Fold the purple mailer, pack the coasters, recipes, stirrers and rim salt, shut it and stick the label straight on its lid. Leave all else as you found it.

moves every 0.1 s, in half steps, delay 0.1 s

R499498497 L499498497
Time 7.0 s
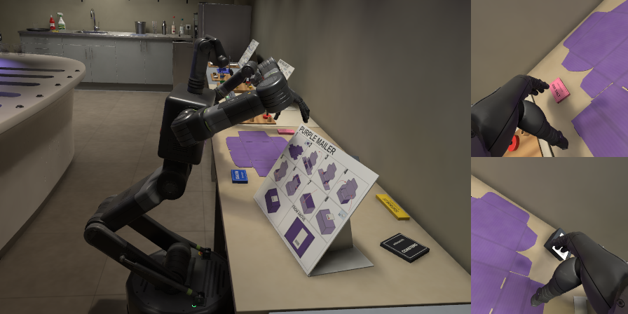C522 R559608626500600500600500498096t515488623i521606624m504606625r487607622l472604602e532567547 L545627730500600500400500502096t515512623i521394624m504394625r487393622l472396602e467628758

R496492498 L496492498
R496480498e498488504 L496478498e501492498
R494462499501500498500e494474504 L496462498501500498500e502476496
R495446497e489460504 L496446498e499458497
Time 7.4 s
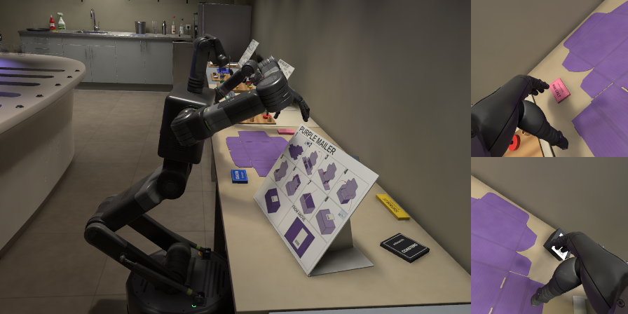C522 R559606626500600500600500498096t515488623i521606624m504606625r487607622l472604602e532567547 L545625730500600500400500502096t515512623i521394624m504394625r487393622l472396602e468627758

R495440497e487454505 L495440497e497446501
R497442496e487452505 L496440498e497442501
R499446497e487452505 L499444497e496444500
R501450498e488452503 L501448498e494446499
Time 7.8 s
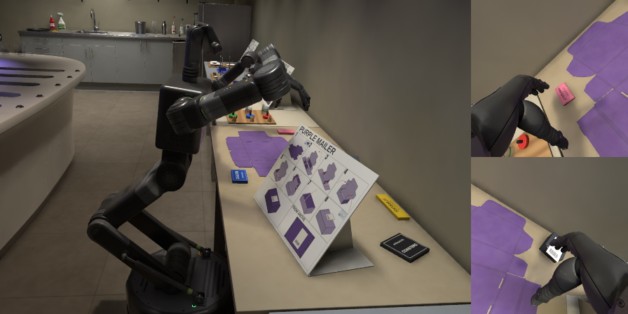C522 R558594626500600500600500498096t515488623i521606624m504606625r487607622l472604602e529558548 L545614730500600500400500502096t515512623i521394624m504394625r487393622l472396602e467617757

R501448498e489452504 L501448498e493444501
R499452497e489456504 L501450498e494448499
R499454497e492456503 L499452497e496452500
R501456498e492458503 L501454498e496454498
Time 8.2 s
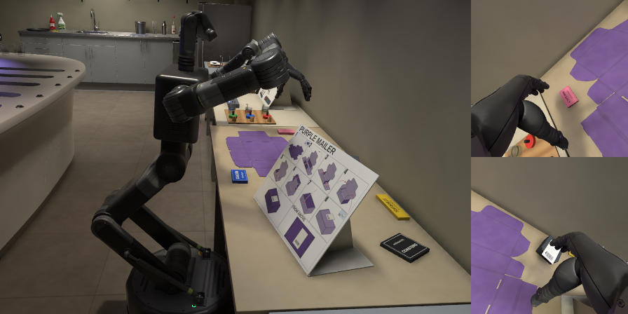C522 R558585626500600500600500498096t515488623i521606624m504606625r487607622l472604602e527549548 L545604730500600500400500502096t515512623i521394624m504394625r487393622l472396602e466606758

R501456498e494458504 L502456496e496454498
R501464498e496460503 L502462496e497462496
R502476496e499472502 L501476498500500500500e498478495
R502492496 Le500494496
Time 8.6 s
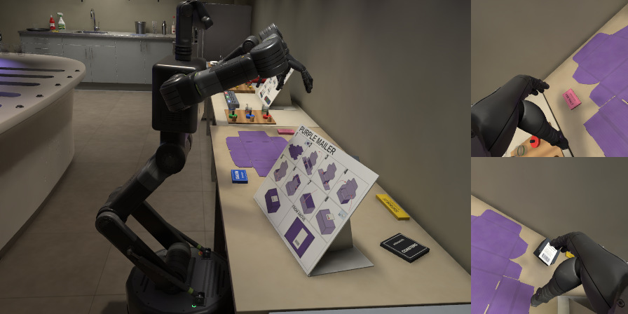C522 R559577626500600500600500498096t515488623i521606624m504606625r487607622l472604602e526541548 L545596730500600500400500502096t515512623i521394624m504394625r487393622l472396602e466596757

hold
hold
R498494499500500500500 L499494497
hold
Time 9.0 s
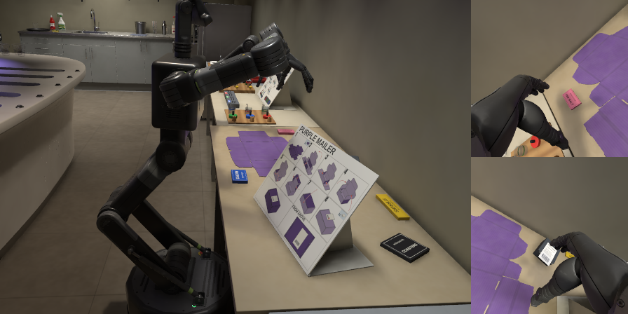C522 R559577626500600500600500498096t515488623i521606624m504606625r487607622l472604602e526540548 L545596730500600500400500502096t515512623i521394624m504394625r487393622l472396602e466596757

R498496495
R493496459502496496500
R485494415503492490500
R479490381503486484500
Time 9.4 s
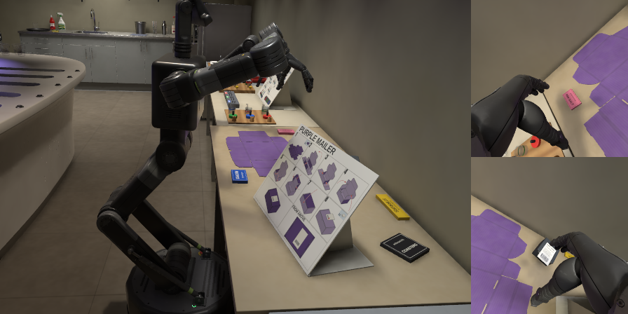C522 R559577623502600500600498499096t515488623i521606624m504606625r487607622l472604602e525540546 L545596731500600500400500502096t515512623i521394624m504394625r487393622l472396602e466595757

R477490373504482478500
R476492375505480476500
R475492377505480476500
R477492378504480478500
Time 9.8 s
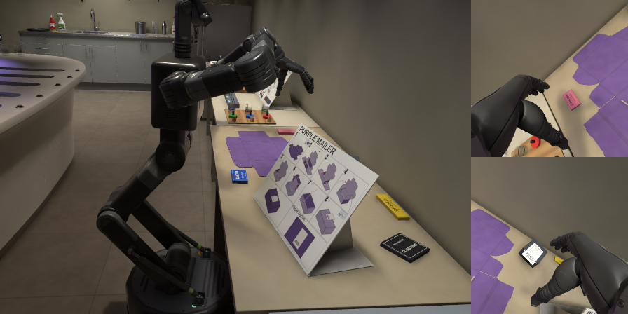C522 R555575599516599505598483511096t515488623i521606624m504606625r487607622l472604602e514546519 L545596730500600500400500503096t515512623i521394624m504394625r487393622l472396602e466595757

R478492376505480476500
R478494376505480476500
R478494376505480476500
R479492377504480478500
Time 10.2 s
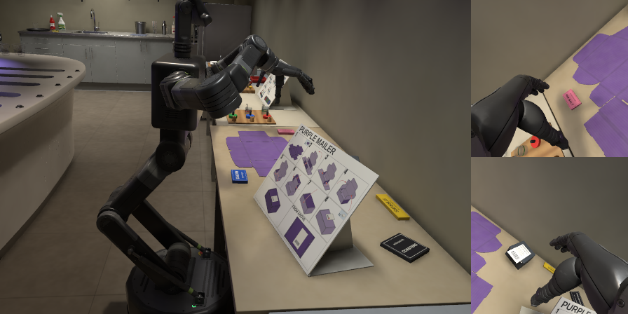C522 R551574575532594511591467523096t515488623i521606624m504606625r487607622l472604602e490559495 L545596730500600500400500502096t515512623i521394624m504394625r487393622l472396602e466596757

R480492375505480476500
R481492378503482479500
R480494384503486484500
R488494419503492490500
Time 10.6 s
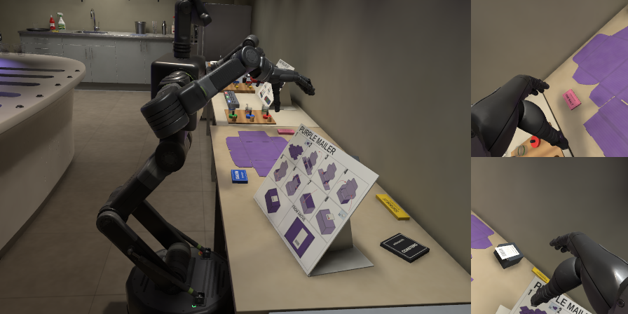C522 R547572552543588518582453533096t515488623i521606624m504606625r487607622l472604602e457570485 L545596730500600500400500502096t515512623i521394624m504394625r487393622l472396602e466596757

R497498461
hold
hold
hold
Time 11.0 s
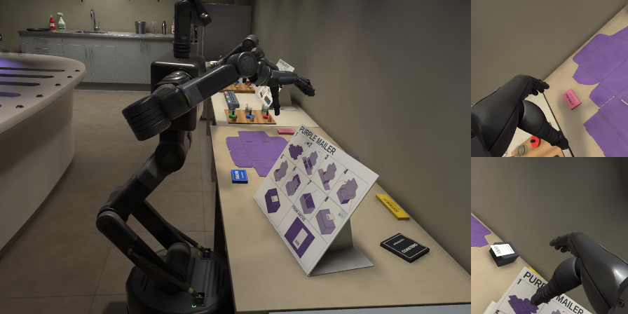C522 R546572544546587520579450535096t515488623i521606624m504606625r487607622l472604602e446573485 L545596730500600500400500502096t515512623i521394624m504394625r487393622l472396602e466596757

hold
hold
B495501501
B485503503
B473505505
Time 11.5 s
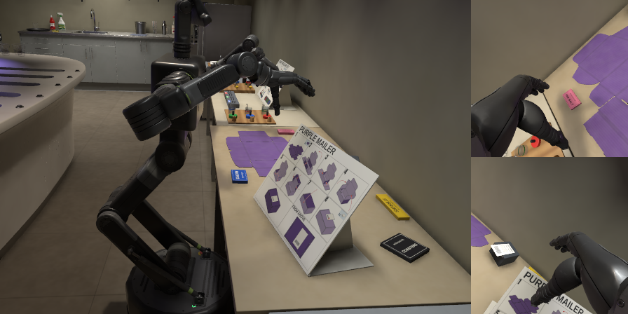C522 R546572545545587520580450535096t515488623i521606624m504606625r487607622l472604602e446573485 L545596730500600500400500502096t515512623i521394624m504394625r487393622l472396602e465596757

B462507507
B452509509
B445510511
B442510511
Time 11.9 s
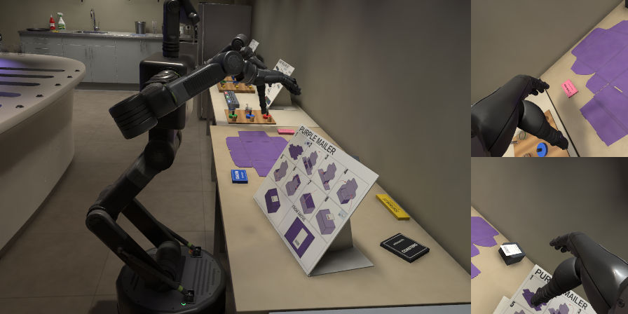C522 R533572549545587521579450536096t515488623i521606624m504606625r487607622l472604602e433573488 L528596735500600500400500501096t515512623i521394624m504394625r487393622l472396602e448596760

B442510511
B446509510
B452508509
B459507508
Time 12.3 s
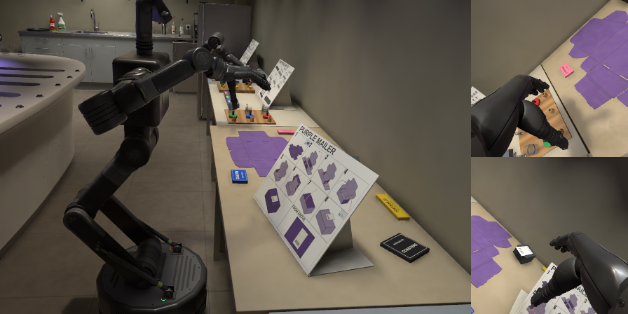C522 R511572557545587522578450539096t515488623i521606624m504606625r487607622l472604602e414573493 L500596742500600500400500497096t515512623i521394624m504394625r487393622l472396602e420596765

B470506506
B483504504
B492504503
B491511508
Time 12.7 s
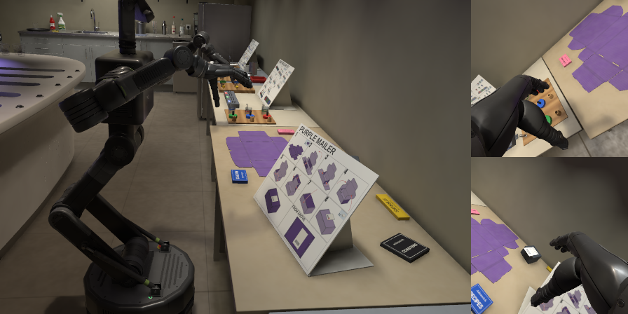C522 R498572561544587523577450540096t515488623i521606624m504606625r487607622l472604602e404572495 L484596746501600500400501495096t515512623i521394624m504394625r487393622l472396602e404595767

B483523516
B476532522
B475533522
B481525516
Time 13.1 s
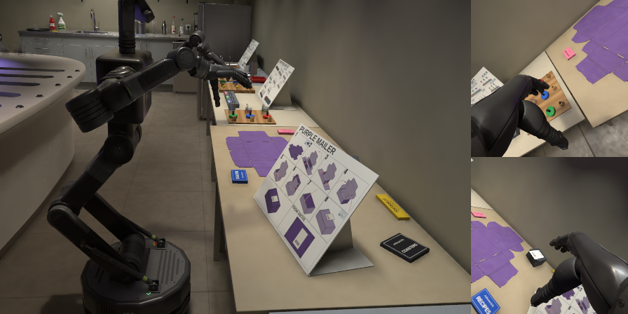C522 R497573571542587525576451543096t515488623i521606624m504606625r487607622l472604602e403573503 L475596756500600501400500492096t515512623i521394624m504394625r487393622l472396602e392596775

hold
hold
hold
hold
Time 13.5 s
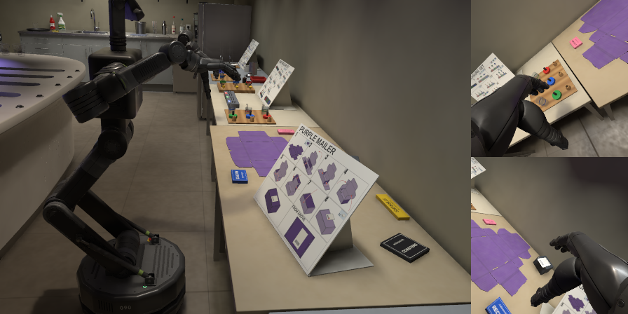C522 R491571583543587526574450545096t515488623i521606624m504606625r487607622l472604602e400573509 L464596766501600500401501489096t515512623i521394624m504394625r487393622l472396602e382594781

hold
hold
hold
hold
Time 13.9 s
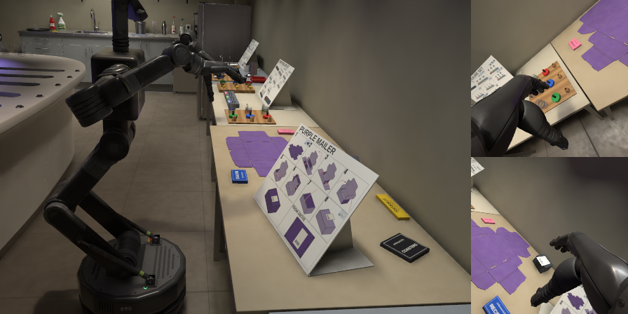C522 R492572581542587526574450545096t515488623i521606624m504606625r487607622l472604602e401573509 L465596765500600500401500489096t515512623i521394624m504394625r487393622l472396602e383596780

hold
hold
hold
E497500
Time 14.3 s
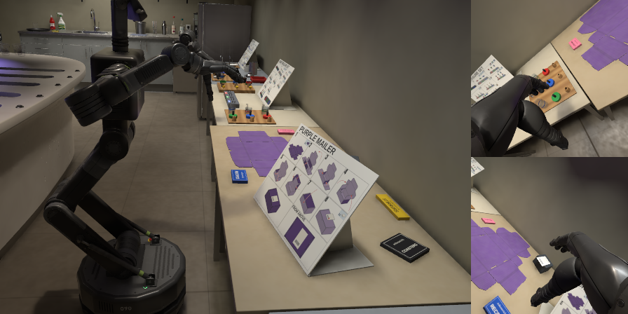C522 R492572581542587526574450545096t515488623i521606624m504606625r487607622l472604602e401573509 L465596765500600500401500489096t515512623i521394624m504394625r487393622l472396602e383596781

E478500
E448500
E419499
E405499
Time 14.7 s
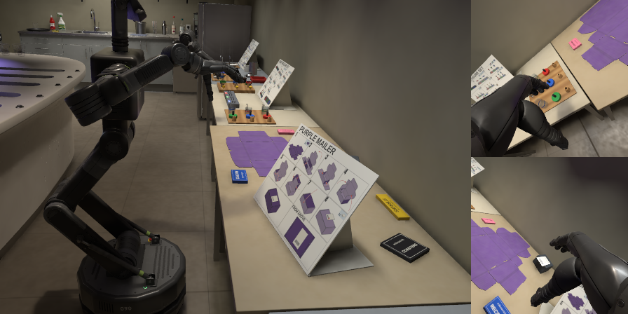C522 R492572581542587526574450545096t515488623i521606624m504606625r487607622l472604602e401573509 L465596765500600500401500489096t515512623i521394624m504394625r487393622l472396602e383596781

E414499
E442500
hold
hold
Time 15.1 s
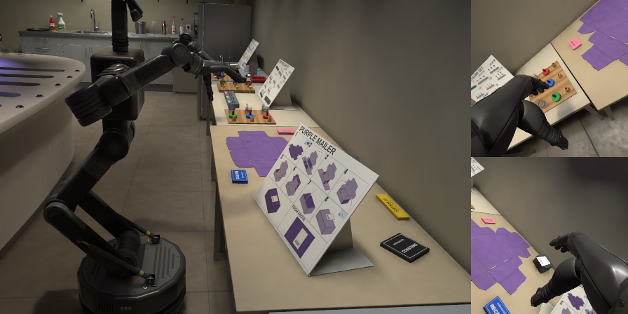C522 R492572581542587526574450545096t515488623i521606624m504606625r487607622l472604602e401573509 L465596765500600500401500489096t515512623i521394624m504394625r487393622l472396602e383596781

hold
hold
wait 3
R502498502502500500500
R501498506506500503500
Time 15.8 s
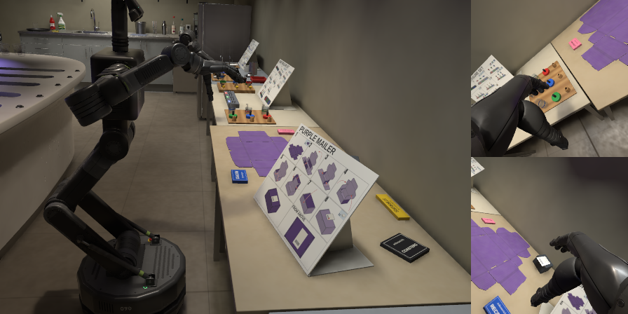C522 R492572581542587526574450545096t515488623i521606624m504606625r487607622l472604602e401573509 L465596765500600500401500489096t515512623i521394624m504394625r487393622l472396602e383596781

R498496514513500508500
R497496524523500511500
R496492532530498516500
R496488538538498520500
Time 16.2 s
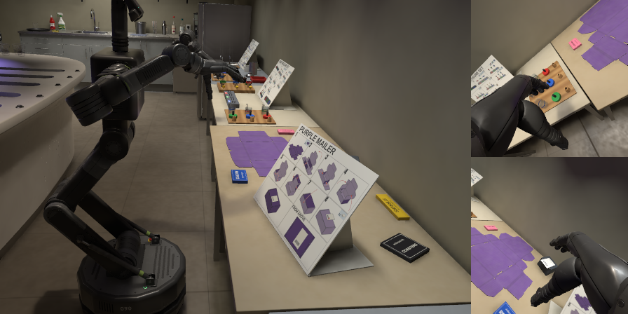C522 R491571585538585535577449540096t515488623i521606624m504606625r487607622l472604602e401572509 L465596765500600500401500489096t515512623i521394624m504394625r487393622l472396602e383596781

R493482543545500525500
R492478549553500530500
R490474551560500535500
R492468551566500542500
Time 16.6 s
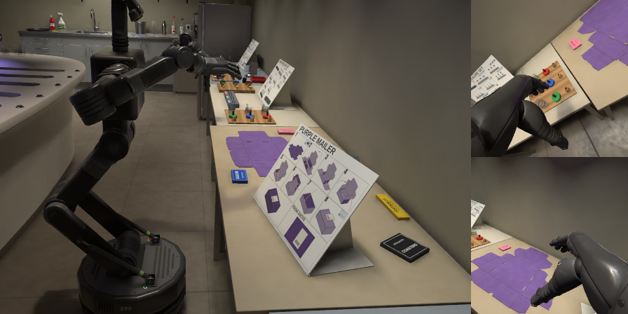C522 R489567595523576561585454525096t515488623i521606624m504606625r487607622l472604602e404572509 L465596765500600500401500489096t515512623i521394624m504394625r487393622l472396602e383596781

R492460549573500549500
R497452546578500555500
R501448540583500562500
R510444531587500568500
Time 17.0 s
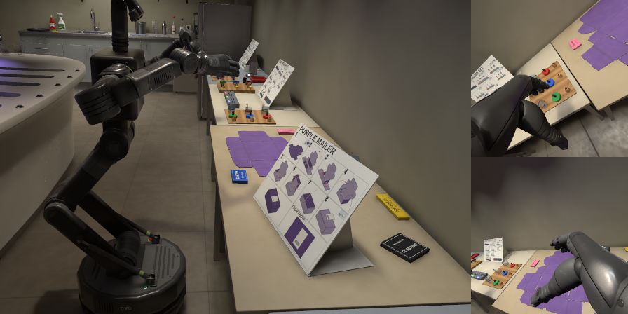C522 R486558605503541591597477507096t515488623i521606624m504606625r487607622l472604602e407571509 L465596765500600500401500489096t515512623i521394624m504394625r487393622l472396602e383596781

R518442522590500575500
R529444511593500581500
R538450500597500588500
R550458490598500592500
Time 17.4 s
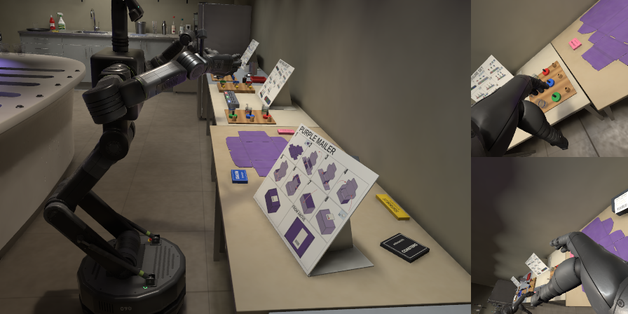C522 R490545610497480598596525508096t515488623i521606624m504606625r487607622l472604602e412571510 L465596765500600500401500489096t515512623i521394624m504394625r487393622l472396602e383596781

R561470479600498596500
R570486470601498598500
R577508463603500602500
R581528459605502605500
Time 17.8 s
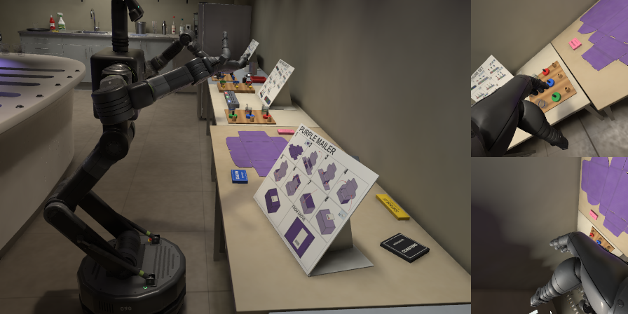C522 R503538604528430565565564541096t515488623i521606624m504606625r487607622l472604602e417572511 L465596765500600500401500489096t515512623i521394624m504394625r487393622l472396602e383596781

R581550459607502605500
R577570461609504603500e527514507
R569588464607508601500
R558602468605512599500
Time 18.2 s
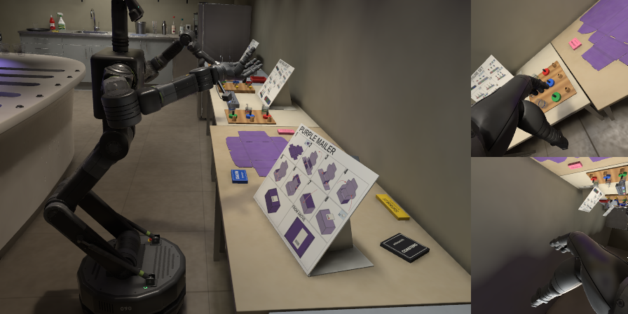C522 R520549594579440513524549584096t515488623i521606624m504606625r487607622l472604602e422575513 L465596765500600500401500489096t515512623i521394624m504394625r487393622l472396602e383596781

R545620475603514599500
R532626484600518596500
R517630490596524592500
R504628496590528589500e519512508
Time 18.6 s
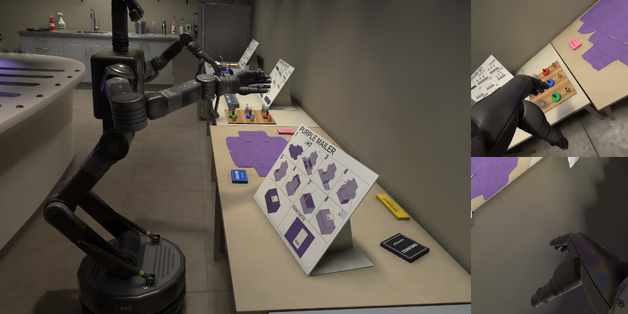C522 R529574589598504482519495598096t515488623i521606624m504606625r487607622l472604602e427578515 L465596765500600500401500489096t515512623i521394624m504394625r487393622l472396602e383596781

R492628501585532584500
R484620500575536579500
R478616497568542574500
R477604491557544567500e515508508
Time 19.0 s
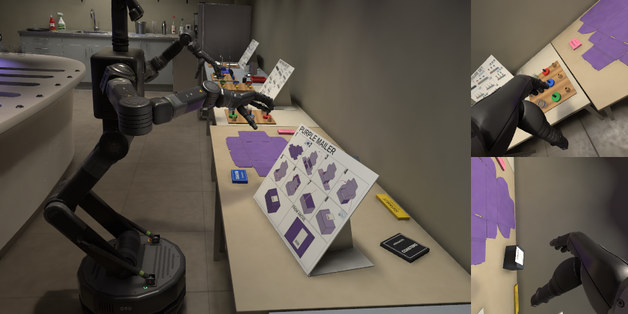C522 R527602589574565481552464577096t515488623i521606624m504606625r487607622l472604602e430581516 L465596765500600500401500489096t515512623i521394624m504394625r487393622l472396602e383596780

R473594489549546560500
R471584489542546553500
R471576491537544549500
R471564491531540544500
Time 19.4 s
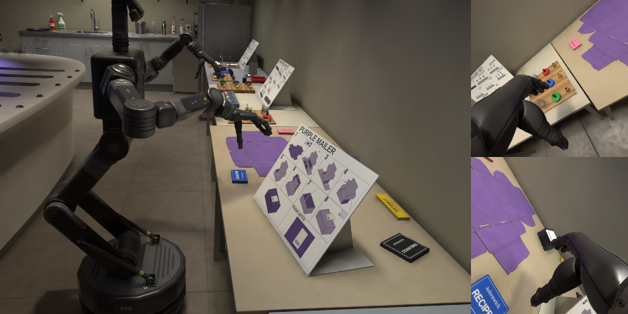C522 R520621587537592491585470545096t515488623i521606624m504606625r487607622l472604602e433583518 L465596765500600500401500489096t515512623i521394624m504394625r487393622l472396602e383596781

R471556493526536539500e507504505
R475546493518532532500e509500505
R478538495515530526500e509500505
R482530496512524521500
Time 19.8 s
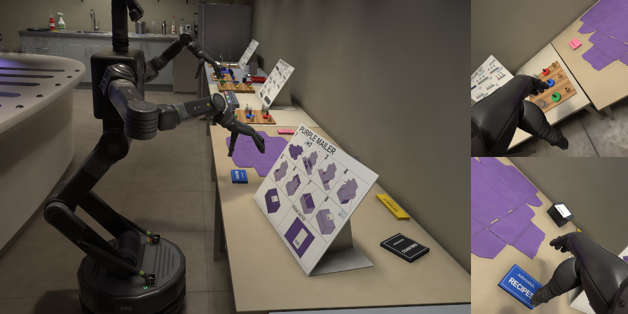C522 R514632586512599501597488519096t515488623i521606624m504606625r487607622l472604602e434585519 L465596765500600500401500489096t515512623i521394624m504394625r487393622l472396602e383596780

R484522496508518515500
R488514497505510511500
R494506499503506506500
hold
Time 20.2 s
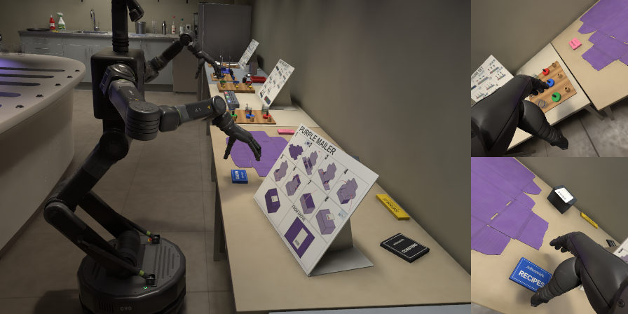C522 R510636586503600505600497507096t515488623i521606624m504606625r487607622l472604602e435585519 L465596765500600500401500489096t515512623i521394624m504394625r487393622l472396602e383596781

hold
hold
hold
R498524500t500502501i500498501m500498500r500498500l500499501
R498550498500500498500t500507501i500493501m500492500r500492500l500495503
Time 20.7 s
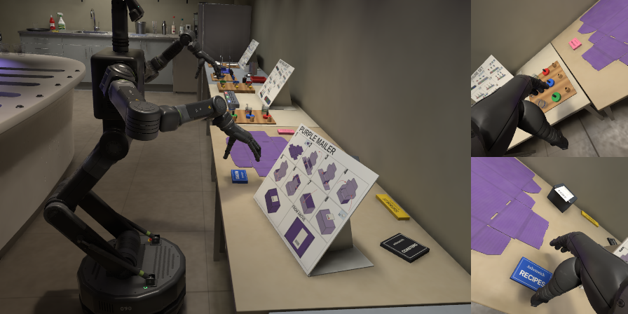C522 R510636586502600506600498507096t515488623i521606624m504606625r487607622l472604602e435585519 L465596765500600500401500489096t515512623i521394624m504394625r487393622l472396602e383596781

R496568498t500511501i500489501m500488500r500488500l500492504
R498566498t500507500i500494500m500490500r500490500l500492504
R498558500t500505500i500496500m500495500r500495500l500498501
R500546498t500504500i500498500m500499500l501498501
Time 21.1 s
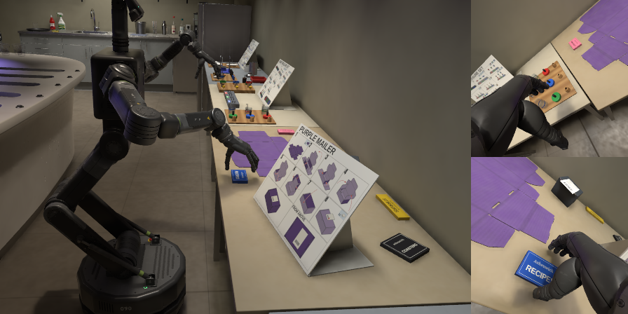C522 R510647586503600506600497507082t515498624i521595625m504595625r488595622l472597606e435589520 L465596765500600500401500489096t515512623i521394624m504394625r487393622l472396602e383596781

R500530498t500510501i500494501m500498500
R500520500t500501500i500499500m500499500
hold
hold
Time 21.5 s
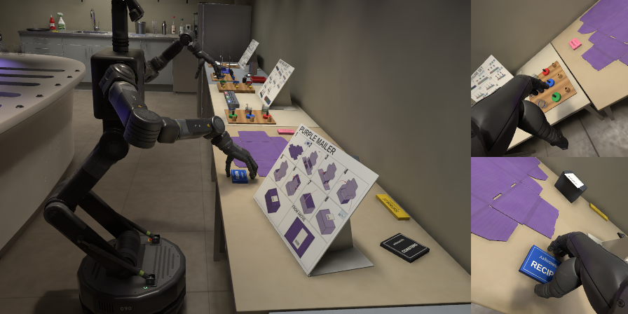C522 R510654586503600506600497507073t515504625i521592626m504593625r488594622l473595607e435592521 L465596765500600500401500489096t515512623i521394624m504394625r487393622l472396602e383596781

Rt500496500
hold
Rt500497500
Rt500504500i500496500m500495500r500495500l500496502
hold
R500502498i500496500m500495500r500495500l500496501
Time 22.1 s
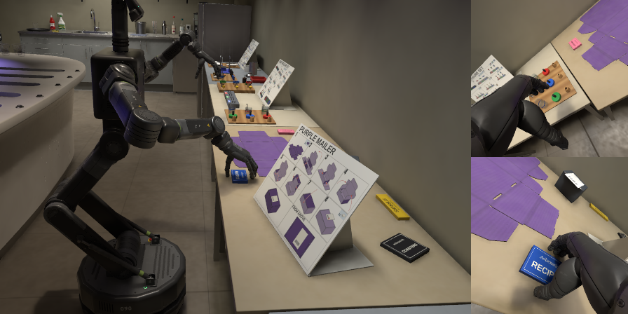C522 R510654586503600506600497507074t515501624i521591625m504590625r488591622l473592608e435592521 L465596765500600500401500489096t515512623i521394624m504394625r487393622l472396602e383596781

Rt500505500i500496500m500495500r500495500l500494501
Rt500505500i500495500m500495500r500495500l500494500
Rt500505500i500495500m500495500r500495500l500494500
Rt500506500i500495500m500495500r500495500l500495500
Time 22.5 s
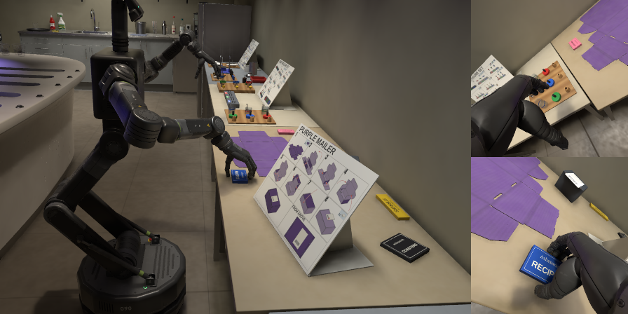C522 R510654586502600506600497507066t515504624i521585625m504584625r488585622l473585609e435592521 L465596765500600500401500489096t515512623i521394624m504394625r487393622l472396602e383596781

Ri500495500m500495500r500495500l500494500
Rt500506500i500495500m500495500r500495500l500495500
Rt500506500i500495500m500495500r500495500l500495500
Rt500506500i500495500m500495500r500495500l500495500
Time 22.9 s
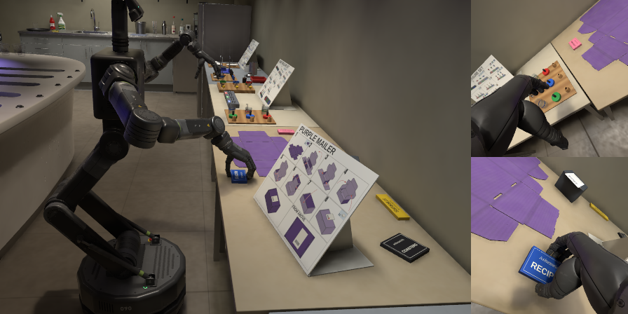C522 R510654586502600506600497507057t515507624i521579625m504578625r488578622l473578609e435592521 L465596765500600500401500489096t515512623i521394624m504394625r487393622l472396602e383596781

Rt500502500i500495500m500501500r500495500l500495500
Rt501506500i500498499m500499499r500499500l500498500
Rt501515500i500496499m500497499r500499500
Rt501523499i500492499m500494499r500498499l500501500
R500502498t501524498i500491499
Rt501524497i500489498m500493498l500499500
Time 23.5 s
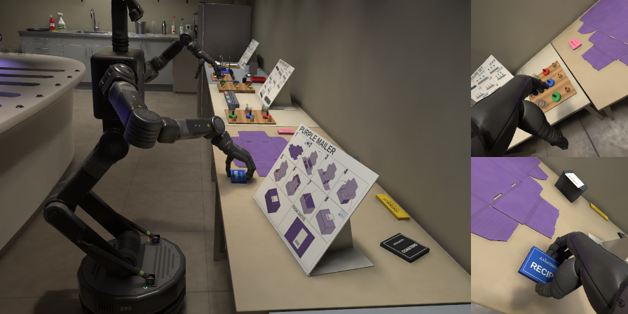C522 R510654586502600506600497507054t515508624i521577625m504577625r488576622l473573609e435592521 L465596765500600500401500489096t515512623i521394624m504394625r487393622l472396602e383596781

hold
hold
R501490492m500493499
R502480482
R504480466
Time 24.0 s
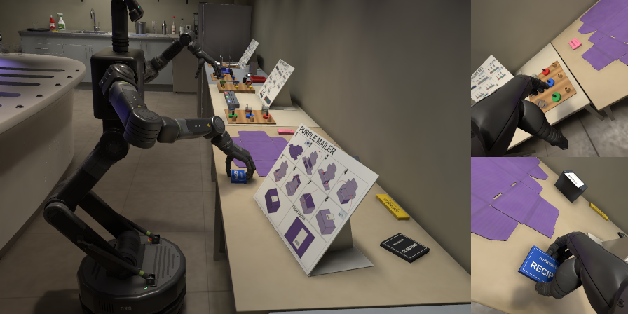C522 R510654585502600506600497507053t515509624i521576625m504576625r487576621l473572609e435591520 L465596765500600500401500489096t515512623i521394624m504394625r487393622l472396602e383596781

R503490454
R504496444
R505498442
R507498442
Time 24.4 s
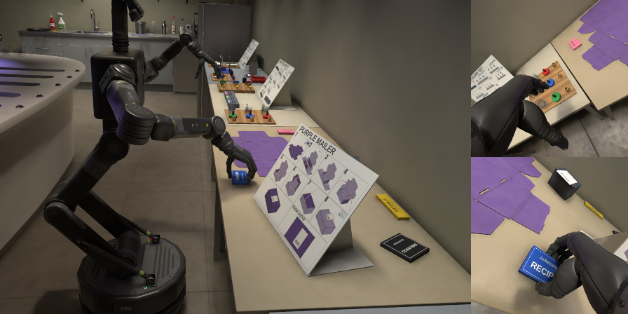C522 R511652576503600506600497507053t515509624i521576625m504576625r487576621l473572609e430588517 L465596765500600500401500489096t515512623i521394624m504394625r487393622l472396602e383596781

R506500446
R505504458
R501510474
R500514482
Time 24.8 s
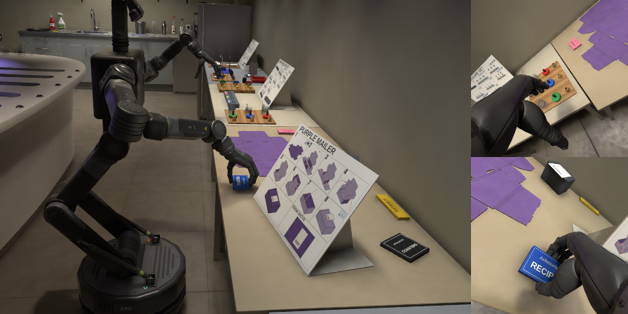C522 R511652567503600506600497507053t515509624i521576625m504576625r487576621l473572609e426585515 L465596765500600500401500489096t515512623i521394624m504394625r487393622l472396602e383596781

R502514484
Rt499523497
hold
hold
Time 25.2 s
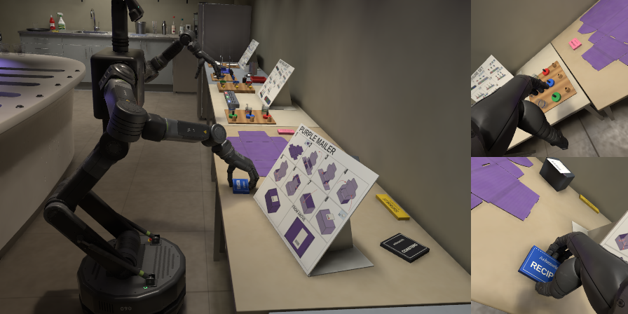C522 R512654565503600506600497507053t515509624i521577625m504576625r487576621l473572609e425585515 L465596765500600500401500489096t515512623i521394624m504394625r487393622l472396602e383596781

Rt499517499i500492499m500495499r500498500
Rt500506500i500497500m500498500r500499500
Rt500499500i500501500m500501500r500501500l500501500
Rt500499500i500501500m500501500r500501500l500502500
Rt500498500i500502500m500502500r500502500l500503500
R500502500t500498500i500502500m500502500r500503500l500503500
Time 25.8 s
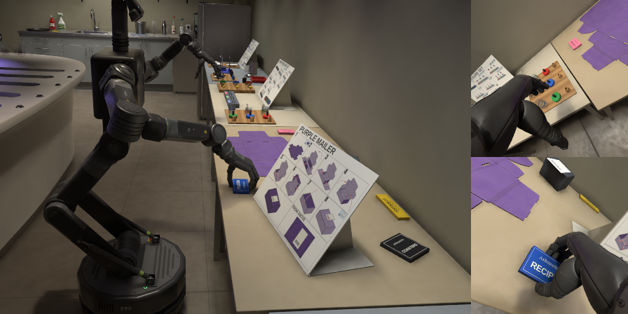C522 R512654565503600506600497507056t515507624i521578625m504578626r487578622l473574609e425585515 L465596765500600500401500489096t515512623i521394624m504394625r487393622l472396602e383596781

Rt500495500i500507500m500507500r500507500l500507500
Rt500492500i500510500m500511500r500511500l500515500
Rt500492500l501512500
hold
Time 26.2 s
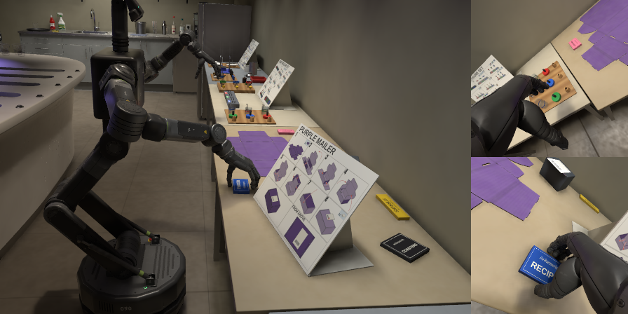C522 R512654565503600506600497507070t515502625i521587625m504587626r487587622l472587610e425585515 L465596765500600500401500489096t515512623i521394624m504394625r487393622l472396602e383596781

R500498498m500501500l500503499
R500482500
R500460500
R502430500t500503500
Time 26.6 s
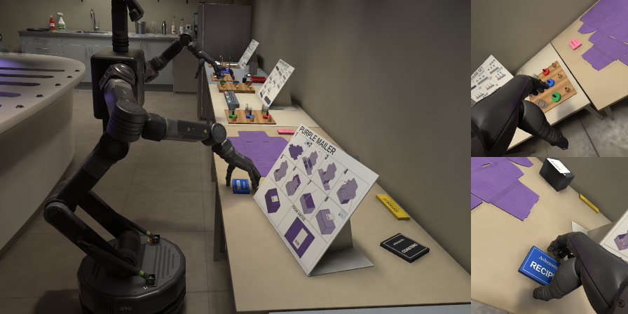C522 R511653565502600506600497507076t515498624i521589625m504590626r487590622l473591608e425585515 L465596765500600500401500489096t515512623i521394624m504394625r487393622l472396602e383596781

R500414498t500506500
R500436500
R500472500
R500496500
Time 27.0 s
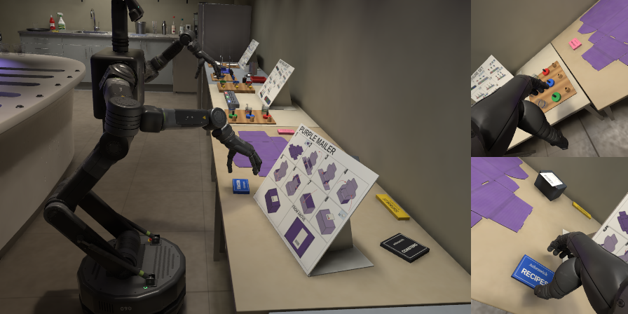C522 R511640565503600506600497507071t515503624i521589625m504590626r487590622l473592608e423581513 L465596765500600500401500489096t515512623i521394624m504394625r487393622l472396602e383596781

hold
hold
R507488505498498502500 L519510488500502502500
R513476512498494504500 L537520474500504504500
R518470516497492506500e525496509 L548526467502504504500e494410517
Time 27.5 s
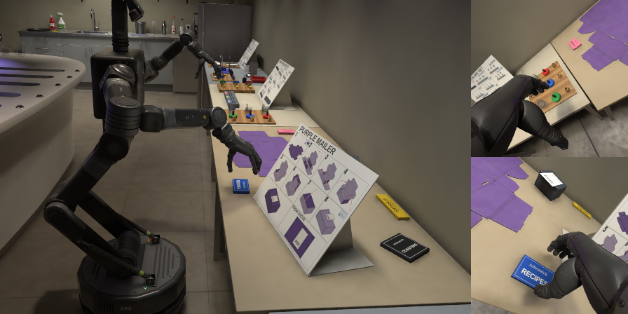C522 R512639565502600505600497507071t515504624i521589625m504590626r487590622l473592608e423581514 L466596764500600500401500489096t515512623i521394624m504394625r487393622l472396602e383595781

R516476516497492506500 L544524471500504504500e498418514
R515484514497494506500 L535520478500504504500
R512492516498494504500 L531516479498504504500
R514494516498494504500 L531514479500504504500
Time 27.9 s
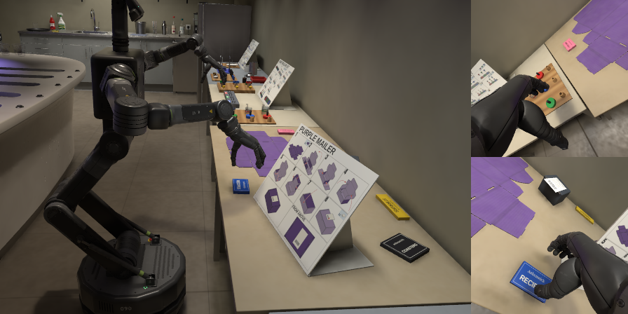C522 R514635568498600503599501512071t515504624i521589625m504590626r487590622l473592608e428581515 L474601759496600500400496492096t515512623i521394624m504394625r487393622l472396602e384581783

R517496514500494504500 L530516481500504504500
R515496514500494504500 L530514481502504504500e548530489
R518496516498494504500 L535516478502506504500e550524488
R532498534495488509500 L555528462501510508500
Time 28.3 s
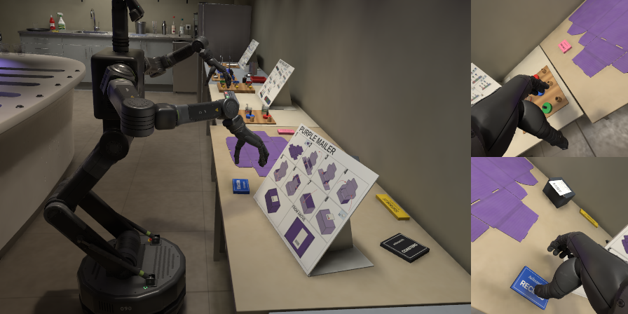C522 R517634570496600502599504516071t515504624i521589625m504590626r487590622l473592608e432582518 L480604755493600500400493495096t515512623i521394624m504394625r487393622l472396602e394590781

R549502550494482513500 L579544447501514512500
R559500561492478515500 L596552435500516516500
R562494559492478515500 L600550435502516516500
R558484557492478515500 L594544434502516516500
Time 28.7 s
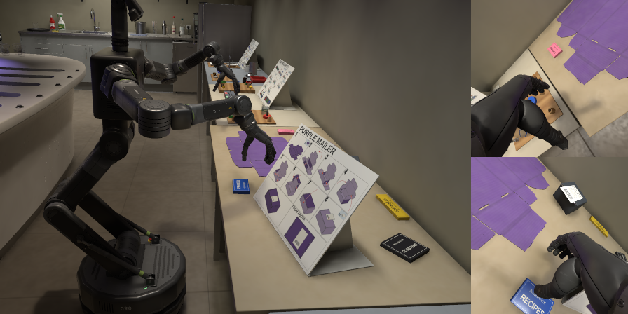C522 R525634579488599498596512526071t515504624i521589625m504590626r487590622l473592608e445585526 L493612746486599501401486503096t515512623i521394624m504394625r487393622l472396602e413598774

R552476556492478515500 L592540434500516514500
R548474556492480513500 L592540434500516514500
R546480554492482513500 L592542436501514512500
R543492547495484511500 L581550445501512510500
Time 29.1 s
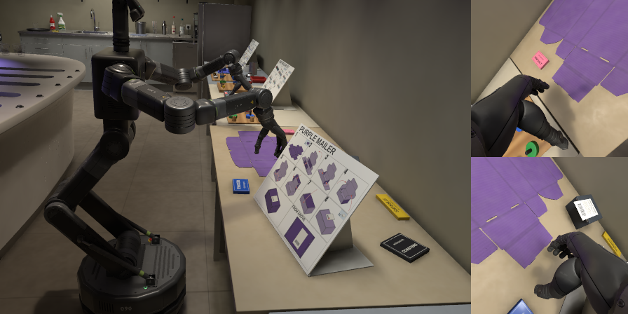C522 R536631589478597490589524539071t515504624i521589625m504590626r487590622l473592608e460585540 L512621733475597504404474513096t515512623i521394624m504394625r487393622l472396602e435600760

R538500541495486507500 L561554457501508506500
R521500525498492504500 L533538476
hold
L498498502
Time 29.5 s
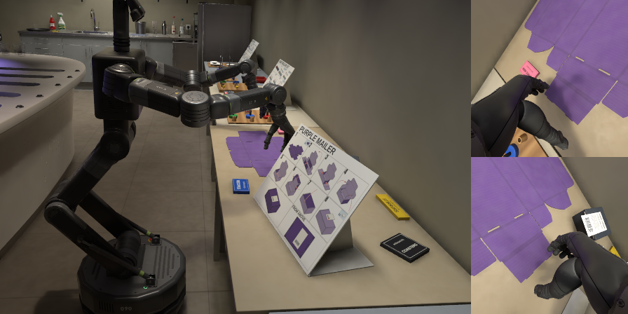C522 R543630597473595485583531546071t515504624i521589625m504590626r487590622l473592608e469583554 L525630724469595507407468519096t515512623i521394624m504394625r487393622l472396602e446600748

hold
hold
hold
Lt501500500i500499500
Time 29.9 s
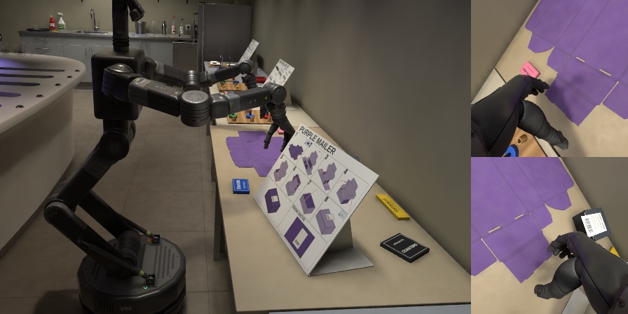C522 R543630597473595485584531546071t515504624i521589625m504590626r487590622l473592608e469583554 L524630725470595506407469519096t515512623i521394624m504394625r487393622l472396602e446600748

Lt520488503i501493497m500496500r500499500
Lt550458495i502483492m500486497r499491497l499498499
Lt558429477i504469479m500466488r498484494l495492495
Lt532413458i504471478m500467485r496471483l491486489
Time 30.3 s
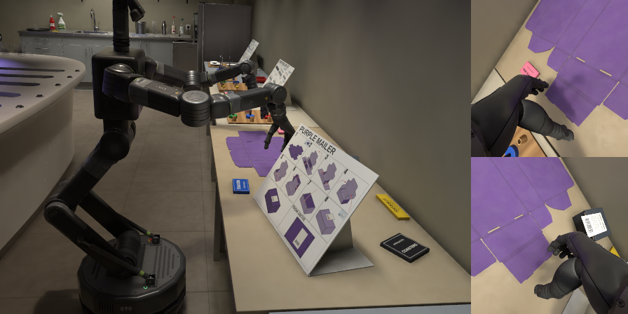C522 R543630597473595485584531546071t515504624i521589625m504590626r487590622l473592608e469583554 L525630725470595506407469519095t540498625i522388622m504388625r487390621l472395602e446600748

Lt492424457i503481484m500473483l491486487
Lt477455474i502491491r498486489
Li501495495m501492492r499492492l497496495
Lt490494497i501497496r499493493l498497496
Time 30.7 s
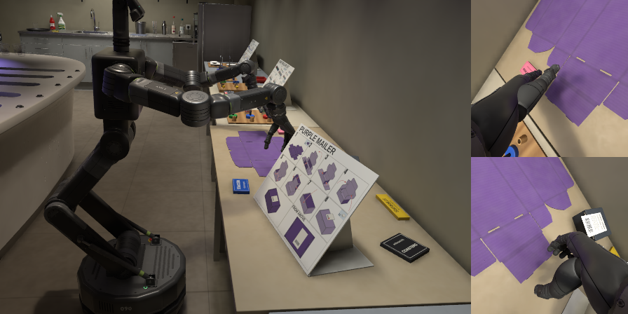C522 R543630597473595485584531546071t515504624i521589625m504590626r487590622l473592608e469583554 L525630725470595506407469519032t565402577i526360602m504350606r483362604l462381591e446600748

Rt501501500i500501500 Lt496498499
Rt518510501i501511498m500505500r500501500 Lt498499499i500497496
Rt546535493i502530491m500518500r499512499l499504499 Li500499498
Rt554559476i504542481m500542492r498526496l495512495
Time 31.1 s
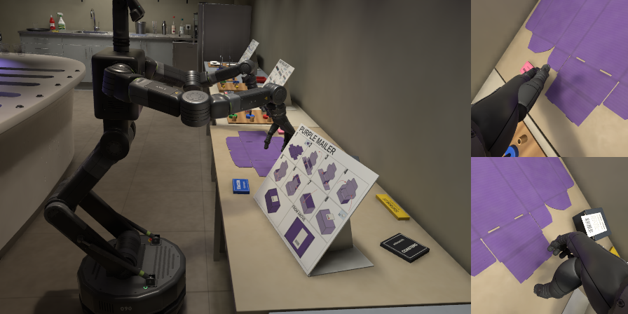C522 R543630597473595485584531546071t520506625i521592625m504591626r487590622l473592608e469583554 L525630725470595506407469519030t556396575i527357598m505347602r483355597l461381590e446600748

Rt532574459i505540474m501549483r496542485l491523486
Rt494568456i503523482m501536482r497536482l490525481
Rt482542472i501510490m501517488r498521486
Rt489515489i500503497m500509492r499510491l497508492
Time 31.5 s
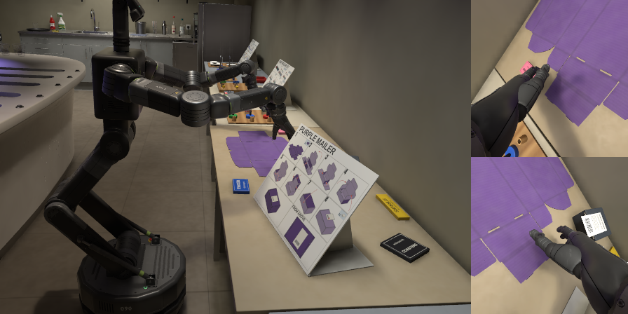C522 R543630597473595485584531546041t573586586i526641600m504643611r484632609l464614595e469583554 L525630725470595506407469519030t555396574i527357597m505346602r483355597l461381590e446600748

Rt493504499m500506494r499507494
R498504500t496502500r499505495l499502497e500496500 L498504500
R498530500m500502498l499502497 L496530500
R496556500l499501498 L496558500
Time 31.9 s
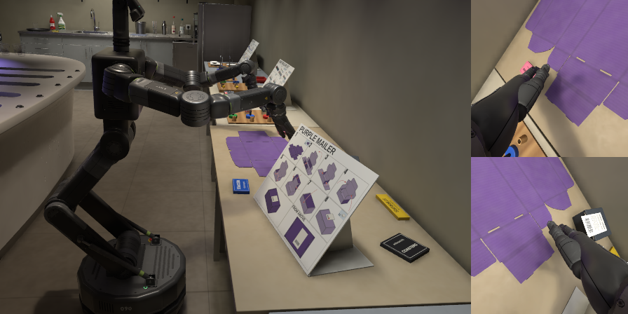C522 R543631597473595485584531546031t558603575i526644597m505653603r482645598l461622587e469583553 L525630725470595506407469519030t555396574i527357597m505346602r483355597l461381590e446600748

R496574500r500499500 L496574500
R496572500t501500500r500503496 L498574500l499497497
R496566500 L494566499
R494554499t499500500 L494554499
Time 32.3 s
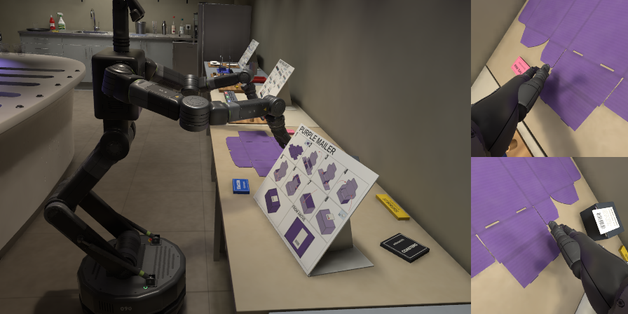C522 R543643597473595485584531545030t557604575i526644597m505654602r483641603l460623585e468588554 L524643725470595506407469519030t555396574i527357597m505346602r483355597l461380589e443606747

R494540499t497501500 L494538499l500498497
R496526500t496502500 L496526500l500498497
Rt499501500 L498512500
Rr500499500
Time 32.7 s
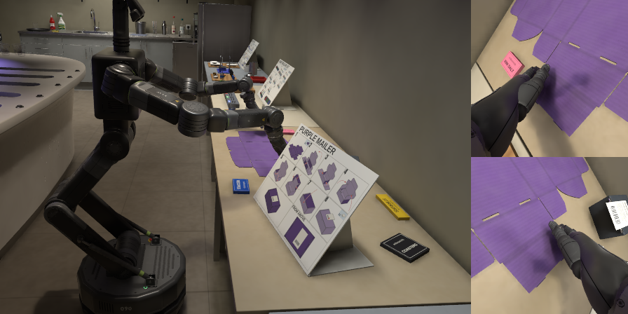C522 R543652597473595485584531545030t555604575i526644597m505654602r483642601l460623585e468593554 L524652724470595506407469519030t555396574i527357597m505346602r483355597l461379587e442610747

Rr500503496
R498500500t498500500
Rt501500500 Lm499500500
Rt501500500
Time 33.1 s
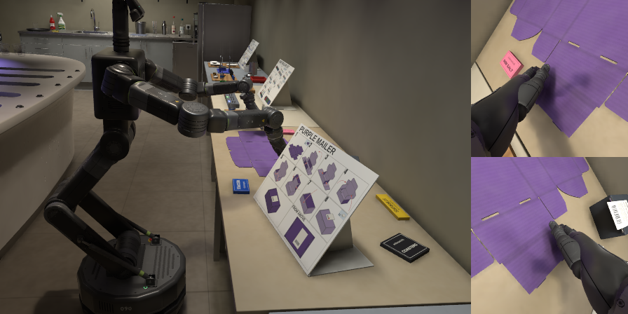C522 R543653597473595485584530546029t555604574i526644597m505654602r483641602l460623585e468593555 L524653724470595506407469519030t555396574i527357597m505346602r483355597l461379587e441610747

hold
R496496502 L496496502
Rt501499500 Lm500501500
Rt501500500
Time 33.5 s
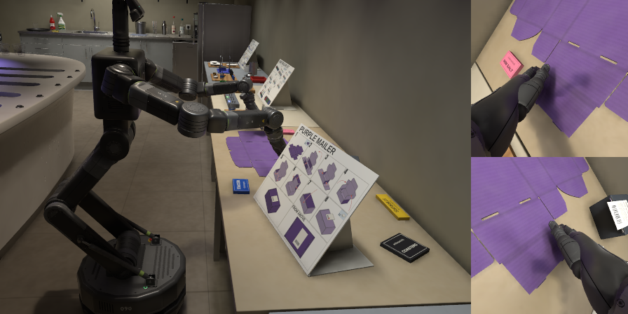C522 R543653597473595485584530546030t556604574i526644597m504654602r483642601l460623585e468593554 L524653724470595506407469519030t555396574i527357597m504346602r483355597l461379587e441610747

Rt499500500m500500499
Rt499500500 Lm500499500
Rm500499500r500499500
R498500500m500500501r499503496 L498500498
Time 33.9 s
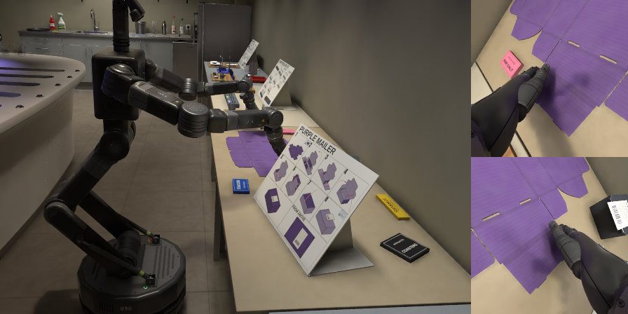C522 R542653597473595485584531546030t555604574i526644597m504654601r483642601l460623585e468593554 L523652725470595506407469519030t555396574i527357597m504347602r483355597l461379587e441610747

R498502500 L498502500
L498504500
R498502500m500500499
Rm500499501r500503496
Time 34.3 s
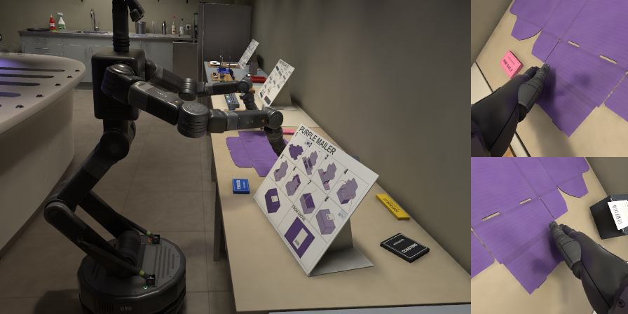C522 R542653597473595485584530546030t555604574i526644597m504654601r482642602l460623585e467593554 L523653725470595506407469519030t555396574i527357597m504346601r483355597l461378587e441610747

Rm500499500
Rm500499502
R496500500 L496500500
R490500499m500498502 L492500499
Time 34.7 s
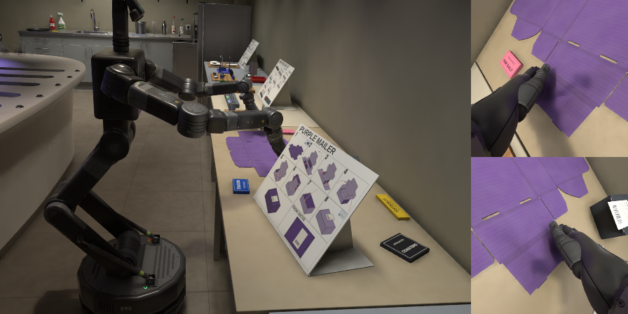C522 R542653597474595486584530546030t555604574i526644597m504654601r483642601l460623585e467593554 L523653725470595506407470519030t555396574i527357597m504346601r483355597l461378587e441611747

R484502498m500499501 L484502498m501501500
R474500497m501499500 L476500497
R466500496m501497503e487494474 L468498496m501503502
R462498496m501496504 L466498496500502502500m501502502
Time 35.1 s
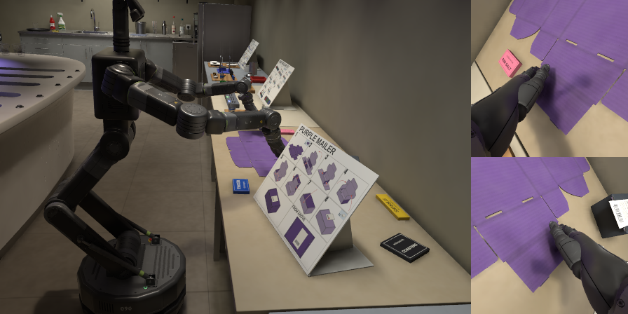C522 R540653597474595486584530546031t555604574i526644597m504656599r483642601l460623585e466594552 L521653724470595506407470519031t555396574i527357597m504345599r483355597l461378587e439612748

R460498495r500503496 L464498496m501504504l499498497e480502520
R452500494500502502500 L456500495m501505505
R442500493m501497504 L448500496
R436500493 L444500496500502502500m500503504
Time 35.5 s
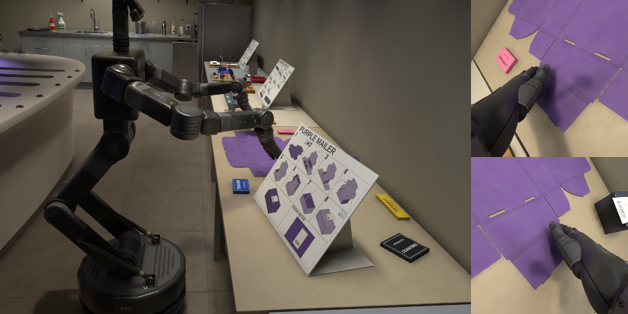C522 R533653596474595486584530545030t555604574i526644597m504654600r483642601l460623585e462593545 L515653723470595507407470520030t555396574i527357597m505347600r483355597l460378587e434613753

R434500492 L442500495
R436500493500502502500m501496505 L442500493m500503504
R436500493m501495505 L442500493
R434500492 L440500493500502502500
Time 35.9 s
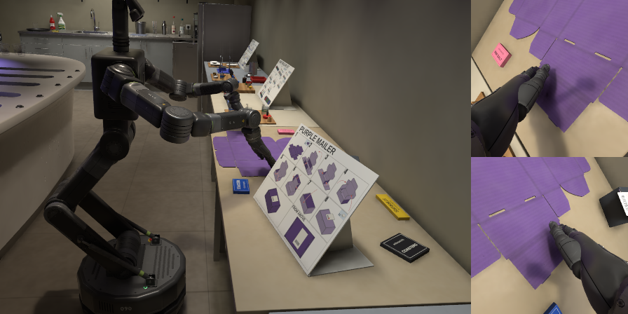C522 R521653595474596486585529544031t555604574i526644597m504655600r483642601l460623585e456593537 L504653722471595507407470520030t555396574i527357597m504346601r483355597l460378587e427615758

R432500492m501495505 L438500495
R428500492500502504500m501495505 L436500495m501503504
R428500494m501496505 L436500495500502504500m501503504
R428500492 L436500493
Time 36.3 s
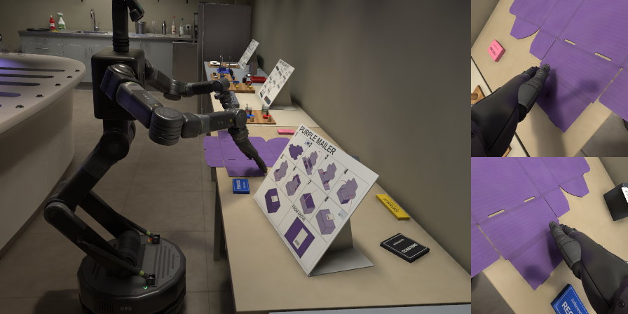C522 R509653593474596486585529544030t555604574i526644597m504653602r483642601l460623585e449592530 L493653721471596507407470521030t555396574i527357597m504346601r483355597l460378587e419615763

R432502492e469484472 L440500493m501503504
R450500494e478488481 L454500495
R466500496 L470500497m501504505
R478502497500502504500 L480502498500502502500m501503504
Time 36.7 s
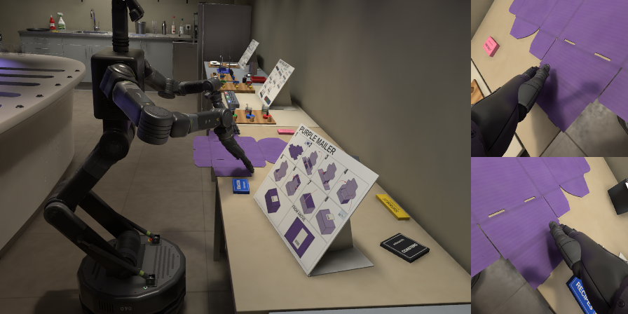C522 R496653592474596487585529543030t555604574i526644597m504653602r483642601l460623585e442590525 L482653720471595507407470522030t555396574i527357597m504346601r483355597l460378587e411614767

R482502498 L484502498m501504504
R486502498 L488500499m501505505
L494500499
hold
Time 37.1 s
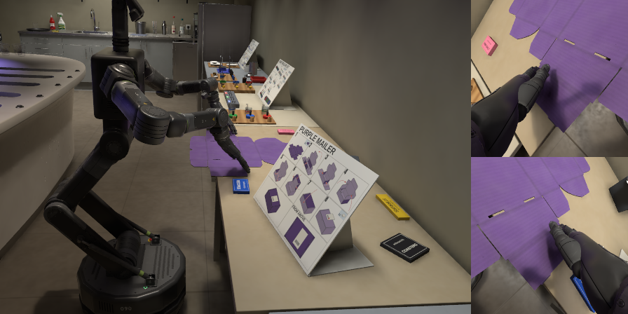C522 R493653592474596487586529542030t555604574i526644597m504653602r483642601l460623585e440589523 L479653720471595507407470523030t555396574i527357597m504346601r483355597l460378587e409614768

hold
R505480493502494496500 L500472504498510496500
R510460483505490489500 L498448502495520489500
R515444478508488483500m500498502 L477454487494530485500m501501501
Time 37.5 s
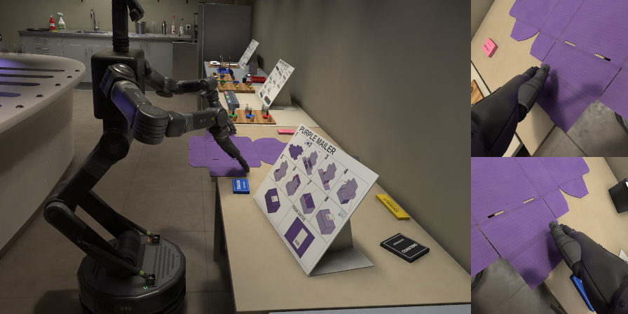C522 R493651591476596488585527545028t555604574i526644597m505650605r483642601l460623585e439589523 L479650720473596508408472526028t555396574i527357597m505349605r483355597l460378587e409613769

R516446480510488481500m499503497 L448488466491536487500m500498497
R525464479514484480500m499504496 L431510454491538487500m499497497
R535484478519482478500 L431514450491538489500
R539502476521482478500 L437514450491538489500
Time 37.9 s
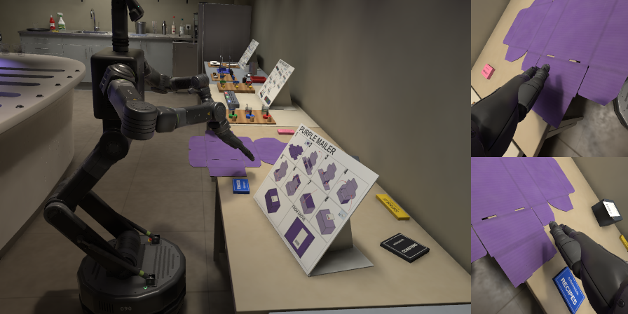C522 R498643587489599494583512554030t555604574i526644597m504653603r483642601l460623585e433585518 L470648713484598508414483549030t555396574i527357597m505347602r482355597l460378587e401610773

R543506479521482478500 L437516448489538489500
R546504481521482478500 L440516447489538489500l500499498
R546502483521480476500 L442516445491536489500l500498497
R548502483523480476500 L444516443491538489500l500498498
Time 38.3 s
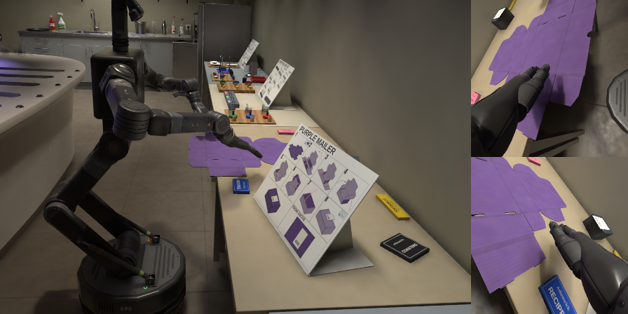C522 R507644583504600507576492565030t555604574i526644597m504653602r483642601l460623585e428584516 L458651703494600504429492570030t555396574i527357597m504347602r482355597l460378587e393608775

R550504484521482476500 L448516446491536491500l499497497
R552504486521482476500 L459520453491530493500l500498498
R554504488521482476500 L470526460493522495500l499498497
R555504490521480476500 L480528465494516497500
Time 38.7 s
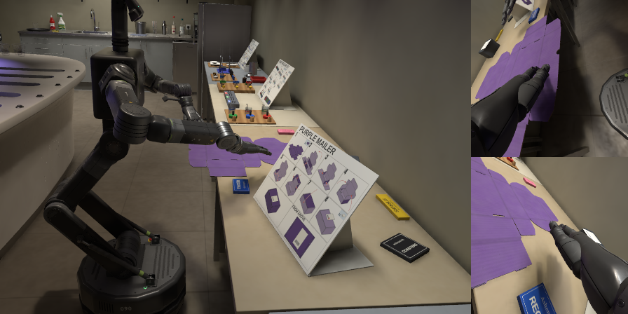C522 R517644581517596523564471571030t555604574i526644597m504653602r483642601l460623585e428587516 L449655693501600500446501584030t555396574i527357597m504347602r482355597l460377585e390609775

R551502492519482478500 L481528470496514500500l500500499
R535502496514488483500e516530516 L488522481l501502502
Re507510507 L495520491
R502498502 L500520500
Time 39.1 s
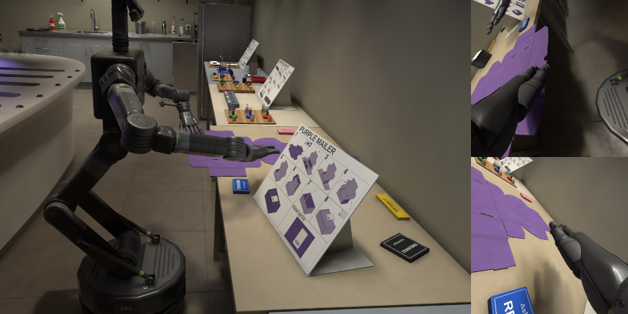C522 R526645580526590536553456573030t555604574i526644597m504653602r483642601l460623585e432595520 L446660687501600497453503588030t555396574i527357597m504347602r482355597l460377584e389614773

L500522502
L500524502
L502526502m500501501
L502526502
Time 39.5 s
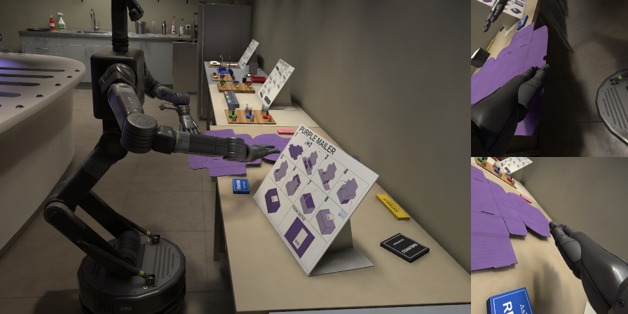C522 R526645580526590536552456573030t555604574i526644597m504653602r483642601l460623585e432595520 L446664687501600497453503588030t555396574i527357597m504346601r482355597l461377585e388615772

L502524502r500499499
L502516500
L500508500
hold
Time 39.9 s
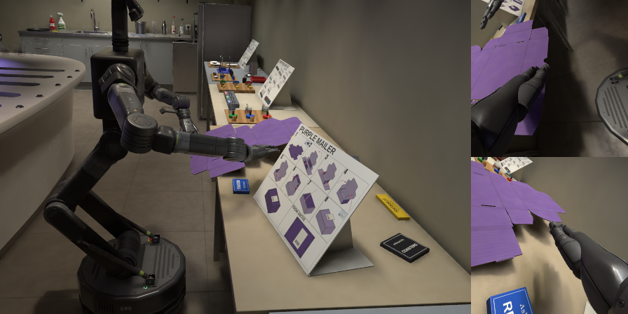C522 R526645580526590536552456573030t555604574i526644597m504653602r483642601l460623585e432595520 L447668687501600497453504588030t555396574i527357597m504346602r483353595l461377585e388616771

L500500502r500502501
hold
Lr499501501
Lr499503502
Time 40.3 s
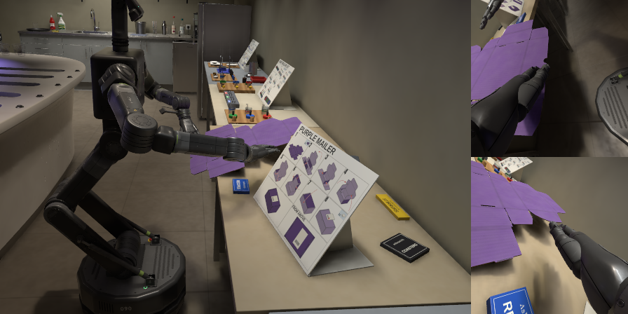C522 R526645580526590536552456573030t555604574i526644597m504653602r483642601l460623585e432595520 L447668687502600497453504588030t555396574i527357597m504346602r483353595l461377585e387616771

R502498502 L500500502500500500500r499503503
hold
Lr499503504
Lr500504505
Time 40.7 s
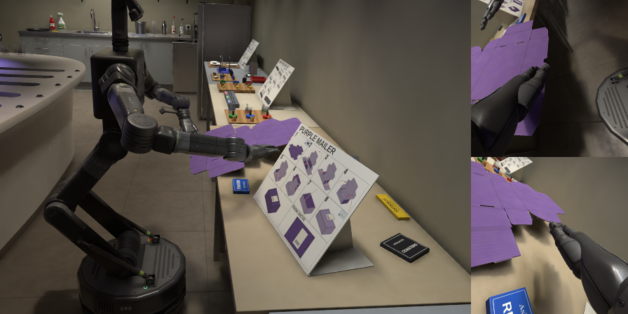C522 R526645580526590536552456573030t555604574i526644597m504653602r483642601l460623585e432595520 L447668687502600497453504588030t555396574i527357597m504346602r482354595l461377585e387616771

hold
Lr499503503
Lr499503503
hold
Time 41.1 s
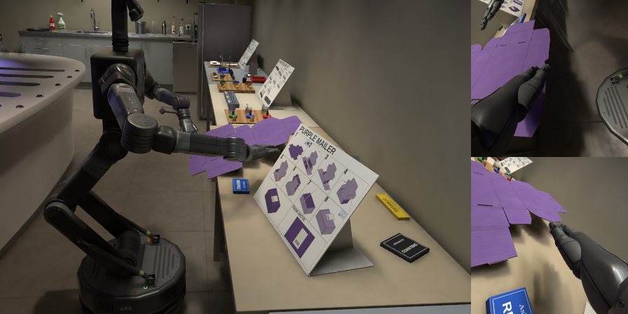C522 R526645580526590536552456573030t555604574i526644597m504653602r483642601l460623585e432595520 L447668687502600497453504588030t555396574i527357597m504347602r482356598l461377585e387616771

Lr499502503
R504502504
R514520518502500498500
R526540533504500496500
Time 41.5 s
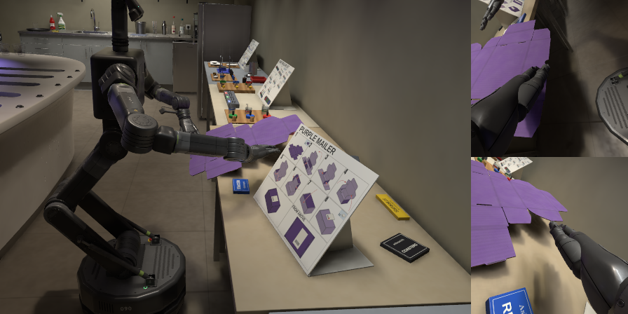C522 R526645580526590536552455573030t555604574i526644597m504653602r483643601l460623585e432595520 L447668687502600497453504588030t555396574i527357597m504347602r482356598l461377585e387616771

R535554544506500497500
R537556547507500495500
R537558547507500495500 Lr500501502
R535556546507500495500 Lr500501501
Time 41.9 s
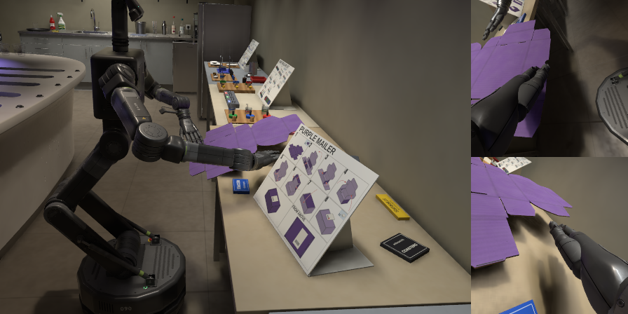C522 R533655589529587540551451571030t555604574i526644597m504653602r483643601l460623585e438604527 L447668687502600497453504588030t555396574i527357597m504347602r482356599l461377585e387616771

R530542554505494494500
R523526561504488496500
R519514565504484496500e540520551
R516510568504482496500e542514553
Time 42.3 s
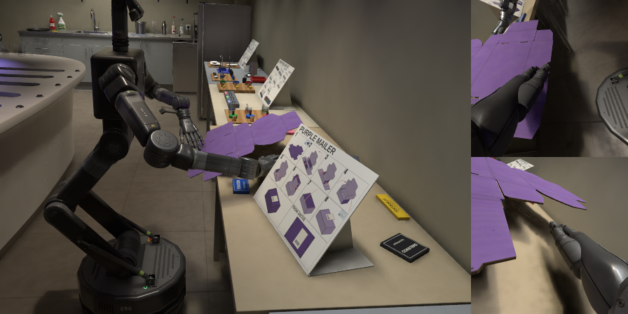C522 R538663599528585545546447571030t555604574i526644597m504653602r483643601l460623585e444614538 L447668687502600497453504588030t555396574i527357597m504347602r483359602l461377585e387616771

R513506578502478498500e546510558 Lr499497496
R508500591500474498500e549506564
R502496601500476500500 Lr499497495
R496494602500480500500 Lr498497495
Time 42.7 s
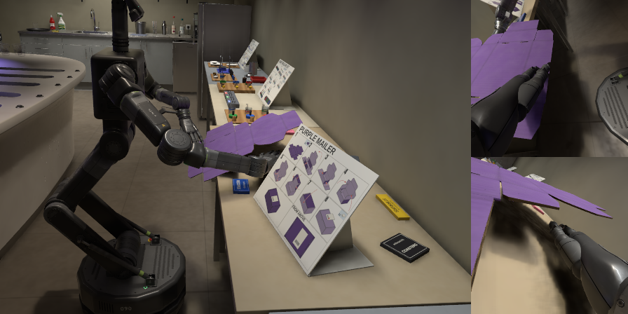C522 R540664615522584550533445577030t555604574i526644597m504653602r483643601l460623585e453616549 L447668688502600497453504588030t555396574i527357597m504347602r483359602l461377585e387616771

R494496572 L500500500r498496494
Lr498496494
R500498502500500500500 Lr498496493
Lr498495492
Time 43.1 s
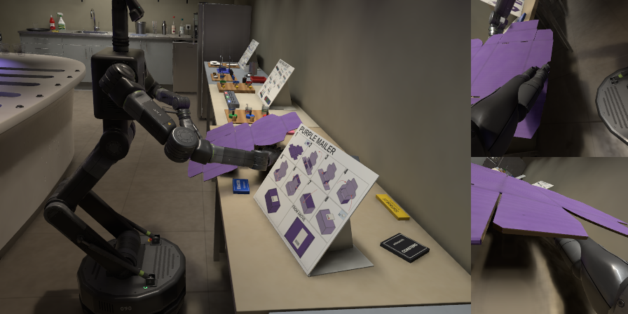C522 R540664627519584551529445579030t555604574i526644597m504653602r483643600l460623585e457617557 L447668688502600497453504588030t555396574i527357597m504347602r483357600l461377585e387616771

Lr498495491
Lr497495490
R500498500 Lr497495491
Lr499499498
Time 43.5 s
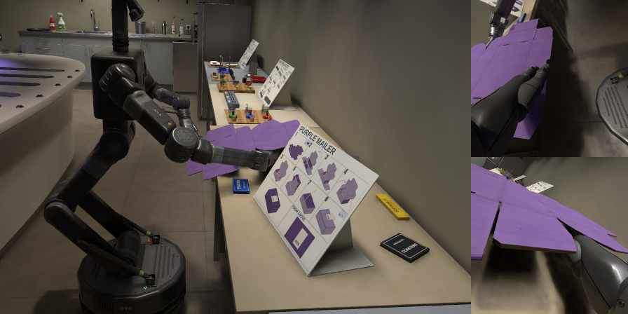C522 R540664627519584551528445579030t555604574i526644597m504653602r483643600l460623585e457617557 L447668688502600496453504588030t555396574i527357597m505346601r481352591l461377585e387616771

L500496498r502502504
L501484494500494500500r502503506
L503470492498488498500r501502504
L503462490496484498500r501503505
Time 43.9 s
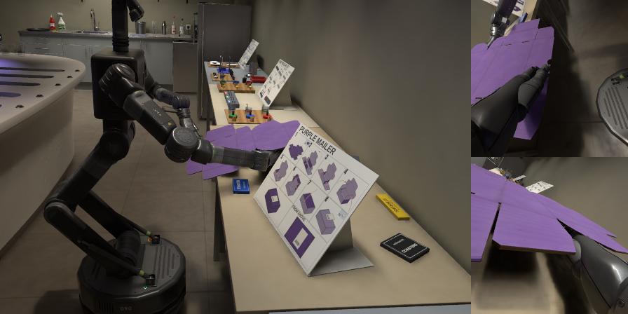C522 R540664627518584551528445579030t555604574i526644597m504653602r483643600l460623585e458617557 L447666687502600496451504587030t555396574i527357597m504347602r482352593l461377585e388616771

L505466489494482497500
L514478482491478495500
L525490477489472493500r500501501
L531496471487468492500
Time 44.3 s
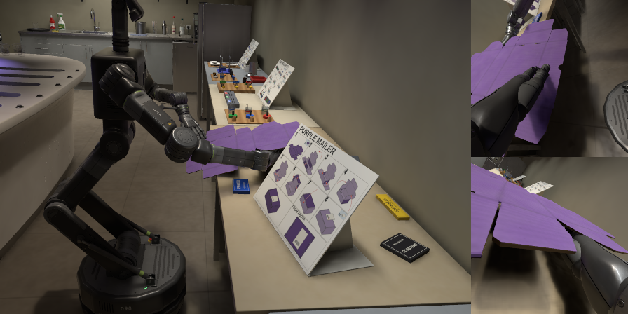C522 R540664627519584551528445579030t555604574i526644597m504653602r483643600l460623585e458617557 L449661684505600492440510579030t555396574i527357597m504347602r483355597l461377585e386618770

L533496472487468492500
L536496470487468490500
L538498468487468488500
L540504464487466488500
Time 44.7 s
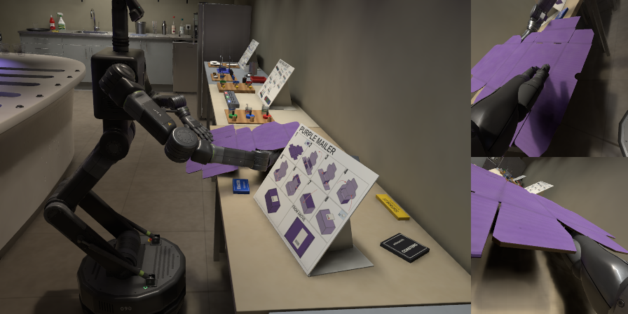C522 R540664627519584552528445579030t555604574i526644597m504653602r483643600l460623585e457617557 L456661678513598485425520563030t555396574i527357597m504347602r482355598l461377585e384628763

L545508461489464487500
L549508459490462485500
L551508458490462485500
L553508458490462485500
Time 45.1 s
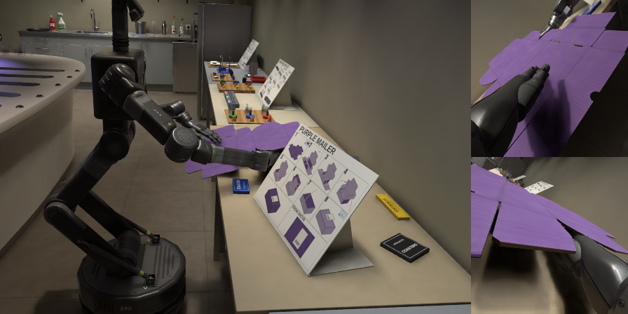C522 R540664627519584552528445579030t555604574i526644597m504653602r483643600l460623585e457617557 L466662671526595482414531541030t555396574i527357597m504347602r482355598l461377585e380642746

L549514461491466487500
L533530476495478491500
L513544491
Rr499504495 L502544502
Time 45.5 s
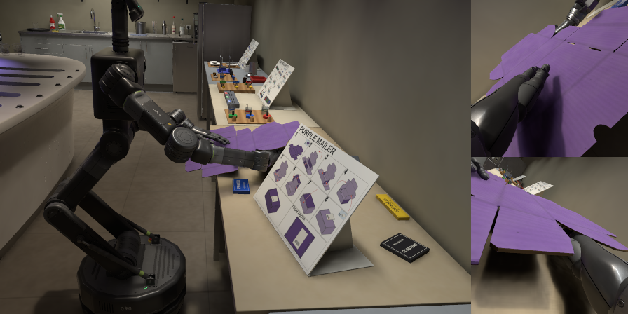C522 R540664627519584552528445579030t555604574i526644597m504653602r483643600l460623585e457617557 L475666664536592483411539523030t555396574i527357597m504346601r483354596l461377585e377651726

L502540504
Rr500503497 L502540502m500504504
Rr500502497 L502538502i500501502m499504505l499501501e504500504
Rt502500500 L500530502i500501502r499504505e505500507
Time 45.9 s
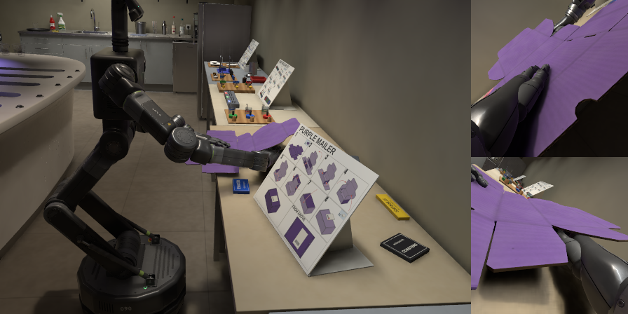C522 R539664627519584552528445579030t555603574i526644597m504653602r482646597l460623585e457617557 L476671664539591483412542523032t555396574i527355594m505344598r483352594l461376583e374651725

Rr500499501 Li500502503l499501502e507500507
Rt500501500r500498502 Lt499500500i500503504m500505507r500505506
Lm500506508l499503504
Rt500500499 Lm500505506r500506507l499503503
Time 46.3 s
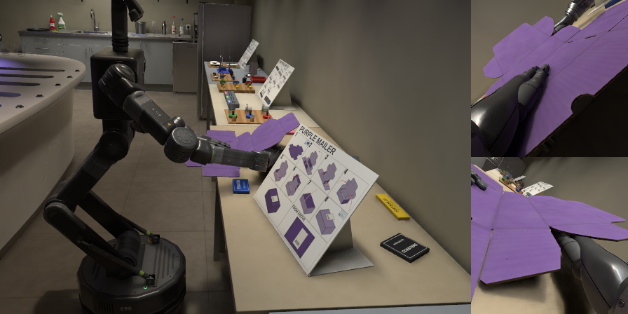C522 R539664627519583552528445579030t557603574i526644597m504653602r482645597l460623585e457617557 L476672664540590483412543522032t555396574i527355595m504344599r482352594l460374582e373651725

Rt499501500 Lt501500500i500502503m500506506r500507508l499503503
Lm500507507r500507508
L500524504m500505506r500508508l500504505
L502528504i501503503m500507507r500508508l500504505
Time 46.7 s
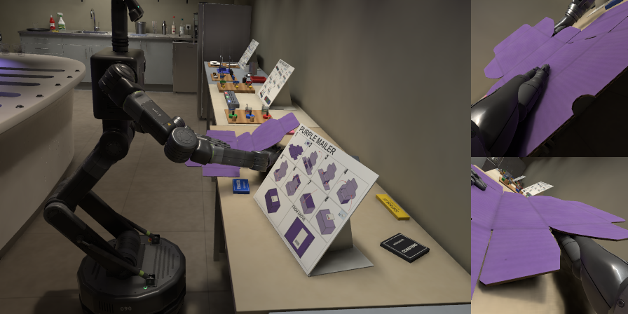C522 R539664627519583552528445579030t557604574i526644597m504653602r482645597l460623585e457617557 L476672664540590483413544522031t555396574i527356596m504345601r482353595l460376583e373651725

L502528504m500505505r500508508l500504505
Lm500507506
Li500502502m500505504r500508508
Lt499500500i500503502m500506505l500503503
Lm500504503r500508509
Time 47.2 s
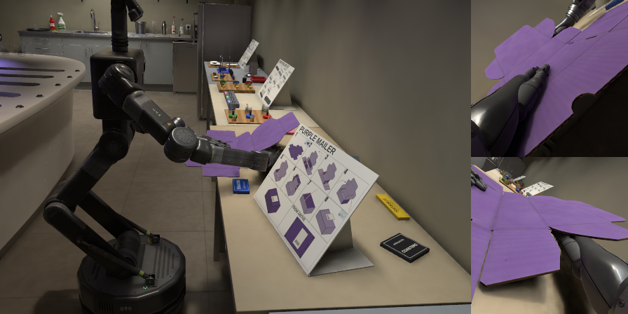C522 R539664627519584552528445579030t556604574i526644597m504653602r482645597l460623585e458617557 L476672664542589483414545523030t555396574i527357597m504346602r482355596l460377585e373651725

R501506510502496498500 Lm500504503l500503503
R499518528509486495500 Li499503503m500502501l500504504
R491506539511480495500 Lt501500501m500502501
R480460534506478499500 Lm500500498
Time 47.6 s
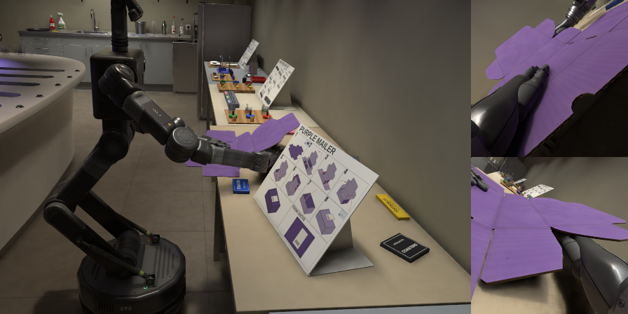C522 R539665629518582555525443578030t556604574i526644597m504653602r482645597l460623585e458618561 L477672664542589483414545522029t554396574i527357597m505346602r483355597l460377585e373651725

R470422519498480504500e505464460 Lm499501499
R457420503495486511500e497458439 Li499502503m499499497r499509509
R450438494494492519500e493460439 Lt501500500m499499497
R449448490493494523500 Li499503504m499498495l499504505
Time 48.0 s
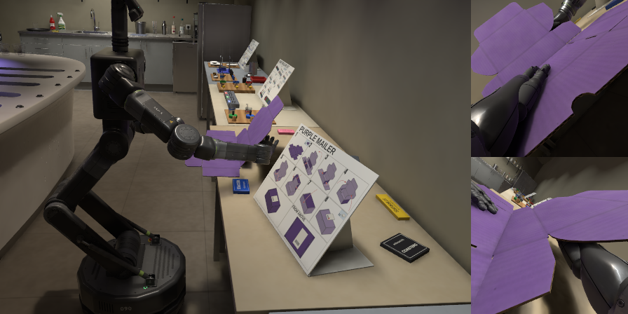C522 R533655633509582557516442580030t555604576i526644597m504653602r482645597l460623585e460614557 L477672664542589483414545523030t556396575i527357597m505346601r483354597l460377584e373651725

R459456491496494520500t502500498 Lt502500500i500503503m500498495
R478476495t502500498 Li500502503m500497493l500505505
R494492499500498504500t503500498 Lr500510510l500504505
Lt498499500m500499498l500505505
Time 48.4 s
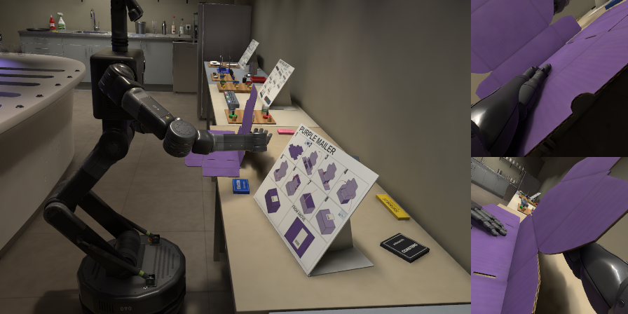C522 R525647631497584554520447582029t554604575i526644597m504653602r482645597l460623585e458608549 L476672664542589483413545523033t559397574i527356596m504343598r482354596l460376584e373651725

Rt501500498 Lm500502503r500511511
R500500502t502499499 Lt499499500m500505508l500506506
R476494499497500508500t503498499 Lt499500500m500504506
R448488494492500519500t504498500 Lr499511512l500506506
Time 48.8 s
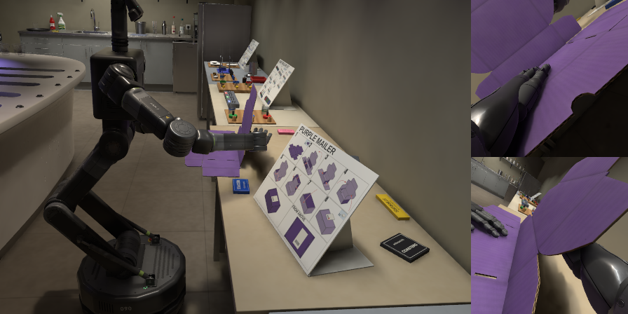C522 R524646631497584554520447583028t553605573i526644597m504653602r482645597l460623585e458608549 L476672664542589483413545523031t557396574i527356596m504345599r482354596l460376584e373651725

R427482490489500525500t506497500 Lt499500500r499512512
R425480487487500527500t508497500e476462447 Lt498499500l500506506
R425478489487500527500t501500501 Lt497499500m500502502r499511511
R429480490487500527500 Lt499500500m500502502r500512511l500506507
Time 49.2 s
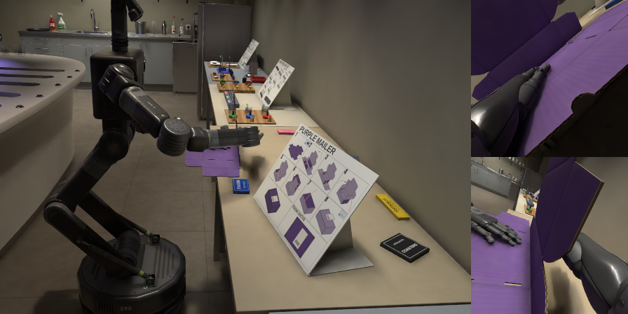C522 R512644629485586549527456586031t558603573i526644597m504653602r482645597l460623585e454604541 L477672664542589484414545523031t556396574i527356597m504345600r482355597l460377585e373651725

R439494491487494525500 Lt501501500m500503503
R453510491487488525500t502499500 Lt501501500
R463522490485484524500t501499501 Lt502501500l500506506
R467524492485484524500 Lt500499500r500512511l500505505
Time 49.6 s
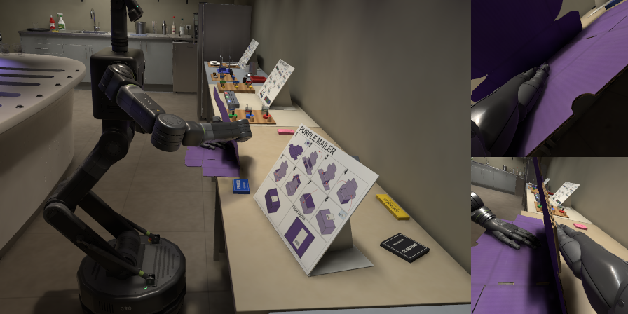C522 R498642626469586540531469590029t555604574i526644597m504653602r482645597l460623585e452599535 L477672664542589484414545523030t555396574i527356597m504346601r482355597l460377585e373651725

R465524492485482522500
R466524494485482522500 Lt500499500i499502502m501503503r500512512l500506505
R477524493484482516500t500500501e520494518 Li499502501r500513512
R491520495483484508500 Lt501501500i500501500m501503504
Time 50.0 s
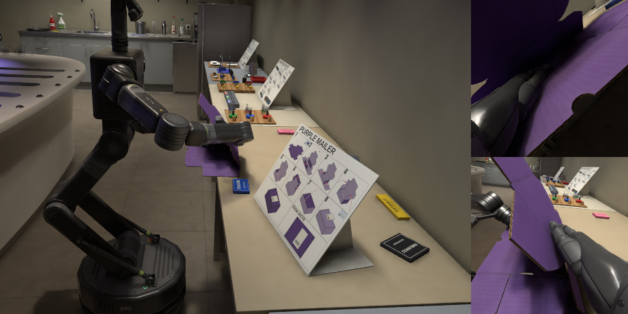C522 R491646624451583528525482595030t555604574i526644597m504653602r482645597l460623585e454599538 L477672664542589484414545523030t556396574i527357597m504346601r482355597l460377585e373651725

R500516496481484504500t500500501i500501499 Li500502501r500512512l500505505
R500516498482482502500m500501499 Lt499500500i500503503r500512512l500504505
R498518498478482501500t501500500m500500499 Lt499500500
R494520499476482499500m499499501 Lt501500500i499502502l500505506
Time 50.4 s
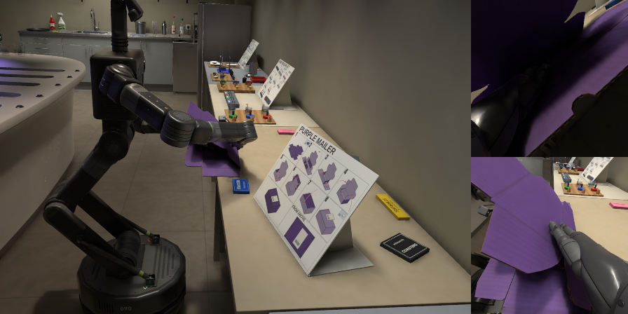C522 R489649622446583513515494599033t556603575i527646594m505656599r482645597l460623585e458597542 L477672664542589484414545523030t556396574i527357596m505346601r482355597l460377585e373651725

R494518501478488499500t501500499 Li499502503m500504504
R492516503486492500500i499497503m499494508 Lt500500501
R494508503496500500500t499501500i498496505m498492510 Lt499500500i500503503m500504504
R498498504504508498500i498495505m498490511r499498503 Li500502502
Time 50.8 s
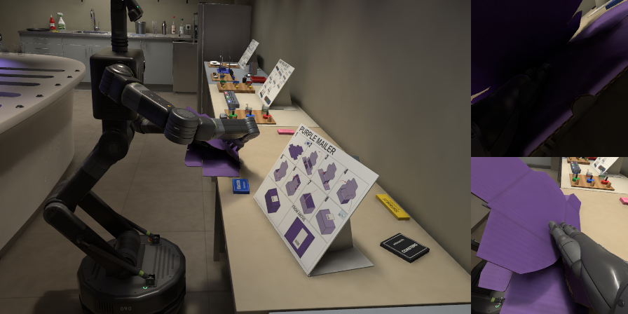C522 R489650621447585504509500600035t557603574i528648591m506659594r483647595l460623585e460596544 L477672664542589484414545523030t557397574i526357597m504346601r482355597l460377585e373651725

R504488502511514495500i498495505m498492509r500498503
R508482501515516494500i499495504m499493507r500499501 Li499503503m500504505r499512512
R510476501517516492500i499497501m500494506 Lt502500500i499503503
R516474504519518492500i500500499m501500500r500501499 Lt500499500
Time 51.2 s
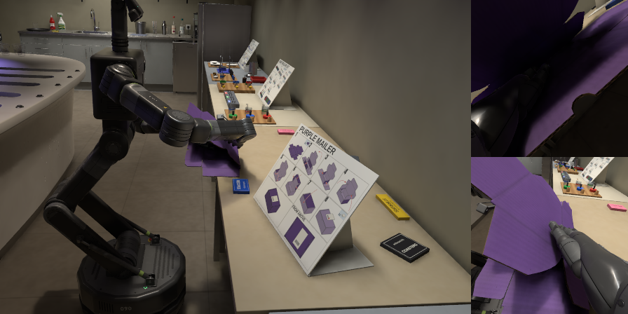C522 R490648622451585516518491598027t556604574i526642599m503651604r482644599l460623585e456597540 L477672664542589484414545523030t556396574i527357597m505346601r483355597l460377585e373651725

R529478507520518486500i501500498m501504497 Li500503504
R545484507518516480500i501502497e489500489
R555488508517514474500i501502498 Li500502503r499511511
R562488507515514474500i501501500 Li500501502
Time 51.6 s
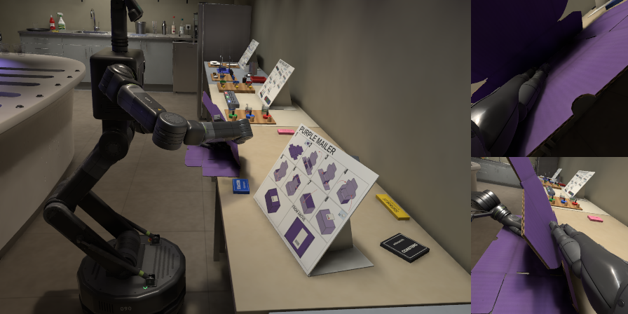C522 R495644624461586533527477593028t555604574i526642598m504653602r482645597l460623585e452597536 L477672664542589484414545523029t556396574i527357597m504346602r482355598l460377586e373651725

R561490509515514474500
R563492509515512472500i500501500 Li500501501r500512511l500505505
R570508508514510469500i500501499
R574526505510506469500 Li500501500r500511510
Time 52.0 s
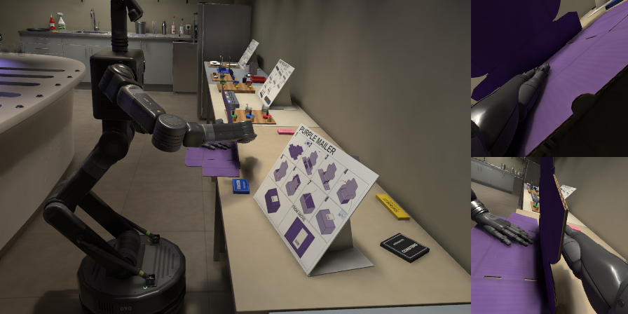C522 R507642625481587545530462587029t555604574i527643597m504653602r482645597l460623585e452600536 L477672664542589484414545523030t556396574i527357597m504346602r482355598l460377585e373651725

R580540503508504467500i500501499 Lm501504504
R578542503508502467500i500501498e515538544 Li500501501
R564546499507502475500i500502497e513534542 Li500502502
R549552496504502482500e510530537
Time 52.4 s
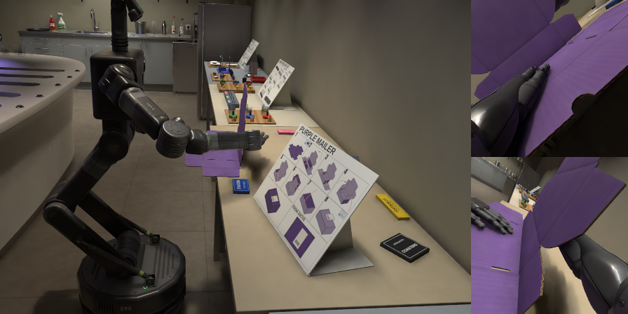C522 R522648626501586551523450584029t555604574i527644597m504653602r482645597l460623585e454607543 L477672664542589484414545523030t556396574i527357596m505346601r482355597l460377585e373651725

R537558492502502486500i500500499 Li499501502m500504505r499511511
R535554492501500488500i500500501 Li499502503
R525536495501500492500 Li499502502
Li500501501m500504504
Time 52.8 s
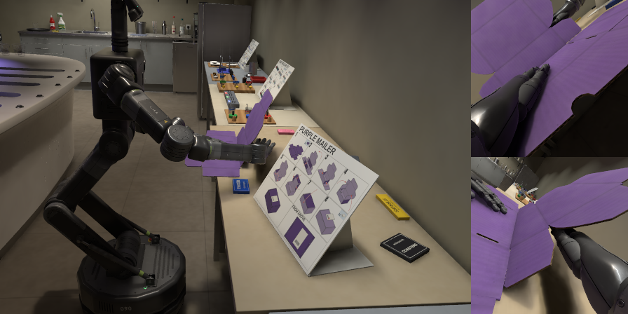C522 R530658624510584553517446582030t555604574i527644596m504653602r482645597l460623585e456613551 L477672664542589484414545523030t556396574i527356597m504346602r482355597l460377585e373651725

R504504500 Lr500512511
Li500501502
Lm500505505
Li500501501
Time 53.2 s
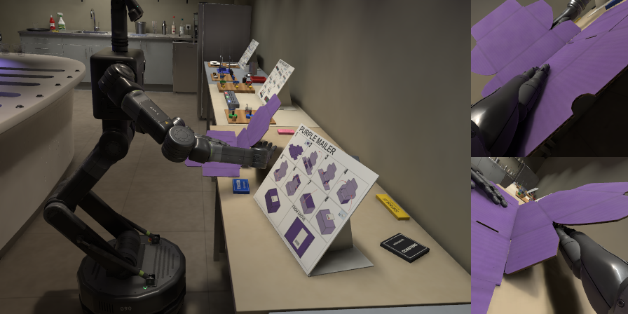C522 R532660624512584553517445582029t555604574i527643598m504653602r482645597l460623585e456614552 L477672664542589484414545523030t556396574i527356597m504346601r482355597l460377585e373651725

Lr500512512
R506502503 Li500502502
Li500501500
Ll501505504
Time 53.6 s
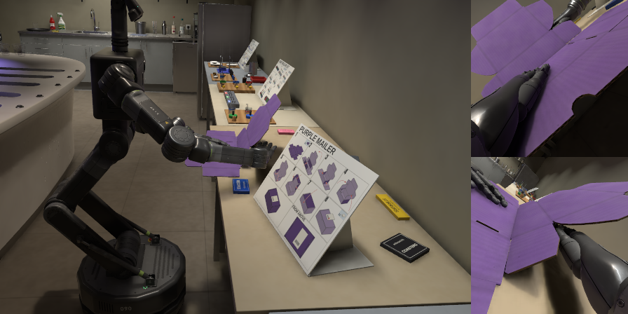C522 R532660624512584553517445582029t555604574i527643598m504653602r482645597l460623585e456614553 L477672664542589483414545523029t556396574i527357598m504347602r482355598l460377585e373651725

Lm500505505
Li500500499
Li500500499l500505505
R503498494500504500500 Li500500498m500504505r500511511l500504505
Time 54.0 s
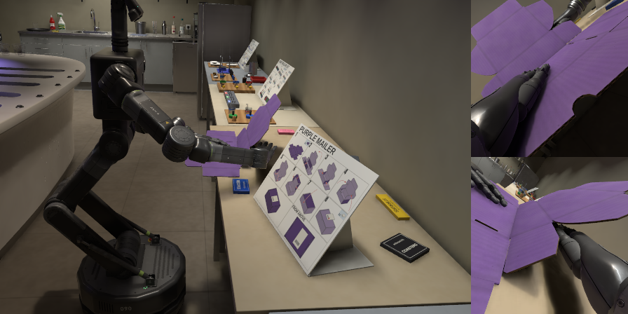C522 R532660624512584553517445582029t555604574i527643598m504653602r482645597l460623585e457614553 L477672664542589483414545523029t556396574i527357598m504347602r482355598l460378585e373651725

R503492476500514500500 Li500500498
R501490458500522500500 Li500499497m500505506l500505505
R502488450500526500500 Li500498496m500505505r499511511l500504505
R500488446500528502500 Li500498495r499511510
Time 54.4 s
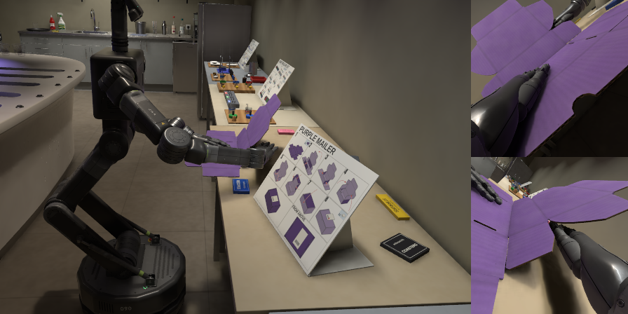C522 R532658619517584552525445580029t555604574i527643598m504653602r482645597l460623585e453614548 L477672664542589483414545523029t556396574i527357598m504347602r483355598l460378585e373651725

R498488431498532502500e453478434
R493490419496534502500e448472430 L500528504500498516500i501498495l500504504
R492490414496534502500e447468434 L502526504498496516500i500501501
R486486412496534504500 L504526504498496516500i500502504m500505506
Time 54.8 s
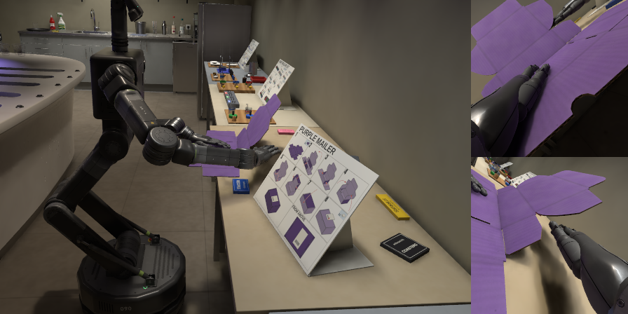C522 R532656604527585546542447574029t555604574i527643598m504653602r482645597l460623585e444611536 L477672664542589484414545522031t556396574i527354592m505346601r482355597l460377585e373651724

R472476408493532507500 L506526505498494516500
R461468405491528509500 L507526507500494516500r499511511
R455466404491524509500 L507526507498492518500r498511511l500504505
R445466417489518509500 L509524507498492518500
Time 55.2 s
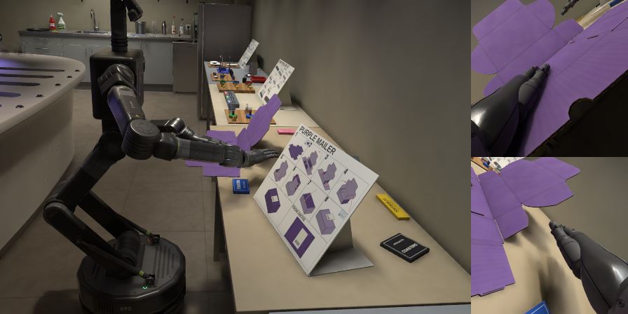C522 R526651585532588536558452566029t555604574i527643598m504653602r482645597l460623585e433601523 L477672664543589485413545520030t556396574i527356596m506346602r484355597l461377585e373652722

R424464445487502511500 L509524507498492516500m498505506r497511511
R407460469487490511500 L507524509498494516500l499504504
R398460478486482513500 Lm497504505l499503503
R398458480486482513500 Lm497506507r496511510
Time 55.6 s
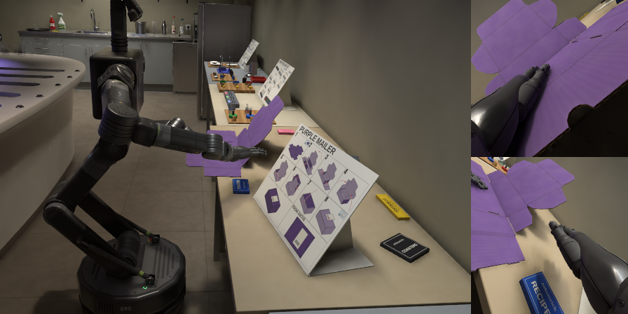C522 R510644574527592528562461568029t555604574i527643598m504653602r482645597l460623585e420586513 L479672664543589486412545516030t556396574i527357597m506347602r484355598l461377586e373652719

R400460480486482513500 Lm496508508l499504503
R419466487489484511500 Lm496509509
R455480493 Lm496505504r495510510
Lm496506505l499505504
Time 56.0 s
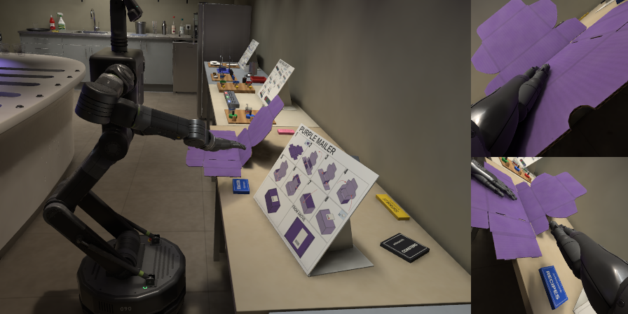C522 R491637570518596522556471577029t555604574i527643598m504653602r482645597l460623585e407571510 L479672664543589486412545517029t556396574i527357597m506347603r484356598l461378586e373652719

Lm496504503l499505505
Lm496504504r495510510l499504504
R504500504500500502500 Lm496505505r495510510
Lr494510509l499504505
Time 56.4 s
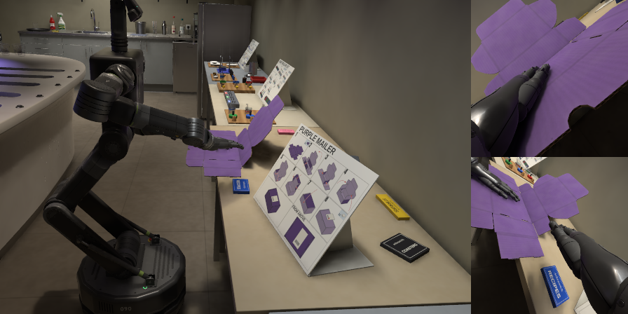C522 R490637570517596522556472578029t555604574i527643598m504653602r482645597l460623585e406569509 L479672664543589487412545517029t556396574i527357597m505347602r483355598l460378585e373653719

R493502511500498502500 L495512511500502518500r494509509
R469506525500492500500 L480488520503516523500m496506506r494510509
R447512538498488500500 L467462526505528525500r495510509l499503503
R437514543498486502500 L459442527505536523500m499505506
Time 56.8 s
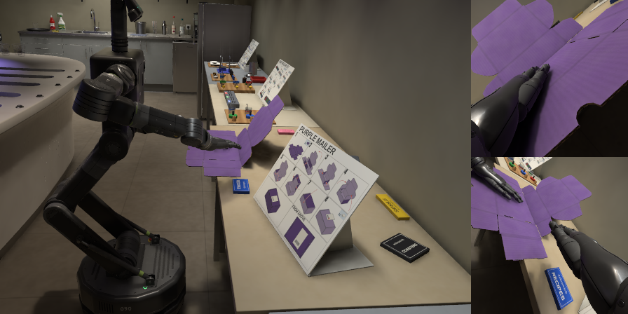C522 R487638572516596523554472580029t555604574i527643598m504653602r482645597l460623585e406569509 L477670666538592486411540524028t556396574i527357597m501349604r479358600l459380589e375652723

R435514543498484502500 L463436524508536519500m501500501r498506505l500498497
R437514541500484502500 L481442524512536518500m503495496r503495496l501497496
R448514534500488502500 L497452526518536518500m503495495r505491492l501497497
R473508521 L507456527518536518500m502497496r505492492
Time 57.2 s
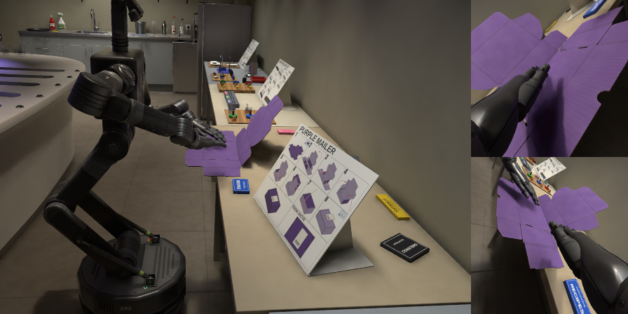C522 R474641580513596523546473585029t555604574i527643598m504653602r482645597l460623585e403565509 L470659671524596486416527546029t556396574i527357597m503348604r479361604l460379586e386645742

L509456527518536518500
R502498502500498500500 L511456527518534518500
L513456526518534518500r500499499
L515454524518534518500
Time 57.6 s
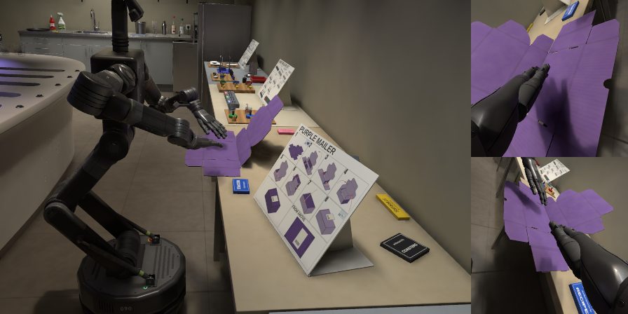C522 R471642582512596523544473586029t555604574i527643598m504653602r482645597l460623585e402564509 L471651676510599495427511567029t556396574i527357597m504347602r483356598l460378585e403635752

L518454520518536518500
L520454518518534516500
L522454517518534516500
L522454515518534516500
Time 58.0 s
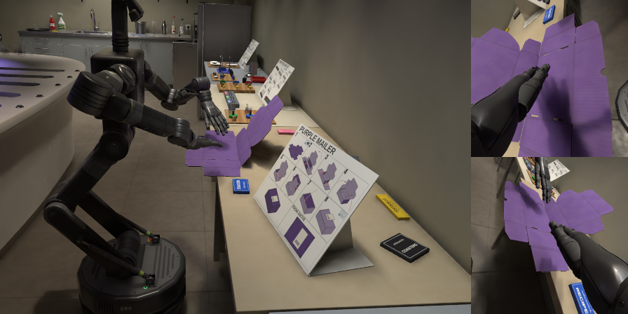C522 R471642582512596524544473586029t555604574i527643598m504653602r482645597l460623585e402565509 L474642680499600507444494583029t556396574i527357597m504347602r482355597l460378585e419626753

L519464512517528514500
L511478507509516509500
hold
hold
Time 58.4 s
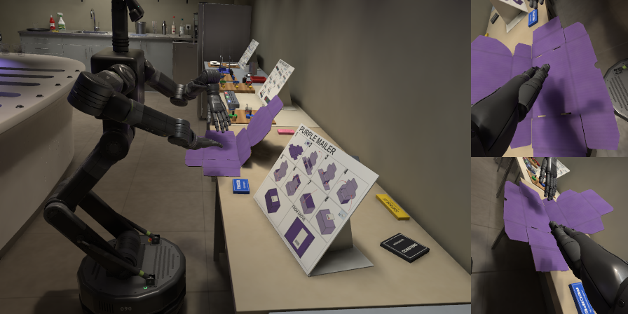C522 R472642581512596524544473586029t555604574i527643598m504653602r482645597l460623585e402565509 L477636682493598516459482590029t556396574i527357597m504347602r482355597l460378585e431619751

hold
hold
hold
R500498502 L502500502
R498498502 L504502502
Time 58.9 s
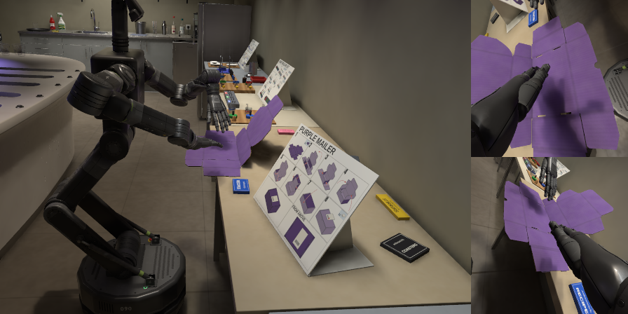C522 R471642582512596524544473586029t555604574i527643598m504653602r482645597l460623585e402565509 L477636682493598516459482589029t556396574i527357597m504347602r482355597l460378585e431619751

hold
R498498502
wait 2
B499500500
B492500500
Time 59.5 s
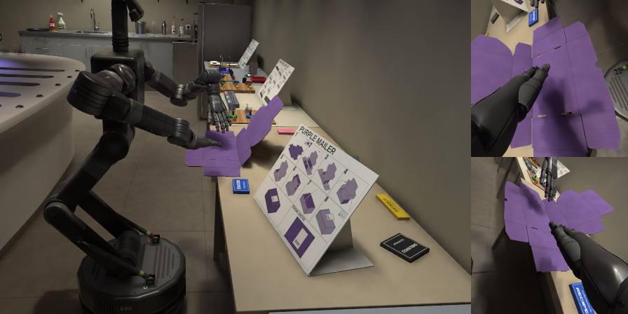C522 R471642582512596524544473586029t555604574i527643598m504653602r482645597l460623585e402564509 L478636682493598516459482589029t556396574i527357597m504347602r482355597l460378585e431619751

B479500500
B465500500
B460500500
B463500500
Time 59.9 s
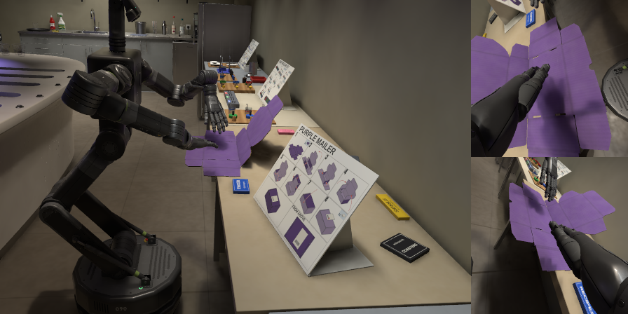C522 R465642581512597523544474586029t555604574i527643598m504653602r482645597l460623585e394564509 L471637681492598516459482589029t556396574i527357597m504347602r482355597l460378585e423619750

B476500500
hold
hold
hold
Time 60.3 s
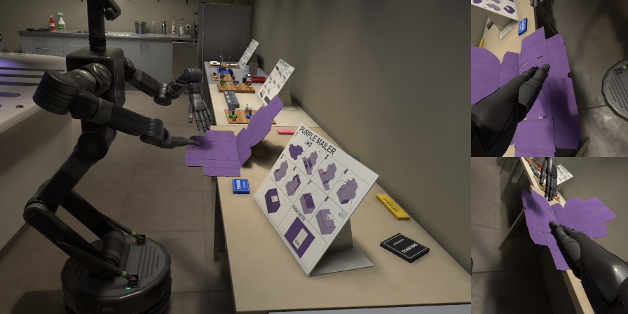C522 R451641579513596524544473586029t555604574i527643598m504653602r482645597l460623585e384565507 L457636680493598516459483589029t556396574i527357597m504347602r482355597l460378585e412619748

hold
hold
hold
hold
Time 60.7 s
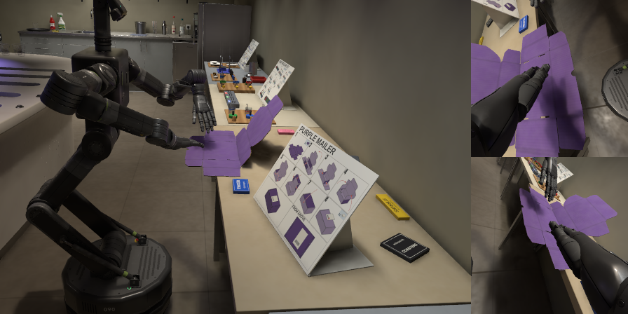C522 R454642580512596524544474586029t555604574i527643598m504653602r482645597l460623585e384564507 L460637680492598516459482589029t556396574i527357597m504347602r482355597l460378585e413619749

hold
hold
Lt500501501i500501501m500501501
Lt500504506i501506507m500522517r500507507l500501501
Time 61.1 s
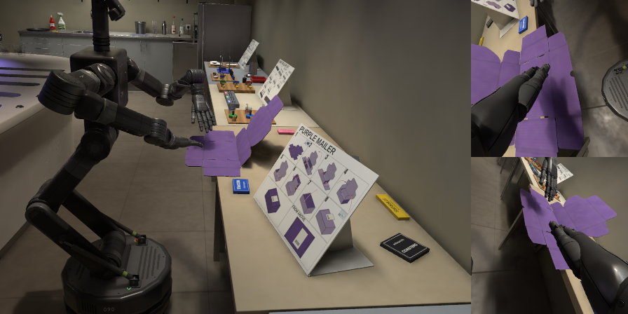C522 R453642579512596524544473586029t555604574i527643598m504653602r482645597l460623585e384564507 L460636680493598516459482589029t556396574i527357597m504347602r482355597l460378585e413619749

Lt497512513i502519517m501571523r502546524l501515512
Lt489518516i502524519m501604488r506593506l509560516
Lt480518513i501524515m501583444r507594458l517582485
Lt482514507i500515508m500538443r505554439l515561455
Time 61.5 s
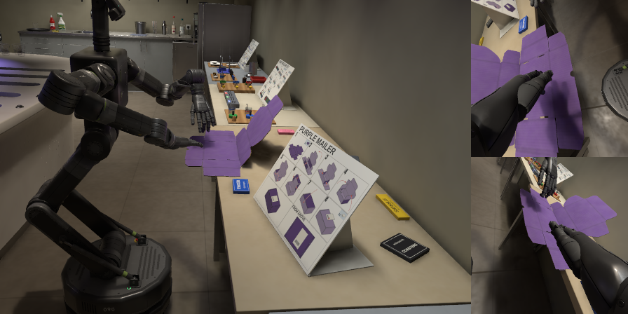C522 R453642579512596524544473586029t555604574i527643598m504653602r482645597l460623585e384564507 L460636680493598516459482589000t551407588i529374613m505423622r485408621l463402601e413619749

Li500508504l510521458
Lt496503500m500499492l503502482
Lt500502501r500500496l500500495
R500504514 L518502498502502500500l501500497
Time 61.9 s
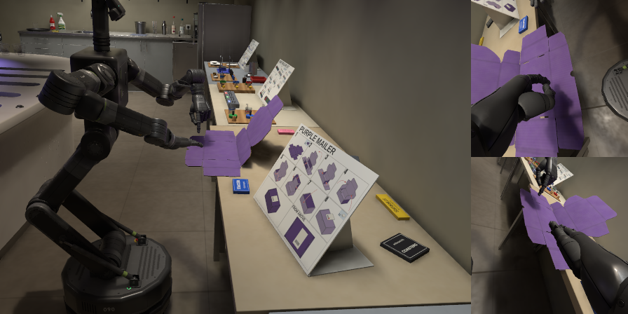C522 R453642579512596524544473586029t555604574i527643598m504653602r482645597l460623585e384564507 L460636680493598516459482589000t532420594i529389621m505460565r490462560l478463558e413619749

R501516540498496500500 L560508487508508503500t500502500l500499498
R503526563498494502500 L597512477513514506500l500500498
R504530573498492502500 L616514469515516506500l500500499
R506530571498492502500 L616516471517516506500
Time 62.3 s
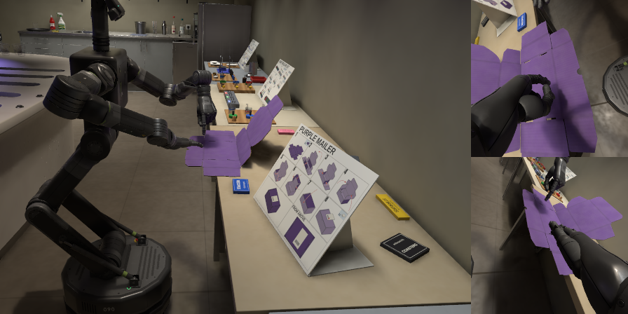C522 R453644586511597523542474587029t555604574i527643598m504653602r482645597l460623585e388569507 L469638678492597521463478590000t533422594i529390621m505459564r490463559l478463555e421617742

R501530575498492500500 L616516471516518504500
R490530571 L593524477514514504500
R468530569502502498500 L554542486
R450530565504508498500 L516554498502502498500
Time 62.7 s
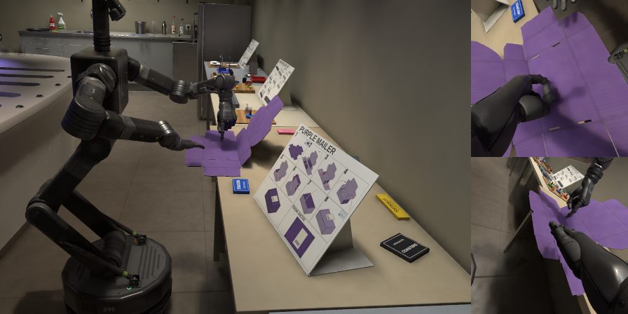C522 R454651599509597522538476589029t555604574i527643598m504653602r482645597l460623585e397583509 L491641672490594532475467591000t533422594i529390621m505459564r490463559l478463555e435609726

R438530567504510498500e497556510 L498546504
R438528567504510496500e486574515 L496530504
R438530565504510496500 L498522502
R442532564504510496500 L498522502
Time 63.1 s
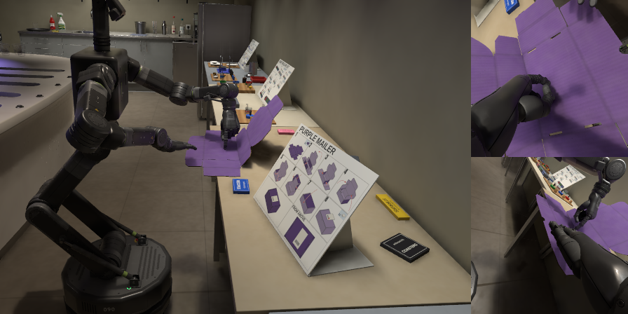C522 R443657612511596524543473586029t555604574i527643598m504653602r482645597l460623585e397595512 L493650672491594532475466591000t533422594i529390621m505459564r490463559l478463555e434611724

R444532564504510496500 L498522502
R450536563507514495500
R466542554509518493500 Li500497499
R479550544511522491500
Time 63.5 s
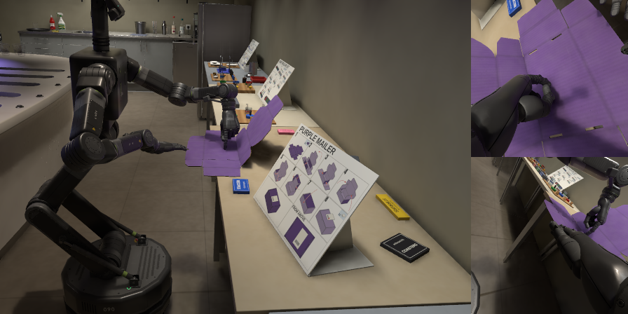C522 R432664624516595527548469582029t555604574i527643598m504653602r482645597l460623585e389614518 L493650671492595530475469592000t533422594i529393622m505459564r490463559l478463555e434612724

R487552539511524489500 Li500496498
R487554539513524489500 Li500495498
R487554541514524487500
R503550541511524489500 Li500494498
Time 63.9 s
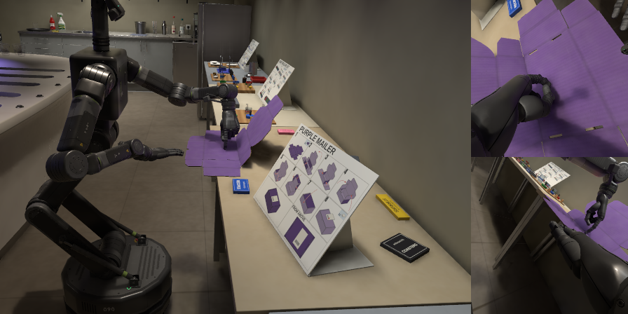C522 R428674633526591531558459570029t555604574i527643598m504653602r482645597l460623585e370630530 L493650671492595529475470592000t533422594i529393622m505459564r490463559l478463555e434612724

R545542545509526491500
R571528544507526493500 Li500495499
R555514529
Li500495498
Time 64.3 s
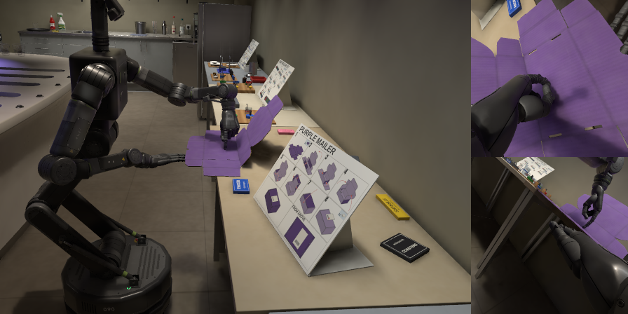C522 R435682641537587532566451557029t555604574i527643598m504653602r482645597l460623585e355641549 L493650672492595529475470592000t533422594i528392622m505459564r490463559l478463555e434612724

R504500498 L498518502510500503500i500494498
hold
Li500494498
Li501494497
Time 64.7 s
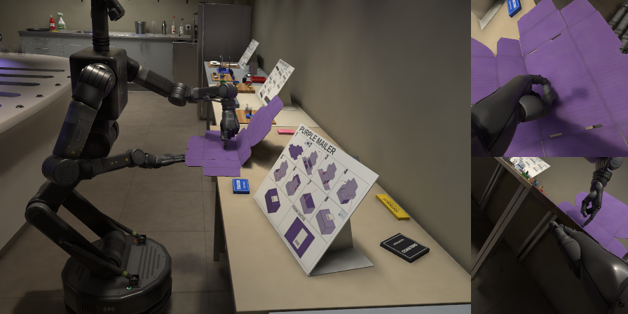C522 R437682642539587531567450555029t555604574i527643598m504653602r482645597l460623585e355643552 L493650672492595529475470592000t533422594i528391622m505459564r490463559l478463555e434612724

Li501493497
R504500498 Li501494497
hold
hold
R504500498
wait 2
R506484503
R511464505
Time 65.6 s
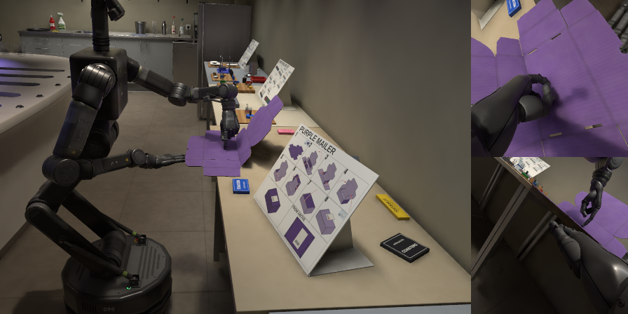C522 R438683642538587531567450555029t555604574i527643598m504653602r482645597l460623585e356643552 L493650672492595530475469592000t533422594i529390621m505459564r490463559l478463555e434612724

R513444506498498502500 Li500495498
R512432503495494506500
R512424499493490509500 Li500495499
R517420494490490513500m500501499r500500499 Li500496499
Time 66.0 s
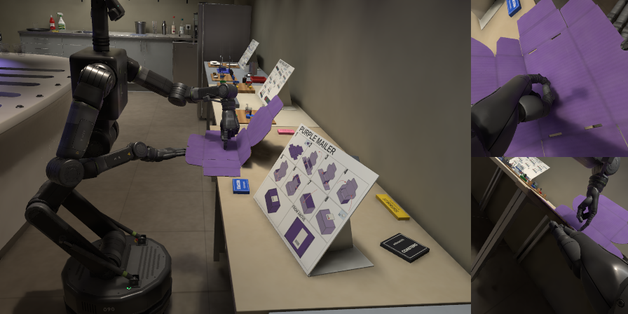C522 R439674643537588531567452557029t555604574i527643598m504653603r482644599l460623585e362643549 L493650672492595530475469592000t533422594i529390621m505459564r490463559l478463555e434612724

R523430493489492511500m500501498l501501500e594494475 Li501494498
R529444493491496509500r501502497
R533454494493498507500m500502498r500505494 L498524502
R533456494493498505500m500501499r500507493l500503496 Li500493498
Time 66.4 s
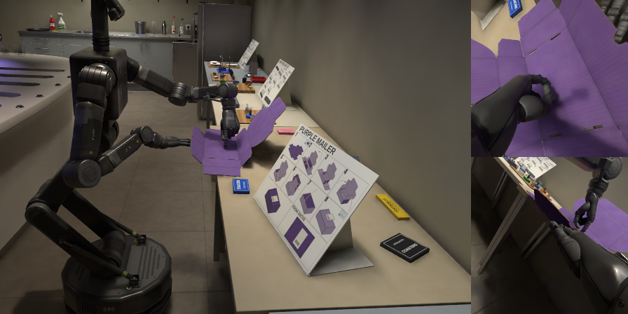C522 R442662641528593526568462563029t555604574i527643598m504652603r483640602l461620588e378642544 L493650672492595529475470592000t533422594i529391622m505459564r490463559l478463555e434612724

R535462496491502505500m500502498r499507492l499503496
R536468498491506507500r498508492l499502496 Li502498499
R538474500491510509500m499500500r496508491l499500500 Li503500499
R538478500491512511500m500499501r495507492l500499500 Li504500499
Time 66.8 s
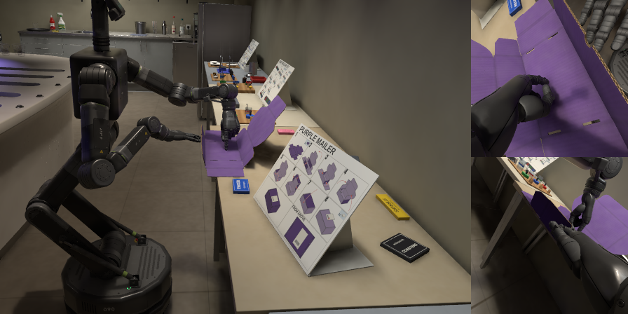C522 R447655640523595521570469564030t555604574i527643598m505654601r486642601l461622587e389643547 L494651672492595529474470592000t533422594i527385620m505459564r490463559l478463555e434612724

R542486505488516515500r495505493 Li504501500
R547492509484520520500r494504494
R545498513483520522500l499503496 Li504502501
R537508512486516520500r494502496 Li505503501
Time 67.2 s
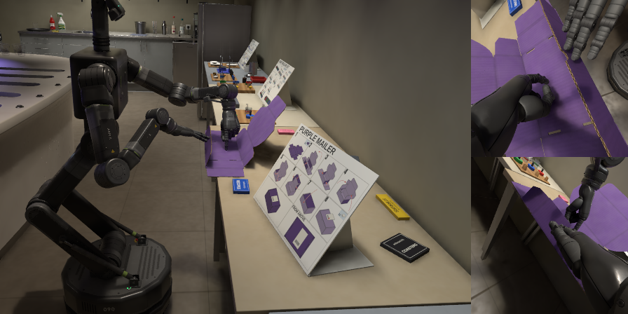C522 R453653641515598511578481560029t555604574i527643598m505653602r485647595l461619590e400646557 L494651672492595529474470592000t533422594i527385619m505459564r490463559l478463555e434612724

R527512507488510519500 Li504504501
R522512503488504519500r500501499 Li504505502
R516510500490502515500m498500500r502500500
R512512499r503500500 Li505504502
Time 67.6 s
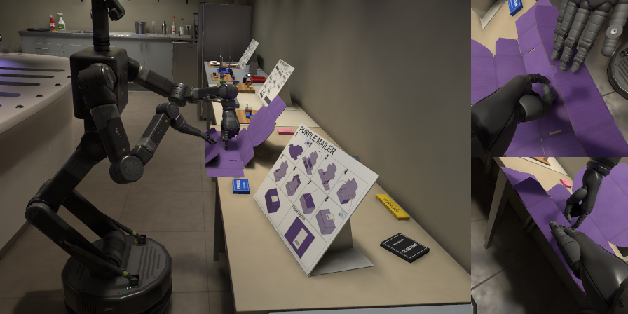C522 R458653642505600503583495555029t555604574i527643598m506654602r479647595l461620589e409646566 L494651672492595529474470592000t533422594i528386619m505459564r490463559l478463555e434612724

R501510494502496502500r502499501 Li505506502
R488504484509488493500m496500501r501498502 Li505507502
R476498477514482485500m496499501 Li505507502
R471492474516480482500r500498502 Li504508503
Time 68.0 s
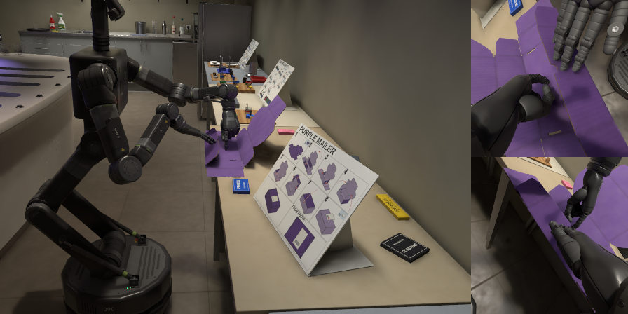C522 R457653641507600505581491558030t555604574i527643598m505655601r482647595l461620589e406646562 L494651671492595529474470592000t533422594i529387620m505459564r490463559l478463555e434612724

R465496474514480483500m500499500
R461502471512478487500m501500500r499499502 Li503508503
R459506469509476491500 Li503509503
R461504467509474493500r498499501
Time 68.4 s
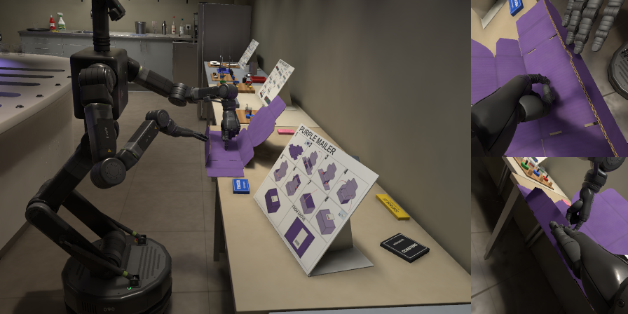C522 R451652636517597516570476568029t556604574i527643598m503653602r483645597l461620588e395642547 L494651671492595529474470592000t533422594i530388620m505459564r490463559l478463555e434612724

R481486452504474498500m501500500 Li503510503
R506462432498474504500r499500499
R528444417491474507500r500501499 Li503510503
R534440415489476509500r500501499 Li502510503
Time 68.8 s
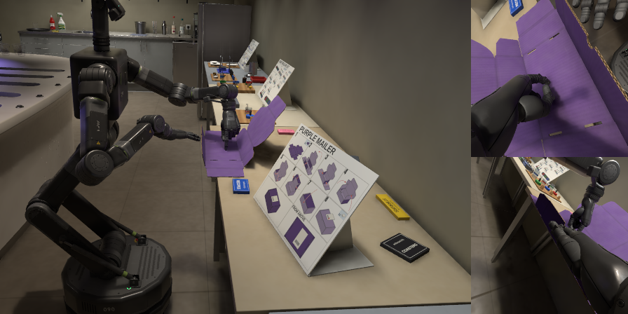C522 R447650627516596522556473578029t556604574i527643598m504653602r482644599l461620588e394627528 L494650671492595529474470592000t533422594i529388621m505459564r490463559l478463555e434612724

R546446417489482509500 Li502510503
R560454420489490507500
R572462420489496507500
R575466422489496507500 Li502510504
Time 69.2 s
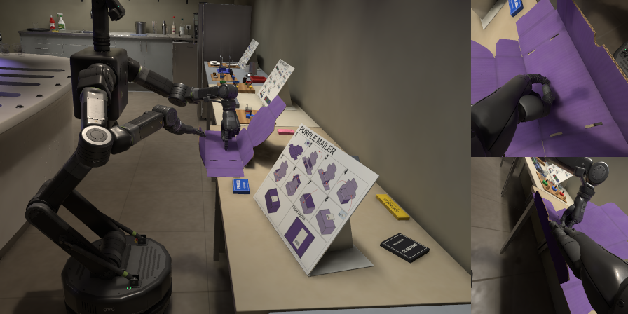C522 R455640610509598516547481586029t556604574i527643598m505653602r482645598l461621588e400603515 L494650671492595529474470592000t533422594i529389621m505459564r490463559l478463555e434612724

R576466420489496507500
R573466424489496507500 Li502511504
R550476447 Li502510503
R525488477 Li502511503
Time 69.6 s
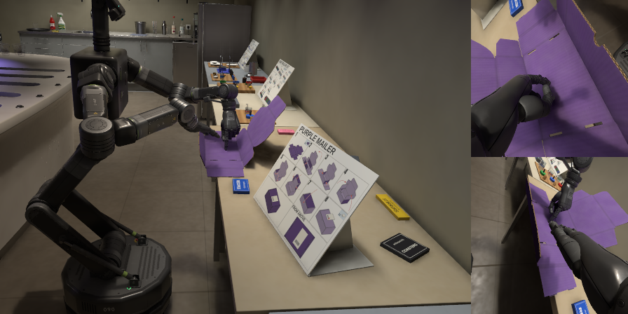C522 R469634594505599509545490589029t556604574i527643598m505653602r482645598l461621588e403597514 L494650671492595529474470592000t533422594i529389622m505459564r490463559l478463555e434612724

hold
Li502509503
Li502510503
hold
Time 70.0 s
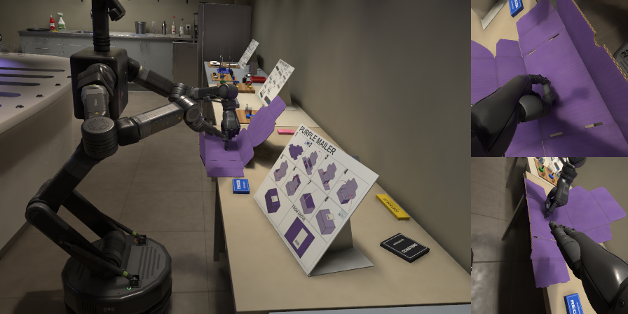C522 R473632591504600508545491589029t556604574i527643598m505653602r482645598l461621588e405597515 L494650671492595529474470592000t533422594i529390621m505459564r490463559l478463555e434612724

Li502510503
R498498504
hold
hold
Li502510502
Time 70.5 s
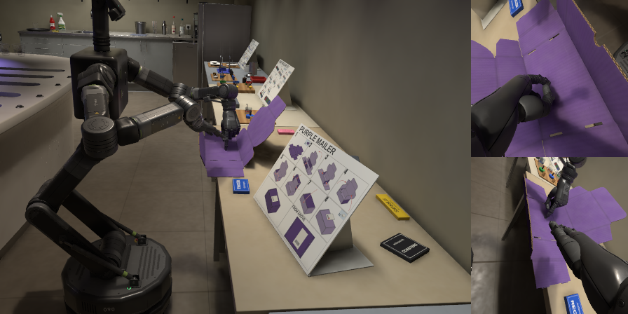C522 R472632591504600508545491589029t556604574i527643598m505653602r482645598l461621588e405597515 L494650671492595529474470592000t533422594i529390621m505459564r490463559l478463555e434612724

hold
Li501511503
Ri500499500 Li501511503
Rt500496505i501495505m500483515r501495505l500499500
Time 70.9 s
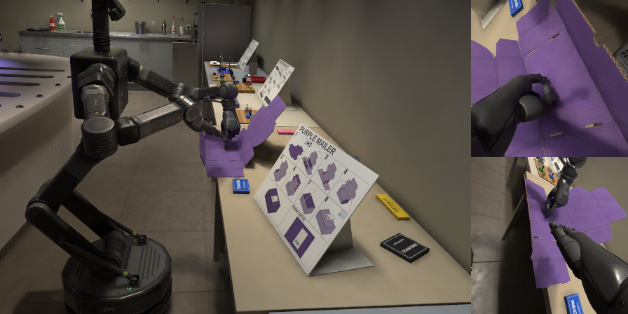C522 R472632591504600508545491589029t556604574i527643598m505653602r482645598l461621588e405597515 L494651671492595529474470592000t533422594i529389621m505459564r490463559l478463555e434612724

Rt497489512i502483514m500434524r503457523l501486510 Li501512504
Rt490483516i502475517m501396492r506408507l509443513
Rt480480514i501477514m501412448r507404460l516420482
Rt482485508i501486508m502458444r505443442l514440454
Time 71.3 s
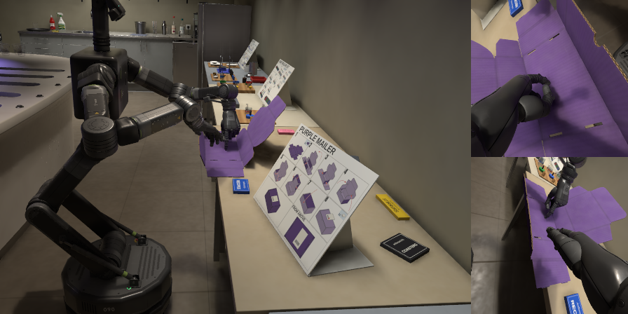C522 R472632591504600508545491589000t551593587i528625613m503581624r485594621l464597603e405597515 L494650671492595529474470592000t533422594i529390621m505459564r490463559l478463555e434612724

Rt489492503i500493504l510477458
Rl503499479
Rt499498502i500498500m500501494r500501494l500501494
R514504502500498500500t500498500r500501495l500501497
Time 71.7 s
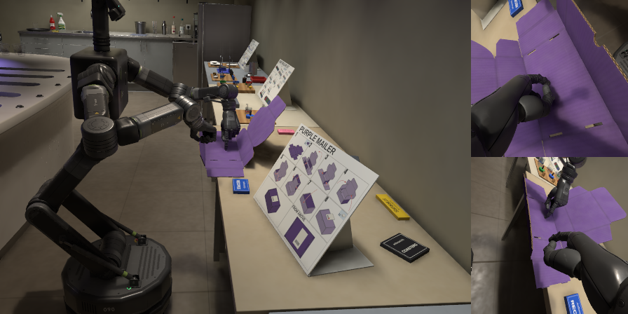C522 R472632591504600508545491589000t533579594i529610622m505539568r490537563l478536558e405597515 L494650671492595529474470592000t533422594i529390621m505459564r490463559l478463555e434612724

R548514500502494498500t500499500 Li501512504
R581522495506490497500r500500499
R599526493506488497500
R603528494506488497500
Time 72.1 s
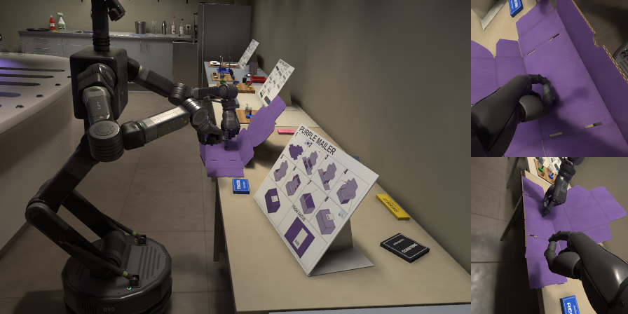C522 R480634590504599510542489590000t533578595i529609621m505540564r490538559l478537555e409603519 L494650671492595529474470592000t533422594i528390621m505459564r490463559l478463555e434612724

R601528494506488497500 Li502512503
R599528493508488497500
R599528493507488495500
R601528494507488495500
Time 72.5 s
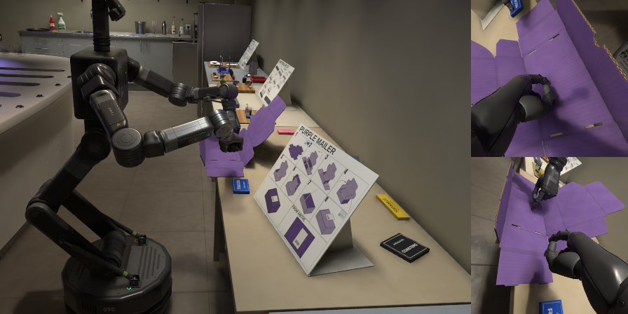C522 R498640589504599515535484592000t533578595i529610621m505540564r490538559l478537555e423611530 L494650671492595529474470592000t533422594i529390621m505459564r490463559l478463555e434612724

R601528494507490495500 Li501512504
R591528500506492497500
R569532512
R550536522498498498500
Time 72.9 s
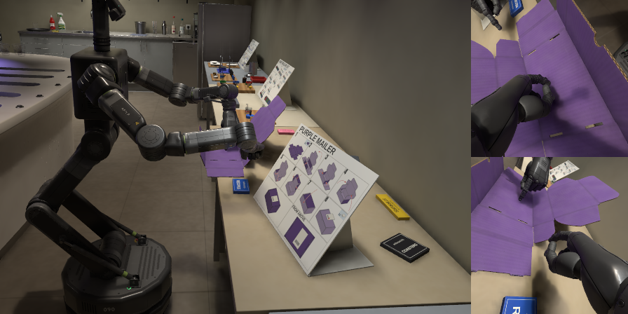C522 R519646588505597522526477594000t533578595i529610621m505540564r490538559l478537555e438610546 L494650671492596529474470592000t533422594i529390622m505459564r490463559l478463555e434612724

R539538525
R530536534
R512528552 Li501512503
R490518555496504500500
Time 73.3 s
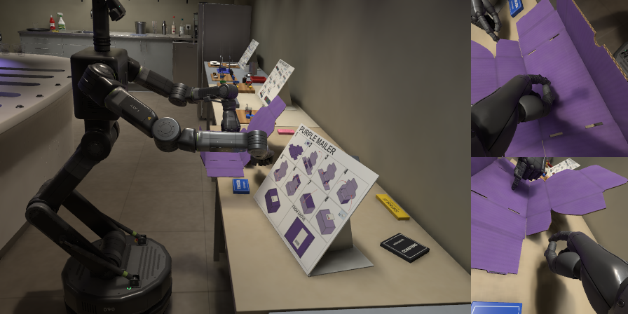C522 R528654593505597522525477594000t533578595i529610621m505540564r490538559l478537555e447608558 L494650671492596529474470592000t533422594i529390622m505459564r490463559l478463555e434612724

R462500530490512503500
R442488497485520504500e440528423 Li500512503
R432482480483524506500e436514410
R431482486485522506500
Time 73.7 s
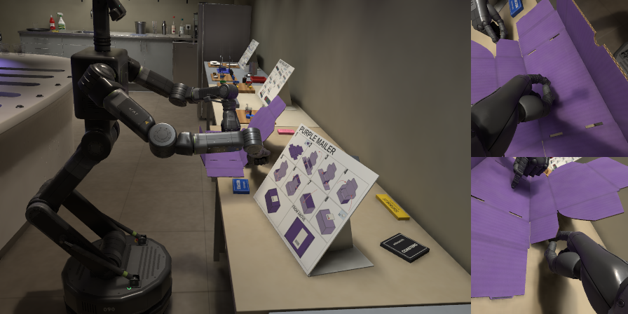C522 R523655598505599516532484593000t533578595i529610621m505540564r490538559l478537555e441613553 L494651671492596529474470592000t533422594i529390621m505459564r490463559l478463555e434612724

R435478505489514505500i500499501 Li500511503
R439474519 Li501510503
R442472528i501500500 Li501509503
R448474530
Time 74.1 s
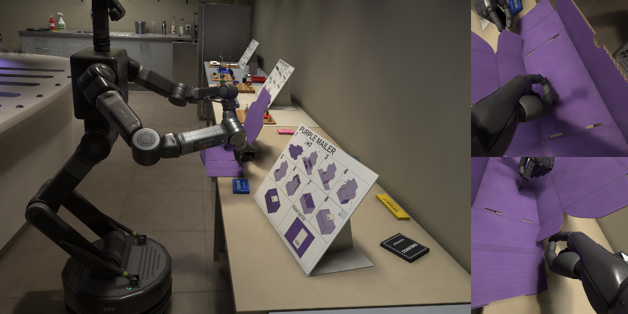C522 R510651597504600508542492590000t533578595i528609622m505540564r490538559l478537555e431614540 L494650670492595529474470592000t533422594i529392622m505459564r490463559l478463555e434612724

R457476537496500504500i501501500
R467482544491500505500 Li500509503
R474484547489498505500i501501500
R478488548489500505500i501502499 Li500508503
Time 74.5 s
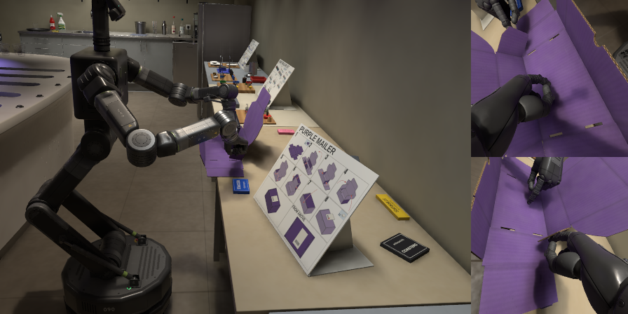C522 R502647603502600505543495590000t533578595i529609622m505540564r490538559l478537555e429613538 L494650671492595529474470592000t533422594i529392622m505459564r490463559l478463555e434612724

R485496547498502502500
R491506545506504497500 Li500508502
R493510541511504495500 Li500508502
R499512542511506495500 Li500507502
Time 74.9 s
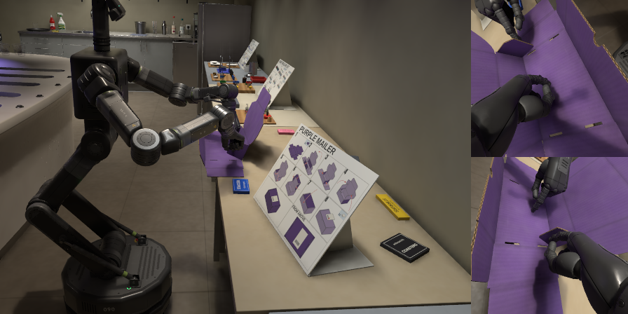C522 R499647612501600503544497590000t533578595i529610622m505540564r490538559l478537555e431614541 L494650671492595529475470592000t533422594i529391622m505459564r490463559l478463555e434612724

R508518551506512497500
R514524556502518498500
R514522550500524498500i500501499 Li501506502
R510518535500526498500
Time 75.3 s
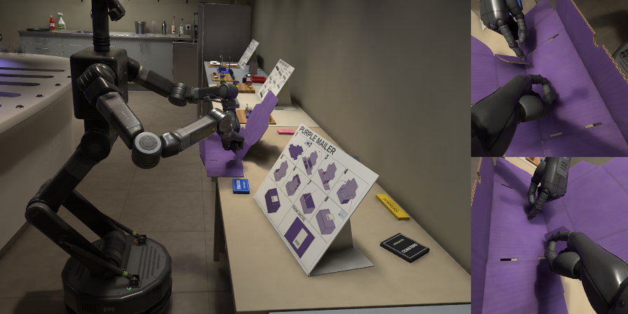C522 R500650621504600507550492586000t533578595i529610621m505540564r490538559l478537555e432618545 L494650671492595529475470592000t533422594i528391622m505459564r490463559l478463555e434612724

hold
R500496502500504500500 Li501506502
R494476481500490500500i499500500
R488460464500480500500
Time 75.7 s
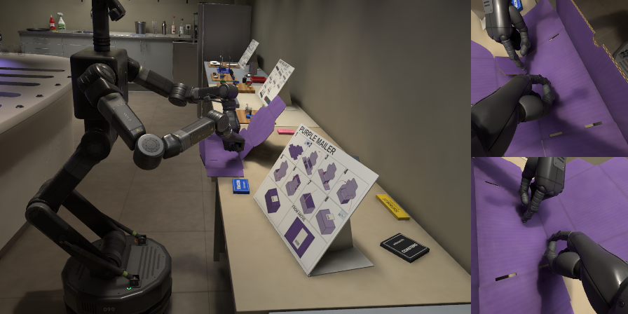C522 R501653626505600507559491580000t533578595i529611621m505540564r490538559l478537555e432621548 L494650671492595529475470592000t533422594i529391622m505459564r490463559l478463555e434612724

R485450456500474500500 Li501506501
R485442456498476502500i500499501
R489426458494484503500 Li500505501
R492418465492490503500
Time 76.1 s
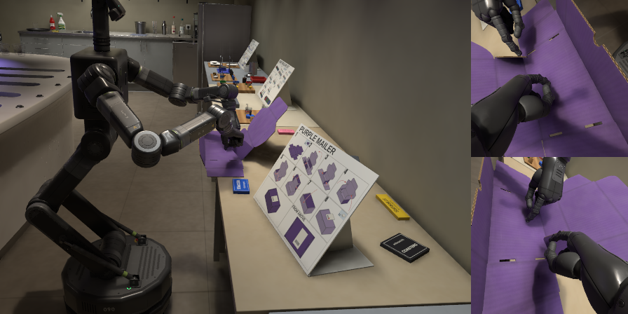C522 R499644618504600507547492588000t533578595i528610621m505540564r490538559l478537555e432616542 L494650671492595529475470592000t533422594i529391621m505459564r490463559l478463555e434612724

R494444479494496503500 Li500505502
R499476494
hold
Li501506503
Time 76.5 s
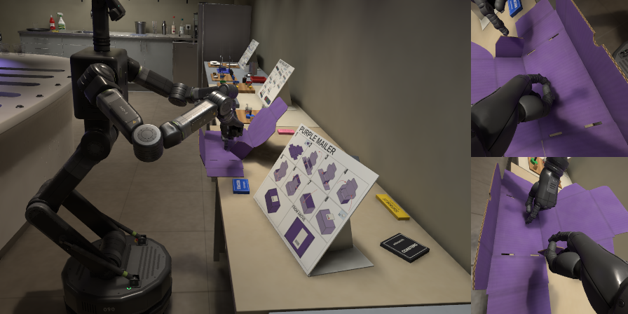C522 R498633613502600504544496590000t533578595i529609622m505540564r490538559l478537555e434610540 L494650671492595529475470592000t533422594i529391621m505459564r490463559l478463555e434612724

hold
hold
hold
R497460488496498502500 Li501505502
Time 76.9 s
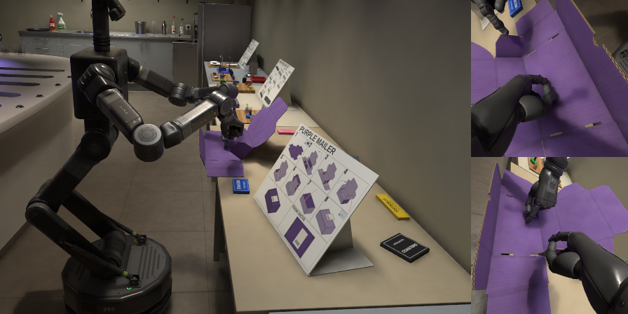C522 R498633613502600504544496590000t533578595i529609622m505540564r490538559l478537555e434610540 L494650671492595529475470592000t533422594i529391622m505459564r490463559l478463555e434612724

R487430472494498503500 Li501505501
R454448460498502500500 Li501504501
R416502458506510497500
R392534457511514493500
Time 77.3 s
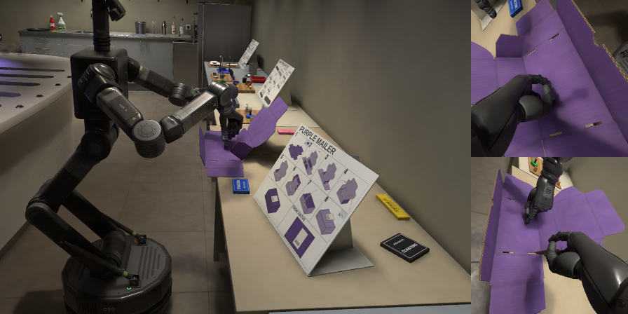C522 R495625608501600502543498590000t533578595i529609622m505540564r490538559l478537555e433606537 L494650671492595529475470592000t533422594i529391622m505459564r490463559l478463555e434612724

R386538457513516493500 Li500504501
R388538459513514493500e364440404
R390538461513516493500e367394410
R393538464513516493500
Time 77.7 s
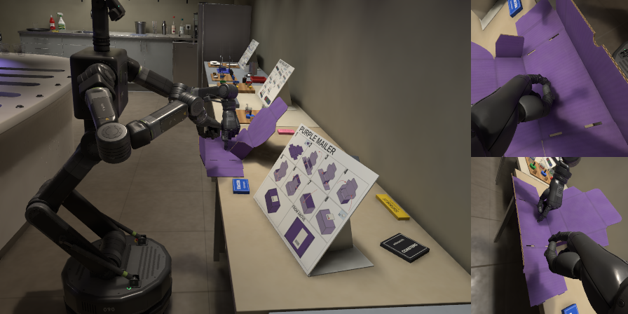C522 R474632600507599509552489585000t533578595i529609622m505540564r490538559l478537555e409602518 L494650671492595529475470592000t533422594i528391621m505459564r490463559l478463555e434612724

R401538468513514493500 Li501504502
R430548480 Li501505502
R466566496506502499500 Li501504502
R507580511
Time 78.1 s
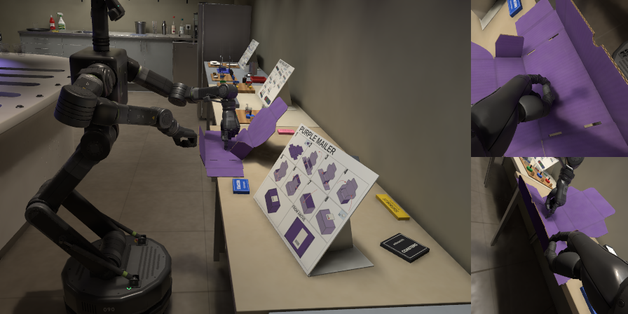C522 R455640593513598515559480579000t533578595i529609622m505540564r490538559l478537555e392571508 L494650671492595529474470592000t533422594i528390621m505459564r490463559l478463555e434612724

R528584515
R541556513500504502500
R547520508498510500500e514564516 Li502505501
R550494504498514500500 Li502504501
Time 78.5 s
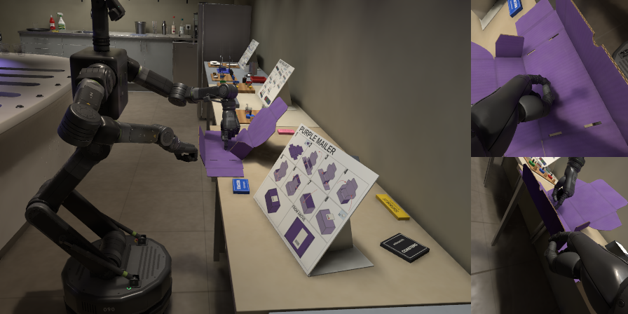C522 R459654595512598517559479578000t533578595i529609622m505540564r490538559l478537555e393589510 L494650671492595529474470592000t533422594i528391622m505459564r490463559l478463555e434612724

R550486504498516500500
R547486511498514502500
R542488521496514504500i500501499
R539490531493512507500
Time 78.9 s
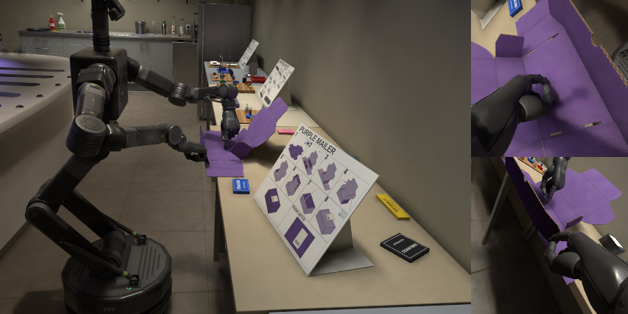C522 R468653596513598515567480572000t533578595i529609622m505540564r490538559l478537555e397597512 L494650671492595529474470592000t533422594i529390621m505459564r490463559l478463555e434612724

R536490534491510507500
R532490538491504509500
R527492541489496509500
R523492545489492511500i499502500
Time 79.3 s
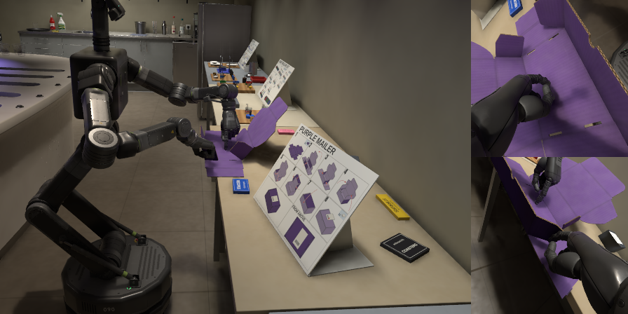C522 R474651602510599509572487568000t533578595i529608621m505540564r490538559l478537555e404609519 L494650671492595529474470592000t533422594i529390621m505459564r490463559l478463555e434612724

R521492547489490511500
R517492542489482509500i500502499
R514492538491472507500i501502499
R510494533491464505500
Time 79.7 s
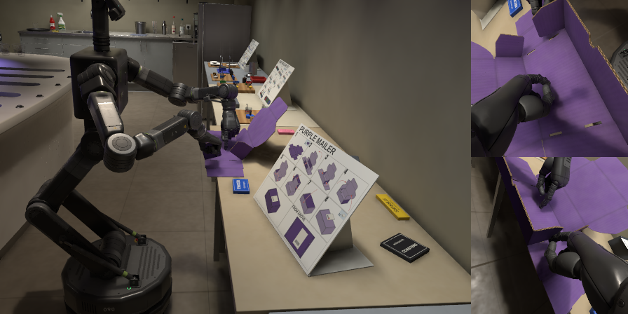C522 R478650610502600503567497574000t533578595i528609622m505540564r490538559l478537555e416615528 L494650671492595529474470592000t533422594i529390621m505459564r490463559l478463555e434612724

R508496531491464505500i501502499
R506498531491462505500
R503500527491460505500 Li501504502
R499500524494460503500
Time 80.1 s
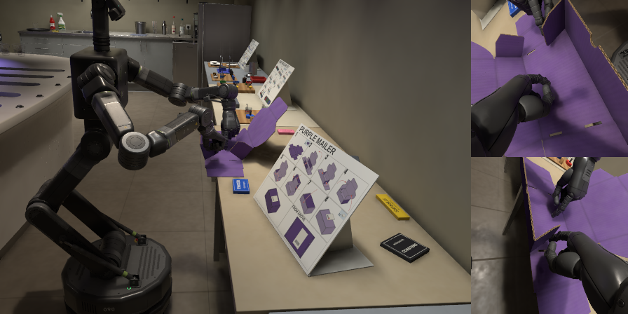C522 R480649615498600497547504588000t533578595i528610621m505540564r490538559l478537555e425615535 L494650671492595529474470592000t533422594i529390621m505459564r490463559l478463555e434612724

R497500524494460503500i501501500
R495502524494458501500 Li501503501
R493504521494458501500
R494504515496472500500i501500500
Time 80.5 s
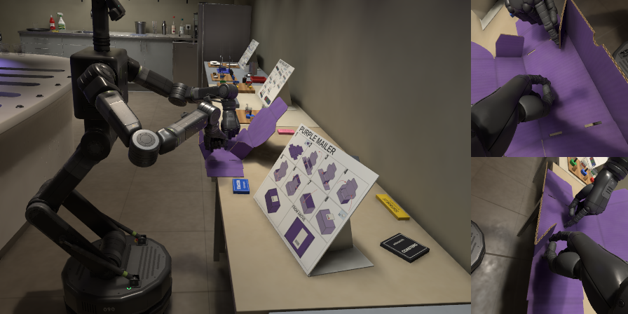C522 R480649619498600492525508597000t533578595i529611621m505540564r490538559l478537555e431615541 L494650671492595529475470592000t533422594i529390622m505459564r490463559l478463555e434612724

R497500508
R504484496500506500500
R509464491504516500500i501499501
R512450487504524500500
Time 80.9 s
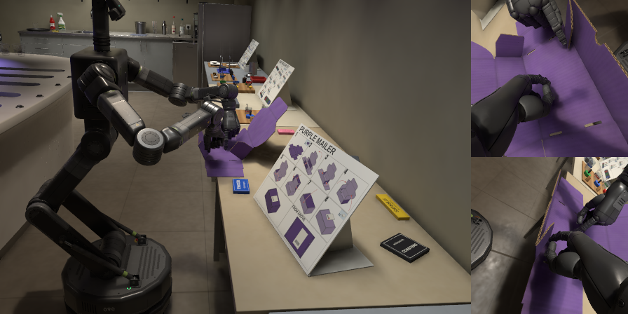C522 R479650621499599490510510599000t533578595i529611621m505540564r490538559l478537555e433614543 L494650671492595529475470592000t533422594i529390622m505459564r490463559l478463555e434612724

R512446485504526498500i500499500
R512424485500532500500
R508402485496536502500
R505418489496528502500
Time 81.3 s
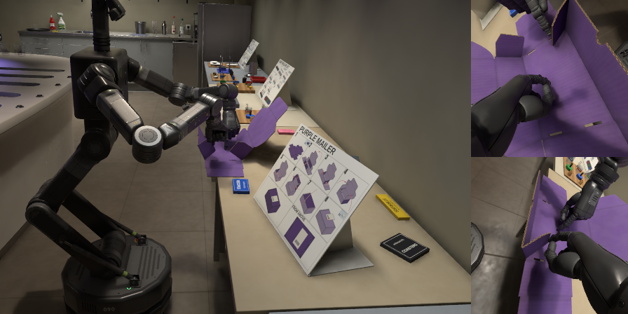C522 R481639618498600492527508596000t533578595i529609622m505540564r490538559l478537555e433611540 L494650671492595529475470592000t533422594i529390622m505459564r490463559l478463555e434612724

R500460496
Li501503501
hold
hold
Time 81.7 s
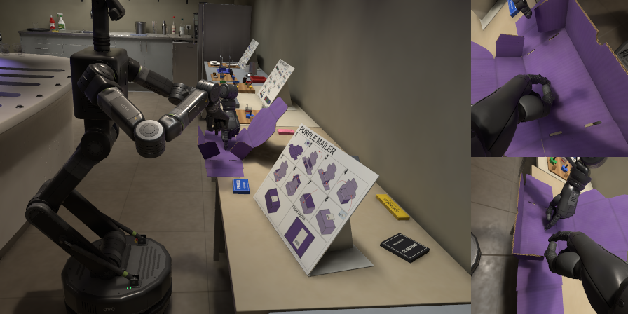C522 R482628616496600491539510592000t533578595i529610621m505540564r490538559l478537555e435606540 L494650671492595529475470592000t533422594i529390622m505459564r490463559l478463555e434612724

Li500503500
hold
hold
R513504524491502505500 L486486518502488500500
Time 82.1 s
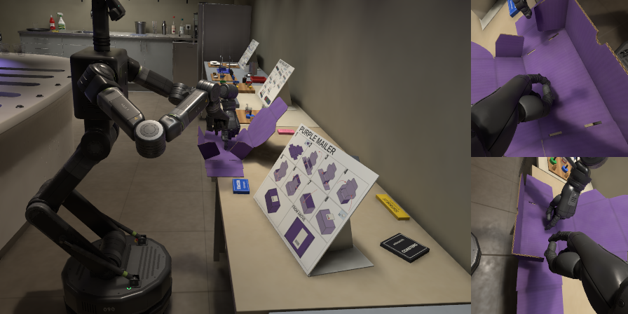C522 R482628616496600491539510592000t533578595i529610621m505540564r490538559l478537555e436606540 L494651671492595529475470592000t533422594i529390621m505459564r490463559l478463555e434612724

R525508547483504508500 L476454529494474497500i501502501
R533512564477504509500 L474424537487464494500i501502501
R531516564477504507500 L477422540483466494500i500499500
R530546552477500507500 L491444557479480492500i499498500
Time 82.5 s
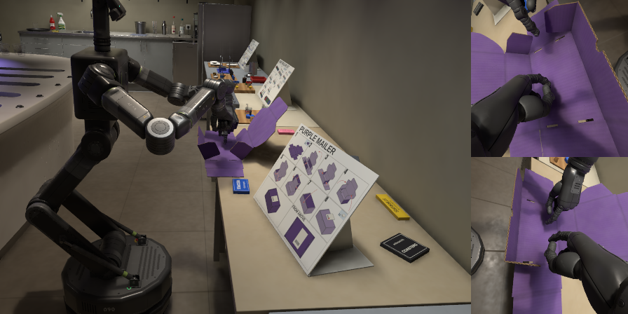C522 R486630623491598482540520590000t533578595i529610621m505540564r490538559l478537555e443606549 L491644675490597523462475589000t533422594i529392621m505459564r490463559l478463555e430613731

R530576540479496508500 L509472578475494489500
R522588523485494506500 L523490593473502487500
R509578509 L527494596472506485500
R500556500 L527494596472506485500
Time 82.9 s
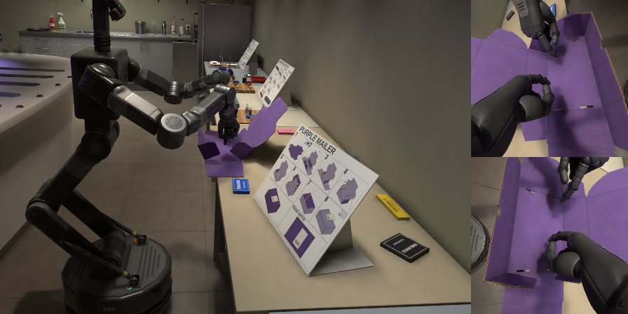C522 R492642631486594469537534586000t533578595i529610621m505540564r490538559l478537555e449607563 L492636688496600507453492588000t533422594i529390621m505459564r490463559l478463555e423614742

R496534498 L525496594472506485500
R496522498 L528496592472504485500
R498522498 L526496586473504487500
Ri499501500 L518498556483502492500
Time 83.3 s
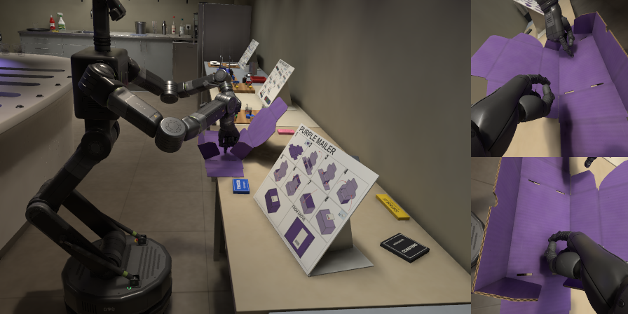C522 R492650631487594469537534587000t533578595i529609621m505540564r490538559l478537555e447610563 L498636706506599487457514589000t533422594i529390621m505459564r490463559l478463555e416615749

R496520496i499502500
hold
Ri500504499
Ri500505498
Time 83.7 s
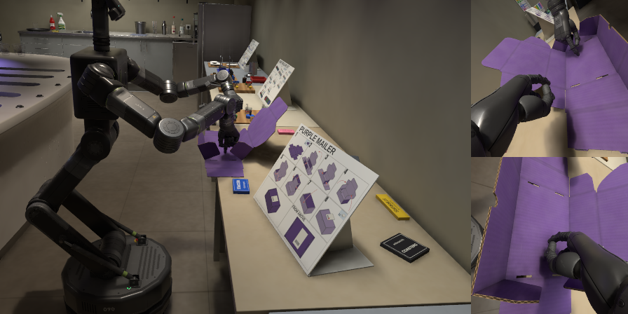C522 R492650632488595472537531588000t533578595i529607623m505540564r490538559l478537555e447611562 L500635713509597479459523588000t533422594i529390621m505459564r490463559l478463555e416615750

hold
Ri500506498
L502498498
Ri500507498
Ri500507497 L502498498
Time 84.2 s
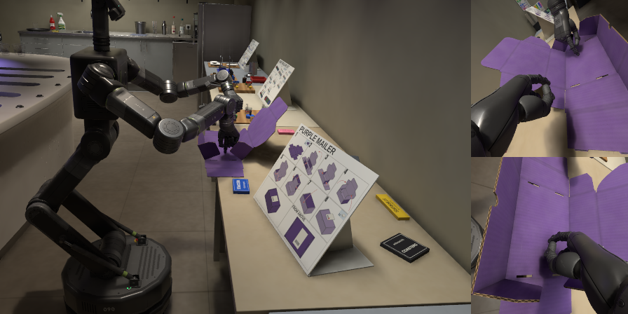C522 R492650632488595472537530588000t533578595i529607622m505540564r490538559l478537555e446611562 L500635713509597480458522588000t533422594i529390621m505459564r490463559l478463555e416615750

hold
hold
Ri500507497 L519522524
L536546551
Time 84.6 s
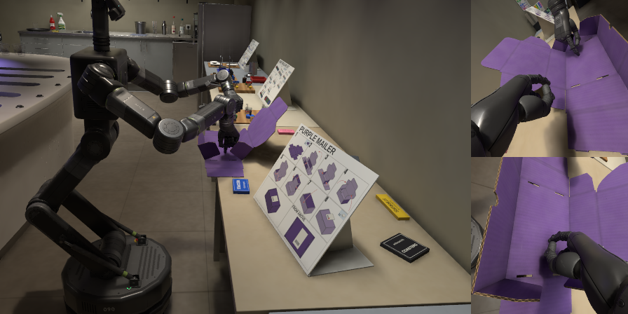C522 R492650632488595472537530588000t533578595i529608622m505540564r490538559l478537555e446611562 L500635712509597480458522588000t533422594i529390621m505459564r490463559l478463555e416615750

L549562568
Ri500508497 L549560564
L548552536
L546544503
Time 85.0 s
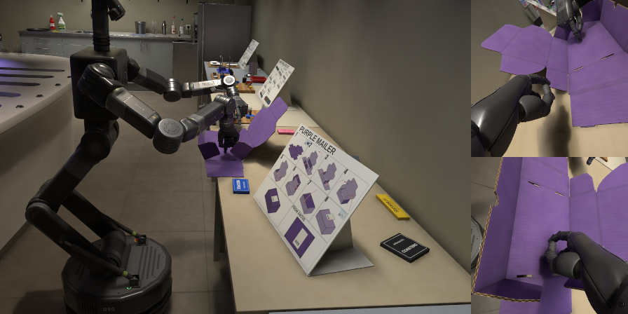C522 R492650632488595472537530588000t533578595i529608621m505540564r490538559l478537555e446611562 L508645723509597479458523588000t533422594i529390621m505459564r490463559l478463555e422611746

L546540483
L543538475
Ri500509497 L529532457
R498518498 L510524445
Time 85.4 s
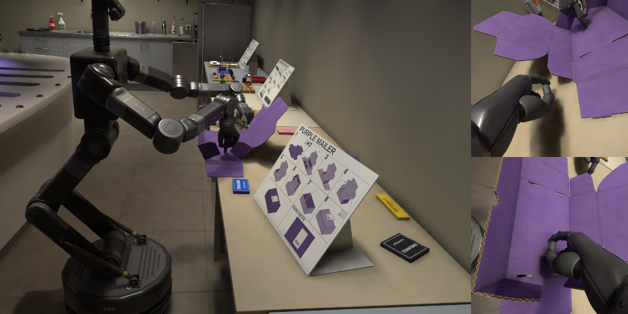C522 R492650631488595472536530588000t533578595i529608621m505540564r490538559l478537555e446611562 L517654722509597479458523588000t533422594i529390621m505459564r490463559l478463555e432604736

Ri499508498 L484510462506494503500
Ri499509497 L463496488509486505500
L449488506513482506500
Ri499512495 L441484509513478508500e426538566
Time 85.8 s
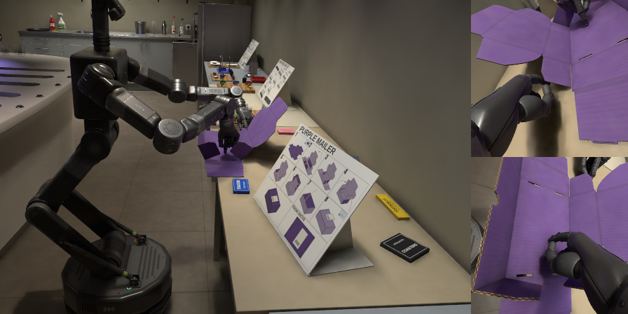C522 R492650631488595472536530588000t533578595i529608623m505540564r490538559l478537555e446611562 L515656715508598483455519587000t533422594i529390621m505459564r490463559l478463555e428612737

L437480505513480508500
L439480489509486507500i501500500
Ri500507496 L447474474
L450472466
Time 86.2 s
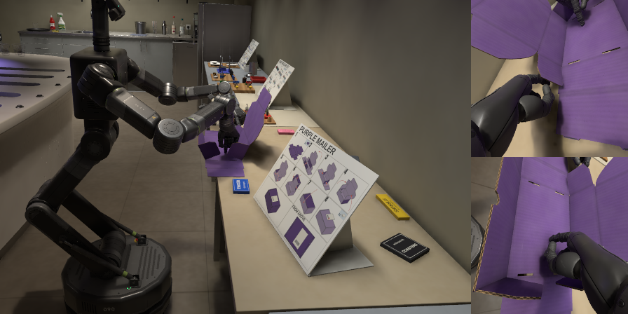C522 R492650631488595472536530588000t533578595i529612621m505540564r490538559l478537555e446611562 L503653716506600493443509582000t533422594i528390621m505459564r490463559l478463555e414618749

L456472463i501500500
Ri500508496 L467478458504502502500
Ri500506497 L479484453507502507500
L486484450509500507500i501500500
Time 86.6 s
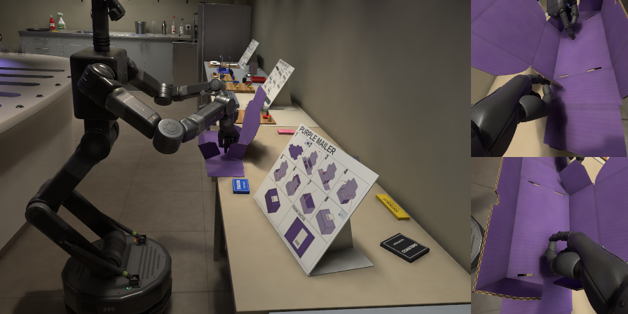C522 R492650631488595472537530588000t533578595i529612621m505540564r490538559l478537555e446611562 L494648709505600494442508581000t533422594i528390621m505459564r490463559l478463555e409620752

Ri500505497 L488488448507500507500
Ri500504498 L493498453502498502500
L501508458494498497500i501498499
L502512462491496493500i501498499
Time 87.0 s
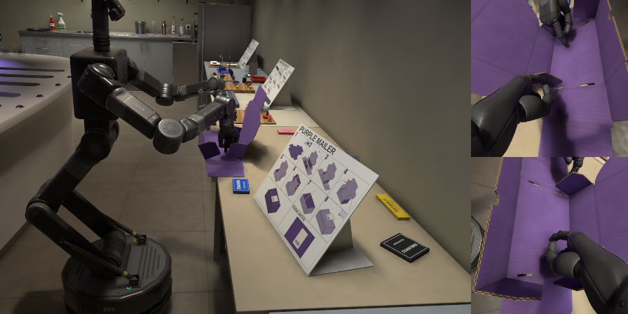C522 R492651631488595472537530588000t533578595i529612620m505540564r490538559l478537555e446611562 L492646699501600499442502581000t533422594i529391622m505459564r490463559l478463555e412620750

L507514459491494493500
L518520452493488495500
Ri500504499 L524526448496482498500
Ri500503499 L523526456500474500500
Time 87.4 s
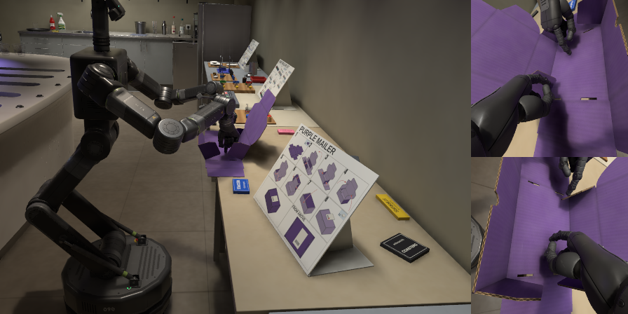C522 R492650632488595472537530588000t533578595i529612620m505540564r490538559l478537555e446611562 L493649691505600493438508578000t533422594i529391621m505459564r490463559l478463555e411624746

Ri500502499 L518520470500474500500i500498500
Ri500502499 L510510487500482498500
L500498500500496498500
L490478519500510500500i500498499
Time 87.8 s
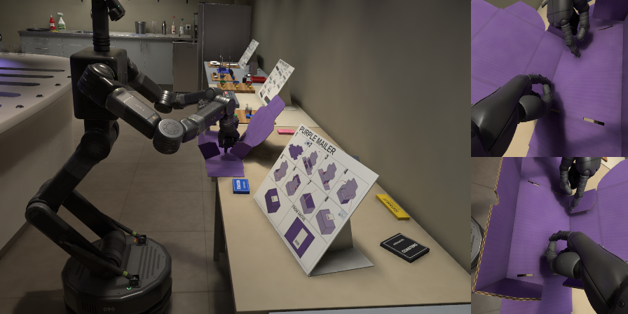C522 R492651632488595472537530588000t533578595i529612620m505540564r490538559l478537555e446611562 L497653685506600494427509568000t533422594i530389621m505459564r490463559l478463555e412627741

Ri500502500 L484460534500520500500i500498499
Ri500501500 L481450542500526500500
L481442544502524502500i499500500
Ri500501500 L483426542506518505500i499502500
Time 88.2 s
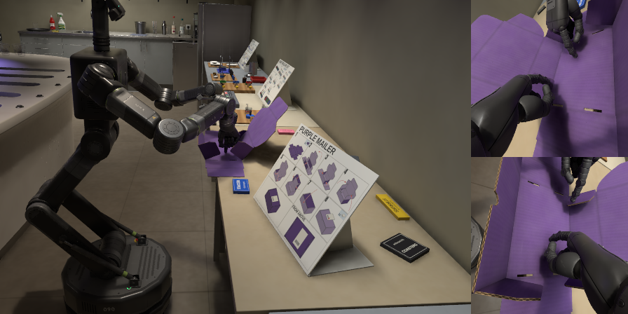C522 R492650632488595472537530588000t533578595i529611621m505540564r490538559l478537555e446611562 L494646690506600493435509575000t533422594i530387621m505459564r490463559l478463555e411624746

Ri500501500 L487408539507510507500i499503501
Ri500501500 L487396539509506509500
L478412534507502507500
L450458528502496502500
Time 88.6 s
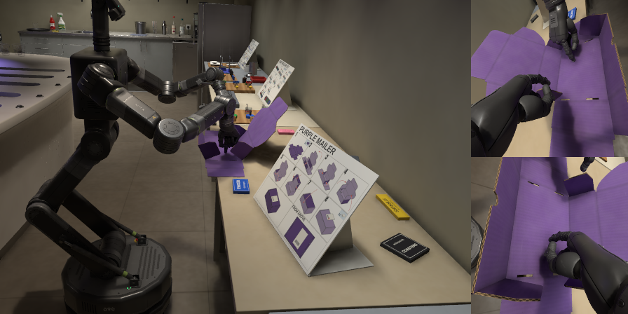C522 R492650632488595472537530588000t533578595i529611621m505540564r490538559l478537555e446611562 L490630698502600497442504581000t533422594i529390621m505459564r490463559l478463555e415615751

L431504520496494498500
L448516512496494498500
hold
hold
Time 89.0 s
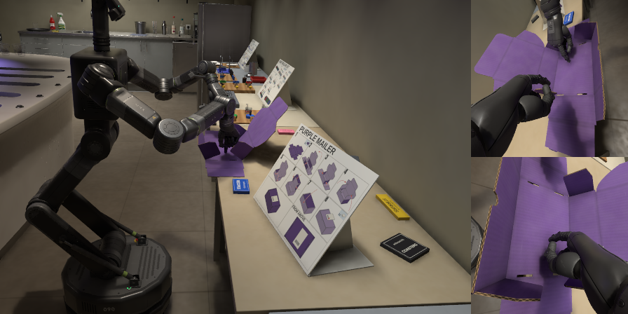C522 R492650632488595472537530588000t533578595i529611621m505540564r490538559l478537555e446611562 L480626702503600497440504580000t533422594i528390622m505459564r490463559l478463555e407614758

hold
Ri500501499
hold
Ri500499500 L490504503498500500500
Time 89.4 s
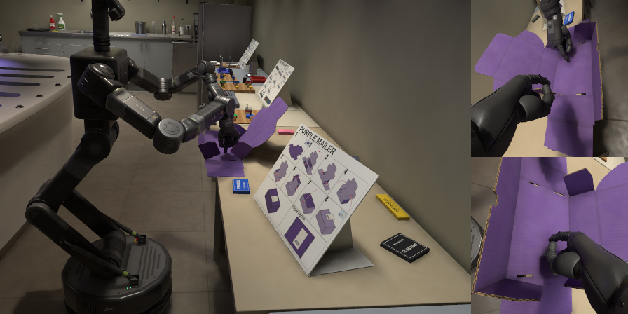C522 R492650632488595472537530588000t533578595i529611621m505540564r490538559l478537555e446611562 L480626702503600497439504579000t533422594i528390622m505459564r490463559l478463555e407614758

L457516507496494496500
L424528513493490493500
L405534517491488493500
L401534519489488493500
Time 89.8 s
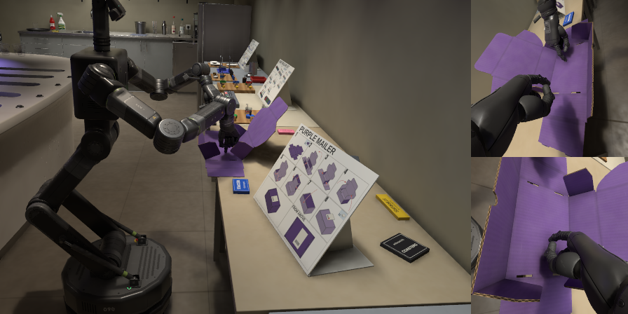C522 R492650632488595473537530588000t533578595i529610621m505540564r490538559l478537555e447611562 L473629703505600495437508577000t533422594i528390622m505459564r490463559l478463555e398616762

L401536517491488493500
Ri500499501 L408534515491488493500
L422530513493490493500e386426545
L432526512493492495500e408388548
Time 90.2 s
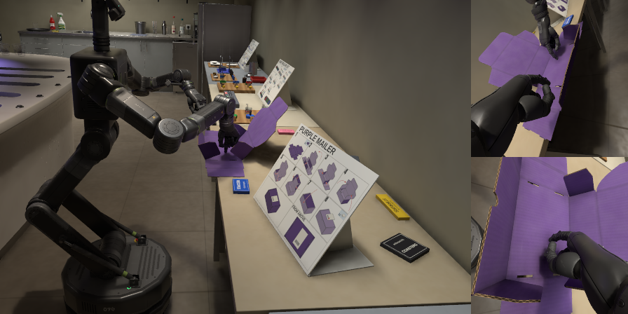C522 R492650632488595472537530588000t533578595i528610621m505540564r490538559l478537555e446611562 L454635707512599489431516571000t533422594i528390622m505459564r490463559l478463555e372613771

L445528508494494497500e439376541
L468548500e468440516
Ri501498501 L494570495
L523582491
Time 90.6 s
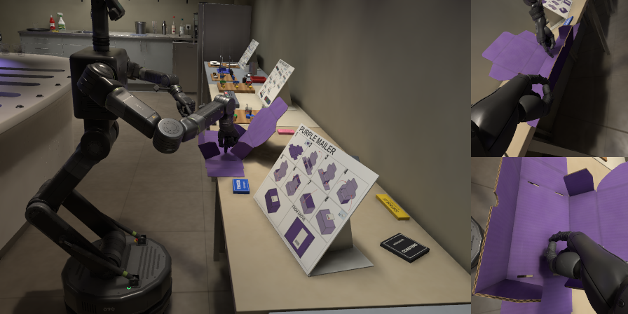C522 R492650632488595472537530588000t533578595i528611621m505540564r490538559l478537555e446611562 L443642708515598486429521567000t533422594i528390622m505459564r490463559l478463555e358594779

L541574491500498500500
L549542496500494500500
L548508504500488500500
L549486508500484500500
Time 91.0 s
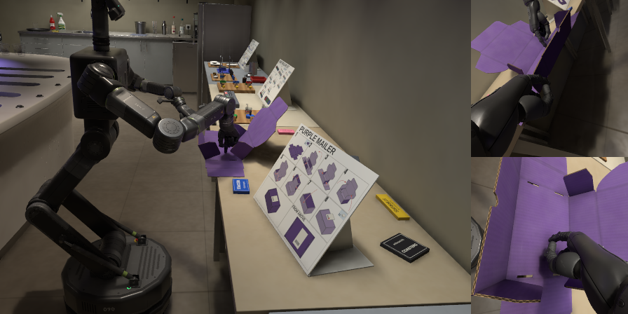C522 R492650632488595472537530588000t533578595i529610622m505540564r490538559l478537555e446611562 L449655707515598485428521566000t533422594i528390622m505459564r490463559l478463555e361610773

Ri501499500 L548482506502484500500
L549484496504486502500
Ri501498500 L546486483505488507500
L545486475505490509500i500498499
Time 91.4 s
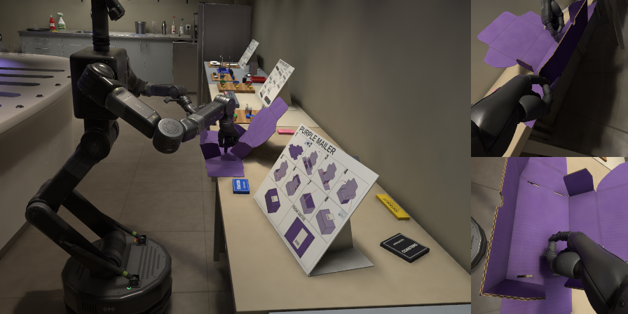C522 R492650632488595472537530588000t533578595i529610621m505540564r490538559l478537555e446611562 L458653708516598488421520559000t533422594i529391622m505459564r490463559l478463555e366616770

L544488471507492509500
Ri501497501 L540488466507498509500
L533488461509504511500
Ri500496502 L531488459509508513500i500497499
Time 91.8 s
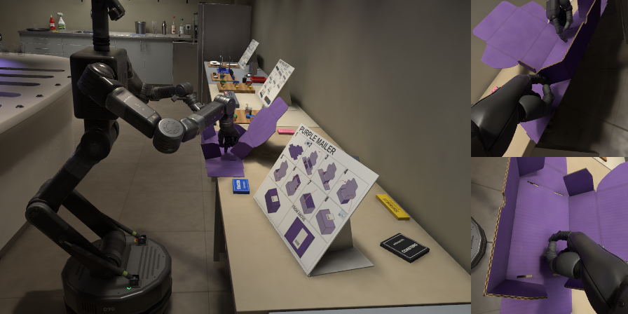C522 R492650632488595472537530588000t533578595i529610621m505540564r490538559l478537555e446611562 L466651703511599493418513555000t533422594i529391622m505459564r490463559l478463555e379623763

L529490459509512513500
L524492463509522511500
Ri500497501 L518494468509530509500
L516496470507536507500
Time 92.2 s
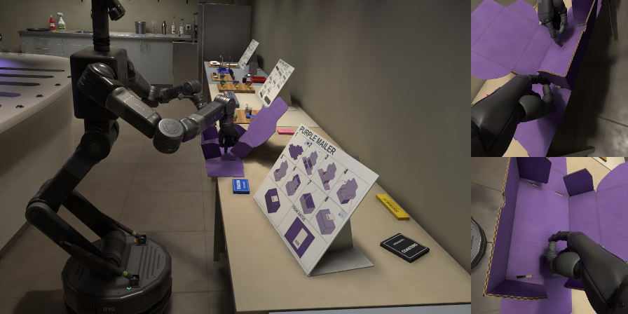C522 R492650632488595472537530588000t533578595i529610621m505540564r490538559l478537555e446611562 L471649696502600498422503563000t533422594i528390621m505459564r490463559l478463555e393625757

L514498469507538507500
L511500473507538505500
Ri500497502 L507500475507540505500
L505502476506540505500
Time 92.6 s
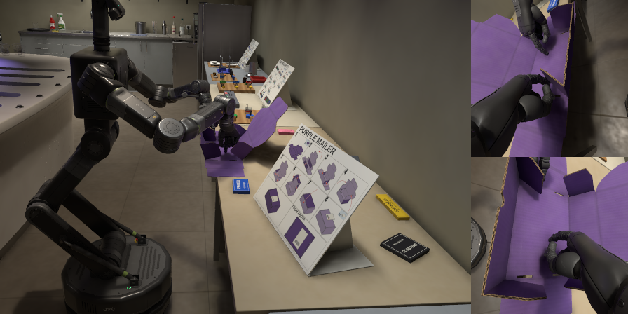C522 R492650632488595472537530588000t533578595i529610621m505540564r490538559l478537555e446611562 L473648691498600503440496580000t533422594i528389621m505459564r490463559l478463555e403623753

L503502476506542505500
L501506478506542503500i501500500
Ri500498501 L498508480506538503500
Ri500499500 L497506488504524500500
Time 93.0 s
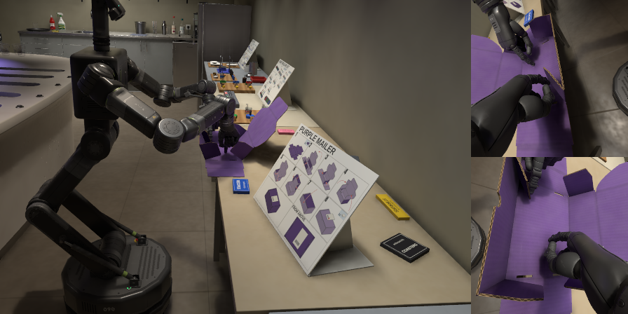C522 R492650632488595473537530588000t533578595i529610622m505540564r490538559l478537555e446611562 L473649687497600508464491593000t533422594i528389621m505459564r490463559l478463555e410621749

L500498496500508500500
L505478507498490500500i501500500
Ri500498501 L510460515496480500500
L512450518496476498500i500501500
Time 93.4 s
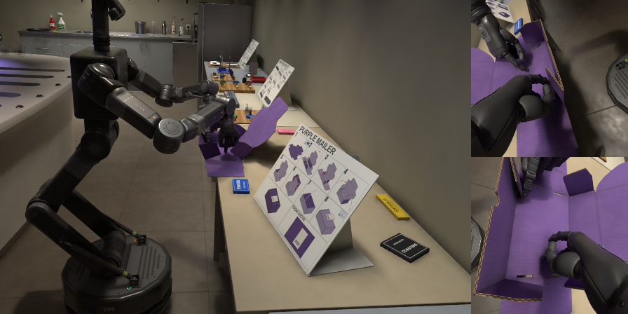C522 R492650632488595473537530588000t533578595i529610621m505540564r490538559l478537555e446611562 L474649685497600509472490596000t533422594i529389621m505459564r490463559l478463555e412620748

L512442518496472498500
Ri499498501 L510420517500466500500
L506406517504466502500
L503430510506476503500
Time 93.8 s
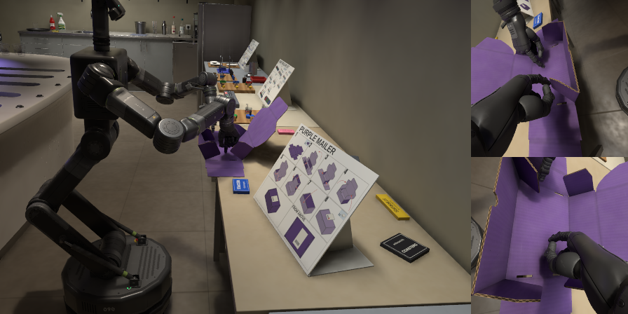C522 R492650632488595473537530588000t533578595i529610622m505540564r490538559l478537555e446611562 L476637689497600507455492589000t533422594i529391621m505459564r490463559l478463555e413617751

Ri500498500 L502468504504490502500
Ri500498500
L500500498
hold
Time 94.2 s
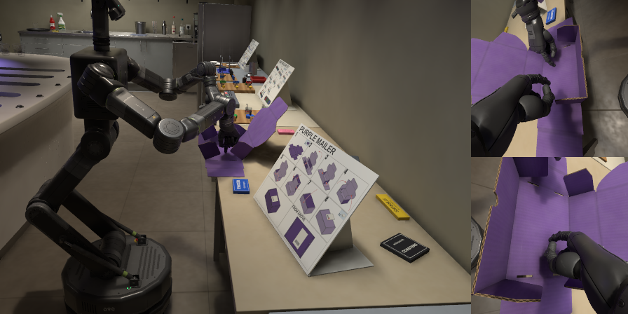C522 R492650632488595472537530588000t533578595i529610621m505540564r490538559l478537555e446611562 L476628690494599509446490583000t533422594i529390621m505459564r490463559l478463555e415613752

Ri499497501
hold
Ri499496502
R496494485496496502500 L493488521496492498500
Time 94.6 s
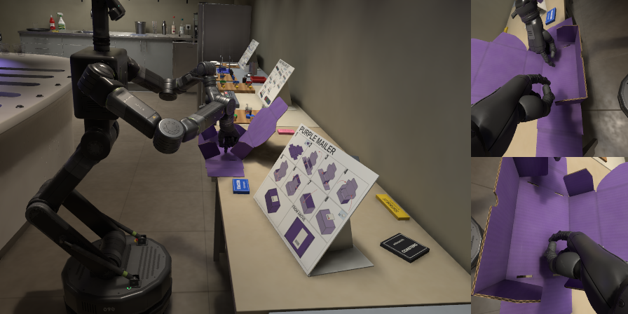C522 R492651632488595472537530588000t533578595i529610621m505540564r490538559l478537555e446611562 L476628690494599509446489583000t533422594i529390621m505459564r490463559l478463555e415613751

R493462475502492498500 L482472548493480493500
R494430469510488497500i500496502 L474458571489472491500
R493408471515486494500i501502499 L469454575487470490500
R493408471517486494500i501503499 L475466556491478493500
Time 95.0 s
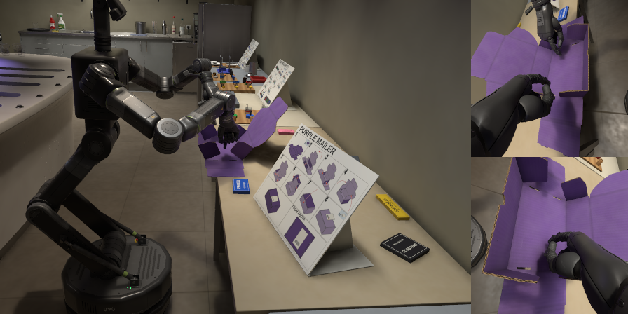C522 R492643628491597477532525591000t533578595i528607623m505540564r490538559l478537555e446610558 L473623700498600503435496576000t533422594i529390621m505459564r490463559l478463555e409612758

R493414471517488494500 L489484527
R497436477515490496500
R499468488
hold
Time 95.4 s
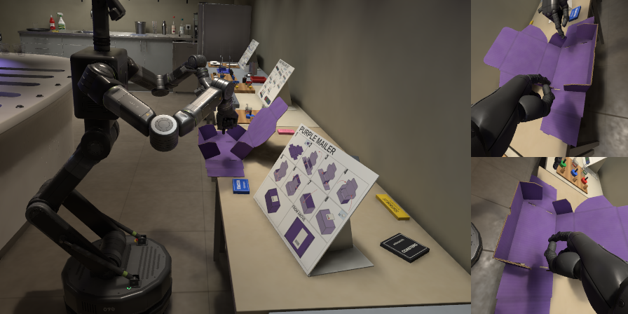C522 R491628624497599486526514596000t533578595i529610622m505540564r490538559l478537555e444605551 L471620705500600500430500571000t533422594i529390621m505459564r490463559l478463555e402610763

hold
hold
L496498500
hold
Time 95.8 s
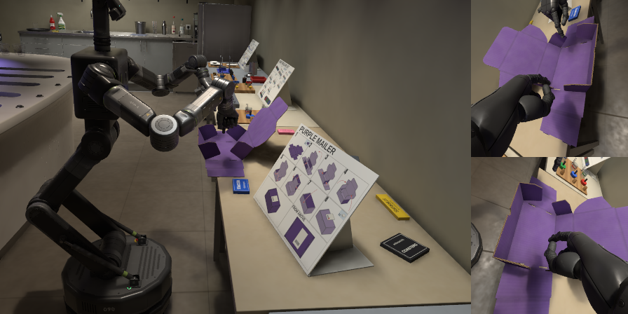C522 R491628624497599486525514596000t533578595i529610622m505540564r490538559l478537555e444605551 L471620705500600500430500571000t533422594i529390621m505459564r490463559l478463555e402610763

R498498498 L496498500
R496498496 L494498499
hold
hold
hold
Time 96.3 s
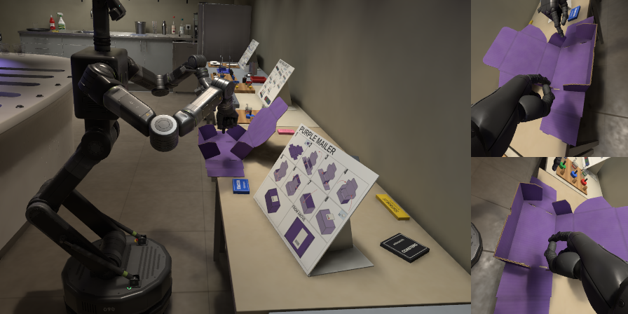C522 R491628623497599486525514596000t533578595i529610622m505540564r490538559l478537555e444605551 L470620705500600500430500571000t533422594i529390621m505459564r490463559l478463555e402610763

hold
Lt500503505i499500501m500501502
Lt499518518i497501501m500504514r500502505l500501502
Lt492551531i494503502m500484545r499498536l502504518
Lt488576524i494504502m499456556r498471559l499489545
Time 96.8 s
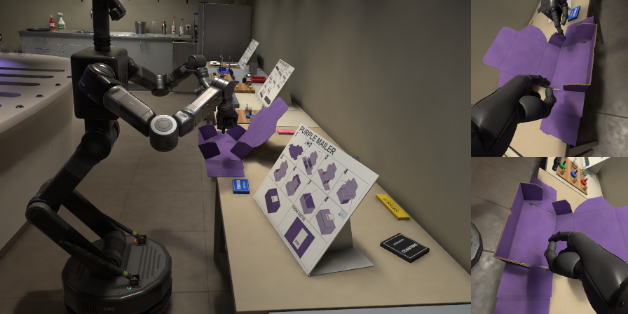C522 R491628623497599486525514596000t533578595i529610622m505540564r490538559l478537555e444605551 L470620705500600500430500571000t532433607i527391622m505463574r490465563l478464556e402610763

Lt487562512i495503502m499436541r498435553l494451549
Lt489541498m499450515r499439526l493431526
L498498498500498500500t493519496l496449502
Lt497509497m500491499r500484497
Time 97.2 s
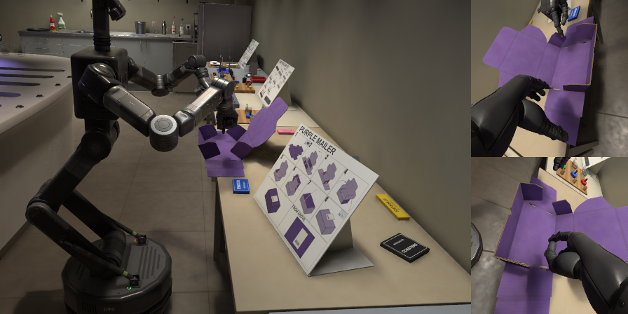C522 R491628623497599486525514596000t533578595i529610622m505540564r490538559l478537555e444605551 L470620705500600500430500571095t517506625i521394624m504399626r488404624l473409608e402610763

Lr499491498l500492496
Rt500497504i499500500m500499502 L498498500m500498500
Rt498480518i497499501m500499517r500498506l500499501
Rt492446531i494498502m499516546r499502535l502494516
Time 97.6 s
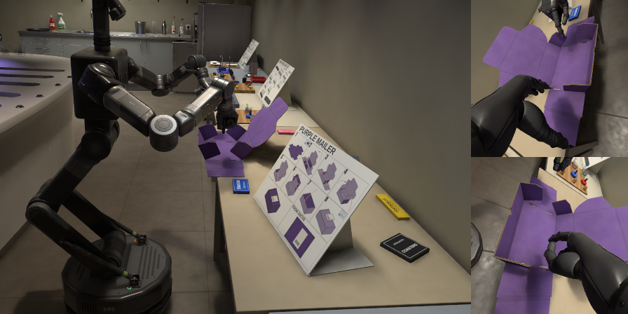C522 R491628623497599486525514596000t533576597i528610622m505540565r490537559l478537555e444605551 L471620705500600500429500571096t515512623i521394624m504394625r487393622l472396602e402610763

Rt487422524i494496502m499544556r498529558l499511544
Rt487442512i495496502m499563540r498564552l493548550
Rt489461497m499550514r499561526l493570527
Rt494482496m500525501l497551503
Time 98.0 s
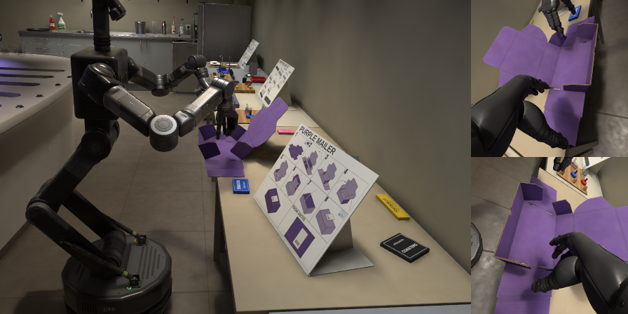C522 R491628623497599486525514596082t519502627i521606624m504590626r488580623l475565608e444605551 L471620705500600500429500571096t515512623i521394624m504394625r487393622l472395602e402610763

Rm500509499r500515498l500522494
Rr499508498l500506497
Rl499504498
hold
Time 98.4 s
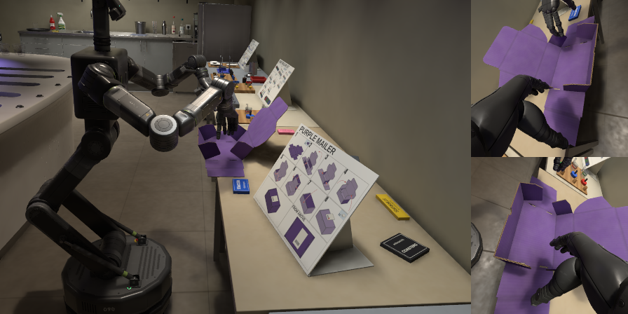C522 R491628623497599486525514596096t515488623i521605624m504606625r488605622l473602603e444605551 L471620705500600500429500571096t515512623i521394624m504394625r487393622l472395602e402610763

Rr500501500
Rl500501500
hold
hold
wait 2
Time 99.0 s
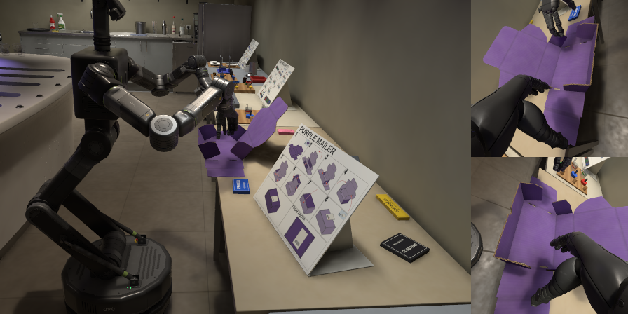C522 R491628623497599486525514596096t515488623i521605624m504606625r487607621l472603603e444605551 L471620705500600500429500571096t515512623i521394624m504394625r487393622l472395602e402610763

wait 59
R510494499504494504500t500508501i500494501m500496500r500495500l500497502 L499496490496498496500t500498501i500502501m500503500r500503500l500502501
R522492499509486509500t500514501i500488501m500491500r500490500l500492504 L500494480493498491500t500495502
R530490499511480513500t500515501i500486501m500488500r500487500l500491504 L503492474491496489500i500504501m500505500r500505500l500503502
R530492499511478513500t500512500i500489500m500488500r500487500l500491504 L503492474491494489500t500491502i500502501m500501500r500505500l500503502
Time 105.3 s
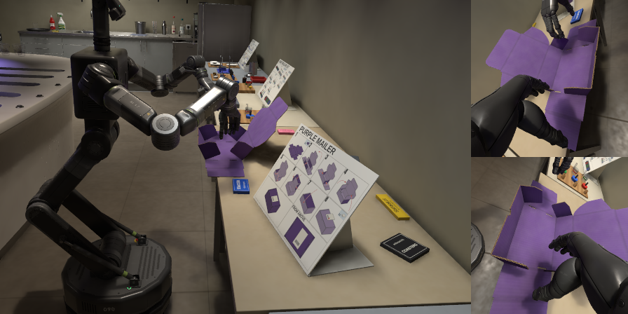C522 R494627624493599490519512597084t515499624i521595626m504599625r487599621l472597606e445604552 L471620703503600497429504570096t515509624i521396625m504397625r487396622l472397603e401611763

R528490499511480511500t500512500i500489500m500488500r500487500l500492502 L503492474491494489500t500498500i500503500m500501500r500501500l500499500
R528490499511480511500t500513500i500490500m500488500r500487500l500489501 L503494474491496489500t500497500i500505500m500505500r500505500l500502501
R528488499511480511500t500513500i500489500m500488500r500488500l500487500 L503494474491496489500t500499499m500505500l500504502
R530490499511480511500t500504500i500490500m500488500r500490500l500490500 L503492476491494489500t500497500i500505500m500505500r500505500l500504502
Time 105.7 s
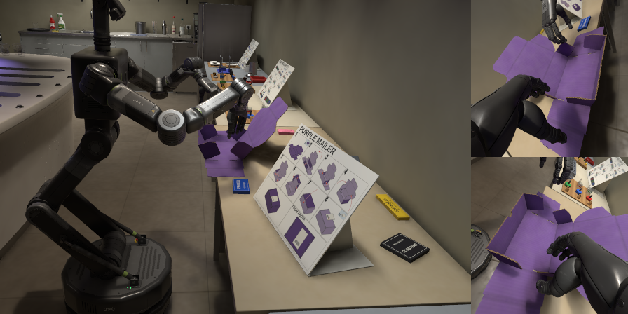C522 R500626624486599495504506600053t515514624i521581626m504584625r487582621l472584609e449602558 L472619697511599492427513567087t515504625i521402625m504401625r487402622l472401605e400614762

R530490497511480511500t500502500i500495500m500495500r500495500 L503492476491494489500t500497500i500505500m500505500r500504500l500504502
R530492499511480511500t500502500i500497500m500495500r500497500 L505492474491494489500t499496500i500505500m500505500r500505500l500504502
R530490499509480511500t500505499i500496499m500499499 L505492474491496489500i500504500m500505500r500505500l500504502
R530492499509480511500t500501500i500499500m500498500 L503490474491496489500t500497500i501505500m500505500r500505500l500504502
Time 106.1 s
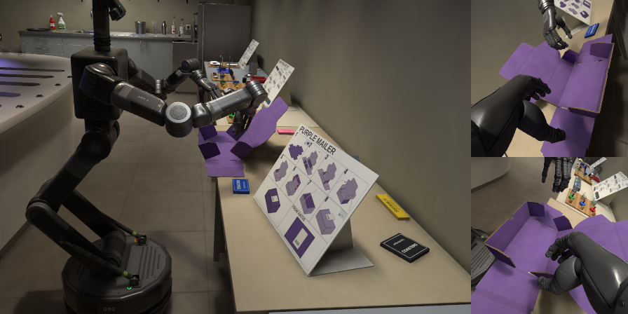C522 R506624624478598500491498600040t515519624i521574626m504575625r487575621l472576609e454598567 L474618693518597487426523563077t515499625i520408625m504407625r487408622l472406608e400617760

R526490501509482511500t500503500i500498500m500499500 L503490478493496489500t500497500m500505500r500504500l500504501
R524492501509484509500t500499500i500501500 L502492480493496489500t500497500i500503500
R516504500505488507500 L503492478493496489500t500497500i500504500m500505500r500504500l500503500e500522484
R504526500t500499500 L505492476493494489500t500497500
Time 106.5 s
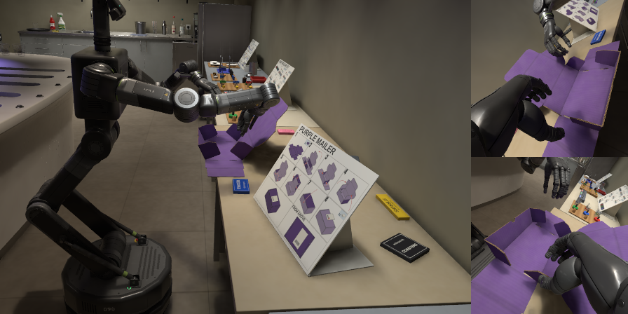C522 R511623624471596503479490597037t515521624i521572625m504573625r487574621l472576609e459588580 L475616688526595482426531560068t515496625i521413625m504413625r487412622l472411609e399619759

R496546502500498500500 L505490474491494489500t500497500i500505500m500505500r500505500l500504500
R494554499 L505488474491496489500t500497500
R492548499r500496500l500496500 L503488474491496489500t500492500i500505500m500505500r500505500l500505500
R490540501t500507499i500497500m500498500 L505488474493494489500t500494500m500502500
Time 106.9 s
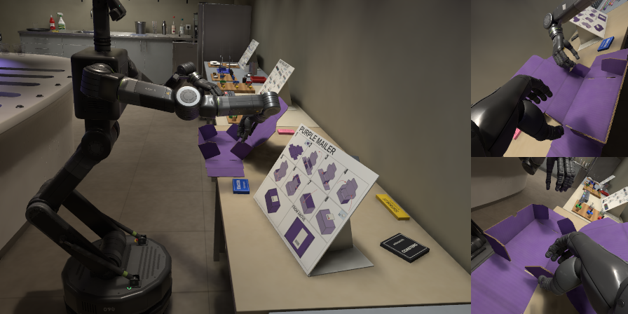C522 R511632625470595503478490597038t515520624i521573625m504573625r487574621l472576609e460588586 L477615684533592478426539555059t515492625i521418625m504418625r488418622l472416609e399624755

R488532501t500502500i500498500r500499500l500498500 L503490474491494489500t501486499i500508499m500505499r500505500l500505500
R488528499t500504500i500498500r500499500l500499500 L503488476491496489500t500499500i500504500m500504500r500504500
R488522499t501511498i500494499m500497499 L505488476491496489500t500496500i500504500m500505500r500505500l500505500
Rt500501500i500499500m500499500 L505486476493494489500i500500501m499500500r500504500
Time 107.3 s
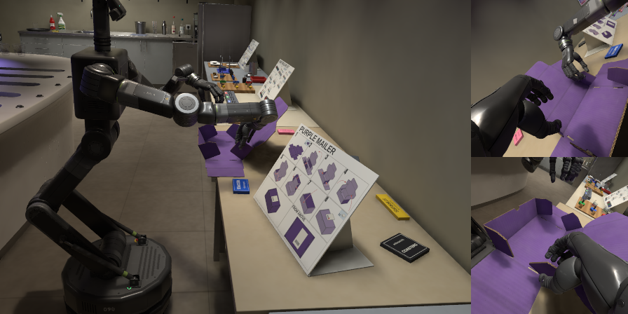C522 R509639625470595503478490597031t515525624i521570625m504571625r487571621l472573609e458593584 L478612679540588474428548550044t515483625i521425625m504423625r488423622l472422609e399627751

Rt500497500 L505488474491494489500t500488498i500505499m500501499r500505500l500505500
L505488476491496489500t500499500i500502500m500502500r500502500l500503500
Rt500497501 L505488476491496487500t500496500i500505500m500504500r500505500l500505500
L505486478491494487500t500498501m500504501
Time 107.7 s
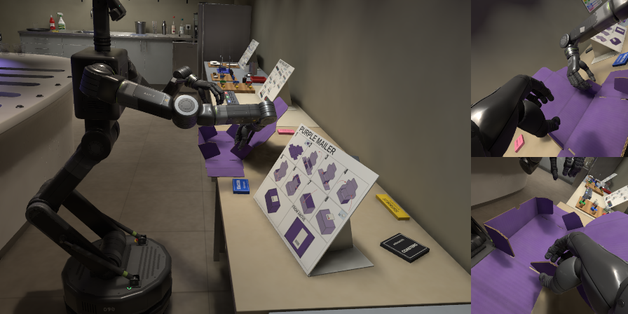C522 R508639625470595503478490597030t515525624i521569625m504570625r487570621l472572609e458595583 L480610674547583471430555545036t515477624i521428625m504426625r488428622l472427609e400631747

L503486476491494489500t500496500i500505500m500504500r500505500l500505500
L503486476491496489500t500496500i500505500m500505500r500504500
L502488480493496491500t500496500m500505500
Lm500505500
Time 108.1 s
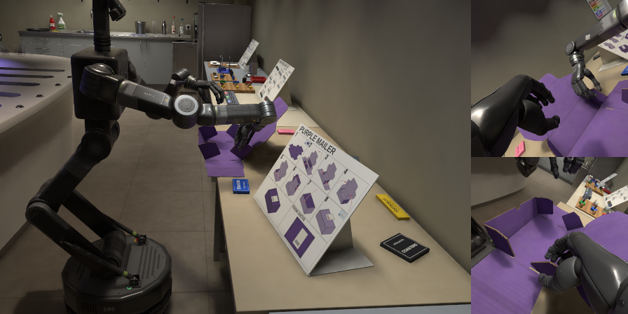C522 R508639625470595503478490597031t515524625i521569625m504570625r487570621l472572609e458595583 L481608670555577468433563539026t515473624i521434625m504431625r488434622l472432609e400635742

R498498500 Lt500495499i500503500m500501500
Lt499500500i500499500m500501500
Li500499500m500501500
Rt500503500i500498500m500498500r500498500l501497500
Rt500506500i500496500m500495500r500495500l501495500
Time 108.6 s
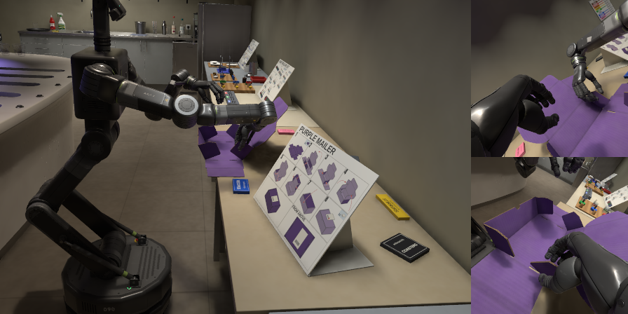C522 R509639625470595503478490597031t515524625i521569625m504570625r487570621l472572609e458595583 L481607669556577468433564538021t515471624i521435625m504435625r488435622l472432609e400636740

Ri500496500l500495500
Rt500505500i500496500m500495500r500495500l500495500
Rt500504500i500496500m500495500r500495500l500495500
Rt500505500i500496500m500495500r500495500l500495500
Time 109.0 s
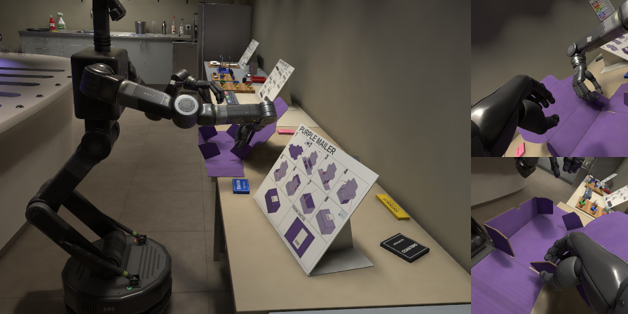C522 R509639625470595503478490597020t515530625i521565625m504565625r487565621l472566609e458595583 L481607669556577468433564538021t515471624i521435625m504435625r488435622l472432609e400636740

Rt500505500i500495500m500495500r500495500l500495500
Rt500505500i501495500m500495500r500495500l500495500
Rt500505500i500495500m500495500r500495500l500495500
Rt499505500i500495500m500495500r500495500l500495500
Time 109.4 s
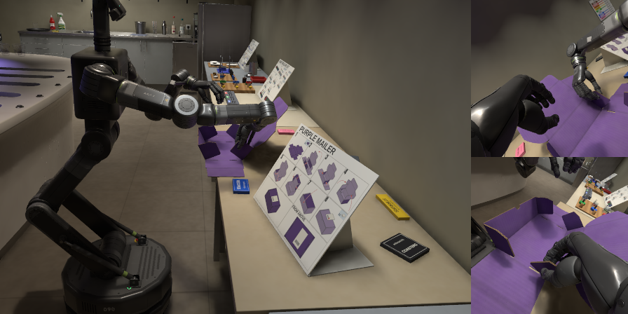C522 R509639625470595503478490597008t516536625i521559625m504559625r487558622l472560609e458595583 L481607669556577468433564538021t515471624i521435625m504435625r488435622l472432609e400636740

Rt499505500i500495500m500495500r500495500l500495500
Rt500505500i500495500m500495500r500496500
Rt501508497i500497499m500499499r500499500l500496500
Rt502520491i499492496m500496497r501497499
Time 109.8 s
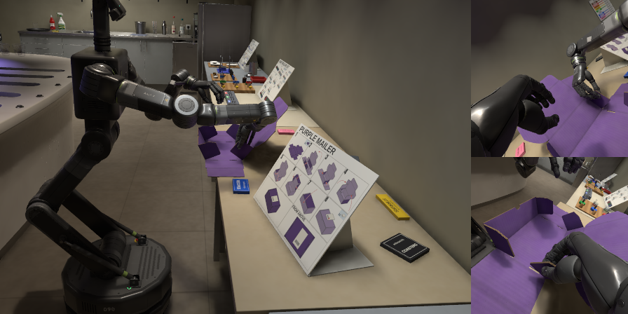C522 R509639625470595503478490597000t515539626i521554626m504554626r487553622l472554609e458595583 L481607669556577468433564538021t515471624i521435625m504435625r488435622l472432609e400636740

Rt504531484i499486493m500493495r501495498
Rt504532484i499483492m500492496l501499499
Rt503530485i499482492m501492496
Rl501499500
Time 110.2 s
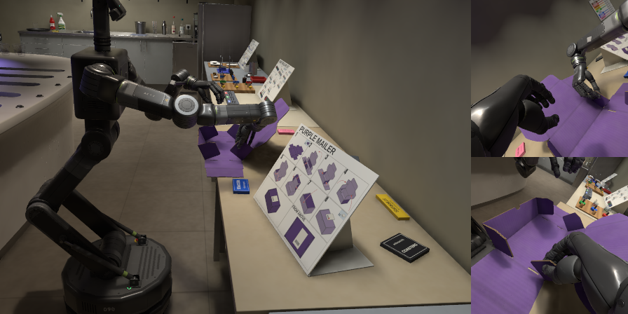C522 R509639625470595503478490597000t516542624i522555626m504554625r488552622l472551609e458595583 L481607669556577468433564538021t515471624i521435625m504435625r488435622l472432609e400636740

hold
Rt500531484
hold
hold
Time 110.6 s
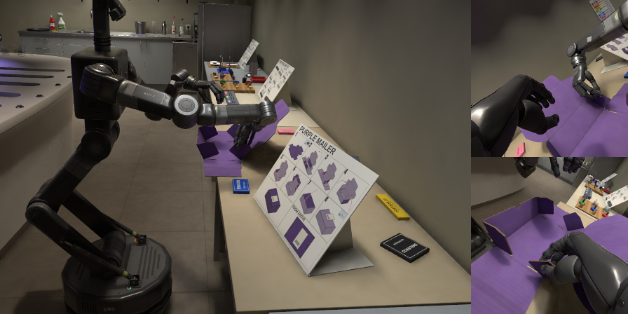C522 R509639625470595503478490597000t519541624i528553625m505553625r488552622l473551609e458595583 L481607669556577468433564538021t515471624i521435625m504435625r488435622l472432609e400636740

Ri492483492m500494497r501495498l501499499
hold
R498496500
Rt502529485i503482492m500493496l499501500
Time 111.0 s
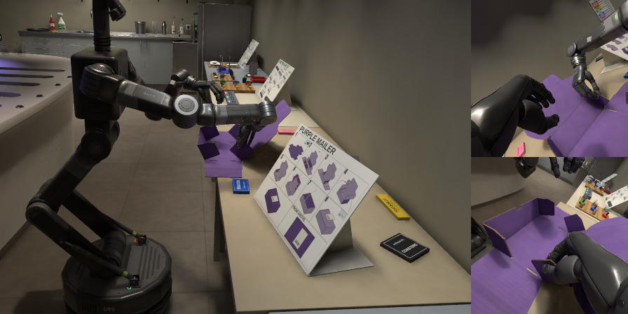C522 R508639625470595503478490597000t516543624i516555625m504553625r488550621l474550608e458595583 L481607669556577468433564538021t515471624i521435625m504435625r488435622l472432609e400636740

hold
hold
Rt499529485i496480490r500498499
hold
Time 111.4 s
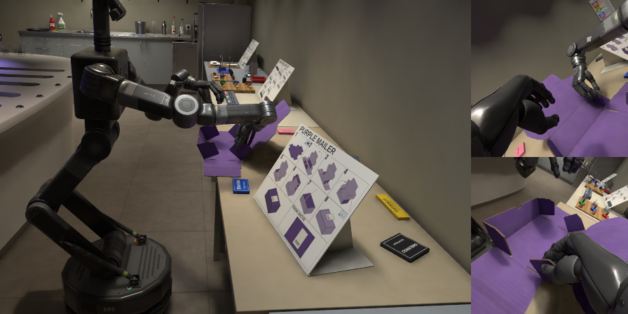C522 R509639625470595503478490597000t519542624i525555626m504553624r488550621l473551609e458594583 L481607669556577468433564538021t515471624i521435625m504435625r488435622l472432609e400636740

hold
R491500505497506492500
R485502510496512481500t497529484m501494497e480546431
R479504512495516475500
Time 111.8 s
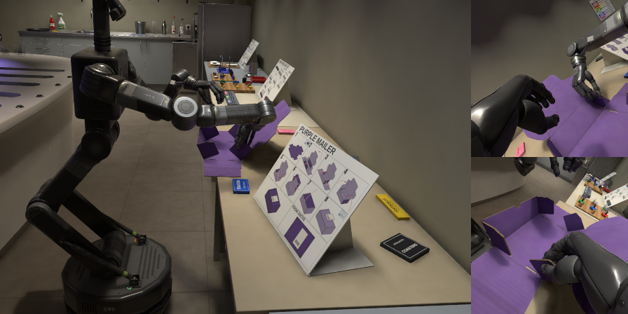C522 R508640626473596502480492598000t519542624i524555625m504553624r488550621l473551609e457596581 L481607669556577468433564538021t515471624i521435625m504435625r488435622l472432609e400636740

R474506515493518471500
R472508519494520469500
R471508521492520467500
R473510521494520465500t496529485m500495498
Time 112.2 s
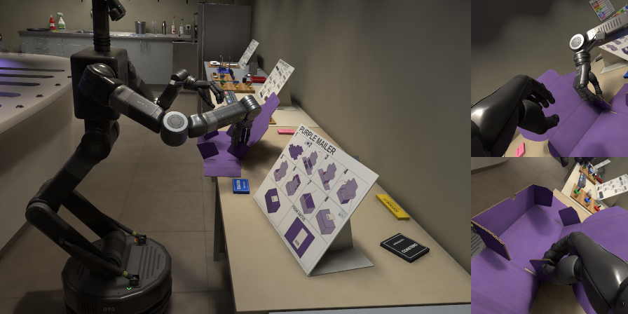C522 R504641629493600500491499600000t519542624i524554625m505552624r488550621l473551609e451606566 L481607669556577468433564538021t515471624i521435625m504435625r488435622l472432609e400636740

R476512517496522465500
R478514514498524466500
R481516512500526466500
R482516512500526468500
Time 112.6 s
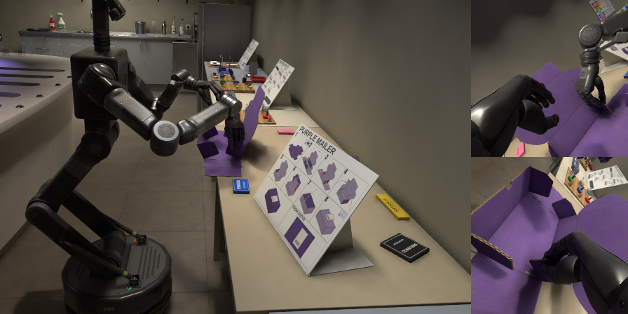C522 R501643632516599496507503600000t518542624i524554625m505552624r488550621l473551609e444611557 L481607669556577468433564538021t515471624i521435625m504435625r488435622l472432609e400636740

R482518512500526468500
R485518510499522470500
R489522507500514482500t496529485i496480490r500497498
R496524504
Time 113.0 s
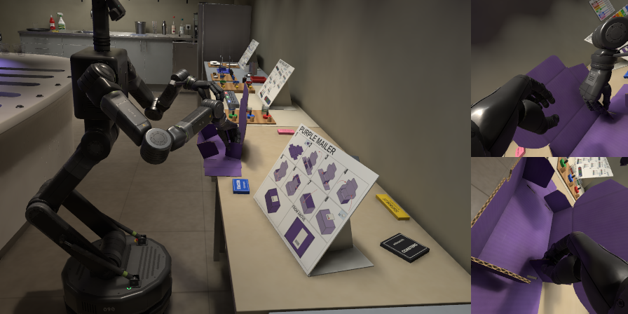C522 R499645634535593492523500597000t518542624i524555625m505552624r488550621l473551609e437617551 L481607669556577468433564538021t515471624i521435625m504435625r488435622l472432609e400636740

R502528500
R504528496t498528486i501481492r501498499 L500498500
R503528494498500502500
Rt504529485i502482492m500493496r500499500
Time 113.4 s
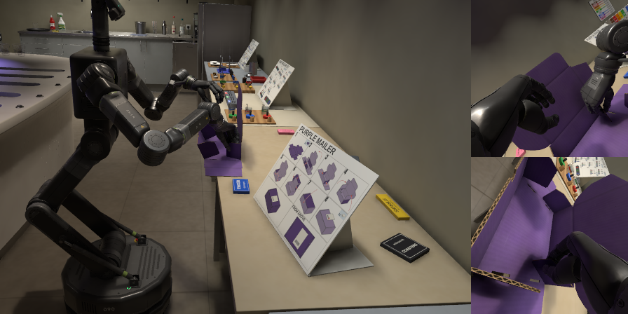C522 R498647635538592493524498597000t515543623i518556625m505553625r488549620l473551609e436619551 L481607669556576468434564538021t515471624i521435625m504435625r488435622l472432609e400636740

hold
hold
hold
hold
L521500460495502491500
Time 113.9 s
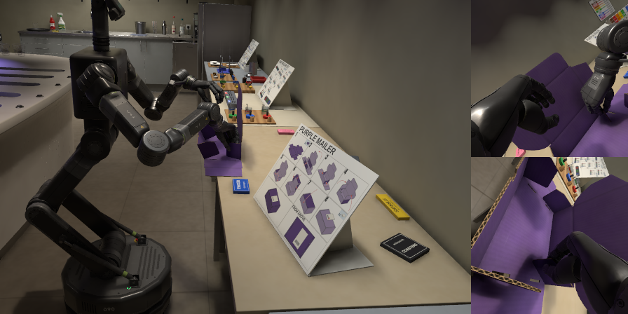C522 R498647635538592493524498597000t515544623i517556625m505553624r487550621l473551609e436619551 L481607669556576468433564538021t515471624i521435625m504435625r488435622l472432609e400636740

L539502420490504483500
L551504393488506479500
L552504399488504479500
L558502434
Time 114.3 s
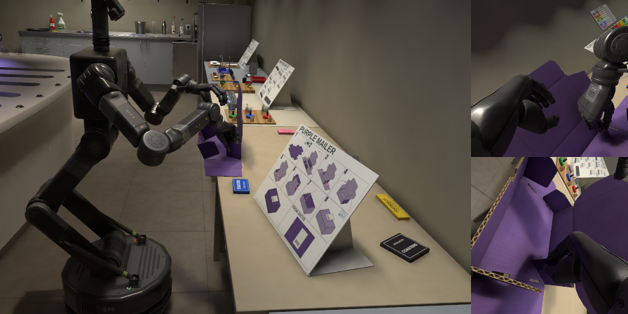C522 R498647635538592493524498597000t515544623i517556625m505554624r487550621l473551609e436619551 L487607657561570463440572536021t515471624i521435625m504435625r488435622l472433609e403640729

L563500475
L560498501498500498500
L552498506
L544500505
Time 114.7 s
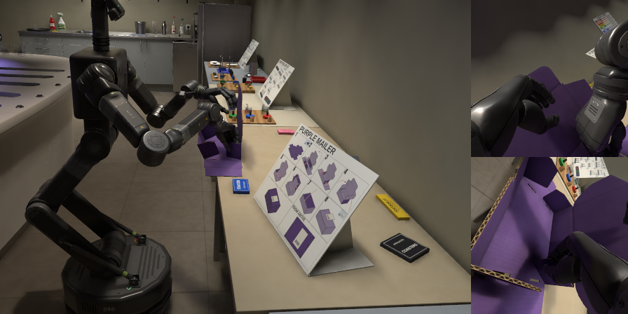C522 R498647635538592493523497597000t515544623i517556625m505554624r487550621l473551609e436619551 L498607648565564460445576534021t515471624i521435625m504435625r488435622l472433609e408640721

L544498503
L544500503
L544500503
L542504505l500499500
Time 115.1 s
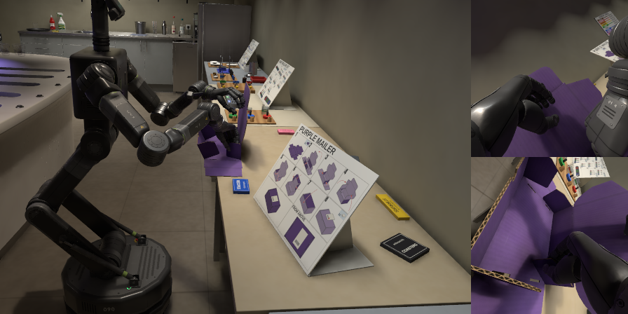C522 R498647635538592493523497597000t515544623i517556625m505554624r487550621l473551609e436619551 L506607649565564459445577534021t515471624i521435625m504435625r488435622l472433609e413637721

L540508505
L538512504
L538512502r499498501
L538512502r499498501
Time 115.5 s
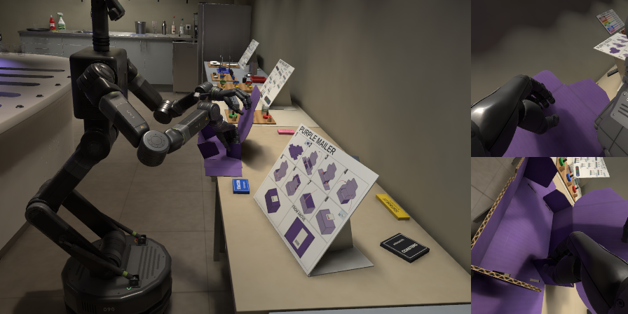C522 R498647635538592493523497597000t515544623i517556625m505554624r487550621l473551609e436619551 L513608650565564459446577534021t515471624i521435625m504435625r488436621l473432609e417634721

L536512502r499497501
L524508503
L506504501r500496501
L470498499
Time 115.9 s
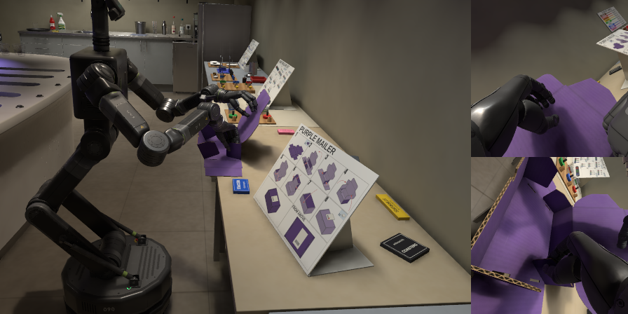C522 R498647635538592493523497597000t515544623i517556625m505554624r487550621l473551609e436619551 L519610650565564460445577534021t515471624i521435625m504435625r487436621l473432609e419632721

L438492497r500496501
L418490495
L414490496
L412490496r500501500
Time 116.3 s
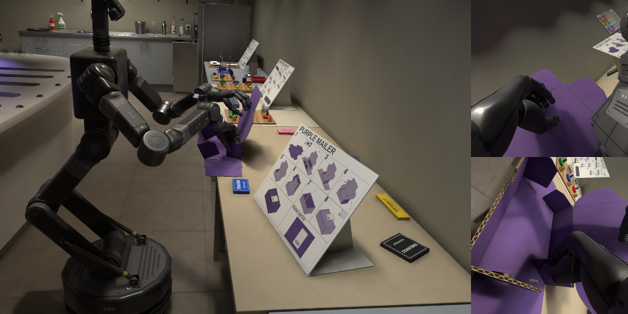C522 R498647635538592493523497597000t515544623i517556625m505554624r487550621l473551609e436619551 L509609649566564460446577533021t515471624i521435625m504435625r487432622l473432609e414636721

L418490497r500502499
L446492496r500502499
hold
L500500500r500501500
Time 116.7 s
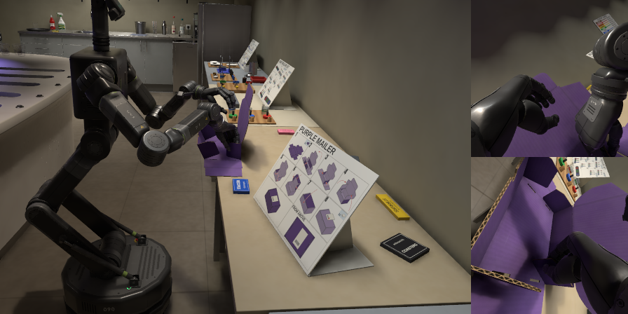C522 R498647635538592493523497597000t515544623i517556625m505554624r487550621l473551609e436619551 L494607649566564460446577533021t515471624i521435625m504435625r487434621l473432609e405642721

hold
hold
hold
hold
L506502501
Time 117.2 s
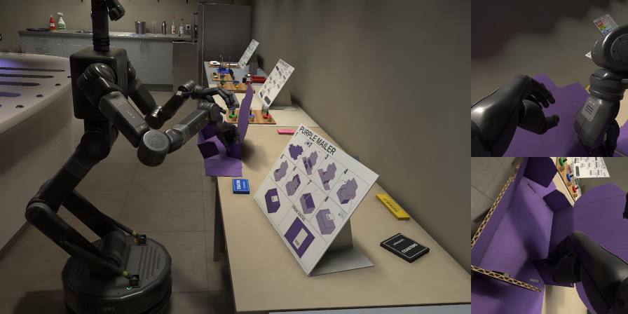C522 R498647635538592493523497597000t515544623i517556625m505554624r487550621l473551609e436619551 L493607649565564460445577534021t515471624i521435625m504435625r487435621l473432609e405642721

L508502501
hold
hold
hold
L489510525503500506500t500502500i500497500m500497500r500497500l500497500
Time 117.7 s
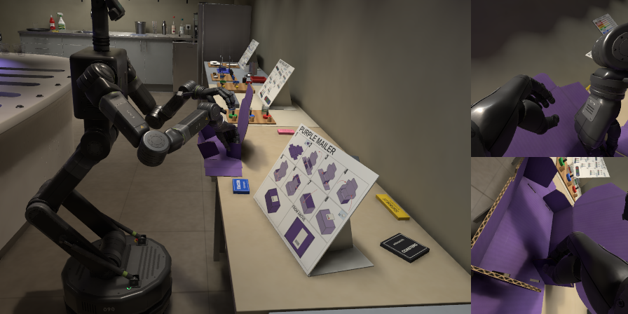C522 R498647635538592493523497597000t515544623i517556625m505554624r487550621l473551609e436619551 L494607649565564460446577534021t515471624i521435625m504435625r487435621l473432609e406642721

L476518548509498513500
L468524565510498517500t500505500i500495500m500495500r500495500l500495500
L468524565510498517500t501502500i500498500m500498500r500498500l500499500
L468524567508498519500t501506500i500495500m500495500r500495500l500495500
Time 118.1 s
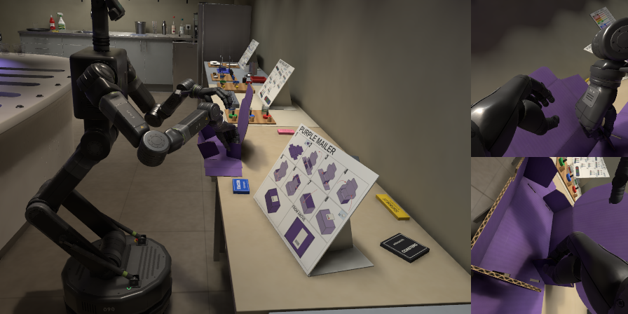C522 R498647635538592493523497597000t515544623i517556625m505554624r487550621l473551609e436619551 L490610656561570463440572536027t514474625i521432625m504432625r487431621l473429609e403641728

L468524565510496519500t500502500i500499500m500498500r500498500l500498500
L468522565510496517500t500506500i500494500m500494500r500494500l500494500
L469522563510498517500t500502500i500498500m500498500r500498500l500498500
L469522563510498517500t500507500i500494500m500494500r500494500l500494500
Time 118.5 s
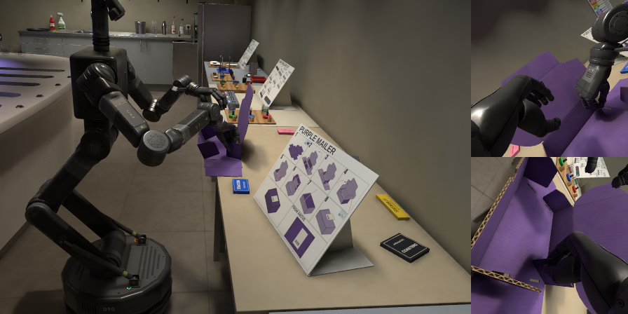C522 R498647635538592493523497597000t515544623i517556625m505554624r487550621l473551609e436619551 L483615669553579469432562539036t515479625i521428625m504428625r487427622l473425609e397637740

L468522565510498519500t500502500i500499500m500499500r500499500l500499500
L468522565510498519500t500506500i500494500m500494500r500494500l500494500
L468522565510498519500t500502500i500498500m500498500r500498500l500499500
L469520563510498517500t500507500i500493500m500493500r500493500l500494500
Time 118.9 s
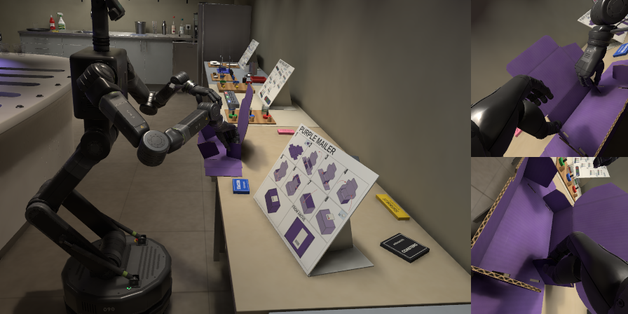C522 R498647635538592493523497597000t515544623i517556625m505554624r487550621l473551609e436619551 L476620682544586475424551541046t515484625i521423626m504423625r487422622l473420609e390632752

L468520565510498517500t500502500i500499500m500499500r500499500l500499500
L468520565510498517500t500506500i500494500m500494500r500494500l500494500
L469520563510496517500t500502500i500498500m500498500r500498500l500498500
L467518563510496519500t500507500i500493500m500493500r500493500l500494499
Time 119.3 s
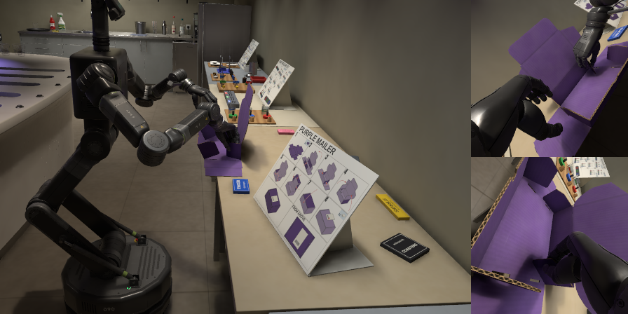C522 R498647635538592493523498597000t515544623i517556625m505554624r487550621l473551609e436619551 L468624695534592481419539543056t515489625i521418626m504418625r487417622l473415609e382624762

L467518563510498519500t500502500i500498500m500498500r500498500l500498500
L469518563510498517500t500507500i500493500m500493500r500493500l500497500
L471522559508496515500t500506500m500494500l500496499
L473534545504490504500i500495500
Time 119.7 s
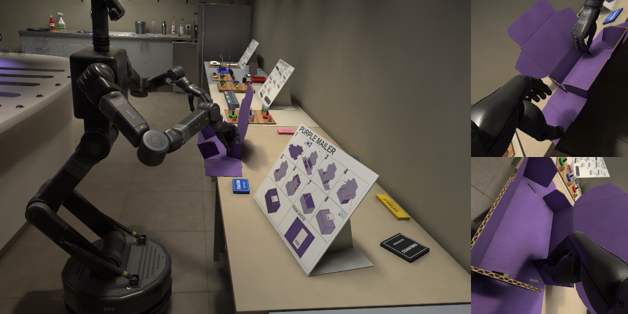C522 R498647635538592493524498597000t515544623i517556625m505554624r487550621l473551609e436619551 L461628707524596488414527544067t515494625i521412626m504412625r487411622l473410609e372614770

L477550528497482490500e418508495
L478560516494478481500e405542471
L479562512492478479500l500499500
L480560514495476477500
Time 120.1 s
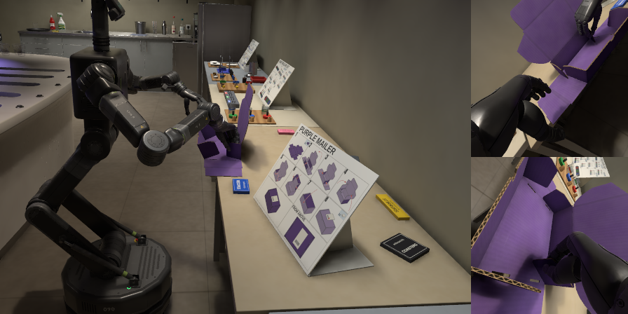C522 R498647635538592493524498597000t515544623i517556625m505554624r487550621l473551609e436619551 L456636714528595489411530535077t515499625i521407626m504407625r487407622l473406607e358613771

L480562514495476477500
L482562514494476479500
L482564514494478479500
L487564507495482473500
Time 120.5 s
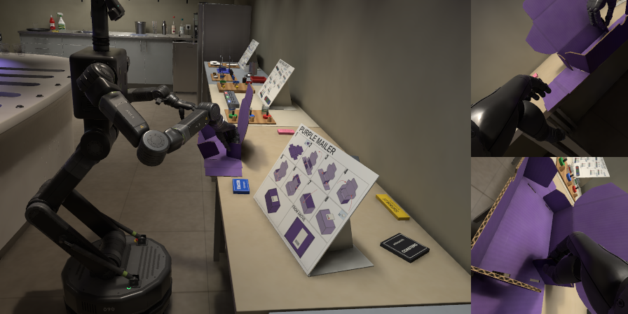C522 R498647635538592493524498597000t515544623i517556625m505554624r487550621l473551609e436619551 L452648717544589491413545519077t515499625i521407626m504407625r487407622l473407608e339625757

L492566497495488469500
L495568491496492467500
L497568492496494465500
L497568492496494465500
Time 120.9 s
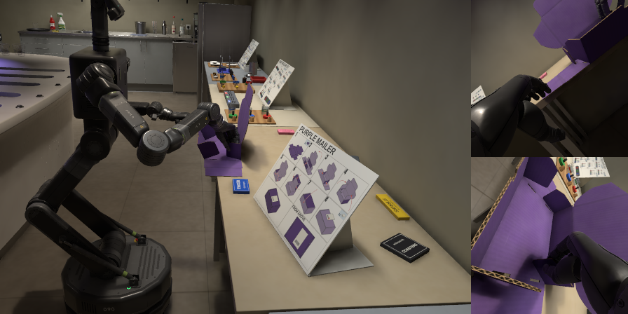C522 R498647635538592493524498597000t515544623i517556625m505554624r487550621l473551609e436619551 L450660718561579493422562510077t515499625i521407626m504407625r487407622l473407608e326633739

L499564492496494467500
L511552491497492471500
L525540493499492476500
L533534494501492478500
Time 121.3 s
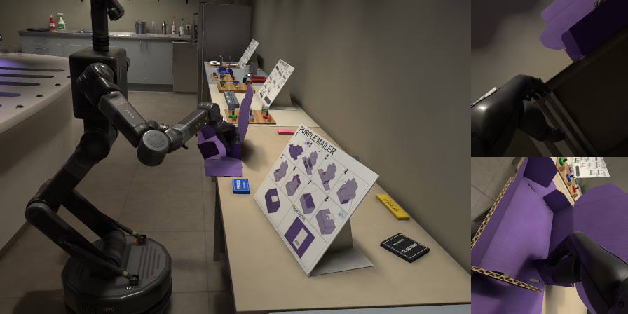C522 R498647635538592493524498597000t515544623i517556625m505554624r487550621l473551609e436619551 L450671717577563494437577505077t515499625i521407626m504407625r487407622l473407608e325639727

L533532494500494482500
L523520495499496488500
hold
hold
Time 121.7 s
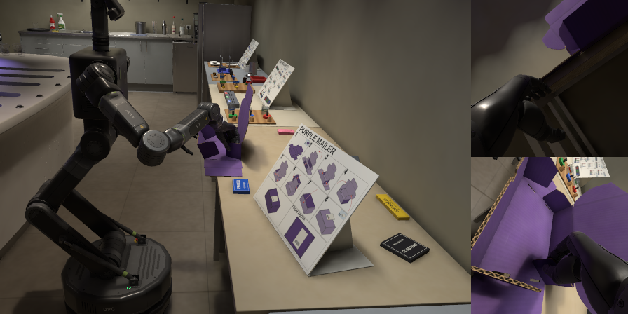C522 R498647635538592493523498597000t515544623i517556625m505554624r487550621l473551609e436619551 L456677716585553497447585502077t515499625i521407626m504407625r487407622l473407608e331645720

hold
L516494502
L530490501
L540486503
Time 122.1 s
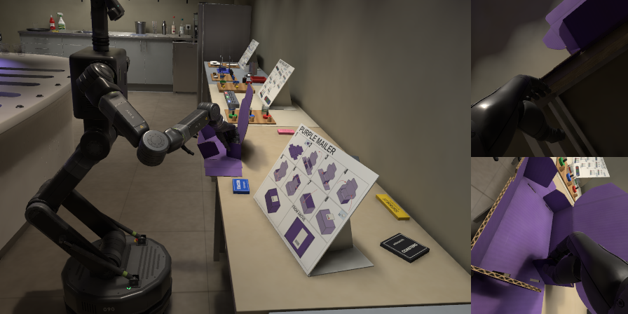C522 R498647635538592493524498597000t515544623i517556625m505554624r487550621l473551609e436619551 L457676716585552497448585502077t515499625i521407626m504407625r487407622l473407608e332645720

L538484502500500502500t500501500i500499500m500499500r500498500l499498499
L526472505500502504500
L511462505500506504500t500502500i500498500m500498500r500498500l499497499
L503454508500508504500
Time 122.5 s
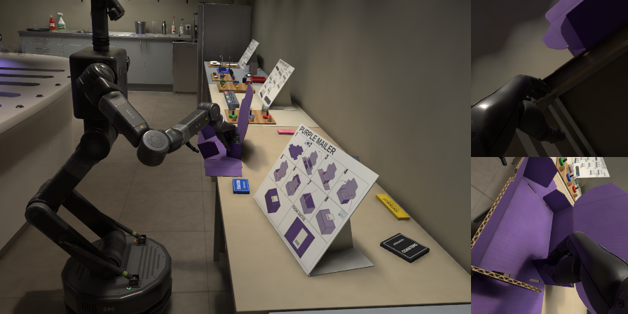C522 R498647635538592493523498597000t515544623i517556625m505554624r487550621l473551609e436619551 L463672717584554497446584502079t515500625i521406626m504407625r487406622l473408608e336647721

L503452508499508506500t500502500i500498500m500496500r500497500l500495498
L508448503497506512500
L512446497494506517500t500503500i500497500m500494500r500497500l500497499
L515444494493506521500m500494500
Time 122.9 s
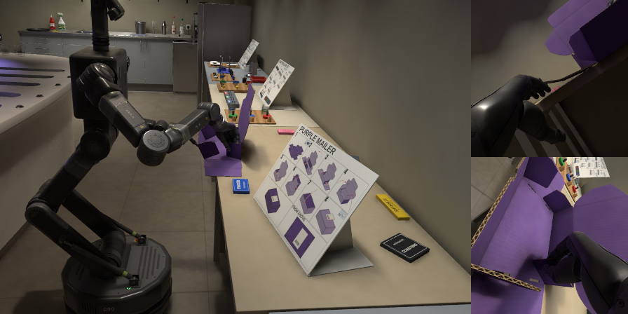C522 R498647635538592493524498597000t515544623i517556625m505554624r487550621l473551609e436619551 L463663717581558492442581504084t515503625i521404626m504405626r487403622l473402606e335643729

L515442492493506521500t501503500i500497500m500492499r500497500l500498499
L512440483494502519500
L511438477496498520500t500503500i500496500m500493499r500497500l499497498
L507438475496496520500i500495499
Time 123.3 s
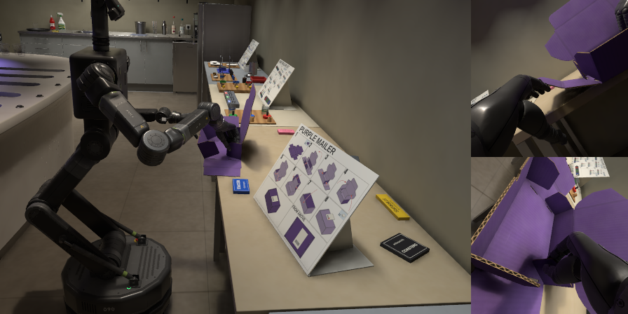C522 R499647635538592493524498597000t515544623i516556625m504554624r487550621l473551609e436619551 L465652715572568487431573502092t515506625i521402626m504397625r487400622l473401605e338641735

L507440473496498518500t500502499i500494498m500499500r500498500l499497499
L511448461495498511500t500501500i500495499m500502501
L516458448493500505500t500502499i500494498m500502500r501498500l500496498
L517466438490500503500m500501500
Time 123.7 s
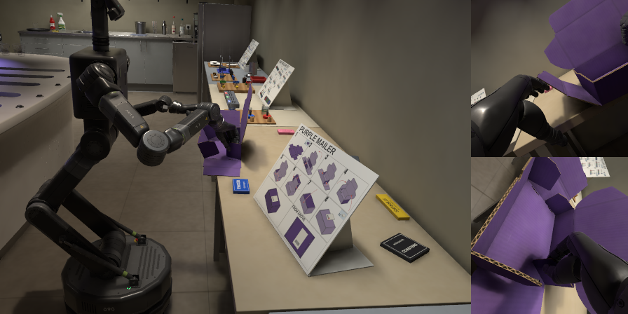C522 R498647635538592493524498597000t515544623i516556625m504554624r487550621l473551609e436619551 L466642709565575486424565498096t515509624i521397625m504396625r487397622l472399604e343645732

L516470435490500501500t500501500r500499500
L513478437494498501500
L509486439498494500500e522522432
L507490438500492500500i501500500e517516440
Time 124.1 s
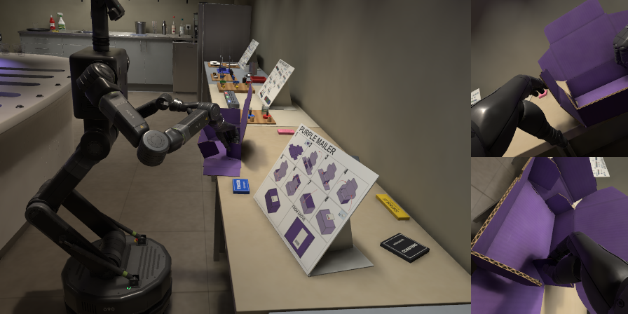C522 R498647635538592493524498597000t515544623i516556625m504554624r487550621l473551609e436619551 L468637697565574482424565494096t515510624i520394624m504396625r487396622l472397603e350651721

L505492438500492500500i501501500e514512445
L507498436504490500500e513510439
L507502440508488501500i501501500e508508434
L505502458i502502501e506504452
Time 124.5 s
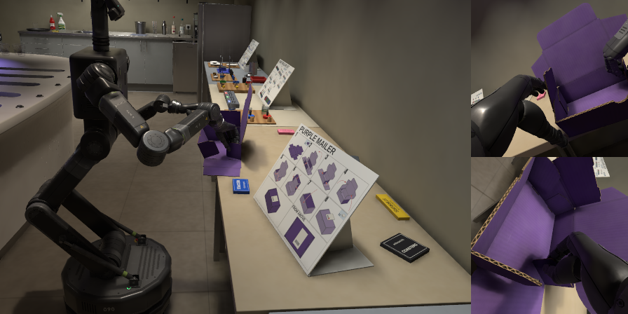C522 R498647635538592493524498597000t515544623i516556625m504554624r487550621l473551609e436619551 L469635685566574488425565489096t515510624i520396624m504396625r487396622l472397603e353654709

Li502503501e502502480
Li503505502
L504502498i503505502
Li503506502
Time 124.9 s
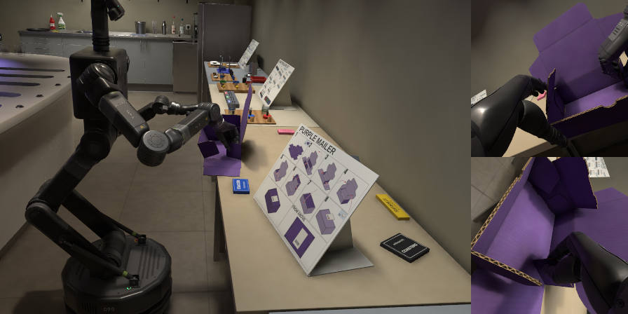C522 R498647635538592493524498597000t515544623i516556625m504554624r487550621l473551609e436619551 L469635682566574491425565488096t515510624i520397625m504396625r487396622l472397603e354654702

Li502506501
Li502506501
hold
Lt500498500i502506502m500502500l500501500
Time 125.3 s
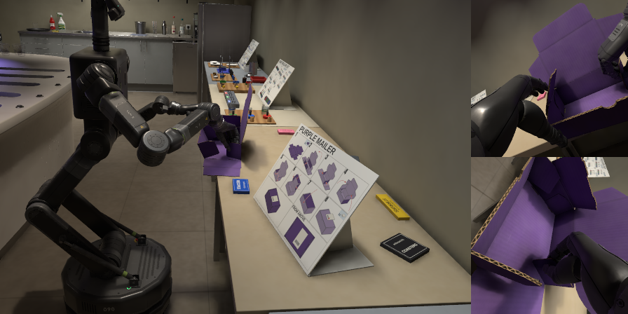C522 R498647635538592493524498597000t515544623i516556625m504554624r487550621l473551609e436619551 L469635681566574491425565488096t515510624i521400625m504396625r487396622l472397603e354654702

L504504498500502496500i501503501r500502500l500502501
L506504499501502492500t500498500i501504501r500500499l500499500e490498515
L508506501501502490500t500497501i500501500r500504500l500502501e489498523
L508506501501502488500t500492501i500502500m500502500r500507500l500506503e491498525
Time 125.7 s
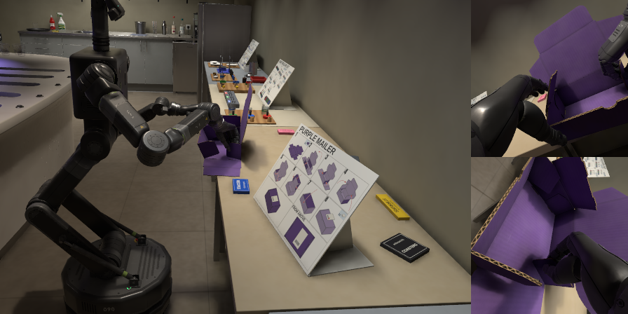C522 R498647635538592493524498597000t515544623i516556625m504554624r487550621l473551609e436619551 L470635681569572491428568489093t515507624i521401626m504398625r487397621l472397603e353654702

L510506501503502488500t500491502i501503501m500503501e490498519
L510504501503502488500t500493501r500504500e490496515
L510504501501502488500m500502500r500502500l499500500e493496511
L510506499501500488500t500498500i501502500e491498509
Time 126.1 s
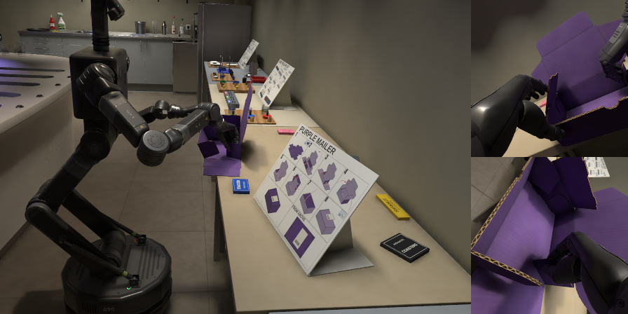C522 R498647635538592493524498597000t515544623i516556625m504554624r487550621l473551609e436619551 L471635682575566491433574490082t515499626i520403626m504401626r487404622l473405607e352654706

L510504499501500488500
L512504499501502488500t500498500r500501500
L512504501501502488500t500498500m500501500
L510502501501502488500t500498500i501501500r500501500l500499500
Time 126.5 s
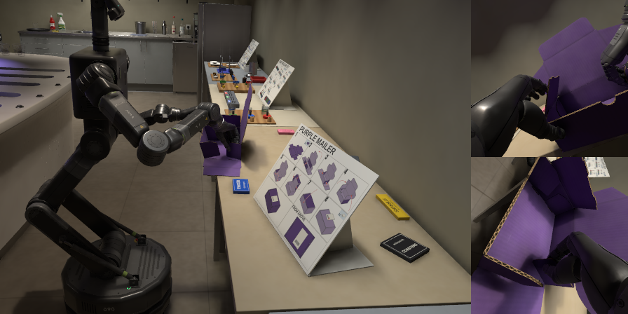C522 R498647635538592493524498597000t515544623i516556625m504554624r487550621l473551609e436619551 L472636682580559491440579491079t515497626i520405626m504402625r487406622l472407608e350653706

L510502501501500488500r500501500
L510502501502500486500t500498500i501502500m500501500
L510502501502500486500r500501500
L510502501501502488500m500501500r500502500l500501500
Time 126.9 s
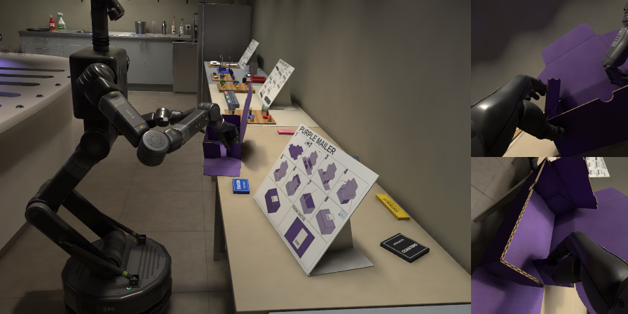C522 R498647635538592493524498597000t515544623i516556625m504554624r487550621l473551609e436619551 L474635682585552492447584491077t515496626i520406626m504403625r487406622l472406607e348653701

L510502501503502492500t499498500m500502500
hold
L506502501500500498500t499498500i501501500r500501500
Ll500501501
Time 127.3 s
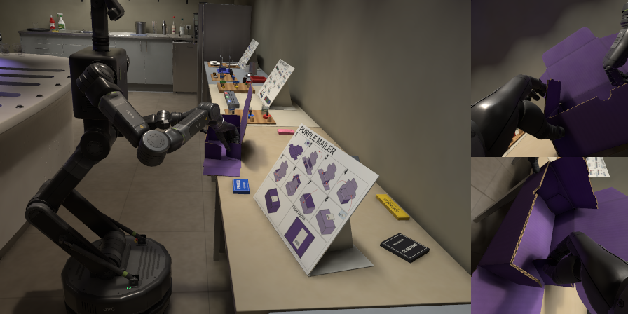C522 R498647635538592493524498597000t515544623i516556625m504554624r487550621l473551609e436619551 L474635682587548492451587493075t515495625i520407626m504405625r488408622l473407607e347653698

Lt500498500m500501500
Li501502500r500501500
Lt500498500
L504502500502502500500t500497500m500501500
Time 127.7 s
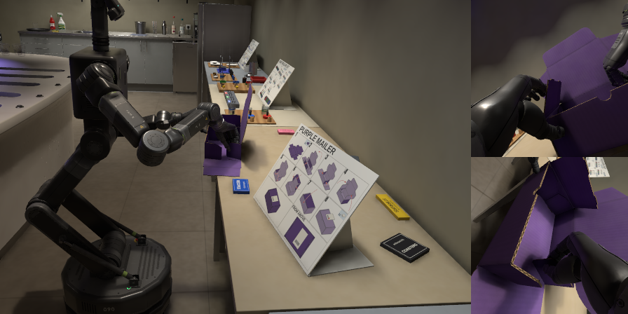C522 R498647635538592493524498597000t515544623i516556625m504554624r487550621l473551609e436619551 L475635682587548491452587492074t515495625i520407626m504406625r488409622l473408608e347653697

L504502496506506503500i501502500r500501500l500501500
L505504493507508507500m500501500
L507506491509510509500t500497500i501503500m500501500r500502500
L507506489509512509500
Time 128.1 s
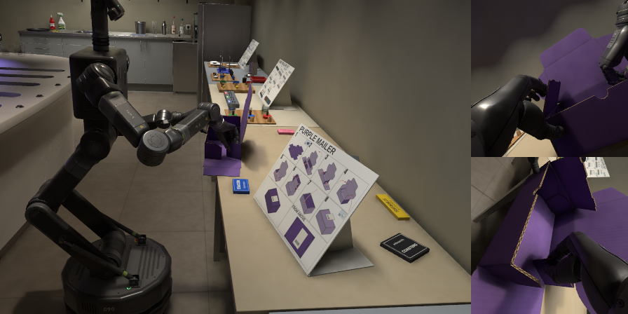C522 R498647635538592493524498597000t515544623i516556625m504554624r487550621l473551609e436619551 L475636681586550490449586496072t514494625i519408626m504407625r488410622l473409608e348653702

L507506489509514509500t501497500i501503500m500502500r500502500l500501501
L505508491509514511500t502497500i501503500m500502500l500502501
L505508491511514513500t502497500m500502500r500502500
L507508491510514515500t502496500i501503501m500502500r500502500l500503500
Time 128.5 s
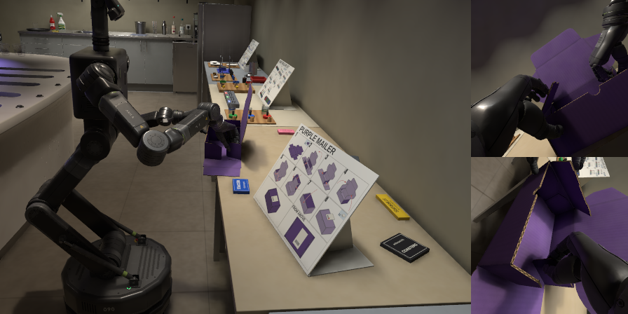C522 R498647635538592493524498597000t515544623i516556625m504554624r487550621l473551609e436619551 L475637679582556486444583506067t515491625i519410625m504409625r488412622l473410609e353653715

L507508493512514516500t500497500i501504501m500503500r500503500
L507508495512512518500t500497499i501504500l499502500
L506508497512510518500m500502500r500502500
L506508497512510518500t500497500i502504500m500503500r500503500l500502500
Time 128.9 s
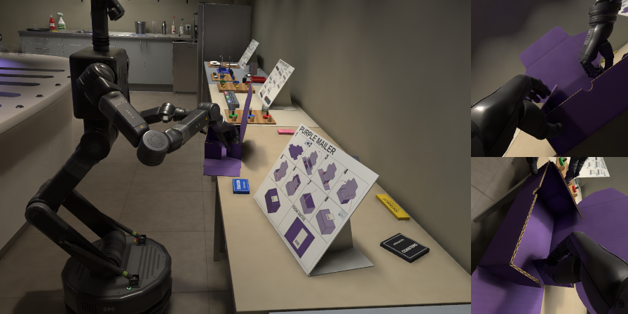C522 R498647635538592493524498597000t515544623i516556625m504554624r487550621l473551609e436619551 L475638678574565485437576517061t515488625i519413626m504411625r488415622l472413609e361649729

Lt500496500i501506500m500504500r500504500l500504500
Lt500496500i501506500m500504500r500504500l500504500
Lt500496500i501506500m500503500r500503500l500503500
Lt500495500i501506500m500503500r500503500l500502500
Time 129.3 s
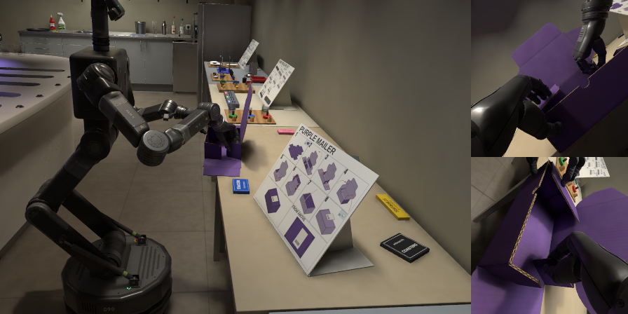C522 R498647635538592493524498597000t515544623i516556625m504554624r487550621l473551609e436619551 L475639677570570485433571522056t515486624i520415625m504416625r488419622l472418609e367647736

Li501506500l500502500
Lt500495499i500507499m500502499r500502500l500502500
Lt500495499m500502499r500502500l500502500
Lt500494499i500507500m500502500r500502500l500502500
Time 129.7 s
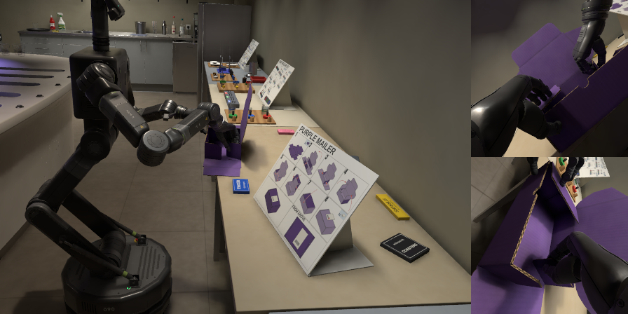C522 R498647635538592493524498597000t515544623i516556625m504554624r487550621l473551609e436619551 L475639677570570485433571522051t515484624i521417625m504419625r488422622l473420609e367647736

Lm500502500r500502500l500502500
Ll500502500
L504502500t501495500i500506500m500502500r500502500
Ll500501500
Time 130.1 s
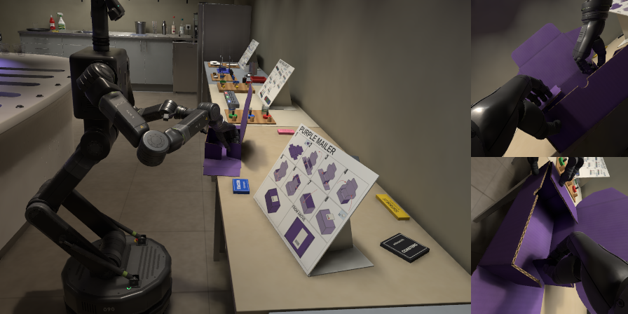C522 R498647635538592493524498597000t515544623i516556625m504554624r487550621l473551609e436619551 L475639677570570485433571522048t515483624i521419626m504420625r488424622l473423609e367647736

L504504500504500504500t501495499i500506499m500502500l500501500
L506504501509500511500t500495499i500506499m500502500r500501500l500502500
L508504499514500516500m500503500r500502500
L508506499516502518500t500496500i500505500m500503500
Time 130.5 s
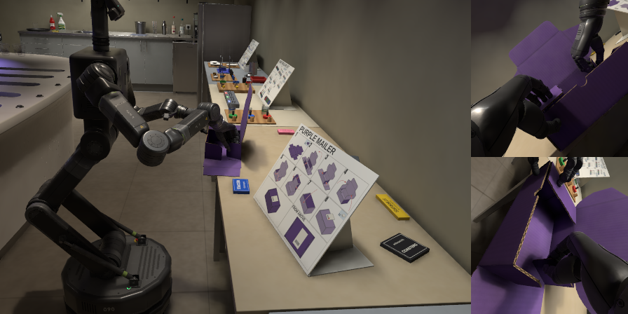C522 R498647635538592493524498597000t515544623i516556625m504554624r487550621l473551609e436619551 L475640677567573487431568524044t516480624i521422625m504421625r488426622l473424609e368646737

L508506499516500518500m500503500l500501500
L506506499518498516500
L508508499520496516500t499497500m500501500e548492500
L508508497520498518500r500501500
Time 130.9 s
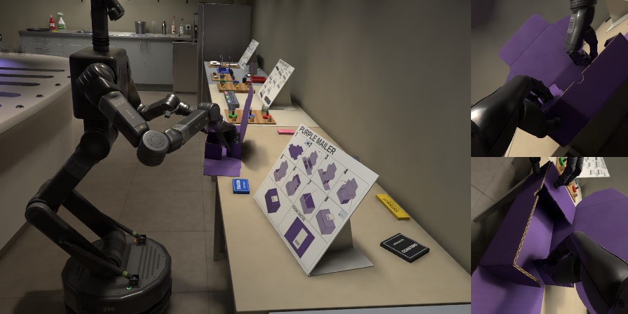C522 R498647635538592493524498597000t515544623i516556625m504554624r487550621l473551609e436619551 L475640677559580497424557531040t517478624i521424625m504423625r488427622l473425609e377644739

L508508497522496521500
L506510499522492521500t499500500m500501501r500499500l500499500
L506510499522488523500t498504500i500499500r500497500l500497500
L506510499522486523500t499505500r500496500l500496500
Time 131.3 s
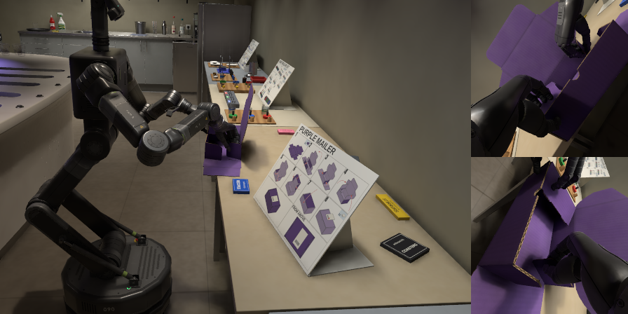C522 R498647635538592493524498597000t515544623i516556625m504554624r487550621l473551609e436619551 L475641677550586510417544535039t516478624i520426625m504423625r488427621l473425609e386643737

L506510499518490520500t499505500
hold
L504506500503498506500t500501500
hold
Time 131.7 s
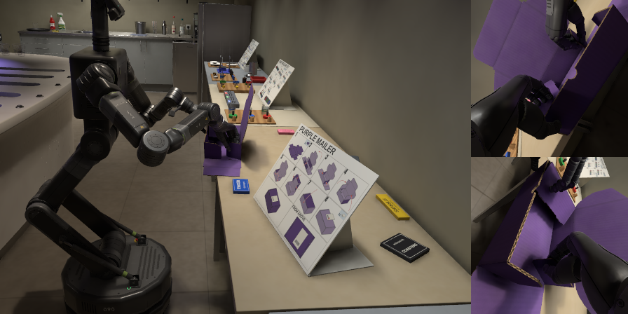C522 R498647635538592493523497597000t515544623i516556625m504554624r487550621l473551609e436619551 L475641677540589521412532534044t515483624i521424625m504423625r488423621l473421609e394643731

Lm501502500
R503524494
R503514494
R503504494t503522490i503485494m500494497
R502502496t501508497i501495498m500498499r500499500 Lm500502501
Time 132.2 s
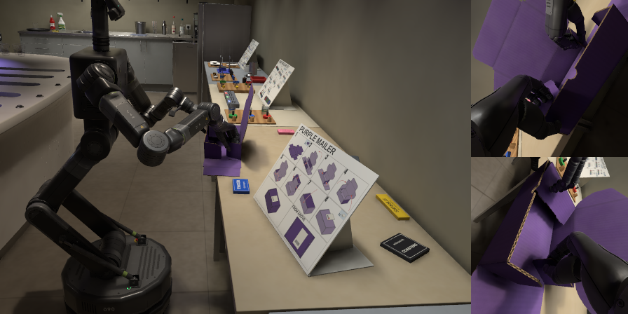C522 R498647634538592493524498597000t515544623i517556625m504554624r487550621l473551609e436619551 L476641677540589522411532534044t515483624i521424625m504423625r488423621l473421609e395643731

Rt499500500i499500500m500501500r500501500 Lm500502501
Rt499499500i499501500l500502500
Rt500498500i499502500m500502500r500502500l500503500
R504502498i499502500m500502500r500503500l500503500
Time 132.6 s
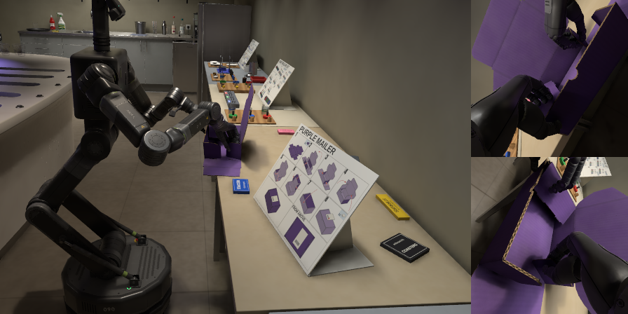C522 R498647634537593492524499597000t515542624i516558626m504555625r487551621l473551608e436618551 L476642677540589522411531534044t515483624i521424625m504424626r488423621l473421609e395643731

Rt500494500i500505500m500505500r500507500l500506500 Lt499499500
Rt500489500i502506500m500507500r501507499l499509500 L500502502
Rt500490501i503504500m500507501r500508500
Rr500508501l500509501
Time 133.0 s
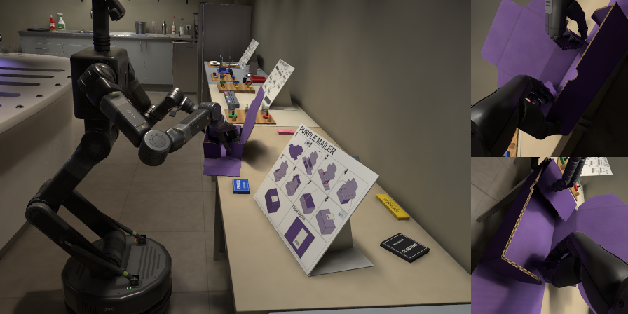C522 R499647634536593492524499597011t515536624i517563626m504561625r488558621l473558608e436618551 L476642677539589522411531534044t515483624i521424625m504424626r488423621l473421609e395643731

Ri502501500m500502500 Lt500498500m499500499
Rt500499500i502500500
Lt500498501
Lm500501500
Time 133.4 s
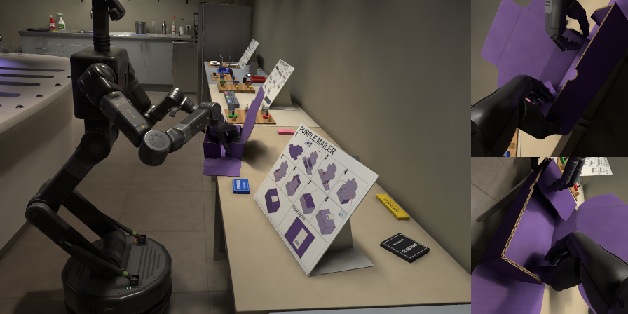C522 R499647634536593492524499597020t515529624i520565626m504565625r488565622l473567609e436618551 L476642677539589522411531534044t515483624i521424625m504423625r488423621l473421609e395643731

hold
Lt500499500
R498496502
R498472502 Lt500499499m501502501
R496444502
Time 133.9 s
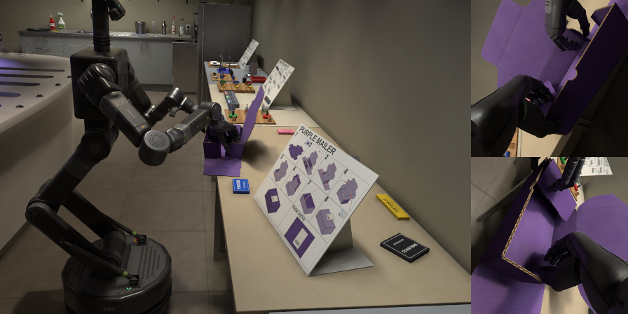C522 R499647634536593492524499597021t515529624i521564626m504565625r488565622l473567609e436618551 L476642677539589522411531534044t515482625i521424625m503423625r488423621l473421609e395643731

R496426500
R494430501
R496454500
hold
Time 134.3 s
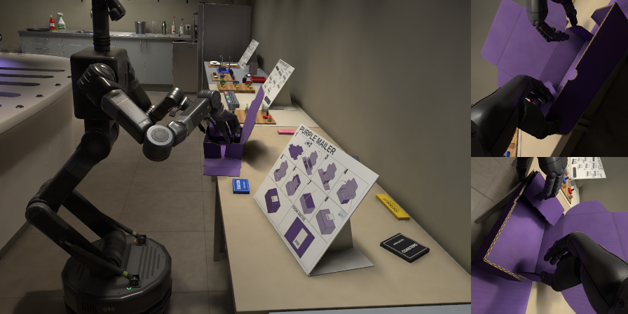C522 R498634634536593492524499597021t515529624i521564626m504565625r488565622l473567609e439614551 L476642677540589522411531534044t515483624i521424625m504424626r488423621l473421609e394643731

hold
hold
Lm500501499
hold
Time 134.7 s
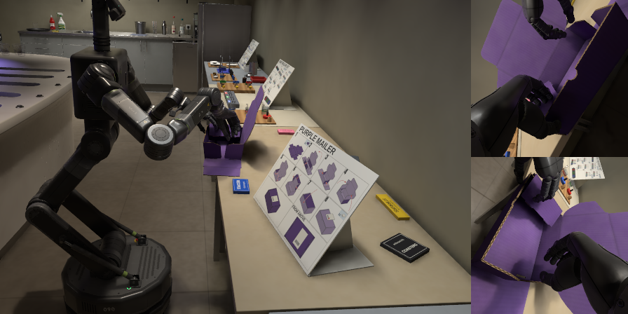C522 R498633634536593492524499597021t515529624i521564626m504565625r488565622l473567609e440613551 L476642677540589522411531534044t515483624i521424625m504424626r488423621l473421609e394643731

hold
R500500502
hold
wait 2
R499498512509492507500t500502500i500498500m500498500r500498500l499498500 Lt501499500
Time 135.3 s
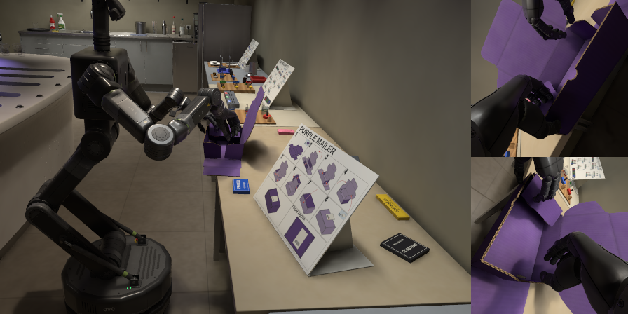C522 R498633634536593492524499597021t515529624i521564626m504565625r488565622l473567609e440613551 L476642677539589522411531534044t515483624i521424625m504424625r488423621l473421609e394643731

R497496524519486512500t500505499i500497499m500499500r500496500l499496500 Lm500502501
R497496530524482517500t500502500i500497500m500499500r500497500l500498500
R495496530526482517500t500502500i500498500r500496500l500496500
R494496532526482519500t501511497i500494498m500497499 Lt500499500
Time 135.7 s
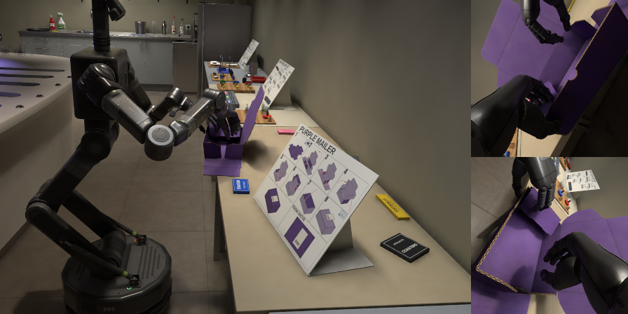C522 R497633639529596506516490598016t515532624i521562625m504564625r488562622l472564609e440614553 L476642677540589522411531534044t515483624i521424625m504424626r488423621l473421609e394643731

R496496532526482519500t500503500i500496500m500496500r500496500l500496500
R496496532526482519500t500502501m500496501
R496498532524484517500i500499501m500496501r500497500l500497500 Lm500501499
R499506544523492513500t500501500m500499500
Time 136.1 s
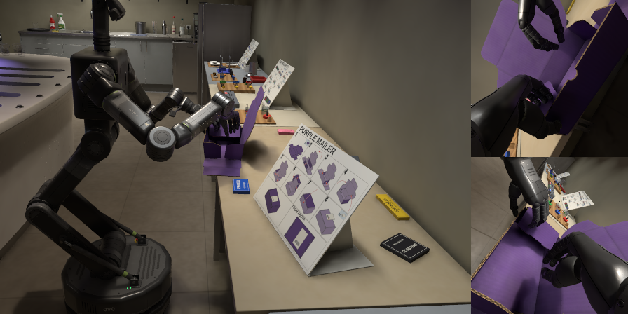C522 R496633645514596525506474596007t515536624i521558625m504560626r488558622l472560609e441616556 L476642677540589522411531534044t515483624i521424625m504424626r488423621l473421609e394643731

R499516558517500510500t501509497i500494498m500497498r500495500l500494500
R500522568515504508500t500502500i500498500m500497500r500497500l500497500 Lt500498500
R502522569513504506500t499502501i500496501m500496501r500495500l500496500
R502522569515504506500i500497501m500496501
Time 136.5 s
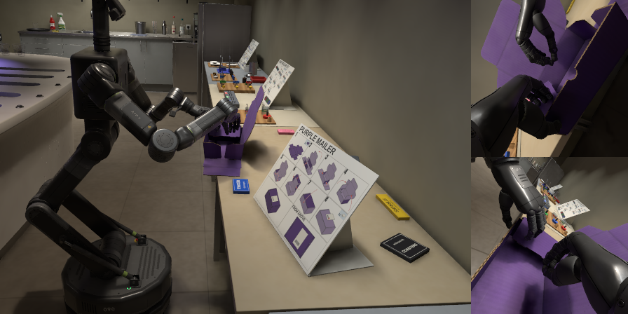C522 R496636657507593537507463593000t516540624i521554625m504556625r487553622l472555610e441621564 L476642677539589522411531534044t515482624i521424625m504424625r488423621l473421609e394643731

R503522565513504506500t500503501m500495500
R501522544509504505500t501509497i500493497m500496498
R499518524t502520491i499488495m500494497e498506514
R499518510t502521491i499488495
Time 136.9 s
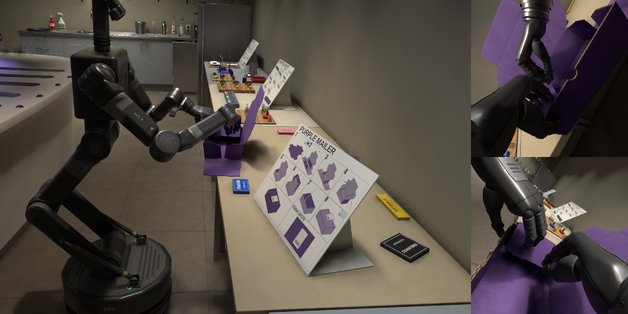C522 R497640668505590543511456589000t515543624i521551626m504551625r487551622l472553610e441625573 L476642678539589522411531534044t515482624i521424625m504424625r488423621l473421609e394643731

R499516508t502512495i499492497m500497499
R497518508t501502499i499497499m501500500
R497516508t501500499i499497499 Lt499499499
R497512506 Lt499499500m500501501
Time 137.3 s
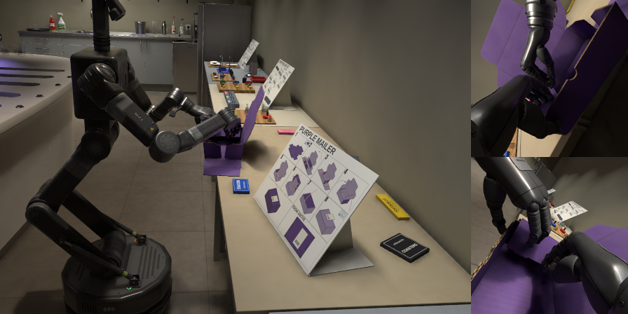C522 R496644670505590544511456589000t514543624i521552626m504551625r487551622l472553610e440625574 L476642678539589522411531534043t515482624i521424625m504424625r488423621l473421609e394643731

Lm500499500
Lm500499500
Rm499500500
Lt500500499
L498496502498500500500t500503500i500497500m500497500r500497500l500497500
L498490504496500502500t500504500
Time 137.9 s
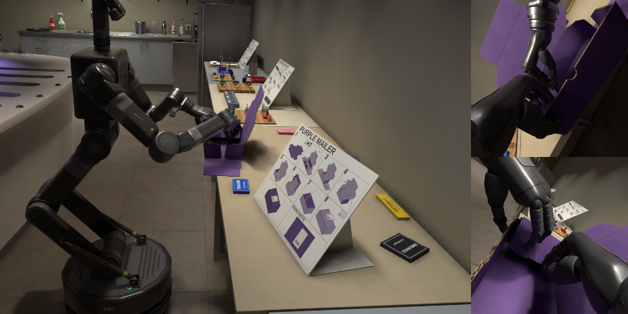C522 R496645670505590544511456589000t515542623i521551626m504550624r487551622l472553610e440626575 L476642678539589522411531534043t515482624i521424625m504424625r488423621l473421609e394643731

L495486507494500503500t500506500i500495500m500495500r500495500l500495500
L495482507494502503500t500504500
Rt500503499 L493484507494502503500t500504500i500495500m500496500r500496500l500497500
L493484507494502503500t500503500m500496500r500497500l500497500
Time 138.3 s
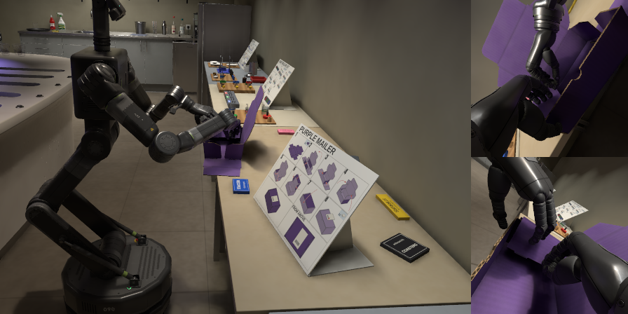C522 R496645670505590544511456589000t515542623i521551626m504550624r487551622l472553610e440626574 L475640679538591518411531533054t515488624i521420625m504419625r488418621l473416609e395643732

L497484510494500503500t500504500i500496500m500496500r500496500l500496500
L505486513491500505500t500504500i500496500m500496500r500496500l500496500
L512486516491500507500t500504500i500496500m500496500r500496500l500497500
L514486516489502507500t500505500i500495500m500496500r500496500l500497499
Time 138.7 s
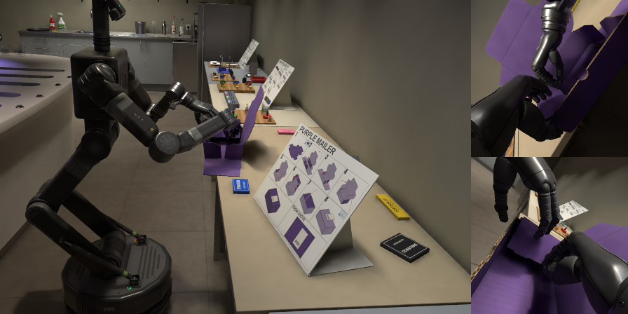C522 R496645670505590544511456589000t514542623i521551626m504550625r487551622l472553610e440626574 L475638680536592514410530532063t515492624i521415625m504414625r488414622l473411609e395642734

L514486516489502507500m500496500r500496500
L512488516489502507500t501505500i500495500m500495500r500495500l499495498
L512488518485502508500m500497500
L512486521479506512500t500502500i500498500
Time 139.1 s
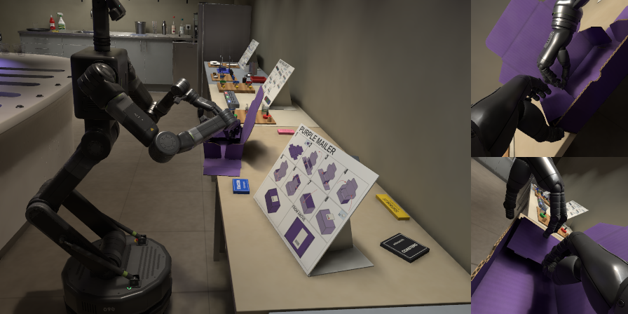C522 R496645670505590544511456589000t514542623i521551626m504550625r487551622l472553610e440626574 L478636683531595507409527531073t515497624i521409625m504409625r488408622l473409609e397640736

L511486527472508515500
L511488529470510517500
L511488529470510517500
L513488530470510519500
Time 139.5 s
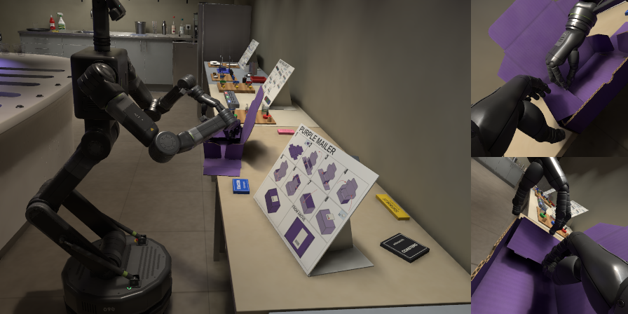C522 R496645670505590544511456589000t514542623i521551626m504550625r487551622l472553610e440626574 L480634687522597490408524531077t515499624i521407625m504408625r488406622l473408608e397637740

L513492526470510519500
L514498520467510520500
L516502516467508520500
L517502514467506520500
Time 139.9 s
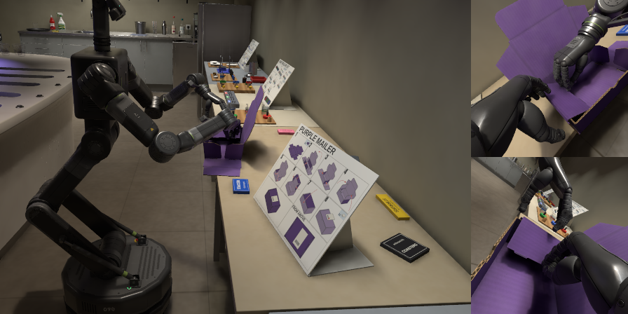C522 R496645670505590543511456589000t514542623i521551626m504550625r487551622l472553610e440626574 L482633692508595468408519533077t515499624i521407625m504408625r488406622l473408608e398635743

L516504516467506520500
L517504514467508522500
L517504514467508522500
L517504514467508522500
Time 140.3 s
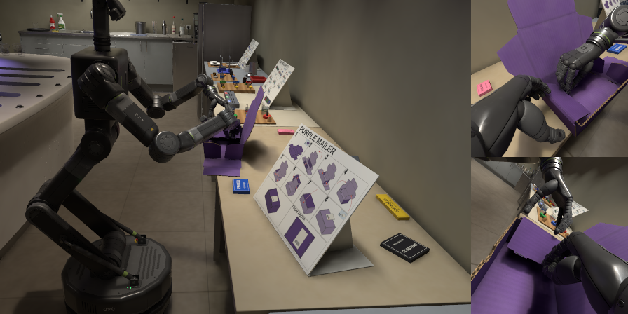C522 R496645670505590543511456589000t514542623i521551626m504550625r487551622l472553610e440626574 L485633694493585448407513534077t515499624i521407625m504408625r488406622l473408608e401634742

L511508509474504517500
L506510499
R498498498 L501512490
L501514488
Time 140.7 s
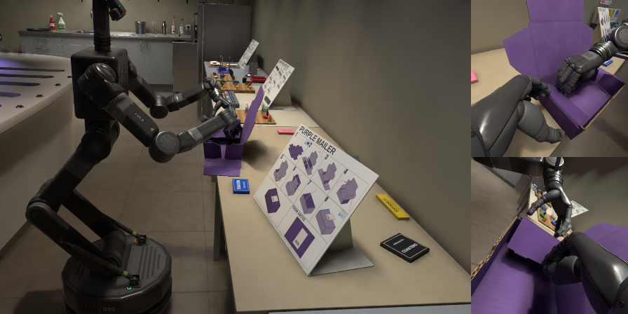C522 R496645670505590543511456589000t514542623i521551626m504550625r487551622l472553610e440626574 L488634695482573435407508535077t515499624i521407625m504408625r488406622l473408608e404634740

L501512490
L499510490
L499508492m500499500
hold
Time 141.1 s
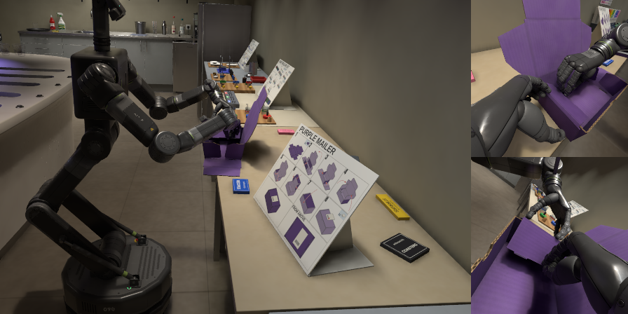C522 R496645670505590543511456589000t514542623i521551626m504550625r487551622l472553610e440626574 L488636694482574435407509535077t515499624i522406625m504408625r488406622l473408608e404634739

Li498501500
Ri500499499 Lm501498501
Li497502500m501497501
L498506496
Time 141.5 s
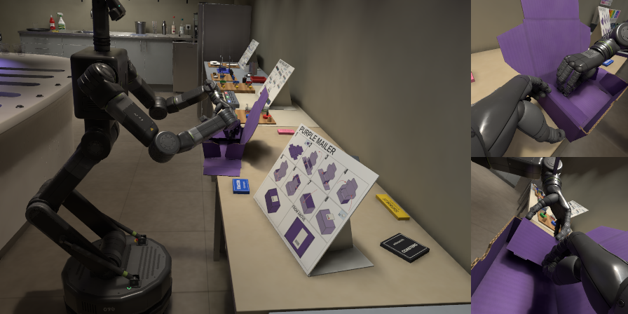C522 R496645670505590543511456589000t514542623i521551625m504550625r487551622l472553610e440626574 L488637693483574434407509535077t515499624i523406625m504409625r488406622l473408608e404635739

Ri500498500 L497510494502502502500
L497516494i496502500m501496501
L497522492
L499526494
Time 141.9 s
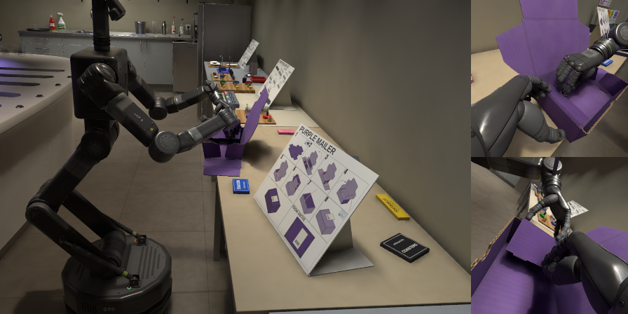C522 R496645670505590543511456589000t514542623i522551626m504550625r487551622l472553610e440626574 L488637693483573434407510536077t515499624i523406625m504409625r488406622l473407608e404635739

L499526492m501495500
Li494504501
Li493505501
Lm501494501
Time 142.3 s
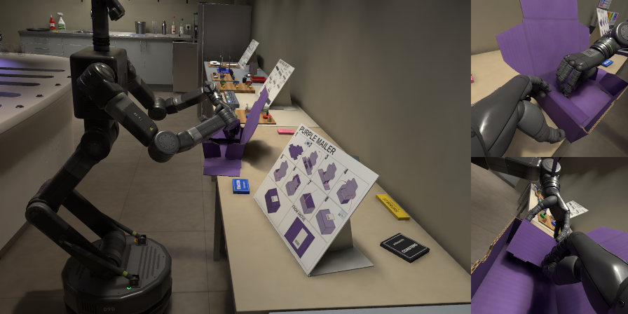C522 R496645670505590543511456589000t514542623i522551626m504550625r487551622l472553610e440626574 L488638693484573434407512535078t515499624i524405625m504409625r488406622l473407608e403635738

Li492506501
R502502504504500500500 L499518494
R499504512508500499500 L497512494i492507500m502493501
R498512520512500497500 L498510496i491507500
R497520524514500498500 Lm502492501
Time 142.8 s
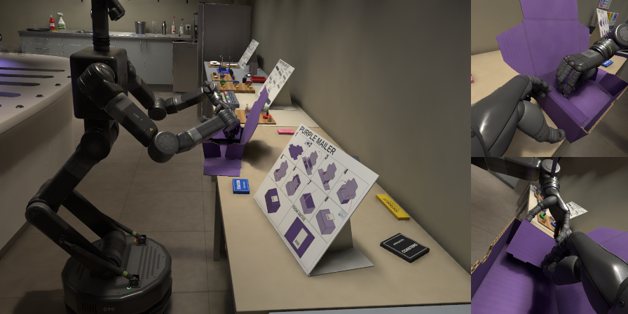C522 R496645671505589545511454588000t514542623i522550625m504550625r487551622l472553610e439627575 L488638693484573434407512535077t515499624i524405626m503409625r488406622l473407608e403635738

R497528524514500498500i500501500 Li491508500
R497534526510500499500 Lm504491500
R495542528506500501500 L499514494i492508500
R495548530502500500500t502506498i501506502 Lm505490500
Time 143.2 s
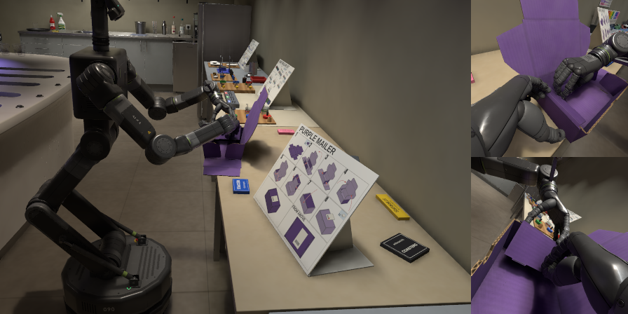C522 R496646674507584554510445583000t512539624i521544623m504549624r487551622l472553610e437630578 L488637693484574434407511535077t515499624i521406625m501409625r487406622l473407608e403635738

R494552536t503510497i501504502m500501501r500496500l500496500 Li492509500
R495552542498498502500 L501512494
R495552544498498502500t504512497i500504502 L501512492i493509500m506489500
R506504505500500500500t504515496i501506503 L506504505500500500500i494509500m508489501
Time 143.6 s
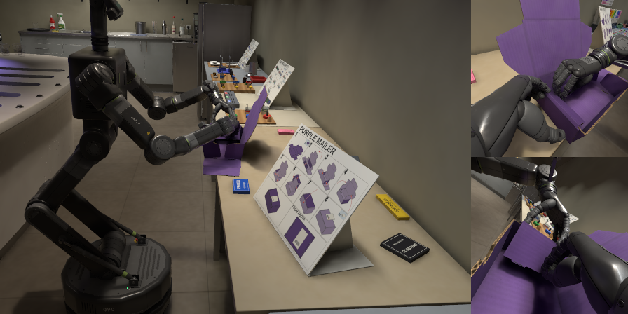C522 R496646676508582556510443582000t511535625i520540621m504546622r488547622l472550610e436631580 L488637693485574435407511534077t515499624i520406625m500409625r487406622l473407608e403635739

R504504498t505517496i501505503 Lm509488501
R504504502t505517496m500502502 Li495509501m509488501
Rt504515496r500504500l500503500 L497504494500504504500m509488501
R498502504500500500500t505516495i499499500r500502500 Lm510488500
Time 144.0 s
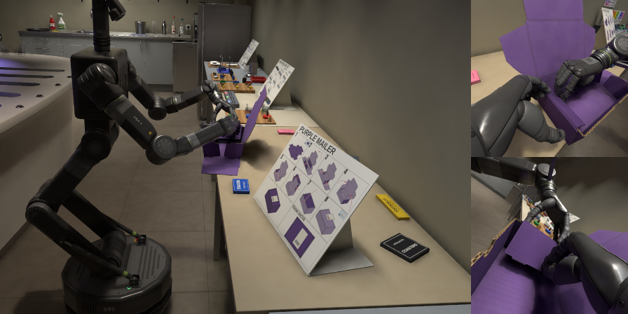C522 R497646677508583556511444582000t512540624i521544623m504549624r488546622l472549610e436631580 L489637695487574434406512532077t515499624i521406625m501408625r487406622l472407608e402635739

R496500502t504512497i499501501r500499500l500499500 Li494510500
R494496497494502501500t504511497i500502501r500502500l500501500 L497504492502508504500m511489500
R493492489488504503500t505510497 L497504492501512506500i494511500m511489500
R494486485486504502500t504507498i500504501m500500501 L497504492501516508500m512489500
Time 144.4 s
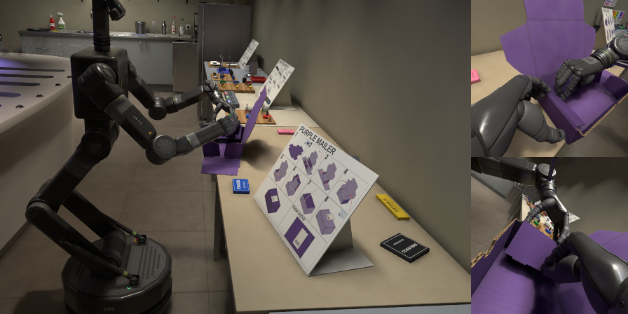C522 R497646677508583555511445583000t511540625i520544624m504549624r487548622l472551610e436631579 L489637695485574434406511533078t515499624i521406625m502407625r488406622l472406608e403635739

R494484483486504502500t504507498 L497506494501514508500i493512500m511490500
R496478485486504502500m500499500 L496508496i492513500
R497476490488502503500 L496510496
R499472492490500503500 L496512496502502504500i491514500
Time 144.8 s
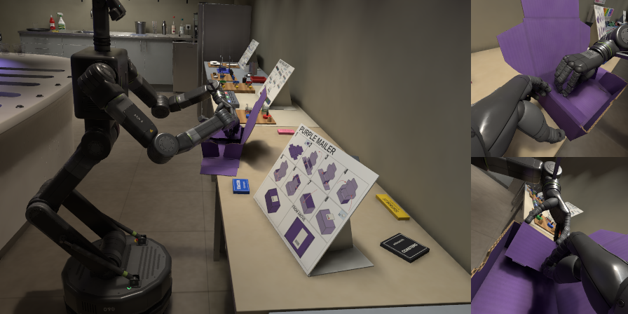C522 R496644674508588547514452587000t511540625i520546624m504550625r488551622l473552610e439628576 L489637695478574436409508540079t515499624i523405625m505406626r488406622l472406608e406632739

R499474492490500501500t503504499i501504501m500501500 L496514496i490515500
R501482494i501505501m500501500 L496520496m507491500
R500492496498500500500t503504499m500499500 L494526495i490516500
Rm500499500 L494532495
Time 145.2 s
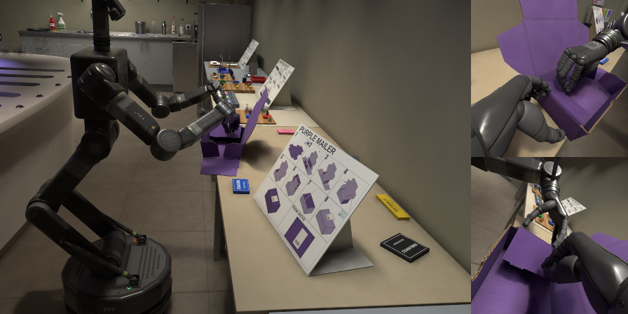C522 R496639672507591540515459590000t511540625i521546624m504551625r488551622l473553610e442624575 L489637695478573435409509541079t515499624i524405625m506406626r488406622l472406608e407633739

L494538495i489517499m506491499
Ri501505501 L494542495
R502500500t503503499 L494546495i488518500m505492500
L496544496i488520500
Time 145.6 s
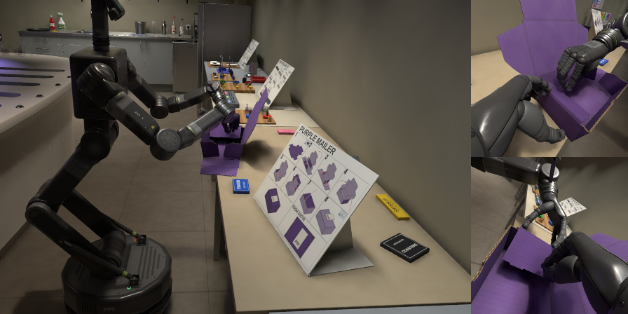C522 R495639672507591540515459590000t511540625i521546624m504550625r488551622l473553610e442624575 L489638695481573434409513540079t515499624i525404625m507406625r488406622l472406608e406633739

hold
Rt502504499 L497542494i485522500
Li485523500m503494501
Lm502494502
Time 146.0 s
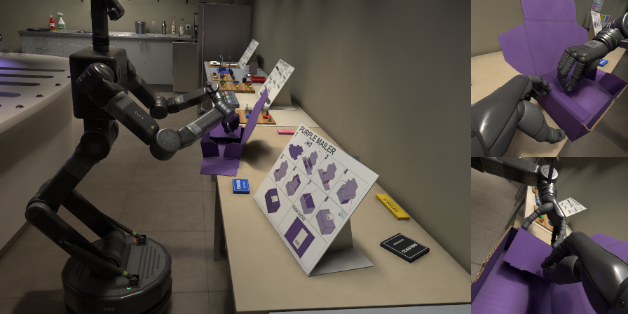C522 R495639672507591540515459590000t512539625i521546624m504550625r488551622l473553610e442624575 L489638695482572433410514540080t515499624i526404625m508406624r488406622l472406608e405634738

Li484524500m501494502
Li485524500
Li485525499m500493501
Lm500493501
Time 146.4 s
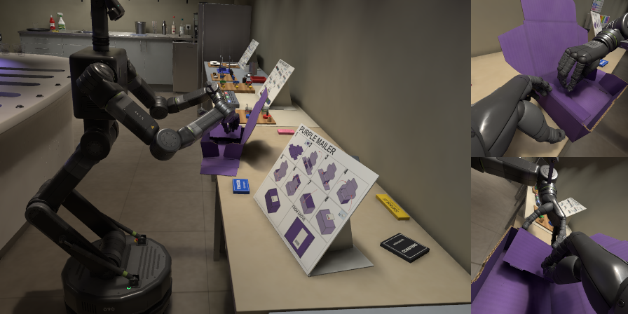C522 R495639672507591540515459590000t512540625i521547624m504550625r488551622l473553610e442624575 L489638695482572433410515540079t515499624i526405625m507407625r488406622l472406608e405634738

R508502497 Li485526499m499493501
Ri501505501 Lm499493501
Lm499493501
Li486527499m499493501
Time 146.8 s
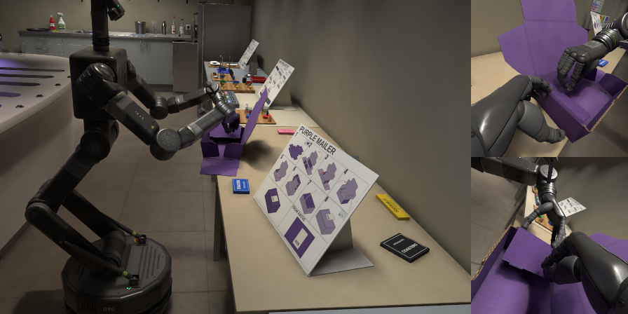C522 R496639672507591540515459590000t512540625i521547624m504550625r488551622l473553610e442624575 L489638695482572433410515540078t515499624i526405625m505407626r488406622l472406608e405634738

hold
Rt502503499 Li486527498
Ri501504501 Li486528498m500494500
hold
Rt502504499 Li486528498m500494499
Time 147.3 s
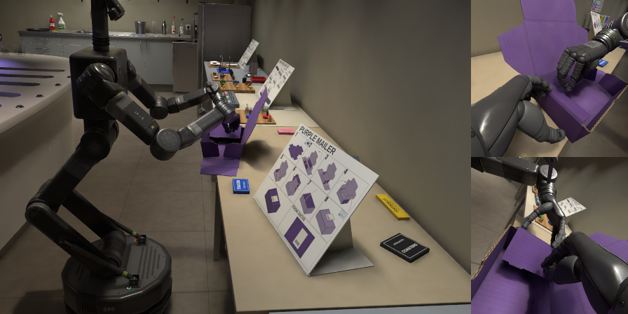C522 R496639672507591540515459590000t512540624i521547625m504550625r488551622l473553610e442624575 L490638695482572433410515540078t515499624i526406625m503407626r488406622l472406608e405634738

Li487528498
Li487529498m501494499
hold
Lm502494500
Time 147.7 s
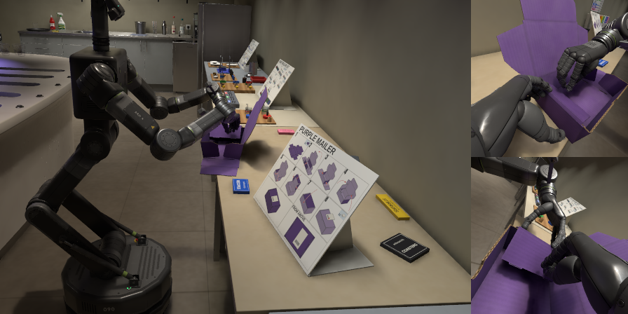C522 R496639672507591540515459590000t512540624i522547625m504550625r488551622l473553610e442624575 L490638694482572433410514540078t515499624i525406625m503407625r488406622l472406608e405634738

Li487529498
hold
Li487530498
Lm503495500
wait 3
Li487531497
Li487531498
Lm504496501
R504500500
R503488490t502502499i501506501m500501500r500502500l500502500 L492536497i487531497
R503468476t502496500i502510502m500506500r500507500l500505500 L491530495i487531497
R502452464t502491500i501516502m500511501r500507499l500507500 L491522493
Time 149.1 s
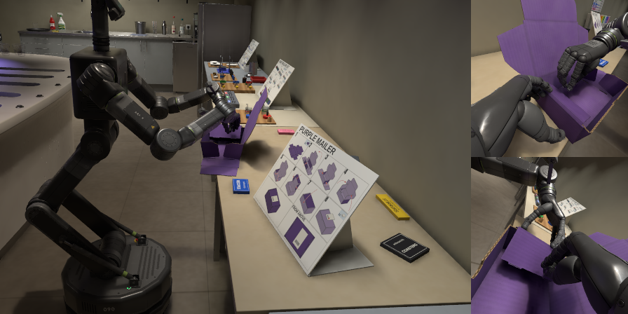C522 R496638671507591540515459590000t512540624i522548625m504551625r488552622l473554609e442624575 L490638694481572433409514540077t515499624i525407626m503407625r488406622l472406608e405634738

R501448460t501494500i501510501m500505500r500502500 L489516491i488531497
R496462445492494497500i499507500m500502500r500503500l500504500 L489512489m505495500
R493482425481488492500t501495500i499506499m500505499r500508500l500507500 L489508489
R490496410473484489500t501490500i499511499m500511500r500511500l500508500 L489508491
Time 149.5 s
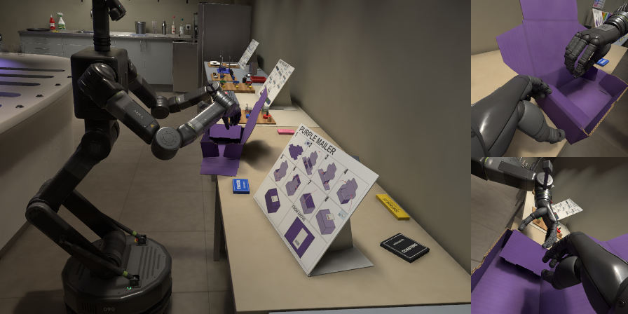C522 R496630661508592538513462592011t514533624i522561627m504558625r488558621l473561610e443620568 L490637694480573434409511540075t515499624i522410626m501409625r487406622l472406608e406633738

R491500404471482489500t501488500i499511499m500513500r500509500l500512500
R491500404471482489500t500492500r500508500 Li492524497m507490501
R491500404471482489500t500497500e496462445 Li493523497m507488501
R491502406471482487500m500501500 Li493522497m508487501
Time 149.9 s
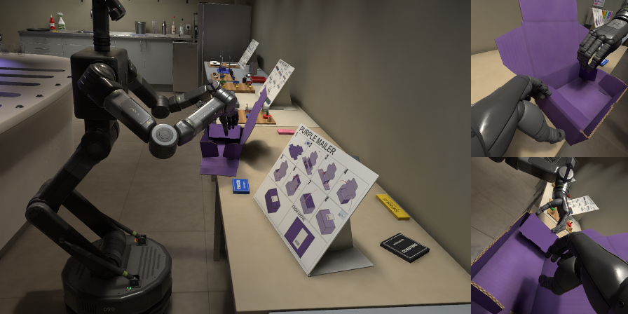C522 R495630642512597521499479598035t515522624i521572625m504572625r487570621l473573610e442615558 L489636693479573435409510540072t515499624i520413626m501412624r487406622l472406608e407633738

R491504406469482488500l500501500 Li492521498
R504522432477488491500r500501500 Li492520498m509486501
R520552466488494497500t500501500i500499500m500499500r500499500 Li492519498m510485501
R523562495t501503500i500498500r500498500l500498500 Li492518498m510485501
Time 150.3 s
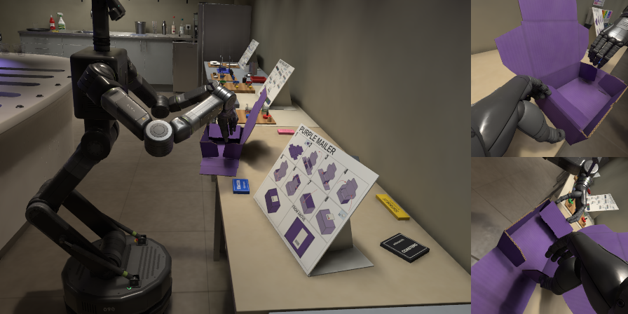C522 R495633626518598506489496599036t515522624i521572625m504572625r487572621l473574610e441609548 L489636693479573435409510540073t515499624i520412626m501411625r487406622l472406608e407633738

R514548504t501500500i500499500r500499500l500501500 Li492518498m511484501
R508530503t500503500i500498500m500499500r500499500l500498500 Li492517498
R504526502t500499500i500499500l500500499 Li491516498m512483500
R504520502t500502500i500498500l500499500 Li491516498m513483500
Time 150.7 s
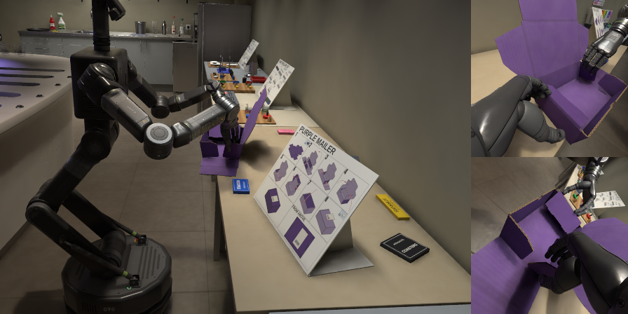C522 R497642626518598505488497599032t515524624i521570625m504571625r488571621l473573610e440612550 L489636693479573435409510540074t515499624i520411626m502410625r487406622l472406608e406633739

R502510500t500499500i500499500m500499500 Li491515499
Ri500501500 Lm514483500
Ri500501500 Li491514499
Lm514483499
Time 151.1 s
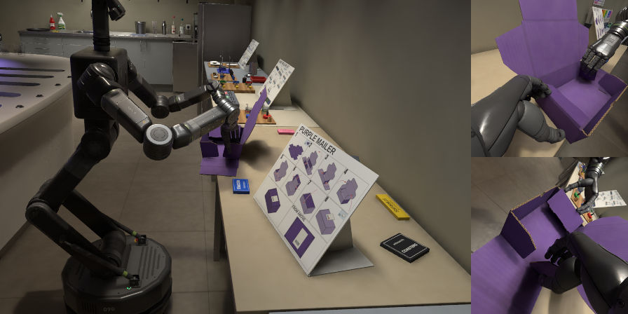C522 R498644627518598505488497599032t515523624i521570625m504570625r488570621l473573610e440613551 L489636694479573435409509540075t515499624i521410626m503409625r488406622l472406608e406633739

Li490514499m514483499
Li489514499m514483499
R498498498t500501500 Li489514499m513483499
Li489513499
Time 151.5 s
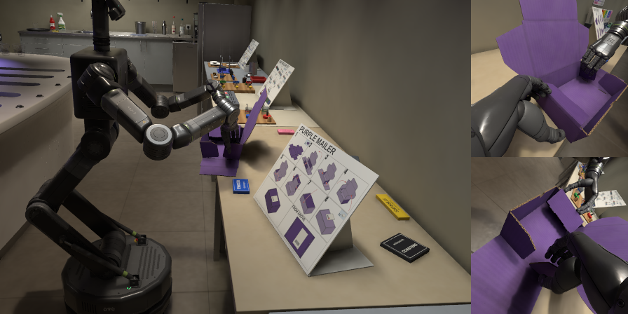C522 R498644627518598505488497599032t515523624i521570625m504570625r488570621l473573610e439613551 L489636694479573435409509540076t515499624i522409626m504408625r488406622l472406608e406633739

R498498498 Lm513483499
Li488513498
Lm513483499
hold
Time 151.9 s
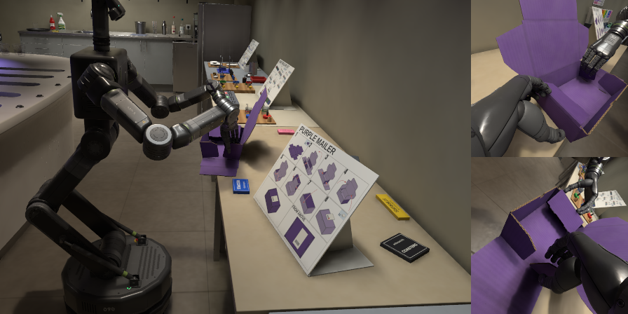C522 R497644627518598505488497599031t515524624i521570625m504570625r488570621l473573610e439613550 L489636693479573435409509540077t515499624i522408625m505407625r488406622l472406608e406633739

Li487513499m512483499
hold
Rt500504500i500495500m500496500r500496500l500496500
Rm500495500
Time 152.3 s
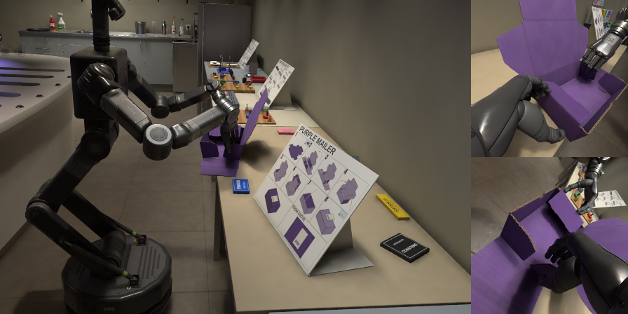C522 R497644626518598505488497599031t515524624i521570625m504570625r488570621l473573610e439613550 L489636693479573435409509541078t515499624i522407625m505406625r488406622l472406608e406633739

Rt500504500i500495500m500495500r500495500l500496500
Rt500504500i500495500m500495500r500495500l500495500
Ri500495500m500495500r500495500l500495500 Lm511484498
Rt500503500i500494500m500495500r500495500l500495500
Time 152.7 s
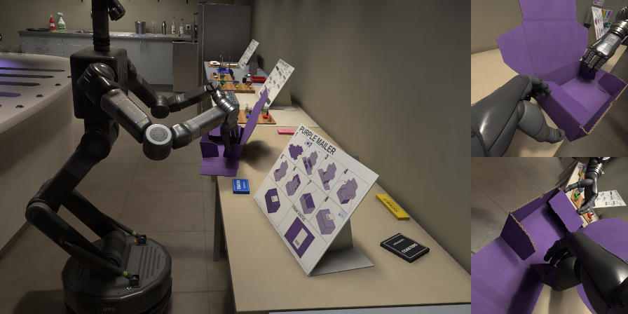C522 R497644626518598505488497599018t515530624i521563626m504563625r488563621l473567610e439613550 L489636693479573435409509541078t515499624i522407625m505406625r488406622l472406608e406633739

Rt500504500i500494500m500495500r500495500l500494500 Lm511485498
Ri500494500m500495500r500495500l500494500 Lm510485499
Rt500504500i500494500m500495500r500495500l500494500
Rt500504500i500494500m500495500r500495500l500494500
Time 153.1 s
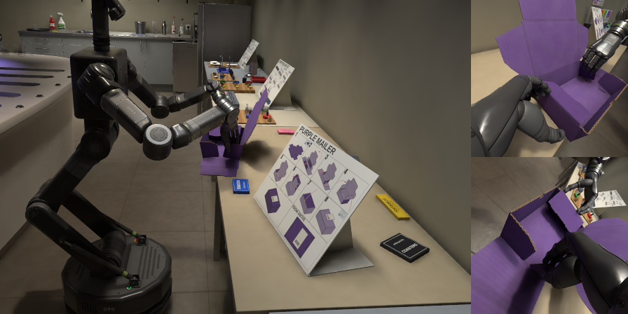C522 R497644626518598505488497599008t515534624i521556626m504556625r488557622l473559610e439613550 L489636693479573435409509541078t515499624i522407625m505406625r488406622l472406608e406633739

Rt500504500m500495500r500495500l500494500 Lm510486499
Rt500504500r500496500 Li487515500
Rt500504499i500495498m500499499r500494500l500495499 Lm509486499
Rt501516494i499489496m500497498l500496499
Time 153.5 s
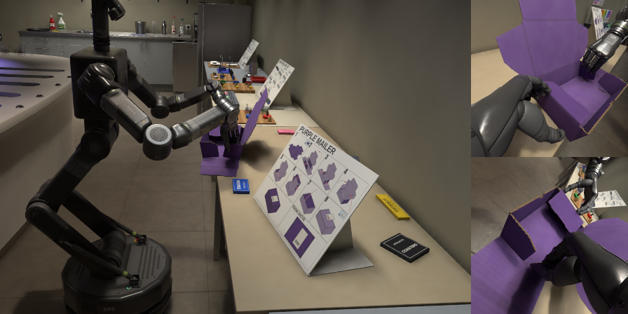C522 R497643627518598505488497599001t515536625i521552626m504552626r487551622l473553610e439613550 L489636693479573435409509541078t515499624i522407626m505406625r488406622l472406608e406633739

Rt503527488i498484493m501494496r501495498 Li487515499m509487499
Rt504531485i498482492m501493496r501494497
Rt504531485i497481491m501492496
R500500500r501495498 Lm508487499
R499502508498510496500i498480491
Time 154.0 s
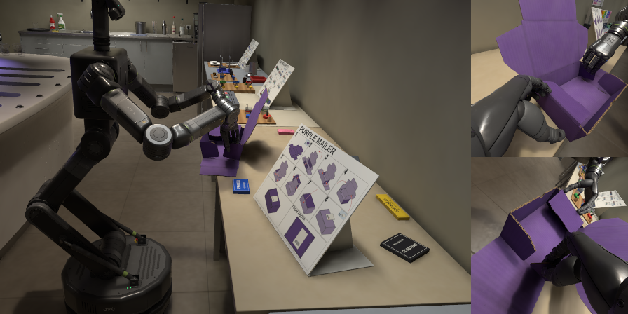C522 R497644627518598505488497599000t516538624i521551626m505551624r487549622l473549609e439613550 L489636693479573435409510541078t515499624i522407626m505406625r488406622l472406608e406633739

R498504520495524489500
R495508530494534485500 Lm508488500
R494508534496536485500
R496508532498536486500 Li487515498
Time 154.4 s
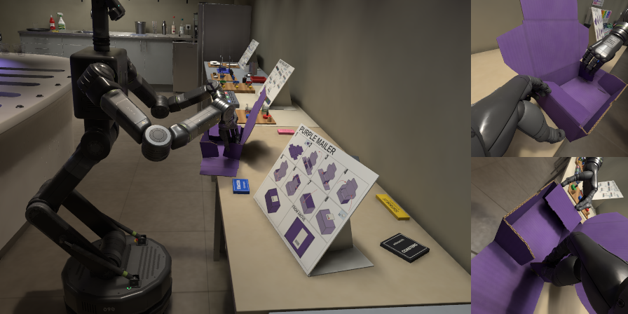C522 R497644630524597500501500600000t516538624i521551626m505550624r488548622l473549609e438614550 L489636693479573435409510541078t515499624i522407626m504406625r488406622l472406608e406633739

R499508526498536486500
R499508524498538486500t503531485m500495498 Lm507488500
R499508522498536486500
R498512516499526490500
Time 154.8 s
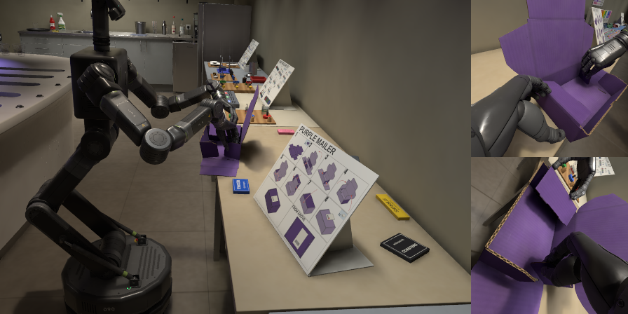C522 R497646634532594491526501597000t516538624i521551626m505549624r488546621l473549609e437618552 L489636693479573435409510541077t515499624i522408625m504407625r488406622l472406608e406633739

R499518510501512494500 L496516496
R498524504
R498530500 Li488514499
R498532500
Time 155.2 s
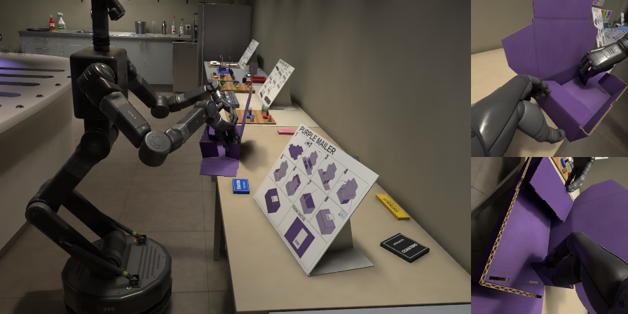C522 R498647636536592487538498593000t516538624i521551626m505548624r488546621l473549609e436621554 L489636693479573435409510541078t515499624i521407625m504406625r488406622l472406608e406633739

Rm500494497 Lm508489500
hold
hold
L499514494501502508500m509490500
L497512492499500510500i489516500
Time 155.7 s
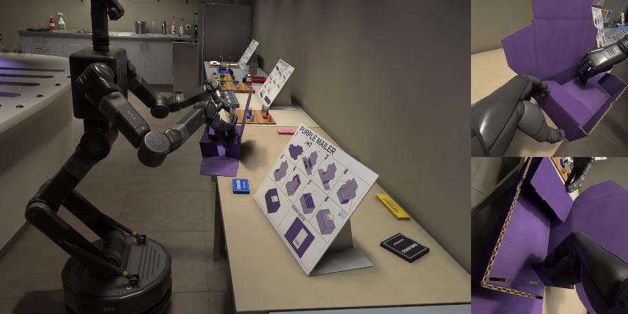C522 R498647636537592487538498593000t516538624i521550626m505548624r488546621l473549609e436621554 L488636693479573435409510540078t515499624i521407625m503406625r488406622l472406608e406633739

L495510489497500510500
L493508487495498509500t500503500i489513500m510488500r500498500l500497499
L487510486495496507500i489513500
L481510488497492506500t500503500i490512500m512488499r500497500l500497499
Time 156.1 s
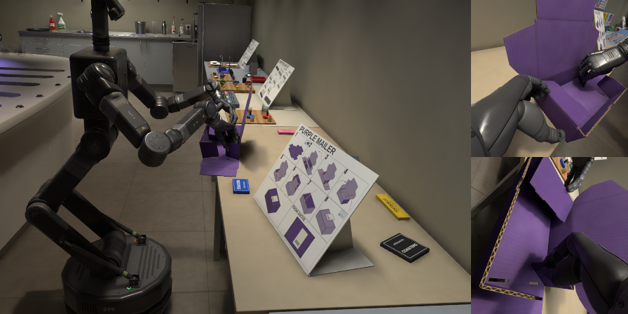C522 R498647637537592487538498593000t516538624i521550626m505548624r488545620l473549609e436621554 L488636693479570432408508538081t515501624i519406625m502405625r488405622l472405607e406633738

L475510487500492504500t500503500i490511500m512487499r500497500l500497499
L476510485500492504500t500503500i490511501m513488499r500497500
L476510483498492504500t500503500i498499501m510490499r500496500l500497498
L478506479496492502500t500503500i506488500m509495500
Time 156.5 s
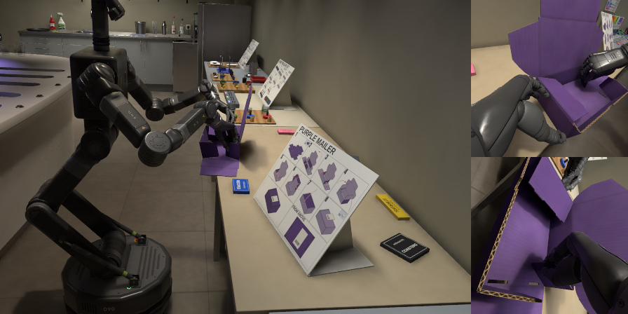C522 R498647637537592487538498593000t516537624i521550626m505548624r488545620l473549609e436621554 L484636693485570430405508529087t515505624i512414627m508393624r487402622l472402605e399637739

L471506476496484498500t500504500i508486499m506495500r500496500l499496498
L465508472497474494500t501504499i508488498r500496500l500498500
L462508467497468492500t501504499i507487497m505498500r500495500l500498499
L463508468499468492500i506492497m503503501l500498499
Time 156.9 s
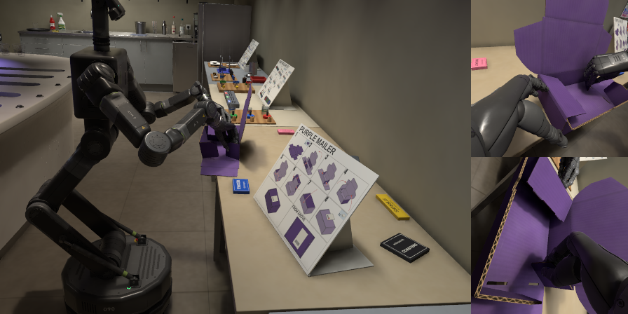C522 R498647637537592487538498593000t516538624i521550626m505548624r488545620l473549609e436621554 L479637691499568427401512512096t515510624i518398625m512385623r487396622l472398604e389642738

L473508471499470490500i505493498m501505502
L483508474502472486500i506495498m495509502
L489512477502474482500m493510502
L492512481502476482500i500498499m494510502
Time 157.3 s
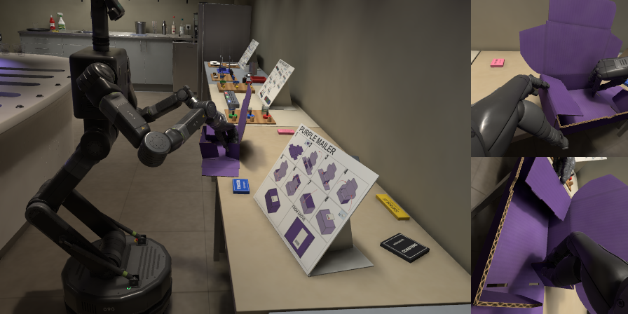C522 R498647636537592487538498593000t516538624i521550626m505548624r488545620l473549609e436621554 L475639686521567429403520490096t515512623i524394624m512386624r487394622l472396602e375648731

L495510489501484490500i497500500m496509502
Li497500500m496508502
L502502498502500500500m496507501
Lm496506501
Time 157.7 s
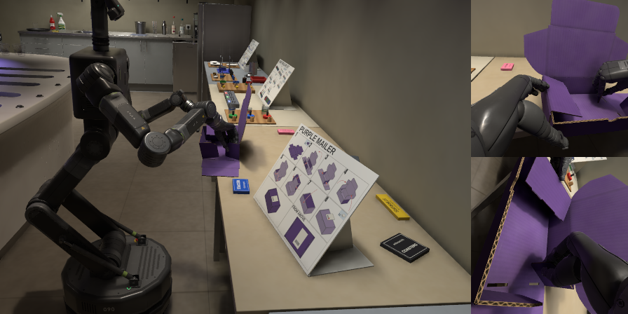C522 R498647636537592488537498593000t516538624i521550626m505548624r488545620l473549609e436621554 L474639685533566432406527481096t515512623i522394624m505393625r487394622l472396602e368651723

Li499500500m497506501
L504502498t500499500i499501500m501501500r500502500l500502501
L506502499500498500500t500493502i499504502m502500500
L506502497500496498500t500483504i499511503m502505500r500504500l500503501
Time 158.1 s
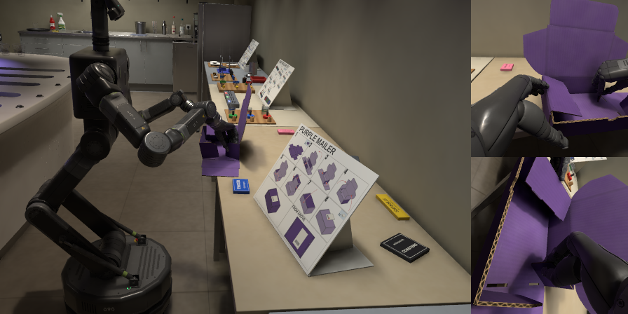C522 R498647636537592487538498593000t516538624i521550626m505548624r488545620l473549609e436621554 L474640685532566433406527482096t515511623i521394624m502398626r487395622l472397603e368651724

L507502495500496498500t500498501i499505502m502501500
L507502495502496498500t500501499i499504500m501503499r500504500
L507504495502498498500t500507498m501502500l500501501
L507504495502498498500m501504500r500505500l500503502
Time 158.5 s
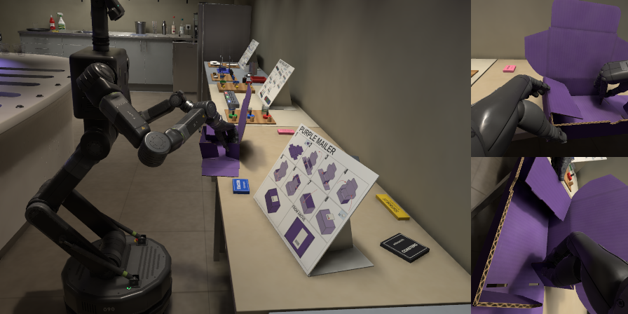C522 R498647636537592487538498593000t516538624i521550626m505548624r488545620l473549609e436621554 L475639684536566434407530478090t515505625i521400626m503400625r487399622l472400604e367652721

L507504493502498498500
L507504493502496498500i500505499m501504500r500505500l500504502
L507504493t500491502i500499500m501502500r500502500l500502501
L507504493500498498500t500481502i500504501m501504500
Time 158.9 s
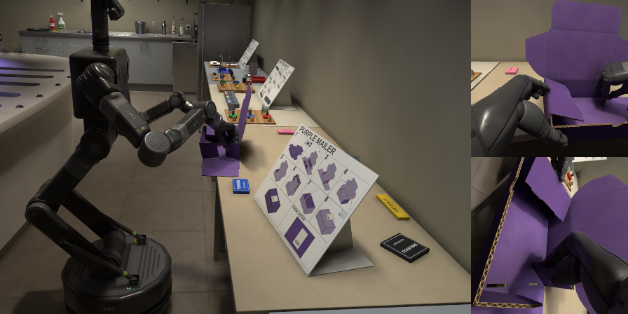C522 R498647636537592487538498593000t516538624i521550626m505548624r488545620l473549609e436621554 L476639684540566437408532476090t515507624i521402626m503404625r488405622l472403606e367653719

L507502493500498498500t500470501i499511502m501508500r500501500l500501501
L507502493t501466498i499516502m501510500
hold
Lt502475496i499513500m502511500r500502500l500502501
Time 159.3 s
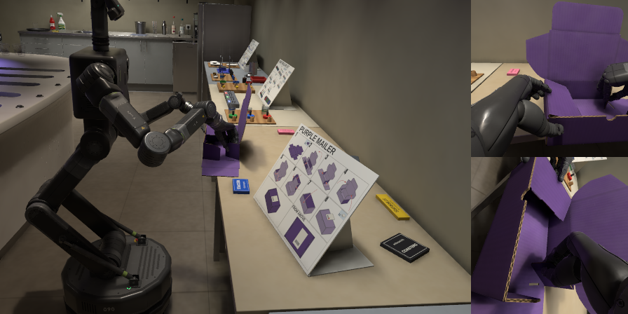C522 R498647636537592487538498593000t516538624i521550626m505548624r488545620l473549609e436621554 L477639684542566438409534474067t514489626i522408628m502405625r488406622l473406607e366653717

Lt502476496r500503500
Li498511500m503512500r500504500l500502501
Lt502482497i498509499m503513500r500505500l500503501
Lt502489498i498505499m503512500r500504500l500504501
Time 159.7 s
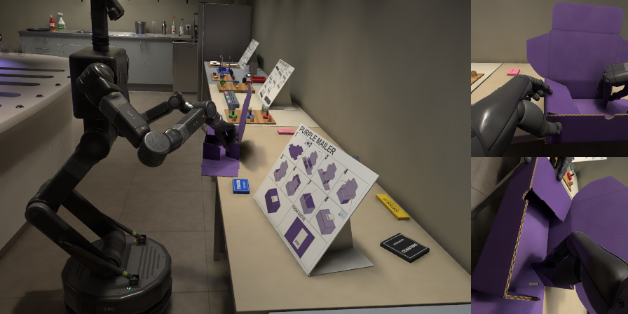C522 R498647636537592487538498593000t516538624i521550626m505548624r488545620l473549609e436621554 L477639684542566438410534474063t514486626i523411627m501405625r488409622l473408608e366653717

Lt502497499i498501499m503510500r500503500
L505508494500502502500t502500499i498498499m503508500
L503514494t501502500i498497500
L503520494t501500500i498500500m502510501r500504500l500503500
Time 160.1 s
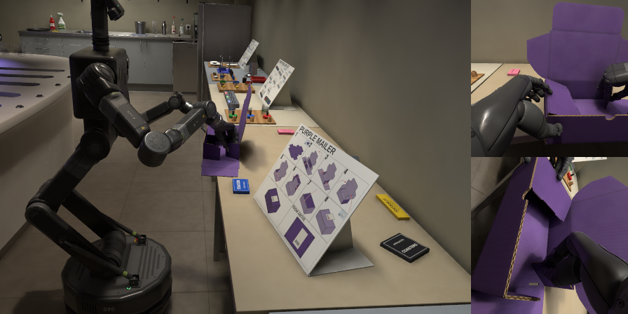C522 R498647636537592487538498593000t516538624i521550626m505548624r488545620l473549609e436621554 L477640684543565438410535474065t515489625i523412626m502406625r488413622l473411609e366653717

L503524494t500501500i498500500l500504500
L503528494t500501500
L501530494t500502500i497500499m502509500
L503528494t500506500m502502500r500491500l500491499
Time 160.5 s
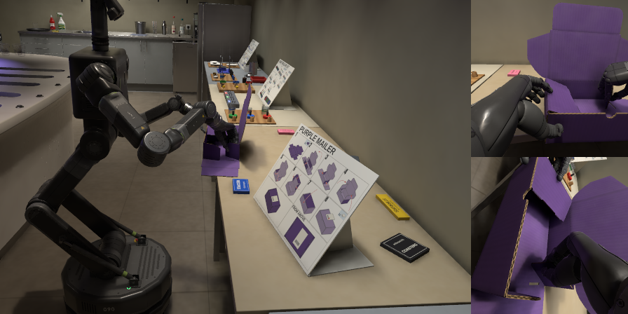C522 R498647636537592487538498593000t515538624i521550626m505548624r488545620l473549609e436621554 L477641684545564438411537474067t515490625i526409626m502407625r488417622l473415609e365653717

L503526494501502508500t500508500i497501500
L505522494i496502501
Li494503501m503504501
Li493504501m503506501
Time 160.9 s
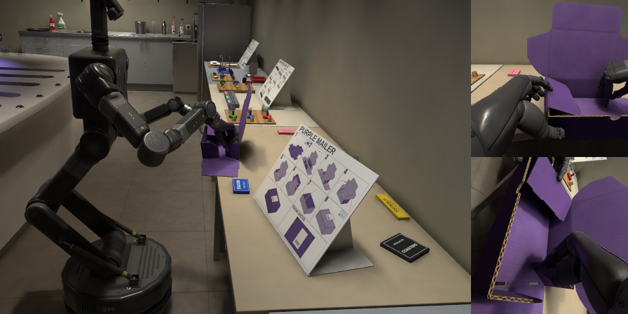C522 R498647636537592487538498593000t515538624i521550626m505548624r488545620l473549609e436621554 L476642684545564438411537474077t515497625i528406625m502405625r488408622l473408608e363653717

Li492505501
R504502500500500500500 L504502500500500500500i491506501m504507501
Li491506500
Li491506500m505507500
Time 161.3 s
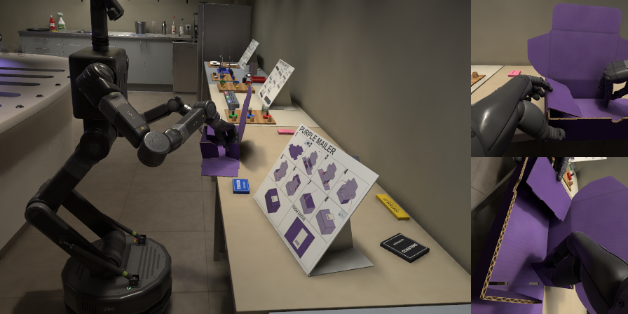C522 R498647636537592487538498592000t516538624i521551626m505548624r488546621l473549609e436621554 L476641684546564438412539474077t515499625i526407626m502407626r488408622l473408608e363653717

Li491505500m505506500
Lt500498500i490505500m505506500
Lt500497500
Li489506499
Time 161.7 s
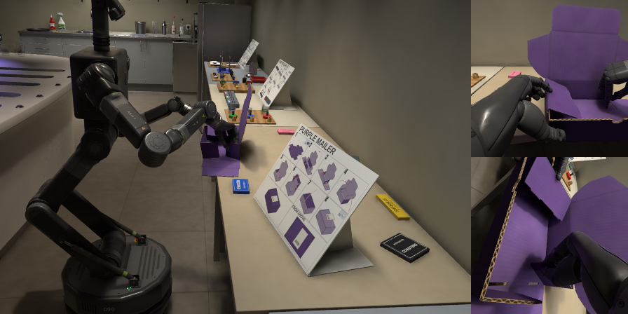C522 R498647636537592487538497592000t516538624i521551626m505548624r488546621l473549609e436621554 L477641684546564438412539474077t515499624i525408626m502407625r488408622l473408608e363653717

Li489506499m506507500
Li488506499
L504514500499500508500t501497500
L508524501498500514500i488507499m507508499
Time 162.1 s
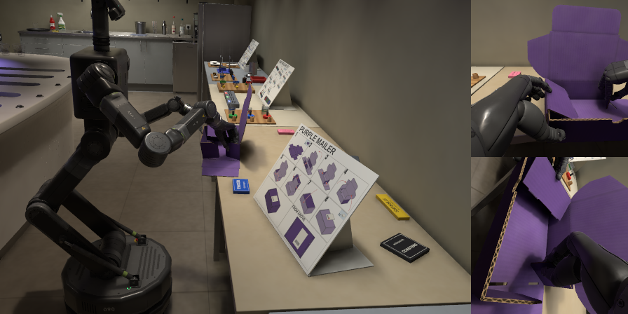C522 R498647636538592487538497592000t516538624i521551626m505548624r488546621l473549609e436621554 L477641684546564439412539474077t515499624i524408625m501407625r488408622l473408608e363653717

L508526503t501496500i487507499
Lm508508500
hold
L506526501i486506499m508508501
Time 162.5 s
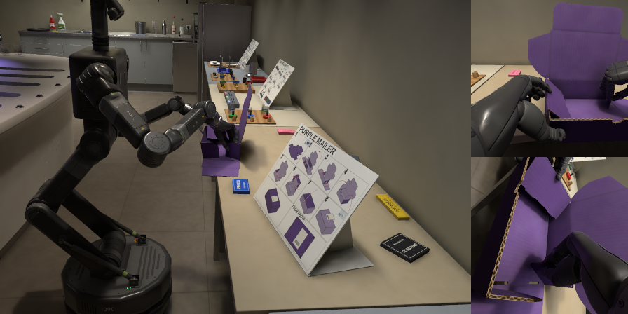C522 R498647636538592487538497592000t516538624i521550626m505548625r488546621l473549609e436621554 L477641684545564438411537473075t515498624i524409625m502408624r488408622l473408608e364653717

Lt500496500m509508501
R504508502 Li492504500m505506501r500502500l499500500
R504514502 L508524501t499495500i491505500m505507501
R502520502t502531485i498481491m500494496r501497499 L510522501t499497500i495505500m503506501r500504500l499502501
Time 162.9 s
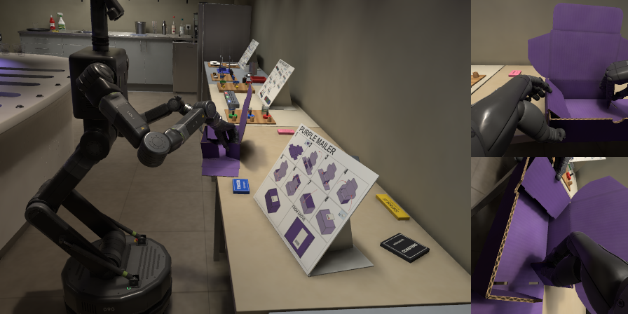C522 R498647636538592487538497592000t516538624i521550626m505548625r488546621l473549609e436621554 L477641684546564439411538473075t516498624i524409625m503407624r488409622l473409609e364653717

R502526502 L514520502t500492501i496505501m502503501r500506500l500503500
R502530500 L514520502t500483500i496509500m501504500l500503500
R502530500 L514518502t501474499i495513500m501506501
L512518501499502510500t501472496i495515499m501508500
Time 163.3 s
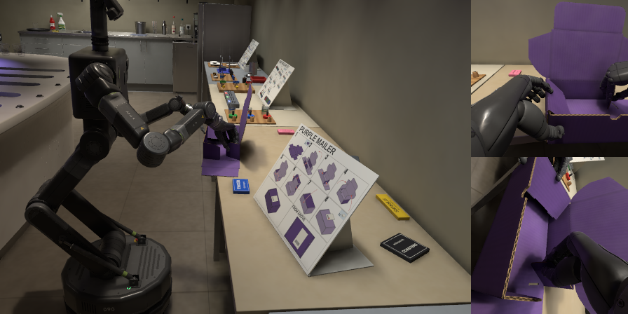C522 R498647636539591488538496592000t515538624i521551626m504548624r489545621l473549609e435621554 L478641685545565438411537473065t516491625i526412625m503409624r488415622l473413609e365653717

L512520501t501480498i495511500m502506501
L512524501t501485498m502508500r500503500l500503500
L510526499t500492500i495508500m502506501
L510528499t500496500i495506500m502505501
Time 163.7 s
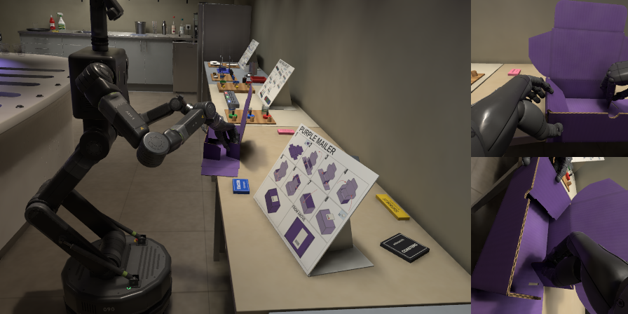C522 R498647636539591488538496592000t515538624i521551626m504548624r489545621l473549609e435621555 L478641685544565438410536474063t516488624i527412625m502409624r488417622l473415609e366653718

L510530499
L510532499
hold
hold
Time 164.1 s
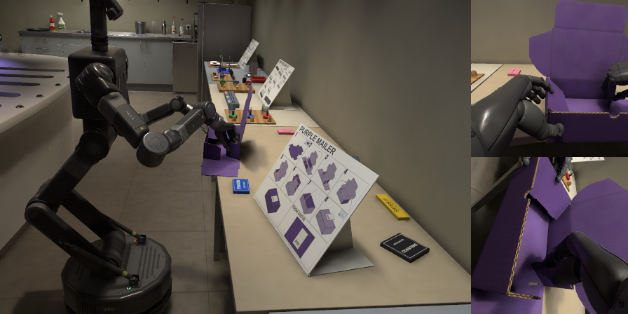C522 R498647636539591488538496592000t515538624i521551626m504548624r489545621l473549609e435621555 L479642685544564438411536474064t517490624i528412625m502410625r488418622l473416609e366653718

hold
L510528497507500511500
L510526497512500516500
L510526497516500516500
L510526497518500516500
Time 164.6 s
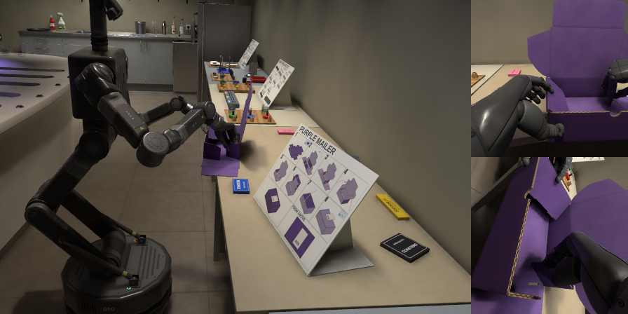C522 R498647636539591488538496592000t515538624i521551626m504548624r489545621l473549609e435621555 L479642685543568441410535475064t517490624i528413625m502410625r488418622l473416609e367653718

L510524497518500516500
L510524497518498518500
L510524497518498518500
L510522497518500516500
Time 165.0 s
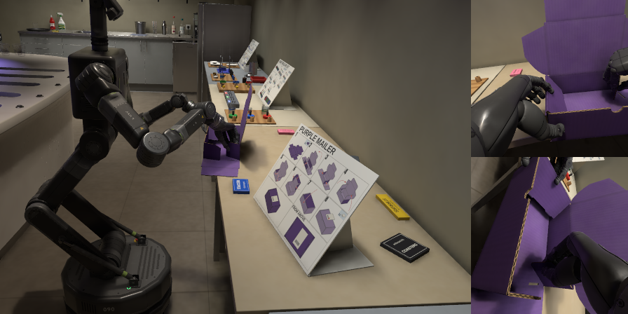C522 R498647636539591488538496592000t515538624i521551626m504548624r489545621l473549609e436621555 L479642685539577449408533479064t518490625i527413625m502411625r488418622l473416609e371653717

L510522499518500516500
L510522499516500516500
hold
hold
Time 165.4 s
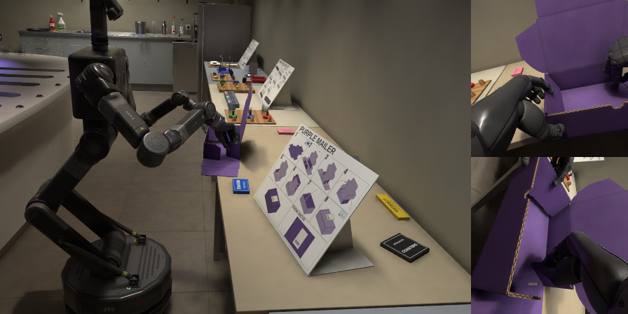C522 R498647636539591488538496592000t515538624i521551626m504548624r489545621l473549609e435621555 L479642685535584458406530482063t518491625i526415625m502411625r488418622l473416609e376652717

hold
hold
L506522501507498511500
L508522499515498514500e519494508
L508524497518496516500e527494509
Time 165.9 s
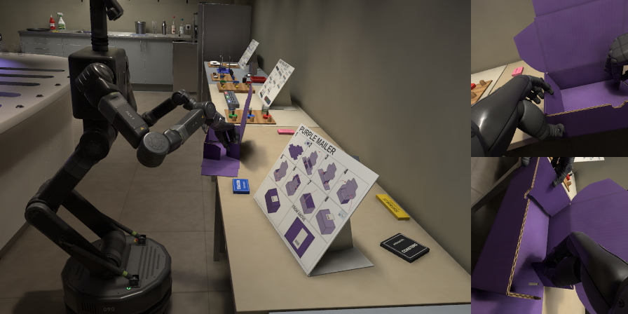C522 R498647636539591488538496592000t515538624i521551626m504548624r489545621l473549609e435621555 L479642685534586461406529482063t517491625i526414625m502411625r488418622l473416609e378652717

L506522497518496516500t498492500i495504500
L506524497518496518500t498490500i495505500m502504500
L506522499518496518500t499489499i495506500m502505500r500501500l500501500e530492505
L506524499518496518500e530490505
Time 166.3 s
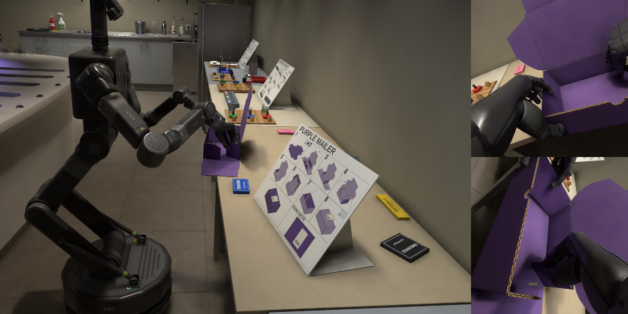C522 R498647636539591488538496592000t515538624i521551626m504548624r489545621l473549609e436622555 L479643684528592473404524483062t516490625i525415625m502411625r488418622l473416609e383651718

L506522499516496516500t499491499e528492501
L508524499514496518500t499493500i496504500r500501500
L508526499512496518500t499494500
L508528501512498519500t500495500i496502500m503504500e526490499
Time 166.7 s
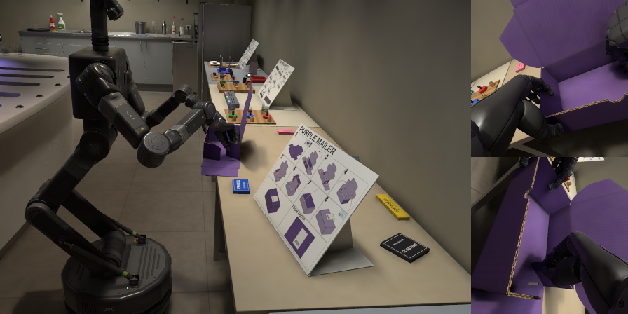C522 R498647636539591488538496592000t515538624i521551626m504548624r489545621l473549609e435622555 L479644683521596483403519484060t515489624i525417625m501411625r488419622l473417609e390649718

L506528501510498519500t500495500e527488509
L506526503506500515500t500496500i496500500
L504522502503500510500
Lt501497500m503503501
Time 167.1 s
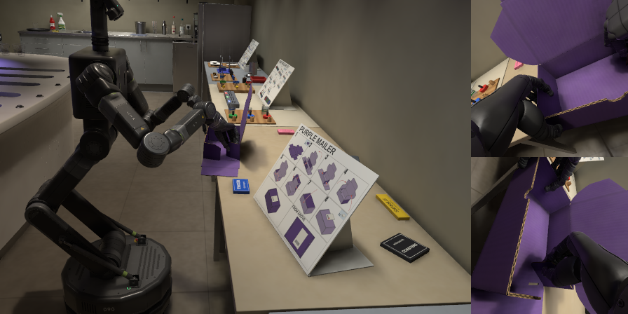C522 R498647636539591488538496592000t515538624i521551626m504548624r489545621l473549609e435622555 L480645683515598489402513484061t515490624i525418625m501411624r488419622l473417609e395647719

hold
hold
R498518500
R498506500t502524490i499485494m500496498r500499499
R498504500t501508497i500495498m500498499r500499500 L504520504
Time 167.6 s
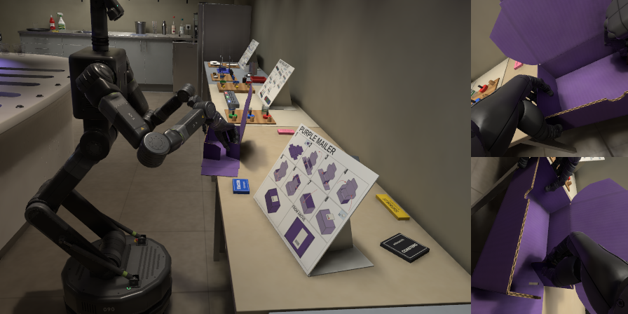C522 R498647636538591488538497592000t516538624i521551626m504549624r488546621l473549609e436621554 L480645683515598489402513484061t515490624i524418625m501411625r488419622l473417609e395647719

Rt499500500i498500500m500501500r500500499l500501500
Rt499500500i497503501r500501500l500502500
Rt499500499i500505501m500503500r500502500l500503500
Rt500499499i500504500m500503500r500503500l500503500
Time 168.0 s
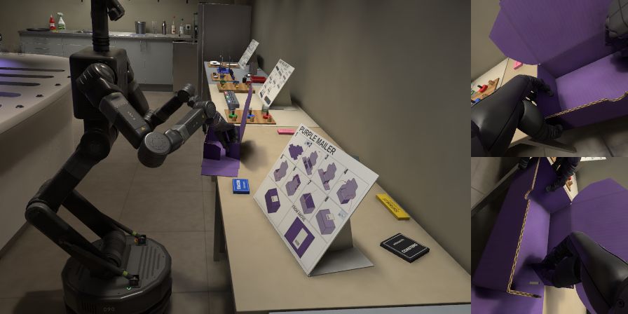C522 R498647636538592487538497593001t515535625i522552626m504550624r488547621l473551609e436621554 L480646683514598489402513484061t515491624i524418625m501412625r488419622l473417609e395647719

Rt500496499i500507499m500508500r500508500l500506500
Rt500490500i500515500m500512501r500514501l499510500
Ri499513500m500511501r500511500l499512500
Rt500496501i500507500r500509500l499510501
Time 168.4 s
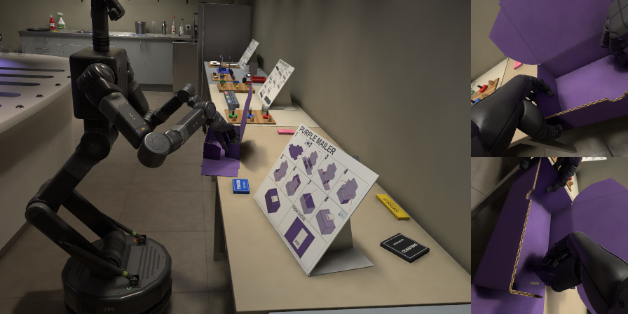C522 R497647636537592487538497593018t515528624i521562626m504560625r488558621l473559609e435621554 L480646683514598489402513484061t515491624i524418625m501412625r488419622l473417609e395647719

Ri500500499r499506500l500506500
Rt500501500
hold
hold
Rt500501500
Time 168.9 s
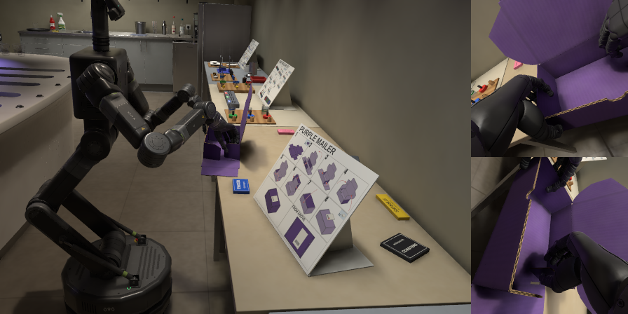C522 R498647636537592487538497593024t515526624i521564625m504564625r487565621l472567609e435621554 L480646683514598489402513484061t515491624i524418625m501412625r488419622l473417609e395647719

hold
R502496502
R500474502
R498446502
R496430504
R494432503
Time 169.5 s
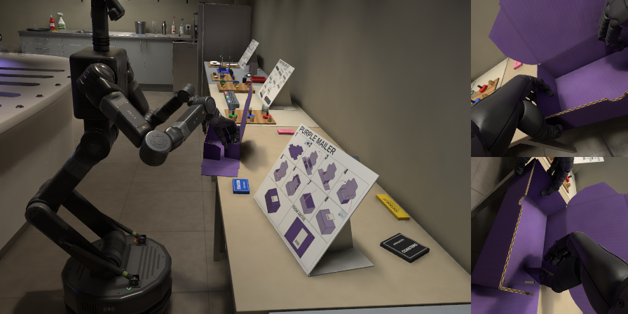C522 R497641636537592487537497593023t515526625i521564625m504564625r487565621l472567609e437620554 L480646683514598489402513484061t515491624i524418625m501412625r488419622l473417609e395647719

R496456504
R500480502t500501500
Rt500503500
hold
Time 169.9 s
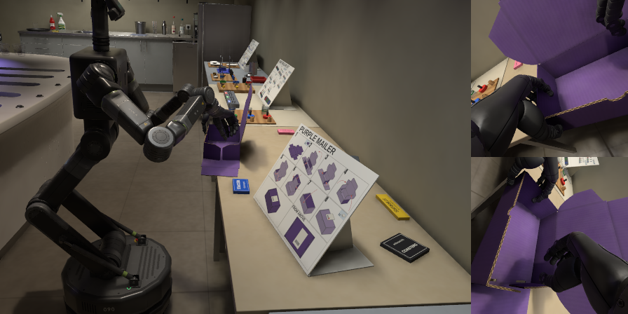C522 R496633636537592487537497593023t515527624i521564625m504564625r487565621l472567609e440616554 L480646683514598489402513484061t515491624i524418625m501412625r488419622l473417609e395647719

hold
hold
hold
R504502504
R503502506
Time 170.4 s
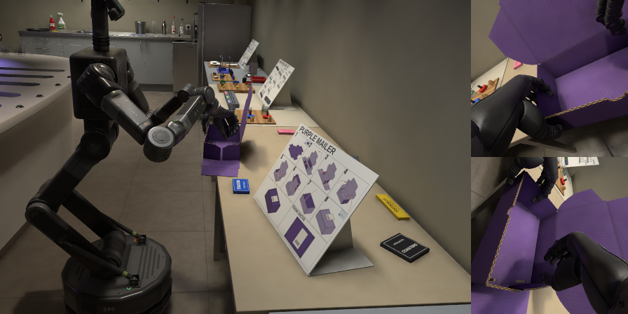C522 R496633636537592487538497593020t515529624i521564625m504564625r487565621l472567609e440616554 L480646683514598489402512484061t515491624i524418625m501412625r488419622l473417609e395647719

R503502506
hold
hold
R502502514507492507500t500502500i500498500m500498500r500498500l500498500
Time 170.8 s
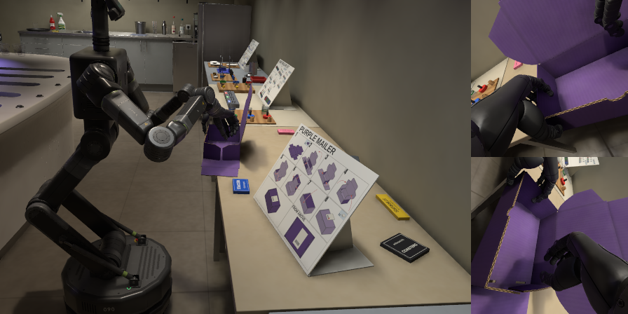C522 R496633637537592487538497593020t515529624i521564625m504564625r487565621l472567609e440616555 L480646683514598489402512484061t515491624i524418625m501412625r488419622l473417609e395647719

R503504527517482512500t500505499m500499500r500496500l500496500
R502506534522478517500t500502500m500498500r500499500l500499500
R502506534524478517500t500503499i500499500m500499500r500496500l500496500
R500506534524478517500t501512496i500494498m500497499
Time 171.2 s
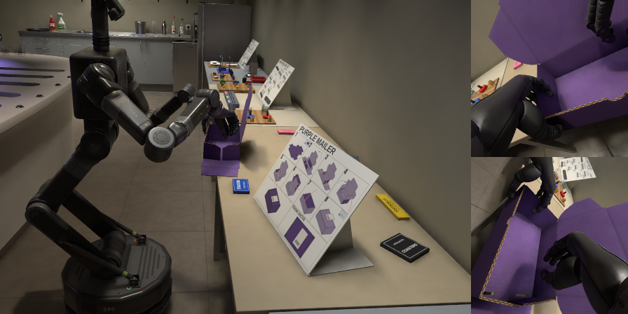C522 R496634642530595501528490596015t515532624i521563625m504563625r487563621l472565609e440617556 L480646683514598489402512484061t515491624i524418625m501412625r488419622l473417609e395647719

R500506532524478515500t500503500i500496500m500496500r500496500l500496500
R500506534522478515500m500496500r500496500l500496500
R502506534522478515500t499497502i500498501m500496500r500496500l500496500
R502506534524478517500t500501501i500496500m500496500r500495500l500496500
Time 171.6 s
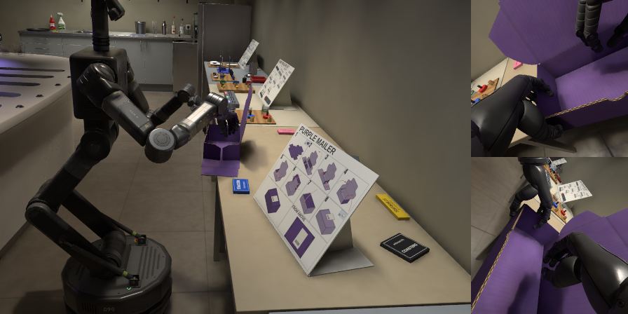C522 R495635649519596520515477596007t515536624i521559625m504558625r487558621l472560609e440619558 L480646683514598489402512484061t515491624i524418625m501412625r488419622l473417609e395647719

R501508530524480515500t500503500i500495500m500496500r500495500l500496500
R502520502521488510500t500504500i500495500m500496500r500495500l500496500
R503534472517496506500t500504500i500495500m500496500l500496500
R506544448518504504500t500504500m500496500
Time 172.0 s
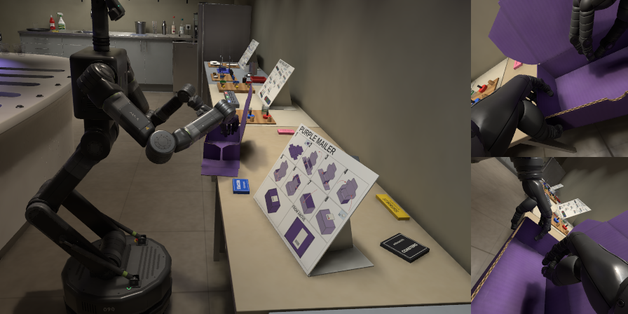C522 R494638653508593536507464593000t515539624i521553626m504553625r487552622l472555609e439622563 L480646683514598489402512484061t515491624i524418625m501412625r488419622l473417609e395647719

R504546444518506504500t500502499m500499500
R504546446518506504500t501513495i499492497m500497498
R505542454516504504500t503524490i498486494m500494497
R505530491512502501500t503525488i498485493
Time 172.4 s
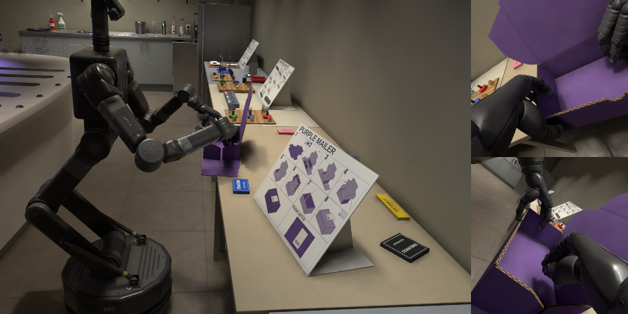C522 R495646642507588547511453588000t515543623i521551626m504550624r487551621l472553609e431628557 L480646683514598489402512484061t515491624i524418625m501412625r488419622l473417609e395647719

R504516533506500501500t502515494i499489496m500497499
R503508561504500500500t502505498i502494498m501499500
R505506565t502499500i504496499m500501500
R505508563504500500500
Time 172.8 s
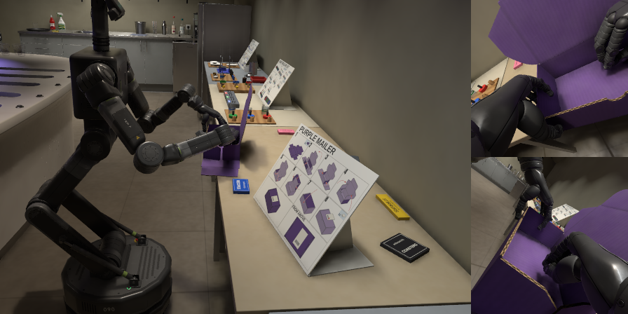C522 R495649648507586551512449585000t514544623i521552626m504550625r487551621l472553609e429631560 L480646683514598489402512484061t515491624i524418625m501412625r488419622l473417609e395647719

R503506563i500498499
R503508561504500498500
R503506561m501500500
R505508561m501499500
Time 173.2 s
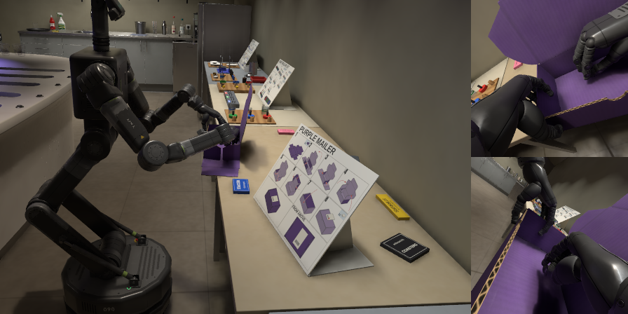C522 R496651660507585553511447584000t515542623i522552626m503551625r487551621l473552609e431632568 L480646683514598489402512484061t515491624i524418625m501411625r488419622l473417609e395647719

R505506563502502500500i500497499
R503508561504502500500
R503506559e510498539
R503504543502500498500
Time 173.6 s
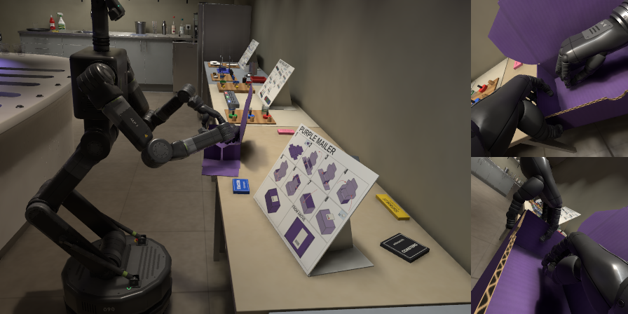C522 R496652672507583555512445583000t515542623i522552626m504550625r487551621l473552609e433633576 L480646683514598489402512484061t515491624i524418625m501411625r488419622l473417609e395647719

R503502529
R502502516
R502502514
R503500510
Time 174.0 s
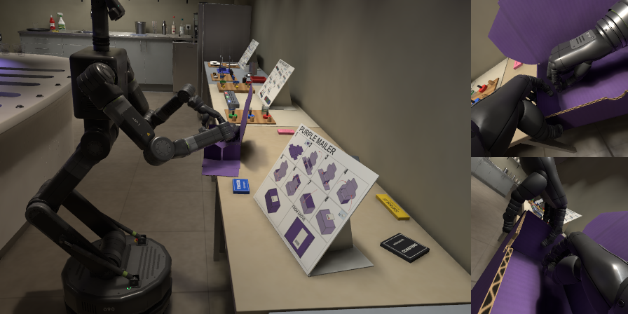C522 R496652677508583555511444582000t515542623i522552626m504550625r487551621l473552609e434633581 L480646683514598489402512484061t515491624i524418625m501411625r488419622l473417609e395647719

hold
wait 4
Ri499497499
R502500498
hold
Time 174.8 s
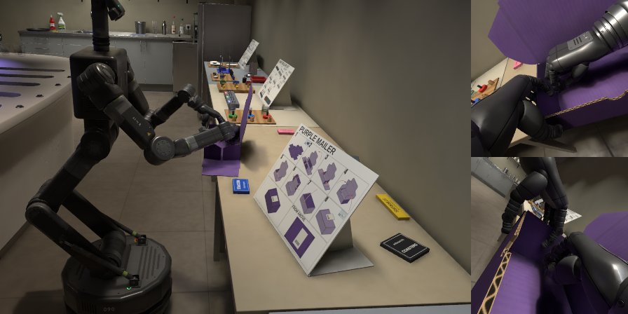C522 R496652678508583555511444582000t515542623i522552626m504550625r487551621l473552609e435633582 L480646683514598489402512484061t515491624i524418625m501411625r488419622l473417609e395647719

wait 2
R499500506
R499500512500498502500 L502516500
R498498518
R498498520 L500514498
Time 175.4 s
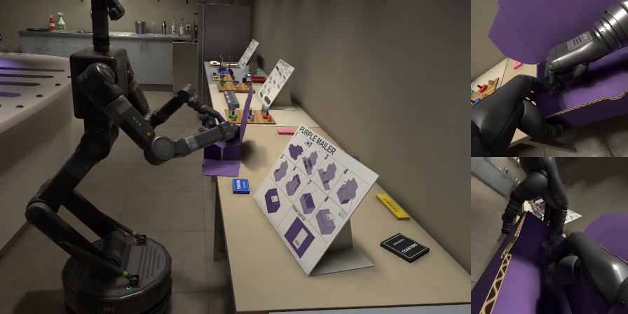C522 R496652678508583555511444582000t515542623i521552626m504550625r487551621l473552609e435633582 L480646683514598489402512484061t515491624i524418625m501411625r488419622l473417609e395647719

R497498522 L500514496
R497496524 L501514492t500494500i498502500m503504500r500501500l500502500
R497494524 L499514488i498502500
R495492522 L498512486r500501500
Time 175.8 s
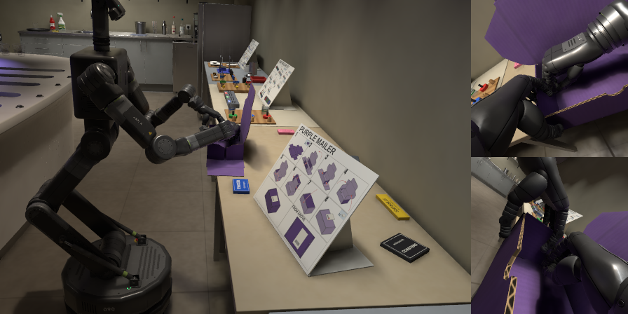C522 R496652681507583555511445582000t515540624i521550625m504547623r487551621l473552609e435632584 L480647684514599490402512483061t516490624i523417625m500412625r488419622l473418609e395647718

L498508486
R494494513i500502501 Lt499497500r500501500
Li499501500
Ri501503501 Lt499498500
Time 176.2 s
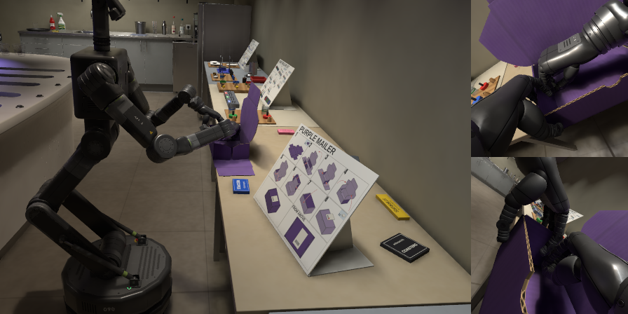C522 R497652682507583555512445583000t514539624i521547624m505546623r487551621l473552609e436632585 L480647683513599490402511482059t517488624i522418625m499411624r488420622l473419609e395647718

Rt500504498
Lt499499500i499500500
hold
R495498507502494500500 Lm503504501r500499500l500499500
R493506505502484500500i501504501 L499506492t499501500i500499500r500497500l500498500
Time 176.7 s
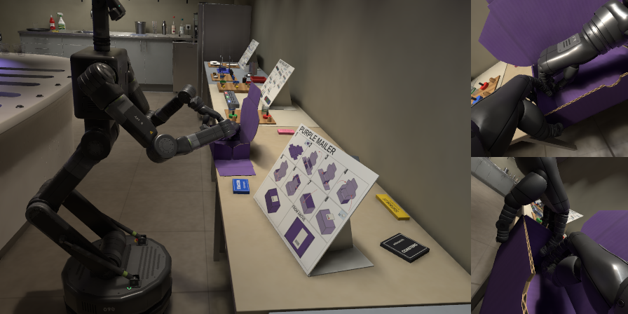C522 R497652683507583555512445583000t514538624i521547624m505546623r487551621l473552609e436632585 L480647683513599490402511481060t517489624i521417625m499411624r488421622l473419609e395647718

R494514501500478500500t500504499 L498504496496506504500t499503500i500497500m503502501r500493500l500494501
R494522499500476500500 L498504498496506502500t499504500i500497500r500493500l500493500
R494522499500480500500 L498502500496506502500i500496500m504503501r500494500
Rt500507498i499497499m500501501 L498502498i499496500
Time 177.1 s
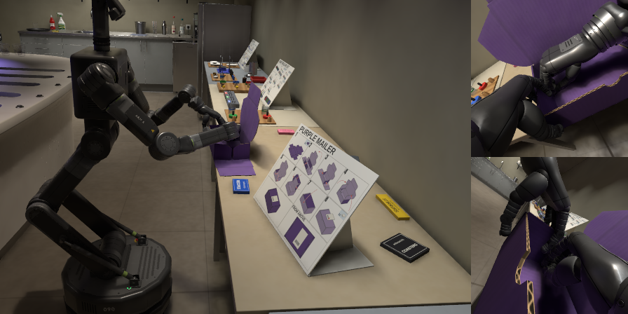C522 R497653682501583556502444583000t514541623i522551625m504547623r487551621l473552609e438630588 L480647683513599489402511482063t516491624i522416625m499411624r487417622l473412609e395647718

R493514505498494500500t502517493i498489496m500498499 Lm505504501
Rt504527487i498483493m500494497 Li498497500m505505501l499497499
Ri498483492 Ll499497499
Ri501482492 Lm506506501
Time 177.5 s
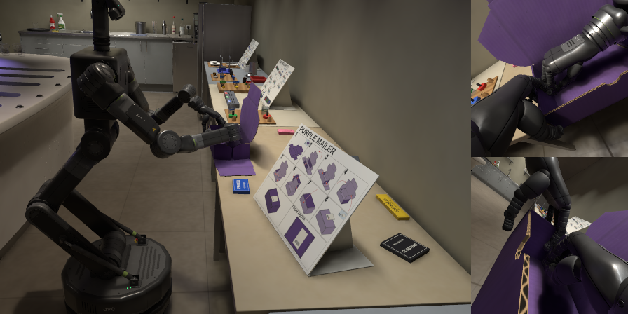C522 R496654681499583556498444582000t514546622i519552626m504548624r487551621l473552609e439629590 L480647684513599489402511483066t515493624i522414626m499410625r487414622l474414610e395647719

Li497498500m507507501
L501502494496504502500t500503500i497495499m507505501r500497500l499495498
Rt506525487i503481491 L498494496488504501500m508505501
Ri503480491 L498484498482504500500t500504500i496493499m508503501r500496500l499494498
L498476500476506497500t500503500i496491499m509502501r501496500l499494498
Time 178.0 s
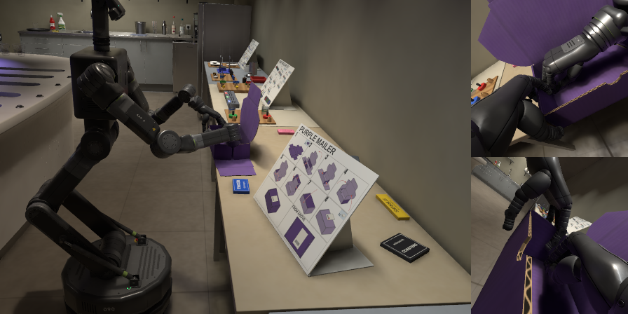C522 R496654681499583556498444583000t513547621i518553626m503549624r487551621l473552609e439629590 L480647684512598487402510483069t515495624i523413626m500410625r487412622l473413610e395647719

Rt505520490i499483493m501495497r500496500l500497500 L500468500474506495500t500503500i495491499m510502501l499494498
Rt504515493i499486494m501497498 L500466502470508495500t500503500i494492499m511502500r501496500l499495498
Rt503510496i498490496m501498499l500497500 L500464502469510492500t500503500i493492499m512501500r501496500l499495498
Rt502504499i497494497m501500500 L500466502465512490500i491493498m514501499l500497499
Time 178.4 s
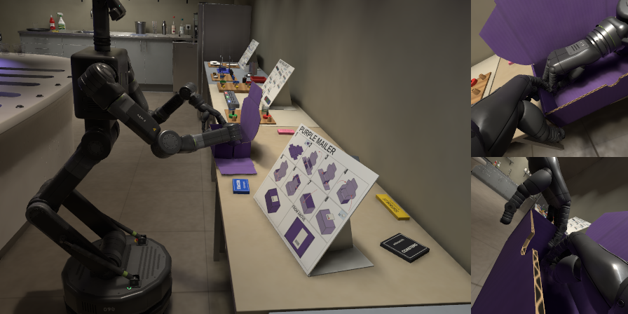C522 R497654682499582557498443582000t514548621i523550626m503549624r487548622l472550609e439629590 L479645685510596475401506484076t515498624i525407626m498408626r487409622l473407608e394648720

Rt502500501i499495498m501500500 L502464502463510490500t500503500i489493498m516500500r501496499l500496498
Ri499494498 L504462504461510489500m519500500
L505462507461512487500i488494498m522501500r501497500
Rr500502500l500501500 L507468509461514487500i487496498m524502499r503497500l500498499
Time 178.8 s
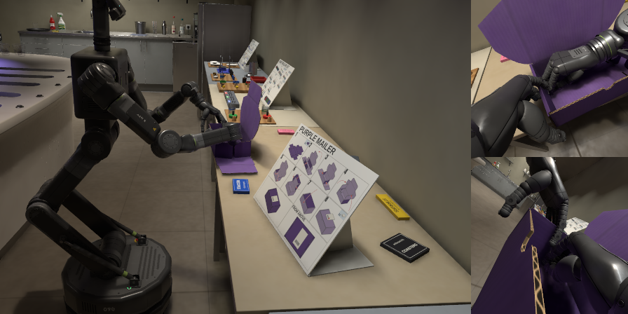C522 R497653682499582557498443582000t514549622i522553626m504551625r487547621l472549609e439629590 L478643686506591459401502489084t515502624i526403625m493405625r483406622l472406607e392648721

Rt501501500r500504500l500504500 L503488506464516494500i489500499l499497499
Rt502503499i499492497m500498499 L505488507464518496500i488501499m519503500r502499500
Rt502504498 L507486509466518496500i487502499
Rt502505498i498491497 L509486509466518496500i487502499m521502501r502499500l500498499
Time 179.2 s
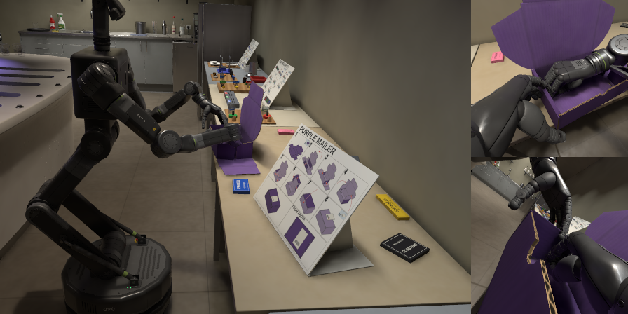C522 R497654682499583556498444583000t514548622i522553626m504550625r487550621l473552609e439629590 L479640687504581441400502497086t515503624i524400625m496405624r485404622l472405607e390648724

Rt502506498m500498499 L509488509466518496500i487503499r501499500
Rt502507497i498490496 L509490507466518498500i486503499
Rt503508497m500497499 L511490507468518498500t500498500i491504500m516500502r503500500l501500500
Rt503509496i499489495 L520490504480516498500t500496501i495503501m512500502
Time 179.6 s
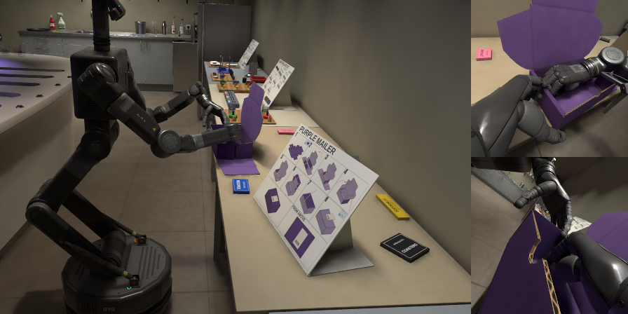C522 R496654682499583556498444583000t514548622i521552626m504550625r487551621l473553609e439629590 L480639689496569428400502508084t515503624i525401625m495407623r484405622l472405607e391647725

Rt503510496 L524496503492514497500t500490501i497507501m506499502r501502500l500501500
Rt503505498i499492497m501498499r500496500l500496500 L528494499498512496500t500489500i496506500m504497501
Rt502500500i499494498m501500499 L528494501500510496500t500492500i496504500r500502500
Lt500506499i497499499m501487502r501501500
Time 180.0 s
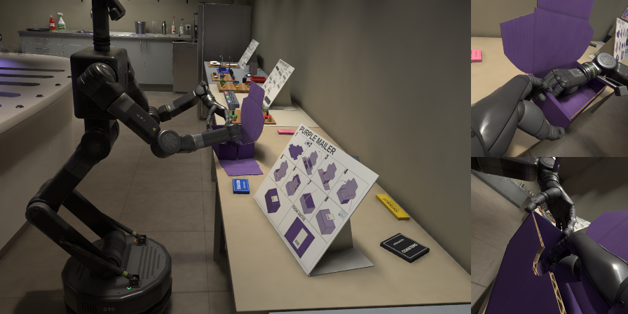C522 R496655682499583556498444583000t514548622i522552626m503550625r487550622l472552609e439629590 L484638691489564424402503517065t515493625i524409626m502419624r486406622l473406607e396644727

Ri499494498r500503500l500501500 Li497497499m502484502
Rt502502500i499493498m500499500l500504500 Li497497498m502482501
Rt502503499 L505498494i496497499m503479501
Rt502504499i498492497 Li495498499m503478501
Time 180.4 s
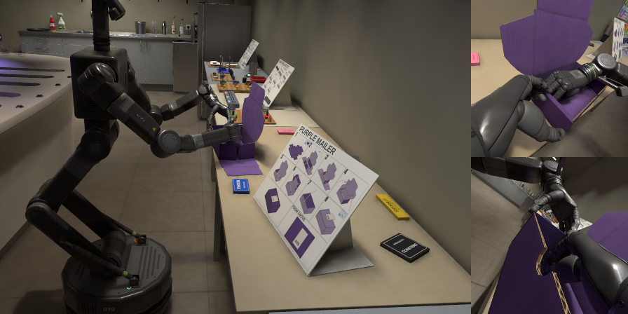C522 R497655682499583556498444583000t514548622i522552626m504550624r487550621l473551609e439629590 L485637692488564424402504519071t515498624i524408625m502418624r487407622l472406607e399643727

Rt503505498i498492496m501498499 Lm504476501
Rt502502499i499493497m501499499 Li495500499m504475500
Rt502501500r500496500l500498500 Li494501500m505473500
R492506503i499493498l500496500 Lm506472499
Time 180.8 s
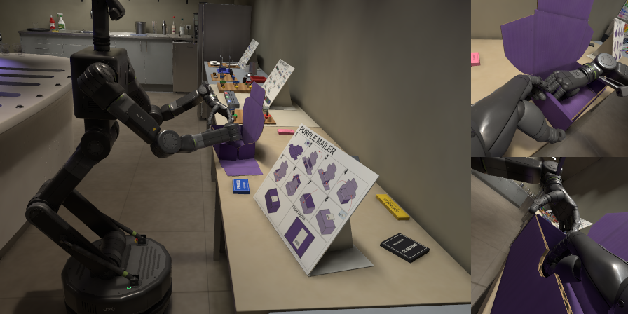C522 R497655682499583556498444583000t514548622i521553626m504549625r487551622l473553609e439629590 L486637692488564424402504519074t515499624i523405624m503416624r487407622l472406607e399643727

R494502503498496502500i499494498r500499500l500497500 L503496494502500498500i494503501m506474499
R496496504496492502500t502502500i499493498r500503500l500502500 L501496492506498499500i494504501m506474498
R497492506494490499500t502503499i499492497 L499496492508496497500i494505501m506475498
R495488507494488499500t502505499 L499494494508494497500i494507501
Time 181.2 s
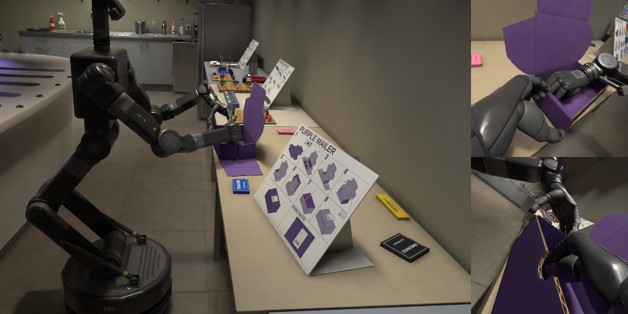C522 R497654682498583555498445583000t514547622i522553626m504549624r487549622l473550609e440628590 L486637692489566425402505518079t515499624i522403625m503408625r487407622l472406607e399643728

R493486511t502506498i498492497m500499500 L499496494512496497500i494509501m507478498
R492486515t502508497i498491496 L497500490516500498500i495510500m507482498
R492488517t502507498i499491497 L498502486512504497500i495512500m507484498
R490486521t502506498i499492497 L498502484506504499500i495513500m507485498
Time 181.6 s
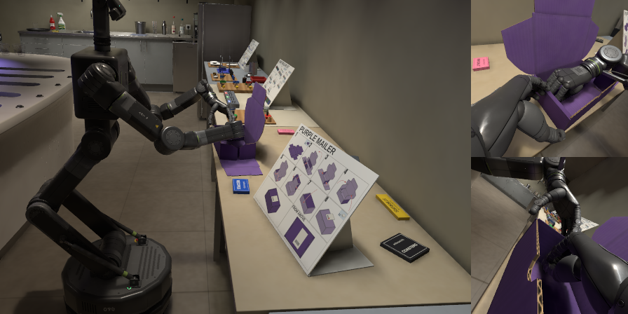C522 R497653682495585553494447584000t514547623i521553626m504547624r487551622l473553609e442626592 L486637692494572431401505515083t515499624i522401625m503402625r487407622l472406607e398643729

R490480521 L498504480i495515501m508486499
R490476521t501503499i499495498m500503500 L499504478i495515501m508486499
R492478519498496498500t501502499i499496498 Li495515501m509487499
Rt500498500i500498499m499506501 Li495515501m509487500
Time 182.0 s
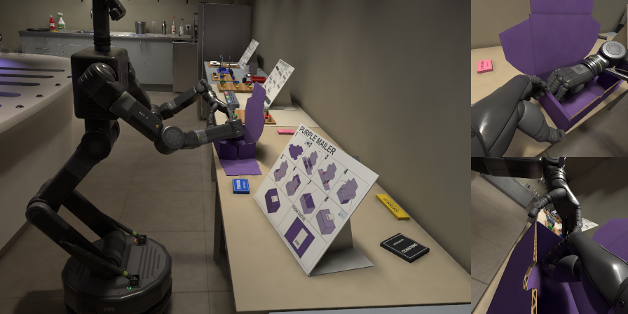C522 R497652683495585553495447584000t515545623i522552626m504545624r487551622l473553609e442626592 L487636692496575434401506513081t515499624i521404624m502404625r487407622l472406607e398643729

Rt500499500 Li496515501m510487500
Rt500500499 Li496516501m510487500
Rt500501499 Li496516501m511488500
Rt500502499 Li496516501
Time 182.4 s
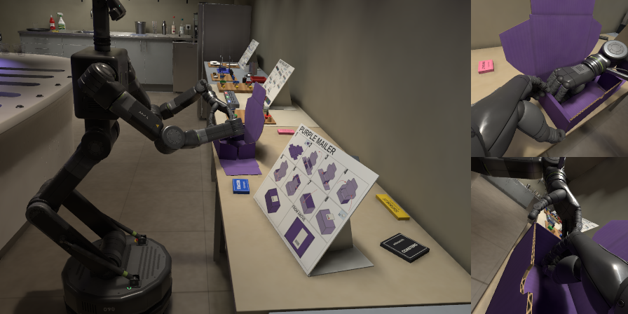C522 R497651684495585553494447584000t515543623i522552626m504543623r487551622l473553609e442625592 L487636693497575434401506512080t515499624i521405625m502405625r487407622l472406607e398643729

R492488515 Li496516501m512488500
Rt501502499 L495508477i496517501
R492490513t501501499m498508502 L492514479m512489500
L492520481m513489500
R495492511 L492526483i496517501
R497492510m498508503 L492530483
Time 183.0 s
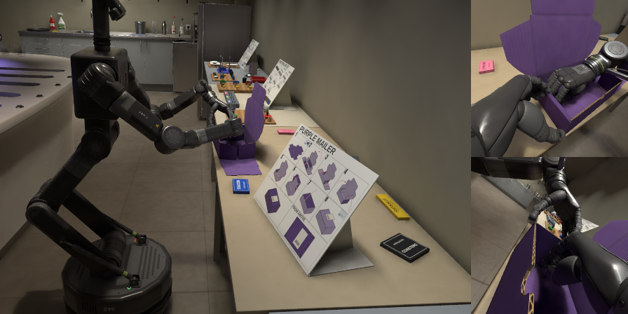C522 R496651684496585553494447584000t515543622i522552626m504543623r487551622l473553609e442626592 L487637693498574433401508512079t515499624i522406625m503406626r487407622l472406607e397643729

R497494508i500499500 L492534483
R497496508 L492538481i493518500m510490499
R499498506 L492540481i493519500
R500498504 L492542481m509491500
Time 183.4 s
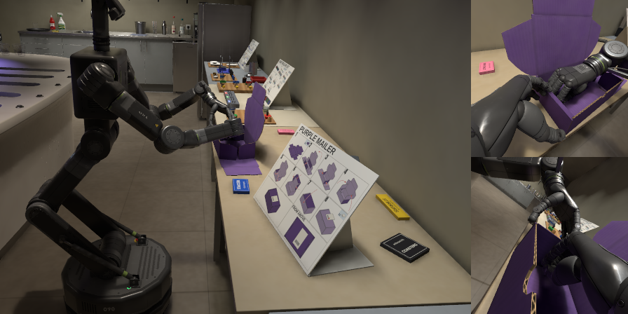C522 R496651684496585553493447584000t515544622i522553626m503544624r487551622l473553609e442625592 L487638694499574432401511513080t515499624i525405626m507405625r487407622l472406607e396644728

Li492520500m508492500
Li490521500m505493501
hold
Li489522499m503494501
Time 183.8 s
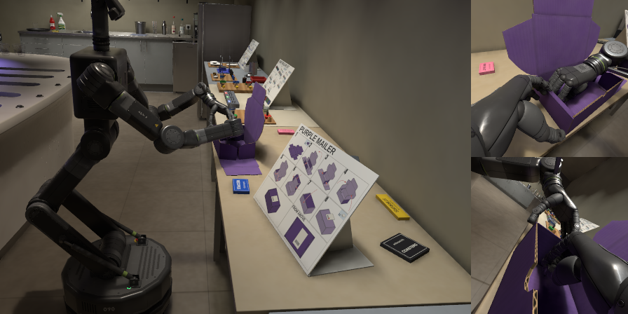C522 R496652683496585553493447584000t515544622i522553626m503545624r487551622l473553609e442625592 L487638694500573432402513513080t515499624i526405625m508404624r487407622l472406607e395644728

Lm503494502
L492542479i489523499m503494502
L492550481i489523499m504495502
Li488523499m503494502
Li488524499
Lm503494502
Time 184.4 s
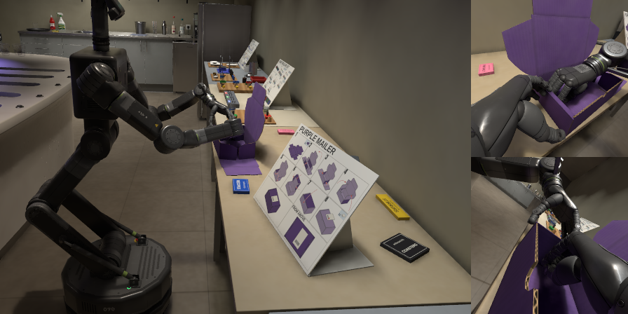C522 R496652683496585553493447585000t515544622i522553626m503545624r487551622l473553609e442625592 L487639693501573431402514513079t515499624i526405625m506406624r487407622l472406607e395644728

Li487525499m502494502
Lm502494502
R502494498 L491528487i487526499m502493502
R504492482 L489494493m502493502
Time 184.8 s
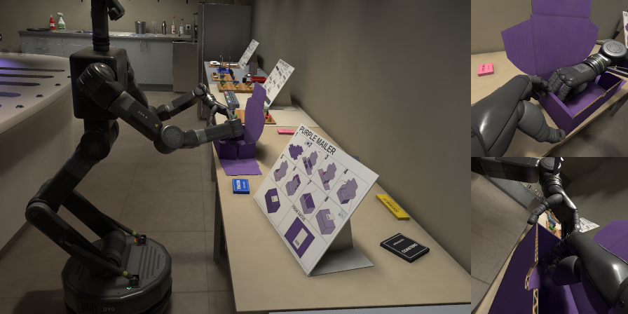C522 R496652683496585553493447585000t515544622i522553626m503545624r487551622l473553609e442625592 L487639693501573431402514513079t515499624i525405625m505407625r487407622l472406607e395644728

R508492467 L490474497510512515500i487527499
R507492455m501501500 L494468499517518506500i489527499
R510476451494502499500 L496468498523524497500m505489501e540470519
R514448449484504500500 L496468498525526489500i493519498m506485500
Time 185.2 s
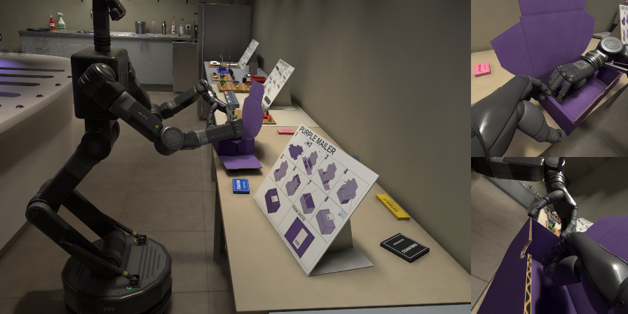C522 R497651678495585553493447585000t515544622i522552626m502551626r487551622l473553609e442626589 L486636693493576436402508520071t515499624i518413626m500414627r487407622l472406607e399641731

R520424450476506499500e534450454 L496470496526528487500i493517498m508483500
R522414450474508499500m500499499 L498472496526528487500i493515498m509481499
R524414450472508499500 L498472496526528487500i493514498m510480499
R524412450472508499500 L496472496526528487500i494514498m511480498
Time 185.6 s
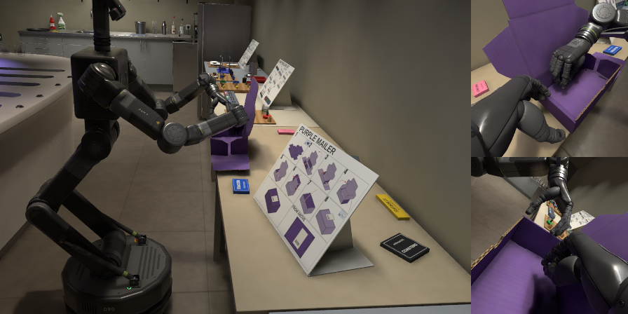C522 R501639668498591541496459591000t515544622i522552626m503551625r487551622l473553609e447618580 L486631693490587452408510539072t515499624i517413626m499414626r486407622l472406607e406636734

R516430451478508499500t502500500r500501500 L501476490522528484500t500494500i501506499m506504500r501505500l500512502
R503460454488510501500t502496501i500502500m500502500r500503500l499503500 L508484483518532484500t500488500i503499500m505511500r501511500
R493486457494512501500t501490501i501508500m500507500r500507500l499506500 L513490473514536483500t500487500i503497500m503512500r501511500l500509501
R488494460498512502500t501489501i501508500m501509500r501508500l499506500 L515492472514536485500t500489500m500506499r500511500l500506500
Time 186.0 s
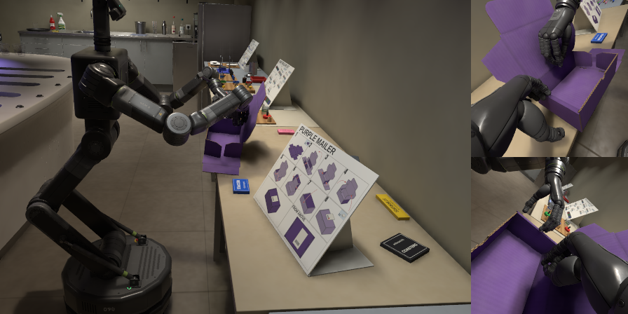C522 R505626659500596527501473596000t515543622i522553626m503551625r487552622l473554609e451609574 L486627693491594468419512557064t515494624i519413625m504416626r487412622l472416609e412630736

R486496460498512500500i499507500r500506500l499506500 L517492472514536485500t500498500i501503500m500501499r500505500l500502500
R486496460498512500500t500494501i499506500m501506501r500506500l500507500 L517490472514536483500t500490499i500512500m500503499r500503500l500501500
R486494460498512500500t500494501i499506500m500506501r500506500l500508500 L515490472514536483500t500498500i500503500m500501500r500502500l500501500
R486494460498510502500m500505500r500505500 L515492472514536483500i500504500
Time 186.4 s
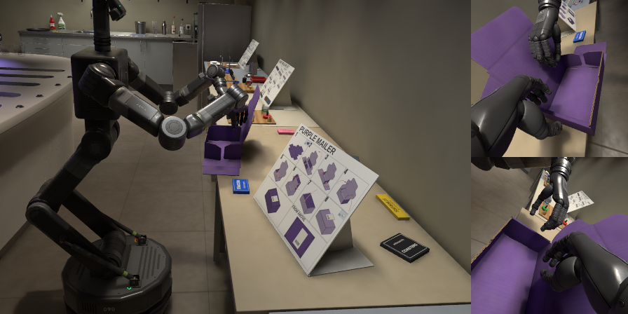C522 R503626651502597525509475596014t516532623i522562626m504560625r487560622l472562609e448610566 L490626688494598479437512576051t515484624i521413626m504423625r487421622l472420609e419626734

R486496460498510502500t500496501i499504500m500505500r500505500l500505500 L515492474514536485500i500504499
R486496460498512502500t500497500i499503500m500504500r500504500 L515492472514536483500i500509500
R484496460498512500500t499497500i499503499m500505500r500505500l500504500 L513494477512528487500t500491499i500502500m500502500
R484494462498512500500t499497500i500503499m500504500r500504500l500504500 L505496489507516493500t501481496i500505500m500505499
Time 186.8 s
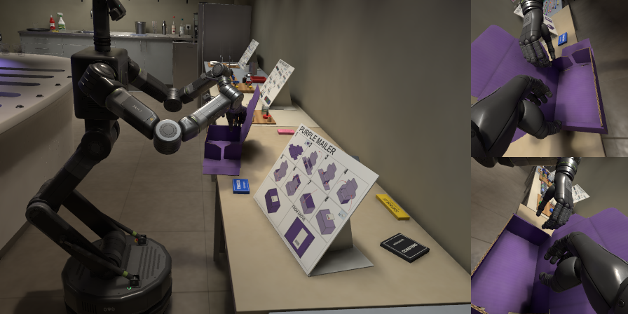C522 R500625643503597524517476596026t516526624i521568626m504567626r487567622l473569609e445611559 L494625683500599489458510590046t515483624i521420625m504424625r487423622l472421609e425620731

R484492462498512500500t500496500i500503500m500504500r500504500l500504500 Lt500501500i500501500m500499500
R484494462498512502500t500496500i500504500m500504500r500504500l500504500 Lt499509501i500503500m500498500
R484494462498510502500t500495500i500505500m500504500r500504500l500504500e480492461 Lt499512502
R486494462498510502500t500495500i500505500m500504500r500504500l500504500
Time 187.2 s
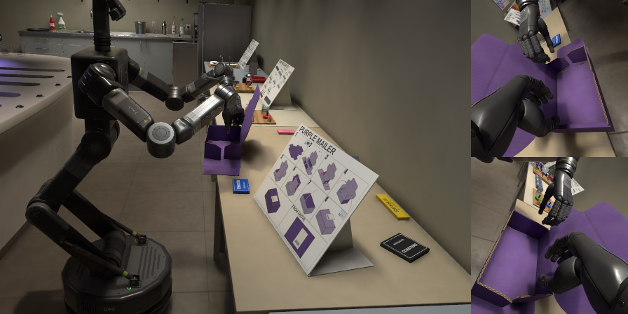C522 R498624635505597522525477594035t515522624i521571625m504572625r487573622l473574609e441611551 L495625681503600492465508593039t515478624i521423625m504425625r487423622l472421609e427619730

R484494462498512502500t500496500i500504500m500504500r500504500l500504500
R484496462498512502500t500495500i500504500m500505500r500504500l500505500
R484494462498512500500t500496500i500504500m500504500r500504500
R484494462498512500500t500495500i500505500m500504500r500505500l500504500
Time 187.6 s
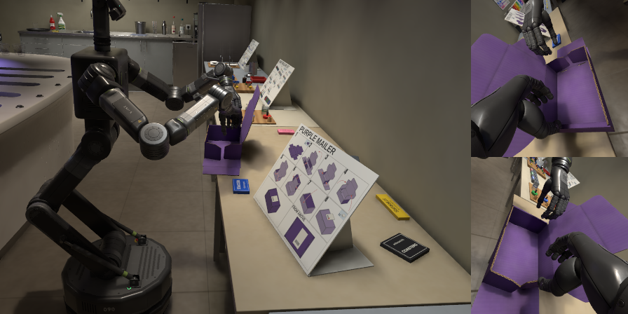C522 R495624628506598521532479592046t515517624i521577625m504577626r487578622l473580609e437610544 L495625681503600492465508593044t515482624i521424625m504424625r487423622l472421609e427619730

R482494464498512500500t500496500m500503500l500503500
R482494464498512502500t500495500i500504500m500505500r500505500l500505500
R484494464498510502500i500503500
R484494462496510502500t500495500i500505500m500505500r500505500l500504500
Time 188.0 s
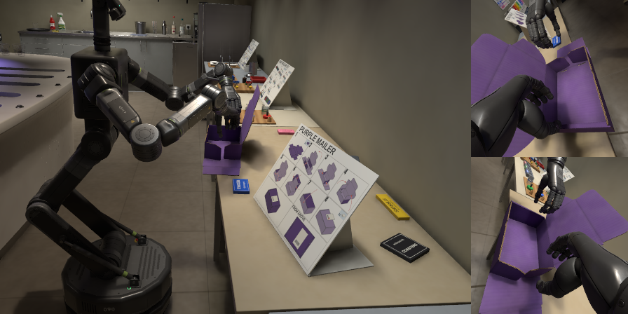C522 R493623620508598519540480589056t515511624i521582625m504582626r487583622l473585609e432609537 L495625681503600492465508593044t515483624i521424625m504424625r487423622l472421609e427619730

R482492464496512500500
R482494464498512500500t500495500i500505500m500505500r500505500l500502500
R482494464498512502500l500503499
R482494464498512502500t500495500i500505500m500505500r500505500l500505498
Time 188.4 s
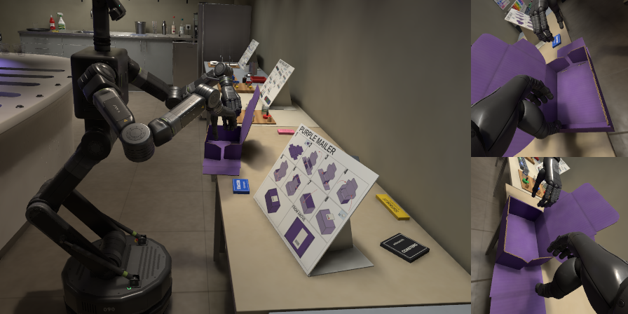C522 R490622613509598516547481587067t515506624i521588625m504588626r487588622l473590609e426607531 L495625681503600492465508593044t515483624i521424625m504424625r487423622l472421609e427619730

R483494472
R489496487498504500500
hold
hold
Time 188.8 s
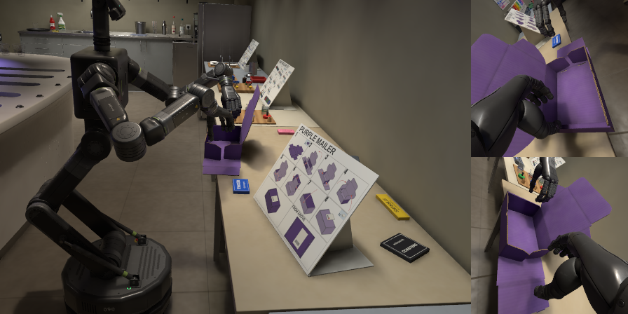C522 R487621607509598515552483584076t515502624i521592625m504592626r487593622l473593608e422604526 L495625681503600492465508593044t515483624i521424625m504424625r487423622l472421609e427619730

hold
hold
hold
L496498502
R494496501 L494496501
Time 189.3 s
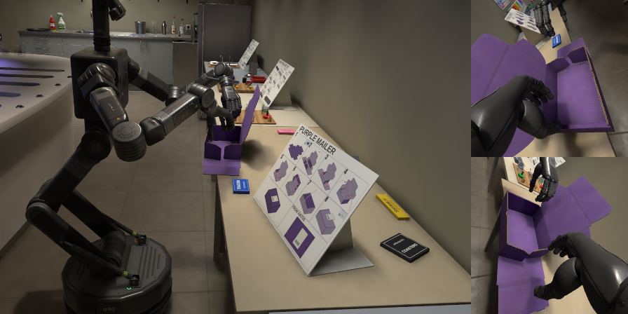C522 R487621607509599514552483584076t515501624i521592625m504593626r487593622l473593608e422604526 L495625681503600492465508593044t515483624i521424625m504424625r487423622l472421609e427619730

L494496503
hold
hold
hold
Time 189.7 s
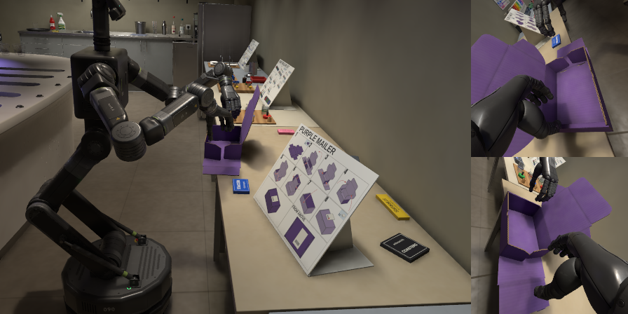C522 R487621607509599514552483584076t515501624i521592625m504593626r487593622l473593608e422604526 L494624681503600492465508593044t515483624i521424625m504424625r487423622l472421609e426619731

L498498500 B499500500
B491500500
B479500500
B472500500
B476500500
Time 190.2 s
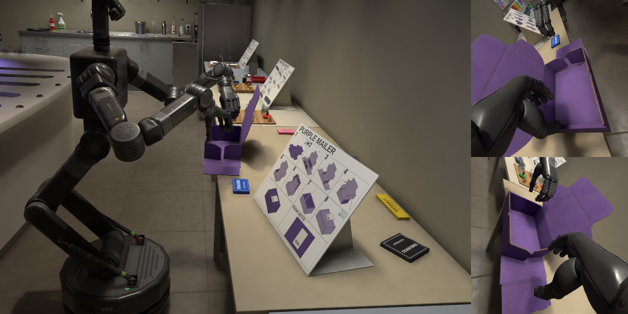C522 R484622607508599514552483584076t515501624i521592625m504593626r487593622l473593608e418604526 L492625681502600492465508593044t515483624i521424625m504424625r487423622l472421609e423619730

hold
hold
R518506504
hold
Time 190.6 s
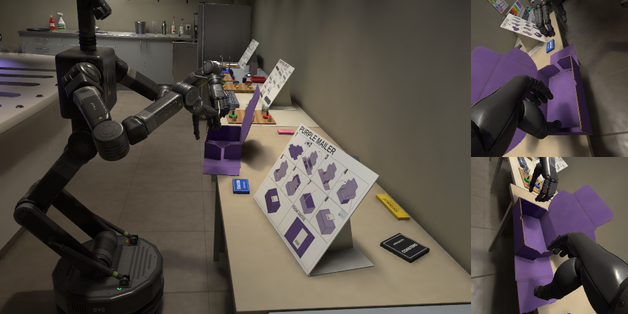C522 R475620606510598514552483584076t515501624i521592625m504593626r487593622l473593608e412604525 L482623680503600492465509593044t515483624i521424625m504424625r487423622l472421609e416619729

hold
hold
hold
hold
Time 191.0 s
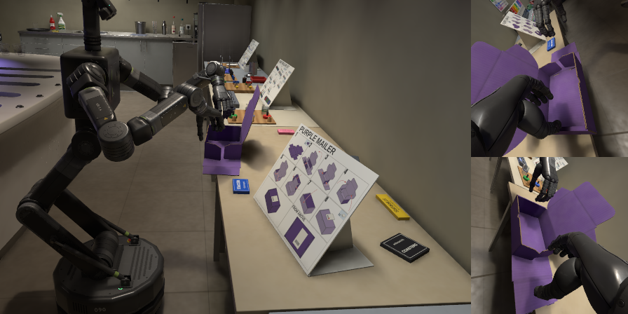C522 R477621606509599514552483584076t515501624i521592625m504593626r487593622l473593608e412604525 L484624680503600492465508593044t515483624i521424625m504424625r487423622l472421609e417619729

hold
hold
L498498502
hold
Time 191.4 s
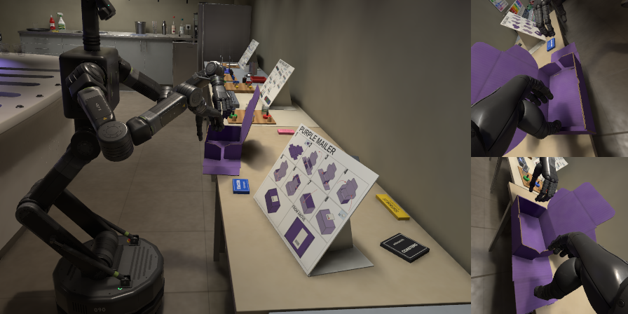C522 R477621606509599514552483584076t515501624i521592625m504593626r487593622l473593608e412604525 L485624680503600492465508593044t515483624i521424625m504424625r487423622l472421609e417619729

Re502528516
Re502554532
Re503568545
Re504566551
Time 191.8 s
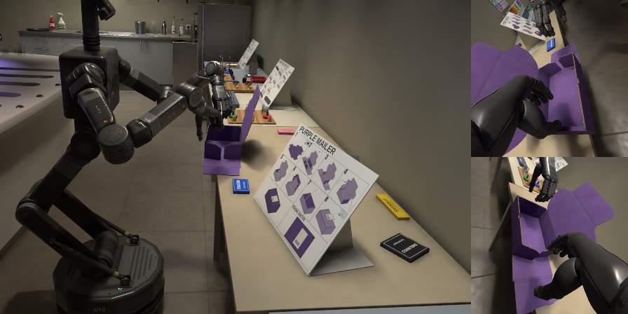C522 R477621606509599515552483584076t515501624i521592625m504593626r487593622l473593608e412609528 L484624680503600492465508593044t515483624i521424625m504424625r487423622l472421609e417619729

Re505564557
Re507564563
Re508560567
Re510556574
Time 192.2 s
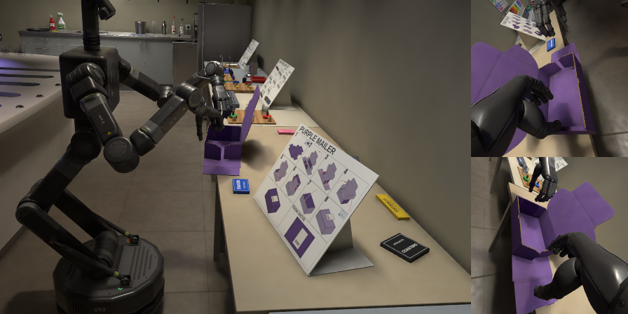C522 R477621606509599515552483584076t515501624i521593625m504593626r487593622l473593608e413622538 L484624680503600492465508593044t515483624i521424625m504424625r487423622l472421609e417619729

R487506494500506498500e490550553 L505498493500506500500
R468520480500518498500e452546517 L517500478500518500500
R450534466502530496500e419542485 L524504463502528500500
R444538461502534496500e402538477 L529504455502532498500
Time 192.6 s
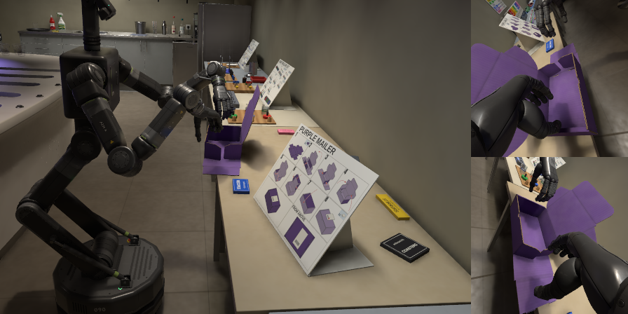C522 R475623605510598515556482581076t515501624i521593625m504593626r487593622l473593608e410632548 L486625679502600492470508595044t515483624i521424625m504424625r487423622l472421609e418618728

R442540461502534496500e397538482 L529504455502532498500e540454466
R446536466502534496500 L531502457500532500500e540444470
R445538468504534496500 L524520471500526500500e530454483
R447538468504534496500 L512546485e509488495
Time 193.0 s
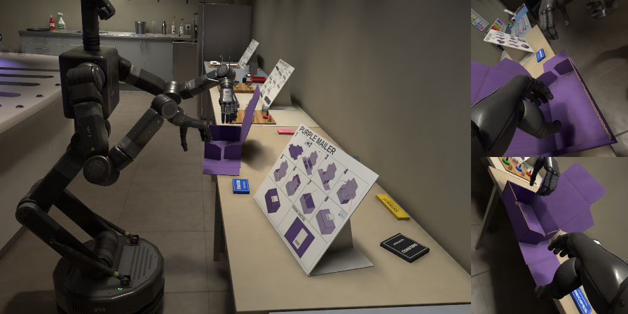C522 R464631597516598514572479566076t515501624i521593625m504593626r487593622l473593608e390639545 L492626670500600493491507599044t515483624i521424625m504424625r487423622l472421609e426609721

R455544473505530493500 L502570498
R468554484508524485500 L498580502
R479562493510518479500 L498580502
R483566494511518475500 L498580502
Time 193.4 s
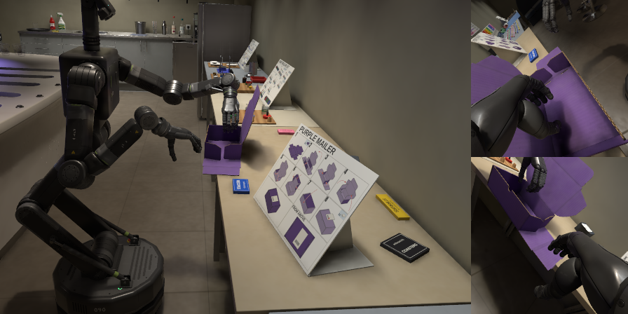C522 R456639591524596514583472549076t515501624i521593625m504593626r487593622l473593608e367645548 L494637668500600493497507600044t515483624i521424625m504424625r487423622l472421609e427609720

R487566494511518475500 L498568502
R487566494511518475500 L498548502
R488564501511516473500 L500528500
R491560507511516471500 L500520502
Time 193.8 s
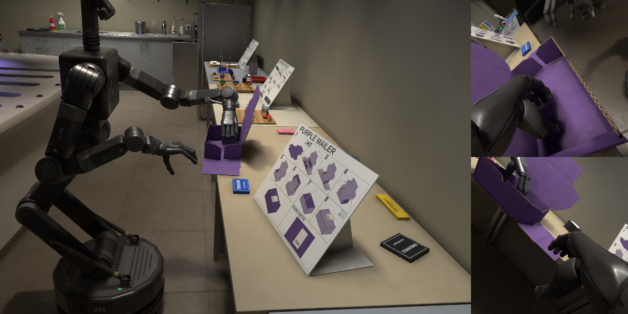C522 R454652590541589518582455536076t515501624i521593625m504593626r487593622l473593608e344646560 L493651668500600493497507600044t515483624i521424625m504424625r487423622l472421609e424615718

R497556512509518471500 L500520502
R499554512509518471500 L500520502
R500556514510518469500 L500524502
R503556512510518469500
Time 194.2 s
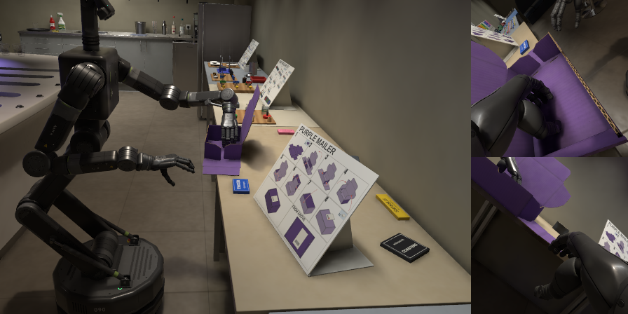C522 R453663592559578518575438524076t515501624i521593625m504593626r487593622l473593608e331643567 L493653668501600493497507600044t515483624i521424625m504424625r487423622l472421609e424615718

R511552511507518471500
R521542512505518472500
R530532516505518474500
R534528516505518474500e542526517
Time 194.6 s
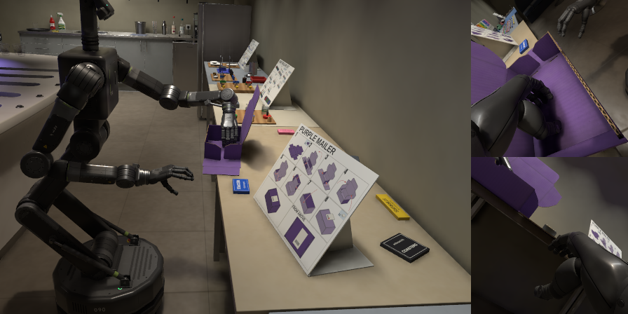C522 R455673594576564514563423512076t515501624i521593625m504593626r487593622l473593608e333642561 L494653668501600494497506600044t515483624i521424625m504424625r487423622l472421609e424615717

R529520513502514480500e536522516
R517510508501508490500e521512508
Lt499500501
hold
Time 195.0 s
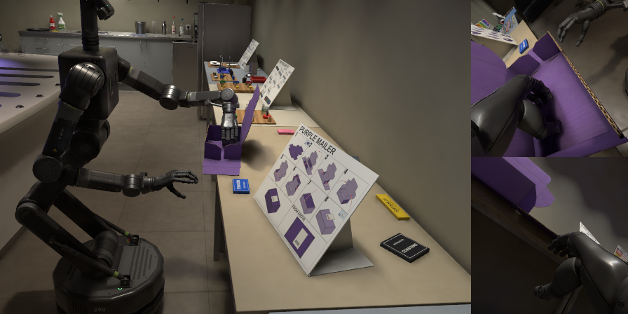C522 R460677596584553507553415505076t515501624i521593625m504593626r487593622l473593608e340646564 L494653668501600494497506600044t516483624i521424625m504424625r487423622l472421609e424615717

hold
Lt499500501
hold
R506500501
R508502499
Lt498500500
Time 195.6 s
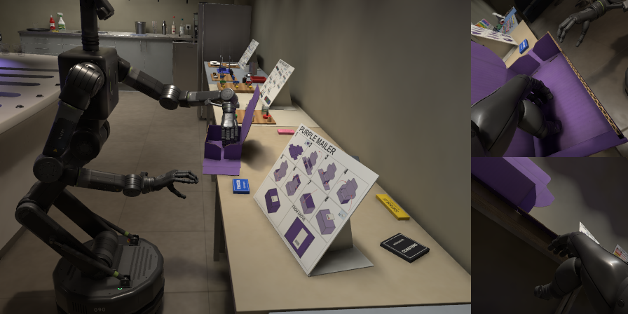C522 R460676596584553507553415504076t515501624i521593625m504593626r487593622l473593608e340646564 L494653668501600494497506600044t515482625i521424625m504424625r487423622l472421609e424615717

hold
hold
hold
R502500502e490502521
Re483506540
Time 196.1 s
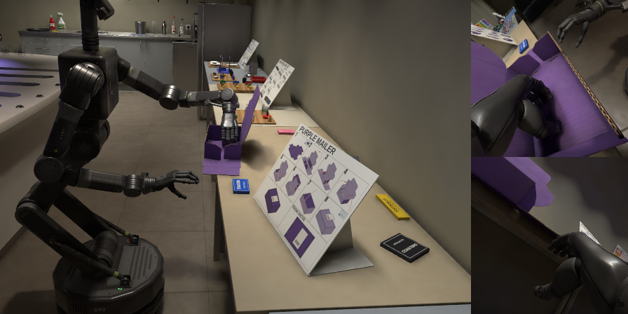C522 R461677596584553507553415504076t515501624i521593625m504593626r487593622l473593608e340646564 L494653668501600494497506600044t515482624i521424625m504424625r487423622l472421609e424615717

Re482506550
Re487504547
Re489504545
R502500500e489504543
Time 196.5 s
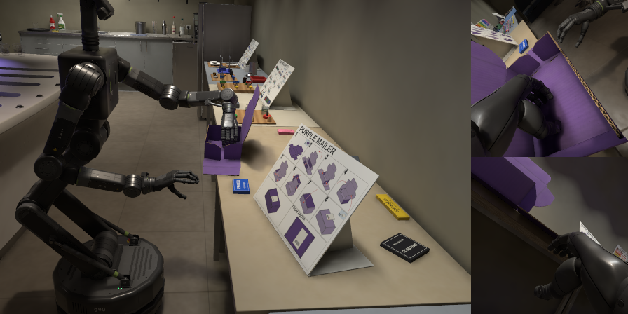C522 R461677596584553507553415504076t515501624i521593625m504593626r487593622l473593608e338647572 L494653668501600494497506600043t515482624i521424625m504424625r487423622l472421609e424615717

Re491504539
Re493502540
R506498501e498502536 Lt498501500
R518496500e509506525
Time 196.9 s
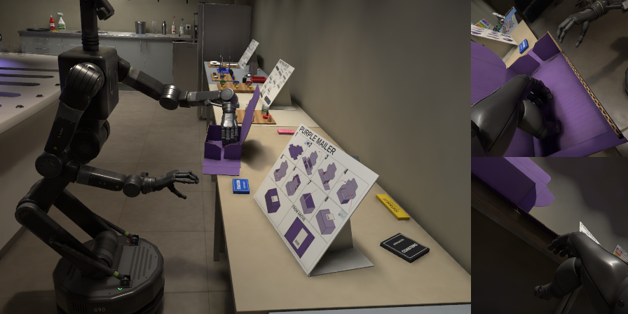C522 R461677596584553507553415504076t515501624i521593625m504593626r487593622l473593608e336648580 L494653668501600494497506600044t515482624i521424625m504424625r487423622l472421609e424615717

R534492502e523510509
R544490499 Lt498501501
R542486499
R529476497498498502500
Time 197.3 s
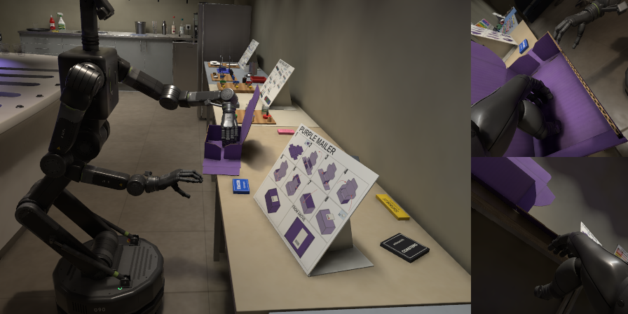C522 R466675596584553507553415504076t515501624i521593625m504593626r487593622l473593608e340649583 L494653668501600494497506600044t515482624i521424625m504424625r487423622l472421609e424615717

R515462494498494504500
R505454493500492504500
R503452490501492506500
R508448497503492512500
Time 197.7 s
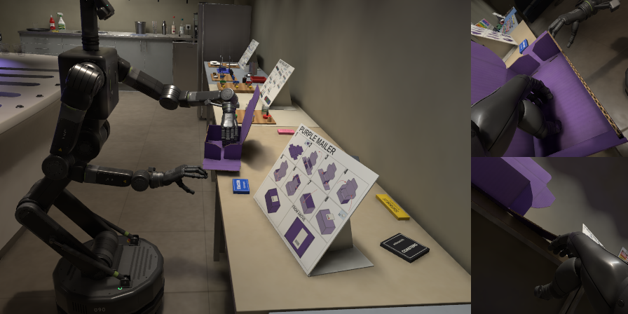C522 R469669595583555509554416507076t515501624i521593625m504592626r487593622l473593608e342650578 L494653668501600494497506600044t515482624i521424625m504424625r487423622l472421609e424615717

R512442503504494519500
R515438508506494521500
R513436512508494521500m500502499
R510436517506498521500
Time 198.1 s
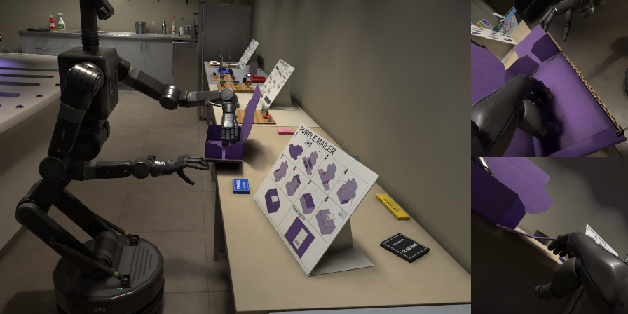C522 R470659595577563514562422507076t515501624i521592625m504592626r487593622l473593608e343649571 L494653668501600494497506600043t514482624i521424625m504424625r487423622l472421609e424615717

R505434523504500521500
R505432527502502518500e537512510
R505436531502502516500i500503499m500499500e549510496
R507446541505504513500e551510494 Lt500502500
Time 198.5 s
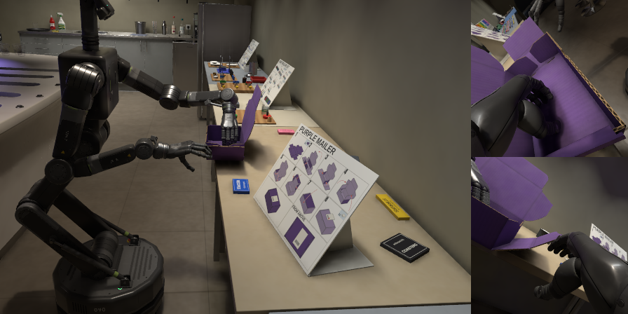C522 R471647599567572517572431505076t515501624i521591626m504594625r487593622l473593608e349650570 L494653668501600494497506600043t514482624i521424625m504424625r487423622l472421609e424615717

R510458553507502507500i501503500e550510500 L498524504498500502500t501502500
R511464564510500503500e550510506
R509468565510500501500e548508506
R507474563e543506509 L498522504
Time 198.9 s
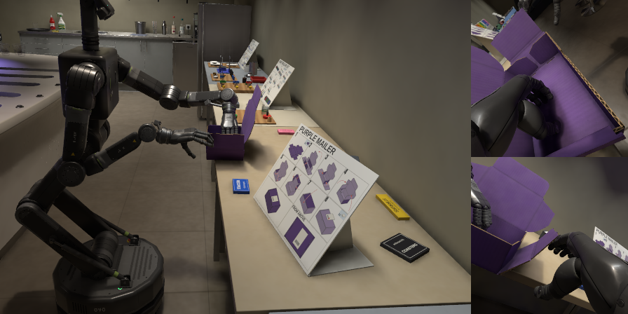C522 R472638608564575520576435501077t515501624i521594625m504593625r487593622l473593608e359652570 L494653667501600494497506600044t514482624i521424625m504424625r487423622l472421609e424615717

R505484561e537504514 Lt502502501
R503490559e532504516
R501492559e532504516
R503498559496498502500e534504516
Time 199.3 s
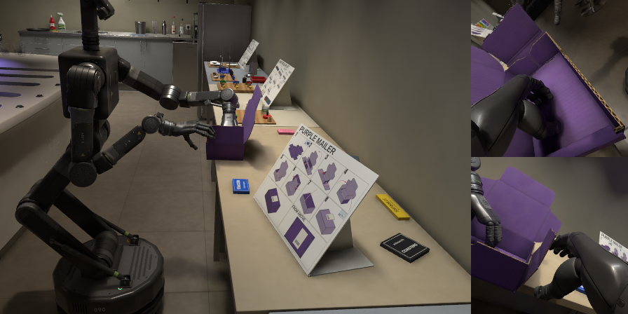C522 R472634620564574521576435499077t515501624i521594625m504593625r487593622l473593608e366653573 L494653667501600494497506600044t514482624i521424625m504424625r487423622l472421609e424615717

R504502557494498499500i500499500e532504516 Lt502502501
R504504539494498499500e523502511
R502502518e510500503 Lt503502501
Re504498498
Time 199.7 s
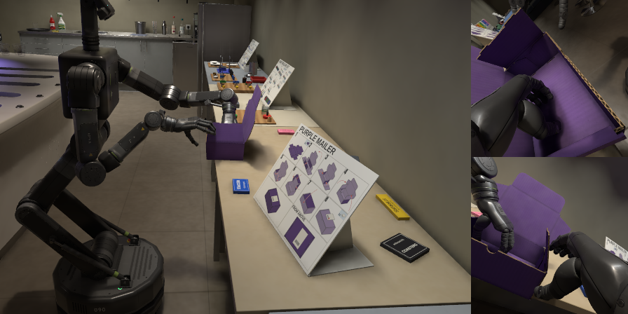C522 R472634629564574519576435501077t515501624i520593625m504593625r487593622l473593608e372654576 L494653667501600494497506600044t514483624i521424625m504424625r487423622l472421609e424615717

hold
Ri502501500 Lt503502501
R503504508494494501500
R506512519483484504500
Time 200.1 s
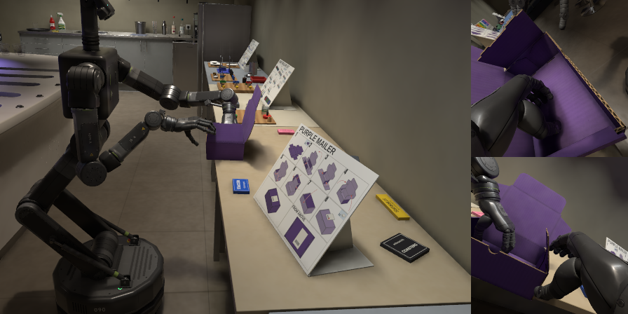C522 R472634630564575519576435501077t515501624i520593625m504593625r487593622l473593608e372654576 L494653667501600494497506600044t514483624i521424625m504424625r487423622l472421609e424615717

R507516523479478508500i503501500
R506516521481480512500
R504514515484484514500i502500500
R502512514486486517500 Lt503501501
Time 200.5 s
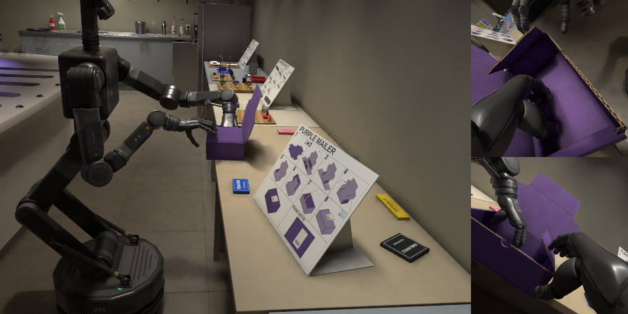C522 R473636633558580517578440518077t515501624i521594625m504593625r487593622l473593608e379653571 L494653667501600494497506600044t515483624i521424625m504424625r487423622l472421609e424615717

R503512512484492516500i501499500
R502516514478498518500i501498500
R501520512470504517500 Lt504502501
R501518510462504514500
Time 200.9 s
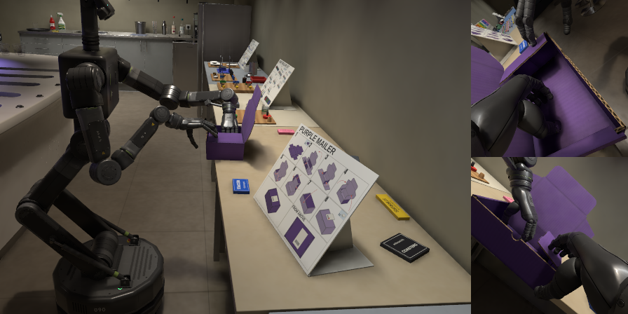C522 R473639635548587509583451527077t515501624i521594625m504593625r487593622l473593608e387651572 L494653667501600494497506600044t515482625i521424625m504424625r487423622l472421609e424615717

R501514506462504512500e552488520
R502508504469502510500i500498501m500500501e558482505
R502508500475504511500m501499501e554482502
R502506500479504512500e541486513
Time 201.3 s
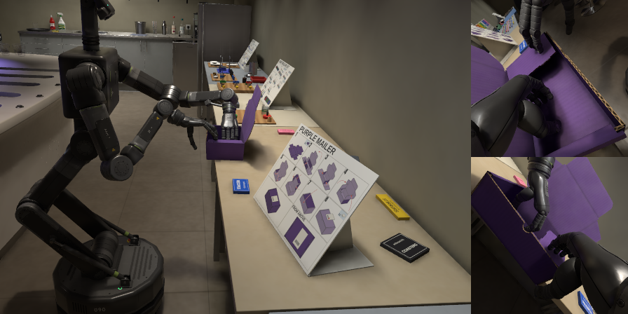C522 R472642635542590488587465535077t515501624i522593625m504594625r487593622l473593608e396649576 L494653668501600494497506600043t515482625i521424625m504424625r487423622l472421609e424615717

R502506502483504510500 L496524504
hold
Ri499501499
hold
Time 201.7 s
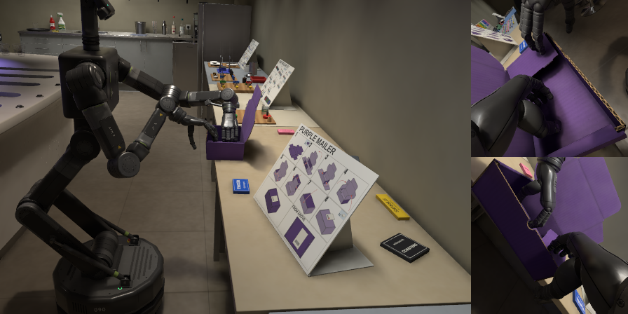C522 R472642635537590478589472536077t515501624i522592626m504594625r487593622l473594608e402648578 L494653668501600494497506600043t515482625i521424625m504424625r487423622l472421609e424615717

hold
Rm500497500 L496494504t503503500
L496470504t502499500i500503500m500502500r500503500l500503500
L498458498492498501500t500496499i500502500m500501500
Rm501498501 L501462492490496499500t499489498i500504499m500502500r500505500l500505500
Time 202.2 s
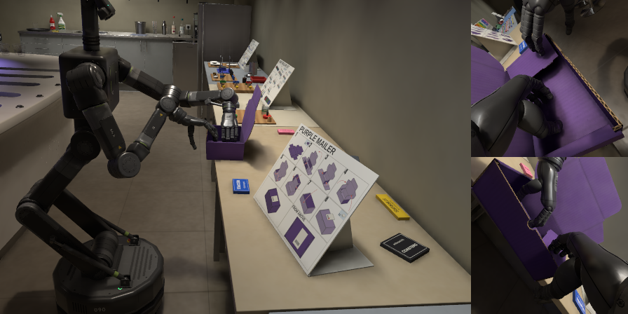C522 R472642635537590478589472536077t515501624i521593625m504593625r487593622l473594608e402648578 L494652668500600494497506600044t517483625i521425625m504424625r487424622l472422609e424615718

R498502498 L499474490488494499500t498498500i500502500
L499478488488496499500t499498500i500504500m500504500r500505500l500505500
L499478490488496499500t499498501m500504501
L501478488490496499500i500504500m500504500r500505500l501505500
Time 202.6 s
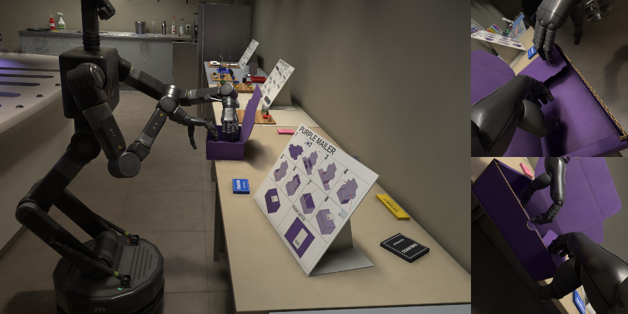C522 R472642635537590478589472536077t515501624i521593625m504593625r487593622l473594608e402648578 L494646666501599487494513599035t515477624i521429625m504427625r487429622l472427609e424615719

L501478488490494499500t500496500i500504500m500505500
L501478488490494499500t500496499i500502500m500502500r500504500l500504500
L501478490490496499500t501486497i500506499m500504499r500504500l500504500
L501476490490496499500t500496500i500504500m500504500r500505500l500504500
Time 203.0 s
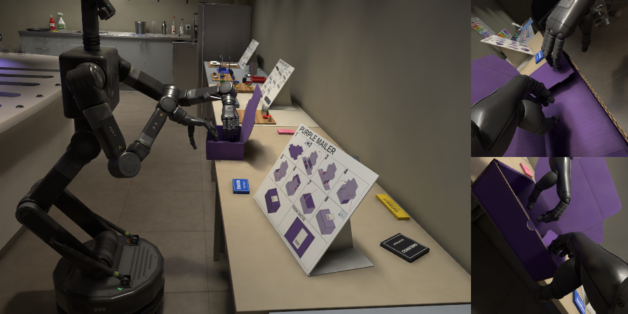C522 R472642635537590478589472536077t515501624i521593625m504593625r487593622l473594608e402647578 L494642664503598480491520598025t515473624i521433625m504432625r487434622l473432609e423616719

L501476488490496499500t500499501i500504500m500505500l500504500
L501478488490494499500t499501502i500503501m500504501r500505499l500504500
L501478490490494501500t500498500i500504500m500505500l500504500
Rm501499500 L502480486488496499500t500495500i500505500m500505500r500504500l500504500
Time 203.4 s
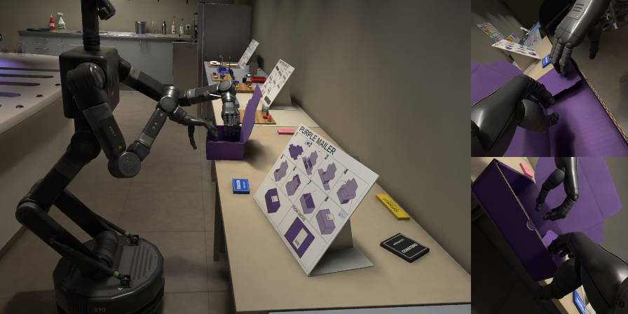C522 R472642635537590478589472536077t515501624i521593625m504593625r487593622l473594608e402647578 L495637661504596474488526596015t515468624i521438625m504437625r487440622l472438609e423616719

L504492468484498498500
L506510448482498498500t500492498i500504499m500502499r500504500l500504500
L507520436480496498500t500499500i500502500m500502500r500502500l500501500
Rm501499501 L507520438482496496500t500497500i500504500m500505500r500505500l500504500
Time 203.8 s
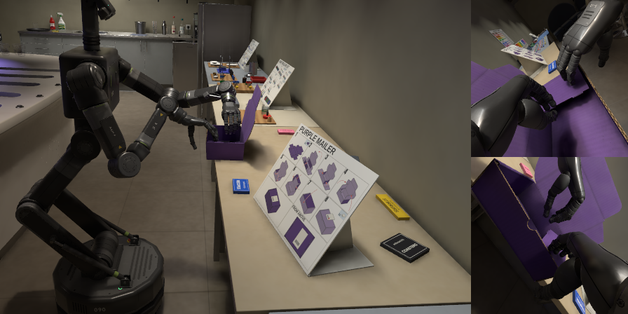C522 R472642635537590478589472536077t515501624i521593625m504593625r487593622l473594608e402647578 L496636656505593465486536592004t515462624i521443625m504442625r487444622l472442609e422618716

L505522456488498497500l500504500
L503522476t500497500i500505500m500505500
L499524488498500500500t500495498i500503499m500501499
L499522492t502483493i499510496m500504498
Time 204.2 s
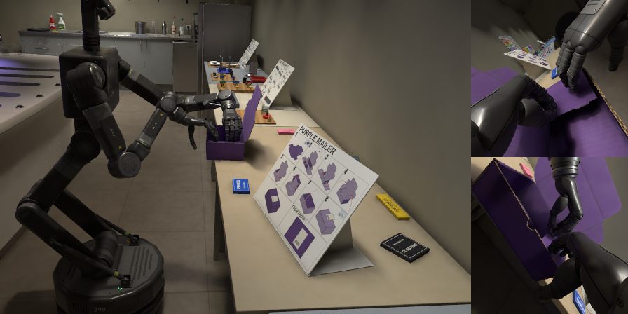C522 R472642635537590478589472536077t515501624i521593625m505593625r487593622l473594608e402647578 L497640646507590457486544589000t515459624i521447626m504447625r487449622l472447609e422621710

Rm500499500 L499516494t503472487i499515493m501507496
R498498500500500500500 Lt504471485i499517492m501508496
R498498500
Rm499501499 Lt504476487
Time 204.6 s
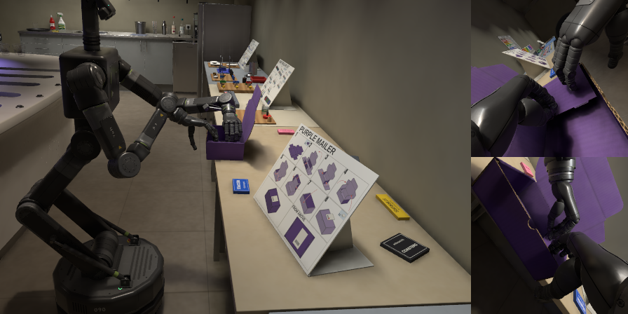C522 R472643635537590478589473536077t515501624i521593625m505592626r487593622l473594608e402648578 L498643645507590456485544589000t515453622i522448625m505449624r487449622l472447609e421622709

hold
hold
R509488491504498500500
R518476484510496503500 Lt504482491i502514494m499505498
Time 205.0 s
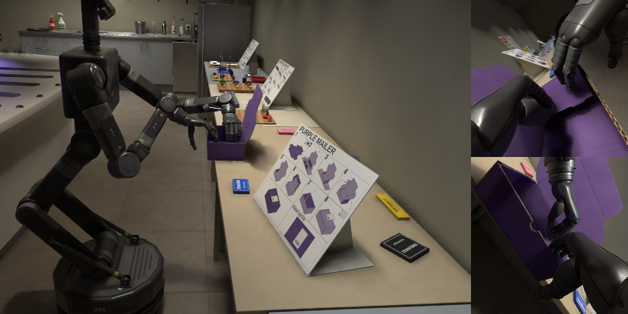C522 R472643635537590478589472536077t515501624i521593625m504593625r487593622l473594608e402648578 L497644645507590456485544589000t514453622i518446626m505449624r487449622l472447609e421622709

R525468479514496504500 Lt503491495i502509496m499502499
R527468479516496504500 Lt502500499i502504499m499500500
R539468476519496506500 Lt501504501i500501500m500499501
R550468472523496511500 Lt500503500
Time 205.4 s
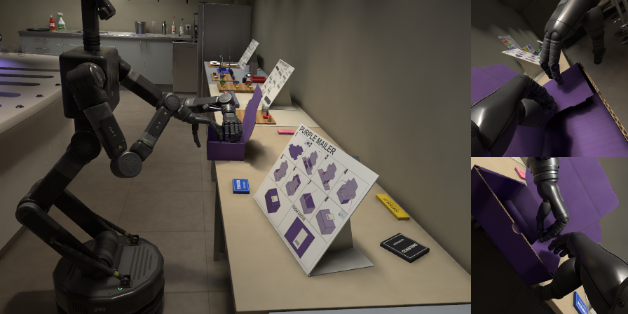C522 R478638631535593487589472536077t515501624i521593625m504593625r487593622l473594608e404646576 L497644645507590457485544589000t514455622i521447626m503449624r487449622l472447609e421622709

R540474468526494515500 Lt500502500
R520482470528492517500
R505488472530490520500 Lt501500500
R505488472530490520500 Lt502489496i500507497m501503498
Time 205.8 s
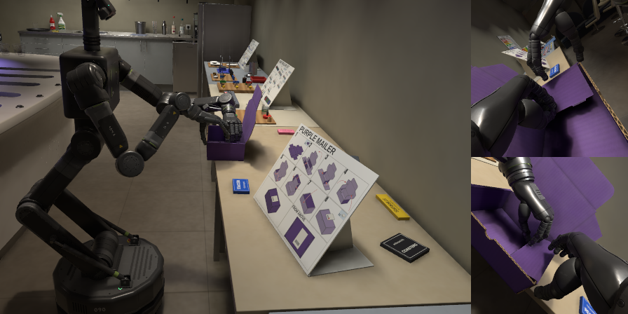C522 R484634626525597506590475535077t515501624i521593625m504593625r487593622l473594608e408643573 L497644645507590456485544589000t514458622i521447626m503448625r487449622l472447609e421622709

R505488472530490520500 Lt504477489i499513494m501506496
R507490475530490520500 L498498500t504476488i499514493m501507496
R508494479530490520500 Lt502487494i498508497m500504498
R514500483530492522500 Lt501498499i498502500m500502500
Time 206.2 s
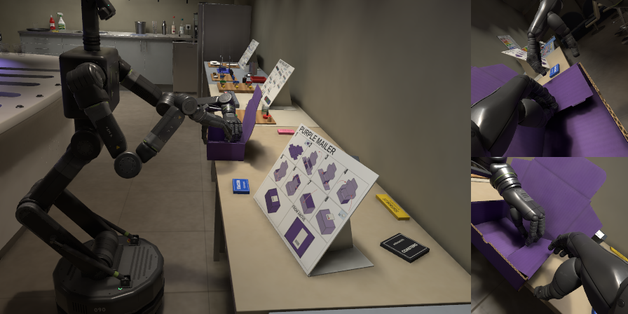C522 R485632622510596527591480537077t515501624i521593625m504593625r487593622l473594608e408643570 L497644645507590457485544589000t515450620i525451624m504449624r487449622l472447609e421622709

R516502486531492524500 Lt500507502i497497501m500500501
R518504486531494524500 Li499499501
R518504486532494522500
R516506486532494522500
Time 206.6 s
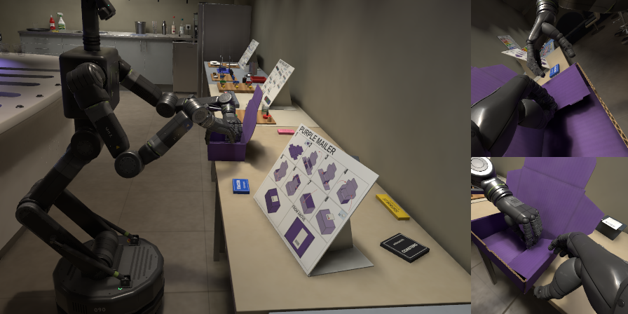C522 R488633620494588546591486538077t515501624i521593625m504593625r487593622l473594608e410641569 L497643645507590457485544589000t514455621i522448626m504449625r487449622l472447609e421622709

R516506488531492524500 Lt500503501
R515506490530492522500
R512508497520496514500
R505512507 Lm500500499
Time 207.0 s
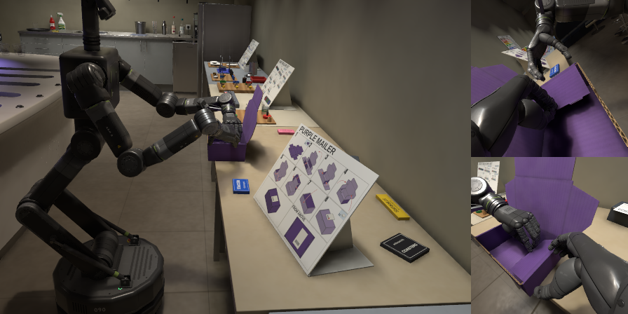C522 R490634618479575563591492540077t515501624i521593625m504593625r487593622l473594608e413640570 L497643645507590457485544589000t514457622i522448626m504449625r487449622l472447609e421622709

R500512514 Lt501500500
R498514514
Li500500499
R497508506m500501501
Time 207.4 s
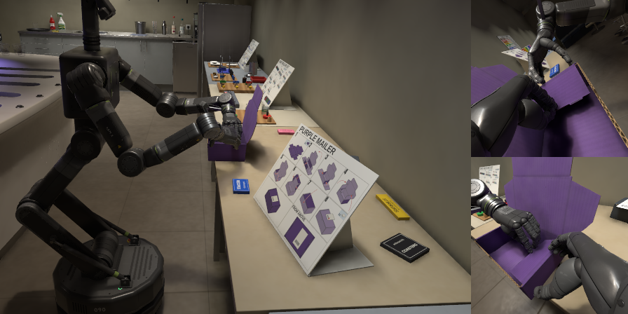C522 R491636620479574564591491540076t515501624i521593625m504592624r487593622l473594608e412640571 L497643645507590457485544589000t514457621i522448626m504449625r487449622l472447609e421622709

Lt501500501
Rm499502502 Li500501500
hold
hold
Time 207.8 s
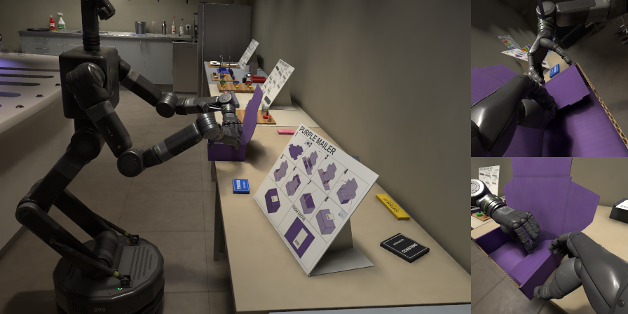C522 R492636620480574565591491539076t515501624i521593625m505591625r487593622l473594608e412641571 L497643645507590457485544589000t514456622i522448626m504448625r487449622l472447609e421622709

hold
Rm498504501 L500500502t501500500
R495506507
hold
Rm498503501
hold
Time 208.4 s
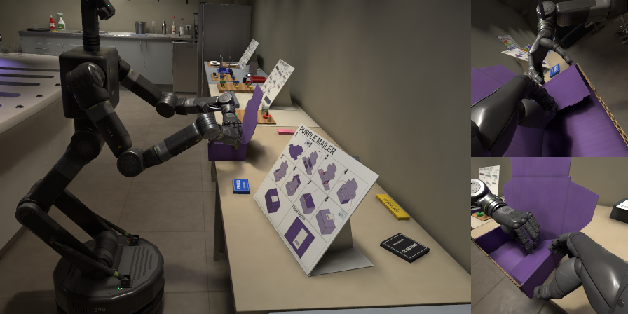C522 R491636620480574565591491539077t515501624i521593625m504593625r487593622l473594608e412641572 L497644645507590457485544589000t514457622i522448626m504448625r487449622l472447609e421622709

hold
R498506502498496504500m499503501 L501502494496498500500t501499500
R500506498 L502508486494496499500
R502508496498496502500 L502512482492496499500i499501500
R505506494498496502500 L502514482492496497500
R502498500 L500516480492496497500
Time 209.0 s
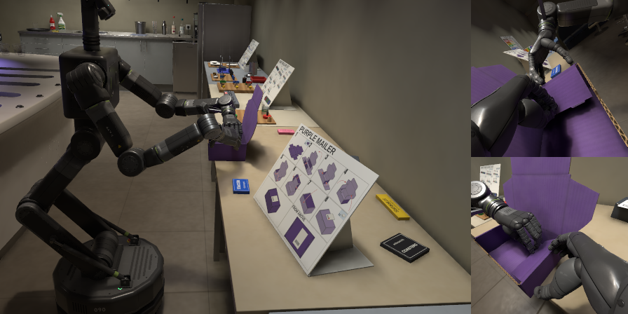C522 R492637619478574564591492541078t515501624i521593625m503595626r487593622l473594608e413640571 L498645643508588454484547587000t514457622i522449626m504448625r487449622l472447609e421623707

R498494504 L499520476490498497500t501499500
Rm501500500 L499522476
R497496506 L496522479494500499500
R497496506m502499499 L496520481494500499500
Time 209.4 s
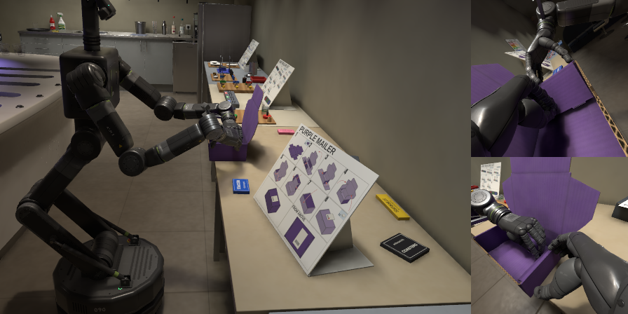C522 R492637619477574563590492542078t515501624i521593625m502595626r487593622l473594608e414640571 L499649638510586449483552584000t514457623i521449626m504448625r487449622l472447609e419625704

Rm503499499 L496520483494500499500
R498496504 L497512490
Lt501499499
Li501499500
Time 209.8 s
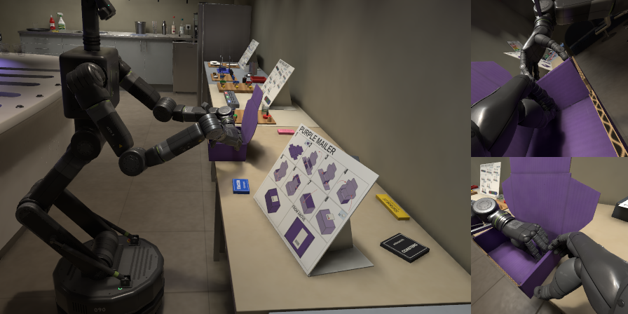C522 R492637619477574563591493542077t515501624i521593625m503592625r487593622l473594608e414640571 L499652635510584446484555582000t514458623i521450625m504449624r487449622l472447609e419626701

Rm503501500
hold
Rm503502501 L497500494500500500500
Rm503502501 L497500488e504496502
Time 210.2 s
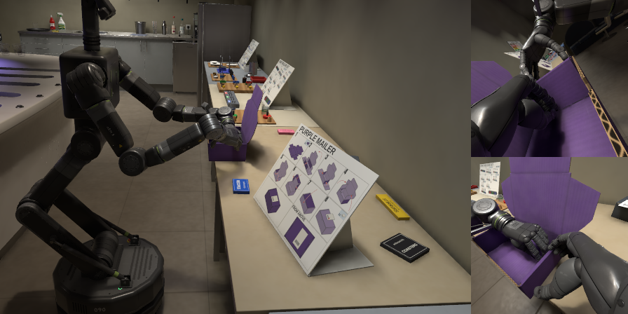C522 R492637619477574563591493542077t515501624i521593625m503592625r487593622l473594608e414640571 L499652635511584446483555582000t514458622i522450625m504450624r487449622l472447609e419626701

R498496504m504502501 L498500484498500500500e506494503
R499496506502496500500 L500502480498498500500e506494501
R499496508502494500500m504504500 L501502478i500497501e505494494
L501502476t501498499e503492492
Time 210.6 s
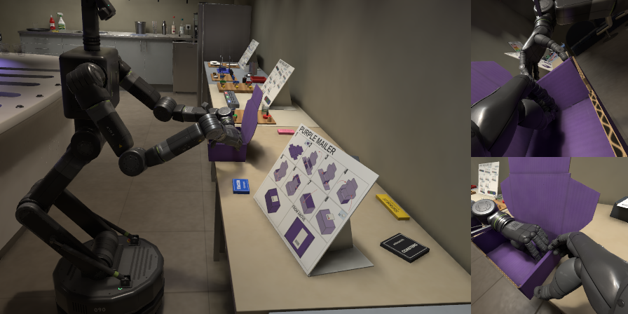C522 R493637618477574563591493541076t515501624i521593625m503590625r487593622l473594608e414639571 L499652634511583446483556581000t514459623i522452624m504452623r487449622l472447609e419625702

R494498513m505506501 L499500478500500500500e507492493
R494498515502494498500 L499498478i501495502e507492495
R494498519m506507501 L497498477t501497499e507492493
R492498521m507508502 L497496477
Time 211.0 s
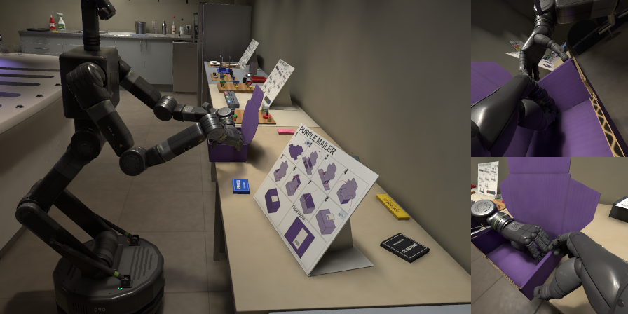C522 R494636618478575563591493541075t515501624i521593625m502590624r487593622l473594608e415639570 L499652632512583446482556581000t513461623i521454624m504455622r487449622l472447609e420624703

R491498523m507509502 L497492477i501493502
R491498525m508510502 L497490477t500496499
L496488479m499492504
R491500525m508511501 L496486483t500497499
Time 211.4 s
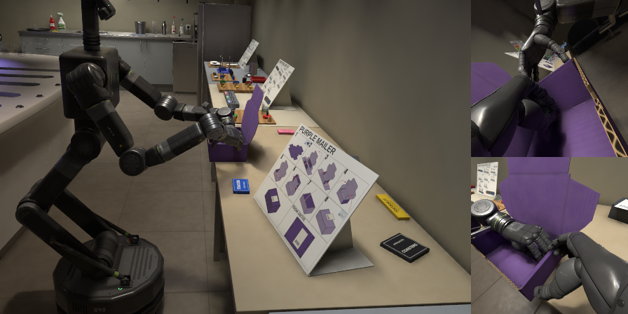C522 R494636618478575563591492540075t515501624i521593625m503589625r487593622l473594608e414639571 L500651630512583446482556581000t514462623i521453624m504456621r487449622l472447609e420624703

Rm508511501 L494486483
Rm508512501 Li500498501
Ri500499501m508513502
Ri499499501 Li500501500
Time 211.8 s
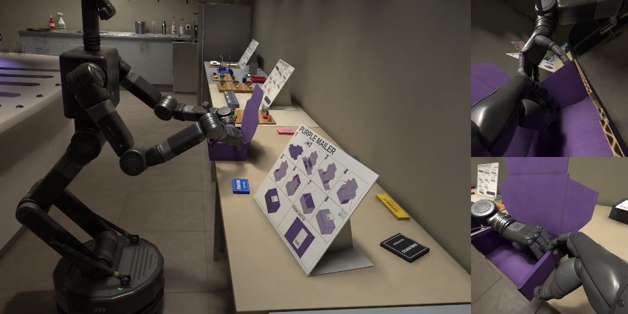C522 R494636619479575563591492541076t515501624i522593625m504590625r487593622l473594608e414639571 L500650630512583445481556580000t514461623i522448625m504455623r487449622l472447609e420624703

Rm507514501
R492504519m507515501 L496490485502504498500i499501499
R492508517 L498492486
R494514513502490502500m507516501 L498494486i499501500
R497518512i498498500m507516500 L498494486504502500500
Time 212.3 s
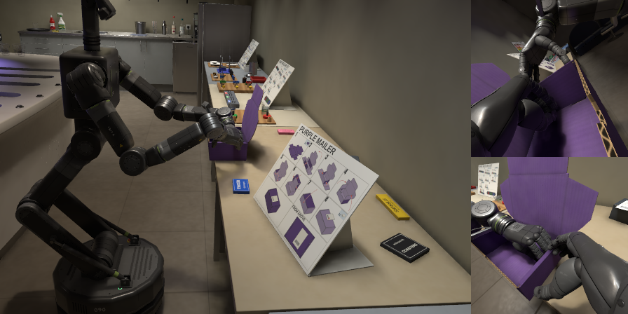C522 R494636619479575563591492541076t515501624i522594626m505590625r487593622l473594608e414639571 L500650630513582444481557580000t515462623i521449625m504456623r487449622l472447609e420624703

R497520510m507517500 L500492486i500501500
R495520509m506517500 L497490488502502498500
R493524511i496497500 L497494490
R495530511m505517500 L497496492
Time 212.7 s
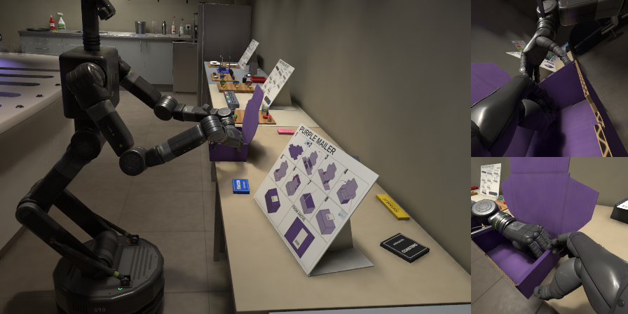C522 R494637618478574564590490542077t515501624i524595626m506591625r487593622l473594608e414639571 L500651630513582445480557580000t515462623i521449625m504456623r487449622l472447609e420624702

R495532511m504517500 L497496494i500501499
R495530511i494495500m504517500
Ri492494500 L497494492
Ri491493500m503517500 Li500501500
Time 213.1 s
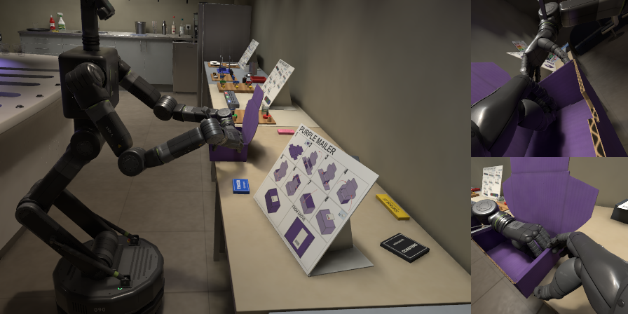C522 R494639618479574564590488543079t515501624i526596625m507593625r487593622l473594608e414640571 L500652630513582445480557580000t514461623i521450625m504454623r487449622l472447609e420624702

Ri490492500
Ri490491500m502517500
Ri489490500m501517500
R495508507m501517500 L498492496506504501500
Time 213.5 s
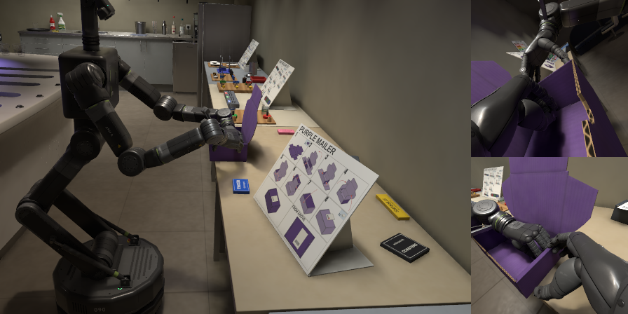C522 R494639618479573565589488543079t515501624i526596625m506593625r487593622l473594608e413640571 L500652630513582445480557580000t514461622i521450625m504454623r487449622l472447609e420624702

R496478500i490489501m500517500 L498488502516504502500
R498460496491492505500i490488501 L499486510524504503500t499497499m500496501
R498452496487486494500i492486501 L498484518526502503500
R496456498483482486500i493485501m504515499 L495476522524502505500t501487496i499507498m501502499
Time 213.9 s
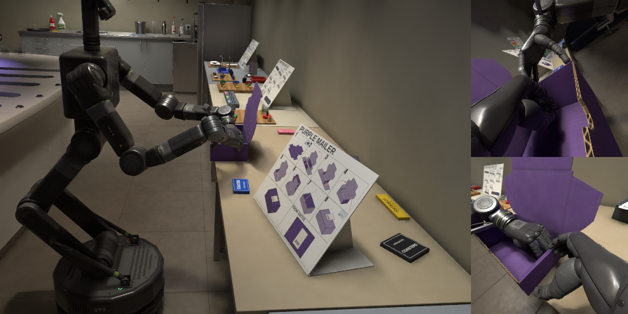C522 R494636617476574562589491545080t515501624i521597625m501594626r487593622l473594608e416638570 L500651631511586451481550584000t514460622i521450625m504450625r487449622l472447609e422622703

R494464499482480484500 L493458521520500504500t503476489i499513494m501506497
R496466500482480482500i495483501m505513498 L495444522516498502500t503475488i498514493
R498466500482480482500m508512498 L496440520514498502500t502486494i498508496m500504498
R498466500482480482500i496487500m508508498 L493436529516496504500t501497499i497500500m500502499
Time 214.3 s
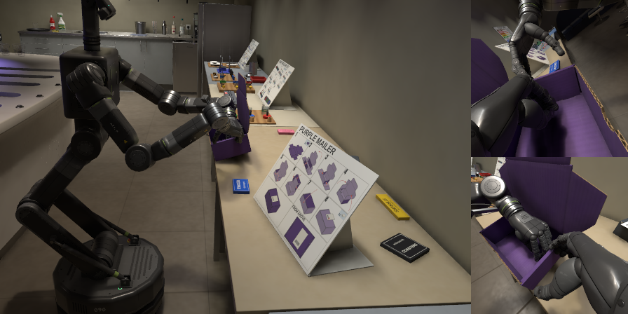C522 R494629616477584550581489557080t515501624i519594625m500597626r487593622l473594608e421633567 L499645635508593463480538590000t513453620i523454624m504449625r487449622l472447609e424618708

R496468500482480482500i503506500m500490500 L485428543516494504500t500506501i499497501m500501500
R488474503482480480500t500506500i506500500m497494501r500495500l499494502 L479422556516490504500i500498501m500501500
R473482509482480478500t500512500i505493500m497491501r500489500l499489502 L475420562517490506500m500501500e505462557
R462492514482480478500t500512500m499489500r500488500l500487501 L464434568515490506500t501504501i500498501m500499500r500498500l500498501e497472564
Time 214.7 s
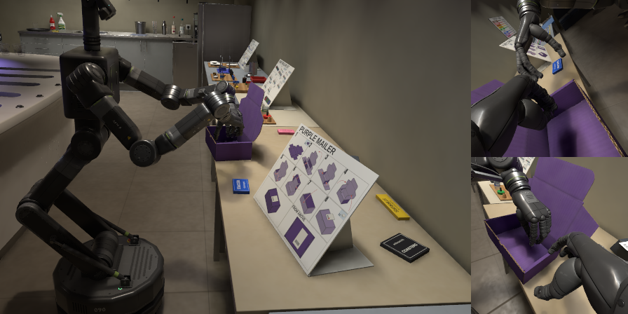C522 R493624615482591536571486569075t515502624i518585626m505599625r487592622l473591608e425628565 L497632643508596474475528593000t512456621i522450625m504448625r487449622l472447609e426613715

R456496515482480478500t500511500i501490500m500488500r500488500 L446456580512488503500t500510502i500491501m500492500r500492500l499492501e475494580
R456496517484480478500t500510500i500494500m500488500r500488500 L431478593508486503500t500518502i501485501m500485501r500485500l500484500
R456494517485480476500t500509500i500495500m500488500r500495500l499495499 L424484596506486503500t500518502i500483500m500489500l500487500
R456496515485480476500t500502500m500488500r500494500l499497500 L424486596506488505500t501511501m500489500r500491500
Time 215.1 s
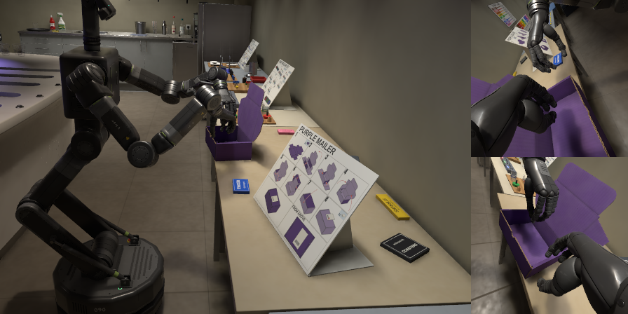C522 R486623617493597524559485579047t515517624i521572626m504586625r487576622l473578610e423629563 L488622658507598483467519592011t513467623i522441626m504441625r487441622l471439610e422611730

R456496515482480478500t500503500m500488500l500496500e489508495 L424488596506488505500r500494500l501494500
R464496512486482482500i500498500m499500500 L439490577506490505500
Rt501512498i500494498m500500499 L467494542t501500500
Rt501500500i500500499m500499500l500499500 Li499500500r500499500
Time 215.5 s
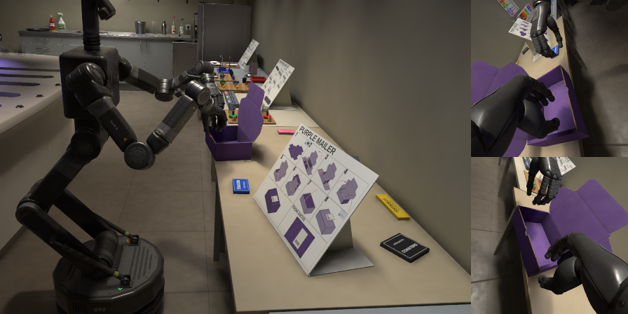C522 R479622620505599513546486588035t515522624i521570626m504573625r487570622l473573609e421631562 L474620676507599487458515590033t514478624i522430626m504430625r487431622l472428610e410612747

Rt501505499i500498499m500495499
R498498498t500496501i500503501m500499500 L500498496500500500500t500499501
Rt500499500 Lt501499501
R494498501500498498500t499497501m500498501 L492500499
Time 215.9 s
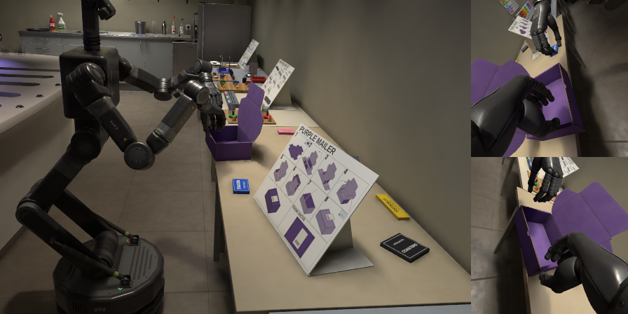C522 R479623620506599512545486588028t516527624i521568625m504572625r487570622l473573609e421631561 L474620678506599488458514590033t514478624i521430626m504430625r487430622l473427610e409612747

R481510504500486500500 L471514493500494500500i500500499
R465520508500474500500 L448528484500488500500
R454528511500466500500 L430536478500486500500
R450528512500464500500 L428536478500486500500
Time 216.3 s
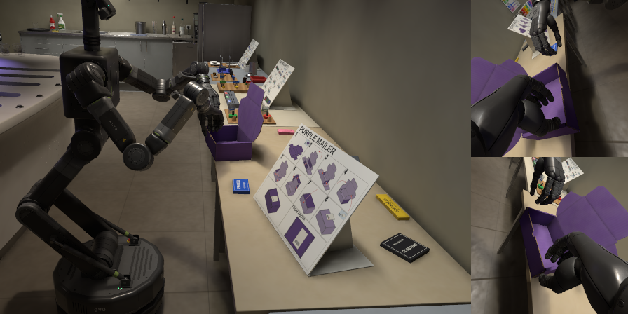C522 R476624621505599513537486592031t515524625i521569625m504570626r487570622l473573609e419632561 L469623676506599488455514588032t515477625i521430625m504430625r487430622l473427610e406614749

R452530513500464500500 L428538478500484500500
R456534511500466500500 L434542478500484500500
R475556509500478500500 L459560487
R495576506 L488578497
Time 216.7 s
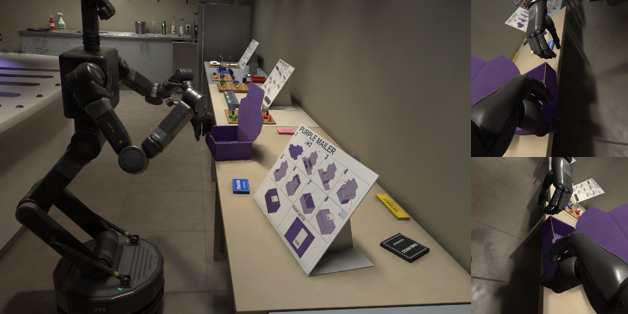C522 R467631623502599514515486598031t515524625i521569625m504570626r487570622l473573609e416634560 L455631672508599489446514583032t515477625i521430625m504430625r487430622l473427610e396620752

R508592503e459530505 L506594503
R512590503 L512590501
R521560507 L524558505
R533524508 L535524508
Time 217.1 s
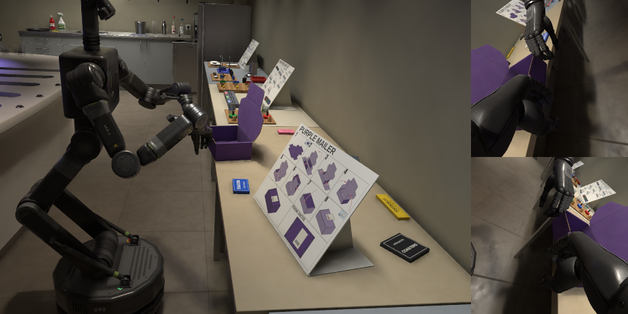C522 R467647624501599514511486598031t515524625i521569625m504570626r487570622l473573609e409639560 L455647672508599489445514582032t515477625i521430625m504430625r487430622l473427610e389626752

R541500511500504500500 L547502513498504500500
R541496513500506500500 L552498516500508500500
R539498515500510500500 L556496519500510500500
R539498515500510498500 L554498518500510498500
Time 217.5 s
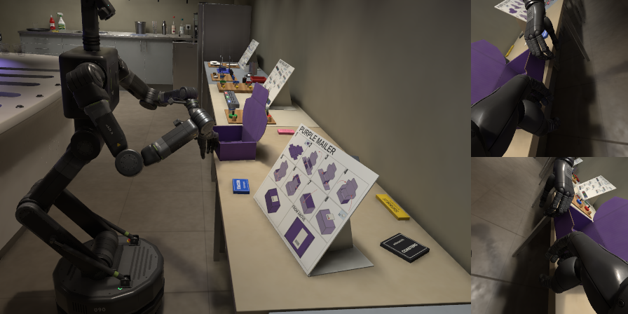C522 R474650626501599514513486598031t515524625i521569625m504570626r487570622l473573609e412638563 L463650674507599488447514583032t515477625i521430625m504430625r487430622l473427610e392625750

R539498515500510498500 L554498518500508498500
R537498514500510500500 L554498516500508500500
R537496514500510500500 L554496516500510500500
R531494514500510500500 L547494515500510500500
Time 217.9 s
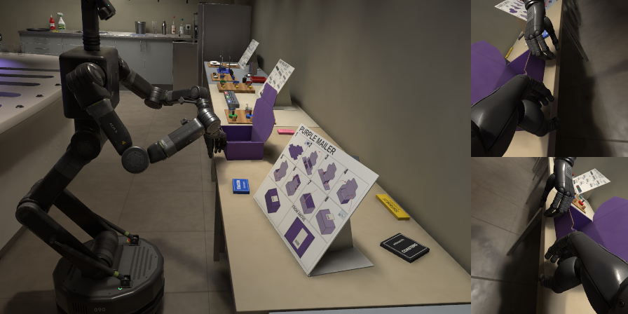C522 R482650629502599513519486597031t515524625i521569625m504570626r487570622l473573609e416637567 L474650677507599488452514587032t515477625i521430625m504430625r487430622l473427610e399623747

R504478504 L513478508
R475456493 L478456499
R472422479 L467424506
R490398469e528472487 L475398523
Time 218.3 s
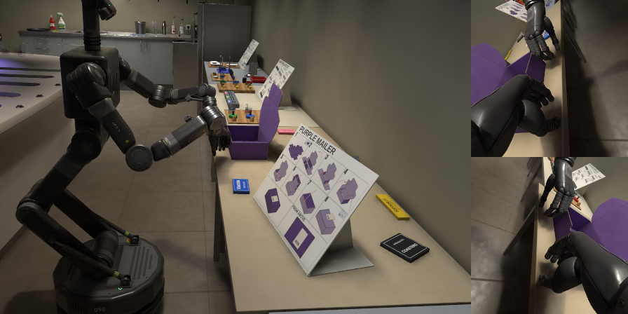C522 R484647630503599513523486596031t515524625i521569625m504570626r487570622l473573609e418636568 L478647679506599487456514589032t515477625i521430625m504430625r487430622l473427610e403621746

R506386462e543458491 L488384535
R508392465 L492390535
R505426474500500500500 L493426523
hold
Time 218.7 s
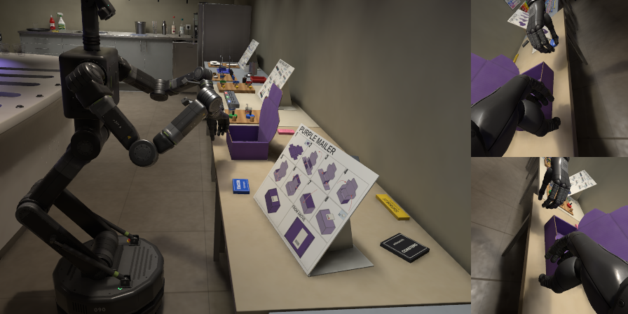C522 R483627624503599513523486596031t515524625i521569625m504570626r487570622l473573609e425629565 L475627684507599487456514589032t515477625i521430625m504430625r487430622l473427610e404613752

hold
hold
hold
hold
R498498500
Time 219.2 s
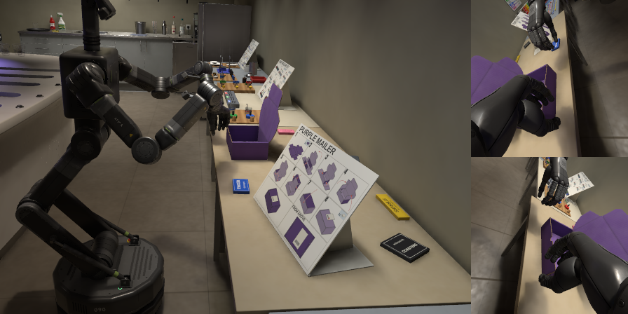C522 R483623622503599513523486596031t515524625i521569625m504570626r487570622l473573609e427627565 L474623686506599487456514589032t515477625i521430625m504430625r487430622l473427610e405611753

R496496500 L498498498
R494496499 L498498496
hold
hold
hold
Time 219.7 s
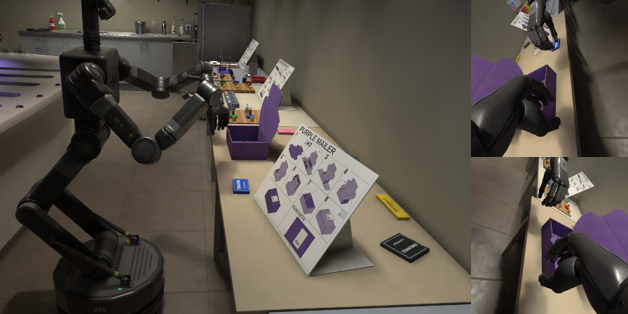C522 R483623622503599514523486596031t515524625i521569625m504570626r487570622l473573609e426627565 L474623685506599487456514589032t515477625i521430625m504430625r487430622l473427610e405611752

R509482477500512502500t500496500i500505500m500504500r500504500l500504500
R519470454500526502500t500490500i500510500m500510500r500510500l500509500
R530484433500540504500t500485500i500514500m500514500r500512500l500514500
R530514429500548504500t500483500i500516500m500516500r500514500l500512499
R533536425499552506500t500486500i500514500m500514500r500515500l500509498
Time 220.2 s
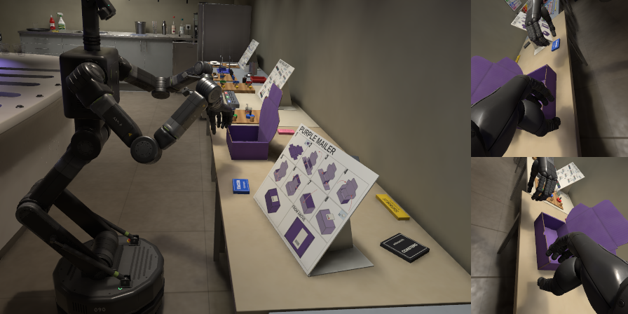C522 R486619616504599513537487592050t515515625i521579625m504579626r487579622l473583610e426625561 L475623685506599487456514589032t515477625i521430625m504430625r487430622l473427610e405611752

R533540425498554504500
R535538425498554504500e470518480
R535534426498554504500l500501500e474516485
R535528424499554506500e481510488
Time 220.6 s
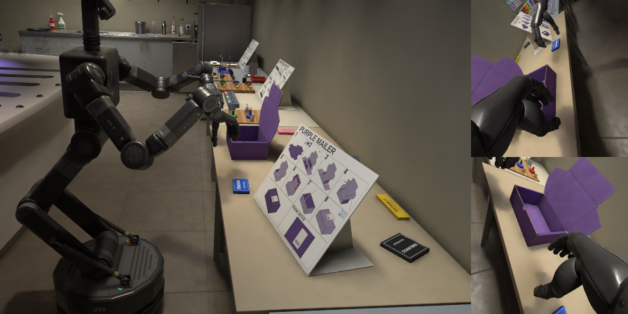C522 R493627601504599511568489573077t515501625i521593626m504593626r487594622l473591608e420629555 L474623685506599487456514589032t515477625i521430625m504430625r487430622l473427610e405611752

R535522420497554506500
R537516420498552504500l500501500
R537510420498552504500l500502500
R538508418498554504500l500502499
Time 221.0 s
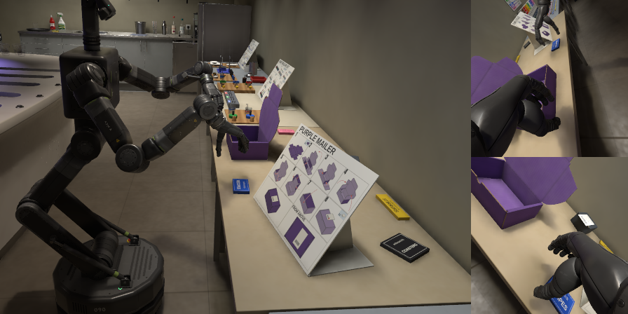C522 R501632586504600508589493544078t515501625i521593626m504593626r487594622l473592608e417630553 L474623685506599487456514589032t515477625i521430625m504430625r487430622l473427610e405611752

R538510418498554504500
R535522424498544504500
R530532435498534504500
R517526460498518502500
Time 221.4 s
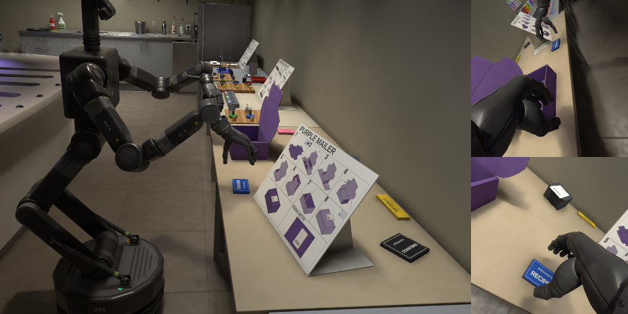C522 R508635570503600506599496512078t515501625i521593626m504593626r487594622l473591608e418628551 L474623685506599487456514589032t515477625i521430625m504430625r487430622l473427610e405611752

hold
R498500498
hold
R498498502500500500500
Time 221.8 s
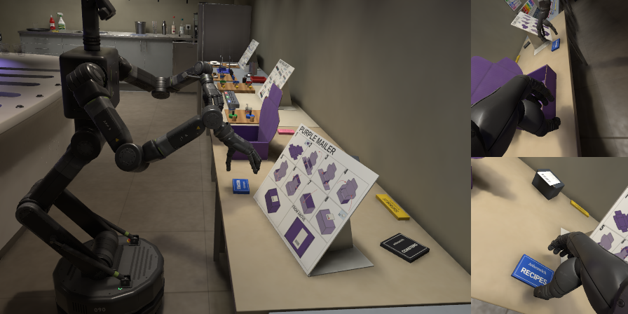C522 R510639564503600505600497504078t515501625i521593626m504593626r487594622l474591608e417628551 L475623685506599487456514589032t515477625i521430625m504430625r487430622l473427610e405611752

R498520502
R496558502
R494580499500502500500
R494568499
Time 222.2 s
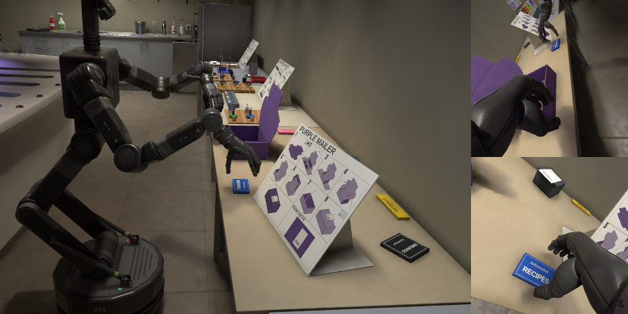C522 R510643564502600505600497504078t515501625i521593626m504593626r487594622l474591608e416630551 L474623685506599487456514589032t515477625i521430625m504430625r487430622l473427610e405611752

R498542500
R498524502
R498514502
hold
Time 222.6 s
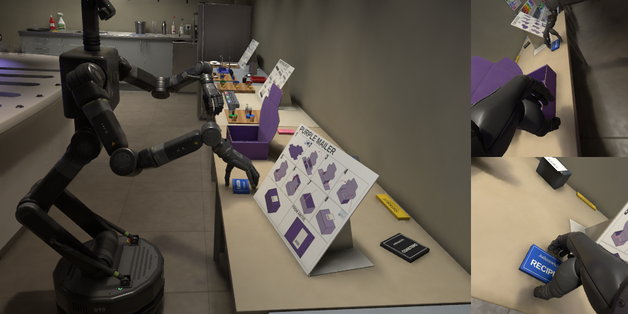C522 R510654564503600505600497503078t515501625i521593626m504593626r487594622l474591608e412633553 L474623685506599487456514589032t515477625i521430625m504430625r487430622l473427610e405611752

hold
Ri500498500m500498500r500498500l499497501
Rt500503500i500496500m500496500r500496500l499495501
Ri500496500m500496500l499496500
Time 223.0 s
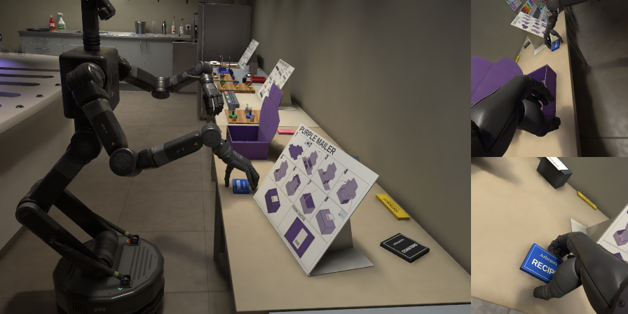C522 R510654564502600505600497503077t515500625i521592625m504592626r487593622l473588610e412634553 L474623685506599487456514589032t515477625i521430625m504430625r487430622l473427610e405611752

Ri500496500m500495500r500496500l499500499
Rt500504500i500496500m500495500r500496500l499503498
Ri500496500m500495500r500496500l499503498
Rt500504500i500495500m500495500r500496500l499508498
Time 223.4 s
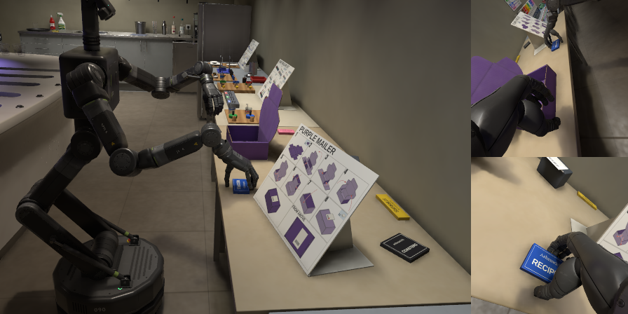C522 R510654564502600505600497503070t515501624i521586625m504586626r487588622l473583611e412634553 L474623685506599487456514589032t515477625i521430625m504430625r487430622l473427610e405611752

Rt500505500i500495500m500495500r500495500
Ri500495500m500494500r500495500
Rt500505500i500495500m500494500r500495500
Rt501505500i500495500m500494499r500495500
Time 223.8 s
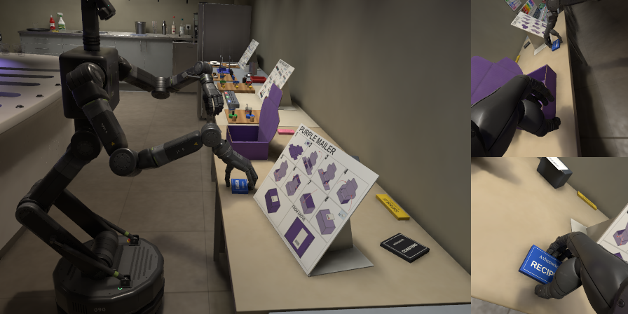C522 R510654564502600505600497503061t514504624i521580625m504580626r487582622l473590609e412634553 L474623685506599487456514589032t515477625i521430625m504430625r487430622l473427610e405611752

Rt501506500i500495500m500494499r500495500
Ri500495500m500498500r500495500
Rt500502500i500499500r500494500
Rt501510500i500497499m500498499r500495500
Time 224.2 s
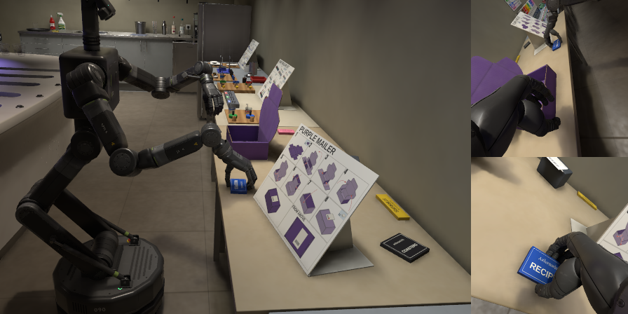C522 R510654564502600505600497503056t515506624i521576626m504576626r487576622l472590609e412634553 L474623685506599487456514589032t515477625i521430625m504430625r487430622l473427610e405611752

Rt501518500i500493499m500496499r500498499
Rt501524498i500490498m500495498r500497499l500499500
Rm500495499
Rt501523498m500494499
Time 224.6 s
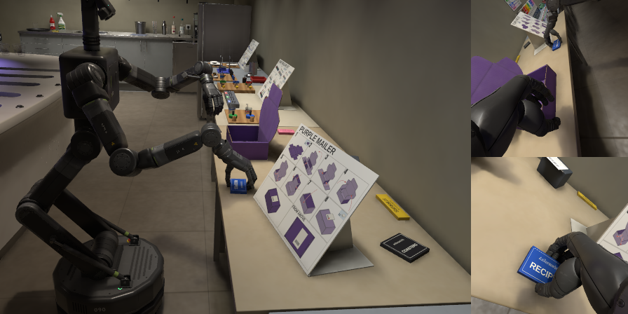C522 R510654564502600505600498503053t515507624i521575625m504575625r487575622l473589609e412633553 L474623685506599487456514589032t515477625i521430625m504430625r487430622l473427610e405611752

Ri500490498l500498501
hold
Rl500499500
R500494500 L498492500
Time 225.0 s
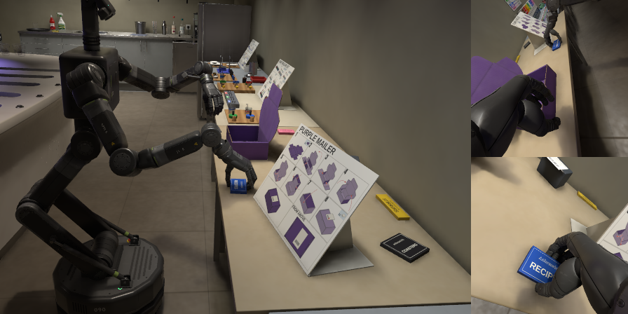C522 R510654564502600505600498503053t515507624i521575625m504575625r487575622l472588610e412633553 L474623685506599487456514589032t515477625i521430625m504430625r487430622l473427610e405611752

R500480500t500523498l500502499e498482500 L498478500e498484498
R498460500e496460496 L498460500e499468494
R498442500e497444494 L498444502e497454492
R496440502e499444494 L496442502e499452492
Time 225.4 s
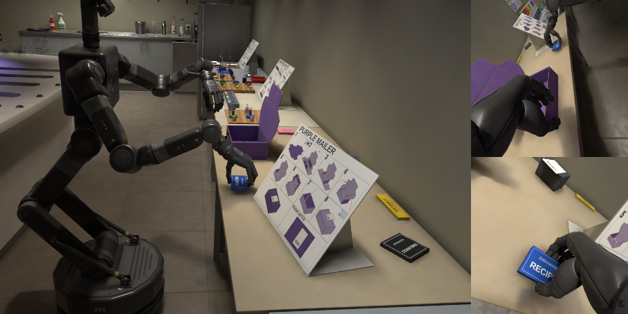C522 R510650564503600505600497503053t515507625i521575625m504575625r487575622l473586610e412630552 L475618685506599487456514589032t515477625i521430625m504430625r487430622l473427610e405608752

R498444502e501446494 L498444502e501454494
R498452500e498450496 L498454500e499458494
R498456500e498450496 L498458500e499460494
R498462502e496452498 L498464500e495462493
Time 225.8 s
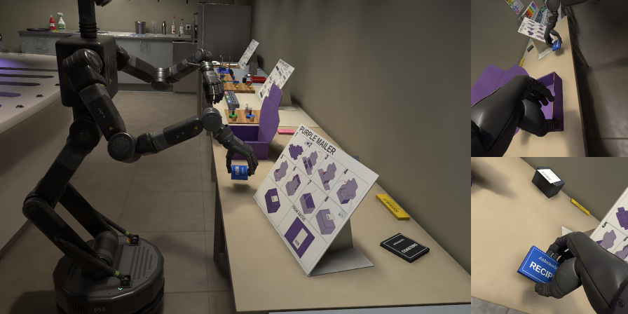C522 R510640564503600505600497503053t515507625i521575625m504575625r487575622l473586610e412620551 L474608685506599487456514589032t515477625i521430625m504430625r487430622l473427610e405599750

R498476502e496464498 L498476502e494474495
hold
hold
Rt499522497r501497499
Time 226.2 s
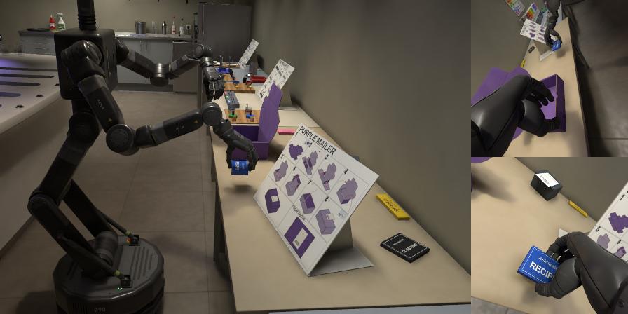C522 R510636564503600505600497503053t515507625i521575625m504575625r487575622l473586610e411612551 L475604685506599487456514589032t515477625i521430625m504430625r487430622l473427610e404594750

hold
hold
hold
L500496502
L504494502502498498500e503486506
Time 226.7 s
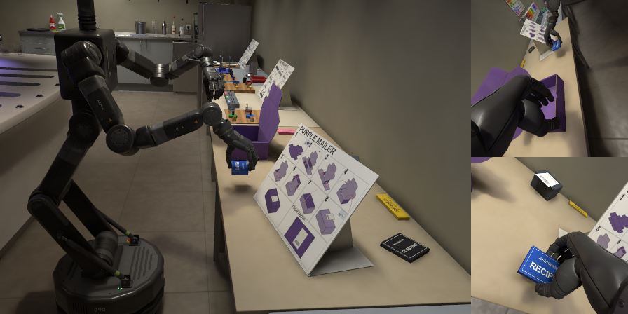C522 R510636564503600505600497503053t515508624i521575625m504575625r488575622l473586610e411613551 L474604685506599487456514589032t515477625i521430625m504430625r487430622l473427610e404594750

L509492507502494498500e505474513
L515488512504490498500e506462521
L520486518504488498500e505454525
L525482527504484498500e505442531
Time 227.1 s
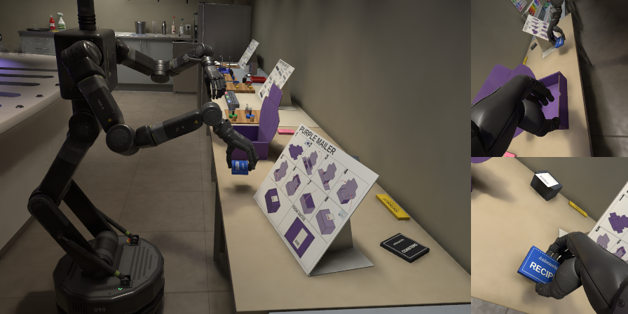C522 R510636564503600505600497503053t515508624i521575625m504575625r488575621l473586610e411612551 L477603687507599490452512587032t515477625i521430625m504430625r487430622l473427610e405590752

L528478537504478498500e498434536
L532478550504472498500e491422541
L535476564502468496500e485422541
L535472581500464496500e475416543
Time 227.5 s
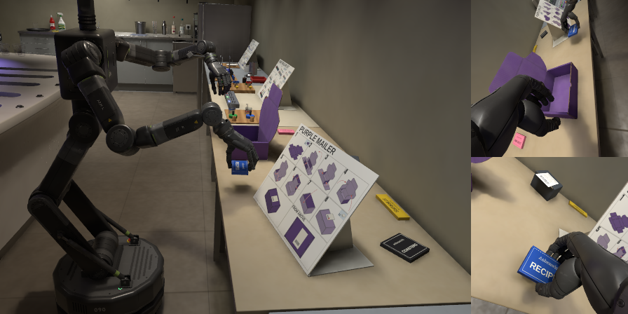C522 R510636564503600505600497503053t515508624i521575625m504575625r488575621l473586610e411613551 L483599695509599494439510579032t515477625i521430625m504430625r487430622l473427610e405577759

L535470597499460494500e467418542
L533466613495456491500e455420543
L528464624491454491500e447428540
L521460633489452491500e443434538
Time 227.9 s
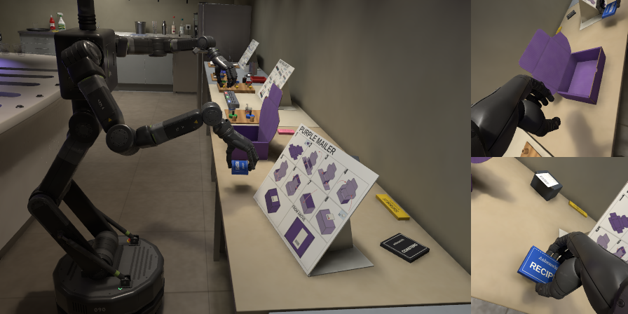C522 R510636564503600505600497503053t515508624i521575625m504575625r488575621l473586610e411612551 L491594714515599496421514559032t515477625i521430625m504430625r487430622l473427610e399561767

Re502500500 L512458638487450488500e438442533
L506458642483450486500e434450529
L496462640482452484500e433462526
L491466634480456484500e433474522
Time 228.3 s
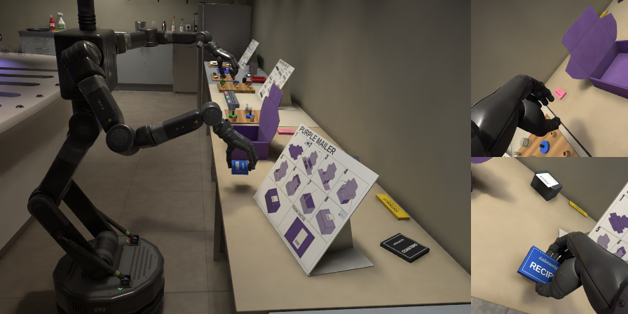C522 R510636564503600505600497503053t515508624i521575625m504575625r488575621l473587610e411613551 L494586741524597492408525528032t515477625i521430625m504430625r487430622l473427610e387550773

L484470621480460484500e442478517
L481476609482464486500e446488514
L479480592483470488500e454494511
L479484574485476490500e465498508
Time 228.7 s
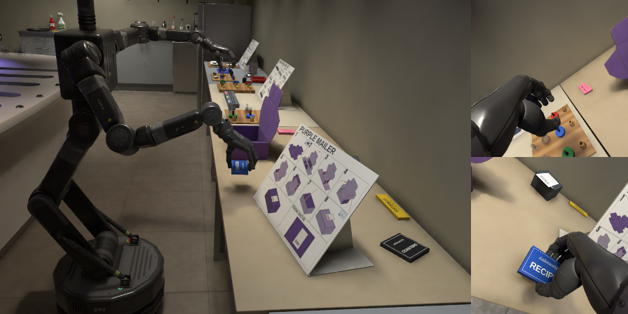C522 R510636565503600505600497503053t515508624i521575625m504575625r488575621l473587610e411613551 L492581764537592488407537499032t515477625i521430625m504430625r487430622l473427610e375545777

L483490556489482491500e469500506
L488492537493486493500e479500504
L492494517
hold
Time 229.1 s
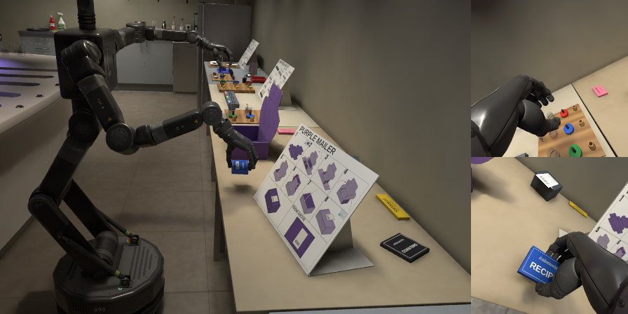C522 R510636565503600505600497503053t515508624i521575625m504575625r488575621l473587610e411612551 L489579774543589485410541486032t515477625i521430625m504430625r487430622l473427610e369545779

hold
Rt499522498m501494498r500498500
L498498498
hold
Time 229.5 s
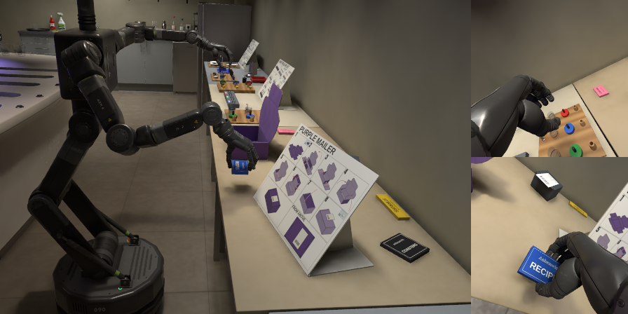C522 R510636565503600505600497503053t514508624i521575625m504576625r488576622l473587610e411612551 L489579775543589486410541485032t515477625i521430625m504430625r487430622l473427610e368545779

B502499497
B507498490
B513495481
B518493473
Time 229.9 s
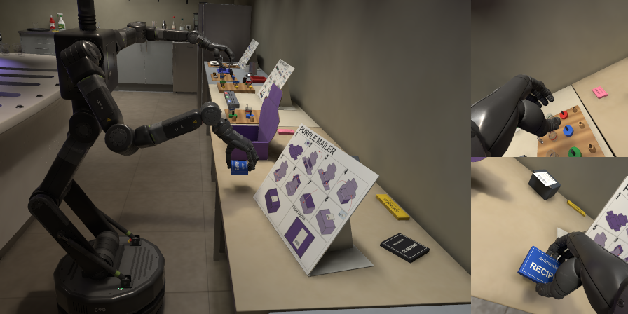C522 R510635562503600505600497501053t514508624i521575625m505576625r488576622l473588610e411612550 L492579772543589485410542487032t515477625i521430625m504430625r487430622l473427610e371545778

B523491466
B529489459
B534486451
B537484445
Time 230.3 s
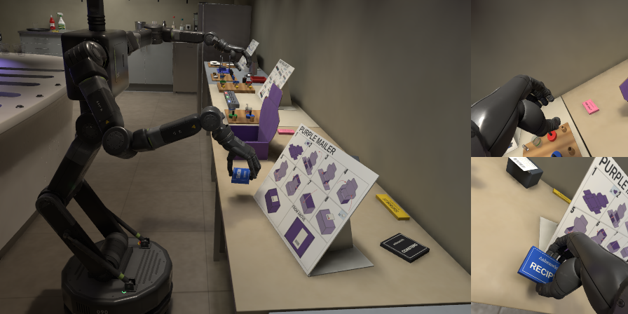C522 R511636543503600505599497490053t514508624i521575625m505576625r488576622l473588610e412612542 L516579754541589480409542497032t515477625i521430625m504430625r487430622l473427610e393545774

B541483439
B546481433
B548479429
Rt501522498r500497499 B552477423
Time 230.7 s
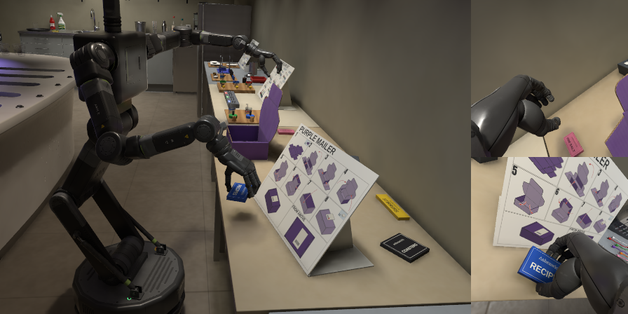C522 R509636511504600504596497473053t514508624i521575625m505576625r488576622l473588610e411612529 L553579718537589473410541513032t515477625i521430625m504430625r487430622l473427610e433545760

B554476419
B556475417
B556475416
B558475414
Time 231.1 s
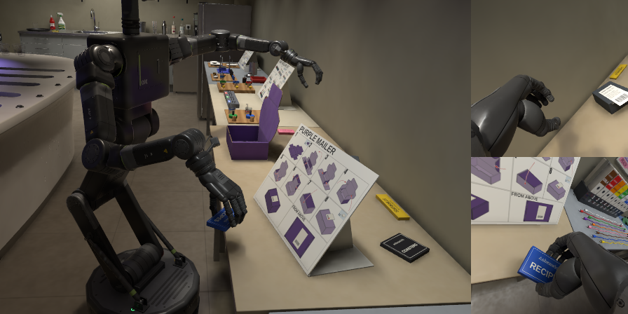C522 R498636470505600503587497451053t514508624i521575625m505576625r487576621l473588610e406612512 L589580661529589465416541534032t515477625i521430625m504430625r487430622l473427610e481545731

B558474413
B558474414
B557474415
B556475416
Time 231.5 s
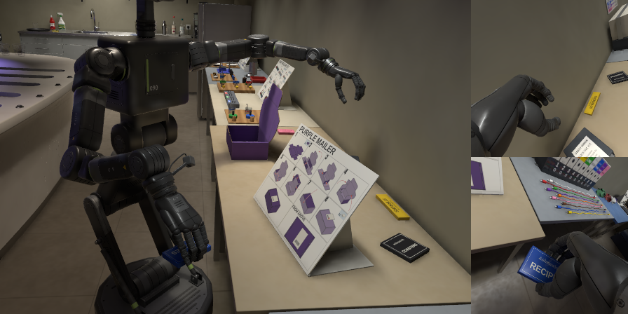C522 R475636432505600502572497431053t514508624i521575625m505576625r487576621l473588610e397612495 L611580594520589459427541554032t515477625i521430625m504430625r487430622l473427610e524545689

B555476418
B553477421
B550478426
Rt502522498 B547479431
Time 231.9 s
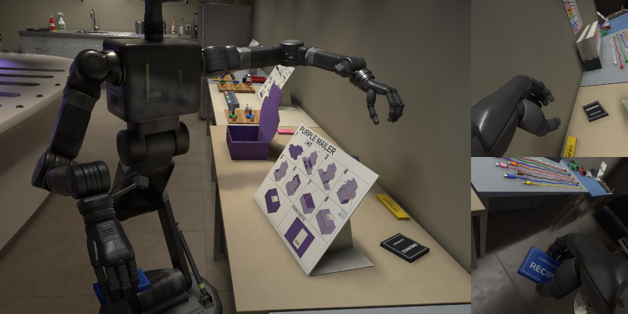C522 R446636402506600500554497416053t514508624i521575625m505576625r487576621l473588610e384613481 L616580527510589456442541570032t515477625i521430625m504430625r487430622l473427610e554545639

B544481435
B540483441
B536486448
B531488454
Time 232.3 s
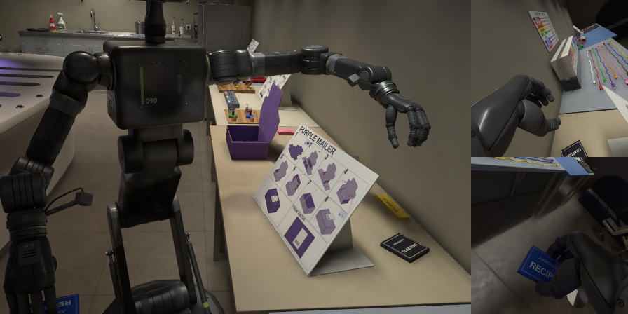C522 R418636384506600499537497407053t515508624i521575625m505576625r487576621l473588610e372613473 L608579476501589455455541579032t515477625i521430625m504430625r487430622l473427610e569545596

B526490462
B521491469
B516494477
B510496485
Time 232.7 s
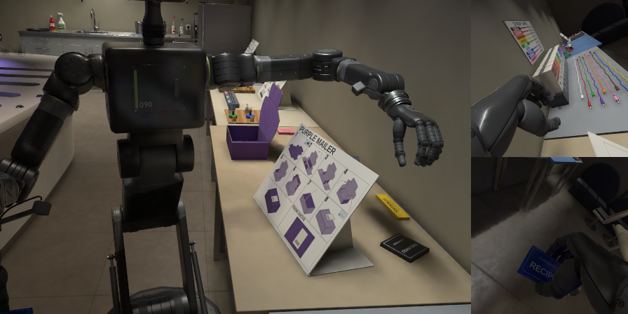C522 R401636375506600499527497404053t515508624i521575625m505576625r487576621l473588610e364613469 L600580447497589455464541584032t515477625i521430625m504430625r487430622l473427610e574545568

B505498493
hold
hold
hold
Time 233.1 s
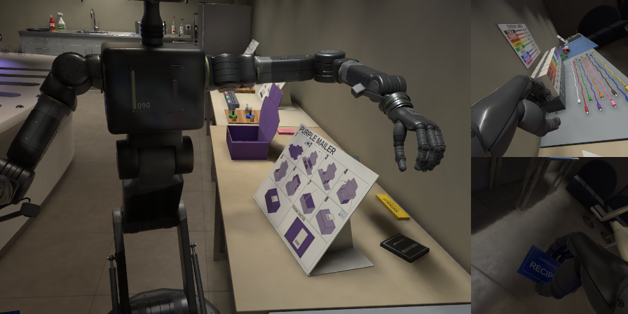C522 R398636374506600499525497403053t516508624i521575625m505576625r487576621l473588610e362613468 L598579442496589455466541584032t515477625i521430625m504430625r487430622l473427610e575545561

hold
hold
hold
hold
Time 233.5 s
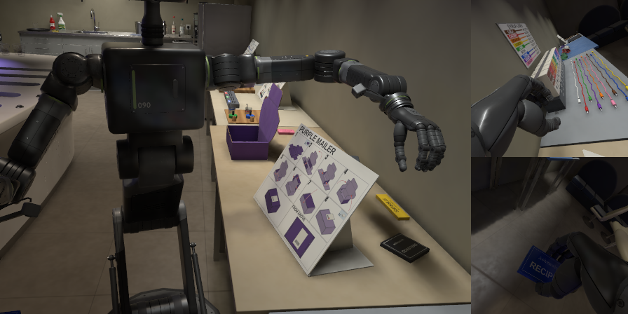C522 R398636374506600499525497403053t516508624i521575625m505576625r487576621l473588610e362612468 L598580442496589455466541584032t515477625i521430625m504430625r487430622l473427610e575545560

Rt500522498r500498500
hold
hold
hold
L504510506502498501500
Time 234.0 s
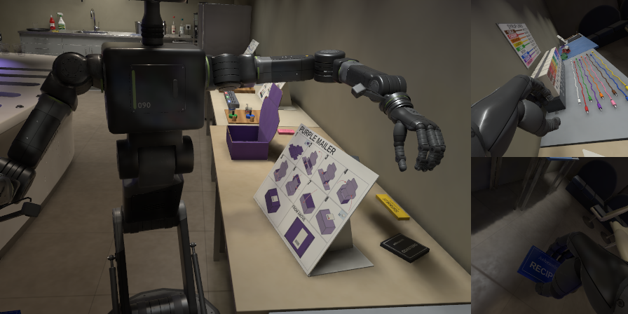C522 R398636374506600499525497403053t515508624i521575625m505576625r487576622l473588610e362612468 L598579442496589455466541584032t515477625i521430625m504430625r487430622l473427610e575545561

L522548516509494503500
L550606539521486506500
L576660567531480507500
L592694599540474508500
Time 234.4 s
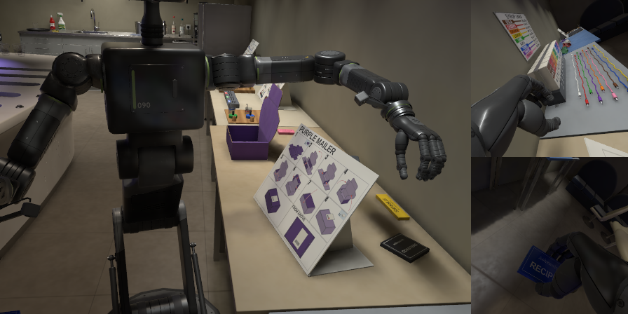C522 R398636374506600499525497403053t515508624i521575625m505576625r487576622l473588610e362612468 L603589445496592460461535585032t515477625i521430625m504430625r487430622l473427610e575547560

L594700625542472507500
L583682636541474504500
L563638622533480501500e500520500
L537586587523486500500
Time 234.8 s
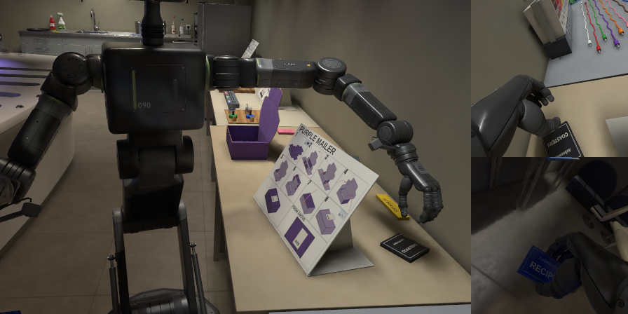C522 R398636374506600499525497403053t515508624i521575625m505576625r487576622l473588610e362613468 L620627468496599485446510583032t515477625i521430625m504430625r487430622l473427610e575554560

Rt499522498 L516538544513492498500
hold
hold
L497496501
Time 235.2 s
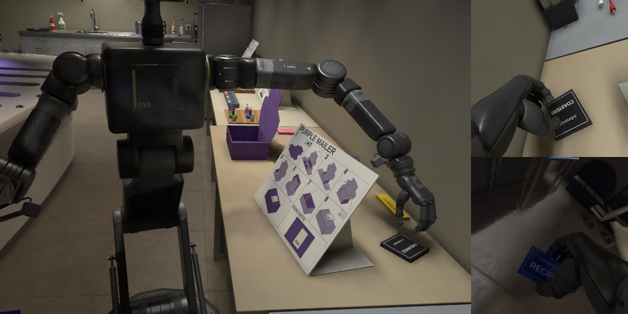C522 R398636374506600499525497403053t515508624i521575625m505576625r487576622l473588610e362612468 L625639480496600496440501580032t515477625i521430625m504430625r487430622l473427610e575555559

hold
Li500498501
Lt500511501i500485500m500493500r500497500
Lt498531499i500466496m500478499r500484500l499492499
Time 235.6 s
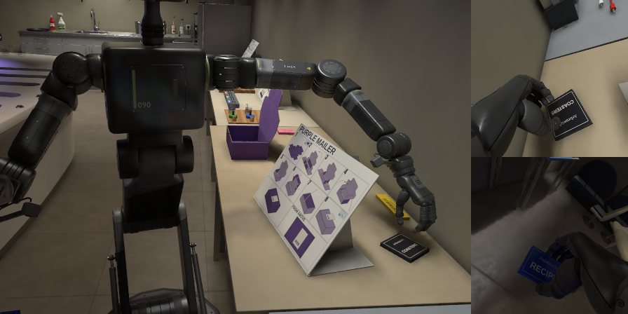C522 R398636374505600499525497403053t514508624i521575625m505576625r487576622l473588610e362612468 L625639480496600496440501580034t515477625i521428626m504429625r487430622l473427610e575555559

Lt498547490i500452486m500454490r500462495l497477496
Lt499544484i500458483m500450484r500453488l496463488
Lt499527485r500460484l497460478
Lt501514489i500490493m500485491r500477487l499473479
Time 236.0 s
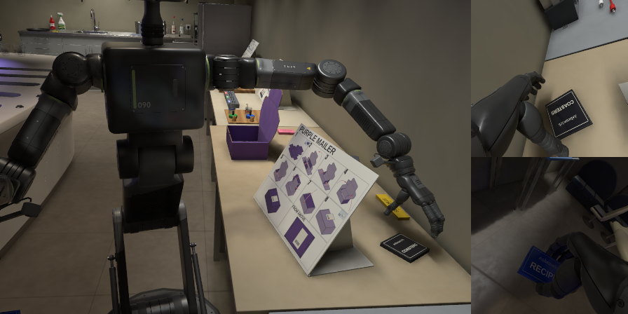C522 R398636374506600499525497403053t514508624i521575625m505576625r487576622l473588610e362612468 L625639480496600496440501580096t514528614i521376611m504378614r487385614l469395602e575555559

Lt502506494m500495496r500490493l501487487
hold
L496512499t501495505i500505505m501505505r500505504l503506507
L493550491t500488509i500511509m501512509r500511509l503510511
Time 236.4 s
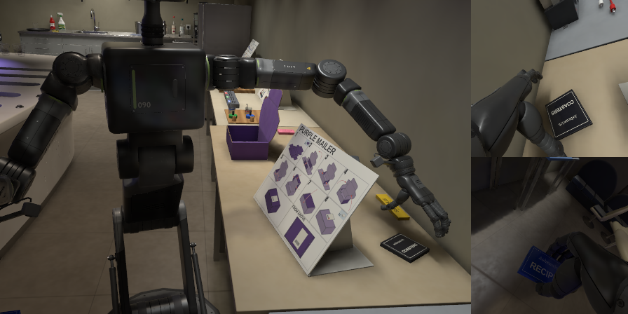C522 R398636374506600499525497403053t514508624i521575625m505576625r487576622l473588610e362612468 L625639480496600496440501580096t515536607i521371607m504370608r487370605l469376585e575555559

L490570486t500488509i500513510m500513510r500511509l502510510
L493552491t500491506i500507505m500506504r500509507l500504504
Lt500495503i500505503m500505503r500504503l500502502
Lt500499501m500501500r500503502
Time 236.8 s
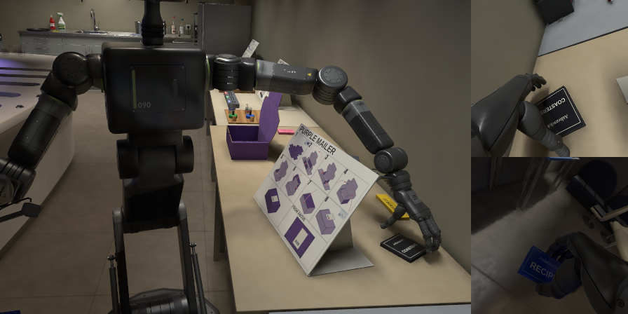C522 R398636374505600499525497403053t514508624i521575625m505576625r487576622l473588610e362612468 L624649477496600496440501580096t515523617i521383617m504382618r487383615l472387596e575559553

Lt500509495i500501501m500500501r500501501
Rt501521498m499493499r501497500 Lt500503498i500501501m500501501
Lt500497501
Lt500496501
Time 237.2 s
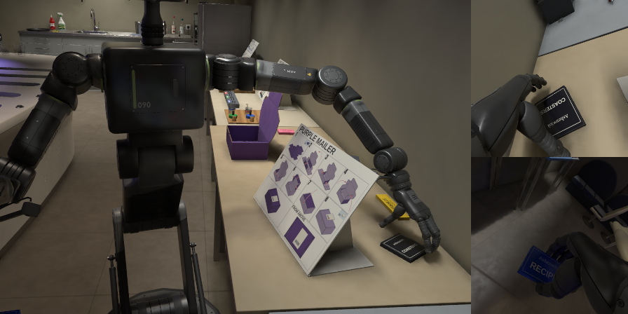C522 R398636374506600499525497403053t515508624i521575625m504576625r488576622l473588610e362612468 L624649478496600496440501580096t515526615i521385619m504384620r487384617l472388597e575559554

L498496499t500497502
Lt500495503i500504502m500502501
Lt500502499i501500500m500500501
Lt500499500i500499500m500499500
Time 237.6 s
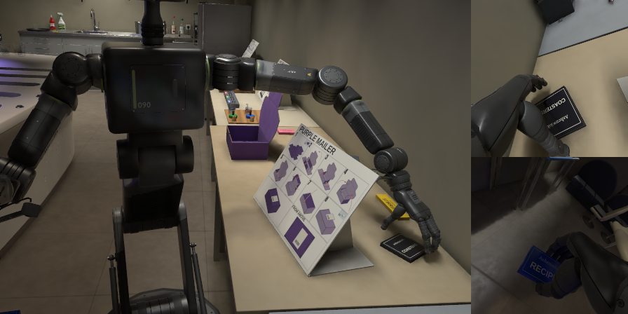C522 R398636374505600499525497403053t515508624i521575625m504576625r488576622l473588610e362612468 L624649478496600496440501580096t515520619i521387620m504386620r487384617l472388597e575559553

Li500498499m500499500
Lt500499500
L497508501
L497524501
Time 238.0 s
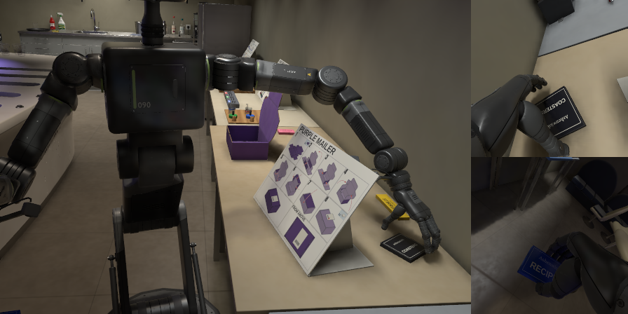C522 R398636374506600499525497403053t515508624i521575625m504576625r488576622l473588610e362612468 L624649477496600496440501580096t515520618i521386619m504384621r487384617l472388597e575559553

L497528501
L497522501
hold
L497502501
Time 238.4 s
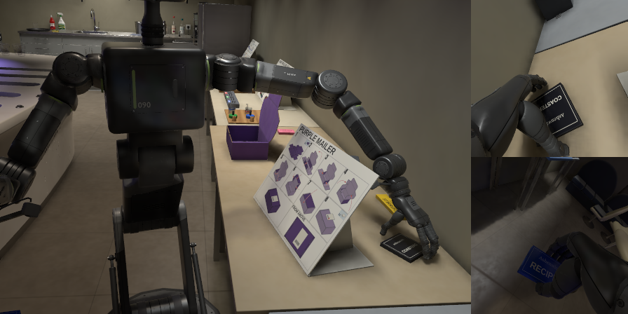C522 R398636374506600499525497403053t515508624i521575625m504576625r488576622l473588610e362612468 L624654477496600496440501580096t515521618i521386619m504384621r487384617l472388597e575562551

hold
hold
L497496501t500497503i500505503m500506503r500505503l500504503
Lt500496503i500506503r500506503
Li500506504m500506503r500506503l500504503
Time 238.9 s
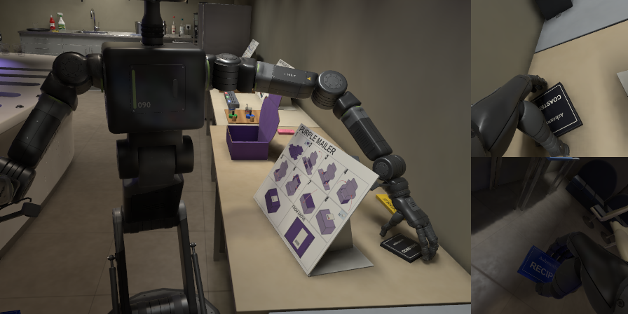C522 R398636374506600499525497403053t515508624i521575625m504576625r488576622l473588610e362612468 L624655477496600496440501580096t515520619i521388621m504388622r487387618l472390598e575563551

Lt500494503i500506503m500505502r500505503l500507504
Lm500505502r500504502l500506504
Lt500495502i500505502m500505501r500505501
Lt500494502i500504501m500504500r500505500
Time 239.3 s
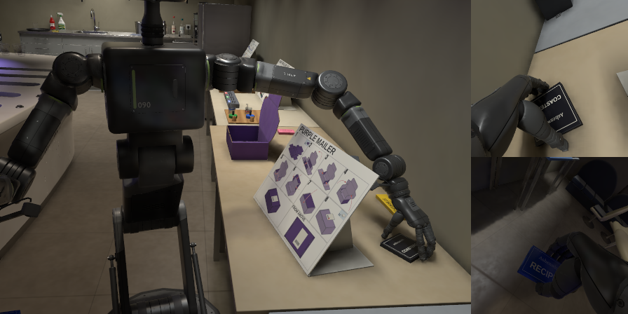C522 R398636374506600499525497403053t515508624i521575625m504576625r488576622l473588610e362612468 L624655477496600496440501580096t515514622i521395624m504394625r487393622l472397603e575562551

Li500504501m500505500r500505500l500502501
Li500505500m500505500r500505500l500503502
Lt500497500i500505500m500506500r500505500
Lt500499500i500499500m500506500r500505500l500501500
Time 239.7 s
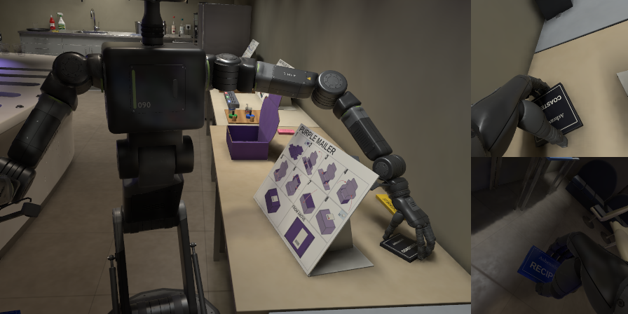C522 R398636374506600499525497403053t515508624i521575625m504576625r488576622l473588610e362612468 L624655477496600496440501580095t515510624i521401625m504400625r487400621l472399604e575562551

Li500498500m500501500r500505500l500504502
Lt500490503i500505501m500501501r500501500l500504502
Lt500481504i500511502m500503501r500502500
Lt500475503i500513501m500506500r500504501
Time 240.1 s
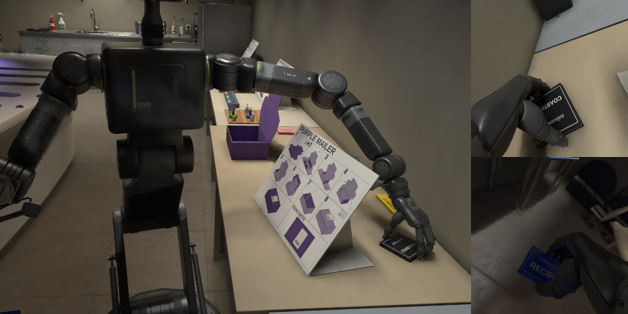C522 R398636374506600499525497403053t515508624i521575625m504576625r488576622l473588610e362612468 L624654477496600496440501580093t516509624i521402626m504402625r487402621l472405607e575562551

Lt500477503m500507500r500505501
hold
Lt499479503
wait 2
R513484524500494500500i499490499m501493498r499497499 L501464504
R530472547498488499500 L504430506
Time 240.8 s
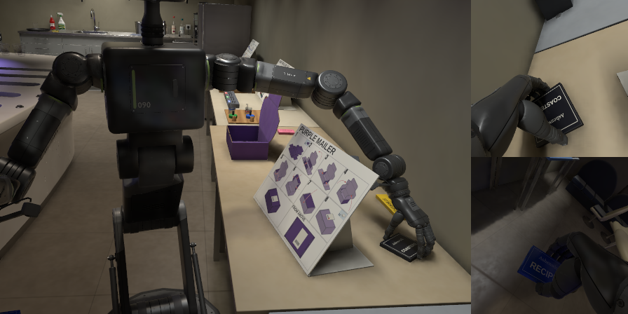C522 R398636374506600499525497403053t515508624i521575625m504576625r488576622l473588610e362612468 L624654477496600496440501580090t516507624i521403625m504402625r487403622l473405607e575562551

R548466572498474499500 L506398508
R554470587498460499500 L502390511
R558474593498452499500 L500382513
R559476591496450499500 L498378512
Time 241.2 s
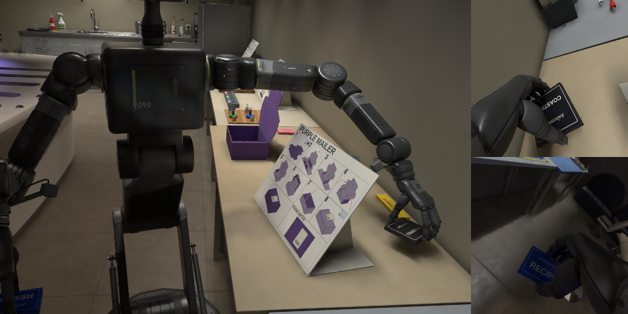C522 R406631386506600498540496408053t515508624i520576626m504575625r487575622l473588610e359615472 L626639479497600496440501580090t516507624i521403625m504402625r487403622l473405607e575556559

R563480592496448499500 L494376511
R563480592498448499500 L492380512500504500500
R563482592498450499500t499522498 L489382513500512500500
R561482592498450499500 L485384514501524498500t498479503r501504500
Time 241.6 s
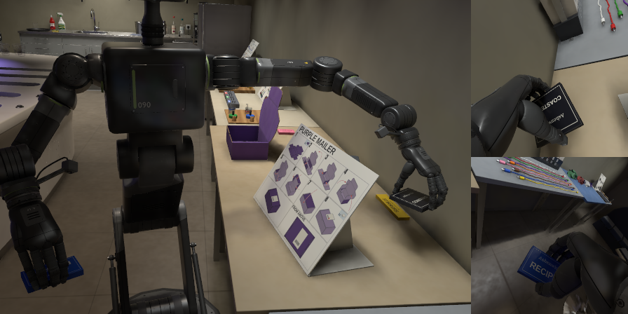C522 R419627404507600497568494427053t515508624i520576626m504575625r487575621l473588610e356616476 L625616481497600496441501580090t516507624i521403625m504402625r487403622l473405607e574552569

R563482592498448499500 L479384512501536498500
R561482592498450499500e513508498 L471386511503544499500
R561482590496450499500 L460390511503546499500
R563484592498452499500 L445396512501546498500
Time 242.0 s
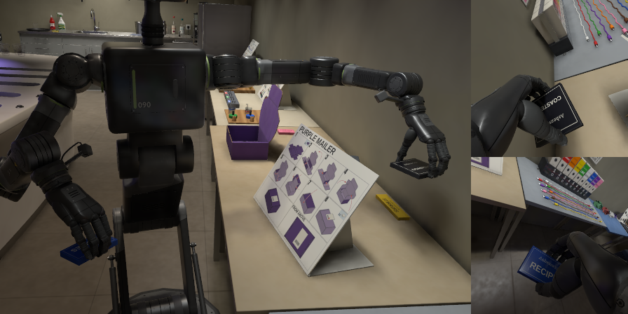C522 R431623422507600498588492453053t515508624i520576626m504575625r487575621l473588610e357617477 L622594484497600497458502591090t515508624i521403625m504402625r488402621l473405607e573551573

R561484590498460499500 L426410516501548498500
R556486582499470497500 L411424517501548498500
R534490554501482498500 L398442517503548499500
R513494524 L389458513503546499500
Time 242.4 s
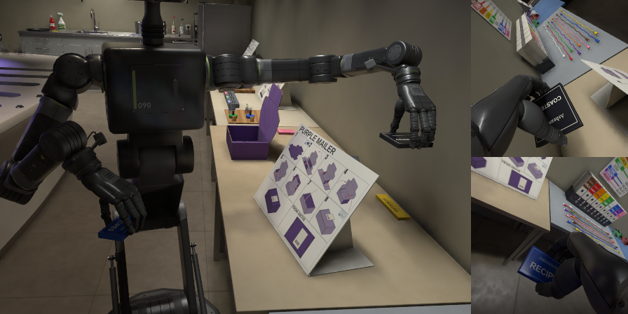C522 R443621439508600498597491479053t515508624i520576626m504575625r487575622l473588610e361618476 L609576487498600498489502599090t515508624i521403625m504402625r488402621l472405607e573551576

L383474511503546499500
L380482510500548500500
L381490511500548500500t500479503r500505501
L381496511502544501500
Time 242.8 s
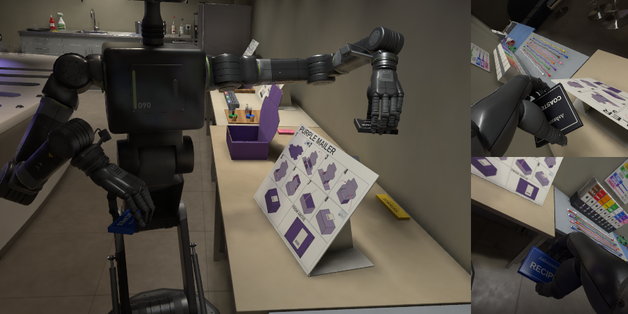C522 R445620442509600499598491482053t515508624i520576626m504575625r487576621l473588610e362619476 L588570489500600499520501598090t515508624i521403625m504402625r488402621l472405607e572552579

L383500507502534501500
L392502506502520501500
L427504504
hold
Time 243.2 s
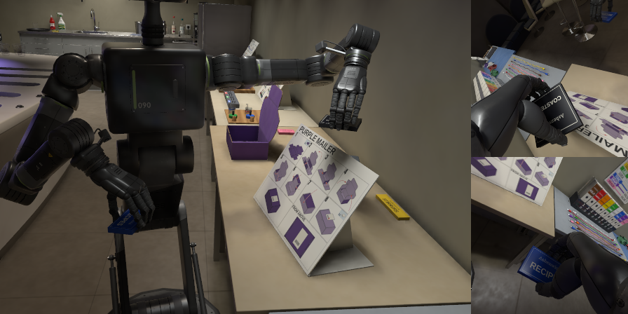C522 R445620442509600499598491482053t515508624i520576626m504575625r487575621l473588610e362619475 L566570492501600500542500591090t515508624i521403625m504402625r487403622l472405607e571553582

L494500498499502502500
L499498497
hold
hold
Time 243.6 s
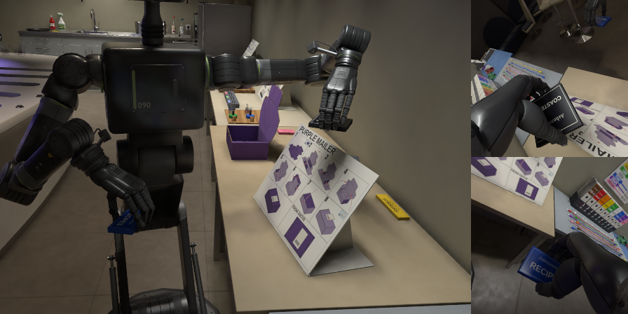C522 R445620442509600499598491482053t515508624i520576626m504575625r487576621l473588610e362619475 L563570492500600500543500590090t515508624i521403625m504402625r487403622l472405607e571553582

hold
hold
R497498497 L496498499t501480503i499512502
hold
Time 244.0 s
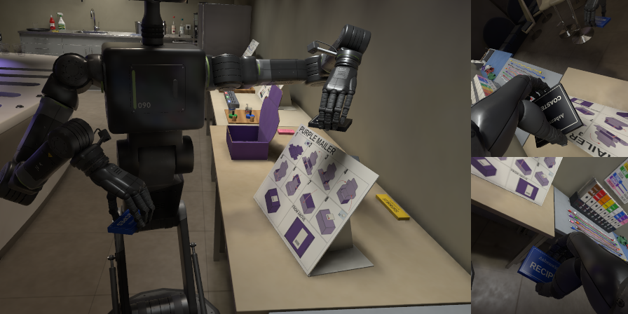C522 R445620442509600499598491482053t515508624i520576626m504575625r487575621l473588610e362619475 L562570492500600500543500590090t515508624i521403625m504402625r487403622l472405607e571553582

R497498497
Rt498521498i501489498r501498500
hold
Lt498480503r501504500
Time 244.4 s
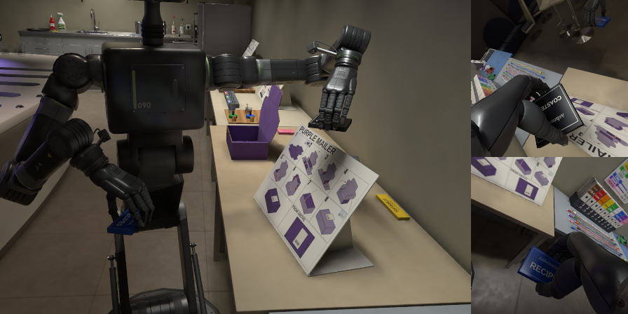C522 R445620442509600499598491482053t514508624i521575626m504576625r487576622l473588610e362619475 L562570492500600500543500590090t516508624i521403626m504403625r487403622l472405607e571553582

B499501503
B494503513
Rt501522498i499490498 B487505527
B481508542
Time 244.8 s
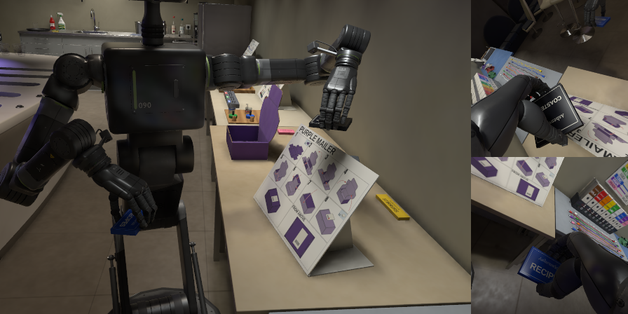C522 R447620442509600499598491485053t513508624i521575625m504576625r488576622l473588610e363619475 L564571495500600500541500591090t516508624i521403626m504403625r487403621l472405607e571553585

B475510554
B471512564
B467513571
R496500498t502522498 B465514576
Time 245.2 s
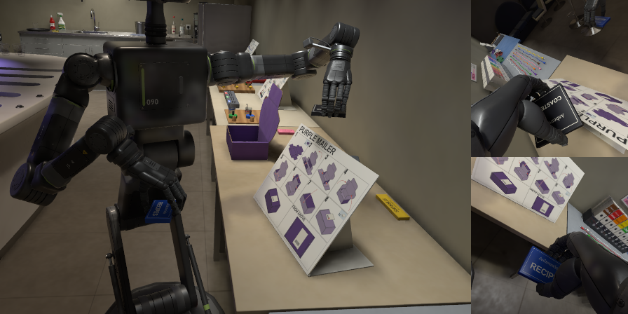C522 R463620458509600500600491501053t513508624i521575625m504576625r488576622l473588610e374619475 L569570529500600500526500597090t516508624i521403626m504403625r487403621l472405607e563553614

B465514575
B466513574
B468512569
B472511562
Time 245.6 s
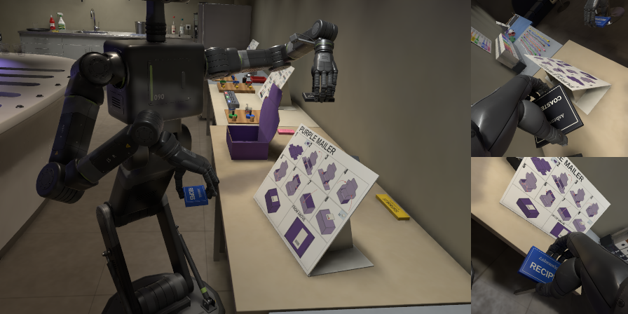C522 R480620480508600502597491522053t514508624i521575625m504576625r488576622l473588610e389619478 L569570573500600500504500600090t516508624i521403626m504403625r487403621l472405607e544553654

B477510552
B483507539
B489505524
B495503510
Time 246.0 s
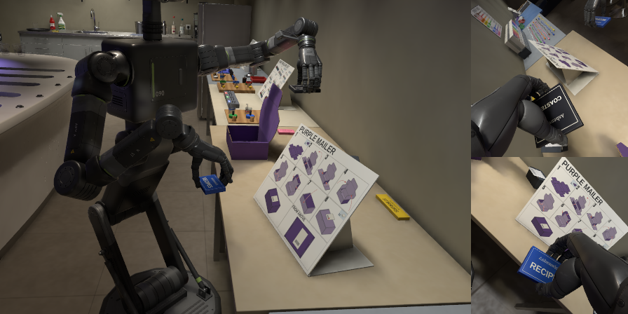C522 R488620496508600503593491536053t514508624i521575625m504575625r488576622l473588610e399619482 L563570600500600499490501600090t516508624i521403626m504403625r487403621l472405607e525553680

Lt498481503i500512501r500505501 B497504510
B495508520
B490514536
B486520549
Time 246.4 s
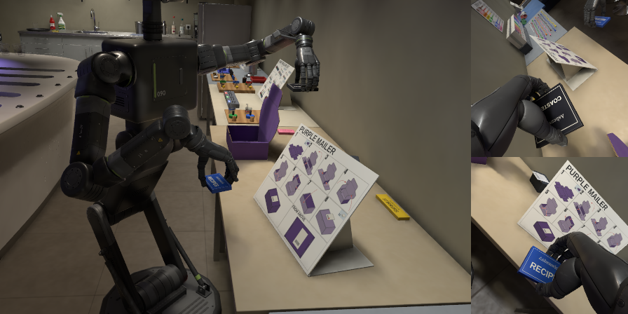C522 R492621500508600504591491540053t514508624i521575625m504575625r488576622l473588610e403619483 L562570607500600500486500599090t515508624i521404626m504403625r487403622l472405607e520553687

B482525561
Li500510501r500503500 B479528569
Rt502522498r499498500 B478530574
B478530576
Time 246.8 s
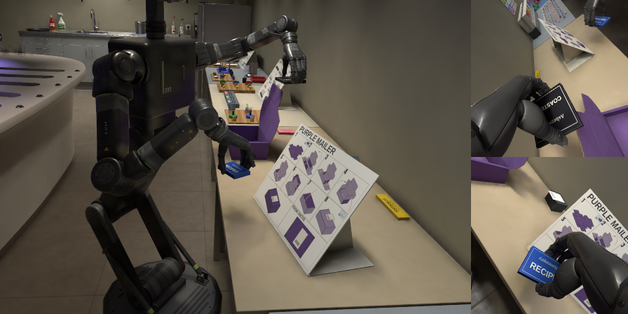C522 R505620527507600505583491556053t514508624i521575625m504575625r488576622l473588610e420619492 L554570645500600500468500595090t515508624i521404626m504403625r487403622l472405607e500553712

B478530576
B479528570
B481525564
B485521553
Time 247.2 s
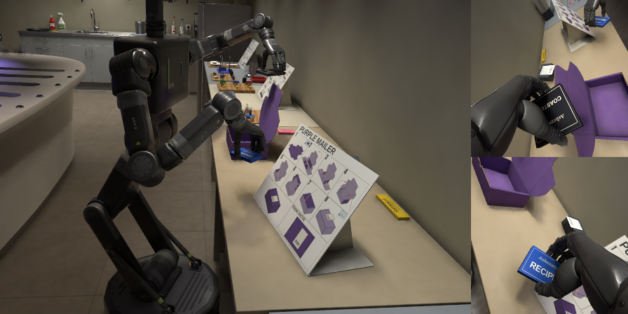C522 R514620559506600506569491572053t515508624i521575625m504575625r487576622l473588610e439619506 L537570685500600500449500586090t515508624i521404626m504403625r487403622l472405607e470553739

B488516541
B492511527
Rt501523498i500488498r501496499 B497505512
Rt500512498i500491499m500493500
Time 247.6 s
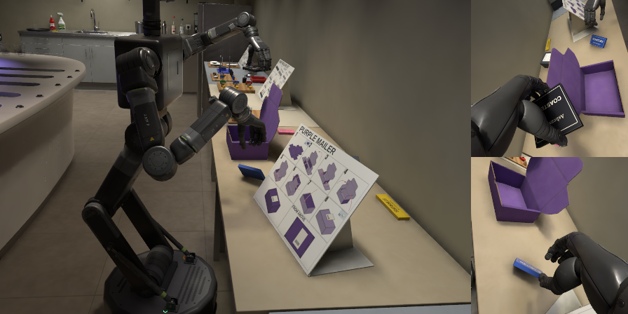C522 R516620575505600507561491579026t516527623i520566624m505569624r487574622l473588610e448619516 L525570703501600500440501580090t515508624i521404626m504403625r487403622l472405607e450553751

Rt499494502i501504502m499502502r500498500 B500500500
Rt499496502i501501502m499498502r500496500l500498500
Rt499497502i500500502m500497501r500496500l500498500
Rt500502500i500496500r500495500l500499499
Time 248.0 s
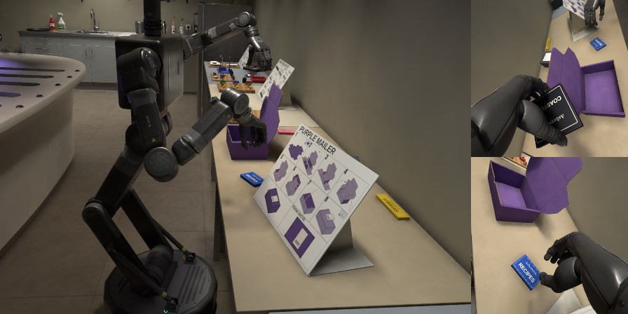C522 R516620575505600507561491579025t515527624i521565625m504567625r488570621l473585610e448619517 L526570702500600500440500580090t515508624i521404626m504403625r487403622l472405607e449553752

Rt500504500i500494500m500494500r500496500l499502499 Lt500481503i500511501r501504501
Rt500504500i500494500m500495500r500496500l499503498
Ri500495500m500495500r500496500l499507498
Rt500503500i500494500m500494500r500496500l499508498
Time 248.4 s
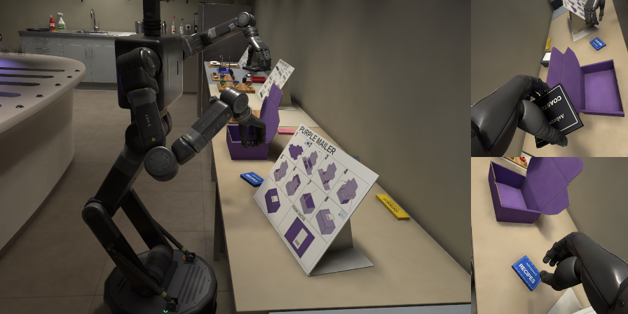C522 R516620575505600507560491579013t515531624i521558626m504560625r488564621l473583611e448619517 L525570703500600500440500580090t515508624i521404625m504403625r488403622l472405607e449553752

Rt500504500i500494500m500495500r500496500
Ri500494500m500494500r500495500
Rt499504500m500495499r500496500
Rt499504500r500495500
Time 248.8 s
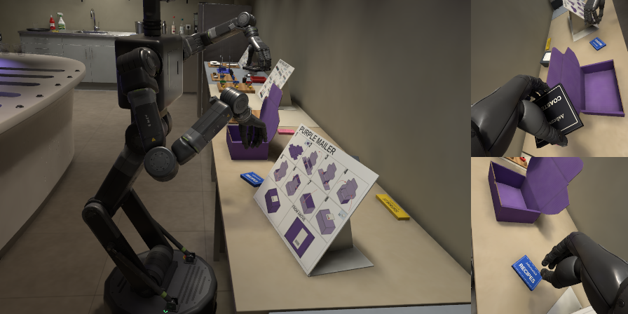C522 R516620575505600507560491579003t516535624i521552626m504553626r488559621l472590609e448619517 L525570703500600500440500580090t515508624i521404625m504403625r488403622l472405607e449553752

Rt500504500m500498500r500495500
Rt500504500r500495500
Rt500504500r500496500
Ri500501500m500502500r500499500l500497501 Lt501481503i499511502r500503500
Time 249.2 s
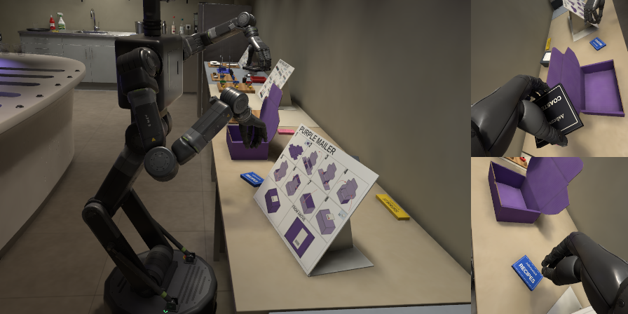C522 R516620575505600507560491579000t515539625i521551626m504550625r488553622l472590609e448619517 L525570703500600500440500580090t515508624i521404625m504403625r488403622l472405607e449553752

Rt500496500i500507500m500508500r500507501l499476502 L496506482500506500500
Rt500489500i500512500m500511500r499515502l501479501 L490518457502518502500
R502506500500504500500t500484500i500517500m500514500r500517500l501492499 L486536439502532502500
R506516501500510502500t500482500i500518500m500516500r500517499l501507498 L485552435503544504500
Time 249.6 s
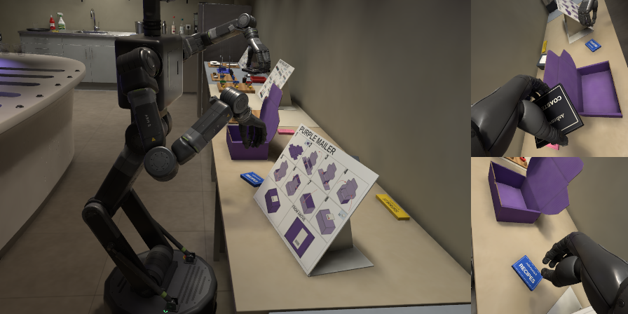C522 R516620575505600507561491579012t515533625i521560626m504559625r487563623l472569611e448619517 L524573698500600501446499584090t516508624i521403626m504403625r487403622l472405607e449553751

R509524505501514504500t500482500i500518500m500517500r500516499l501512499 L484572440503550504500
R509526507501516504500t500482499i500518499m500518500r500512500l500516499 L485590446503552504500
R509528507501516504500t500482499i500518499m500519500r500515500l500514499 L483604450501546504500
R509526505500516502500t500487500i500513500m500515500r500513500l500509498 L484610454499536504500
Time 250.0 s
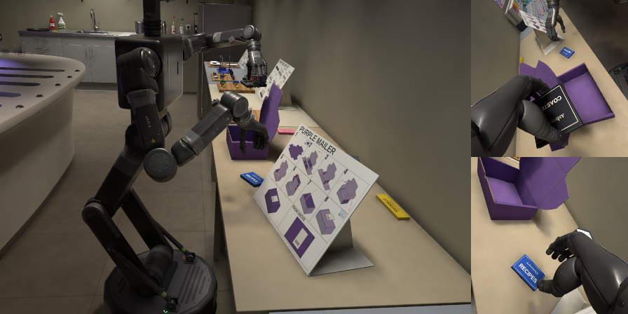C522 R518625576504600507568493573057t515511624i521583625m504582625r487582622l472587609e447620519 L521588687498600503476497597090t516508624i521403626m504403625r487403622l472405607e455552750

R509526505500516502500l500505498 L486608451498524502500
R509526505500516502500m500503500l500503499 L489606447498514502500t498481503i500512501r500504500
R509526507501516504500 L489596435496506503500
R509526505501516504500 L491588418494500501500e554506481
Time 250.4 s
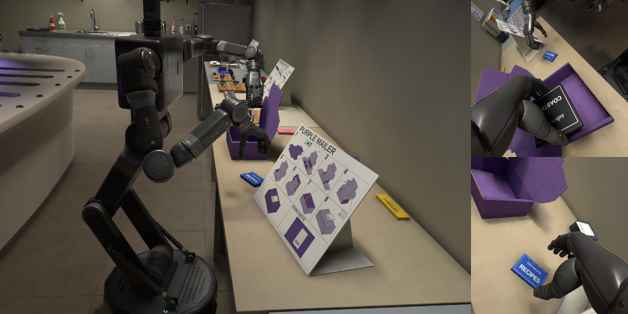C522 R520630578502600507575494565078t515500625i521594626m504593625r487593622l473592608e445623522 L519609678496600502491497600090t516508624i521404626m504403625r487403622l472405607e461553749

R509526505501514504500 L495580414e561504476
R509528505500514502500 L497580418496496499500
R509528505498516502500 L500588441
R509524505498516502500 L500594470498496500500
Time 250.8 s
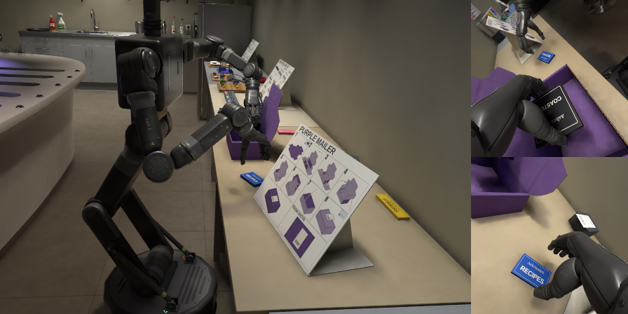C522 R521636579501600506582496557078t515500625i521594626m504593625r487593622l472594607e444625525 L518626662495600499490500600090t515509624i521404626m504403625r487404621l472405607e472555744

R507518505500512502500 L501598492
L500600500
L500584500e524526483
L498562500
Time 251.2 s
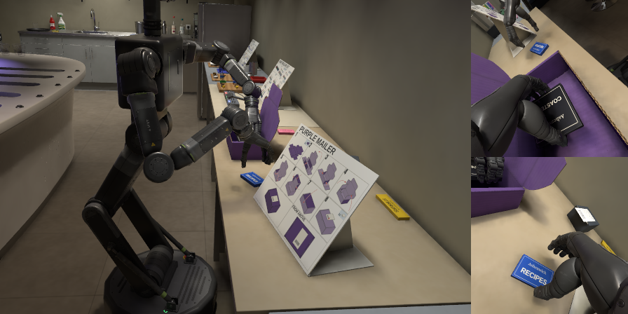C522 R523639580500600506586497552078t515500625i521594626m504593625r487593622l472594607e443626528 L518645660494600499489501599090t515509624i521404626m504403625r487404621l472405607e479561740

L500538498
L498522498
L500512498
hold
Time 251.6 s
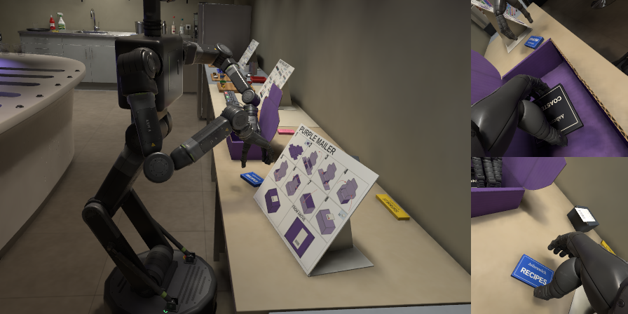C522 R523639580500600506586497552078t515500625i521594626m504593625r487593622l472594607e443626528 L518653660495600499489501599090t515509624i521404626m504403625r487404621l472405607e482564738

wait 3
L500498500
hold
L498498502
L498498500
hold
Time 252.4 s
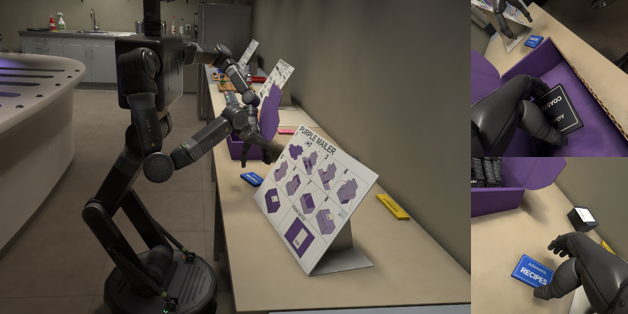C522 R523639580500600506586497552078t515500625i521594626m504593625r487593622l472594607e443626528 L518654660495600499489501599090t515509624i521404626m504403625r487404621l472405607e482565738

hold
R500540498 L500500498t500476503i500513501m500506500r501505501
R498578498 Lt500478503i500512501r500504501
R498586498 Lt500493502i500504501m500502500r500501500
R500558498 Lt500501500i500499500m500499500r500499500
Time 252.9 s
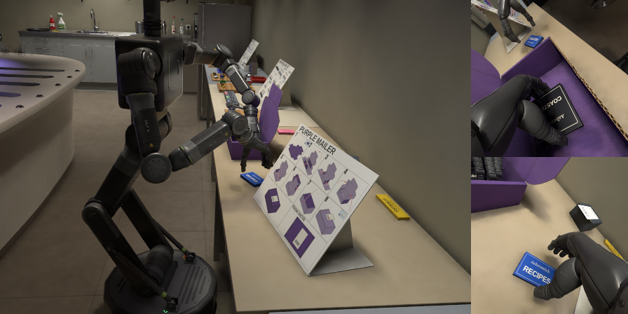C522 R523646580499600506585497552078t515500625i521594626m504593625r487593622l472594607e440627528 L518654660495600498489501599090t515509624i521404626m504404625r487404622l472405607e482565738

R500534498 Lt500501500i500498500m500498500r500498500l500499499
R500518500 Lt500501500i500498500m500497500r500498500l500498499
R500508500 Li500498500m500497500r500497500l500497498
R498504498 Lt500504498i500494499m500492500r500493500l500493497
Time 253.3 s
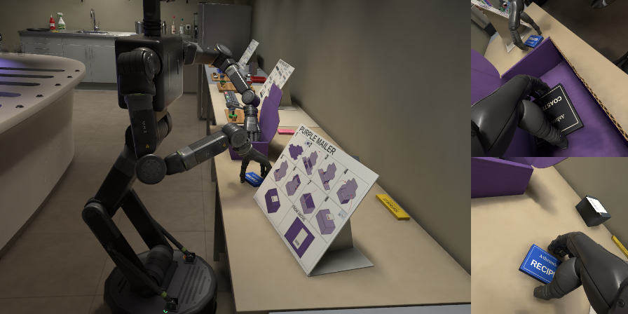C522 R523654580500600506585497552078t515500625i521594626m504593625r487593622l472594607e437628529 L518654660495600499489501599095t515512623i521402626m504402625r487402622l473406608e482565738

Lt500510495i500488496m500484497r500486497l499486492
Rt501501500 L500500498i500489495m500483495r500488496
Lt499504497m500491496
Lt500499500m500499499l500496498
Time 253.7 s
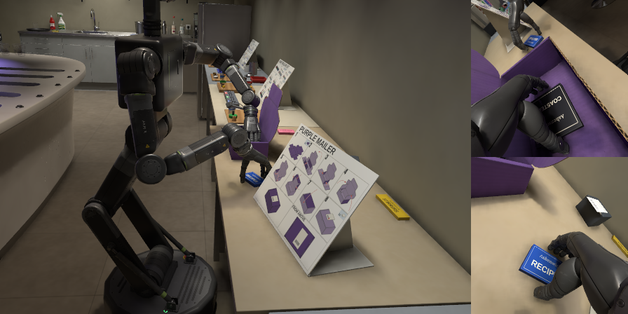C522 R523654580500600506585497552078t514500625i521594626m504593625r487593622l472594607e437628529 L518654660495600499489501599096t516520619i521391622m504387622r487389619l473396602e482565738

Rt501501500 Lm500503501
Ll499496498
Ll499496497
Rt501506500i500496500m500495500r500496500l500496502 L500478498
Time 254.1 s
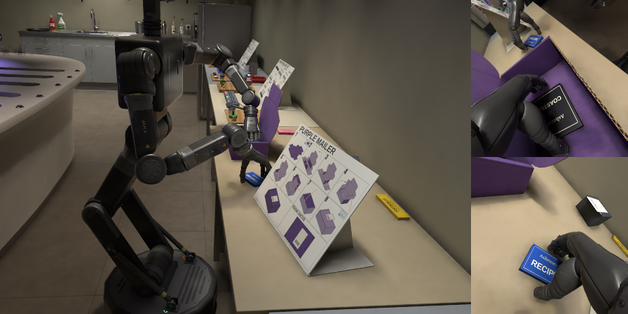C522 R523654580500600506585497552078t515500624i521594626m504593625r487593622l472594607e437628529 L518654660495600499489501599096t516519619i521388620m504386622r487387618l473392600e482565738

L498442500l499497498
Rm500495500r500496500l500496501 L498408500
Rt500507501i500496500m500495500r500496500l500494501 L496390503
Rm500495500r500496500l500494500 L495384507500496500500e461460525
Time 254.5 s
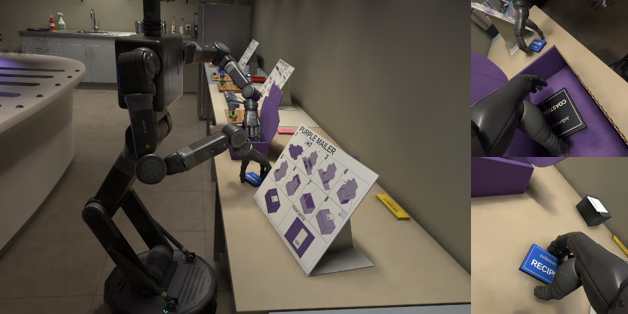C522 R522655580499600506585497552073t515502624i521590626m504589625r487589622l472590609e437628529 L518645661495600499489501599096t516519619i521388620m504387622r487387618l472390598e479561740

Ri500497500m500495500r500496500l500495500 L495382511500492500500
Ri500496500m500495500r500496500l500496500 L494384513500478500500
Rt501505500m500495500r500495500l500495500 L494388515500460502500
Ri500496500m500495500r500495500l500495500 L492392517500446500500
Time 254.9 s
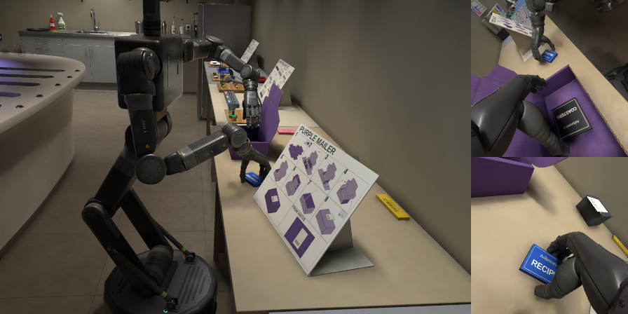C522 R522654580499600506585498552066t514503625i521585626m504582626r487584622l472583609e437628529 L517622663496600498482501598096t516519619i521388620m504387622r487387618l472389598e470555745

Ri500496500m500495500r500495500l500495500 L492396519500442500500
Rt500506500i500495500m500495500r500495500l500495500 L493398523498442500500
Ri500495500m500495500r500495500l500495500 L497400527498442500500
Rt500506500i500495500m500494500r500494500l500495500 L500402532500442500500
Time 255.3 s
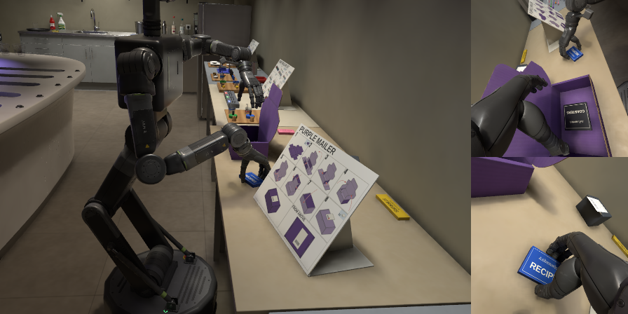C522 R522654580500600506585497552059t515504624i521580626m504577626r487578622l472576609e437628529 L515602667498600496448502585096t516519619i521388620m504387622r487387618l472389598e457553750

Rt500501500i500494500m500499500r500494500l501495500 L507406535500444502500
Ri500494499r500499499l501495500 L514410545500444502500
Rt500503500i500499499m500499499r500498499l500498500 L525418553500444500500
Rt501511500i500496499m500496499l500501500 L536430562500442500500
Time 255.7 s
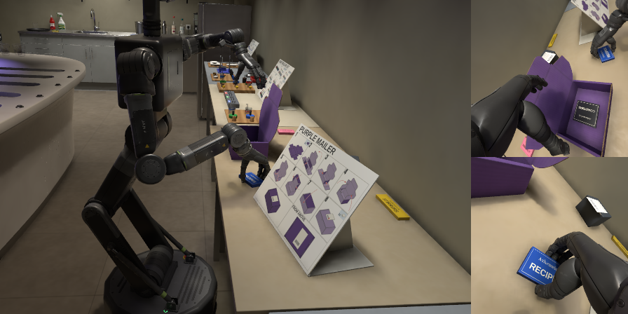C522 R522654580500600506585497552056t515504624i521574626m504575626r487573622l473569609e437628529 L516584674499600495420502560096t516519619i521388620m504387622r487387618l471389598e450553751

Rt501519500i500493499m500495499 L547444566500444500500
Rt502525498i499489498m500494498 L557458569500444500500
Rr500497500 L567474568500444500500
Rt501524498m500493498 L575486565500444500500
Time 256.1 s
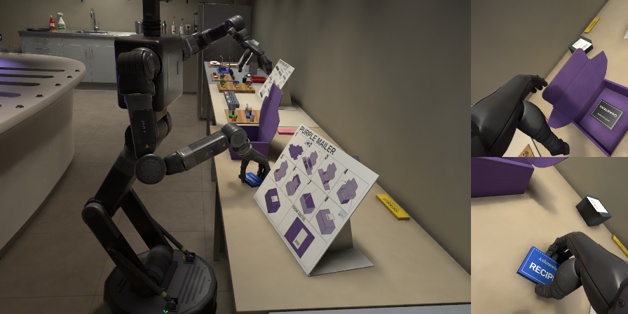C522 R522654580500600506585497552053t515506624i521574625m504574625r487574622l473570609e437628529 L524572688502600495403503525096t516519619i521388620m504387622r487387618l471389598e451552751

Ri500489498l500499500 L583498562500444500500
Rr501496499 L586506557502442500500e547480486
L589514551502442500500e554478483
L591518545502448500500e556476481
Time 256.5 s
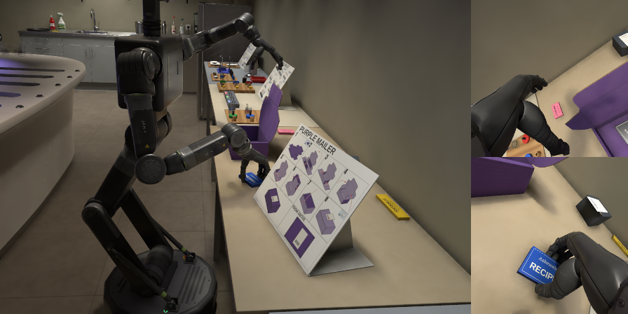C522 R522654580499600506585497552053t515506624i521574625m504574625r487573622l473570609e437628529 L539571700503600494401502487096t516519619i521388620m504387622r487387618l471389598e458549750

L592524542502456500500
L573520533502470500500
L540514515
hold
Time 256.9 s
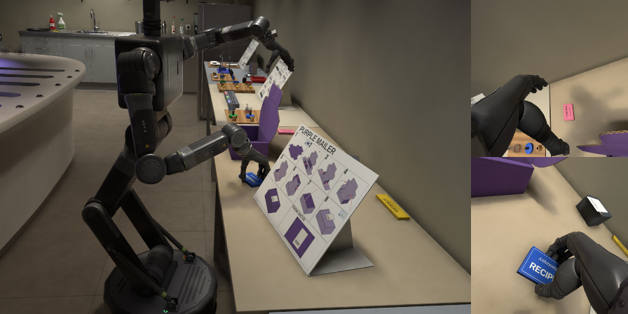C522 R522654580499600506585498552053t515506624i521574625m504573625r488573622l472569609e437628529 L556575709504600496409502458096t516519619i521388620m504387622r487387618l471389598e468546745

hold
hold
hold
L502500498
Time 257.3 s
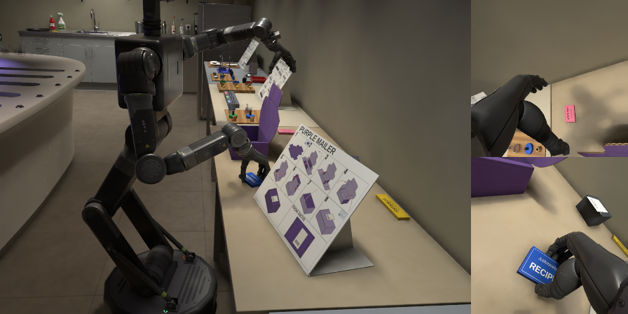C522 R522654580499600506585497552053t515506624i521574625m504573625r488573622l472569609e437628529 L557575710505600497410503457096t516519619i521388620m504387622r487387618l471389598e469545745

hold
Rt499524498m501494499r500498500
L501498496
hold
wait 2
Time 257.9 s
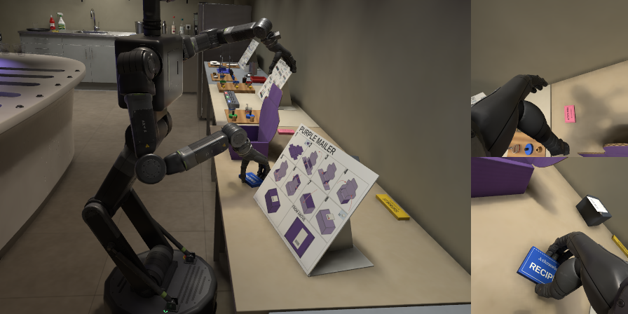C522 R522654580499600506586498552053t515506624i521574625m504574625r487573622l472569609e437628529 L557575710505600497410503457096t516519619i521388620m504387622r487387618l471389598e470545745

R503474504502494498500
R504450514501486494500
R509440539501470490500
R508452561498454486500r500496499e552490509
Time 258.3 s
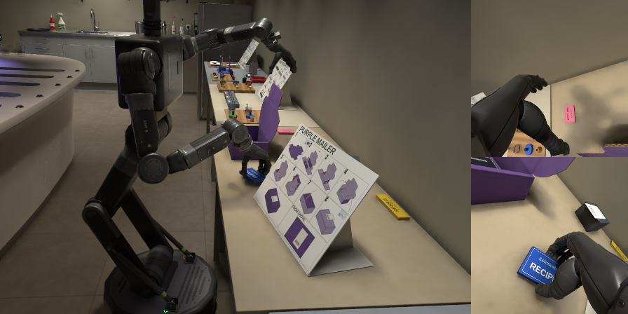C522 R523649582501600506582495557053t514506624i521574625m504574626r487574622l472569609e439628528 L558576710505600497410503457096t516519619i521388620m504387622r487387618l471389598e470545745

R501448581498446486500
R487438588496444486500
R477424588497448490500
R473420586495450493500
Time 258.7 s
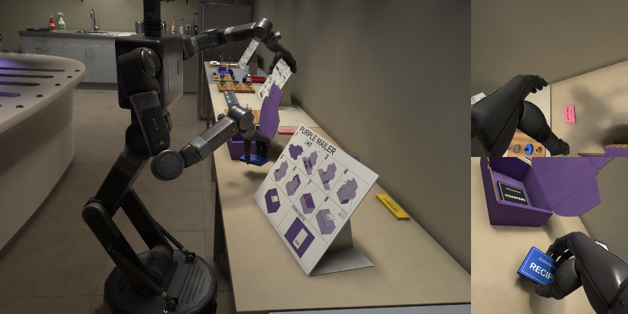C522 R523638598508600505557491582053t514506624i521574625m504574626r487573622l472569609e450625531 L558576710505600497410503457096t516519619i521388620m504387622r487387618l471389598e470546745

R474424594496454499500
R477436602496456501500e590464555
R482450611497460504500e599446547
R489462614497462506500e596438552
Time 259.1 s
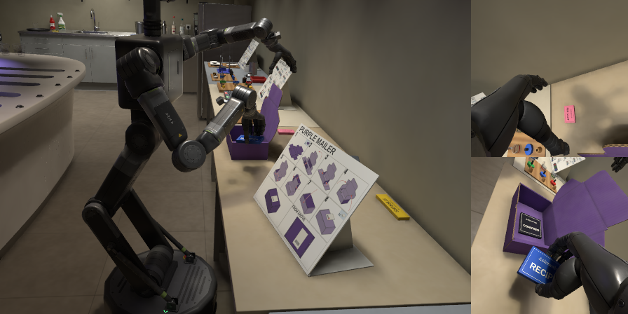C522 R518625617508600505529493596053t514506624i521574625m504574626r487573622l472569609e466620539 L558576710505600497410503457096t516519619i521388620m504387622r487387618l471389598e470545745

R495476618497464508500
R498486621497464510500
R498498623497466510500e559444595
R498508623499468510500e561426583
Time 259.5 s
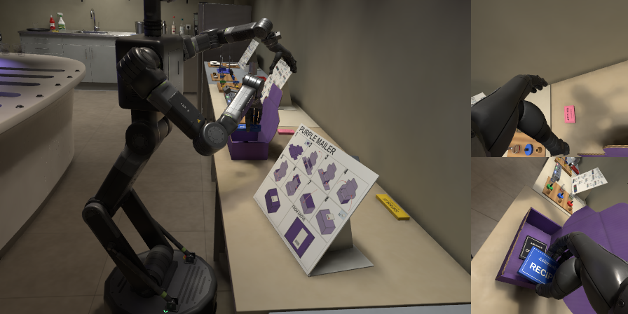C522 R517621640501600503505497600053t514506624i521574625m504574626r487573622l472569609e482609553 L558576710505600497410503457096t516519619i521388620m504387622r487387618l471389598e470545745

R501528613501474510500e552424570
R503548596501482508500e535438566
R504568558e517464538
R501580522502498500500e507486509
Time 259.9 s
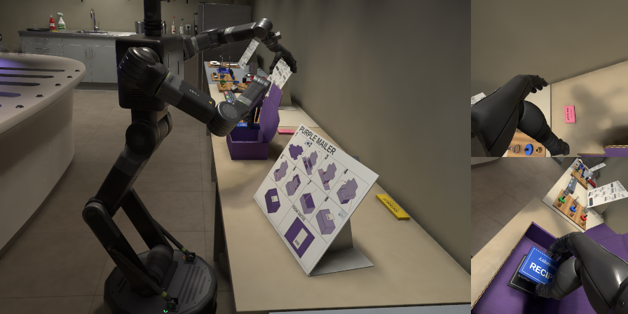C522 R517628662494600501488499599053t514506624i521574625m504574626r487573622l472569609e492596567 L558576710505600497410503457096t516519619i521388620m504387622r487387618l471389598e470545745

R500588498e501500492
R499584494e501500494
R497568496e502496502
R498548498e503494504
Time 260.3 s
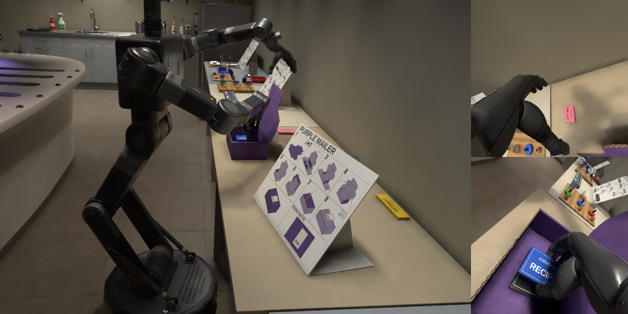C522 R518644663494600501488498599053t514506624i521574625m504574626r487573622l472569609e493594568 L558576709505600497410503457096t516519619i521388620m504387622r487387618l471389598e470545745

R498530498e501498506
R500518498
R498506498
R498500498
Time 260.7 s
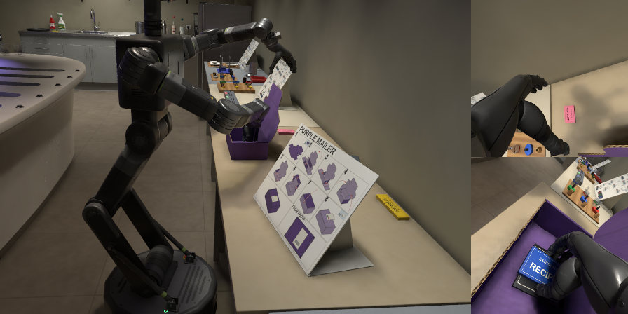C522 R518651663494600502488498599053t514506624i521574625m504574625r487573622l472569609e493593568 L558576710505600497410503457096t516519619i521388620m504387622r487387618l471389598e470545745

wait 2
Rt501518499i500492499m500495499r500497500
Rt500506500i500497500m500498500r500499500
Rt500499500i500501500m500501500r500501500l500501500
Rt500499500i500501500r500501500l500502500
Rt500499500i500502500m500503500r500502500l500503500
Rt500498500i500502500m500503500r500503500l500503500
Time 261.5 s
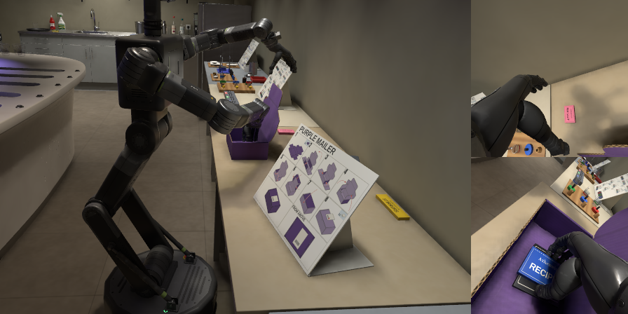C522 R518651663494600502488498599057t515503624i521575625m504575625r487575622l472571609e493593569 L558576710505600497410503457096t516519619i521388620m504387622r487387618l471389598e470545745

Rt500496500i500507500m500508500r500507500l500507500
Rt500491500i500515500m500518500r500514500l500517500
Rt500489499i500516500m500522499r500516500l500522497
Rt500495500m500520499r500513499
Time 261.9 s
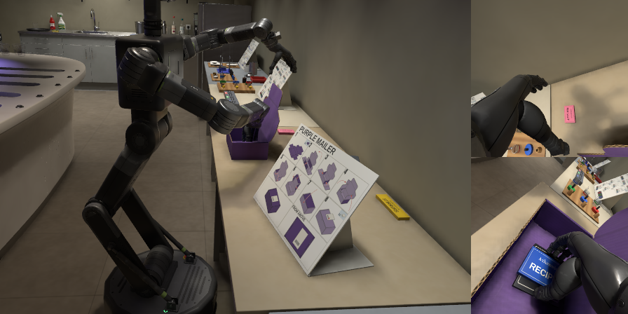C522 R518651663494600502488498599076t515496624i521587626m504588625r487586622l472586610e493593569 L558576710505600497410503457096t516519619i521388620m504387622r487387618l471389598e470545745

R498494498m500507499
R498472498t500503501m500497501
R498446498t500503501i500501500m500494501
R497420496t500504500e524454487
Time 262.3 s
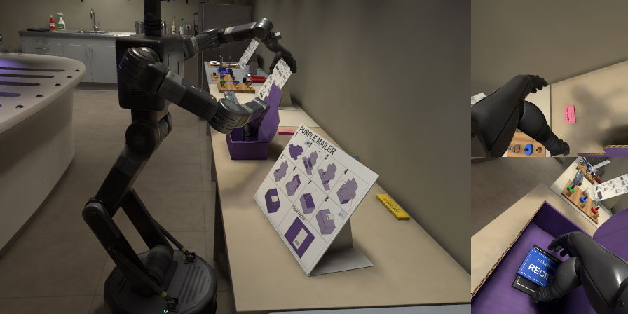C522 R518648663494600502488497599086t515494624i521594626m504598625r487595621l472596606e493593568 L558576710505600497410503457096t516519619i521388620m504387622r487387618l471389598e470545745

R495406491t500504500m500498500e532436482
R491394481e530432470
R486392468e519452461
R480408440
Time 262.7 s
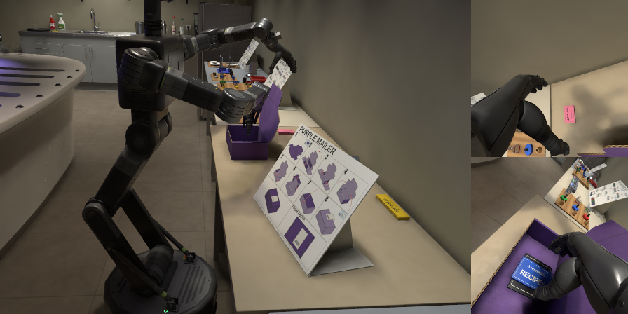C522 R517630661495600502488497599081t515499625i521595626m504595625r487596621l472596606e499582564 L558576710505600497410503457096t516519619i521388620m504387622r487387618l471389598e470545745

R477428416500506500500l500499500
R476452394500518500500
R478472382502532500500l500499501
R482488375502538498500l500499501
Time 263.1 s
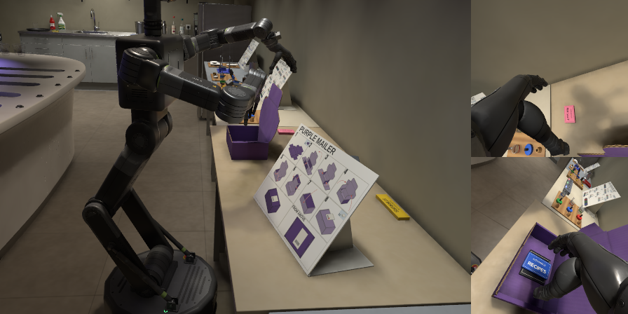C522 R513617644496600503496497600081t515499625i521595626m504595625r487596621l472595606e499577547 L558576710505600497410503457096t516519619i521388620m504387622r487387618l471389598e470545745

R482494379502540498500
R485498383502538498500l500501500e446494382
R487500383502538498500e437492385
R488502381502538498500
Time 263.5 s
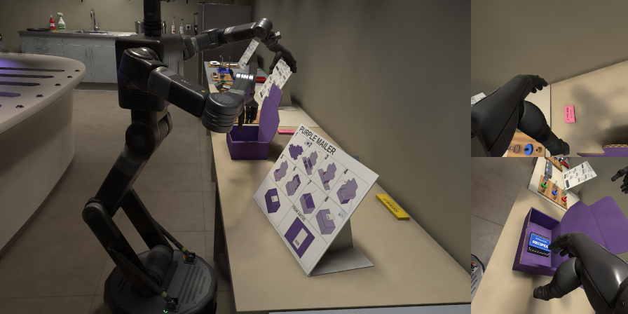C522 R511616621499600505522495597081t515499625i521595626m504595625r487596621l472595607e491577522 L558576709505600497410503457096t516519619i521388620m504387622r487387618l471389598e470545745

R488502377502540498500
R490502376501540496500
R490504380501538496500
R491506384502530498500
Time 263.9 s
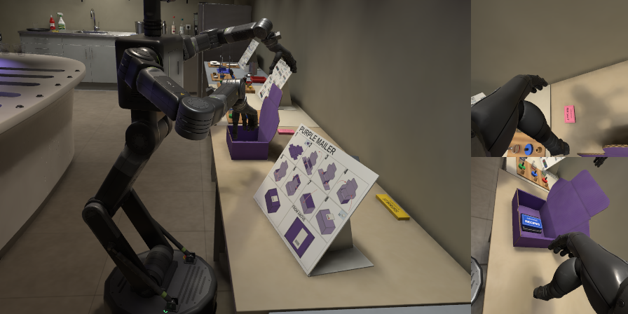C522 R509617598503600507547492588081t515499625i521595626m504595625r487596621l472595607e474576501 L558576709505600497410503457096t516519619i521388620m504387622r487387618l471389598e470546745

R492504392502520500500
R495502428500510500500
R498500468
hold
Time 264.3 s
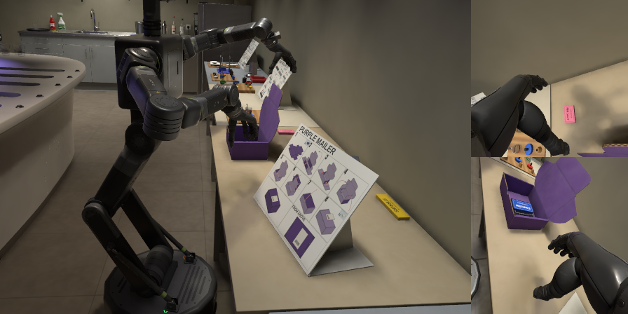C522 R508618580505600507558491581081t515499625i521595626m504595625r487596621l472595607e456573488 L557575709505600497410503457096t516519619i521388620m504387622r487387618l471389598e470546745

hold
hold
hold
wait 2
R498498500
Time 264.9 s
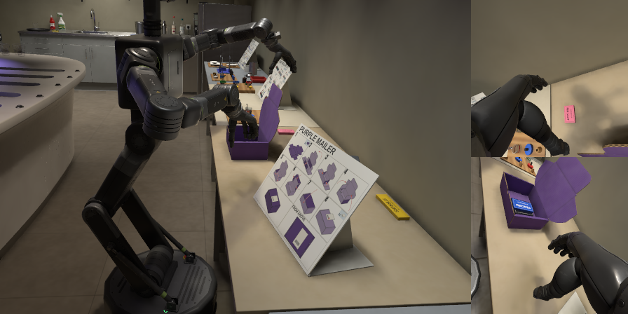C522 R508618580505600507558492581081t515499625i521595626m504595625r487596621l472595607e456573488 L558576709505600497410503457096t516519619i521388620m504387622r487387618l471389598e470546745

hold
hold
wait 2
B502498494
B504495484
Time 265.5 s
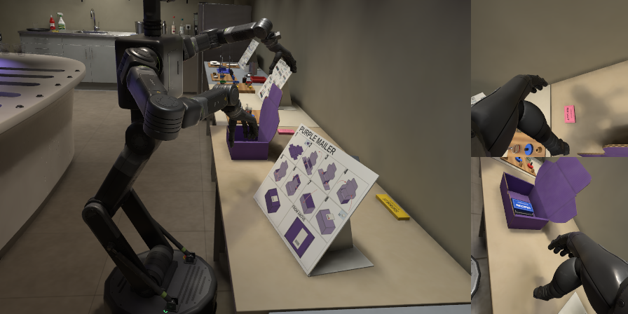C522 R508618580505600507558492581081t515499625i521595626m504595625r487596621l472595607e456573488 L558576709505600497410503457096t516519619i521388620m504387622r487387618l471389598e470546745

R499500496 B507491471
B511488459
B514484449
B516481440
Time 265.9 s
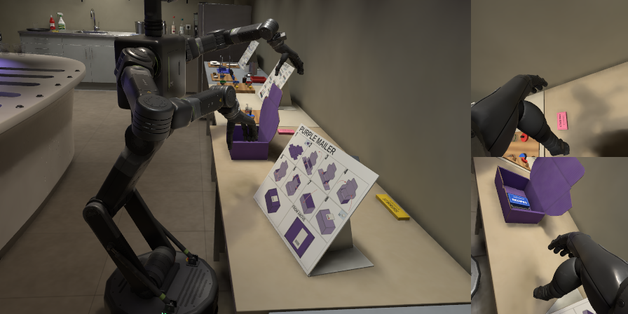C522 R507617571505600506564492577081t515499625i521595626m504595625r487596621l472595607e448573482 L566575696505600496407503464096t516519619i521388620m504387622r487387618l471389598e482545738

B517478433
B518477426
B519475421
B520475420
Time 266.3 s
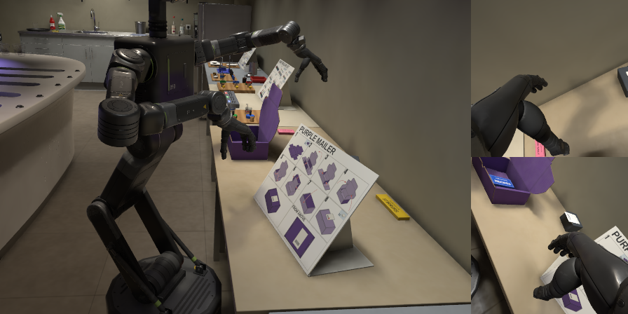C522 R503618546506600505577492563081t515499625i521595626m504595625r487596621l472595607e428573471 L585576658503600495402503482096t516519619i521388620m504387622r487387618l471389598e509545715

B521474419
B520475420
B519476424
B518478430
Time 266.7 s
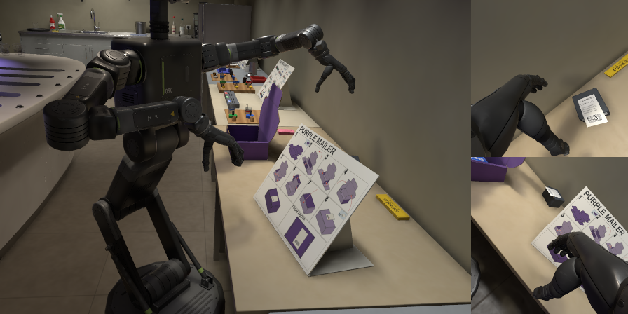C522 R491618518507600504590492543081t515499625i521595626m504595625r487596621l472595607e400573462 L597576607502600495400503506096t516519619i521388620m504387622r487387618l471389598e537545681

B516480437
B514482444
B511486455
B509489465
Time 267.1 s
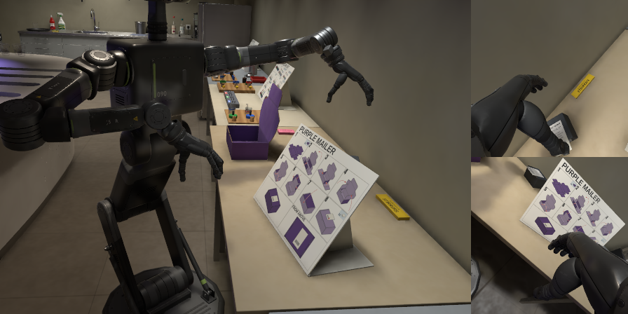C522 R477618498508600503596492526081t515499625i521595626m504595625r487596621l472595607e377573460 L598576566501600495403503524096t516519619i521388620m504387622r487387618l471389598e552546650

B506493477
B503497489
hold
hold
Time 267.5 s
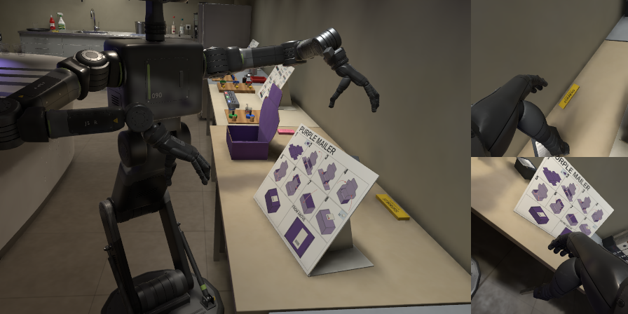C522 R470618491508600502598491518081t515499625i521595626m504595625r487596621l472595607e368573461 L595575549501600495405503532096t516519619i521388620m504387622r487387618l471389598e557546636

hold
hold
hold
L524526486500494500500t500499501i500501501m500502501r500501501l500503502
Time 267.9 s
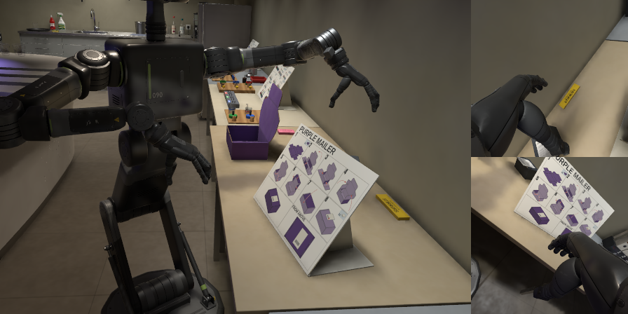C522 R470618492508600502598492519081t515499625i521595626m504595625r487596621l472595607e368573461 L596576550501600494405503531096t516519619i521388620m504387622r487387618l471389598e557546637

L550554473500488500500t500498501i500501500m500501500r500503502
L566578468500482500500t500491503i500504502m500503501
L563584469500478500500t500497500i500501500m500501500
L558590472498474499500t499494502i500503502m500502501
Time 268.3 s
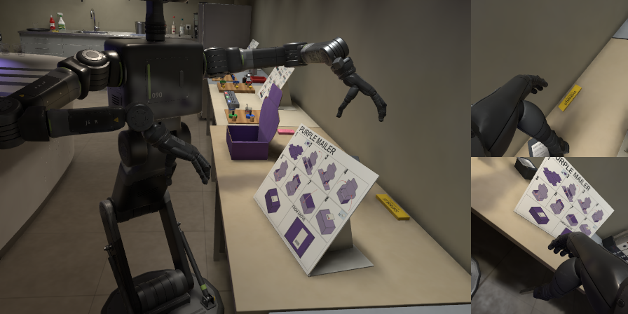C522 R470618492508600502598492519081t515499625i521595626m504595625r487596621l472595607e368573461 L603584546501600495403502525096t516516621i521390621m504389622r487389620l472392600e559546631

L554592474500474497500t500491503i500505502m500503501
L550596476500474497500t500488503i500507502m500504501e514520437
L546598478498472499500t500506498i500498499m500499500e512518433
L542602480498472499500
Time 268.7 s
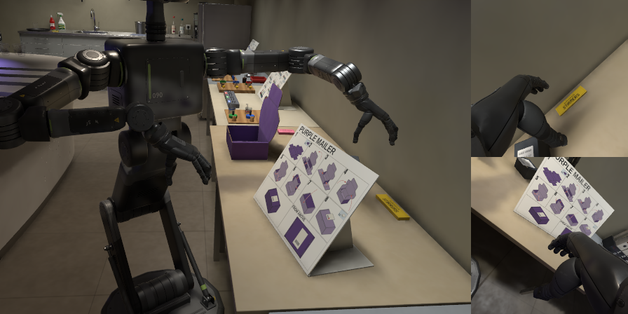C522 R470618492508600502598492519081t515499625i521595626m504595625r487596621l472595607e368573461 L615602541502600495400502509096t516505624i521395624m504392623r487390620l472392600e562550621

L535602482498474499500
L530604485500480497500
L524604489500484497500
L516600492
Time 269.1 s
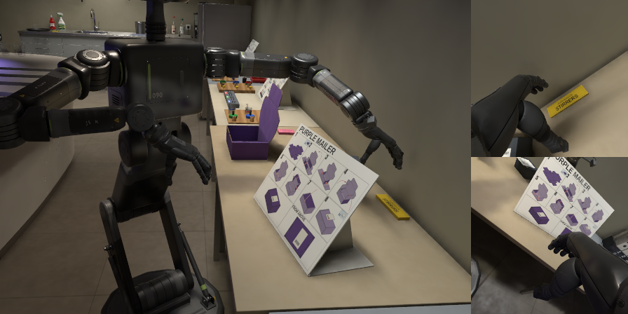C522 R470618491508600502598492518081t515499625i521595626m504595625r487596621l472595607e368573461 L622623537503600495400502492096t515515621i521391622m504390623r487390620l472392600e563556608

L509592495
L504558498e496524476
L500522500
hold
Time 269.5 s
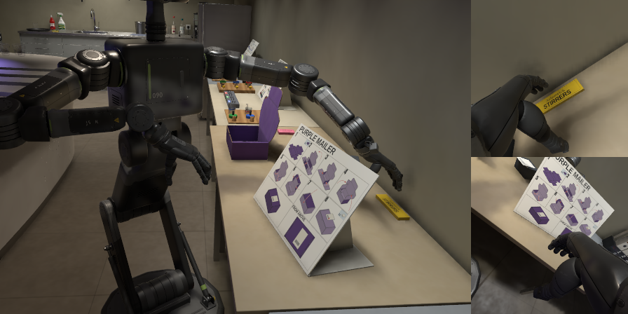C522 R470618492508600502598492519081t515499625i521595626m504595625r487596621l472595607e368573461 L625640536503600495401503488096t515516621i521391622m504390623r487390620l472392600e562564601

hold
hold
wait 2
L499496502
L498494503
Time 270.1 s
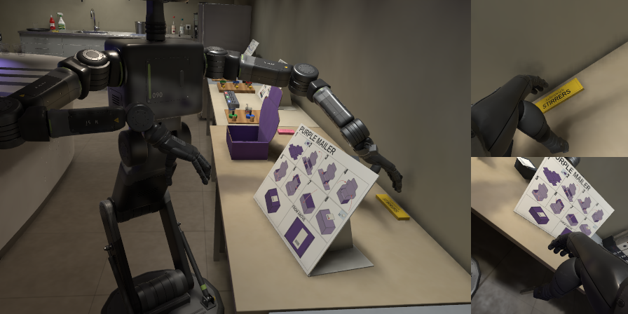C522 R470618492508600502598492518081t515499625i521595626m504595625r487596621l472595607e368573461 L625640536504600495401503488096t515516621i521391622m504390623r487390620l472392600e562564600

hold
L499496502
hold
hold
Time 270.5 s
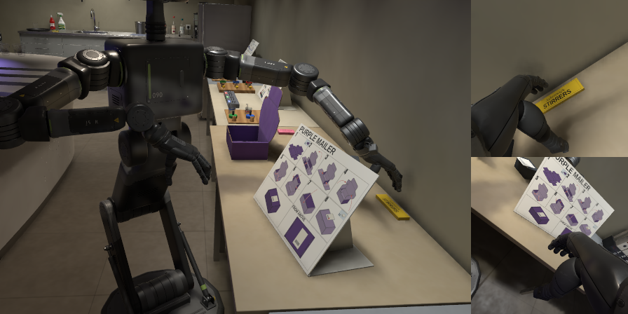C522 R470618492508600502598492519081t515499625i521595626m504595625r487596621l472595607e368573461 L625640536504600495401503488096t515516621i521391622m504390623r487390620l472392600e563564601

L503516500501500498500
L506534499501498496500
L508546499
L510544500499500494500
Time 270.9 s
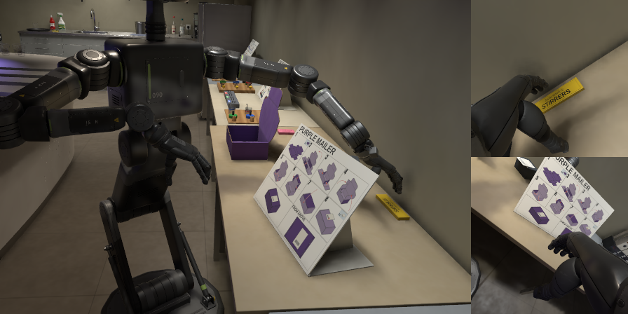C522 R470618492508600502598492519081t515499625i521595626m504595625r487596621l472595607e368573461 L626643536505600496401504488096t515516621i521391622m504390623r487390620l472392600e562566599

L510532500
L508522503
L506514502
L504514501
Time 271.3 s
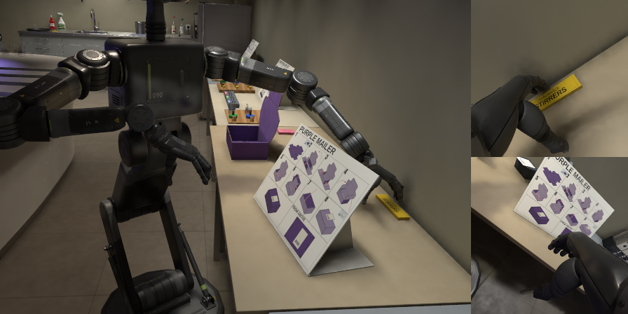C522 R470618492508600502598492519081t515499625i521595626m504595625r487596621l472595607e368573461 L629651536507600495401507488096t515516621i521391622m504390623r487390620l472392600e561570596

L503514500
L500514500
hold
hold
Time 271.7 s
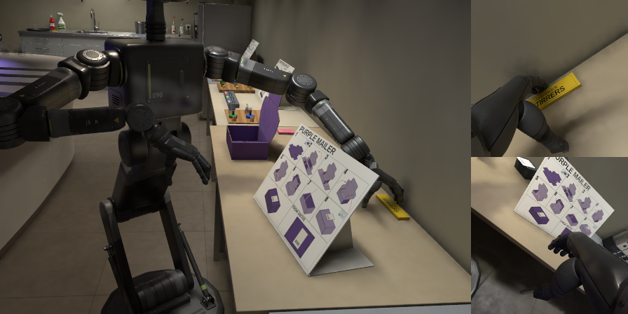C522 R470618492508600502598492519081t515499625i521595626m504595625r487596621l472595607e368573461 L629654536507600495401507488096t515516621i521391622m504390623r487390620l472392600e560572594

hold
L497498500500500503500
L496498499499500507500t500499501i500501501m500503501r500503502l500503502
L496498499t500497502i500504502m500505502r500505502l500504503
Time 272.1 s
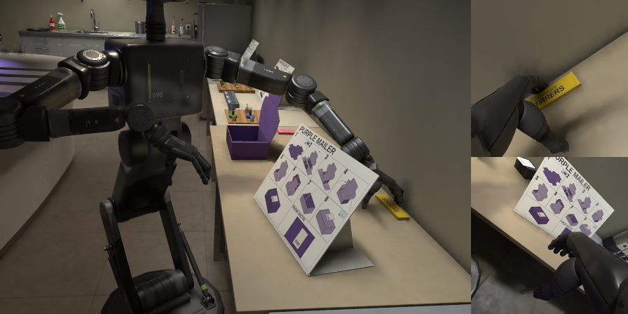C522 R470618492508600502598492519081t515499625i521595626m504595625r487596621l472595607e368573461 L629654536507600495401506488096t515516621i521390622m504389623r487390620l472392600e560573594

Lt500496502i500505502r500506501l500504503
Lt500496502i500505502m500504501r500506500l500503502
Lt500496501m500504500r500505500l501503502
Lt500497501m500506500r500505500l501503502
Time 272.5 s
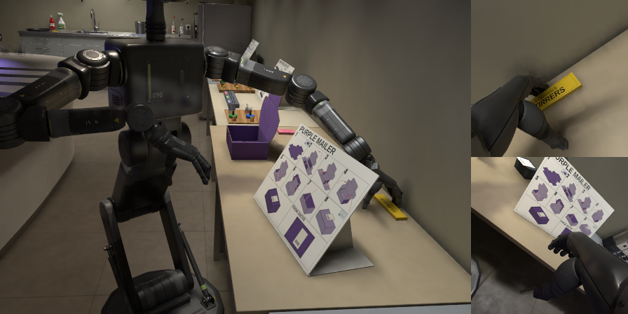C522 R470618491508600502598492519081t515499625i521595626m504595625r487596621l472595607e368573461 L629655536504600495401503488096t515513623i521395624m504394625r487397621l472396603e560573593

Lt500497501i500503501m500506500r500506500l500503502
Lt500494501i500507501m500506501r500505500l500504502
Lt500493501m500506501r500506500l500504502
Li500504500m500505500r500506500
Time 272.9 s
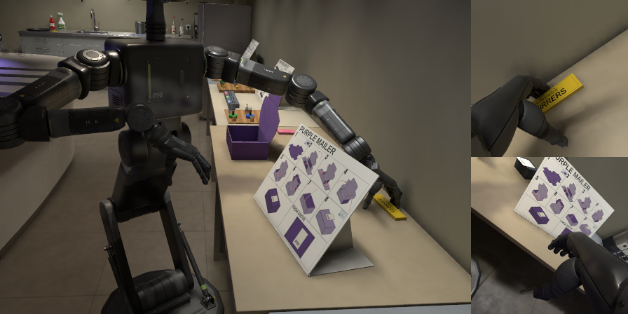C522 R470618492508600502598492519081t515499625i521595626m504595625r487596621l472595607e368573461 L629655536504600495401503488093t515508624i521400626m504402625r487403621l472401605e560573593

L499498502t500495500i500503500m500504500r500505500l500502501
Lt500496500i500504500m500505500r500506500l500504502
Lt500495500m500505500r500505500
Lt500495500i500503500m500505500r500505500l500504502
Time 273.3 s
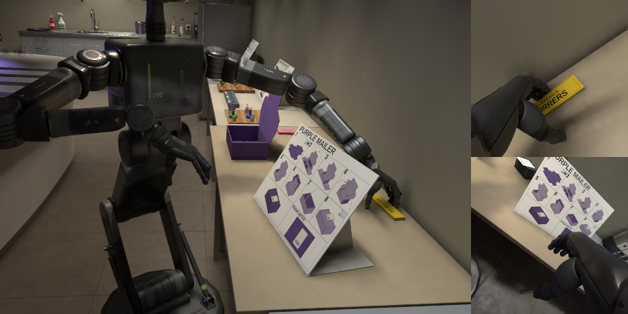C522 R470618492508600502598492519081t515499625i521595626m504595625r487596621l472595607e368573461 L629654536504600495401503488080t515502624i521406626m504408626r487410621l472405607e560573593

Lt500495500i500503500m500505500r500505500l500504501
Lt500495500i500503500m500505500r500505500l500505501
Lt500495500i500503500m500505500r500505500l500504500
Lt500494500i500504500m500505500r500505500l499501499
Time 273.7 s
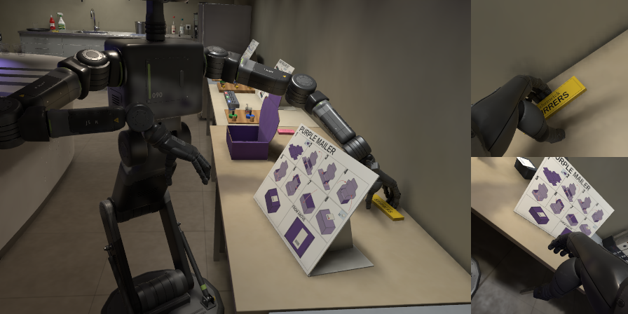C522 R470618491508600502598492519081t515499625i521595626m504595625r487596621l472595607e368573461 L629654536504600495401503488071t515498624i521410626m504415626r487417621l473413610e560573593

Lt500494500m500505500r500505500l499499499
Lt500494500i500504500m500505500r500505500l499497498
Lt500494500i500504500m500505500r500505500l499497498
Lt500494500i500504500m500505500r500505500l499497498
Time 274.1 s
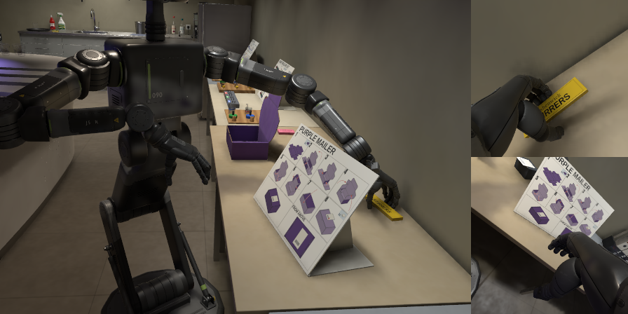C522 R470618491508600502598492519081t515499625i521595626m504595625r487596621l472595607e368573461 L629654536504600495401503488061t515493624i521414626m504421626r487423621l473417611e560573593

Lt500494501i500504500m500506500r500505500l499492498
Lt500494501i500504500m500506500r500505500
Lt500494500i500504500m500506500r500505500
Lt500495500i500505500m500506500r500505500
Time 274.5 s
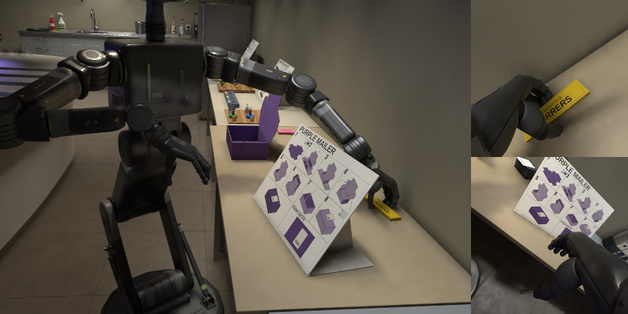C522 R470618491508600502598492519081t515499625i521595626m504595625r487596621l472595607e368573461 L629654536504600495401503488051t515489625i521419626m504428626r487429621l473412610e560573593

Lt500495500i500505500m500506500r500505500
Lt500494500i500506500m500506500r500505500
Li500506500m500506500r500505500
Lt500499499i500506499m500501499r500505500
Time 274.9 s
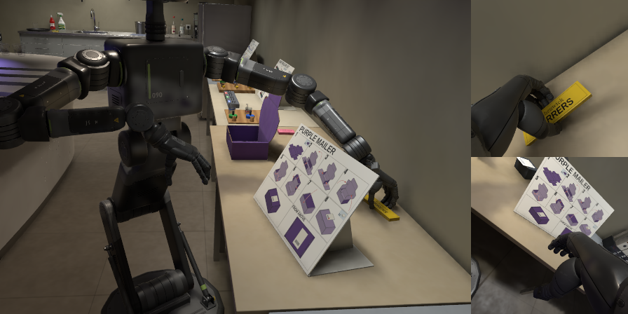C522 R470618491508600502598492519081t515499625i521595626m504595625r487596621l472595607e368573461 L629654536504600495401503488041t515486625i521426626m504434626r487436621l472410609e560573593

Li500506500r500501500
Li500505500r500499500
Li500505500
Lt500493500i500502499m500502500r500501500
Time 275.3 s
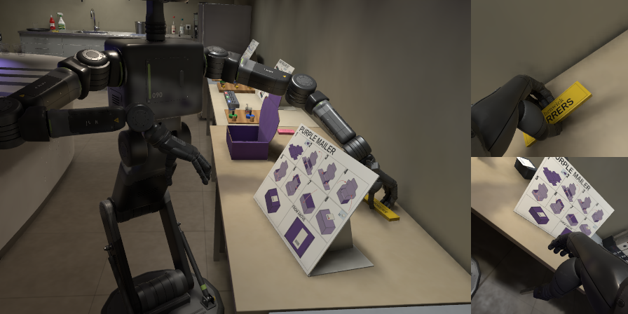C522 R470618491508600502598492519081t515499625i521595626m504595625r487596621l472595607e368573461 L629654536504600495401503488039t515487624i521432626m504435625r487438622l472410609e560573593

Lt501485499i500505498m500504499r500502499
Lt501478497i500509497m500505498r500503499l500501500
Lt502477496i500510497m500505498
Lt501477496i500511497m500507498l500501500
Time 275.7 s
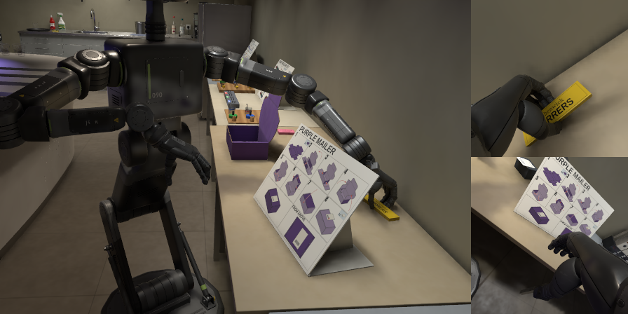C522 R470618492508600502598492519081t515499625i521595626m504595625r487596621l472595607e368573461 L629654536504600495401503488036t515485624i521433625m504435625r487438621l472410609e560573593

Ll500502500
Lt501478496
hold
Ll500501500
R490488490500504500500t500504500i500496500m500495500r500494500l500496501 L498484503
R476472466500510497500 L496458502
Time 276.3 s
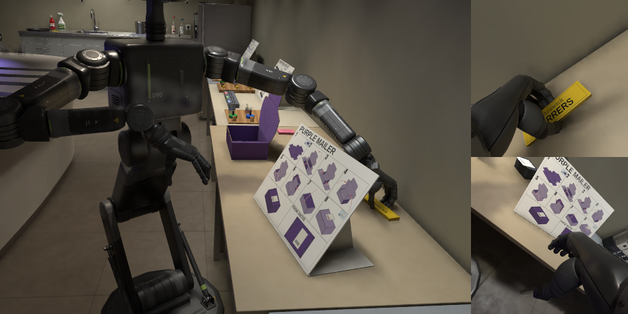C522 R470618491508600502598492518081t515499625i521595626m504595625r487595621l472594607e368573461 L629654536504600495401503488035t515484624i521433625m504436626r487438621l472414609e560573593

R459458439498520496500i500496500m500495500 L492426501l501501500e513456528
R446458421499530494500t501500500i499500500m500499500 L486406502500500500500e513446531
R439462410499538494500t501506500i500497500m500498500 L481394505500502500500e512442540
R436466403499540494500t500501500i500498500m500499500 L476388504502508501500
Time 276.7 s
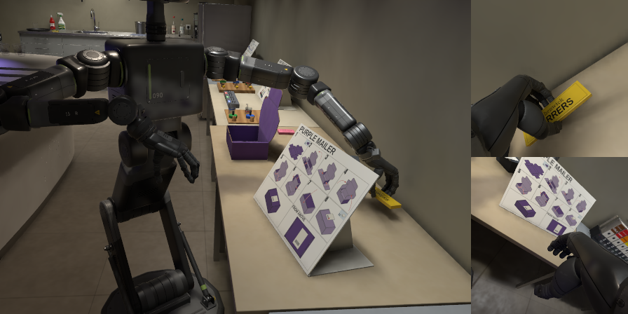C522 R463611479511599500599489504072t515503625i521591626m504589625r487590621l473587610e358567464 L628641536504600495401504488035t515484624i521433625m504436626r487438621l473415609e562566598

R438468402499540494500t500502500m500498500 L473386504502516501500
R438470402499540494500t500499500m499500500 L471386505502524501500
R438470402499538494500m500501500 L465386508502530501500
R440474406499532494500m500501500 L460390509502532501500
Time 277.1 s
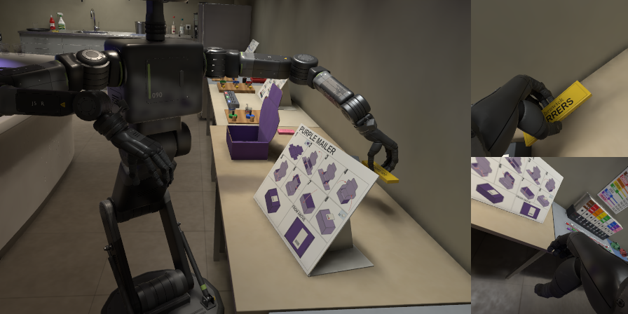C522 R451605460514599496596485477068t515505625i521589626m504588625r487590621l473587610e344560472 L622619537504600496400504500035t515484624i521433625m504436626r487438621l473415609e563556609

R452478426498524496500 L453392511503532502500e492460555
R473488460 L447394509503532502500
R492494488 L441398509503532502500
L437400509502534501500
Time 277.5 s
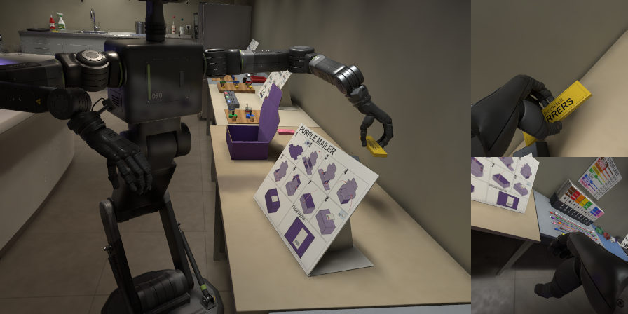C522 R443602448516599494592483464069t515505625i521589626m504589625r487590621l473587610e337557478 L613599539502600497402503521035t515484624i521433625m504436626r487438621l473415609e562549620

L433408510502532501500
L424412511502532501500
L414420511503532502500
L408428509503534502500
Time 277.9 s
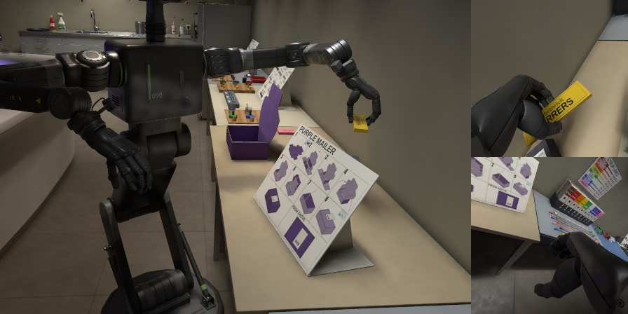C522 R443601447516599494592483464069t515505625i521589626m504589625r487590621l473587610e337557478 L600581541501600497409502542035t515484624i521433625m504436626r487438621l473415609e560546628

L403438507503534502500
L395452506503532502500e491486521
L389468504503528502500e492486519
L391484502502520501500
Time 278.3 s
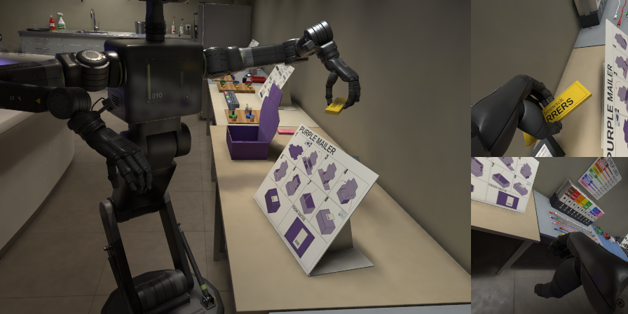C522 R443601448516599494592483464069t515505625i521589626m504589625r487590621l473587610e337557478 L580570542501600499421501561035t515484624i521433625m504436626r487438621l473415609e558544634

L412494501502512501500
L450498501
hold
hold
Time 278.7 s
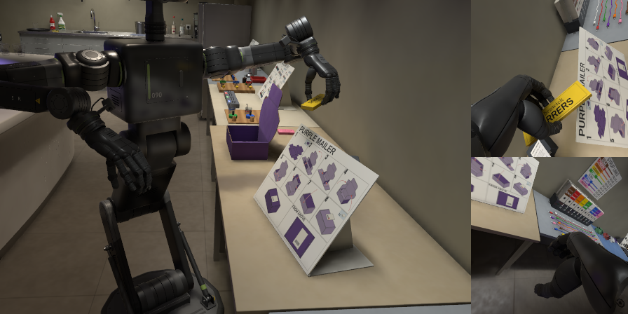C522 R443601448516598494592483464069t515505625i521589626m504589625r487590621l473587610e337557478 L566569543501600500425501566035t515484624i521433625m504436626r487438621l473415609e557542635

L501500498
Lt500478495m500507497l500501500
hold
L500500500
R502500501 L501500498
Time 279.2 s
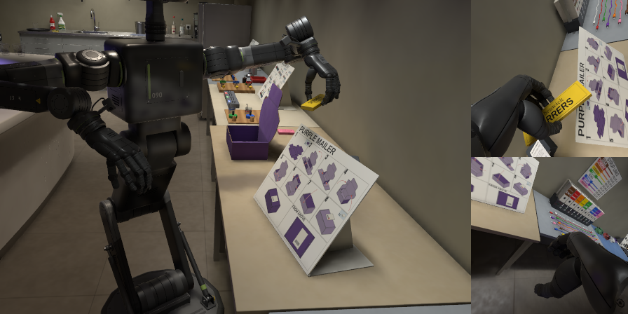C522 R443601448516599494592483464069t515505625i521589626m504589625r487590621l473587610e337557478 L566569543500600500425500566035t515484624i521433625m504436625r487438622l473416609e557542635

hold
hold
R500498500
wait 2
B498502505
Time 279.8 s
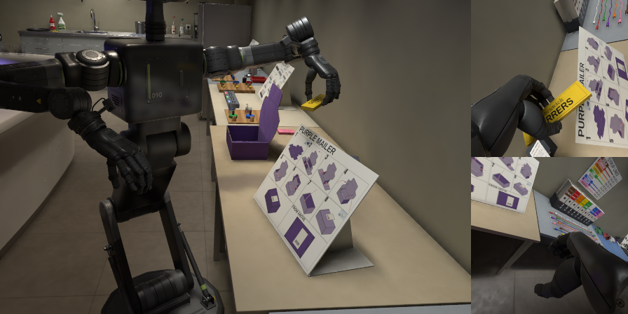C522 R443602448516599494592483464069t515505625i521589626m504589625r487590621l473587610e337557477 L566569542500600500425500566035t515484624i521433625m504436625r487438622l473416609e557542635

B494506513
B490510524
B486514533
B481517543
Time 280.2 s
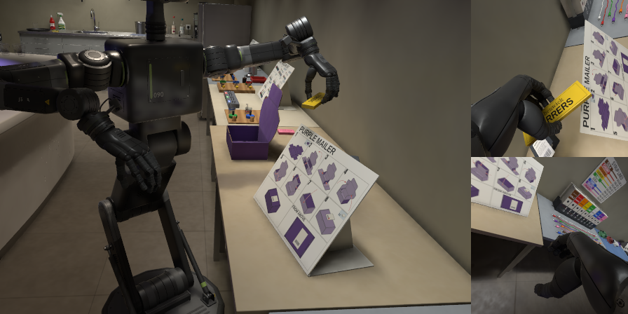C522 R450602451516599495593483469069t515505625i521589626m504589625r487590621l473587610e341557477 L568569552500600501422500563035t515484624i521433625m504436625r487438622l473416609e556542642

B477520551
B474523559
B471526565
B468528572
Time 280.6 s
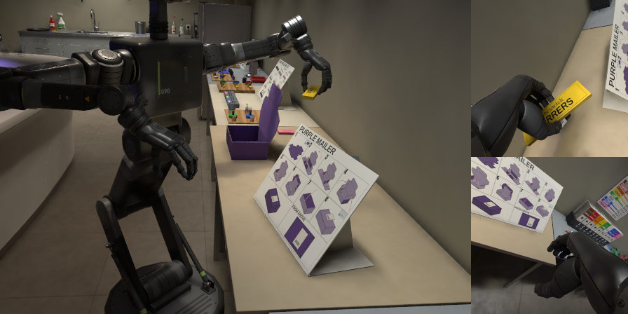C522 R469601469517599497597483483069t515505625i521589626m504589625r487590621l473587610e356557477 L570569586500600500413500550035t515484624i521433625m504436625r487438622l473416609e545542670

B466530577
B464531580
B463532583
B462532585
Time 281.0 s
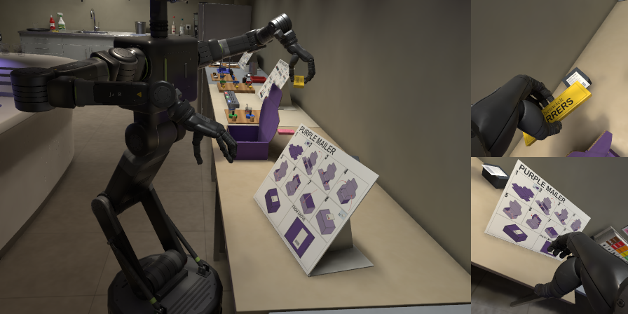C522 R492602498517599501598483506069t515505625i521589626m504589625r487590621l473587610e379557480 L564569635500600500404500529035t515484624i521433625m504436625r487438622l473416609e521542710

B462533584
B463532582
B464531581
B465530578
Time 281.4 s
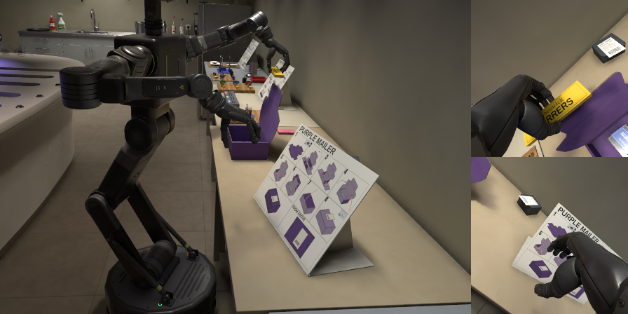C522 R508601535516599505594483529069t515505625i521589626m504589625r487590621l473587610e404557490 L545569686500600500400500505035t515484624i521433625m504436625r487438622l473416609e485542748

B468528571
B471526566
B474523559
Lt499478496i499511498m501508497l500501500 B477520552
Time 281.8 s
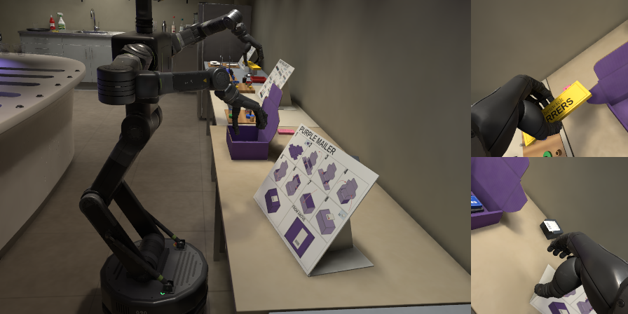C522 R514601568515599508586483548069t515505625i521589626m504589625r487590621l473587610e422557503 L519569723500600500401500485035t515484624i521433625m504436625r487438622l473416609e447542772

B481517544
B486514534
B489511525
B494506514
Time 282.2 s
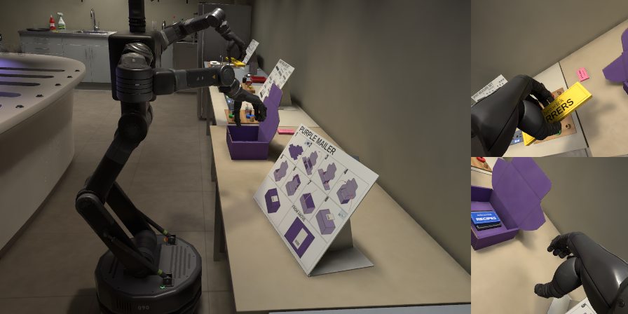C522 R515601587514599510580483558069t515505625i521589626m504589625r487590621l473587610e432557513 L501569742500600500404500473035t514484624i520434626m504436625r487438622l472417609e421542783

hold
hold
B500500500
R502506500e500508500 L502506500e504518500
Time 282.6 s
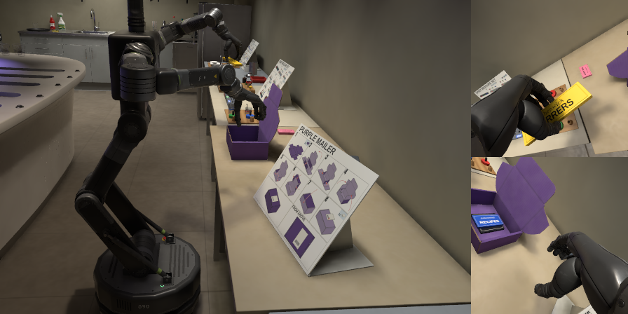C522 R515601590514599510579483559069t515505625i521589626m504589625r487590621l473587610e434557515 L499569744500600500404500471035t514484624i520434626m504436625r487438622l472417609e416542785

R498518504e502526500 L498520502e512544503
R498536504e500546500 L498538504e516572502
R498554502e500558500 L498552502e516586502
R500562500e500562500 L500560500e516592500
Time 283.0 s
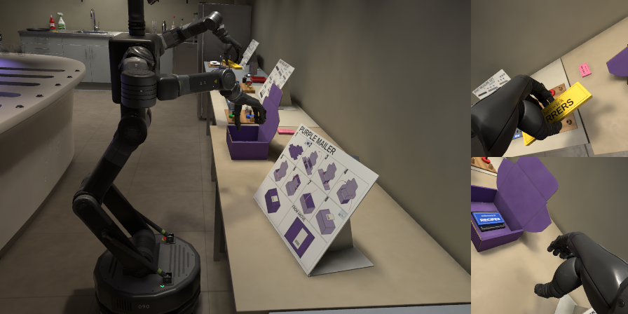C522 R515607590514599510579483559069t515505625i521589626m504589625r487590621l473587610e434561515 L499574744500600500404500471035t514484624i520434626m504436625r487438622l472417609e418549785

R500560498e502560500 L502560498e516588500
R502552498e502556500 L502552498e518582498
R500540500e502552500 L500540500e520578498
R500524500e500542500 L498526500e523570497
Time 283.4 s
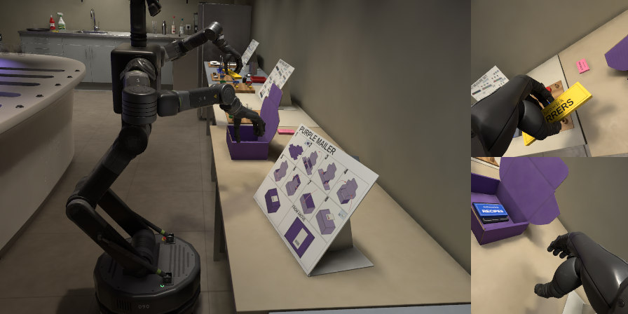C522 R515618590514598510579483559069t515505625i521589626m504589625r487590621l473587610e434573515 L499586744500600500404500471035t514484624i520434626m504436625r487438622l472417609e421566785

Lt501478496l500501500e519544496
hold
hold
hold
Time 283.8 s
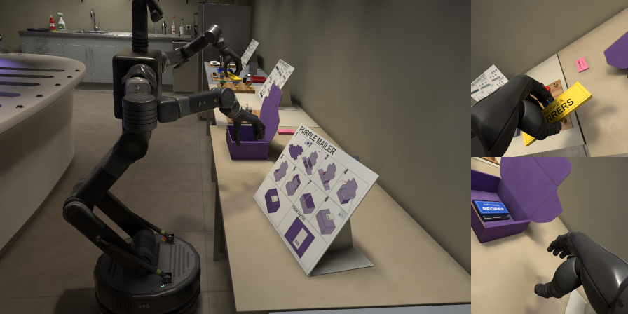C522 R515620590514598510579483559069t515505625i521589626m504589625r487590621l473587610e434578515 L499588744500600500404500471035t514484624i520434626m504436625r487438622l472418609e424576785

hold
L508516465500502500500
L517534427498504500500
R500500500 L522548398498508500500
L525550392498510498500
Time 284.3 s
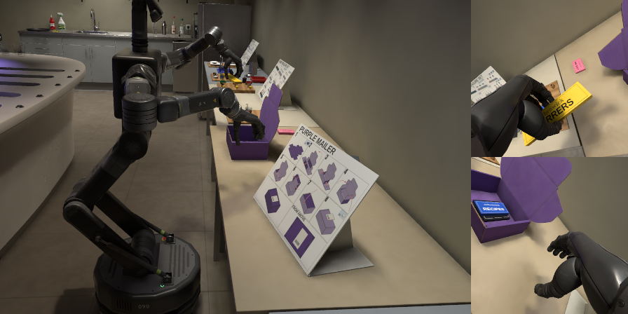C522 R515620590514598510579483559069t515505625i521589626m504589625r487590621l473587610e434578515 L500591738500600500404500472035t514484624i520434626m504436625r487438622l472418609e428577783

L526552386498512498500
L524552386498512498500
L524550386498512498500
L524548388496512498500
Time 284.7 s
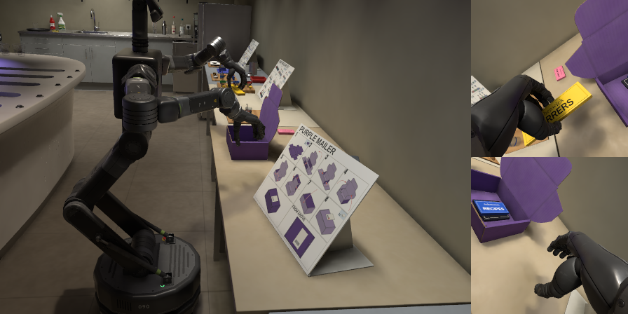C522 R515620590514599510579483559069t515505625i521589626m504589625r487590621l473587610e434578515 L505601716501600499402501479035t514484624i520434626m504436625r487438622l472418609e444583776

L524546388496512498500
L524542388496512498500e571522428
L524536384498512498500
L524530386498512498500
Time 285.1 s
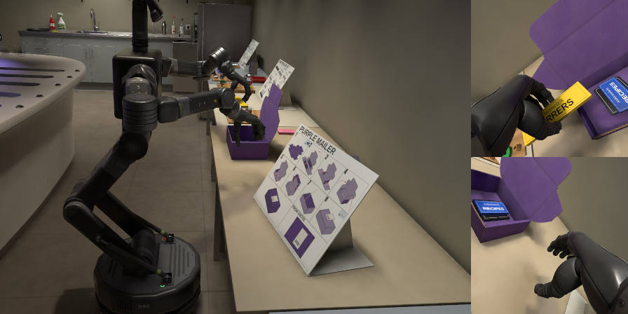C522 R515620590514599510579483559069t515505625i521589626m504589625r487590621l473587610e434578515 L510610694502600497401502487035t514484624i520434626m504436625r487438622l472418609e459589763

L524532384498512498500t502478496i500511497r501502500l500501500
L524538386496512498500
L520556400496510498500
L515576425498508498500e516536448
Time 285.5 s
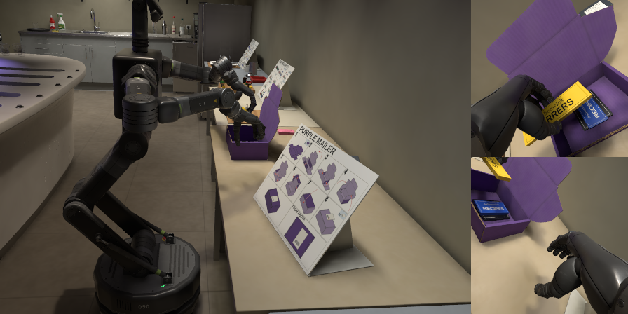C522 R515620589514599510579483559069t515505625i521589626m504589625r487590621l473587610e434578515 L515617671503600496400502495035t515484624i521434626m504436625r488438622l472419609e471593746

L507586461
L501580488498502500500
L498578502
L500574504
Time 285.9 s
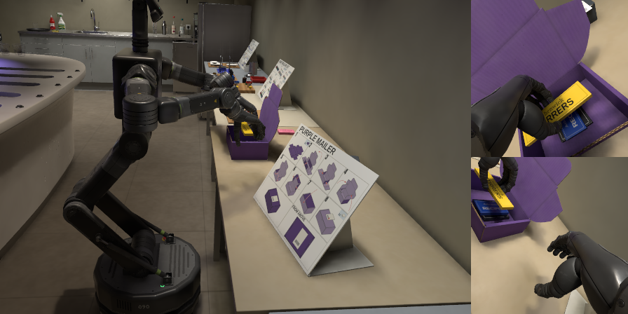C522 R515620589514599510579483559069t515505625i521589626m504589625r487590621l473587610e434578515 L517632661503600495400503499035t515484624i521434626m505436625r488438622l472419609e472600739

L498562504
L500546502
L498530502
L498520502
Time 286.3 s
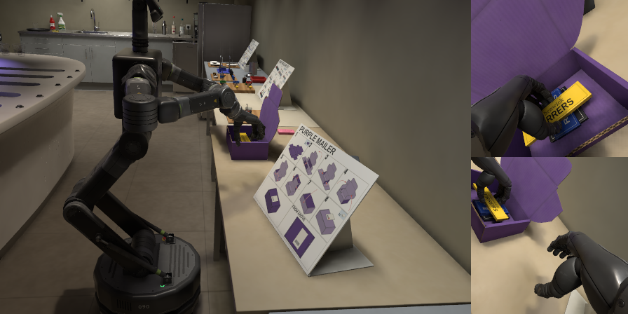C522 R515620590514598510579483559069t515505625i521589626m504589625r487590621l473587610e434578515 L517645661503600495400503499035t515484624i521434626m505436625r488438622l472419609e469607739

L500508502
Le502496500
hold
hold
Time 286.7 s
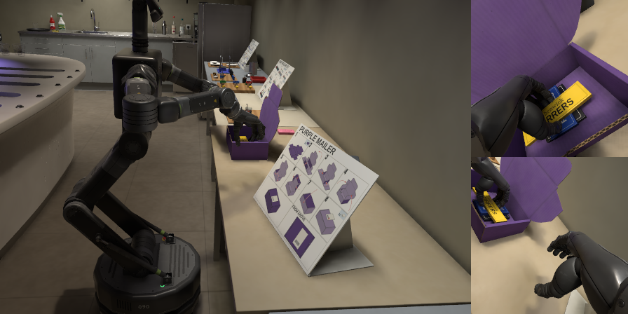C522 R515620590514599510579483559069t515505625i521589626m504589625r487590621l473587610e434578515 L517647661503600494400503499035t515484624i521434626m505436625r488438622l472419609e468608739

hold
Lt500489499i500505499m500504499r500501500
Lt500499500i500501500m500501500r500501500
Lt500501500i500499500m500499500r500499500l500499500
Lt500501500i500498500m500498500r500498500l500498500
L498500502t500501500i500498500m500497500r500497500l500497500
Lt500502500i500497500m500497500r500497500l500497500
Lt500507500i500488500m500488500r500488500l501495500
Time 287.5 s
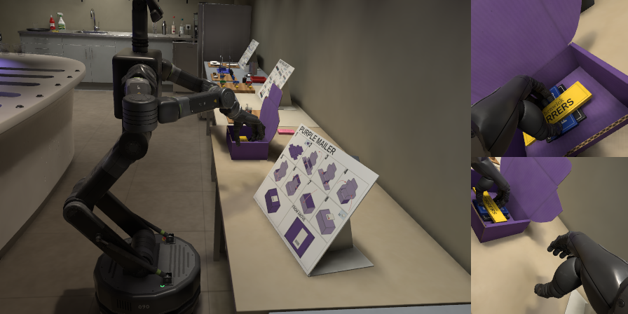C522 R515620590514599510579483559069t515505625i521589626m504589625r487590621l473587610e434578515 L517647661503600494400503499040t515487624i521431626m504433626r488436622l472417609e468608740

Lt500514499i500484499m500482499r500482500l501491498
Lt500515499i500487499
Lt500511499m500492500r500489499l500497499
Lt500500501i500498500l500501501
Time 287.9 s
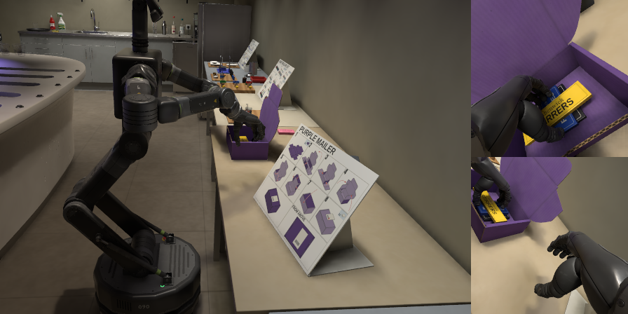C522 R515620590514599510579483559069t515505625i521589626m504589625r487590621l473587610e434578515 L517648661503600494400502499068t515499624i521416625m504417625r488419622l473408608e468608740

Lt500494500l500503501
Lt500492500l500502501
Lt500493500l500502501
Lt500495501i500503500m500501500l500502501
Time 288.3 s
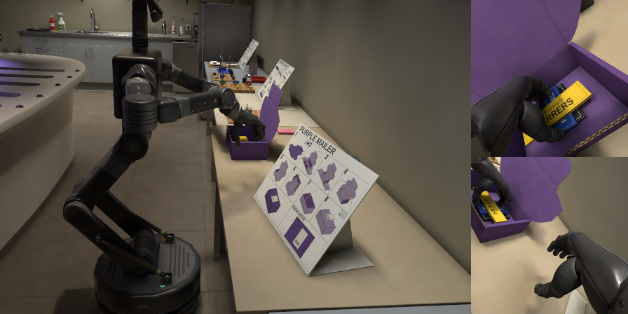C522 R515620590514598510579483559069t515505625i521589626m504589625r487590621l473587610e434578515 L517648661503600494400503499067t515496624i521414625m504414625r488414621l473409609e468608740

Lt500498500i500501500m500499500
L500488502t500498500i500499500l499500500
L500470502
L498440502i500499500l499498499
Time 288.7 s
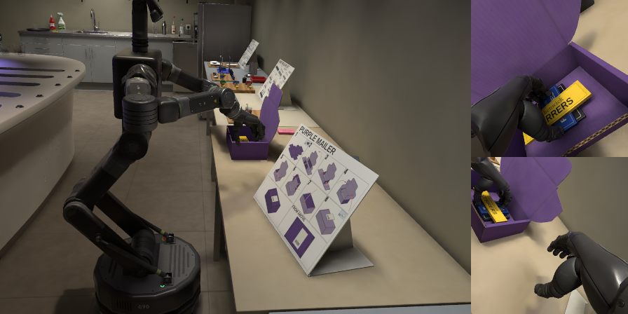C522 R515620590514598510579483559069t515505625i521589626m504589625r487590621l473587610e434578515 L517647661503600495400503499064t515493624i521415625m504414625r488414621l473411609e468608740

L494410499
L490396517e517448510
L487398545e504446537
L485414579e482452564
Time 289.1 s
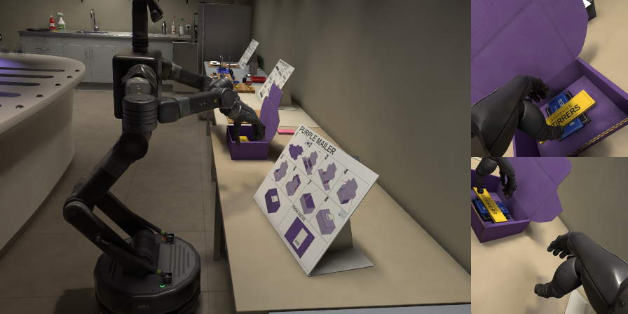C522 R515620590514598510579483559069t515505625i521589626m504589625r487590621l473587610e434578515 L516632661503600494400503499064t515492624i521414625m504414625r488414621l472413610e471601740

L482430601500502502500m500501500e462462582
L480444612502504502500t500506500i500495500m500495500r500494500l500494498e447466588
L480450616502504504500t500511500i500489500m500489500r500489500l501493498e437468591
L482454619502504504500t500515500i500488501m500485500r500486500l500490496
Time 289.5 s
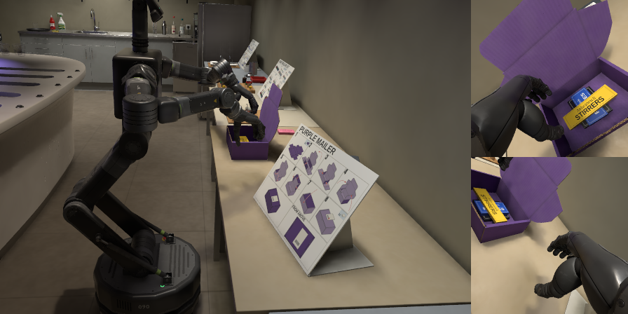C522 R515620590514598510579483559069t515505625i521589626m504589625r487590621l473587610e434578515 L513618679502600494400502500066t515493624i521413625m504413626r488412622l473412610e465593754

L484458617500504504500t500516498i500484498m500483499r500486499l499486493
L492464618502504502500t500512497i500489497m500488498r500489499l500490495
L506470620502504502500r500492499l500494496
L531488608l500496498
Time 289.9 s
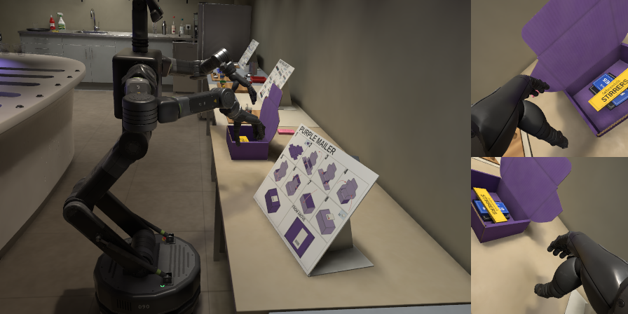C522 R515620590514598510579483559069t515505625i521589626m504589625r487590621l473587610e434578515 L510610701500600495400501503096t515512623i521394624m504393625r488394621l472397603e450588771

L562508590500500502500i500496498
L589528567
L605540547500498502500e531510480
L611548533
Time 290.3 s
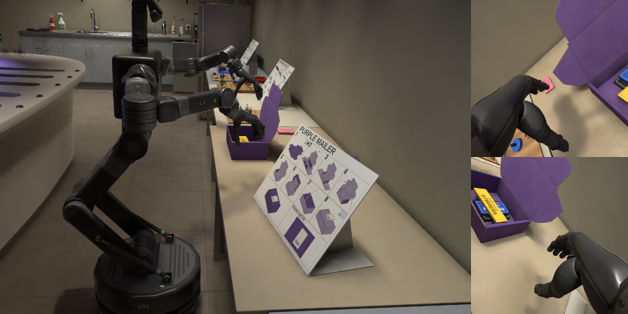C522 R515620590514598510579483559069t515505625i521589626m504589625r487590621l473587610e434578515 L520610719499600495400499504096t515515622i521396625m504391624r488390621l472393600e443587775

L614550526500496498500
L614552522500494496500
L612554520500492496500
L611554517500492496500
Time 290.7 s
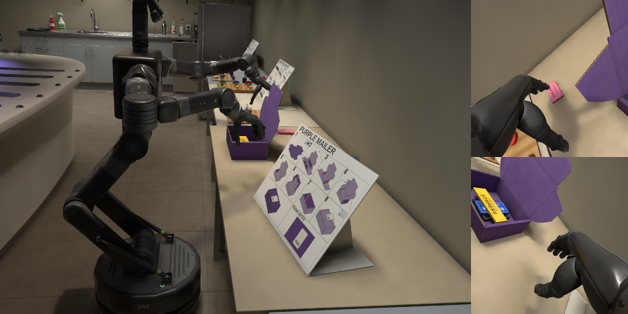C522 R515620590514599510579483559069t515505625i521589626m504589625r487590621l473587610e434578515 L542620725498600495400498502096t515515622i521395625m504391624r488390621l472393600e453590768

L607556515500492496500
L601560512501492494500
L593566511
R498498502 L572556507500496496500
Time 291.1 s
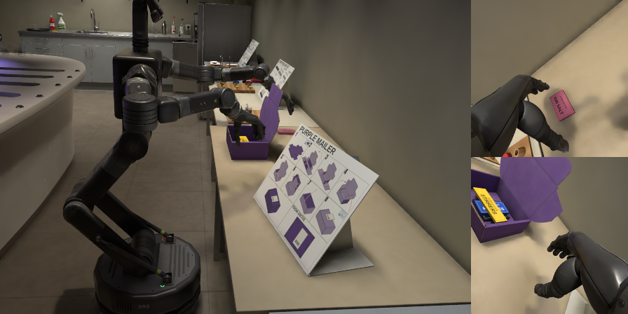C522 R515620590514599510579483559069t515505625i521589626m504589625r487590621l473587610e434578515 L563631729500600494400500497096t515515622i521395625m504391624r488390621l472393600e464593755

L536530502
hold
L498498500
hold
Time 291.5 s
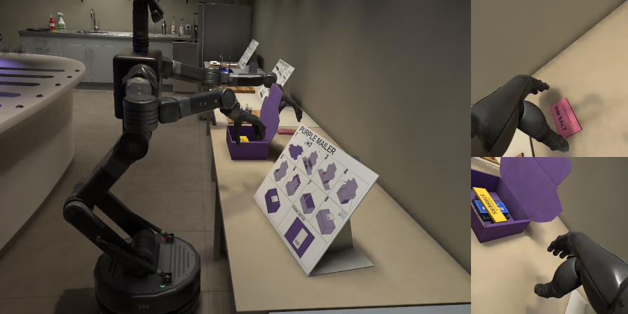C522 R516620590514599510579483559069t515505625i521589626m504589625r487590621l473587610e434578515 L572639730501600494400501495096t515515622i521395624m504391624r488390621l472393600e470594746

L500506500t500498501i500497499m500501501r500501500l500501501
L500540500
L498574502r500501500
L496578502e495528489
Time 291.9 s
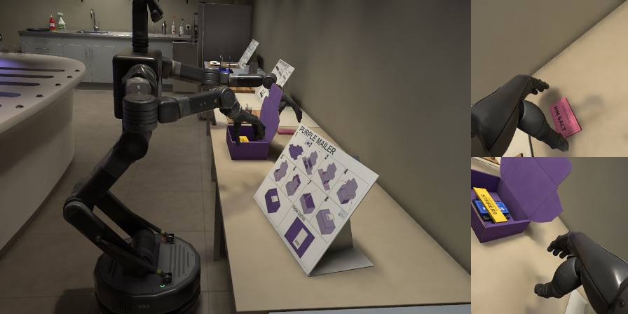C522 R515620590514599510579483559069t515505625i521589626m504589625r487590621l473587610e434578515 L573641730502600494400501495096t515514622i521393624m504392624r488391621l472394601e470595745

L496556502
L498530502
L496518502
L498506502
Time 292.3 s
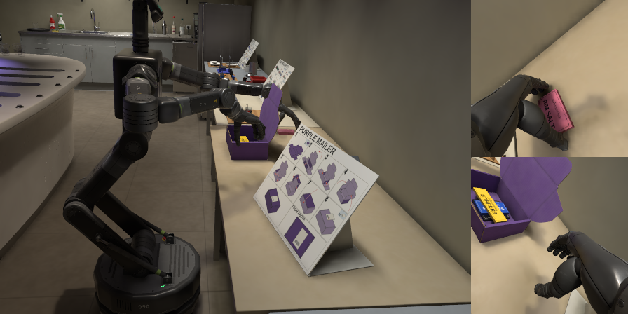C522 R515620590514599510579483559069t515505625i521589626m504589625r487590621l473587610e434578515 L572654730501600494400501495096t515514623i521392624m504392625r488392621l472394601e470600743

L498502502
hold
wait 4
L496496503
hold
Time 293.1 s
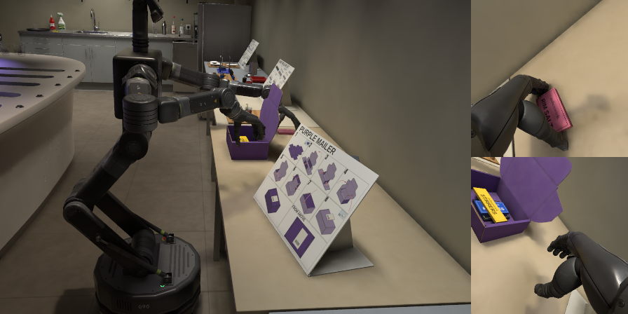C522 R515620590514599510579483559069t515505625i521589626m504589625r487590621l473587610e434578515 L572655730501600494400501495096t515514623i521392624m504392625r488392621l472394601e470600743

hold
hold
Lt500497501i500504501m500503500r500502501l500503502
Lt500495502i500506502m500506501r500505501l500505503
Li500504501
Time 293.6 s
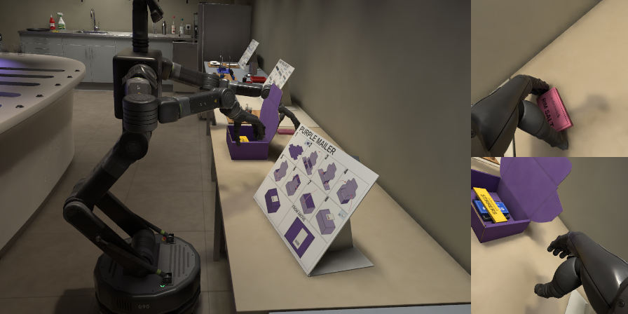C522 R515620590514599510579483559069t515505625i521589626m504589625r487590621l473587610e434578515 L572654730501600494400501495096t515512623i521395624m504394625r488393621l472396602e470600744

Lt500496501i500504501m500505500r500505500l500504502
Lt500494500i500506500m500505500r500505500l500504502
Lt500495500m500505500r500505500
Lt500495500i500504500m500505500r500505500l500498499
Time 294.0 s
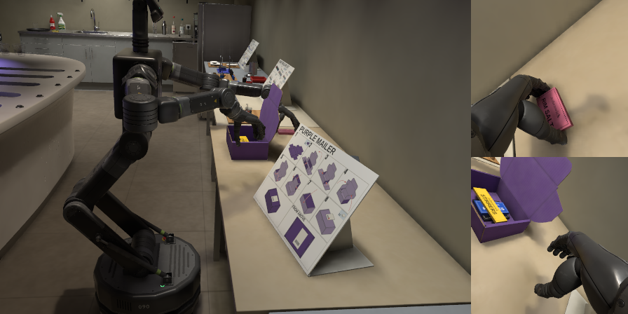C522 R515620590514599510579483559069t515505625i521589626m504589625r487590621l473587610e434578515 L572655730501600494400501495088t515505624i521403626m504401625r488400621l472402605e470600744

Lt500495500i500505500m500505500r500505500l500501501
Lt500495500i500505500m500505500r500505500
Lt500498500i500501500m499500500r500506500l500503502
Lt500490501i500503501m500501500l500505502
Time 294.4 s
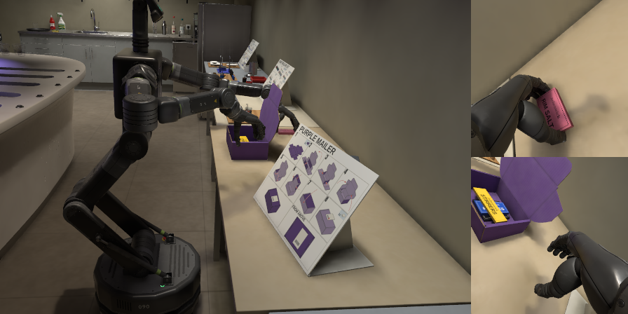C522 R515620590514599510579483559069t515505625i521589626m504589625r487590621l473587610e434578515 L572655730501600494400501495082t516503624i521406625m504405625r488406621l472404606e470600744

Lt500481501i500507501m500503500r500502500
Lt500476501i500510501m500505500r500503500
hold
Li500512501m500507500l500502501
Lt499478500
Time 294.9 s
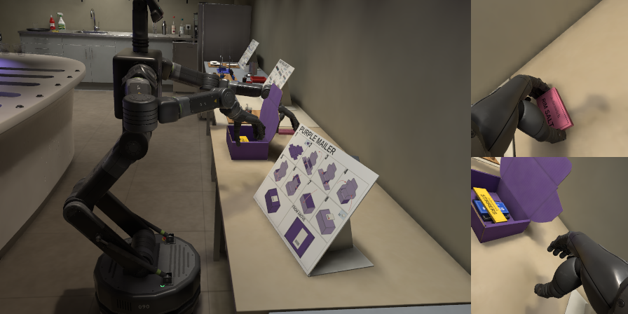C522 R515620590514599510579483559069t515505625i521589626m504589625r487590621l473587610e434578515 L572655730501600494400501495080t516500625i521405625m504405625r488405621l472408608e470600744

hold
hold
L497466512
L495434526500504500500
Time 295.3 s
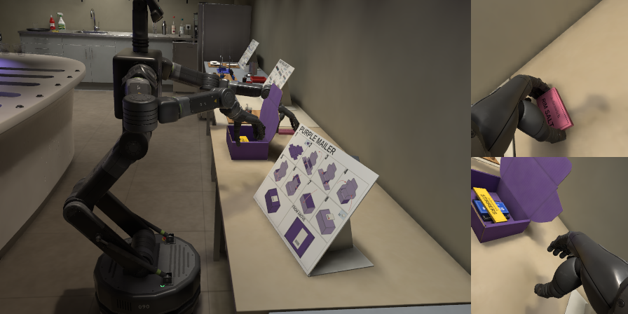C522 R515620590514599510579483559069t515505625i521589626m504589625r487590621l473587610e434578515 L572654730501600494400501495080t516500625i521406625m504405625r488405621l472410609e470600744

L489408545490518497500
L479410554481536494500
L471414559475546491500
L463416554475550491500
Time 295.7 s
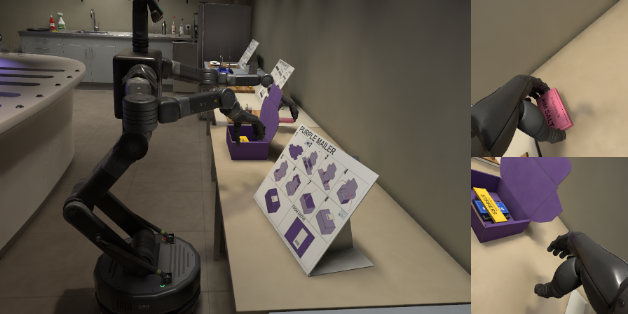C522 R515620590514598510579483559069t515505625i521589626m504589625r487590621l473587610e434578515 L570639738502599487401504510080t516500625i521406625m504405625r488405621l472410609e467596750

L449420542475552489500
L436418527475552487500
L424420509475552487500
L416422492477550487500t498478500m501507500
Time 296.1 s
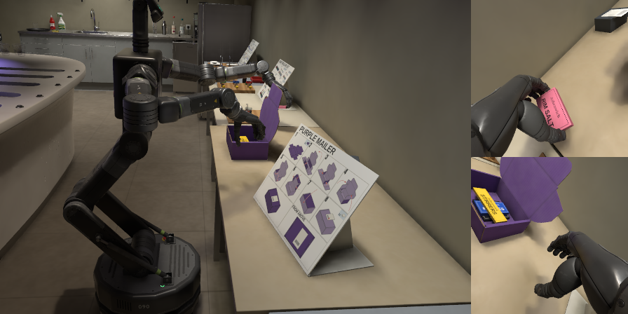C522 R515620590514599510579483559069t515505625i521589626m504589625r487590621l473587610e434578515 L560623745503595470410516541080t516500625i521406625m504405625r488405621l472410609e464592757

L410426475480550485500e461504540
L406430463484550484500
L405438448488548484500
L407444436490544485500
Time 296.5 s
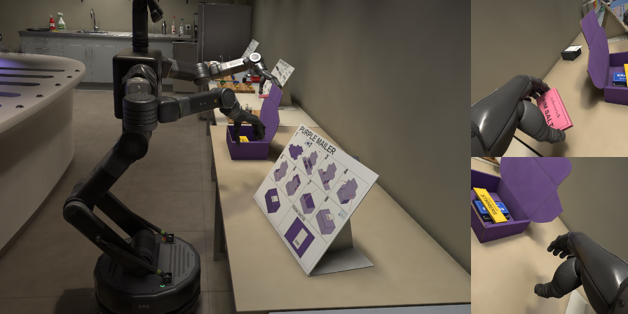C522 R515620590514599510579483559069t515505625i521589626m504589625r487590621l473587610e434578515 L543609739501591459431531565080t515500624i521406626m504405625r488405621l472410609e456593764

L411452423493540487500
L416460413497538488500
L421472400503534488500
L429482389508532487500e490512503
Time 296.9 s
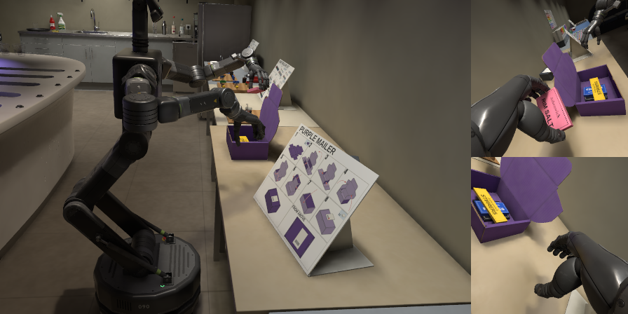C522 R515620590514599510579483559069t515505625i521589626m504589625r487590621l473587610e434578515 L527600725499590456454538580080t515500624i521406626m504405625r488405621l472410609e449597768

L442496380513528490500
L454508378517524492500
L469522375521522494500
L479530377523520495500
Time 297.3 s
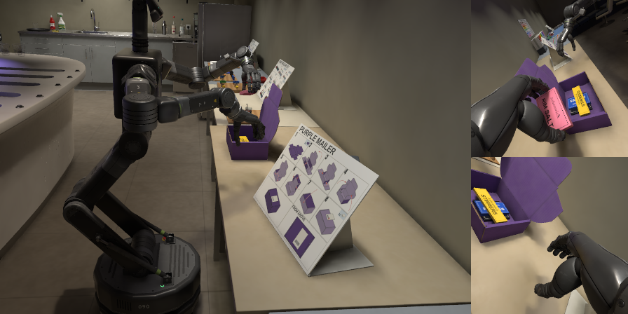C522 R515620590514599510579483559069t515505625i521589626m504589625r487590621l473587610e434578515 L516600702498594466472532590080t515500624i521406626m504405625r488405621l472410609e450599767

L488540378527518497500t500478500m500507500r500505501
L494548380528514499500
L500554385532514502500
L503560390530512502500
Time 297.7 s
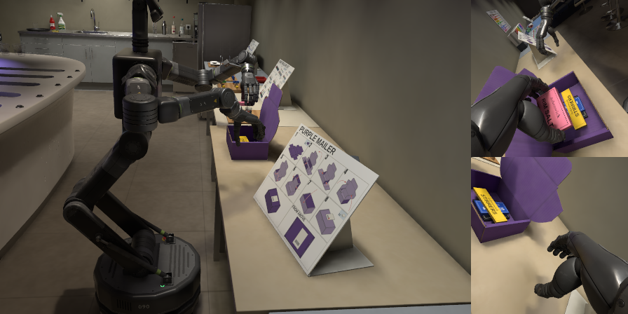C522 R515620590514599510579483559069t515505625i521589626m504589625r487590621l473587610e434578515 L514609679496599484483515597080t515500624i521406626m504405625r488405621l472410609e460600757

L507572404522510503500
L509582423512506501500e527518441
L505584456
L500578484
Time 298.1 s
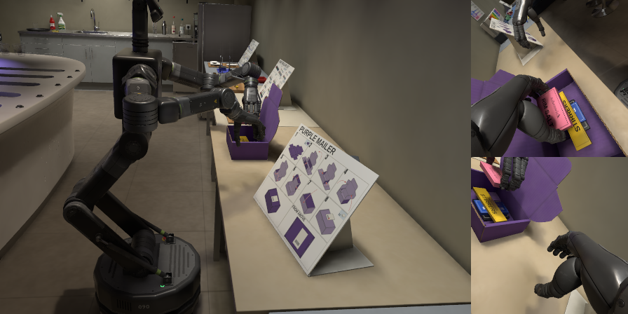C522 R515620589514599510579483559069t515505625i521589626m504589625r487590621l473587610e434578515 L516624662494600498489501599080t515500624i521406626m504405625r487405622l472410609e470601742

L498574502500498498500
L498570504
L498560502
L498546502t501478500i499512501r501504500
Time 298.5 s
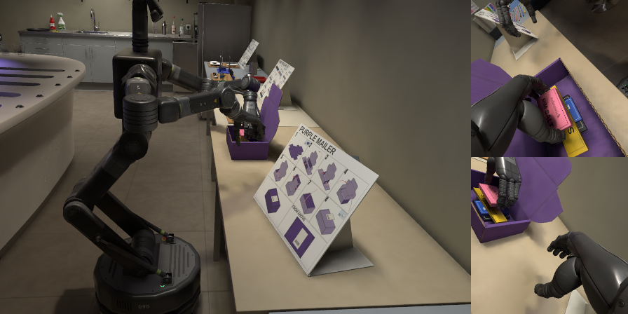C522 R515620590514599510579483559069t515505625i521589626m504589625r487590621l473587610e434578515 L516638661494600499488501599080t515500624i521406626m504405625r487405622l472410609e468607741

L500528500
L498518502
L498508502
hold
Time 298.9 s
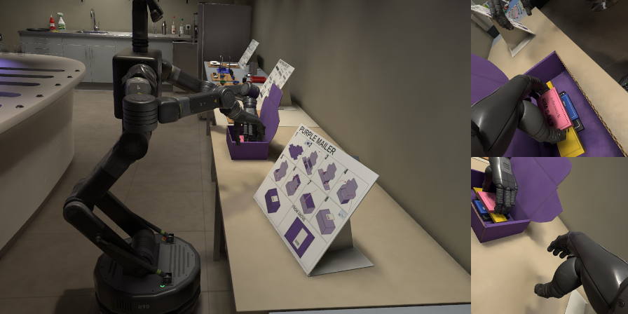C522 R515620590514599510579483559069t515505625i521589626m504589625r487590621l473587610e434578515 L516644661494600499488501599080t516500625i520406625m504405625r488405621l472410609e466611740

hold
Lt499478500
Lt499482501i500508501m500506500
Lt499492501i500501501m500501500r500501501l500499499
Lt499502501i500496501m500495501r500496501l500495498
Lt499509499i501490499m500490500r500491501l500490496
Lt500508499m500490500r500493500l500490496
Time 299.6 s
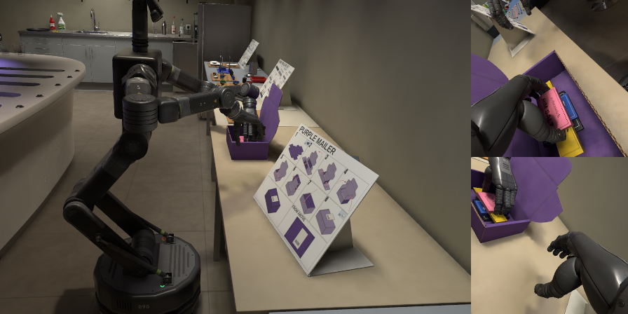C522 R515620590514599510579483559069t515505625i521589626m504589625r487590621l473587610e434578515 L516644661494600498488501599083t515501625i520403626m504403626r488404622l473410609e466611740

Lt500509498i500495498r500493499l499490495
hold
Ll500496498
L500494502
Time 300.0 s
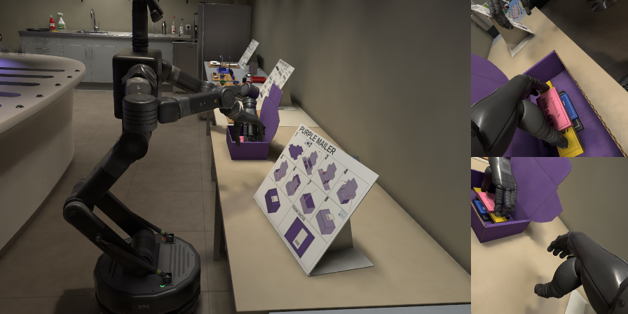C522 R515620590514599510579483559069t515505625i521589626m504589625r487590621l473587610e434578515 L516644661494600498488501599096t515512623i521398625m504394626r488394622l472397603e466611740

L500474504
L497448506
L494424517
R499494508 L490414531t500497501i501500500m500503500r500503500l500502501
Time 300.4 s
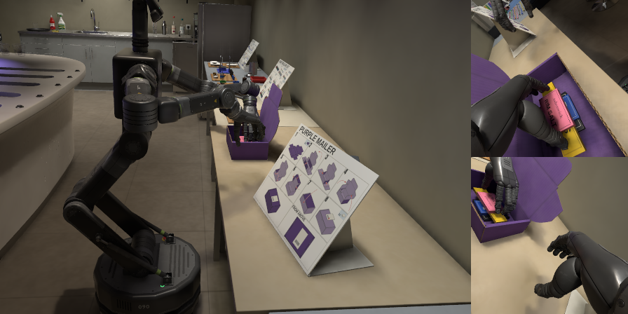C522 R515620590514599510579483559069t515505625i521589626m504589625r487590621l473587610e434578515 L516640661495600498488501599096t515512623i520399626m504394626r488394621l472396602e467609741

R504482537503504494500 L489418559498498500500t500492502i501505500m500508500r500509500l500506503
R510468570506508485500 L485432579494496499500t500489502i500508500m500511500r500512500l500510505
R513458594509516475500 L484452599490490497500t500488501m500511500r500512500l500511504e452484579
R514454604512520467500 L483468607487486494500t500490500i500503498m500511500r500512500l500512503
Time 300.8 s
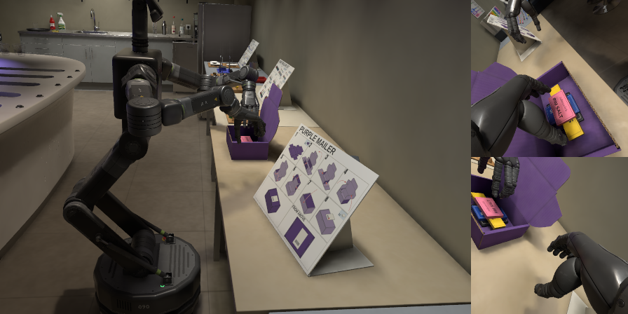C522 R516618595518598512579479557069t515505625i521589626m504589625r487590621l473587610e438582517 L514625670495600497487502599087t515505625i521405627m504401626r488402622l473404607e465603748

R513452608515524461500 L486482613485482492500t500492499i500506499m500512500r500512500l500511501
R513452606515524459500 L488486613483480492500t500492499i500509499m500512499r500512500l500512500
R515452607515526459500 L490492614483480492500t500491500i500511500m500512500r500512500l500511500
R516454605515526459500 L492494614483480492500t500489500i500512500m500512500r500512500l500512500
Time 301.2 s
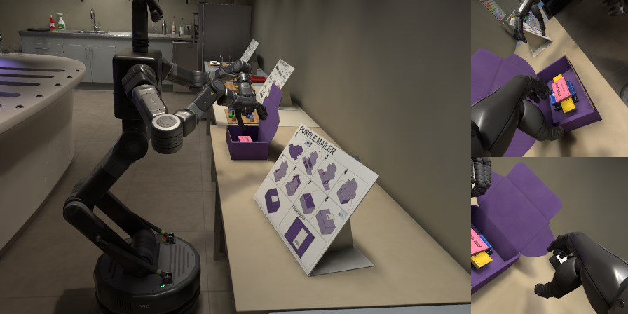C522 R520609616542589516579456542069t515505625i521589626m504589625r487590621l473587610e453599527 L512621691501599487476513596063t515492624i521414625m504416625r488418622l473420609e451603764

R515452607517526460500 L496498616483480492500t500489500i500512500m500512500r500512500l500512500
R515454607515524461500e575574646 L500498615483480492500t500490500i500512500m500512500r500512500l500505500
R517454607515524461500e565558651 L501500611487484494500t500490500i500512500m500505500r500505500l500504500
R517454607515524461500e553542649 L502500599491488495500t500489500i500505500m500505500r500504500
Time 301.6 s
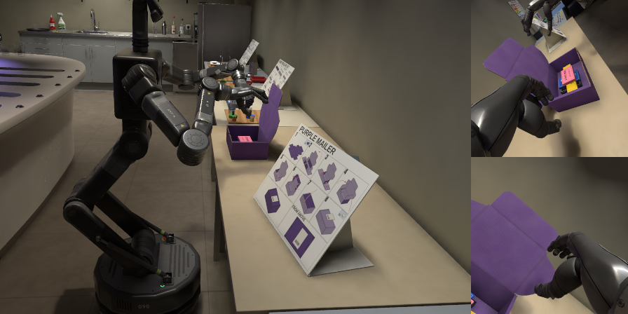C522 R525599636566574516570433524069t515505625i521589626m504589625r487590621l473587610e470617552 L512620713509597476465526590035t515480625i521429625m504432625r488434622l472434609e434603775

R515454607512522465500e543526646 L502498565494494497500t500495500i500505500m500504500
R514456598510518471500e535508629 Lt500495500
R509470561506510483500 Lt500495498i500505499m500501499
R503486523 Lt500498500i500501500m500501500
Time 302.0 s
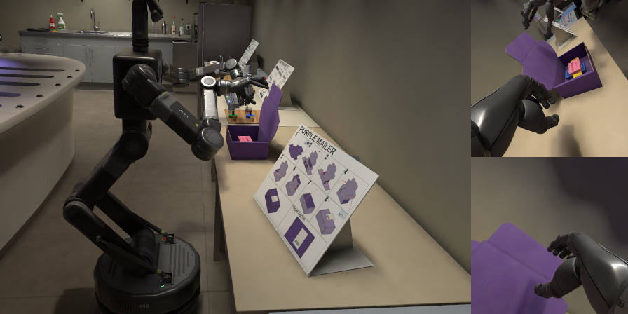C522 R528590657582556510555417508069t515505625i521589626m504589625r487590621l473587610e479622580 L512620727513595471461532586019t515471625i521437626m504437625r488437622l472435609e427601778

L497498494
R498498496
hold
hold
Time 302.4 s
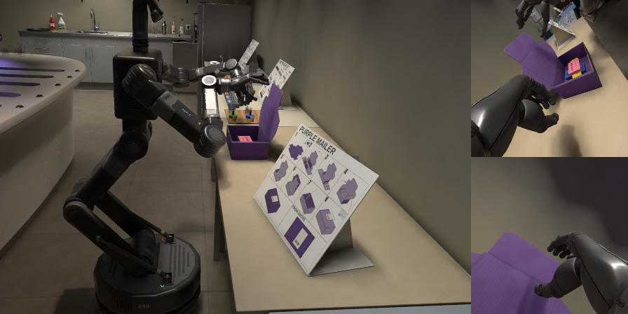C522 R529589660584553510553415506069t515505625i521589626m504589625r487590621l473587610e480622584 L512620726513595472461531587016t515469625i521438626m504438625r488437622l472436609e427601778

Lm500499500
L500498496
hold
hold
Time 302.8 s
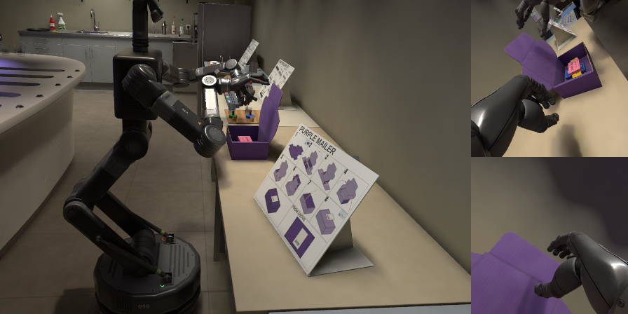C522 R529589661584553510553415506069t515505625i521589626m504589625r487590621l473587610e480622584 L512620727513595472461531586016t515469625i521438626m504438625r488437622l472436609e427601778

hold
hold
R526498499500500498500
R552498502500500496500
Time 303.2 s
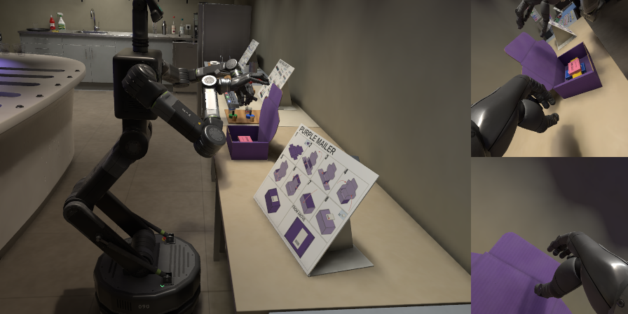C522 R529589661584553510553415506069t515505625i521589626m504589625r487590621l473587610e480622584 L512620726513595472461531587017t515469625i521438626m504437625r488437622l472436609e427602778

R568498502503502494500
R564498502503502494500e508486497
R546504502501500494500e505490495
R524512501501498494500e499498492
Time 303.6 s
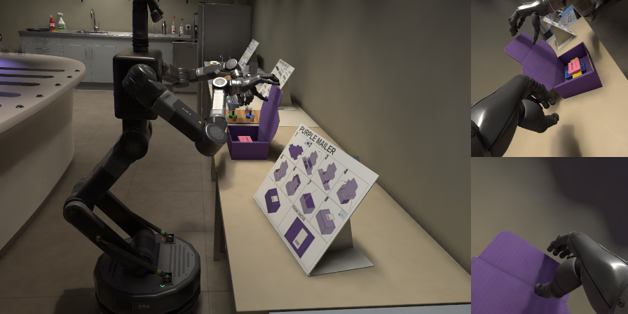C522 R542589661586550509550414505069t515505625i521589626m504589625r487590621l473587610e481621584 L512620726513595472461531587017t515469625i521438626m504437625r488437622l472436609e427601778

R510520499501498494500e493510493
R506522497501500492500e491512493
R504522497502502484500e487516490
R500524498503500476500
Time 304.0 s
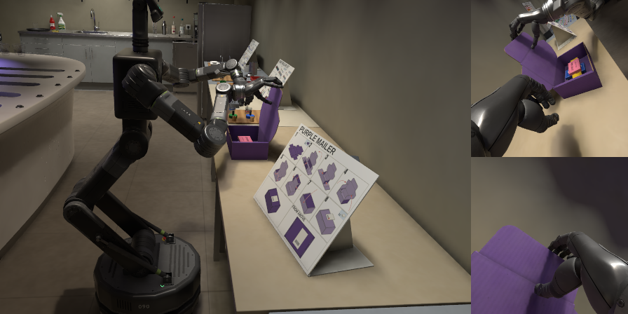C522 R545592662588546510546411505069t515505625i521589626m504589625r487590621l473587610e481621582 L512620726513595472461531587017t515469625i521438626m504437625r488437622l472436609e427602778

R494518497503500472500l500502499
R490512497503500472500l499502499 L498498498
R488508497503500474500i500499500
R490508497503500474500t500504500i500496500m500498500l499499500
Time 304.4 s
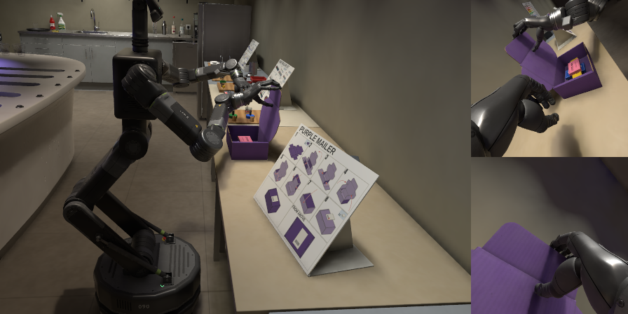C522 R544594662595530510529404503070t515506625i521591625m504589625r487592621l473588610e477625580 L512620726513595472461531587017t515469625i521438626m504437625r488437622l472436609e427601778

R492508497503500474500t500507500i500495501
R492508497503500472500t500506500
R492506497503500472500t500505500i500495500l499501499
R490506497503500474500t500504500i500496500l499502499e498502498
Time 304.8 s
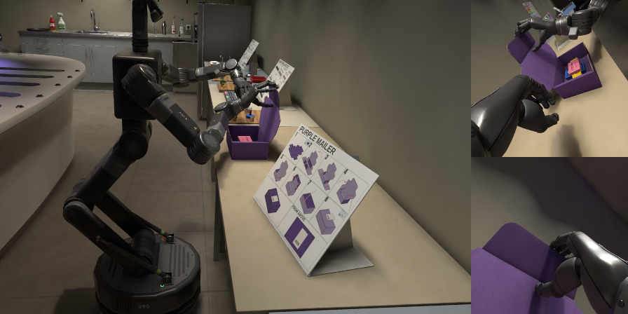C522 R542595661599513511513401502068t515507625i521591626m504589626r487592621l473584611e475627579 L512620726513595472461531587017t515469625i521438626m504437625r488437622l472436609e427602778

R490506497502500482500t500502500l499502499
R488508497t500501500i500498500r501499500l499503498
R482516496t500499500
R476526495502500500500i500498500m500500499
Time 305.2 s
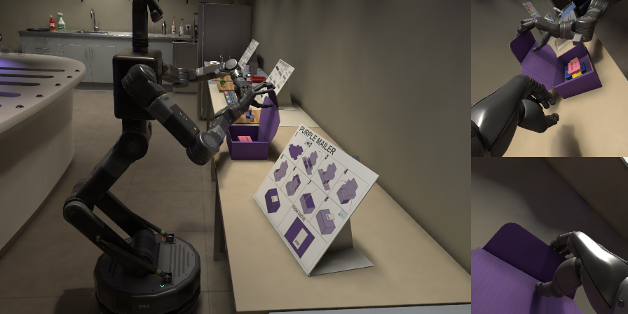C522 R540595661599504511504400500067t515509625i521592625m504589626r487592621l473583611e475628578 L512620726513595472461531587017t515469625i521438626m504437625r488437622l472436609e427602778

R474532495501500506500m500499500r500499500
R478536495499500512500t500497500i500494501r500494501l499506498
R480532496498500516500t500498500i500492501m500497500r500493501l499507498
R480532496498500518500i500491501m500497500r500492501l499508497
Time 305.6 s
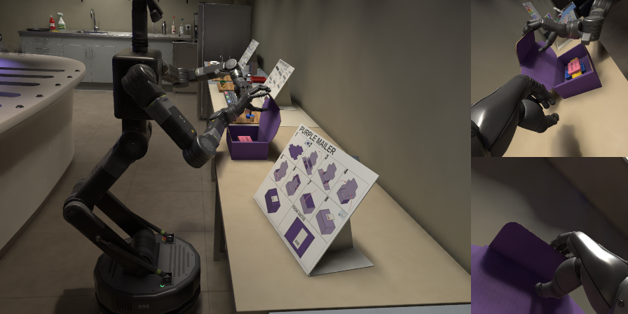C522 R536600661599507511507400501072t515506625i521594625m504591625r487594621l473585610e472630577 L512620726513595472461531587017t515469625i521438626m504437625r488437622l472436609e427602778

R478534495497500526500i500491501m500496500r500492500l499508497
R478538495496500534500i500492501r500493500l499505498e484512496
R484536496496500534500i500494500l499505498e488508499
R494532497497500528500l499503499e492506501
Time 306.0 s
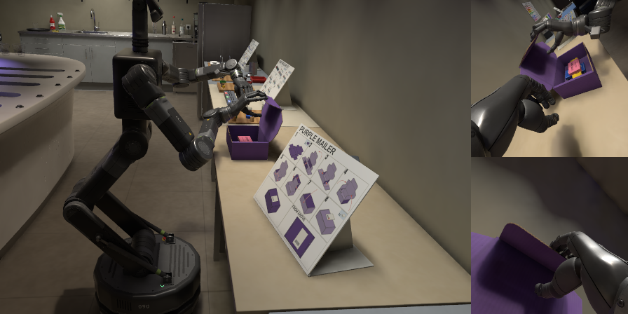C522 R531607660596525511524403503068t515505625i521588626m504589625r487588622l473590609e468633576 L512620726513595472461531587017t515469625i521438626m504437625r488437622l472436609e427602778

R504530497l499501500e496506502
R510528497i499497500r501499500e498504502
R510520497500500504500
R502506498r501500500
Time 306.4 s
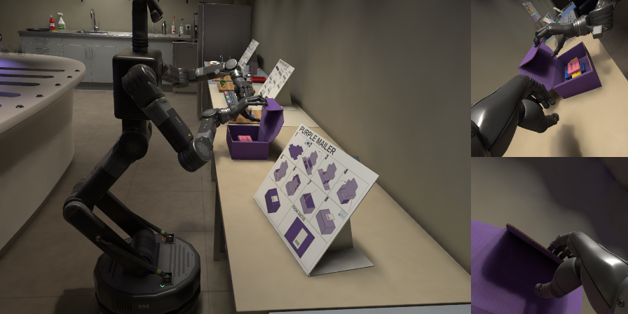C522 R532612660594533511533406504067t515505625i521587625m504588625r488586622l472591608e467634576 L512620726513595472461531587017t515469625i521438626m504437625r488437622l472436609e427602778

R484494496i500498500r500501500l500499500
R466484494r500502500
R457476491m501500499r499502500
R455470489r499502500l501500500
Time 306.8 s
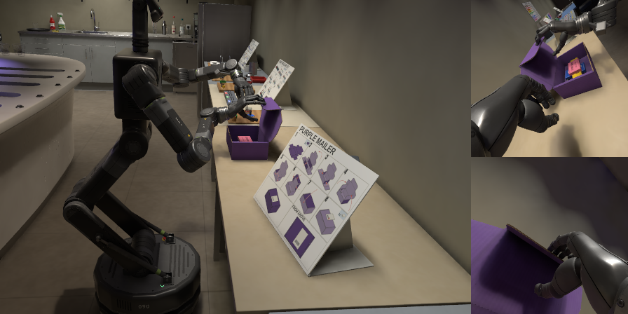C522 R528610660594534511533406504067t515505625i521587625m504588625r488587622l472590609e467634576 L512620726513595472461531587017t515469625i521438626m504437625r488437622l472436609e427602778

R449454472i500499501l501499501e495498487
R449442458r500501500e499492476
R462452461i500499500m499501501l500501500e500490480
hold
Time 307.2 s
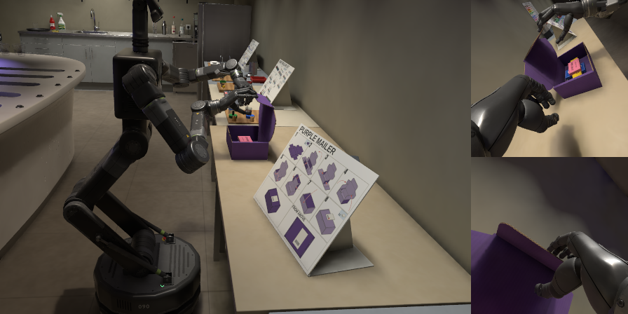C522 R519601655593534511534406504067t515505625i521587626m505588625r487589622l473589609e466634573 L512620727513595472461531586017t515469625i521438626m504437625r488437622l472436609e427602778

R497494496i500501500
Ri500502500
hold
hold
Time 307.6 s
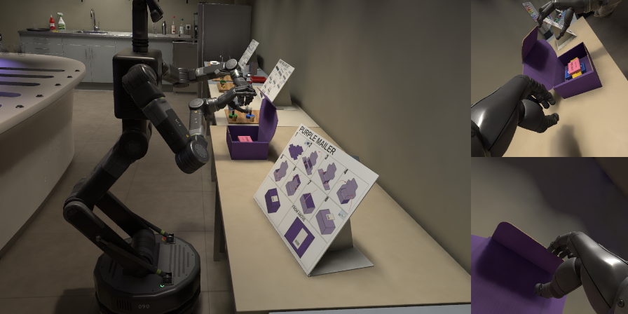C522 R518600654593534511534406504068t515505625i521588626m504589625r487589622l472591608e466634572 L512620727513595472461531587017t515469625i521438626m504437625r488437622l472436609e427602778

R499532512499496510500t500494500i500507500m500506500r500506500l500505498 L525478495498512498500
R493562525496492520500t500493500i500508500m500507500r500507500l500506498 L553468494497524496500
R471576523494486532500t500494500e480516500 L583492498493530495500
R449564508494484536500e479512487 L595534501492528497500
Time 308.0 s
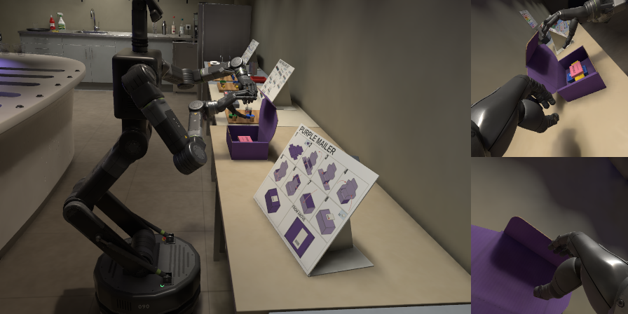C522 R517608657590542513541409507080t515499625i521595626m504595626r487595622l473596607e464635573 L518616726512594469470533589017t515469625i521438626m504437625r488437622l472436609e434602775

R449550502492482537500r500501500 L597556496492524497500
R471540507492484535500 L594554485492518497500
R518528520492484533500 L584546458492512499500
R560520533494486530500 L569538430494508501500
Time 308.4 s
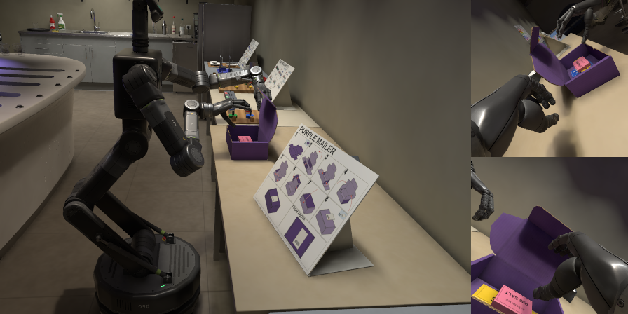C522 R509619659575563519561422517083t515498625i521596626m504596625r487596622l473596607e461637571 L537626725508592461484540590017t515469625i521438626m504437625r488438622l472436609e456603760

R571520529495490522500e539472513 L544522437496504500500
R553530514e518484500 L520508466
R532536504e499496492
R526540503e493504493
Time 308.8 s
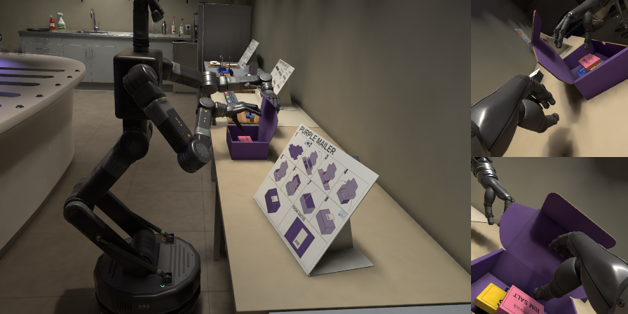C522 R521625664566572522569431523083t515498625i521596626m504596625r487596622l473596607e467633573 L545630715506591458486542590017t515469625i521438626m504437625r488437622l472436609e467600748

R524538503e493504495
R520538500e493506495
R512532499
R502526498 L498498498
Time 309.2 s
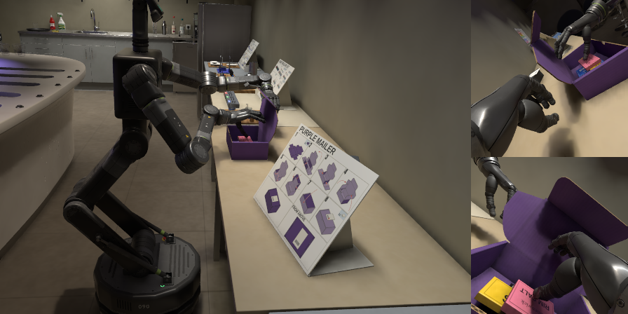C522 R525633664566572522568431523083t515498625i521596626m504596625r487596622l473596607e465634572 L545630715506591458486542590017t515469625i521438626m504437625r488437622l472436609e467601748

R498518498
Rt500495499
Rt501492499
Rt501490499
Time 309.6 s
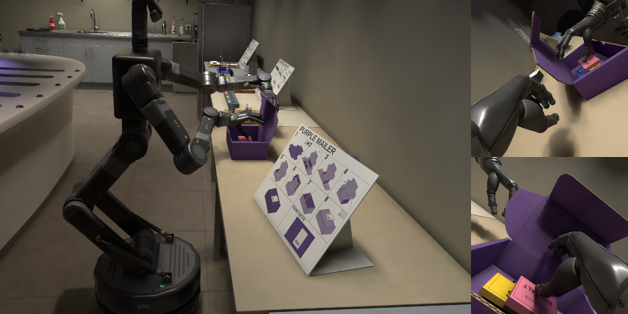C522 R525634665566572522569431523076t514505625i521596626m504596625r487596622l473596607e464635572 L544630715507591458486542590017t515469625i521438626m504437625r488437622l472436609e467601748

Rt501488499
Rt501486498
Rt501485498
Rt501484497 L500498486
Rt501483497 L498498468
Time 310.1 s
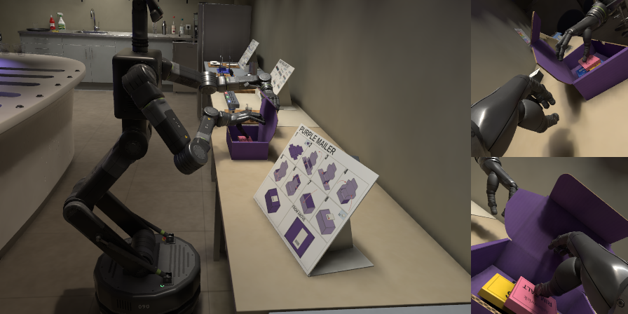C522 R525634665566572522569431522077t515504626i521596626m504596625r487596622l473596607e464635572 L544630715507591458486542590017t515469625i521438626m504437625r488437622l472436609e467601748

Rt501482496 L497498455
Rt501481496 L496496453e498510502
L486494468
Rt501480496 L469492486500496500500
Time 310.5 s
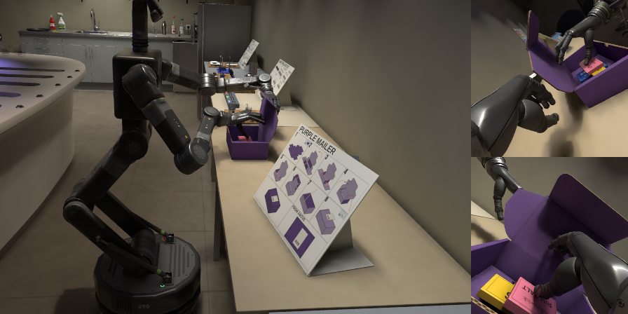C522 R525633664566572522568431522078t515502625i521596626m504596625r487596622l473596607e465634572 L544630707506591458487542590017t515469625i521438626m504437625r488437622l472436609e466603748

Rt500480495 L458490501
Rt500479495 L453488502500494500500
Rt500478494 L458486499
L463484493498496500500
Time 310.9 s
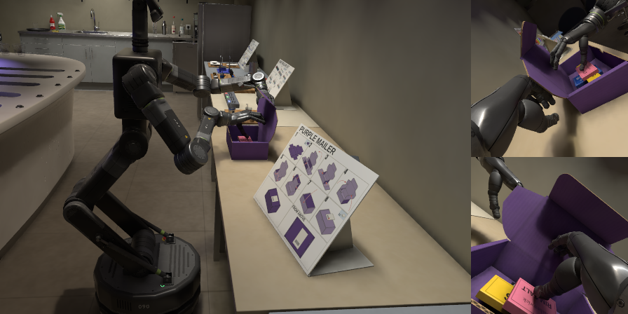C522 R525633665566572522568430522080t515501625i521596626m504596625r487595622l473596607e465634572 L536628707508591459484542589017t515469625i521438626m504437625r488437622l472436609e459607754

Rt501478494 L467482490498496500500
Rr500502500 L467482488500494500500
Rt501480494r500503500 L469480486502494500500i501500500
Rt501482495 L472480483504496500500
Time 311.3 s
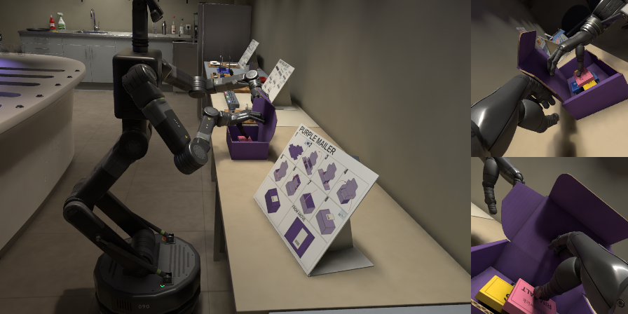C522 R525633665567571522568430522080t515500625i521596626m504595625r487595622l473596607e464635572 L530626705509591459480542589016t515469625i520439625m504437625r488437622l472436609e452609760

Rt502484496r500504500 L474478479506496501500i501499500
Rt502486496 L475478477508496501500
Rt502486496 L473474473510500501500
L474470465510506503500i500498500
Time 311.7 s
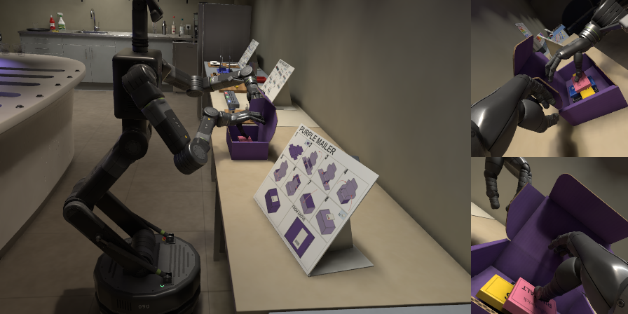C522 R525633664566571522568430522080t515501624i521596626m504596625r487597622l473596607e464635572 L525622702509592463477538590016t515469625i521439625m504438625r488437622l472436609e449609763

Rt503485497r501502500 L479472455508512501500
L487476454504518500500i499500500
L494486467
L500492486500508500500i500501500
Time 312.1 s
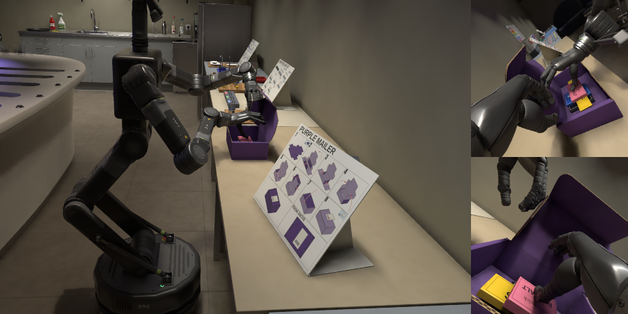C522 R525634664566572522568430522080t516501623i521596626m504596625r488598622l473596607e464635572 L521617695506594466484534593016t515469625i521437625m504439625r488437622l472436609e451607762

Rr500500499 L500496514e499490508
Rr499499500 L501494538m500499500
L503492555
L503492559
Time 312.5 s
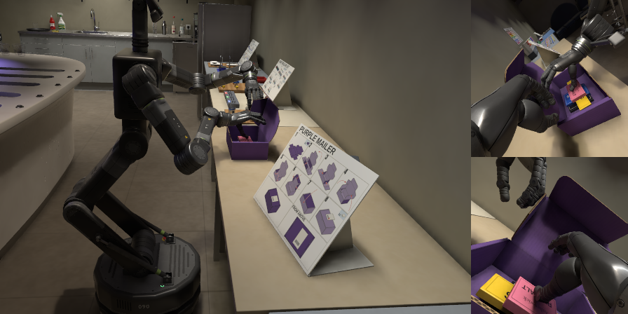C522 R525634664566572522568431522080t516501623i521596626m504596625r488598621l473596607e465635572 L521616699505594466486534593016t515469625i521438625m504438625r488438622l472436609e452605762

Rr500499500 L493490572
Rt502486498 L480488582
L480492566
Rt501486497 L488494533m500501500
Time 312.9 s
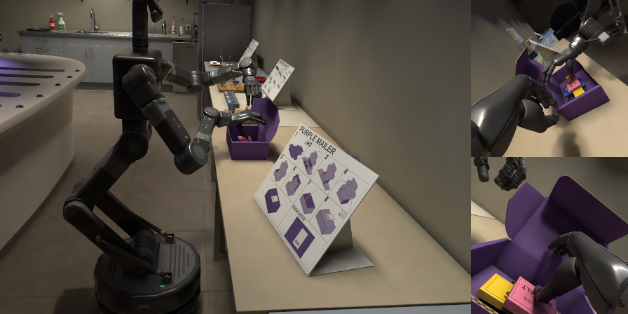C522 R525634664566572522568431522079t516501623i521596626m504596625r487597622l473596607e465635571 L520615713505594466486534593017t515469625i521438625m504437625r488438622l472436609e448603767

hold
hold
hold
hold
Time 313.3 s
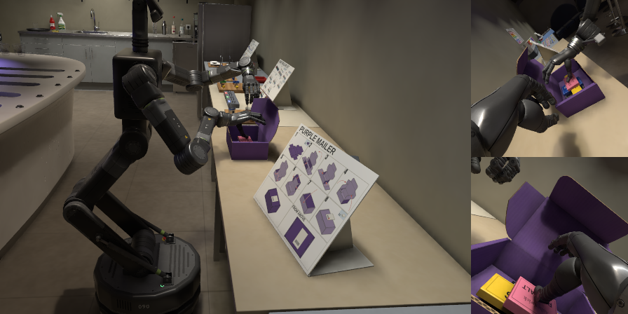C522 R525634664566572522568431522080t516501622i521596626m504596625r487597622l473596607e465635571 L519614715505594466486534593016t515469625i521438625m504438625r488438622l472436609e446603768

hold
L502500498
hold
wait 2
R496494498 L471496488505494507500t500504500i500496500m500496500r500496500l500496500
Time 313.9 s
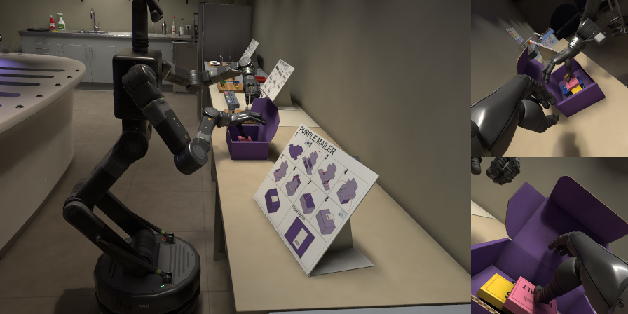C522 R525634664566572522568431522080t516501622i521596626m504596625r487597622l473596607e465635572 L519615715505594466486534593016t515469625i521438625m504438625r488438622l472436609e447603768

R495476493t500496500i500499500m500497500r500497500l500497501 L446492481510486513500t500509500i500490500m500490500r500490500l500491500
R492456467497496506500t499507502i500493500m500492500r500492500l500492503 L432490478517478522500t500514500i500485500m500487500r500487500l500488500
R488440436494492515500t499516503i500490500m500488500r500488500l500488502e520452438 L436488476525472527500t500517500i500483500m500483500r500483500l501486500
R489438410491484523500t499514502i500490500m500488500r500488500l499489500e522424402 L441488471529468528500t500518500i500483500m500484500r500484500l501485500
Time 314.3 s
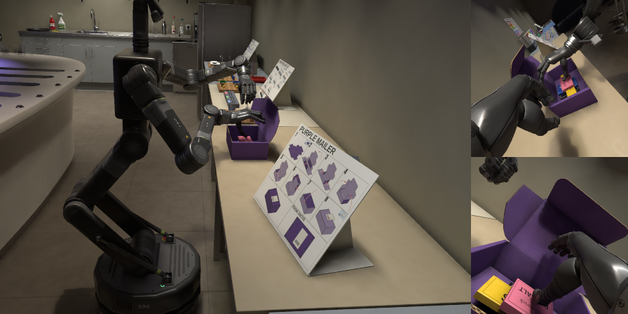C522 R525630663564573522569432524080t516498623i521593626m504592625r488593622l473590609e465633570 L511614713500596472476527593034t515477625i521428625m504429625r488428622l472427609e441602772

R490446402489476527500t500509500i500490500m500488500r500488500l499491499e514406385 L446488465531466526500t500518500i500483500m500482500r500482500l501486498
R493460405486470529500t500507500i500490500m500488500r500488500l500491499e500396379 L453492452532464522500t500514500i500487500m500486500r500486500l500489497
R494468413485464528500t500509500i500489500m500488500r500488500l500488500 L461492435532462516500
R498476419483462528500t500510500i500487500m500487500r500488500l500488500 L476498415532460506500
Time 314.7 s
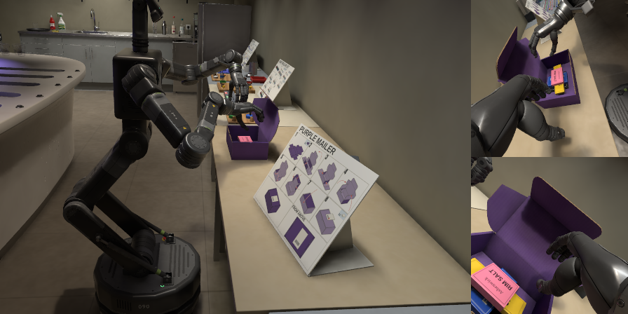C522 R522621645548584524575446539049t515514625i521580626m504576626r488577622l472576609e468617549 L500612707487599491453502588078t515499625i521407626m504407626r488407622l473409608e440596775

R501482422483460526500t500510500i500487500m500494500r500490500l500495500 L490504402529458497500
R506484420483460526500t500511500i500493500m500494500r500495500l500497500 L496510399522458485500
R510482417481460524500t500502499i500497499m500498499r500497500 L498514403513460473500
R516478415481458520500t501512497i500492498m500494499 L498514415504464464500e546510453
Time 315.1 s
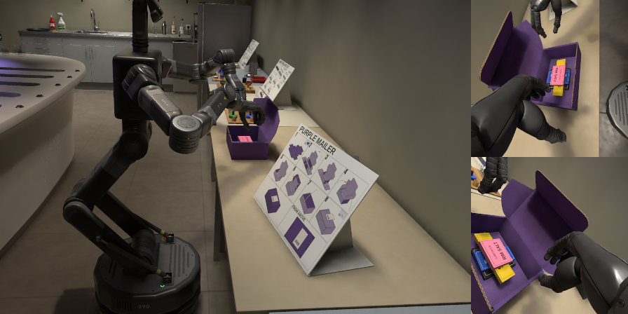C522 R522618630526594522570466563024t515526625i521565626m504565626r488564622l472566609e463597532 L498613690488599507431487571084t515503625i521404626m504404625r488404622l473406607e453593767

R522476418480458518500t500504500i500498500m500499500 L501514426497466459500e536520456
R532476421480456514500t500508498i500496499m500499499 L506514436489468456500e525530459
R541480426480454512500t499497501i500502500m500501500 L511514441485470456500
R558486434483454510500t499498501 L518512450483472456500
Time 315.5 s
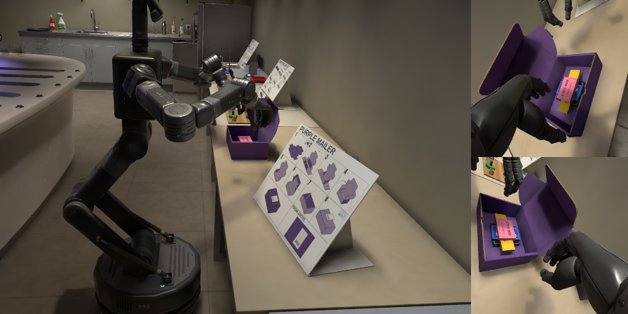C522 R526614613510599514552483583012t516534624i521561625m504562625r488563622l472565609e461587528 L499616675511599507415506553084t515503625i521404626m504404625r488403622l473406607e460597758

R573490442485454506500i500502501 L523512456483474456500
R588502456490454503500 L528512465479474457500
R592516475494458501500 L530512469477474459500
R591532497502464498500 L533510474475474459500
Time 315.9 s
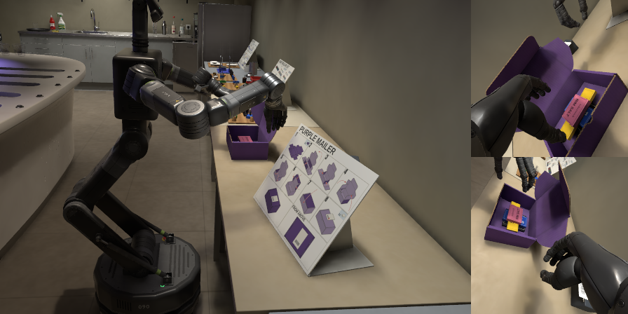C522 R539612601502600507525493597016t515532624i521562625m504562625r488563622l472565609e471587536 L504619665539592500413536534084t515503625i521404626m504404625r488403622l473406607e462607750

R582544518508472497500 L537510478477476459500
R565556542516478498500 L549510480480480465500e491540471
R543562562520484498500 L557512481483484474500e497526473
R516560568520492498500 L552520490490492485500
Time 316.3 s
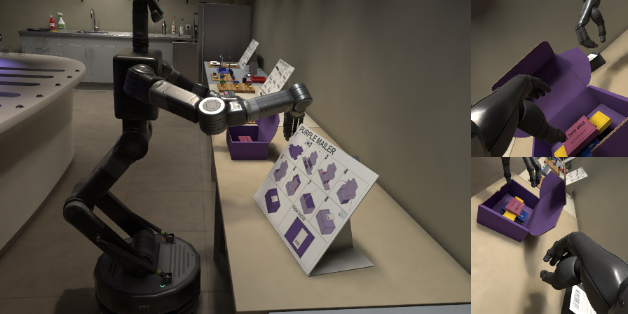C522 R555620603500599513504487599016t515532625i521562625m504562625r488563622l472565609e485589554 L513621660561579494422561513084t515503625i521404626m504404625r488403622l473406607e460618743

R496548564516496498500 L538532499
R489528543510500497500 L530540506
L526542505
L522538505
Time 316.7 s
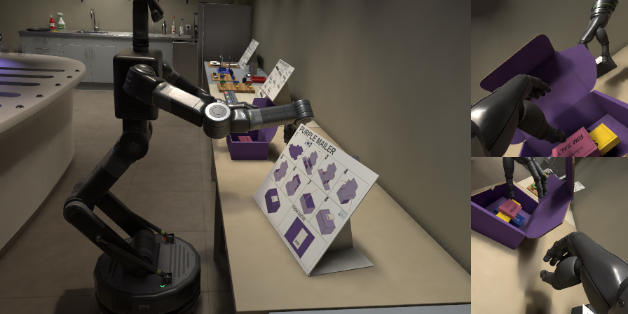C522 R557630615499597524499476597016t515532625i521562625m504562625r488563622l472565609e487595561 L522627659566575493426567507084t515503625i521404626m504404625r488403622l473406607e459620741

L516536504e496506502
L510528503
L504522502
L500520504t500501499
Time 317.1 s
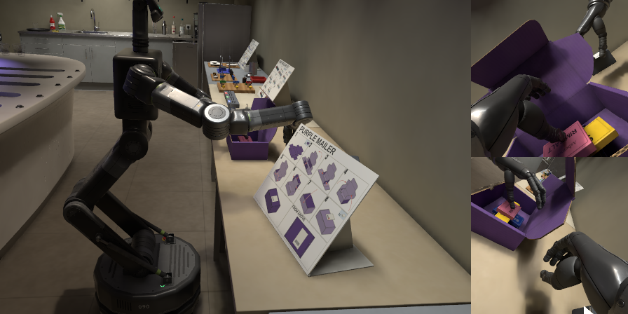C522 R557630615500597525500475597016t515532625i521562625m504562625r488563622l472565609e487596561 L526633659567574493426567507082t515501625i521404626m504404625r488403622l473406607e458622742

Lt500503499
R500500502 Lt501506498
L504512502t500509498
Lt500511498
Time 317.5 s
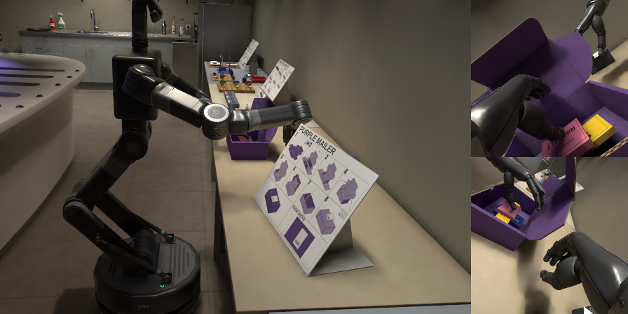C522 R556630615500597525500475597016t515532625i521562625m504562625r488563622l472565609e487596561 L526634659566575493426567507077t515495625i521404626m504404625r488403622l473406607e457622742

R497498508 Lt500512499
R493498521 Lt500513499
R490498531498498500500 Lt500514499
R490498537e502498504 Lt500515498
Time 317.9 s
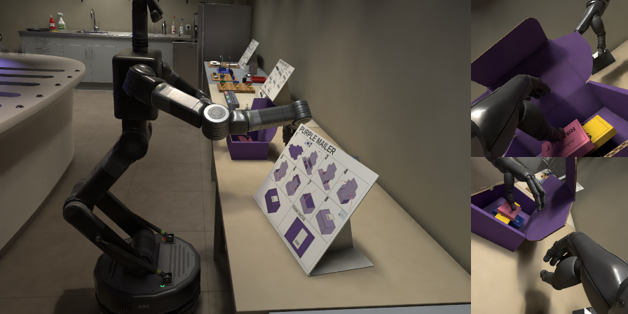C522 R556630617500597525500475597016t515532625i521562625m504562625r488563622l472565609e486596561 L526634659566575493426567507078t515497625i521404626m504404625r488403622l473406607e457622742

R483494526 Lt501516497
R473490509502502500500 Lt500517496
R464490494504502500500 Lt500517496
R463490490506502501500 Lt500518496
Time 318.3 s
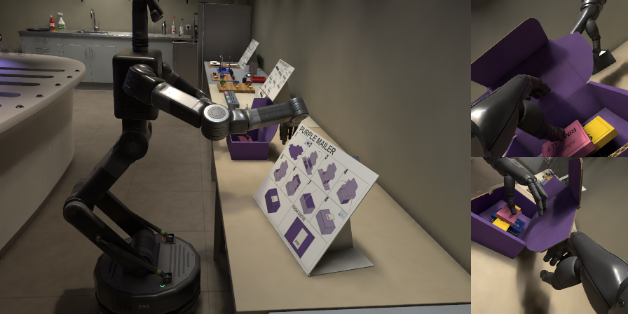C522 R553630622500597524499476597016t515532625i521562625m504562625r488563622l472565609e486597559 L526634659566574493426567507079t515498625i521404626m504404625r488404622l473406607e457622742

R463488492508502499500 Lt500518496
R462486497512502499500 Lt500518496r499499500
R461484503514500500500 Lt500519496
R461482505516498500500 Lr499498500
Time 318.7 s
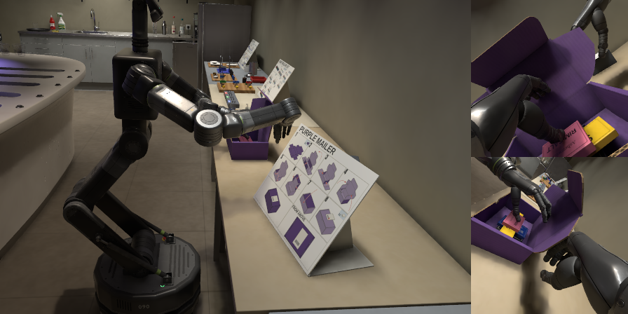C522 R546628620501596529501471596015t515532625i521562625m504562625r488563622l472565609e480599552 L526634659567574493427568507080t515499625i521404626m504404625r488405622l473406607e457622742

R463480508514500500500 Lt501519495r499497500
R467480510
R468480514 Lr499496499
R470480517500502498500
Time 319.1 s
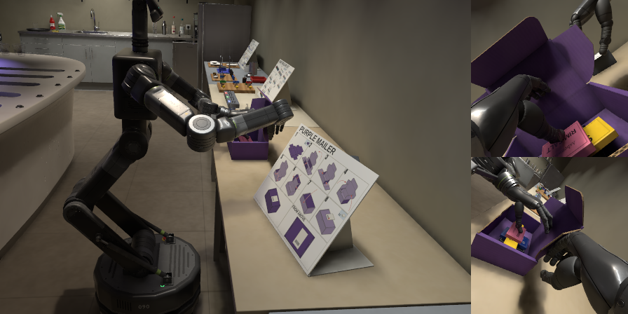C522 R539624621500593537502463593015t515532625i521561625m504562625r488563622l472565609e475602546 L526633659567574493427568507080t515499625i521404626m504404625r488405622l473406607e457622741

R467476522498500500500i500502500 Lt502517496r499496500
R466470530494496499500e503482492 Lt502515496
R469468539492488499500 Lr499496500
R477474544494484499500
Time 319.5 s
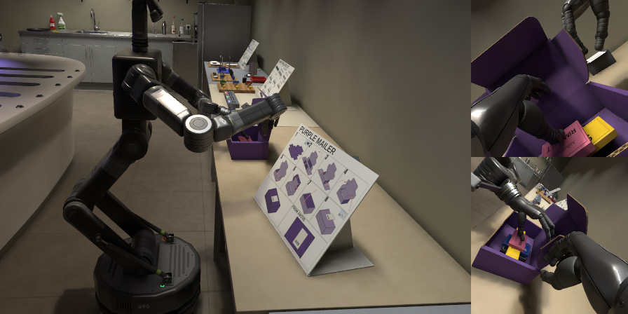C522 R533620625500593536501464593015t515532625i521562625m504560625r488563622l472565609e474600544 L526634659567574493426567507080t515499624i521404626m504404625r487404622l473406607e457622742

R486482535498484500500i500499500m500502501 Lt503516497
R494492519m500503501 Lt503516497r500498500
R501496494500496500500
R510494471
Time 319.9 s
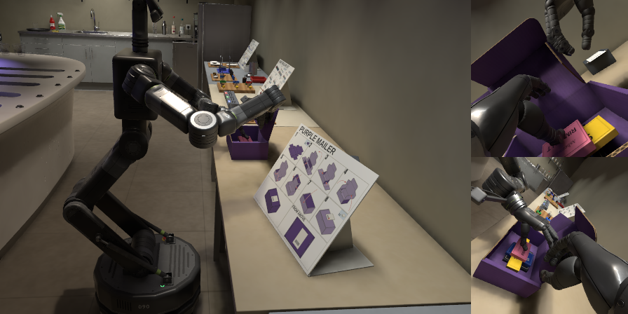C522 R530617631498594534493466594016t515532625i521562625m504562625r488562622l472565609e477599547 L526634659567574493426567507080t516499623i521404626m504404625r487402621l473406607e457622742

R516492452 Lr501500500
R517492446 Lr501502500
R512492435m501500500 Lt501515497
R502490418 Lr500502500
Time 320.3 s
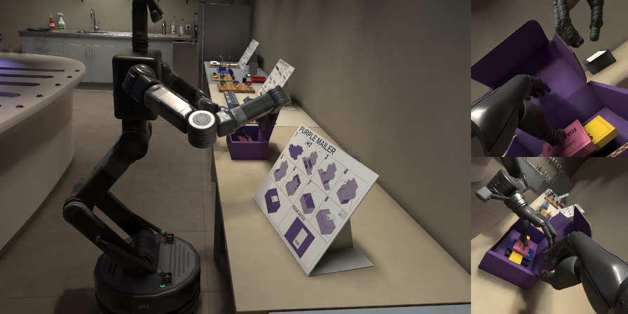C522 R532616623497594534492466594016t515532625i521562625m504563626r487562622l472565609e476598545 L526634659567574493426567507080t516499623i521404626m504404625r488402621l473406607e457622742

R495490423m500499500e474484465
R496492453
hold
hold
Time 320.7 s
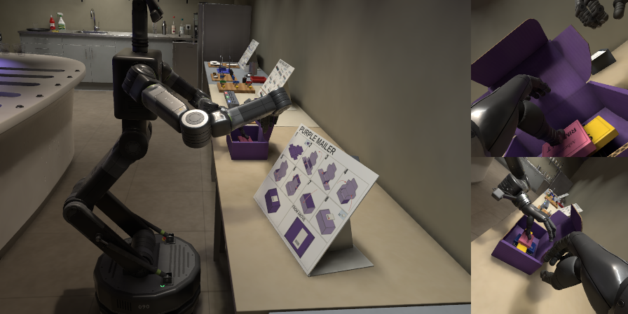C522 R532614609498594534493466594016t515532625i521562625m504562626r487562622l472565609e472596539 L526634659567574493426567507080t516499623i521404626m504404625r488403621l473406607e457622742

hold
Lt501515497
Rt500498500i500503500m500502500r500503500l500502500 L496510502
R506496503500508502500t500492500i500508500m500508500r500508500l500507500 L496494502
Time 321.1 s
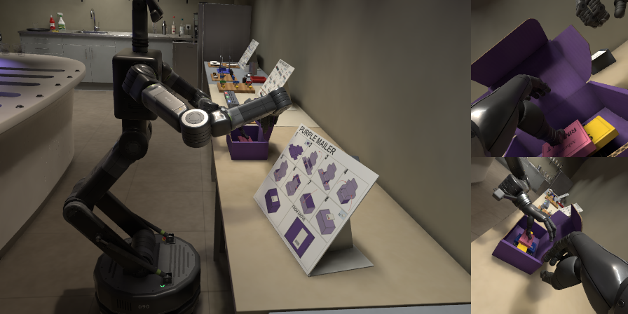C522 R532614610497594534492466594016t515531625i521562625m504562626r487563622l472565609e472595540 L526634659566574493426567507080t516499623i521404626m504404625r488403621l473406607e457622742

R512492503498514504500t500498500i500502500m500502500r500502500l500502500 L491472505t500505499i500502500m500503500r500503500l500508502
R514488504498518504500t500494500i500505500m500505500r500505500l500505500 L479444524500500504500t499493501i500508500m500508500r500509500l500512502e507472523
R514488504498518504500t500498500i500502500m500502500r500501500l500502500 L466420548499502510500t499483502i500511500m500512500r500512500
R514488502498520504500t500493500i500507500m500508500r500507500l500507500 L457416569499508522500t499485502i500511500m500512500r500512500
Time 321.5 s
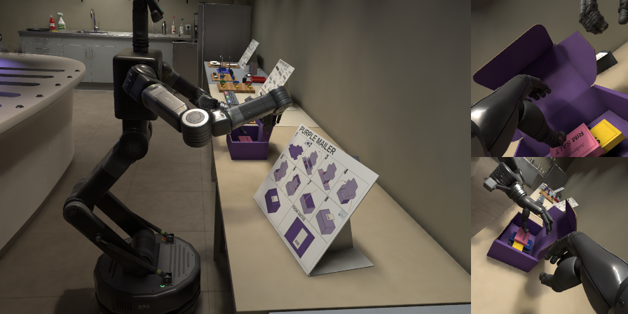C522 R535613610498594533502467594027t515526625i521568625m504568626r487569622l472570609e472595539 L524627662565576493425565507075t516499623i521410626m504410625r488410621l473415609e458620743

R514490500497520506500t500489500i500511500m500511500r500511500l500511500 L454422579498512534500t500496501i500501500m500501500r500504500l500498500
R516490498498522504500t500489500i500510500m500510500r500510500l500510500 L452426585497514540500t500487499i500506499m500503499r500503500l500500501e477412590
R518492498498522504500r500506500 L452428585497514540500t500498500i500503500m500503500l500501500e465406590
R518490498500524504500 L451430587498514536500t500501500i500501500m500501500
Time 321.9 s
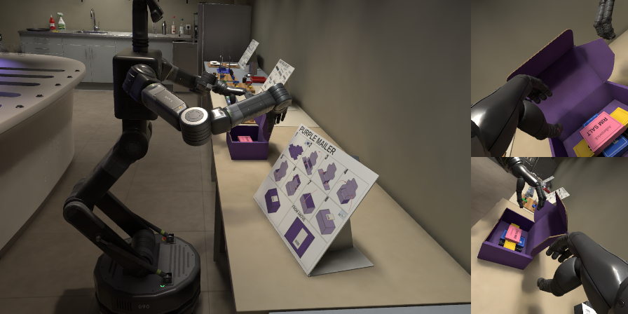C522 R538611609500595532516469594050t515515625i521579625m504579626r487579622l472582609e472594539 L515613676546588488413548513053t515485624i521418625m504417625r488418621l473416609e455607758

R521490496500524504500 L453434589496514534500t500503500i500501500m500502500
R523490497500524504500 L455440591494514530500i500501500m500501500
R527488497502522502500 L461442594493514523500t500499500
R527486497502522502500 L468448599492514517500
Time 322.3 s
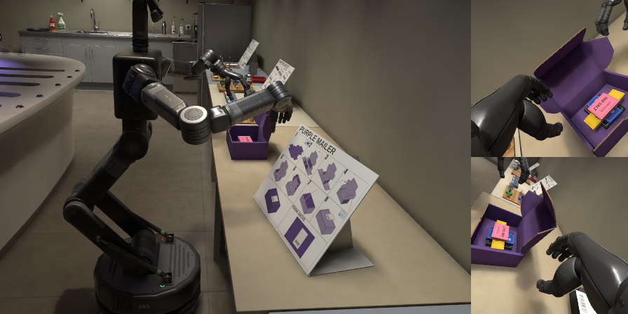C522 R543610609501595531531470590052t515513625i521580625m504580626r487580622l472582609e471592538 L505601693526595482406529520053t515487624i521420625m504419625r488419621l473418609e443591774

R526486499502524500500 L477454604492514515500
R523488509504524500500 L495468606493516509500
R518488518506522501500 L518484601492516503500
R513490526506522501500 L556508573492516497500
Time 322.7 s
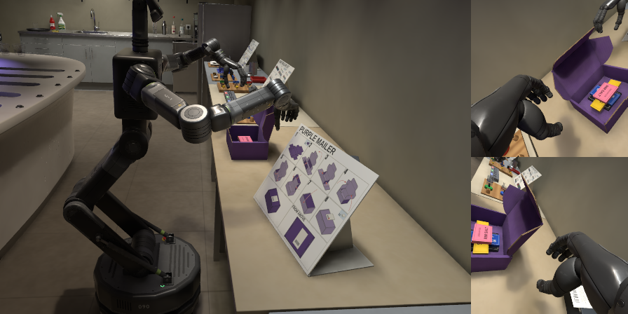C522 R548608609506594533545468583052t515513625i521580625m504580626r487580622l472582609e471592538 L502594713516596475407523528052t515487625i521420625m504420625r488419621l473418609e423582784

R513490530506522501500 L586526539493516493500
R508492531506522501500 L599536494495516489500e567536478
R504496533508520499500e498496496 L599536464496514485500
R494500536508520499500 L591532442496514481500
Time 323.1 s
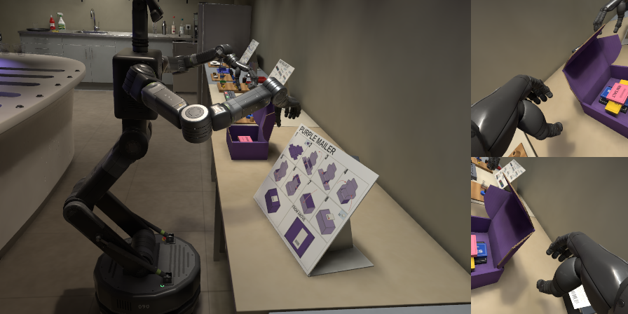C522 R551606616510593535557466575052t515513625i521580625m504580626r487580622l472582609e472592538 L518598719517593469412529537052t515487625i521420625m504420625r488419621l473418609e425585784

R487504539508518499500 L585532434496516481500
R483504542508518501500 L577534431498512484500
R483506542508516499500 L568536434497508490500
R489502527506512499500 L541524457499502494500
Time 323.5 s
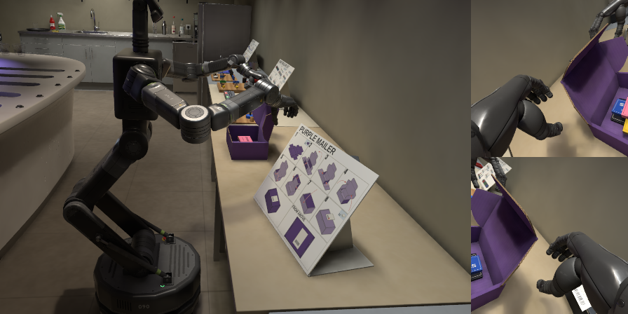C522 R549607623515591539566462565052t515513625i521580625m504580626r487580622l472582609e471592537 L535605706524591465419538544052t515487625i521420625m504420625r488419621l473418609e440593776

R492500513 L517510480
hold
hold
L496498500
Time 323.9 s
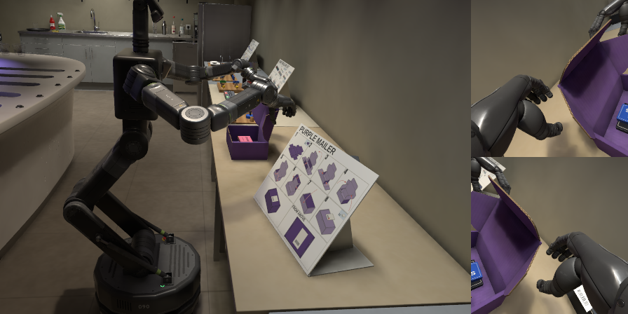C522 R548607626517590540568460562052t515513625i521580625m504580626r487580622l472582609e471592537 L539607703525590464420540544052t515487625i521420625m504420625r488419621l473418609e445596771

hold
hold
hold
hold
R495498511 L495496487
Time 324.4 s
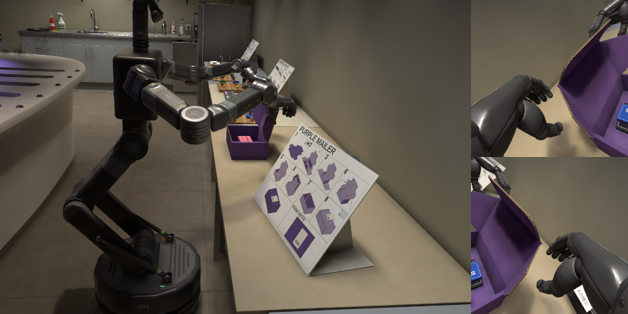C522 R548608626516590540568460562052t515513625i521580625m504580626r487580622l472582609e471592537 L539608702525590464420540544052t515487625i521420625m504420625r488419621l473418609e445596772

R491498523 L497496475
R490496533 L496496465
R490496531 L498498468
R490496529 L498496469
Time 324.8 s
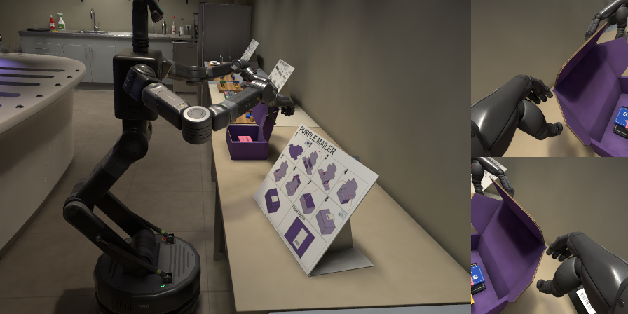C522 R547607630516590540568460562052t515513625i521580625m504580626r487580622l472582609e472593539 L539607698525590464420540544052t515487625i521420625m504420625r488419621l473418609e447596770

R491498527 L497496471
R493496525 L499496474
R493498525 L499498474
R493496525t501501500 L499498474
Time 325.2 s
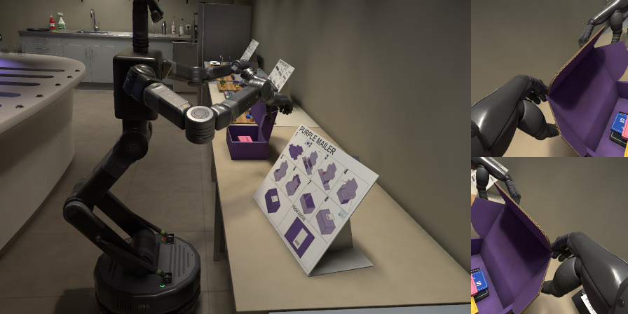C522 R546607635516590540568460562053t514512625i521580625m504580626r487580622l472582609e474593541 L539607693525590464420540544053t514487625i521420625m504420625r488419621l473418609e450597768

R491498525 L495498475
R478494515t502502500 L482496480
R463492506 L465492486t502498500e489494511
R454490498t503503500 L455490491
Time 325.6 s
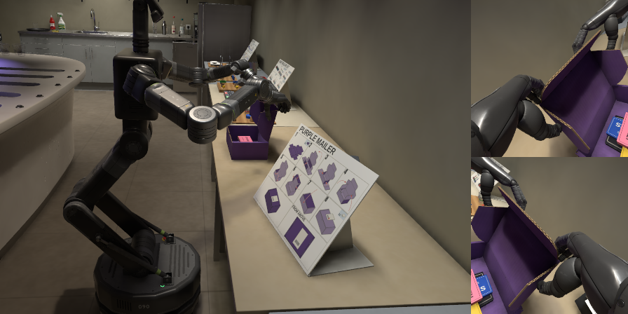C522 R543607639516590540568460562054t513512624i521580625m504580626r487580622l472582609e476594543 L538607688525590464420540544054t513488624i521420625m504420625r488419621l473418609e451598767

R452488498 L453488492t503497500
R460496497502500496500t504503500 L460498495498500496500t504497500
R468504498505500493500t504504500 L468504496499500492500
R472512497505502491500 L472510497499498490500t504497500
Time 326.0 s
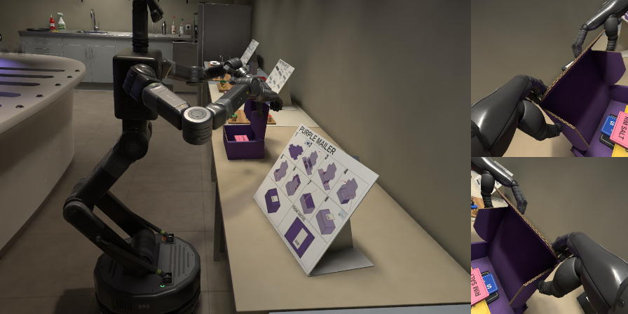C522 R536606638518590540567459561053t514512624i521580625m504580626r487580622l472582609e473593539 L530606687527589464420541544053t513487624i521420625m504420625r488419621l473418609e447597770

R472510497503502490500t504504500 L474510497497498488500t504497500
R472516497505504489500t505504500 L472516497496496485500
R472522497508506487500 L472524497496494485500t504498500
R472528497508506485500 L472528497496494485500
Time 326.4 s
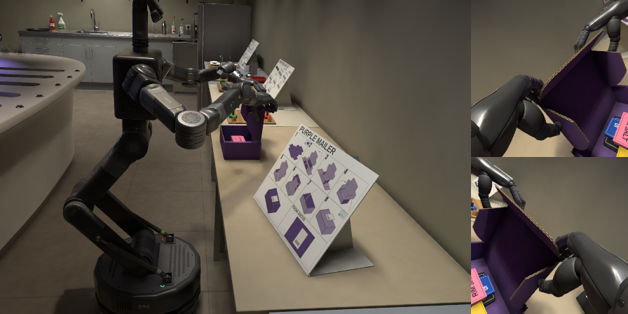C522 R531609638525587543565452559050t515515624i521580625m504580626r487580622l472582609e468596536 L525609687535586464423549542051t515486624i521420625m504420625r488419621l473418609e442600772

R472528497508506485500e466526484 L472526499496494483500
R472530497506508485500t502500500 L472528499498492484500
R472528497506508485500 L474530499498490484500
R474528497506510485500 L474528497498490482500t502500500
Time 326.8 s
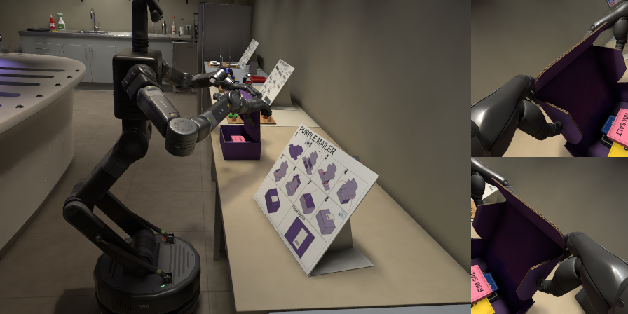C522 R526614637536582545562443553051t516515624i521580625m504580626r487580622l472582609e461601533 L520613687545582464427557537051t516486624i521419625m504420625r488419621l473418609e434606773

R474528497506510485500t501500500 L474528497498492482500
R478530499504508484500 L478528497500492484500
R480530500502508484500t501500500 L480530498502492486500
R482530500500508486500t501500500 L482530498501490488500t501500500
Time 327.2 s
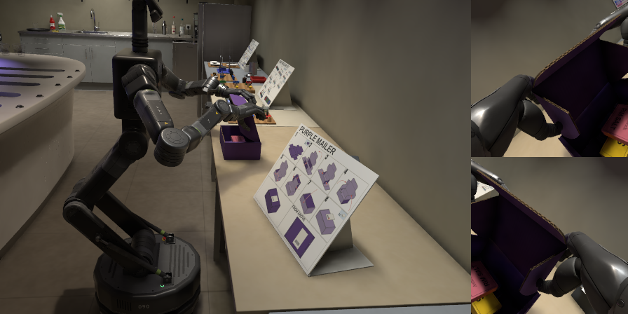C522 R522618636547576545559435548051t516514624i521581625m504580626r487580622l472582609e454610532 L516618686556576466432565533052t516486624i521419625m504420625r488419621l473418609e426615772

R480530498501510488500t501500500 L480530498501490488500
R476532497503510488500 L478532497499490488500t501500501i500501500
R474534497505510491500t501499500 L474532499499490490500t501500501
R482524498t501499500 L482524500499492494500
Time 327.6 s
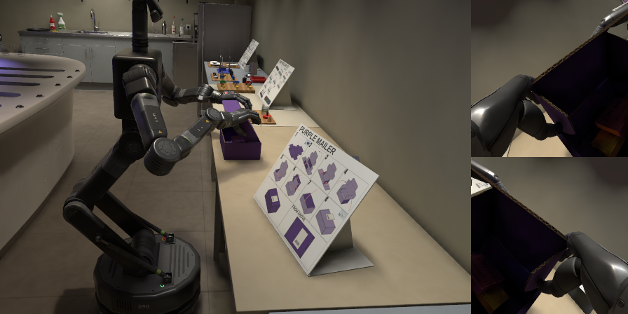C522 R518624636556571543556430544052t515514624i521580625m504580626r487580622l472582609e446619534 L512624686564571470436571530052t516486625i521420625m504420625r488419621l473418609e419624768

R492512499i501500500 L492512499t501500500
hold
L502502500
R502502500 Lt501500500
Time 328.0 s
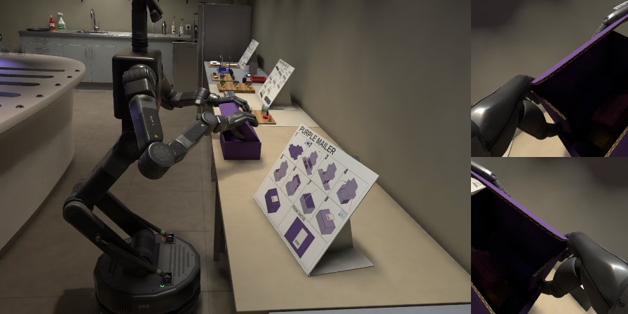C522 R516626636557570543556428542052t515513624i522580625m504580626r487580622l472582609e441623535 L510626686566570472436572528052t515487625i521420625m504420625r488419621l473418609e414628765

R503502494 L500502504
R504502484t501500501 L501502508
R509490475i499500501 L501500508i500499500
R515470474
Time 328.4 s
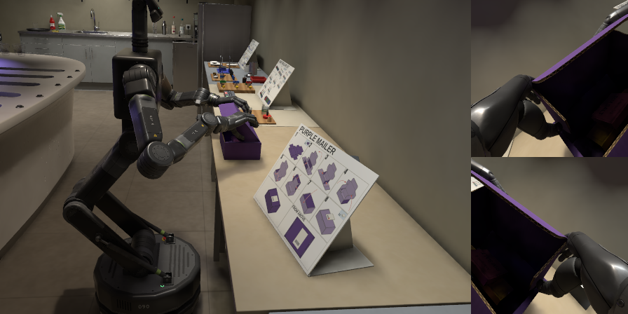C522 R517626634557570543556429542053t515513625i522580625m504580626r487580622l472582609e440622534 L510626687566570472436572528052t515487625i521420625m504420625r488419621l473418609e413628766

R517464480i499500500 L500500502
R511476489t499500499 Lt501500499e499494506
Ri500500499
hold
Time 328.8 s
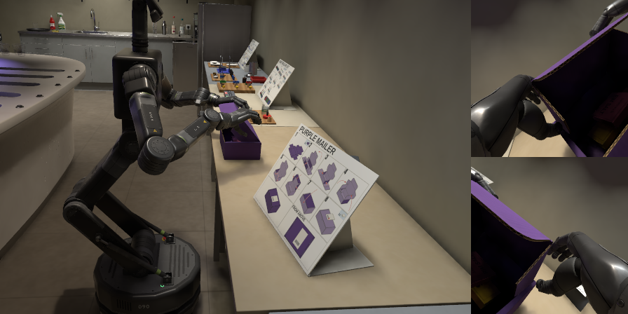C522 R519621630557570543556428542052t515513625i521580626m504580626r487580622l472582609e442617530 L510626687566570472436572528052t515487624i521419625m504420625r488419621l473418609e413627766

hold
R499474492493502507500
R498446484484504518500 Li500501500
R496430481475504527500 Lt501500501
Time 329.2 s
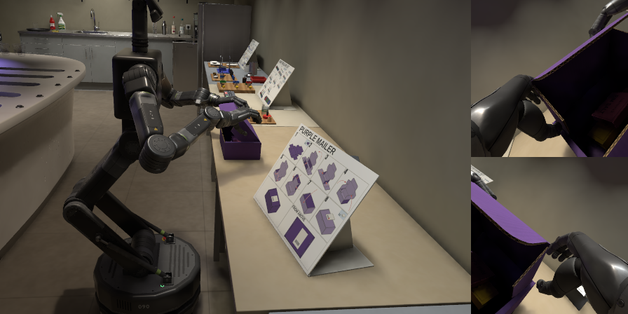C522 R519618629556572541558431543053t515513624i521580625m504580626r487580622l472582609e443615530 L510626687566570472436572528053t515487624i521419625m504420625r488419621l473418609e413627767

R491434491468506534500
R485434506465506538500
R479430524465508540500
R470434549465510538500e642450606
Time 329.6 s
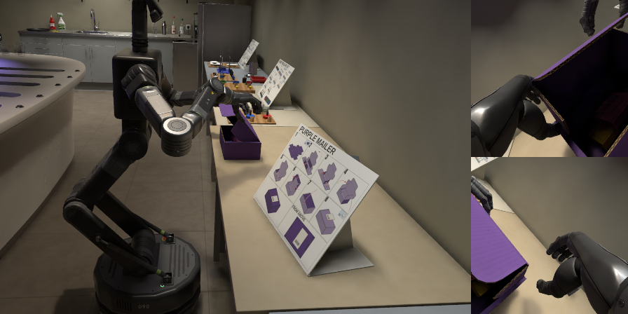C522 R516606628538590522573456552053t515513624i521580625m504580626r487581622l472582609e458600530 L510626687566570472436572528052t515487625i521420625m504420625r488419621l473418609e413627767

R461444570467514536500e647442638
R453462589474516531500e627442650
R448480598483520526500e600432643
R448500598496522518500e566422619 L500498500
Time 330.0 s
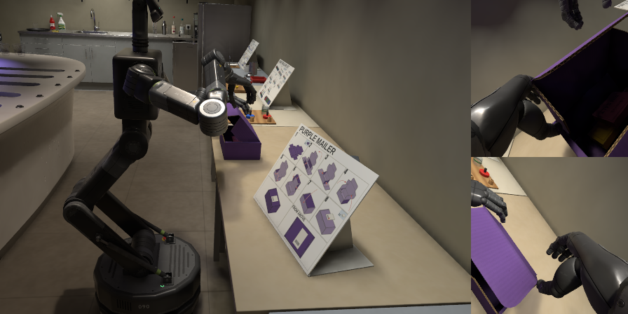C522 R508597641517598501585484551053t515513624i521580625m504580626r487581622l472582609e484590554 L510626688566570472436572527052t515487625i521420625m504420625r488419621l473418609e413627767

R449518593503524510500e547426596
R457542575509520507500e526446570
R467560556510514503500e514486552
R482560530508508503500e505514525
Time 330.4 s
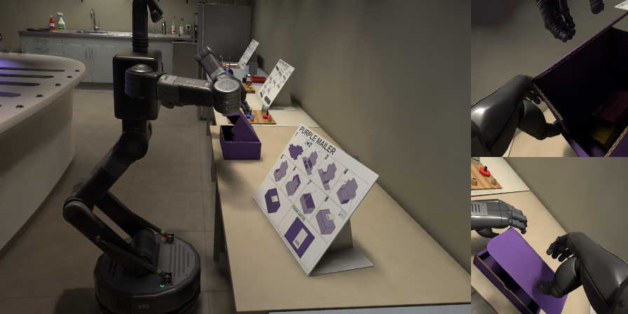C522 R499603658510599501592490538053t515513624i521580625m504580626r487581622l472582609e495577574 L510626688566570472436572527052t515487625i521420625m504420625r488419621l473418609e413627767

R491546511504504498500 Li500499500
R498528498505502489500
R497518496509500479500
R495514493511498473500t500501501
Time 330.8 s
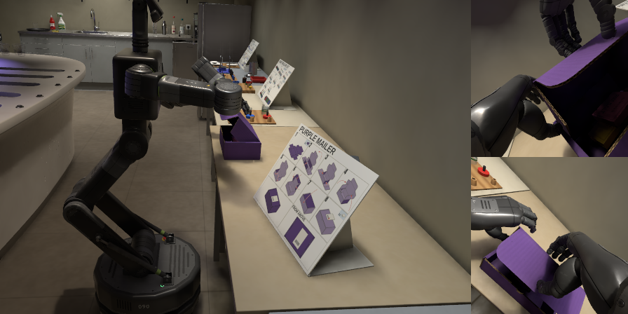C522 R497611661515599504593485534054t515512624i521581625m504580626r487581622l472582609e495580577 L510626688566570472436572527054t515488625i521419625m504420625r488419621l473418609e413627767

R495512493512498471500t501502501
R495512495512500471500i501498501 Lt501498499
R497512496511500473500
R498508496508500483500
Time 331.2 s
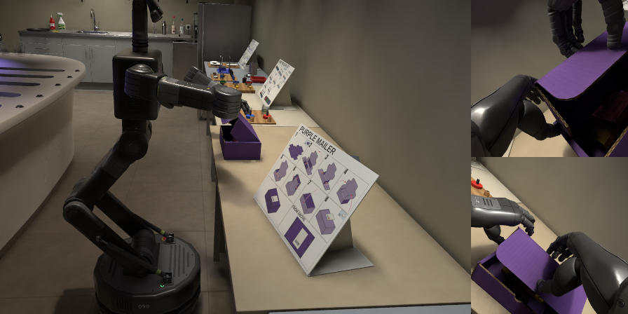C522 R497613661533594512588465533053t515513625i521581626m504580626r487581622l472582609e495583576 L510626688566570472436572527053t515487624i521419625m504420625r488419621l473418609e413627767

R498504496503500492500i500498500
R500502498
hold
Rt500501499 Lt501499501
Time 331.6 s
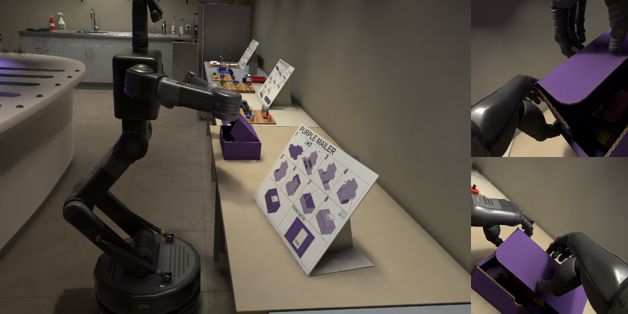C522 R497613661538591514586459532053t515513625i522581626m504580626r487581622l472582609e494585576 L510626688566570472436572527053t515487624i521419625m504420625r488419621l473418609e413627767

Ri499498499
hold
L502498496
Rt501502500
hold
Lt501498500i500501500
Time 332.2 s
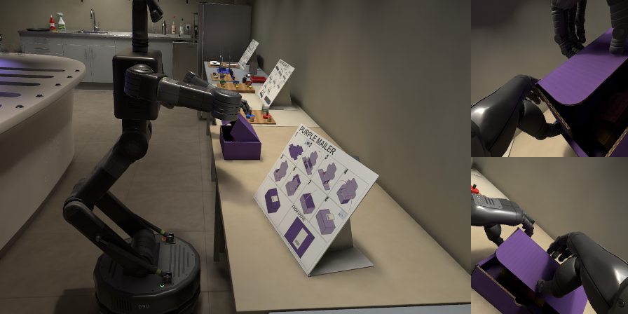C522 R497613661538591514586460532053t515513624i521581625m504580626r487581622l472582609e494585576 L510626688566570472436572527053t515487625i521419625m504420625r488419621l473418609e414627767

hold
Ri500497500
L502494504
L506486515
Ri500497501 L511478524
L513476528t500501500
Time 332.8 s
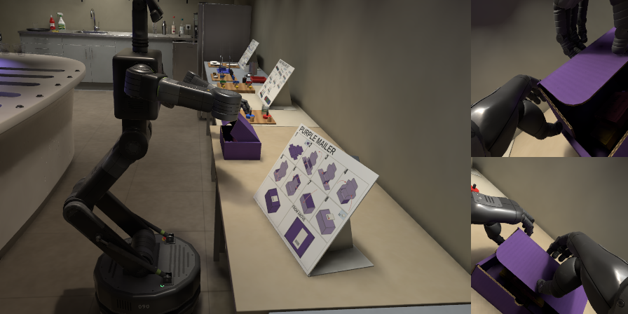C522 R497613661538591514586460532052t515513624i521581625m504580626r487581622l472582609e494585576 L511625689566570472436572527051t516486625i521420625m504420625r488419621l473418609e414626768

Rt500502501 L516480520503508504500t499495500i500506500m500506500r500506500l500507500
Ri501497500 L521490507510522515500t499489500i500511500m500511500r500511500l500512500
L529498495517532524500t500488500i500512500m500512500r500512500l500513500
L531500492519534528500t500489500i500512500m500512500r500512500l500511500
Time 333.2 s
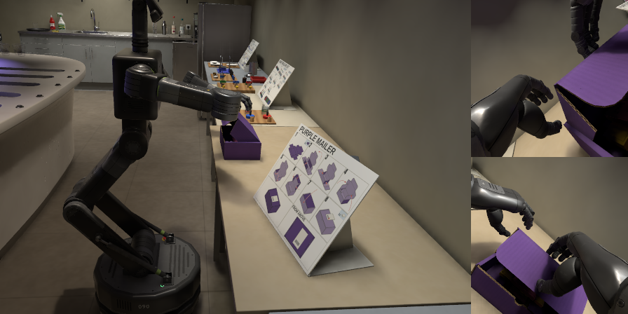C522 R497613661538591514586459532052t515514625i521580626m504580626r487581622l472582609e494585576 L514622692561573470435569533041t515481625i521426625m504425625r488424622l473425609e418616774

Ri500498499 L531500492519534528500t500497499i500502500m500501500r500507500l500504500
Rt500502499 L529500489519536528500t501487496i500507498m500504499r500505500l500503500
L529500489519536528500t500497500i500503500m500503500
L529498489519536528500t500494498i500505499m500503499
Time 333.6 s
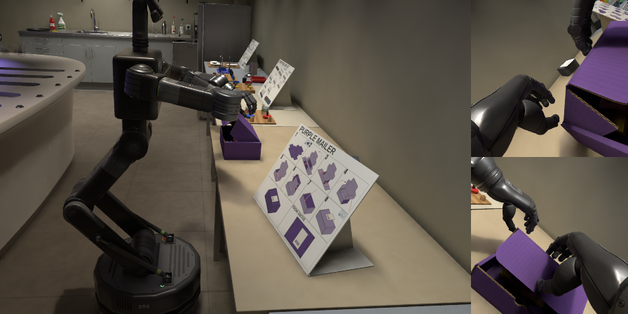C522 R497613661538591514586460532052t515513625i521580625m504580626r487581622l472582609e494585576 L519623691539586468434551556021t515470624i521435625m504434625r488436622l472434609e433596778

Rt499501500 L530498487519536528500t499505502i500498501m500500501
L530500485519538528500t500500501i500501500m500501500
L528502483519538528500t501491498i500505499m500503499
L528500483519538528500t500500501i500500501m500501500
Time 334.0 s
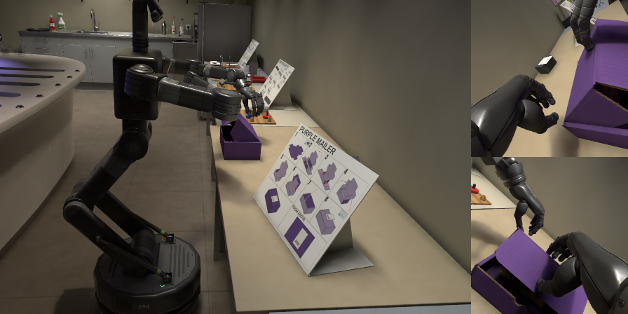C522 R497613661538591514586460532052t515514624i521580625m504580626r487581622l472582609e494585576 L524624690515595473443530576016t515468624i521438625m504436625r488437622l472435609e447587773

Ri499499500 L528500483519536528500t500503501i500498501
L530500483521536529500
L530502483521536527500
Ri500499500 L528504483521538529500
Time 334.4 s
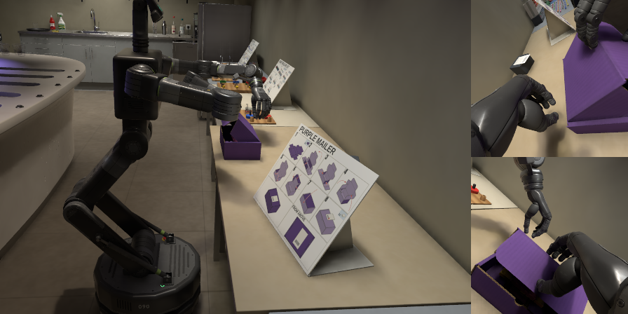C522 R497613661538592514586460532052t515513624i521580625m504580626r487581622l472582609e494585576 L529625687491598484459510591015t515467625i521438626m504438625r488437622l472435609e463585760

L522516481517532524500
R498498498 L512544471
L500576464505506505500
L495592461
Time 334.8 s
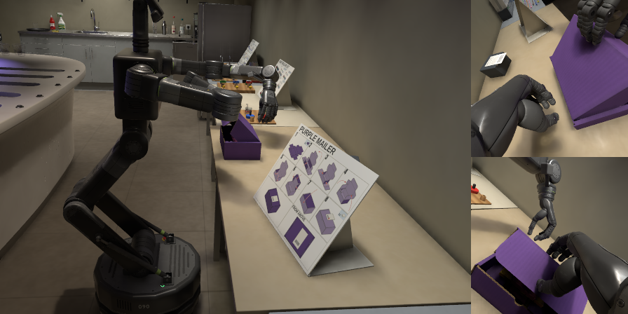C522 R497613660538592514586460532052t515514624i521580625m504580626r487581622l472582609e494585576 L534628684474596499479496598016t515468625i521438626m504438625r488437622l472435609e475584742

Rt498501500 L492582465
Ri501500501 L489554475e499524490
Rt499500500 L486528486e496510503
L485514492
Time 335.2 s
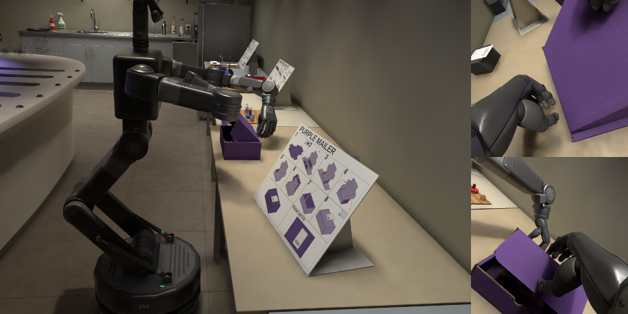C522 R497613660538592514586460532052t515514624i521580625m504580626r487581622l472582609e494585576 L532644677473596500479495598016t515468625i521438626m504438625r488437622l472435609e476591737

Ri500499500 L485512494
Ri500499499
hold
L498498500
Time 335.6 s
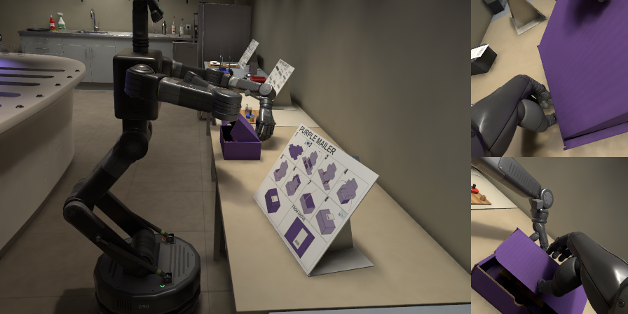C522 R497613660538591514586460532052t514514624i521580626m504580626r487581622l472582609e494585576 L530647676473596499479495598015t515468625i521438626m504438625r488437622l472435609e475592739

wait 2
Ri499500500
Rt500500499 Li500499499
L496498502
hold
Rt501500500
hold
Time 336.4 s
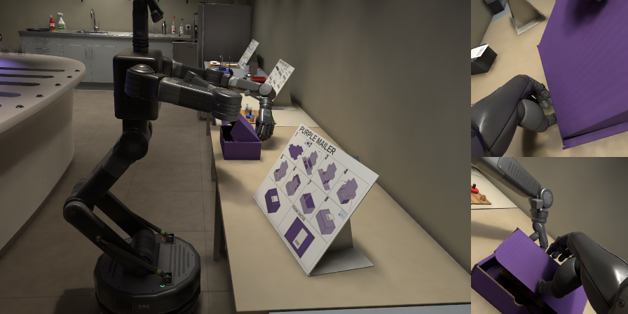C522 R497613660538592514586460532052t514513624i521580625m504580626r487581622l472582609e494585576 L530647676473596499479495598016t515468625i521437625m504438625r488437622l472435609e474592739

Rt501500501
Li500501501
R498506498503500492500
R498516496506498483500
R498522496509498475500e495518491
R498524496511498473500i501500500
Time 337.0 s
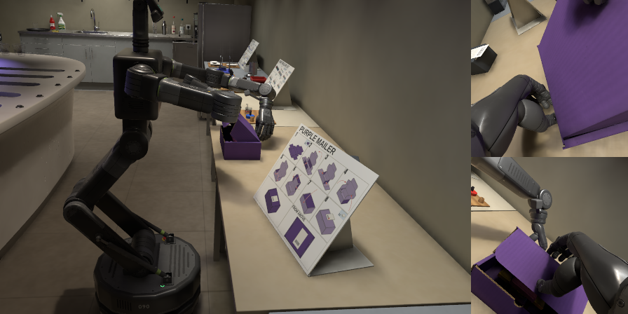C522 R497615660544588516583453532052t515513624i520580625m504580626r487581622l472582609e494586575 L530647676473596499479495598016t515468625i521438626m504438625r488437622l472435609e474592739

R498526496509500479500
R500532496506500487500
R504532498503500492500
R504534500503500494500t499500500 Li501501499
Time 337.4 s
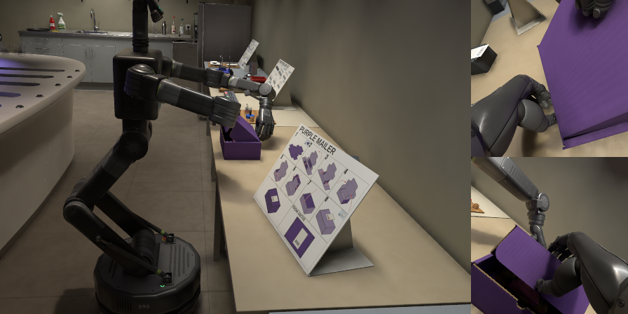C522 R498620660554581521576442529053t516513624i521581625m504580626r487581622l472582609e493591574 L530647676473596499479495598016t515468625i521438626m504438625r488437622l472435609e474592739

R504532500
R504532500500500496500e496512498
R504522498
R502510500500500498500
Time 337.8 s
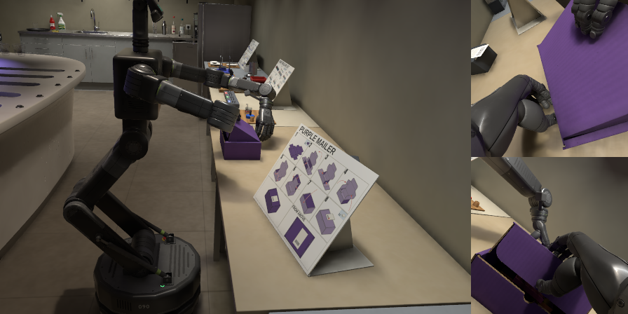C522 R499626660556580521575440529053t516513624i521581625m504580626r487581622l472582609e492594574 L530647676473596499479495598016t515468625i521438625m504438625r488437622l472435609e474592739

Rt498501500i499499501
hold
hold
R500508500500500502500 Li500502500
R498516500498500504500i500498499
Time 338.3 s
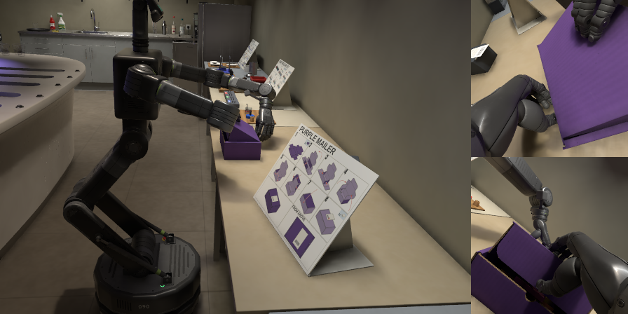C522 R499627660556580522575440529053t515513624i521581626m504580626r487581622l472582609e492595574 L530647676473596499479495598016t515468625i521437625m504438625r488437622l472435609e474592739

R498522500497500506500
R496522500497500508500
R498518500494502513500
R498512500491502521500t499504500
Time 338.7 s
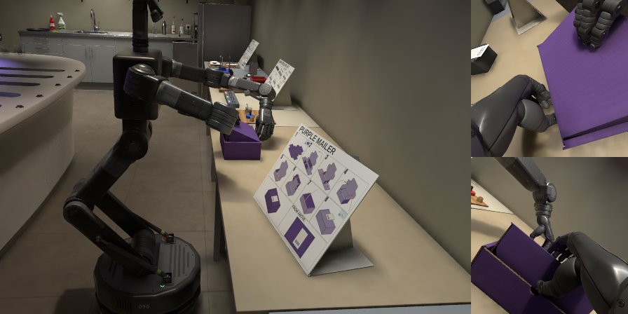C522 R498630660553583521577444530056t515511625i521581625m504581626r487581622l472582609e491596573 L530647676473596499479495598016t515468625i521438625m504438625r488437622l472435609e474592739

R498508500491500525500t500505500m500499500r500496500l501496500e502486498
R496508500491500523500l500496500e504484497
R488508499t500502500i500499500m500499500r500499500l500499500
R480506496t500499500i500501500m500501500r500503500l500504500
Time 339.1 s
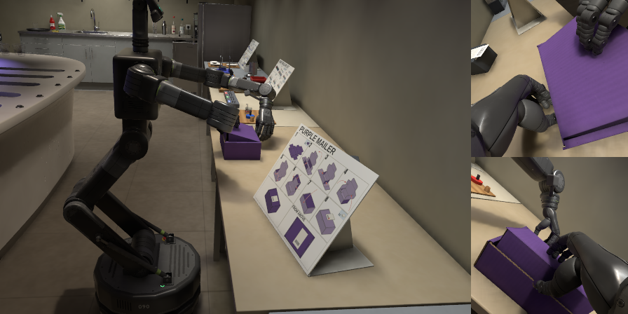C522 R497632660540590516584457532054t515511625i521580625m504581626r487577622l472579609e492595573 L530647676473596499479495598016t515468625i521438625m504438625r488437622l472435609e474592739

R470506494500500498500t500497500i500502500r500505500l500505500
R468506494502500496500t500496500i500502500m500501500r500505500l500504500 Li500499500
R474512495503500494500t500496500i500502500m500501500r500504500l500504500
R484518496503500492500t500497500i500502500m500501500r500503500
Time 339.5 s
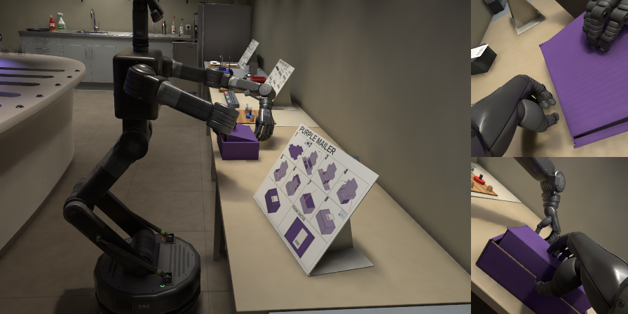C522 R492633659542589516584455531061t515509625i521584625m504585626r487583622l472585609e491597575 L530647676473596499479495598015t515468625i521439625m504438625r488437622l472435609e474592739

R488522499501500492500
R488520499503500492500 L502496500
R488520499503500492500m500497500e497512508 L512488501
R490522499503498494500 L522474505
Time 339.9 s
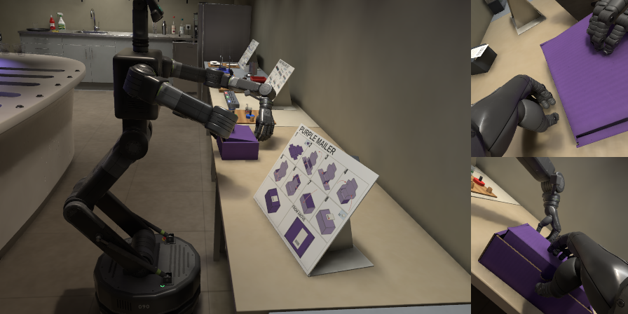C522 R491637658547587518581450530066t515507625i521587625m504588626r487585622l472587609e490601576 L530647676473596499479495598016t515468625i521438625m504438625r488437622l472435609e474592739

R492524501500498496500i500498500m500496499 L514442516
R492524499500500496500m501495499 L501414526
R494518499i500498500 L492398537
R494512499i500499500m501495500 L483398542e487454541
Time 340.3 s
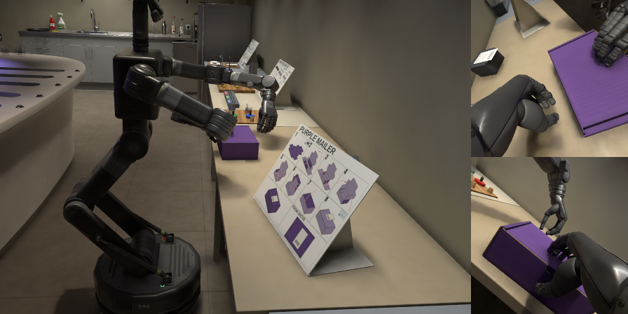C522 R490641658550585519579447530065t515506625i521586625m504587625r487585622l472587609e490603577 L533635680473596499479495598016t515468625i521438625m504438625r488437622l472435609e475588739

R498510502 L467420560e473464559
R498512502m500494500 L450448581e454476579
R498512502m500493500 L438464595e439488589
R498508500 L439470591e440490579
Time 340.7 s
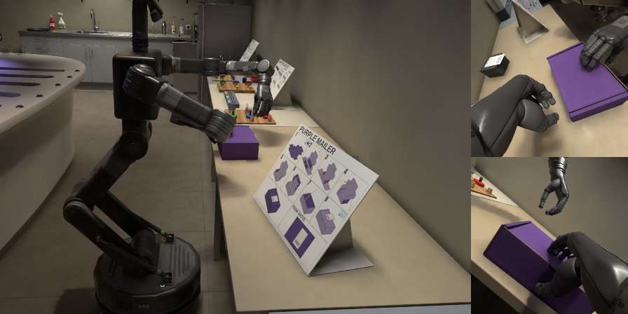C522 R490641658551584519578445530066t515506625i521586625m504588625r487585622l472587609e489604577 L526621693474597500479495598016t515468625i521438625m504438625r488437622l472435609e470581750

R504490497m501491500 L459480559
R511470491e508472483 L483490524
R518452488m501492500e511460479
R516446486i500501501m500503501r500502500l500502500e511460479
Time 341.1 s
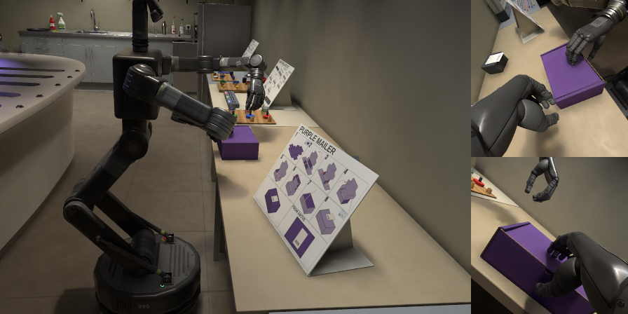C522 R491638658550584518579446530062t515506625i521585625m505581625r487585622l472587609e490603576 L519618703474596499479495598016t515468625i521438625m504438625r488437622l472435609e462580762

R507462491i500501500m499506500
Rt500501500m499506500
hold
L498498500
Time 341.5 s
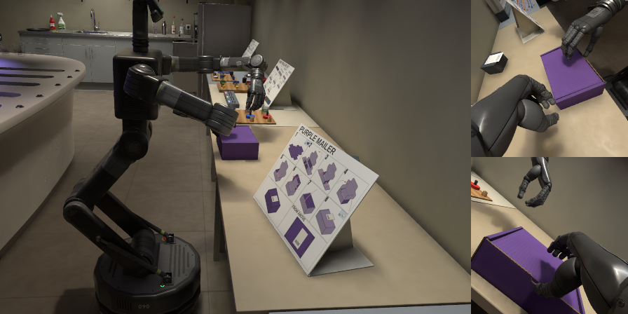C522 R493633656550585519579447530065t515507625i521586625m504586625r487587622l472589609e491597573 L519618703473596499479495598016t515468625i521438625m504438625r488437622l472435609e462580761

hold
B495500500
B483500500
B469500501
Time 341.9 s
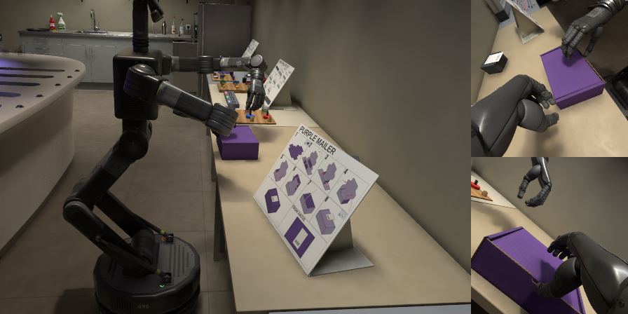C522 R492633656550585518579447530065t515507625i521586625m504586625r487587622l472589609e490597573 L519618703473596499479495598016t515468625i521438625m504438625r488437622l472435609e461579761

B463500501
B468500501
B482500500
hold
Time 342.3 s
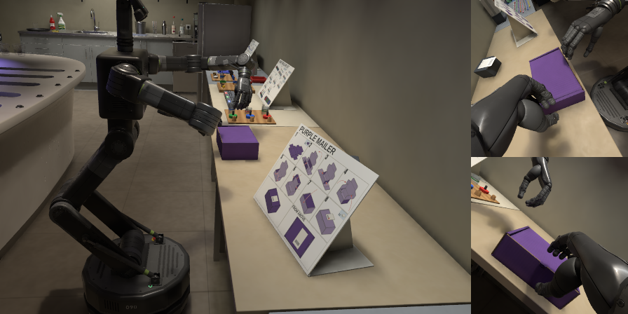C522 R476632655550584519578446531065t515507625i521586625m504586625r487587622l472589609e478598572 L502617701474597499479495598016t515468625i521438625m504438625r488437622l472435609e448579760

hold
hold
hold
hold
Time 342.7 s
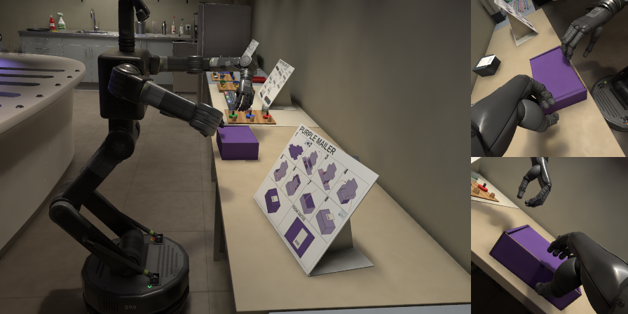C522 R479633655549585519579447530065t515507625i521586625m504586625r487587622l472589609e476597572 L506619701473596499479495598016t515468625i521438625m504438625r488437622l472435609e447580759

hold
R498498498
hold
hold
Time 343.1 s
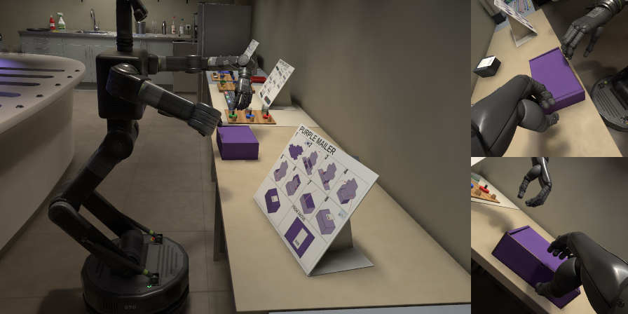C522 R478632655550585519579447530065t515507625i521586625m504586625r487587622l472589609e476597572 L504618701474596499479495598016t515468625i521438625m504438625r488437622l472435609e447579760

hold
R526470499t500501500i500497501m500498500r500498500l500498500
R557444499t500507500i500491501m500492500r500493500l500492500
R593442499500504496500t500511500i500488500m500488500r500488500l500488500e503440458
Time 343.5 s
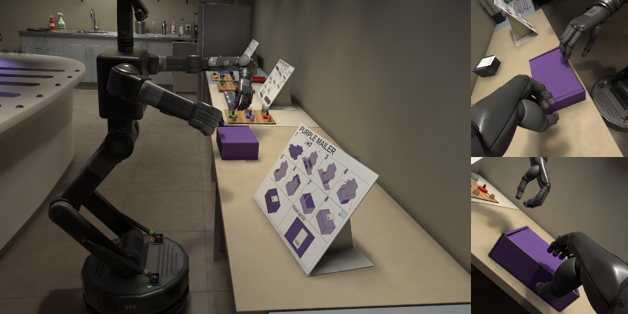C522 R481630655550585519579447530062t515508625i521585626m504585625r487585622l472587609e476596571 L504618701473596499479495598016t515468625i521438625m504438625r488437622l472435609e447580760

R611466497502506496500t500511500i500489500m500488500r500488500l500489500e497450461
R621484497503508494500t500510500i500488500m500488500r500488500l500489500e496466469
R624492495503508492500t500510500i500494500m500495500r500494500l500496500e495478475
R618498492503508492500t500505500i500494500m500494500r500494500l500495500e496490485
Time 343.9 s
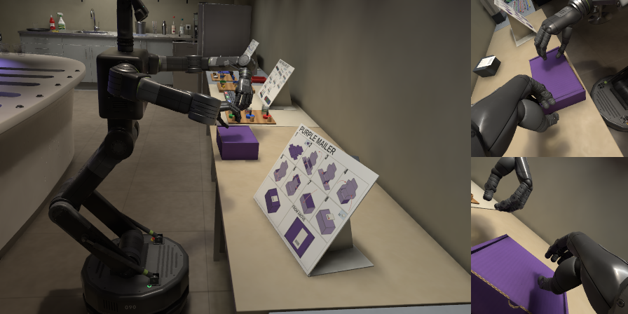C522 R503624655553583517579445527034t515521625i521569626m504570626r487570622l472572610e476586564 L505618701473596499479495598016t515468625i521438625m504438625r488437622l472435609e447579760

R617498486503510490500t500505500e497494492
R611498469503512490500t500503499i500497499m500498499e495494487
R599494450503512490500t500508498i500496499m500497499
R570488420503514490500t500501500i500501500m501500500
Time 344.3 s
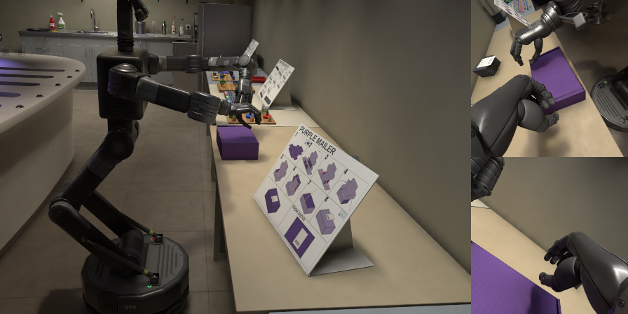C522 R526623651558580514577440521023t515527624i521565625m504566625r487566622l472569610e476584561 L505618701473596499479495598016t515468625i521438625m504438625r488437622l472435609e447579760

R549488395503516490500m500500501e466496433
R548498391503518490500e467498442
R562510403501520490500e475504459
R583520417501522490500e490514487
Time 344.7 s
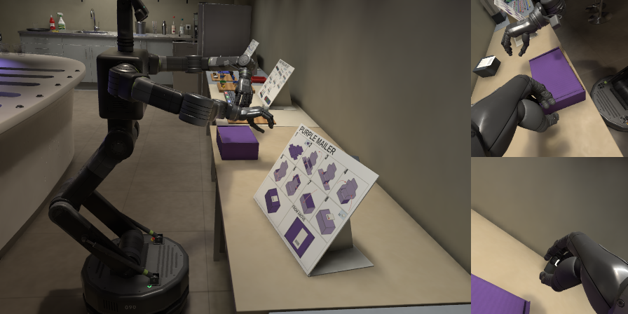C522 R538622632564576509575435511023t515528625i521566626m504566626r487566622l472569610e470583550 L504618701473596499479495598016t515468625i521438625m504438625r488437622l472435609e447579760

R593524429501524490500e500518504
R601526436501526490500e509520521
R602528440501528490500e518522536
R602532442499528492500e522524547
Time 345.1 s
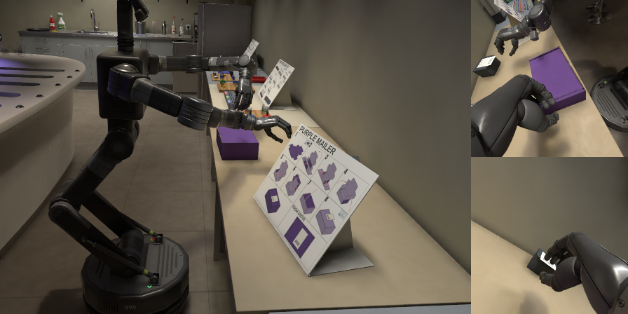C522 R556627618569572499572431499023t515528625i521566626m504566626r487566622l472569610e469586550 L505618701473596499479495598016t515468625i521438625m504438625r488437622l472435609e447579760

R601532448499528492500e525528559
R597534451499522494500e523530561
R586536458499514494500e519528559
R556524471
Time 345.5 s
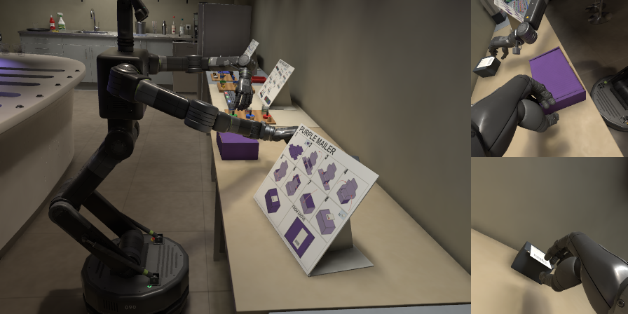C522 R576634607571569487568428488023t515528625i521566626m504566626r487566622l472569610e474591560 L505618701473596499479495598016t515468625i521438625m504438625r488437622l472435609e447579760

R524508489500502498500
hold
hold
hold
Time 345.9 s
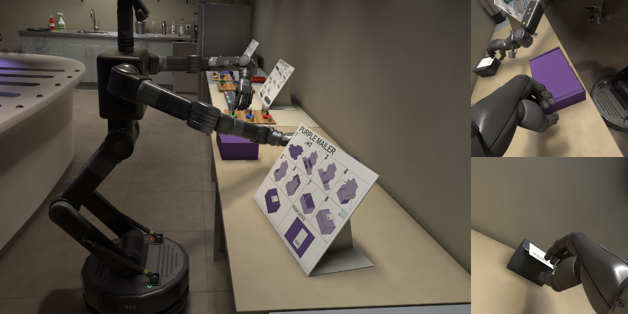C522 R581636604572568486567427487023t515528625i521566626m504566626r487566622l472569610e475593564 L504618701473596499479495598016t515468625i521438625m504438625r488437622l472435609e447579760

hold
R517502496
R537506490
R550504488
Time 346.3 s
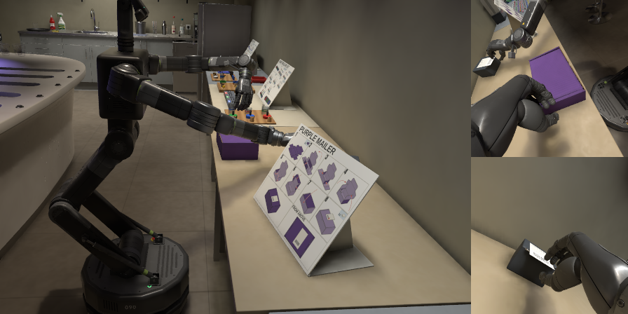C522 R583637604572568486567427487023t515528625i521566626m504566626r487566622l472569610e475593565 L504618701473596499479495598016t515468625i521438625m504438625r488437622l472435609e447579760

R550500490
R539498491
R525498493
R511496495
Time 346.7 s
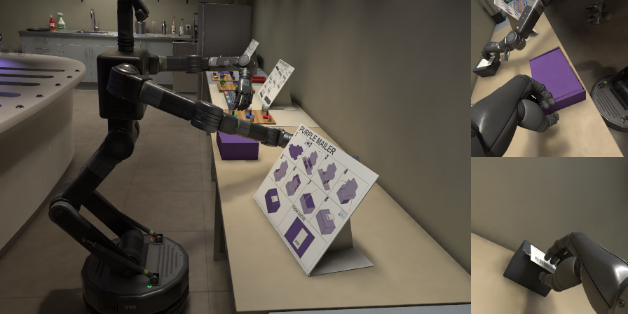C522 R593638602572568486567427487023t515528625i521566626m504566626r487566622l472569610e477595573 L505618701473596499479495598016t515468625i521438625m504438625r488437622l472435609e447579760

hold
R498496500
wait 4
R496496500
hold
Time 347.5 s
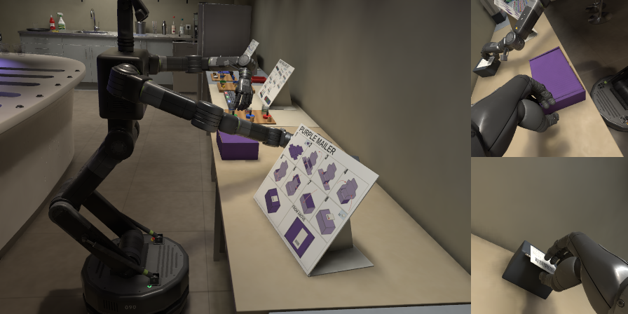C522 R594638602572568486567427487023t515528625i521566626m504566626r487566622l472569610e478596575 L505618701473596499479495598016t515468625i521438625m504438625r488437622l472435609e447579760

hold
hold
Rt500503500i500497500m500496500r500496500l501496500
Rt500506500i500494500m500494500r500494500l501494500
Rm500494500r500494500l500494500
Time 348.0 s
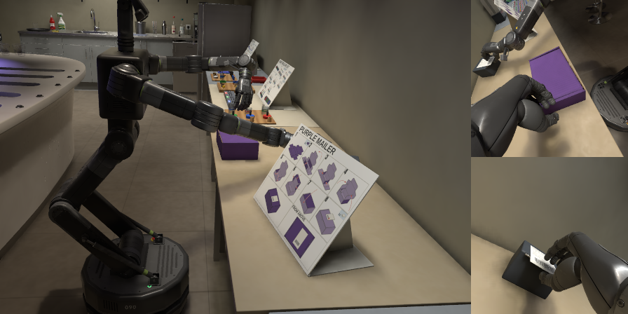C522 R593637602572568486567427487022t515528625i521565626m504565626r487565622l472568610e478595575 L505618701473596499479495598016t515468625i521438625m504438625r488437622l472435609e447579760

Rt500505500i500494500m500494500r500494500l500494500
Rt500505500i500494500m500494500r500494500l500494500
Rt500505500i500494500m500494500r500494500l500494500
Rt500505500i500494500m500494500r500494499l500494500
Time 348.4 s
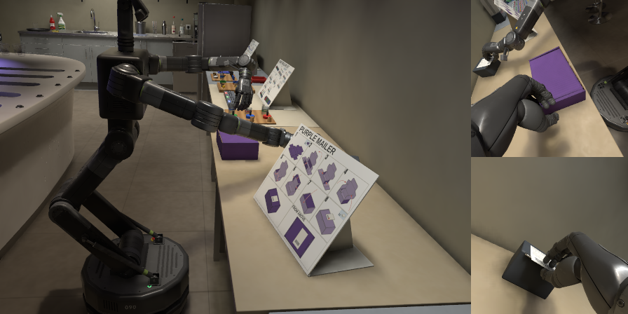C522 R593637602572568486567427487007t515535625i521558626m504557626r487557622l472559610e478595575 L505618701473596499479495598016t515468625i521438625m504438625r488437622l472435609e447579760

Rt500506500i500494500m500498499
Rt500506498i500497499m500496498r500495500l500494499
Rt501510496i500496497m501496497
Ri500497498r501498499
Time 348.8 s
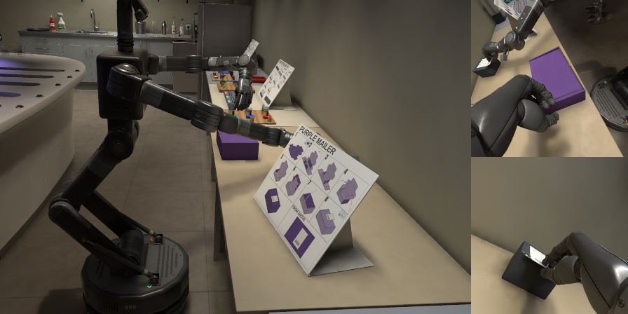C522 R593637602572568486567427487003t515536626i521554627m504555626r487551622l472553609e478595575 L504618701473596499479495598016t515468625i521438625m504438625r488437622l472435609e447579760

Rr501497499
Ri500496498
Rt500509497i500495498r500497499
Rt501510497m500497499r501496498
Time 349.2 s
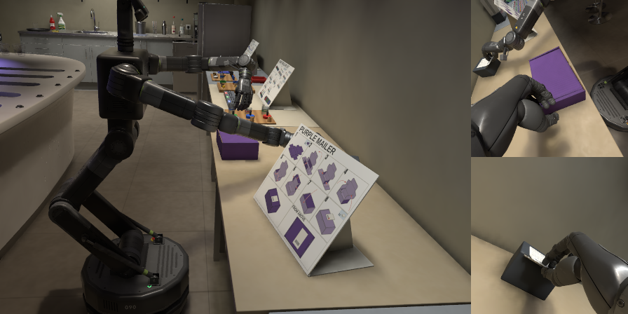C522 R593637602572568485566426487001t515538624i521554625m505554625r487551622l472550609e478595575 L504618701473596499479495598016t515468625i521438625m504438625r488437622l472435609e447580760

Rt501511496i499495498m500496499
R498500500
R498494500
R498490500
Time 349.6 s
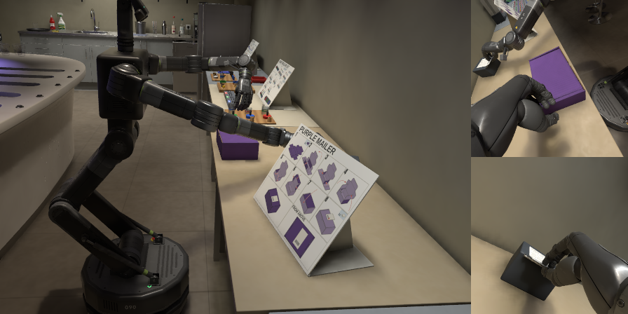C522 R593636602572568485566426487000t515539624i521553625m504554626r488551622l472550609e478595575 L504618701473596499479495598016t515468625i521438625m504438625r488437622l472435609e447580760

R498486500
R498480500
R498472500
R500468500i500495498r500499500e504480498
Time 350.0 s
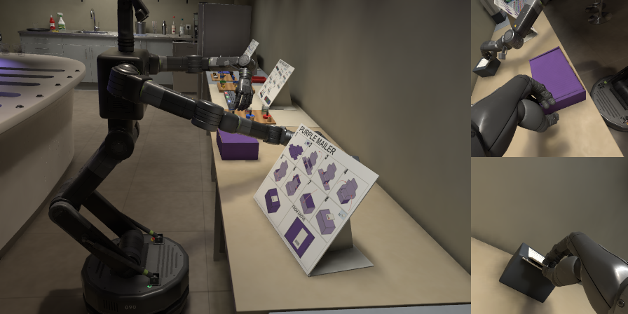C522 R594635602572568486567427487000t515540623i521553625m504553626r488549621l472550609e478594574 L505618701473596499479495598016t515468625i521438625m504438625r488437622l472435609e447580760

R500466498
R502462496
R502456496t501507498
R502448498
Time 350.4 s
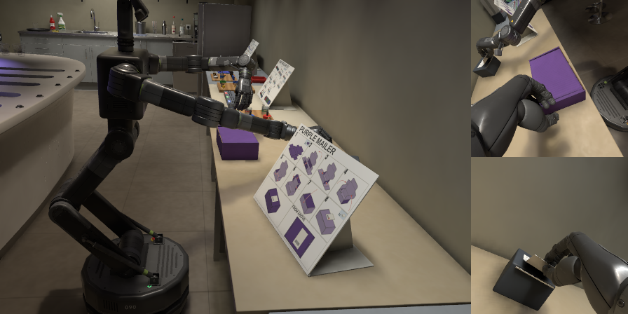C522 R594629602572568486567427487000t516541623i521553625m504553626r488548621l472550609e478590572 L504618701473596499479495598016t515468625i521438625m504438625r488437622l472435609e447579760

R500446498
R496442500
R488438501e500464482
R479434504
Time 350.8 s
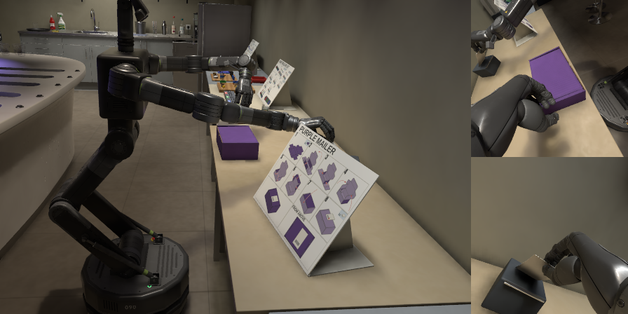C522 R595619601572568486567427487000t516542623i521553625m504553626r488548621l472550609e478586570 L505618701473596499479495598016t515468625i521438625m504438625r488437622l472435609e447579760

R477432503
R481446504
R490468501
R494492501
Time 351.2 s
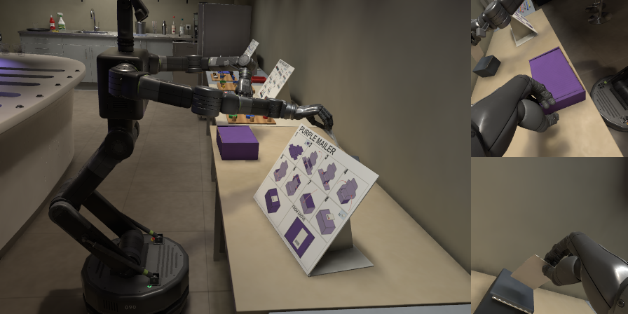C522 R591607602572568486567427487000t516542623i521553625m504553626r488548621l472550609e478579565 L504618701473596499479495598016t515468625i521438625m504438625r488437622l472435609e447579760

hold
hold
R461500523500498498500 L501498494498498496500t500503500i500498500m500498500r500498500l500498500
R422504549500494496500e489500472 L505498489497494492500
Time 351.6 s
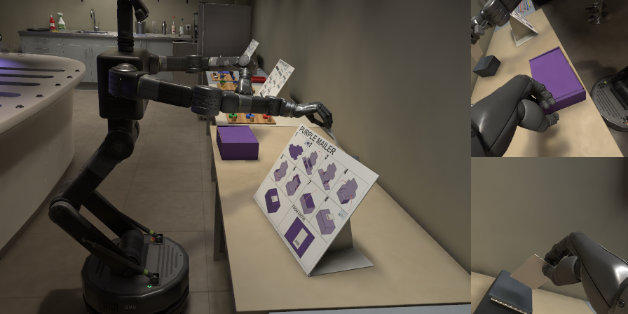C522 R591606602572568486567427487000t516542623i521553625m504553626r488548621l472550609e477579564 L505618701473596499479495598016t515468625i521438625m504438625r488437622l472435609e447579760

R395506566501490494500e486502466 L508500485497492490500t500506500i500494500m500495500r500495500l500495500
R393506568499488492500t501506498i499494498m500497498e487506472 L508500485497492488500t500502500i500498500m500498500r500498500l500498500
R393508568499486492500e490512481 L508500483495494487500t500505500i500495500m500495500r500495500l500495500
R393510568499486492500e492514485 L508498483495494487500
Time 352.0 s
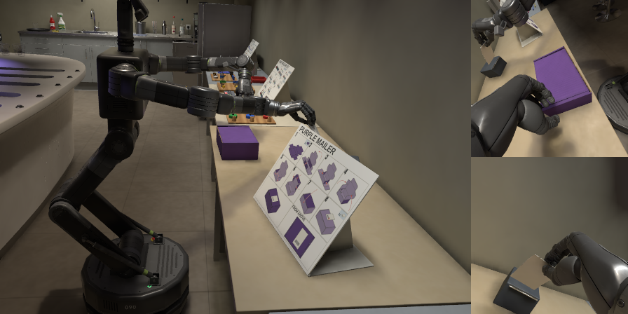C522 R575607613575565490565424490000t516542623i521553625m504553626r488548621l472550609e475579558 L506618699479598497475498597025t515473625i521434625m504434625r488433622l472431609e446580761

R393510568501486494500e493514489 L508498485495492487500
R393510568499486494500e498516500 L508500487495492487500
R391506569499484492500e501516506 L508498487495492487500
R393506570499484492500e504518515 L506500485495492487500
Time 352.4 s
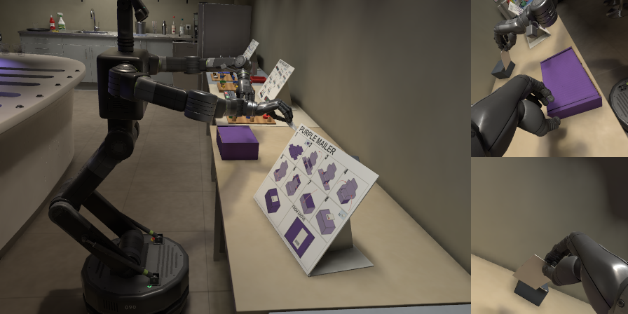C522 R554609626579562497561421496000t516541623i520553625m504553625r488548621l472550609e473582556 L509618695488599493470503595031t515476625i521430625m504430625r488430622l472428609e445581762

R393506568501484492500e507522523 L506500485495492487500
R393504568501486492500e511522529 L506498485495492487500
R393506568501486492500e514524538 L508502487497492490500
R393504568499486492500e515526546 L506502487497492490500
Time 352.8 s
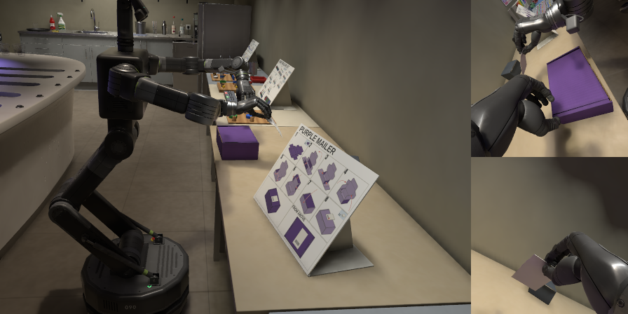C522 R534610640582557505557418502000t516541623i520553625m504553625r488548621l472550609e475585559 L511619692496599490465508593031t515476625i521430625m504430625r488430622l472428609e443582763

R395510568499488494500e515530558 L506504487497492490500
R402516563498490496500e514534564 L506502487495494489500
R435512540 L503500490497496492500
R472506517500498498500t501505498i500493497
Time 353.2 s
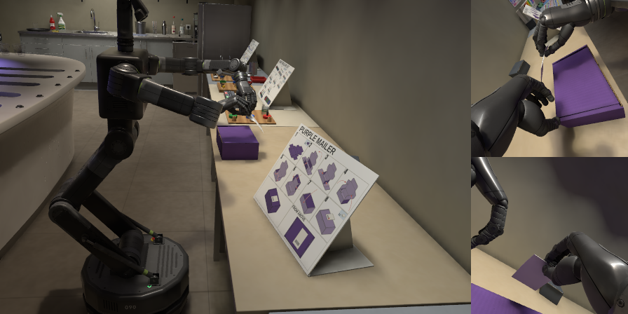C522 R514612653584553511553415507000t516541623i520553625m504553625r488548621l472550609e477591570 L513620690504599488461513591031t515476625i521430625m504430625r488430622l472428609e442583764

hold
hold
hold
hold
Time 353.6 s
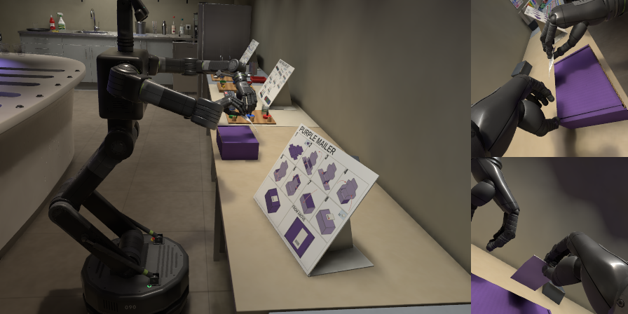C522 R511613655584553512552415508000t515541623i521552625m504552625r488548621l472550609e478593572 L513620689506599487461514591031t515476625i521430625m504430625r488430622l472428609e442584764

R502514498496498500500 L498498500
R504528498494498499500
R495534495
R480526496
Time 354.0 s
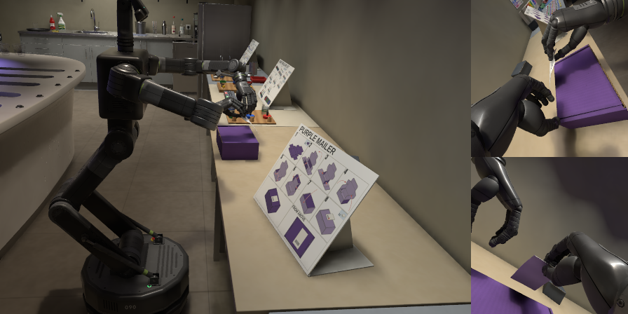C522 R511616655584553512552415510000t515541623i521552625m504552625r488548621l472550609e478594572 L513620690506599487461514591031t515476625i521430625m504430625r488430622l472428609e442584764

R470522494
R468522494
R466528494e484542496
R465536494e475558493
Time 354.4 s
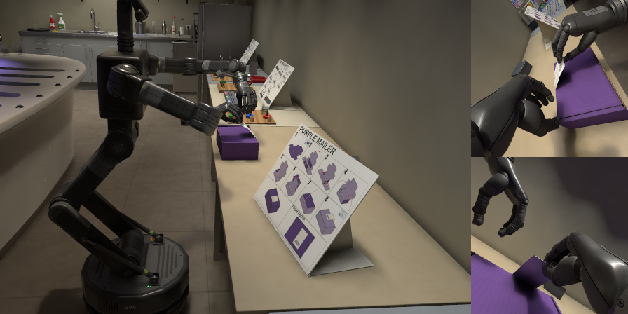C522 R507621654584553512552415510000t515541623i521552625m504552625r488548621l472550609e476598573 L513620690505599487461514591031t515476625i521430625m504430625r488430622l472428609e442584764

R467538492e469562488
R471530492e471554490
R474522495e477544491
R476516497e481536494
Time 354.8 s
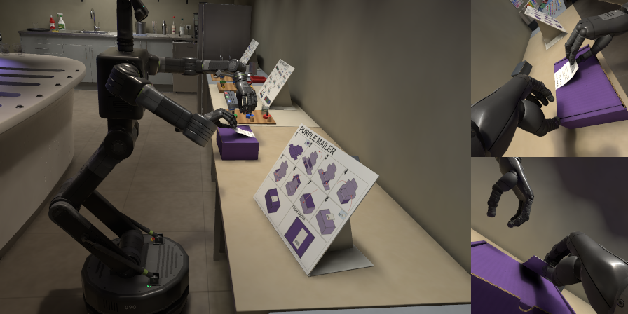C522 R501628653584553511552415510000t515541623i521552625m504552625r488548621l472550609e471609571 L513620690506599487461514591031t515476625i521430625m504430625r488430622l472428609e442583764

R478508495e483526494
R482502496e485520494
R488500497e490512497
R494498497
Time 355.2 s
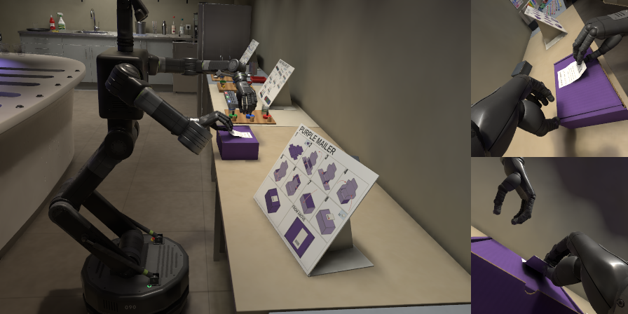C522 R497630653584553511552415510000t515541623i521552625m504552625r488548621l472550609e468614570 L513620690506599487461514591031t515476625i521430625m504430625r488430622l472428609e442584764

hold
hold
hold
L502506454504504500500
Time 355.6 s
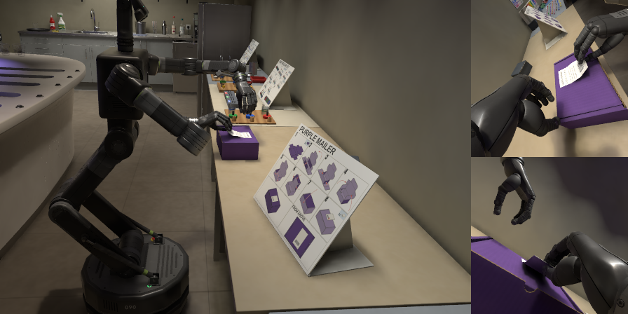C522 R497630653584553511552415510000t515541623i521552625m504552625r488548621l472550609e467615570 L513620690505599487461514591031t515476625i521430625m504430625r488430622l472428609e442584764

L505514410510508503500
L507518378512512503500
L507518378512512503500e569494416
L505518380512512503500e563490411
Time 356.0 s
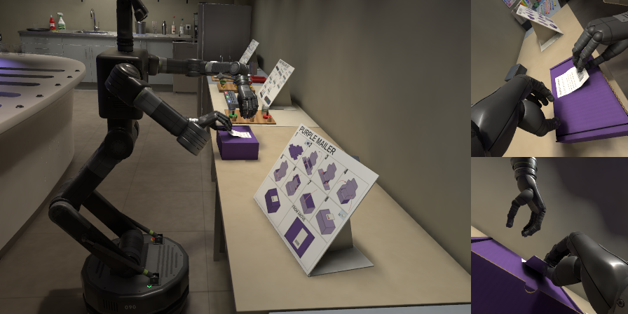C522 R497630653584553511552415510000t515541623i521552625m504552625r488548621l472550609e467615570 L514622676503600492465509593031t515476625i521430625m504430625r488430622l472428609e450584756

L504518388512510503500e558490408
L501524428e534502440
L500530468502502500500
L498532498
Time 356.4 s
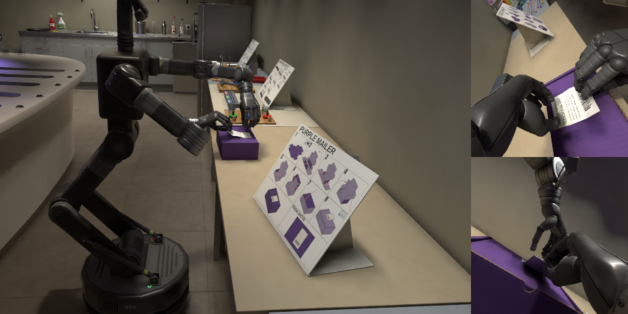C522 R497630652584553511552415510000t515541623i521552625m504552625r488548621l472550609e467615570 L515627656500600499471501596031t515476625i521430625m504430625r488430622l472428609e461583739

L498530504
R498498502 L498526502
L498520500
L498516500
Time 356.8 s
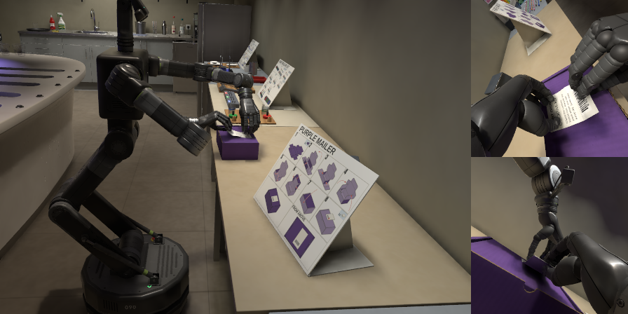C522 R497630653584553511552415510000t515541623i521552625m504552625r488548621l472550609e467615570 L515633656500600498471502596032t515476625i521430625m504430625r488430622l472428609e460586739

L498514500
hold
L498510500
hold
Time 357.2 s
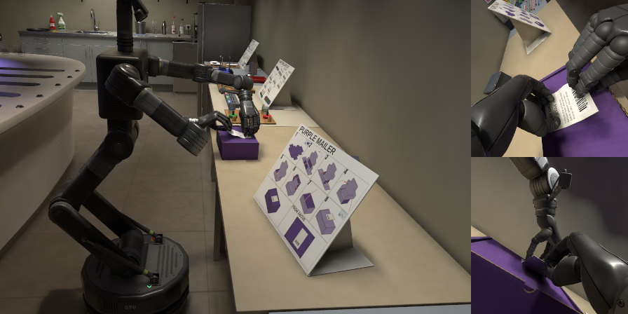C522 R497630652584553511552415510000t516541623i521552625m504552625r488548621l472550609e467615570 L515635655501600498471502596032t515477625i521430625m504430625r488430622l472428609e460587739

hold
R500498500499500506500 L496500502t499499500
R500500500499500510500e491508493 L494492501
R500500500501498512500e487512488 L484488498
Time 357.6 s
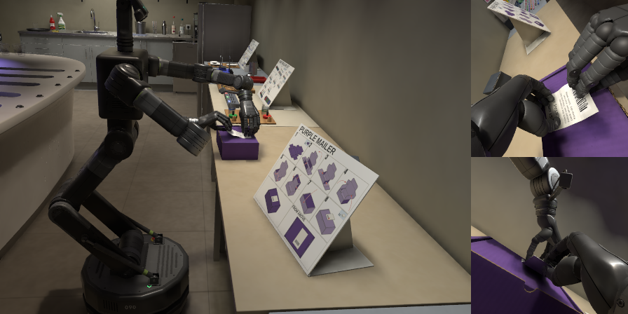C522 R497630652584554511553416510000t515541623i521552625m504552625r488548621l472550609e467615570 L515635655500600499471501596032t515476624i521430625m504430625r488430622l472428609e460587739

R498500500500498514500 L474488497
R498498500500500514500e493506493 L466494496
R500498502499500512500 L468496496
R500500502499500508500 L476506497
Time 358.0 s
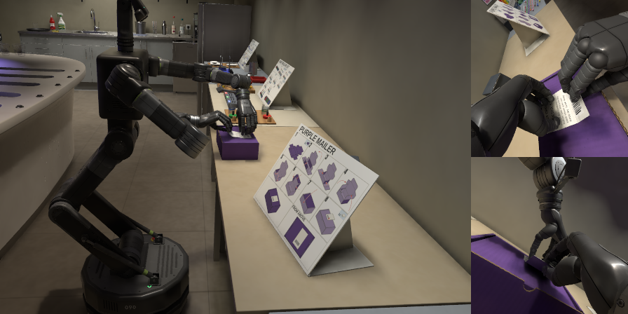C522 R497631652578561512560421511000t516541623i521552625m504552625r488548621l472550609e466617568 L511633655501600498471502596031t515476625i521430625m504430625r488430622l472428609e459586741

L488514499
L498518500
L500516500t500501500
L498520502
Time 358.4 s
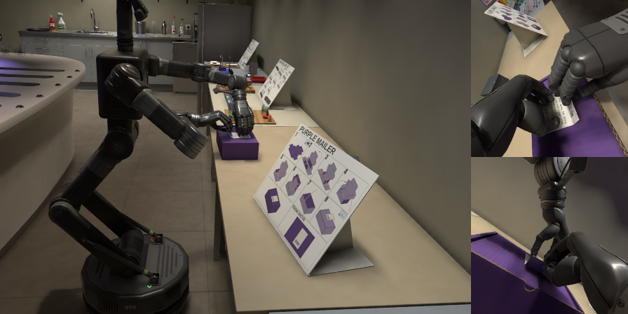C522 R497631653576564511563423511000t516540623i521551624m504552625r488548621l472550609e465617568 L509635654501600498471502596031t515476624i521430625m504430625r488430622l472428609e459587742

L498524502
L498526502
hold
hold
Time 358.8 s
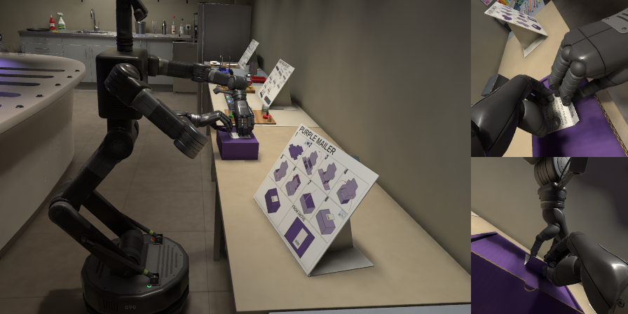C522 R497631653576564511563423511000t516540623i521551624m504552625r488548621l472550609e465617568 L509635654501600498471502596031t516476624i521431625m504431625r488430622l472428609e459587742

R500494500t500504499i500497499m500499499
R502492500t500499500i500499500m500499500
R504490500i500501500m500501500r500501500l500501500 Lt499500501i500499501m499498501
R504492500m500501500
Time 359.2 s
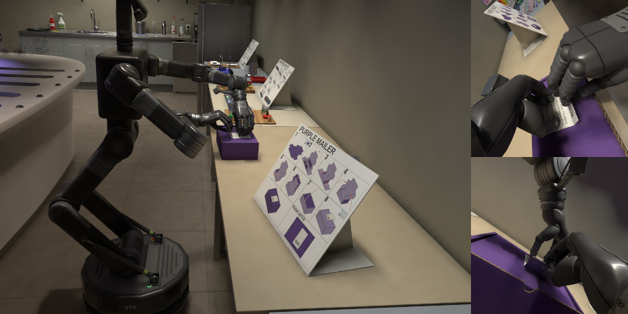C522 R497631653576564511563423511000t515538624i521551625m504552625r488548621l472550609e465617568 L509635654501600498471502596031t516476624i521431625m504431625r488430622l472428609e459587741

R504492500i500502500m500502500 Lt498500501
R502492500t501501499i500502500m500502500r500502500l500502500
R496492500t501496499i500508500m500509500r500507500l501506500
R490494499t500495499r500513501l500512500 Lm501499500
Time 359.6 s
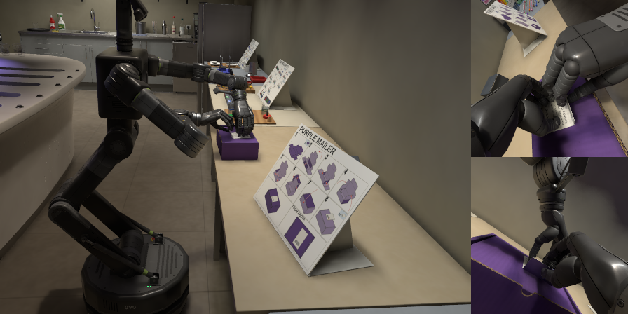C522 R498630653576564511563423511005t515534624i521553624m504554625r488550621l472552609e466616568 L509635654501600499471502596031t515476625i521430626m503430625r488430622l472428609e459587741

R484496498t500496500i500507501r500510500l500509500 Lt498501500
R478498495t500498500r500506500l500508500 Li499499499
R468498494t500501501e488520501
R459496493e480532502
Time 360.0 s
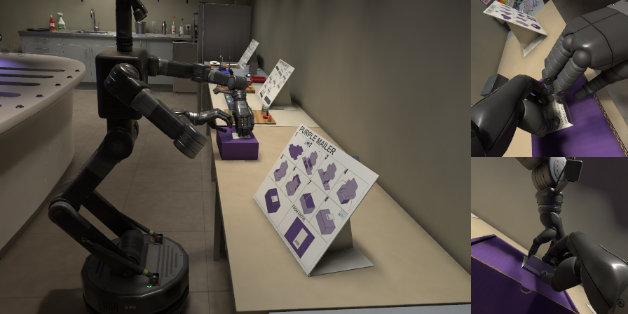C522 R495629652576564512563423511017t515530624i521562625m504562625r488562622l472563609e465617568 L509635654501600499471501596032t515476624i521430625m504429625r488430622l472428609e459587741

R466496494e482528502 Lm500500501
Re490514501 Lt500498500i501501500m500501500
Lt500493499i501503500m500502500
Lt501492499i500504500
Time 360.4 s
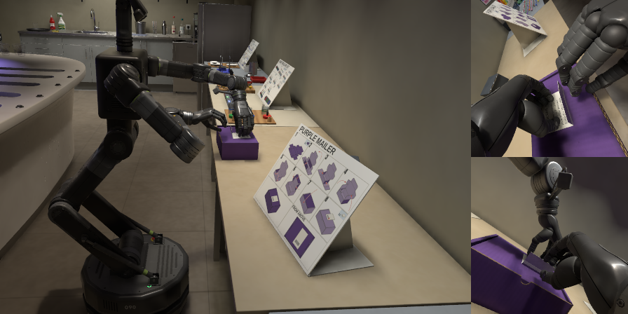C522 R489628651576564512563423511016t515531625i521562625m504562625r488562622l472565609e462622568 L509635654501600499471502596032t515476624i521430625m504430625r488430622l472428609e459587741

hold
hold
Lt500495500
R506502499 Lt500497500i500498500
Lt500498500
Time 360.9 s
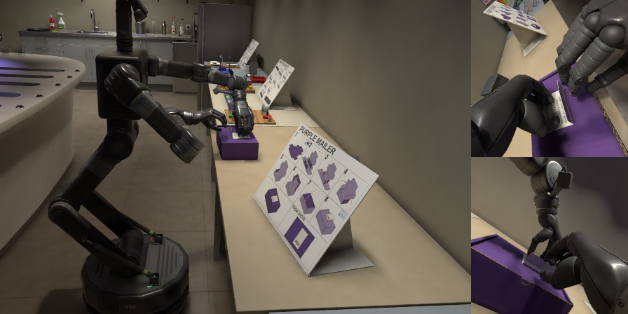C522 R489628652576564512563423511016t515531625i521562625m504562625r488562622l472565609e462622568 L509635655501600499471502596028t515475624i521433625m504431625r488430622l472428609e459587742

Lt500499500
hold
Lt500499500m500499500
hold
R501498488500500498500 Lt500497500
R503496458503502492500e470508452 Lt500496500i500501500m500501500
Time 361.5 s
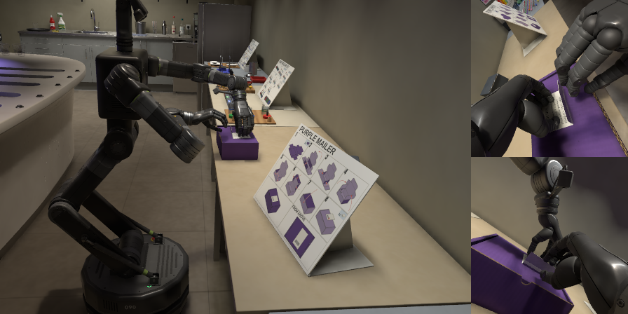C522 R490629651576564512563423511016t515531625i521562625m504562625r488562622l472565609e462622568 L509635655501600499471501596029t515475623i521431625m504431625r488430622l472428609e459587741

R509496429503504488500 Lt500494500i500502500
R517494407504504486500
R526492402503502488500 Lt500496500
R536492404e463438393 Lt500497500i500499500m500499500
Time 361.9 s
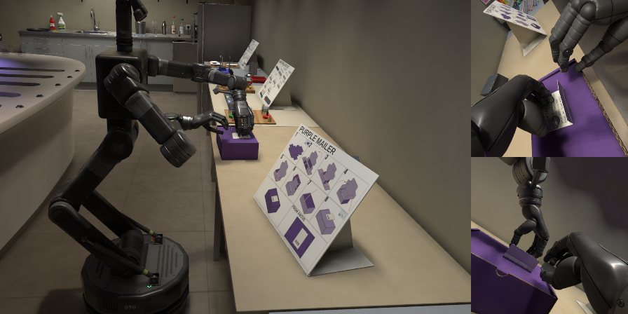C522 R492627638581558511557418508016t515531625i521562625m504562625r488562622l472565609e456620555 L509635655501600499471501596027t515474624i521433625m504432625r488430622l472428609e459587741

R544488407500500496500t500496500i500504500m500504500r500504500l500504500e464426399 L500516500t500499500
R551486412t500490500i500510500m500510500r500509500l500510500 L500500500498502500500
R553484416500500498500t500486499i500515500m500514500r500513500l500514500 L496488500i500499500e499490506
R554482424500500498500t500486499i500514500m500514500r500511500l501511500 L486484498498502500500t500500501
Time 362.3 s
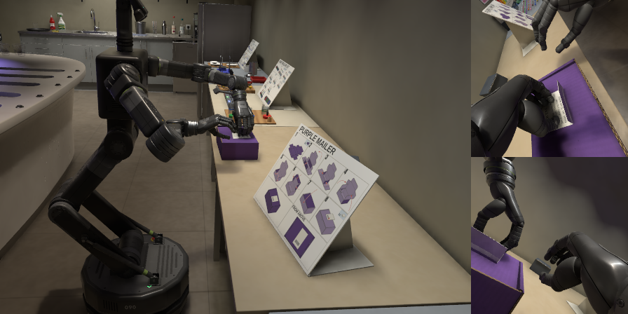C522 R500625620582556512555417508029t515525625i521569625m504569625r488569622l472572609e448608536 L509635655500600499472501596028t515474624i521432625m504431625r488430622l472428609e459587742

R542482439500500496500t500491500r500510500l501507500 L476484499t500503501i500498501m500499501
R520488468l500504500 L470490498
R505496491 L468492498
L462498497
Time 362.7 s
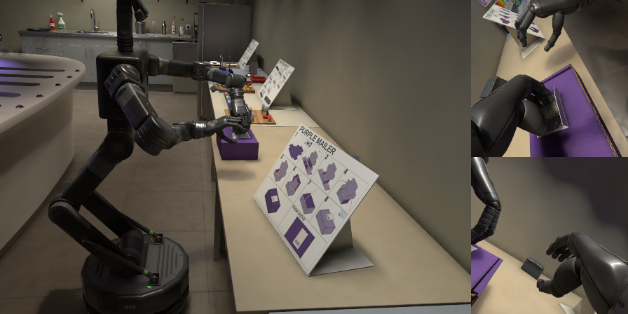C522 R507623610583554512554416508052t515514624i521580625m504580625r488580622l473582609e441598526 L505633654500600499472501596031t515476625i521430626m504430625r488430622l472428609e458585743

L458504497
R498498502 L460508497
L468512496
L482516498
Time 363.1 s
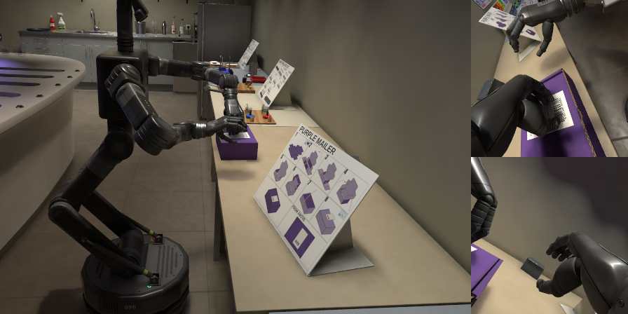C522 R508623610583554512554416508052t515513625i521580625m504580625r488581622l473582609e441598526 L498634653501600499472501596032t515476625i521430626m504430626r488430622l472428609e457586746

L492518501
hold
hold
hold
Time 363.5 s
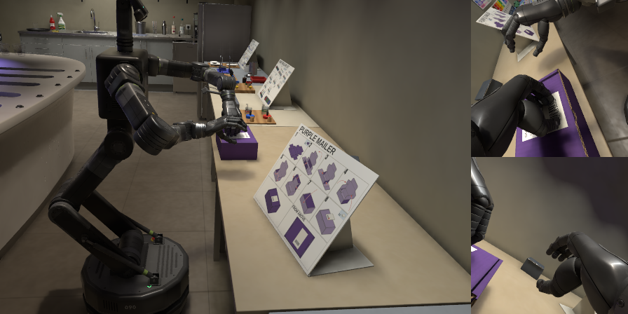C522 R507623610583554512554416508052t515513625i521580625m504580625r488581622l473582609e441598526 L496635653501600499472502596031t515476624i521430626m504430626r488430622l472428609e456587746

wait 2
R498498504
hold
R498498504
hold
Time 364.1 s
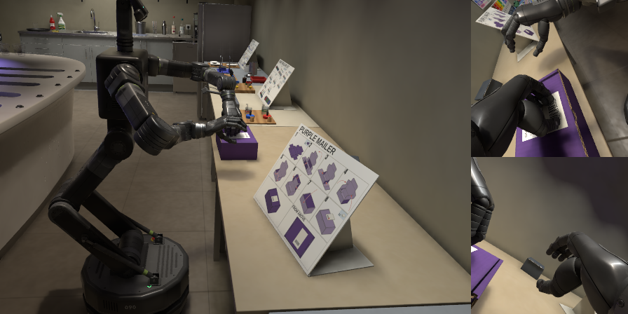C522 R507623610583554512554416508052t515513625i521580625m504580625r488581622l473582609e441598526 L496635653501600499472501596032t515476624i521430626m504430625r488430622l472428609e456587746

hold
Rt500496500i500504500m500504500r500504500l500502500 L500512502
Rt500490500i500510500m500509500r500509500l500506500
R500498502t500486500i500514500m500514500r500514500l500510499 L500496502m499499500
Rt500488500i500511500m500511500r500511500l500509498 L498476504
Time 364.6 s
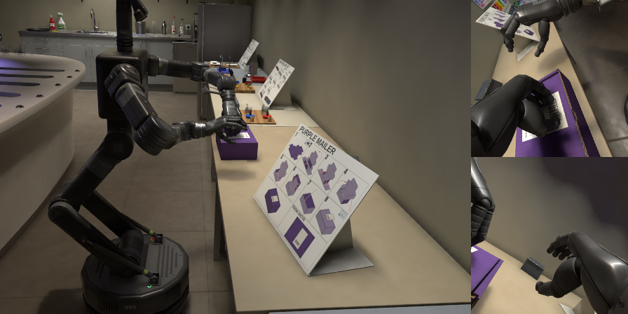C522 R507623610583554512554416508065t515507625i521587625m504587625r488587622l472587609e442598526 L496635653501600499472501596032t515477624i521430626m504430625r488430622l472428609e456587746

L500458502m500500499e502474504
Rl500504498 L499448510498498498500t500502500i500498500m500498500r500498500l500498500
L492448545492486497500t500507500i500493500m500493500r500492500l500492500
L486450585485474494500t500513500i500487500m500487501r500488500l500488500
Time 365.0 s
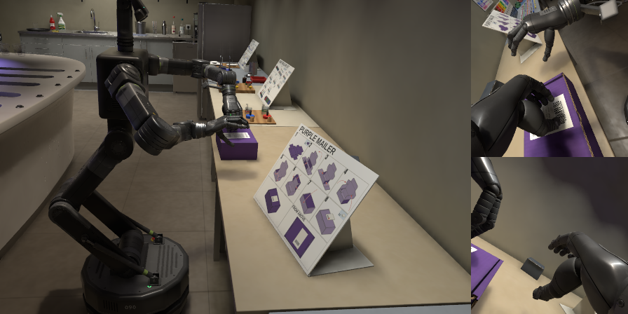C522 R507623610583554512554416508083t515497625i521595625m504595625r488596622l473592608e442598526 L496628654501600498471502596034t515478625i521429626m504428625r488428622l472426609e456583747

L484454613481468494500t500516500i500484500m500484500r500484500l501487500
L483458621481468492500t500517500i500483500m500483500r500484500l501487499
L485466619485470494500t500514499i500487499m500487499r500487500l500490498e394486592
L486474617489472495500
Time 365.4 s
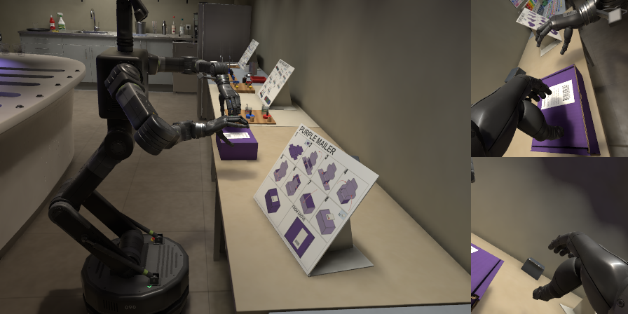C522 R507623610583554512554416508083t515497625i521595625m504595625r488596622l473594608e442598527 L494620674508599487453515587074t515497625i521408626m504409626r488409622l473409608e441582765

L488478617491474495500l500496498
L490484616491474493500t500501500
L490488614493476493500l500498499
L492492600495480495500
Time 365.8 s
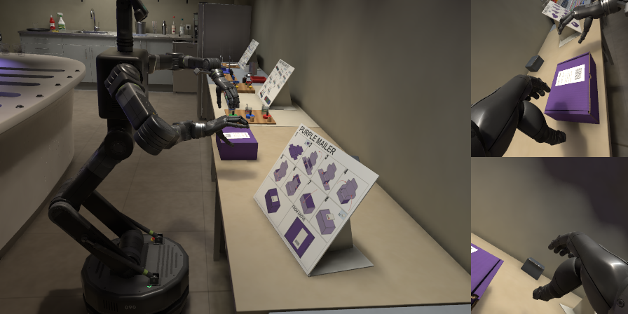C522 R507623610583554512554416508083t515497625i521595625m504595625r488596622l473594608e442598526 L492616697515597482439523575084t515503624i521404625m504404625r488404622l473406607e420580779

L494494566496488498500
hold
L502498502
hold
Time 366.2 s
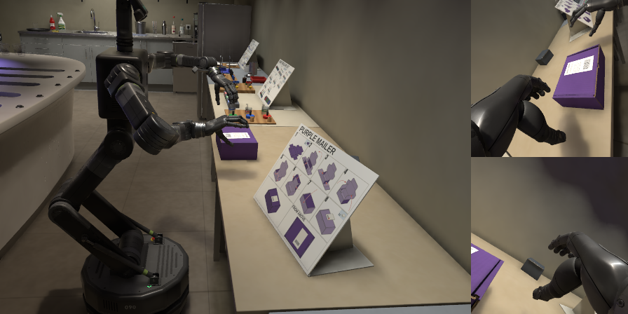C522 R507623610583554512553416508083t515497625i521595625m504595625r488596622l473594608e442598526 L491615708518596481434526570084t515502624i521404625m504404625r488404622l473405607e407579783

hold
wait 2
R498498498
hold
hold
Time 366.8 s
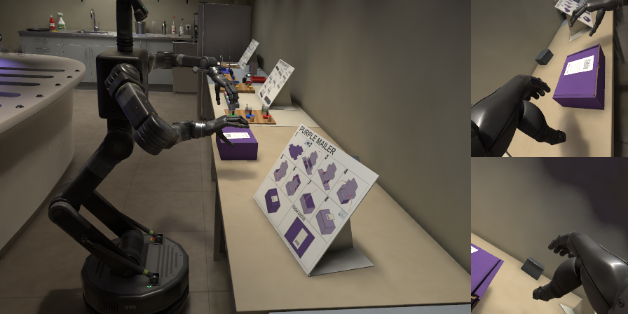C522 R507623610583554512554416508083t515497625i521595625m504595625r488596622l473594608e442598526 L491615708518597481434526570084t515502624i521404625m504404625r488404622l473405607e407579783

hold
hold
hold
hold
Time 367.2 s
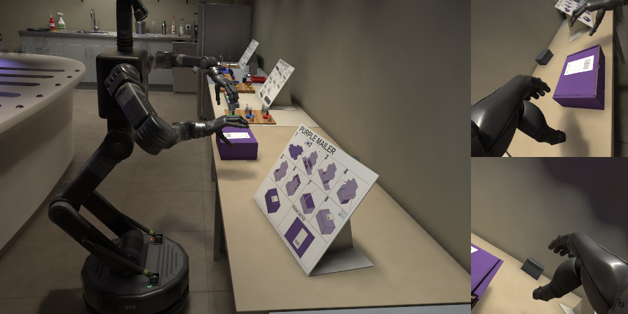C522 R507623610583554512554416508083t515497625i521595625m504595625r488596622l473594608e441598526 L491615708518597481434526570084t515502624i521404625m504404625r488404622l473405607e407579783

hold
hold
hold
hold
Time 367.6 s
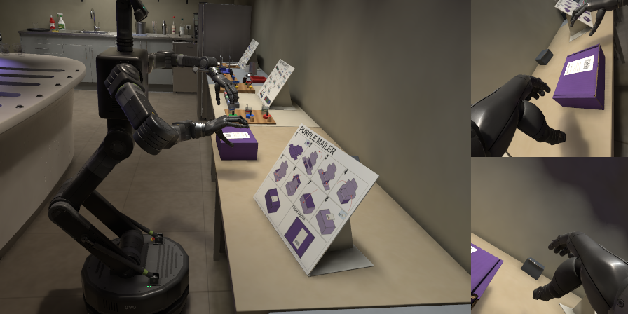C522 R507623610583554512554416508083t515497625i521595625m504595625r488596622l473594608e441598526 L491615708518597481434526570084t515502624i521404625m504404625r488404622l473405607e407579783

done
